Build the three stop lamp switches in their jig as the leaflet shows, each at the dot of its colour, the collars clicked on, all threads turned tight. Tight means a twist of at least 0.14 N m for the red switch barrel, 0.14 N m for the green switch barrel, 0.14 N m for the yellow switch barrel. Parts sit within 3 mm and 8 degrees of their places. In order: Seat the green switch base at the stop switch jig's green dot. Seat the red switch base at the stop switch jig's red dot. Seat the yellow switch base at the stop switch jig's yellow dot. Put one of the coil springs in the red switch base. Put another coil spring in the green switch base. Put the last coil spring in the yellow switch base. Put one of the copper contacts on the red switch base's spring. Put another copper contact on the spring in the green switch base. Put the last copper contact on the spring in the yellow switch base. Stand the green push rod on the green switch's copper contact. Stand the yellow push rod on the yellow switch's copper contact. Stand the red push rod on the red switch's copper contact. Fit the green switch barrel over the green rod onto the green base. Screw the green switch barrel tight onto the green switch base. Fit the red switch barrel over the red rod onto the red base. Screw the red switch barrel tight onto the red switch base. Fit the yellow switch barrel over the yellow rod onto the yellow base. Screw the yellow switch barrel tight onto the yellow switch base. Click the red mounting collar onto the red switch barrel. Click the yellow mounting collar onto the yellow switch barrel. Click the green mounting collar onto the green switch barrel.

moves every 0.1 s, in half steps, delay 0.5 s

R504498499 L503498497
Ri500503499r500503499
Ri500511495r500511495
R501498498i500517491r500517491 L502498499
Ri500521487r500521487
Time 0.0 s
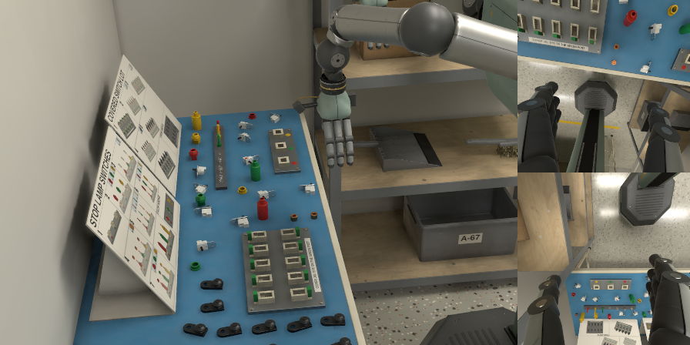C532 R566693734500600500515500401126t500425645i523574647m500574647r477574647e637603755 L532720627501600500485500599126t500576645i523426647m500426647r477426647e570626567

Ri500517489r500517489
Ri500512492r500512492
Ri500507494r500507494
Ri500504496r500504496
hold
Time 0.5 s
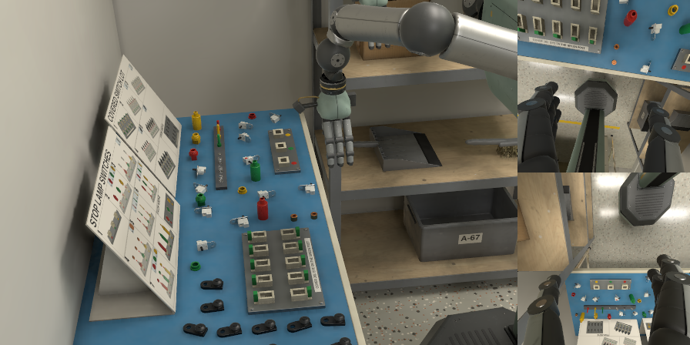C532 R566693734500600500515500401126t500425645i523589639m500574647r477589639e637603755 L532720627501600500485500599126t500576645i523426647m500426647r477426647e570626567

Rt500504500m500496500 L504498484500498500500
Rt500507500m500493500 L507498460500494500500
Rt500510500m500490500 L508498429501488502500e510486443
Rt500511500m500490500 L509498402501482502500e521474423
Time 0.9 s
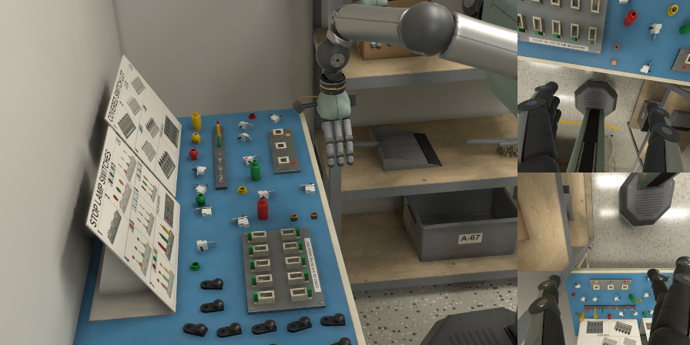C532 R566693734500600500515500401126t500424645i523601631m500574647r477601631e637603755 L532720627501600500485500599126t500576645i523426647m500426647r477426647e570626567

Rt500509500m500490500 L510496386502480499500
Rt500508500m500489500 L510498386502480499500
Rt500506499m500489499 L508500387500480500500
Rt500506499m500489499 L506500388498480501500
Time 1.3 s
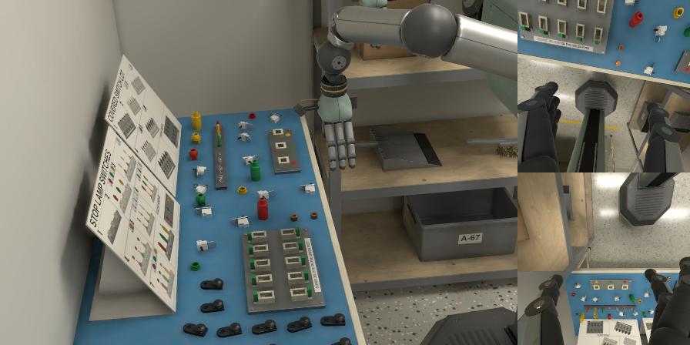C532 R566693734500600499515499401118t500431645i523602629m500566647r477602629e637603755 L532720619501600500481501598126t500576645i523426647m500426647r477426647e571624559

Rt500506500m500490500 L506500388500480500500
Rt500507500m500489500 L506500388500480500500
Rt500508500m500489500 L507500383499478498500
Rt500509500m500488500 L506500388499478498500e541502442
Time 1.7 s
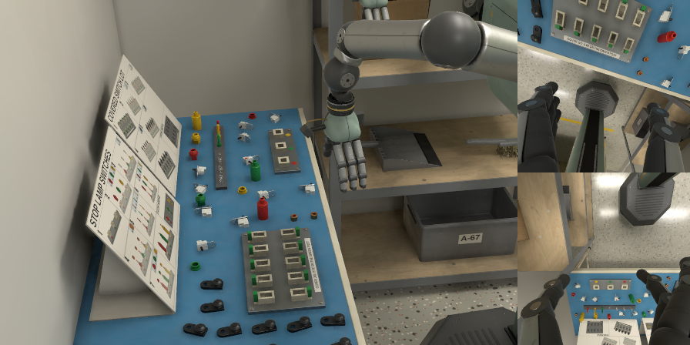C532 R566693734500600500515500401095t500441646i523603629m500554647r477603629e637603755 L534720595500600501466499594126t500576645i523426647m500426647r477426647e578622539

Rt500509499m500488500 L506500386498480501500e542502446
Rt500509500m500489500 L506500388498480501500e543506448
Rt500509500m500495500 L507500404500482500500e536508458
Rt500509500m500496500 L506500423500486500500
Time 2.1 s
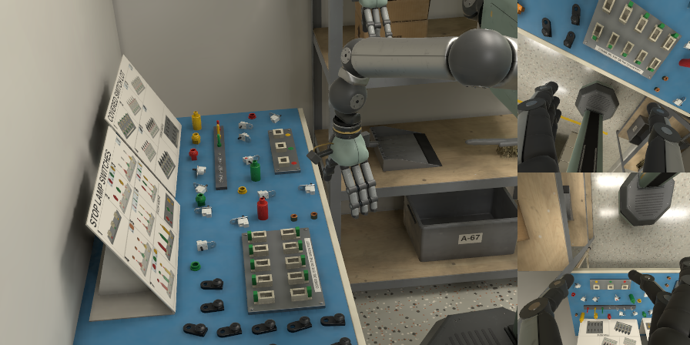C532 R566693734500600499515500401076t500447645i523603629m500541646r477603629e637603755 L535720570500600501452500588126t500576645i523426647m500426647r477426647e586624522

Rt500510500 L503500455498492501500
Rt500511500 L503498482
Rt500504500i500500501m500493499r500500501 L501498498
Rt500515496i500498502m500475491r500498502
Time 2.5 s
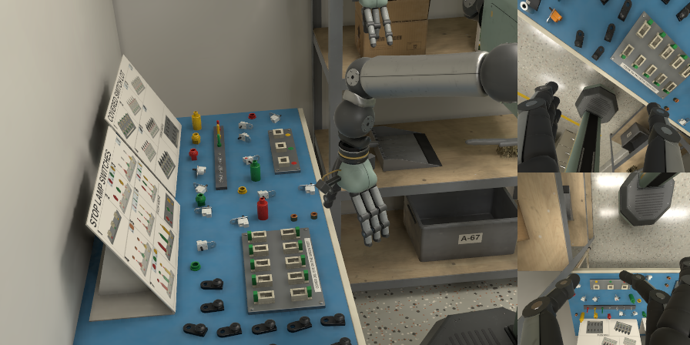C532 R566693734500600500515500401055t500457645i523603629m500529647r477603629e637603755 L536720547500600501439500579126t500576645i523426647m500426647r477426647e596625510

Rt500502500i500500501m500501500r500500501
Rt500503500m500503501
Rm500514504 L504498499
R506496498
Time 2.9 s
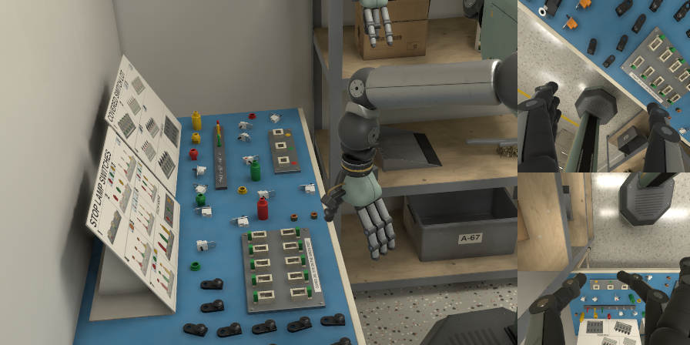C532 R566693734500600500515500401042t500467645i523603629m500526646r477603629e637603755 L536721541500600500436500577126t500576645i523426647m500426647r477426647e598625508

R506496498 L504496499
hold
hold
L502500499
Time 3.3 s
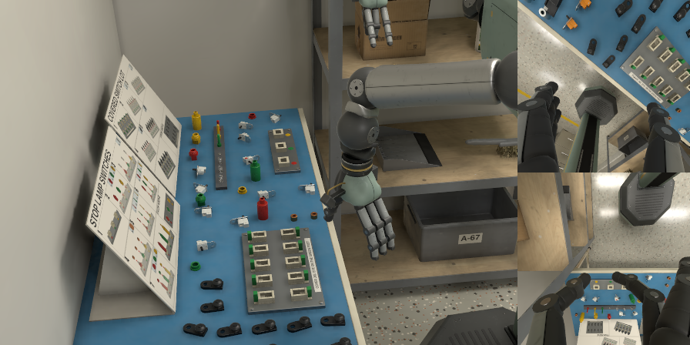C532 R566693734500600500515500401034t500471645i523603629m500523646r477603629e637603755 L536721541500600500436500577126t500576645i523426647m500426647r477426647e598625508

B503501501
B510504502
B520508505
B529512507
B538516509
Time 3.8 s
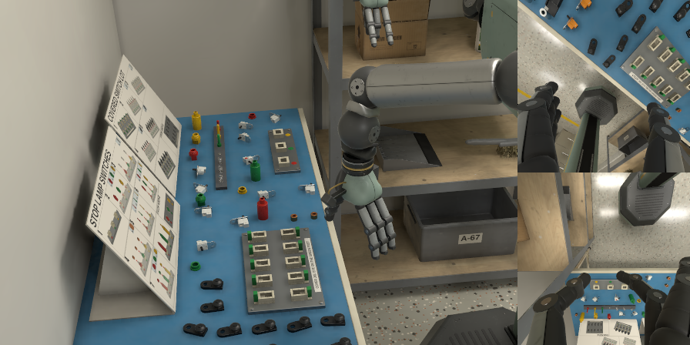C532 R567693734500600500515500401038t500471645i523603629m500527646r477603629e638603755 L536720541500600500436500577126t500576645i523426647m500426647r477426647e598625508

B545519511
B550522513
B553523513
B555523513
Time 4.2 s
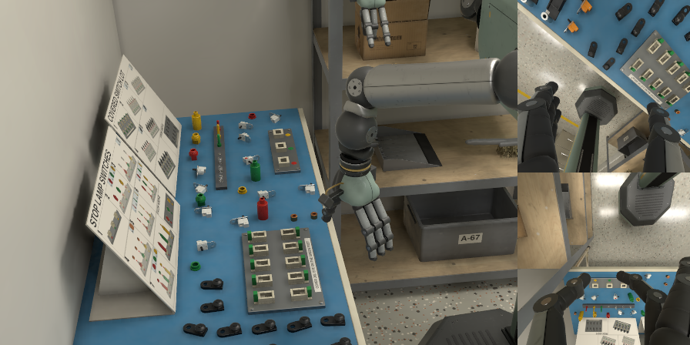C532 R561693731499600499516499401038t500471645i523603629m500527646r477603629e628602750 L532720538500600499436500577126t500576645i523426647m500426647r477426647e593625503

B555523513
B552522513
B547520512
B541517511
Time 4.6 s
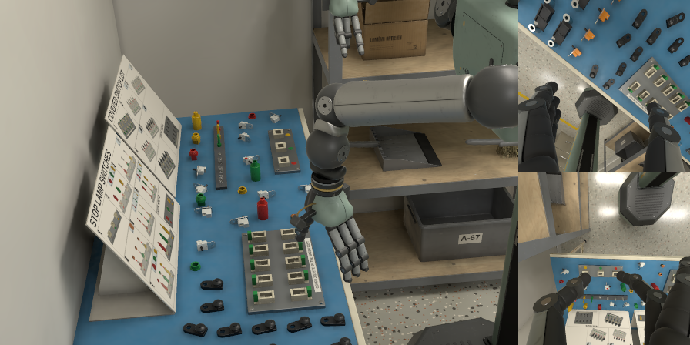C532 R538693715500600500520500402038t500471645i523603629m500527646r477603629e605603737 L516721521500600500433500574126t500576645i523426647m500426647r477426647e578625488

B534514509
B526511506
B516507503
B507503502
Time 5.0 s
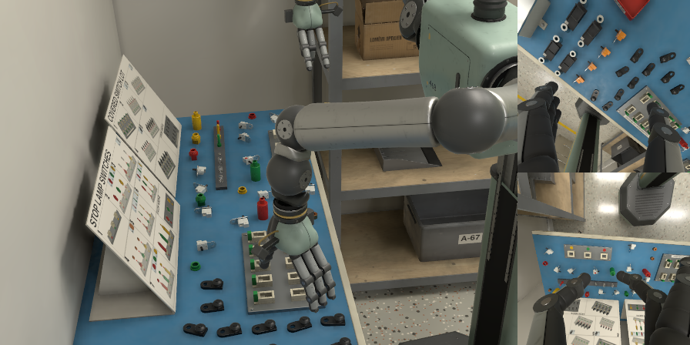C532 R514693696500600500524500403038t500471645i523603629m500527646r477603629e580603721 L499721502500600500430500572126t500576645i523426647m500426647r477426647e563625472

hold
hold
hold
hold
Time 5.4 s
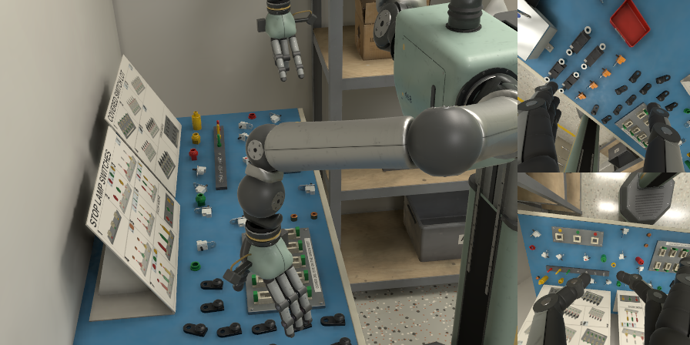C532 R500693685500600500526500403038t500471645i523603629m500527646r477603629e568603713 L490721490500600500429500570126t500576645i523426647m500426647r477426647e556625463

hold
hold
hold
hold
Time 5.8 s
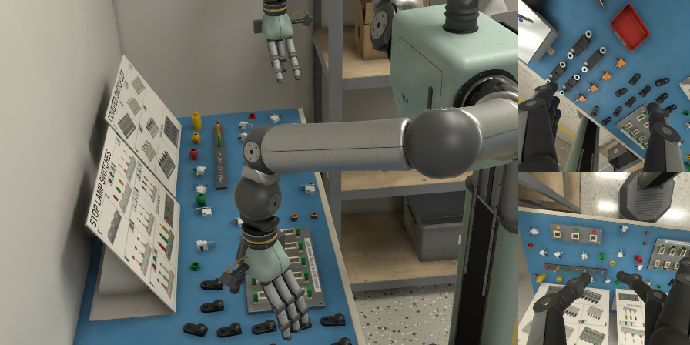C532 R500692685499600499526500403038t500471645i523603629m500527646r477603629e568603713 L490720490500600500428500570126t500576645i523426647m500426647r477426647e555625463

hold
L502498500
R502490500e494490499 L502492500e496492503
R502476498e494476499 L502476500e496478503
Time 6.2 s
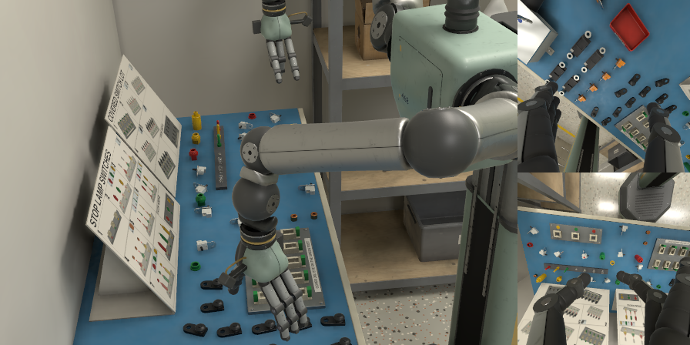C532 R499693684500600500526500403038t500471645i523603629m500527646r477603629e567603713 L489721489500600500428500570126t500576645i523426647m500426647r477426647e555625463

R502460500e496462499 L502460500e498464502
R504448499e497456496 L504450499e498456502
R504446499e499454496 L504446499e498454502
R504454499e496458499 L502452500e496458503
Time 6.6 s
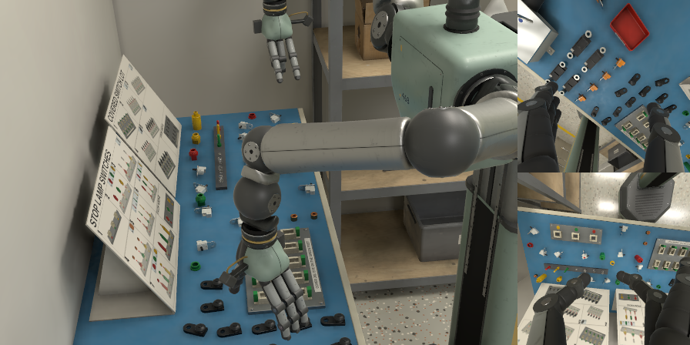C532 R499692684500600500526500403038t500471645i523603629m500527646r477603629e567602713 L490720489500600500428500570126t500576645i523426647m500426647r477426647e555624463

R502458500e494460501 L502460500e496462501
R502460500e494460501 L502462500e496462501
R502458500e496458499 L502458500e498458502
R504458499e496460499 L504458499e498460502
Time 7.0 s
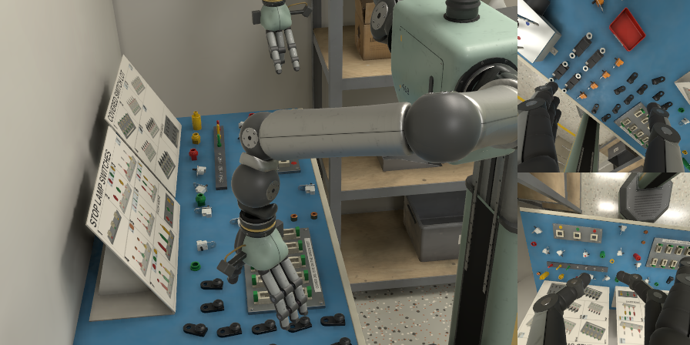C532 R499683684500600500526500403038t500471645i523603629m500527646r477603629e568593712 L490711489500600500428500570126t500576645i523426647m500426647r477426647e556615463

R504466499e492464501 L504466499e496466501
R504484499e491476504 L504484499e494478501
R502496500
hold
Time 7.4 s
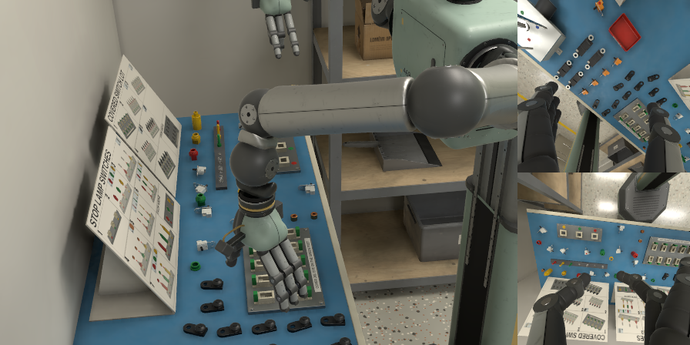C532 R499674684500600500526500403038t500471645i523603629m500527646r477603629e568584712 L489702489500600500428500570126t500576645i523426647m500426647r477426647e555606464

hold
hold
hold
hold
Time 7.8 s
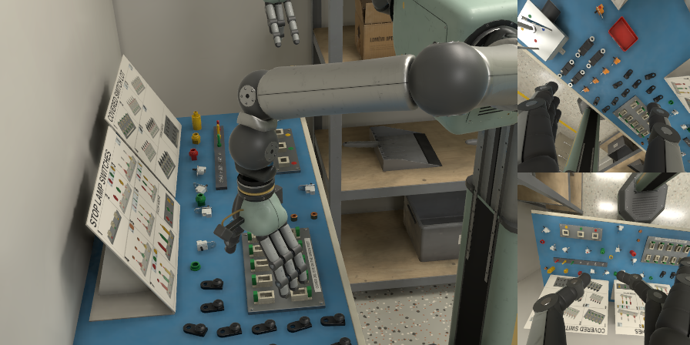C532 R499669684500600500526500403038t500471645i523603629m500527646r477603629e567579713 L490697489500600500428500570126t500576645i523426647m500426647r477426647e555601463

R502502500498502500500
R500508502494502501500
R500516502492504501500
R498522502490506502500e498528521
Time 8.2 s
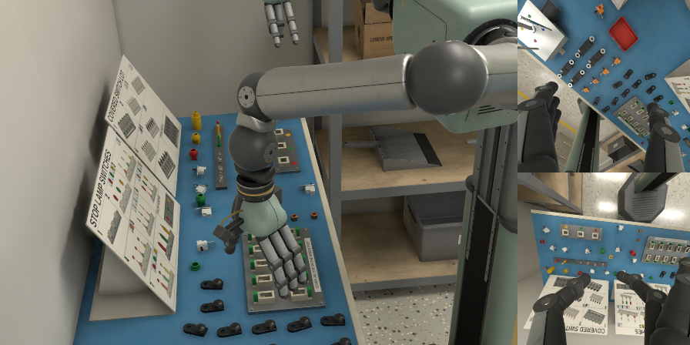C532 R499669684500600500526500403038t500471645i523603629m500527646r477603629e567579713 L490697490500600500428500570126t500576645i523426647m500426647r477426647e555601463

R498528502488508502500e497538527
R496532501486508501500e497546531
R495540497484508501500e495552529
R492548491482508501500e493558530
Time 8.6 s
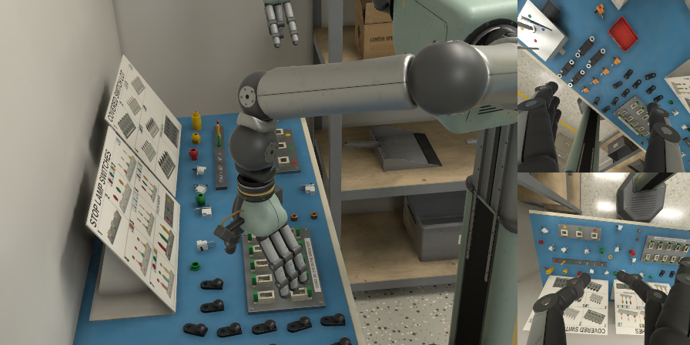C532 R499670685499600497525497403038t500471645i523603629m500527646r477603629e568581714 L490697489500600500428500570126t500576645i523426647m500426647r477426647e555601463

R491554483480508500500e490566532
R490558477480506500500e483572529
R488564470480504500500e476574525
R488568457479504498500e469580522
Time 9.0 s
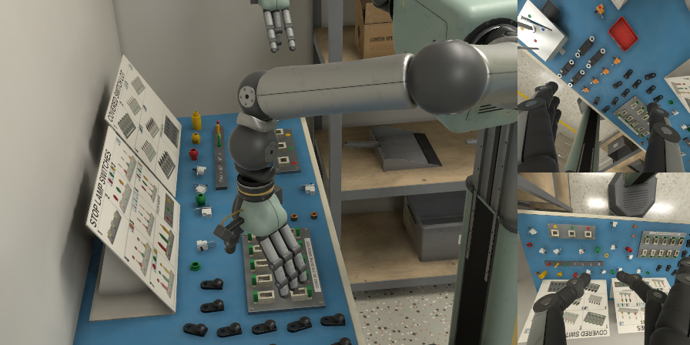C532 R497678684498599485519486403038t500471645i523603629m500527646r477603629e568591720 L490697490500600500428500570126t500576645i523426647m500426647r477426647e555601463

R487570450479502498500e462582515
R485574440481498497500e453582510
R486572431483496495500e441578500
R487570425487494494500e434572494
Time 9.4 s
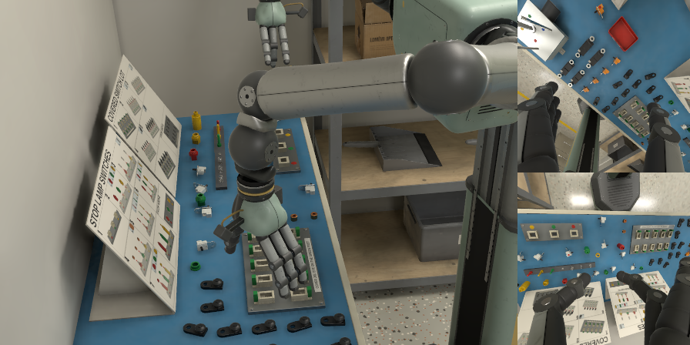C532 R495690681498596472514473405038t500471645i523603629m500527646r477603629e565606727 L490697490500600500428500570126t500576645i523426647m500426647r477426647e555601463

R488568421491492496500e429566488
R488562419493488497500
R492560422497486496500
R495556426502486498500e421542469
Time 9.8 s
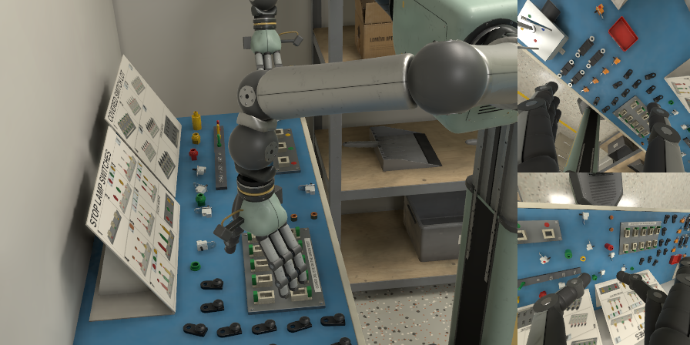C532 R491706669500591458513458410038t500471645i523603629m500527646r477603629e555623729 L490697490500600500428500570126t500576645i523426647m500426647r477426647e555601463

R492550434504484501500e420522463
R490546443509482503500e417504456
R492544455513484502500e418500452
R488538468515484505500e428494452
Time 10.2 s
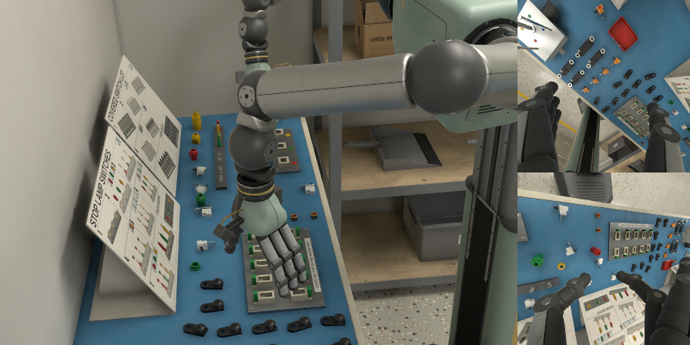C532 R488721652508588452518452414038t500471645i523603629m500527646r477603629e539636725 L489697490500600500428500570126t500576645i523426647m500426647r477426647e555601463

R486534478518484507500e434484451
R482528491520484509500e436474448
R478522504522486508500e442470449
R472516511522488510500e451470452
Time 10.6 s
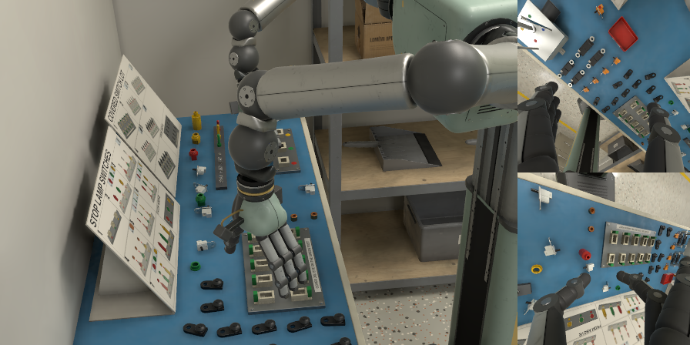C532 R485732638514590458529455415038t500471645i523603629m500527646r477603629e523638716 L490697490500600500428500570126t500576645i523426647m500426647r477426647e555601463

R469510518521488513500e459466454
R469504522520488511500e464466458
R470500526518492511500e471468461
R470498526516494511500e475468464
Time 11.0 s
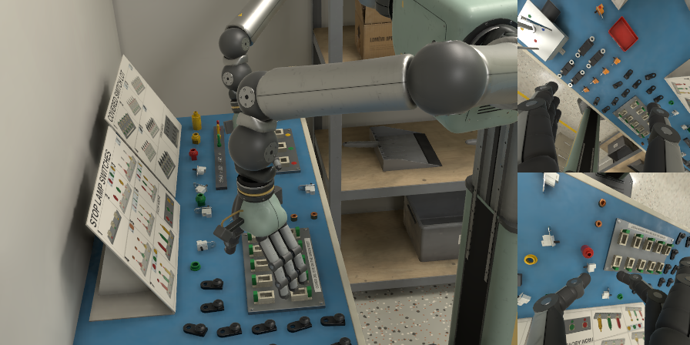C532 R481739635514595472541469414038t500471645i523603629m500527646r477603629e510633706 L490697489500600500428500570126t500576645i523426647m500426647r477426647e555601463

R472494525514494510500e480472467
R478494522514496508500e486480476
R485494517509496506500e488484478
R490494510507498503500e491486485
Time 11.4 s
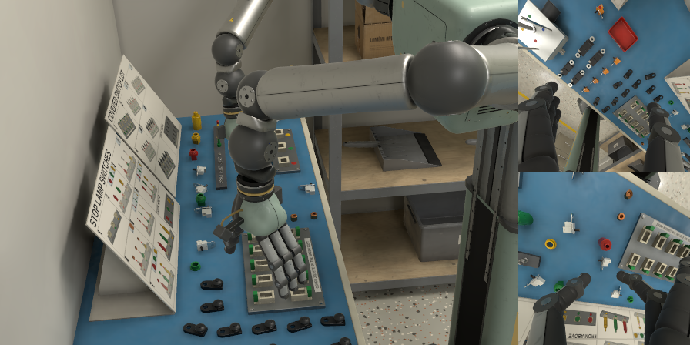C532 R474742639508599488550485415038t500471645i523603629m500527646r477603629e503626697 L490697489500600500428500570126t500576645i523426647m500426647r477426647e555601463

R497496505
hold
R502498500500500502500
R502498500
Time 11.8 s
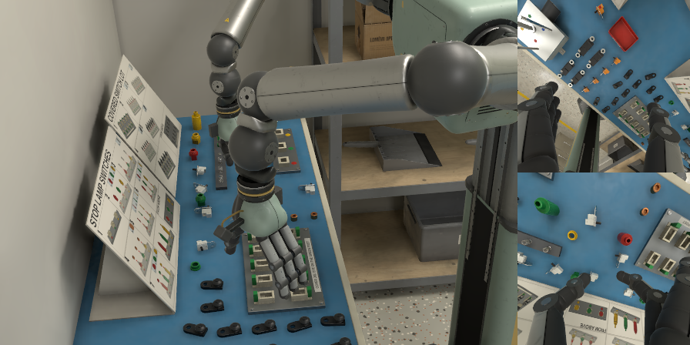C532 R468741644502600498553497415038t500471645i523603629m500527646r477603629e500621693 L490697489500600500428500570126t500576645i523426647m500426647r477426647e555601463

hold
R494506503500494500500
R479518506500482500500e490518490 L502498500
R457528512500466500500e485536484
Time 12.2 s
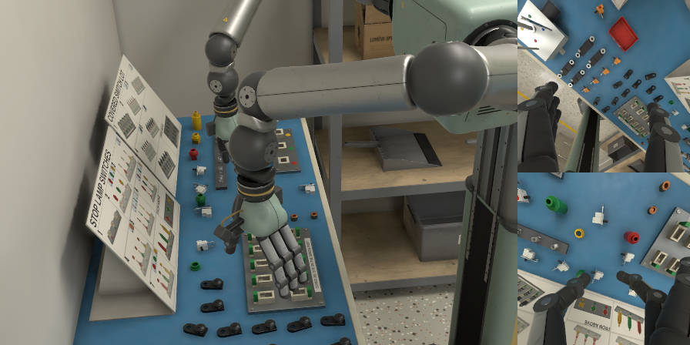C532 R467741645500600500554500416038t500471645i523603629m500527646r477603629e500620692 L490697489500600500428500570126t500576645i523426647m500426647r477426647e555601463

R436532518500452500500e485550484
R429526521500446500500e483548483
R436514520500450500500e484536478
R451508513500462502500e486526478
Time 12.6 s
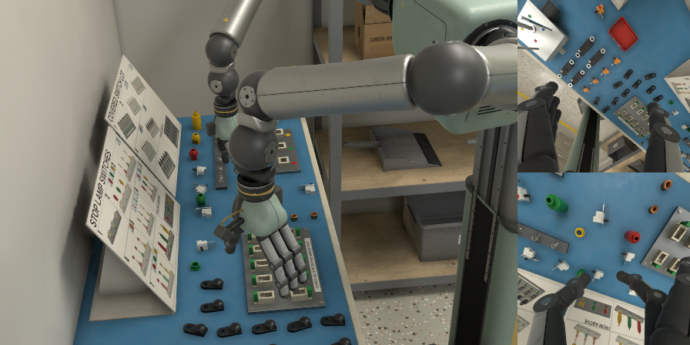C532 R465742646500600500557500418038t500471645i523603629m500527646r477603629e499622691 L490697489500600500428500570126t500576645i523426647m500426647r477426647e555601463

R477514506500478502500e494530487
R494510501
R502506502
hold
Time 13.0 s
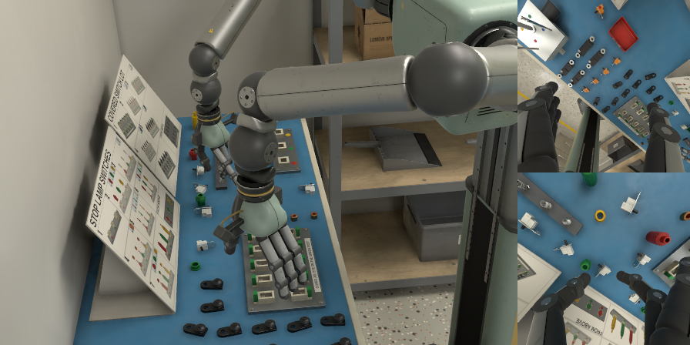C532 R451748650501600500582499442038t500471645i523603629m500527646r477603629e496631688 L489696489500600500428500570126t500576645i523426647m500426647r477426647e555601463

hold
hold
hold
R489512506
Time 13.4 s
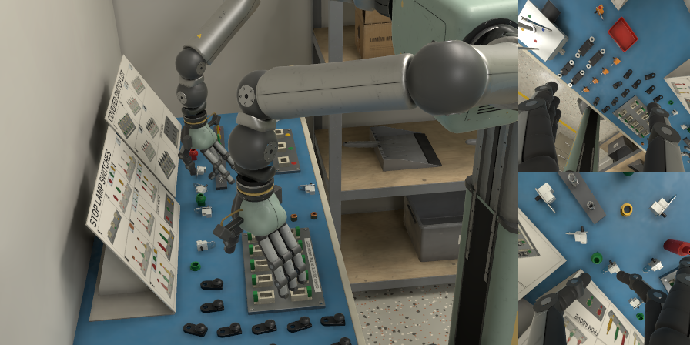C532 R447751651500600500589500454038t500471645i523603629m500527646r477603629e495635687 L490697489500600500428500570126t500576645i523426647m500426647r477426647e555601463

R477526510
R483530507
R496524503
R502512500
hold
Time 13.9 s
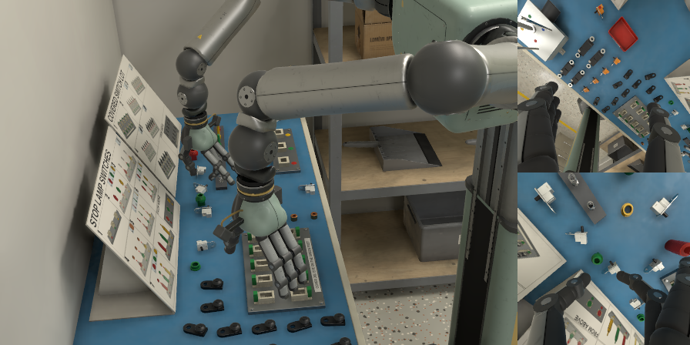C532 R446751651500600500589500454038t500471645i523603629m500527646r477603629e495635686 L489697489500600500428500570126t500576645i523426647m500426647r477426647e555601463

hold
hold
hold
hold
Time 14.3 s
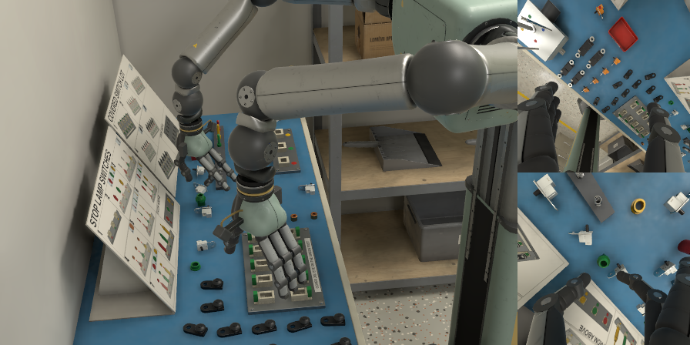C532 R443757652500600500589500454038t500471645i523603629m500527646r477603629e494639683 L489697489500600500428500570126t500576645i523426647m500426647r477426647e555601463

R500498502
R500498502
hold
hold
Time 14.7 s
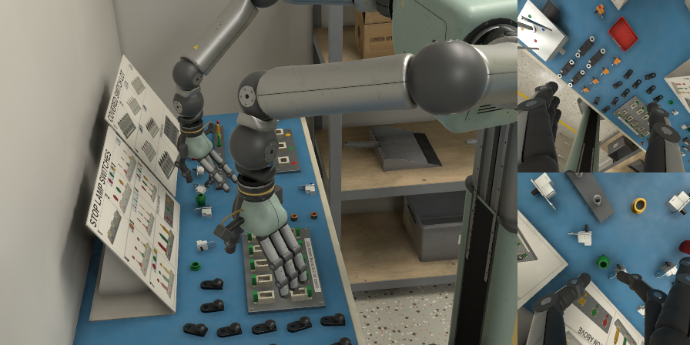C532 R443757652500600500589500454038t500471645i523603629m500527646r477603629e494639683 L490697489500600500428500570126t500576645i523426647m500426647r477426647e555601463

R504526499
R504554499
R504560499
R502548500t500501500m500499500
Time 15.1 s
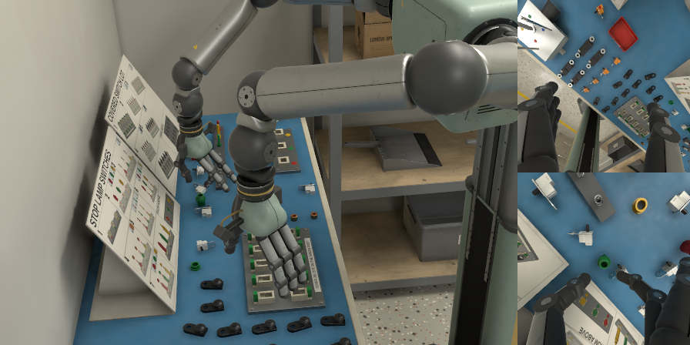C532 R443757653500600500589500454038t500471645i523603629m500527646r477603629e494639683 L489697489500600500428500570126t500576645i523426647m500426647r477426647e555601463

R502530500t500505500m500495500
R504514499t500508500m500492500
R502504500
Rt500503500i500499501m500495499r500499501
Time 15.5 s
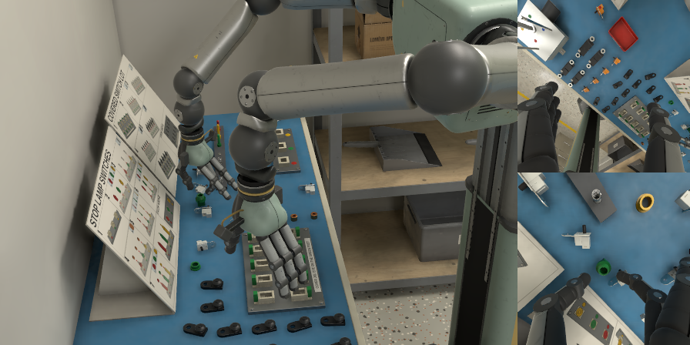C532 R443767652500600500589500454038t500471645i523603629m500527646r477603629e493645680 L489697489500600500428500570126t500576645i523426647m500426647r477426647e555601463

R502498500t500506498i500495504m500490497r500495504
Rt500508498i500494505m500487496r500494505
Ri500494505r500494505
Rt500509497i500494505r500494505
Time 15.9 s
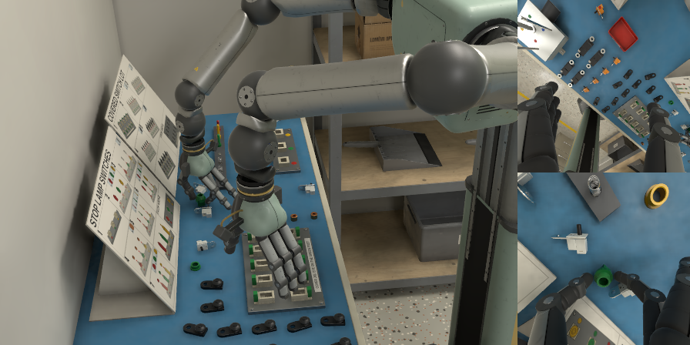C532 R443771652500600500589500454026t500477645i523603629m500521647r477603629e493648678 L490697489500600500428500570126t500576645i523426647m500426647r477426647e555601463

R502492502i500494505r500494505
R505470503500498500500i500493505r500493505
R510446508500494500500t500508498i500494504m500488496r500494504
R528432530498482500500
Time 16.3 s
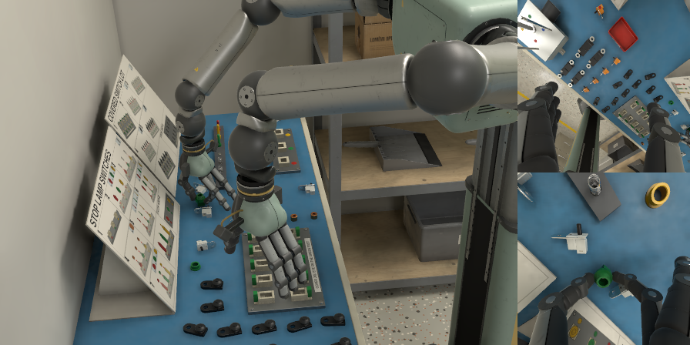C532 R443771652500600500589500454023t500478645i523597634m500519646r477597634e493648678 L489697489500600500428500570126t500576645i523426647m500426647r477426647e555601463

R548432552498470498500i500496502r500496502e541462580
R563446570500460498500i500496502r500496502e554470586
R569462577500454500500i500496502r500496502e560482583
R571474581500452500500i500495503r500495503e565490578
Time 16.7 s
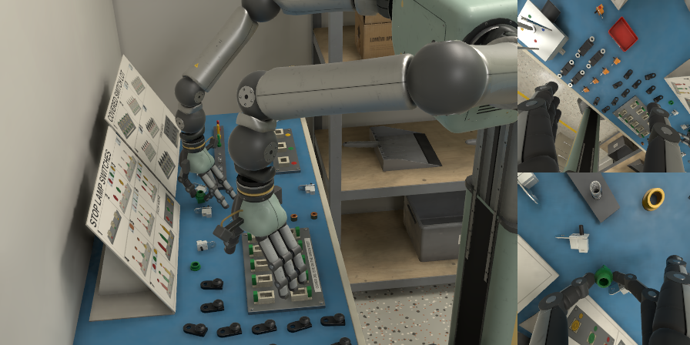C532 R443766653500600500590500456023t500479644i523590639m500519646r477590639e494644681 L489697489500600500428500570126t500576645i523426647m500426647r477426647e555601463

R572482583500450498500e574500574
R572486583500450498500e577502567
R574490582500450500500
R574492582500450500500
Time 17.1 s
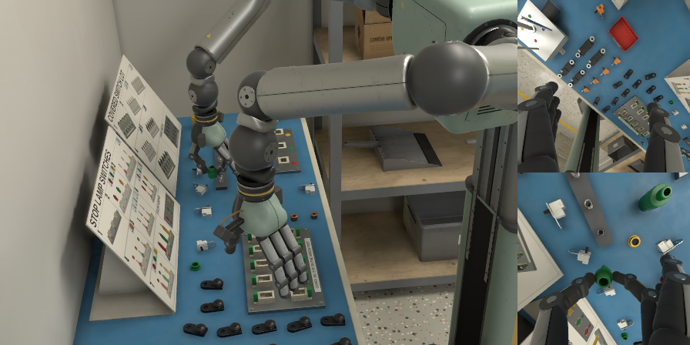C532 R455754667500600500598500483023t500479645i523585642m500519646r477585642e505637700 L490696490500600500428500570126t500576645i523426647m500426647r477426647e555601463

R573496580500450500500
R573500580500450500500
R573502580500450500500
R571508581500450498500
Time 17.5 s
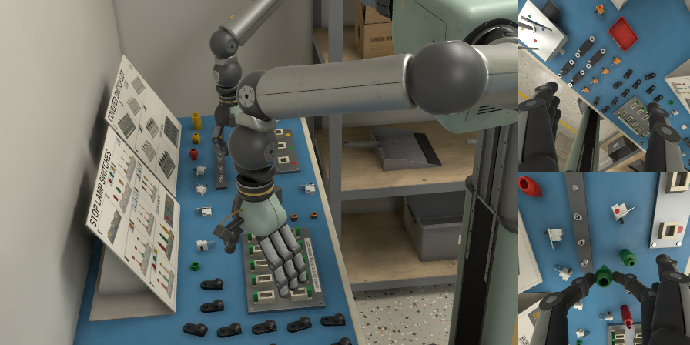C532 R471751685500600500598500520023t500479645i523581644m500519646r477581644e523636717 L489697489500600500428500570126t500576645i523426647m500426647r477426647e555601463

R569518577500452498500
R556532561500462500500
R540542544500472500500
R523538524
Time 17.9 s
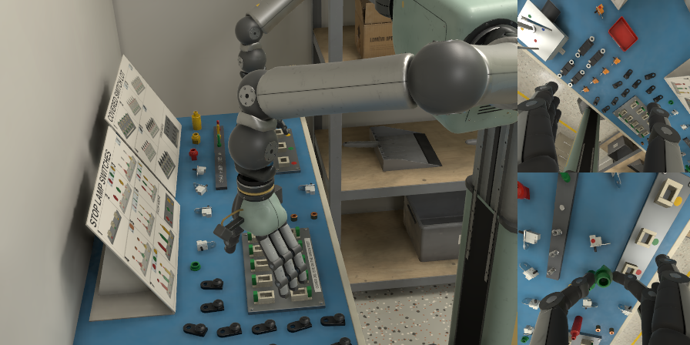C532 R486751703500600500584500555023t500479645i523581644m500519646r477581644e543636726 L489697490500600500428500570126t500576645i523426647m500426647r477426647e555601463

R507528507500496500500
R502514498
hold
hold
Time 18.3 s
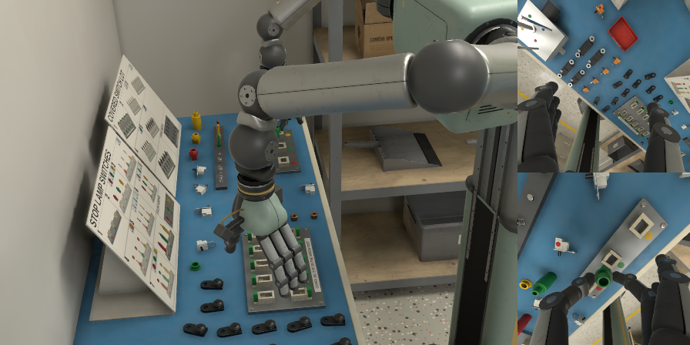C532 R498758717501600500564500577023t500479645i523581644m500519646r477581644e552637729 L490697490500600500428500570126t500576645i523426647m500426647r477426647e555601463

R504496499500500502500
hold
hold
hold
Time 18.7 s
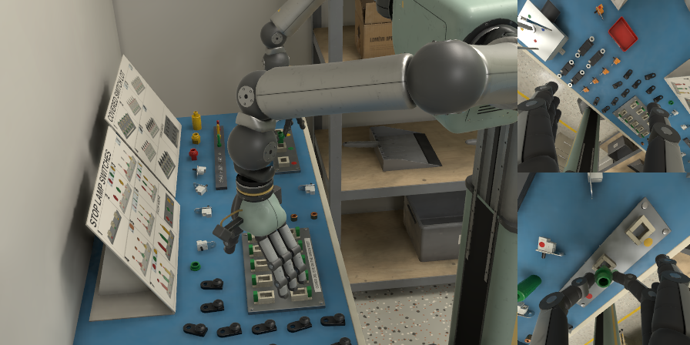C532 R499763718501600499563500578023t500479645i523581644m500519646r477581644e550637728 L489697490500600500428500570126t500576645i523426647m500426647r477426647e555601463

hold
R502498498
R501498496
hold
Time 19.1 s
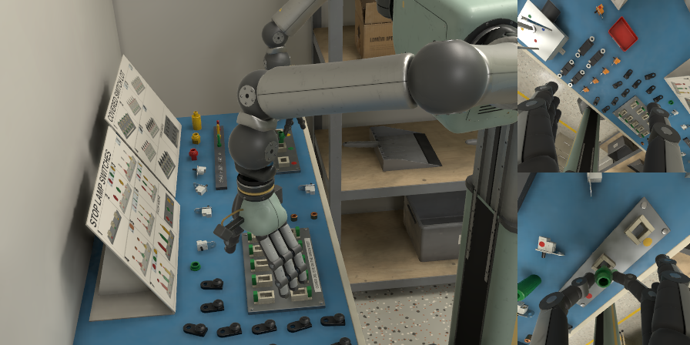C532 R499762718500600500563500578023t500479645i523581644m500519646r477581644e551637728 L490697490500600500428500570126t500576645i523426647m500426647r477426647e555601463

hold
hold
R502502502
R505508505500502500500
R505508503
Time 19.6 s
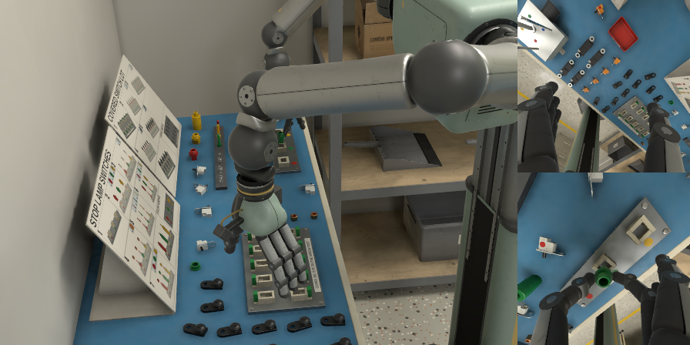C532 R499762718500600500563500578023t500479645i523581644m500519646r477581644e551637728 L489697490500600500428500570126t500576645i523426647m500426647r477426647e555601463

R502508500
R502512500
R504514499
R502508498
R502502500
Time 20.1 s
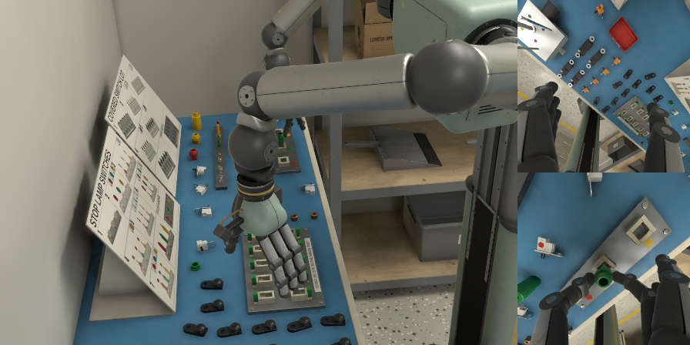C532 R499764719500600500564500577023t500479645i523581644m500519646r477581644e550637728 L489697490500600500428500570126t500576645i523426647m500426647r477426647e555601463

hold
hold
R504502497
R502506498t500506498m500491497
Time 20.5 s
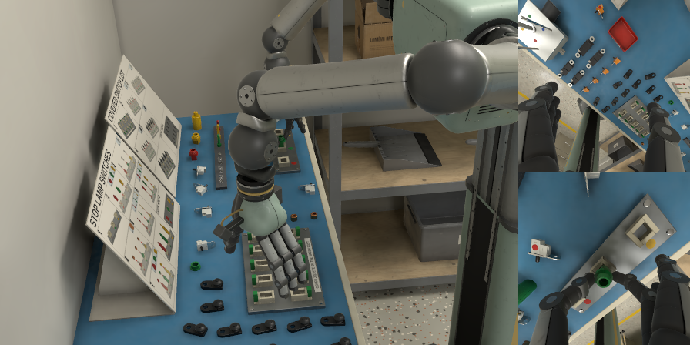C532 R499767719500600499563500577023t500479645i523581644m500519646r477581644e547638727 L489697490500600500428500570126t500576645i523426647m500426647r477426647e555601463

R502506500t500502499m500497499
R504504499t500499500m500501500
hold
Rm500502501
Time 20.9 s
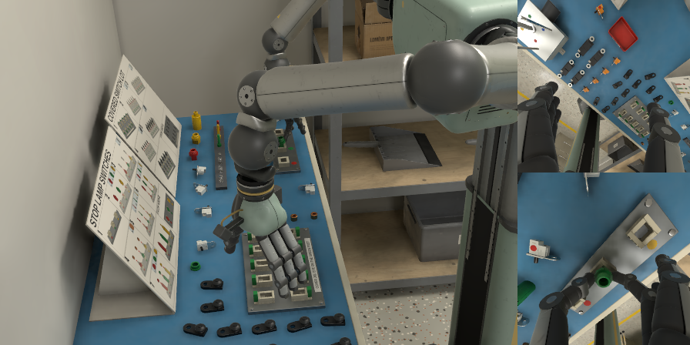C532 R499767719500600499564500577023t500479645i523581644m500519646r477581644e547638727 L489697490500600500428500570126t500576645i523426647m500426647r477426647e555601463

R504500499t500499500
Rt500497500m500505501
Rt500494500i500507496m500508501r500507496
Rt500494500i500512493m500510501r500512493
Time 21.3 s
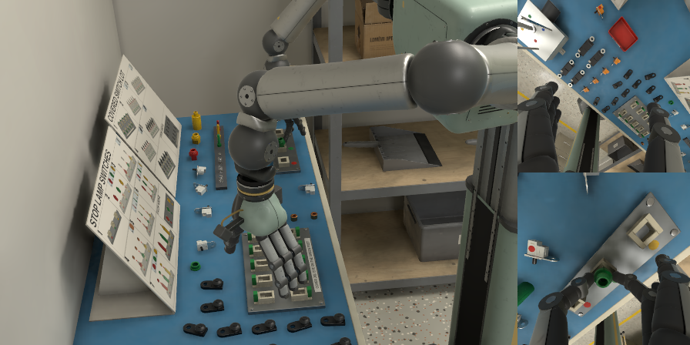C532 R499768719500600500564500577025t500477645i523581644m500519645r477581644e546638727 L490697489500600500428500570126t500576645i523426647m500426647r477426647e555601463

Rt500496500i500515490m500511502r500515490
Rt500499500i500513490m500510502r500513490
R502496498i500508493m500504501r500508493
R498474490i500507494m500498500r500507494
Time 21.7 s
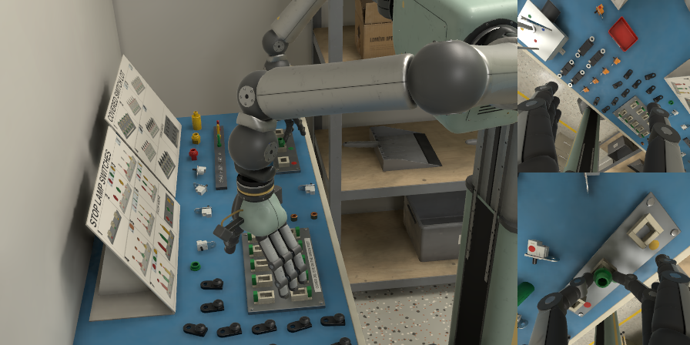C532 R499768719500600500564500577027t500475645i523581644m500520645r477581644e546638727 L489697490500600500428500570126t500576645i523426647m500426647r477426647e555601463

R494454477
R481448451m500497500
R468454424i500506495r500506495
R462466411i500503498r500503498
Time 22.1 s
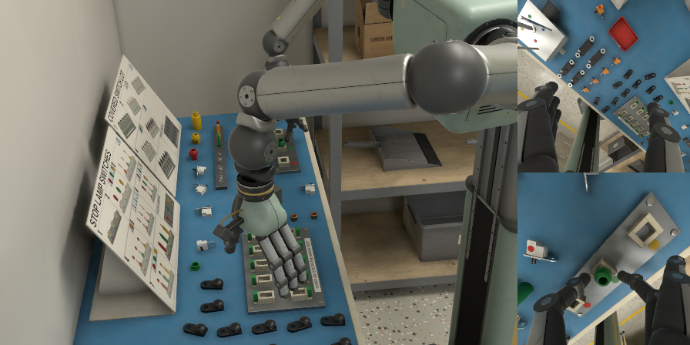C532 R499768719500600500564500577042t500471645i523595636m500531647r477595636e546638727 L489697490500600500428500570126t500576645i523426647m500426647r477426647e555601463

R459476406i500504496r500504496
R461482405
R463484407
R463486405
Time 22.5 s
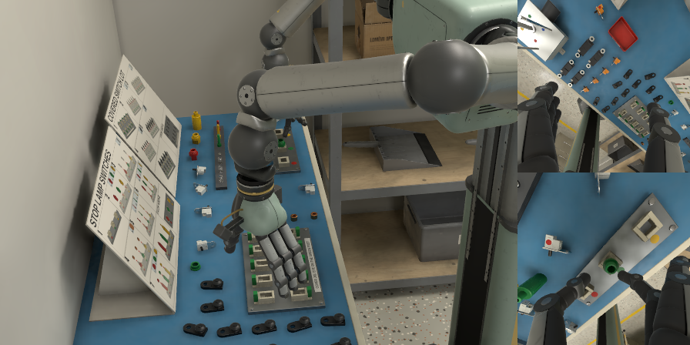C532 R496760711500600500564500577039t500471645i523598633m500528647r477598633e548637728 L490697490500600500428500570126t500576645i523426647m500426647r477426647e555601463

R463488405
R461490405
R461492405502500500500
R461492405
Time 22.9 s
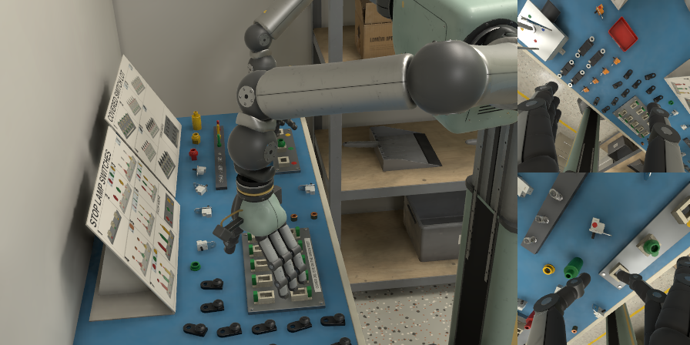C532 R487755691500600500564500577039t500471645i523601630m500528647r477601630e535638723 L489697490500600500428500570126t500576645i523426647m500426647r477426647e555601463

R461492405
R461494405
R461494407
R461494405
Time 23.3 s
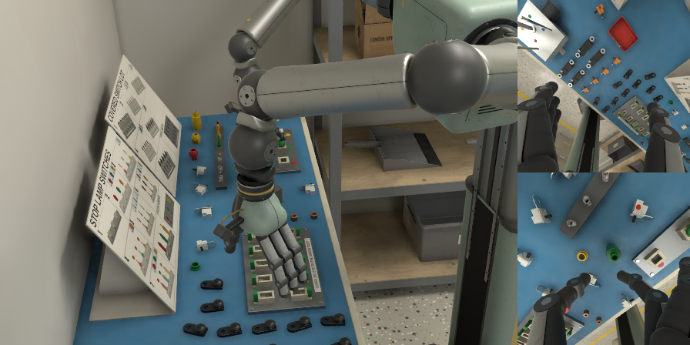C532 R478753671500600500564500577039t500471645i523602629m500528647r477602629e519639713 L489697490500600500428500570126t500576645i523426647m500426647r477426647e555601463

R461496405
R461498405
R460496403
R461496405500500502500
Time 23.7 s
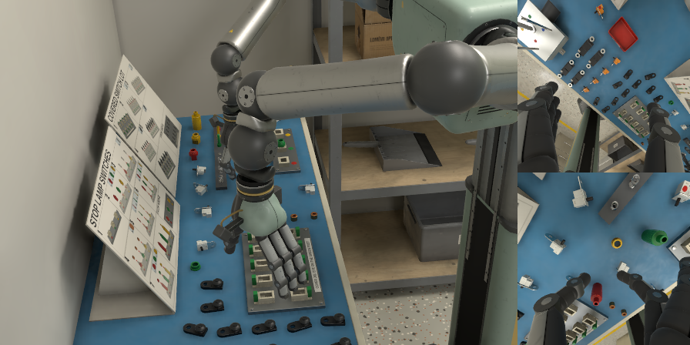C532 R469752650501600500564499577039t500471645i523602629m500528647r477602629e504641699 L489697489500600500428500570126t500576645i523426647m500426647r477426647e555601463

R461498407
R461498407
R463498409
R470502426
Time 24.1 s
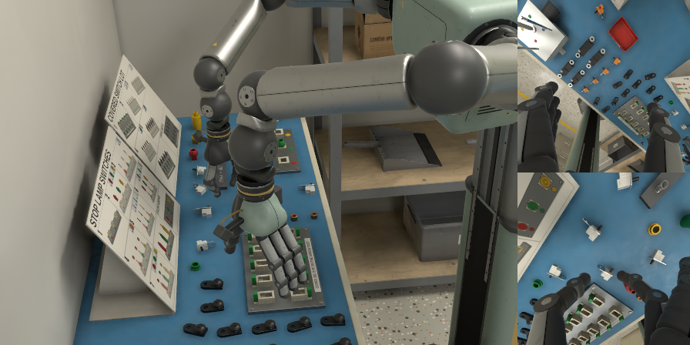C532 R460751629501600500564499577039t500471645i523602629m500528647r477602629e493644681 L489697489500600500428500570126t500576645i523426647m500426647r477426647e555601463

R481504449
R490504475
R499500494
hold
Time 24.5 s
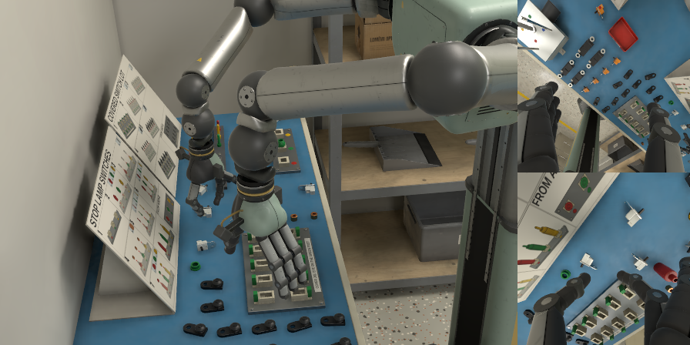C532 R451751609501600500564499577039t500471645i523602629m500528647r477602629e487646660 L490697489500600500428500570126t500576645i523426647m500426647r477426647e555601463

hold
hold
hold
R503500504
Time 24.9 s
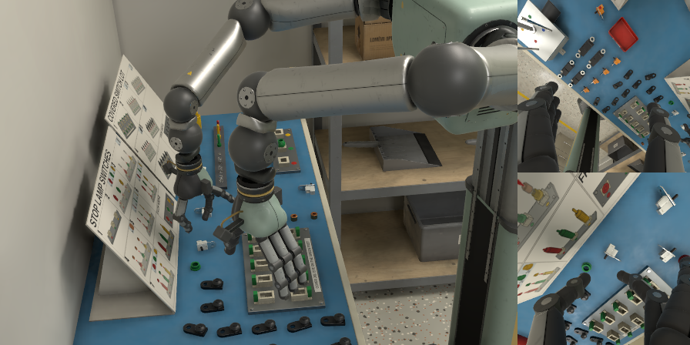C532 R447752599500600501564499577039t500471645i523602629m500528647r477602629e486647652 L490697489500600500428500570126t500576645i523426647m500426647r477426647e556601463

hold
hold
R503498504
hold
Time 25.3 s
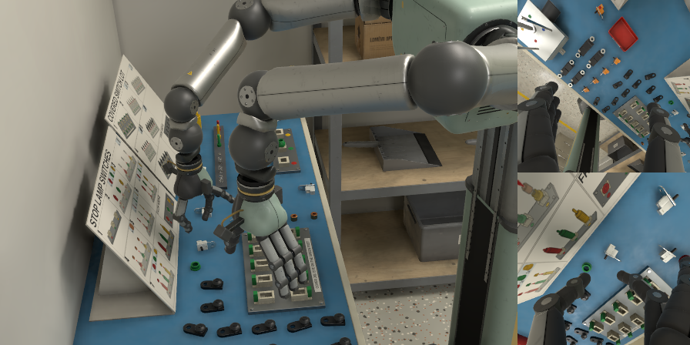C532 R447752599500600500564500577039t500471645i523602629m500528647r477602629e486647652 L490697489500600500428500570126t500576645i523426647m500426647r477426647e556601463

hold
B500498499
B500490498
B500480495
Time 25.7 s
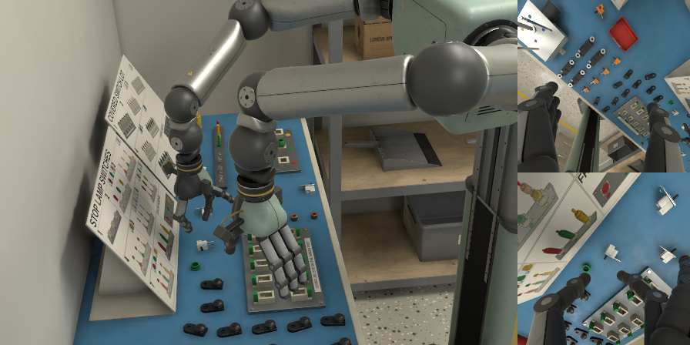C532 R447752599500600500564500577039t500471645i523602629m500528647r477602629e486647653 L490697489500600500428500570126t500576645i523426647m500426647r477426647e556601463

B500469492
R498500513 B500460489
B500451487
B499444485
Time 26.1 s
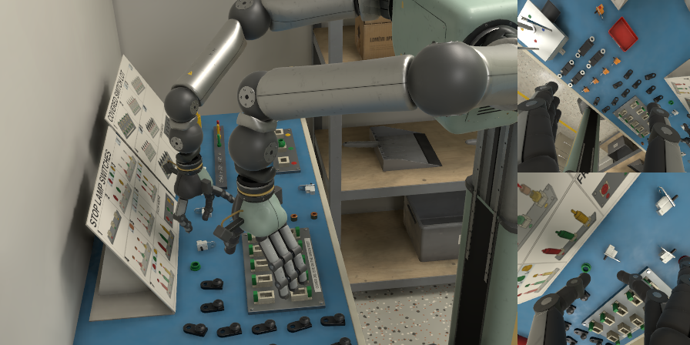C532 R447752601500600501564499577039t500471645i523602629m500528647r477602629e486647655 L489697490500600500429500570126t500576645i523426647m500426647r477426647e555601465

B499439484
B499435483
B499434483
B499432482
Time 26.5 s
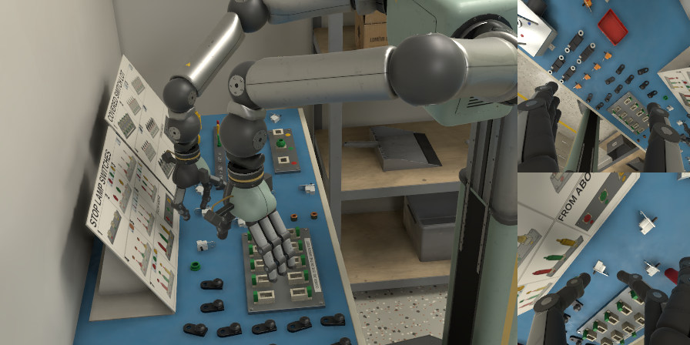C532 R443752618500600501566499575039t500471645i523602629m500528647r477602629e484647675 L483697507500600500430500572126t500576645i523426647m500426647r477426647e546601483

B499433483
B499437484
B500442484
B500449486
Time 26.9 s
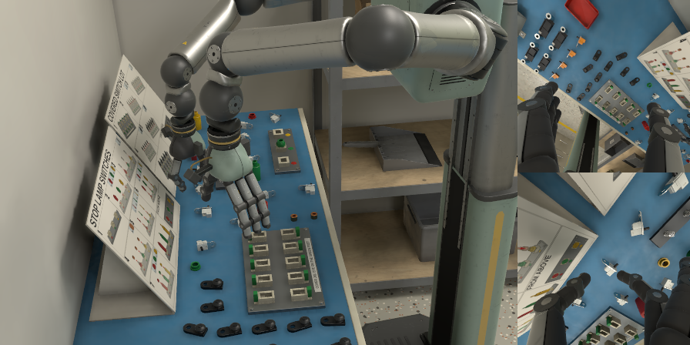C532 R438752653500600500570500572039t500471645i523602629m500528647r477602629e481647707 L473697539500600500434500575126t500576645i523426647m500426647r477426647e535601512

B500456488
B499465491
B500476494
B500486496
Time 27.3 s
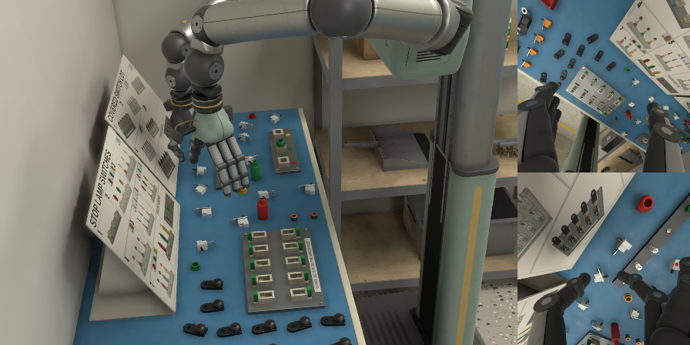C532 R435752689500600500573500568039t500471645i523602629m500528647r477602629e481647740 L463697574500600500438500578126t500576645i523426647m500426647r477426647e524601542

hold
hold
hold
hold
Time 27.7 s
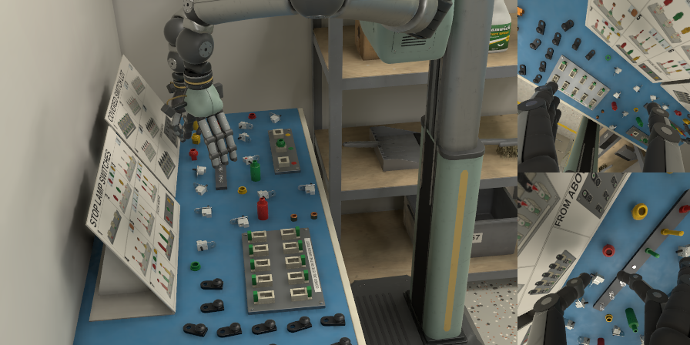C532 R434752712500600500575500566039t500471645i523602629m500528647r477602629e481647758 L458697596500600499441501580126t500576645i523426647m500426647r477426647e519601560

hold
hold
hold
hold
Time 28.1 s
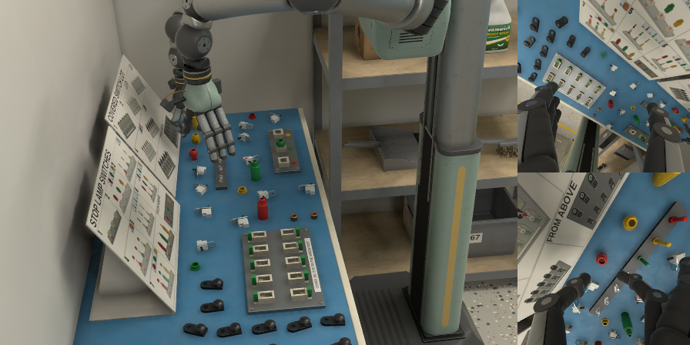C532 R434752714500600500576500566039t500471645i523602629m500528647r477602629e481647760 L458697598500600500441500581126t500576645i523426647m500426647r477426647e519601561

hold
R502510499500512500500
R502522499500522500500
R502526499501516502500
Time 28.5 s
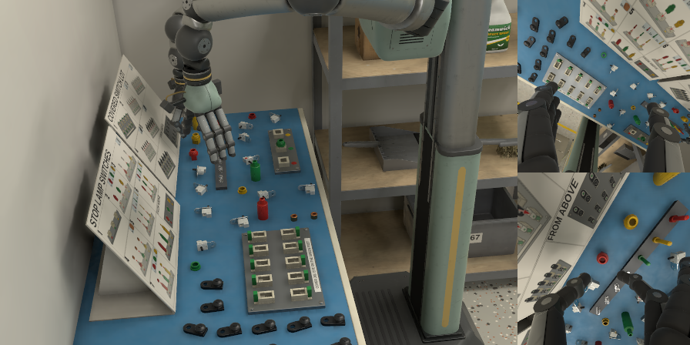C532 R434752714500600500576500565039t500471645i523602629m500528647r477602629e481647760 L458697598500600500441500581126t500576645i523426647m500426647r477426647e519601561

R500520500
R503512501
R503502501498500501500
hold
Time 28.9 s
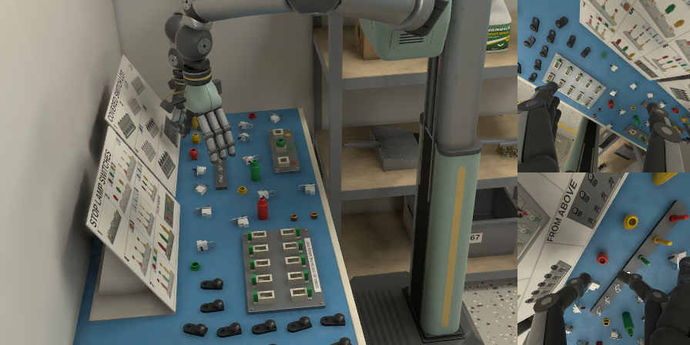C532 R434754714501600500579499561039t500471645i523602629m500528647r477602629e481649759 L458697598500600500441500581126t500576645i523426647m500426647r477426647e519601561

hold
R500526500
R500554500
R502558499
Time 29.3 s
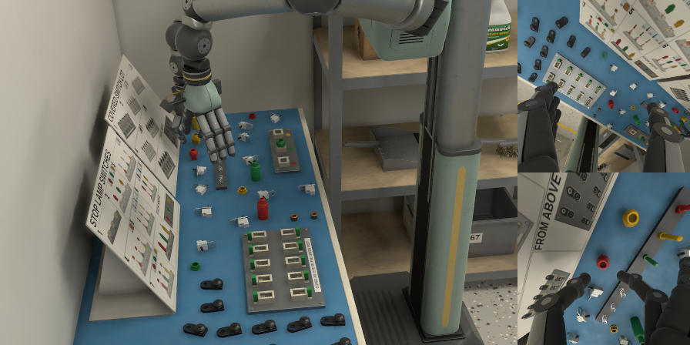C532 R434758714500600501582500557039t500471645i523602629m500528647r477602629e482651758 L458697598500600500441500581126t500576645i523426647m500426647r477426647e519601561

R500544500500500500500t500502500m500497500
R503530501t500505500m500494500
R505516502t500509500m500491500
R503504503t500505500m500494500
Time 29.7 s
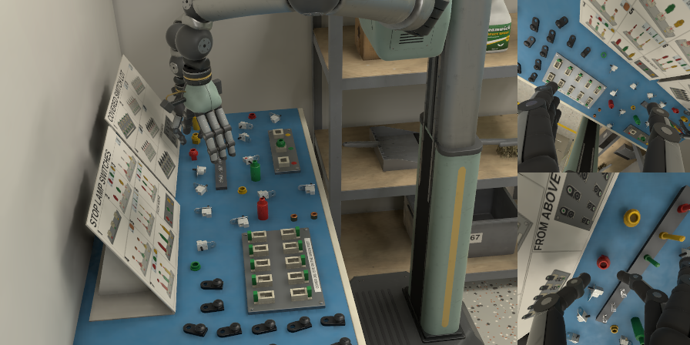C532 R433762714500600500582500557039t500471645i523602629m500528647r477602629e482655756 L458697598500600500441500581126t500576645i523426647m500426647r477426647e519601561

Rt500505500m500494500
Rt500501500m500497499
Rt500504499i500499501m500493498r500499501
Rt500507497i500496504m500488495r500496504
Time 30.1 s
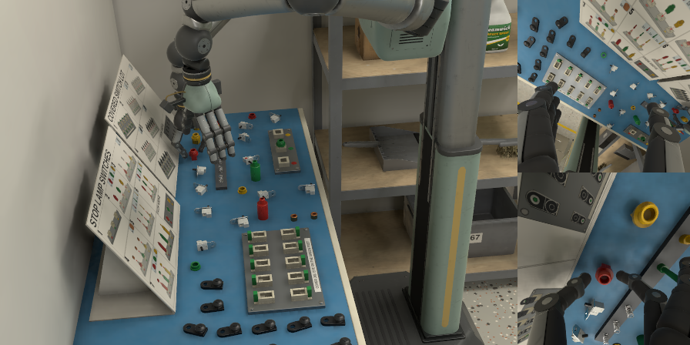C532 R433771713500600500582500557030t500475645i523602629m500523647r477602629e482659753 L458697598500600500441500581126t500576645i523426647m500426647r477426647e519601561

Rt500509497i500494505m500486495r500494505
R503498501i500494505r500494505
Rt500509497i500494505r500494505
Ri500494505r500494505
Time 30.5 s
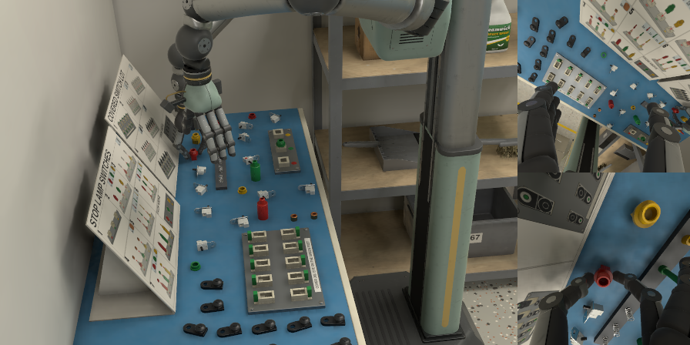C532 R433771714500600500582500557025t500477645i523602629m500520647r477602629e482659753 L458697598500600500441500581126t500576645i523426647m500426647r477426647e519601561

Ri500493505r500493505
hold
hold
R504470501i500495503r500495503
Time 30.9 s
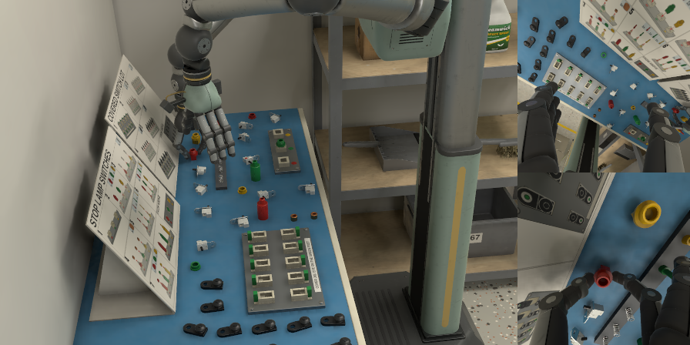C532 R433771713500600500582500557023t500478645i523597634m500519647r477597634e482659753 L458697598500600500441500581126t500576645i523426647m500426647r477426647e519601561

R507442502i500494503r500494503
R516418498
R534408494i500496502r500495502
R555412489500502500500i500495502r500495502
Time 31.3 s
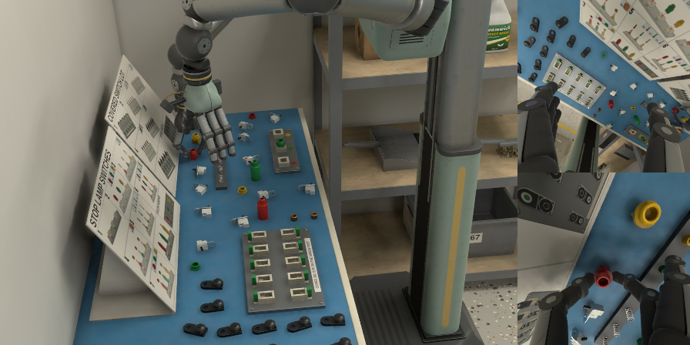C532 R433771714500600500582500557023t500478645i523589640m500519647r477589640e482659753 L458697598500600500441500581126t500576645i523426647m500426647r477426647e519601561

R577428483502504499500i500495502r500495502
R591448480501504497500e506476530
R598466478499504498500e502472518
R605484478499504498500e502482512
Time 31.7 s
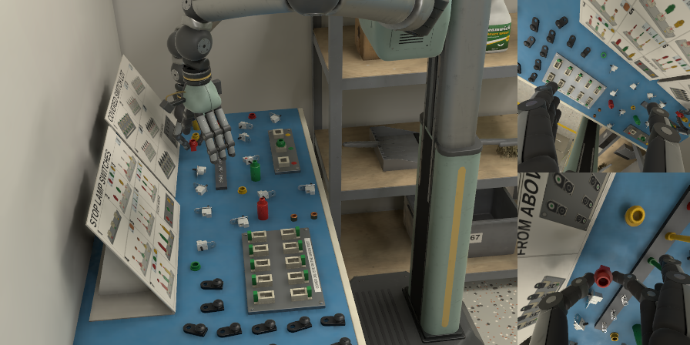C532 R436758713500600500582500557023t500478645i523583643m500519647r477583643e482650761 L458697598500600500441500581126t500576645i523426647m500426647r477426647e519601561

R608492474500504500500e501496504
R608498474500504500500e496488495
R606500475499504498500e493492487
R604506476499504498500e493508481
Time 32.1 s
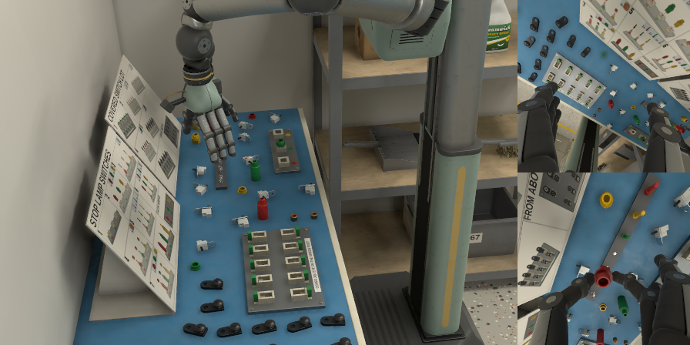C532 R452744709500600500583500555023t500478645i523579644m500519647r477579644e484644770 L458697598500600500441500581126t500576645i523426647m500426647r477426647e519601561

R603516478501504497500e491518469
R595538481501504497500e492532465
R579558483500504500500e495546463
R554570489
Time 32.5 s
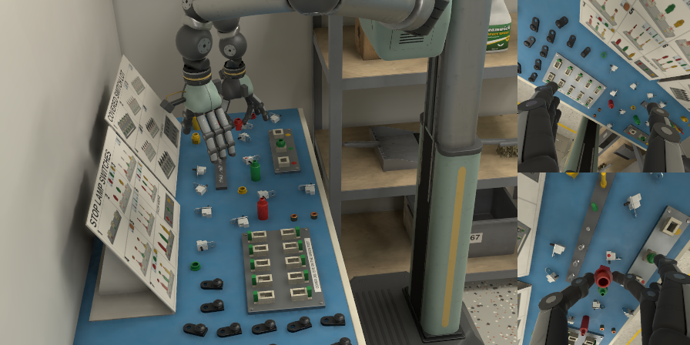C532 R478743703499600500585501552023t500478645i523579644m500519647r477578645e484641769 L458697598500600500441500581126t500576645i523426647m500426647r477426647e519601561

R528568494
R513554500
R505532502
R503514501
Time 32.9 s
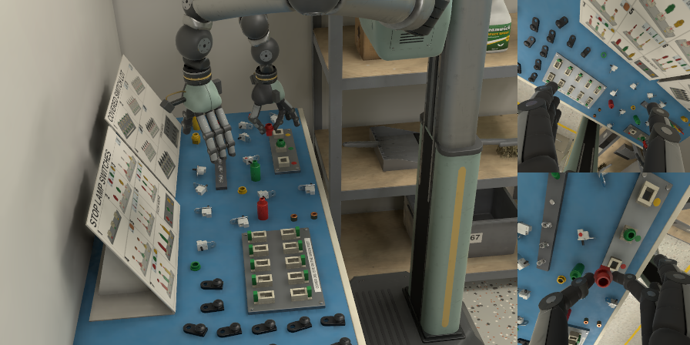C532 R498751698500600501587500549023t500478645i523579644m500519647r477578645e482648762 L458697598500600500441500581126t500576645i523426647m500426647r477426647e518601561

R501504502
hold
hold
R501502497500502500500
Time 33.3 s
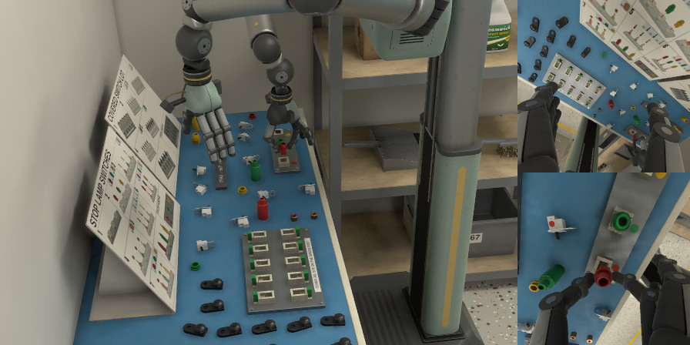C532 R501762698500600501587500549023t500478645i523579644m500519647r477578645e483657760 L458697598500600500441500581126t500576645i523426647m500426647r477426647e518601561

R501504496500504500500
R501506497
R502506499
R503510501
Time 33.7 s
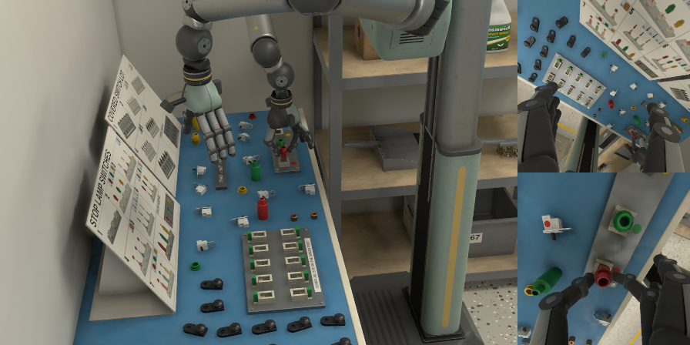C532 R501764698500600500587500549023t500478645i523579644m500519647r477578645e484657760 L458697598500600500441500581126t500576645i523426647m500426647r477426647e518601561

R503516501
hold
hold
hold
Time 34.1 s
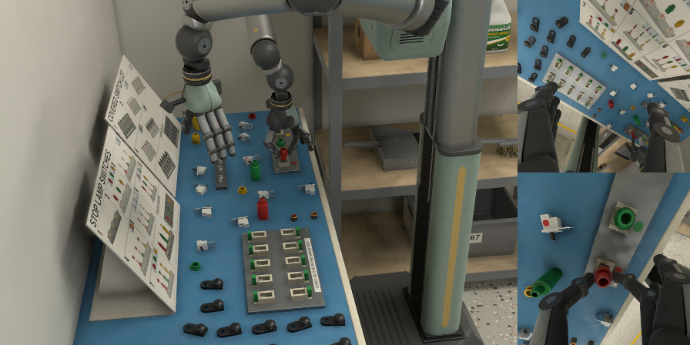C532 R501765697500600501588500547023t500478645i523579644m500519647r477578645e484658759 L458697598500600500441500581126t500576645i523426647m500426647r477426647e518601561

hold
R501504502
R501510502t500507498m500490497
R503508501t500502499m500497499
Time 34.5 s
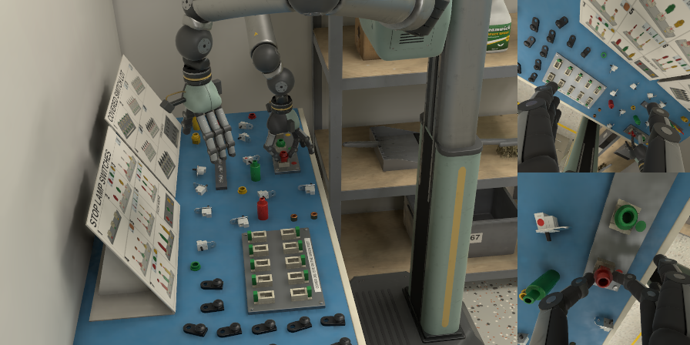C532 R501767697500600501588500547023t500478645i523579644m500519647r477578645e484660759 L458697598500600500441500581126t500576645i523426647m500426647r477426647e518601561

R503504501t500499500m500501500
hold
Rt500499500
R503498501t500498500m500501500
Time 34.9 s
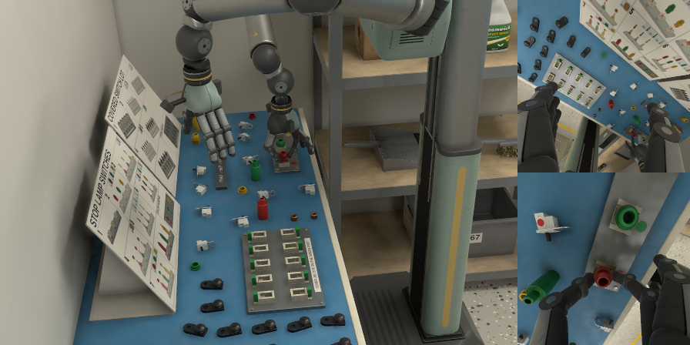C532 R501768697500600501588500548023t500478645i523579644m500519647r477578645e484660759 L458697598500600500441500581126t500576645i523426647m500426647r477426647e518601561

Rt500496500m500503500
Rt500493500i500508496m500507499r500508496
Rt500493500i500513493r500513493
Rt500496500i500514492m500504500r500514492
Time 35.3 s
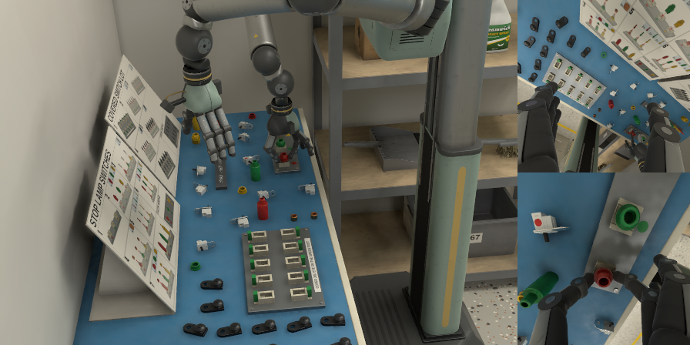C532 R501769697500600501588500547026t500477645i523579644m500521647r477578645e484660759 L458697598500600500441500581126t500576645i523426647m500426647r477426647e518601561

Rt500499500i500513491r500513492
R501494502t500501500i500511492r500511493
R493474505i500509494r500509493
R481454513500498500500r500506495
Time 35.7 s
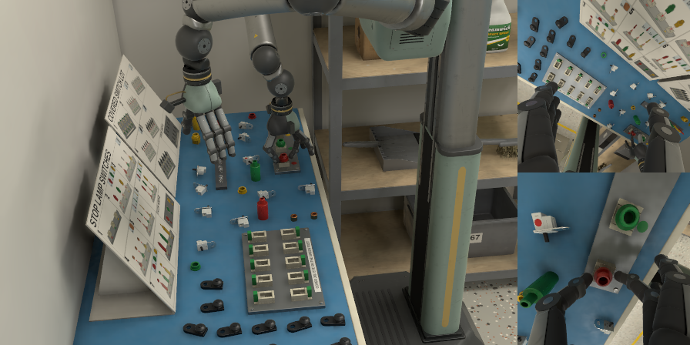C532 R501769697500600501588500547036t500472645i523585642m500526646r477584642e484660759 L458697598500600500441500581126t500576645i523426647m500426647r477426647e518601561

R455452529500496500500i500503497
R431462544500494500500
R417472553500492500500r500501499
R412480557500492500500
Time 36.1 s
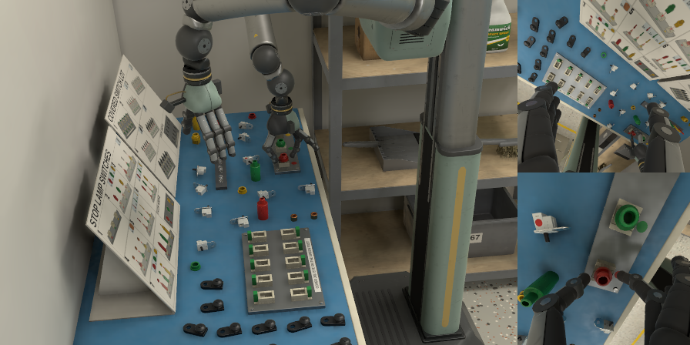C532 R500766697500600500588500547039t500471645i523599632m500527647r477599633e484659759 L458697598500600500441500581126t500576645i523426647m500426647r477426647e518601561

R411486555500492500500e509466537
R411488555500492500500e508472527
R413490554500492500500e505476520
R413492554498492501500
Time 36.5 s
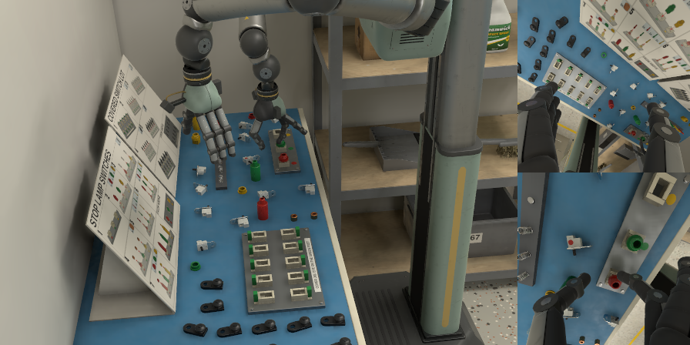C532 R487758705500600501586500551039t500471645i523602629m500527647r477602630e485650769 L458697598500600500441500581126t500576645i523426647m500426647r477426647e518601561

R413494554500492500500
R411496555500492500500
R413498552501492502500
R413498554501492502500
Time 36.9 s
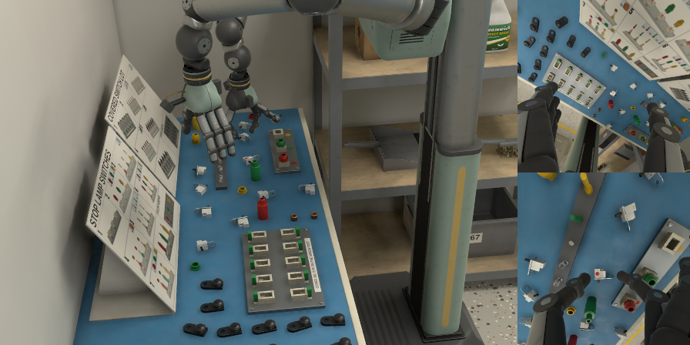C532 R465755719500600500582500557039t500471645i523602629m500527647r477602629e487644776 L458697598500600500441500581126t500576645i523426647m500426647r477426647e519601561

R424498548500494500500
R438502539500496500500
R463510522501496502500
R486516509
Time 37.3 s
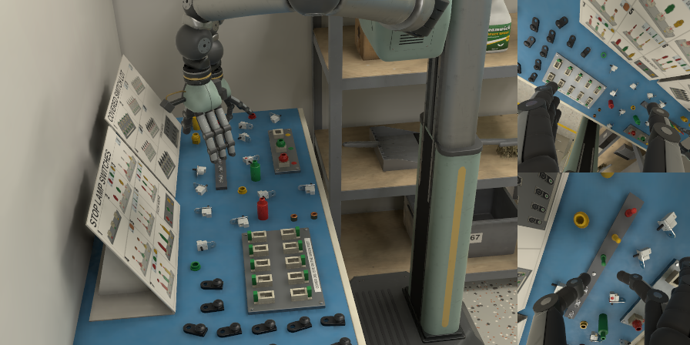C532 R445755730500600500578500562039t500471645i523602629m500527647r477602629e487642776 L458697598500600500441500581126t500576645i523426647m500426647r477426647e519601561

R499512503
hold
hold
hold
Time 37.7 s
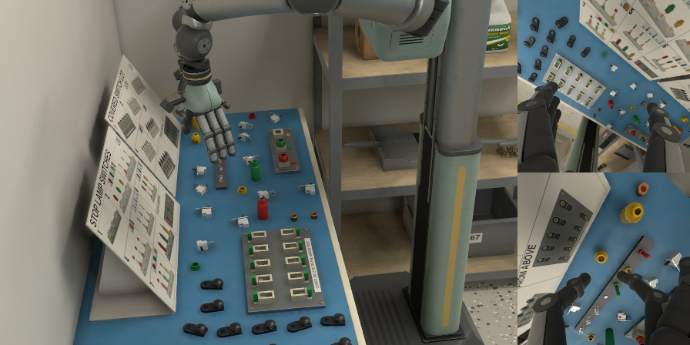C532 R433757737501600500576499565039t500471645i523602629m500527647r477602629e485642772 L458697598500600500441500581126t500576645i523426647m500426647r477426647e519601561

R504526499
R504554499
R504558501
R502544499t500501500m500498500
R503528501t500505500m500495500
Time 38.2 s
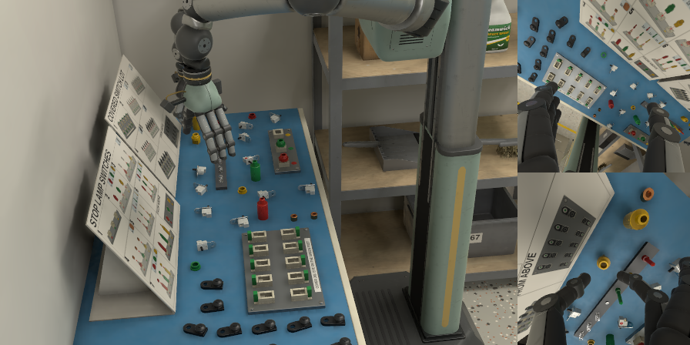C532 R433758738500600500576500565039t500471645i523602629m500527647r477602629e485644772 L458697598500600500441500581126t500576645i523426647m500426647r477426647e519601561

R502516499t500508500m500491500
Rt500510500m500495500
R503500501t500504500m500495500
Rt500499500
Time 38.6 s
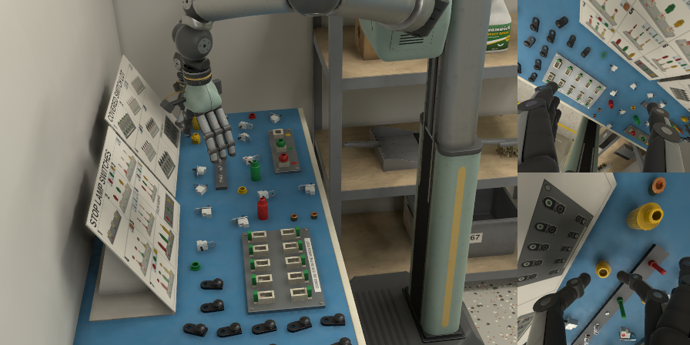C532 R433768738501600500576499565039t500471645i523602629m500527647r477602629e484651768 L458697598500600500441500581126t500576645i523426647m500426647r477426647e519601561

Rt500501499m500493498r500499501
Rt500505498i500498502m500489496r500495504
Rt500509497i500495504m500487495r500494505
R502492499i500494505m500489496r500494505
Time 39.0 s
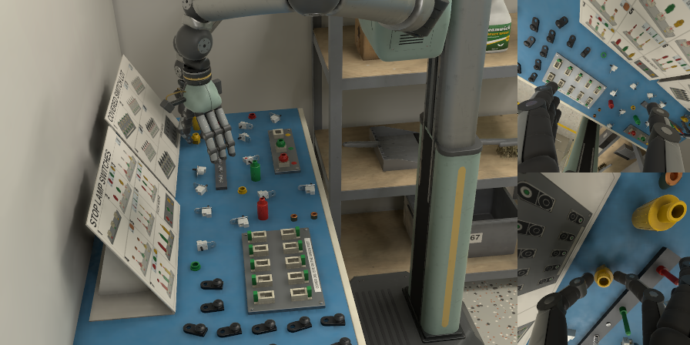C532 R433771737500600500576500565025t500478645i523602629m500521647r477602629e484652767 L458697598500600500441500581126t500576645i523426647m500426647r477426647e519601561

R502470499t500509497i500494505m500489496r500494505
R503442497i500494505r500493505
R506414487i500493505r500493505e500444519
R511400473i500493504r500493504e498436513
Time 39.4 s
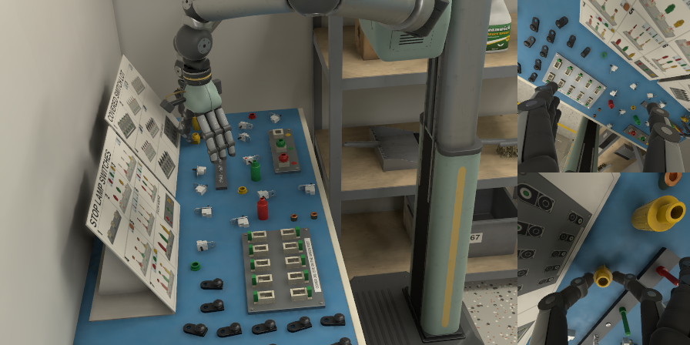C532 R433772738500600500576500565024t500477645i523601630m500519646r477600631e484652767 L458697598500600500441500581126t500576645i523426647m500426647r477426647e519601561

R517408447t500508498i500493504r500493504
R522426426i500493504r500493504
R525452408i500494503r500493504
R527478403i500495503r500493503
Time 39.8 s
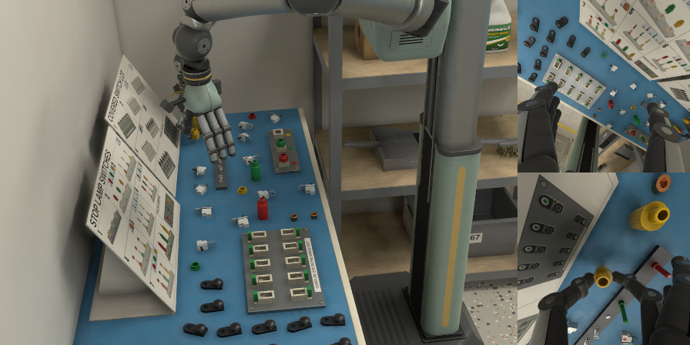C532 R433763737500600500576500565023t500478644i523594636m500519646r477592637e485645771 L458697598500600500441500581126t500576645i523426647m500426647r477426647e519601561

R522506424i500495503
R513526459
R507522485498500501500i500495503r500499501
hold
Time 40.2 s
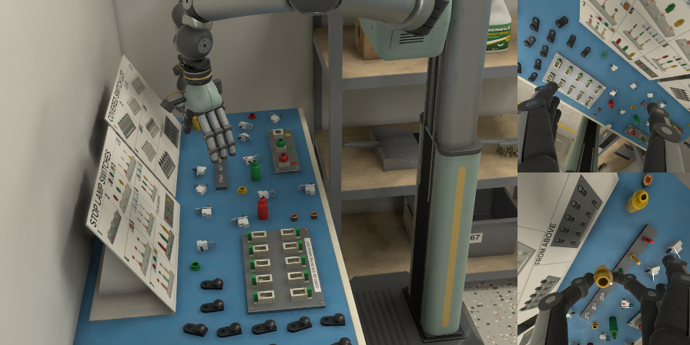C532 R437745724500600500576500565023t500478644i523586640m500519646r477584642e483636768 L458697598500600500441500581126t500576645i523426647m500426647r477426647e519601561

hold
hold
hold
R502498499 B500505500
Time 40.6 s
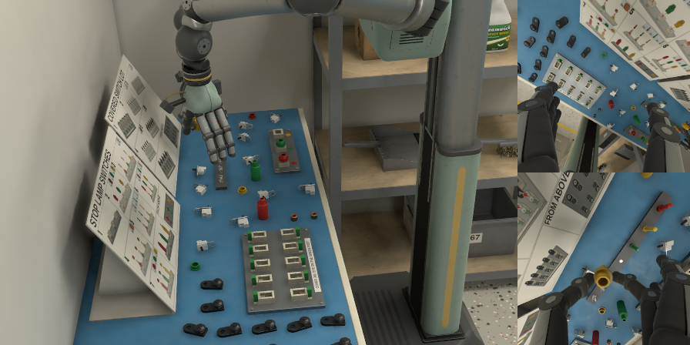C532 R440747710500600501576499565023t500478644i523581644m500519646r477578644e480639761 L458697598500600500441500581126t500576645i523426647m500426647r477426647e519601561

B499513500
B498523499
B497533499
B496541499
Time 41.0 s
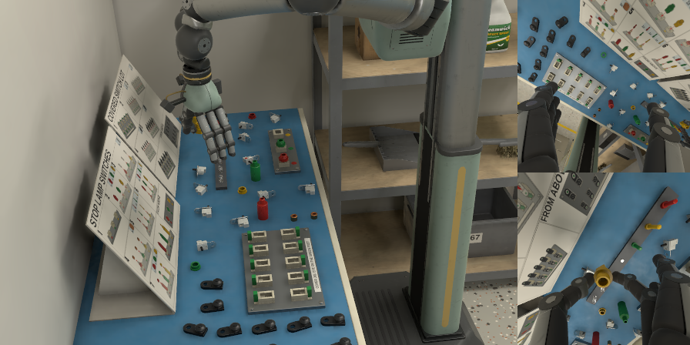C532 R441748710500600500576500565023t500478644i523578645m500519646r477578645e481639761 L458697598500600500441500581126t500576645i523426647m500426647r477426647e519601561

B495548499
B495554499
B495560498
B494563498
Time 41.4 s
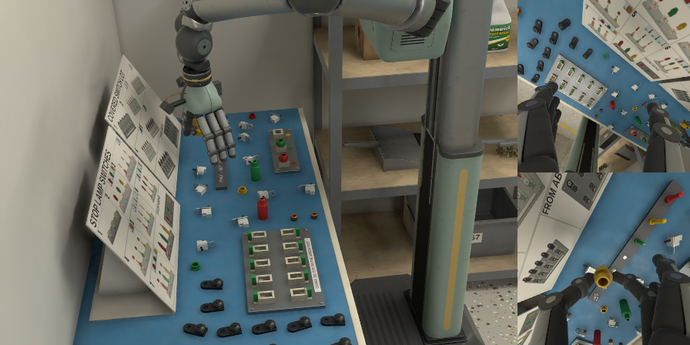C532 R442748703500600499576500565023t500478644i523578645m500519646r477578645e482639753 L459697590500600499441501581126t500576645i523426647m500426647r477426647e520601552

B494565498
B494566499
B494564499
B494561499
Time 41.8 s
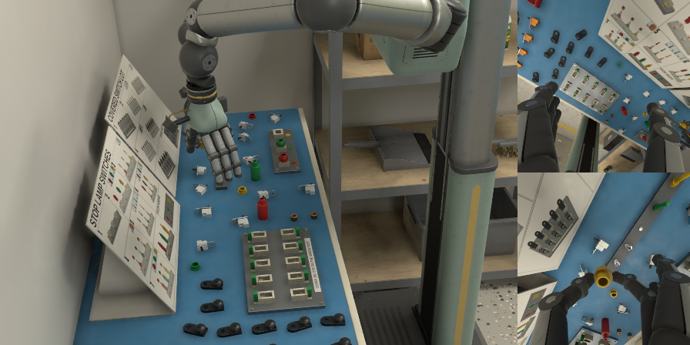C532 R447748680500600500577500564023t500478644i523578645m500519646r477578645e487639730 L463697567500600500441500581126t500576645i523426647m500426647r477426647e524601530

B495558499
B495554499
B496547498
B497539499
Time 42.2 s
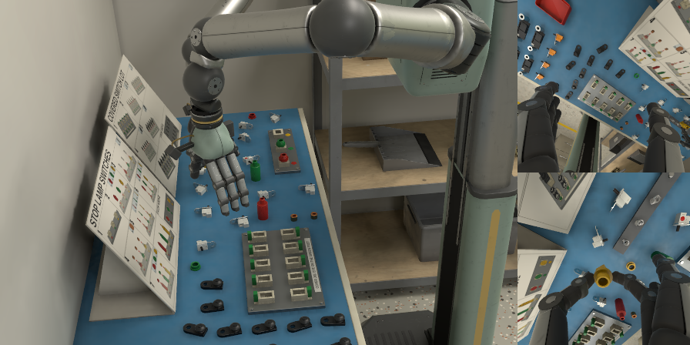C532 R452748652500600500577500564023t500478644i523578645m500519646r477578645e493639703 L468697539500600500442500581126t500576645i523426647m500426647r477426647e529601503

B497530500
B498521500
B499512499
hold
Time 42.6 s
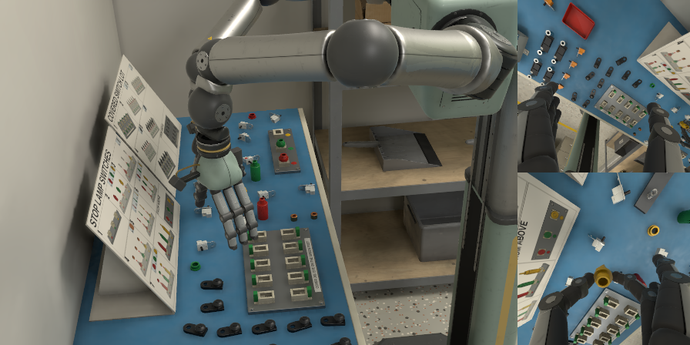C532 R456748631500600500577500564023t500478644i523578645m500519646r477578645e497639680 L472697519500600500442500581126t500576645i523426647m500426647r477426647e532601480

hold
hold
hold
hold
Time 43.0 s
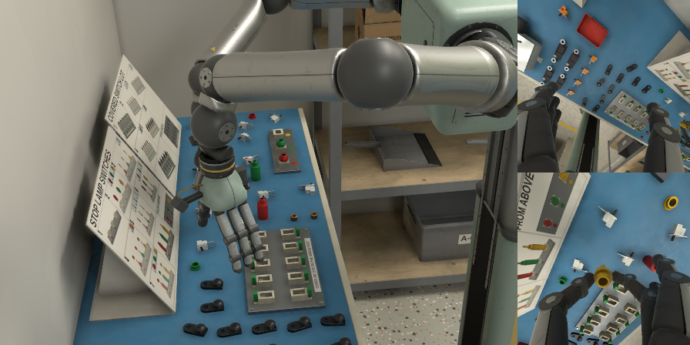C532 R458747620500600500577500564023t500478644i523578645m500519646r477578645e499639671 L474697507500600500442500582126t500576645i523426647m500426647r477426647e533601470

R510494522500506500500
R520490552500514500500
R528492579500520500500
R533496594500524500500
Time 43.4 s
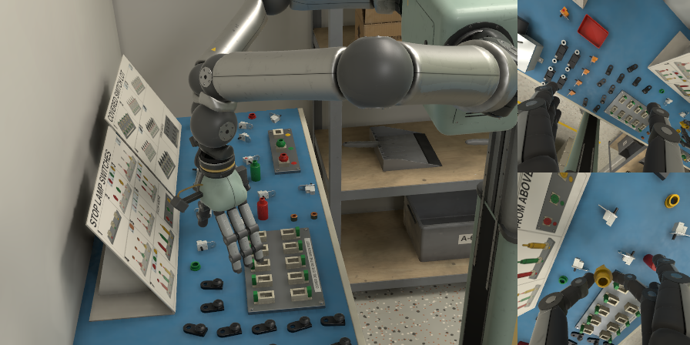C532 R458748621500600500577500564023t500478644i523578645m500519646r477578645e499639671 L473697508500600500442500582126t500576645i523426647m500426647r477426647e534601470

R536500602500526500500
R535500600500526500500
R535500598500528500500
R534500596500528500500
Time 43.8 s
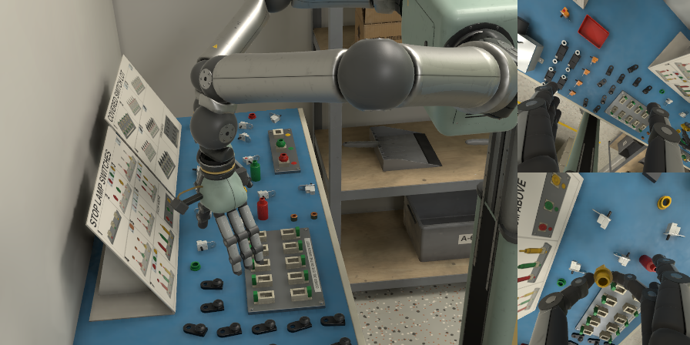C532 R460747627500600500581500558023t500478644i523578645m500519646r477578645e502638680 L473697507500600500442500582126t500576645i523426647m500426647r477426647e534601470

R536500595500526500500e553494561
R537500597502526499500e555492556
R535500598502526499500e558496553
R535502600500526500500e559496548
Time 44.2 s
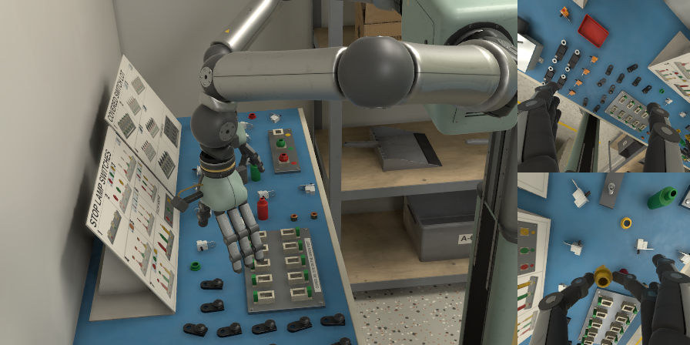C532 R468747649500600500591500541023t500478644i523578645m500519646r477578645e513638698 L473697508500600500442500582126t500576645i523426647m500426647r477426647e534601470

R535502598500526500500
R535502598500528500500
R536504595502526499500
R534504596502526499500
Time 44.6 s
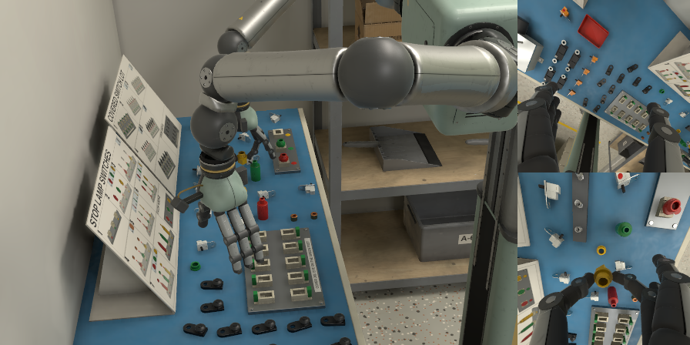C532 R475747670500600500598500522023t500478644i523578645m500519646r477578645e526637712 L473697508500600500442500582126t500576645i523426647m500426647r477426647e534601470

R534504596500526500500
R537506597500526500500
R535508598500526500500
R533510594500526500500
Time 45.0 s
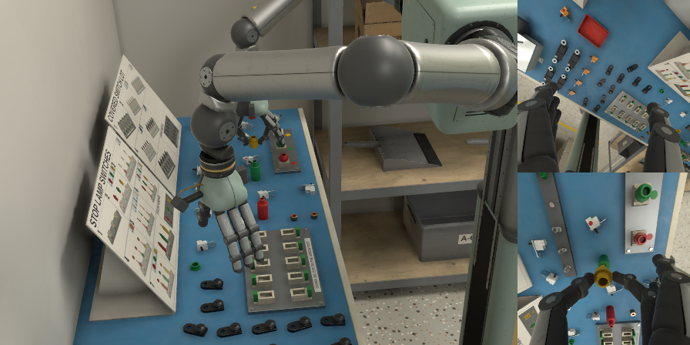C532 R482748692500600500600500502023t500478644i523578645m500519646r477578645e540637721 L473697508500600500442500582126t500576645i523426647m500426647r477426647e533601470

R534516596503528501500
R532522591503526501500
R528530575500520500500
R520534554500514500500t500509497m500490497
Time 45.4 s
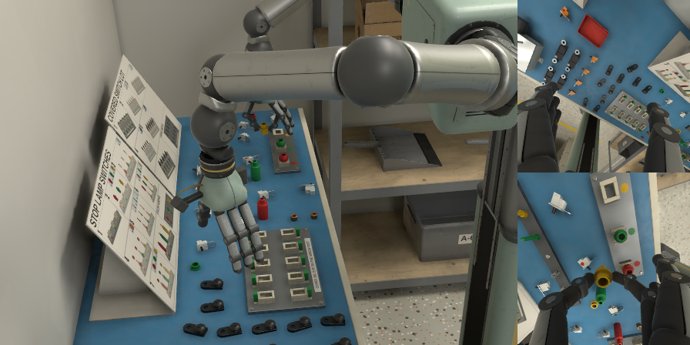C532 R490750716500600500598500480023t500478644i523578645m500519646r477578645e551637726 L473697508500600500442500582126t500576645i523426647m500426647r477426647e533601470

R513532529503508501500
R505524509
R504512499
R503502497500500500500
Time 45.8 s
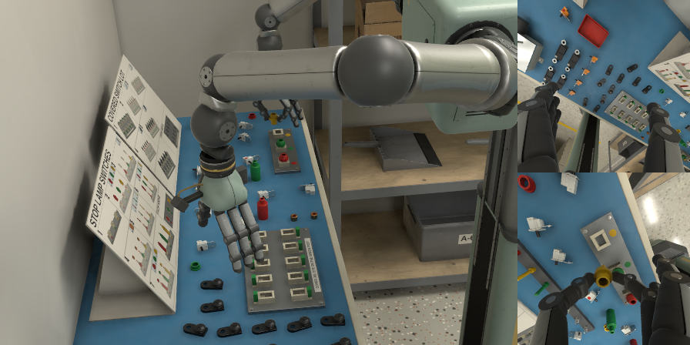C532 R496754734500600500593500463023t500478644i523578645m500519646r477578645e556638728 L473697508500600500442500582126t500576645i523426647m500426647r477426647e533601470

hold
hold
hold
hold
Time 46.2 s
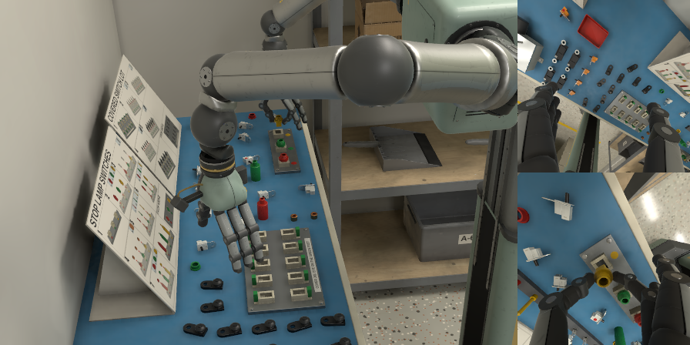C532 R497761739500600501591500459023t500479644i523578645m500519646r477578645e554640727 L473697508500600500442500582126t500576645i523426647m500426647r477426647e533601470

hold
R500496496
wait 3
R500506500500498500500
R498516501
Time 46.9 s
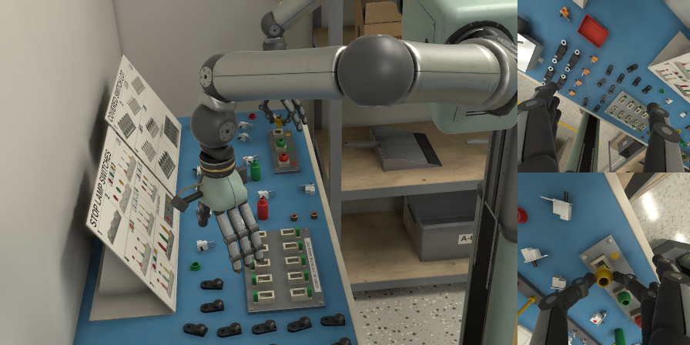C532 R498761739500600500591500459023t500479644i523578645m500519646r477578645e554640727 L473697508500600500442500582126t500576645i523426647m500426647r477426647e533601470

R500516500500498500500
R500512500
R502514499
R502516499
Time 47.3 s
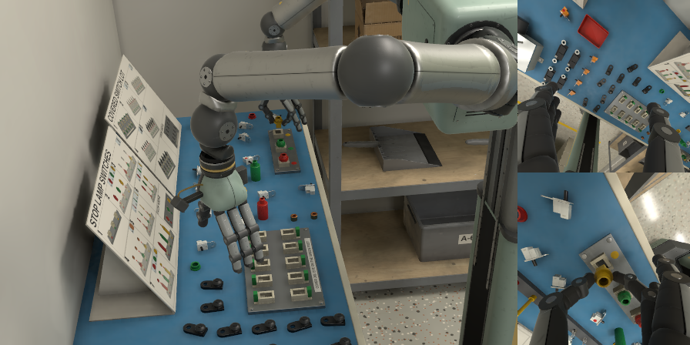C532 R497762739500600500591500459023t500479644i523578645m500519646r477578645e553641727 L473697508500600500442500582126t500576645i523426647m500426647r477426647e533601470

hold
R503500497
Re493496498
hold
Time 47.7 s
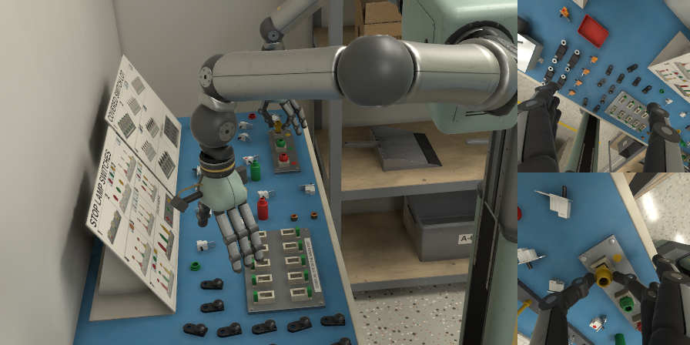C532 R497766739500600500592500460023t500479644i523578645m500519646r477578645e551642726 L473697508500600500442500582126t500576645i523426647m500426647r477426647e533601470

hold
hold
hold
hold
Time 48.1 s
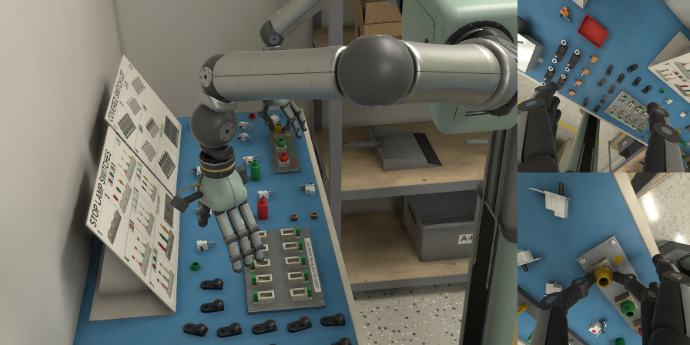C532 R497767739500600500592500460023t500479644i523578645m500519646r477578645e550643725 L473697508500600500442500582126t500576645i523426647m500426647r477426647e533601470

R502504499
R502508499t500506498m500491497
R502506499t500502499m500497499
R502506499t500499500m500500501
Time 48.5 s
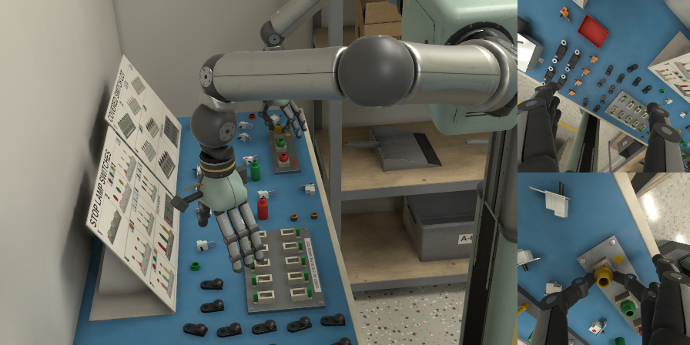C532 R497767739500600500592500460023t500479644i523578645m500519646r477578645e550643725 L473697508500600500442500582126t500576645i523426647m500426647r477426647e533601470

Rm500501501
Rm500502501
R502504499t500500499m500503501
R502502499t500498500m500505502
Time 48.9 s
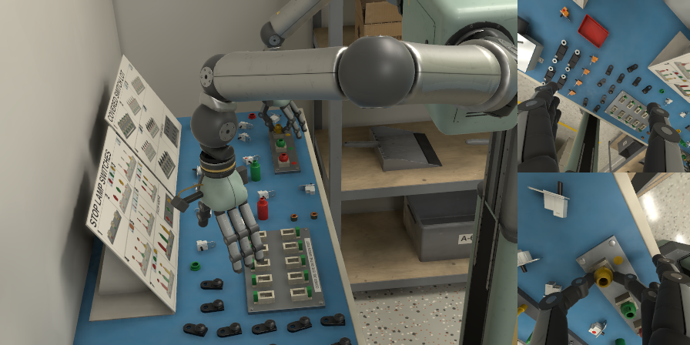C532 R497768739500600500592500460023t500478644i523578645m500519646r477578645e549643725 L474697507500600500442500582126t500576645i523426647m500426647r477426647e533601470

Rt500495500i500508496m500509502r500508496
Rt500493500i500514492m500511502r500514492
Rt500495500i500519488m500512502r500517489
Rt500498500i500515490m500513502r500516489
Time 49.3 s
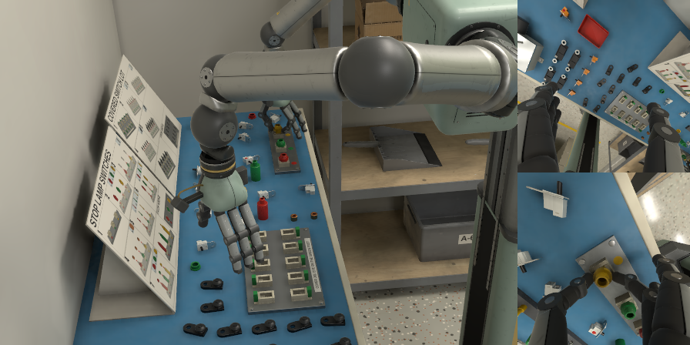C532 R497768739500600500592500460025t500476644i523578645m500519645r477578645e549643725 L473697508500600500442500582126t500576645i523426647m500426647r477426647e533601470

Ri500511492m500512502r500512491
R498488494t500502500i500508494m500497500r500508493
R495466487t500504501m500490500
R484454470m500487500
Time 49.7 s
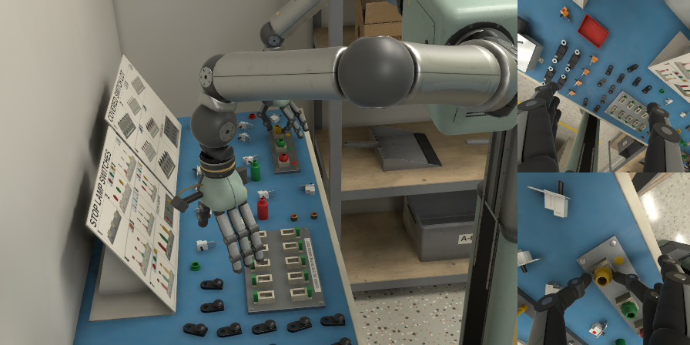C532 R497768739500600500592500460037t500470644i523592637m500525646r477592637e549643725 L473697508500600500442500582126t500576645i523426647m500426647r477426647e533601470

R467456446t500504500m500495499
R454464428t500505500m500495500r500501500
R448474419500502500500t500501500
R448482417t500503499i500499501m500493498r500499501
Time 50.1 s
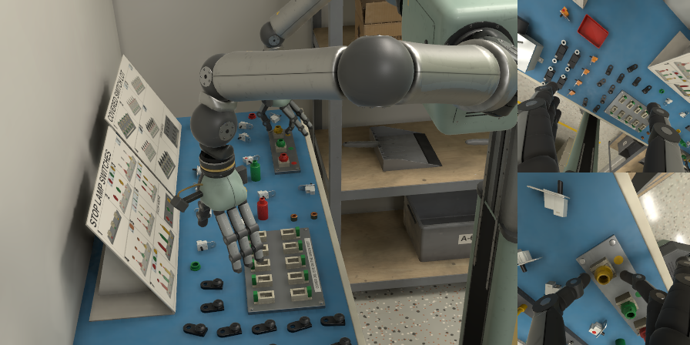C532 R496764738500600500592500460036t500472645i523602629m500526647r477601630e550642725 L473697508500600500442500582126t500576645i523426647m500426647r477426647e533601470

R447486415t500501500i500500499m500499500r500499501e440498471
R448488417500502500500m500499500
R447490415t500504499i500499500m500495499r500499501
R449494416t500502500i500502498m500501500r500499500
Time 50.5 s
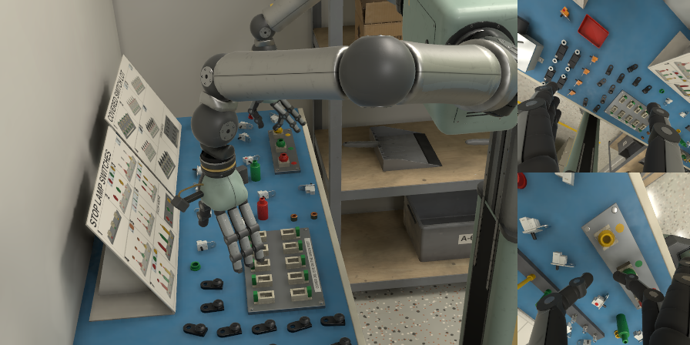C532 R487758725500600500591500460027t500476645i523603629m500520647r477604628e547640724 L473697508500600500442500582126t500576645i523426647m500426647r477426647e533601470

R449494416t500502500i500504496r500500499
R448494417500502500500i500504496r500501499
R448496417
R451498420
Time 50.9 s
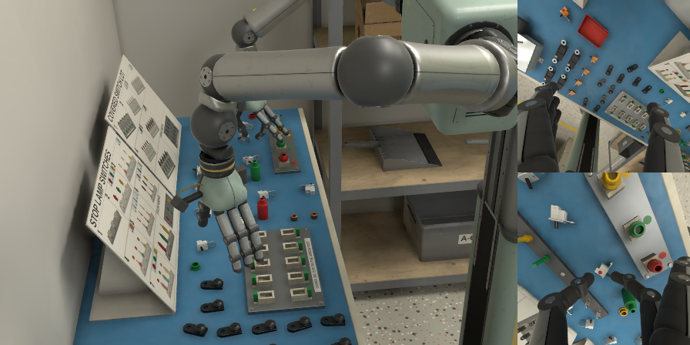C532 R475756707500600500591500458022t500477645i523599632m500517646r477603629e535640718 L473697508500600500442500582126t500576645i523426647m500426647r477426647e533601470

R458500433
R470506449
R486514473i500504496
R497514493
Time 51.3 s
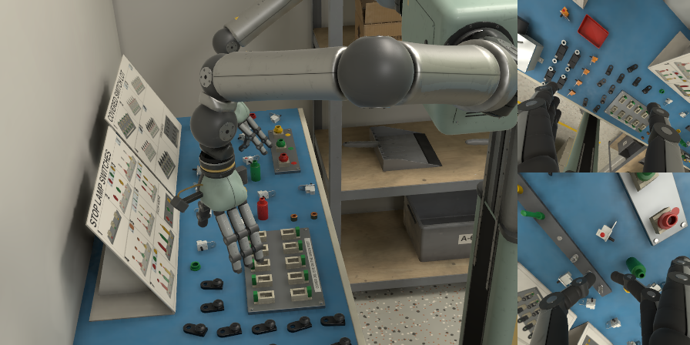C532 R462755686500600500591500458022t500479645i523598633m500518646r477603629e523642708 L473697508500600500442500582126t500576645i523426647m500426647r477426647e534601470

R502508499
hold
Ri500504496
hold
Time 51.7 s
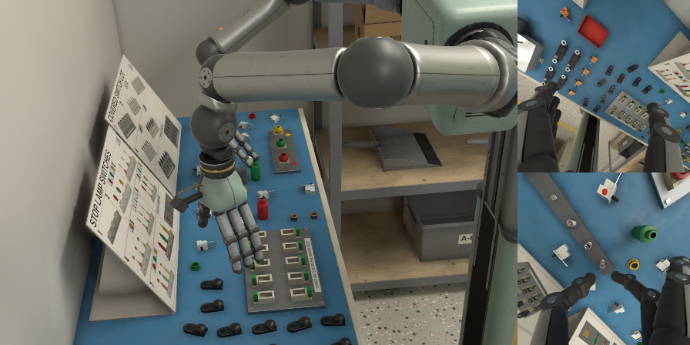C532 R456757678500600500591500458022t500479645i523598633m500519646r477603629e515645699 L473697507500600500442500582126t500576645i523426647m500426647r477426647e534601470

R501508497
R499534498
R497550499t500502500i500505495m500498500
R499550498t500504500m500496500
R500536500t500504500
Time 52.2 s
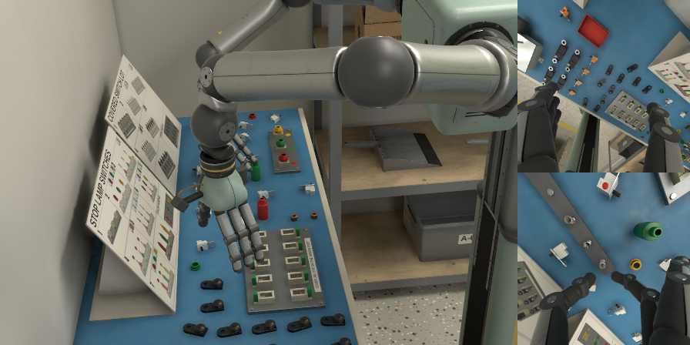C532 R456759677500600500591500458022t500479645i523597634m500519646r477603629e515646699 L473697508500600500442500582126t500576645i523426647m500426647r477426647e534601470

R503522501t500504500m500496500
R503510501501502502500t500504500m500496500
R504502499t500504500m500496500
Rt500500501m500499500
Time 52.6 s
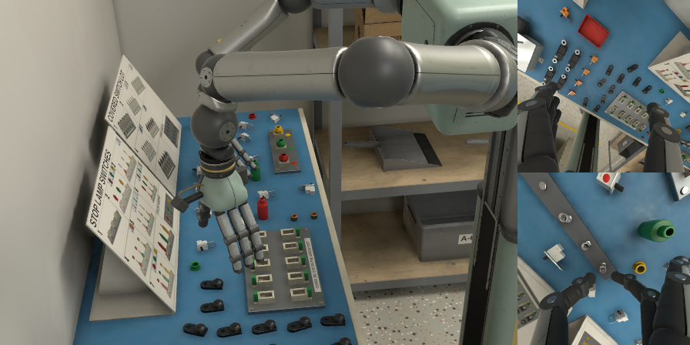C532 R455766677500600500591500458021t500480645i523597634m500518646r477603629e513651695 L473697508500600500442500582126t500576645i523426647m500426647r477426647e534601470

Rt500501500i500504497m500498500r500498502
Rt500502499i500503498m500497499r500497503
Rr500496504
Rr500497502
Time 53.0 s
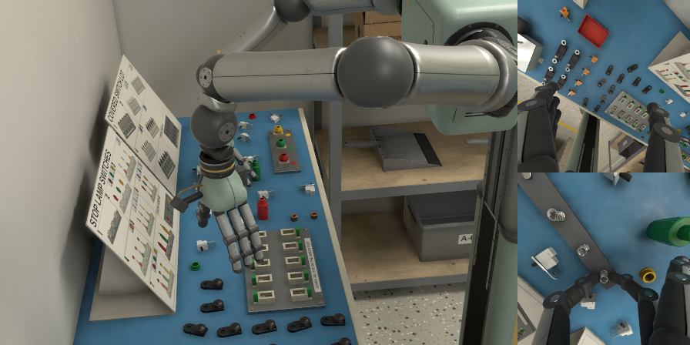C532 R455771677500600500590500457011t500484645i523598633m500513646r477603629e513653694 L473697508500600500442500582126t500576645i523426647m500426647r477426647e534601470

Rr500499501
Rt500501500i500500499
Rr500499501
Ri500501499r500499500
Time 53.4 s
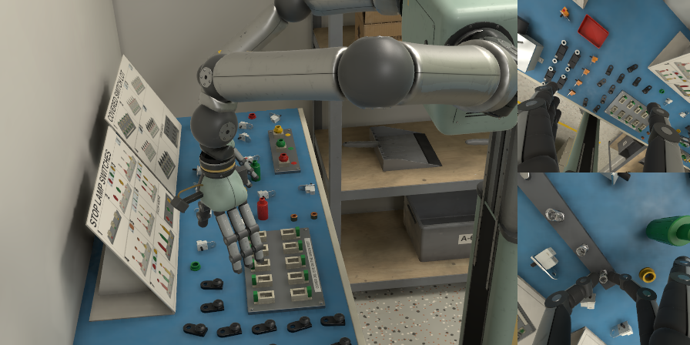C532 R455771677500600500590500457009t500485645i523600632m500512647r477600631e513653694 L473697508500600500442500582126t500576645i523426647m500426647r477426647e534601470

R503498501
hold
Rr500499501
hold
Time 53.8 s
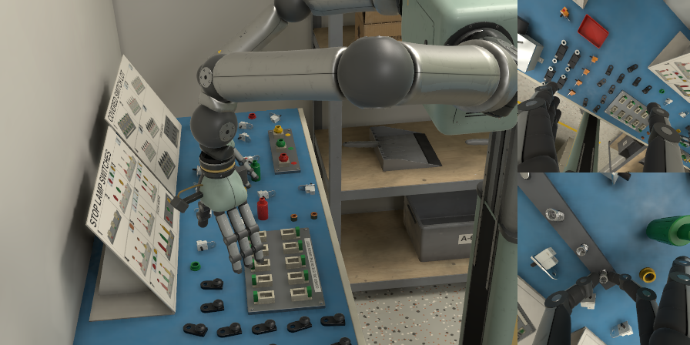C532 R455771677500600500590500457009t500485645i523598633m500512646r477600632e513653694 L473697508500600500442500582126t500576645i523426647m500426647r477426647e534601470

hold
R504472500e497478503
R511442496e503462520
R532422488e519454540
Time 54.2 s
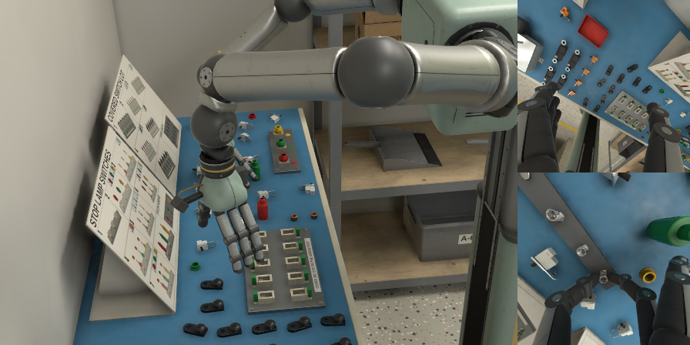C532 R455771677500600500590500457009t500485645i523597634m500512646r477598633e513653694 L473697508500600500442500582126t500576645i523426647m500426647r477426647e534601470

R559422480
R580432479
R593452480
R600468492499498498500
R600476511
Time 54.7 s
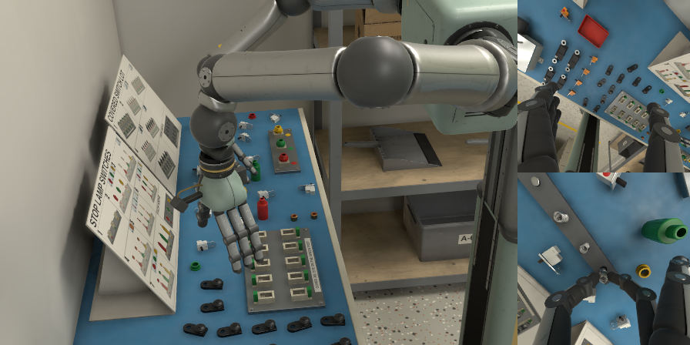C532 R457763677500600500590501457009t500485645i523597634m500512646r477597634e516646700 L473697508500600500442500582126t500576645i523426647m500426647r477426647e534601470

R594486540
R584496565
R570506583
R554518587
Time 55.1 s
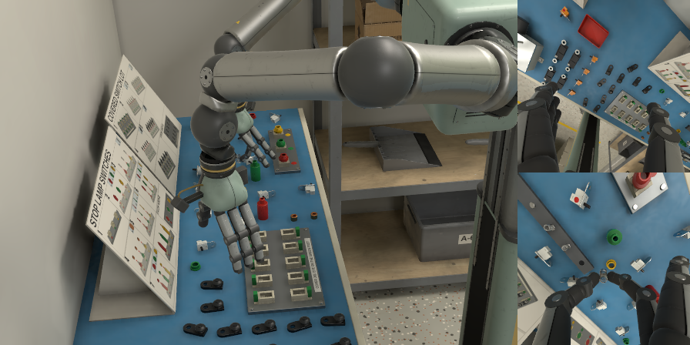C532 R474750673499600500590501457009t500485645i523597634m500512646r477597634e528640712 L474697508500600500442500582126t500576645i523426647m500426647r477426647e534601470

R537534571
R525546548
R512542526
R505530509
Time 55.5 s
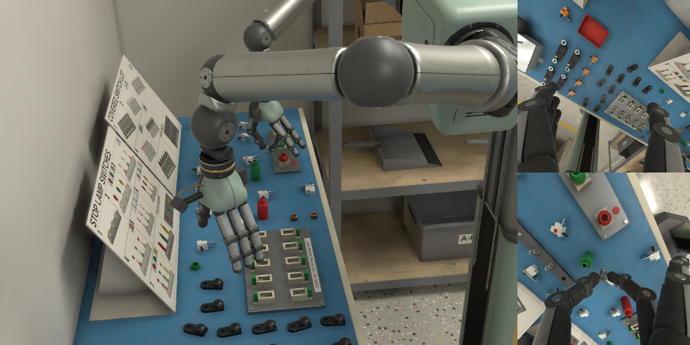C532 R493748683500600500591500458009t500485645i523597634m500512646r477597634e546638724 L473697508500600500442500582126t500576645i523426647m500426647r477426647e533601470

R502512499
hold
R503498497
hold
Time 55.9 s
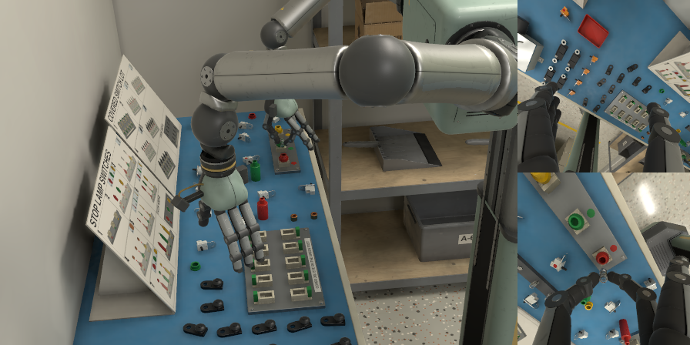C532 R501757697500600500591500458009t500485645i523597634m500512646r477597634e552640726 L474697508500600500442500582126t500576645i523426647m500426647r477426647e533601470

hold
hold
hold
R499498498
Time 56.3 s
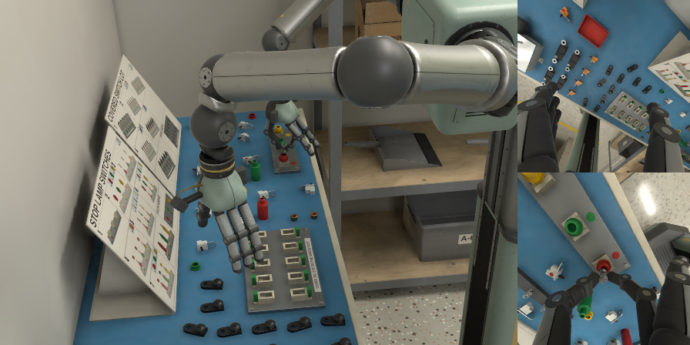C532 R500760697500600500591500458009t500485645i523597634m500512646r477597634e551641726 L473697508500600500442500582126t500576645i523426647m500426647r477426647e533601470

Re488494496
hold
hold
R504498499
R504500499498500501500
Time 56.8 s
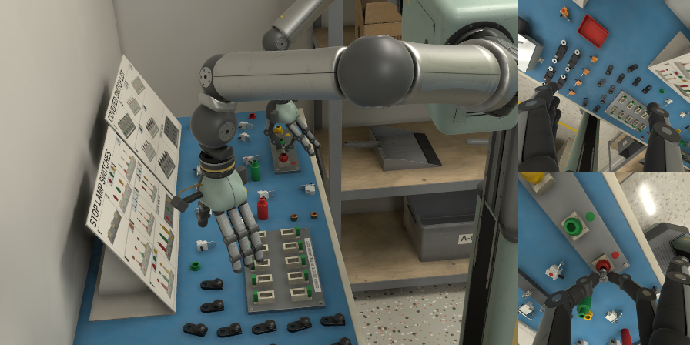C532 R500760697500600500591500458009t500485645i523597634m500512646r477597634e551641726 L473697508500600500442500582126t500576645i523426647m500426647r477426647e533601470

R504504499496500500500
R504510499
R504518499
R502516499
hold
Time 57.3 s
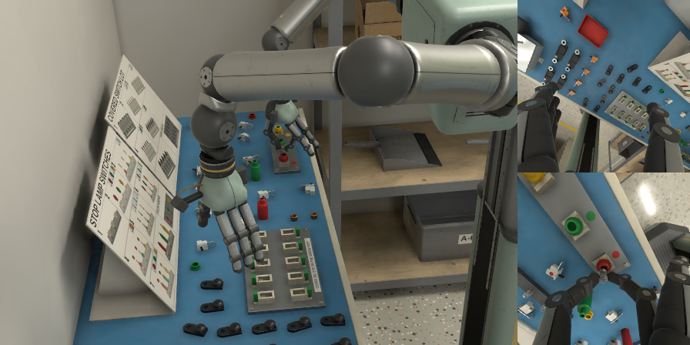C532 R500760697500600500591500458009t500485645i523597634m500512646r477597634e551640726 L473697508500600500442500582126t500576645i523426647m500426647r477426647e533601470

hold
hold
hold
R502500499i500502498m500499500
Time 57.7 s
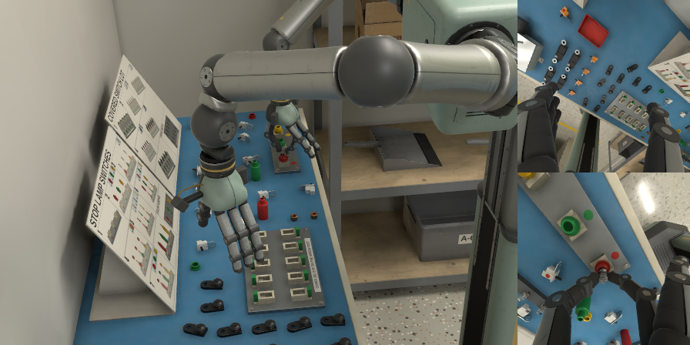C532 R501763697500600498591499458009t500485645i523597634m500512646r477597634e549641725 L473697508500600500442500582126t500576645i523426647m500426647r477426647e533601470

Rt500501500i500501499
R501500497t500499500i500501500m500501500
hold
Rt500498500m500501500
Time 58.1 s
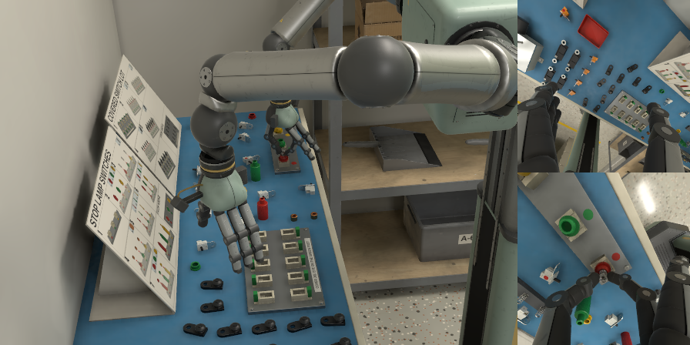C532 R500763697500600498591499458009t500485645i523597634m500512646r477597634e549641725 L473697508500600500442500582126t500576645i523426647m500426647r477426647e533601470

Rt500498500i500501500m500501500
Rt500496500i500499501m500504500r500501499
Rt500496500i500503498m500505500r500503497
Ri500504497m500505500r500504496
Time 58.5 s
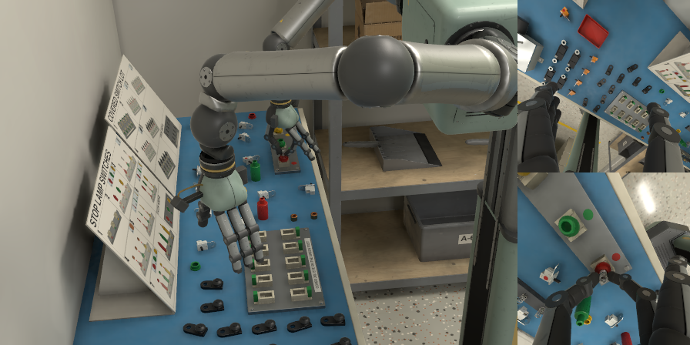C532 R500764697500600498591499458010t500485645i523596635m500513647r477597634e549641725 L473697508500600500442500582126t500576645i523426647m500426647r477426647e533601470

Ri500504496r500505496
R499486498i500504496
R495466498500502500500i500503497
R474452495500508500500
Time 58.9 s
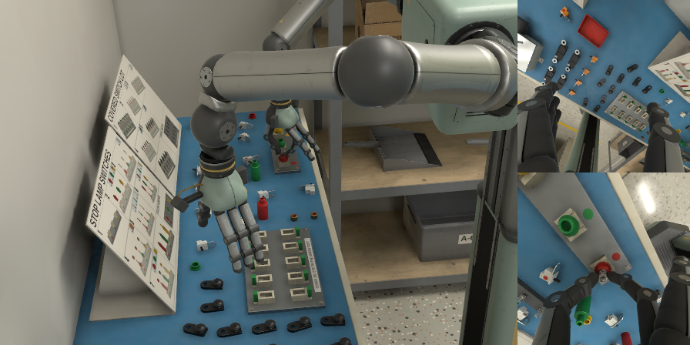C532 R500764697500600498591499458015t500482645i523596635m500515647r477597634e549641725 L473697508500600500442500582126t500576645i523426647m500426647r477426647e533601470

R445452491500516500500
R424462486502522499500i500501499
R413474486502524499500
R411484484502526499500
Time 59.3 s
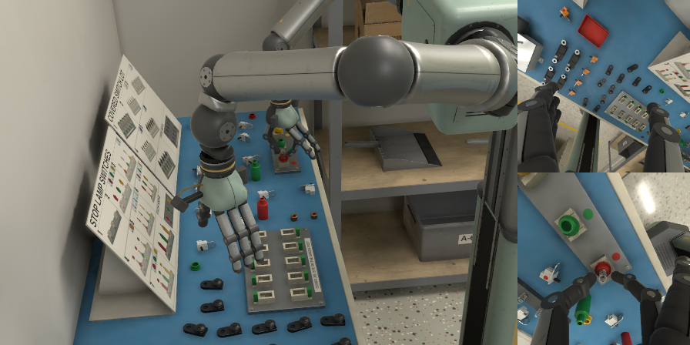C532 R500762697500600498591499458021t500480645i523600631m500519647r477602629e550640725 L473697508500600500442500582126t500576645i523426647m500426647r477426647e533601470

R413490484503526501500
R413494484503526501500e425504447
R413500486502526499500
R420506485503522501500
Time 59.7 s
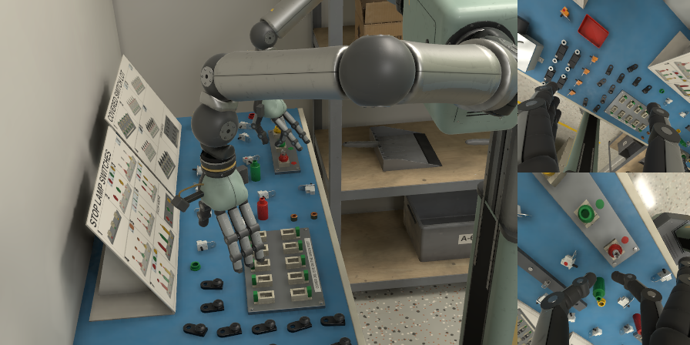C532 R484753695500600498583499444022t500480645i523602629m500519647r477602629e541639721 L473697508500600500442500582126t500576645i523426647m500426647r477426647e533601470

R436518488501518502500
R460526491501512502500
R484524497
R500516500
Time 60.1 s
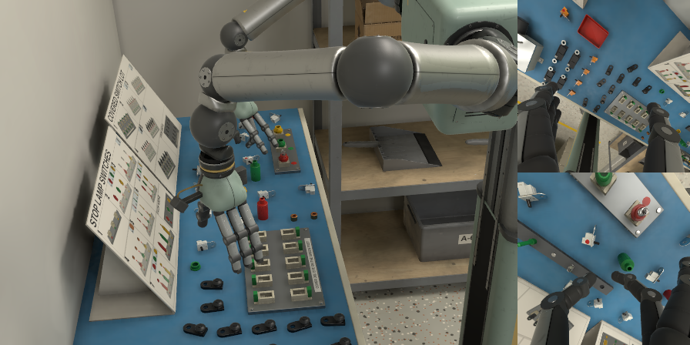C532 R467752692500600499572499431022t500480645i523602629m500519647r477602629e525641711 L473697508500600500442500582126t500576645i523426647m500426647r477426647e533601470

R503506501500500500500
hold
hold
hold
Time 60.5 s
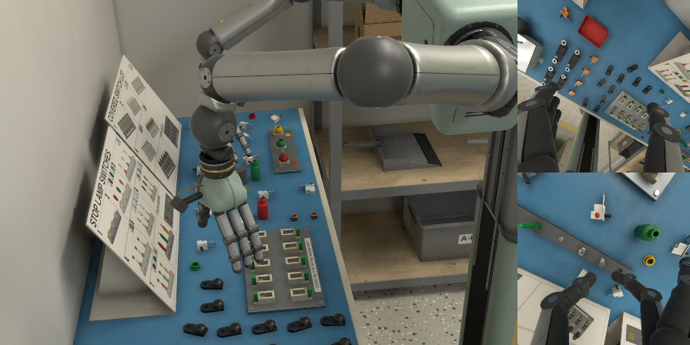C532 R455756690500600500563500423022t500480645i523602629m500519647r477602629e518645702 L473697508500600500442500582126t500576645i523426647m500426647r477426647e534601470

R501526497
R501552497501500502500t500502500m500498500
R502556499t500505500m500495500
R500542500m500495500
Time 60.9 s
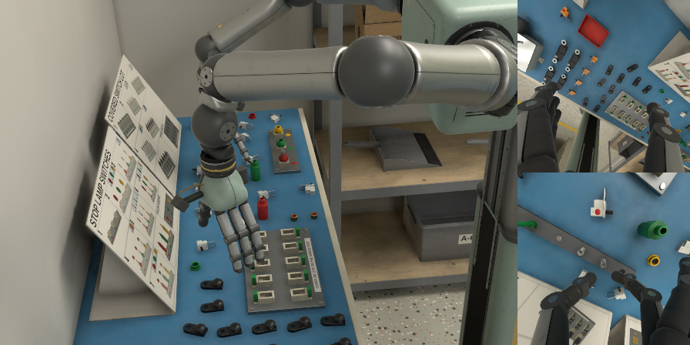C532 R455758690500600500563499423022t500480645i523602629m500519647r477602629e517646701 L474697508500600500442500582126t500576645i523426647m500426647r477426647e534601470

R502528499t500505500m500495500
R502514499t500503500
R504506499t500502499i500498502m500497499r500498501
Rt500501500i500501500m500498500r500501500
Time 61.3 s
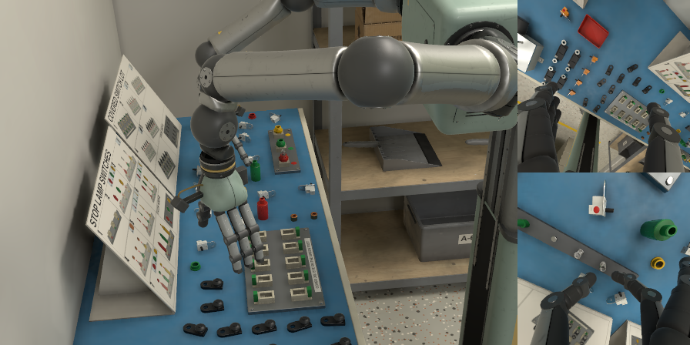C532 R455765690500600500563500423020t500480645i523602629m500518647r477602629e516651698 L473697508500600500442500582126t500576645i523426647m500426647r477426647e534601470

Rt500502499i500500501m500497499
Ri500498502r500499501
Rr500497503
hold
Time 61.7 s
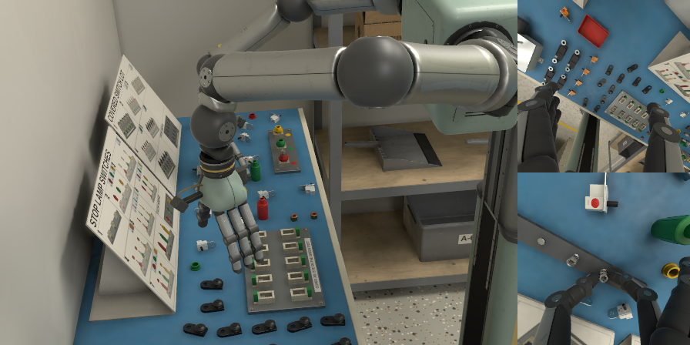C532 R454771690500600500563500423010t500485645i523602629m500513647r477602629e515654696 L473697508500600500442500582126t500576645i523426647m500426647r477426647e534601470

Rt500501500r500497503
Rr500497502
R502494499
R503472501r500500499
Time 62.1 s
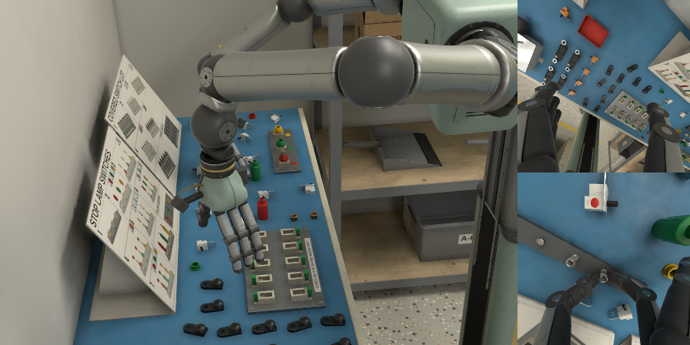C532 R454771690500600500563500423009t500486644i523600632m500512646r477601630e515654696 L473697508500600500442500582126t500576645i523426647m500426647r477426647e534601470

R505444502r500501500
R513420506
R523404511r500499501e520444542
R538406522
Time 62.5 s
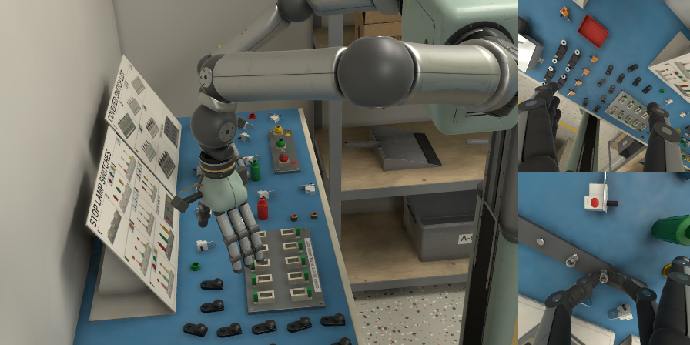C532 R454771690500600500563500423009t500485645i523598633m500512646r477597634e515654696 L473697508500600500442500582126t500576645i523426647m500426647r477426647e534601470

R552416532499498498500
R569436542499496498500
R580452547
R586470553499496498500
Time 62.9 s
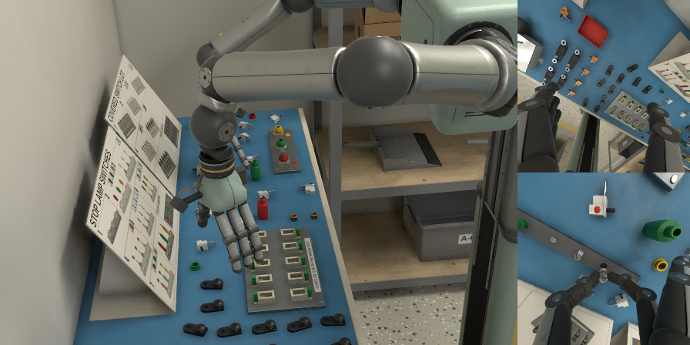C532 R456758691499600500563500423009t500485645i523598633m500512646r477598633e520644705 L473697508500600500442500582126t500576645i523426647m500426647r477426647e534601470

R589484554
R589500554500496500500
R585514551500496500500
R577538546501496497500
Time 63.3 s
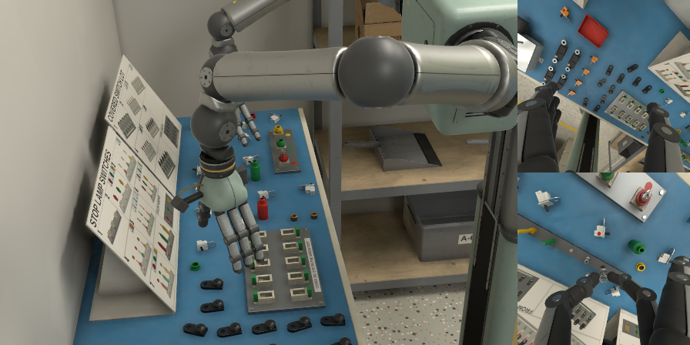C532 R468742698499600500565500424009t500485645i523598633m500512646r477597634e535636718 L473697508500600500442500582126t500576645i523426647m500426647r477426647e534601470

R565558537
R541568523
R521566511
R508550504
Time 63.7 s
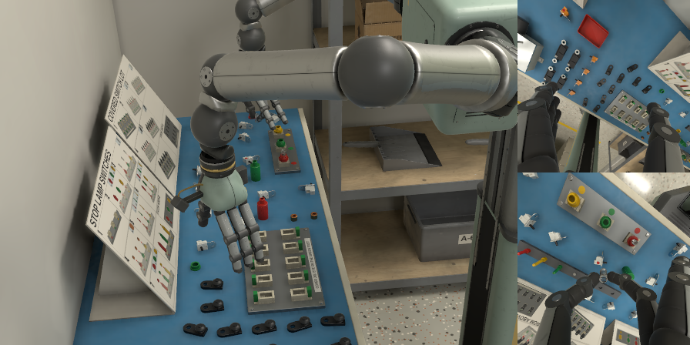C532 R487740711499600500567500426009t500485645i523598633m500512646r477597634e554636727 L473697508500600500442500582126t500576645i523426647m500426647r477426647e533601470

R504532500
R504514499
hold
hold
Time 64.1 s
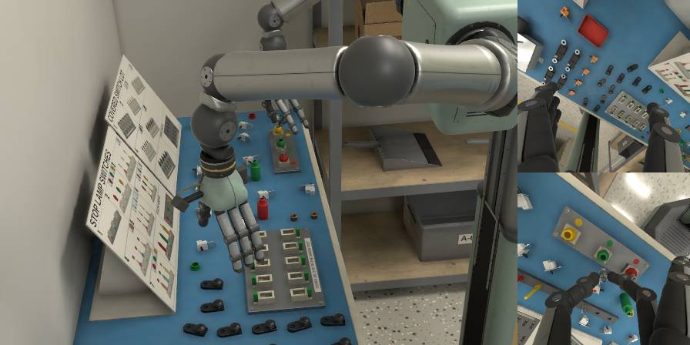C532 R498753718501600500568500427009t500485645i523598633m500512646r477597634e557639728 L474697508500600500442500582126t500576645i523426647m500426647r477426647e533601470

hold
R499502498497500503500
R498506501495500504500m500499500
R500512500e488500496
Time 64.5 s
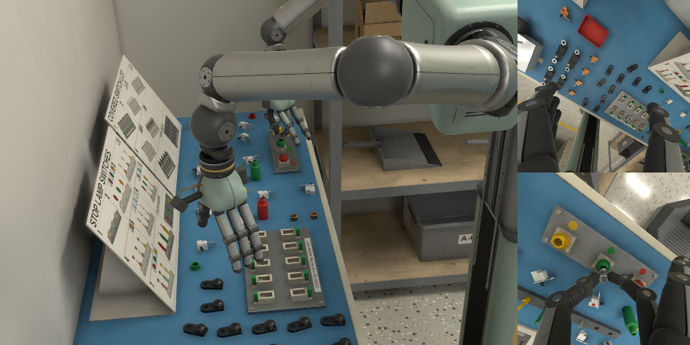C532 R499760718501600500568500427009t500485645i523598633m500512646r477597634e555640727 L473697508500600500442500582126t500576645i523426647m500426647r477426647e533601470

R502516499498498501500
R501512497m500498499
R504504499m500497499
hold
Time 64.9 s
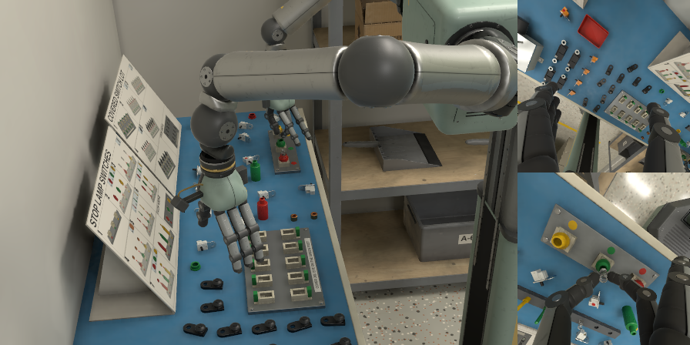C532 R498760718499600499568500426009t500485645i523598633m500512646r477597634e556640727 L473697508500600500442500582126t500576645i523426647m500426647r477426647e533601470

hold
Rt500502500m500499500
Rt500501500i500501499
hold
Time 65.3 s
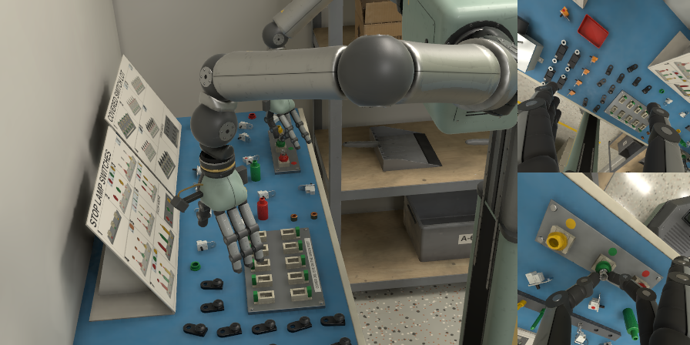C532 R498763718499600498568499427009t500486645i523598633m500512646r477597634e554640727 L473697508500600500442500582126t500576645i523426647m500426647r477426647e533601470

R501500497t500499500i500501500m500500499
Ri500501499m500501500
Rt500498500
R504498499t500498500m500502500
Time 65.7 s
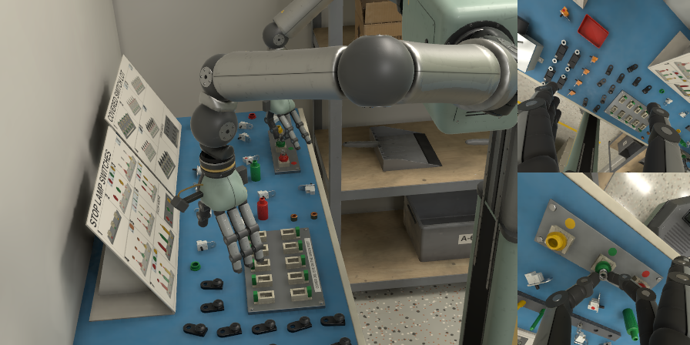C532 R498763718499600498568499427008t500486645i523598633m500512647r477597634e554640727 L473697508500600500442500582126t500576645i523426647m500426647r477426647e533601470

Rt500496500m500504500
Rt500495500i500503498m500506500r500503498
Ri500504497r500504497
Rr500504496
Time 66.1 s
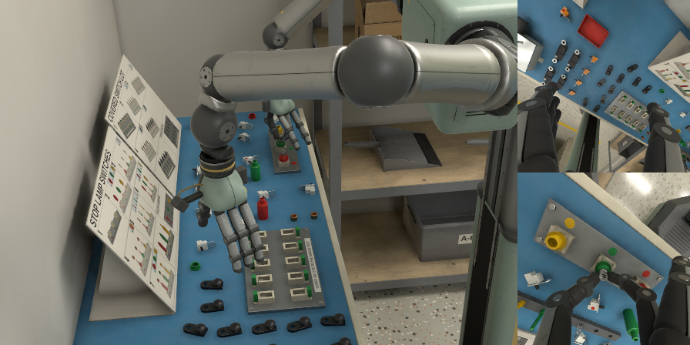C532 R498764718499600498568499427010t500485645i523597634m500513646r477597634e554640727 L473697508500600500442500582126t500576645i523426647m500426647r477426647e533601470

R494486496i500502498
R482468492i500501499r500503497
R457460482500496500500r500502498
R427466472502492499500i500503497
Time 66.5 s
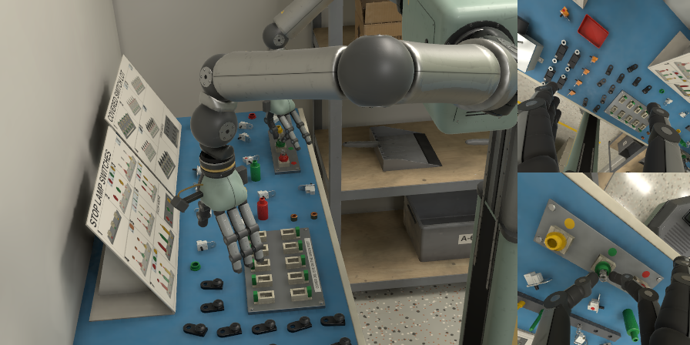C532 R498764718499600498568499427018t500482645i523599632m500517646r477599633e554640727 L473697508500600500442500582126t500576645i523426647m500426647r477426647e533601470

R405476463502492499500
R401484463502492499500e405504452
R398488461502490499500i500503497r500505495e404504442
R401492464503490501500e403510436
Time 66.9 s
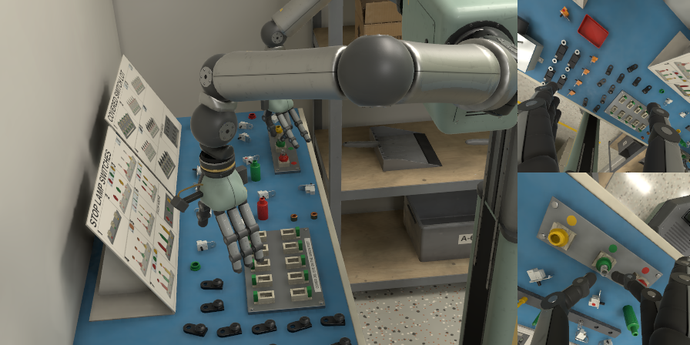C532 R495760717499600498569499427021t500480645i523600631m500519647r477598633e552640726 L473697508500600500442500582126t500576645i523426647m500426647r477426647e533601470

R408496464503492501500
R420498468503494501500
R444504476502496499500
R474514488502496499500
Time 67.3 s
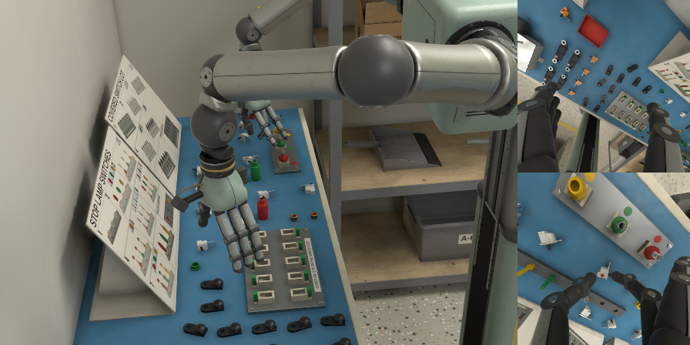C532 R472755709500600498574499433022t500480645i523600631m500519647r477597634e534640717 L473697508500600500442500582126t500576645i523426647m500426647r477426647e533601470

R495516498
R502506499501500502500
hold
R504498500
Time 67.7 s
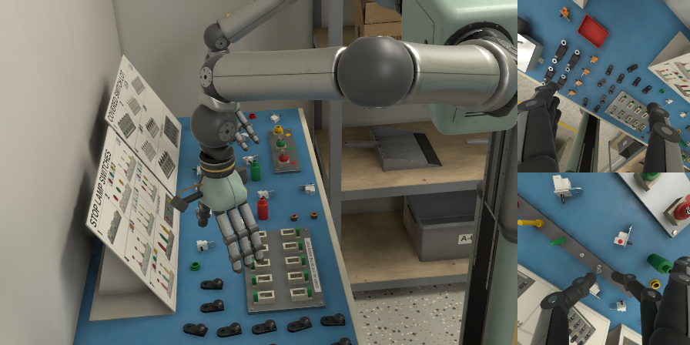C532 R455755703500600499577500436022t500480645i523600631m500519647r477598633e518644703 L473697508500600500442500582126t500576645i523426647m500426647r477426647e534601470

hold
hold
R501526497
R501552497t500502500i500502498m500498500
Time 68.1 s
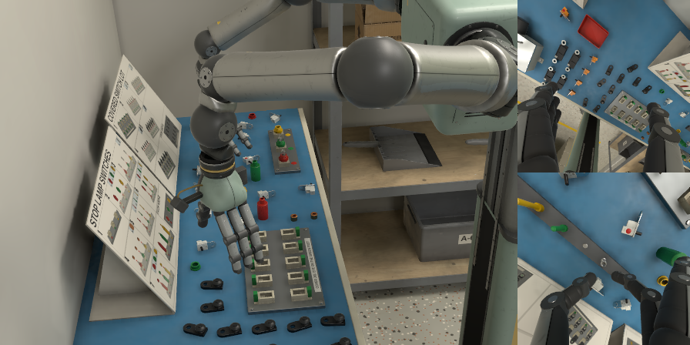C532 R453758702500600500578500437022t500480645i523600631m500519647r477598633e517645702 L473697508500600500442500582126t500576645i523426647m500426647r477426647e534601470

R502556499t500505500m500495500
R502544499
R504528499t500505500m500495500
R504514499t500505500m500495500
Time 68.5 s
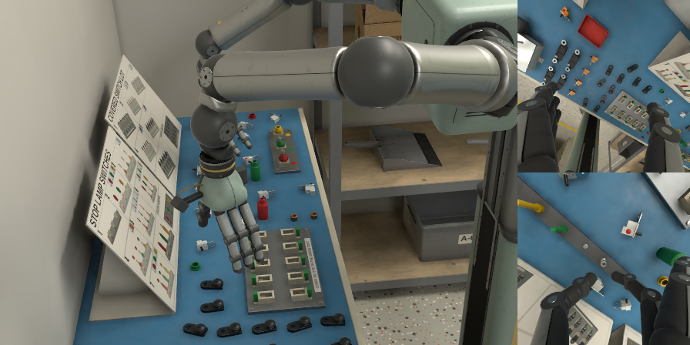C532 R453758702500600500578500437022t500480645i523600631m500519647r477598633e517646701 L473697508500600500442500582126t500576645i523426647m500426647r477426647e534601470

R502504499t500502499i500502498m500497499r500504497
R504500499t500502499i500501499m500497499r500503497
Rm500497499r500502498
Ri500501499
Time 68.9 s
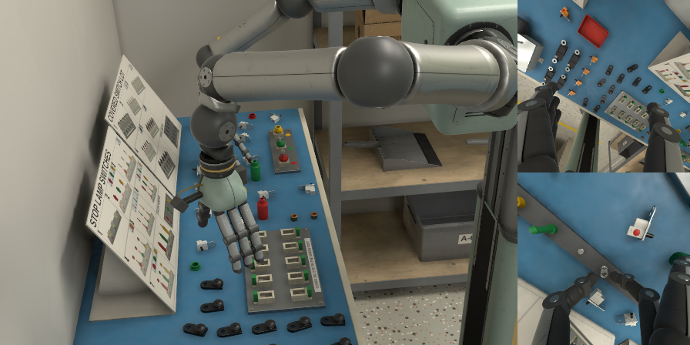C532 R453770702500600500578500437014t500483645i523600632m500515647r477598633e515654696 L473697508500600500442500582126t500576645i523426647m500426647r477426647e534601470

Rt500502500r500498502
Rr500497502
hold
hold
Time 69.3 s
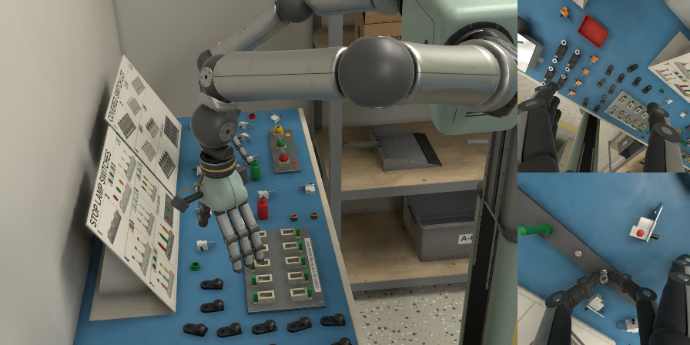C532 R453771702500600500578500437009t500486645i523599633m500513646r477600632e515654695 L473697508500600500442500582126t500576645i523426647m500426647r477426647e534601470

hold
hold
hold
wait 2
R510472503
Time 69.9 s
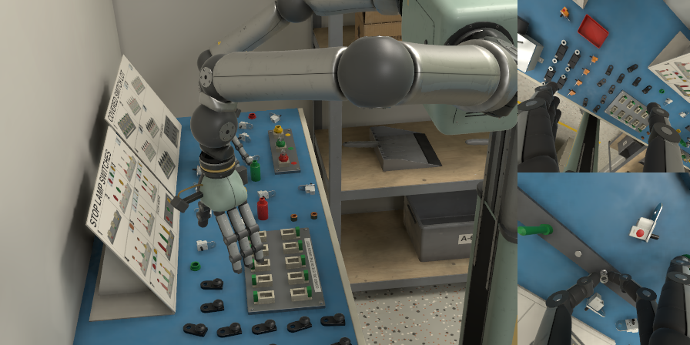C532 R453771702500600500578500437009t500486645i523597634m500513647r477597634e515654696 L473697508500600500442500582126t500576645i523426647m500426647r477426647e534601470

R519448510
R542440533
R567448554
R581462568
R586474570
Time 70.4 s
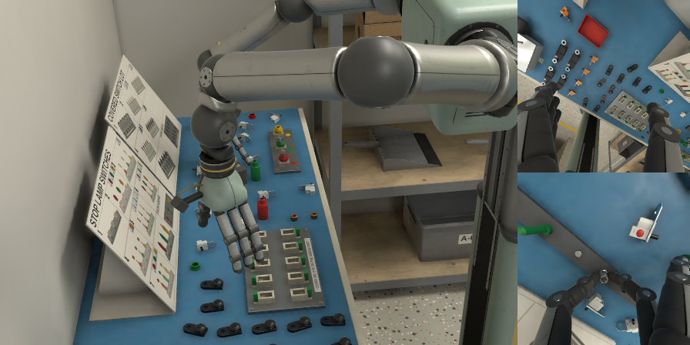C532 R453771702500600500578500437009t500486645i523597634m500513647r477597633e515653697 L473697508500600500442500582126t500576645i523426647m500426647r477426647e534601470

R586484570499502498500
R586490570
R586492570e567482537
R584494569
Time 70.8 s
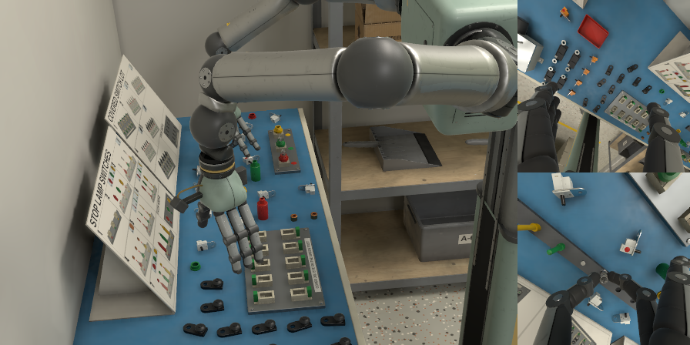C532 R464759711500600500578501437009t500486645i523597634m500513647r477597633e528644712 L473697508500600500442500582126t500576645i523426647m500426647r477426647e534601470

R574496562500502500500
R563502549
R538512526
R514518510
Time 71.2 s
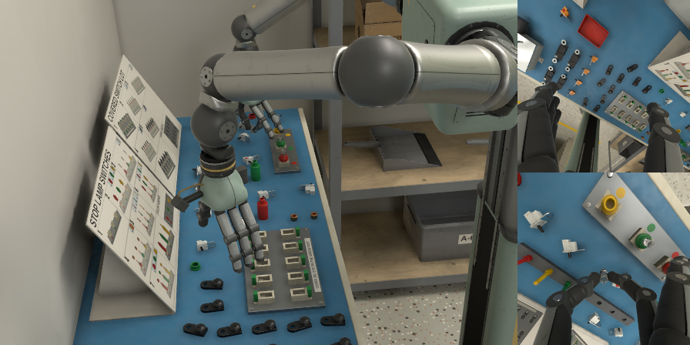C532 R482757727500600500577500436009t500486645i523597634m500513647r477597633e545640723 L473697508500600500442500582126t500576645i523426647m500426647r477426647e533601470

R502514499
R501504497
hold
hold
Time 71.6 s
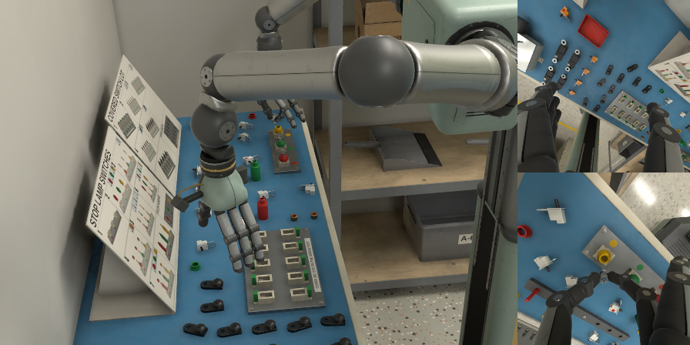C532 R497757739500600500576500436009t500486645i523597634m500513647r477597633e555639727 L474697508500600500442500582126t500576645i523426647m500426647r477426647e533601470

hold
hold
hold
R499496498
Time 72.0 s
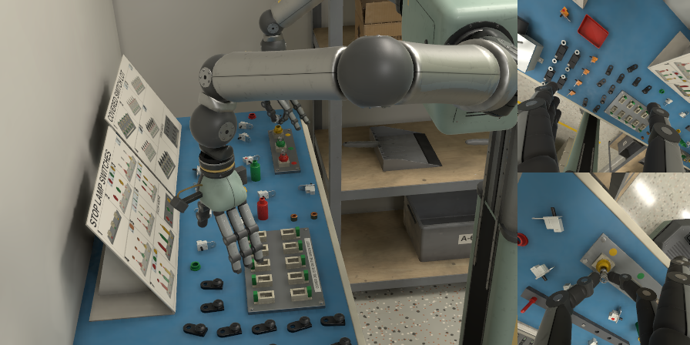C532 R497760740501600500576500436009t500486645i523597634m500513647r477597633e554640727 L473697508500600500442500582126t500576645i523426647m500426647r477426647e533601470

hold
hold
hold
R502502499495500498500
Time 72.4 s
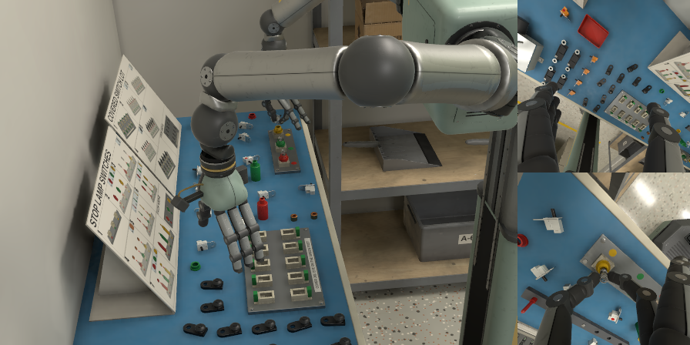C532 R497760740500600500576500436009t500486645i523597634m500513647r477597633e554640727 L473697508500600500442500582126t500576645i523426647m500426647r477426647e533601470

R502508499492500495500
R501516497
R501518497
hold
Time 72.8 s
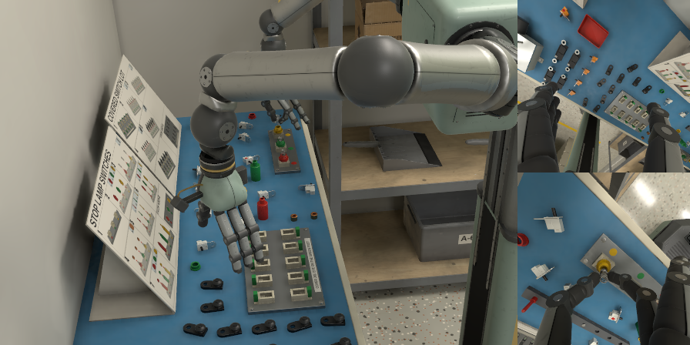C532 R497760740501600500576499436009t500486645i523597634m500513647r477597633e554640727 L473697508500600500442500582126t500576645i523426647m500426647r477426647e533601470

R504500499
hold
hold
R501500497i500502499
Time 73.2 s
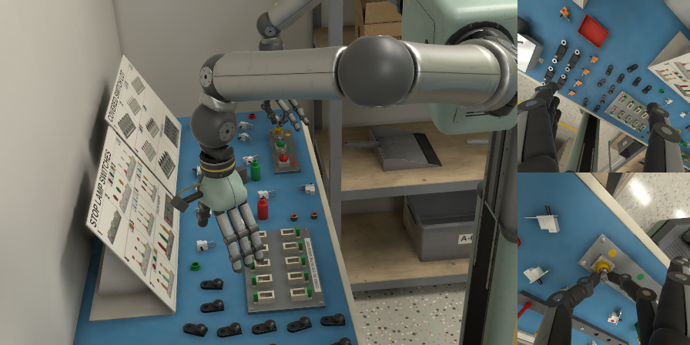C532 R497763740503600496576495436009t500486645i523597634m500513647r477597633e550642725 L473697508500600500442500582126t500576645i523426647m500426647r477426647e533601470

Rt500501500i500501500m500499500
Rt500499500m500501500
R502498499
Rt500498500m500501500
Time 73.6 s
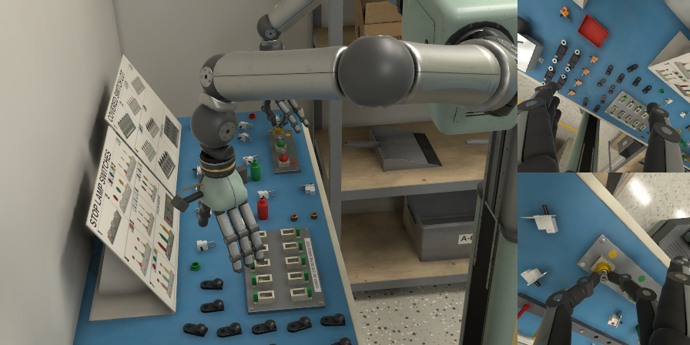C532 R497763740503600496576495436009t500486645i523597634m500513647r477597633e550642725 L474697508500600500442500582126t500576645i523426647m500426647r477426647e533601470

Rm500501500
Rt500496500m500503500
Rt500495500i500503498m500505500r500502498
Ri500504496r500504497
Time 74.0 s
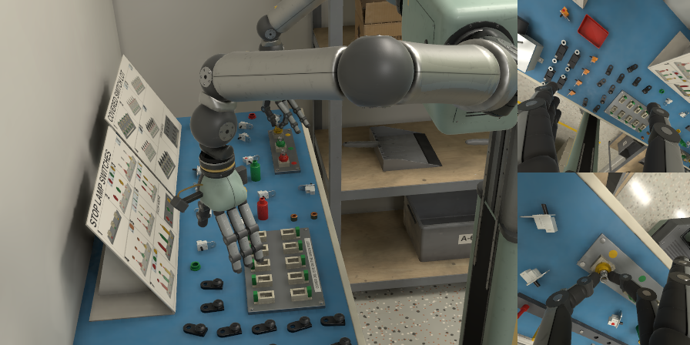C532 R497764740503600496576495436011t500485645i523597634m500514647r477597633e549642725 L473697508500600500442500582126t500576645i523426647m500426647r477426647e533601470

Ri500505496r500504497
hold
R504488492t500498500m500502500r500502499
R507468478t500496500i500501499m500503500
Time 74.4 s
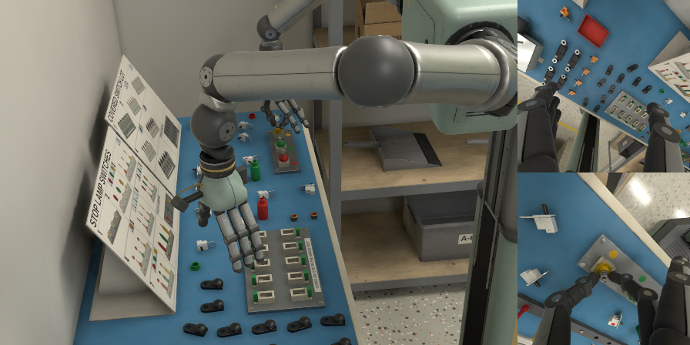C532 R497764740503600496576495436016t500482645i523597634m500516647r477597633e549642725 L473697508500600500442500582126t500576645i523426647m500426647r477426647e533601470

R512456453
R519460420
R521470398501500502500
R523478391
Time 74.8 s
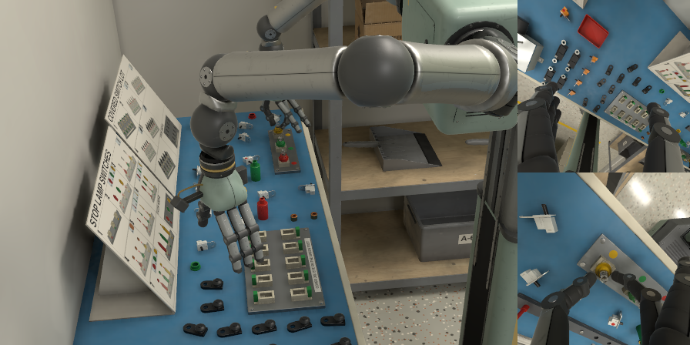C532 R497763739503600496576495436022t500480645i523602630m500519647r477602630e550642725 L473697508500600500442500582126t500576645i523426647m500426647r477426647e533601470

R525486390502500499500
R525490390
R524492388500500500500
R523492391e472498493
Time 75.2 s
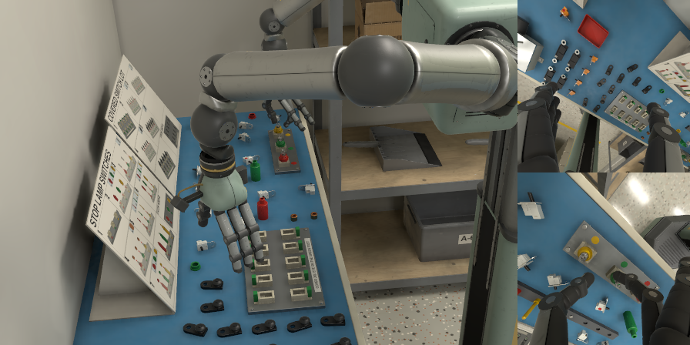C532 R500755724502600497577496436028t500476645i523602629m500522647r477602629e558638728 L474697508500600500442500582126t500576645i523426647m500426647r477426647e533601470

R524494388501500502500e459500488
R522494389
R527496390
R525498390500500500500
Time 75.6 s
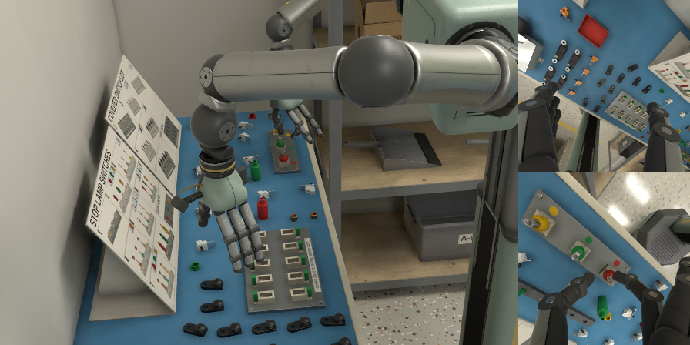C532 R505753700502600498576497436028t500476645i523602629m500522647r477602629e558638728 L473697508500600500442500582126t500576645i523426647m500426647r477426647e533601470

R524500393
R523500391e415516449
R524500388501498502500e406516437
R523502391
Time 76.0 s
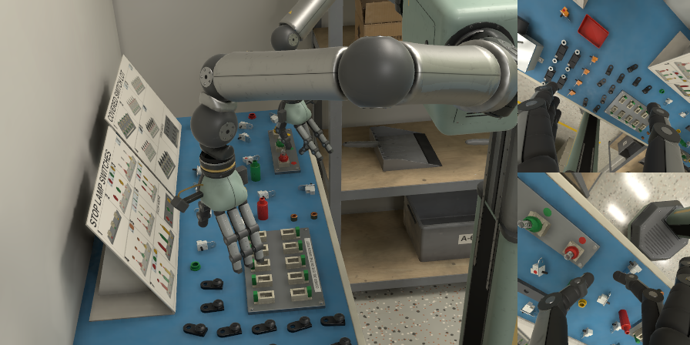C532 R510752676501600499576499435028t500476645i523602629m500522647r477602629e549639725 L473697508500600500442500582126t500576645i523426647m500426647r477426647e533601470

R524508399
R521516413
R517520436500500500500
R508524469
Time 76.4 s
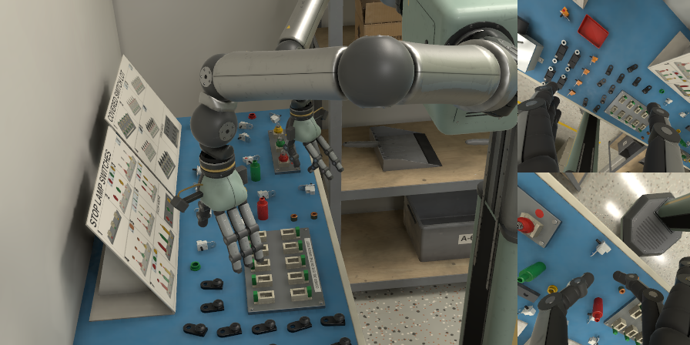C532 R515753653500600499577499436028t500476645i523602629m500522647r477602630e531643714 L473697508500600500442500582126t500576645i523426647m500426647r477426647e533601470

R505520490
R503510501
hold
hold
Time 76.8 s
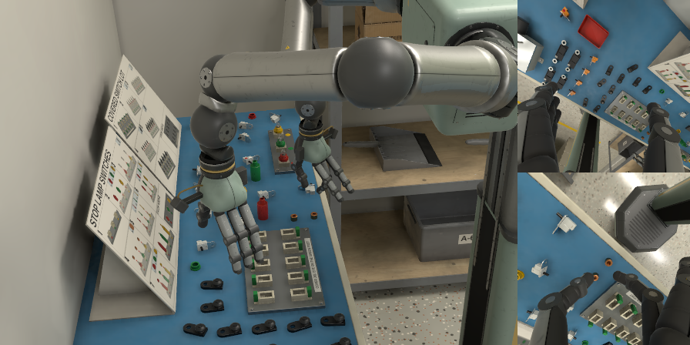C532 R519756634500600500577500436028t500476645i523602629m500522647r477602630e516650699 L473697507500600500442500582126t500576645i523426647m500426647r477426647e533601470

hold
R500530500
R500562500
R501566502e499534481
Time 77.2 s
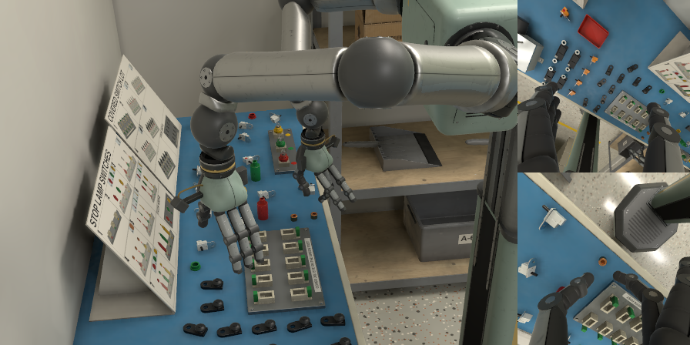C532 R519759633500600500577500436028t500476645i523602629m500522647r477602629e515652698 L473697508500600500442500582126t500576645i523426647m500426647r477426647e534601470

R501552502501500502500t500503500m500497500
R500532500t500506500m500494500
R502518499
R502506499t500506500m500494500
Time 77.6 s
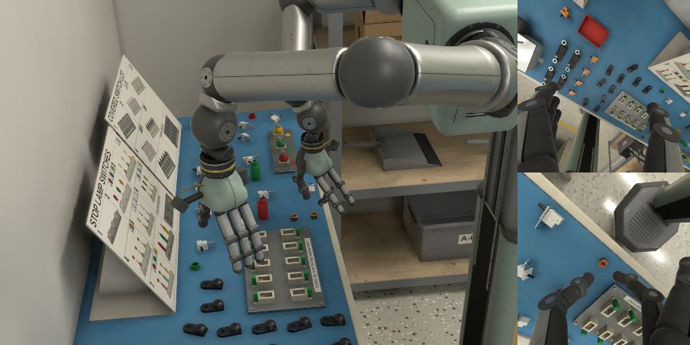C532 R519766632501600500577500436028t500476645i523602629m500522647r477602629e516656697 L474697507500600500442500582126t500576645i523426647m500426647r477426647e534601470

Rt500506500
Rt500505498i500499501m500493498
Rt500506498i500494505m500491497r500496503
Rt500506498m500491497r500494505
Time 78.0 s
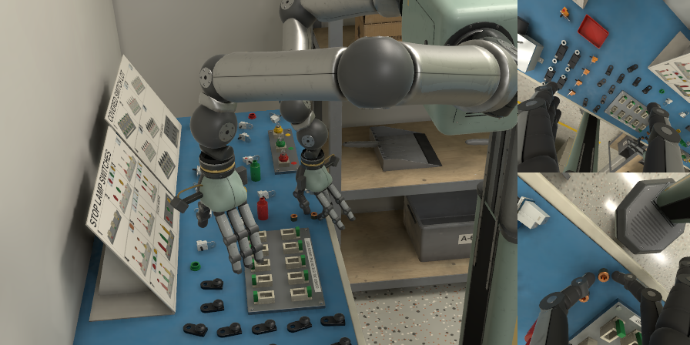C532 R518774633500600500577500436022t500479645i523602629m500518647r477602629e516660694 L473697507500600500442500582126t500576645i523426647m500426647r477426647e533601470

Ri500494505r500494505
R504498500i500494505r500494505
R503476503i500494505r500494505
R498450511i500495503r500496503
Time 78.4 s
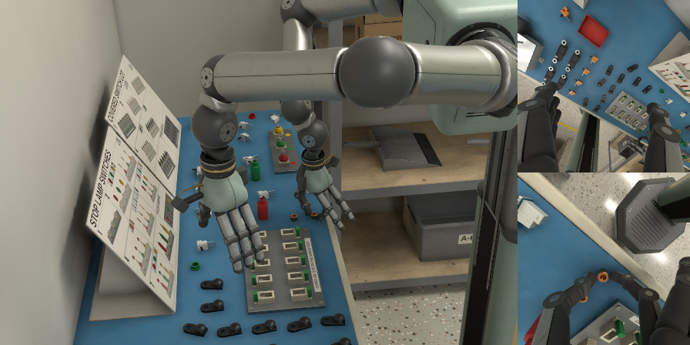C532 R518774633499600500577501436014t500482645i523601630m500514646r477601630e516660694 L473697507500600500442500582126t500576645i523426647m500426647r477426647e533601470

R489434540i500499500r500499500
R484436570
R476448590500502500500e555442573
R473464600
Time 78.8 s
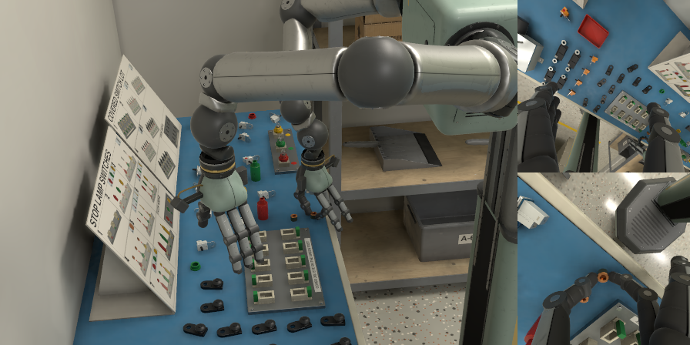C532 R519772633500600500577500436013t500483645i523594636m500514646r477594636e516659695 L473697507500600500442500582126t500576645i523426647m500426647r477426647e533601470

R473476604
R473482604
R470486603
R471490605
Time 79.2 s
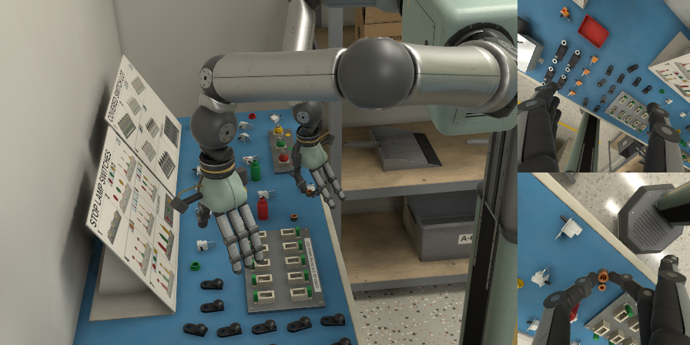C532 R515759646499600500576500436013t500483645i523589640m500514646r477589640e524648708 L473697507500600500442500582126t500576645i523426647m500426647r477426647e534601470

R472494607
R473496604500502500500
R475498593
R481502574
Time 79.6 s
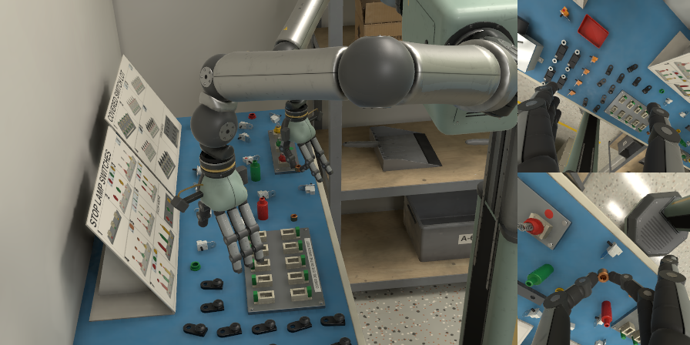C532 R508755669500600500576500435013t500483645i523589640m500514646r477589640e541641721 L473697508500600500442500582126t500576645i523426647m500426647r477426647e533601470

R490512542e496494500
R497520514503500501500e485498495
R498512501
hold
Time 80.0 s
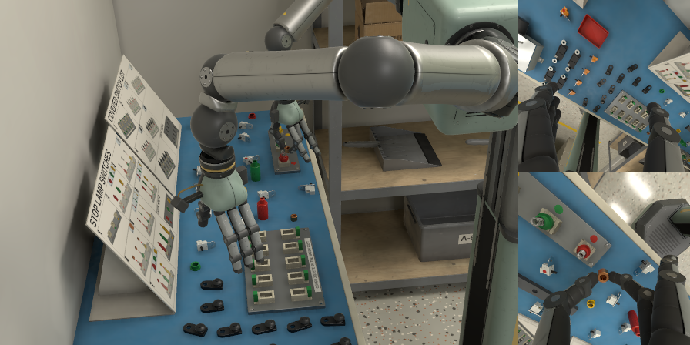C532 R502754691500600499576500435013t500483645i523589640m500514646r477589640e552639726 L473697508500600500442500582126t500576645i523426647m500426647r477426647e533601470

R504498499
hold
hold
hold
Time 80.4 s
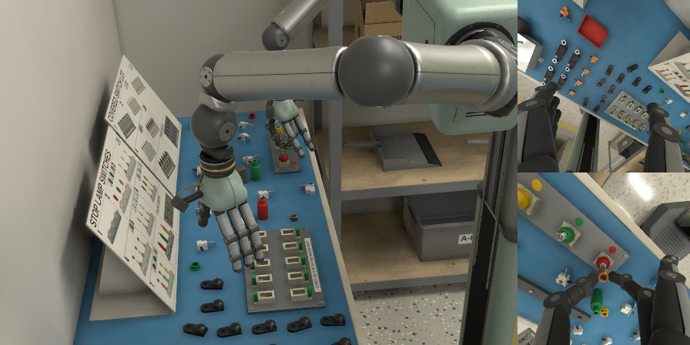C532 R500758697500600500576500435013t500483645i523588640m500514646r477589640e551639726 L473697508500600500442500582126t500576645i523426647m500426647r477426647e533601470

R501502497
R499508498
R502510499
R502508499
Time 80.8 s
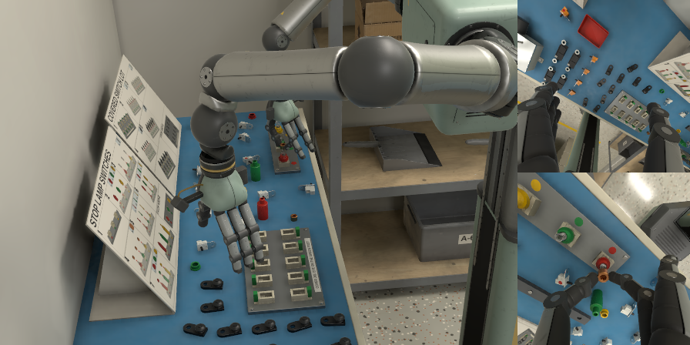C532 R500758697500600500576501435013t500483645i523588640m500514646r477589640e551639726 L473697508500600500442500582126t500576645i523426647m500426647r477426647e533601470

R502504499
hold
R502498499
hold
Rt500503499i500504497m500496499r500504497
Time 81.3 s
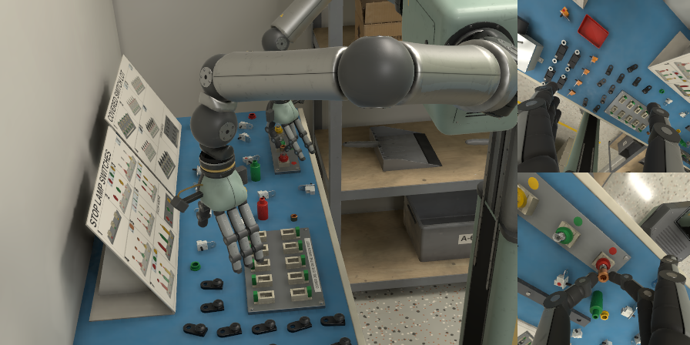C532 R500760697500600500576500435013t500483645i523588640m500514646r477589640e550640725 L473697508500600500442500582126t500576645i523426647m500426647r477426647e533601470

Rt500501500i500501499m500498500r500501499
R502500499t500499500i500501500m500501500r500501500
R502502499
Rt500499500
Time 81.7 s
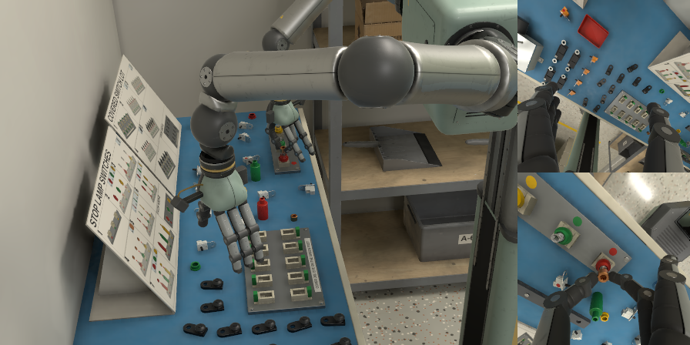C532 R500760697500600500576501435013t500483645i523588640m500514646r477589640e550640725 L473697508500600500442500582126t500576645i523426647m500426647r477426647e533601470

Rt500499500m500501500
Rt500496500i500499501m500503500r500499501
Rt500494500i500505497m500506500r500504497
Rt500495500i500509493r500509494
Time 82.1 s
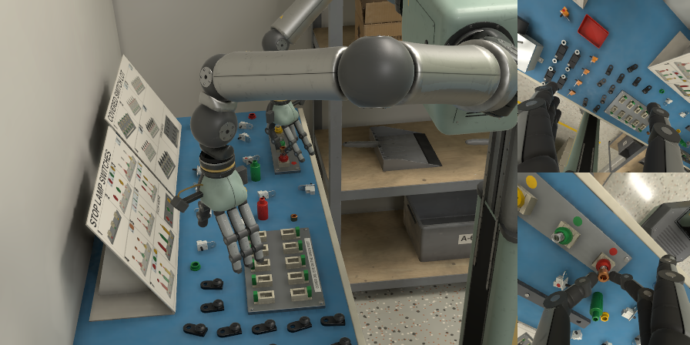C532 R500761697500600500576501435015t500482645i523587641m500515647r477587641e549640725 L473697508500600500442500582126t500576645i523426647m500426647r477426647e533601470

Ri500510492m500504500
Rr500509492
R502486493i500506495r500507494
R503462484
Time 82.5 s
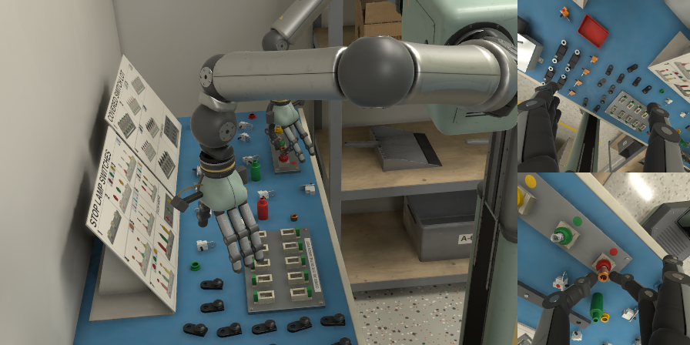C532 R500761697500600500576501435019t500480645i523589640m500517647r477589640e549640725 L473697508500600500442500582126t500576645i523426647m500426647r477426647e533601470

R505446462
R508448431
R509460405499498498500
R509474392
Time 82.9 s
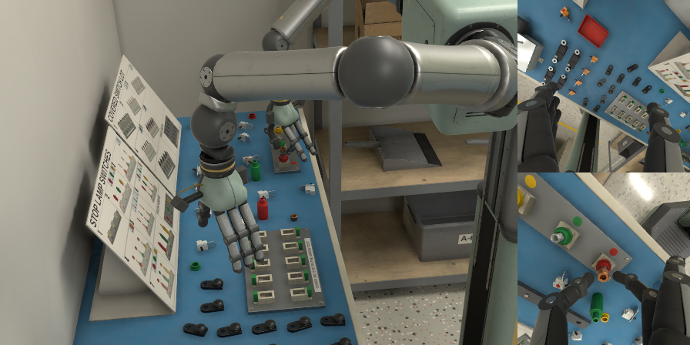C532 R500761697500600500576501435027t500476645i523595636m500521647r477598633e550640725 L473697508500600500442500582126t500576645i523426647m500426647r477426647e533601470

R510486390500498500500e432502468
R510492391500498500500e425502460
R510494391e419506449
R513500393500498500500
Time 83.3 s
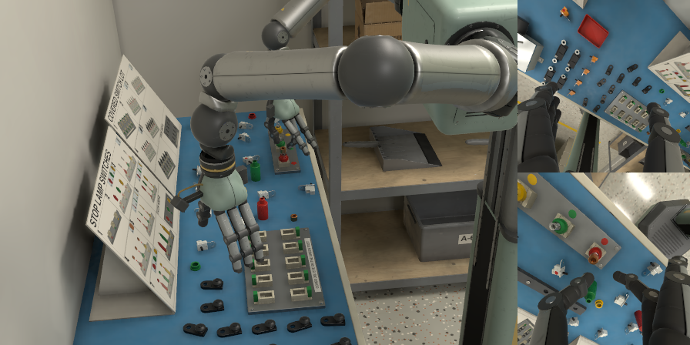C532 R501751686499600500576501435028t500476645i523596635m500522647r477602630e548638725 L474697508500600500442500582126t500576645i523426647m500426647r477426647e533601470

R513506393
R510512391500498500500
R509524405
R507536427e448526434
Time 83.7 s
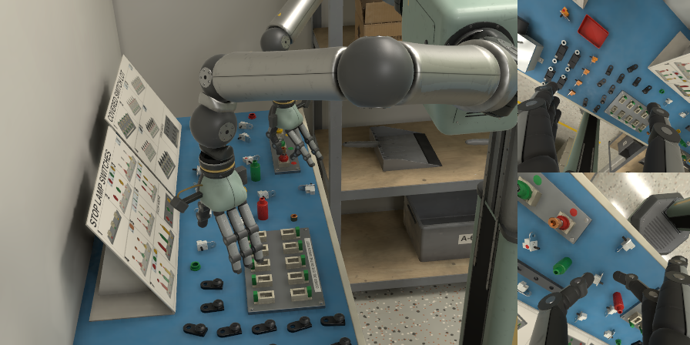C532 R503748662500600500577500436028t500476645i523596635m500522647r477602630e532639716 L473697508500600500442500582126t500576645i523426647m500426647r477426647e533601470

R506540453
R506534481498498501500
R504522499
hold
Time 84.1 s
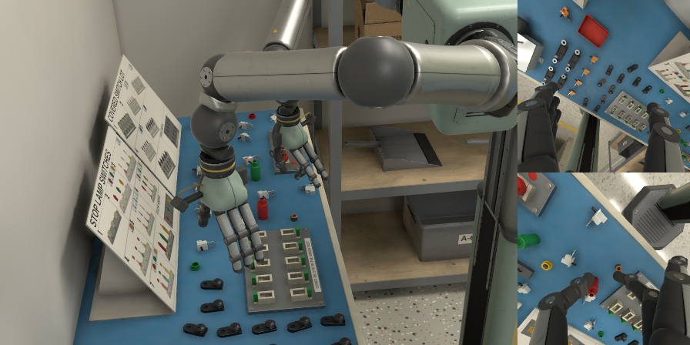C532 R505750639500600501578500437028t500476645i523596635m500522647r477602630e516644701 L473697508500600500442500582126t500576645i523426647m500426647r477426647e533601470

hold
hold
hold
R500532500
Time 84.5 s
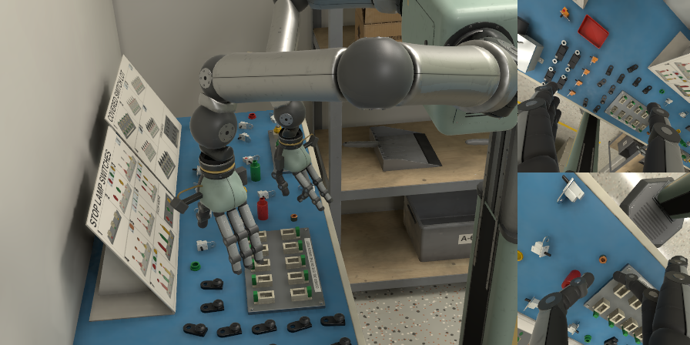C532 R506758631500600500578500438028t500476645i523596635m500522647r477602630e512649694 L473697507500600500442500582126t500576645i523426647m500426647r477426647e534601470

R501562502
R503566503i500504497
R503552501500500500500t500502500i500507494m500498500
R504534500t500506500m500494500
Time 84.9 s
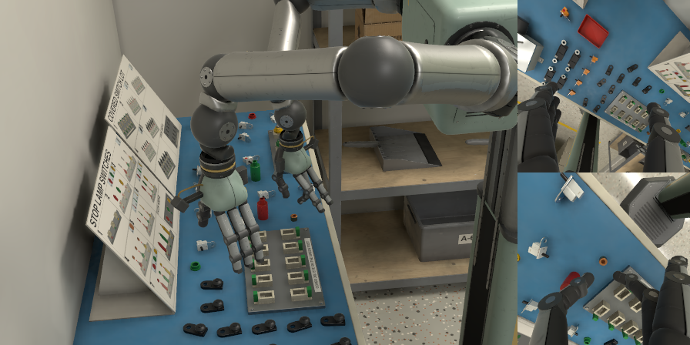C532 R506759631500600500578500438028t500476645i523596635m500522647r477602630e512649694 L473697507500600500442500582126t500576645i523426647m500426647r477426647e533601470

R502518499
Rt500506500m500494500
Rt500505500m500495500
Rt500504499i500501499m500494498r500499501
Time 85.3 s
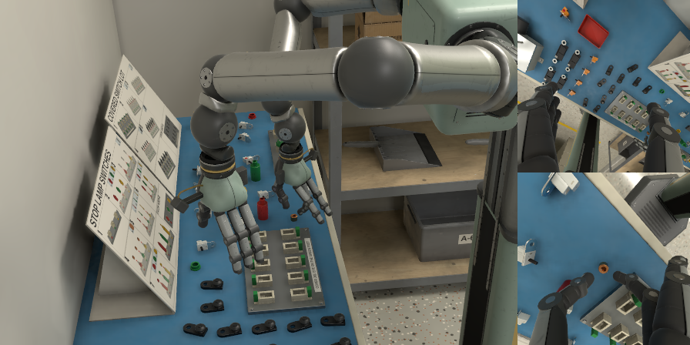C532 R505770631500600500578500438028t500476645i523597634m500522647r477602630e512656692 L473697507500600500442500582126t500576645i523426647m500426647r477426647e533601470

Rt500506498i500498502m500493497r500494505
Rt500507498i500496504m500493497
Ri500495504m500495498r500494505
R506498498i500496503r500494505
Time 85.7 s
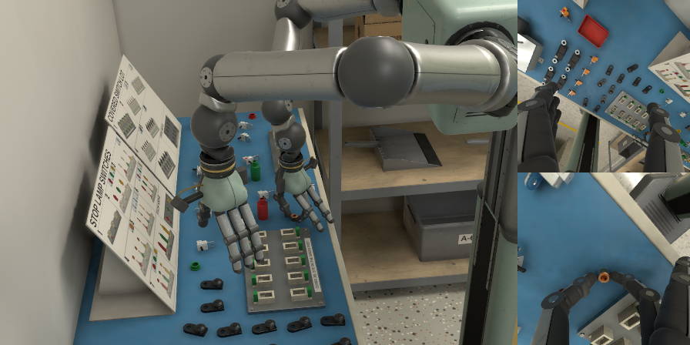C532 R505774631500600500578500437018t500481645i523601631m500516647r477602630e513658691 L474697507500600500442500582126t500576645i523426647m500426647r477426647e533601470

R508476504i500496503r500493505
R509450514i500496503m500494498r500495503
R521438544t500504499i500496503r500498501e523456549
R533442575r500498501e547454574
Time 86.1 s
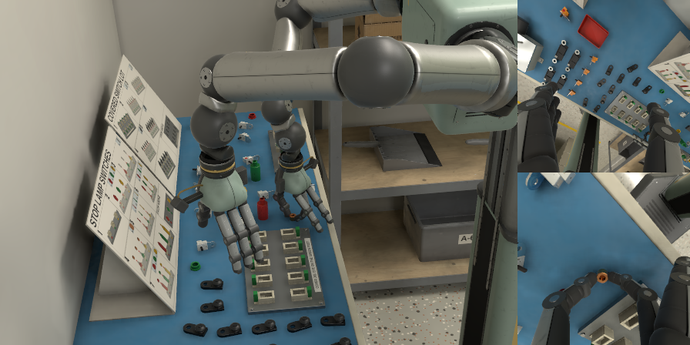C532 R505774632500600501578501437014t500482645i523598633m500513646r477597634e513658691 L473697508500600500442500582126t500576645i523426647m500426647r477426647e533601470

R540456594r500496502e568460585
R538468601e581462585
R532476603
R526480603
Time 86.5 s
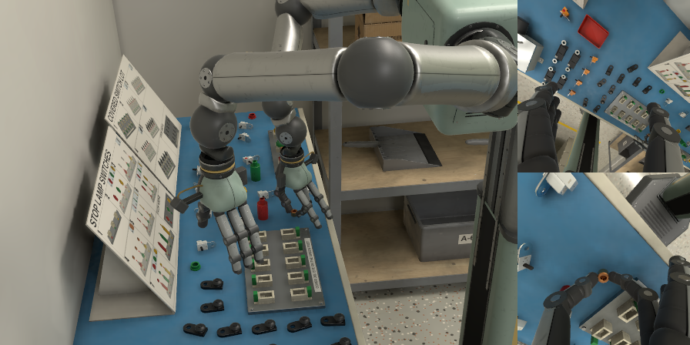C532 R507767633500600500578500438013t500483645i523593637m500514646r477590639e515652697 L473697507500600500442500582126t500576645i523426647m500426647r477426647e534601470

R517486607500502500500
R507488609
R494490609
R483492609
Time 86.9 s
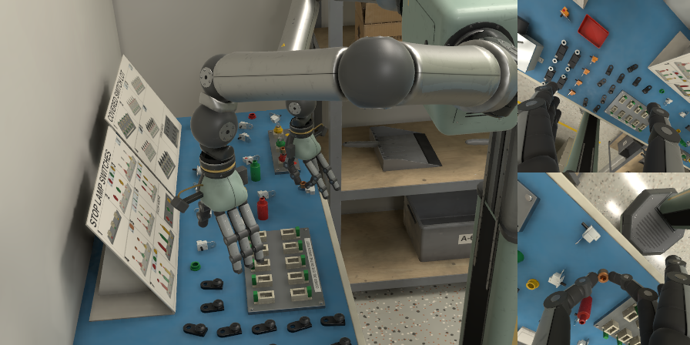C532 R514758654500600500578500438013t500483645i523591638m500514646r477587640e533644716 L474697508500600500442500582126t500576645i523426647m500426647r477426647e534601470

R470494603
R461496600
R453496597
R448498594502502499500
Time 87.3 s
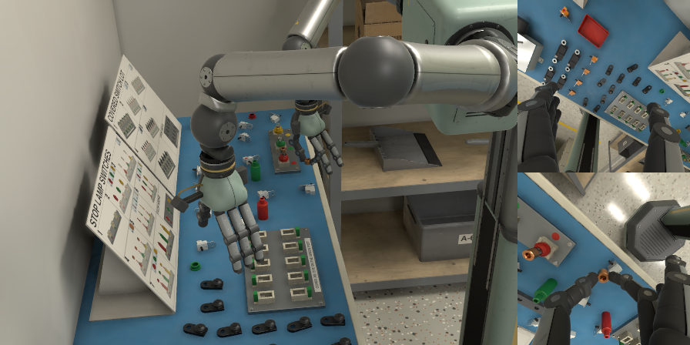C532 R517755678500600500578500437013t500483645i523591638m500514646r477586641e555639727 L474697508500600500442500582126t500576645i523426647m500426647r477426647e533601470

R452500582
R461502566
R478512538
R494518513e476500494
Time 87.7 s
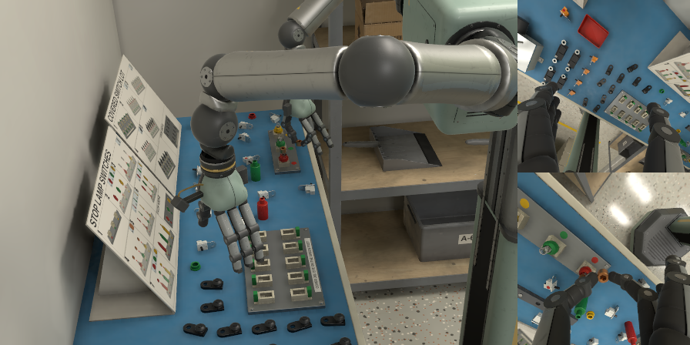C532 R509754701500600499578500437013t500483645i523591638m500514646r477586641e562638729 L473697508500600500442500582126t500576645i523426647m500426647r477426647e533601470

R502512499
R499502498
hold
hold
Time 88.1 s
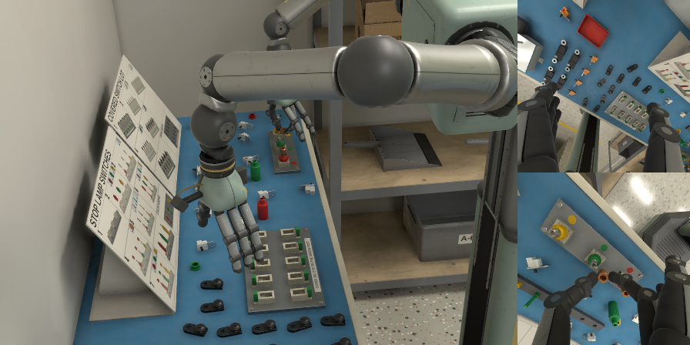C532 R499755717501600500577499436013t500483645i523591638m500514646r477586641e557638728 L473697508500600500442500582126t500576645i523426647m500426647r477426647e533601470

R502500499
R501504502
R500506500
R501508497
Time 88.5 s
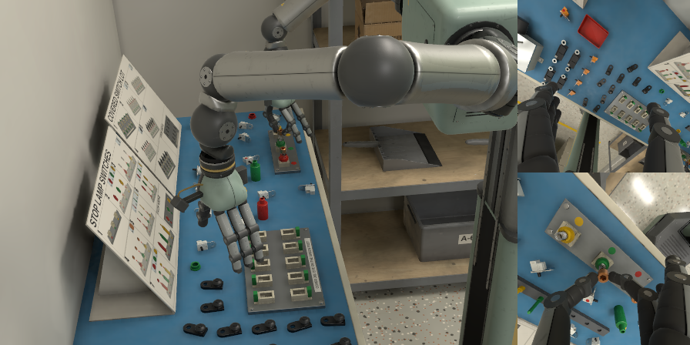C532 R499758718500600500577500436013t500483645i523591638m500514646r477586641e556638728 L473697508500600500442500582126t500576645i523426647m500426647r477426647e533601470

hold
hold
hold
R502498499t500502499m500497499
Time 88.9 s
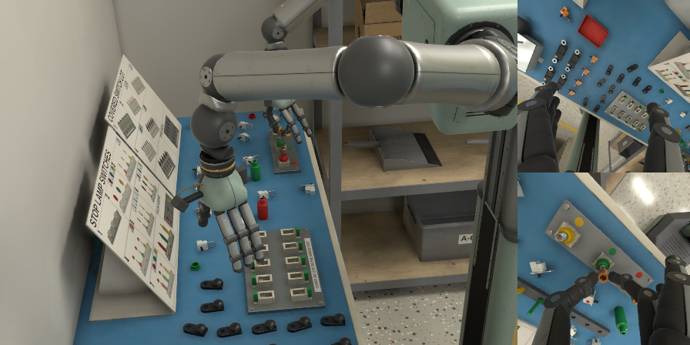C532 R499759719500600500577500436013t500483645i523591638m500514646r477586641e555639727 L473697508500600500442500582126t500576645i523426647m500426647r477426647e533601470

R502500499t500499500m500499500
R502502499m500501500
Rt500499500
Rt500499500m500501500
Rt500498500m500501500
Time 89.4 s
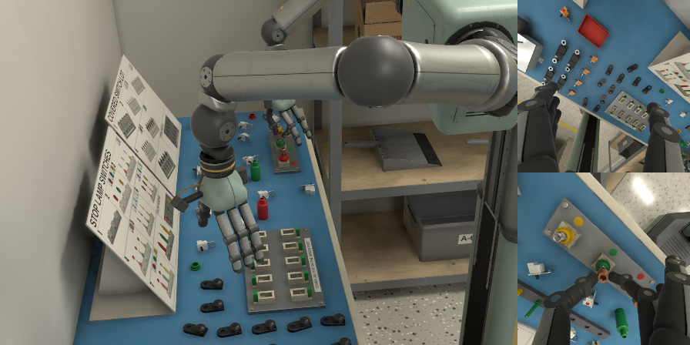C532 R499760718500600500577500436013t500483645i523591638m500514646r477586641e554639727 L473697508500600500442500582126t500576645i523426647m500426647r477426647e533601470

Rt500495500i500501499m500505500r500501499
Ri500506496m500506500r500508495
Ri500509493r500510493
Ri500509493m500503500r500510494
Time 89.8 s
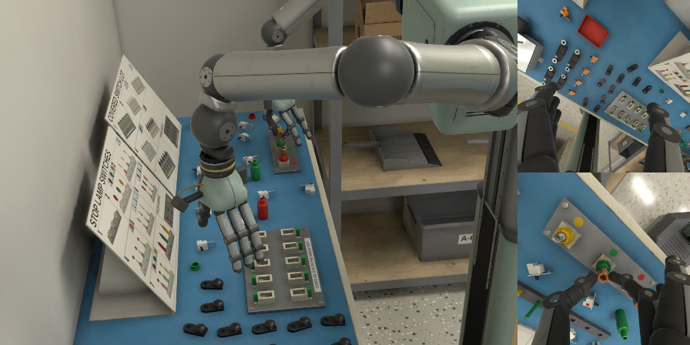C532 R499761719500600500577500436016t500481645i523591638m500515647r477586641e554639727 L473697508500600500442500582126t500576645i523426647m500426647r477426647e533601470

Ri500506495r500508494
R501480497i500504497m500501500r500507495
R500458494
R487444477
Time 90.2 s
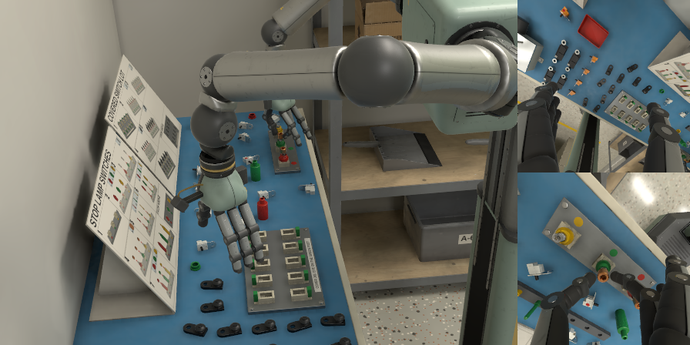C532 R499760719500600500577500436024t500478645i523594636m500520647r477590638e554639727 L473697508500600500442500582126t500576645i523426647m500426647r477426647e533601470

R469440458i500501499r500503497
R463458454
R469486458500500500500
R481500473r500503497
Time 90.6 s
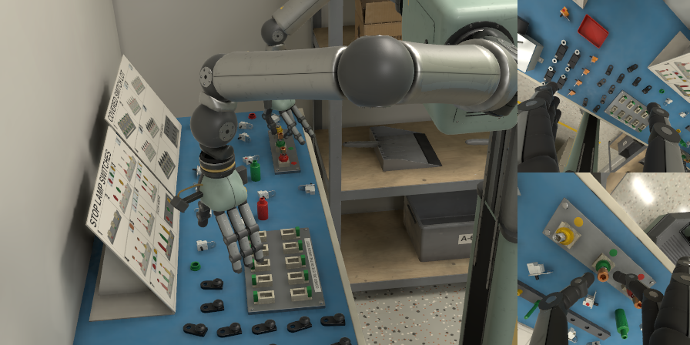C532 R498756718500600500577500436027t500477645i523601630m500522647r477600632e556638728 L473697508500600500442500582126t500576645i523426647m500426647r477426647e533601470

hold
hold
hold
hold
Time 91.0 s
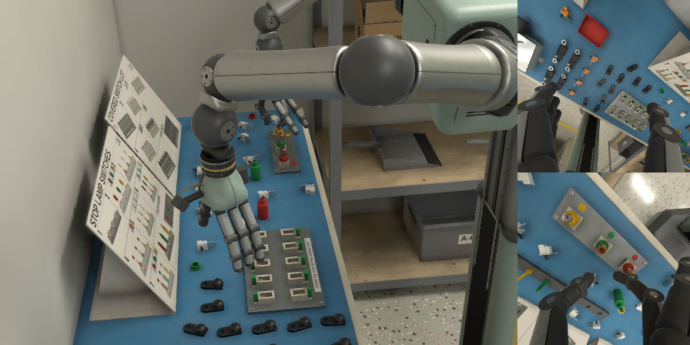C532 R492748710500600500577500436028t500477645i523602629m500522647r477600631e552637726 L473697508500600500442500582126t500576645i523426647m500426647r477426647e533601470

R501498497
B500499501
B500492508
B501481518
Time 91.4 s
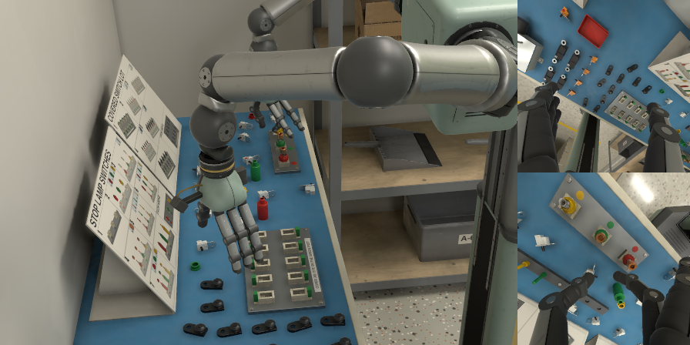C532 R491749709500600500577500436028t500477645i523602629m500522647r477600631e551637726 L473697508500600500442500582126t500576645i523426647m500426647r477426647e533601470

B502470530
B502461539
B503452548
B504446554
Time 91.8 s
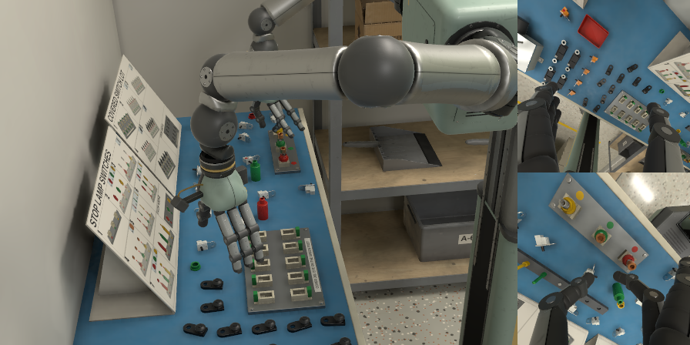C532 R490749708500600500577500437028t500477645i523602629m500522647r477600631e550637727 L474697507500600500442500581126t500576645i523426647m500426647r477426647e534601471

B505442558
B505441559
B505442559
B504446555
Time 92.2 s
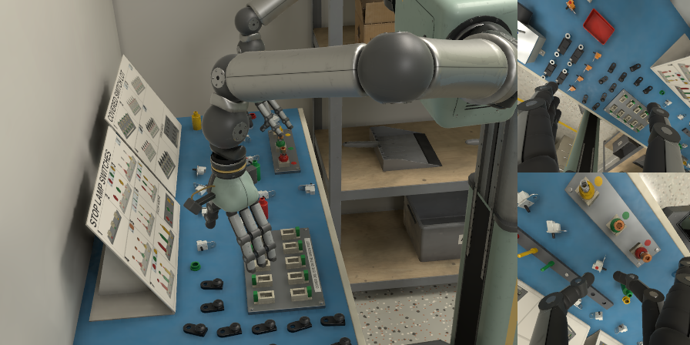C532 R477748710500600500583500445028t500477645i523602629m500522647r477600631e532637736 L480697509500600500434500575126t500576645i523426647m500426647r477426647e545601480

B504452549
B503459542
B502468532
B501479522
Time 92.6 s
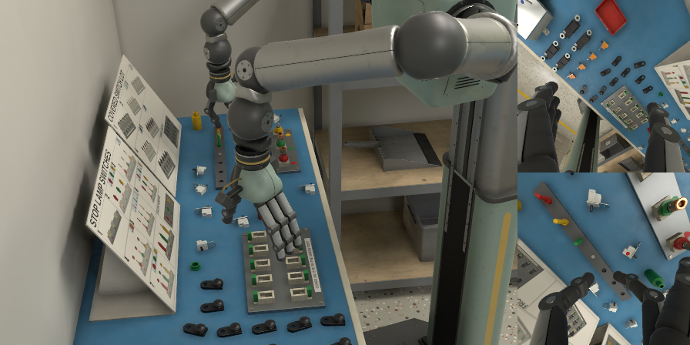C532 R452749711500600500592500460028t500477645i523602629m500522647r477600631e501637745 L491697514500600500422500563126t500576645i523426647m500426647r477426647e560601496

B500490510
hold
hold
hold
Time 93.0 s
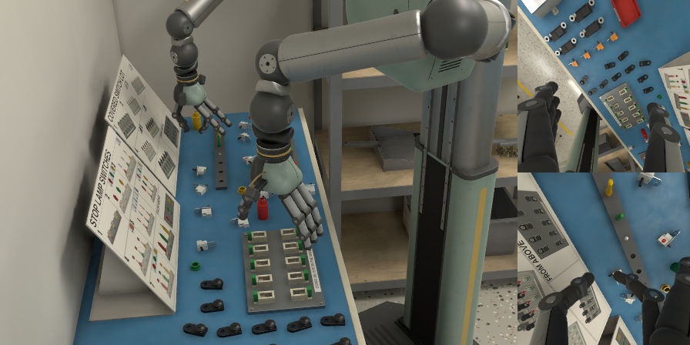C532 R432749709500600500596500473028t500477645i523602629m500522647r477600631e479637749 L498697518500600500414500551126t500576645i523426647m500426647r477426647e570601509

hold
hold
R502506524
R504510549500498500500
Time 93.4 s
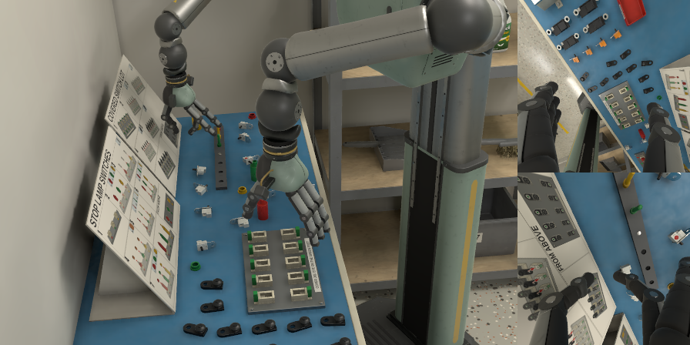C532 R429749708500600500597500476028t500477645i523602629m500522647r477600631e476637749 L500697519500600500413500549126t500576645i523426647m500426647r477426647e571601511

R506514573500496500500 L506498499
R505516587500496500500
R504514595500496500500
R504510597500496502500
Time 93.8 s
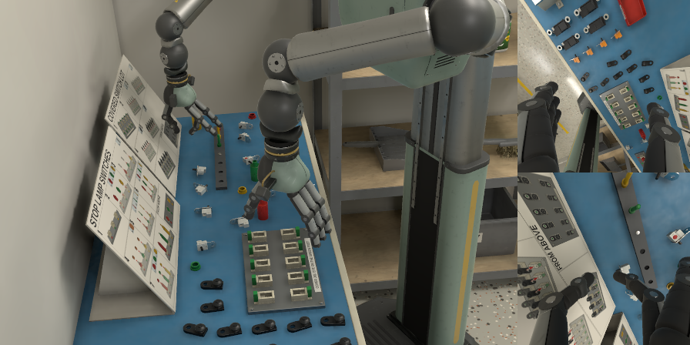C532 R429749708500600500597500476028t500477645i523602629m500522647r477600631e477637750 L500697519500600500413500549126t500576645i523426647m500426647r477426647e570601511

R504508595500496502500
R504504595500496500500
R504502595500494500500
R504500595
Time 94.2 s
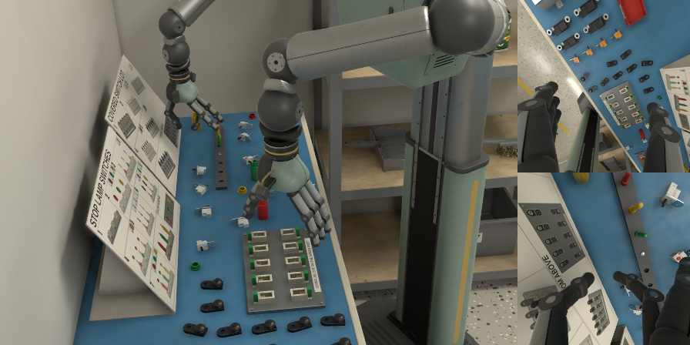C532 R429752725501600500598499478028t500477645i523602629m500522647r477600631e483637756 L500697519500600500413500549126t500576645i523426647m500426647r477426647e571601511

R504498595500496500500
R504500595500496500500
R503506583500496500500
R504510567502496500500
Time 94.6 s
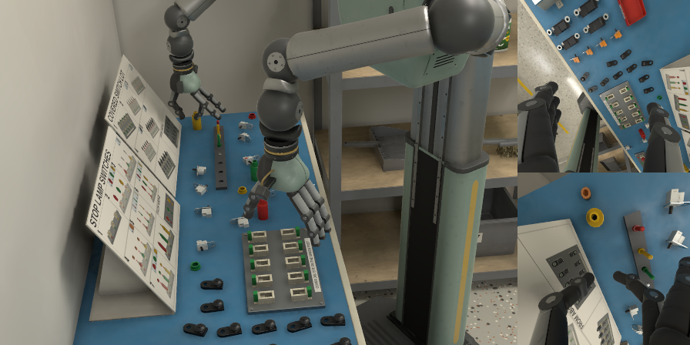C532 R430754746501600500598499482028t500477645i523602629m500522647r477600631e488637760 L500697519500600500413500549126t500576645i523426647m500426647r477426647e570601511

R503514538
R503518512
R504512500
hold
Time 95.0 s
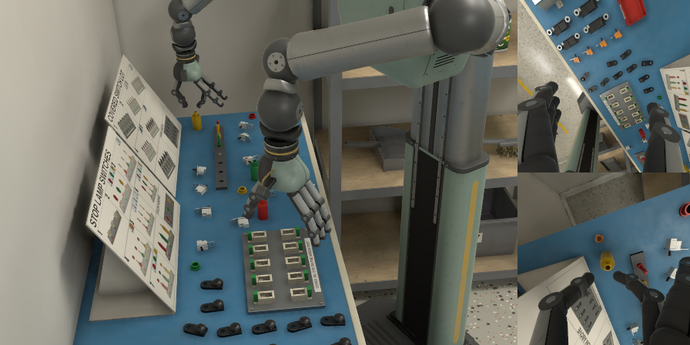C532 R430755766500600499599499485028t500477645i523602629m500522647r477600631e489638761 L500697519500600500413500549126t500576645i523426647m500426647r477426647e570601511

hold
R504526498
R504556498500500502500
R504562498
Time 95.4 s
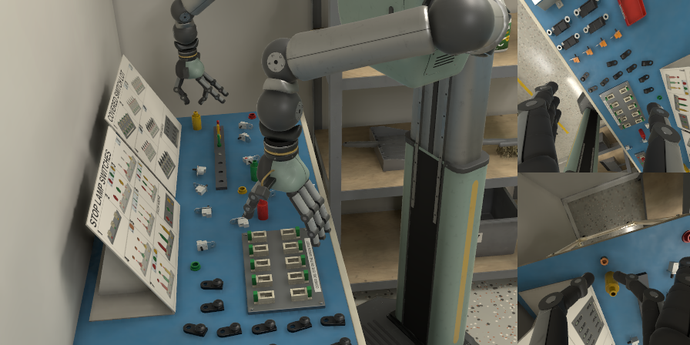C532 R430759773501600500599499486028t500477645i523602629m500522647r477600631e487639759 L500697519500600500413500549126t500576645i523426647m500426647r477426647e570601511

R502550500t500503500m500498500r500502498
R502532498t500506500m500495500
R504516498
Rt500506500m500495500
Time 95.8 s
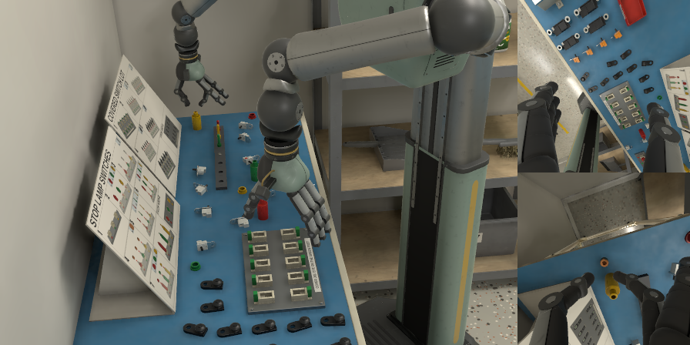C532 R430765773500600500599500486028t500477645i523602629m500522647r477600631e485642757 L500697519500600500413500549126t500576645i523426647m500426647r477426647e571601511

Rt500505500m500495500
Rt500504499i500499501m500496499r500502498
Rt500506498i500495504m500493498r500499500
Ri500494505r500497502
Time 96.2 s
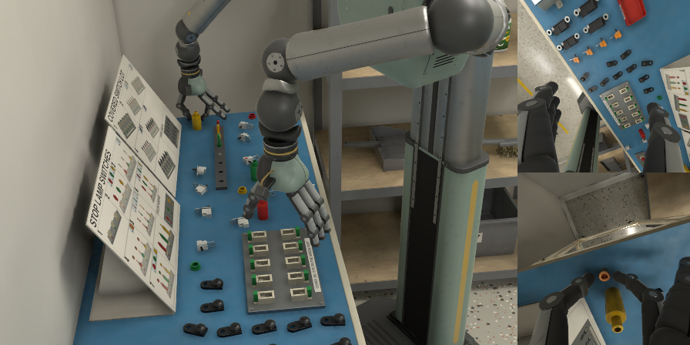C532 R430774773500600500599500486020t500481645i523602629m500518647r477600632e481646753 L500697519500600500413500549126t500576645i523426647m500426647r477426647e571601511

Rt500506498i500494505m500493498r500497502
R506496501i500494505m500494498r500499501
R516482503i500494505r500501499
R527466508
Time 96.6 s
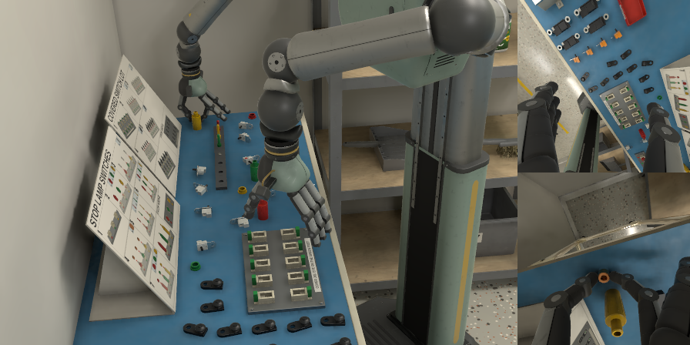C532 R430774773500600500599500486015t500483645i523602630m500515647r477599632e481646753 L500697519500600500413500549126t500576645i523426647m500426647r477426647e570601511

R551450516i500499501r500501499
R573442520i500501499r500498501
R573428520r500496503
R557416515
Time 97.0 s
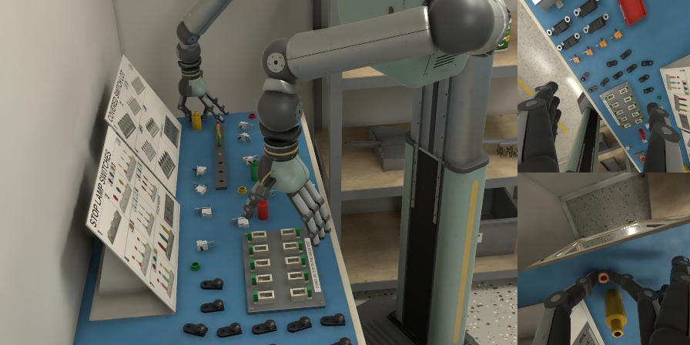C532 R431773773500600500599500486013t500484645i523594636m500514646r477593637e483645755 L500697519500600500413500549126t500576645i523426647m500426647r477426647e571601511

R539426509r500496502
R524446504r500499500
R510470501
Rr500498501
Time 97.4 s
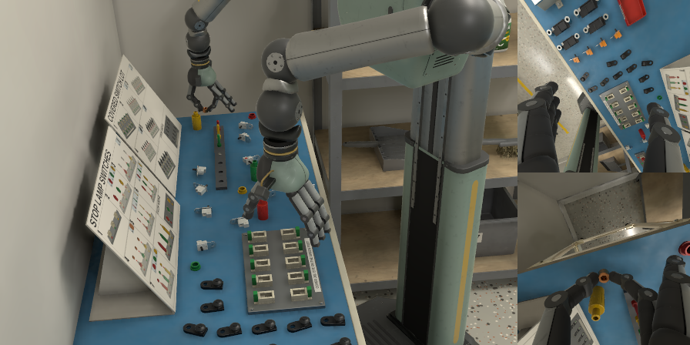C532 R442763777500600500599500486013t500484645i523592638m500515646r477593637e498635766 L500697519500600500413500549126t500576645i523426647m500426647r477426647e571601511

hold
hold
B500501500
B503508500
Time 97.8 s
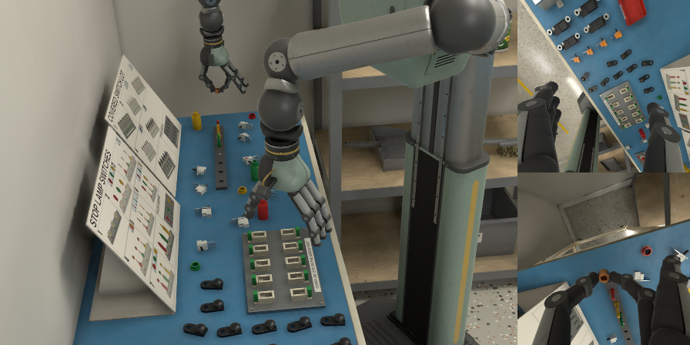C532 R450749779499600500599501486013t500484645i523590639m500515646r477589639e509630771 L500697519500600500413500549126t500576645i523426647m500426647r477426647e570601511

B508521500
B513535500
R503490488 B516546500
B518552501
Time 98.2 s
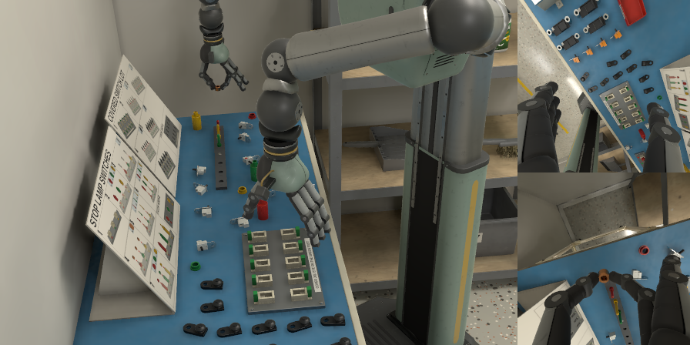C532 R450749779500600500599500486013t500484645i523590639m500515646r477587640e509630771 L500697519500600500413500549126t500576645i523426647m500426647r477426647e570601511

B519554501
B519551500
B516543499
B511531500
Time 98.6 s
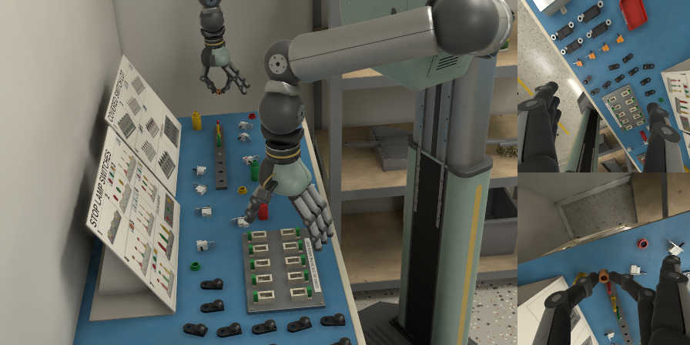C532 R451749769500600500599500486013t500484645i523590639m500515646r477587641e512629757 L502696509500600499413501549126t500576645i523426647m500426647r477426647e573602497

B506517500
hold
hold
hold
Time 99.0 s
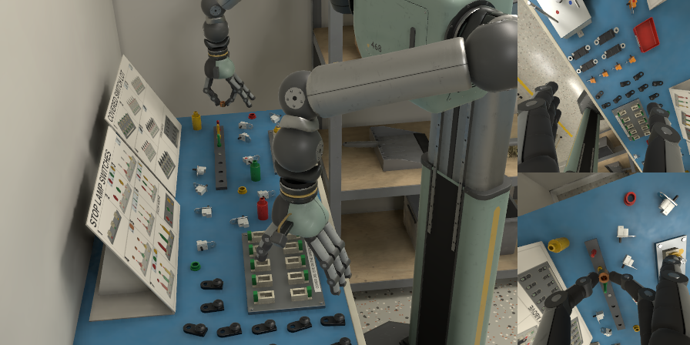C532 R457748741500600500599500486013t500484645i523590639m500515646r477587641e515630734 L507697481500600500413500549126t500576645i523426647m500426647r477426647e577601474

hold
hold
hold
hold
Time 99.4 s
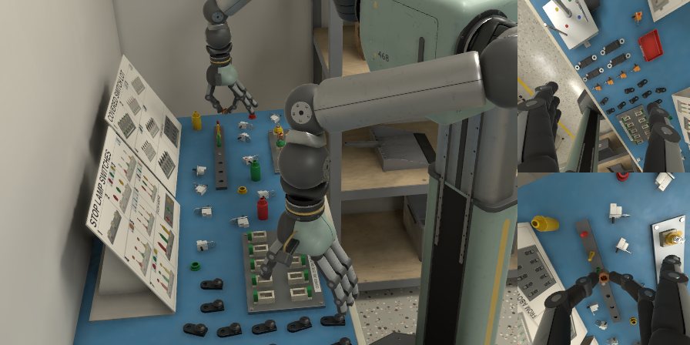C532 R458748737500600500599500486013t500484645i523590639m500515646r477587641e516630730 L508697477500600500413500549126t500576645i523426647m500426647r477426647e578601469

hold
hold
hold
R524494498
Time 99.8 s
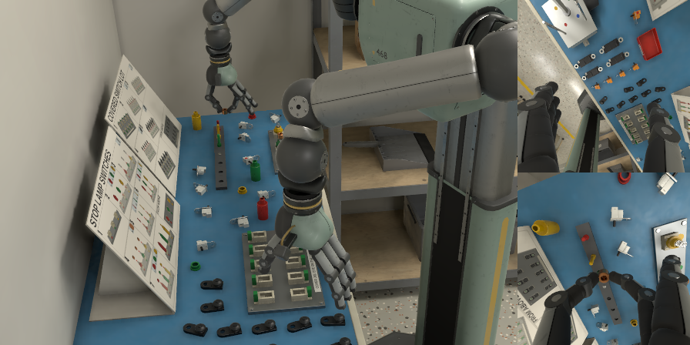C532 R457748738500600500599500486013t500484645i523590639m500515646r477587641e516630730 L508697477500600500413500549126t500576645i523426647m500426647r477426647e578601470

R548488498
R572490502
R586496503500498500500
R594500504e567482514
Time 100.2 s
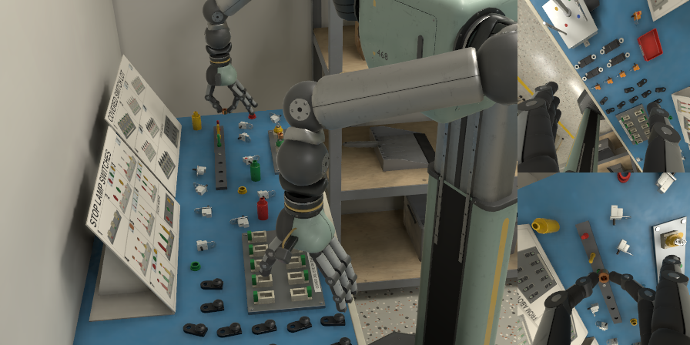C532 R457749738500600500599500486013t500484645i523590639m500515646r477587641e516630730 L508697478500600500413500549126t500576645i523426647m500426647r477426647e578601469

R594504502
R592508502498500500500
R590510504
R574518502
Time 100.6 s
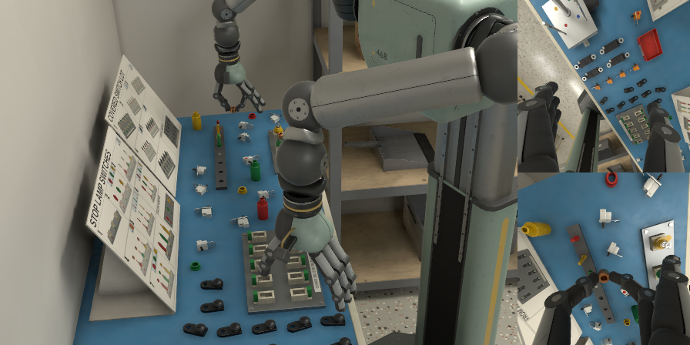C532 R471747738500600500599500487013t500484645i523590639m500515646r477587641e527625733 L508697477500600500413500549126t500576645i523426647m500426647r477426647e578601469

R556526501500498500500
R530526501e504510500
R512522501e498518502
R502512500e496514502
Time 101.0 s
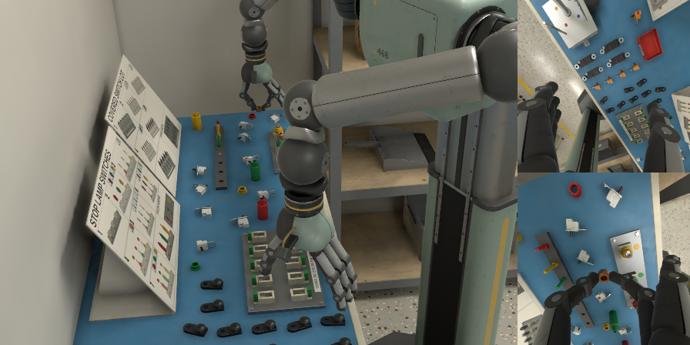C532 R488749739500600500599500487013t500484645i523590639m500515646r477587641e540621734 L508697478500600500413500549126t500576645i523426647m500426647r477426647e578601469

Re496500500
hold
hold
hold
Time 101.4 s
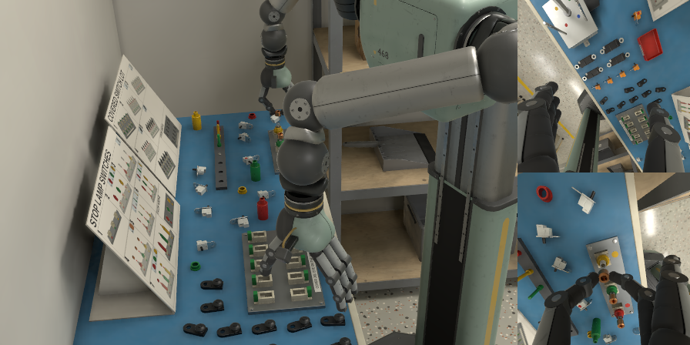C532 R497755740500600500599500488013t500484645i523590639m500515646r477587641e543622734 L508697477500600500413500549126t500576645i523426647m500426647r477426647e578601470

hold
R502500498
R502500498
R502500498
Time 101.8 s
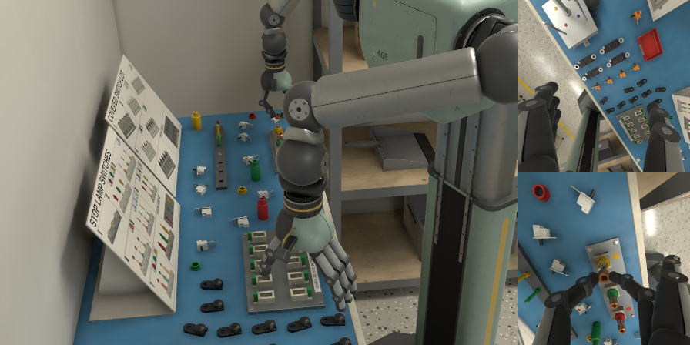C532 R497756740500600500599500488013t500484645i523590639m500515646r477587641e542623734 L508697477500600500413500549126t500576645i523426647m500426647r477426647e578601470

hold
hold
R502504500
R500510500
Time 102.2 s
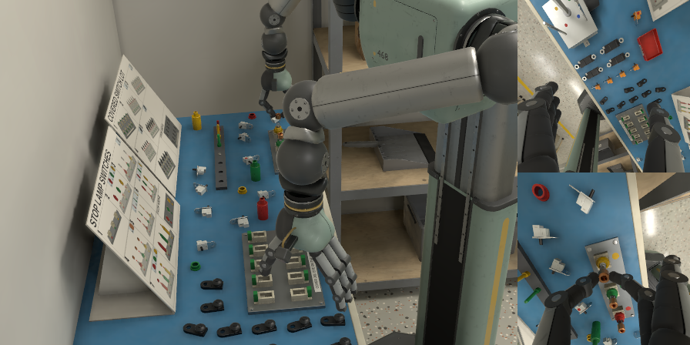C532 R497756739500600500599500488013t500484645i523590639m500515646r477587641e542623734 L508697478500600500413500549126t500576645i523426647m500426647r477426647e578601470

R500514500
R502514502
R502512502
R502510500
hold
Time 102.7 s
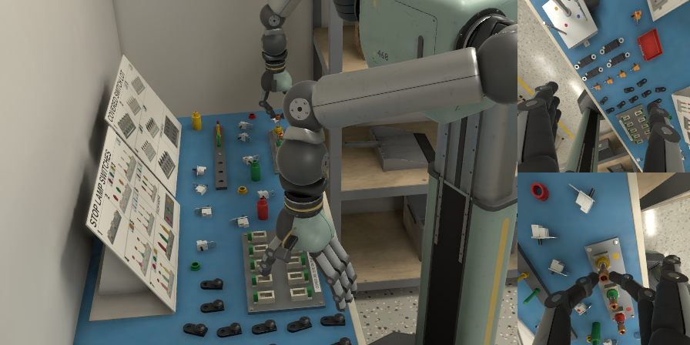C532 R497758739500600500599500488013t500484645i523590639m500515646r477587641e541623734 L508697478500600500413500549126t500576645i523426647m500426647r477426647e578601470

hold
hold
hold
hold
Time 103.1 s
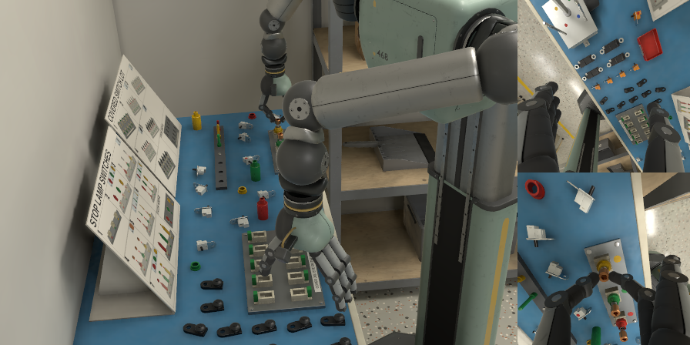C532 R497760740500600500599500488013t500484645i523590639m500515646r477587641e539625734 L508697478500600500413500549126t500576645i523426647m500426647r477426647e578601470

R504498500
Rt500504499m500493498
hold
hold
R504500498t500503499i500502499m500496498
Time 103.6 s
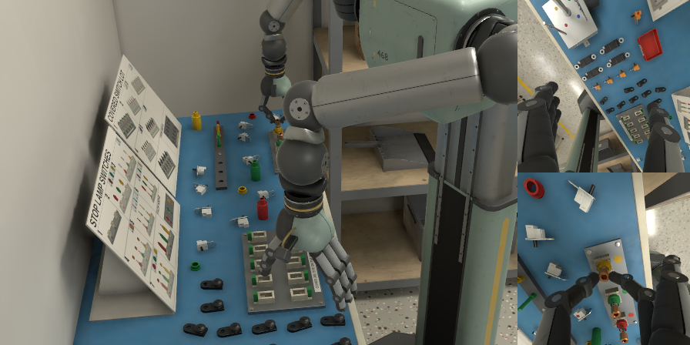C532 R497760740500600500599500488013t500484645i523590639m500515646r477587641e539625734 L508697478500600500413500549126t500576645i523426647m500426647r477426647e578601470

Rt500501500i500501500m500499500
R502502498t500499500m500501500
Rm500501500
R502500500t500499500m500501500
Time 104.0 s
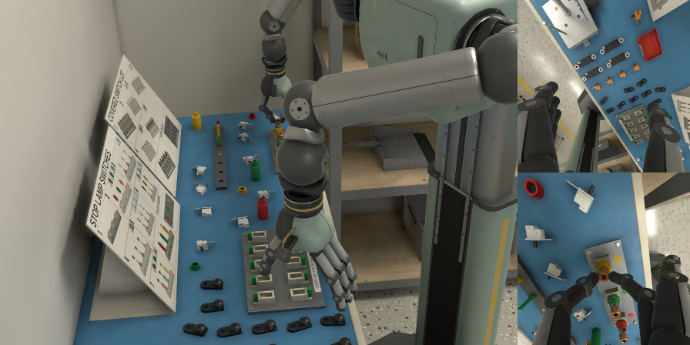C532 R497760740500600500599500488013t500484645i523590639m500514647r477587641e539625734 L508697478500600500413500549126t500576645i523426647m500426647r477426647e578601470

Rt500499500m500501500
Rt500495500m500504500
Rt500493500i500506495m500506500r500507496
Ri500506496r500511493
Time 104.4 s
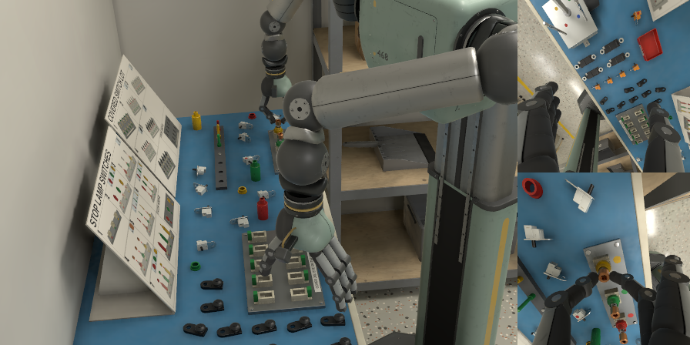C532 R497761740500600500599500488015t500483645i523590639m500516647r477587641e539625734 L508697478500600500413500549126t500576645i523426647m500426647r477426647e578601470

Ri500510492m500503500r500512491
R502496498t500504500i500511491m500498500r500510492
R496478498t500504499m500497499
R488456497t500506498i500501499m500493498r500499500
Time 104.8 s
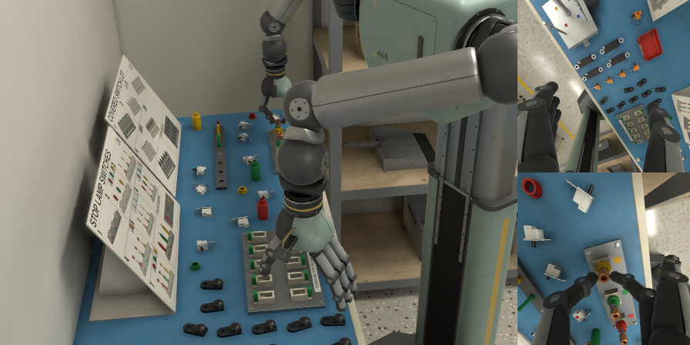C532 R497761740500600500599500488022t500480646i523590639m500519647r477588640e539625734 L508697478500600500413500549126t500576645i523426647m500426647r477426647e578601470

R465448489t500502500i500502498m500498500r500501499e504486498
R439454481t500503499i500501499m500498499e482498498
R420466475t500504499i500497502m500496499r500498502e456506496
R412478474t500501500i500501499m500501500r500501499e444516495
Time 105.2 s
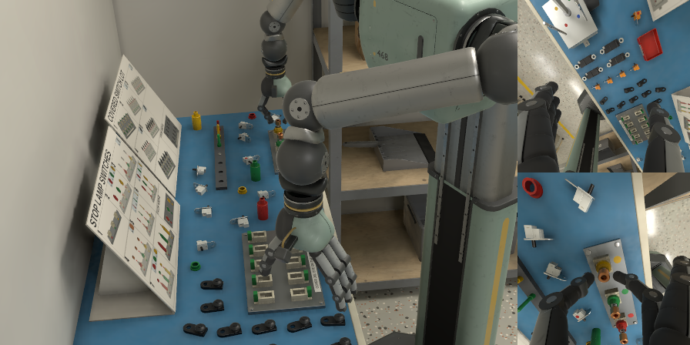C532 R497759740500600500599500488024t500479645i523600631m500520647r477601630e539625734 L508697478500600500413500549126t500576645i523426647m500426647r477426647e578601470

R410488476t500502499i500499501m500496499r500499501
R410492474t500498501i500503497m500502502r500503498
R412496474m500501501
R412500474
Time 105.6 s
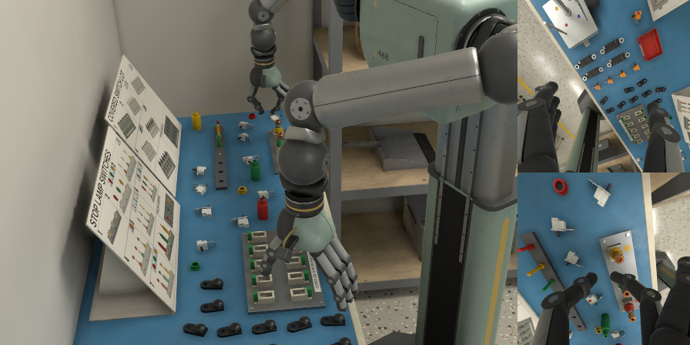C532 R485750736500600500599500488017t500482644i523601631m500516645r477601630e536623734 L508696477500600500413500549126t500576645i523426647m500426647r477426647e578601470

R426512478
R445522483i500501500
R469526491r500502498
R492522497
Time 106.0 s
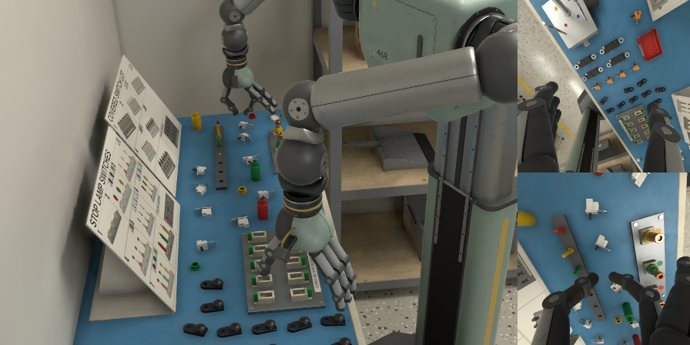C532 R465748731500600500599500488016t500482645i523601630m500516646r477602629e522627731 L508697478500600500413500549126t500576645i523426647m500426647r477426647e578601469

R504512500
hold
hold
hold
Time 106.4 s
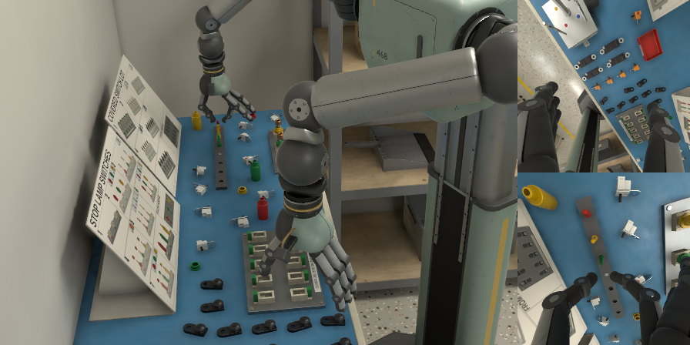C532 R451753727500600500599499488017t500482645i523604628m500517646r477601631e509632727 L508697477500600500413500549126t500576645i523426647m500426647r477426647e578601469

hold
hold
R502526498
R502554498
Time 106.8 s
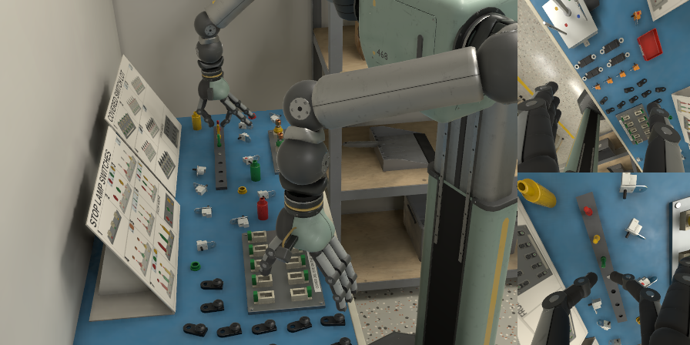C532 R452755727500600500599500488018t500482645i523603629m500517646r477601631e508633726 L508697478500600500413500549126t500576645i523426647m500426647r477426647e578601469

R500558498
R502546500t500502500m500499500r500502498
R504530500t500505500m500495500
R504514500
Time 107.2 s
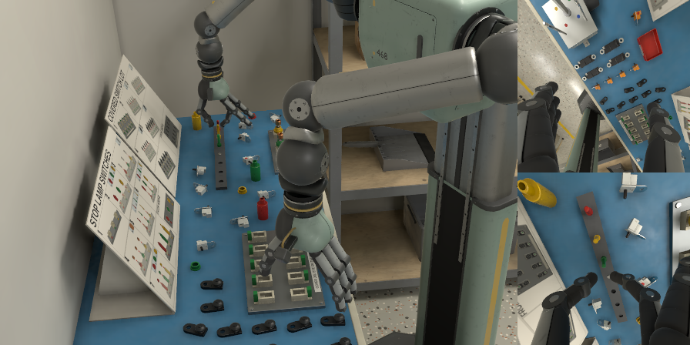C532 R452757727500600500599500488018t500482645i523603629m500517646r477601631e507633726 L508697478500600500413500549126t500576645i523426647m500426647r477426647e578601469

R504504500t500505500m500495500
Rt500505500m500495500
Rt500505500m500495500
Rt500505500m500495500
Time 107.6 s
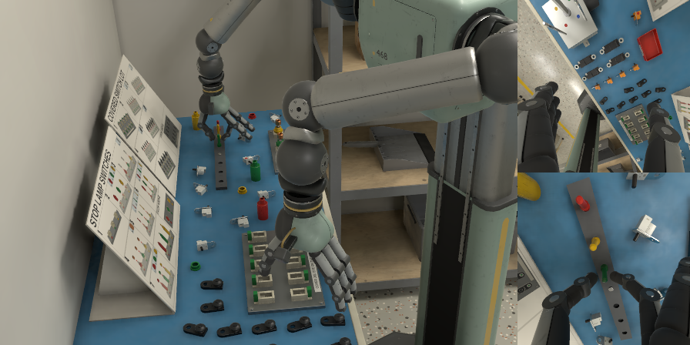C532 R451768727500600500599500488013t500484645i523603629m500515647r477600631e501637722 L508697478500600500413500549126t500576645i523426647m500426647r477426647e578601469

Rt500502499m500496498r500502498
Rt500505497i500497503m500491495r500499501
R502494498i500493506r500496503
R504474498t500507497i500492506m500490496r500494504
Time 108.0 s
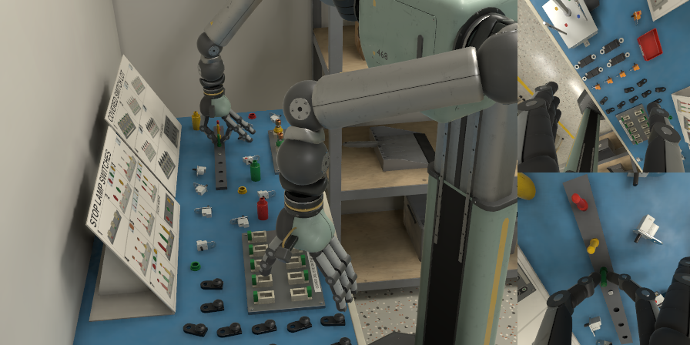C532 R451768727500600500599500488005t500488645i523603629m500511647r477600631e500638722 L508697478500600500413500549126t500576645i523426647m500426647r477426647e578601469

R510448497i500493506m500491497r500494504
R535432493i500494505r500493505e558472531
R559430489t500506498i500493504r500493504e579468539
R582442485i500497502r500493504e587470536
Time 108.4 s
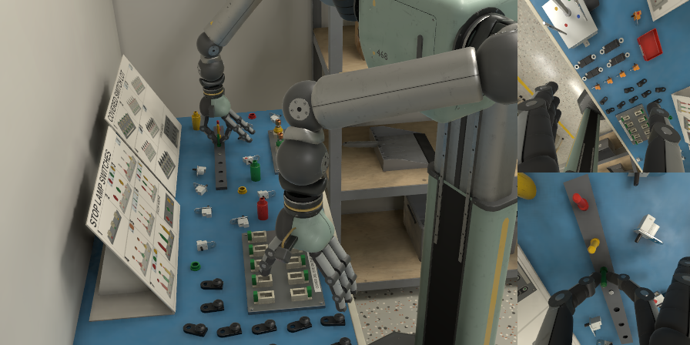C532 R451768727500600500599500488003t500489645i523600631m500510646r477599633e500638722 L508697478500600500413500549126t500576645i523426647m500426647r477426647e578601469

R594458482r500494504
R598472480500502500500r500495503
R600482481
R600488481
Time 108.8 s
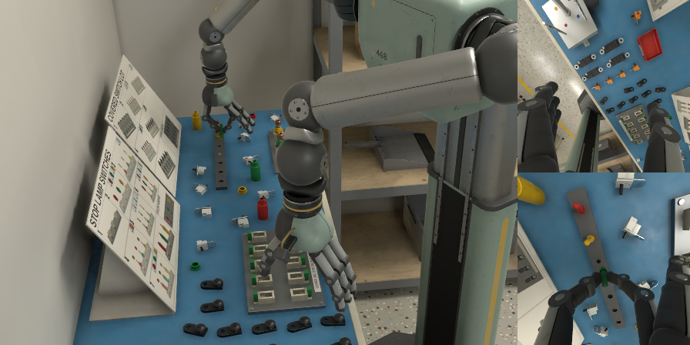C532 R460754725500600500599500488003t500489645i523590640m500510647r477589639e513631728 L508697478500600500413500549126t500576645i523426647m500426647r477426647e578601469

R600492481e566476506
R592498484e558482503
R573502486e546488502
R543512492
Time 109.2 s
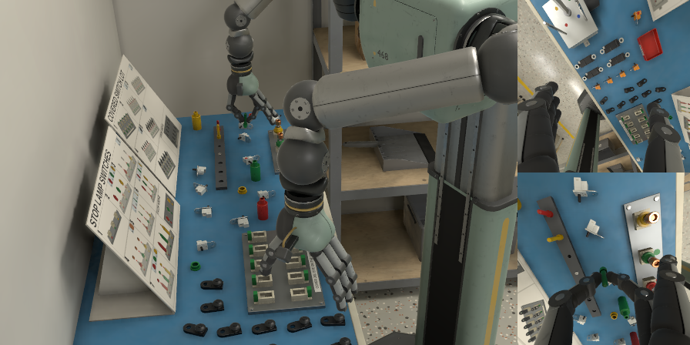C532 R478749722499600501599501487003t500489645i523587641m500510647r477584642e531624733 L508697478500600500413500549126t500576645i523426647m500426647r477426647e578601470

R516520497
R502514500
R500504500
hold
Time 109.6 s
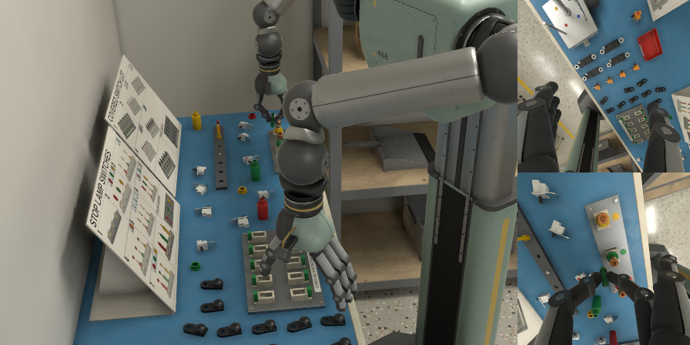C532 R497749719500600501599500487003t500489645i523587641m500510647r477583643e544620734 L508697478500600500413500549126t500576645i523426647m500426647r477426647e578601469

hold
R502502500501500492500
R500508502501500484500
R498512502501500486500
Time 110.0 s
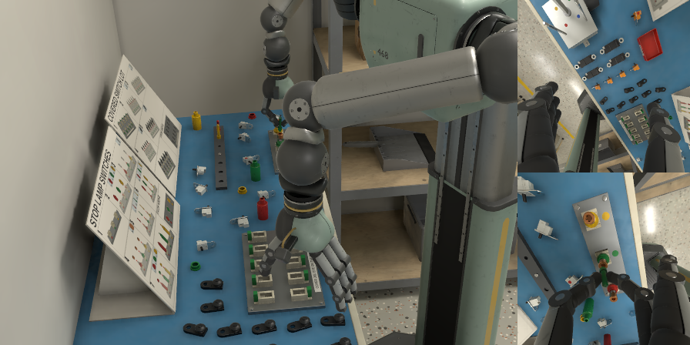C532 R498752718500600500599500487003t500489645i523588641m500510647r477583643e543621734 L507697478500600500413500549126t500576645i523426647m500426647r477426647e578601469

R500512500
R504506500
hold
hold
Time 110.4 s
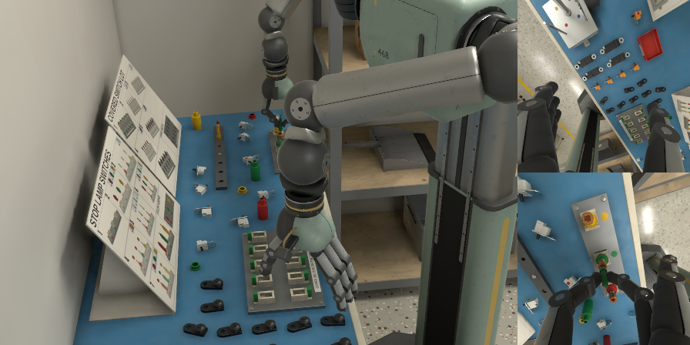C532 R499753718505600501599495487003t500489645i523588641m500510647r477583643e538622734 L508697477500600500413500549126t500576645i523426647m500426647r477426647e578601469

hold
hold
hold
R500500498
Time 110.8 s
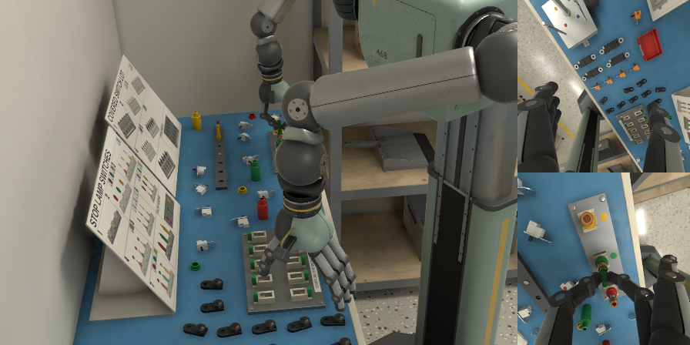C532 R498754719508600501599492487003t500489645i523588641m500510647r477583643e536623734 L508697478500600500413500549126t500576645i523426647m500426647r477426647e578601469

hold
R502498500
hold
hold
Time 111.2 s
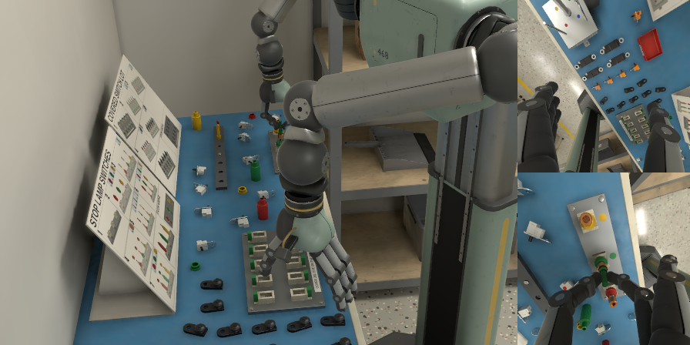C532 R499754719508600501599492487003t500489645i523588641m500510647r477583643e535623734 L508697478500600500413500549126t500576645i523426647m500426647r477426647e578601469

hold
R502500498t500503499i500502499m500495498
R502502498t500499500i500501500m500499500
Rm500501500
R502500500t500499500
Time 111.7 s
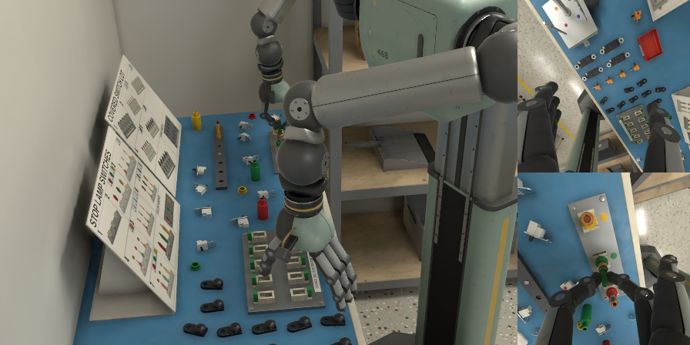C532 R498755719508600501599492487003t500489645i523588641m500510647r477583643e535623734 L508697478500600500413500549126t500576645i523426647m500426647r477426647e578601469

Rt500499500m500501500
Rt500499500m500501500
Rt500495500i500502499m500505500r500501499
Rt500494500i500507495r500510494
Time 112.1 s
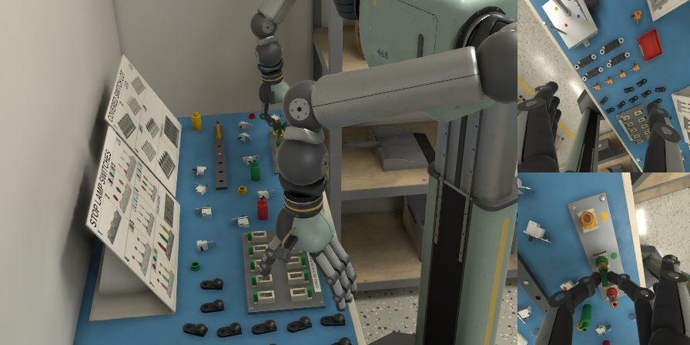C532 R498755718508600501599492487006t500488645i523588641m500511647r477583643e535623734 L508697478500600500413500549126t500576645i523426647m500426647r477426647e578601469

Ri500508494r500515491
Ri500512491r500515490
R504498500i500508493r500510492
Ri500508494r500505495
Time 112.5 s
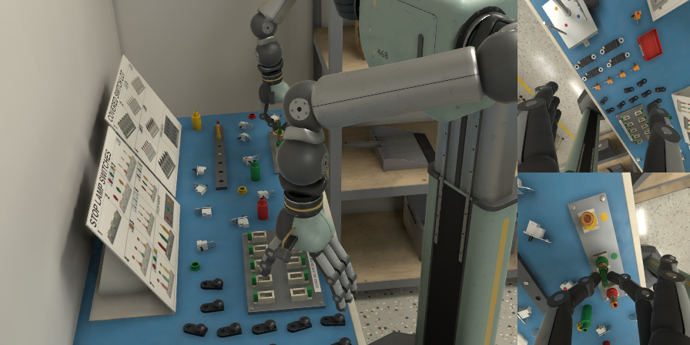C532 R498755719508600501599492487009t500486645i523587641m500513647r477583643e535623734 L508697478500600500413500549126t500576645i523426647m500426647r477426647e578601469

R504498498
R504498498r500504497
Ri500504496
hold
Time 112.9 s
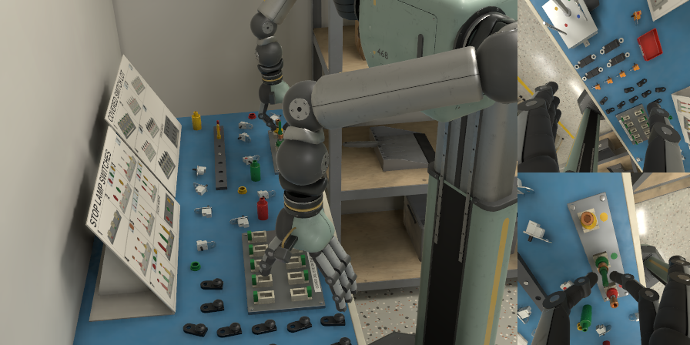C532 R498755719508600501599492487017t500482645i523599633m500517647r477598634e535623734 L508697478500600500413500549126t500576645i523426647m500426647r477426647e578601469

R502484500i500504497r500504496
R502458500i500503498e528486500
R490436505500500502500i500503497r500504497e538478501
R469424513e528478500
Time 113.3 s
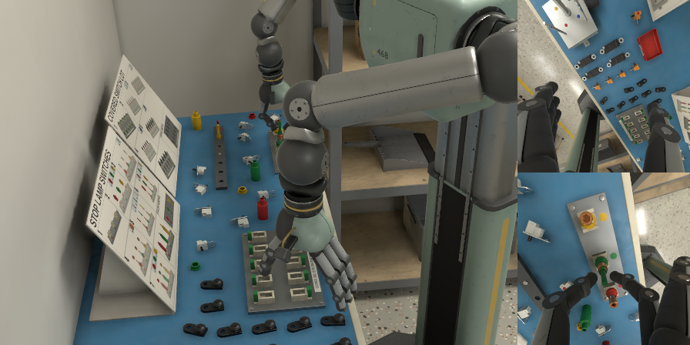C532 R498755718508600501599492487018t500481645i523600632m500517647r477599633e535623734 L508697478500600500413500549126t500576645i523426647m500426647r477426647e578601469

R444432523500500502500
R423454533500500504500i500503497r500501499
R410476538500500504500i500503497
R404490542500500504500i500504496
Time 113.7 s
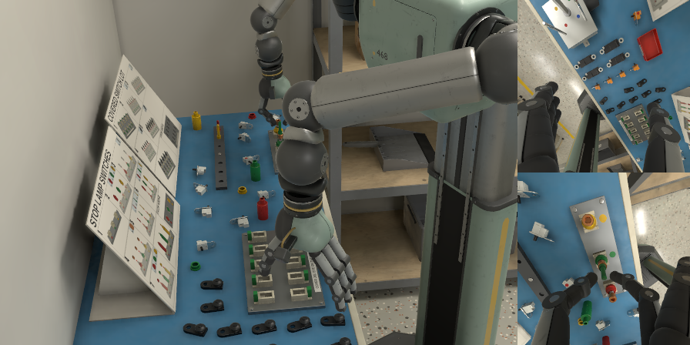C532 R497748719508600501599493487018t500481645i523602630m500517647r477599632e540620734 L508697478500600500413500549126t500576645i523426647m500426647r477426647e578601470

R404500542500500504500e434526492
R408508542499500506500e437532490
R412520539
R419536535501500506500
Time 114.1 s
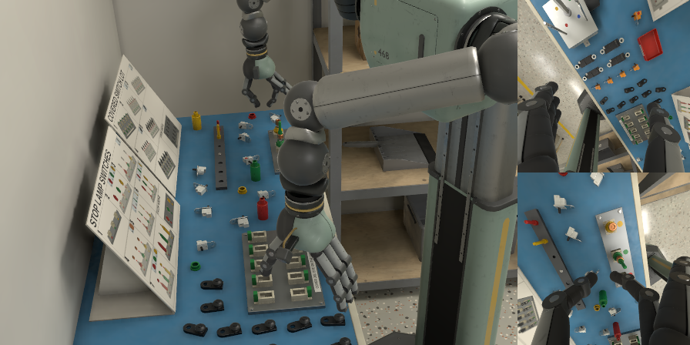C532 R482737726505600501599495487018t500481645i523600632m500517647r477603629e536619734 L508697477500600500413500549126t500576645i523426647m500426647r477426647e578601470

R433552528
R460560519
R481554510
R497538506
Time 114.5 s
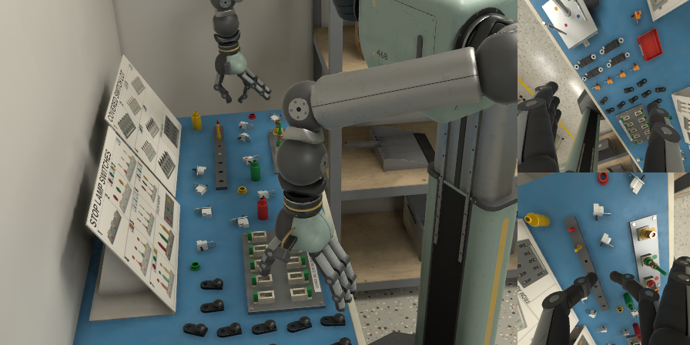C532 R461739735502600500599498487018t500481645i523600632m500517647r477602629e522625731 L508697478500600500413500549126t500576645i523426647m500426647r477426647e578601469

R504520500
R506506501
hold
R502498498
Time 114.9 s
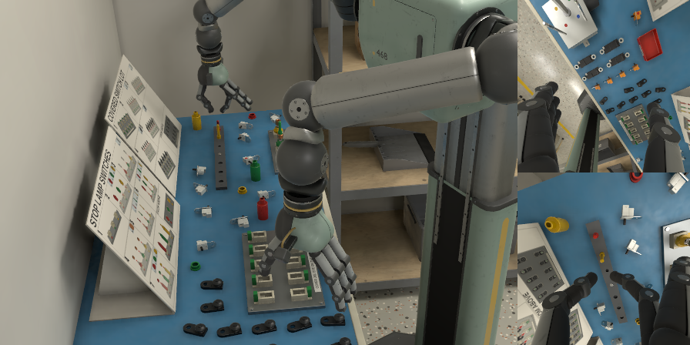C532 R450751739501600500599499487018t500481645i523600632m500517647r477602629e508632726 L507697478500600500413500549126t500576645i523426647m500426647r477426647e578601469

hold
hold
R502528500500500502500
R504556500
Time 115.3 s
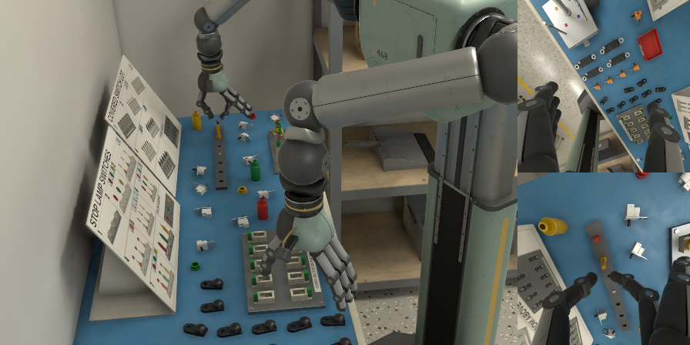C532 R451754740500600500599500487018t500481645i523600632m500517647r477602629e507633725 L508697477500600500413500549126t500576645i523426647m500426647r477426647e578601469

R504560500
R502546500t500502500i500503498m500497500
R502530500t500506500m500494500
R504516498
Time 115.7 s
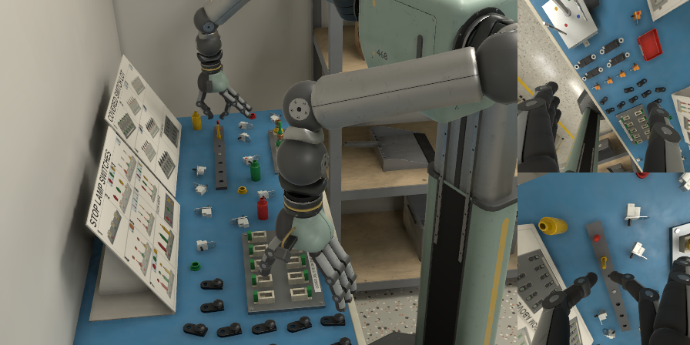C532 R450757740500600500599500487018t500481645i523600632m500517647r477602629e505634725 L508697478500600500413500549126t500576645i523426647m500426647r477426647e578601469

R504504500t500506500m500494500
Rt500506500m500494500
Rt500506500m500493500
Rt500502499m500495498
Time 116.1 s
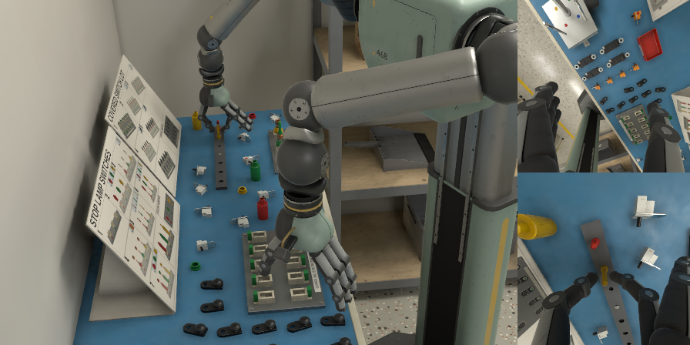C532 R450768740500600500599500487014t500483645i523601630m500515647r477602629e500639721 L508697478500600500413500549126t500576645i523426647m500426647r477426647e578601469

Rt500505497i500496504m500490495r500496503
Ri500494505m500490494r500494505
R502494498t500508497i500494505m500489495r500494505
R504472498i500494505r500494505
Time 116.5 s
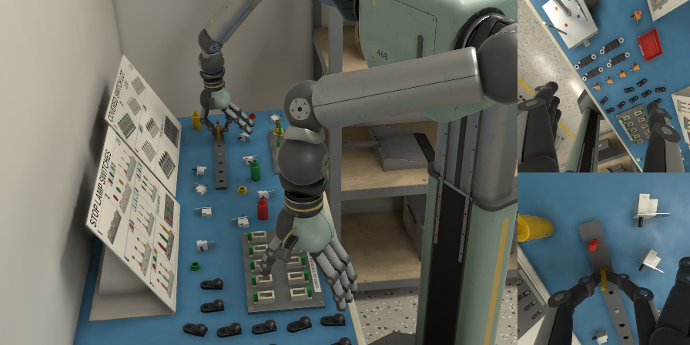C532 R451769740500600500599500487004t500488646i523602629m500510648r477602629e499639721 L508697478500600500413500549126t500576645i523426647m500426647r477426647e578601469

R510448499i500494505r500494505
R534432499i500493505r500493505
R558430499i500496503e575460539
R578442501e583460535
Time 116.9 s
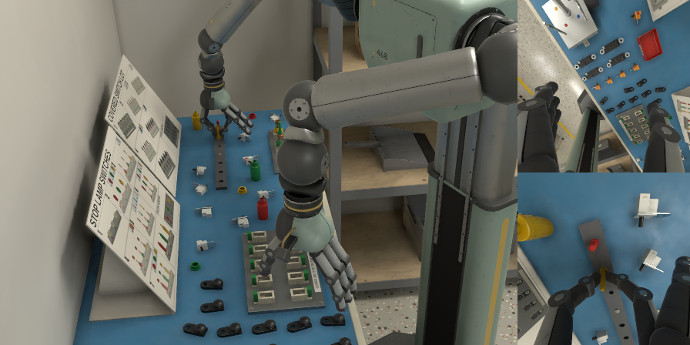C532 R451768739500600500599500487003t500488645i523597634m500509647r477597634e499639721 L508697478500600500413500549126t500576645i523426647m500426647r477426647e578601469

R591458498i500499501r500497502
R597472498498502498500i500499500r500497502
R598480499
R600488499
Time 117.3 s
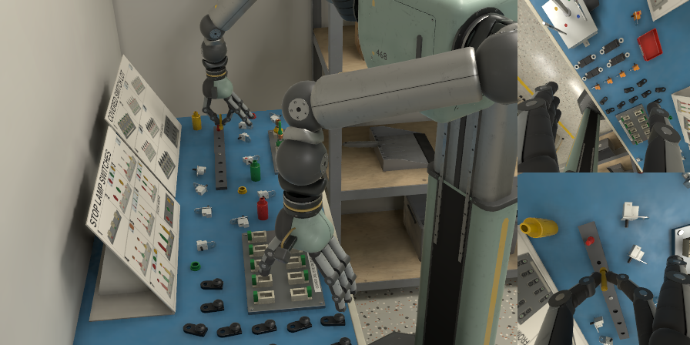C532 R459754740499600501599501487003t500489645i523591639m500509647r477589639e511631728 L508697477500600500413500549126t500576645i523426647m500426647r477426647e578601469

R600492499500502500500e574474508
R588496500e560478503
R572502498e544486502
R544512500e516500501
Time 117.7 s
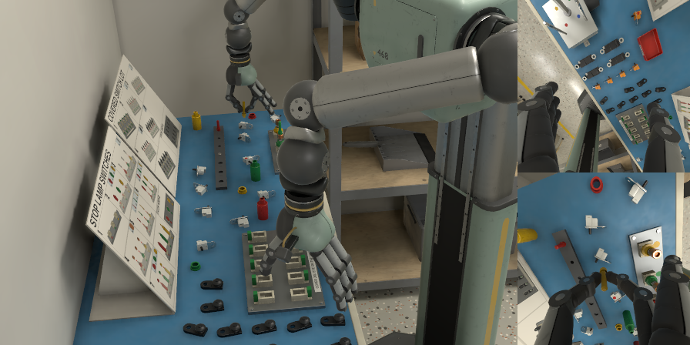C532 R477749739500600500599500486003t500489645i523588641m500509647r477587641e528622733 L508697478500600500413500549126t500576645i523426647m500426647r477426647e578601469

R514518499
R502514500
hold
hold
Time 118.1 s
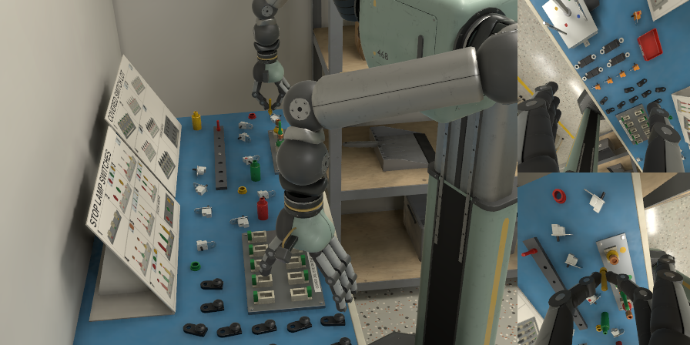C532 R497749739500600500599500485003t500489645i523586642m500509647r477587641e542617734 L508696478500600500413500549126t500576645i523426647m500426647r477426647e578601470

hold
hold
hold
R500506500500500496500
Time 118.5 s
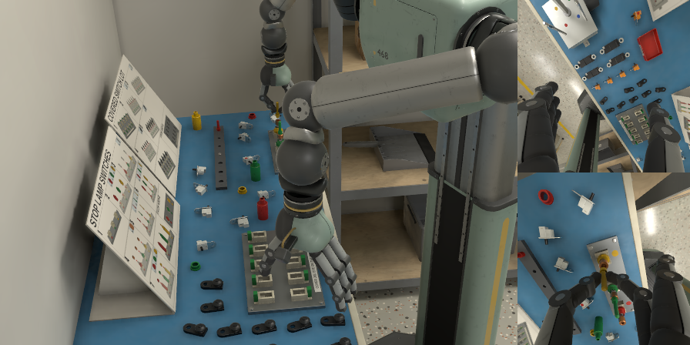C532 R497752740500600500599500486003t500489645i523586642m500509647r477587641e541618734 L507697478500600500413500549126t500576645i523426647m500426647r477426647e578601470

R500514500499500492500
R500516500
R502512500
R504506500
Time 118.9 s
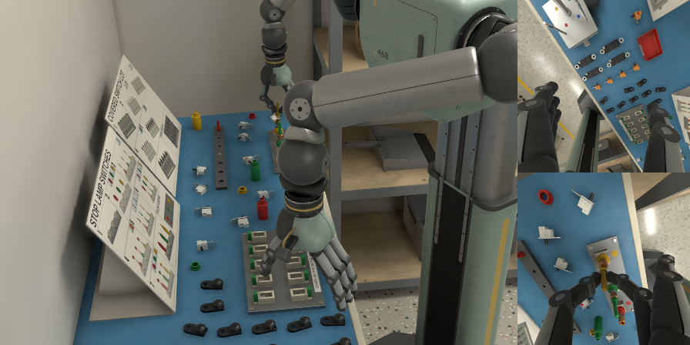C532 R497751740500600500599500486003t500489645i523586642m500509647r477587641e541618734 L508697477500600500413500549126t500576645i523426647m500426647r477426647e578601469

hold
hold
hold
R502500498t500505498i500505497m500492497
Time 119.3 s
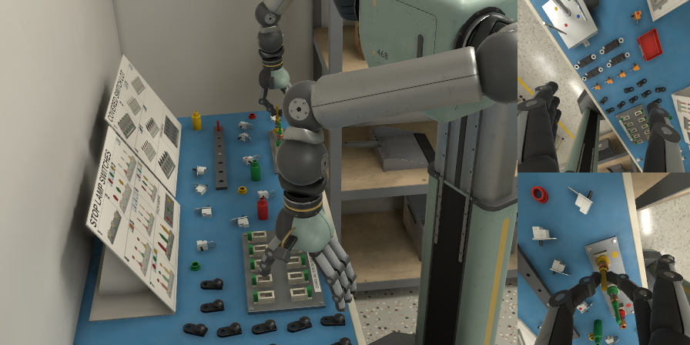C532 R497755740504600499599496486003t500489645i523586642m500509647r477587641e537620734 L507697478500600500413500549126t500576645i523426647m500426647r477426647e578601470

R502502498t500502499i500502499m500497499
Rt500499500i500499500m500501500
R502500500i500498501
Rt500499500
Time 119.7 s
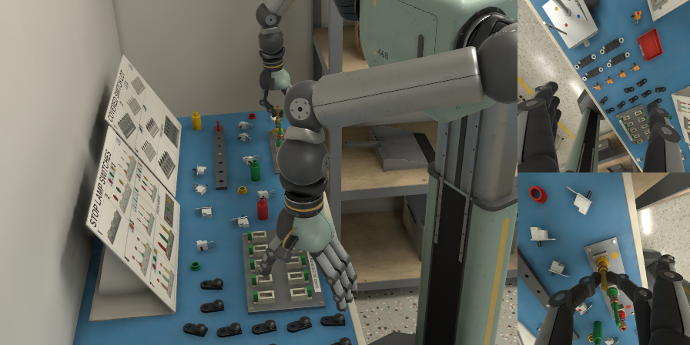C532 R497755740504600500599496486003t500489645i523586642m500509647r477587641e536620734 L508697477500600500413500549126t500576645i523426647m500426647r477426647e578601469

Rt500499500i500498502m500501500
Rt500497500i500500501m500503500r500502499
Rt500493499i500507495m500507499r500507496
Ri500512492m500506499r500509493
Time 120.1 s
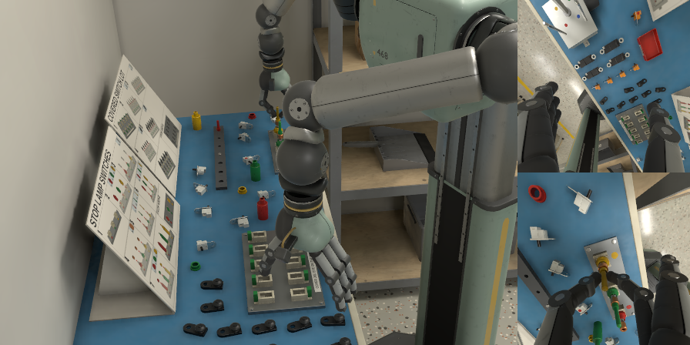C532 R497756740504600500599496486006t500488645i523585642m500511648r477587641e536620734 L508697478500600500413500549126t500576645i523426647m500426647r477426647e578601469

Rt500496500i500510493m500504500r500510492
Ri500510492m500501500r500509493
R502486500i500508493r500508494
R502462500i500507494r500505496
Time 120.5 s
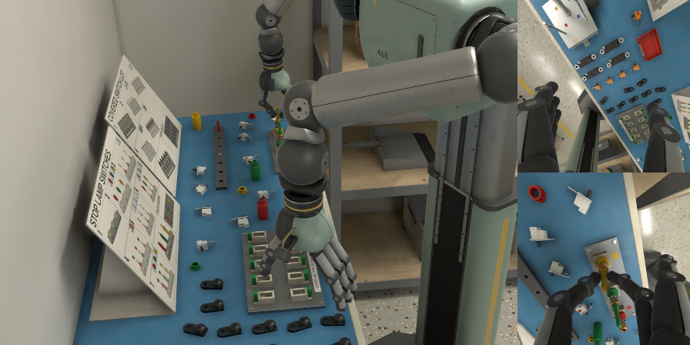C532 R497756740504600500599496486011t500485645i523585642m500514647r477589640e536620734 L508697478500600500413500549126t500576645i523426647m500426647r477426647e578601469

R498434500r500504496
R492416501r500503497e537460495
R473414506500498500500r500503497e523468494
R449426514
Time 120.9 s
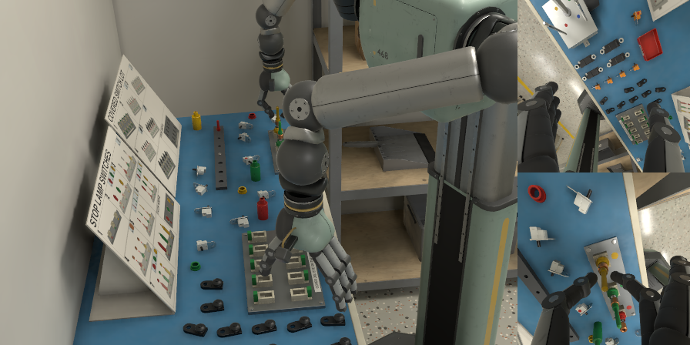C532 R497755740504600500599496486019t500481645i523598633m500518647r477598634e537620734 L508697478500600500413500549126t500576645i523426647m500426647r477426647e578601469

R426446520500496502500
R412470522
R406486524500496502500
R406500524500496502500
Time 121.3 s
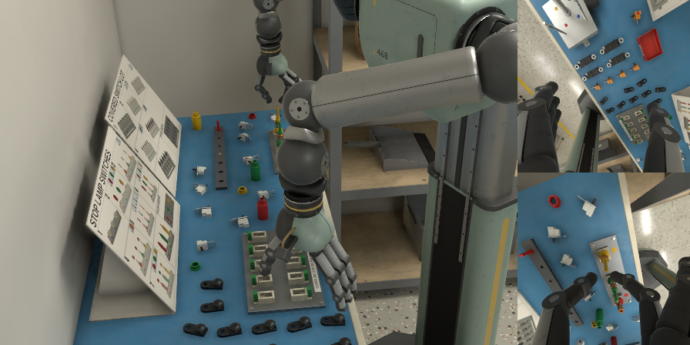C532 R494739740503600500599497486019t500481645i523602629m500517647r477601630e543612733 L508697477500600500413500549126t500576645i523426647m500426647r477426647e578601469

R410512524502496502500
R414524523502496502500
R422542519502496502500
R434564516
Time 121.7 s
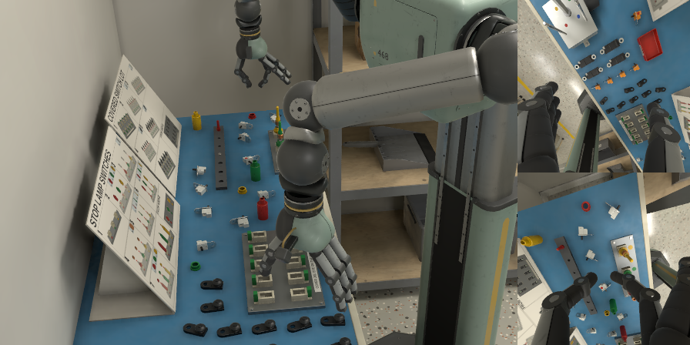C532 R476731745502600500599498489019t500481645i523602629m500517647r477602629e533613732 L508697478500600500413500549126t500576645i523426647m500426647r477426647e578601470

R455574512502498502500
R477570506
R494556503
R502538502
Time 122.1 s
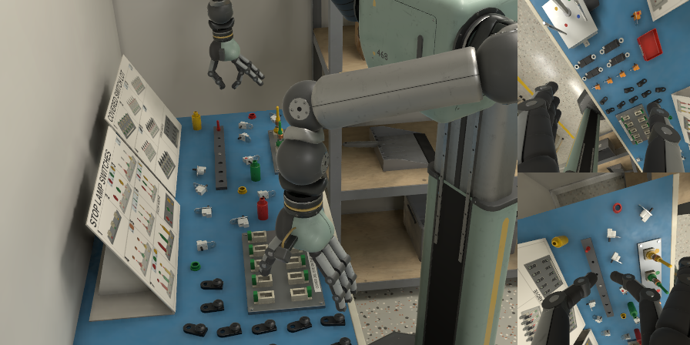C532 R456737750501600500600499492019t500481645i523602629m500517647r477602629e515623729 L508697478500600500413500549126t500576645i523426647m500426647r477426647e578601469

R504518500500500502500
R504506498
hold
hold
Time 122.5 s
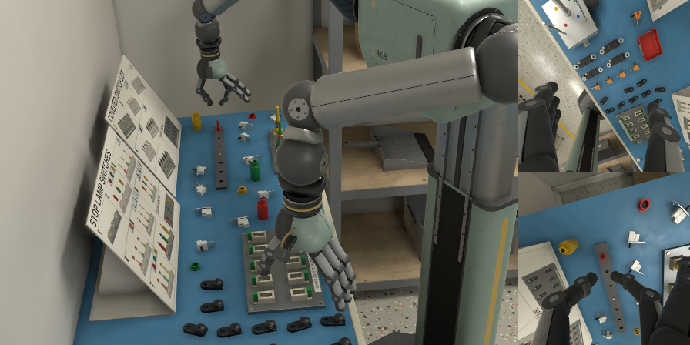C532 R449752752501600500600499493019t500481645i523602629m500517647r477602629e504633724 L508697478500600500413500549126t500576645i523426647m500426647r477426647e578601469

hold
R502526500
R502552500
R502558498
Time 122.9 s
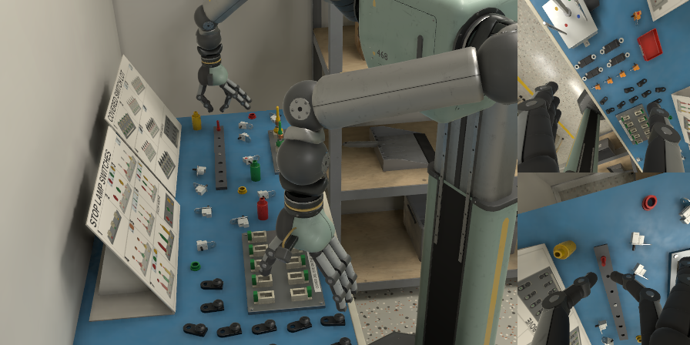C532 R450755752500600500600500493019t500481645i523602629m500517647r477602629e503634723 L508697478500600500413500549126t500576645i523426647m500426647r477426647e578601469

R502546500502500502500t500502500m500498500
R502530500t500506500m500494500
R504514500
R504504498t500506500m500494500
Rt500506500m500494500
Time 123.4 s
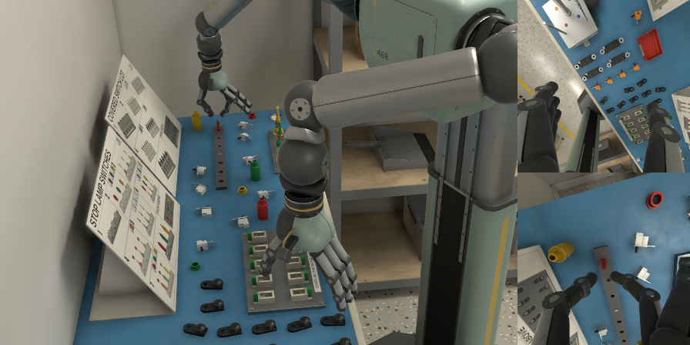C532 R449764752501600500600499493019t500481645i523602629m500517647r477602629e499640720 L508697478500600500413500549126t500576645i523426647m500426647r477426647e578601469

Rt500506500m500494500
Rt500501499m500497499
Rt500504498i500498502m500492496r500498502
R502498500t500505497i500494505m500490495r500494505
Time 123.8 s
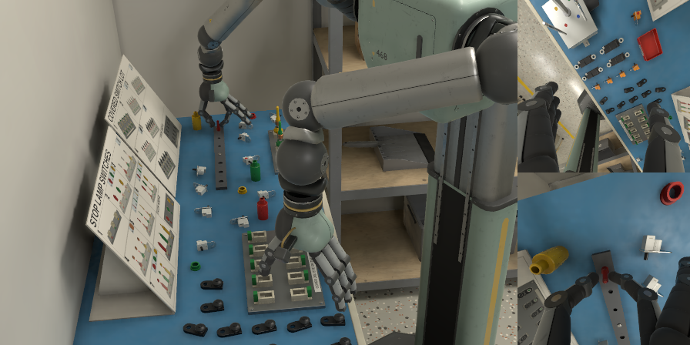C532 R449769752500600500600500493009t500486645i523602629m500513647r477602629e497643719 L508697478500600500413500549126t500576645i523426647m500426647r477426647e578601469

R502494500t500507497
R502472496i500494505r500494505
R505450486i500494505r500494505
R509438463i500493505r500493505
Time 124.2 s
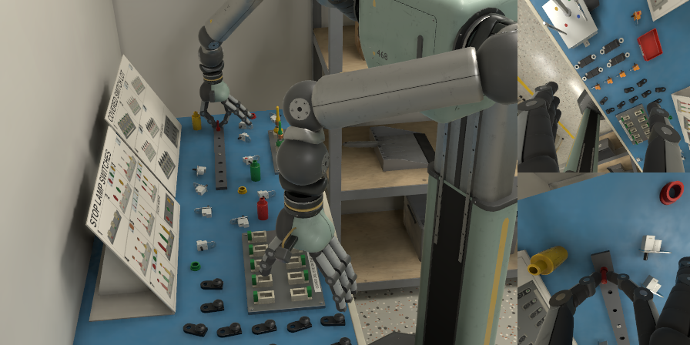C532 R449769752500600500600500493005t500488646i523602629m500511648r477602629e497643719 L508697478500600500413500549126t500576645i523426647m500426647r477426647e578601469

R518440435
R521452418i500497502r500495503e540462524
R526464410i500496502r500495503e538474519
R532474408i500496502r500495503
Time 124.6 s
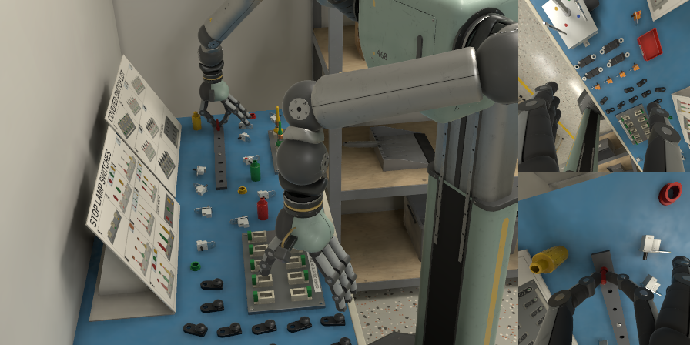C532 R449765751500600501600500492003t500489645i523596635m500510647r477596634e500639721 L508697478500600500413500549126t500576645i523426647m500426647r477426647e578601469

R538478411
R548484412498498498500i500496502r500496502
R557486417
R570488428
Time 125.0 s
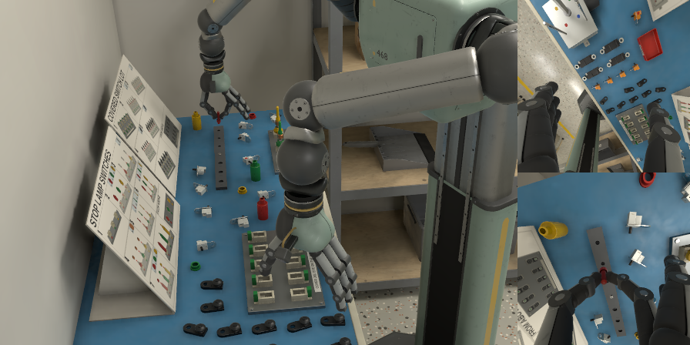C532 R453754737499600501600501493003t500489645i523590639m500510647r477589639e509629727 L508697477500600500413500549126t500576645i523426647m500426647r477426647e578601469

R578490436e533484511
R587494445
R590494454
R595496464
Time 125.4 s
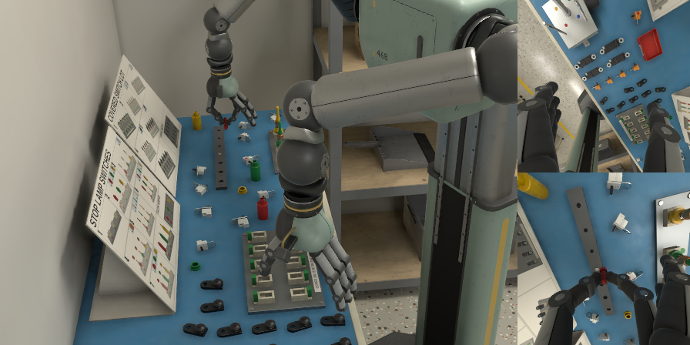C532 R461750718500600501600500493003t500489645i523585642m500510647r477584642e515624729 L508697478500600500413500549126t500576645i523426647m500426647r477426647e578601470

R595496468
R587500473
R570504480e518492502
R541514490e506504503
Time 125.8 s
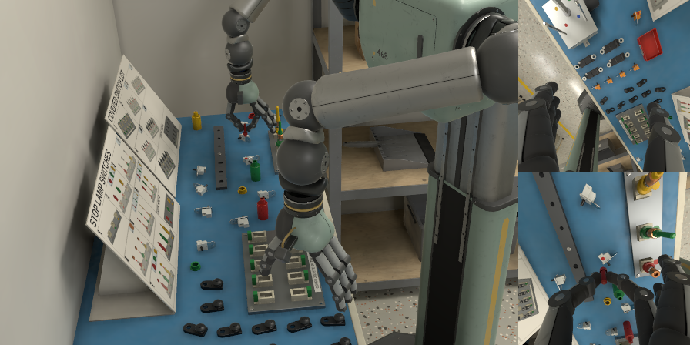C532 R481748704500600501600500493003t500489645i523584642m500510647r477583643e523620731 L508697478500600500413500549126t500576645i523426647m500426647r477426647e578601469

R514520497
R502514500
R502504500
hold
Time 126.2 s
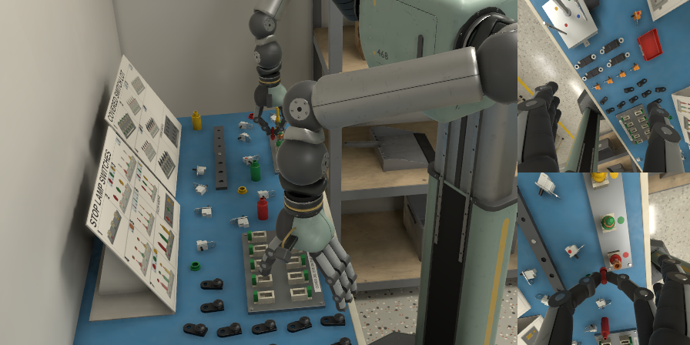C532 R497748698500600501600500493003t500489645i523584642m500510647r477583643e528616732 L508697477500600500413500549126t500576645i523426647m500426647r477426647e578601469

hold
R502500496502500496500
R501504494505500490500
R499506494
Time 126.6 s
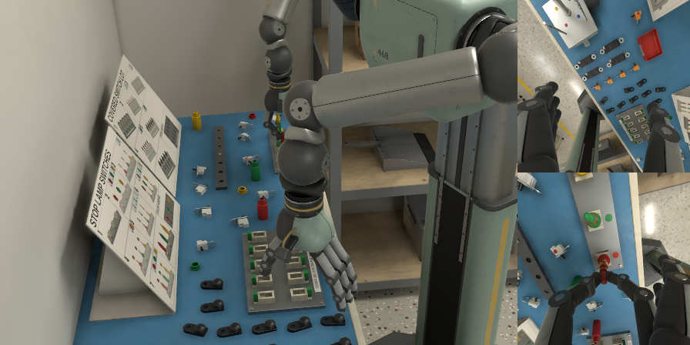C532 R500752698500600500600500493003t500489645i523584642m500510647r477583643e527617732 L508697478500600500413500549126t500576645i523426647m500426647r477426647e578601469

R498504498
R502506500
R504510500
hold
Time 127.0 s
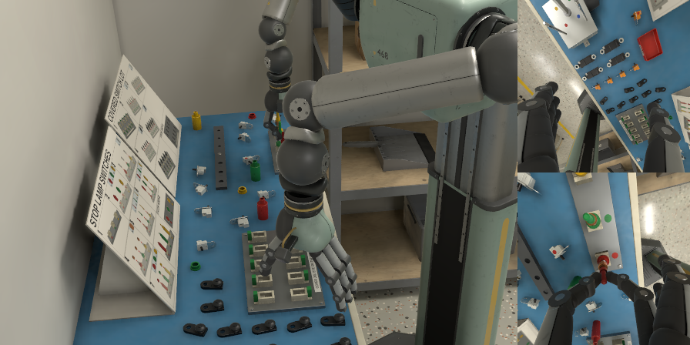C532 R501752697502600501600498493003t500489645i523584642m500510647r477583643e524619731 L508697478500600500413500549126t500576645i523426647m500426647r477426647e578601469

hold
hold
R502500498t500503499m500495498
R502502498t500501500m500499500
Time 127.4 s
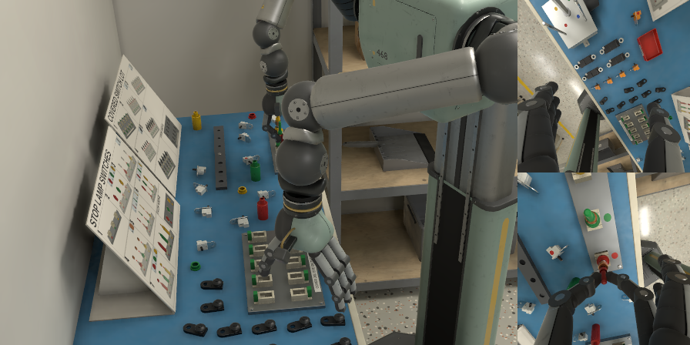C532 R500754697505600502600496493003t500489645i523584642m500510647r477583643e522620731 L508697478500600500413500549126t500576645i523426647m500426647r477426647e578601469

R502502500t500499500m500501500
Rt500499500
Rt500498500m500501500
hold
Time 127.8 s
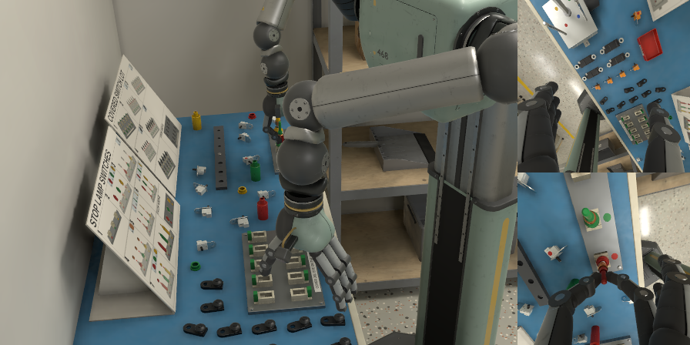C532 R500754697505600502600496493003t500489645i523584642m500510647r477583643e522620731 L508697477500600500413500549126t500576645i523426647m500426647r477426647e578601469

R502500498t500495499i500501499m500505499r500501499
Rt500494499i500510494m500506499r500510494
Rt500495500i500514491r500515491
Rt500499500i500515490m500501500r500515490
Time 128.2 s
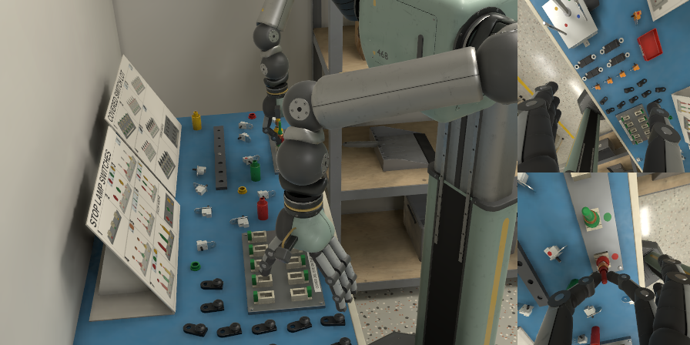C532 R500755697505600502600496493006t500487645i523584642m500512647r477583643e522621731 L508697478500600500413500549126t500576645i523426647m500426647r477426647e578601469

R502482500t500497500i500510492m500502500r500510492
R500456498t500494500i500506495m500505500r500506495
R483442484500500502500t500491500m500509500
R459442464500500504500t500491500i500502498m500509500r500502498
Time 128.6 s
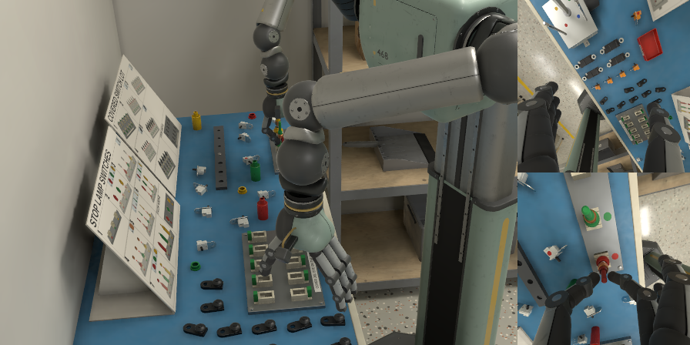C532 R500755697505600502600496493015t500483645i523588640m500516646r477588640e521621731 L508697477500600500413500549126t500576645i523426647m500426647r477426647e578601469

R438464448498500504500e474524496
R427492439498500504500i500501499e449544492
R436522448498500504500r500501499
R455544464
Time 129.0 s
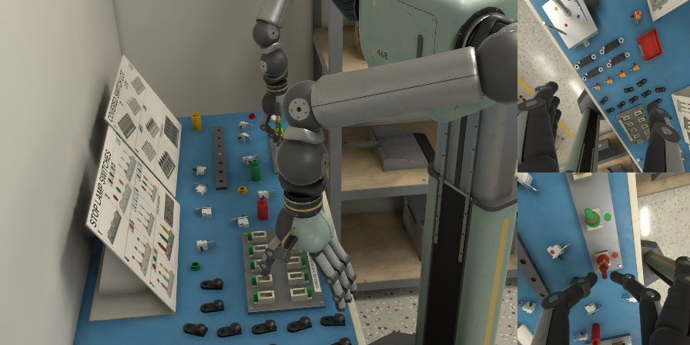C532 R499749696504600502600496493022t500479645i523601631m500519646r477601630e525617731 L508697478500600500413500549126t500576645i523426647m500426647r477426647e578601469

R479546482500500502500
R497534494
R504520498
hold
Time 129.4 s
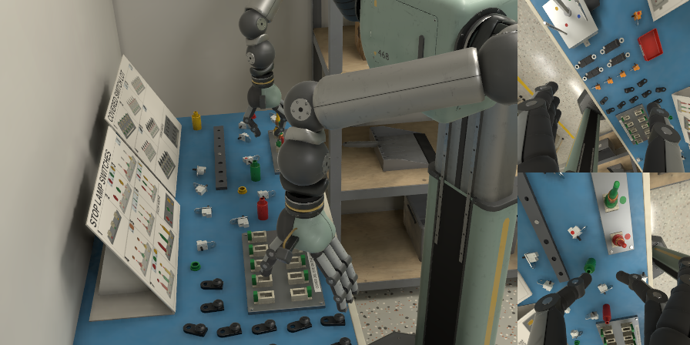C532 R486744685501600501600499493037t500472645i523602629m500527646r477602629e517624729 L508697477500600500413500549126t500576645i523426647m500426647r477426647e578601470

R502500500
R502498500
hold
R500516500
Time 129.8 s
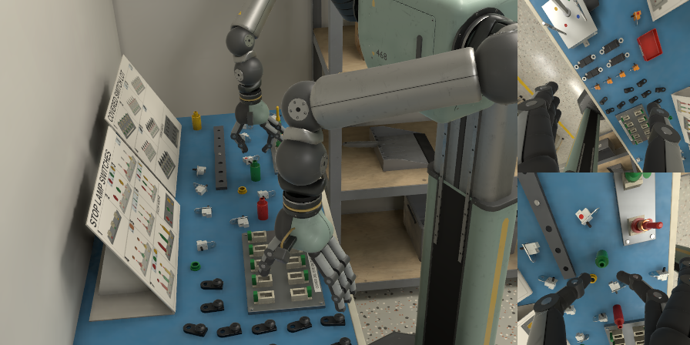C532 R481753682501600500600499493038t500472645i523602629m500527646r477602629e510629727 L508697478500600500413500549126t500576645i523426647m500426647r477426647e578601469

R496542504
R496556504
R498552502
R502538500t500503500m500496500
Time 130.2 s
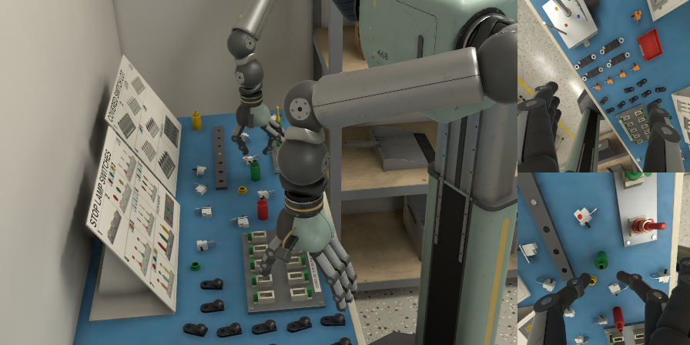C532 R481753682500600500600500493038t500472645i523602629m500527646r477602629e510629727 L508697477500600500413500549126t500576645i523426647m500426647r477426647e578601469

R504522500t500505500m500495500
R504508500
Rt500504500m500495500
Rt500504500m500495500
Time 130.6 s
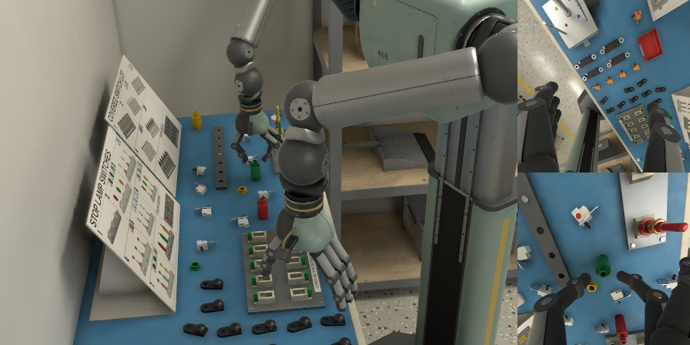C532 R480763682500600500600500493038t500472645i523602629m500527646r477602629e504634724 L508697477500600500413500549126t500576645i523426647m500426647r477426647e578601469

R502500498t500500501m500499500
Rt500504499i500499502m500495498r500499501
Rt500506498i500496504m500490497r500495504
R502498500t500509497i500494505m500487496r500494505
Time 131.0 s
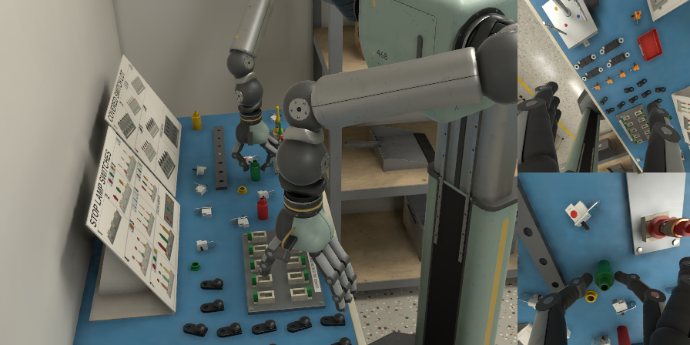C532 R480767682500600500600500493029t500476645i523602629m500523646r477602629e502635723 L508697478500600500413500549126t500576645i523426647m500426647r477426647e578601469

R502480500i500494505m500489496r500494505
R502454500i500494505m500488496r500494505
R506428505500496502500i500494505r500494505
R507408509500490500500i500493505r500493505
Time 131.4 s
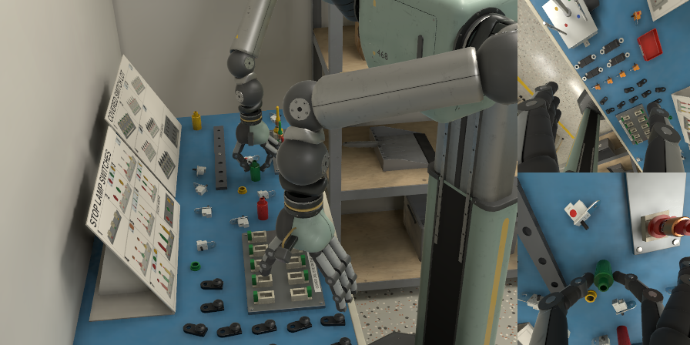C532 R480767682500600500600500493025t500477645i523602629m500520646r477602629e502635723 L508697477500600500413500549126t500576645i523426647m500426647r477426647e578601469

R512398519500482500500i500494504r500493504e570452528
R519400532500474500500r500493504
R528410547500462500500i500496503r500493504
R535422561500450498500i500495503r500493504
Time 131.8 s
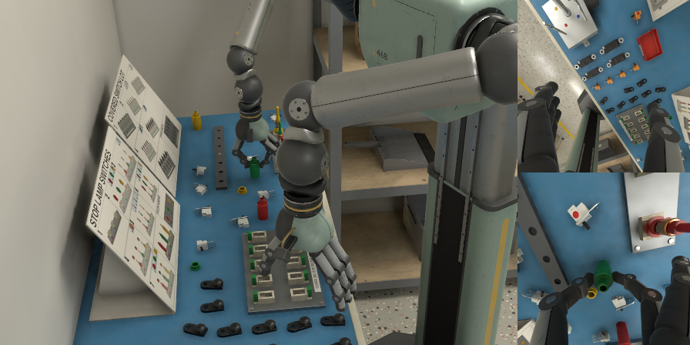C532 R480761682500600500600500494022t500478644i523596635m500518646r477595635e507631726 L508697478500600500413500549126t500576645i523426647m500426647r477426647e578601469

R540440574498438498500i500496502r500493504e592444508
R545458582498430500500i500500499e588448500
R549480589500426500500i500499500e575452494
R548496591500424500500i500496502e557464491
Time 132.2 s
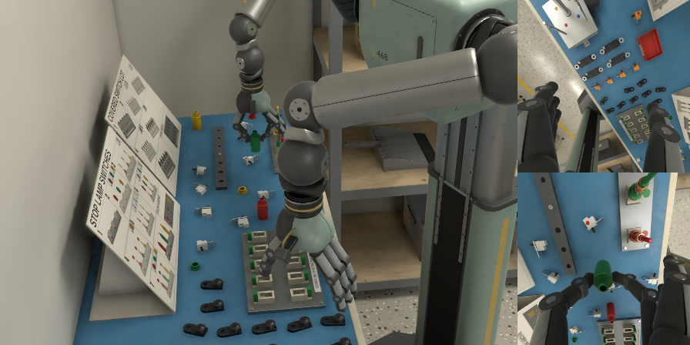C532 R483740688499600500600501510022t500478644i523589640m500518646r477587641e524619731 L508697477500600500413500549126t500576645i523426647m500426647r477426647e578601470

R540520574500438500500i500494503
R526546546500462500500
R514550521500480500500
R505538508i500497501
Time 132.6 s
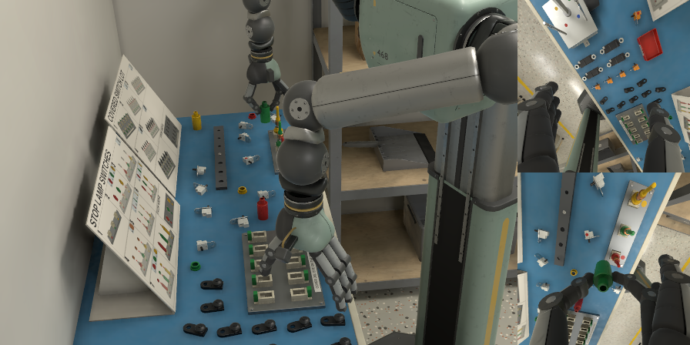C532 R491729704500600500584500554022t500478644i523585642m500518646r477580645e543607731 L508697478500600500413500549126t500576645i523426647m500426647r477426647e578601470

R502520502
hold
R504498498
hold
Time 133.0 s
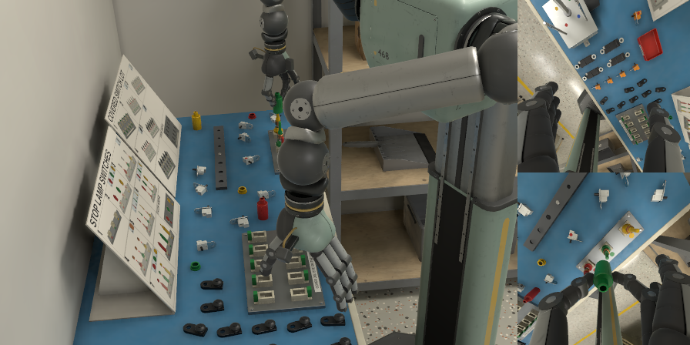C532 R499737718500600500556500583022t500478644i523580644m500518646r477579645e545606731 L508697477500600500413500549126t500576645i523426647m500426647r477426647e578601470

hold
R502502500
R504510502
R504522502
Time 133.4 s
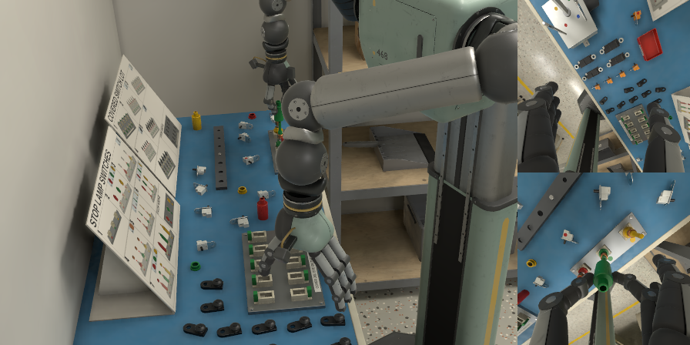C532 R499739719500600500556500583022t500478644i523577645m500518646r477579645e543608731 L508697478500600500413500549126t500576645i523426647m500426647r477426647e578601469

R502534502
R502540500e479530506
R502538500
R504524498
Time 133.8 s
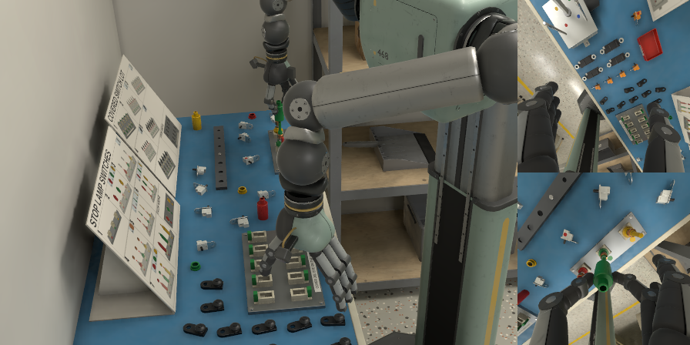C532 R499740719500600500556500583022t500478644i523577645m500518646r477579645e543608732 L508697478500600500413500549126t500576645i523426647m500426647r477426647e578601470

R504508500
R504500500
hold
hold
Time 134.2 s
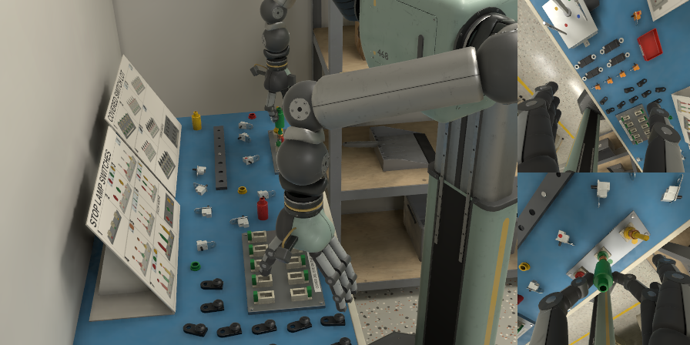C532 R499748719500600500556500583022t500478644i523577645m500518646r477579645e538613733 L508697478500600500413500549126t500576645i523426647m500426647r477426647e578601470

R504500498
R504504498
R504512496
R502522498
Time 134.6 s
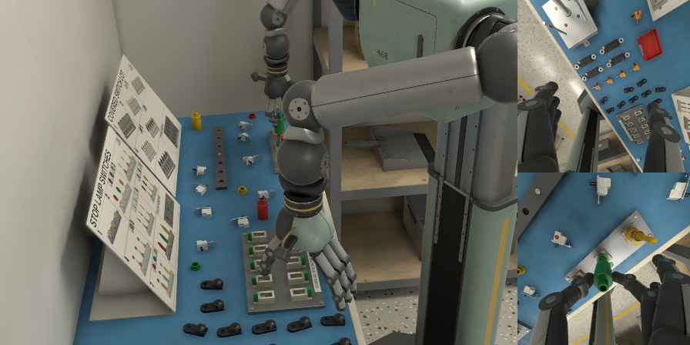C532 R499750719500600500556500583022t500478644i523577645m500518646r477579645e537614733 L508697478500600500413500549126t500576645i523426647m500426647r477426647e578601469

R502526498
R502524500
R502522500
R504520500
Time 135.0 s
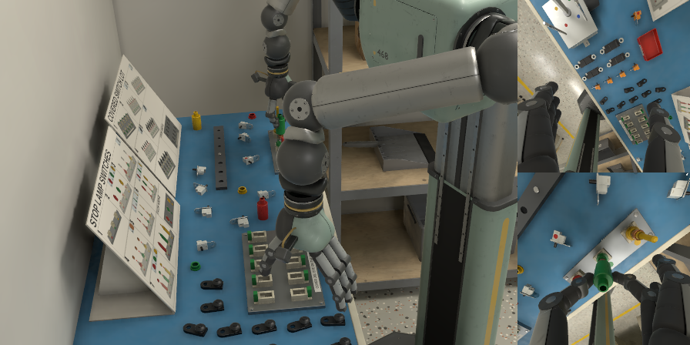C532 R499752719500600500556500583022t500478644i523577645m500518646r477579645e536615733 L508697478500600500413500549126t500576645i523426647m500426647r477426647e578601470

R502512500
R502504500
hold
hold
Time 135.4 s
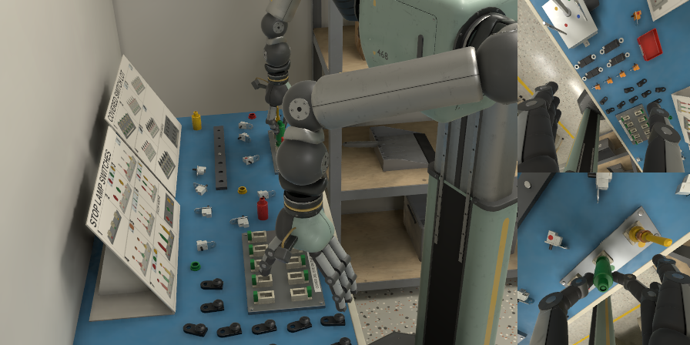C532 R499757719500600500556500583022t500478644i523577645m500518646r477579645e532618733 L508697478500600500413500549126t500576645i523426647m500426647r477426647e578601470

R502502500500506500500
R502502498500540500500e508510503
R502500498500578500500
R502500498502596500500e520514506
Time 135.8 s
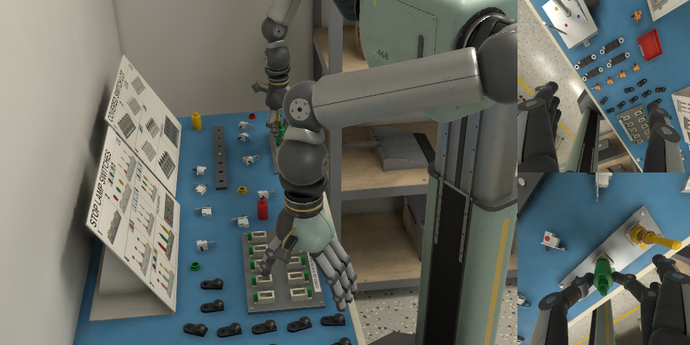C532 R499759719500600500556500583022t500478644i523577645m500518646r477579645e531619733 L508697477500600500413500549126t500576645i523426647m500426647r477426647e578601469

R502502500502598500500
R502500500500598500500e516520503
R502500500500600500500
R500500500500600500500e520522504
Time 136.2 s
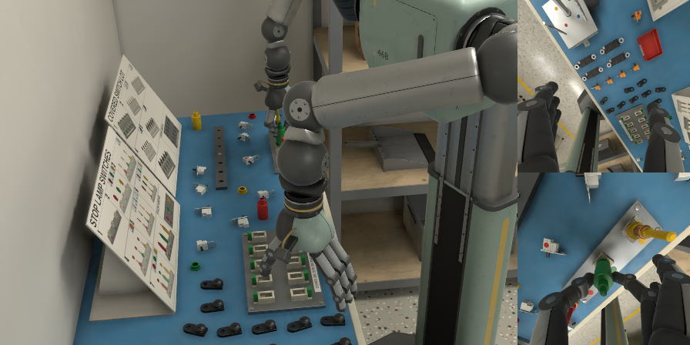C532 R499759719500600500577500563022t500479644i523577645m500518646r477579645e533620733 L508697477500600500413500549126t500576645i523426647m500426647r477426647e578601469

R502500500500598500500
R502500500502600502500e522518504
R502500500502594500500t500506498m500491497
R500502502500568500500t500502499m500497499e512520501
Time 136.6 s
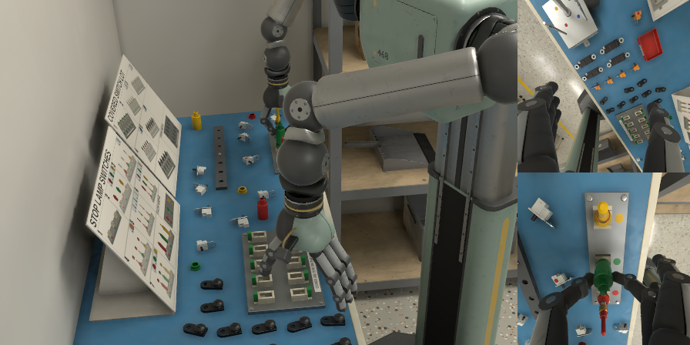C532 R499759719500600500599500487022t500478644i523577645m500518646r477579645e537623734 L508697477500600500413500549126t500576645i523426647m500426647r477426647e578601470

R502500502500536500500t500499500m500501500
R502500500500516500500
Rt500499500
Rt500499500m500501500
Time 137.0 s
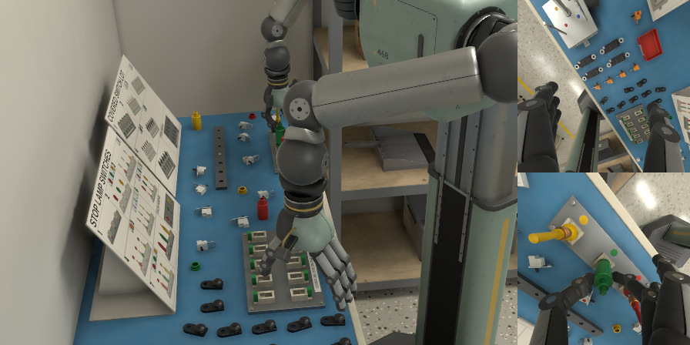C532 R499759719500600500568500426022t500479644i523577645m500519646r477579645e542627735 L508697478500600500413500549126t500576645i523426647m500426647r477426647e578601469

R502498500500492500500t500497500m500502500
R502498500500456500500t500497500m500502500
R504498500500418500500t500498500e480486498
R504498500500400500500
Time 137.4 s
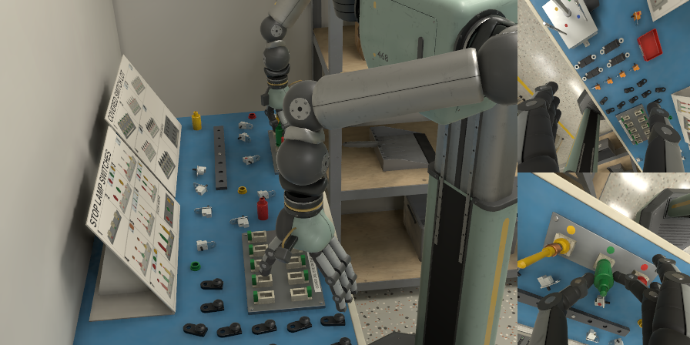C532 R499759719500600500559500419026t500477644i523577645m500520646r477579645e543628735 L508697477500600500413500549126t500576645i523426647m500426647r477426647e578602470

R504498500498396500500i500509495m500501500r500509495e476482496
R504498500498394500500t500499500i500516491m500502500r500514492
R504496500500396500500i500517491r500517489e478482496
R502498498500398502500i500512492r500513491
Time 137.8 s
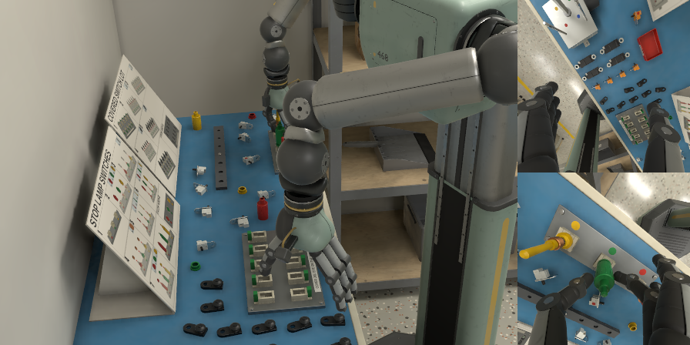C532 R499759719501600500581500442030t500475644i523577645m500522646r477579645e541627735 L508697478500600500413500549126t500576645i523426647m500426647r477426647e578601470

R502500498498396500500i500510492r500510492e478488496
R502498500500396500500i500505496r500507494
R502496500500402500500t500501500i500507494m500499500r500505496
R504498500500430500500t500504500m500496500e488494497
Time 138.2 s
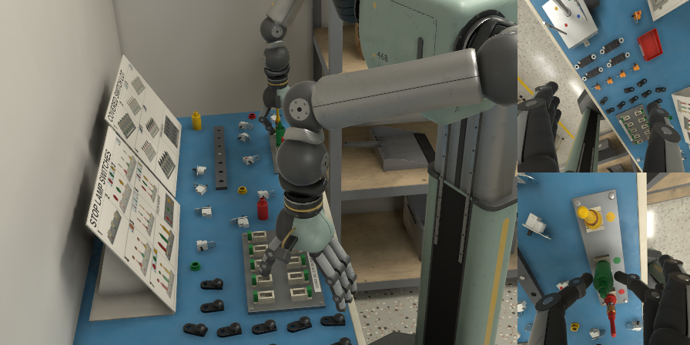C532 R499759719501600500599499515032t500474644i523591638m500524646r477591638e536622734 L508696478500600500413500549126t500576645i523426647m500426647r477426647e578601470

R502500498498462500500
R502498500500484500500i500503497m500496500
R504498500t500504500m500496500
Rt500501500m500498500
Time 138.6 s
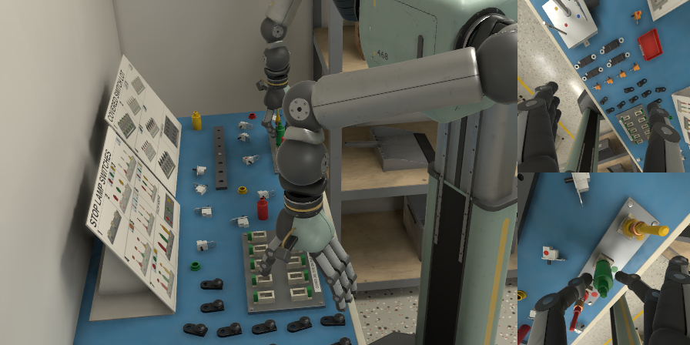C532 R499759719500600501560499580033t500474644i523598633m500524646r477601630e531619733 L508697478500600500413500549126t500576645i523426647m500426647r477426647e578601470

Rt500504499i500501499m500493498r500498502
R502498498500506500500t500507498i500497502m500488496r500494505
R502498498500542500500i500495504r500492506
R502498500500582502500t500509497i500494505m500488496r500493506e514510503
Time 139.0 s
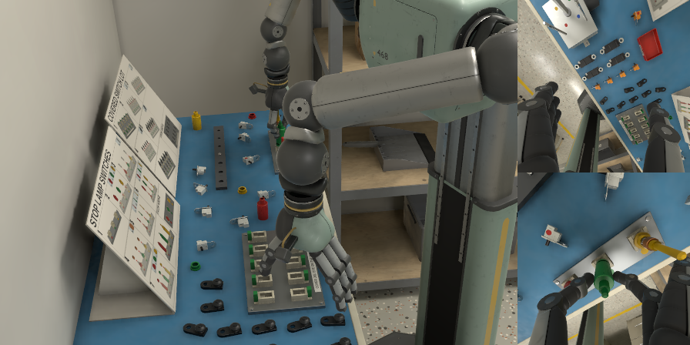C532 R499759719500600501545499589026t500477645i523600632m500521646r477603629e530619733 L508697478500600500413500549126t500576645i523426647m500426647r477426647e578601470

R502498500500602502500i500496503r500494505e524514506
R502498500500604500500i500497502r500493505
R502498500500606500500r500494504e522514506
R502498498502604500500
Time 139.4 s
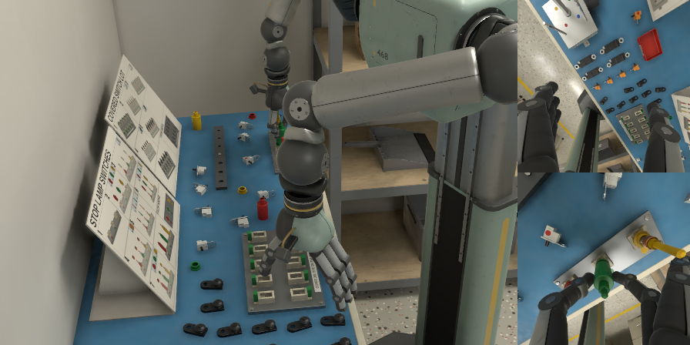C532 R499759719500600500556499583023t500478645i523594636m500519646r477598634e530619733 L508697478500600500413500549126t500576645i523426647m500426647r477426647e578601470

R502498498502604500500i500498501r500496502e524518504
R502498500502604500500i500498501r500496503
R502498500502604502500i500497502r500495503e528518504
R502498500500598502500t500506498i500498501m500491497r500497502
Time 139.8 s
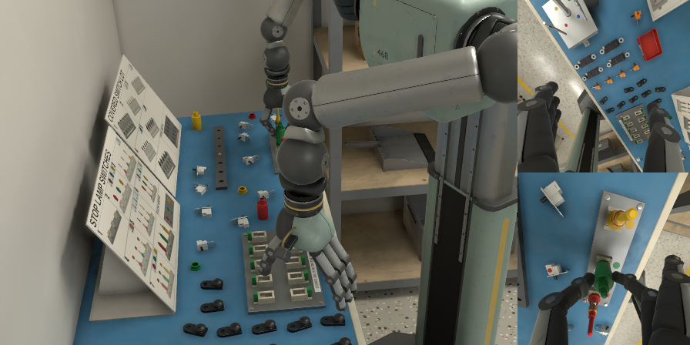C532 R499759719500600500598500520023t500478644i523590640m500519646r477590639e535622734 L508697478500600500413500549126t500576645i523426647m500426647r477426647e578601469

R502500500500570500500t500502499i500501500m500497499r500500499
R502500500500538500500t500499500m500501500r500503498e512514501
R502498500500516500500
Rt500499500
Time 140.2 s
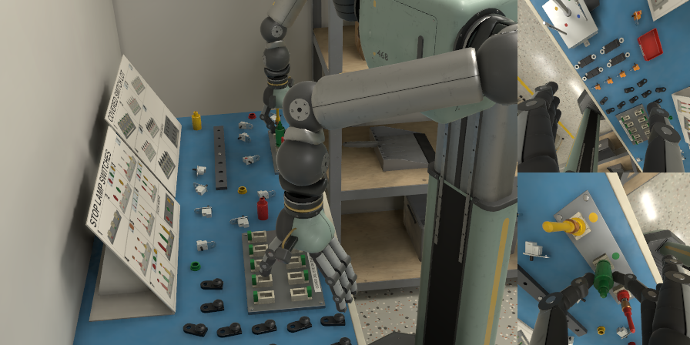C532 R499759719500600501583500445023t500478644i523587641m500519646r477586642e541626735 L508697477500600500413500549126t500576645i523426647m500426647r477426647e578601469

R502498498t500498500m500501500
R502498498502492500500t500497500m500502500
R502498498500456500500m500503500
R502498500500418500500t500499500m500502500e480480498
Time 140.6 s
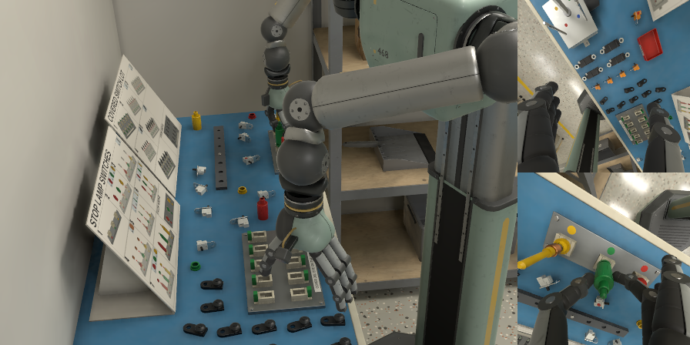C532 R499759719500600500559500419026t500477644i523588640m500521646r477587641e544629735 L508697477500600500413500549126t500576645i523426647m500426647r477426647e578601469

R502498500500400500500t500499500i500506495m500502500r500508495
R502498498498394500500i500510492r500511492e474482496
R502498500498396500500i500511492
R502498500500396500500t500499500i500509493m500501500r500508493e478486496
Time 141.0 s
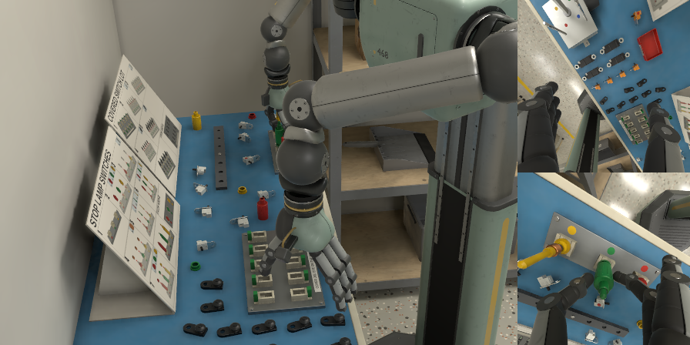C532 R499759719500600500569500428030t500475644i523588640m500522646r477587641e542627735 L508697478500600500413500549126t500576645i523426647m500426647r477426647e578601469

R502498500500396500500i500506495r500508493
R504500500500396500500e480486496
R504500500498396500500r500507494
R502498498498402500500t500501500i500501499m500499500r500504496
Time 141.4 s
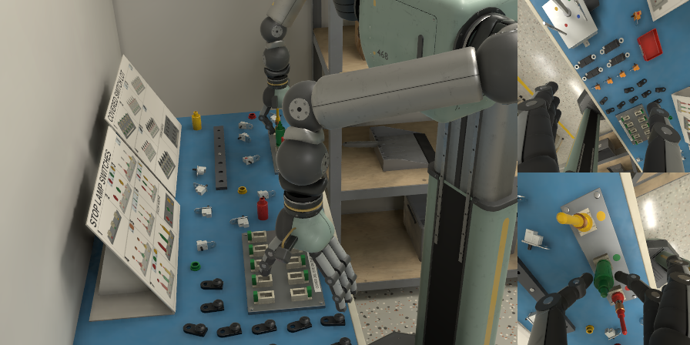C532 R499759719500600500600500496032t500474644i523596634m500524646r477595636e537623734 L508697477500600500413500549126t500576645i523426647m500426647r477426647e578601470

R502498500500430500500t500504500m500496500e488492497
R502498498500462500500
R502498498500484502500t500504500m500496500
Rt500504500m500496500
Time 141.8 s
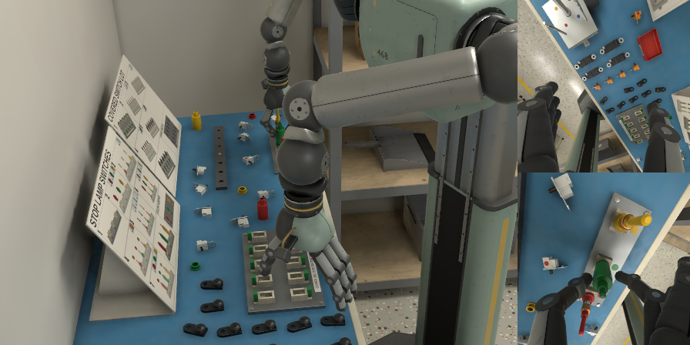C532 R499759719500600500574500567033t500474644i523602630m500525646r477600632e532620733 L508697478500600500413500549126t500576645i523426647m500426647r477426647e578601470

R504498500500500500500t500501500m500497499
Rt500504499i500497503m500493498r500497502
Rt500507498i500494505m500488496r500495504
R502498500500526500500r500494505
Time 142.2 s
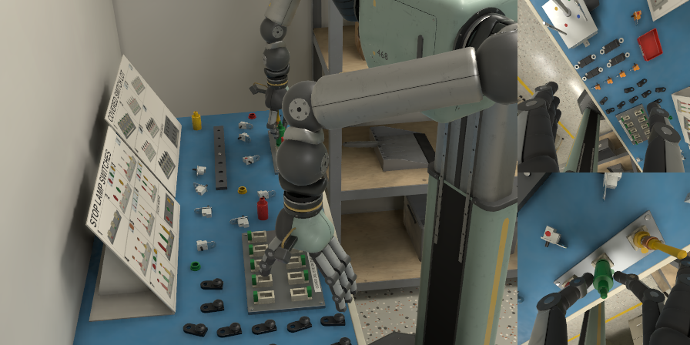C532 R499759719500600500546500589027t500477644i523602629m500521646r477602629e530619733 L508697478500600500413500549126t500576645i523426647m500426647r477426647e578601470

R502498500500568500500t500509497i500494505m500488496r500494505
R502498498500596502500i500494505r500494505e522512506
R504498498502604502500i500493505r500493505
R504498500502606500500i500493505r500493504e524514506
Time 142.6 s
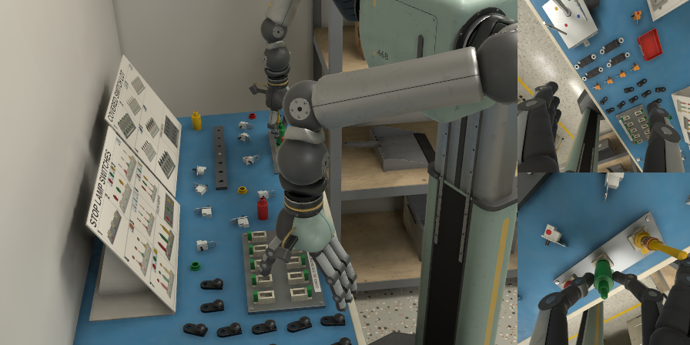C532 R499759719500600500545500589024t500478645i523600631m500519646r477600631e530619733 L508697478500600500413500549126t500576645i523426647m500426647r477426647e578601470

R502498500500604500500r500493504
R502498500500604500500i500496503r500493504e522518504
R502498500500604500500
R502498498502604500500i500499501r500494503e526518504
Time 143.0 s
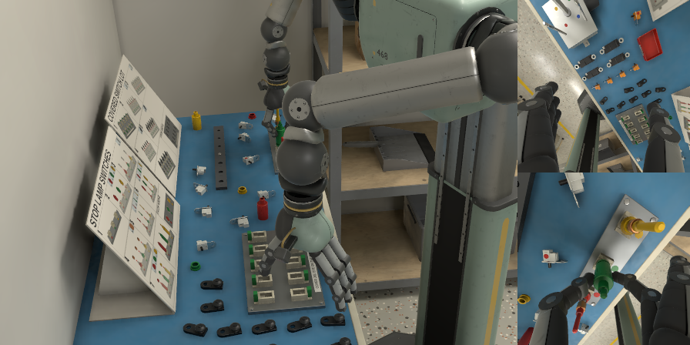C532 R499759719500600500589500545022t500478644i523593637m500519646r477593637e534621733 L508697478500600500413500549126t500576645i523426647m500426647r477426647e578601469

R502498498502604500500t500508498i500501499r500495503
R502498500500582502500t500504499i500501499m500495499r500499501e522516502
R502498500500550500500t500499500i500501500m500500501r500503498
R502498500500524500500m500501500
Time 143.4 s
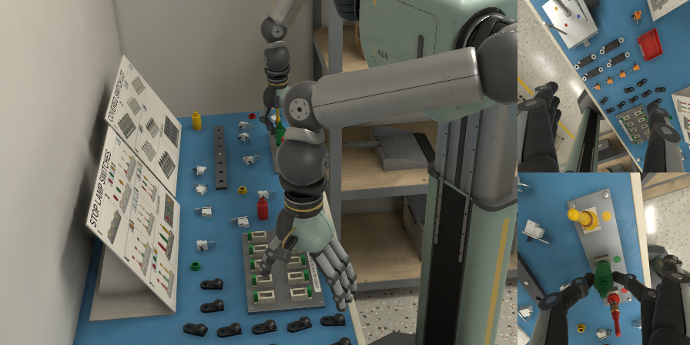C532 R499759719500600500595500470022t500479644i523588641m500519646r477585641e539625734 L508697478500600500413500549126t500576645i523426647m500426647r477426647e578601470

Rt500499500
Rt500499500m500500499
Rt500498500m500501500r500501500
R502498500500472500500t500497500m500503500
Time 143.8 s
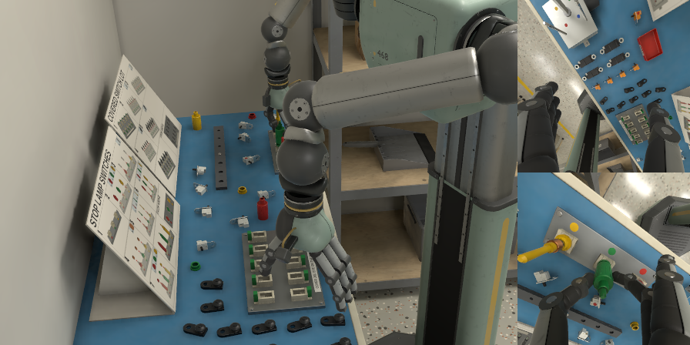C532 R499759719500600500562500421024t500478645i523585642m500520647r477582643e543628735 L508697478500600500413500549126t500576645i523426647m500426647r477426647e578602470

R502498500500430500500e480490498
R502498498500404500500t500499500m500502500
R502498498500396500500t500499500i500506496m500501500r500506496e476484498
R504500498500396500500i500510493m500501500r500511493
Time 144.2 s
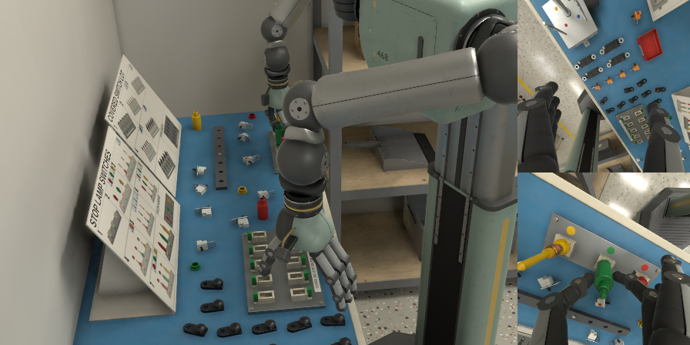C532 R499759719500600500559500419027t500477645i523587641m500521646r477585641e543628735 L508697478500600500413500549126t500576645i523426647m500426647r477426647e578602470

R502498500500396500500t500499500i500510493r500513491e478482496
R502498500498396500500i500508494m500501500r500511492
R502498498498396500500i500505495m500501500r500507495e482486496
R504498500500396500500i500504496r500504497
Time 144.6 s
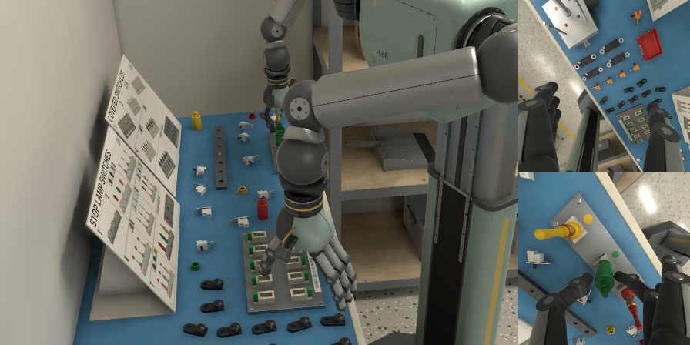C532 R499759719500600500598500479031t500475645i523590639m500523646r477588639e539625734 L508697478500600500413500549126t500576645i523426647m500426647r477426647e578601469

R502498500500396500500i500504496r500502498
R502498500500418500500t500503500m500496500e482492494
R502498498500450500500t500505500m500495500
R502498498500476500500
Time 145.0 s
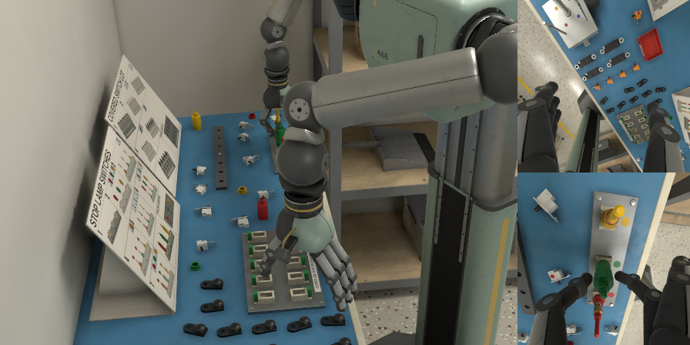C532 R499759719500600500589500545033t500474645i523599633m500524646r477600631e534621734 L508697478500600500413500549126t500576645i523426647m500426647r477426647e578601469

Rt500505500m500496500
Rt500502500i500499501m500496499r500504497
Rt500505498i500497503m500491497r500502498
Rt500507497i500494505m500487495r500498502
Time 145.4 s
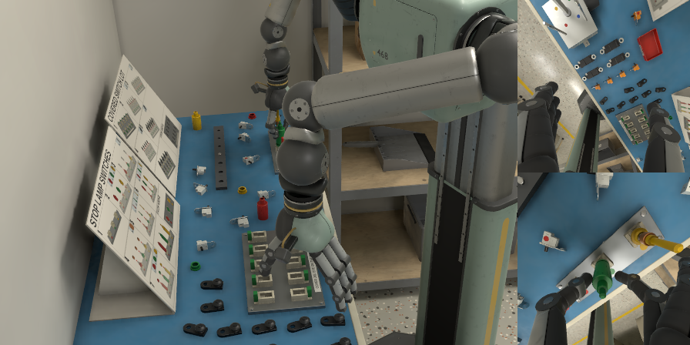C532 R499759719500600501548499588029t500476645i523602629m500522646r477599633e530619732 L508697477500600500413500549126t500576645i523426647m500426647r477426647e578602470

R502498500500526502500i500494505r500494505
R502498500500568502500t500508497i500494505m500487496r500494505e518508506
R504498498500596500500i500494505r500494505
R504498498500604500500t500508498i500493505r500494504e522512506
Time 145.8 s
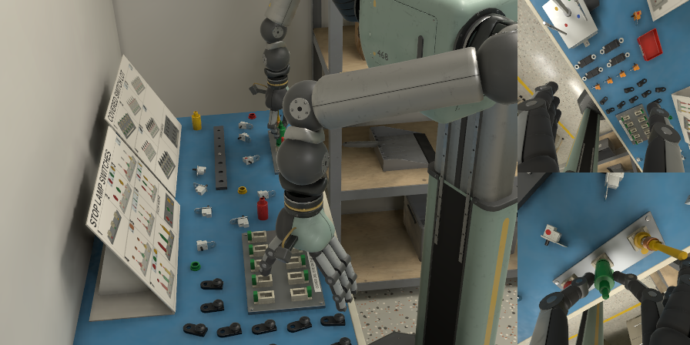C532 R499759719500600501545499589024t500478645i523602630m500520646r477600632e529619732 L508697478500600500413500549126t500576645i523426647m500426647r477426647e578601470

R502498500502604500500i500493504r500495503
R502498500502604500500i500493504m500488496r500497502e522518504
R502498500502604502500i500493504r500495503
R502498500500606502500i500493504r500495503e524520504
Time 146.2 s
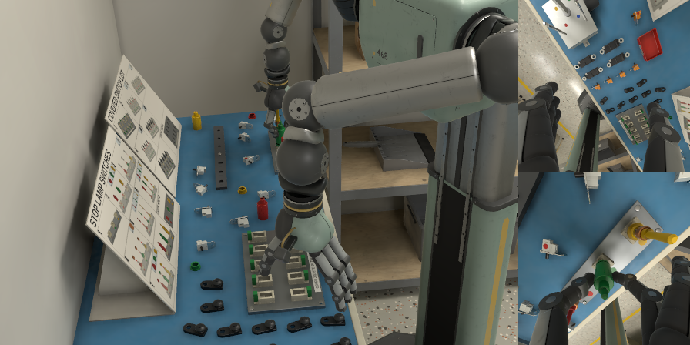C532 R499759719500600500578500562022t500479644i523595636m500519646r477594637e532620733 L508696478500600500413500549126t500576645i523426647m500426647r477426647e578601469

R502498498500606500500i500493504r500496502
R502498498500604500500m500489496r500497501e526520504
R502498500502582500500t500504499i500499500m500495499r500501500
R502498500502550500500t500499500i500504498m500499500r500502499
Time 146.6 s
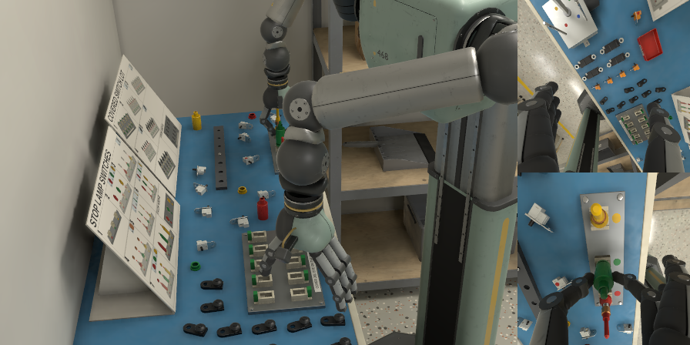C532 R499759719500600501599500489022t500478645i523586641m500518646r477589640e537624734 L508697477500600500413500549126t500576645i523426647m500426647r477426647e578602470

R502498500500524500500m500501500
Rt500499500r500500499
Rt500499500m500501500r500500499
Rt500498500m500501500r500499500
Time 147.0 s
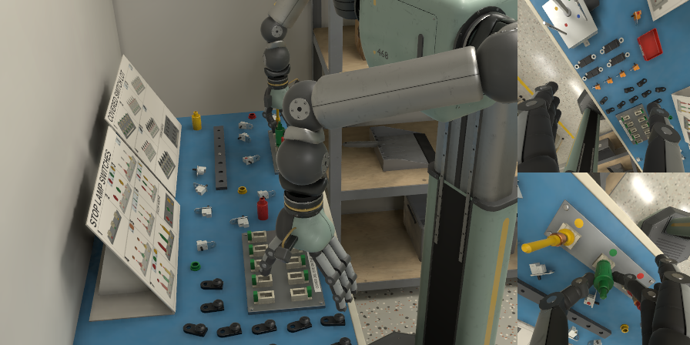C532 R499759719500600500567500426023t500478645i523580644m500519646r477584642e542628735 L508696478500600500413500549126t500576645i523426647m500426647r477426647e578601469

R502498500500472502500t500496500m500503500
R502498498500430500500t500497500r500500499e488486499
R504498498500404500500r500504498
R502498498500398500500i500507496r500511494e472486496
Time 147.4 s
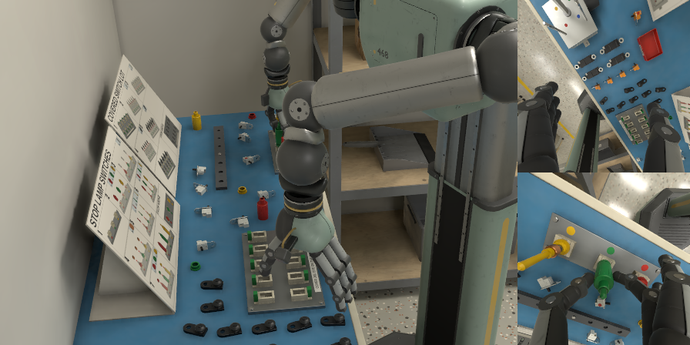C532 R499759719500600500559500419026t500477645i523584642m500521646r477582644e543628735 L508697478500600500413500549126t500576645i523426647m500426647r477426647e578601469

R502498500500396500500i500512492m500501500r500519488
R502498500498396500500i500512492m500501500r500514491e476486496
R502498500498396500500i500510492r500515489
R502500500500396500500i500508494m500501500r500511491e478490496
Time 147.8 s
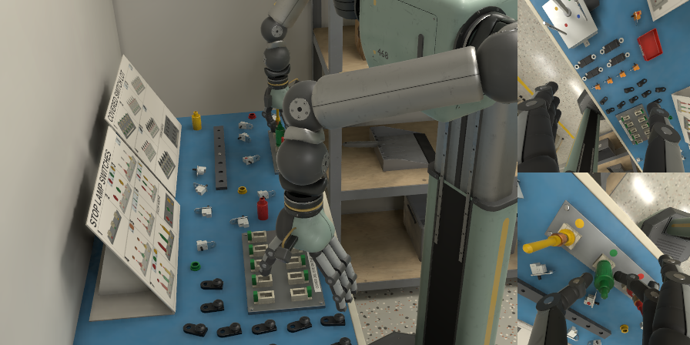C532 R499759719500600500592500460032t500474645i523585642m500523646r477578647e540626735 L508697478500600500413500549126t500576645i523426647m500426647r477426647e578601470

R504500500500396500500r500508493
R502498498500396500500t500501500i500504497r500506495
R502496500500416500500t500504500m500496500
R502498498500450500500t500505500m500495500e496496500
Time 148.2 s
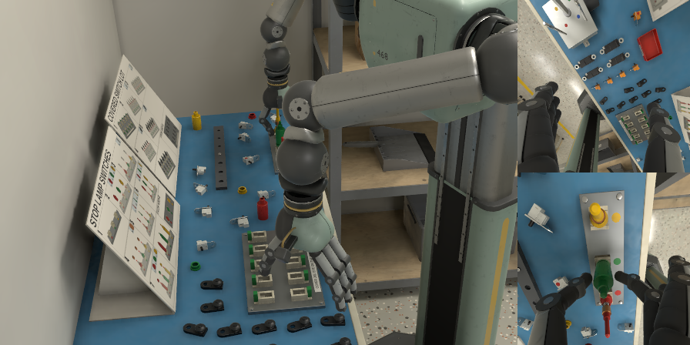C532 R499759719500600500596500527033t500474645i523597634m500524646r477593637e534622734 L508697478500600500413500549126t500576645i523426647m500426647r477426647e578601470

R504498498498476500500t500505500
R504498500t500501500m500499500
Rt500504499m500495499r500499500
Rt500507498i500497503m500489497r500496503
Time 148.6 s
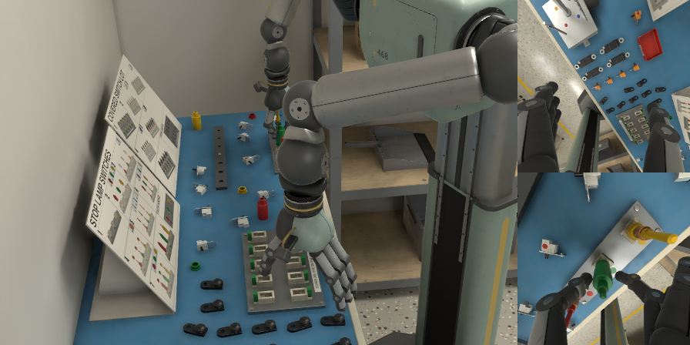C532 R499759719500600501554499584032t500474645i523603629m500524646r477600632e529619732 L508697478500600500413500549126t500576645i523426647m500426647r477426647e578601470

Rt500504499i500494505m500494498r500494505
R502498500502528502500t500504499i500494505m500494498r500496503
R502498500502570502500i500495504
R502498498500596500500i500496503e516512503
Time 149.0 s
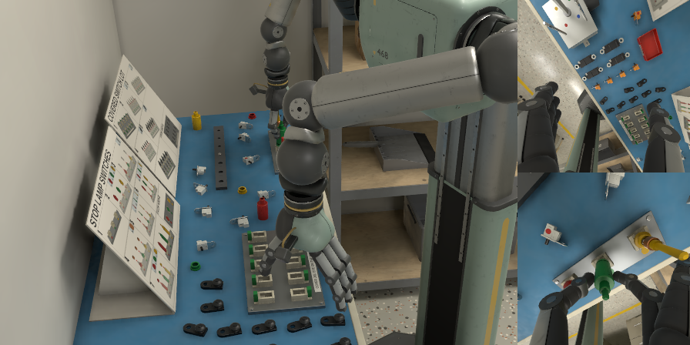C532 R499759719501600500545500589026t500478645i523602630m500521647r477602630e530619733 L508697478500600500413500549126t500576645i523426647m500426647r477426647e578601469

R504500498500604500500t500505498m500493498r500502499
R504498498502604500500t500506498i500496503m500492497r500501499e524516506
R504498500502604500500t500507498i500495503m500491497r500500499
R500500500500606502500t500508498i500495504m500489497r500498501e520520504
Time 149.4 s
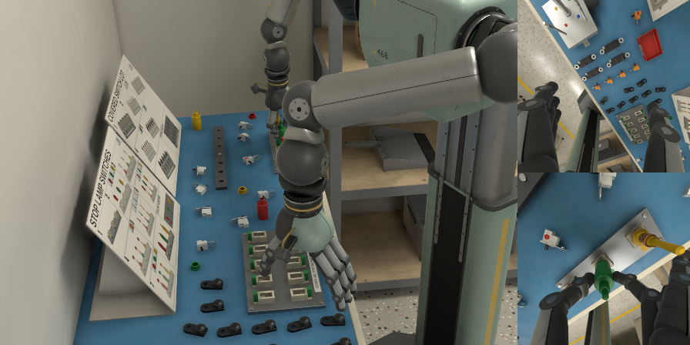C532 R499759719500600500565500576024t500478645i523596635m500520646r477592638e531620733 L508697478500600500413500549126t500576645i523426647m500426647r477426647e578601469

R502498500500604502500i500495503m500488496r500494504
R502498498500604500500t500509497i500495503r500493504e524522504
R502498498500604500500t500508497i500497502
R502498500502582500500t500504499i500501500m500494499r500499500e518520502
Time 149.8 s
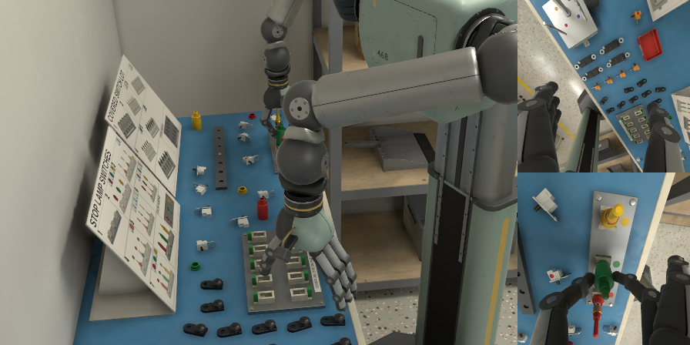C532 R499760719500600500600500508023t500479645i523592638m500519646r477591638e536623734 L508696478500600500413500549126t500576645i523426647m500426647r477426647e578601470

R502498500502550500500t500499500i500503498m500500501r500505497 Le498502500
R502498500500524500500m500501500r500506497e508508501
Rt500499500i500502499
Rt500499500i500505497m500501499
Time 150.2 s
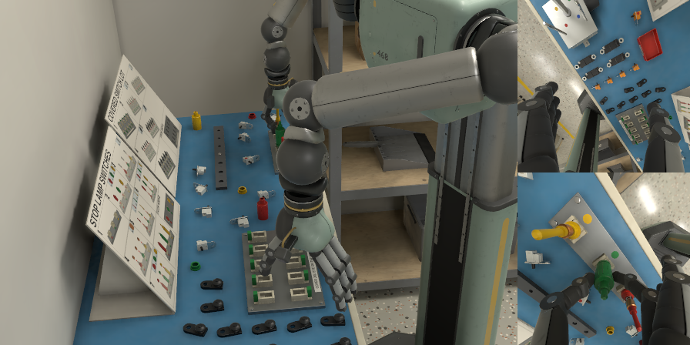C532 R499760719500600500571500430023t500479645i523586642m500519646r477584642e541627735 L508697478500600500413500549126t500576645i523426647m500426647r477426647e578601470

Rt500498500i500505497m500502500
R502498498500472500500t500496500i500503498m500504500
R502498498500430500500i500500499m500503500
R502498500500404500500i500503498r500503498e476482498
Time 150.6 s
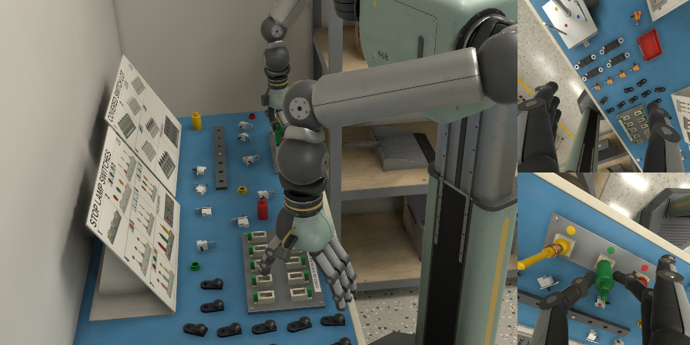C532 R499760719500600500559500419026t500478645i523586642m500521647r477590639e543629735 L508697477500600500413500549126t500576645i523426647m500426647r477426647e578602470

R500498500500398500500i500507495r500507494
R502498500498396500500i500510492r500508494e474484496
R504498498498396500500i500506495r500508493
R502498498500394502500i500504497r500506495e482484496
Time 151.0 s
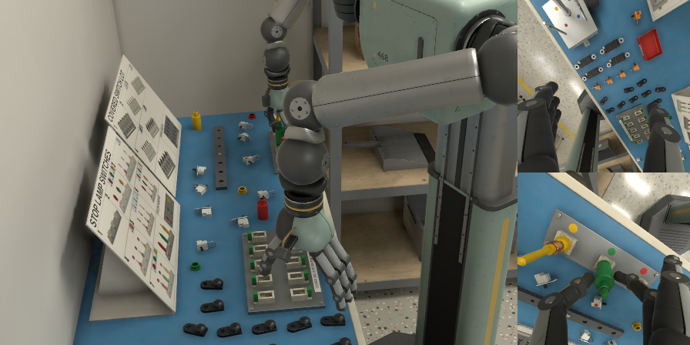C532 R499760719501600500577500436031t500475645i523589640m500524646r477590639e540627735 L508697478500600500413500549126t500576645i523426647m500426647r477426647e578602470

R502498500500396502500i500504496r500503497
R504498500500396500500r500503498e474488494
R504498500500396498500t500501500i500506495r500504496
R502498498500416500500t500504500m500497500e486494497
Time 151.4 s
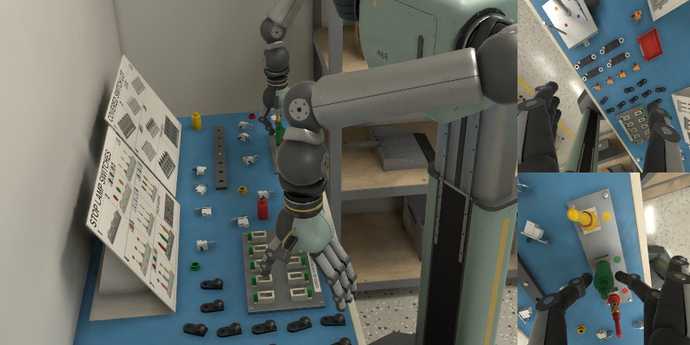C532 R499760719501600500600499508033t500474645i523596635m500525646r477599632e535623734 L508697478500600500413500549126t500576645i523426647m500426647r477426647e578602470

R502498498498450500500t500505500m500495500
R502498500498478500500t500505500
R502498500500492500500t500504500m500496500
Rt500503499m500496499r500499501
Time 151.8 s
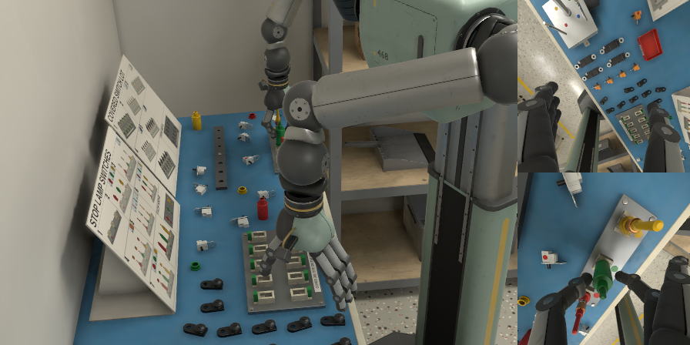C532 R499760719500600501565499576033t500474645i523597634m500525646r477600632e530620733 L508697478500600500413500549126t500576645i523426647m500426647r477426647e578602469

Rt500506498i500497502m500491497r500497503
Rt500508497i500493505m500487495r500494505
R504498500500528500500i500494505r500494505
R504498500500570502500t500509497i500494505r500494505
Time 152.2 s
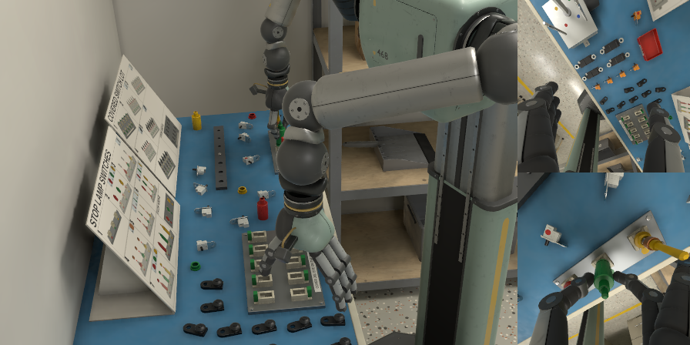C532 R499760719500600500545500589025t500478645i523602630m500521647r477602629e530619732 L508697478500600500413500549126t500576645i523426647m500426647r477426647e578601469

R502498500502596502500i500493505r500494505e522512506
R502498498502602500500r500493505
R502498498500604500500i500493504r500493504e524518506
R504498500500606500500i500493504r500493504
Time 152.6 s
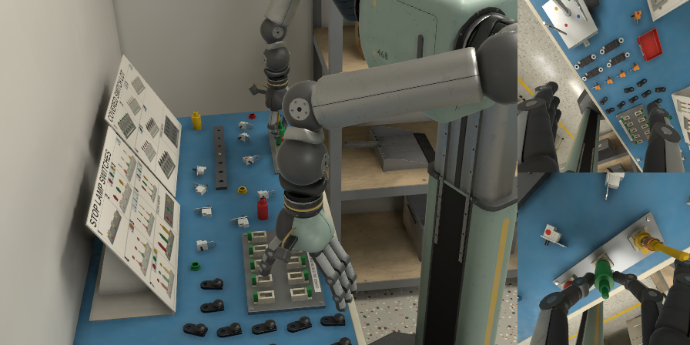C532 R499760719500600500552500585023t500479645i523597634m500519646r477598633e530619733 L508697478500600500413500549126t500576645i523426647m500426647r477426647e578601469

R502498500502604500500i500493504r500493504
R502498500502604500500i500493504r500493504e524518504
R502498498500604502500i500493504r500493504
R502498498500604502500t500508498m500488497e524520502
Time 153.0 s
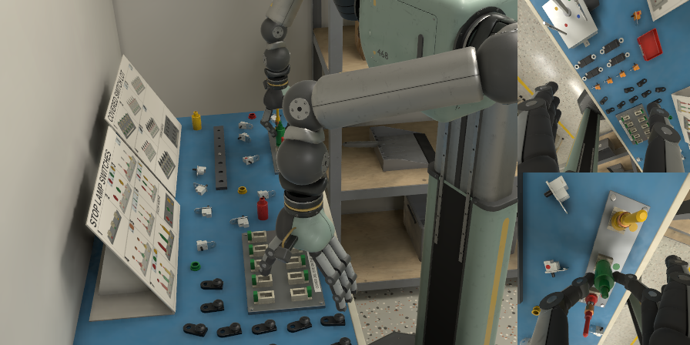C532 R499760719500600500596500528022t500479645i523590639m500519646r477590639e535622734 L508697478500600500413500549126t500576645i523426647m500426647r477426647e578601469

R502498500500584500500t500504499i500499500m500494499r500499500 Le498498502
R502498500500550500500t500499500i500504498m500500501r500504498e510516501
R502500500500524500500m500500499
Rt500499500m500501500
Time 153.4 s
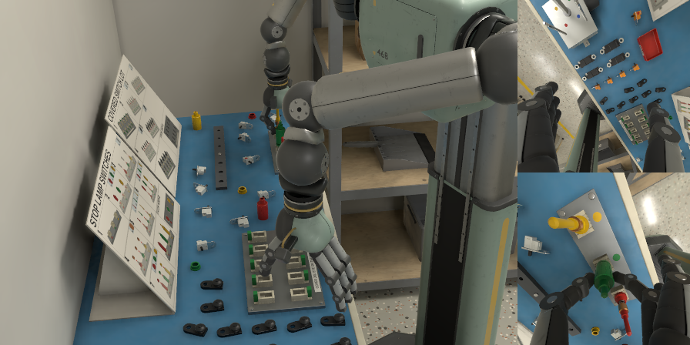C532 R499760719500600500588500452022t500479645i523582643m500519646r477582643e540626735 L508697477500600500413500549126t500576645i523426647m500426647r477426647e578602469

Rt500499500m500501499
Rt500498500m500501500
R502498500502472500500t500497500m500503500
R502498500500432500500m500502500
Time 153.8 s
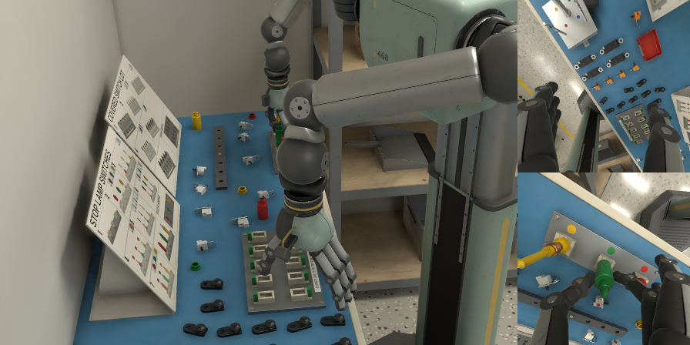C532 R499760719500600500559500419025t500478645i523582643m500521647r477583643e543628735 L508697478500600500413500549126t500576645i523426647m500426647r477426647e578602470

R502498498500404500500e476482498
R502498498500396500500t500498500i500507496r500507496
R502498500498396500500i500512492m500501500r500512492e474486496
R502498500498396500500i500513492r500512492
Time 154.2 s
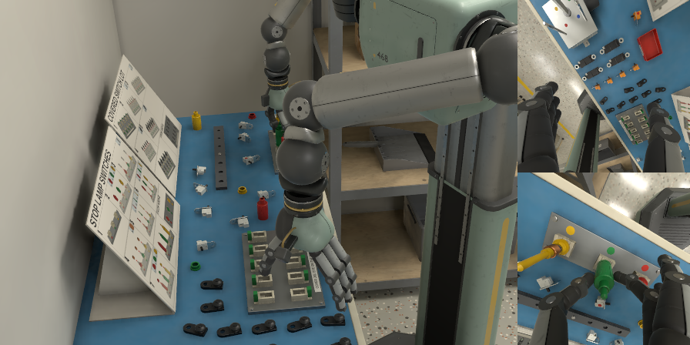C532 R499760719500600500565500424028t500476645i523583643m500522646r477584642e542628735 L508697478500600500413500549126t500576645i523426647m500426647r477426647e578602470

R504496500500396500500i500512491r500510492e482484496
R502498498500396500500i500509493r500508494
R502500498500396500500e480488496
R502498500498396500500t500501500i500503497r500504496
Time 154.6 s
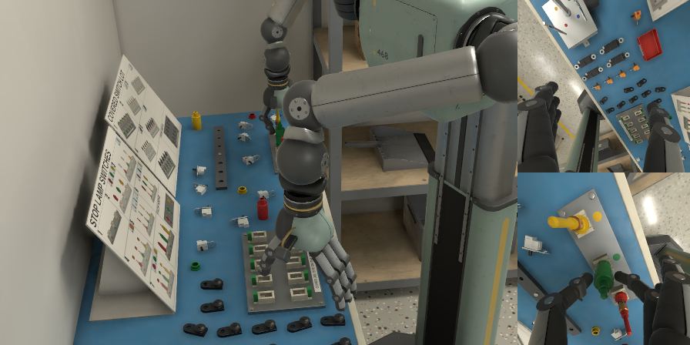C532 R499760719500600500599500488032t500474645i523589640m500524646r477590639e536624734 L508697478500600500413500549126t500576645i523426647m500426647r477426647e578601470

R502498500498416500500t500504500m500497500r500502498
R504498498500450500500t500505500i500501499m500496500
R502498498500478502500t500505500
R502498500500492500500t500504500m500496500
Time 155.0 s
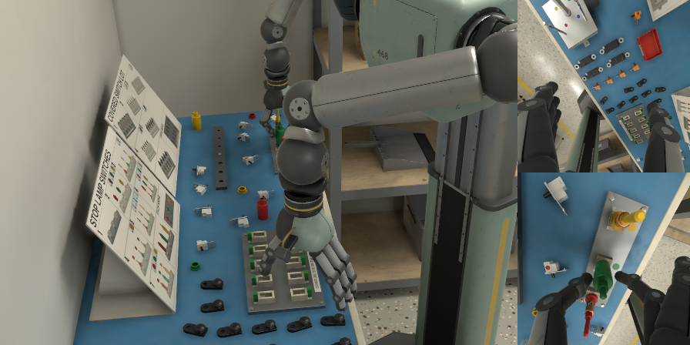C532 R499760719500600501579499561033t500474645i523601630m500524646r477601631e532621733 L508697478500600500413500549126t500576645i523426647m500426647r477426647e578601470

R504498500t500503499i500499501m500497499r500499501
Rt500505498i500496504m500492498r500496504
Rt500508497i500494505m500487496r500494505
R502498500500514502500i500494505m500488496r500494505
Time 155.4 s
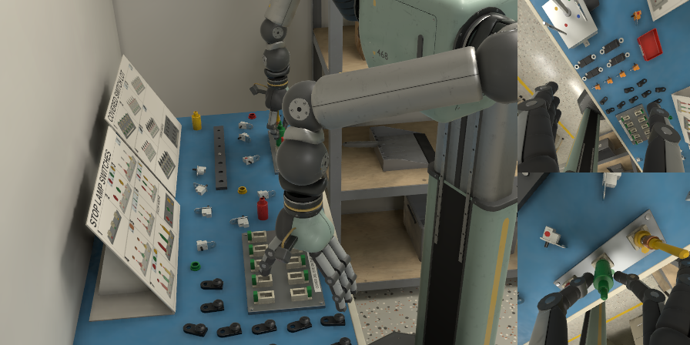C532 R499760719500600500546500589026t500477645i523603629m500521646r477602629e529619732 L508697478500600500413500549126t500576645i523426647m500426647r477426647e578601470

R502498500500552502500t500508498i500494505m500488496r500494505e514508503
R504498500500588500500i500494505m500488496r500494505
R502498498502602500500i500493505r500493505e520516506
R502498498502604500500
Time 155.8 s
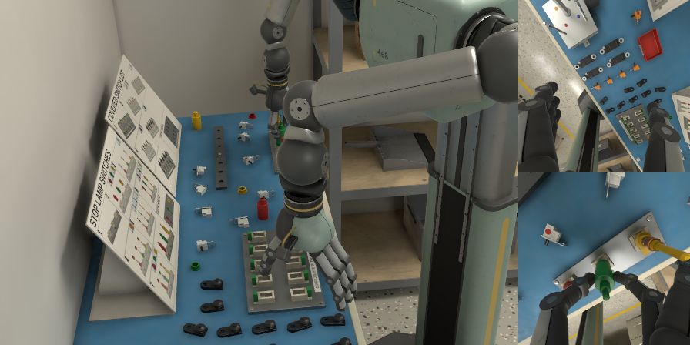C532 R499760719501600500545500589023t500479645i523600632m500520646r477600632e529619732 L508697478500600500413500549126t500576645i523426647m500426647r477426647e578601470

R502498498500604502500e526514506
R502498500500604500500i500496503r500496503
R502498500502604500500i500495503r500495503e520520504
R502498500502604500500
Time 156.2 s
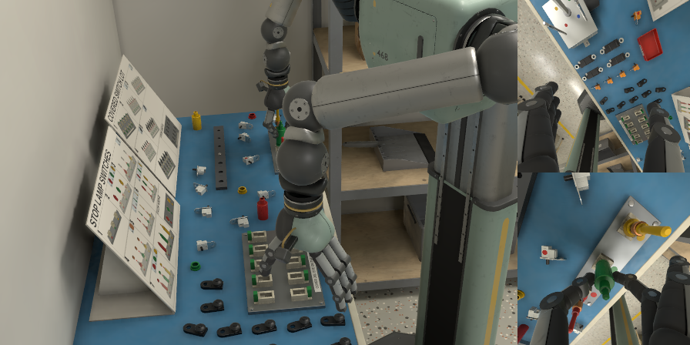C532 R499760719500600500585500553022t500479645i523593637m500519646r477593637e532621733 L508697478500600500413500549126t500576645i523426647m500426647r477426647e578601470

R502498498500604502500i500499500r500499500e530518505
R502498498500596502500t500506498i500501499m500492498r500501499
R502500500500566500500t500501500m500498500
R502500500500532500500t500499500i500501500m500501500r500501500e506510501
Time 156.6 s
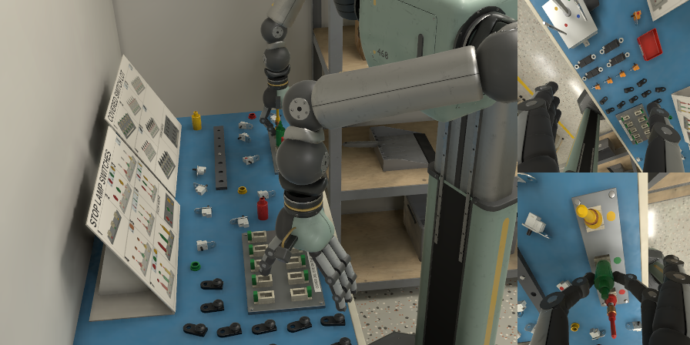C532 R499760719500600501595500468022t500479645i523586642m500519646r477586642e537624734 L508697478500600500413500549126t500576645i523426647m500426647r477426647e578601470

R502498500500512500500
Rt500499500m500501500
Rt500499500
R502498498500486500500t500496500m500503500
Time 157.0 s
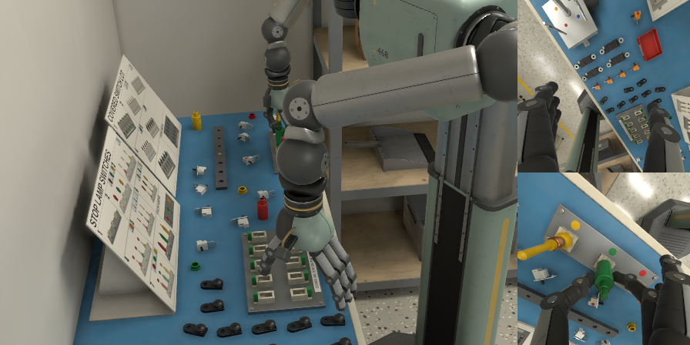C532 R499760719500600500561500421024t500479645i523586641m500520646r477586641e542627735 L508697478500600500413500549126t500576645i523426647m500426647r477426647e578601469

R502498498500448500500m500504500e486492499
R502498500500412500500i500502499m500503500r500502499
R502498500500398500500i500505496m500501500r500506496e472484496
R502498498500396500500i500511492r500511492
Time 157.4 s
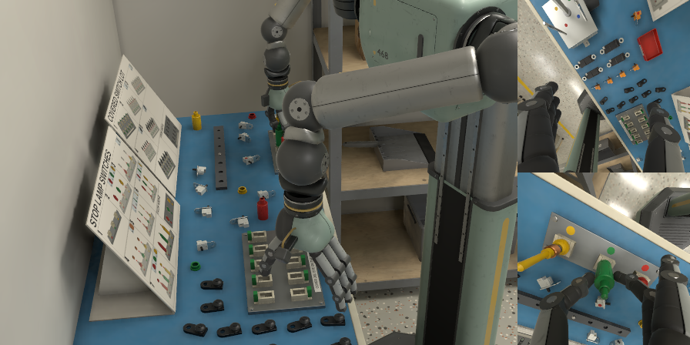C532 R499760719500600500559500419026t500478645i523587641m500522647r477587642e543628735 L508697478500600500413500549126t500576645i523426647m500426647r477426647e578601470

R502498498500396500500i500511492e474486496
R502498500498396500500t500499500r500506495
R502498500498396500500i500504497r500504496e480486496
R502498500500396500500i500504496r500505495
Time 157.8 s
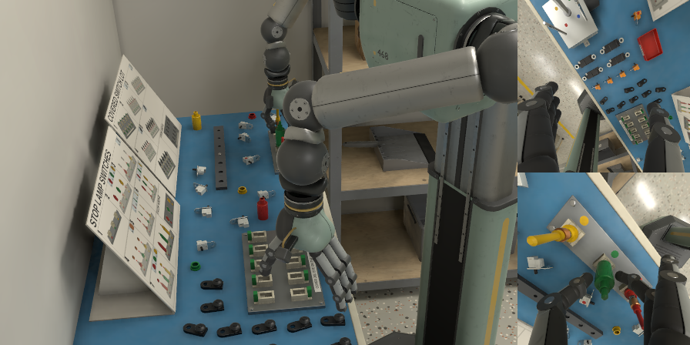C532 R499760719500600500592500462033t500474645i523588641m500525647r477588641e538625734 L508697477500600500413500549126t500576645i523426647m500426647r477426647e578601470

R502498500500396500500i500504496r500506495
R504498500500408500500t500504500i500505496m500498500e486490497
R504498498500436500500t500506500m500495500
R502498498498466502500
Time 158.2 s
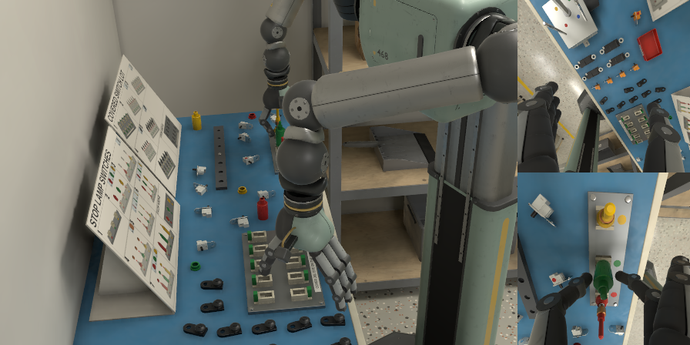C532 R499760719501600500592499538034t500474645i523598634m500525647r477597634e533622733 L508697478500600500413500549126t500576645i523426647m500426647r477426647e578601470

Rt500505500m500495500
R504498500500498500500t500503499i500502498m500496499
Rt500506498i500499500m500492497r500497502
Rt500508497i500495504m500489496r500493506
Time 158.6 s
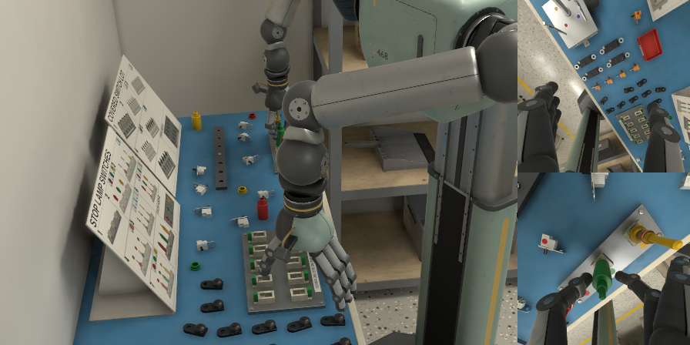C532 R499760719500600501551499586030t500476645i523599632m500523647r477603629e530620733 L508697478500600500413500549126t500576645i523426647m500426647r477426647e578601470

R502498500500512500500i500493505m500489496
R502498500500552500500t500509497i500494504m500488496r500494505
R502498500502588500500i500496503r500494505e514512503
R502498500502602500500m500487496r500493505
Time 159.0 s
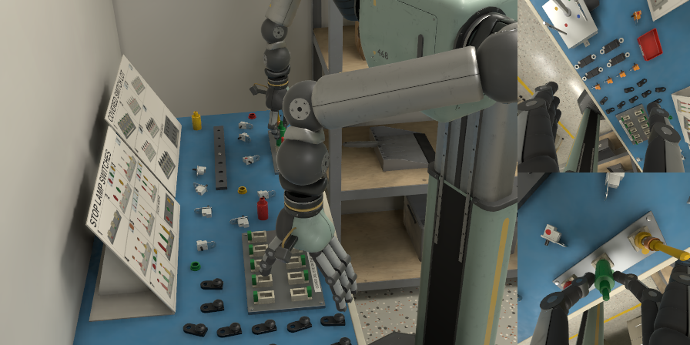C532 R499760719500600500545500589024t500479645i523600632m500520647r477602630e530619732 L508697478500600500413500549126t500576645i523426647m500426647r477426647e578601470

R504498498500602502500i500501499r500493505e526514506
R504498498500604502500r500496503
R502498500502604500500r500496502e522516506
R502498500502604500500i500502499r500498501
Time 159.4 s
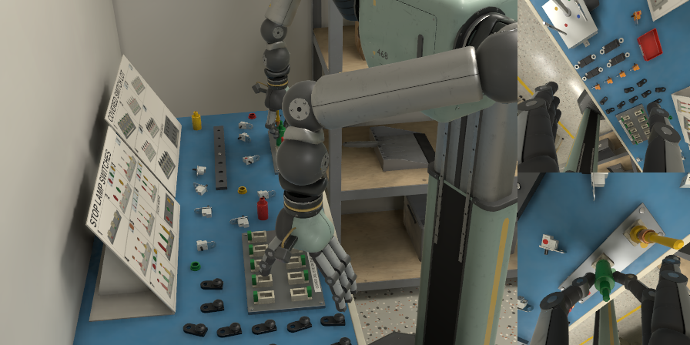C532 R499760719500600500574500568023t500479645i523588641m500520646r477595636e531620733 L508697478500600500413500549126t500576645i523426647m500426647r477426647e578601470

R502500498500606500500e524518504
R502500498500604500500r500497502
R502498498500594500500t500506498i500501499m500492497r500498501e520522502
R502498500502564500500t500501500i500498501m500498500r500499500
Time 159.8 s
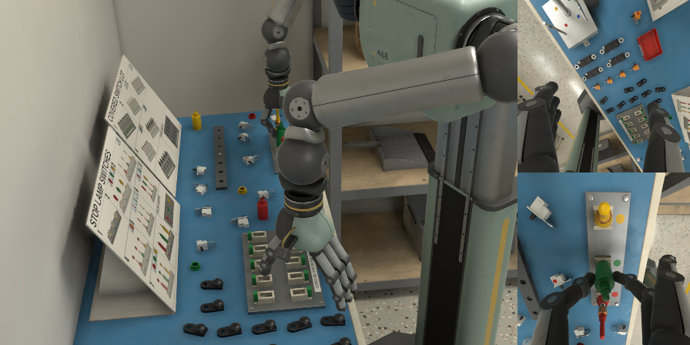C532 R499760719500600500600500497023t500479645i523585642m500520646r477589640e536623734 L508697478500600500413500549126t500576645i523426647m500426647r477426647e578601470

R502498500502534500500t500499500m500501500r500501499
R502498500500514500500r500502499
Rt500499500m500501500
Rt500499500
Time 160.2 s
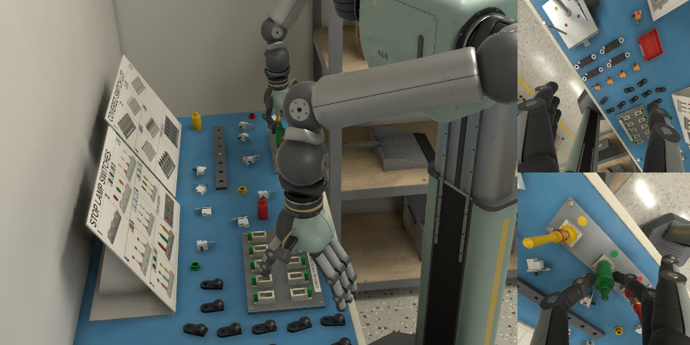C532 R499760719500600500571500429023t500479645i523588641m500520646r477585642e541627735 L508697477500600500413500549126t500576645i523426647m500426647r477426647e578601470

R502498500500486502500t500495500i500505497m500503500r500501499
R502498500500448502500t500496500m500504500e490492499
R502498498500412500500i500507496m500503500r500503498
R502498498500398500500i500510494m500501500r500508494e474480498
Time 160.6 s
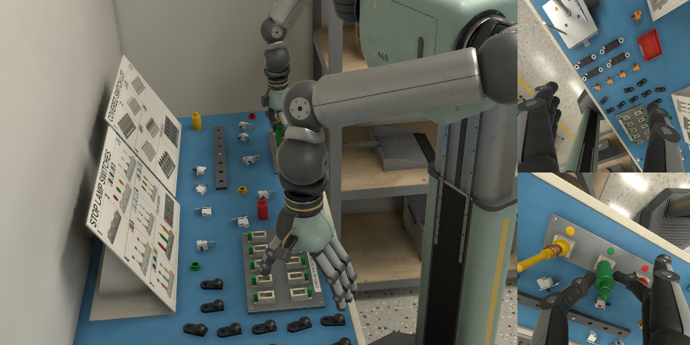C532 R499760719501600500558500419026t500478645i523582644m500522646r477587641e542628735 L508697477500600500413500549126t500576645i523426647m500426647r477426647e578602470

R502498500500396500500t500499500i500514490r500511492
R502498500500396500500i500510492r500511492e478484496
R504500498498396500500i500506495r500508494
R502498498498396500500i500506495r500505496e476486494
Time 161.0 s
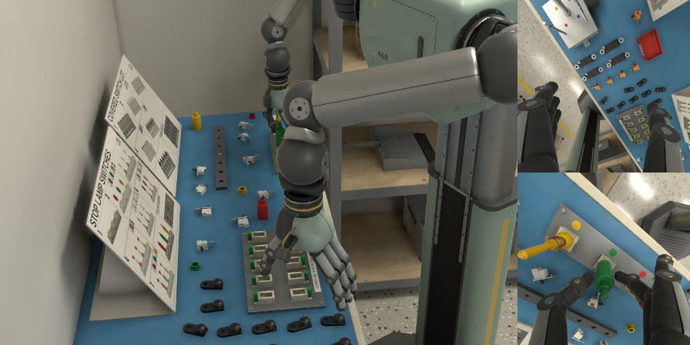C532 R499760719500600500583500445033t500474645i523585643m500525647r477588640e539626735 L508696478500600500413500549126t500576645i523426647m500426647r477426647e578601470

R502498500500396500500i500506495
R502498500500396500500e482490496
R502498500500406500500t500503500m500498500r500501499
R502498500500436500500t500506500m500495500
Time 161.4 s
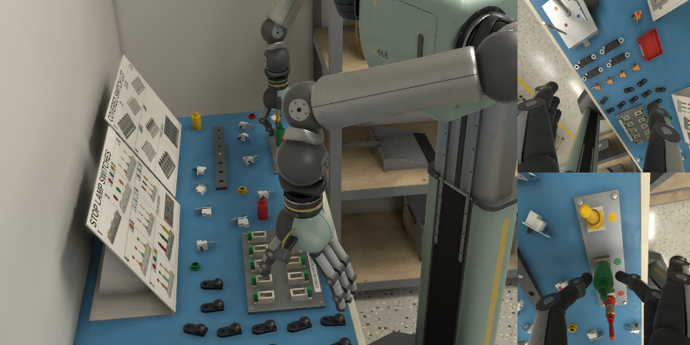C532 R499760719500600500598500519034t500474645i523596635m500525647r477600631e534622734 L508697478500600500413500549126t500576645i523426647m500426647r477426647e578601470

R504498498500466500500i500501499
Rt500505500m500495500
Rt500503499m500496499r500499500
R502498500t500506498i500496503m500491497r500496503
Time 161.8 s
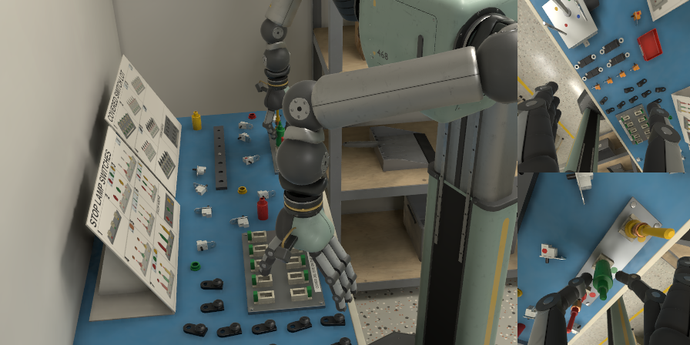C532 R499760719500600500558500581033t500474645i523602630m500525647r477602630e530620733 L508697478500600500413500549126t500576645i523426647m500426647r477426647e578601470

Rt500509497i500494505m500487495r500494505
R502498500500504500500t500508497i500494505r500494505
R502498500500538500500t500509497i500494505m500487496r500494505e510506503
R502498500500580502500i500494505r500494505
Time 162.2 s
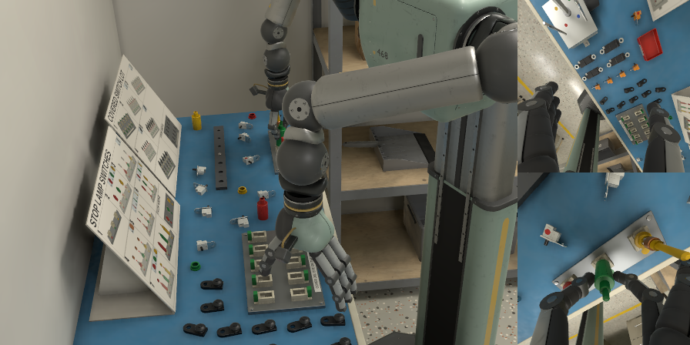C532 R499760719500600500545500589025t500478645i523602629m500521647r477602629e529619732 L508697478500600500413500549126t500576645i523426647m500426647r477426647e578601470

R502498500502600502500i500493505r500493505e522510506
R504498498502602500500i500493504r500493504
R502498498500604500500i500494504r500493504e518518504
R502498500500604500500i500493504r500493504
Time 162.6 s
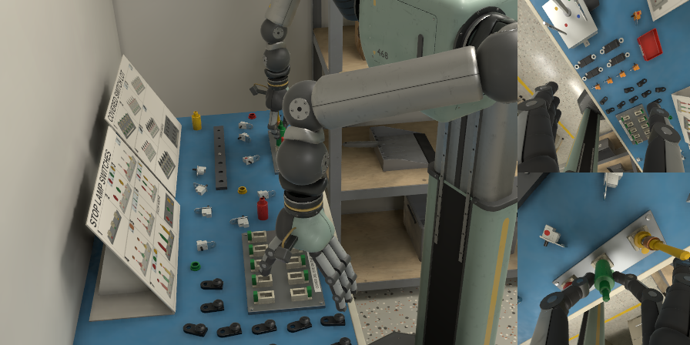C532 R499760719500600500555500583022t500480645i523596634m500520646r477596635e530620733 L508697478500600500413500549126t500576645i523426647m500426647r477426647e578601470

R502498498500604500500i500493504r500493504e528518506
R502498498502604500500i500495503r500493504
R502500500502606502500i500496502
R502500500500600502500t500507498m500490497e522522502
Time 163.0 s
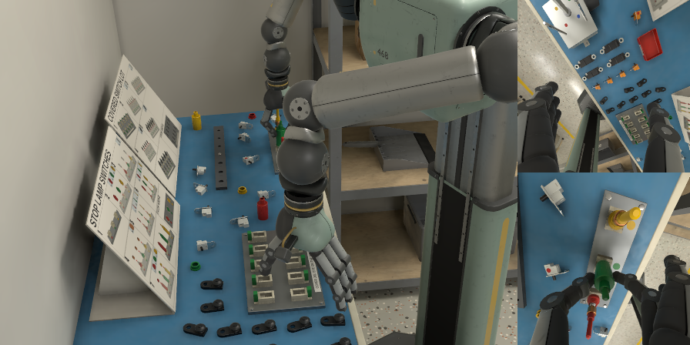C532 R499760719500600500599500512022t500480645i523588640m500519646r477587640e534622734 L508697478500600500413500549126t500576645i523426647m500426647r477426647e578601470

R502498500500574500500t500503499i500500499m500496499r500501499
R502496500500540500500t500499500i500502499m500501500r500503498
R502498500500518500500
Rt500499500r500502499
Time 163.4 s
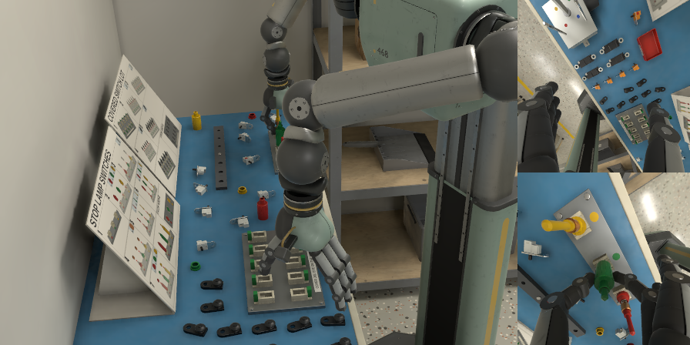C532 R499760719500600500579500439022t500480645i523581644m500519646r477580645e539626735 L508697478500600500413500549126t500576645i523426647m500426647r477426647e578601469

Rt500499500m500501500
R502498498500494500500t500497500m500502500
R502498498500460500500t500496500m500504500e490498499
R502498500500420500500t500496500i500502499m500503500r500502499
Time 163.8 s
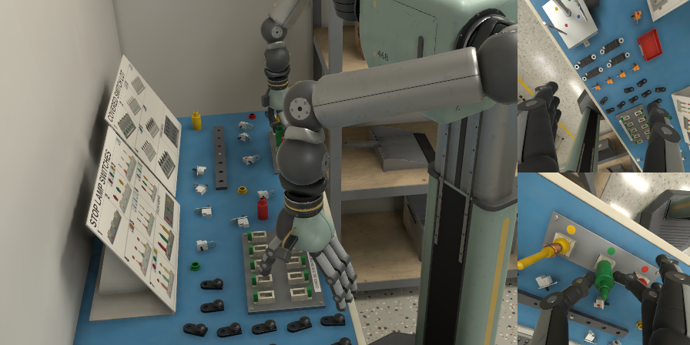C532 R499760719500600500559500419025t500478645i523583643m500521647r477582643e542628735 L508697478500600500413500549126t500576645i523426647m500426647r477426647e578601470

R502498500500400500500i500511493r500511494e478480498
R504498498500396500500i500513492r500515490
R502498498500396500500i500514490r500513491e476484496
R502500498498396500500i500510492r500509493
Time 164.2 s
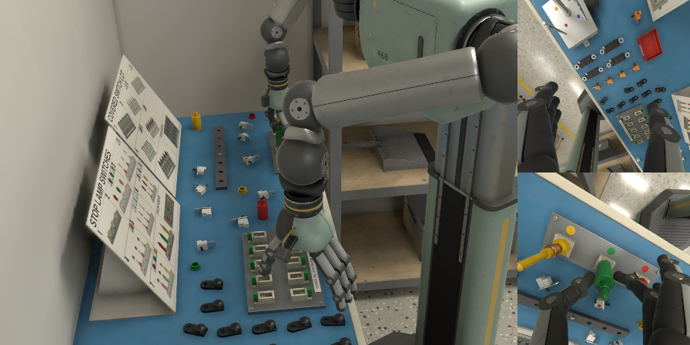C532 R499760719501600500568500427029t500476645i523583643m500523647r477582643e541627735 L508697478500600500413500549126t500576645i523426647m500426647r477426647e578601470

R502498500498398500500i500505496r500507494
R504498500500396500500e482486496
R502498500500396500500i500504496
R502498500498400500500t500502500i500504497m500499500
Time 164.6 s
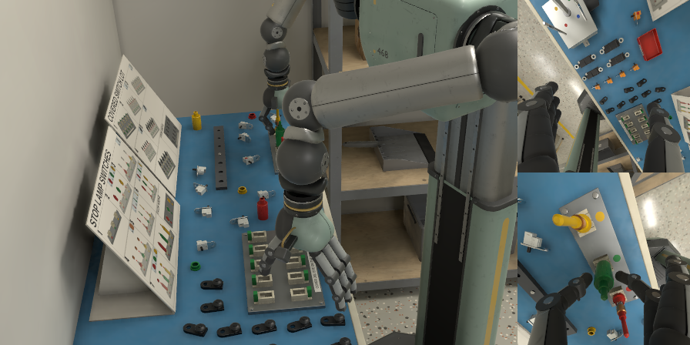C532 R499760719500600501600499504034t500474645i523597634m500525647r477596634e535624734 L508697478500600500413500549126t500576645i523426647m500426647r477426647e578601470

R502498500498428500500t500505500m500495500r500501499e490492497
R502498498500458502500
R502498500500482502500t500505500m500495500
R504498500500496500500t500502499m500498499
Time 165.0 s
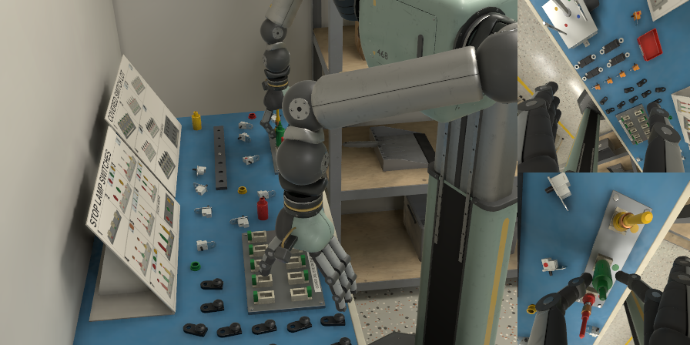C532 R499760719500600501575499566034t500474645i523600632m500525647r477602630e531621733 L508697478500600500413500549126t500576645i523426647m500426647r477426647e578601470

Rt500505499i500498502m500493498r500498502
Rt500507497i500494505m500488496r500495504
R502498500500504500500t500508497m500487496r500494505
R502498500500526500500t500509497i500494505r500494505
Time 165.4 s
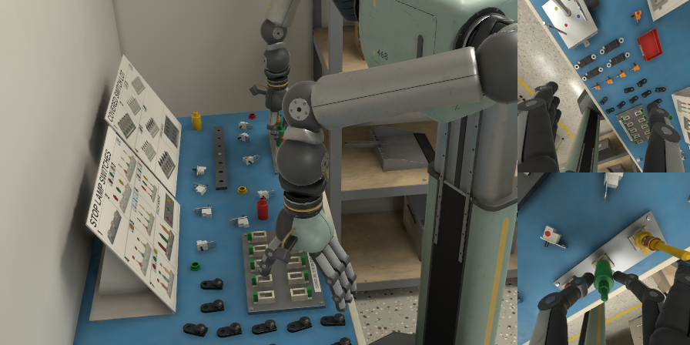C532 R499760719500600500545500589026t500478645i523602629m500521647r477602629e529620732 L508697478500600500413500549126t500576645i523426647m500426647r477426647e578601470

R502498500500554500500i500494505r500494505
R504498498502568500500i500494505r500493505
R504498498502570502500t500506498m500490497r500495503e514510503
R502498498500554502500t500502499i500501499m500496499r500501499
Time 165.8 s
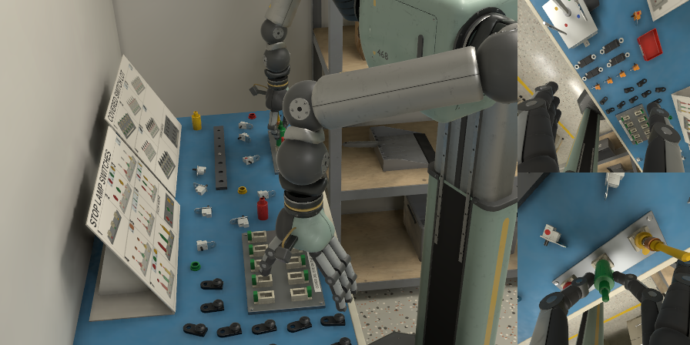C532 R499760719500600500546500589023t500479644i523598633m500519646r477599632e529620732 L508697478500600500413500549126t500576645i523426647m500426647r477426647e578601470

R502498500500534500500t500499500i500504497m500501500r500505497
R502498500500516500500
Rt500499500m500501500
Rt500499500m500501500
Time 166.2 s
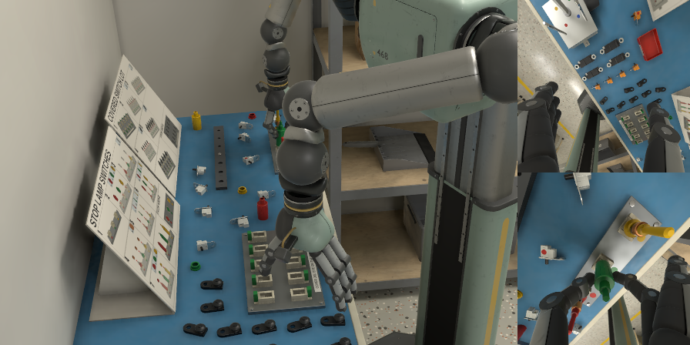C532 R499760719500600500584500555023t500479644i523592638m500519646r477591638e531621733 L508697478500600500413500549126t500576645i523426647m500426647r477426647e578601470

R502498500500496500500t500497500m500502500r500501499
R504498500500478500500t500497500m500503500r500499500
R504498500500456500500r500501499e496498500
R502498498500446500500m500501500r500500499
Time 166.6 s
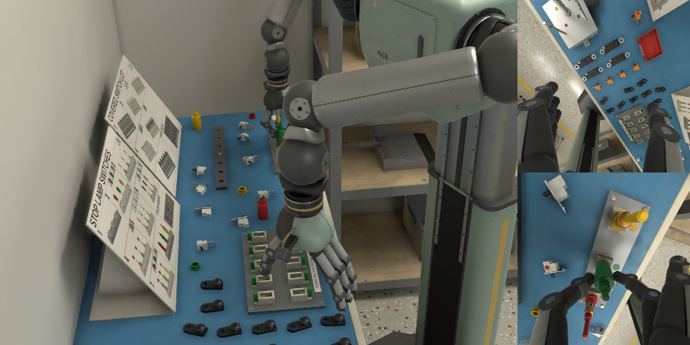C532 R499760719500600500589500546026t500478645i523596635m500521646r477597634e532621733 L508697478500600500413500549126t500576645i523426647m500426647r477426647e578601470

R500498498500444500500t500501500i500507494m500499500r500507494
R502498498500454500500t500504500m500495500r500506495
R502498500500470500500
R504498500500484500500t500504500m500495500
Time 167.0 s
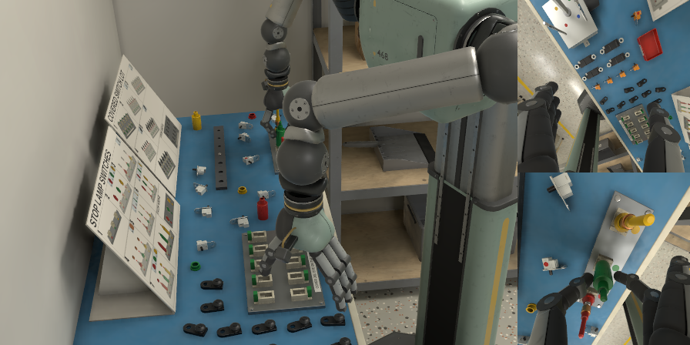C532 R499760719500600500580500560031t500475645i523596635m500524646r477596635e531621733 L508697478500600500413500549126t500576645i523426647m500426647r477426647e578601470

R504498500t500501500m500498499
Rt500503499i500499501m500494498r500498502
Rt500507498i500495504m500489496r500494505
Rt500510496i500493506m500484494
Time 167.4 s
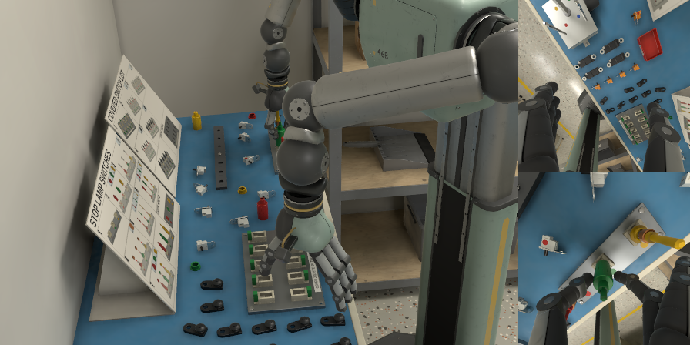C532 R499760719500600500555500584026t500477645i523602630m500520647r477602629e529620732 L508697478500600500413500549126t500576645i523426647m500426647r477426647e578601470

R502500498t500521491i500493505m500470485r500494505
R502502498500504500500t500532483i500494505m500456471r500494505
R502500500500528500500t500533482i500494505m500454468r500493505e508508503
R502500500500558502500t500533482i500493504m500453468r500493505
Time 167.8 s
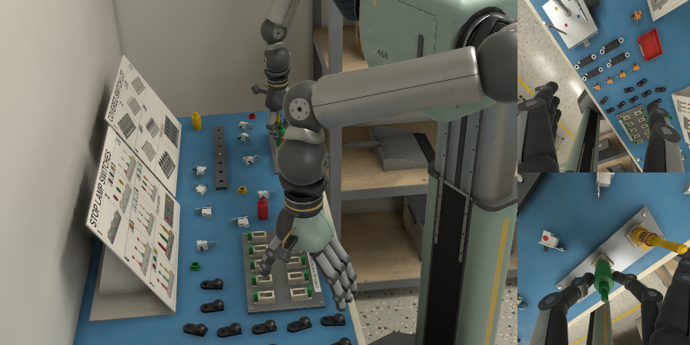C532 R499760719500600500554500584024t500478645i523601630m500519646r477601631e529619732 L508697478500600500413500549126t500576645i523426647m500426647r477426647e578601470

R504500500500572502500i500495503r500494504
R504498498500574500500t500529485i500496503m500457472r500493504e512510503
R502498498500574500500t500532483i500493504m500453468r500495503
R502500498502570500500i500494503r500496502e514514503
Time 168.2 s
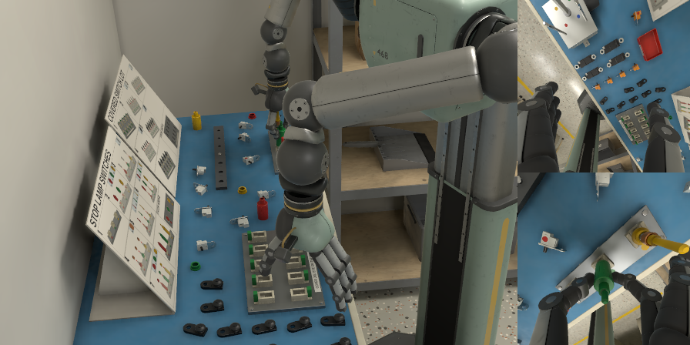C532 R499761719500600500566500575020t500480643i523593637m500518645r477592638e529620733 L508697477500600500413500549126t500576645i523426647m500426647r477426647e578601470

R502500498502546500500i500499501r500496502
Ri500498501
Rt500531484m500455470r500496502
Ri500502498
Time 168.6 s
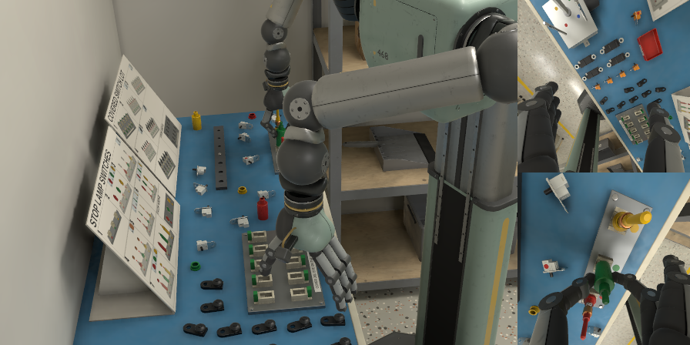C532 R499761719500600500593500536020t500480643i523588641m500518645r477586642e533622733 L508697478500600500413500549126t500576645i523426647m500426647r477426647e578601470

R502498500500502500500t500532483m500454468r500497501
R502498500500522502500
R502500500500540502500t500530484m500455470r500498501
R502500498500532500500t500527487m500459475r500498501
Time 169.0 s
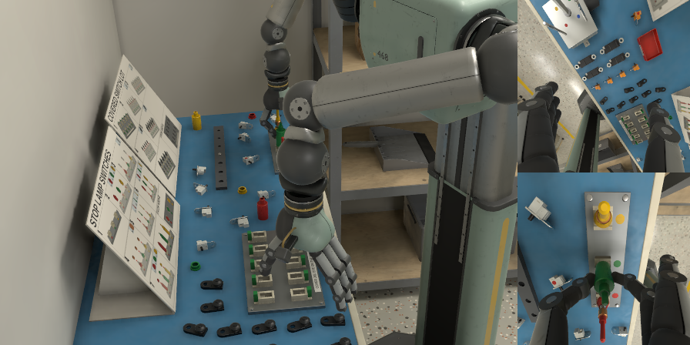C532 R499761719500600501599500516019t500480643i523580645m500517645r477581644e534623734 L508697478500600500413500549126t500576645i523426647m500426647r477426647e578601470

hold
Rt500530484m500455470r500499500
Rt500532483m500454468
R502498498500504502500
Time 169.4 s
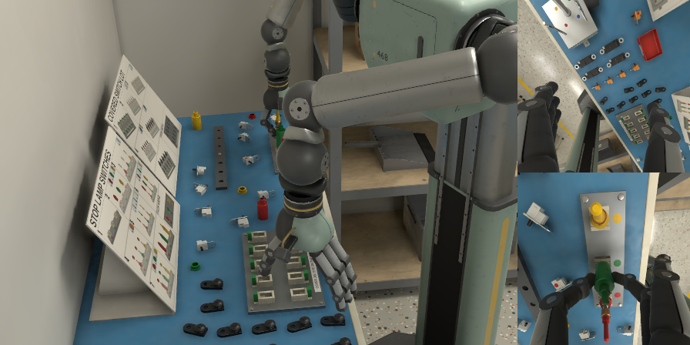C532 R499761719500600500600500501019t500481643i523583644m500517645r477579645e535623734 L508697478500600500413500549126t500576645i523426647m500426647r477426647e578601470

R502498498500522502500e512506503
R502500498500540500500
R502500498500532500500
R500498498500514502500
hold
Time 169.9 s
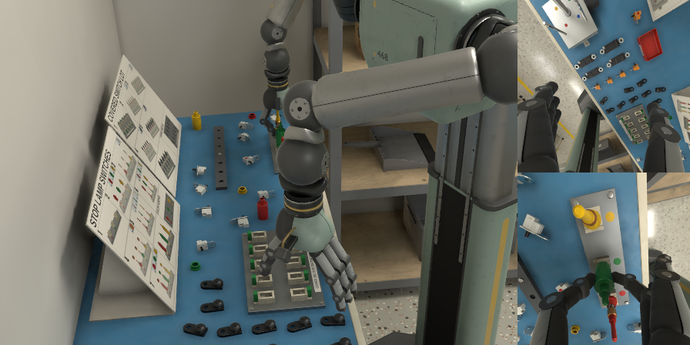C532 R499761719501600501600500495019t500481643i523583644m500517645r477577645e535623734 L508697478500600500413500549126t500576645i523426647m500426647r477426647e578601470

hold
R502500498500524500500
R502500498500544500500e512512501
R502498498500534502500
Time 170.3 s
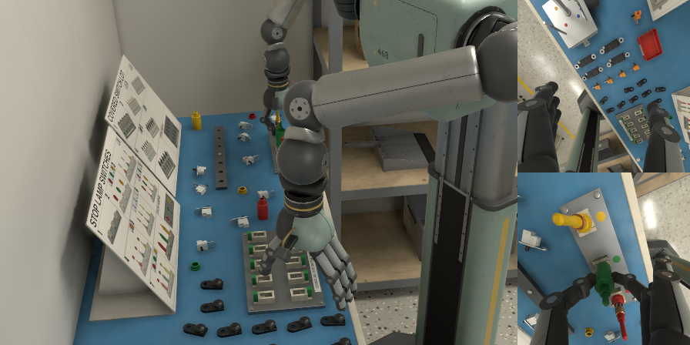C532 R499761719500600500597500475019t500481643i523583644m500517645r477577645e536624734 L508697478500600500413500549126t500576645i523426647m500426647r477426647e578601470

R500498498
hold
hold
R500500498500516500500
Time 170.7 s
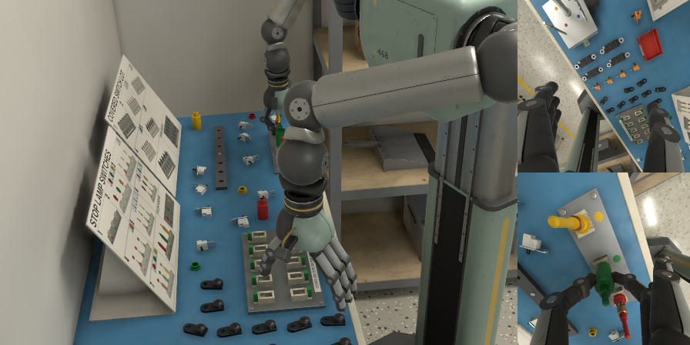C532 R499761719501600500592500460018t500481643i523583644m500517645r477577645e538625734 L508697478500600500413500549126t500576645i523426647m500426647r477426647e578601470

R500500498500528500500
R500498498500522502500
Rt500529484m500460472
Rt500524486m500469478
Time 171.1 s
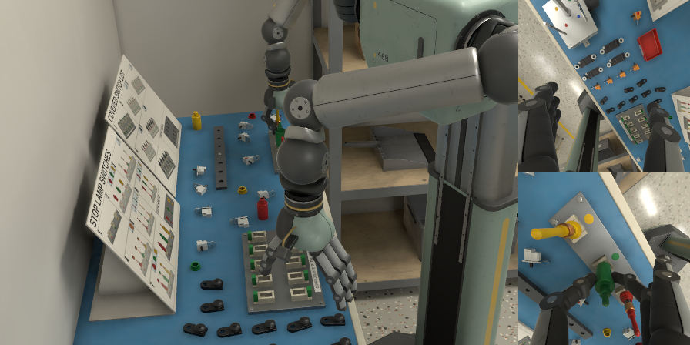C532 R499761719500600500589500455018t500481643i523583644m500517645r477577645e539626734 L508696478500600500413500549126t500576645i523426647m500426647r477426647e578602470

hold
Rt500489505i500517488m500517508r500520488
Rt500486504i500518487m500521507
Rt500484504i500514489m500524507r500518489
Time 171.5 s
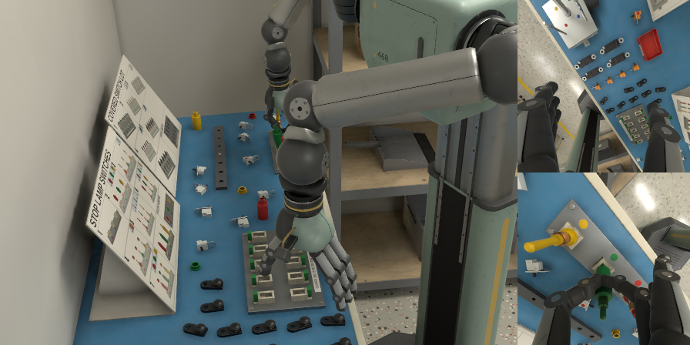C532 R500761720500600500582500443000t500490640i523583644m500501638r477577645e540626735 L508697478500600500413500549126t500576645i523426647m500426647r477426647e578602470

Rm500525506r500510493
Ri500504497m500525506r500507495
Rm500513502r500505496
R504498500500494500500i500504497m500501500
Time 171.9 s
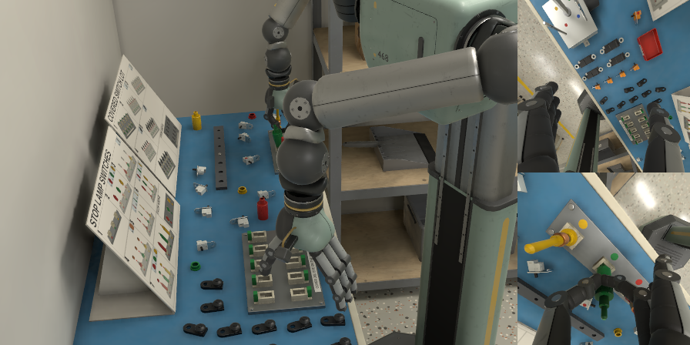C532 R499760720500600501582500443000t500485643i523593637m500503641r477590638e540626735 L508697478500600500413500549126t500576645i523426647m500426647r477426647e578602470

R504496502500464500500i500504497m500496500
R504496502500432500500i500504496e484492497
R502496500500418500500m500497500
R500498498500414500500i500504496e478490496
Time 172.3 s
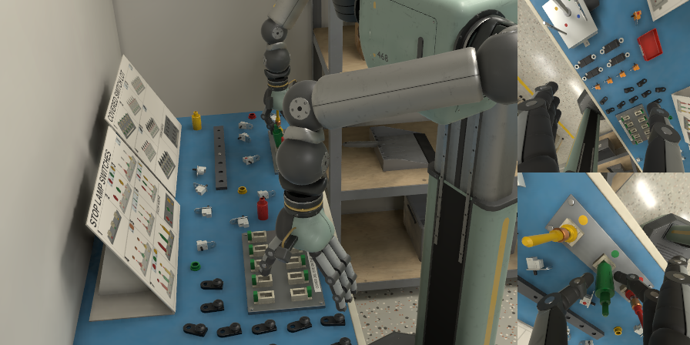C532 R498761719500600500582500443037t500474645i523597634m500529647r477602630e539626734 L508697477500600500413500549126t500576645i523426647m500426647r477426647e578602470

R502498498500414500500i500502498
R502498500500418500500t500501500i500504497m500497500e480490496
R504498498500440500500t500501500m500494500
R504498498500464500500
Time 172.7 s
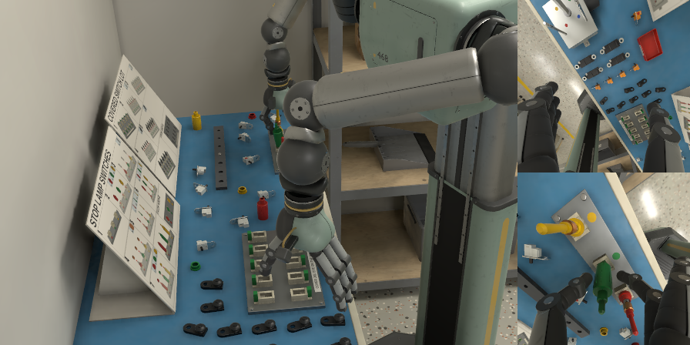C532 R499760719500600500597500474035t500474645i523599632m500526647r477603629e537624734 L508697478500600500413500549126t500576645i523426647m500426647r477426647e578602470

Rt500502499m500498499
R504498500500496500500t500506499i500499501m500494498r500498501
R502498500t500510498i500495504m500489496r500495504
Rt500501500i500500499m500499500r500500499
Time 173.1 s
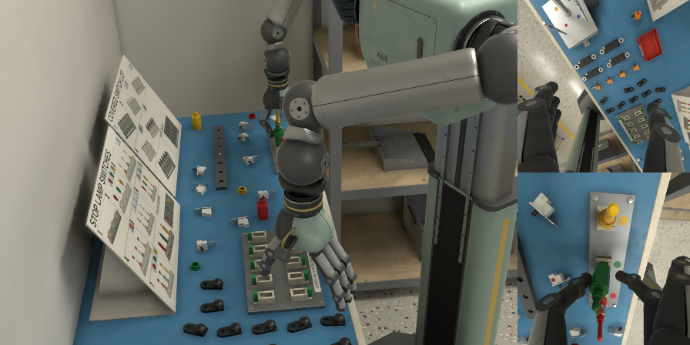C532 R499760719500600500594500534033t500473645i523600632m500524647r477603629e533622733 L508697478500600500413500549126t500576645i523426647m500426647r477426647e578602470

Rt500501500i500501499m500498500r500502499
Rt500510497i500501500m500483494r500499501
R502502500t500523490i500496503m500465482r500496503
Rt500534481i500494505m500453466r500494505
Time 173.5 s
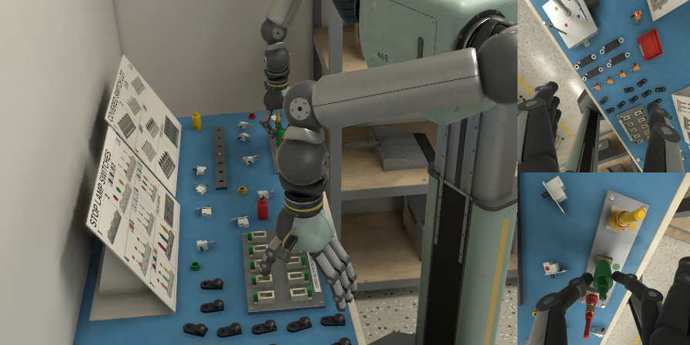C532 R499760719500600500590500544024t500477645i523601631m500518646r477600631e532621733 L508697478500600500413500549126t500576645i523426647m500426647r477426647e578602470

Rt500534481i500492506m500455467r500494505
Rt500534481i500495504m500453466r500494505
Rt500533482i500497502r500493505
Rr500493504
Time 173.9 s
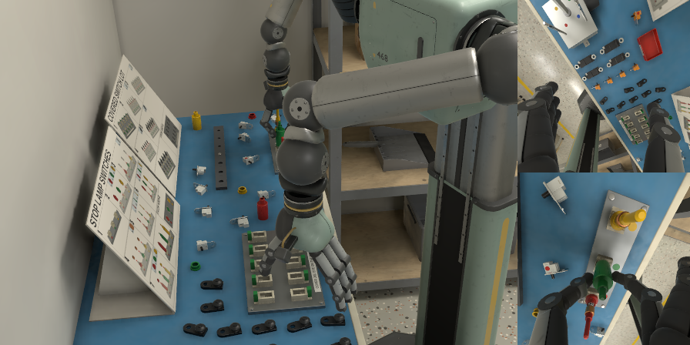C532 R499760719500600500590500544022t500477645i523602630m500517646r477601631e532622733 L508697478500600500413500549126t500576645i523426647m500426647r477426647e578602470

Rr500493504
Ri500498501r500493504
Ri500496502r500493504
Rr500493504
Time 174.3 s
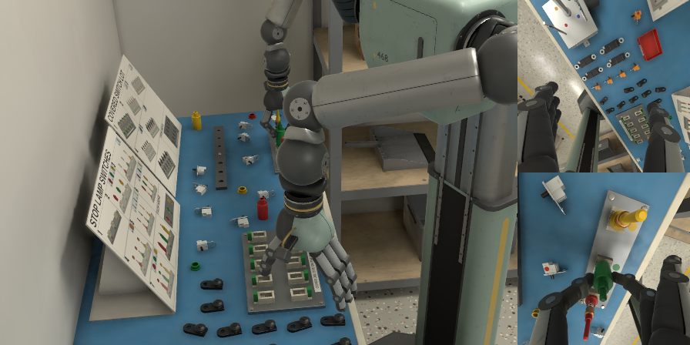C532 R499761719500600500590500544020t500479643i523590640m500517645r477594636e532622733 L508697478500600500413500549126t500576645i523426647m500426647r477426647e578602470

Ri500496502r500494503
Ri500495502
R502500498500516502500
R502500498500538502500i500495502r500498501e512508503
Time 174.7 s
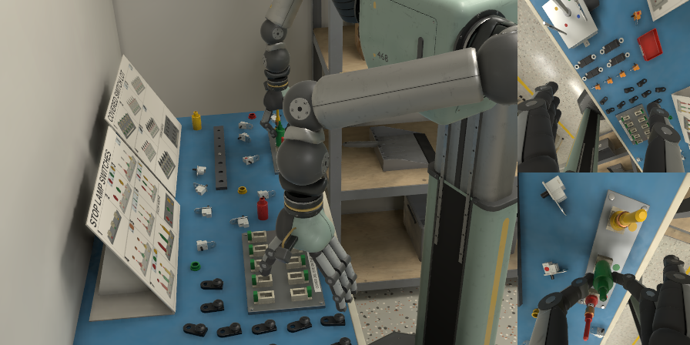C532 R499761719500600500590499544020t500479643i523588640m500517645r477585641e532622733 L508697478500600500413500549126t500576645i523426647m500426647r477426647e578602470

R502498500500536500500i500496502
R502498500500518500500
hold
hold
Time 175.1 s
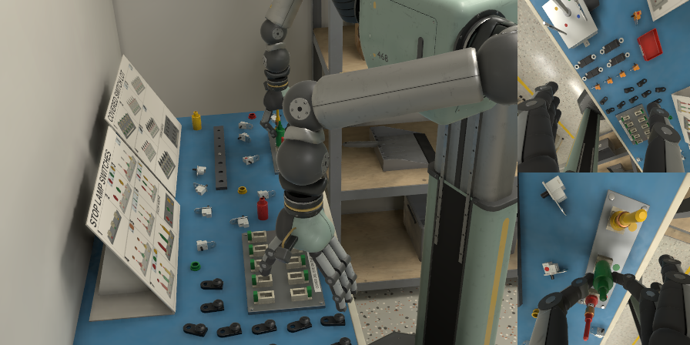C532 R499761719500600500590500543020t500479643i523582643m500517645r477579645e532622733 L508697478500600500413500549126t500576645i523426647m500426647r477426647e578602470

R502500500500506500500
R502500500500514500500
R502498500500520502500
R502500500500516502500
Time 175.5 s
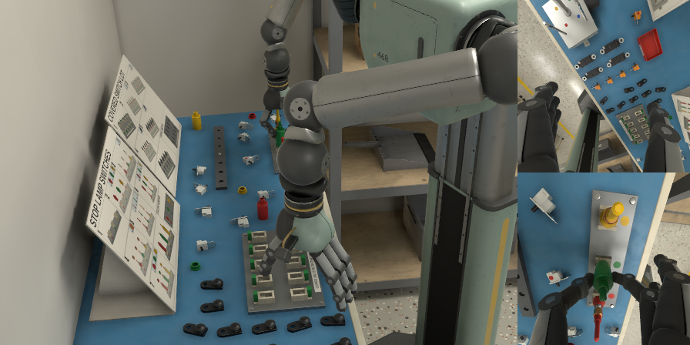C532 R499761719500600500597500526020t500479643i523578645m500517645r477577645e533623733 L508697477500600500413500549126t500576645i523426647m500426647r477426647e578602470

hold
hold
R502498496t500525488m500462477
R502496496t500509497m500485495
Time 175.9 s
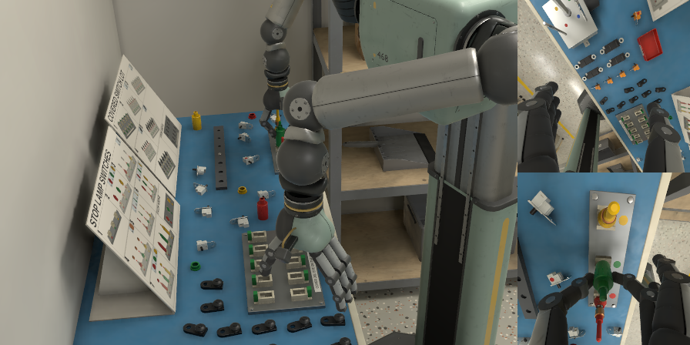C532 R499761719500600501598500519019t500480643i523578645m500516645r477577645e534623733 L508697477500600500413500549126t500576645i523426647m500426647r477426647e578602470

Rt500499500m500499500
Rm500501500
hold
Rt500500499
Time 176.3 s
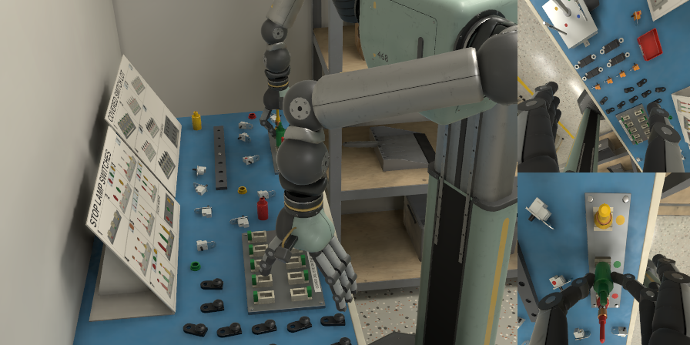C532 R499761719500600501599500516019t500480643i523578645m500516645r477577645e534623734 L508697478500600500413500549126t500576645i523426647m500426647r477426647e578602470

R502498500t500498500m500501500
Rt500494500i500508496m500507500r500508496
Rt500492501i500515491m500509500r500514492
Rt500494501i500516490r500519488
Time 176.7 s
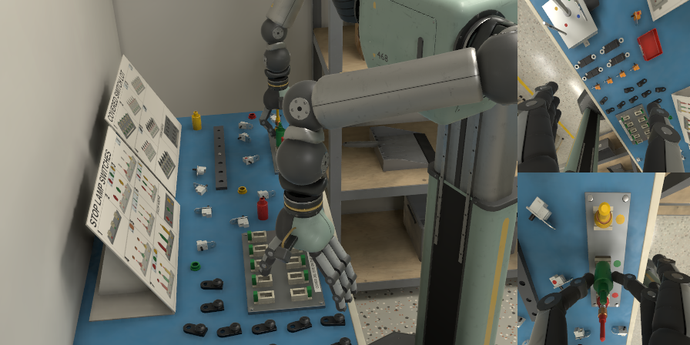C532 R499760719500600500599500516024t500477644i523578645m500519646r477577645e534623734 L508697478500600500413500549126t500576645i523426647m500426647r477426647e578602470

Rt500497501i500516490m500503500r500515490
Rt500500501i500512492r500512491
R502494498r500507494
R502470498i500504497r500505496
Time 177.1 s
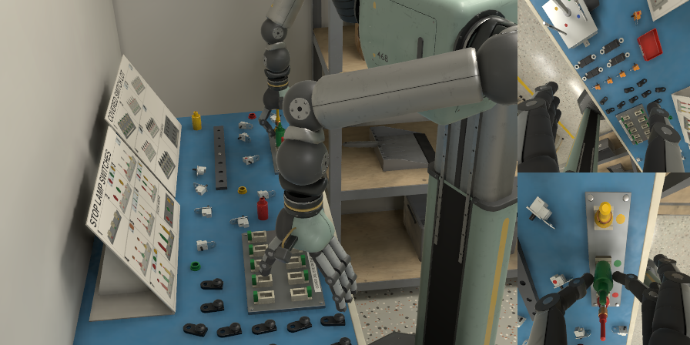C532 R499760719500600500599500516033t500473644i523584642m500524646r477583643e534622734 L508697478500600500413500549126t500576645i523426647m500426647r477426647e578602470

R502444496e536474499
R500428476e542470500
R495426447e528474498
R491444421e496490498
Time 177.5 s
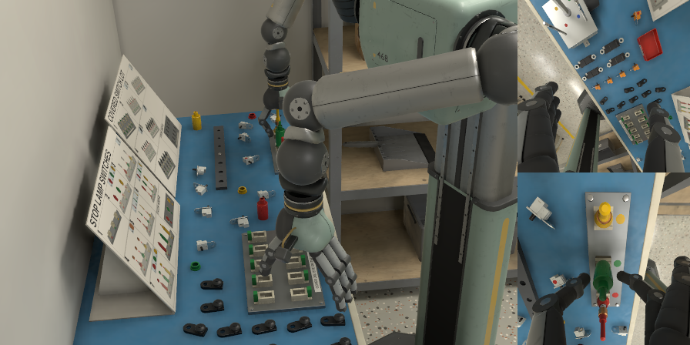C532 R499760719500600500599500516039t500471645i523601631m500527646r477600631e534622734 L508697478500600500413500549126t500576645i523426647m500426647r477426647e578602470

R487470400e466510499
R483486392e444526499
R483492390e428534496
R485494390e413540488
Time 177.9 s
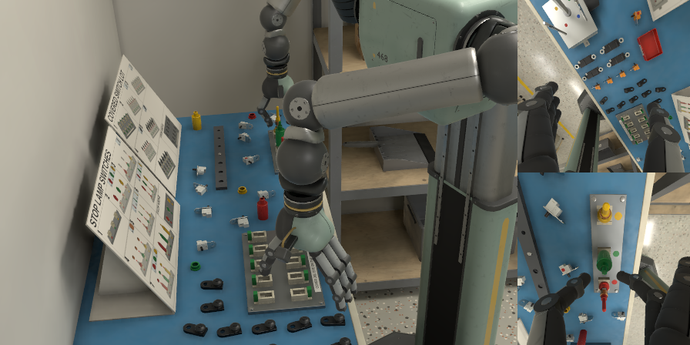C532 R498746713499600500599501516038t500471645i523602630m500527646r477603629e542616733 L508696478500600500413500549126t500576645i523426647m500426647r477426647e578601470

R487496391e403546482
R487500391e396554473
R485502390
R485504390
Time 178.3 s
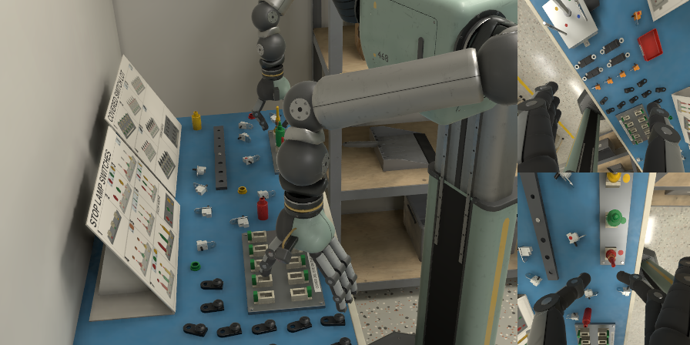C532 R494742691500600500599500516038t500471645i523602629m500527646r477602629e532620733 L508697477500600500413500549126t500576645i523426647m500426647r477426647e578602470

R485508390
R485514390
R487522396
R489532415
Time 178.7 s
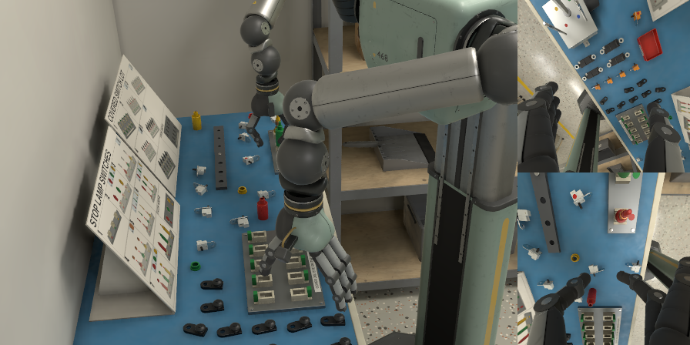C532 R491741667500600500599500516038t500471645i523602629m500527646r477602629e510631727 L508697478500600500413500549126t500576645i523426647m500426647r477426647e578602470

R493540437
R499538466
R501530490
hold
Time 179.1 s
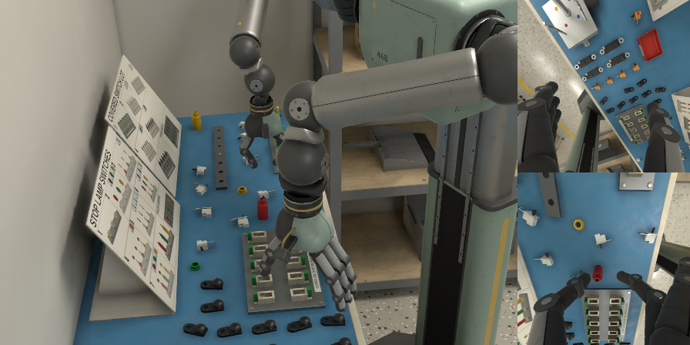C532 R487745644500600500599500516038t500471645i523602629m500527646r477602629e487643711 L508697477500600500413500549126t500576645i523426647m500426647r477426647e578602470

R504504502
hold
hold
R496526500
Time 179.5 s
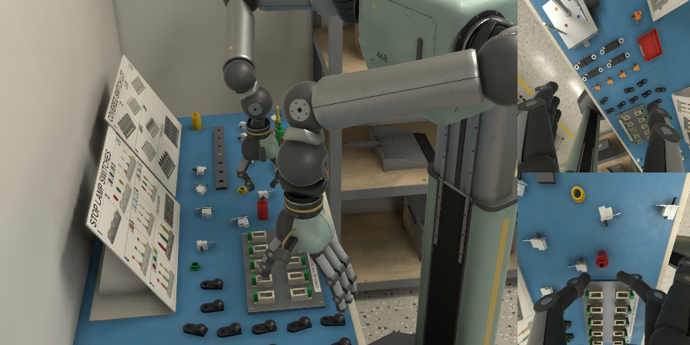C532 R486753635500600500599500516038t500471645i523602629m500527646r477602629e480650701 L508697477500600500413500549126t500576645i523426647m500426647r477426647e578602470

R492552499
R496556502
R500546502t500502500
R502530502t500505500m500496501
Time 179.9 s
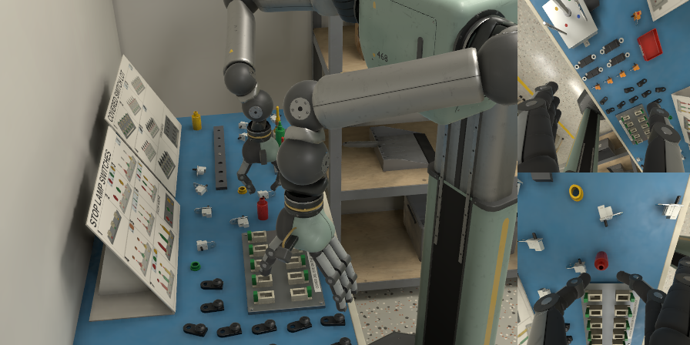C532 R486754635500600500599500516038t500471645i523602629m500527646r477602629e480651701 L508697477500600500413500549126t500576645i523426647m500426647r477426647e578602470

R504516500t500505500
R502506498t500505500m500496500
Rt500505500m500494500
Rt500501500m500498500
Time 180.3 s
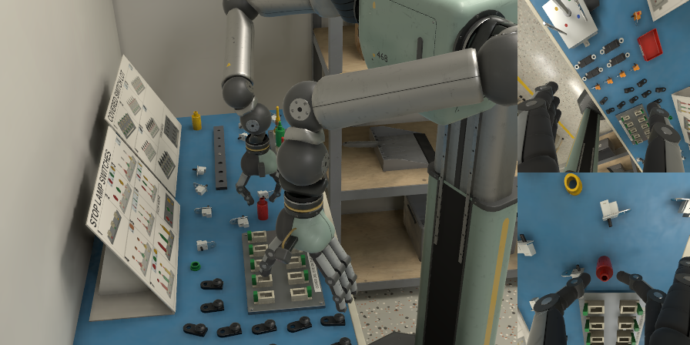C532 R485765635500600500599500516038t500471645i523602629m500527646r477602629e479655699 L508697477500600500413500549126t500576645i523426647m500426647r477426647e578602470

Rt500504499i500499501m500493498r500498502
Rt500507498i500496504m500489496r500494505
Rt500509497i500494505m500487495
R504494502i500493506m500489496r500494505
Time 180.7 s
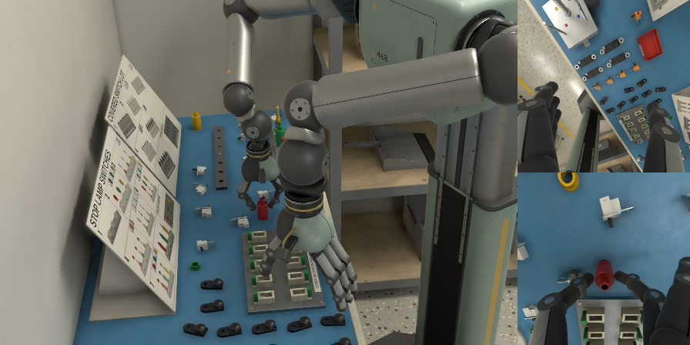C532 R485767635500600500599500516028t500477645i523602629m500523647r477602629e479657699 L508697477500600500413500549126t500576645i523426647m500426647r477426647e578602470

R502472502i500494505m500488496r500494505
R497444506500498500500i500494505r500494505
R492424525500492500500i500494504r500493505
R484416549500486500500
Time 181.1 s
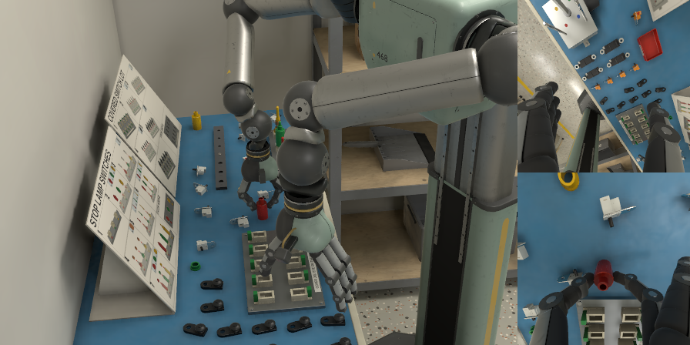C532 R485767635500600500599500516023t500479645i523599632m500519646r477598633e479656699 L508697477500600500413500549126t500576645i523426647m500426647r477426647e578602470

R478426570500480500500i500496502
R475442584500476500500i500495503m500489497r500498501
R478454594502472500500i500494503r500497502
R485462599502468500500i500494503r500497502
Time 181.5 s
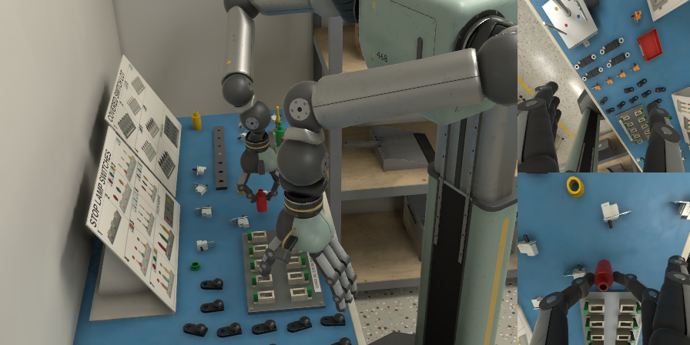C532 R484757637500600500598500518023t500479644i523592638m500519646r477592638e481651703 L508697477500600500413500549126t500576645i523426647m500426647r477426647e578602470

R499470600500466498500e587456558
R517478602500466498500i500495502r500499500e596462552
R538482598500464500500e601460543
R554486593500464500500i500496502
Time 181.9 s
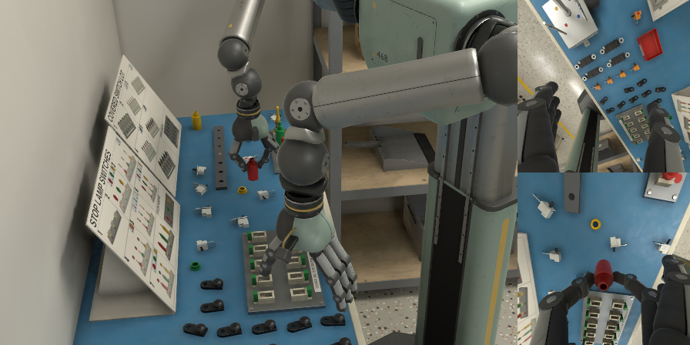C532 R479743655500600500594500535022t500479644i523586641m500519646r477588641e495638718 L508697478500600500413500549126t500576645i523426647m500426647r477426647e578602470

R569490586500466500500r500497502
R574494577500468500500r500495502
R571498562500474500500e589462510
R558502549500480500500
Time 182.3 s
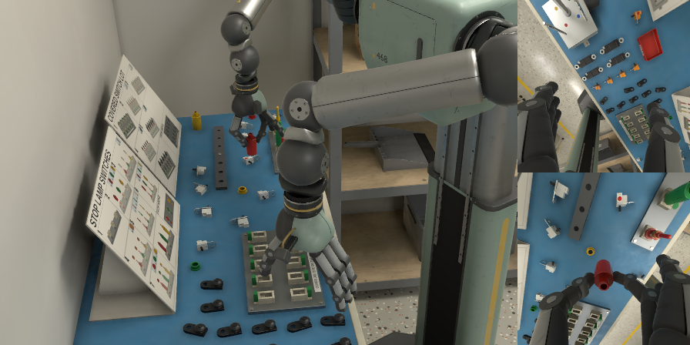C532 R483738679500600500579499561022t500479644i523580644m500519646r477585642e516629730 L508697478500600500413500549126t500576645i523426647m500426647r477426647e578602470

R536512529500488500500r500497501
R515520511500494500500
R504514500
hold
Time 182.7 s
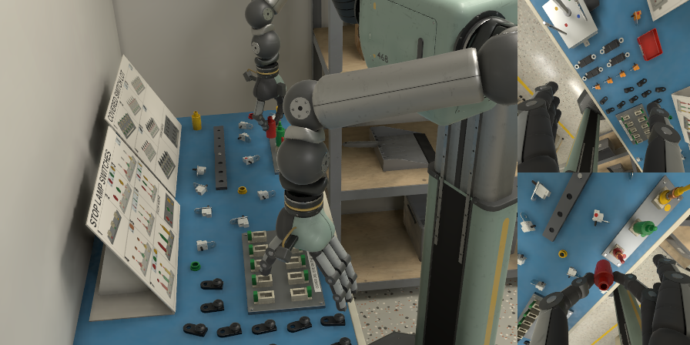C532 R496737694500600501566499575022t500479644i523578645m500519646r477581644e538618733 L508697478500600500413500549126t500576645i523426647m500426647r477426647e578602470

hold
R504498500
hold
R506502499502500504500
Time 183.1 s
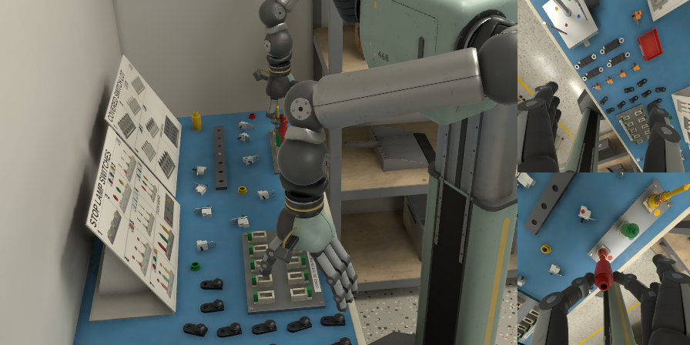C532 R500741697500600500561500579022t500479644i523578645m500519646r477578645e541617733 L508697477500600500413500549126t500576645i523426647m500426647r477426647e578602470

R506506497503500506500
R504506498504500504500
R504508500
R504518500
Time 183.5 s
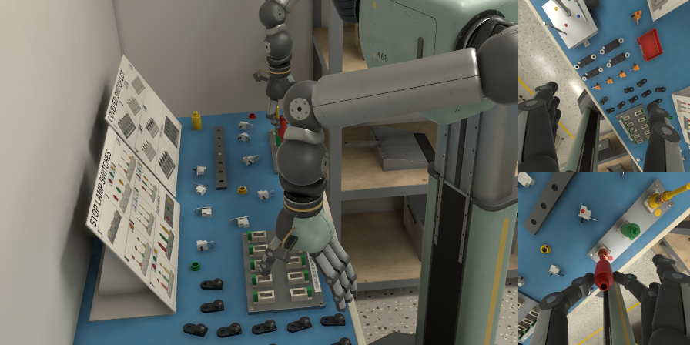C532 R501741697500600501561500579022t500479644i523578645m500519646r477578645e541617733 L508697477500600500413500549126t500576645i523426647m500426647r477426647e578602470

R502530500
R502534500e480520502
R502528500
R502516500
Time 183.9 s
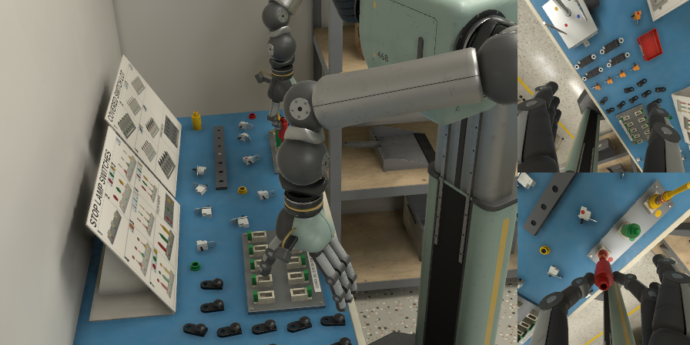C532 R501742697498600502561500579022t500479644i523578645m500519646r477578645e541617733 L508697477500600500413500549126t500576645i523426647m500426647r477426647e578602470

hold
hold
hold
R502502498
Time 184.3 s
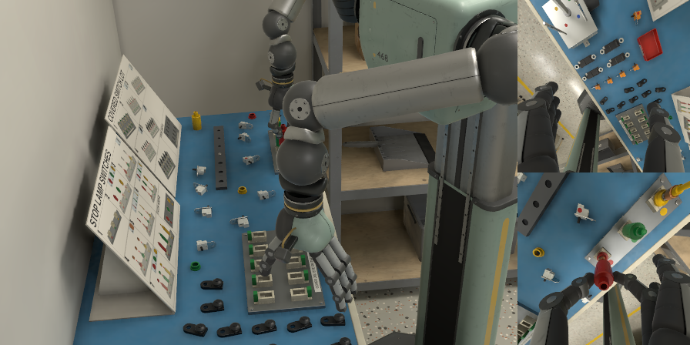C532 R501749697497600502561500579022t500479644i523578645m500519646r477578645e537621734 L508697478500600500413500549126t500576645i523426647m500426647r477426647e578602470

R502508496
R500516498
R500522500
R504524500
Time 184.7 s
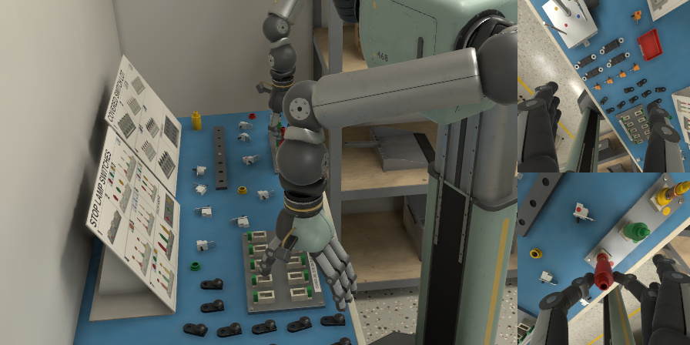C532 R501750697497600502561500579022t500479644i523578645m500519646r477578645e536621734 L508697477500600500413500549126t500576645i523426647m500426647r477426647e578602470

R504524500
R504522500
R502518498
R502510500
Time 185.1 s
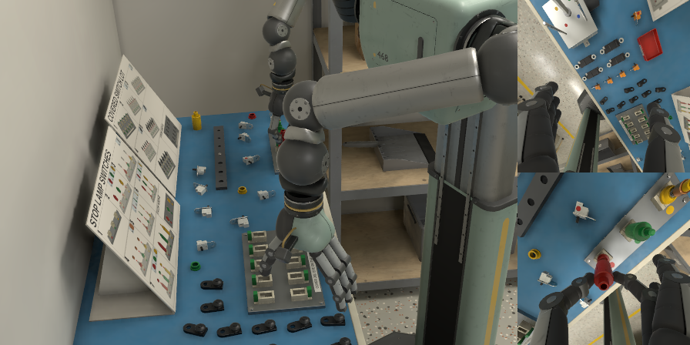C532 R501753697498600503561499579022t500479644i523578645m500519646r477578645e533623733 L508697477500600500413500549126t500576645i523426647m500426647r477426647e578602470

hold
hold
hold
R502502500500514500500e506508503
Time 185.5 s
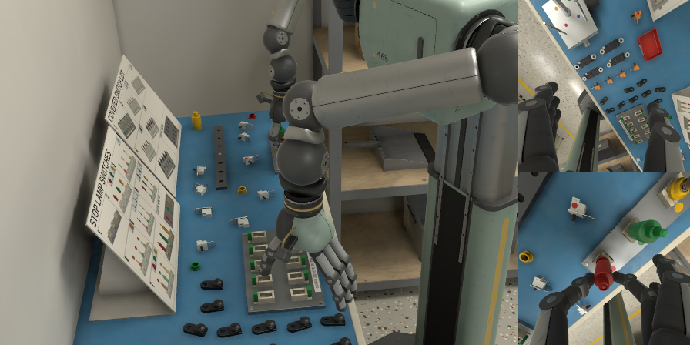C532 R501758697497600502561500579022t500479644i523578645m500519646r477578645e529625733 L508697478500600500413500549126t500576645i523426647m500426647r477426647e578602470

R502500500498530500500
R502500502498536498500
R502500502498536498500
R500500502496536498500
R502500502496542498500
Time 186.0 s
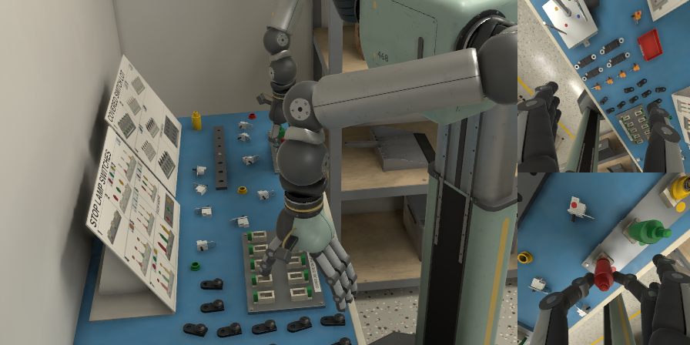C532 R501759697497600503562500579022t500479644i523578645m500519646r477578645e530626733 L508697477500600500413500549126t500576645i523426647m500426647r477426647e578601470

R502500502500568500500e506508501
R504500502500594500500
R504500502500606500500e516514503
R504500500500608500500
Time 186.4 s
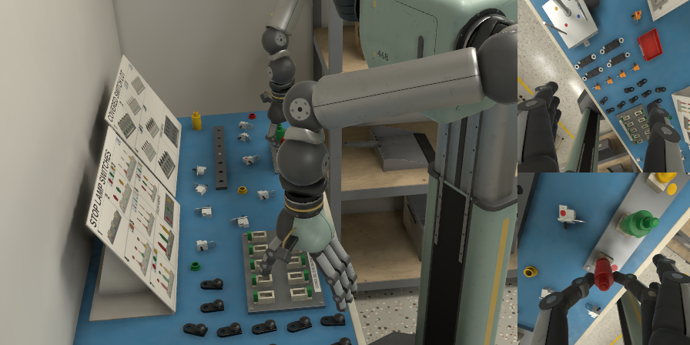C532 R501759697499600501580500560022t500479644i523578645m500519646r477578645e530626733 L508697477500600500413500549126t500576645i523426647m500426647r477426647e578601470

R504500500500610500500e512514503
R504500500502608500500e516518503
R504500500502608500500
R504500500500608500500e514516503
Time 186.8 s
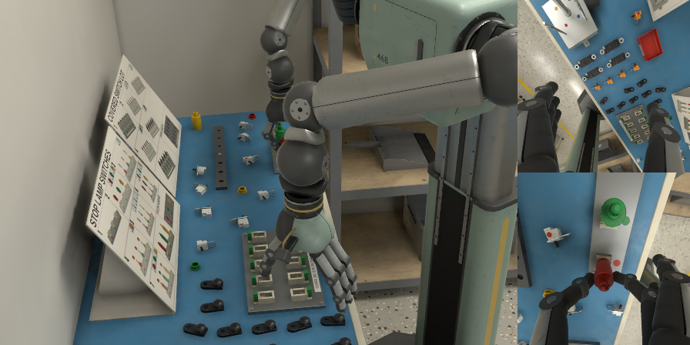C532 R501758697500600500600500499022t500479644i523578645m500519646r477578645e533628734 L508697477500600500413500549126t500576645i523426647m500426647r477426647e578602470

R504500500500608500500
R504500498500608502500e518516502
R504500498500608502500e520518502
R502500498500608500500e518522502 Le498498500
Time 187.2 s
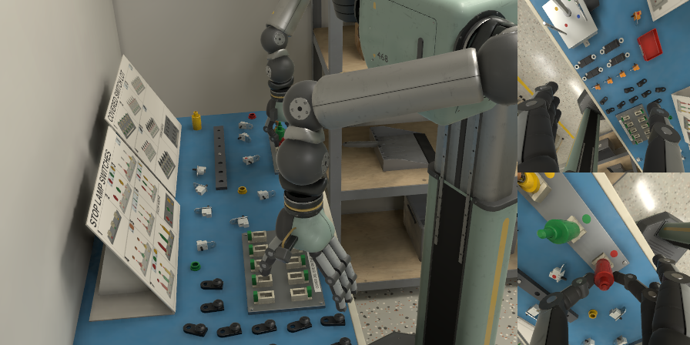C532 R501759697500600501575501434022t500479644i523578645m500519646r477578645e536631734 L508697477500600500413500549126t500576645i523426647m500426647r477426647e578602470

R502500498500606500500
R502502498500606500500e512520499
R502500500500608500500
R502500500500608500500e518522500
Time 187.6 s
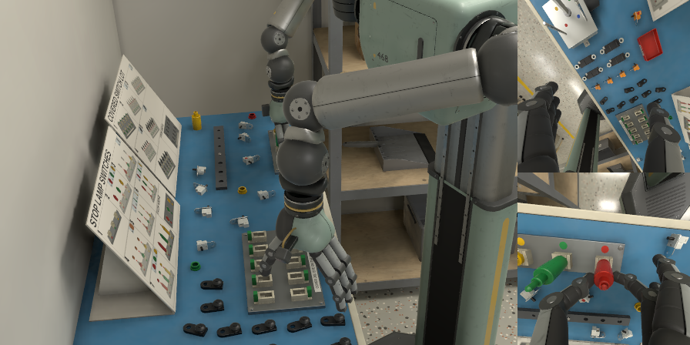C532 R501759697499600500505500400022t500479644i523578645m500519646r477578645e541634735 L508697477500600500413500549126t500576645i523426647m500426647r477426647e578603470

R502500500500608500500
R504500500500608500500e518524498
R504500500500608500500e520528496
R502500498500608500500
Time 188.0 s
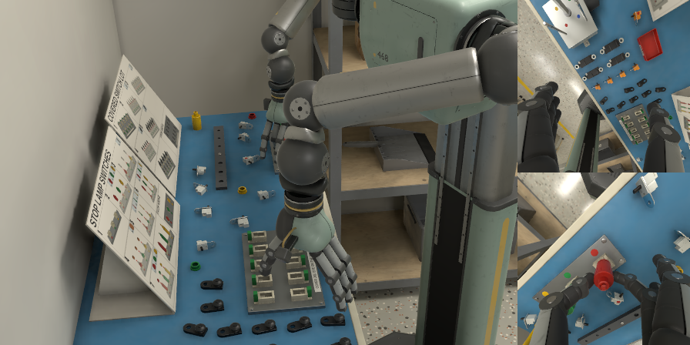C532 R501759697500600500432500427022t500479644i523578645m500519646r477578645e545638735 L508697477500600500413500549126t500576645i523426647m500426647r477426647e578602470

R502500498500608500500e514526495
R502500500500602500500t500506498m500491497
R502500500500574500500t500502499m500497499e512518497
R504500500500540500500t500499500m500501500
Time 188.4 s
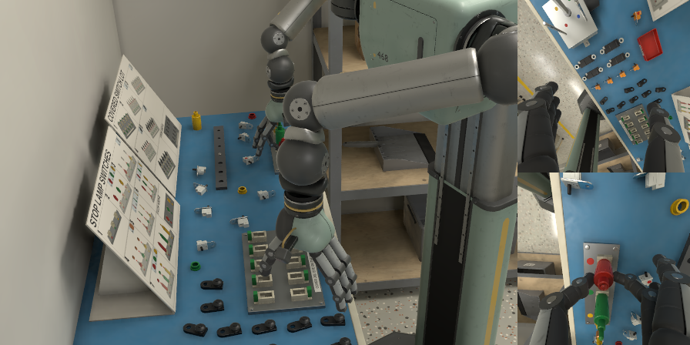C532 R501759697500600500400500499022t500479644i523578645m500519646r477578645e549643735 L508697477500600500413500549126t500576645i523426647m500426647r477426647e578602470

R504500500500516500500
Rt500499500
Rt500499500m500501500
R500498498500492500500t500496500m500503500
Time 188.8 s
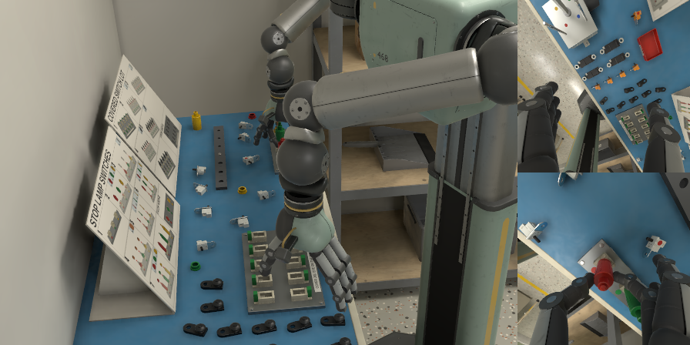C532 R501759697500600500427500568022t500479644i523578645m500519646r477578645e553647734 L508697477500600500413500549126t500576645i523426647m500426647r477426647e578602470

R502498498500458500500e490494501
R504498500500420500500i500502499r500502499
R504498500500402500500t500499500i500503499r500503499e482478504
R502498500500400500500i500507497r500507497
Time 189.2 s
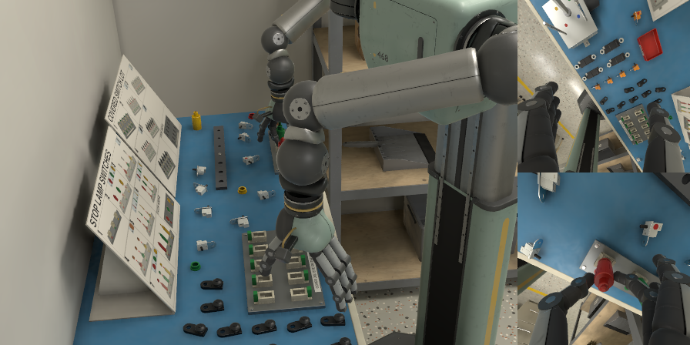C532 R501759697500600500435500576026t500478644i523578645m500521646r477578645e553648734 L508697477500600500413500549126t500576645i523426647m500426647r477426647e578602470

R502498500500400500500i500508496r500508496e480480502
R504498500500400500500t500499500i500512492r500513492
R504500502500400500500i500515490m500501500r500513491e482480502
R502500500500400500500i500513491r500513491e482486500
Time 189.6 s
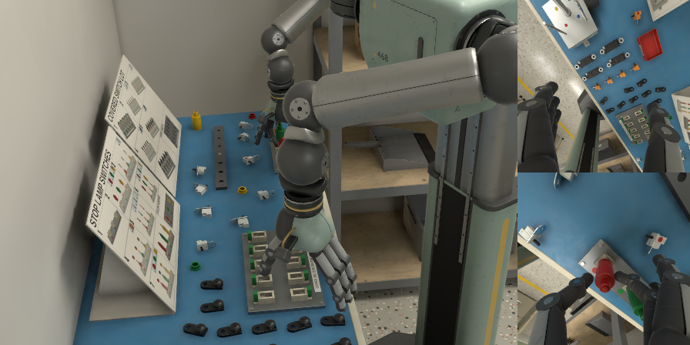C532 R501759697500600500410500544032t500475644i523578645m500524646r477579644e550645734 L508697477500600500413500549126t500576645i523426647m500426647r477426647e578602470

R500498498500400500500i500510492r500509493
R502498500500398498500r500506495e474480502
R502498500498400498500i500504497r500504497
R502498500498398500500e482482500
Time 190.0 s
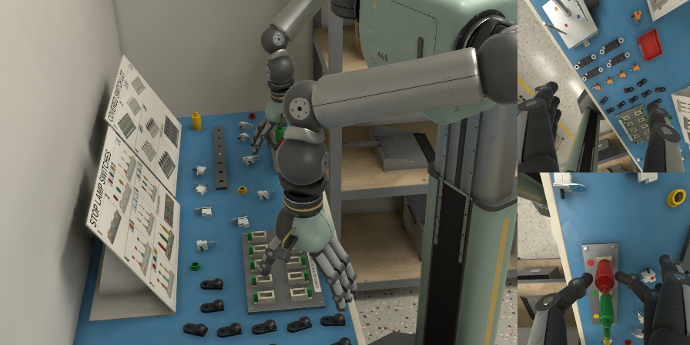C532 R501759697500600501405500470032t500474644i523589639m500524646r477589639e546640735 L508697477500600500413500549126t500576645i523426647m500426647r477426647e578602470

R502498500500400500500e484488501
R504498500500400500500
R504498500500400500500e480486500
R502500500500398500500
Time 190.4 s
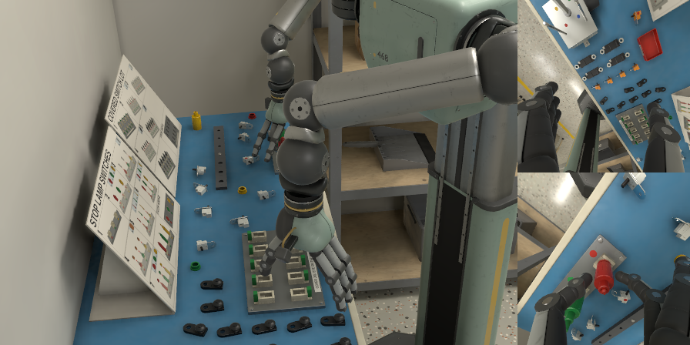C532 R501759697500600500451500413033t500474644i523600631m500525646r477600631e541636735 L508697477500600500413500549126t500576645i523426647m500426647r477426647e578602470

R500498498500400500500e480490498
R502498500500400500500
R502498500498398500500e486490499
R504498500500398500500
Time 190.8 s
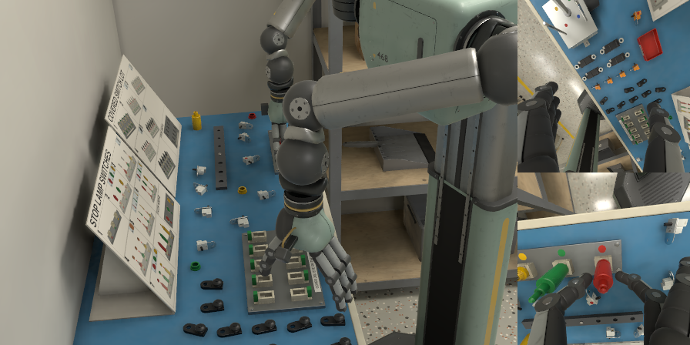C532 R501759697500600500534500406033t500474644i523603629m500525646r477603629e538632735 L508697478500600500413500549126t500576645i523426647m500426647r477426647e578602470

R502498500500398500500e482490496
R504500500500400500500
R502498498498400500500e488492497
R502498500500400500500
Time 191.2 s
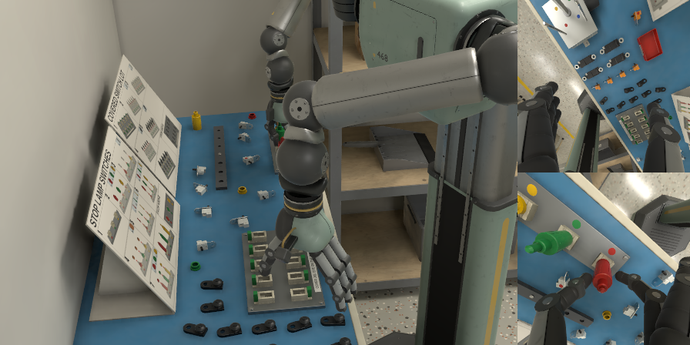C532 R501759697500600500584500446033t500474644i523603629m500525646r477603629e534630734 L508697477500600500413500549126t500576645i523426647m500426647r477426647e578601470

R502498500500398500500e486494497
R502498500500404500500m500499500
R502498500500432500500t500504500m500496500
R504500500500462500500
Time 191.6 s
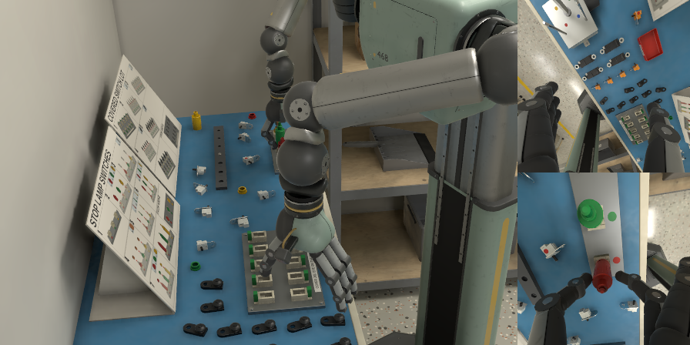C532 R501759697500600500598500519033t500474644i523603629m500525646r477603629e531627734 L508697477500600500413500549126t500576645i523426647m500426647r477426647e578602470

R502498498500484500500m500496500
Rt500504500m500496500
Rt500500501m500499500
Rt500503499i500498502m500494498r500499501
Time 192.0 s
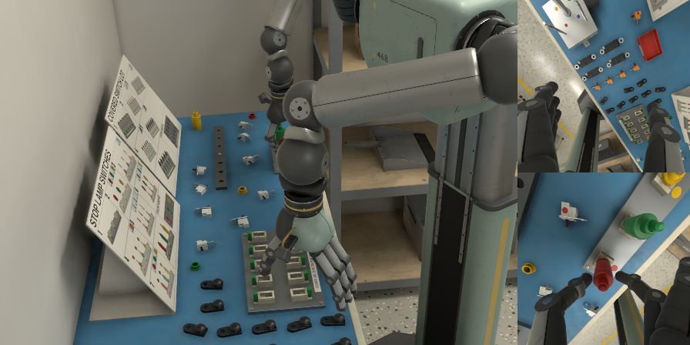C532 R501759697500600501562500579033t500474644i523603629m500525646r477603629e528626733 L508697478500600500413500549126t500576645i523426647m500426647r477426647e578602470

R504500500500508500500i500495504m500495498r500496504
R504500500500542500500i500494505r500494505e508508503
R502498500500580502500t500503499i500495504m500495499r500494505
R502498500500598502500t500504499i500494505r500495504e514510503
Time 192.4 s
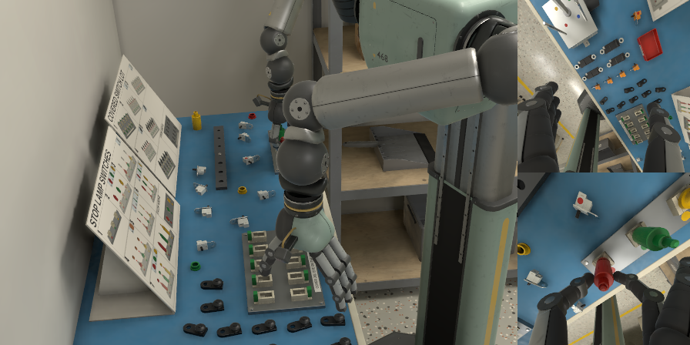C532 R501759697500600501552499585026t500477644i523603629m500521646r477603629e528625733 L508697477500600500413500549126t500576645i523426647m500426647r477426647e578602470

R504500500500600500500t500505499i500494505m500494499r500495504
R502498500500602500500t500506499i500494505m500492498r500494504e512512503
R502498500500602500500i500497502m500491497r500495504
R502500500502602500500t500507498i500498502m500490497r500495503e512516503
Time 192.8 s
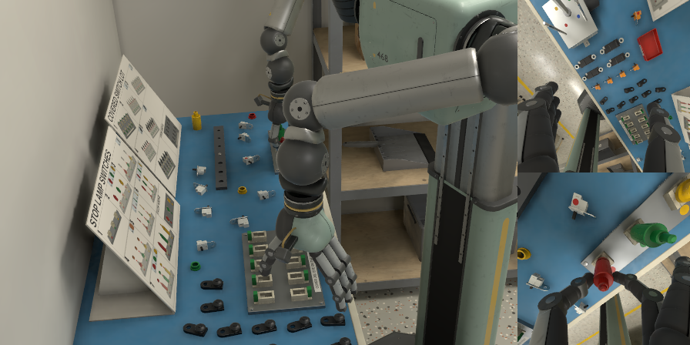C532 R501759697500600500569500572024t500478644i523598633m500519646r477598633e530626733 L508697477500600500413500549126t500576645i523426647m500426647r477426647e578602470

R504500500502600500500t500508497i500498501m500489496r500495503
R502500500500602502500i500497502
R502500500500602502500i500498501m500489496r500496503e514514503
R502500500500602500500t500508498m500488496r500495502
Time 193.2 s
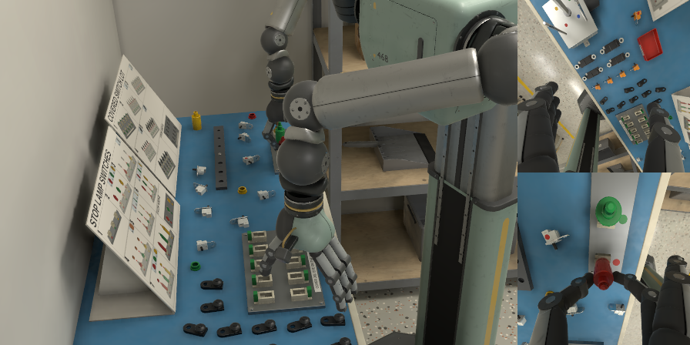C532 R501759697500600500600500505023t500478644i523592638m500519646r477592638e533628734 L508697477500600500413500549126t500576645i523426647m500426647r477426647e578602470

R502500500500600500500r500497501e512516503
R504498500500602500500r500500499
R502498500500600500500r500497501e516516501
R502500498500600500500r500495502
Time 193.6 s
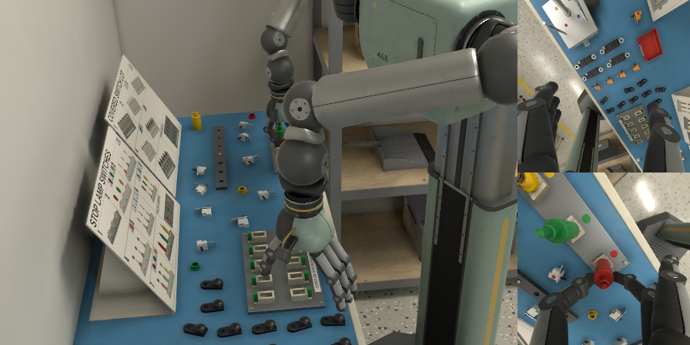C532 R501759697499600500576501435022t500479644i523586642m500519646r477587641e536631734 L508697477500600500413500549126t500576645i523426647m500426647r477426647e578602470

R502500498500602500500e516522499
R504500500502602500500
R504500500502602500500e516522499
R504500500500602500500
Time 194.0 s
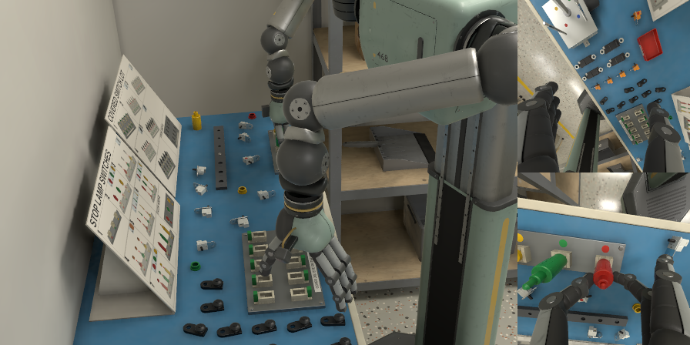C532 R501759697500600500510500401022t500479644i523584643m500518646r477584642e540634735 L508697477500600500413500549126t500576645i523426647m500426647r477426647e578602470

R502500500500600502500e518518500
R502500500500600500500e520522500
R504500498500602500500
R504500498502602500500e514520499
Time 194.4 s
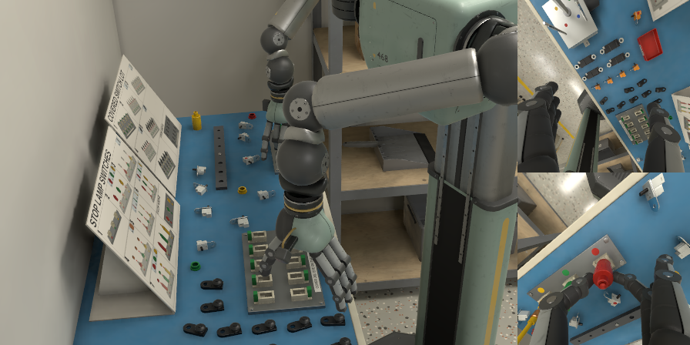C532 R501759697500600500439500421022t500479645i523584643m500518646r477579644e544638735 L508697477500600500413500549126t500576645i523426647m500426647r477426647e578602470

R502500500502600500500e516526497
R502500500500600500500
R502500498500596500500t500506498i500504498m500492498e514522497
R502500498500570500500t500502499i500501499m500497499
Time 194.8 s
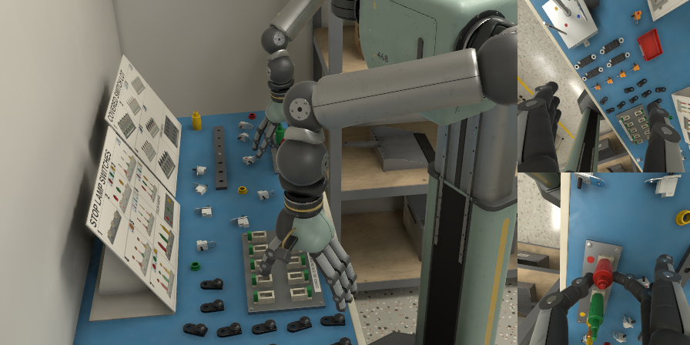C532 R501759697500600500401500485022t500479645i523584643m500518646r477579644e548642735 L508697477500600500413500549126t500576645i523426647m500426647r477426647e578602470

R502500498500538500500t500499500i500499500m500501500
R502498500500516500500i500499501
Rt500499500i500497502
Rt500499500m500501500
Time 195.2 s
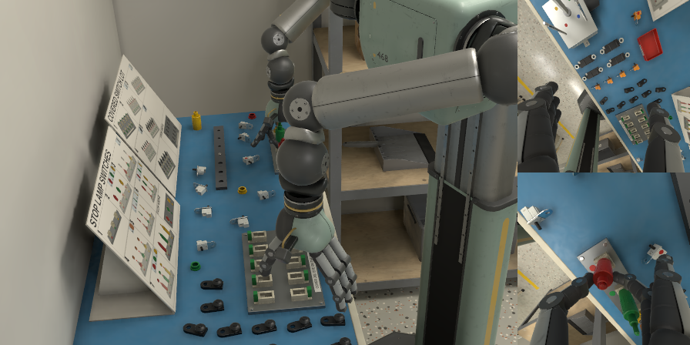C532 R501759697500600500418500557022t500479645i523584643m500518646r477579644e552647734 L508697477500600500413500549126t500576645i523426647m500426647r477426647e578602470

R502500500500492500500t500496500i500503498m500503500r500504498
R502500500500458500500t500496500m500504500e490494501
R502498500500420500500t500497500i500507496m500503500r500506497
R502498500500402500500i500506496m500501500r500507497e482480504
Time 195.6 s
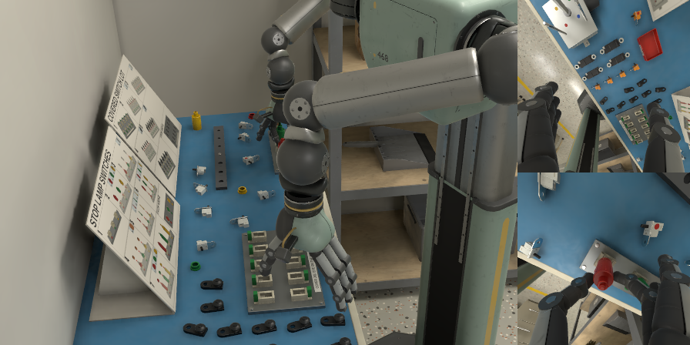C532 R501759697500600500435500576025t500477645i523584643m500520646r477579644e553648734 L508697477500600500413500549126t500576645i523426647m500426647r477426647e578602470

R502498498498398500500i500506496r500508496
R502498500498400500500i500509493m500501500r500511493e480482500
R502498500500400500500i500509493r500512492
R504498500500400500500i500509493r500511492e476480500
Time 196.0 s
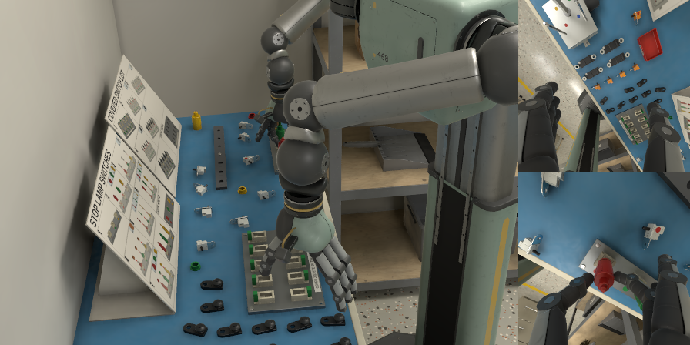C532 R501759697500600501421500561031t500474645i523586642m500523646r477581643e551646734 L508697477500600500413500549126t500576645i523426647m500426647r477426647e578602470

R504498500500398500500i500506495r500508494
R502498500500398500500i500504496e480480502
R502498500500398500500r500503498e484486501
R502500500500398500500i500503497
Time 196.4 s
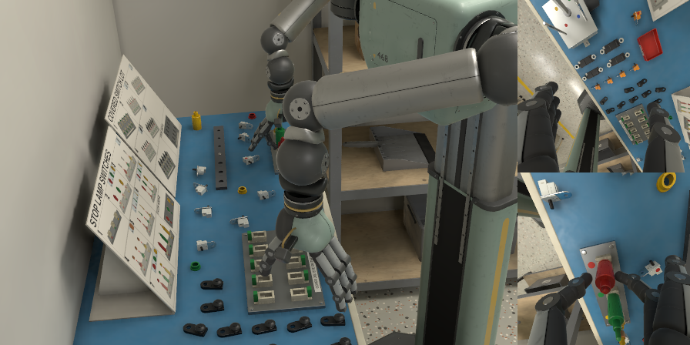C532 R501759697500600500402500480033t500474645i523595635m500525646r477594636e547641735 L508697477500600500413500549126t500576645i523426647m500426647r477426647e578602470

R502500500500398500500i500502498e478482502
R502498498500400500500
R502498498500400500500e484488499
R504498500500398498500
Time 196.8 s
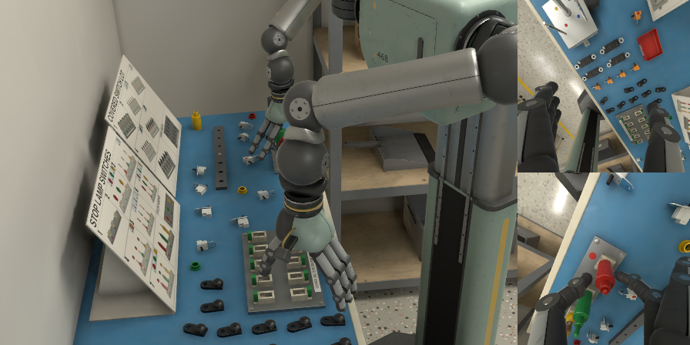C532 R501759697500600500435500424034t500474645i523600632m500525646r477601631e543637735 L508697477500600500413500549126t500576645i523426647m500426647r477426647e578602470

R502498500498400500500i500502498e480488500
R502498500498398500500
R502498500500398500500e482492498
R504498500500398500500
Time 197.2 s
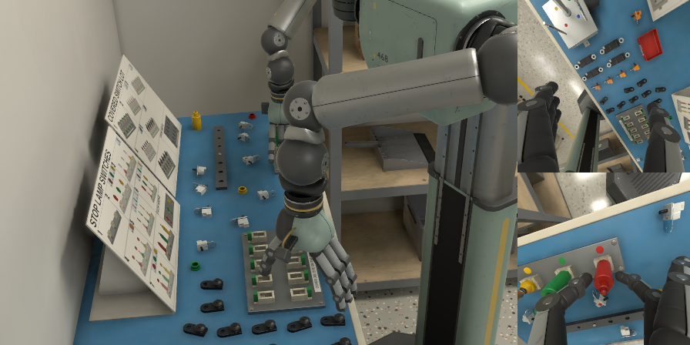C532 R501759697500600501506501400034t500474645i523598633m500525646r477601630e539633735 L508697477500600500413500549126t500576645i523426647m500426647r477426647e578602470

R502498500500400500500e482488496
R502500500500400500500
R502498498500400500500e486496497
R502498500500398500500i500504497
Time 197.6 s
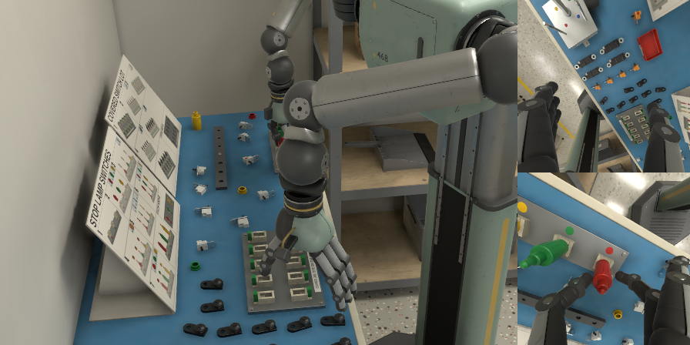C532 R501759697500600500573500432034t500474645i523596635m500525646r477601630e535630734 L508697478500600500413500549126t500576645i523426647m500426647r477426647e578602470

R502498500500400500500
R504498500498400500500e486492497
R502498500498404500500t500501500i500505495m500499500
R502500500500432500500t500505500m500496500e494496499
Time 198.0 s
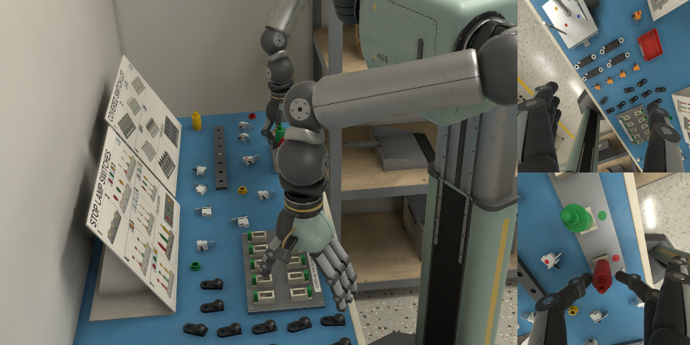C532 R501759697500600500599500511034t500474645i523596635m500525646r477601630e531628734 L508697477500600500413500549126t500576645i523426647m500426647r477426647e578602470

R502500498500462500500i500503497
R502498498500484500500t500505500m500496500
Rt500504500m500496500
Rt500502499m500497499
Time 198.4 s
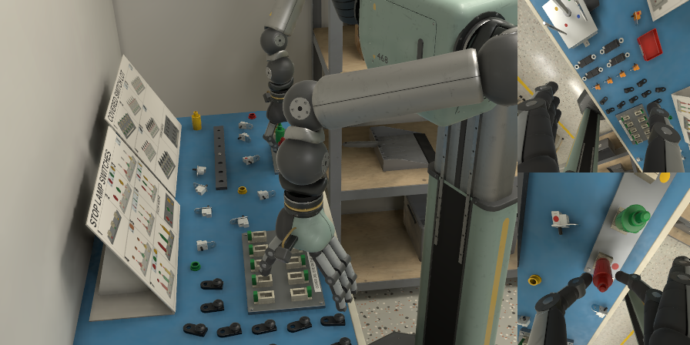C532 R501759697500600500566500575034t500474645i523599632m500525646r477601630e529626733 L508696477500600500413500549126t500576645i523426647m500426647r477426647e578602470

Rt500505498i500501499m500492497r500499501
R502498500500508502500t500508497i500498502m500488496r500495504
R502498500500542502500i500495504r500492506
R504498500500580500500i500494504r500493506e510506503
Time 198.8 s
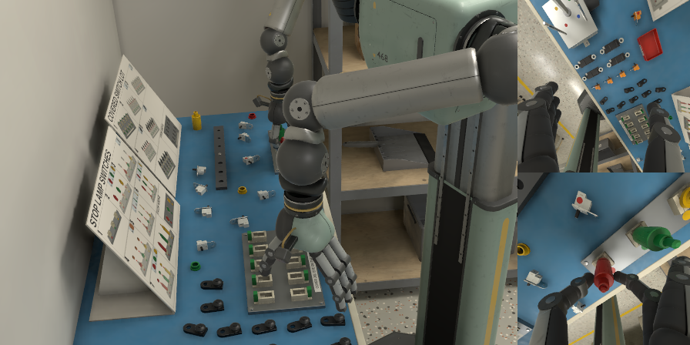C532 R501759697500600500552500586026t500478645i523599633m500521646r477601630e528626733 L508697478500600500413500549126t500576645i523426647m500426647r477426647e578602470

R504498500500598500500i500494504m500489497r500494505
R502498500502602500500i500494504r500493504e510512503
R502498500502602500500i500493504
R502498500500600500500e514512503
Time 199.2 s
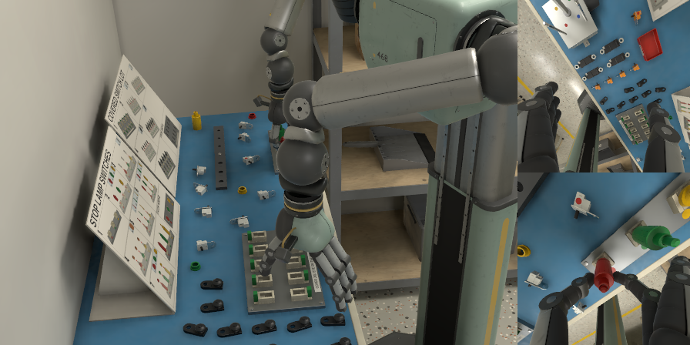C532 R501759697499600500563500578023t500479644i523596635m500520646r477597634e529626733 L508697478500600500413500549126t500576645i523426647m500426647r477426647e578602470

R504498500500602500500i500494503r500502499
R502500500500602502500i500494503e514514503
R502500498500600502500
R504498498500602500500i500495502e512514503
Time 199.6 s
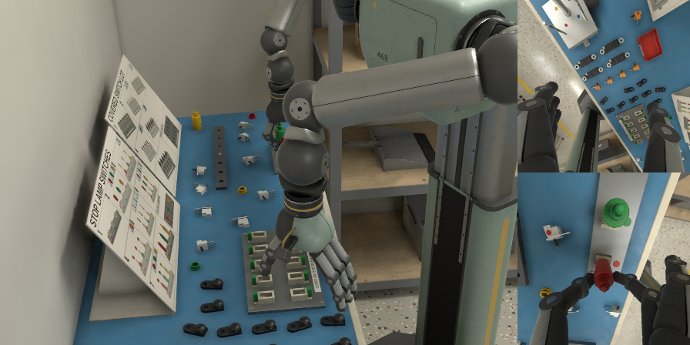C532 R501759697500600501599500515023t500479644i523589640m500519646r477587641e531628734 L508697478500600500413500549126t500576645i523426647m500426647r477426647e578602470

R504498500502602500500
R502498500502600500500e512516503
R502498500500602500500
R502498500500602502500e520516502
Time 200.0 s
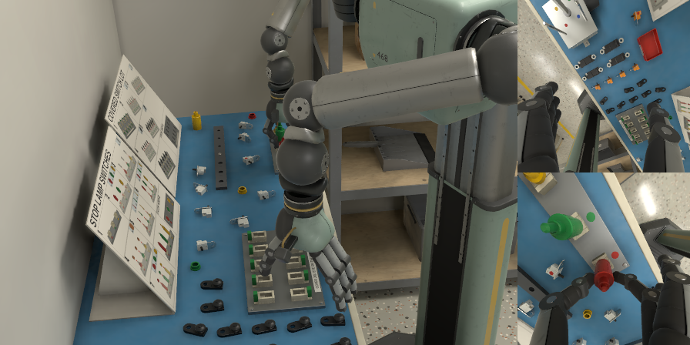C532 R501759697499600500582500443023t500479644i523582643m500519646r477588641e535630734 L508697478500600500413500549126t500576645i523426647m500426647r477426647e578602470

R504498500500602500500
R502498498500600500500e514520499
R502500500500600500500
R502500500500602500500e520520502
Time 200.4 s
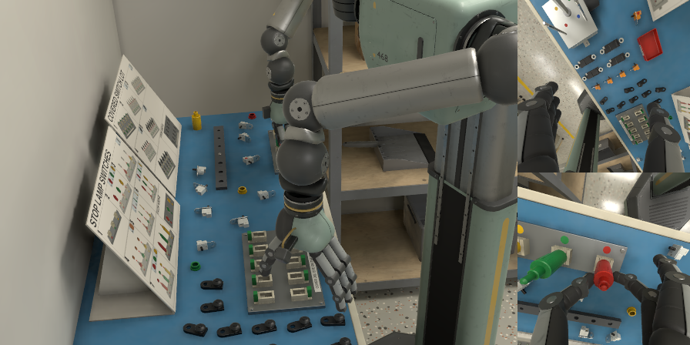C532 R501759697500600500520500402023t500479644i523578645m500519646r477589640e538633735 L508697477500600500413500549126t500576645i523426647m500426647r477426647e578602470

R504498500502602500500
R504498500502602500500e516520499
R502500500500602500500e520526498
R502500500500602500500
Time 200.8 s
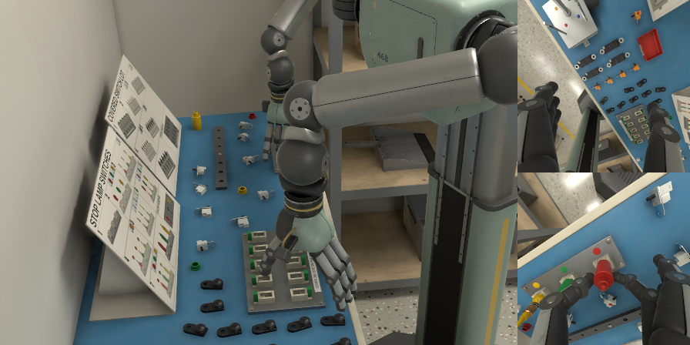C532 R501759697500600500447500415023t500479644i523578645m500519646r477589640e542637735 L508697478500600500413500549126t500576645i523426647m500426647r477426647e578602470

R504498498500602500500e518522498
R504498498502602500500
R502498498502600500500e516524497
R502498500500594500500t500506498m500491497
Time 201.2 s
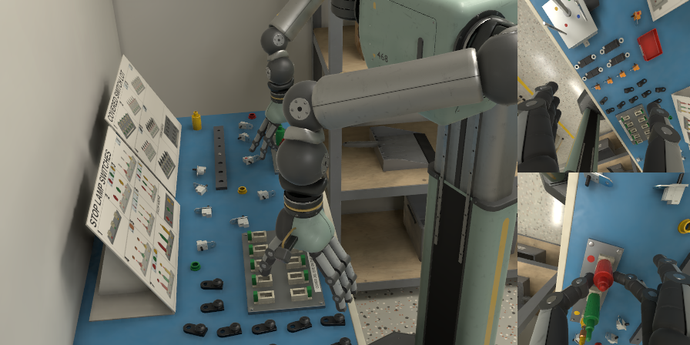C532 R501759697500600500403500475023t500479644i523578645m500519646r477589640e547641735 L508697477500600500413500549126t500576645i523426647m500426647r477426647e578602470

R502500500500568500500t500502499m500497499
R504498498500538500500t500499500m500501500
R502498498500516500500
Rt500499500
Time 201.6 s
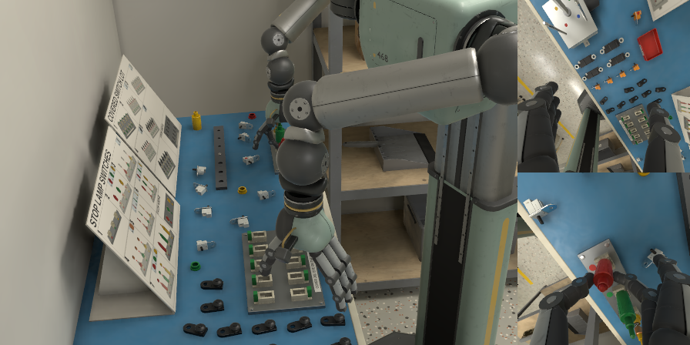C532 R501759697500600501418500557023t500479644i523578645m500519646r477589640e551646734 L508697478500600500413500549126t500576645i523426647m500426647r477426647e578602470

Rt500498500m500501500
R502498500500492502500t500497500m500503500e504504498
R502498500500456500500t500497500e494496501
R502498500500416500500i500502499r500501499
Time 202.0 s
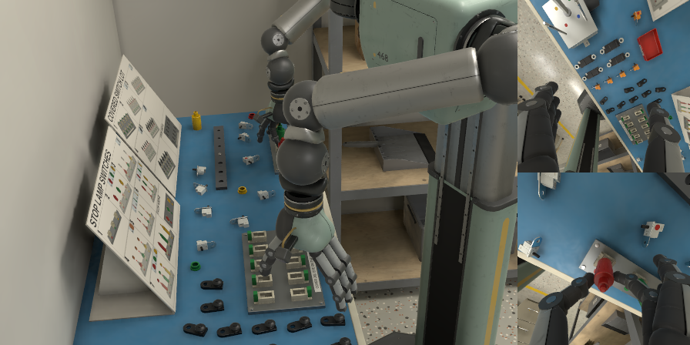C532 R501759697500600500435500576025t500478644i523578645m500521646r477589640e552648734 L508697478500600500413500549126t500576645i523426647m500426647r477426647e578602470

R502498500500398500500i500507497r500504497e478476504
R502498500500394500500t500499500i500512494r500506496
R502498500498394500500i500511494r500505496e480478502
R502500500498394500500t500499500i500512492r500510492
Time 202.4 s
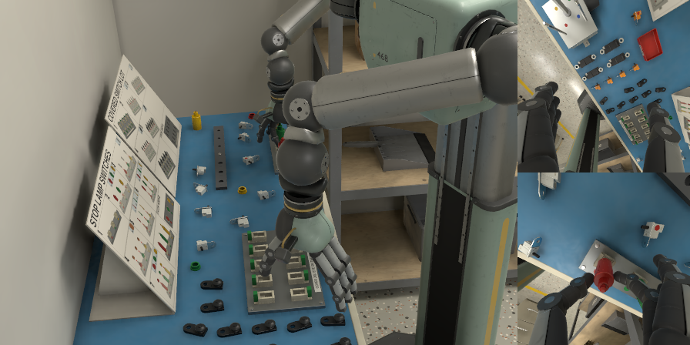C532 R501759697500600500425500566030t500476644i523578645m500523646r477589640e552647734 L508697477500600500413500549126t500576645i523426647m500426647r477426647e578602470

R502500500500396500500i500511492m500501500r500508494e478482502
R504498500500394500500i500510492
R504498500500394500500i500507494e478482498
R502498500500394500500i500505496r500504496
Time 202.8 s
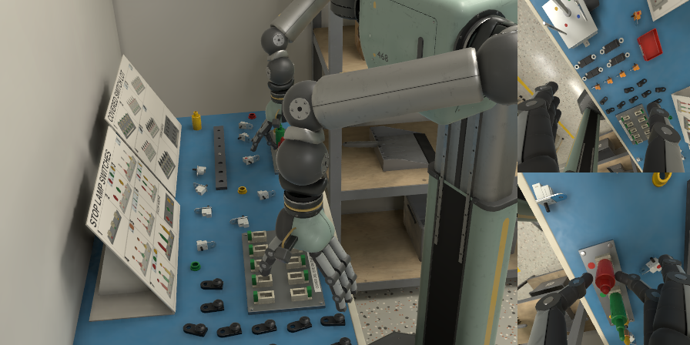C532 R501759697500600500400500494032t500475644i523588640m500524646r477591639e548642735 L508697477500600500413500549126t500576645i523426647m500426647r477426647e578602470

R502498500500394500500r500504496e478482500
R502498500500394500500e484488499
R502498498500394500500
R502498498500394500500r500504497e478486500
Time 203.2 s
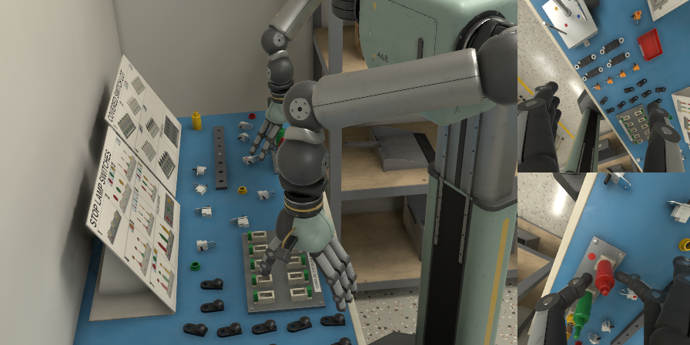C532 R501759697500600500434500425033t500474645i523599631m500525646r477598634e543637735 L508697477500600500413500549126t500576645i523426647m500426647r477426647e578602470

R502498500500394500500
R504498500500396500500e484488499
R502498500500394500500r500504496
R502498500500394500500e478486496
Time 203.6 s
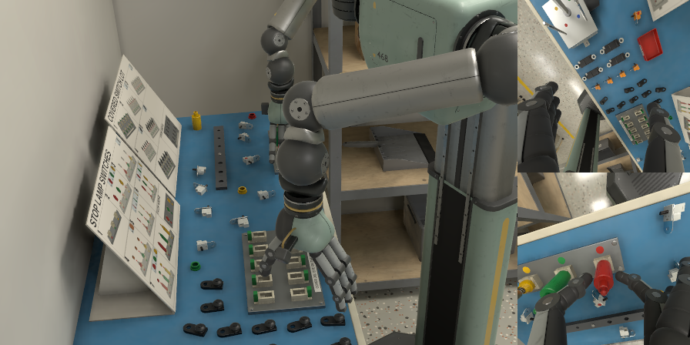C532 R501759697500600500518500402033t500474645i523603629m500525646r477597634e539634735 L508697477500600500413500549126t500576645i523426647m500426647r477426647e578602470

R502500500500392500500r500504497e480490496
R502498498500394500500
R502498500500396500500e482492496
R504500500500394498500r500501499
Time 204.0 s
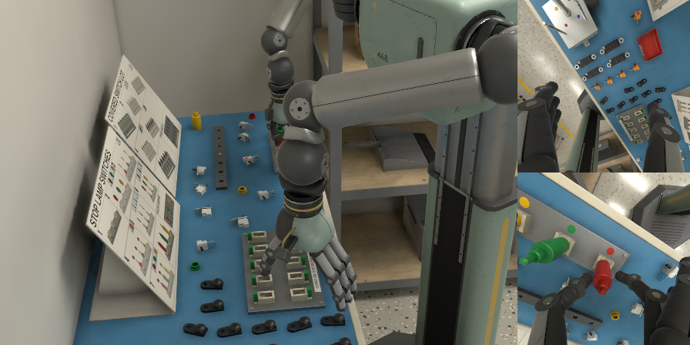C532 R501759697500600500583501444033t500474645i523603629m500525646r477600632e535630734 L508697477500600500413500549126t500576645i523426647m500426647r477426647e578602470

R502498500500394500500e484492497
R502498500498400500500t500501500m500499500
R502498500498430500500t500504500m500496500e492498497
R504498498500460500500
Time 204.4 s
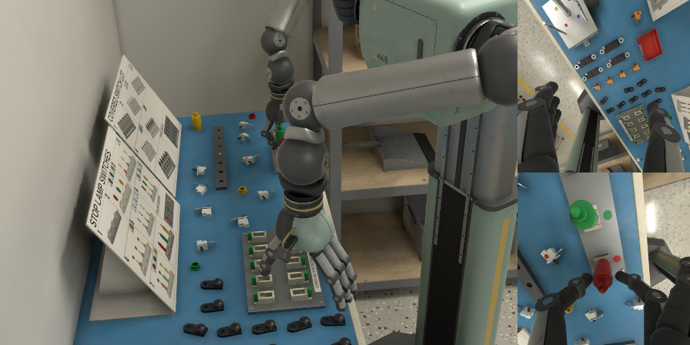C532 R501760697500600501598500520033t500474645i523603629m500525646r477603629e531628734 L508697477500600500413500549126t500576645i523426647m500426647r477426647e578602470

Rt500504500m500496500
R502498500500496500500t500504500m500496500
Rt500502500i500499501m500496499r500499501
Rt500505499i500495504m500492498r500496504
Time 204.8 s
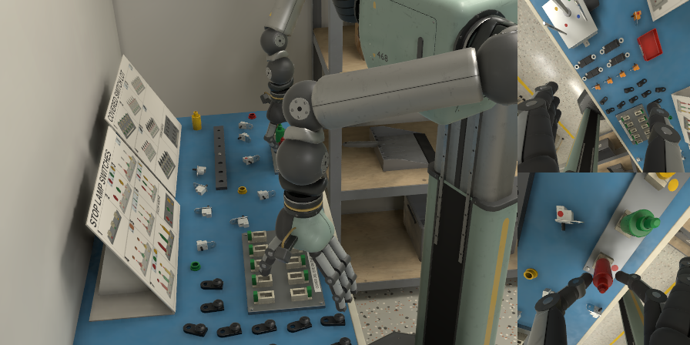C532 R501760697500600500570500571032t500475644i523603629m500524646r477602629e528626733 L508697477500600500413500549126t500576645i523426647m500426647r477426647e578602470

Rt500510496i500494505m500484494r500494505
R502502500t500521491i500494505m500469485r500494505
R502502500500508500500t500532483i500494505m500456471r500494505
R502502500500542500500t500533481i500494505m500454468r500494505e506508503
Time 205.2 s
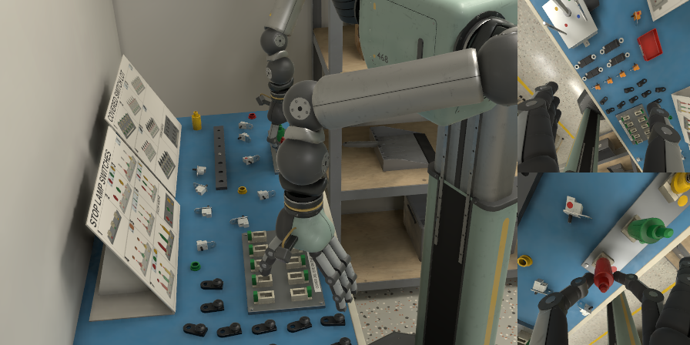C532 R501759697500600500565500576025t500478645i523602629m500521646r477602629e528626733 L508697477500600500413500549126t500576645i523426647m500426647r477426647e578602470

R502500500502578502500t500534481i500493505m500453468r500493505
R502500500502596502500t500532482i500493504r500495503
R504500500500600500500i500495503r500497502e512510503
R504500500500602500500i500494503r500496502
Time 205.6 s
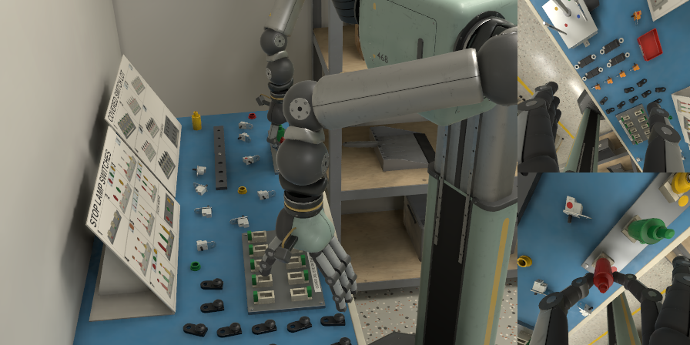C532 R501760697500600500566500575021t500480644i523596635m500518645r477596635e528626733 L508697477500600500413500549126t500576645i523426647m500426647r477426647e578602470

R502500500500602500500i500493504r500495503e514514503
R504500500500600500500
R504500502502600500500i500495503r500495503e512516503
R504500500502600500500
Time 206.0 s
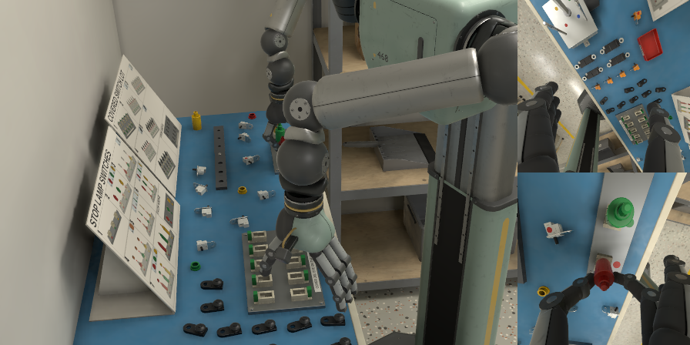C532 R501760697500600500600500509019t500481643i523588640m500518645r477590639e531628733 L508697477500600500413500549126t500576645i523426647m500426647r477426647e578602470

R504500500500600500500e512514503
R504500500500600500500
R504500500500600500500e514514503
R502500500500600500500
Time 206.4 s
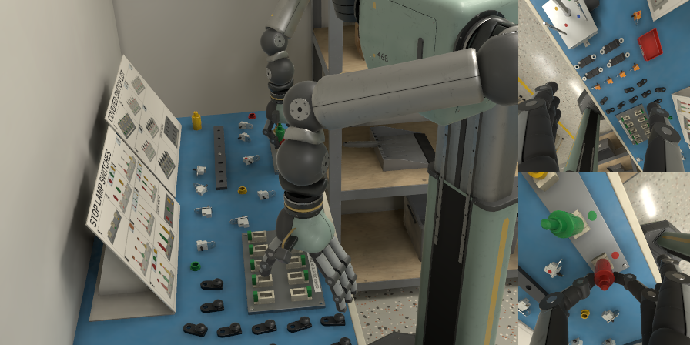C532 R501760697500600501579500438019t500481643i523581644m500518645r477584643e534630734 L508697477500600500413500549126t500576645i523426647m500426647r477426647e578602470

R504500500502600500500e514518501
R504500500502600500500
R504500498500600500500e520520502
R504502500500602500500
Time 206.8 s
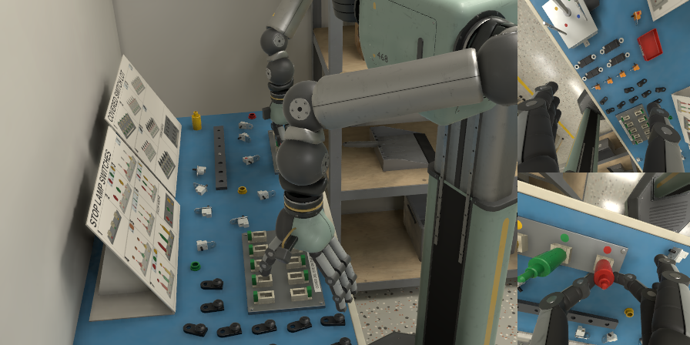C532 R501760697500600500524500403019t500481643i523580645m500518645r477582644e537633735 L508697477500600500413500549126t500576645i523426647m500426647r477426647e578602470

R504502500502602500500e518522502
R504502500502602500500
R504502500500592500500e514518499
R504500500500558500500
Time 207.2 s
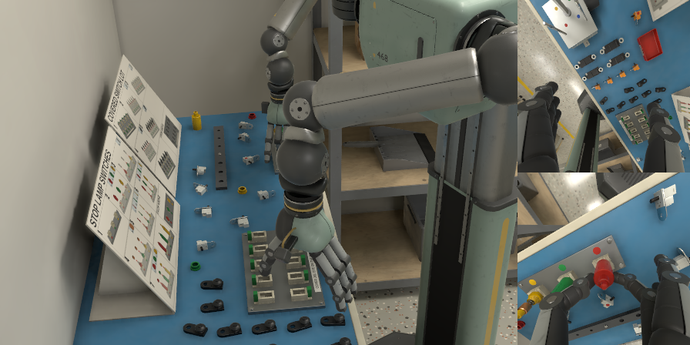C532 R501760697500600500452500412019t500481643i523580645m500518645r477582644e542637735 L508697477500600500413500549126t500576645i523426647m500426647r477426647e578602470

hold
hold
hold
R504500498500522498500e498508500
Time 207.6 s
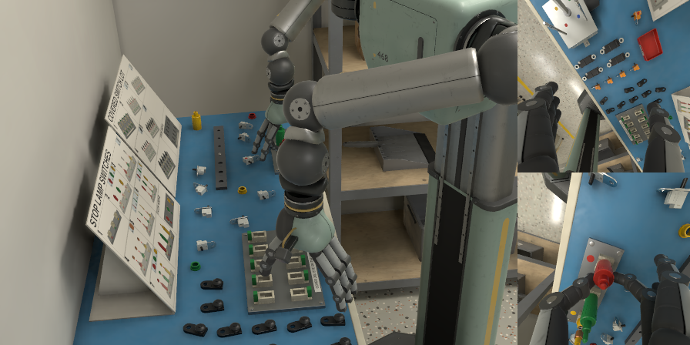C532 R501760697499600500405499467019t500481643i523580645m500518645r477582644e546640735 L508697477500600500413500549126t500576645i523426647m500426647r477426647e578602470

R504500498500542498500
R504500498500532500500
hold
hold
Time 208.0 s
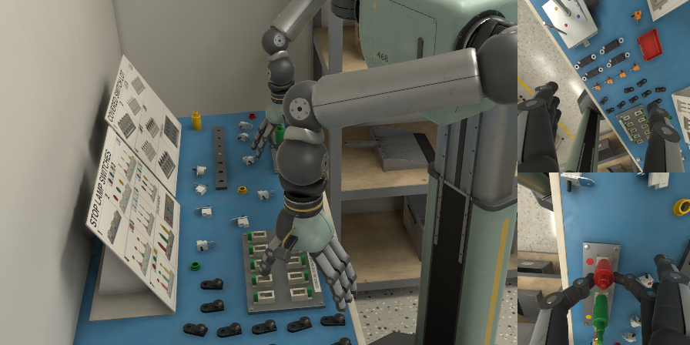C532 R501760697499600500403499477019t500482643i523580645m500518645r477582644e547641735 L508697477500600500413500549126t500576645i523426647m500426647r477426647e578602470

R504500500500522498500e498510498
R504500500500542498500
R504500498500532500500
hold
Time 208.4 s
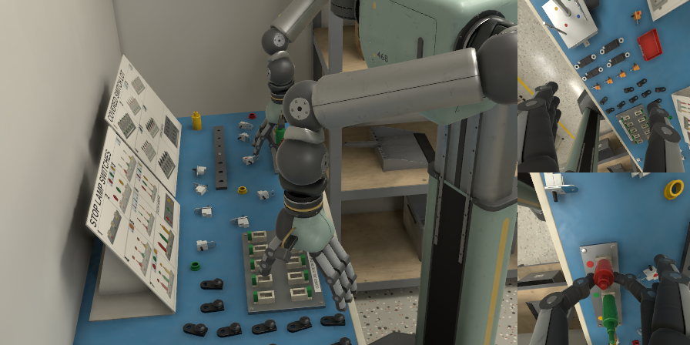C532 R501760697499600500400499498019t500482643i523580645m500518645r477582644e548642735 L508697478500600500413500549126t500576645i523426647m500426647r477426647e578602470

hold
R502500498500522498500
R502500498500542498500e502516498
R502500498500532500500
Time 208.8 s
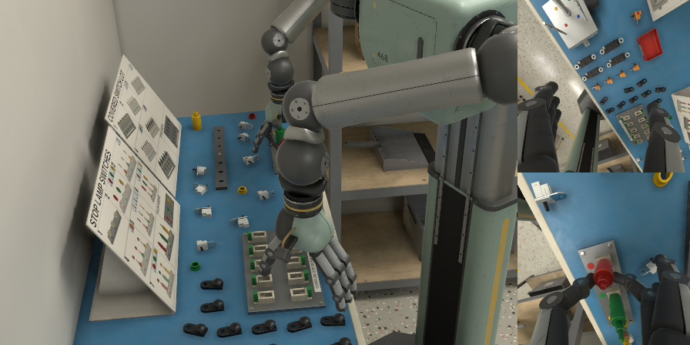C532 R501760697499600501402499518018t500482643i523580645m500518645r477582644e549644734 L508697478500600500413500549126t500576645i523426647m500426647r477426647e578602470

hold
R502500498498502500500
hold
hold
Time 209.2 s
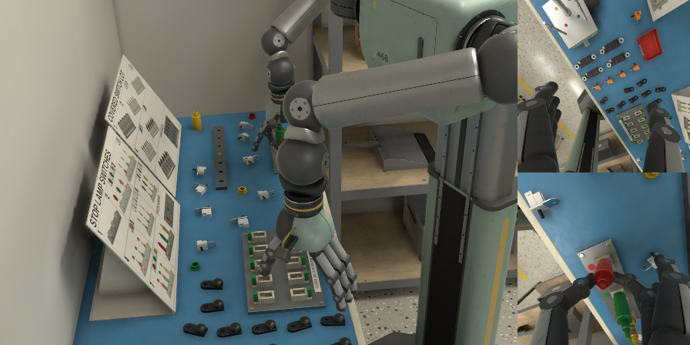C532 R501760698500600501406500533018t500482643i523580645m500518645r477582644e550645734 L508697478500600500413500549126t500576645i523426647m500426647r477426647e578602470

R502500496500524500500
R502500496500542500500
R502500496500532500500
hold
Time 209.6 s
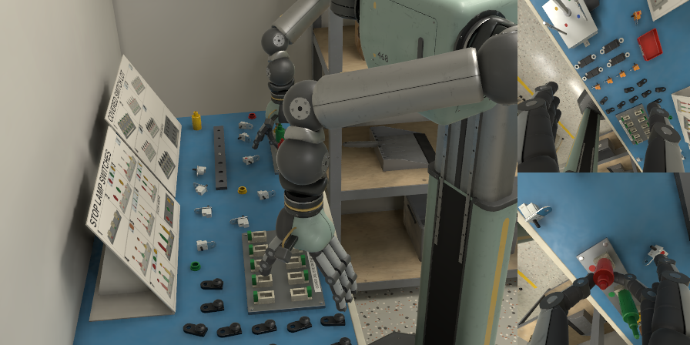C532 R501760698500600500408499538018t500482643i523580645m500518645r477582644e551646734 L508697478500600500413500549126t500576645i523426647m500426647r477426647e578602470

hold
R500500496498516500500
R500500496498528500500
R500500496500520500500
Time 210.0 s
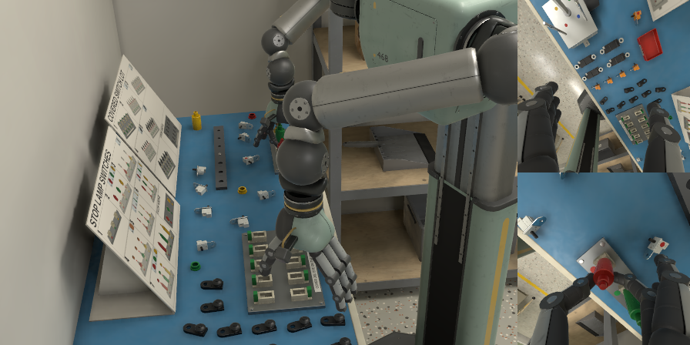C532 R501760698500600501417499556018t500482643i523580645m500518645r477582644e551647734 L508697478500600500413500549126t500576645i523426647m500426647r477426647e578602470

Rt500523488m500468477
hold
R495498492498500502500t500491506i500523484m500510507r500521485
Rt500494504i500522485m500503504r500520486 L502500498
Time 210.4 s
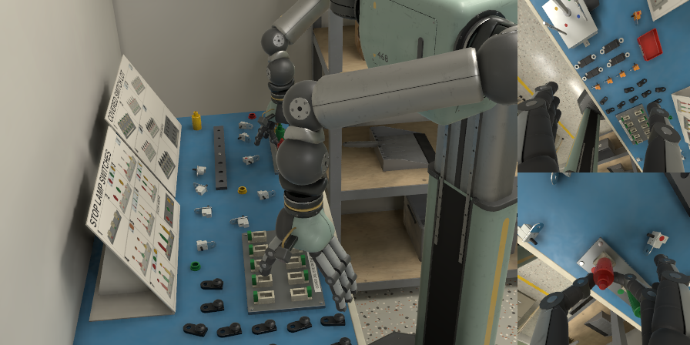C532 R502760698500600501424500565000t500492639i523580645m500503639r477582644e552647734 L508697478500600500413500549126t500576645i523426647m500426647r477426647e578602470

R495500494t500508497i500514490m500485494r500512491
Rt500522488i500497502m500471482r500498501
Rt500497502i500504497m500510505r500504497
R495500492498512502500m500512506e502512496
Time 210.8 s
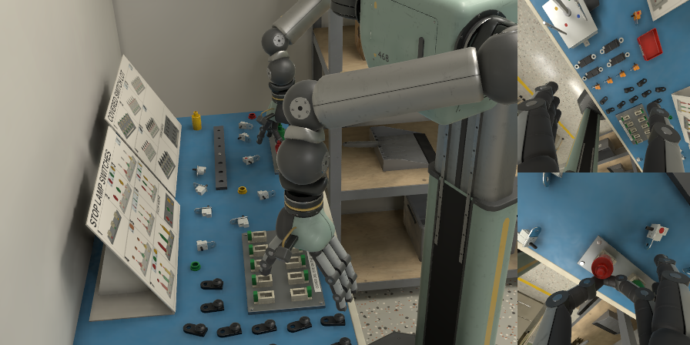C532 R502760698501600501426500567000t500490642i523590639m500504641r477591638e552647734 L508697478500600500413500549126t500576645i523426647m500426647r477426647e578602470

R495500492500520502500m500511506
R495502494500514502500m500512506
Rm500513506
Rm500514506
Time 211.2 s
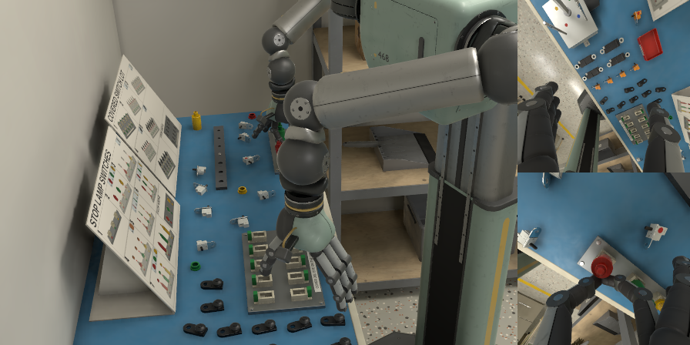C532 R502760698501600501427500568000t500489643i523599633m500503642r477600632e552647734 L508697478500600500413500549126t500576645i523426647m500426647r477426647e578602470

R500500500500500500500m500514505r500502498
Rm500515505
Rm500509502
Rm500497499
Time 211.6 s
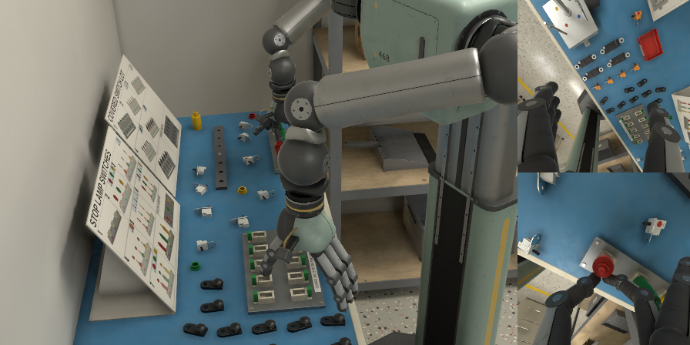C532 R502760698501600501434500575003t500486645i523602629m500507644r477601631e553648734 L508697477500600500413500549126t500576645i523426647m500426647r477426647e578602470

Rm500493498
Rm500493498
R502498500t500496500m500499498
R502496500t500492500m500505499
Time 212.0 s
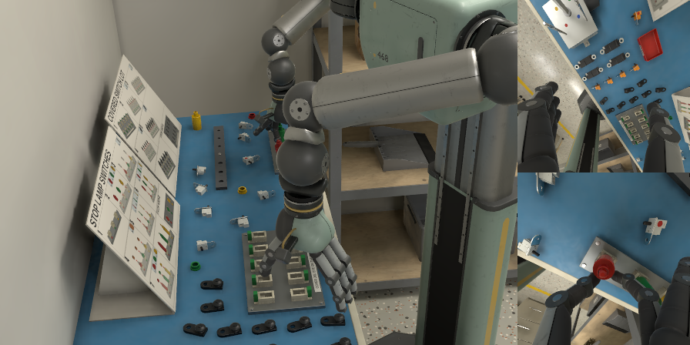C532 R502760698501600501434500575017t500486645i523602629m500521649r477601631e553648734 L508697477500600500413500549126t500576645i523426647m500426647r477426647e578602470

Rt500489500m500510499
Rt500488500m500512500
R500498500m500508500
R498500498
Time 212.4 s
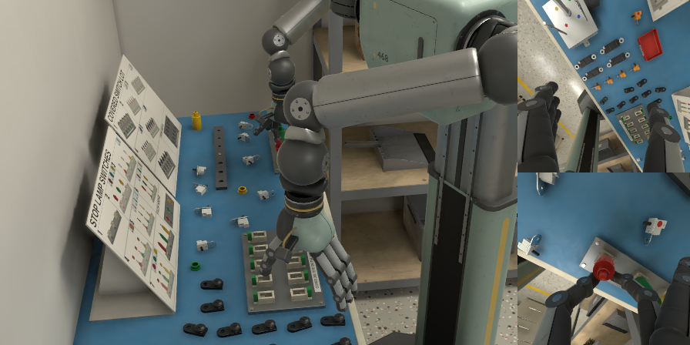C532 R502760698501600501434500575012t500485645i523602629m500515647r477601631e553648734 L508697477500600500413500549126t500576645i523426647m500426647r477426647e578602470

R496500496m500501500
hold
hold
hold
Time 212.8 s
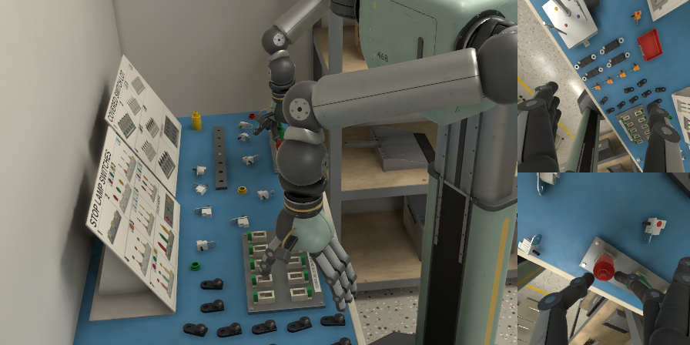C532 R502760698501600501434500575035t500474645i523602629m500526646r477601631e553648734 L508697477500600500413500549126t500576645i523426647m500426647r477426647e578602470

R498496498t500498500m500501500
R493494493500500502500t500497500m500503500
R489492491
R491492493498500502500
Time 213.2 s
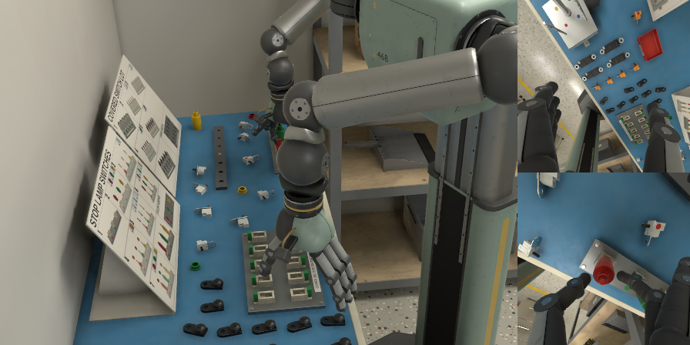C532 R501760697501600501434500575038t500471645i523602629m500527646r477601631e552648734 L508697477500600500413500549126t500576645i523426647m500426647r477426647e578602470

R494494495
hold
hold
hold
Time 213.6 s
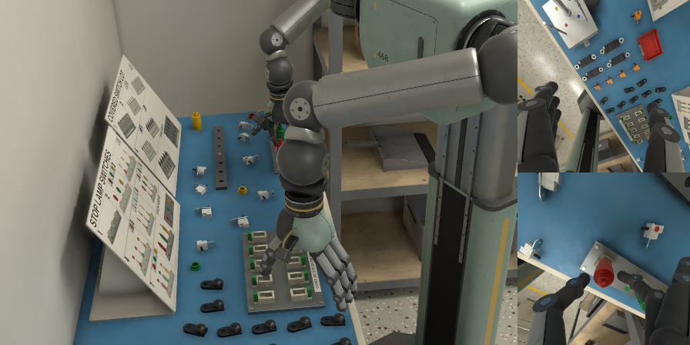C532 R500759696500600501434499575042t500469645i523602629m500529646r477601631e551648734 L508697477500600500413500549126t500576645i523426647m500426647r477426647e578602470

Rt500503500m500497500r500502498
Rt500507500m500493500
Rt500510500m500490500
Rt500501500m500498500r500502498
Rt500505499i500499501m500493498r500501499
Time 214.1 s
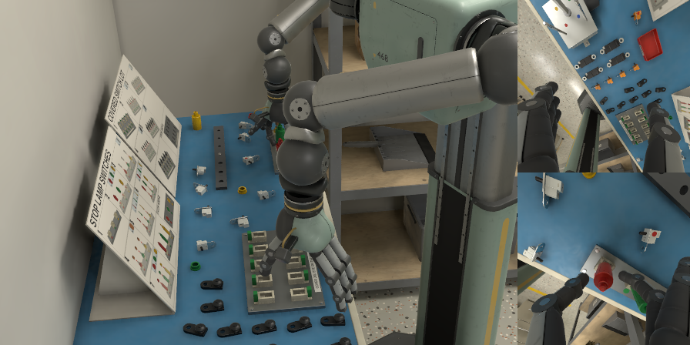C532 R499758696500600500434500575043t500469645i523602629m500530646r477601631e550648734 L508697477500600500413500549126t500576645i523426647m500426647r477426647e578602470

Rt500502500i500500499m500498500r500502498
Rt500505500m500496500
Ri500501499m500497501
Rt500501500i500502498m500498500
Rt500504499i500501499m500493498r500500499
Rt500507497i500497503m500488495r500497503
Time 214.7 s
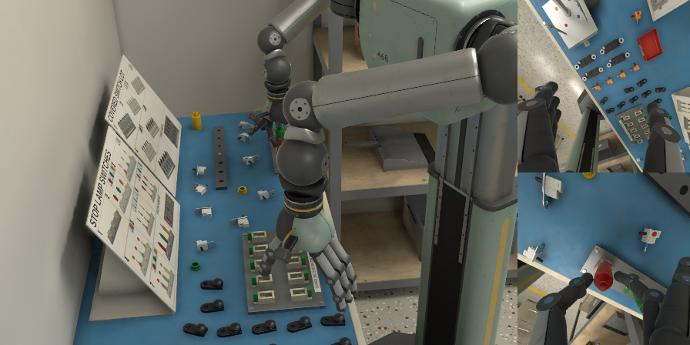C532 R499758696500600500434500575028t500475645i523602630m500521646r477600632e550648734 L508697477500600500413500549126t500576645i523426647m500426647r477426647e578602470

Ri500494505r500494505
Rt500509497i500493505m500487496r500494504
Ri500494505r500494504
Ri500495503r500495503
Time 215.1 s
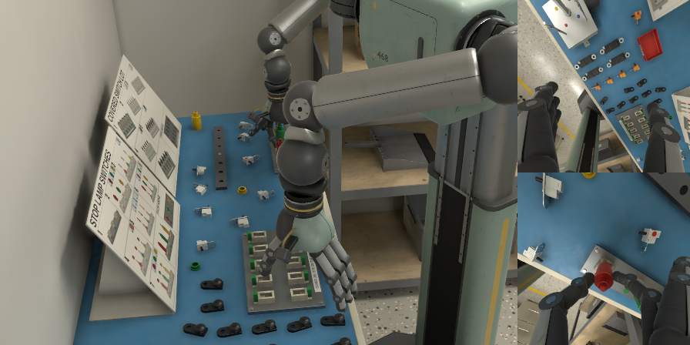C532 R499758696500600500434500575025t500478645i523599632m500520647r477599632e550648734 L508697477500600500413500549126t500576645i523426647m500426647r477426647e578602470

Ri500495503m500488496r500493504
hold
Rt500508498i500494503r500493504
R502496500i500494503r500494503
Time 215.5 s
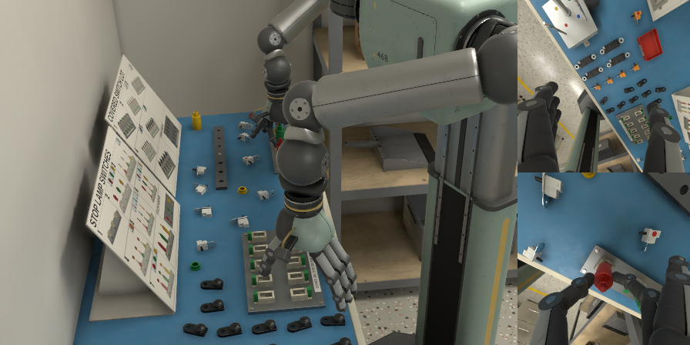C532 R499758696500600500434500575022t500479644i523591639m500519646r477590639e550648734 L508697477500600500413500549126t500576645i523426647m500426647r477426647e578602470

R506496501
R510496505i500495503r500496502
R511496507i500495502r500496502
R511498507
R509502507
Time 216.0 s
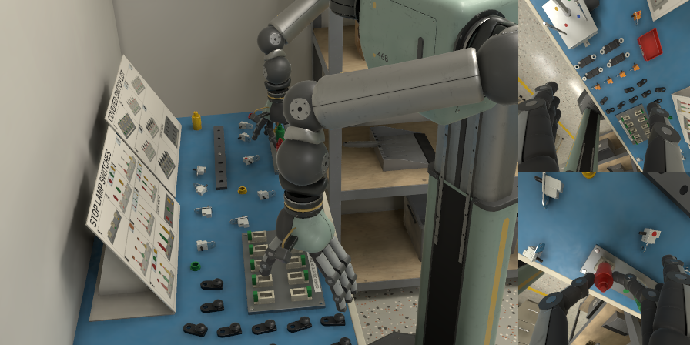C532 R499758696500600500434500575022t500479644i523585642m500519646r477584642e550648734 L508697477500600500413500549126t500576645i523426647m500426647r477426647e578602470

R506504505e504506498
R504504500t500504499m500494498e500508498
Rt500499500m500499500r500501500
R502502500m500501500
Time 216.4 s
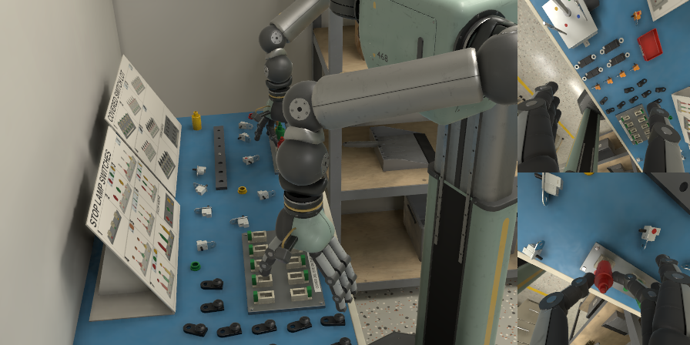C532 R500758697500600500434500575023t500479645i523579645m500519646r477579645e553647734 L508697477500600500413500549126t500576645i523426647m500426647r477426647e578602470

Rt500499500
Rt500499500m500501500
Rt500499500m500501500
Rt500495500i500502499m500505500r500501499
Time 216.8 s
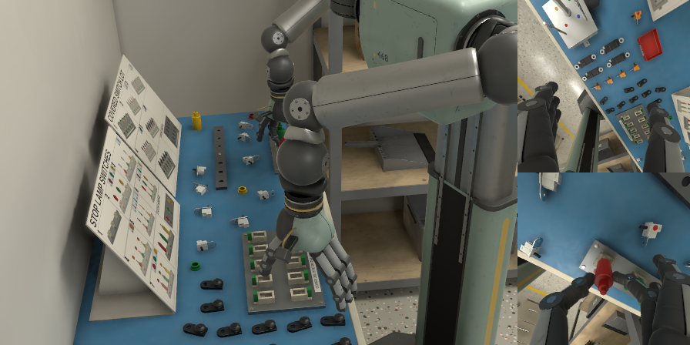C532 R501759697500600500434500575023t500478645i523578645m500519646r477578645e553648734 L508697477500600500413500549126t500576645i523426647m500426647r477426647e578602470

Rt500494500i500513493m500506500r500511494
R502498498t500496500i500517491r500516490
Ri500514492r500517489
Rt500499500i500512491r500513490
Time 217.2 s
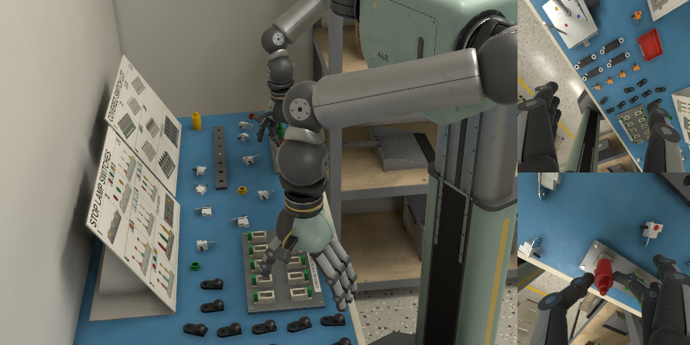C532 R501759698500600500434500575027t500477645i523578645m500521646r477579645e553648734 L508697477500600500413500549126t500576645i523426647m500426647r477426647e578602470

Ri500508493r500509493
Ri500507494r500506495
hold
Ri500503498
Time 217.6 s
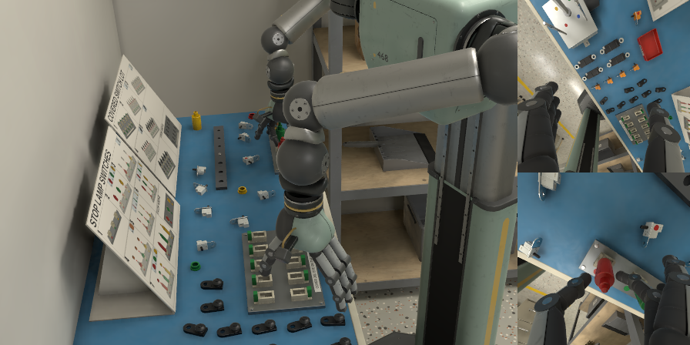C532 R501759697500600500434500575037t500472645i523593637m500526646r477593637e553648734 L508697477500600500413500549126t500576645i523426647m500426647r477426647e578602470

R502498500500478500500
R502498500500438500500e486488503
R502498500500408500500
R502500500500400500500e480480504
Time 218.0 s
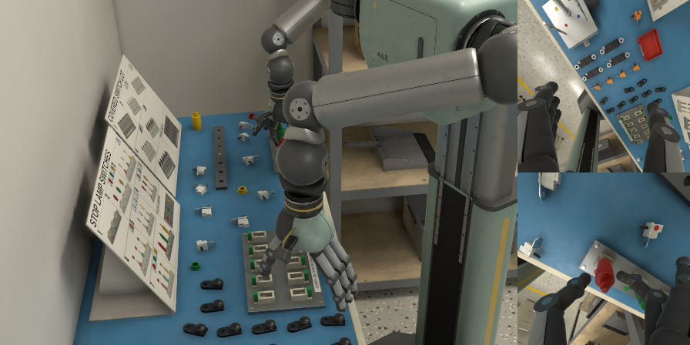C532 R501759697500600500434500575038t500472645i523601630m500527646r477602630e553648734 L508697477500600500413500549126t500576645i523426647m500426647r477426647e578602470

R502500500500400500500
R504500500500400500500e478480502
R502498500500416500500t500504500m500497500
R502498500500448500500t500505500m500495500
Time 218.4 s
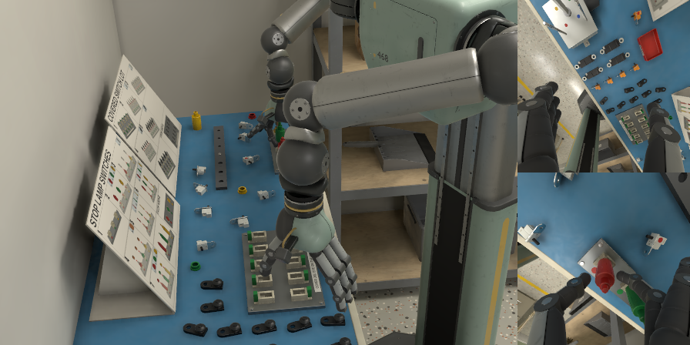C532 R501759697500600500410500543038t500471645i523603629m500527646r477602630e551645734 L508697477500600500413500549126t500576645i523426647m500426647r477426647e578602470

R502498500500476500500t500505500
Rt500505500m500495500
R502498500500498500500t500505500m500495500
Rt500502500m500498500
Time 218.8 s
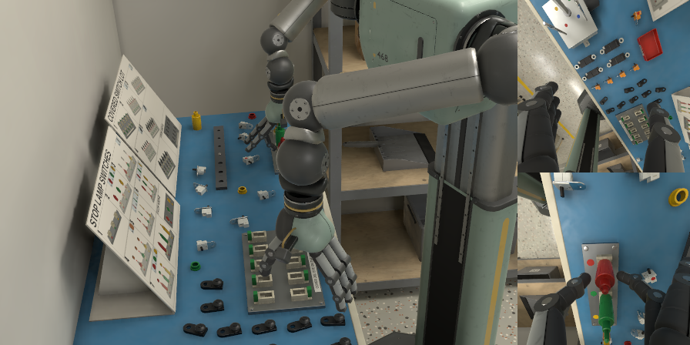C532 R501759697500600500403500474037t500472645i523603629m500527646r477602630e546641735 L508697477500600500413500549126t500576645i523426647m500426647r477426647e578602470

Rt500505499i500498502m500493498r500498502
R504500500t500513495i500496503m500479492r500496504
R504502500t500525488i500494505m500463480r500494505
R502502500t500534480i500493505m500453467r500493505
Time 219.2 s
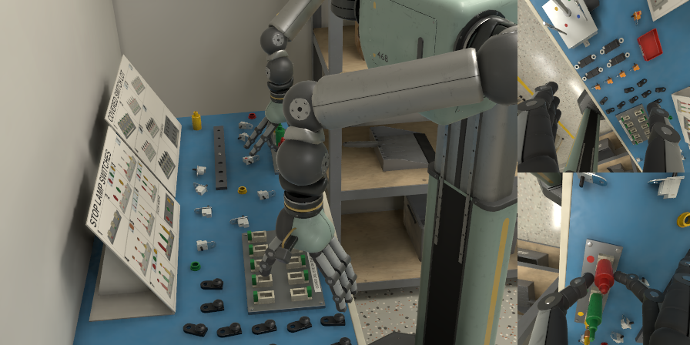C532 R501759697500600500407500463025t500478645i523603629m500521647r477602630e545640735 L508697477500600500413500549126t500576645i523426647m500426647r477426647e578602470

Ri500494505r500494505
Rt500533481i500494505m500452467r500493505
Rt500532482i500493504r500493504
Ri500494504r500494504
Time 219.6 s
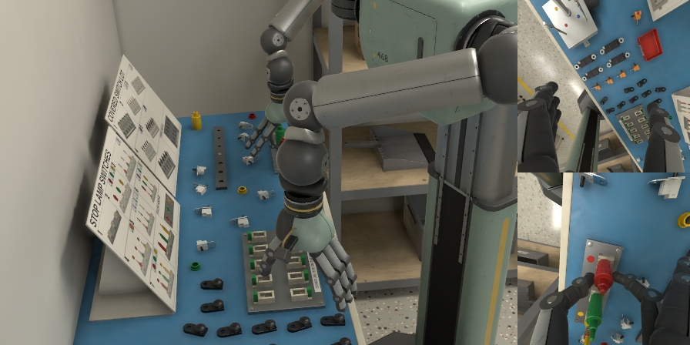C532 R501760697500600500407500463021t500480644i523599632m500518646r477599633e545640735 L508697477500600500413500549126t500576645i523426647m500426647r477426647e578602470

Ri500495503r500494504
Ri500493504r500493504
Rr500495503
hold
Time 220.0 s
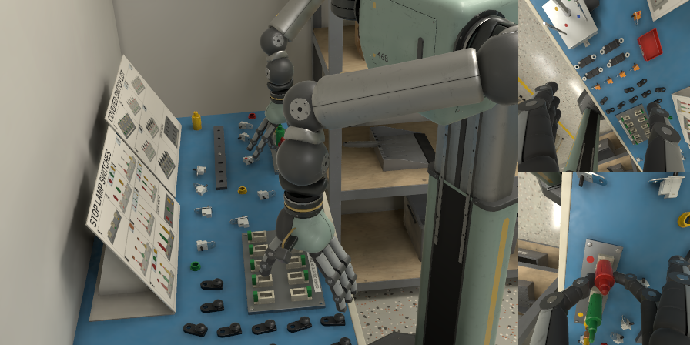C532 R501760697500600500407500463020t500481643i523592638m500519646r477590639e545640735 L508697477500600500413500549126t500576645i523426647m500426647r477426647e578602470

Ri500496502r500498501
hold
R504500500500510500500
R504500500500526500500i500498501m500452466r500499500e508512499
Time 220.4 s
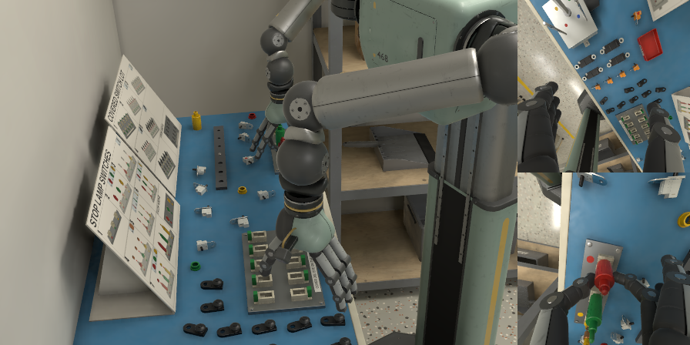C532 R501760697500600500407500463020t500481643i523584642m500519646r477583643e545640735 L508697477500600500413500549126t500576645i523426647m500426647r477426647e578602470

R502498500500528500500
Ri500498501r500498500
R504500500500504500500r500497501
hold
hold
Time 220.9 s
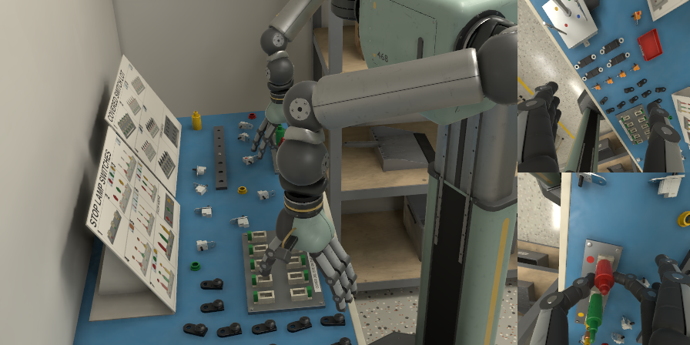C532 R501760697500600500405500469020t500481643i523581644m500519646r477581644e546641735 L508697477500600500413500549126t500576645i523426647m500426647r477426647e578602470

R502498500500512500500
R502498500500520500500
hold
R504500500502506500500
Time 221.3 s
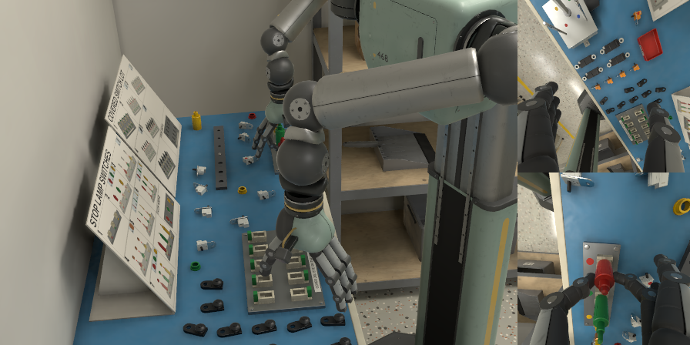C532 R501760697500600500403500478020t500481643i523579645m500519645r477578645e547642735 L508697477500600500413500549126t500576645i523426647m500426647r477426647e578602470

hold
hold
R502498500t500525488m500461477
R502496500t500509497m500485495
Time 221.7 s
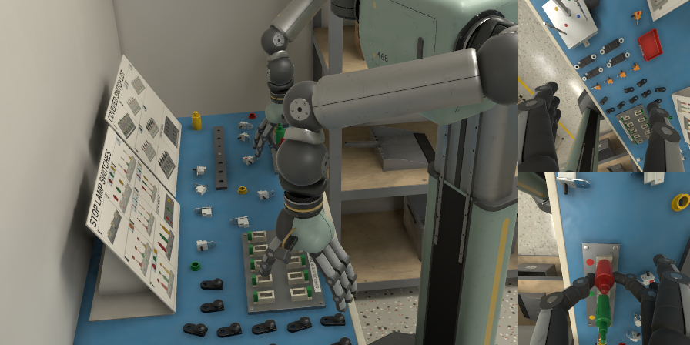C532 R501760697500600500401500485020t500481643i523579645m500519646r477578645e548642735 L508697477500600500413500549126t500576645i523426647m500426647r477426647e578602470

Rt500499500m500500501
hold
Rt500499500m500500499
R502498500
Rt500498500m500501499
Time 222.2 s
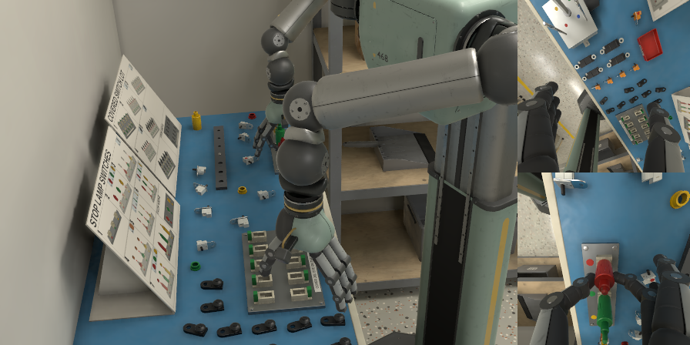C532 R501760697499600501401500485021t500481643i523579645m500519646r477578645e547642735 L508697477500600500413500549126t500576645i523426647m500426647r477426647e578602470

R502498500t500494500i500508496m500505500r500508496
Rt500492500i500514492m500506500r500516491
Rt500494501i500514492r500517490
Ri500512492m500502500r500515490
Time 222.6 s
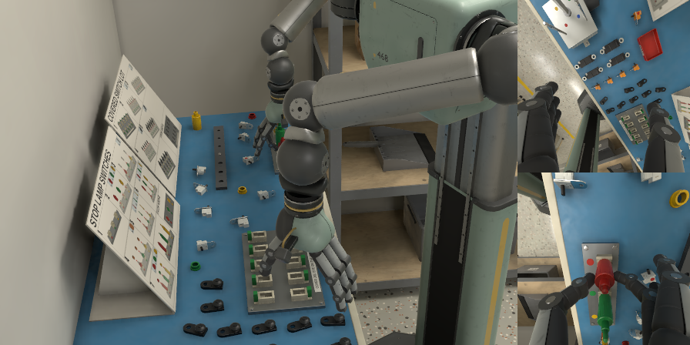C532 R501759697500600501401500486025t500479644i523579645m500522646r477578645e547642735 L508697477500600500413500549126t500576645i523426647m500426647r477426647e578602470

Ri500510493r500510492
R502494500i500507494r500507494
R502474500i500506495r500505496
R502452502500498500500
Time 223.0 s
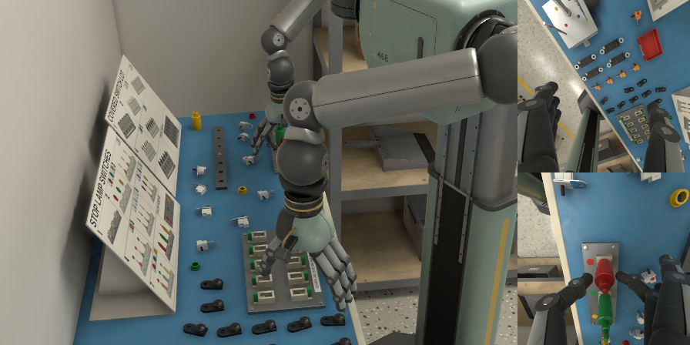C532 R501759698500600501401500487037t500473644i523590639m500527646r477591638e547642735 L508697477500600500413500549126t500576645i523426647m500426647r477426647e578602470

R493436515500488500500e524476502
R479432532500474500500i500503497e518474500
R465448553500458500500e508478501
R454470568500446498500e488482503
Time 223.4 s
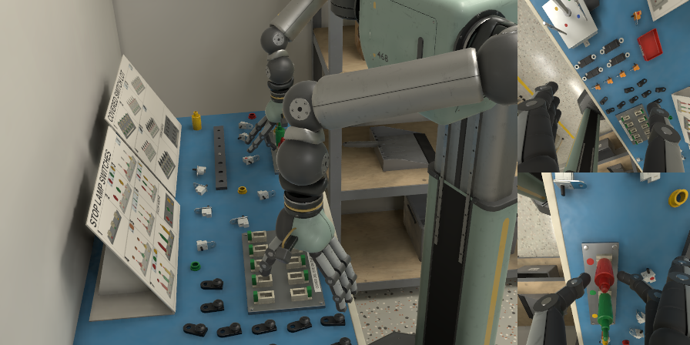C532 R500756698500600501401500486039t500471645i523599633m500527646r477602629e548641735 L508697478500600500413500549126t500576645i523426647m500426647r477426647e578602470

R449486578500440498500i500503497e476486502
R447492578500438500500e468486501
R449500578500436500500e462490501
R449506578500438500500e454492500
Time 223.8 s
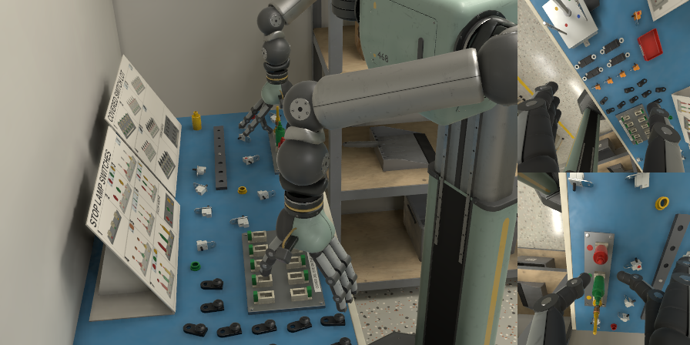C532 R496744704499600501405499468039t500471645i523601631m500527646r477603629e553635735 L508697477500600500413500549126t500576645i523426647m500426647r477426647e578602470

R451516576500440500500e444498497
R454526568500444500500
R470534548500460502500
R486534525502478502500
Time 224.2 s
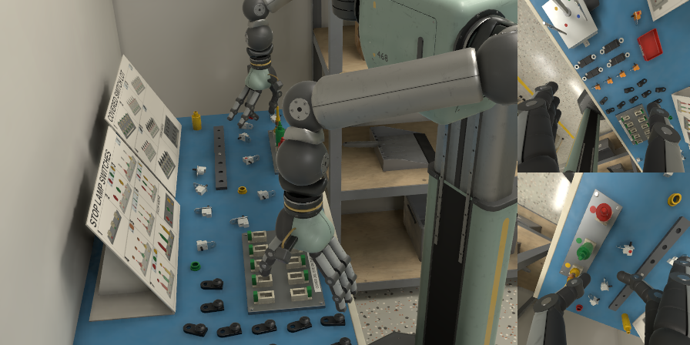C532 R484743721500600500429500429039t500471645i523600631m500527646r477603629e546632735 L508697478500600500413500549126t500576645i523426647m500426647r477426647e578602470

R497520510
hold
R504498498
hold
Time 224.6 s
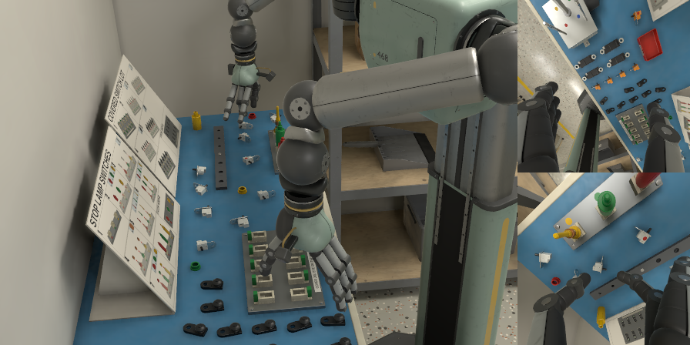C532 R475748735500600499462499408039t500471645i523600631m500527646r477603629e535632734 L508697478500600500413500549126t500576645i523426647m500426647r477426647e578602470

B500499501
B500494511
B501485525
B502479535
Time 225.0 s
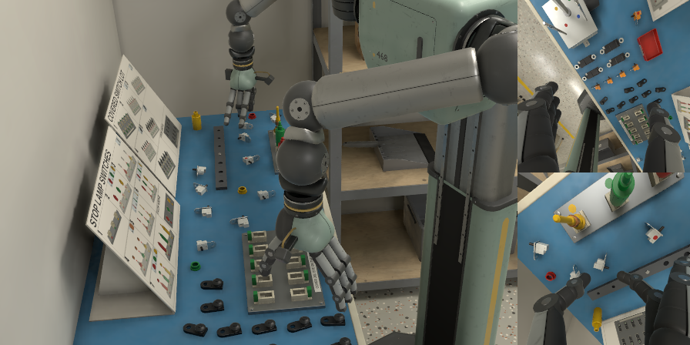C532 R474751737500600500465500406039t500471645i523600631m500527646r477603629e533633734 L508697477500600500413500549126t500576645i523426647m500426647r477426647e578602470

B502480532
B501488519
hold
hold
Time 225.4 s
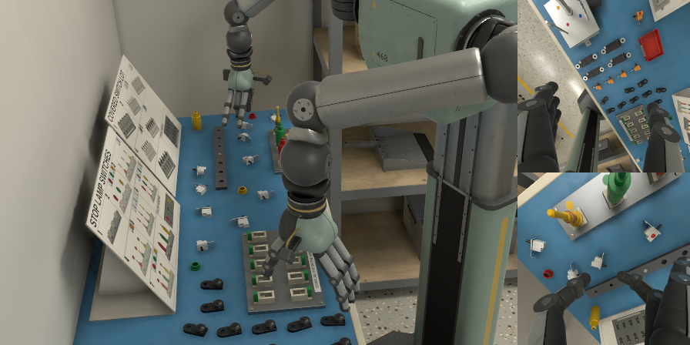C532 R468751734499600500468500405039t500471645i523600631m500527646r477603629e527633734 L511697476500600500411500546126t500576645i523426647m500426647r477426647e581602472

hold
hold
hold
hold
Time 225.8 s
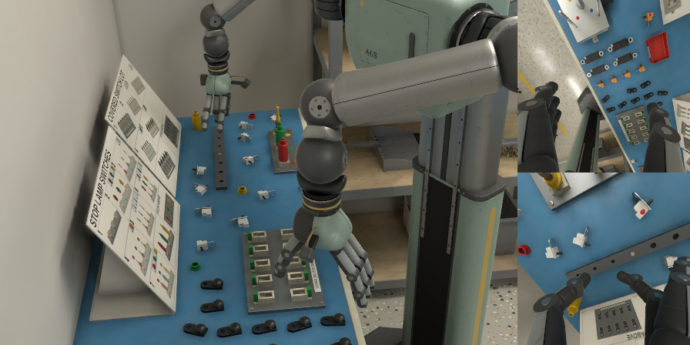C532 R456752732500600500474500403039t500471645i523600631m500527646r477603629e516633735 L515697478501600500408501540126t500576645i523426647m500426647r477426647e586602476

hold
hold
hold
R489492516
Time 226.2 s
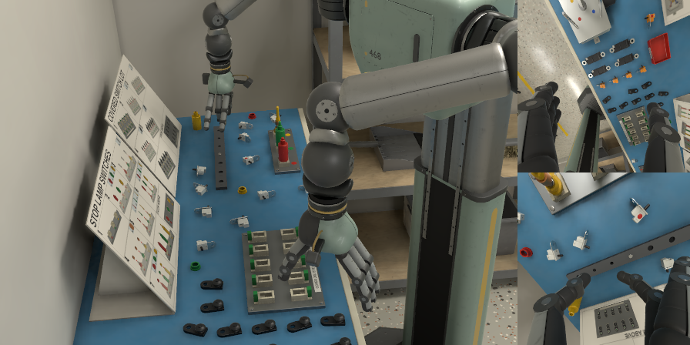C532 R457751731500600500474500403039t500471645i523600631m500527646r477603629e516633734 L516697476500600500408500540126t500576645i523426647m500426647r477426647e586602476

R470488541500502500500
R452492560
R443496575500502500500
R438498580500504500500
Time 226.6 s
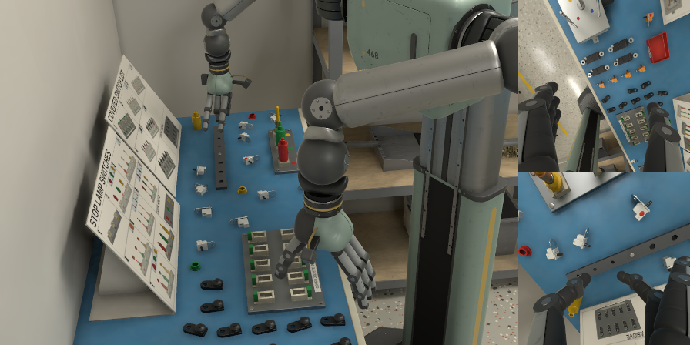C532 R457751731500600500474500403039t500471645i523600631m500527646r477603629e516633735 L516697477500600500408500540126t500576645i523426647m500426647r477426647e586602476

R439498578
R447498567502502500500
R459500556
R475508534502502502500
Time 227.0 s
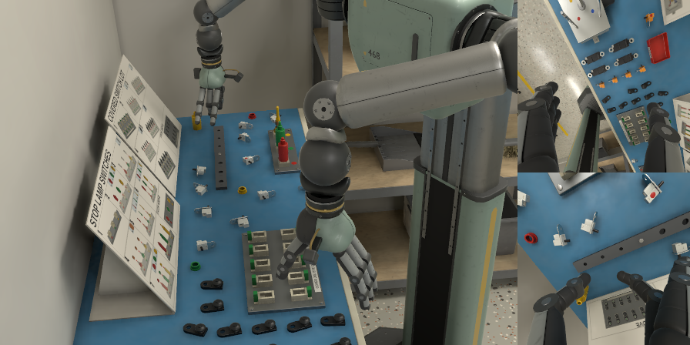C532 R447750743500600500473500404039t500471645i523600631m500527646r477603629e507633732 L516697477500600500408500540126t500576645i523426647m500426647r477426647e586602476

R491514517
R501510504 L504498501
R504502501502500500500
hold
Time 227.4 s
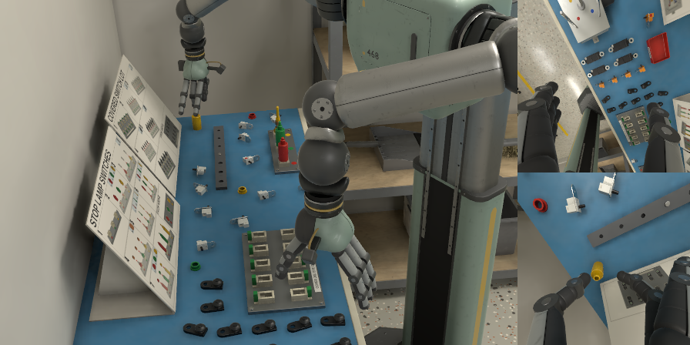C532 R435751758500600499471500404039t500471645i523600631m500527646r477603629e490637723 L515697477500600500408500540126t500576645i523426647m500426647r477426647e586602476

hold
R493524507
R486550512
R489556506
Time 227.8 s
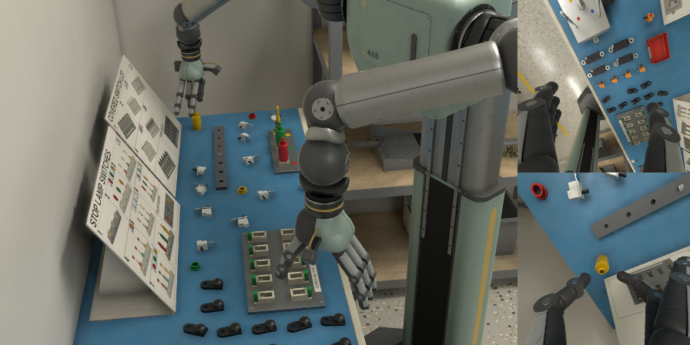C532 R434753760500600500471500404039t500471645i523600631m500527646r477603629e487639721 L516697477500600500408500540126t500576645i523426647m500426647r477426647e587602476

R500550500t500501500i500502498m500499500
R504534499t500505500m500496500
R504518499m500492500
R504506499t500505500m500496500
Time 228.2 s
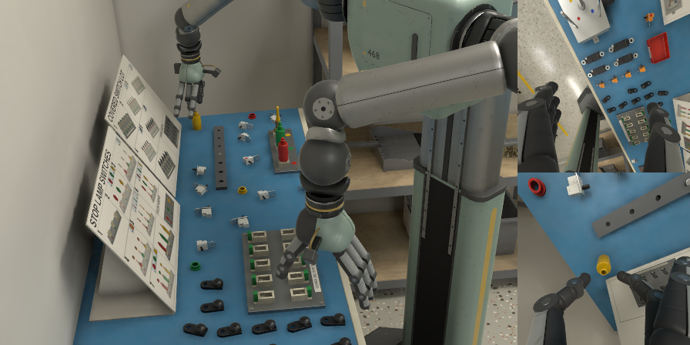C532 R432758761500600500471500404039t500471645i523600631m500527646r477603629e482642717 L516697477500600500408500540126t500576645i523426647m500426647r477426647e586602476

Rt500505500i500503497m500496500
Rt500505500m500496500
Rt500502500m500497500 L502500500
Rt500504499i500501499m500492498r500497503
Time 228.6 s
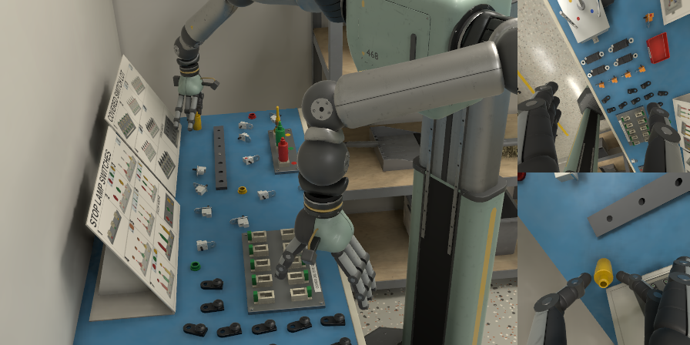C532 R431767762500600500471500404032t500474645i523600632m500524646r477603629e479649713 L516697477500600500408500540126t500576645i523426647m500426647r477426647e587602476

Rt500507498i500498502m500488496r500494505
R502492500t500507497i500495504m500488496r500494505
R502470500t500509497i500494505m500488496r500494505
R506444499i500494504r500494505
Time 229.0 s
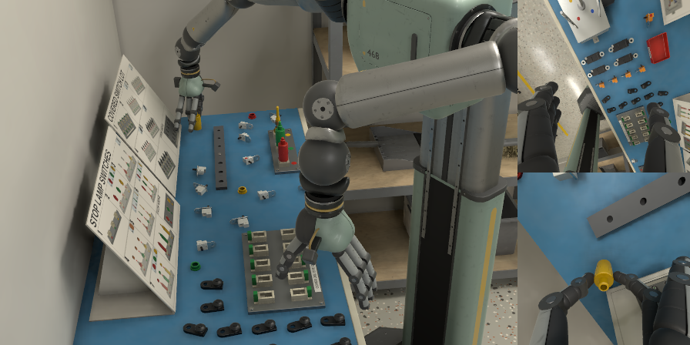C532 R432767762500600500471500404025t500478645i523599632m500521647r477603629e479649713 L516697477500600500408500540126t500576645i523426647m500426647r477426647e586602476

R522428492500504500500i500495503m500488496r500494505
R537422487i500497502r500494504e561446554
R557422480498506498500e577446557
R575418479500508498500r500497502
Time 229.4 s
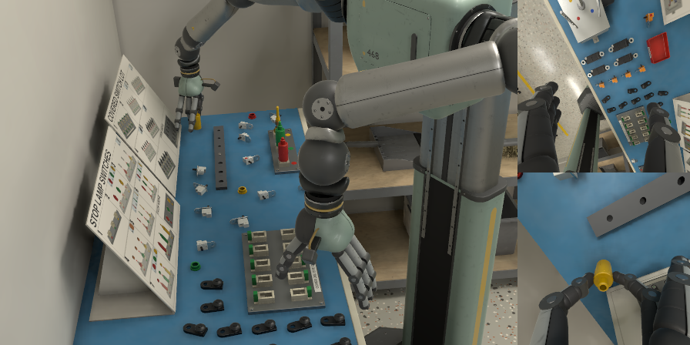C532 R431765762500600500471500404023t500479644i523595636m500519646r477597634e480647714 L515697477500600500408500540126t500576645i523426647m500426647r477426647e586602476

R584430473500510500500i500502498r500495503
R594450466498512500500
R598462465498514500500
R600470466498514500500
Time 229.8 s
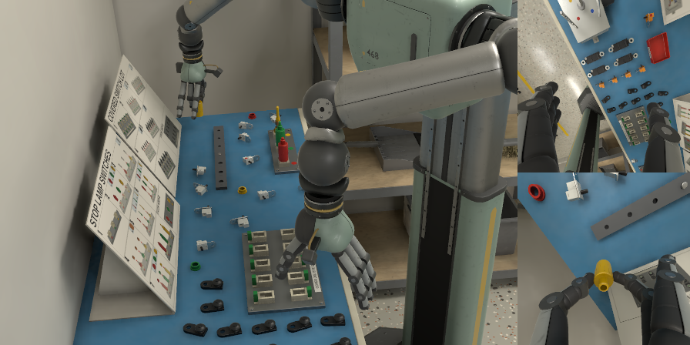C532 R438750759500600500468500405022t500479644i523586642m500519646r477590639e493635725 L515697477500600500408500540126t500576645i523426647m500426647r477426647e587602476

R600478466498514500500r500498501e595478514
R602484466498514500500
R604488466498514500500
R606490467500514500500r500498501
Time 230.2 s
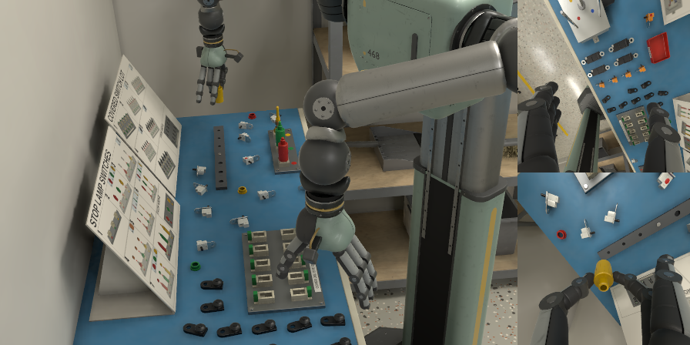C532 R457738753499600501460500408022t500479644i523584643m500519646r477585642e517624734 L516697477500600500408500540126t500576645i523426647m500426647r477426647e586602476

R597496469500514500500
R585500471498512500500e553474487
R557508480498508500500r500498501e522472490
R526518493e492484497
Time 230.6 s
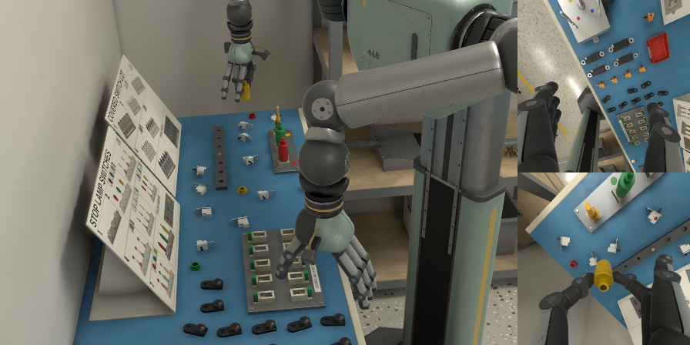C532 R479735746499600500450500413022t500479644i523583643m500519646r477584643e539618736 L516697477500600500408500540126t500576645i523426647m500426647r477426647e586602476

R506518499
hold
R502500502
hold
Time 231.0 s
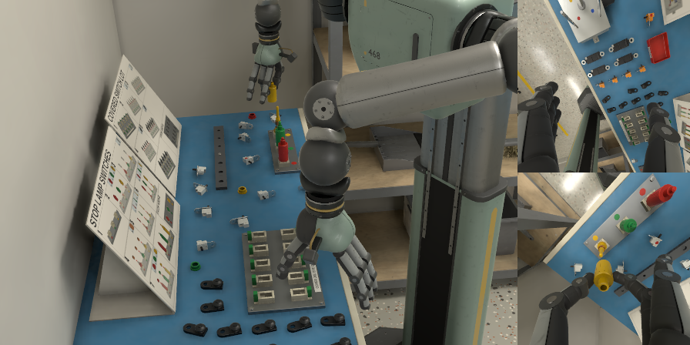C532 R496735740499600500443500418022t500479644i523583643m500519646r477582643e551612734 L516697477500600500408500540126t500576645i523426647m500426647r477426647e586602476

hold
R502502498
R504508499e484498501
R504518499e473492501
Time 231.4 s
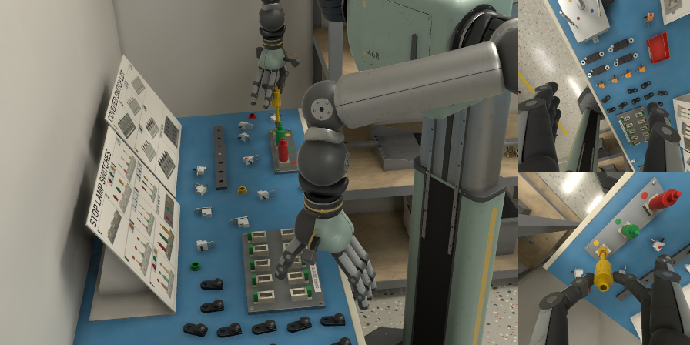C532 R496738740500600500443500418022t500479644i523583643m500519646r477581644e550612734 L515697477500600500408500540126t500576645i523426647m500426647r477426647e586602476

R504528501e473500503
R502534500
R504532501
R504528499
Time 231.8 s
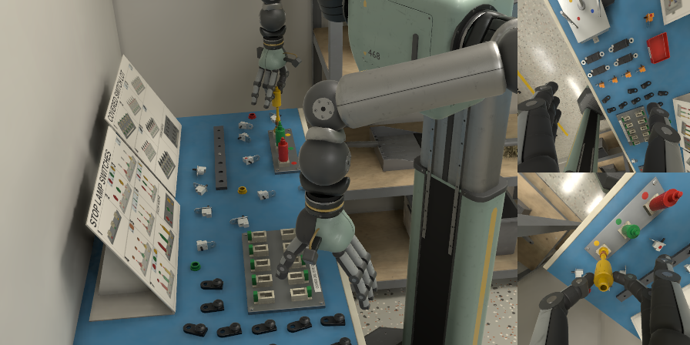C532 R497739740499600500443500418022t500479644i523583643m500519646r477581644e548612734 L516697477500600500408500540126t500576645i523426647m500426647r477426647e586602476

R502526498
R502518500
hold
hold
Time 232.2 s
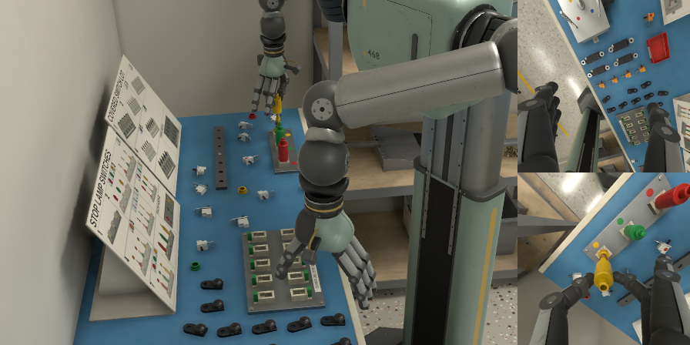C532 R497746740500600500443500418022t500479644i523583643m500519646r477581644e544614735 L515697477500600500408500540126t500576645i523426647m500426647r477426647e586602476

hold
R502502498498500498500
R502508498496500497500
R500516500
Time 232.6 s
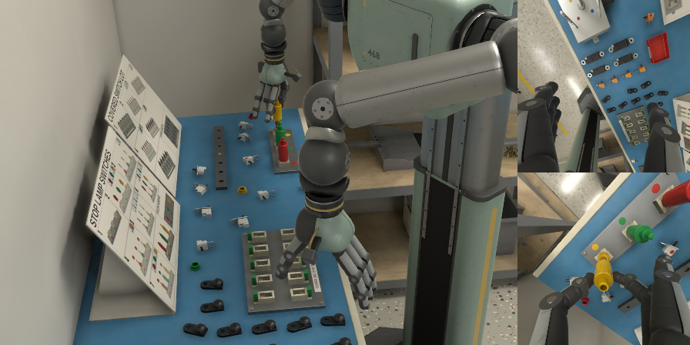C532 R497750740500600500443500418022t500479644i523583643m500519646r477581644e542617736 L515697477500600500408500540126t500576645i523426647m500426647r477426647e586602476

R502524500
R502526498
R502524500500500500500
R502520500
R502518498
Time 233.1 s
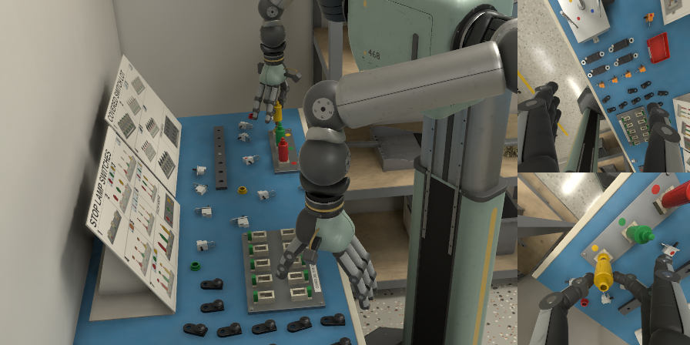C532 R497751740501600498443499418022t500479644i523583643m500519646r477581644e540618736 L516697477500600500408500540126t500576645i523426647m500426647r477426647e586602476

hold
hold
hold
R502502500
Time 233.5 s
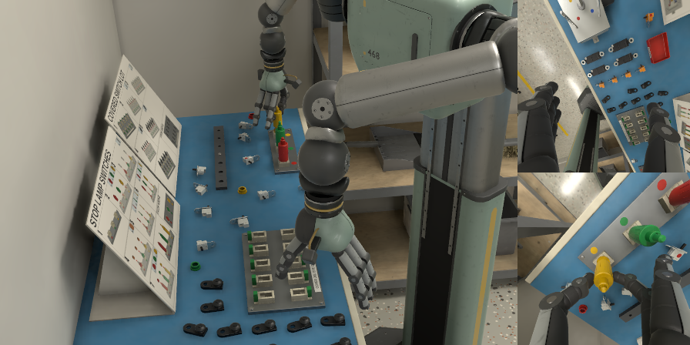C532 R497758740501600498443499418022t500479644i523583643m500519646r477581644e537622737 L516697477500600500408500540126t500576645i523426647m500426647r477426647e586602476

R502502500500506500500
R502502498502540500500e520516502
R503500496504576501500
R502500498504592501500
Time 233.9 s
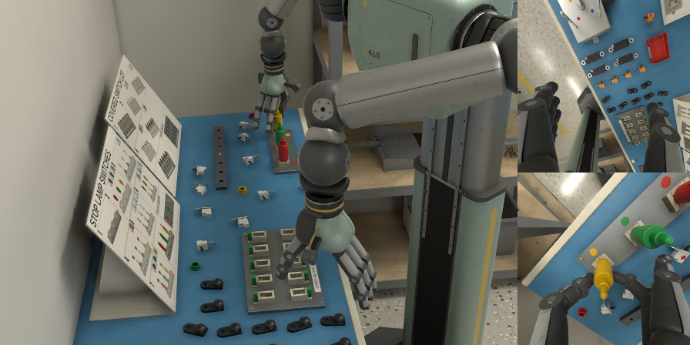C532 R497759740501600498443499418022t500479644i523583643m500519646r477581644e537623737 L516697477500600500408500540126t500576645i523426647m500426647r477426647e586602476

R502502500502596500500e535530500
R502500500502598500500
R502500498502596500500
R502502498500596500500e533540496
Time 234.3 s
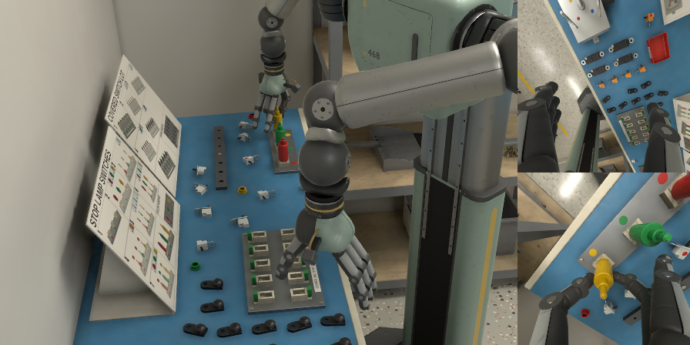C532 R497759740501600499428500431022t500479644i523583643m500519646r477581644e541625737 L516697477500600500408500540126t500576645i523426647m500426647r477426647e586602476

R502500500500598500500e521526498
R502500500500596500500e506512499
R504500499500596500500e498498502
R502500498502598500500
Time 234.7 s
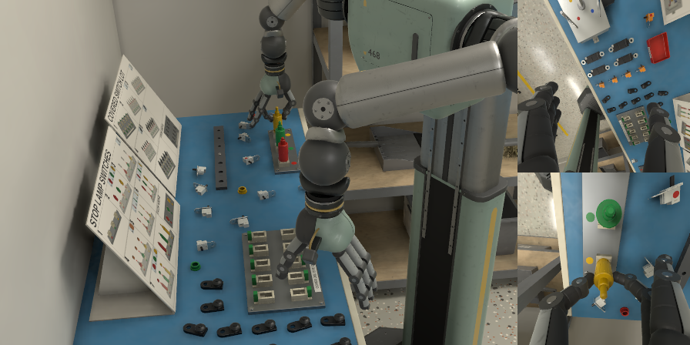C532 R497759740500600500400500494022t500479644i523583643m500519646r477581644e548631737 L516697477500600500408500540126t500576645i523426647m500426647r477426647e586602476

R502500498500592500500t500506498i500504497m500491497r500499500
R502500500500568502500t500502499i500502499m500497499
R504500501500538500500t500499500i500501500m500500501r500501500
R502500498500516500500m500501500r500501500
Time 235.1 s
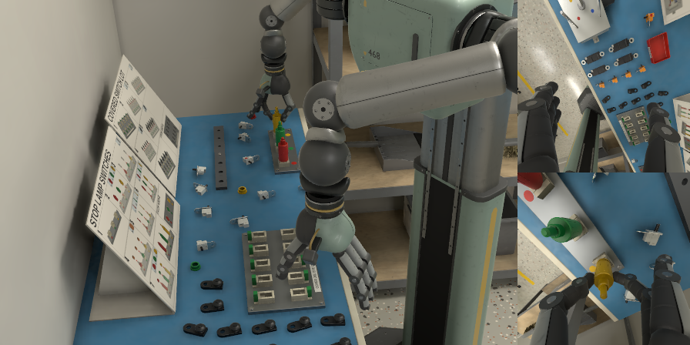C532 R497759740500600500421500561022t500479644i523583643m500519646r477581644e551635736 L516697477500600500408500540126t500576645i523426647m500426647r477426647e586602476

Rt500499500
Rt500499500m500500499
R502498500500494500500t500496500i500503498m500503500r500504498
R502498500500460500500t500496500m500503500
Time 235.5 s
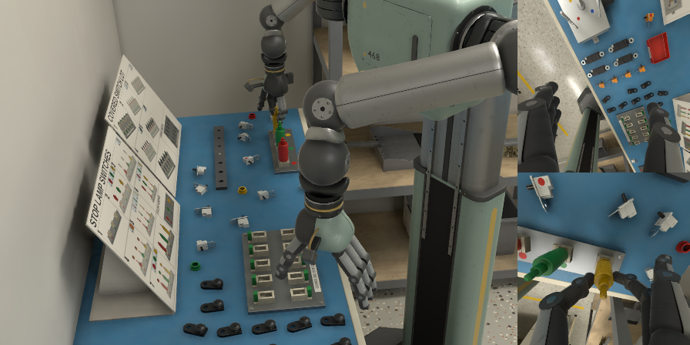C532 R497759740500600500468500595024t500478644i523584643m500520646r477581644e554638736 L516697477500600500408500540126t500576645i523426647m500426647r477426647e586602476

R504498501500424500500t500497500i500504498r500504497
R504498499500406500500i500510493r500509494
R502498498500402500500i500510493r500513491
R502498500500402500500i500506495r500513491
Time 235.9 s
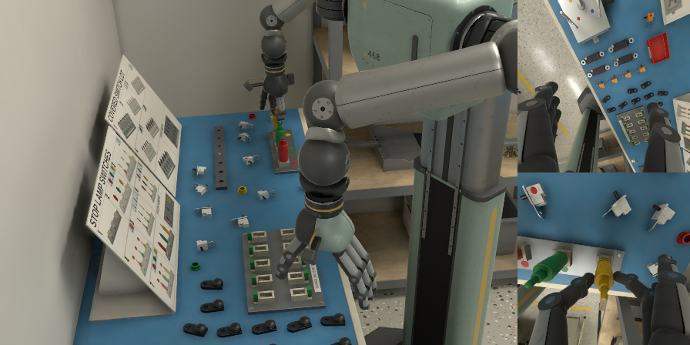C532 R497759740500600500470500595026t500477644i523584643m500521646r477581644e554638736 L516697477500600500408500540126t500576645i523426647m500426647r477426647e586602476

R504498501498402500500i500510492m500501500r500510492e467470502
R504500501498402500500i500508493r500506495
R504500503500402500500i500507494r500504496
R502498500500404500500e468476498
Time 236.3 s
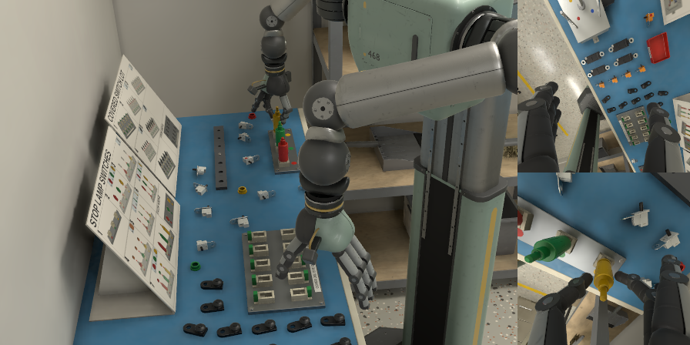C532 R497759740500600500424500565032t500474644i523590639m500524646r477589640e548631737 L516697477500600500408500540126t500576645i523426647m500426647r477426647e586602476

R502496498500404500500
R502498500500404502500r500501499
R502498498498408500500t500501500m500499500
R504498499498434500500t500504500m500496500
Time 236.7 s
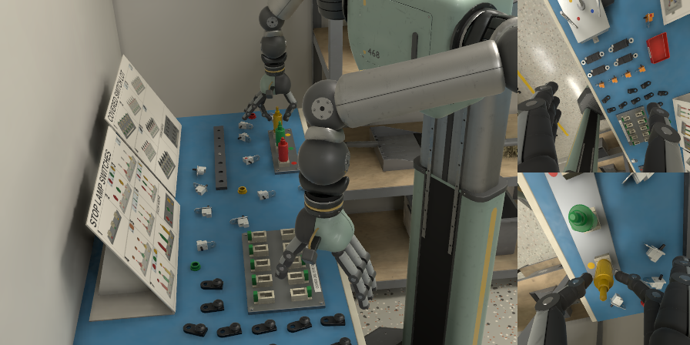C532 R497759740500600500400500496033t500474644i523600631m500525646r477601631e540624737 L516697477500600500408500540126t500576645i523426647m500426647r477426647e586601476

R502498500500464500500
R504500501500484500500t500504500m500496500
Rt500504500m500496500
Rt500501500
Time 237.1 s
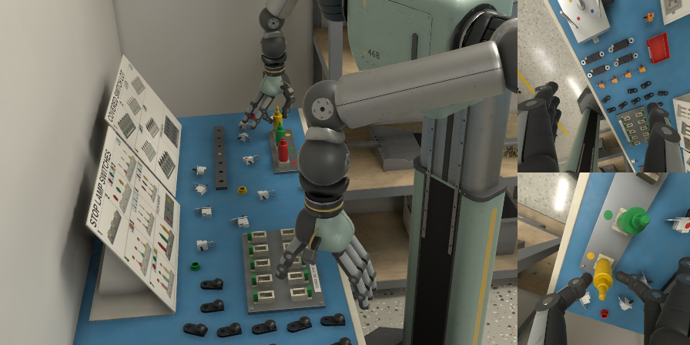C532 R497759740500600500428500431033t500474644i523602630m500525646r477602629e532619736 L516697477500600500408500540126t500576645i523426647m500426647r477426647e586602476

Rt500504499i500497503m500493498r500498502
R502498498500508500500t500507498i500494505m500488496r500495504
R502498500502540500500r500494505e522512504
R502498500502576502500t500509497i500494505m500488496r500494505
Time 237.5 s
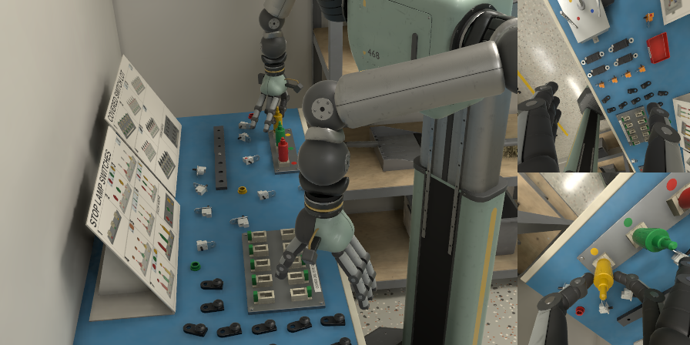C532 R497759740501600500448500415026t500478644i523602630m500521646r477602629e530618736 L516697477500600500408500540126t500576645i523426647m500426647r477426647e586602476

R502498500500594502500i500494505r500494505
R504498499500598500500i500493505r500493505
R502498498500598500500r500493504e536528503
R502498498500598500500r500493504
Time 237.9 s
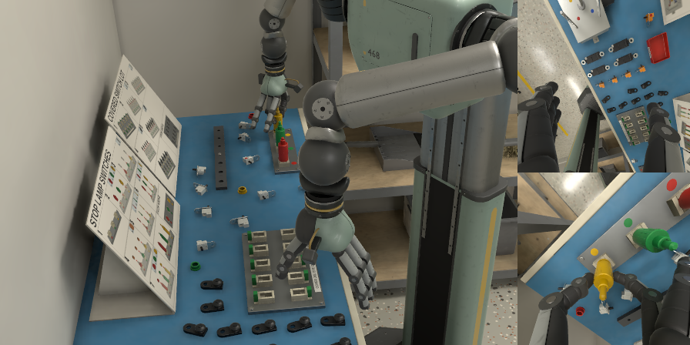C532 R497759740501600500442500418023t500478645i523599633m500519646r477600631e532619736 L516697477500600500408500540126t500576645i523426647m500426647r477426647e586602476

R502498500502598500500i500495503r500493504
R502498500502598500500t500508498i500495503r500493504e537534499
R502498500500598500500
R502498498500596500500i500496502r500494503
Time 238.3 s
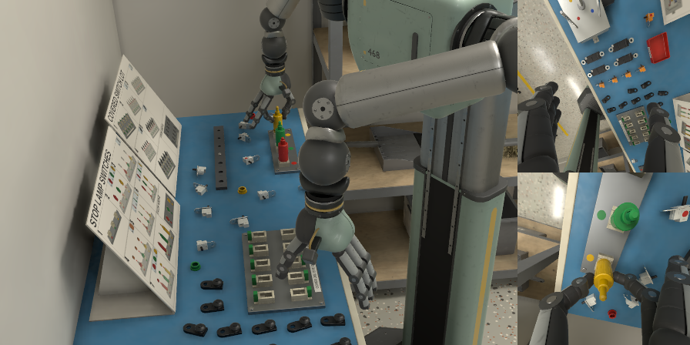C532 R497759740500600500403500474022t500479644i523591638m500519646r477592637e540624737 L516697477500600500408500540126t500576645i523426647m500426647r477426647e586602476

R502498498500596500500r500494503
R502500500500592500500t500506498m500491497r500497502
R502498500500568500500t500502499i500501500m500497499r500501499e521526496
R502498498502538500500t500499500i500502499m500501500r500504498
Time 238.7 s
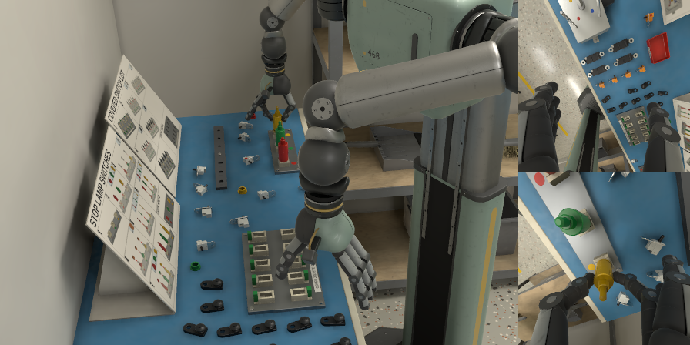C532 R497759740500600500416500554022t500479644i523586642m500519646r477583642e548631737 L516697477500600500408500540126t500576645i523426647m500426647r477426647e586603476

R502500498502516500500
R502498498500504500500t500499500m500501500
R502498500t500499500
R502498500500492500500t500496500m500502500
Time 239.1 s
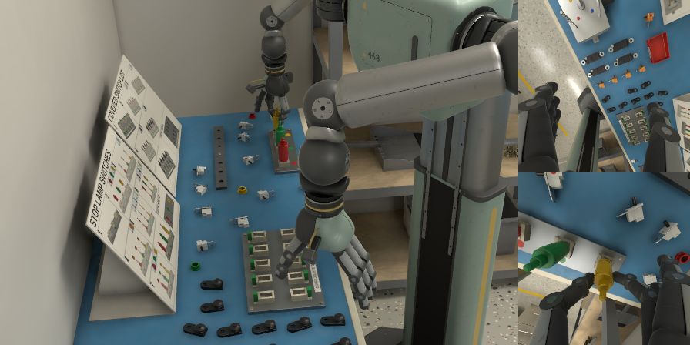C532 R497759740500600500460500592022t500479645i523583643m500519646r477579645e553638736 L516697477500600500408500540126t500576645i523426647m500426647r477426647e586602476

R502498500500458500500m500503500
R502498500500422500500i500502499m500502500r500501499
R502498498498406500500i500509494m500502500r500510494
R502498498498402500500i500512492r500515491e475472503
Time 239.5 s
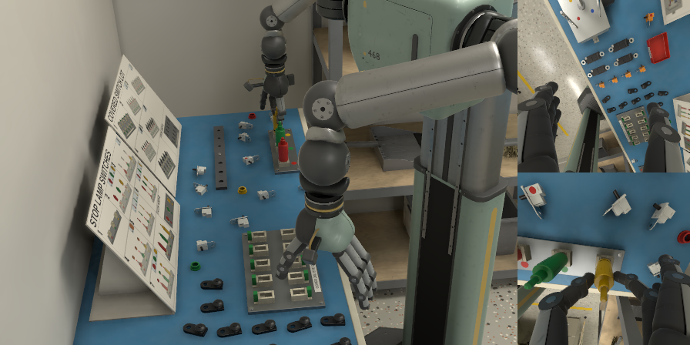C532 R497759740500600500471500596026t500478645i523585642m500521646r477582643e554638736 L516697477500600500408500540126t500576645i523426647m500426647r477426647e586602476

R502498500500404502500i500511492r500515491
R502498500500404502500i500510492m500501500r500510493
R504498501500402500500r500506495
R504500501500402500500i500505496
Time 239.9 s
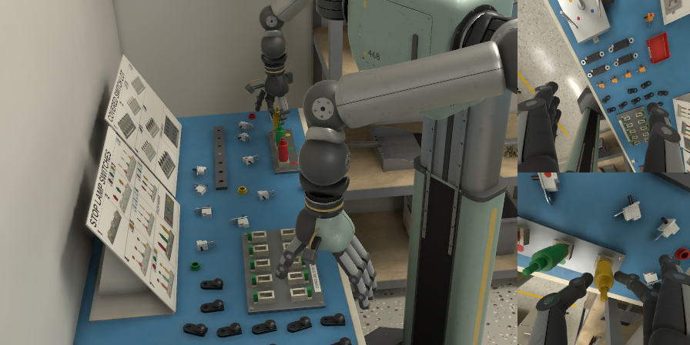C532 R497759740500600500436500577032t500474645i523586642m500524646r477583642e549633737 L516697477500600500408500540126t500576645i523426647m500426647r477426647e586602476

R502500500498404500500t500499500r500503497
R502498500498404500500e464476497
R502498500500402500500r500502498
R502498498500408500500t500501500m500499500
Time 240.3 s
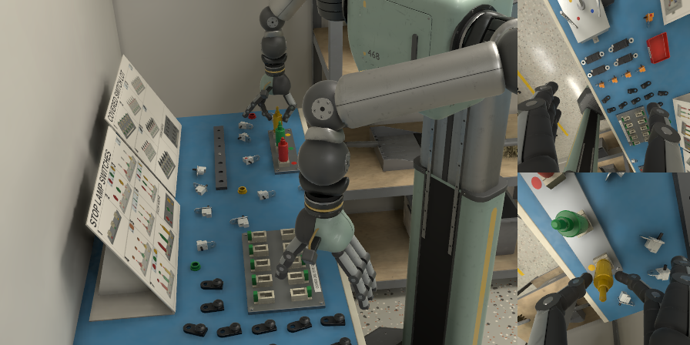C532 R497759740500600500401500515033t500474645i523599632m500525646r477599632e542626737 L516697477500600500408500540126t500576645i523426647m500426647r477426647e586602476

R504498499500434500500t500505500m500495500
R504498501500464502500
R502498500500484500500
Rt500501500m500499500
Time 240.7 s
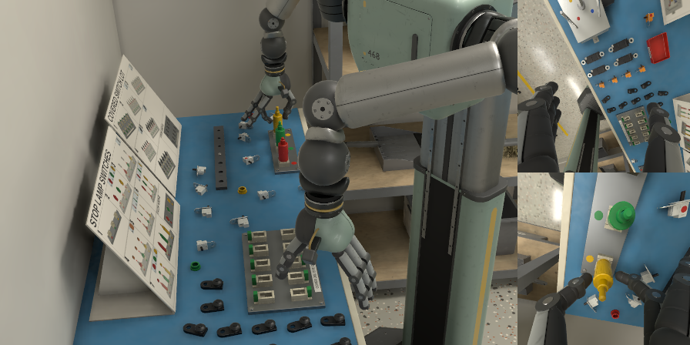C532 R497759740500600500416500445034t500473645i523603629m500525646r477600632e534621736 L515697477500600500408500540126t500576645i523426647m500426647r477426647e586602476

Rt500503499m500494498r500502498
Rt500506498i500496503m500490497r500499501
R502498500500508502500t500508498i500493506m500487496r500495504
R504498501500542502500m500489497r500493505e522514504
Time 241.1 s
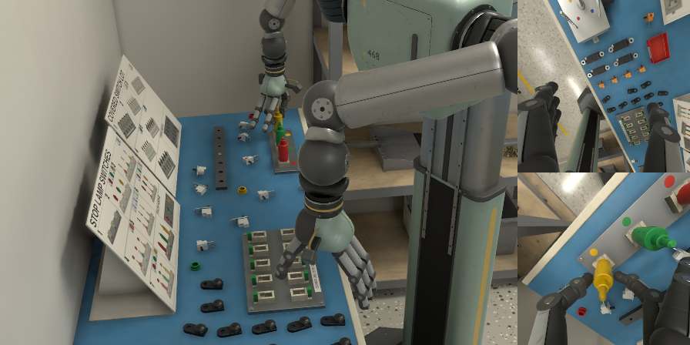C532 R497759740500600500447500415027t500477645i523602629m500521646r477600632e530618736 L515697477500600500408500540126t500576645i523426647m500426647r477426647e586602476

R504498499500578500500t500509498i500494505m500489497r500493505
R504498499500594500500i500494505r500493505
R502498498502598500500i500494505r500493504e542526504
R502498500502598500500m500488496r500493504
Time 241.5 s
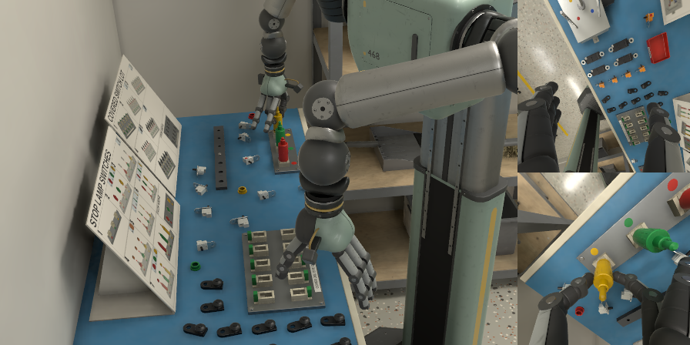C532 R497759740500600500447500415024t500478644i523600631m500519646r477599633e530618736 L516697477500600500408500540126t500576645i523426647m500426647r477426647e586602476

R502498498500596500500
R502498500500598500500i500498501r500494503
R502498500500598500500r500494503e533532500
R502500498500598500500
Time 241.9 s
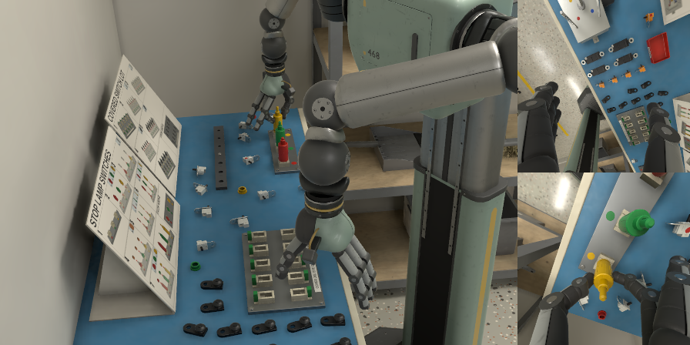C532 R497759740500600500410500457022t500479645i523593637m500519646r477591639e538623737 L516697477500600500408500540126t500576645i523426647m500426647r477426647e586602476

R502500498502596500500r500495502
R502498498502596500500e531538496
R502498498500592500500t500506498i500504498m500491497r500499501
R502498500500566500500t500502499i500502499m500497499r500501500
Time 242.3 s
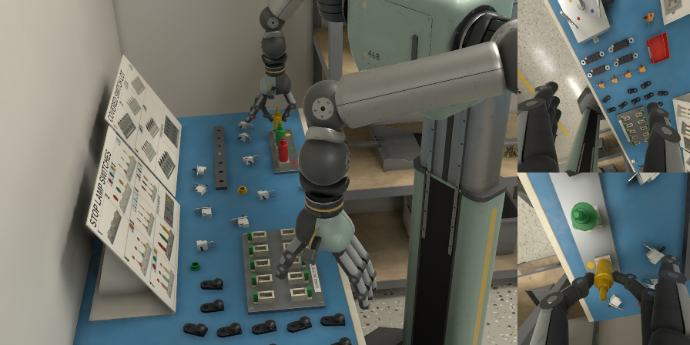C532 R497759740500600500404500529022t500479645i523587641m500519646r477583643e546629737 L516697477500600500408500540126t500576645i523426647m500426647r477426647e586602476

R502500500500538500500t500499500i500501500m500501500r500502499
R502500498500516500500
Rt500499500i500499501
R502498500t500499500i500498501m500501500
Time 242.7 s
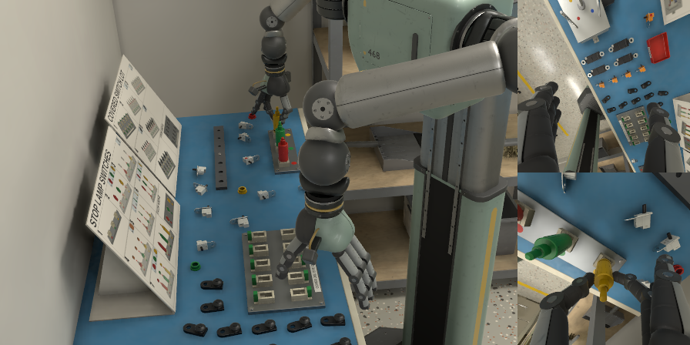C532 R497759740500600500447500585022t500479645i523584643m500519646r477578645e552637736 L516697477500600500408500540126t500576645i523426647m500426647r477426647e586602476

R502498500500494500500t500496500i500503498m500503500r500505498
R502498500500460500500t500496500i500503498m500504500
R504498501500422500500i500506496m500503500r500505498
R502498500500406500500i500510494r500510494
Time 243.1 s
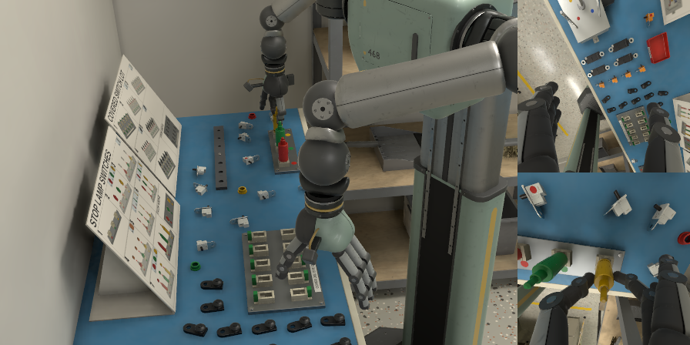C532 R497759740500600500471500596025t500478645i523585643m500521647r477579644e553639736 L516697477500600500408500540126t500576645i523426647m500426647r477426647e586602476

R500498498498404502500i500514490r500512492e475470503
R502498498498402502500r500511492
R504498501500404500500i500508494r500510492
R504498501500402500500r500507494
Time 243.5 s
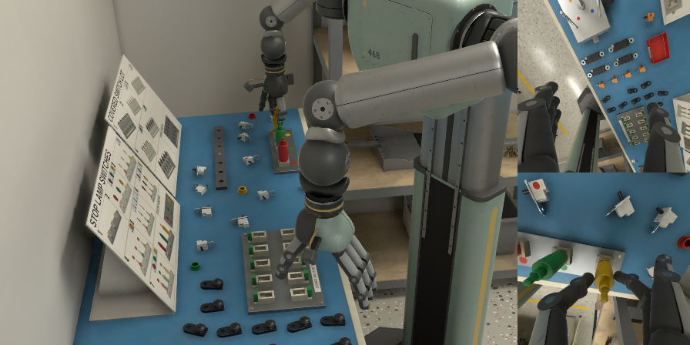C532 R497759740501600500444500583032t500475645i523584643m500524647r477585642e551635736 L516697477500600500408500540126t500576645i523426647m500426647r477426647e586602476

R502498500500402500500i500504497r500505496e465472500
R502498500500404500500
R502498500498404500500i500504497r500502499
R502498500498404500500i500504496e468476496
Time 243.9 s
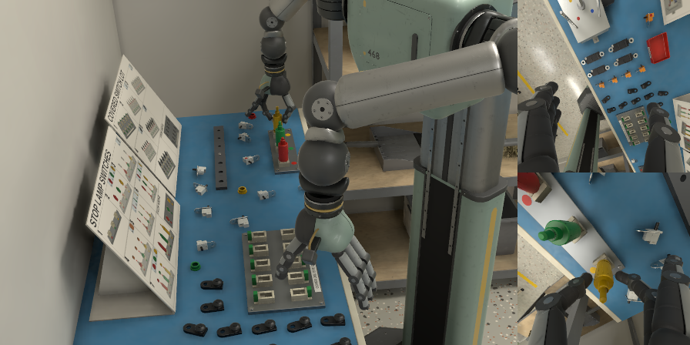C532 R497759740500600500406500533033t500474645i523595636m500525647r477596635e544628737 L516697477500600500408500540126t500576645i523426647m500426647r477426647e586602476

R502498500500408500500t500502500i500504496m500498500
R502498498500432502500t500505500m500495500
R502498498500462502500m500495500
R504498501500484500500t500505500m500495500
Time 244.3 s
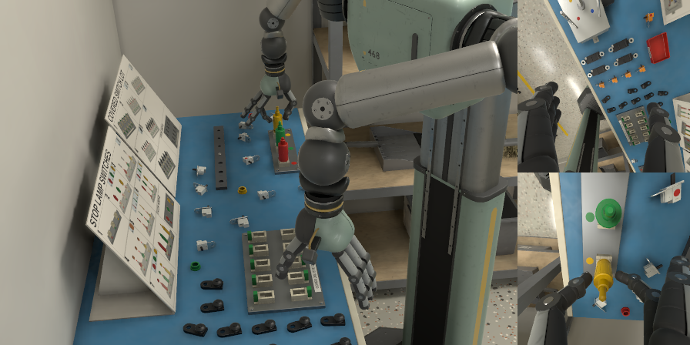C532 R497759740500600500412500453034t500474645i523598633m500525647r477602629e536622737 L516697477500600500408500540126t500576645i523426647m500426647r477426647e586602476

Rt500503499m500496499r500501499
Rt500505498i500497503m500491497r500499501
Rt500508497i500494505m500487495r500496504
R502500498500508500500i500494505r500493506
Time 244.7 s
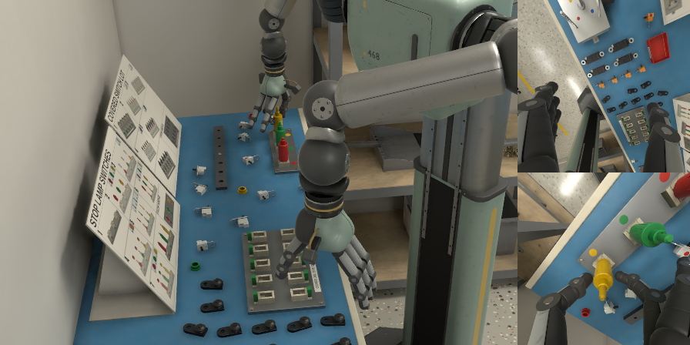C532 R497759740500600500444500417029t500476645i523602630m500522647r477601631e531619736 L515697477500600500408500540126t500576645i523426647m500426647r477426647e586602476

R502498498500542500500t500508498i500494505m500487496r500492506
R502498500502578500500i500494505r500494505
R502498500502594500500i500493505m500488496r500494504e542522506
R504498501500598502500i500493505r500494504
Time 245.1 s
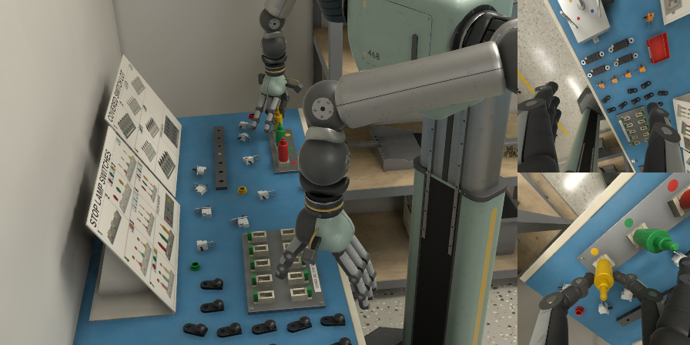C532 R497759740500600500448500415023t500479645i523600631m500520646r477599632e530619736 L516697477500600500408500540126t500576645i523426647m500426647r477426647e586602476

R502498498500598502500i500493504
R502498498500598500500t500508497i500494504r500496502
R502498498500598500500e535534500
R502498500500598500500i500495502r500497501
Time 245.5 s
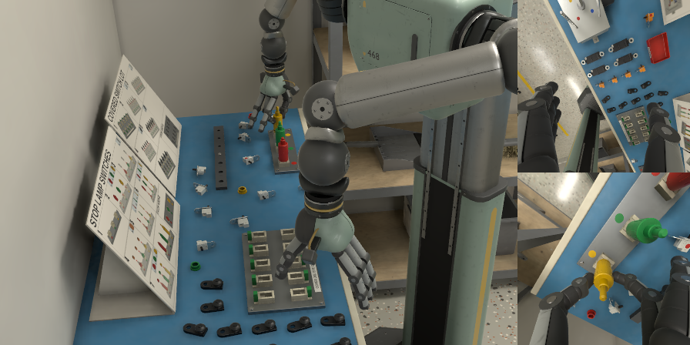C532 R497759740500600500414501449023t500479645i523593637m500519646r477591638e536622737 L515697477500600500408500540126t500576645i523426647m500426647r477426647e586602476

R502498500502596500500i500498501r500496502
R502498500502598500500i500499500r500495502
R502500498500598500500i500497501r500495502e531538496
R502500498500592500500t500506498i500497501m500491497r500497501
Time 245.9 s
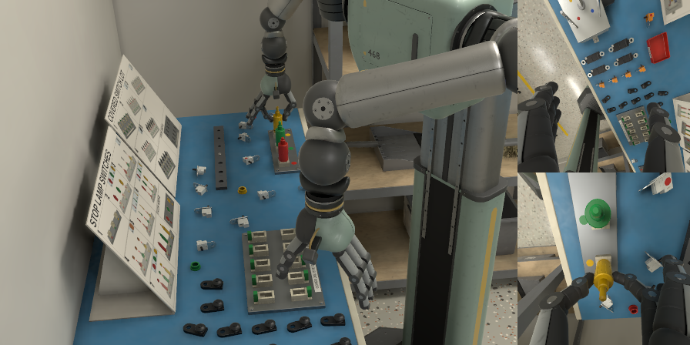C532 R497759740500600500401500511023t500479645i523586641m500519646r477586642e544628737 L516697477500600500408500540126t500576645i523426647m500426647r477426647e586602476

R502498498500566500500t500502499i500500501m500497499r500502499
R502498500500536500500t500499500i500503499m500501500r500504499
R502498500500516500500i500502499
Rt500499500
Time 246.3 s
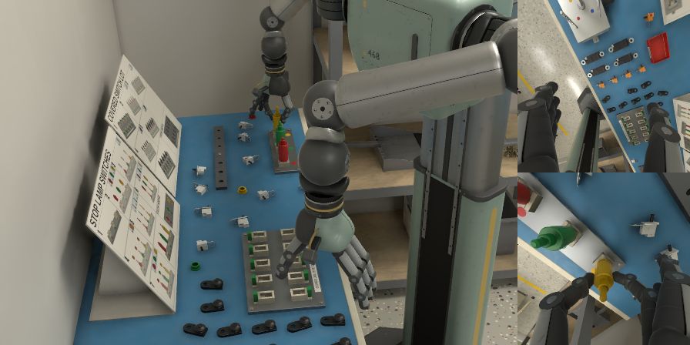C532 R497759740500600500433500574022t500479644i523583643m500519646r477581643e551635736 L516697477500600500408500540126t500576645i523426647m500426647r477426647e586602476

Rt500499500m500501500
R502500498500492500500t500497500m500503500
R502498498500458500500t500496500m500503500
R502498500500422500500t500497500
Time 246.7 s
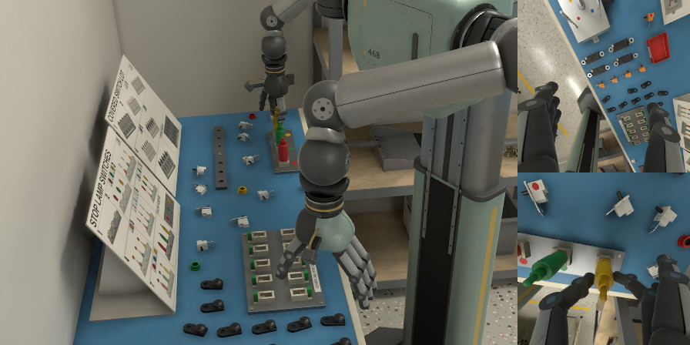C532 R497759740500600500470500595025t500478645i523583644m500521646r477583643e554639736 L516697477500600500408500540126t500576645i523426647m500426647r477426647e586602476

R502498500500406500500i500505497r500505497
R502498500500404500500i500512492m500501500r500509494e475472503
R502498498498402500500i500513491r500510493
R502498498498402500500i500513491r500511492
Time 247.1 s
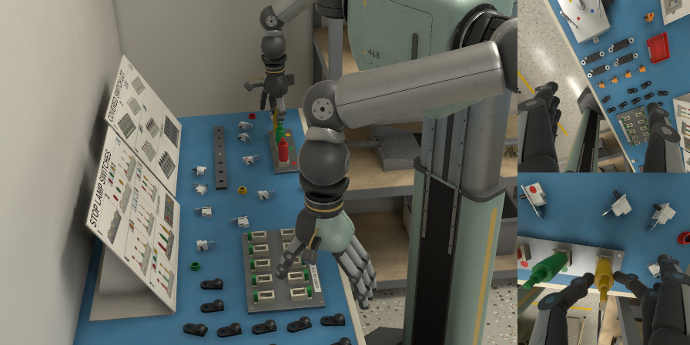C532 R497759740500600500465500594029t500476645i523583643m500523646r477583643e552637736 L516697477500600500408500540126t500576645i523426647m500426647r477426647e586602476

R504498501500404502500t500499500i500509493r500511491
R504498501500404502500i500506495r500509493
R502498500500402500500
R502498500500402500500i500504496e464478497
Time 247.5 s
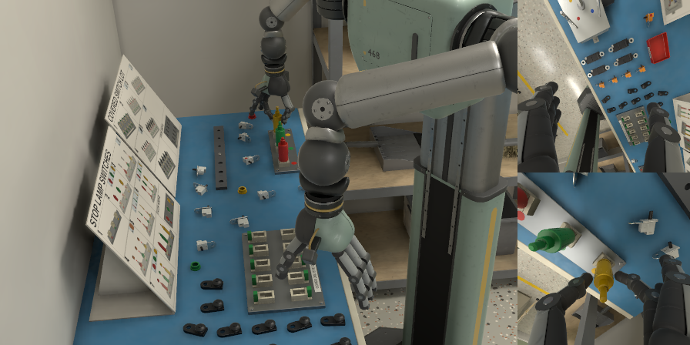C532 R497759740500600500413500549033t500474645i523590639m500524646r477589640e546630737 L515697477500600500408500540126t500576645i523426647m500426647r477426647e586602476

R502498500498402500500i500504496r500501499
R502498498498408500500t500501500m500499500
R504498501500436500500t500504500m500495500
R502498500500464500500
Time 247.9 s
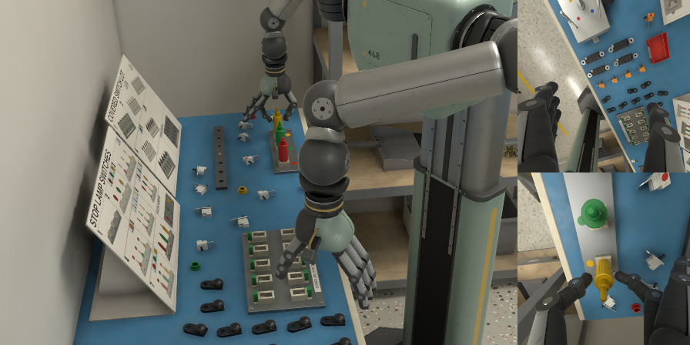C532 R497759740500600500402500479033t500473645i523599632m500525646r477601631e538623737 L516697477500600500408500540126t500576645i523426647m500426647r477426647e586602476

R502498498500484500500t500504500m500495500
Rt500504500
Rt500502500i500504497m500497499r500499501
Rt500504498i500502499m500492497r500496504
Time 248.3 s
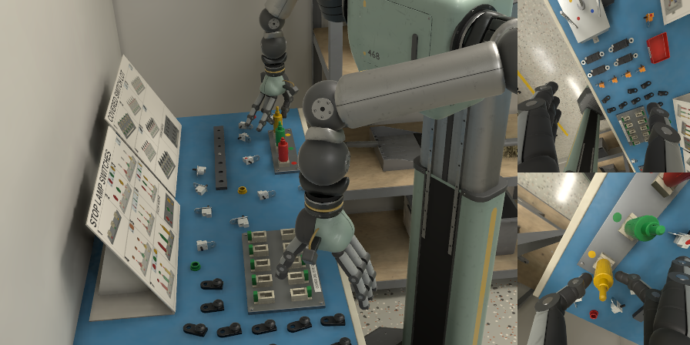C532 R497759740500600500441500419032t500474645i523599633m500524646r477602629e531619736 L515697477500600500408500540126t500576645i523426647m500426647r477426647e586602476

R502500500500508500500t500507497i500497502m500487495r500494505
R502500500500540500500i500493506r500494505e522512504
R502498500502576502500t500508498i500492506r500494505
R504498501502596502500i500495503r500494505
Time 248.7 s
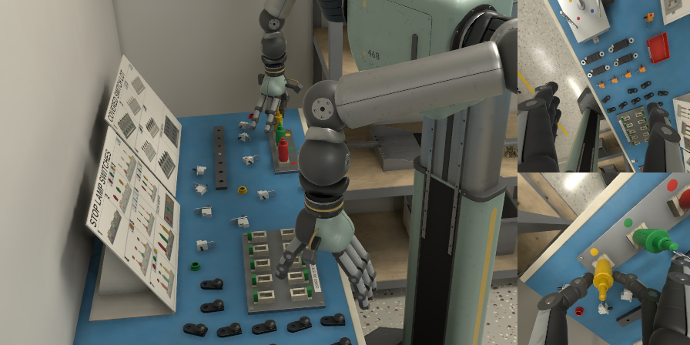C532 R497759740500600500447500415026t500477645i523599633m500520647r477603629e530618736 L516697477500600500408500540126t500576645i523426647m500426647r477426647e586602476

R504498499500598500500i500496502r500493505
R502498498500598500500i500495503e538528503
R502498498500596500500i500493504
R502498500500596500500i500493504r500496503
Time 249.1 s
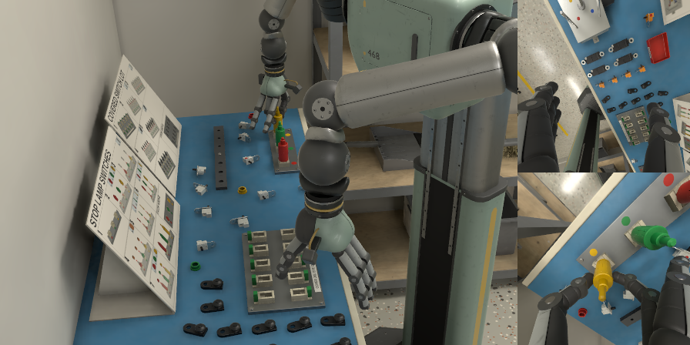C532 R497759740500600500431500427023t500478644i523594636m500519646r477597634e534621736 L515697477500600500408500540126t500576645i523426647m500426647r477426647e586602476

R502498500500598500500i500494503r500495503
R502498500502598500500i500495502r500496502e533534498
R502498498502596500500i500496502r500499500
R502500498500598500500i500496502r500499500
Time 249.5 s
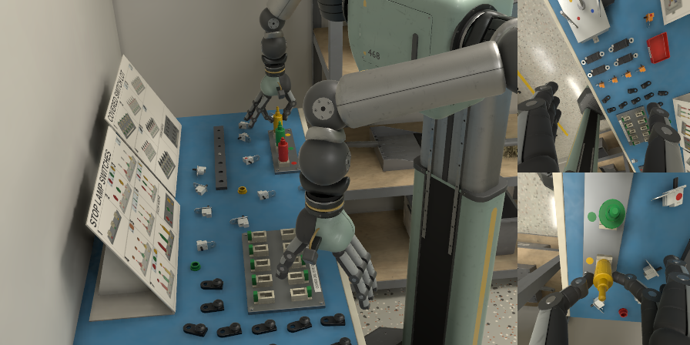C532 R497759740500600500400500492023t500478644i523588640m500519646r477590639e542626737 L516697477500600500408500540126t500576645i523426647m500426647r477426647e586602476

R502500498500594500500t500506498i500498501m500491497r500498501
R502498498500566500500t500502499i500501500m500497499r500499501e519530495
R502498500500536500500t500499500i500502499m500501500
R502498500500516500500
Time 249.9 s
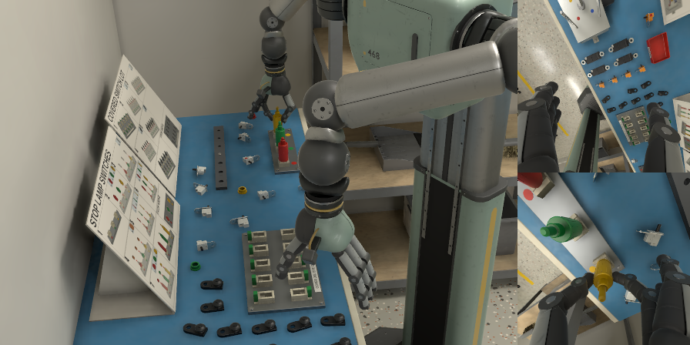C532 R497759740500600500421500561023t500478644i523581644m500519646r477585642e549633737 L516697477500600500408500540126t500576645i523426647m500426647r477426647e586602476

Rt500499500m500501500
Rt500499500
R502500498500492500500t500497500m500502500
R502500500500458500500
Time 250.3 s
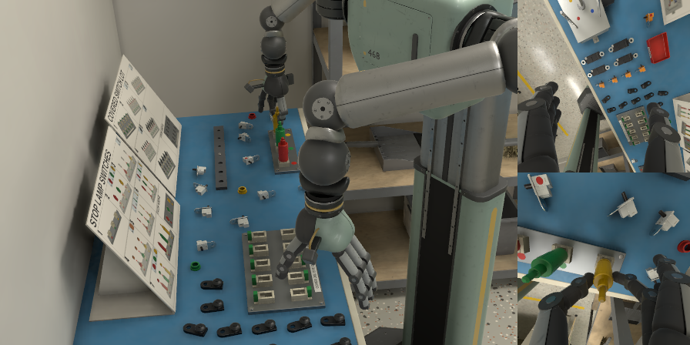C532 R497759740500600500467500594024t500478644i523579645m500520646r477584642e554639736 L516697477500600500408500540126t500576645i523426647m500426647r477426647e586602476

R502498500500422502500t500498500
R504498501500406502500i500503498m500501500r500503498
R502498500500402500500i500511494m500502500r500509494
R502498498500402500500t500499500i500514492r500513491e471472503
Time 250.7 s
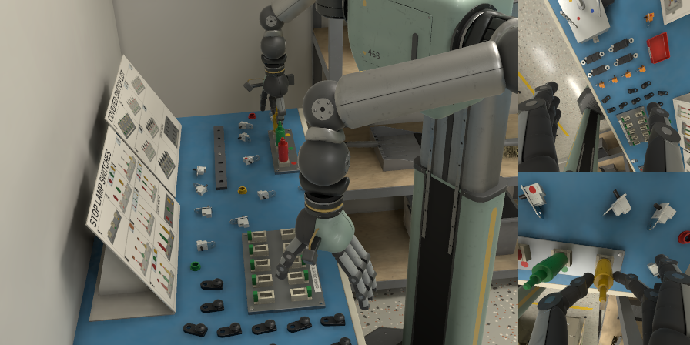C532 R497759740500600500470500595027t500477644i523580644m500521646r477584643e553639736 L516697477500600500408500540126t500576645i523426647m500426647r477426647e586602476

R502498498500404500500i500513491r500513490
R504498501498404500500i500512491r500510492
R504498501498402500500i500509493
R502498500500402500500r500504497
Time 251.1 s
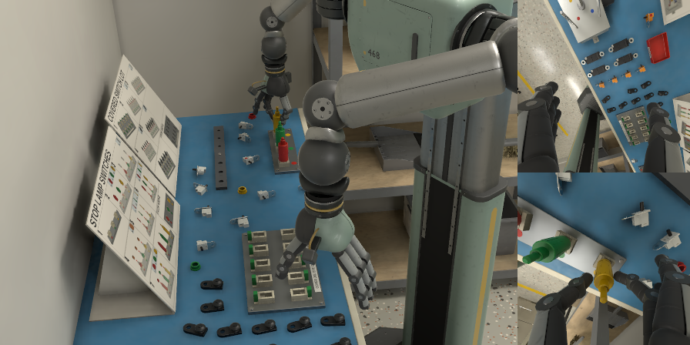C532 R497759740500600500423500564031t500474645i523582643m500523646r477586642e547632737 L516697477500600500408500540126t500576645i523426647m500426647r477426647e586602476

R502498500500404500500i500503498
R502498500500402500500r500501499e470476497
R504498499500408500500t500501500
R504498499500434500500t500504500i500501499m500496500
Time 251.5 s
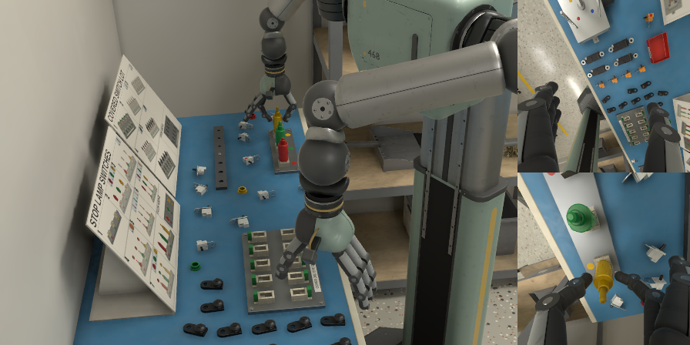C532 R497759740500600500400500497033t500474645i523598633m500524646r477600632e540625737 L516697477500600500408500540126t500576645i523426647m500426647r477426647e586602476

R502498500498462500500
Rt500504500
R502498500500496502500t500504500m500496500
Rt500502500
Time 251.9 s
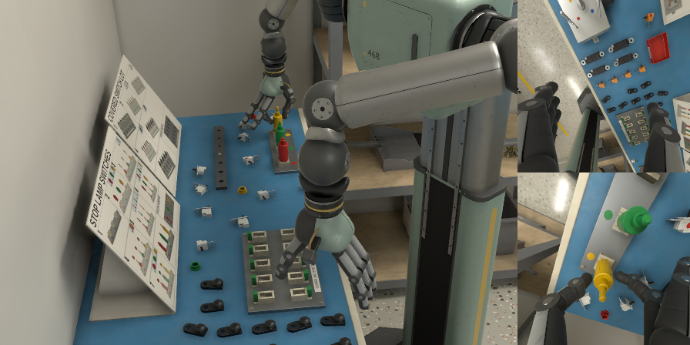C532 R497759740500600500428500431033t500474645i523601630m500524646r477602630e533620736 L515697477500600500408500540126t500576645i523426647m500426647r477426647e586602476

Rt500504499i500499500m500492498r500501499
R502498498500508500500t500507498i500496504m500488496r500497503
R502500498500542500500i500493506r500494505
R502500500502578500500t500509497i500493505m500488496r500493505
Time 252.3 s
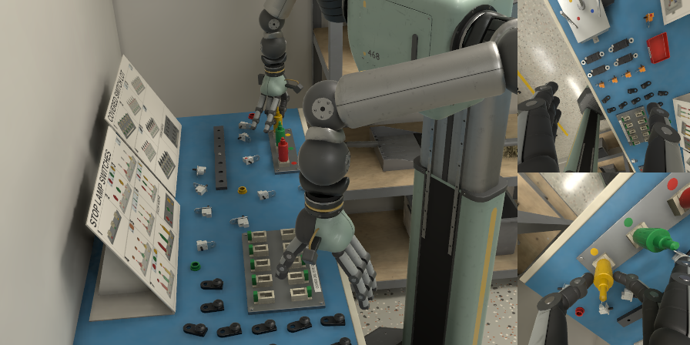C532 R497759740500600500447500415027t500477645i523601631m500521646r477600632e531619736 L516697477500600500408500540126t500576645i523426647m500426647r477426647e586602476

R504498501502594500500i500494504r500494505e540522505
R504498499500598500500i500495504r500495503
R504500499500596500500i500494504r500494504
R502498500500596500500e534528502
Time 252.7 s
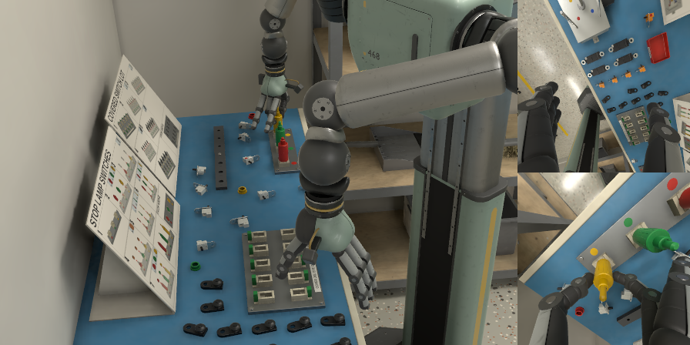C532 R497759740500600500437500422024t500478645i523596635m500519646r477597634e532620736 L516697477500600500408500540126t500576645i523426647m500426647r477426647e586602476

R502498500500598500500i500497502r500494503
R502500498500598500500
R502498498502596500500i500499501e535536498 Le500500502
R502498498502598500500i500499500r500496502
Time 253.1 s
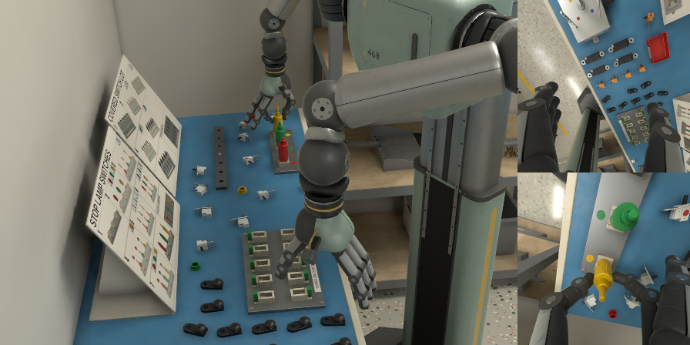C532 R497759740500600500402500483023t500478644i523590640m500519646r477589639e540625737 L516697477500600500408500540126t500576645i523426647m500426647r477426647e586602476

R502498498500598500500i500500499r500495502
R502500498500592500500t500506498i500501499m500491497r500496502
R502500500500566500500t500502499i500503498m500497499r500501500
R502498500500538500500t500499500i500504498m500501500r500504498
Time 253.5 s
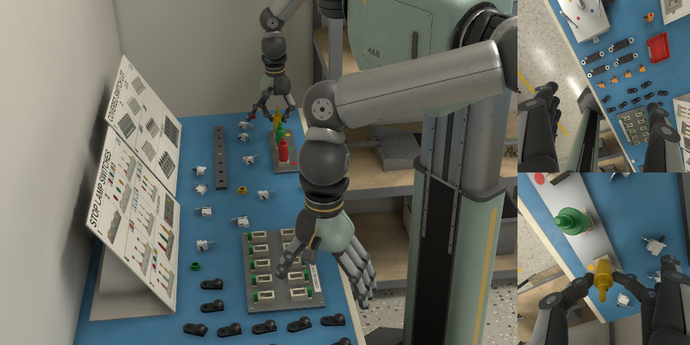C532 R497759740500600500411500545023t500478644i523587641m500519646r477583643e548632737 L516697477500600500408500540126t500576645i523426647m500426647r477426647e586601476

R502498500500516500500
Rt500499500
Rt500499500m500501500
R502500498500492500500t500497500m500503500
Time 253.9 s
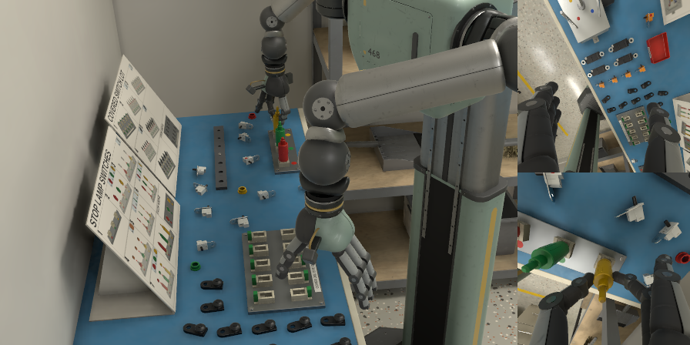C532 R497759740500600500464500593024t500478644i523583644m500520646r477580644e553638736 L516697477500600500408500540126t500576645i523426647m500426647r477426647e586601476

R502498498500458500500t500497500
R502498500500422500500t500498500e479478504
R502498500500408500500i500504497r500504498
R502498500500404502500t500499500i500508495m500501500r500511493
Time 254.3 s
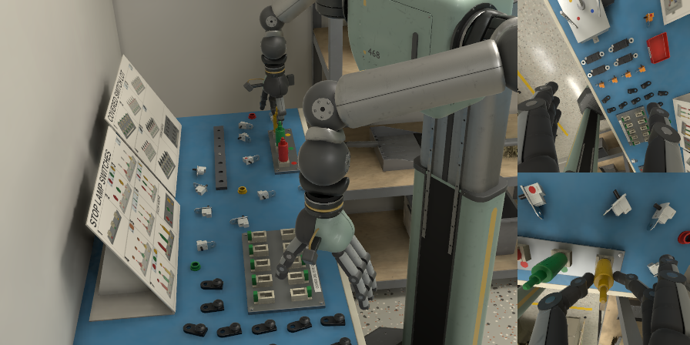C532 R497759740500600500471500596026t500477644i523586642m500521646r477583643e553639736 L516697477500600500408500540126t500576645i523426647m500426647r477426647e586601476

R504498501498402500500i500511492r500515490
R502498500498402500500i500511491r500513491
R502498500500404500500i500508493r500509493e469472500
R504498499500404500500i500506495r500505496
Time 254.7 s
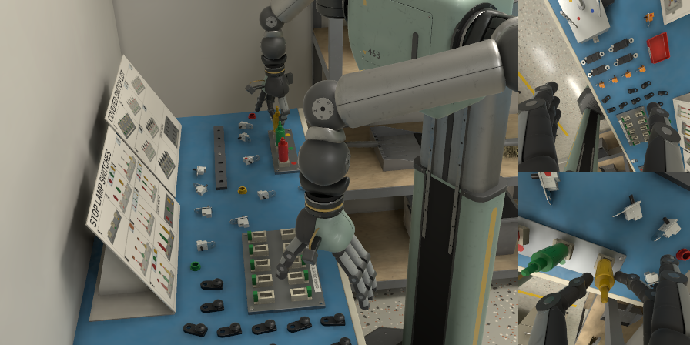C532 R497759740500600500430500571031t500475645i523587641m500524646r477584642e549634737 L516697477500600500408500540126t500576645i523426647m500426647r477426647e586601476

R502498498500402500500r500503497
R502498500498402500500r500502498
R502498500498404500500e468476496
R504498501500408502500t500501500m500499500r500501499
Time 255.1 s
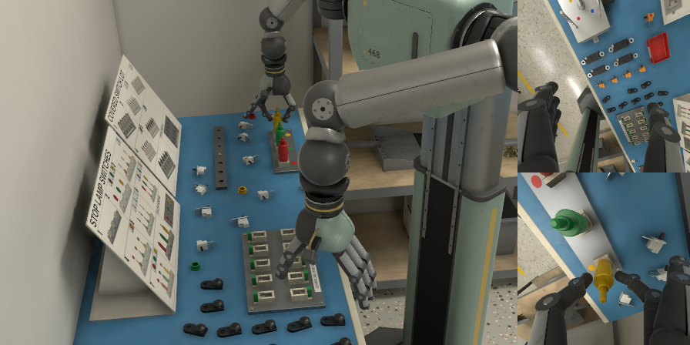C532 R497759740500600500401500515033t500474645i523597634m500524646r477598633e542627737 L516697477500600500408500540126t500576645i523426647m500426647r477426647e586601476

R504498499500432502500t500504500m500496500
R504498501500462500500
R502498500500486500500t500504500m500496500
Rt500502500m500499500
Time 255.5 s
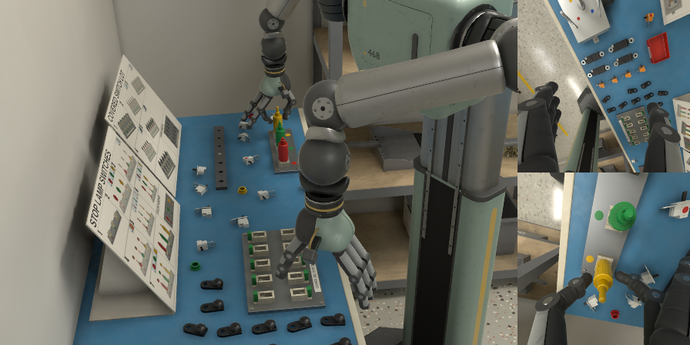C532 R497759740501600500417501445033t500474645i523603629m500524646r477602630e534621736 L516697477500600500408500540126t500576645i523426647m500426647r477426647e586602476

Rt500503500m500495499r500499501
Rt500506498i500497503m500490497r500496503
R502500500500506500500t500508498i500493506m500487496r500494505
R502500500500540500500i500492506r500494505
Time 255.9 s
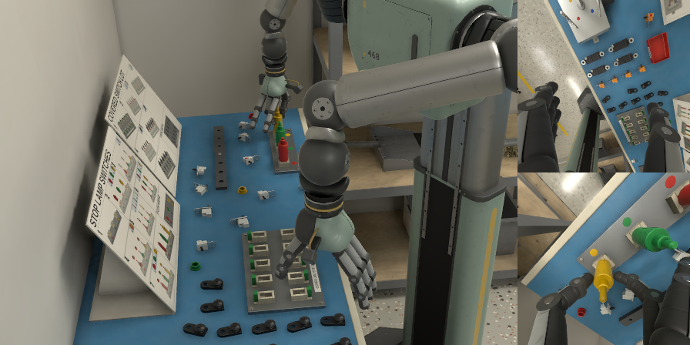C532 R497759740500600500447500415027t500477645i523602629m500521646r477602629e531619736 L516697477500600500408500540126t500576645i523426647m500426647r477426647e586602476

R502498498500578500500t500508497i500493506m500488496r500494505
R502498498502594500500i500494505r500494505e542522506
R502500500502598500500i500493504r500493504
R504500501500598500500t500508498i500495504r500493504
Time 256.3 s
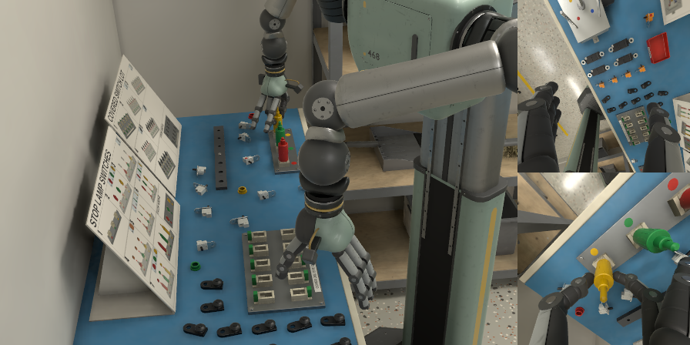C532 R497759740500600500447500415024t500478645i523601631m500520646r477600631e531619736 L516697477500600500408500540126t500576645i523426647m500426647r477426647e586602476

R502498500500598500500r500493504
R502498500500596500500r500493504e536530501
R502498498500598500500
R502500498502598500500r500494503
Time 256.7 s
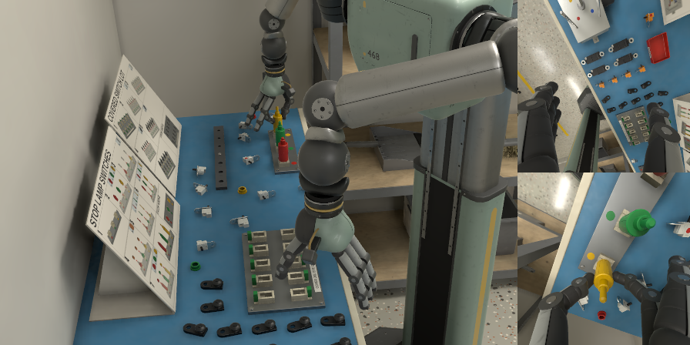C532 R497759740500600500410500457023t500479644i523593637m500519646r477593636e538624737 L515697477500600500408500540126t500576645i523426647m500426647r477426647e586601476

R502500498502598500500r500495503
R502498500500598500500e531538496
R502498500500592500500t500506498m500491497
R502500498500566500500t500502499i500501500m500497499r500501499
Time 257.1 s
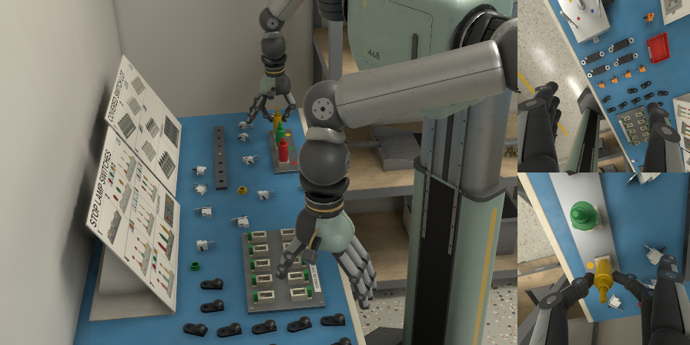C532 R497759740500600500404500528023t500479645i523587642m500519646r477585641e546630737 L515697477500600500408500540126t500576645i523426647m500426647r477426647e586601476

R502500498500536500500t500499500m500501500r500502498
R502498498500516500500
Rt500499500r500502499
Rt500499500m500501500
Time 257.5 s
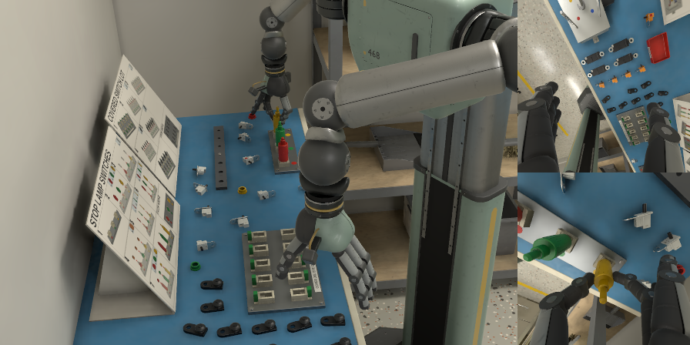C532 R497759740500600500448500585023t500479645i523587642m500519646r477580644e552637736 L516697477500600500408500540126t500576645i523426647m500426647r477426647e586601476

R504500501500492500500t500496500m500502500
R504500501500458500500m500503500
R502498500500422500500
R502498500500406502500i500505497r500507496
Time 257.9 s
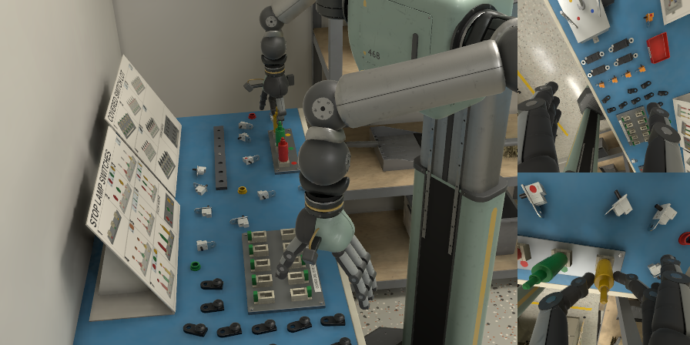C532 R497759740500600500471500596026t500478645i523587641m500521646r477581643e553639736 L516697477500600500408500540126t500576645i523426647m500426647r477426647e586601476

R502498500500404502500i500510493r500511493e473472503
R502498498500404500500i500510493r500512492
R502498498500402500500r500510493
R502498500498402500500i500505496r500507496
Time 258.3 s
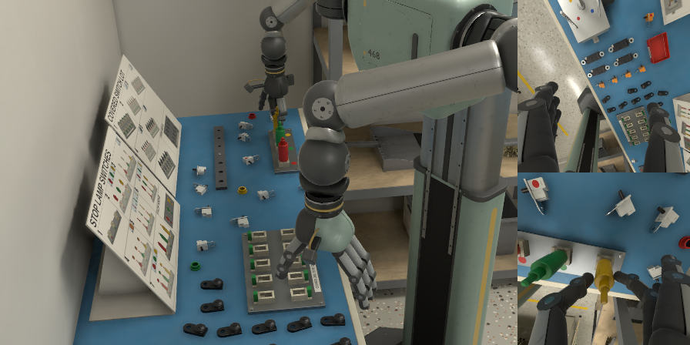C532 R497760740501600500451500587031t500475645i523587641m500524646r477582643e550636736 L516697477500600500408500540126t500576645i523426647m500426647r477426647e586601476

R502498500498402500500i500505496r500508494e465474500
R502498500500402500500i500505496r500506496
R504498501500402500500
R504498501500404500500
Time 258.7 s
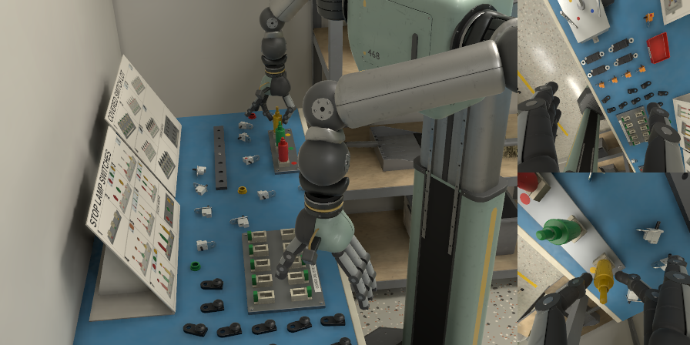C532 R497760740500600500406500533033t500474645i523596635m500524646r477592636e544628737 L516697477500600500408500540126t500576645i523426647m500426647r477426647e586601476

R502498500498408502500t500501500m500499500e468482496
R502498498498434502500t500505500m500495500
R502498500500464500500
R502498500502486500500
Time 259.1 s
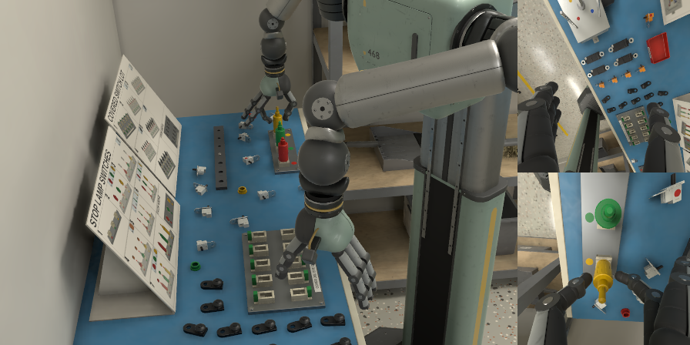C532 R497760740500600500408500461033t500474645i523601631m500525646r477602630e536622737 L516697477500600500408500540126t500576645i523426647m500426647r477426647e586601476

Rt500501500
R502498498500500500500t500504499i500498501m500493498r500499501
Rt500507498i500495504m500488496r500496504
R502498500t500508497i500494505m500487495r500492506
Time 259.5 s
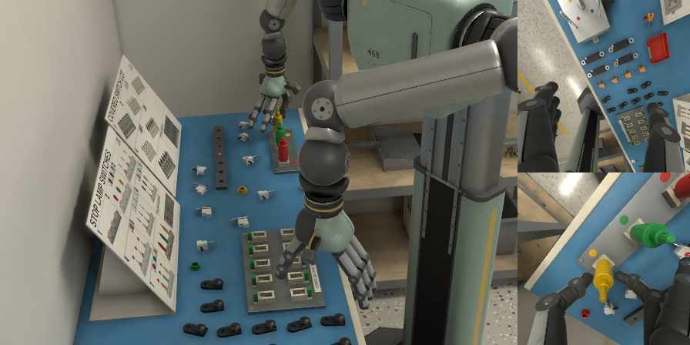C532 R497760740500600500444500417029t500476645i523602629m500522646r477602629e530619736 L515697477500600500408500540126t500576645i523426647m500426647r477426647e586601476

R502498500500530500500t500509497i500494505m500488496r500493506
R502498500500568500500i500494505r500494505
R504498501502592502500i500493505r500493505e540526505
R504498501502598502500i500493504r500494504
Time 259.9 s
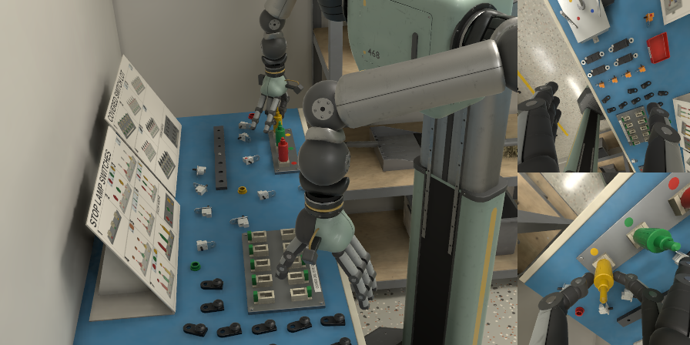C532 R497760740500600500447500415024t500478645i523601630m500520646r477602630e530619736 L516697477500600500408500540126t500576645i523426647m500426647r477426647e586601476

R504498499500598500500i500493504
R502498498500598500500i500493504r500496503e538530501
R502498498500598500500i500493504r500495503
R502498498500596500500i500493504r500496502
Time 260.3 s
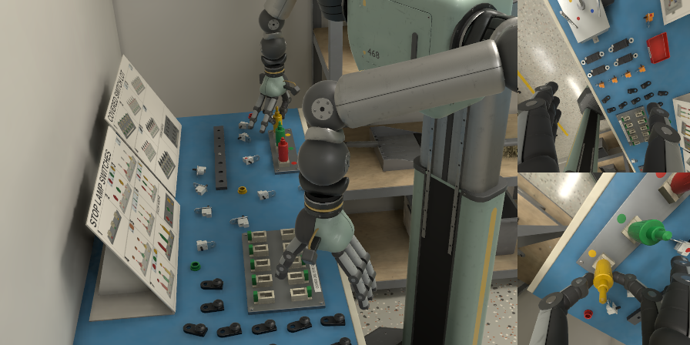C532 R497760740500600500423500437022t500479644i523594636m500519646r477594636e535622737 L515697477500600500408500540126t500576645i523426647m500426647r477426647e586601476

R502498500500598500500i500494503r500499500
R504500501500598500500i500495502r500499500e531534498
R504500499500598500500r500497502
R502498498502596500500t500507498m500489497r500496502
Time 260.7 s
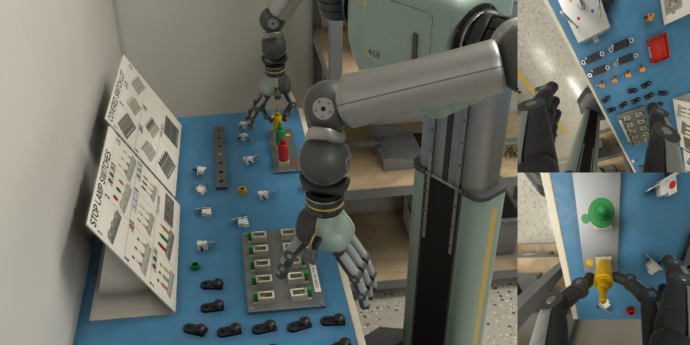C532 R497760740500600500401500514022t500479644i523585642m500519646r477587641e544628737 L516697477500600500408500540126t500576645i523426647m500426647r477426647e586602476

R502498498502576500500t500503499i500501500m500495499r500499500
R502498498500546500500t500499500m500499500r500502499e513524496
R502498498500522500500m500501500
R502498500500506500500t500499500i500501500
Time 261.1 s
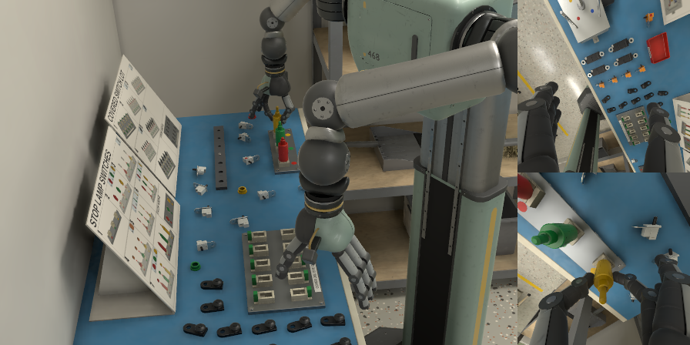C532 R497760740500600500429500570022t500479644i523579645m500519646r477585642e550635736 L516697477500600500408500540126t500576645i523426647m500426647r477426647e586601476

Rt500499500m500501500
R502500500500498500500t500498500m500501500
R502500500500470500500t500497500m500503499
R502498500500432500500m500502499
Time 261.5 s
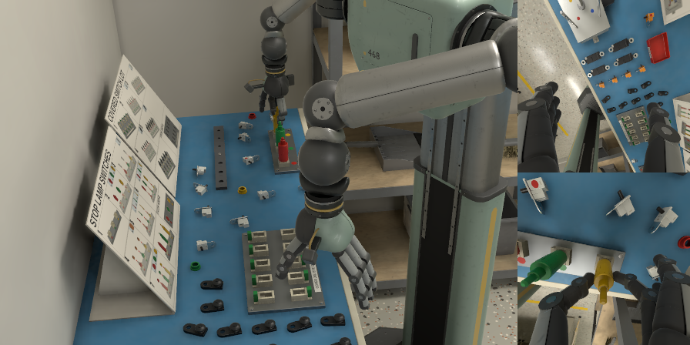C532 R497760740500600500470500595025t500478645i523579645m500520647r477584643e554639736 L516697477500600500408500540126t500576645i523426647m500426647r477426647e586601476

R502498498500408500500i500506496m500502500r500505497
R502498498498402500500i500512493r500510493
R502498500498404500500t500499500i500514492m500502500r500513490
R502498500500404500500i500513491m500501500r500512491e469468502
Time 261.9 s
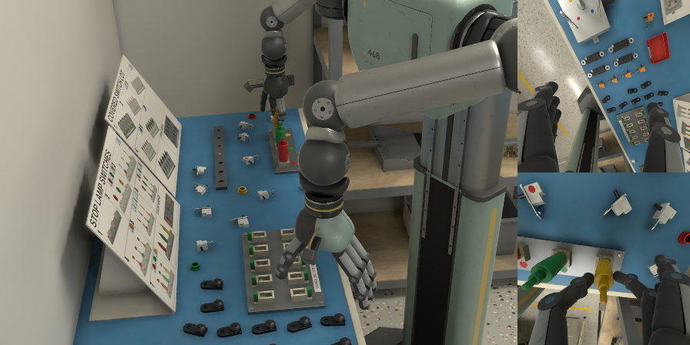C532 R497760740500600500463500593028t500476645i523580645m500522646r477585642e553638736 L516697477500600500408500540126t500576645i523426647m500426647r477426647e586601476

R504498501500402500500i500510492r500509493
R504498501498402500500i500508493
R502498500498404500500i500506495r500502498e470474498
R502498498500402502500i500504497
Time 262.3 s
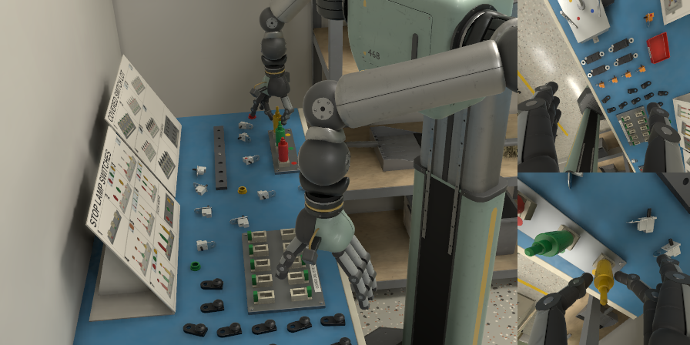C532 R497760740500600500416500554032t500474645i523588640m500524646r477591638e546631737 L516697477500600500408500540126t500576645i523426647m500426647r477426647e586601476

R502498500500402502500r500502498
R504498501500404500500r500502498
R502498500500426500500t500504500m500497500
R502498498500456500500m500496500
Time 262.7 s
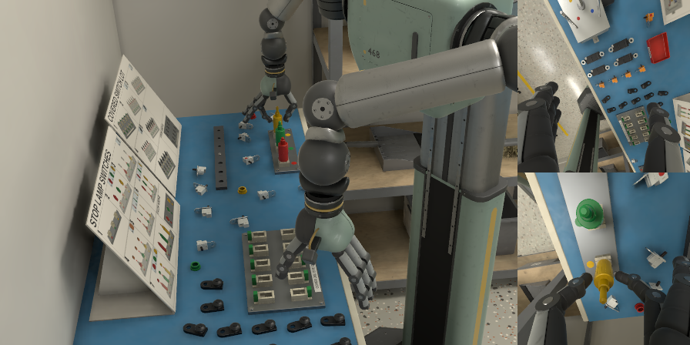C532 R497760740501600500401501484033t500474645i523600631m500525646r477601631e538624737 L516697477500600500408500540126t500576645i523426647m500426647r477426647e586601476

R502498498500480500500t500504500e500498500
R504498501500492500500t500504500m500496500
R504498501t500501500m500499500
Rt500504499i500498501m500494498r500501499
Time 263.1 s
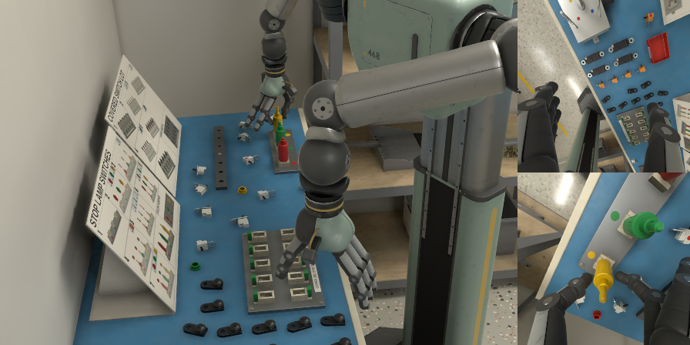C532 R497760740500600500436500423033t500474645i523603629m500525646r477600631e531619736 L516697477500600500408500540126t500576645i523426647m500426647r477426647e586601476

Rt500507498i500495504m500488496r500498501
R502500500t500518493i500495505m500474489r500497502
R502502500500502500500t500529485i500494505m500460476r500497503
R502502500500532500500t500534481i500494505m500454469r500497502
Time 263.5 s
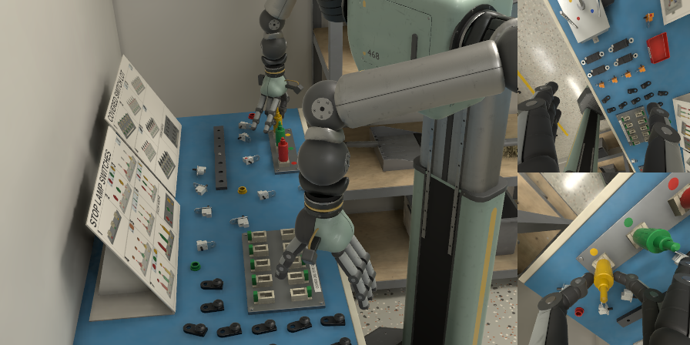C532 R497760740500600500448500415025t500478645i523603629m500521646r477600632e531619736 L516697477500600500408500540126t500576645i523426647m500426647r477426647e586601476

R502500498500576500500i500493505m500454469r500497502
R502500498502600502500t500533482i500496503m500453468r500496503
R502500500502606500500r500494504e546528504
R502500500500606500500r500495503
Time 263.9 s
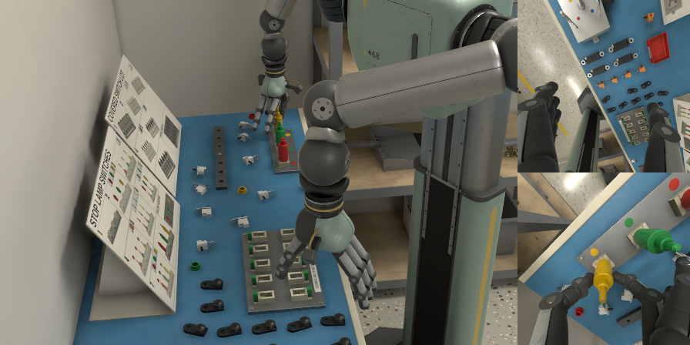C532 R497760740500600500447500415021t500479644i523599632m500518645r477594636e530620736 L515697477500600500408500540126t500576645i523426647m500426647r477426647e586601476

R502500500500606500500i500500499r500498501
R504500499500576500500i500499500r500498501
R502500498500532500500r500497502
Ri500495503
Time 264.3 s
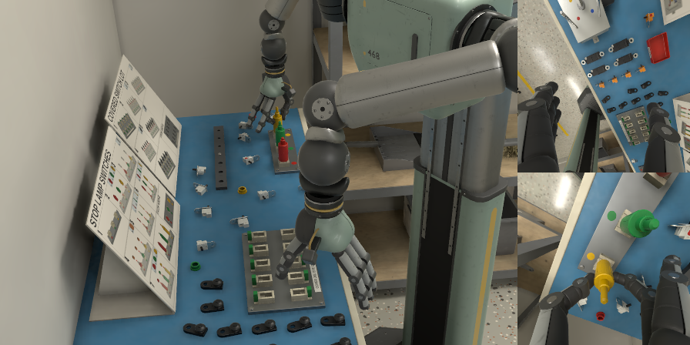C532 R497760740500600500410500456020t500481643i523589640m500518645r477591639e538624737 L516697477500600500408500540126t500576645i523426647m500426647r477426647e586602476

R502500500i500493504
Rr500499500
R502500500500516500500
R502500500500538500500
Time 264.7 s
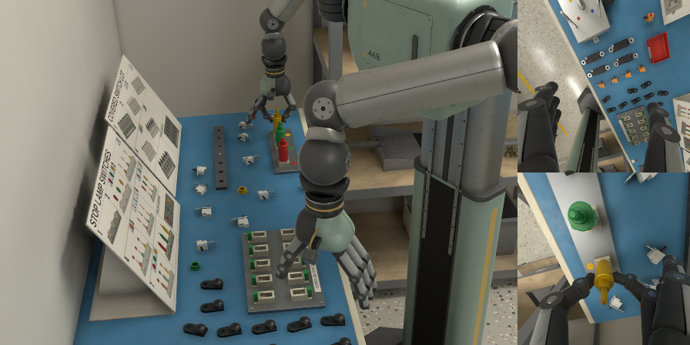C532 R497760740500600500402500518020t500481643i523588640m500518645r477587641e543628737 L516697477500600500408500540126t500576645i523426647m500426647r477426647e586602476

R502500500500536500500i500498501r500498501
hold
Rr500496502
hold
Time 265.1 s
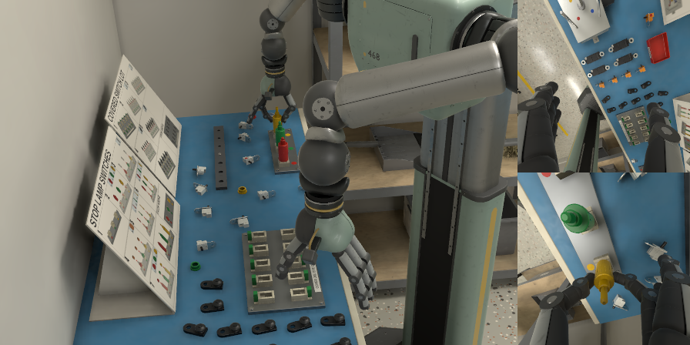C532 R497760740500600500402500520020t500481643i523582643m500518645r477583643e544629737 L516697477500600500408500540126t500576645i523426647m500426647r477426647e586602476

R502500498500502500500
R502500498500512500500
R502500498500524500500e516514501
R502500500500524500500
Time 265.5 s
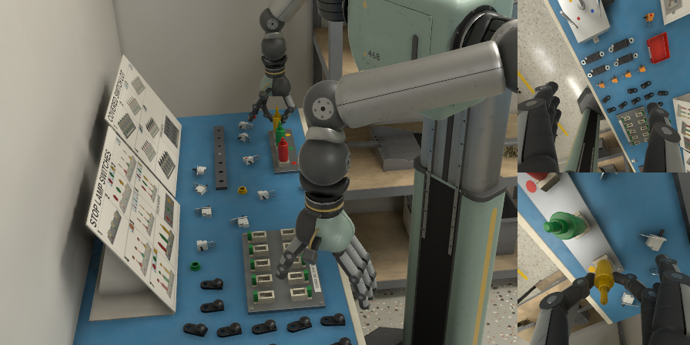C532 R497760740500600500408500538020t500481643i523580644m500518645r477581644e545630737 L516697477500600500408500540126t500576645i523426647m500426647r477426647e586602476

hold
hold
hold
R502500498500516500500
R502500498500528500500
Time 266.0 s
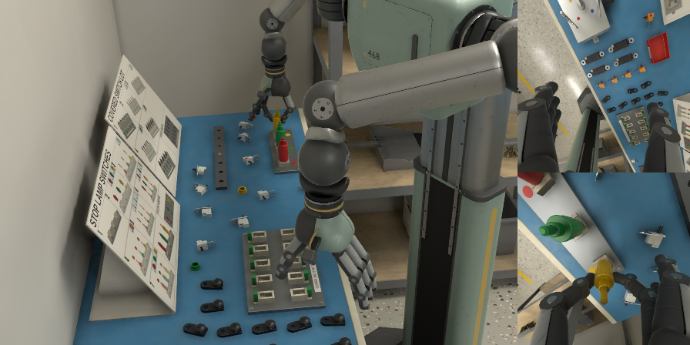C532 R497760740500600500412500548020t500481643i523580644m500518645r477580645e547632737 L515696477500600500408500540126t500576645i523426647m500426647r477426647e586601476

R502500500500522500500
hold
hold
R502500498500516500500
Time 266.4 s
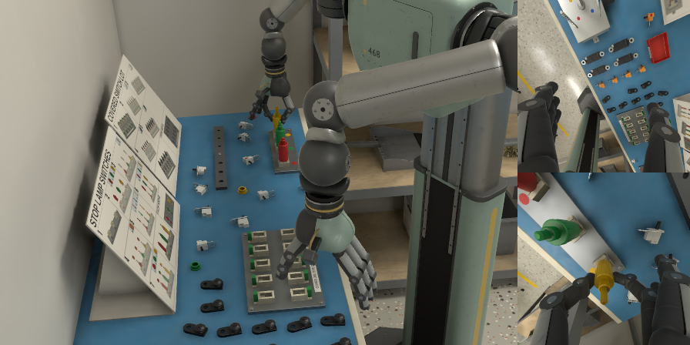C532 R497760740500600500414500551020t500481643i523580644m500518645r477580645e548633737 L516697477500600500408500540126t500576645i523426647m500426647r477426647e586601476

R502500498500528500500
R502500500500522500500
hold
hold
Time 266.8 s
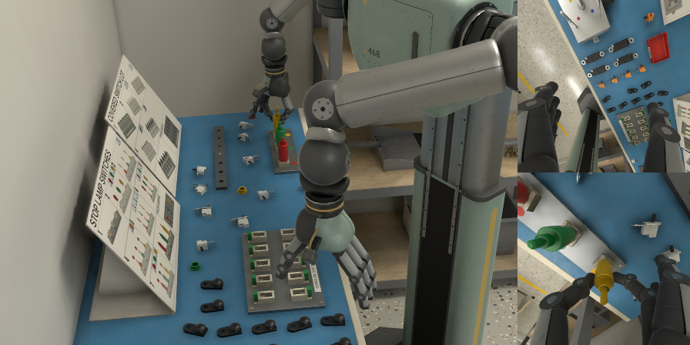C532 R497760740500600500421500561020t500481643i523580644m500518645r477580645e548633737 L516697477500600500408500540126t500576645i523426647m500426647r477426647e586601476

R502500500500514500500
R502500500500522500500
R502500500500516500500
R504500501500508500500
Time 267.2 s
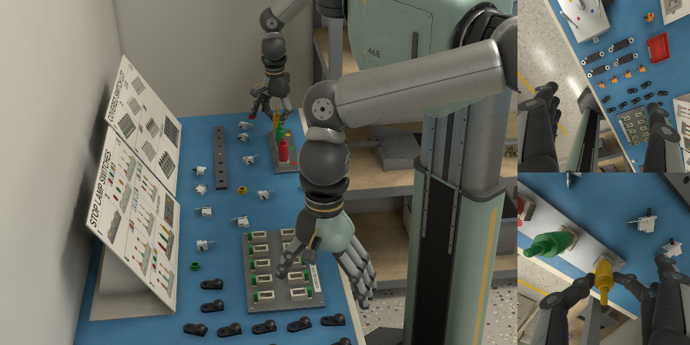C532 R497760740500600500428500570020t500481643i523580644m500519645r477580645e549635737 L516697477500600500408500540126t500576645i523426647m500426647r477426647e586601476

hold
hold
R506498501t500517493m500473488
R506496501t500499500m500499500
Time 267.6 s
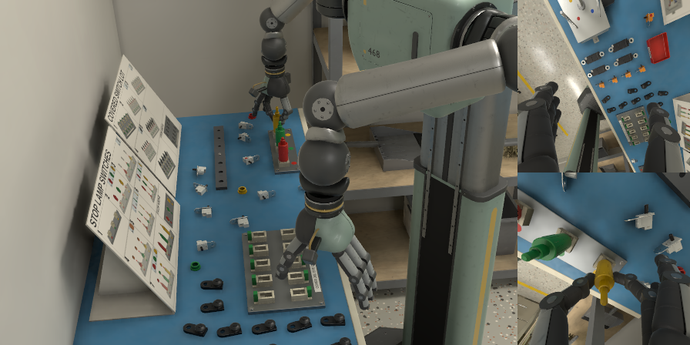C532 R497760739500600500434500575019t500481643i523580644m500518645r477580645e550635736 L516697477500600500408500540126t500576645i523426647m500426647r477426647e586601476

Rm500500501
Rm500500499
R504498501t500500499m500500499
Rm500500499
R502498500t500495500i500501499m500503500r500501499
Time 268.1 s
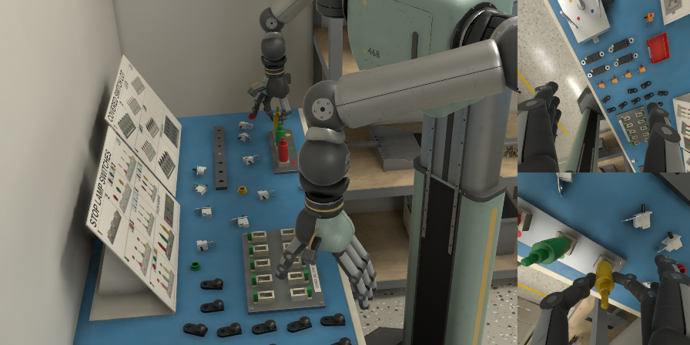C532 R497760739500600500436500577020t500481643i523580644m500519645r477580645e550635736 L516697477500600500408500540126t500576645i523426647m500426647r477426647e586601476

Rt500493501i500512493m500506501r500512493
Rt500492501i500516490m500506501r500514492
Rt500495501i500517489m500504501r500516490
Ri500512491r500512491
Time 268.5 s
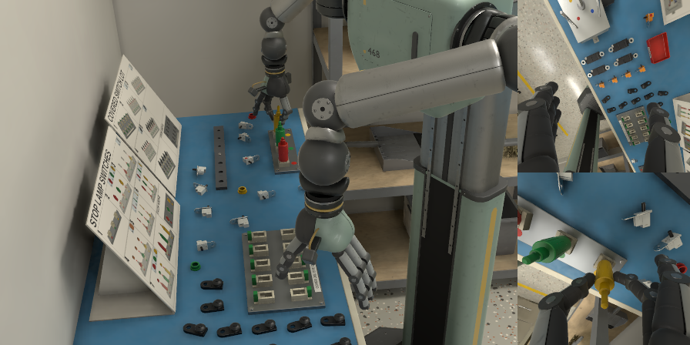C532 R497760740500600500436500577024t500479644i523580644m500521645r477580645e550635736 L516697477500600500408500540126t500576645i523426647m500426647r477426647e586601476

Ri500508494r500509493
R502494500r500506495
R502474500i500503497
R502448500t500501500m500498500r500501499
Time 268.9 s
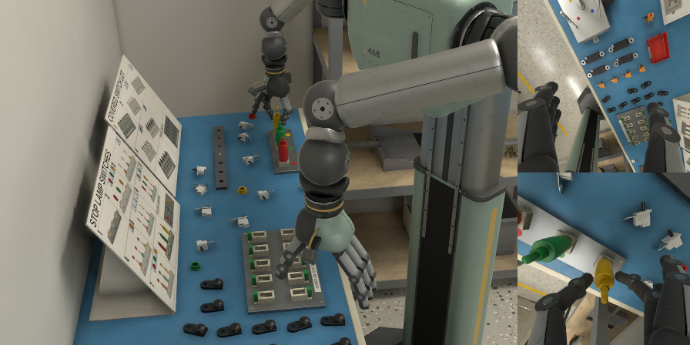C532 R497760740500600500436500577036t500473644i523592638m500526646r477591638e550635736 L516697477500600500408500540126t500576645i523426647m500426647r477426647e586601476

R499426506500494500500t500502500i500501499m500495499e498434498
R493416517500484500500t500512497i500497503m500480494r500499501e487420495
R478432541500462500500t500502500i500501500m500499500r500502498e460422495
R463458566500442500500t500508498i500498502m500489497r500501499e440444497
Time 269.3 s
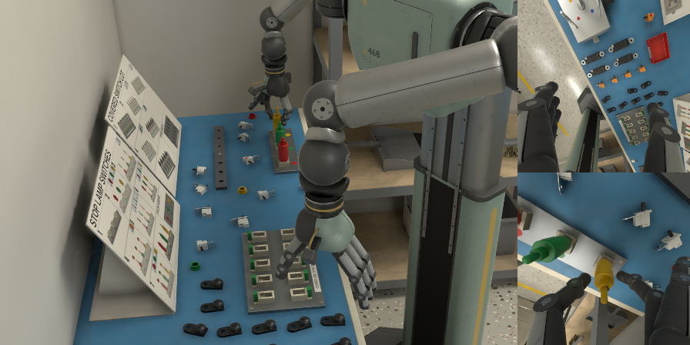C532 R497759740500600500436500577038t500472645i523601631m500527647r477602630e551634736 L516697477500600500408500540126t500576645i523426647m500426647r477426647e586601476

R455482581498430500500t500496502i500501499m500509503r500502498
R452498585498426500500r500503498
R451510587500424500500
R454520583500426502500i500502498r500502498
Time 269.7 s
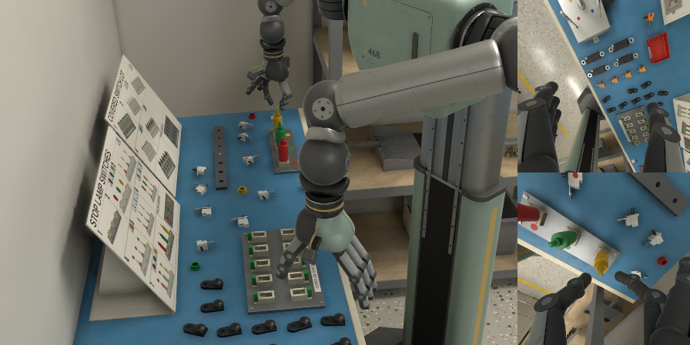C532 R496743743500600500429500571023t500476644i523602630m500517644r477600631e548618735 L516697477500600500408500540126t500576645i523426647m500426647r477426647e586601476

R462536574500434502500t500499500
R468550565502444500500
R478560545502460500500
R487560524502478502500i500503497
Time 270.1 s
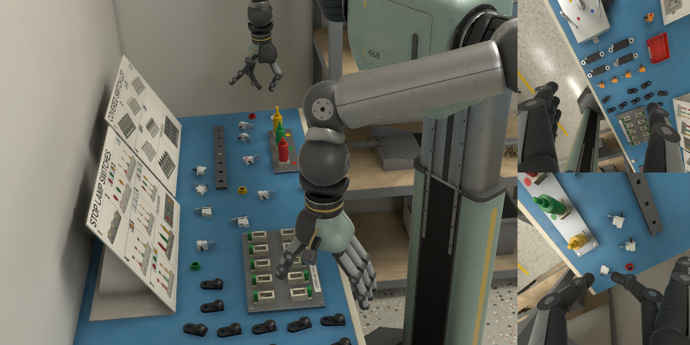C532 R485740760500600500403500525029t500475645i523601631m500522646r477601630e531616735 L515697477500600500408500540126t500576645i523426647m500426647r477426647e586601476

R496546509502492502500
R502528500
R504512499502500500500
hold
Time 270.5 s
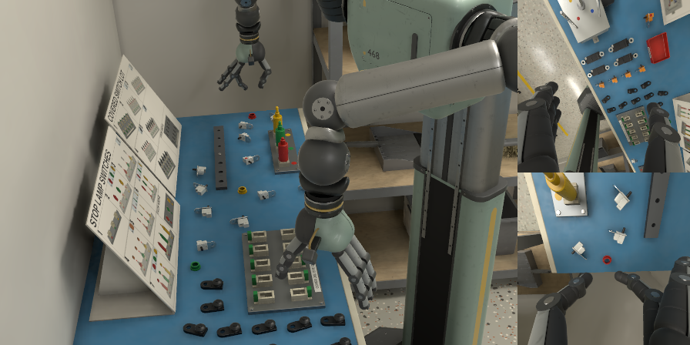C532 R477750775501600500402500479032t500474645i523601631m500524647r477603629e514626734 L516697477500600500408500540126t500576645i523426647m500426647r477426647e586601476

hold
hold
R504506499
R504512499
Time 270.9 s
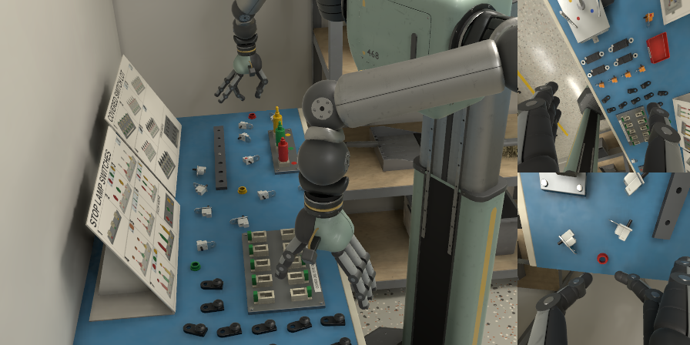C532 R475759777500600500404500473032t500474645i523601631m500524647r477603629e511632733 L516697477500600500408500540126t500576645i523426647m500426647r477426647e586601476

R500514502502500502500e504520503
R490508512505500505500e527536507
R494508511504500503500e543562510
R512518492496500497500e542572504
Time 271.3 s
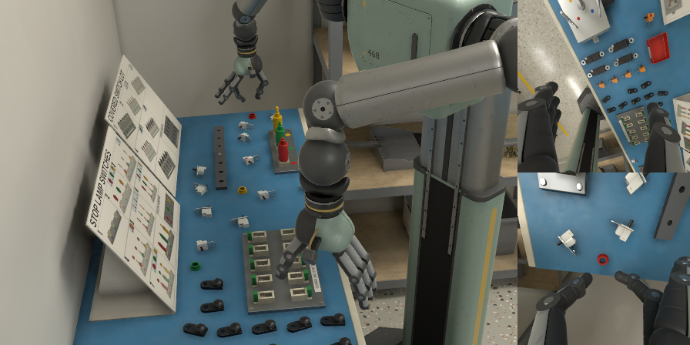C532 R475759777500600500404500473032t500474645i523601631m500524647r477603629e511632733 L516697477500600500408500540126t500576645i523426647m500426647r477426647e586601476

R516524481e522554500
R508518489e504532499
R502516498e499530494
R502526500e500556490
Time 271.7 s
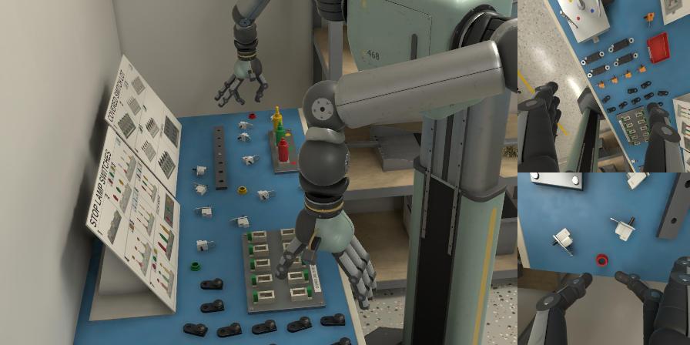C532 R474762779498600503404499473032t500474645i523601631m500524647r477603629e516640734 L515697477500600500408500540126t500576645i523426647m500426647r477426647e586601476

R502538500t500501500i500502498m500499500e497574481
R502534498t500505500m500495500e491562480
R503520496e492536488
R503508496500500500500t500505500m500495500e493516495
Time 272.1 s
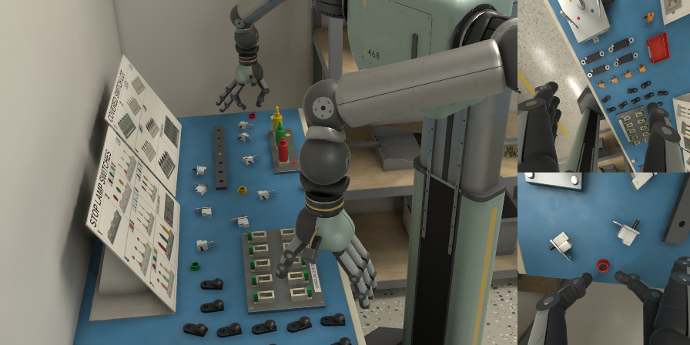C532 R476767777500600500404500473032t500474645i523601631m500524647r477603629e519650734 L516697477500600500408500540126t500576645i523426647m500426647r477426647e586601476

R504502499t500505500m500495500e494508499
Rt500506500
Rt500501500m500499500
Rt500505498i500501499m500493498r500497502
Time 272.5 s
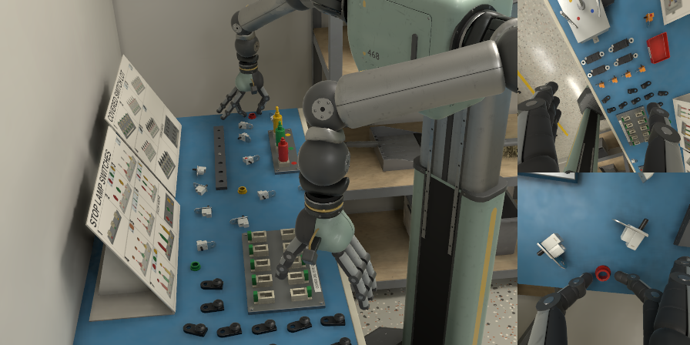C532 R476774777500600500404500473028t500476645i523600632m500522647r477603629e519662730 L515697477500600500408500540126t500576645i523426647m500426647r477426647e586601476

Rt500506498i500498501m500492497r500494505
R502500500i500497503r500494505
R500480498i500497502m500496499r500494505e517492507
R501450494i500498501r500494505e536480517
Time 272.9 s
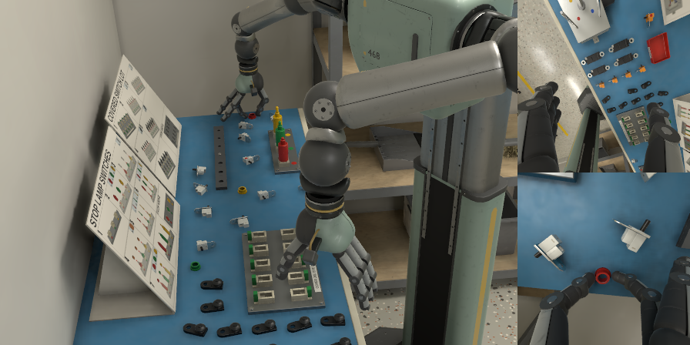C532 R476774776500600500404500473022t500479645i523600632m500519647r477603629e518662730 L516697477500600500408500540126t500576645i523426647m500426647r477426647e586601476

R508424479r500493505
R517406462i500495503m500494498r500494504
R523410441i500494504e584444520
R527422422i500493504r500497502e577438514
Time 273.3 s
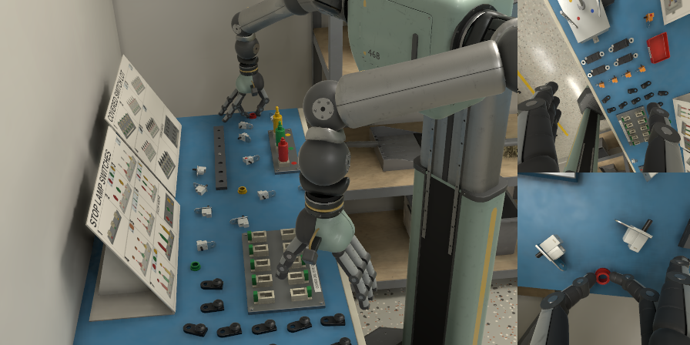C532 R476774776500600500404500473017t500481644i523596635m500515646r477597633e520662731 L516697477500600500408500540126t500576645i523426647m500426647r477426647e586601476

R529442408r500497502e566440508
R531456400e554442504
R531466396e540446501
R534474392e533448498 Le498498502
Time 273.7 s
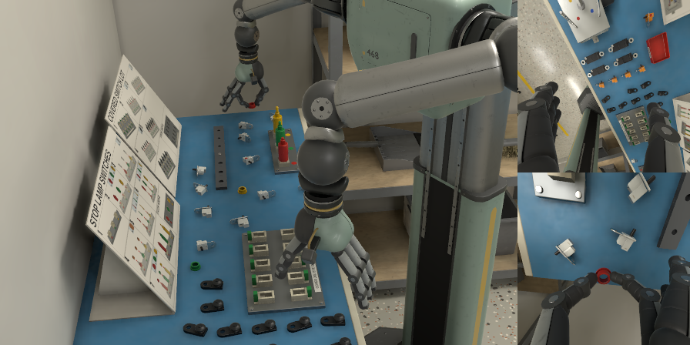C532 R478757771499600501404500473017t500482644i523592637m500516646r477590639e536652735 L516697477500600500408500540126t500576645i523426647m500426647r477426647e586601476

R536480393e521442498 Le500496502
R536486393498498500500e502436498 Le500506498
R536488393e482428499
R536492391e468432498
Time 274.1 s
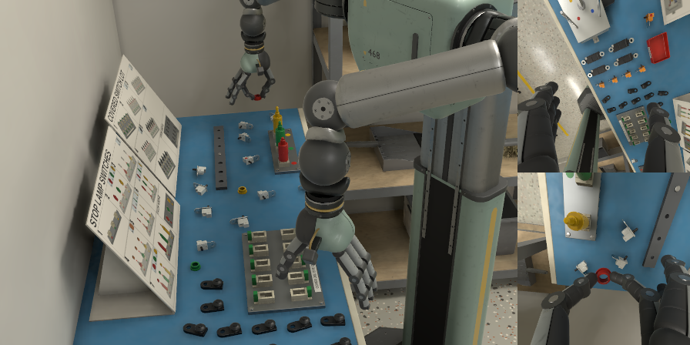C532 R483746751499600501404500473017t500482644i523586640m500516646r477587641e549639736 L516697477500600500408500540126t500576645i523426647m500426647r477426647e586601476

R536496391e472458499
R534500394e482496501
R531510410
R526522427
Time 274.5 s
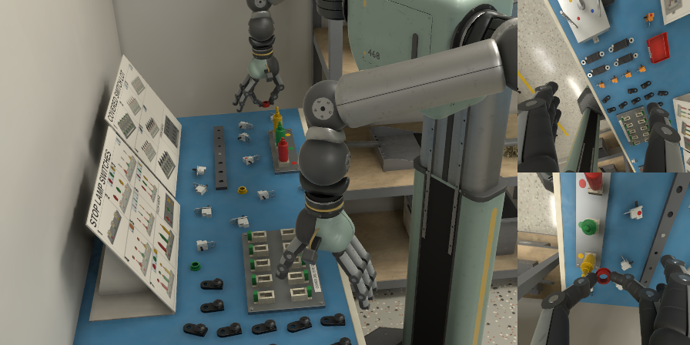C532 R490742728500600501404500472017t500482644i523586640m500516646r477587641e550625736 L516697477500600500408500540126t500576645i523426647m500426647r477426647e586602476

R516530456
R505530485
R500520498
hold
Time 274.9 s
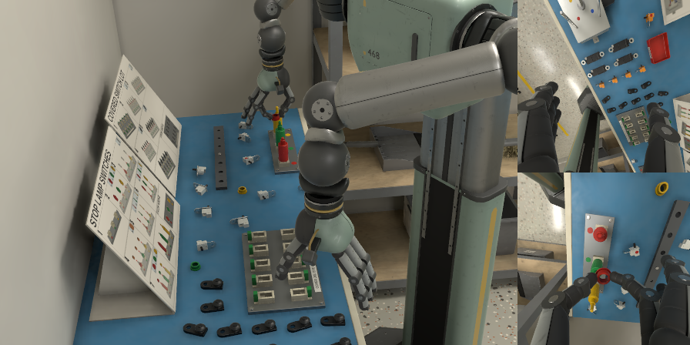C532 R498742703500600501404500472017t500482644i523586640m500516646r477587641e545622736 L516697477500600500408500540126t500576645i523426647m500426647r477426647e586602476

hold
hold
R504504501497500495500
R504512501493500493500
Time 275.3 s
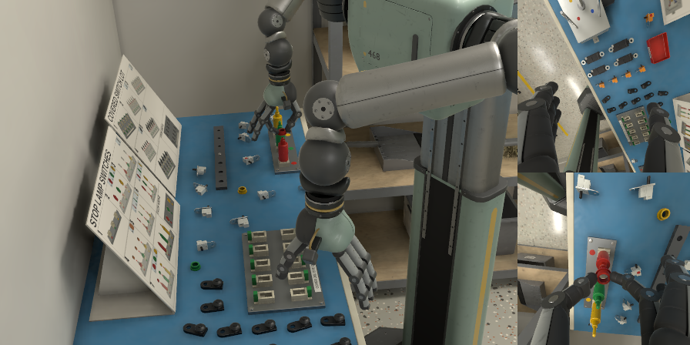C532 R500748697500600501404500472017t500482644i523586640m500516646r477587641e539626737 L516697477500600500408500540126t500576645i523426647m500426647r477426647e586602476

R504518499495500495500
R504520501498500498500
R502520500e487520502
R502518500
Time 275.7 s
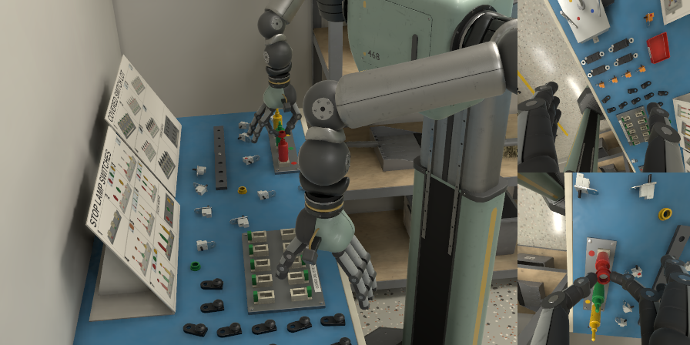C532 R500748697500600500404500472017t500482644i523586640m500516646r477587641e539626737 L516697477500600500408500540126t500576645i523426647m500426647r477426647e586602476

hold
hold
R502500500
R502500500
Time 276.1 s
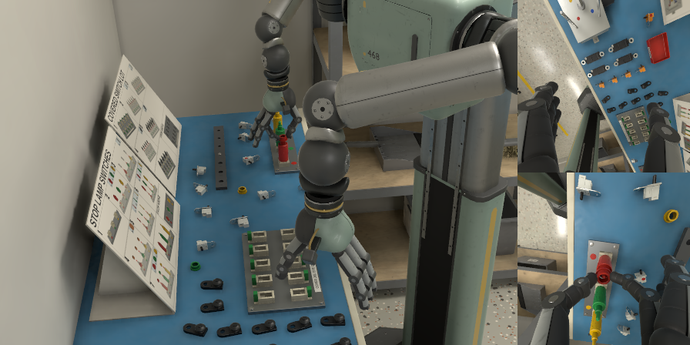C532 R500753697504600497404503472017t500482644i523586640m500516646r477587641e536628737 L515697477500600500408500540126t500576645i523426647m500426647r477426647e586602476

hold
hold
R502500500499500508500t500510497i500502499m500484494r500501499
R504502499499500518500t500520491m500470484
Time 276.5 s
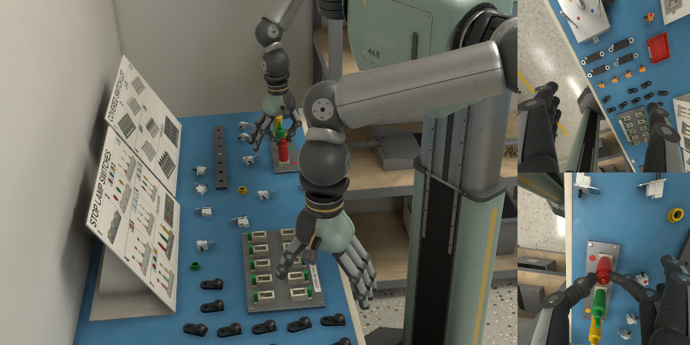C532 R500754697504600497404503472017t500482644i523586640m500516646r477587641e536629737 L516697477500600500408500540126t500576645i523426647m500426647r477426647e586601476

R506502499500500522500t500531483i500499501m500457470r500498501e545488498
R506502499500500520500t500533480i500495503m500455466r500495503e529480497
R504502501500500512500t500532481i500494503m500455466r500494503
Rt500531482i500493504r500494503
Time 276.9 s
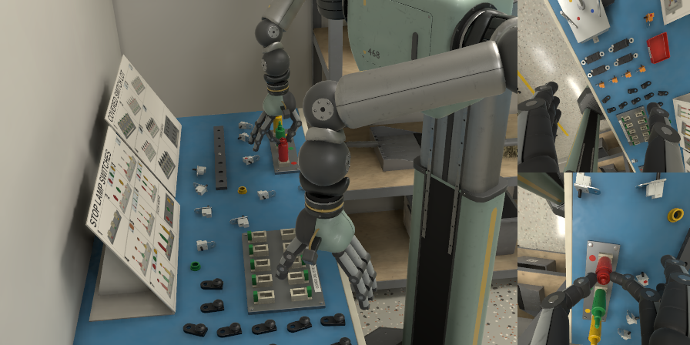C532 R500754697503600497404502472016t500482644i523586640m500516646r477587641e537629737 L516697477500600500408500540126t500576645i523426647m500426647r477426647e586601476

R500500500t500530483
R500502500i500496502r500496502
R502508500e486500501
R502516500e477502502
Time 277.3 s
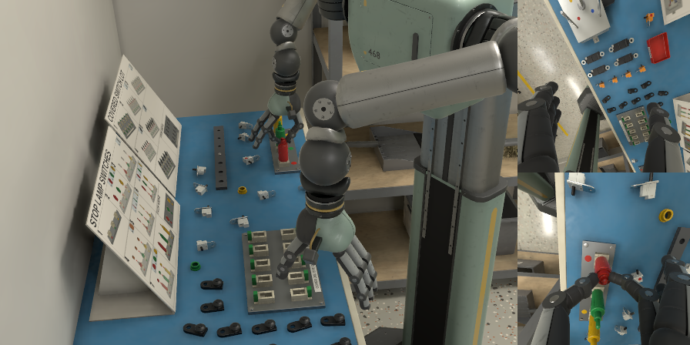C532 R501754697489599497405489472012t500485643i523585642m500514645r477585642e545626737 L516697477500600500408500540126t500576645i523426647m500426647r477426647e586602476

R502520500e475506502
R502524502e473510501
R500526502e477512502
R499528504e481516503
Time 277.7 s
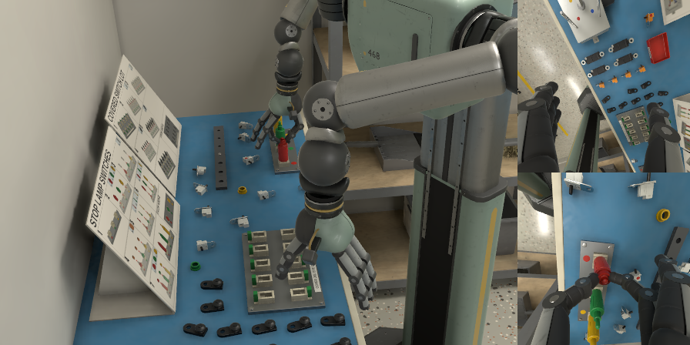C532 R500755697488599497405488472012t500485643i523579645m500515645r477580644e544626737 L516697477500600500408500540126t500576645i523426647m500426647r477426647e586602476

Re481516503
R500526502m500454469
R500518502t500527486m500456472
R500506502t500525487m500459474
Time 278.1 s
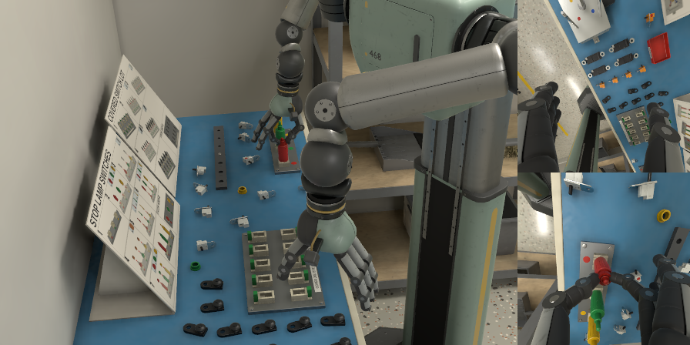C532 R501755697487599497405487472012t500486642i523578645m500515645r477578645e541625737 L516697476500600500408500540126t500576645i523426647m500426647r477426647e586602476

R500496502t500524488m500460475
R500486500t500523488m500462476
R502486500t500521490m500465479
Rt500519492i500499500m500469483r500499500
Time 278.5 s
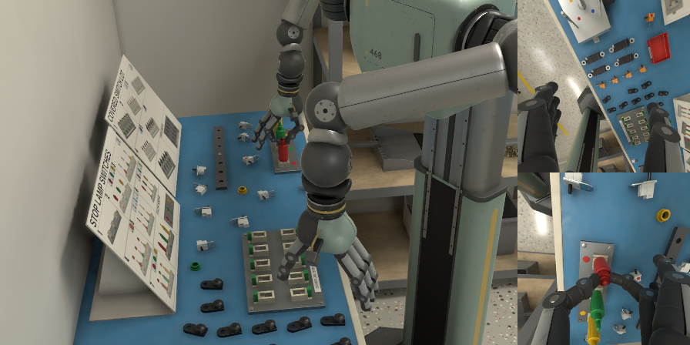C532 R501755697487599497405487472009t500487641i523578645m500514644r477578645e541624737 L516697476500600500408500540126t500576645i523426647m500426647r477426647e586602476

Rt500516493m500472486
Rt500515494m500475488
Rt500513495m500478490
Rt500510496m500481491
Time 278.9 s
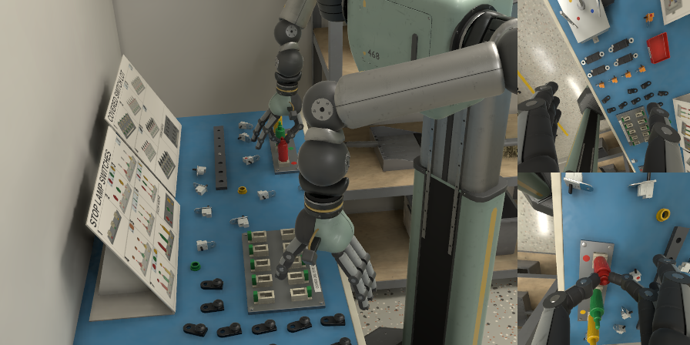C532 R500754697489599497405488472009t500486642i523578645m500513645r477578645e541623737 L515697477500600500408500540126t500576645i523426647m500426647r477426647e586602476

Rt500507498i500497501m500486495r500497501
R500500500t500502499m500494497
Ri500501500m500494498r500501500
Rt500502499i500506498m500495498r500506498
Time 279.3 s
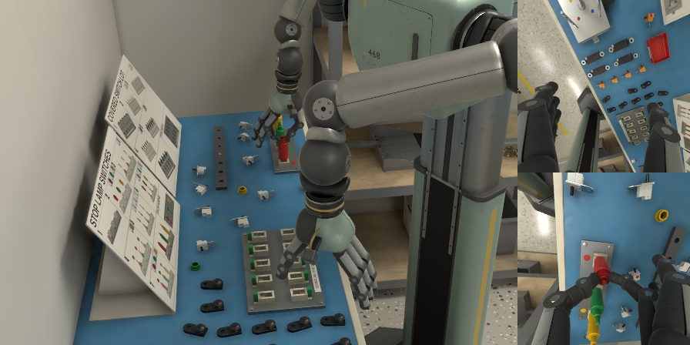C532 R500753697489599497405488472011t500485643i523577645m500514646r477577645e541622737 L516697477500600500408500540126t500576645i523426647m500426647r477426647e586602476

Rt500504499i500508497m500492497r500508497
Rt500508498i500505498m500487495r500505498
R502502500t500504499i500500499m500493498r500500499
R502508500t500500499i500496502m500499500r500496502
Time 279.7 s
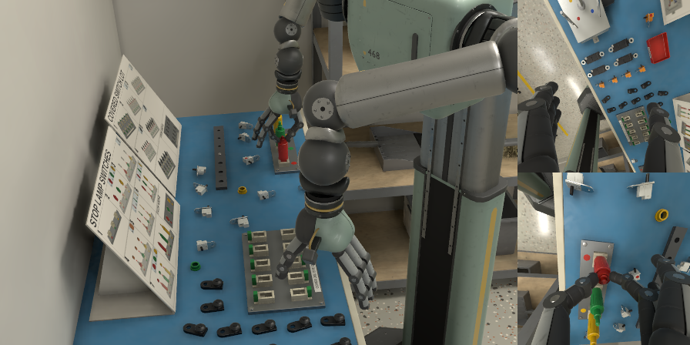C532 R500753697489599497405488472015t500484644i523575646m500516646r477575646e541623737 L516697477500600500408500540126t500576645i523426647m500426647r477426647e586602476

R502510500t500499500m500501500
Rt500499500
Rt500498500m500501499
R502502500t500498500
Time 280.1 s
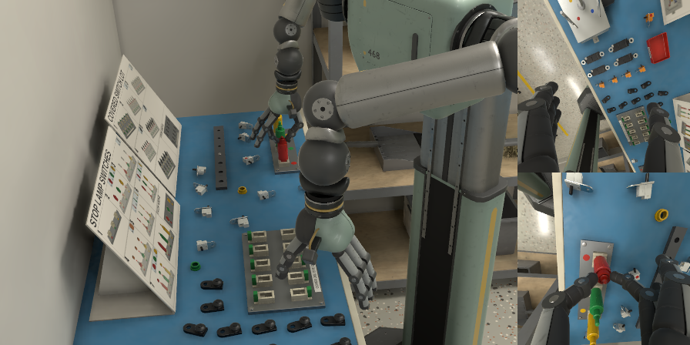C532 R500753697489599497405488472016t500483644i523582643m500516647r477582643e540623737 L516697477500600500408500540126t500576645i523426647m500426647r477426647e586602476

Rt500494500i500501499m500505499r500501499
Rt500491501i500513493m500507500r500512493
Rt500491501i500518489r500517490
Rt500495501i500519488m500503501r500519488
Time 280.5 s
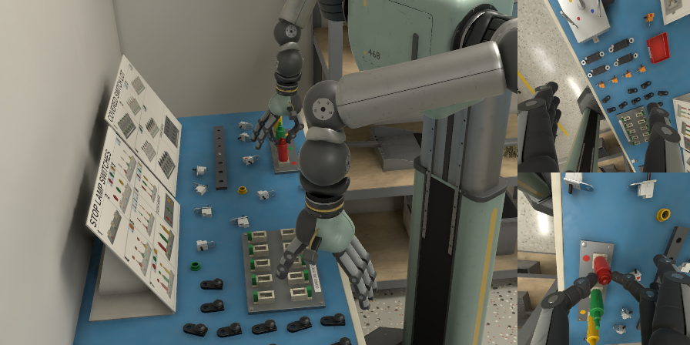C532 R500755697488599497405488472019t500482644i523578645m500519647r477578645e540624737 L516697477500600500408500540126t500576645i523426647m500426647r477426647e586602476

Rt500499500i500513491r500514490
Rt500501500i500508494r500509493
Ri500504496m500499500
R502486500i500502498
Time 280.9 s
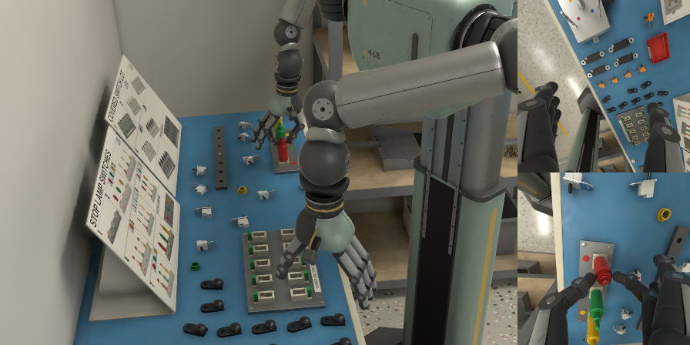C532 R500755697488599497405488472030t500476644i523584642m500523646r477584642e540624737 L516697477500600500408500540126t500576645i523426647m500426647r477426647e586602476

R500462498i500503497r500501499
R489448484500498498500i500503498e501474496
R466446461501492496500
R447458443501488494500i500503497
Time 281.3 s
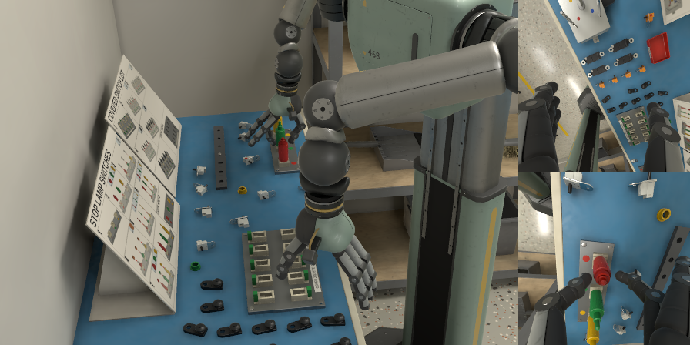C532 R500755697488599497405488472034t500473645i523601631m500525647r477601631e540624737 L516697477500600500408500540126t500576645i523426647m500426647r477426647e586602476

R437478433503488492500i500502498
R434496431503486492500e372542487
R432506430503486492500e372550476
R435518433503486494500e372550464
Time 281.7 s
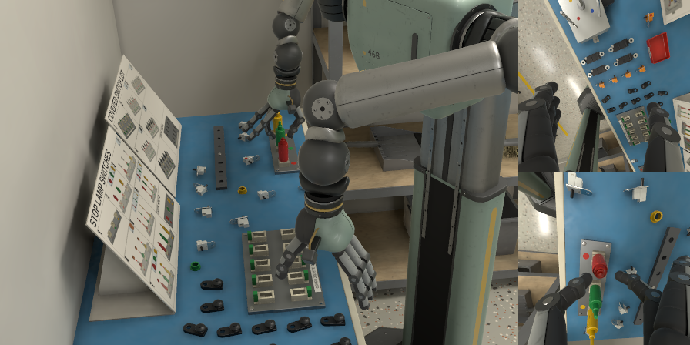C532 R497745693490599497405489470033t500474645i523601631m500525647r477602630e538619736 L516697477500600500408500540126t500576645i523426647m500426647r477426647e586602476

R441534434503488494500
R455546447503490494500
R472554464503492496500
R487552483
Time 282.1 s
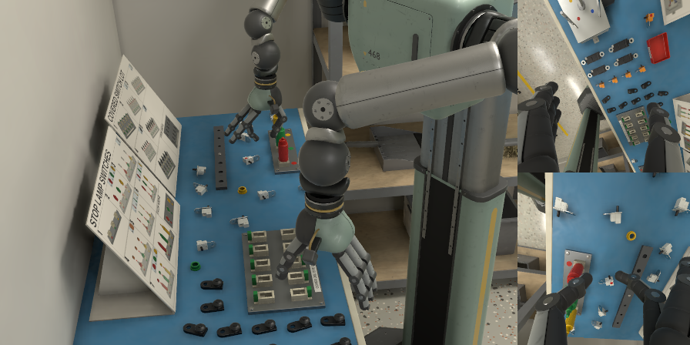C532 R484743680495600497408494461033t500474645i523603629m500525647r477602629e513626733 L515697477500600500408500540126t500576645i523426647m500426647r477426647e586602476

R497538495
R504520501
R504506501
hold
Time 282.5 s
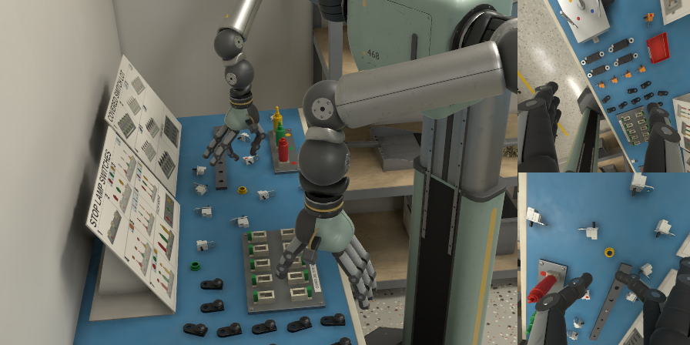C532 R472753667500600500412500453033t500474645i523603629m500525647r477602629e490635723 L515697477500600500408500540126t500576645i523426647m500426647r477426647e586602476

hold
hold
hold
hold
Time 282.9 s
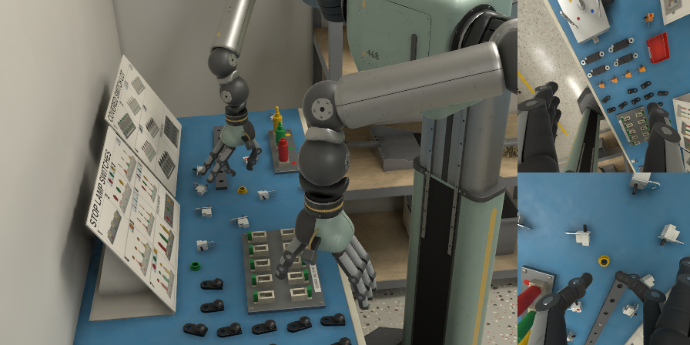C532 R471759666500600500412500453033t500474645i523603629m500525647r477602629e487637721 L516697477500600500408500540126t500576645i523426647m500426647r477426647e586602476

hold
hold
R500528500500496500500
R500558502500492500500
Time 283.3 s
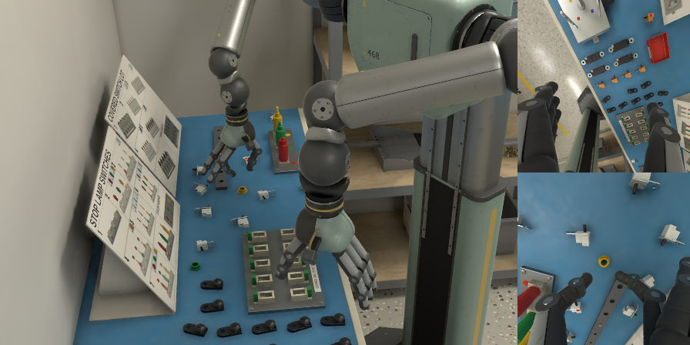C532 R471759666500600500412500453033t500474645i523603629m500525647r477602629e487637721 L516697477500600500408500540126t500576645i523426647m500426647r477426647e586602476

R502564502
R500552502t500501500m500497499
R502536502t500505500m500494499
R504520501t500504500
Rt500504500m500496500
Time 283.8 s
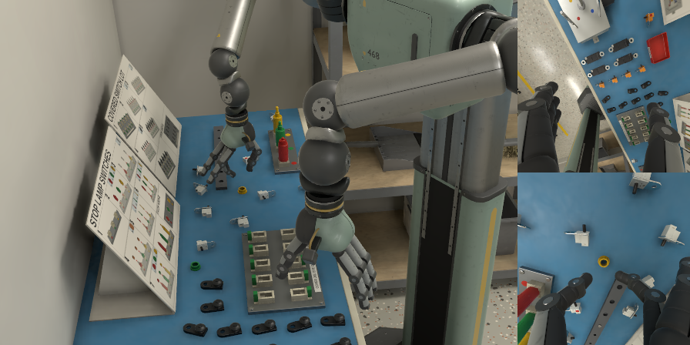C532 R471763666500600500413500451033t500474645i523603629m500525647r477602629e483639718 L516697477500600500408500540126t500576645i523426647m500426647r477426647e586602476

Rt500504500m500496500
Rt500504500
Rt500504500m500496500
Rt500505500
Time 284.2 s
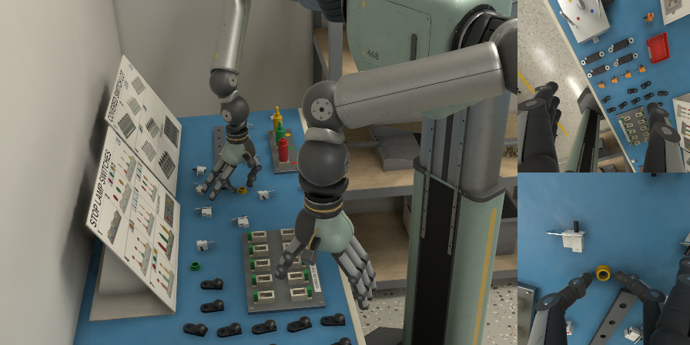C532 R471774667500600500414500450026t500477645i523603629m500520646r477602629e479643714 L515697477500600500408500540126t500576645i523426647m500426647r477426647e586602476

Rt500502499i500499501m500497499
R500498500t500505499i500494505m500494498r500495505
R500476500r500494505
R503446505i500494505r500494505
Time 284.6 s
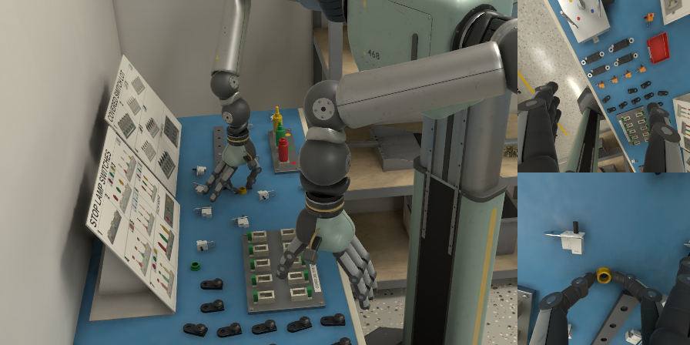C532 R471774667500600500414500450021t500479645i523603629m500518646r477602629e479643714 L516697477500600500408500540126t500576645i523426647m500426647r477426647e586602476

R509424518i500494505r500494505
R516412535i500494505m500494499r500494505
R524418557i500494504e587454559
R529432573t500504499i500498501m500494498r500499500e600462555
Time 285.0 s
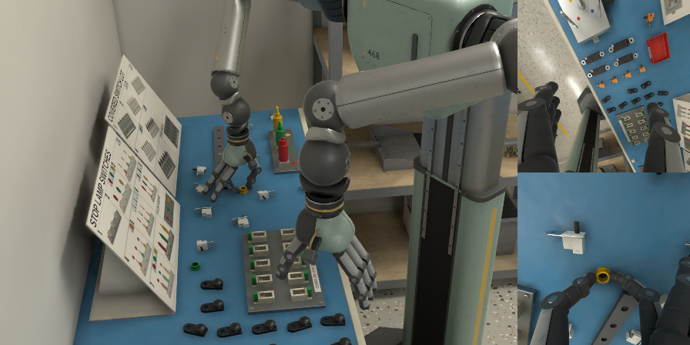C532 R471772667500600500414500450017t500481645i523599632m500516646r477599632e480642715 L515697477500600500408500540126t500576645i523426647m500426647r477426647e586602476

R534448581
R535458588i500498501
R536466592
R535474596i500496503r500504497
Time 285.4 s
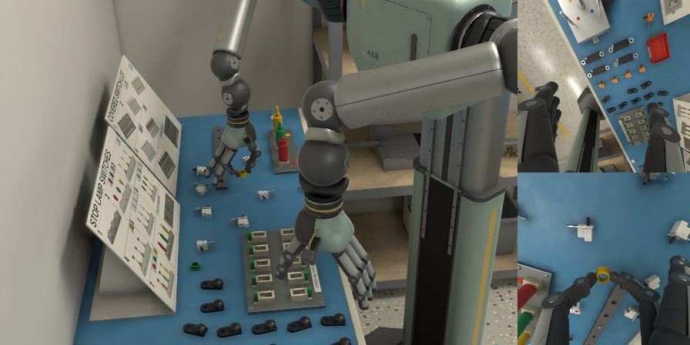C532 R473757672499600500414499450017t500481645i523593637m500516646r477594637e495632726 L516697477500600500408500540126t500576645i523426647m500426647r477426647e586602476

R535480596500498500500e584464509
R537482596e579468504
R537486596i500500499e564470498
R539490599e556472496
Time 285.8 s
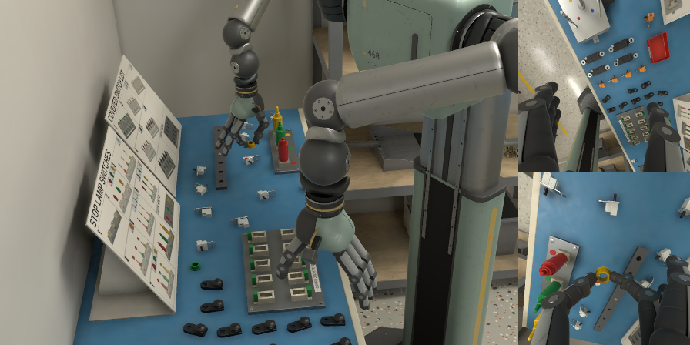C532 R479746690499600500414499450017t500481645i523591638m500515646r477589640e518623734 L516697477500600500408500540126t500576645i523426647m500426647r477426647e586602476

R537492598e548478495
R536496592i500499501e538484495
R533500583e525490497
R526502568e514496499
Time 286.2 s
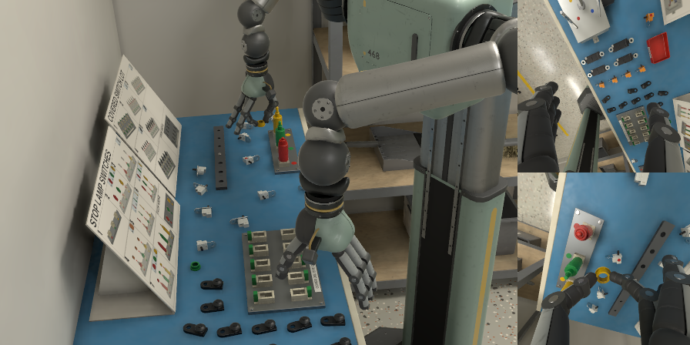C532 R487742711500600500414499449017t500481645i523588641m500515646r477590639e535615735 L516697477500600500408500540126t500576645i523426647m500426647r477426647e586602476

R515512539
R508520514
R502514500
R502504500502500500500
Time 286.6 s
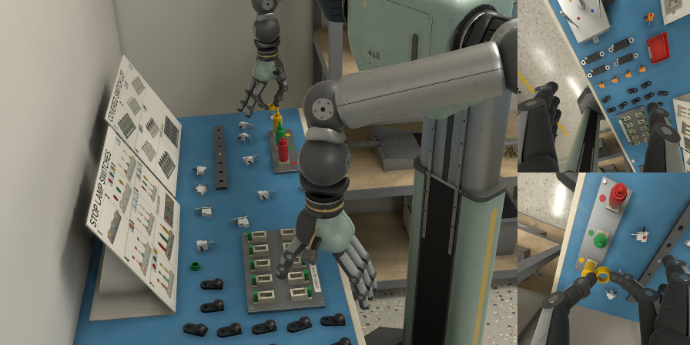C532 R495741734500600500414500449017t500481645i523587640m500515646r477590639e543611734 L516697477500600500408500540126t500576645i523426647m500426647r477426647e586602476

hold
hold
hold
hold
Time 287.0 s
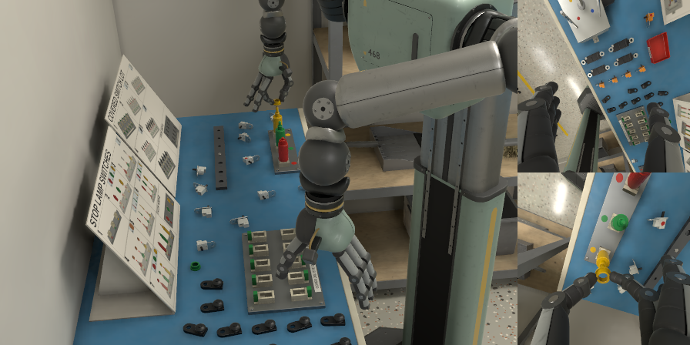C532 R497745740500600500414500449017t500481645i523586641m500515646r477590639e543613735 L516697477500600500408500540126t500576645i523426647m500426647r477426647e586602476

R502504500
R502510500
R502518500
R502522498
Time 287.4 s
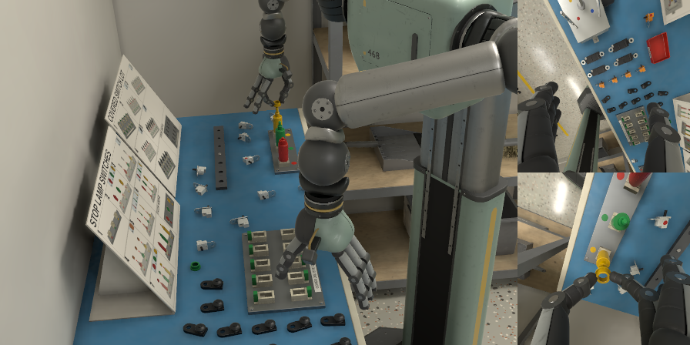C532 R497745740500600500414500449017t500481645i523586641m500515646r477590639e543613735 L516697477500600500408500540126t500576645i523426647m500426647r477426647e586602476

R502524498
R502522500
R502520500
R502518498
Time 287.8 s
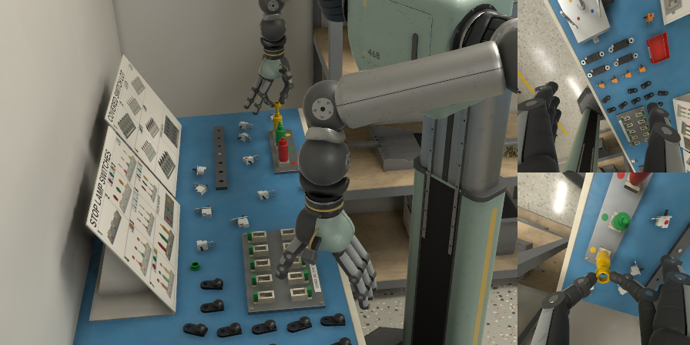C532 R497746740500600500414500449017t500481645i523586641m500515646r477590639e542614735 L516697477500600500408500540126t500576645i523426647m500426647r477426647e586602476

hold
R502502500
hold
hold
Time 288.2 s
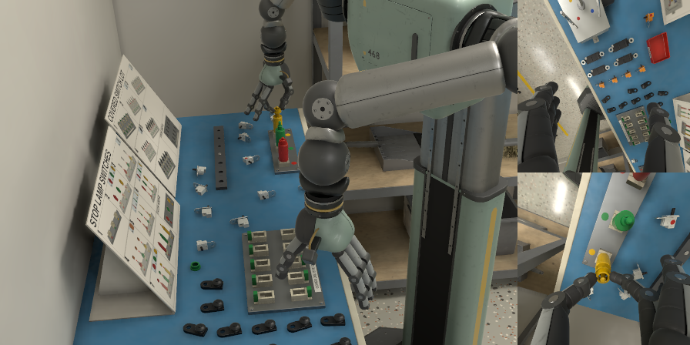C532 R497752740500600500414500449017t500481645i523586641m500515646r477590639e540618736 L516697477500600500408500540126t500576645i523426647m500426647r477426647e586602476

R504500499492500511500t500507497i500501499m500490496r500504497
R506502501486500522500t500518492i500502498m500474487r500505497
R508500501491500517500t500529484i500500499m500459473r500504497
Rt500533480i500497502m500453465r500501499
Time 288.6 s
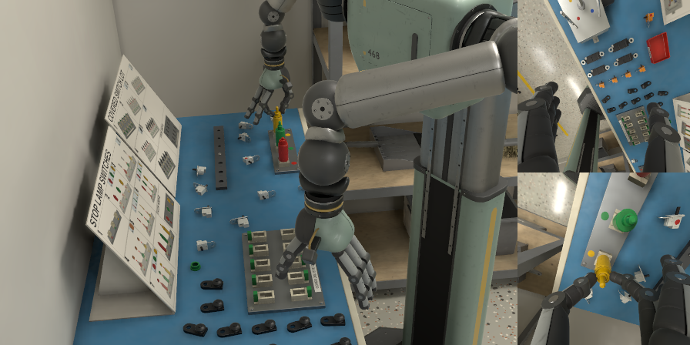C532 R497754740500600500414500449017t500481645i523586641m500515646r477590639e539619736 L516697477500600500408500540126t500576645i523426647m500426647r477426647e586602476

R500500498i500495503r500497502
Rt500532481i500495503r500494504
R500506500t500531482i500494503r500494504
R502514500i500495502
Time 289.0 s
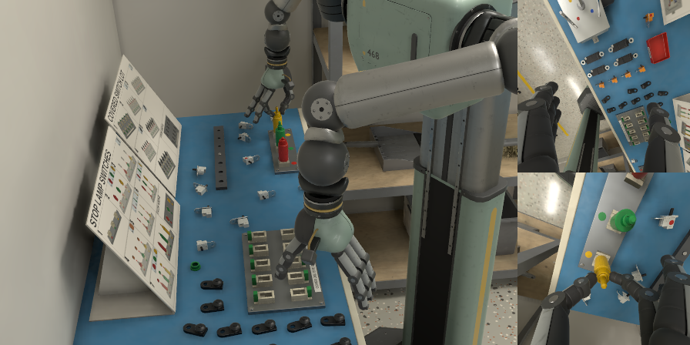C532 R497754740491599494415489449014t500483644i523587640m500515646r477592638e546619736 L515697477500600500408500540126t500576645i523426647m500426647r477426647e586602476

R504518501
R504522501
R502524500
R502524500
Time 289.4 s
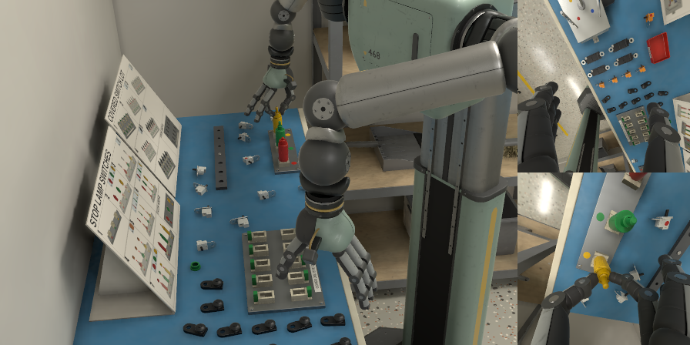C532 R497755740490599494415488449012t500485643i523582643m500514645r477588640e546620736 L515697477500600500408500540126t500576645i523426647m500426647r477426647e586602476

hold
Rt500528485m500455469r500499501
R502516500t500525488i500499501m500459473e500514502
R502506500t500523489m500461476
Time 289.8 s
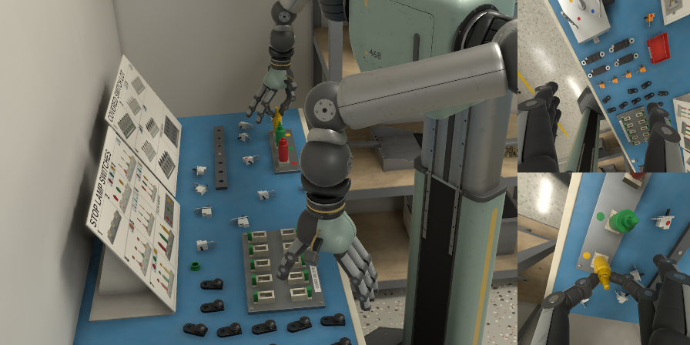C532 R497755740489599494415488449012t500485642i523578645m500515645r477586641e546621736 L516697476500600500408500540126t500576645i523426647m500426647r477426647e586602476

R500494500t500521490m500463478r500502498
R500484500t500521491m500465480
R500484498t500520492m500468482
Rt500518493m500470484
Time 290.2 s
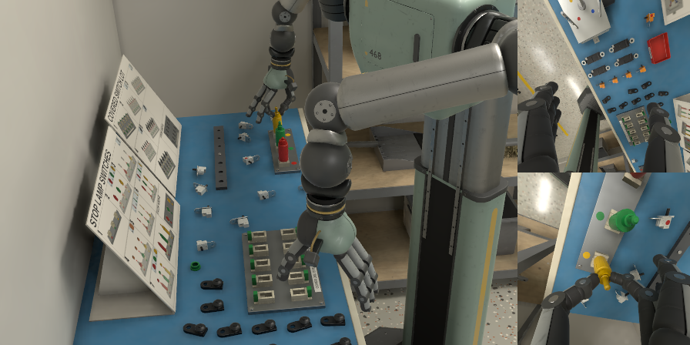C532 R497755740489599494415487449012t500486642i523578645m500515645r477586642e546621736 L516697476500600500408500540126t500576645i523426647m500426647r477426647e586602476

R502496498t500517493m500472486
Rt500515494m500475488
R502500500t500511496i500499500m500481492r500505497
R502504500t500505498m500492497r500502499
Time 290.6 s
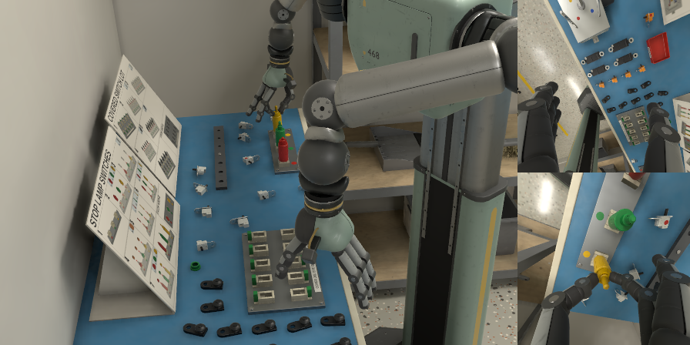C532 R497753740490599494415488449013t500484643i523577646m500515646r477584643e547619736 L515697477500600500408500540126t500576645i523426647m500426647r477426647e586602476

R502510500t500499500i500501500m500499500r500500501
R502508498i500501500m500500499
Rt500499500m500500499
Rt500499500m500500499r500498501
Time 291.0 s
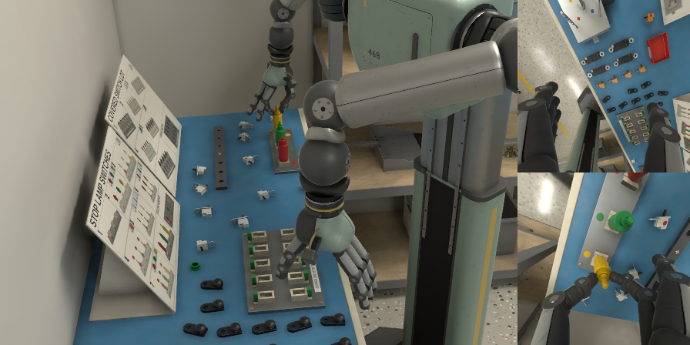C532 R497753740490599494415488449014t500483644i523577646m500515646r477584643e547619736 L516697477500600500408500540126t500576645i523426647m500426647r477426647e586602476

Rt500497500i500504498m500503500r500501500
Rt500493501i500509495m500507500r500506497
R502500500t500490501i500514492m500507500r500513492
Rt500490501i500516490m500505500r500509494
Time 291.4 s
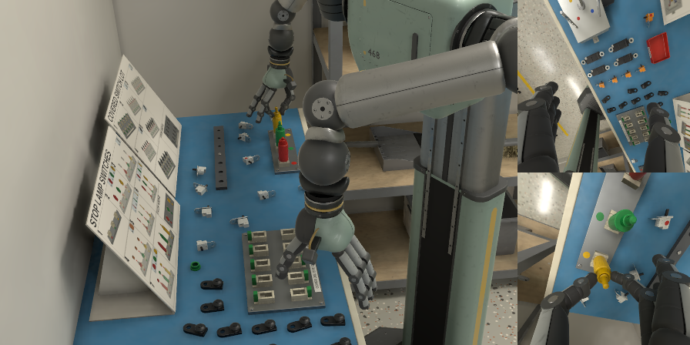C532 R497754740490599494415488449018t500482644i523578646m500517647r477583643e546620736 L516697477500600500408500540126t500576645i523426647m500426647r477426647e586602476

Rt500495500i500513491m500502500r500511491
Rt500500501i500511492r500507494
Rt500502500i500508494
Rr500505496
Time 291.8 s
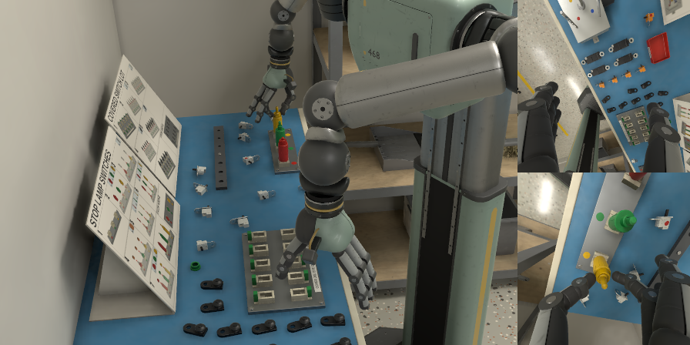C532 R497754740490599494415488449031t500475644i523587640m500523646r477590640e546620736 L516697477500600500408500540126t500576645i523426647m500426647r477426647e586602476

R502478500i500502498
R502450498r500504496e494452491
R495434473500496500500i500501499r500504497e478430486
R484434442500490500500i500502498r500504497e469426482
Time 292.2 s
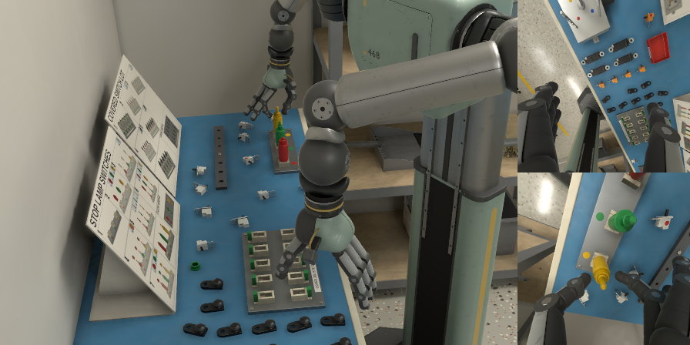C532 R497755740490599494415488449034t500473645i523600631m500524646r477594637e546620736 L516697477500600500408500540126t500576645i523426647m500426647r477426647e586602476

R474448418500484500500r500504497
R470466407500482498500i500503497r500504496
R468476400500482498500r500504496
R468484400500482498500i500504496
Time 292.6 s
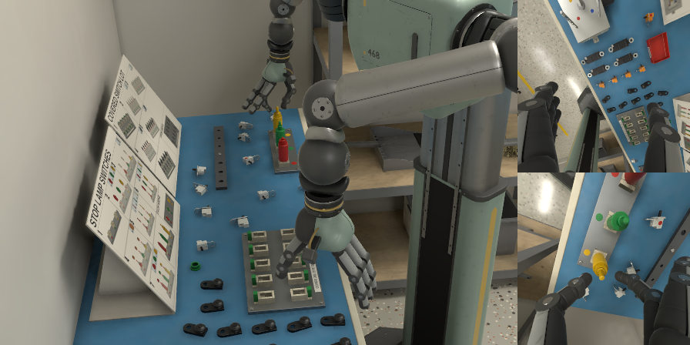C532 R496746738490599494415488448033t500473645i523600632m500524646r477596635e545611734 L516697477500600500408500540126t500576645i523426647m500426647r477426647e586602476

R469488403500482498500
R468490400502482498500i500503497
R466494398502480498500e434532504
R466496396500480498500
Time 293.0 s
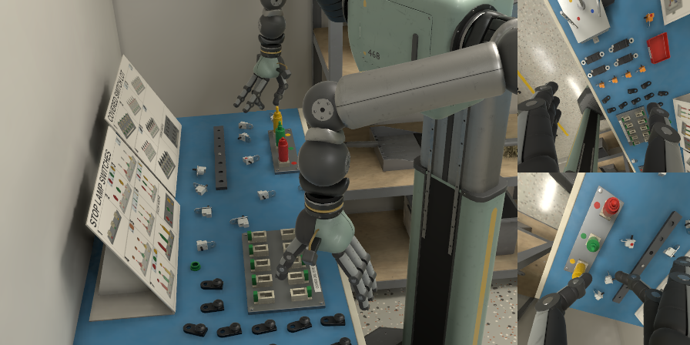C532 R489737718492599493422490438033t500473645i523600632m500524646r477598633e538603732 L516697477500600500408500540126t500576645i523426647m500426647r477426647e586602476

R466496398500482500500i500503498
R470498401502482500500
R470498401502482498500i500503497
R468500398502482498500
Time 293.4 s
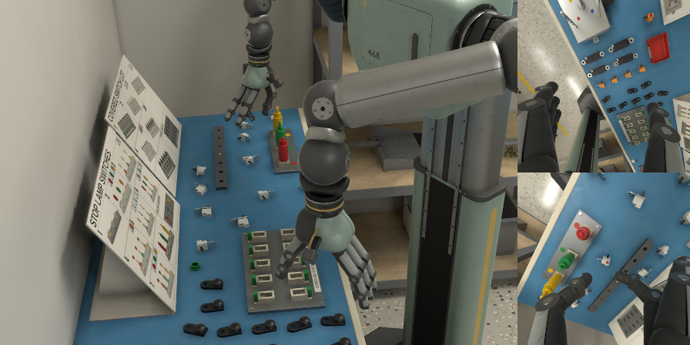C532 R481735693494600494433492426033t500473645i523600632m500524646r477599633e525607732 L516697477500600500408500540126t500576645i523426647m500426647r477426647e586602476

R466500398502480498500
R466502398502480500500
R466502398502482500500
R468502398502482498500
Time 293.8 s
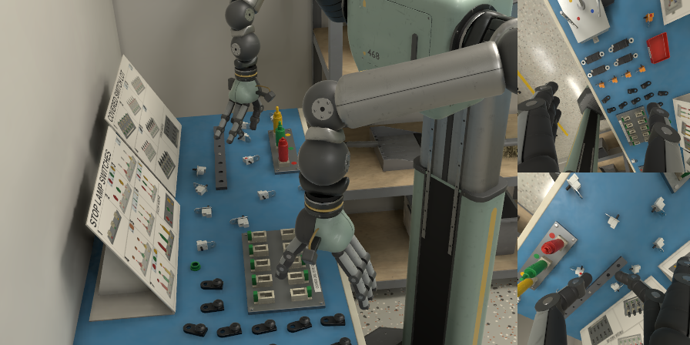C532 R474735672496600494444493418033t500473645i523602630m500524646r477599633e507617730 L516697477500600500408500540126t500576645i523426647m500426647r477426647e586602476

R470504399502482498500
R468506398502482500500e419558410
R468508398502482500500e424544403
R468510398502480500500e431534398
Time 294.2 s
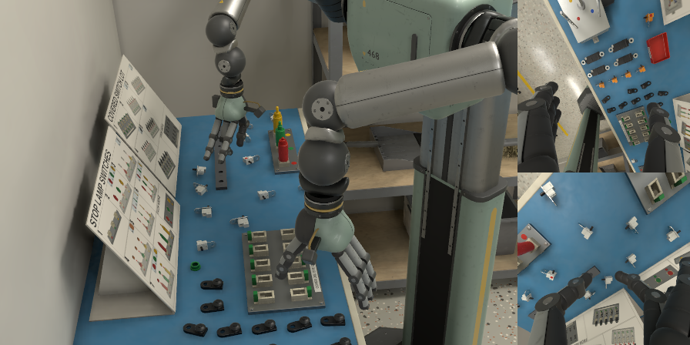C532 R467736652497600495455494411033t500473645i523603629m500524646r477599633e486633720 L515697477500600500408500540126t500576645i523426647m500426647r477426647e586602476

R470514401502480500500e438516395
R470514401502482500500e443498390
R470518401502482500500e450490385
R469524403502482500500e460488387
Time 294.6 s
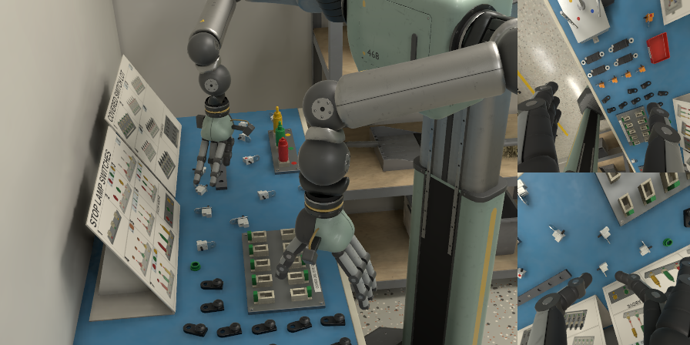C532 R459737630499600496467496406033t500473645i523603629m500524646r477599633e468645702 L516697477500600500408500540126t500576645i523426647m500426647r477426647e586602476

R468534407502484502500e472502389
R470542411502484502500e483518393
R480552431500486500500e494528413
R486558455500490500500
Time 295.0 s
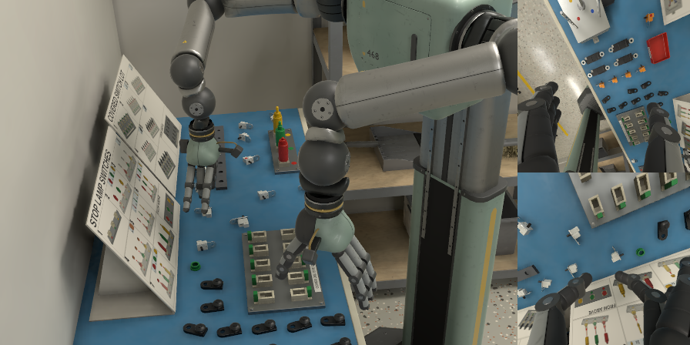C532 R452741608500600498481498402033t500473645i523603629m500524646r477599633e456646678 L516697477500600500408500540126t500576645i523426647m500426647r477426647e587602476

R494550479
R499534494
R502516502
hold
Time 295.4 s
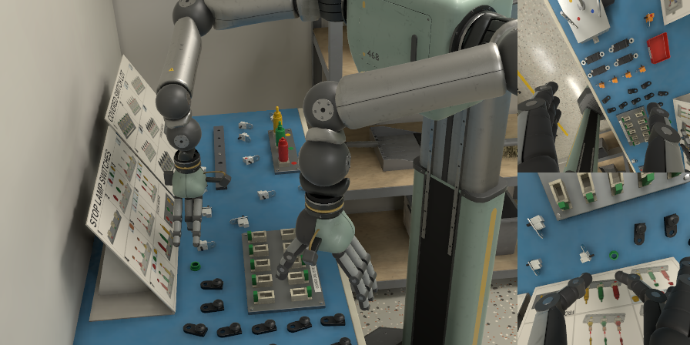C532 R446750589500600500493500400033t500473645i523603629m500524646r477599633e452649656 L516697476500600500408500540126t500576645i523426647m500426647r477426647e587602476

R502500502
hold
hold
hold
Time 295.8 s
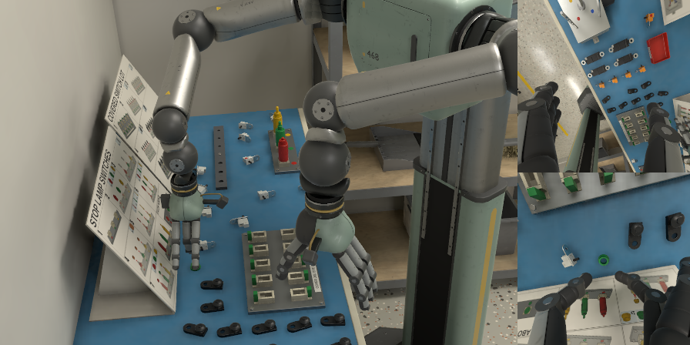C532 R445758586500600500495500400033t500473645i523603629m500524646r477599633e453653651 L516697477500600500408500540126t500576645i523426647m500426647r477426647e587602476

hold
hold
R502498502
hold
hold
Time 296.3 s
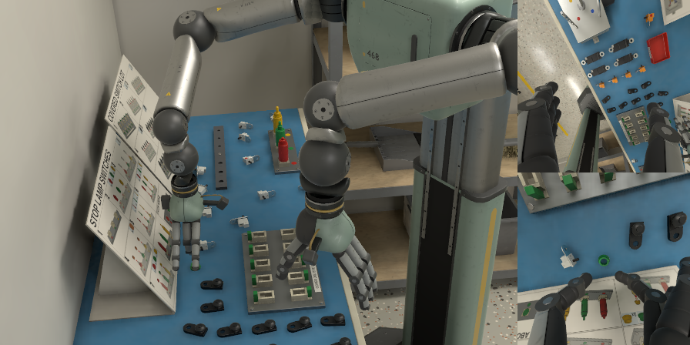C532 R445758586500600500495500400033t500473645i523603629m500524646r477599633e453653652 L516697477500600500408500540126t500576645i523426647m500426647r477426647e587602476

R502530500
R502562500
R504568501
R502554500t500501500m500499500
R502534502t500505500m500495500
R502518500t500508500
Rt500505500m500495500
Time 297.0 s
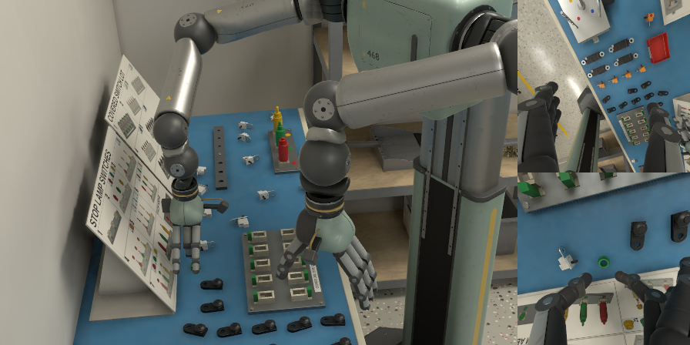C532 R445765586500600500495500400033t500473645i523603629m500524646r477599633e454657650 L516697477500600500408500540126t500576645i523426647m500426647r477426647e587602476

Rt500505500m500496500
Rt500505500m500495500
Rt500505500m500495500
Rt500506500m500495500
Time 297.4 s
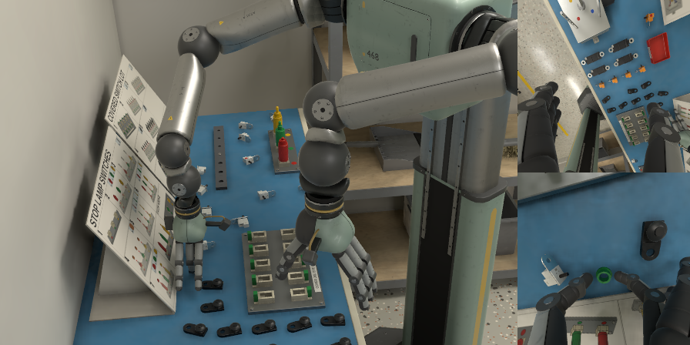C532 R445774586500600500495500400028t500476645i523603629m500522646r477599633e455661648 L516697477500600500408500540126t500576645i523426647m500426647r477426647e587602476

Rt500505498i500498502m500495498r500503497
R500502500t500507498i500494505m500493498r500500499
R502480502m500494498r500498501
R505452507i500494505r500498502
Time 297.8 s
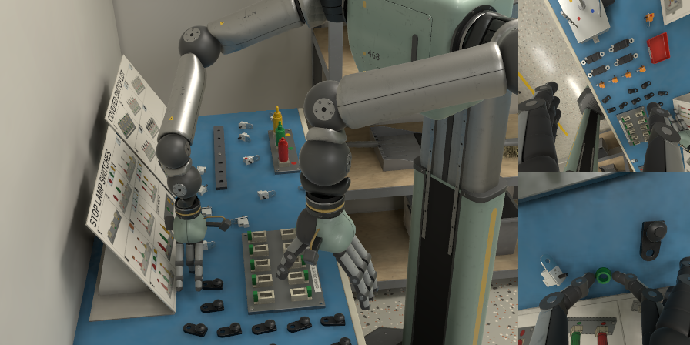C532 R445773586500600500495500400023t500478645i523603629m500519647r477599633e455661648 L516697477500600500408500540126t500576645i523426647m500426647r477426647e587602476

R513430529500504500500i500494505r500499501e488458541
R524424555500508500500i500494505m500494498
R532434577500510500500i500494504
R537446588500512500500i500498502
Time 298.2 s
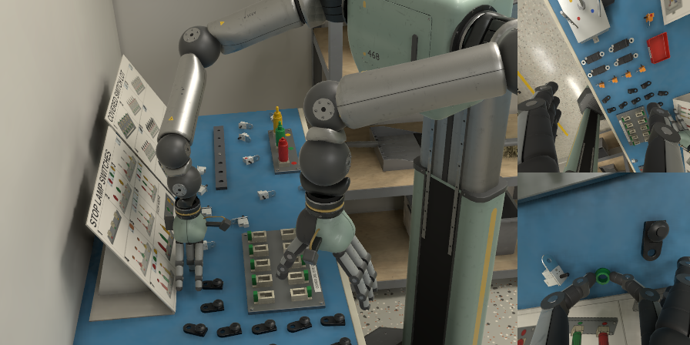C532 R445772586500600500495500400017t500481645i523598633m500516646r477595635e455661648 L516697477500600500408500540126t500576645i523426647m500426647r477426647e587602476

R537460594500512500500
R539468595500512498500i500499501
R541472597500512498500i500499500r500499500
R541476595500512498500i500501499
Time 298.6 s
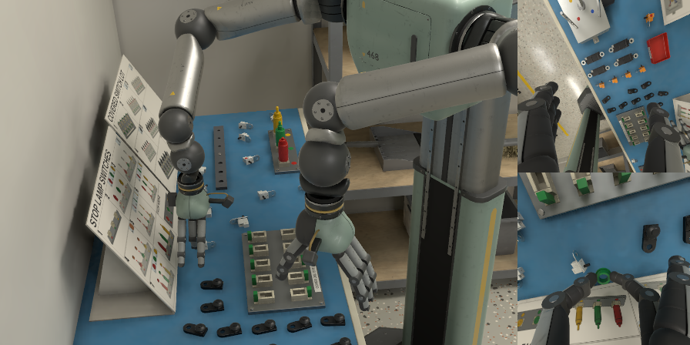C532 R450756599499600500489500401017t500482645i523591638m500516646r477594636e453652662 L516697477500600500408500540126t500576645i523426647m500426647r477426647e587602476

R543480599500512500500
R543484599502514500500i500498501r500496502
R543486597502514498500r500494504
R543486597500512498500
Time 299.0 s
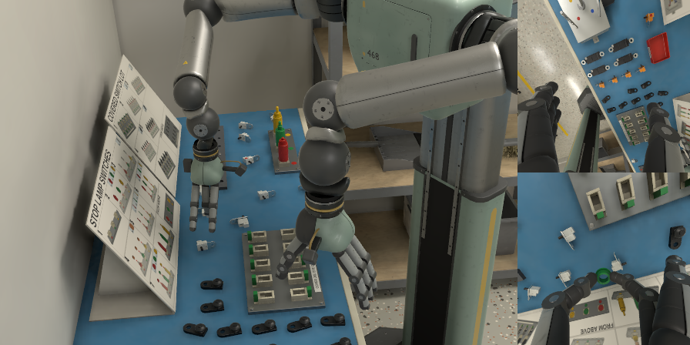C532 R457750617499600499481499402017t500482645i523591639m500516646r477594637e459647684 L516697477500600500408500540126t500576645i523426647m500426647r477426647e587602476

R543488599500512500500i500497502
R543490599500512500500
R543492599500514500500
R543492597500514500500e599462567
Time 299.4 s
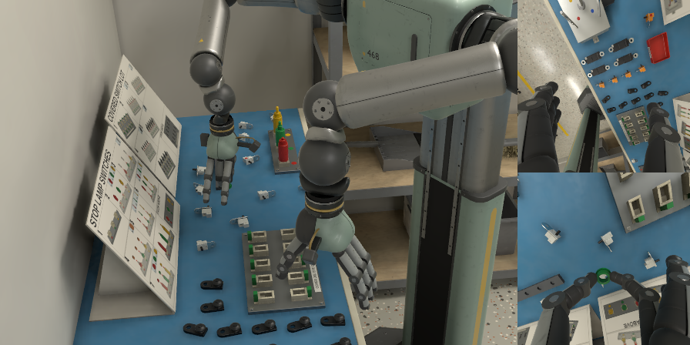C532 R466747638499600500471500404017t500482645i523590639m500516646r477590639e470643704 L516697477500600500408500540126t500576645i523426647m500426647r477426647e587602476

R543492597500512500500e605464558
R543494597500512500500e609462549
R543494599500514498500e607456538
R543494599500514500500e607458528
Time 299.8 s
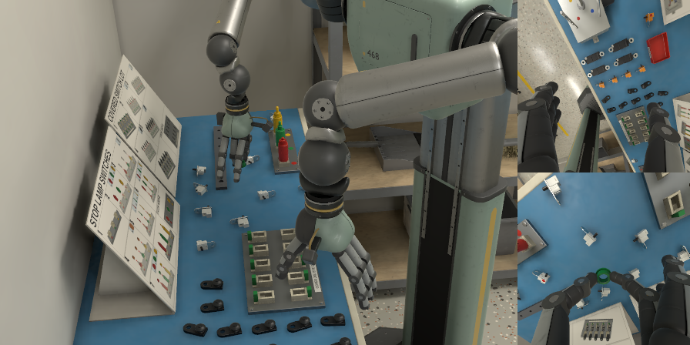C532 R475745660500600500462500408017t500482645i523587641m500516646r477587641e489634722 L516697477500600500408500540126t500576645i523426647m500426647r477426647e586602476

R543496599500512500500e599462516
R543498599500512500500e594462509
R543496597500514500500e585468502
R543498597500514500500e578470498
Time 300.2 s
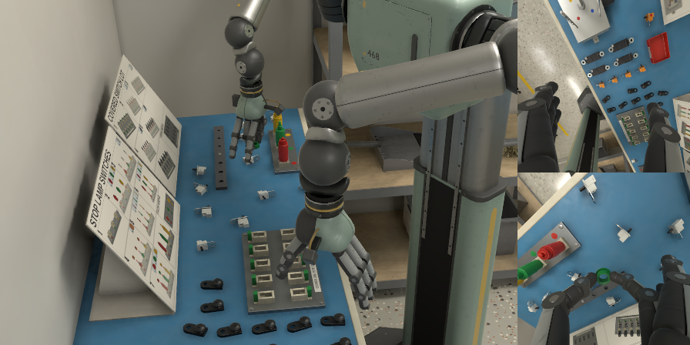C532 R483744682500600500453500412017t500482645i523587641m500516646r477587641e513626733 L516697477500600500408500540126t500576645i523426647m500426647r477426647e586602476

R537500586500512500500e560478495
R531504573502510500500e542486495
R520512544
R507518516
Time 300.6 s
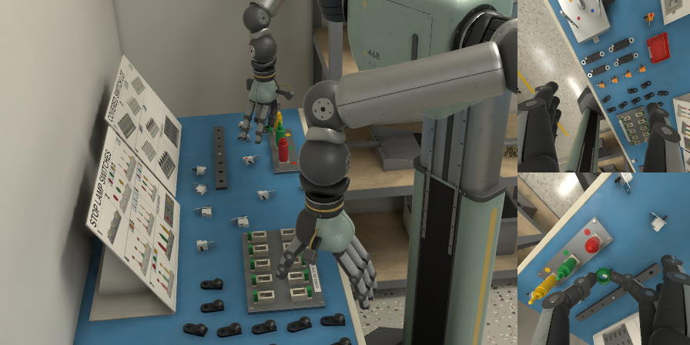C532 R492743703500600500445500417017t500482645i523587641m500516646r477587641e534617736 L516697477500600500408500540126t500576645i523426647m500426647r477426647e586602476

R504514503
R502506500
hold
hold
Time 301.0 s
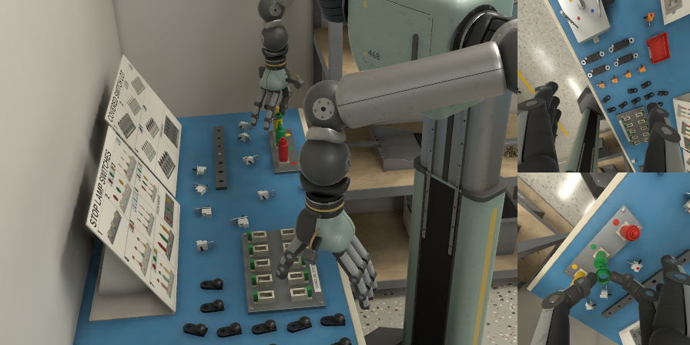C532 R499744719500600500439500421017t500482645i523587641m500516646r477587641e544614735 L516697477500600500408500540126t500576645i523426647m500426647r477426647e586602476

hold
hold
R502498498
hold
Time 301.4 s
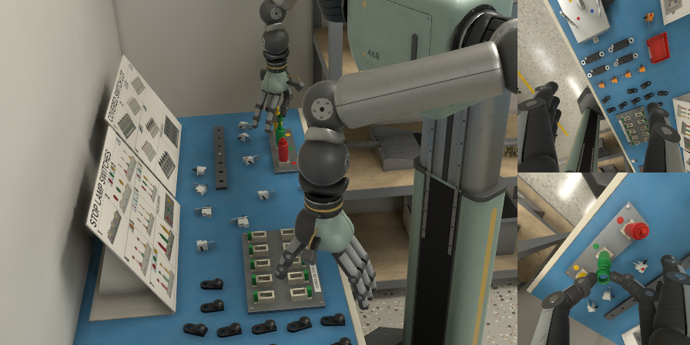C532 R499747719500600500439500421017t500482645i523587641m500516646r477587641e543615735 L515697477500600500408500540126t500576645i523426647m500426647r477426647e586602476

R502498498
hold
hold
R502504498495500495500
R500508498492500490500
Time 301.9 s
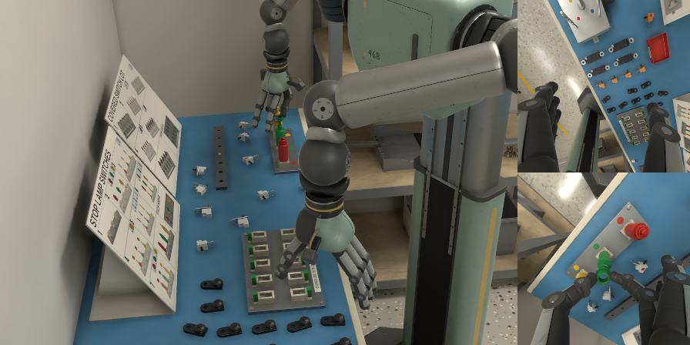C532 R499747719500600500439500421017t500482645i523587641m500516646r477587641e543615735 L516697477500600500408500540126t500576645i523426647m500426647r477426647e586602476

R500512498
R502518498
R502520498
R502516500
R502516500
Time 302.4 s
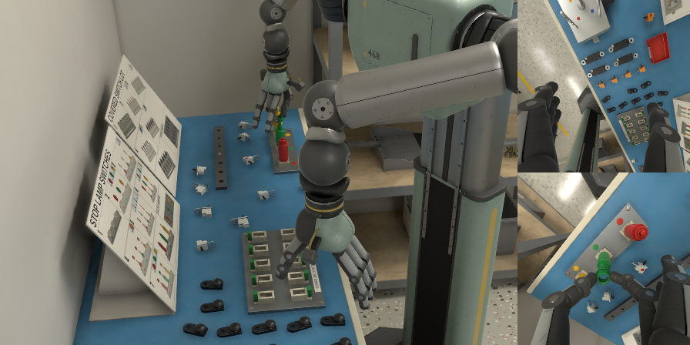C532 R499747718502600498439500421017t500482645i523587641m500516646r477587641e540616736 L516697477500600500408500540126t500576645i523426647m500426647r477426647e586602476

R502514500
hold
Rt500503499m500493497
hold
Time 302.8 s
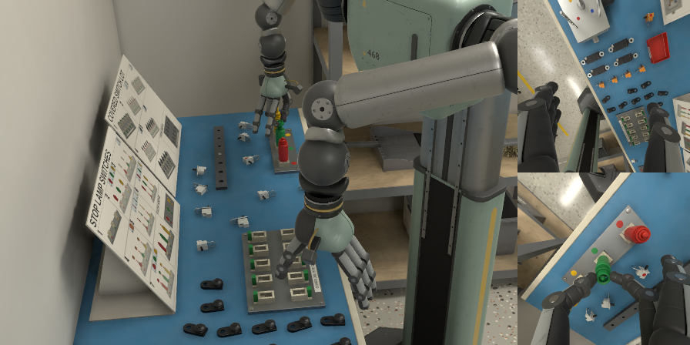C532 R499751718504600497439500421017t500482645i523587641m500516646r477587641e537619736 L516697477500600500408500540126t500576645i523426647m500426647r477426647e586602476

hold
R504500499494500513500t500512496i500502499m500481492r500502499
R506502499487502524500t500524489i500501499m500466480r500501499
R508500501490502521500t500535480i500499500m500454465r500498501e547496497
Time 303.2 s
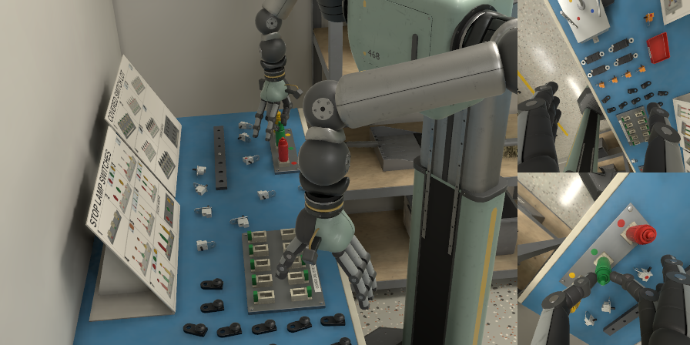C532 R498754718504600497439500421017t500482645i523587641m500516646r477587641e536620736 L516697477500600500408500540126t500576645i523426647m500426647r477426647e586602476

Ri500497501r500496502
Ri500494503m500454465r500494503
Ri500493504r500494503
R500506498i500494503r500494503e486498501
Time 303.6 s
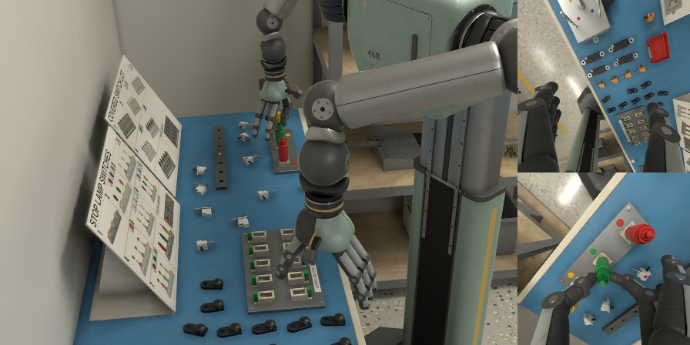C532 R498754718498600494439494421015t500482645i523588640m500514645r477588640e543620736 L515697477500600500408500540126t500576645i523426647m500426647r477426647e586602476

R504514499498500500500e477502502
R504518501
R502520500
R500522500t500532481i500499501m500454466
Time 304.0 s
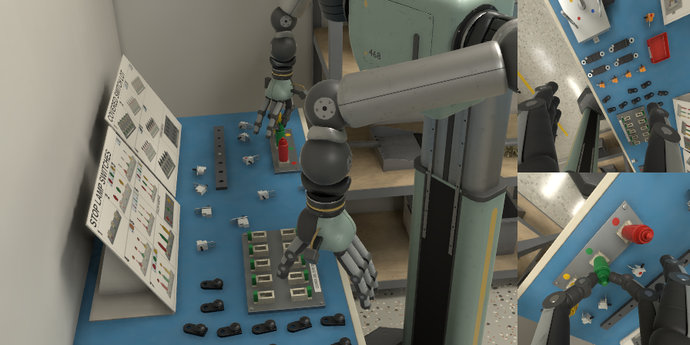C532 R499754718492599491439488422013t500484644i523583643m500514645r477582643e545619736 L516697477500600500408500540126t500576645i523426647m500426647r477426647e586602476

R500522498
hold
R500520500t500528484i500499500m500456469r500499500
R500512500t500524488m500461476
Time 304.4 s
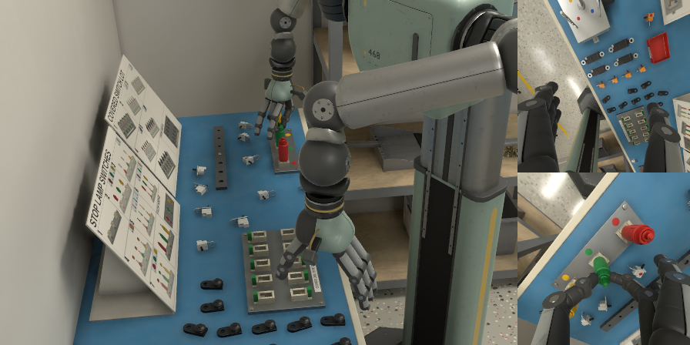C532 R499755718492599490439488422012t500485643i523579645m500515645r477579645e542619736 L516697476500600500408500540126t500576645i523426647m500426647r477426647e586602476

R500502500t500522489m500464479
R500492500t500521490m500466481
R500482500t500519491m500469483
R500482500t500518493m500471485
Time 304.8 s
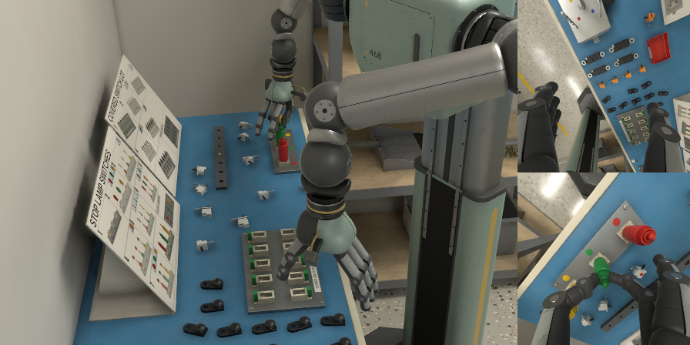C532 R499755718492599491439488422010t500486642i523578645m500514644r477579645e542619736 L516697476500600500408500540126t500576645i523426647m500426647r477426647e586602476

Rt500516494m500474487
Rt500513495i500498501m500479490r500498501
R502498498t500508497m500485494
R502500498t500505498i500499500m500490496r500499501
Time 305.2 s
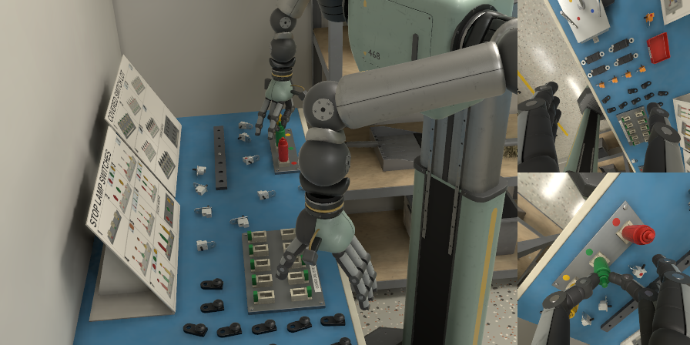C532 R499754718493599490439488422010t500486643i523577645m500514645r477578645e543617736 L515697477500600500408500540126t500576645i523426647m500426647r477426647e586602476

R502506500t500502500i500501500m500496499r500501500
R502512500t500499500m500500499r500501499
hold
Rm500499499
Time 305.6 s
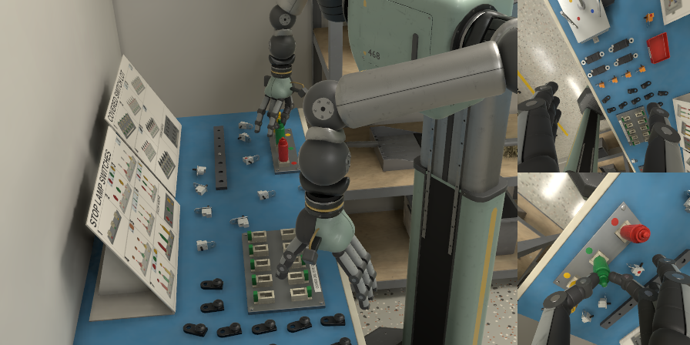C532 R499752718493599490439488422011t500485643i523577645m500514646r477577645e543616735 L516697477500600500408500540126t500576645i523426647m500426647r477426647e586602476

Rt500499500m500500499
Rt500497500i500501499m500502500r500502499
Rt500492500i500509495m500506500r500509496
Rt500490500i500514492m500508500r500516492
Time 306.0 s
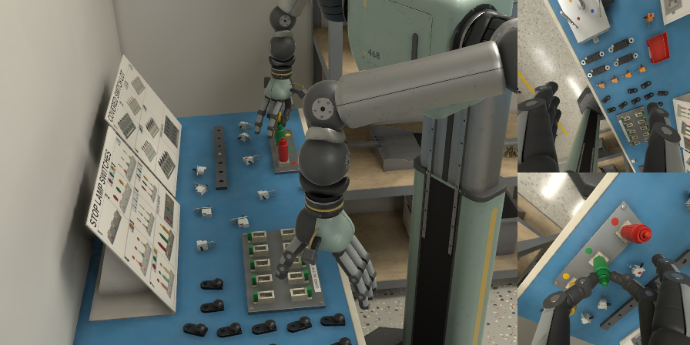C532 R499754718492599490439487422015t500484644i523578645m500517646r477577645e542618736 L516697477500600500408500540126t500576645i523426647m500426647r477426647e586602476

Rt500490501i500514492m500506500r500519489
Rt500496501i500513491m500503500r500515490
Ri500511492r500510492
Ri500509493r500506495
R502494500t500498500m500503500r500504497
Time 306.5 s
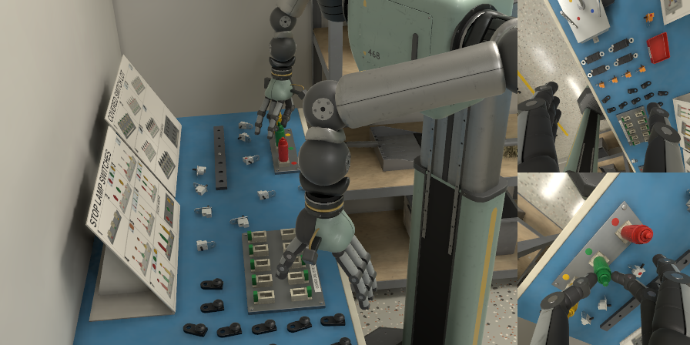C532 R499754718492599490439487422024t500479644i523582643m500520646r477582643e542617736 L516697477500600500408500540126t500576645i523426647m500426647r477426647e586602476

R502472500t500494500i500504497m500506500
R502444500t500491500m500510500e508450487
R502414498504500499500t500489500m500511500e490410476
R503402496507500495500t500488500m500512500e482396466
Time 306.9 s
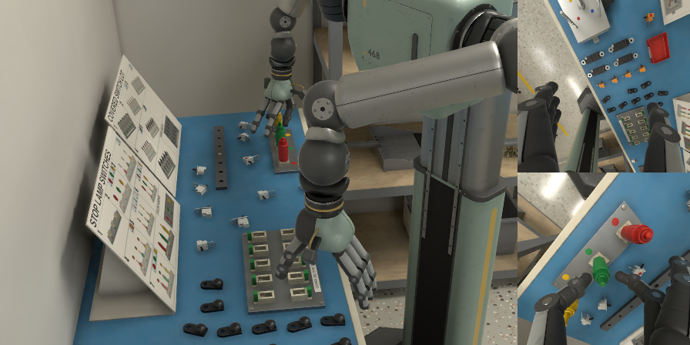C532 R499754718492599490439487422034t500473645i523597633m500525646r477599632e542618736 L516697477500600500408500540126t500576645i523426647m500426647r477426647e586602476

R503418496512500490500t500489500m500510500
R500444498514500488500
R500470500512500492500
hold
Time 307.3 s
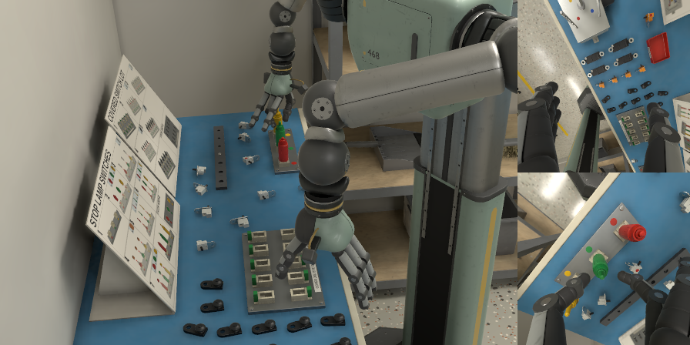C532 R499746718492599490439488422046t500468645i523603629m500532646r477603629e543606733 L516697477500600500408500540126t500576645i523426647m500426647r477426647e586602476

hold
hold
hold
hold
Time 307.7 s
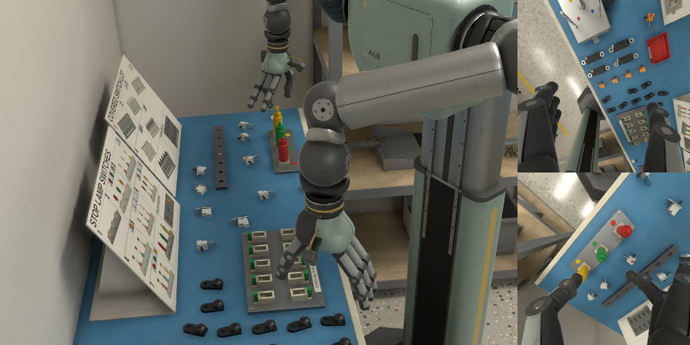C532 R499730718500600500439500421068t500456645i523603629m500542646r477602629e539594728 L516697477500600500408500540126t500576645i523426647m500426647r477426647e586602476

hold
hold
hold
hold
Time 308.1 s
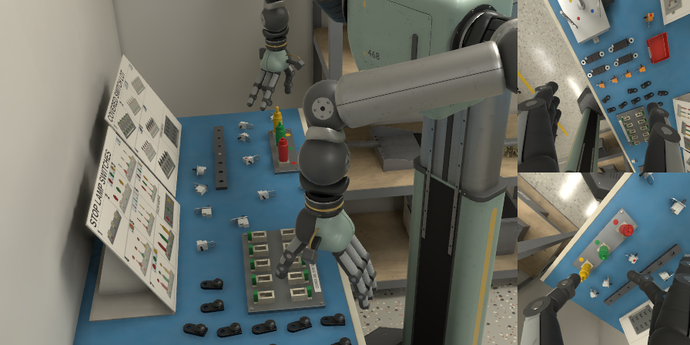C532 R499730718500600500439500421070t500456645i523603629m500543646r477602629e539594728 L516697477500600500408500540126t500576645i523426647m500426647r477426647e586602476

hold
hold
hold
hold
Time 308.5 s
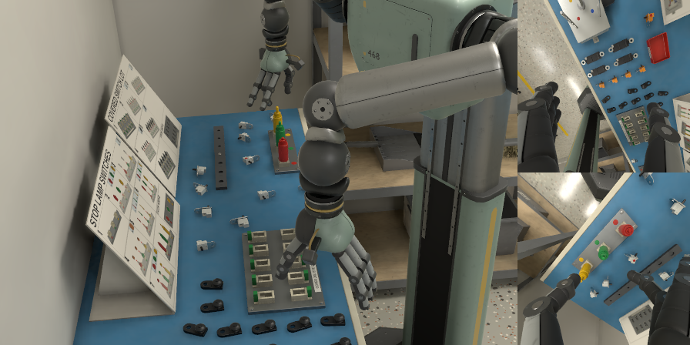C532 R499730718500600501439500421070t500456645i523603629m500543646r477602629e539594728 L516697477500600500408500540126t500576645i523426647m500426647r477426647e586602476

hold
hold
hold
hold
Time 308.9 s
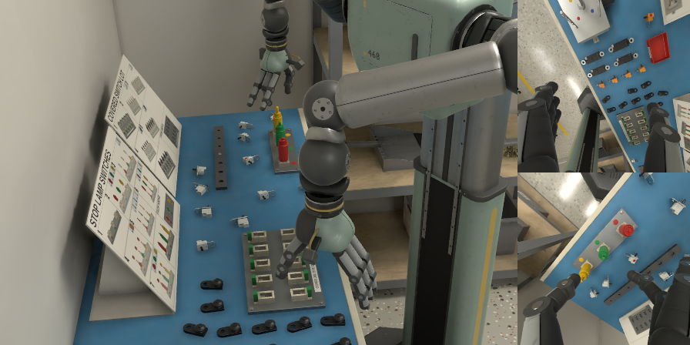C532 R499730718500600500439500421070t500456645i523603629m500543646r477602629e539594728 L516697477500600500408500540126t500576645i523426647m500426647r477426647e586602476

hold
hold
hold
hold
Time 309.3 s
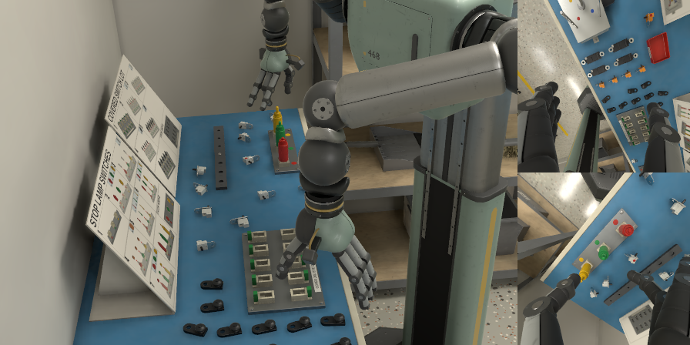C532 R499730718500600500439500421070t500456645i523603629m500543646r477602629e539594728 L516697477500600500408500540126t500576645i523426647m500426647r477426647e586602476

done
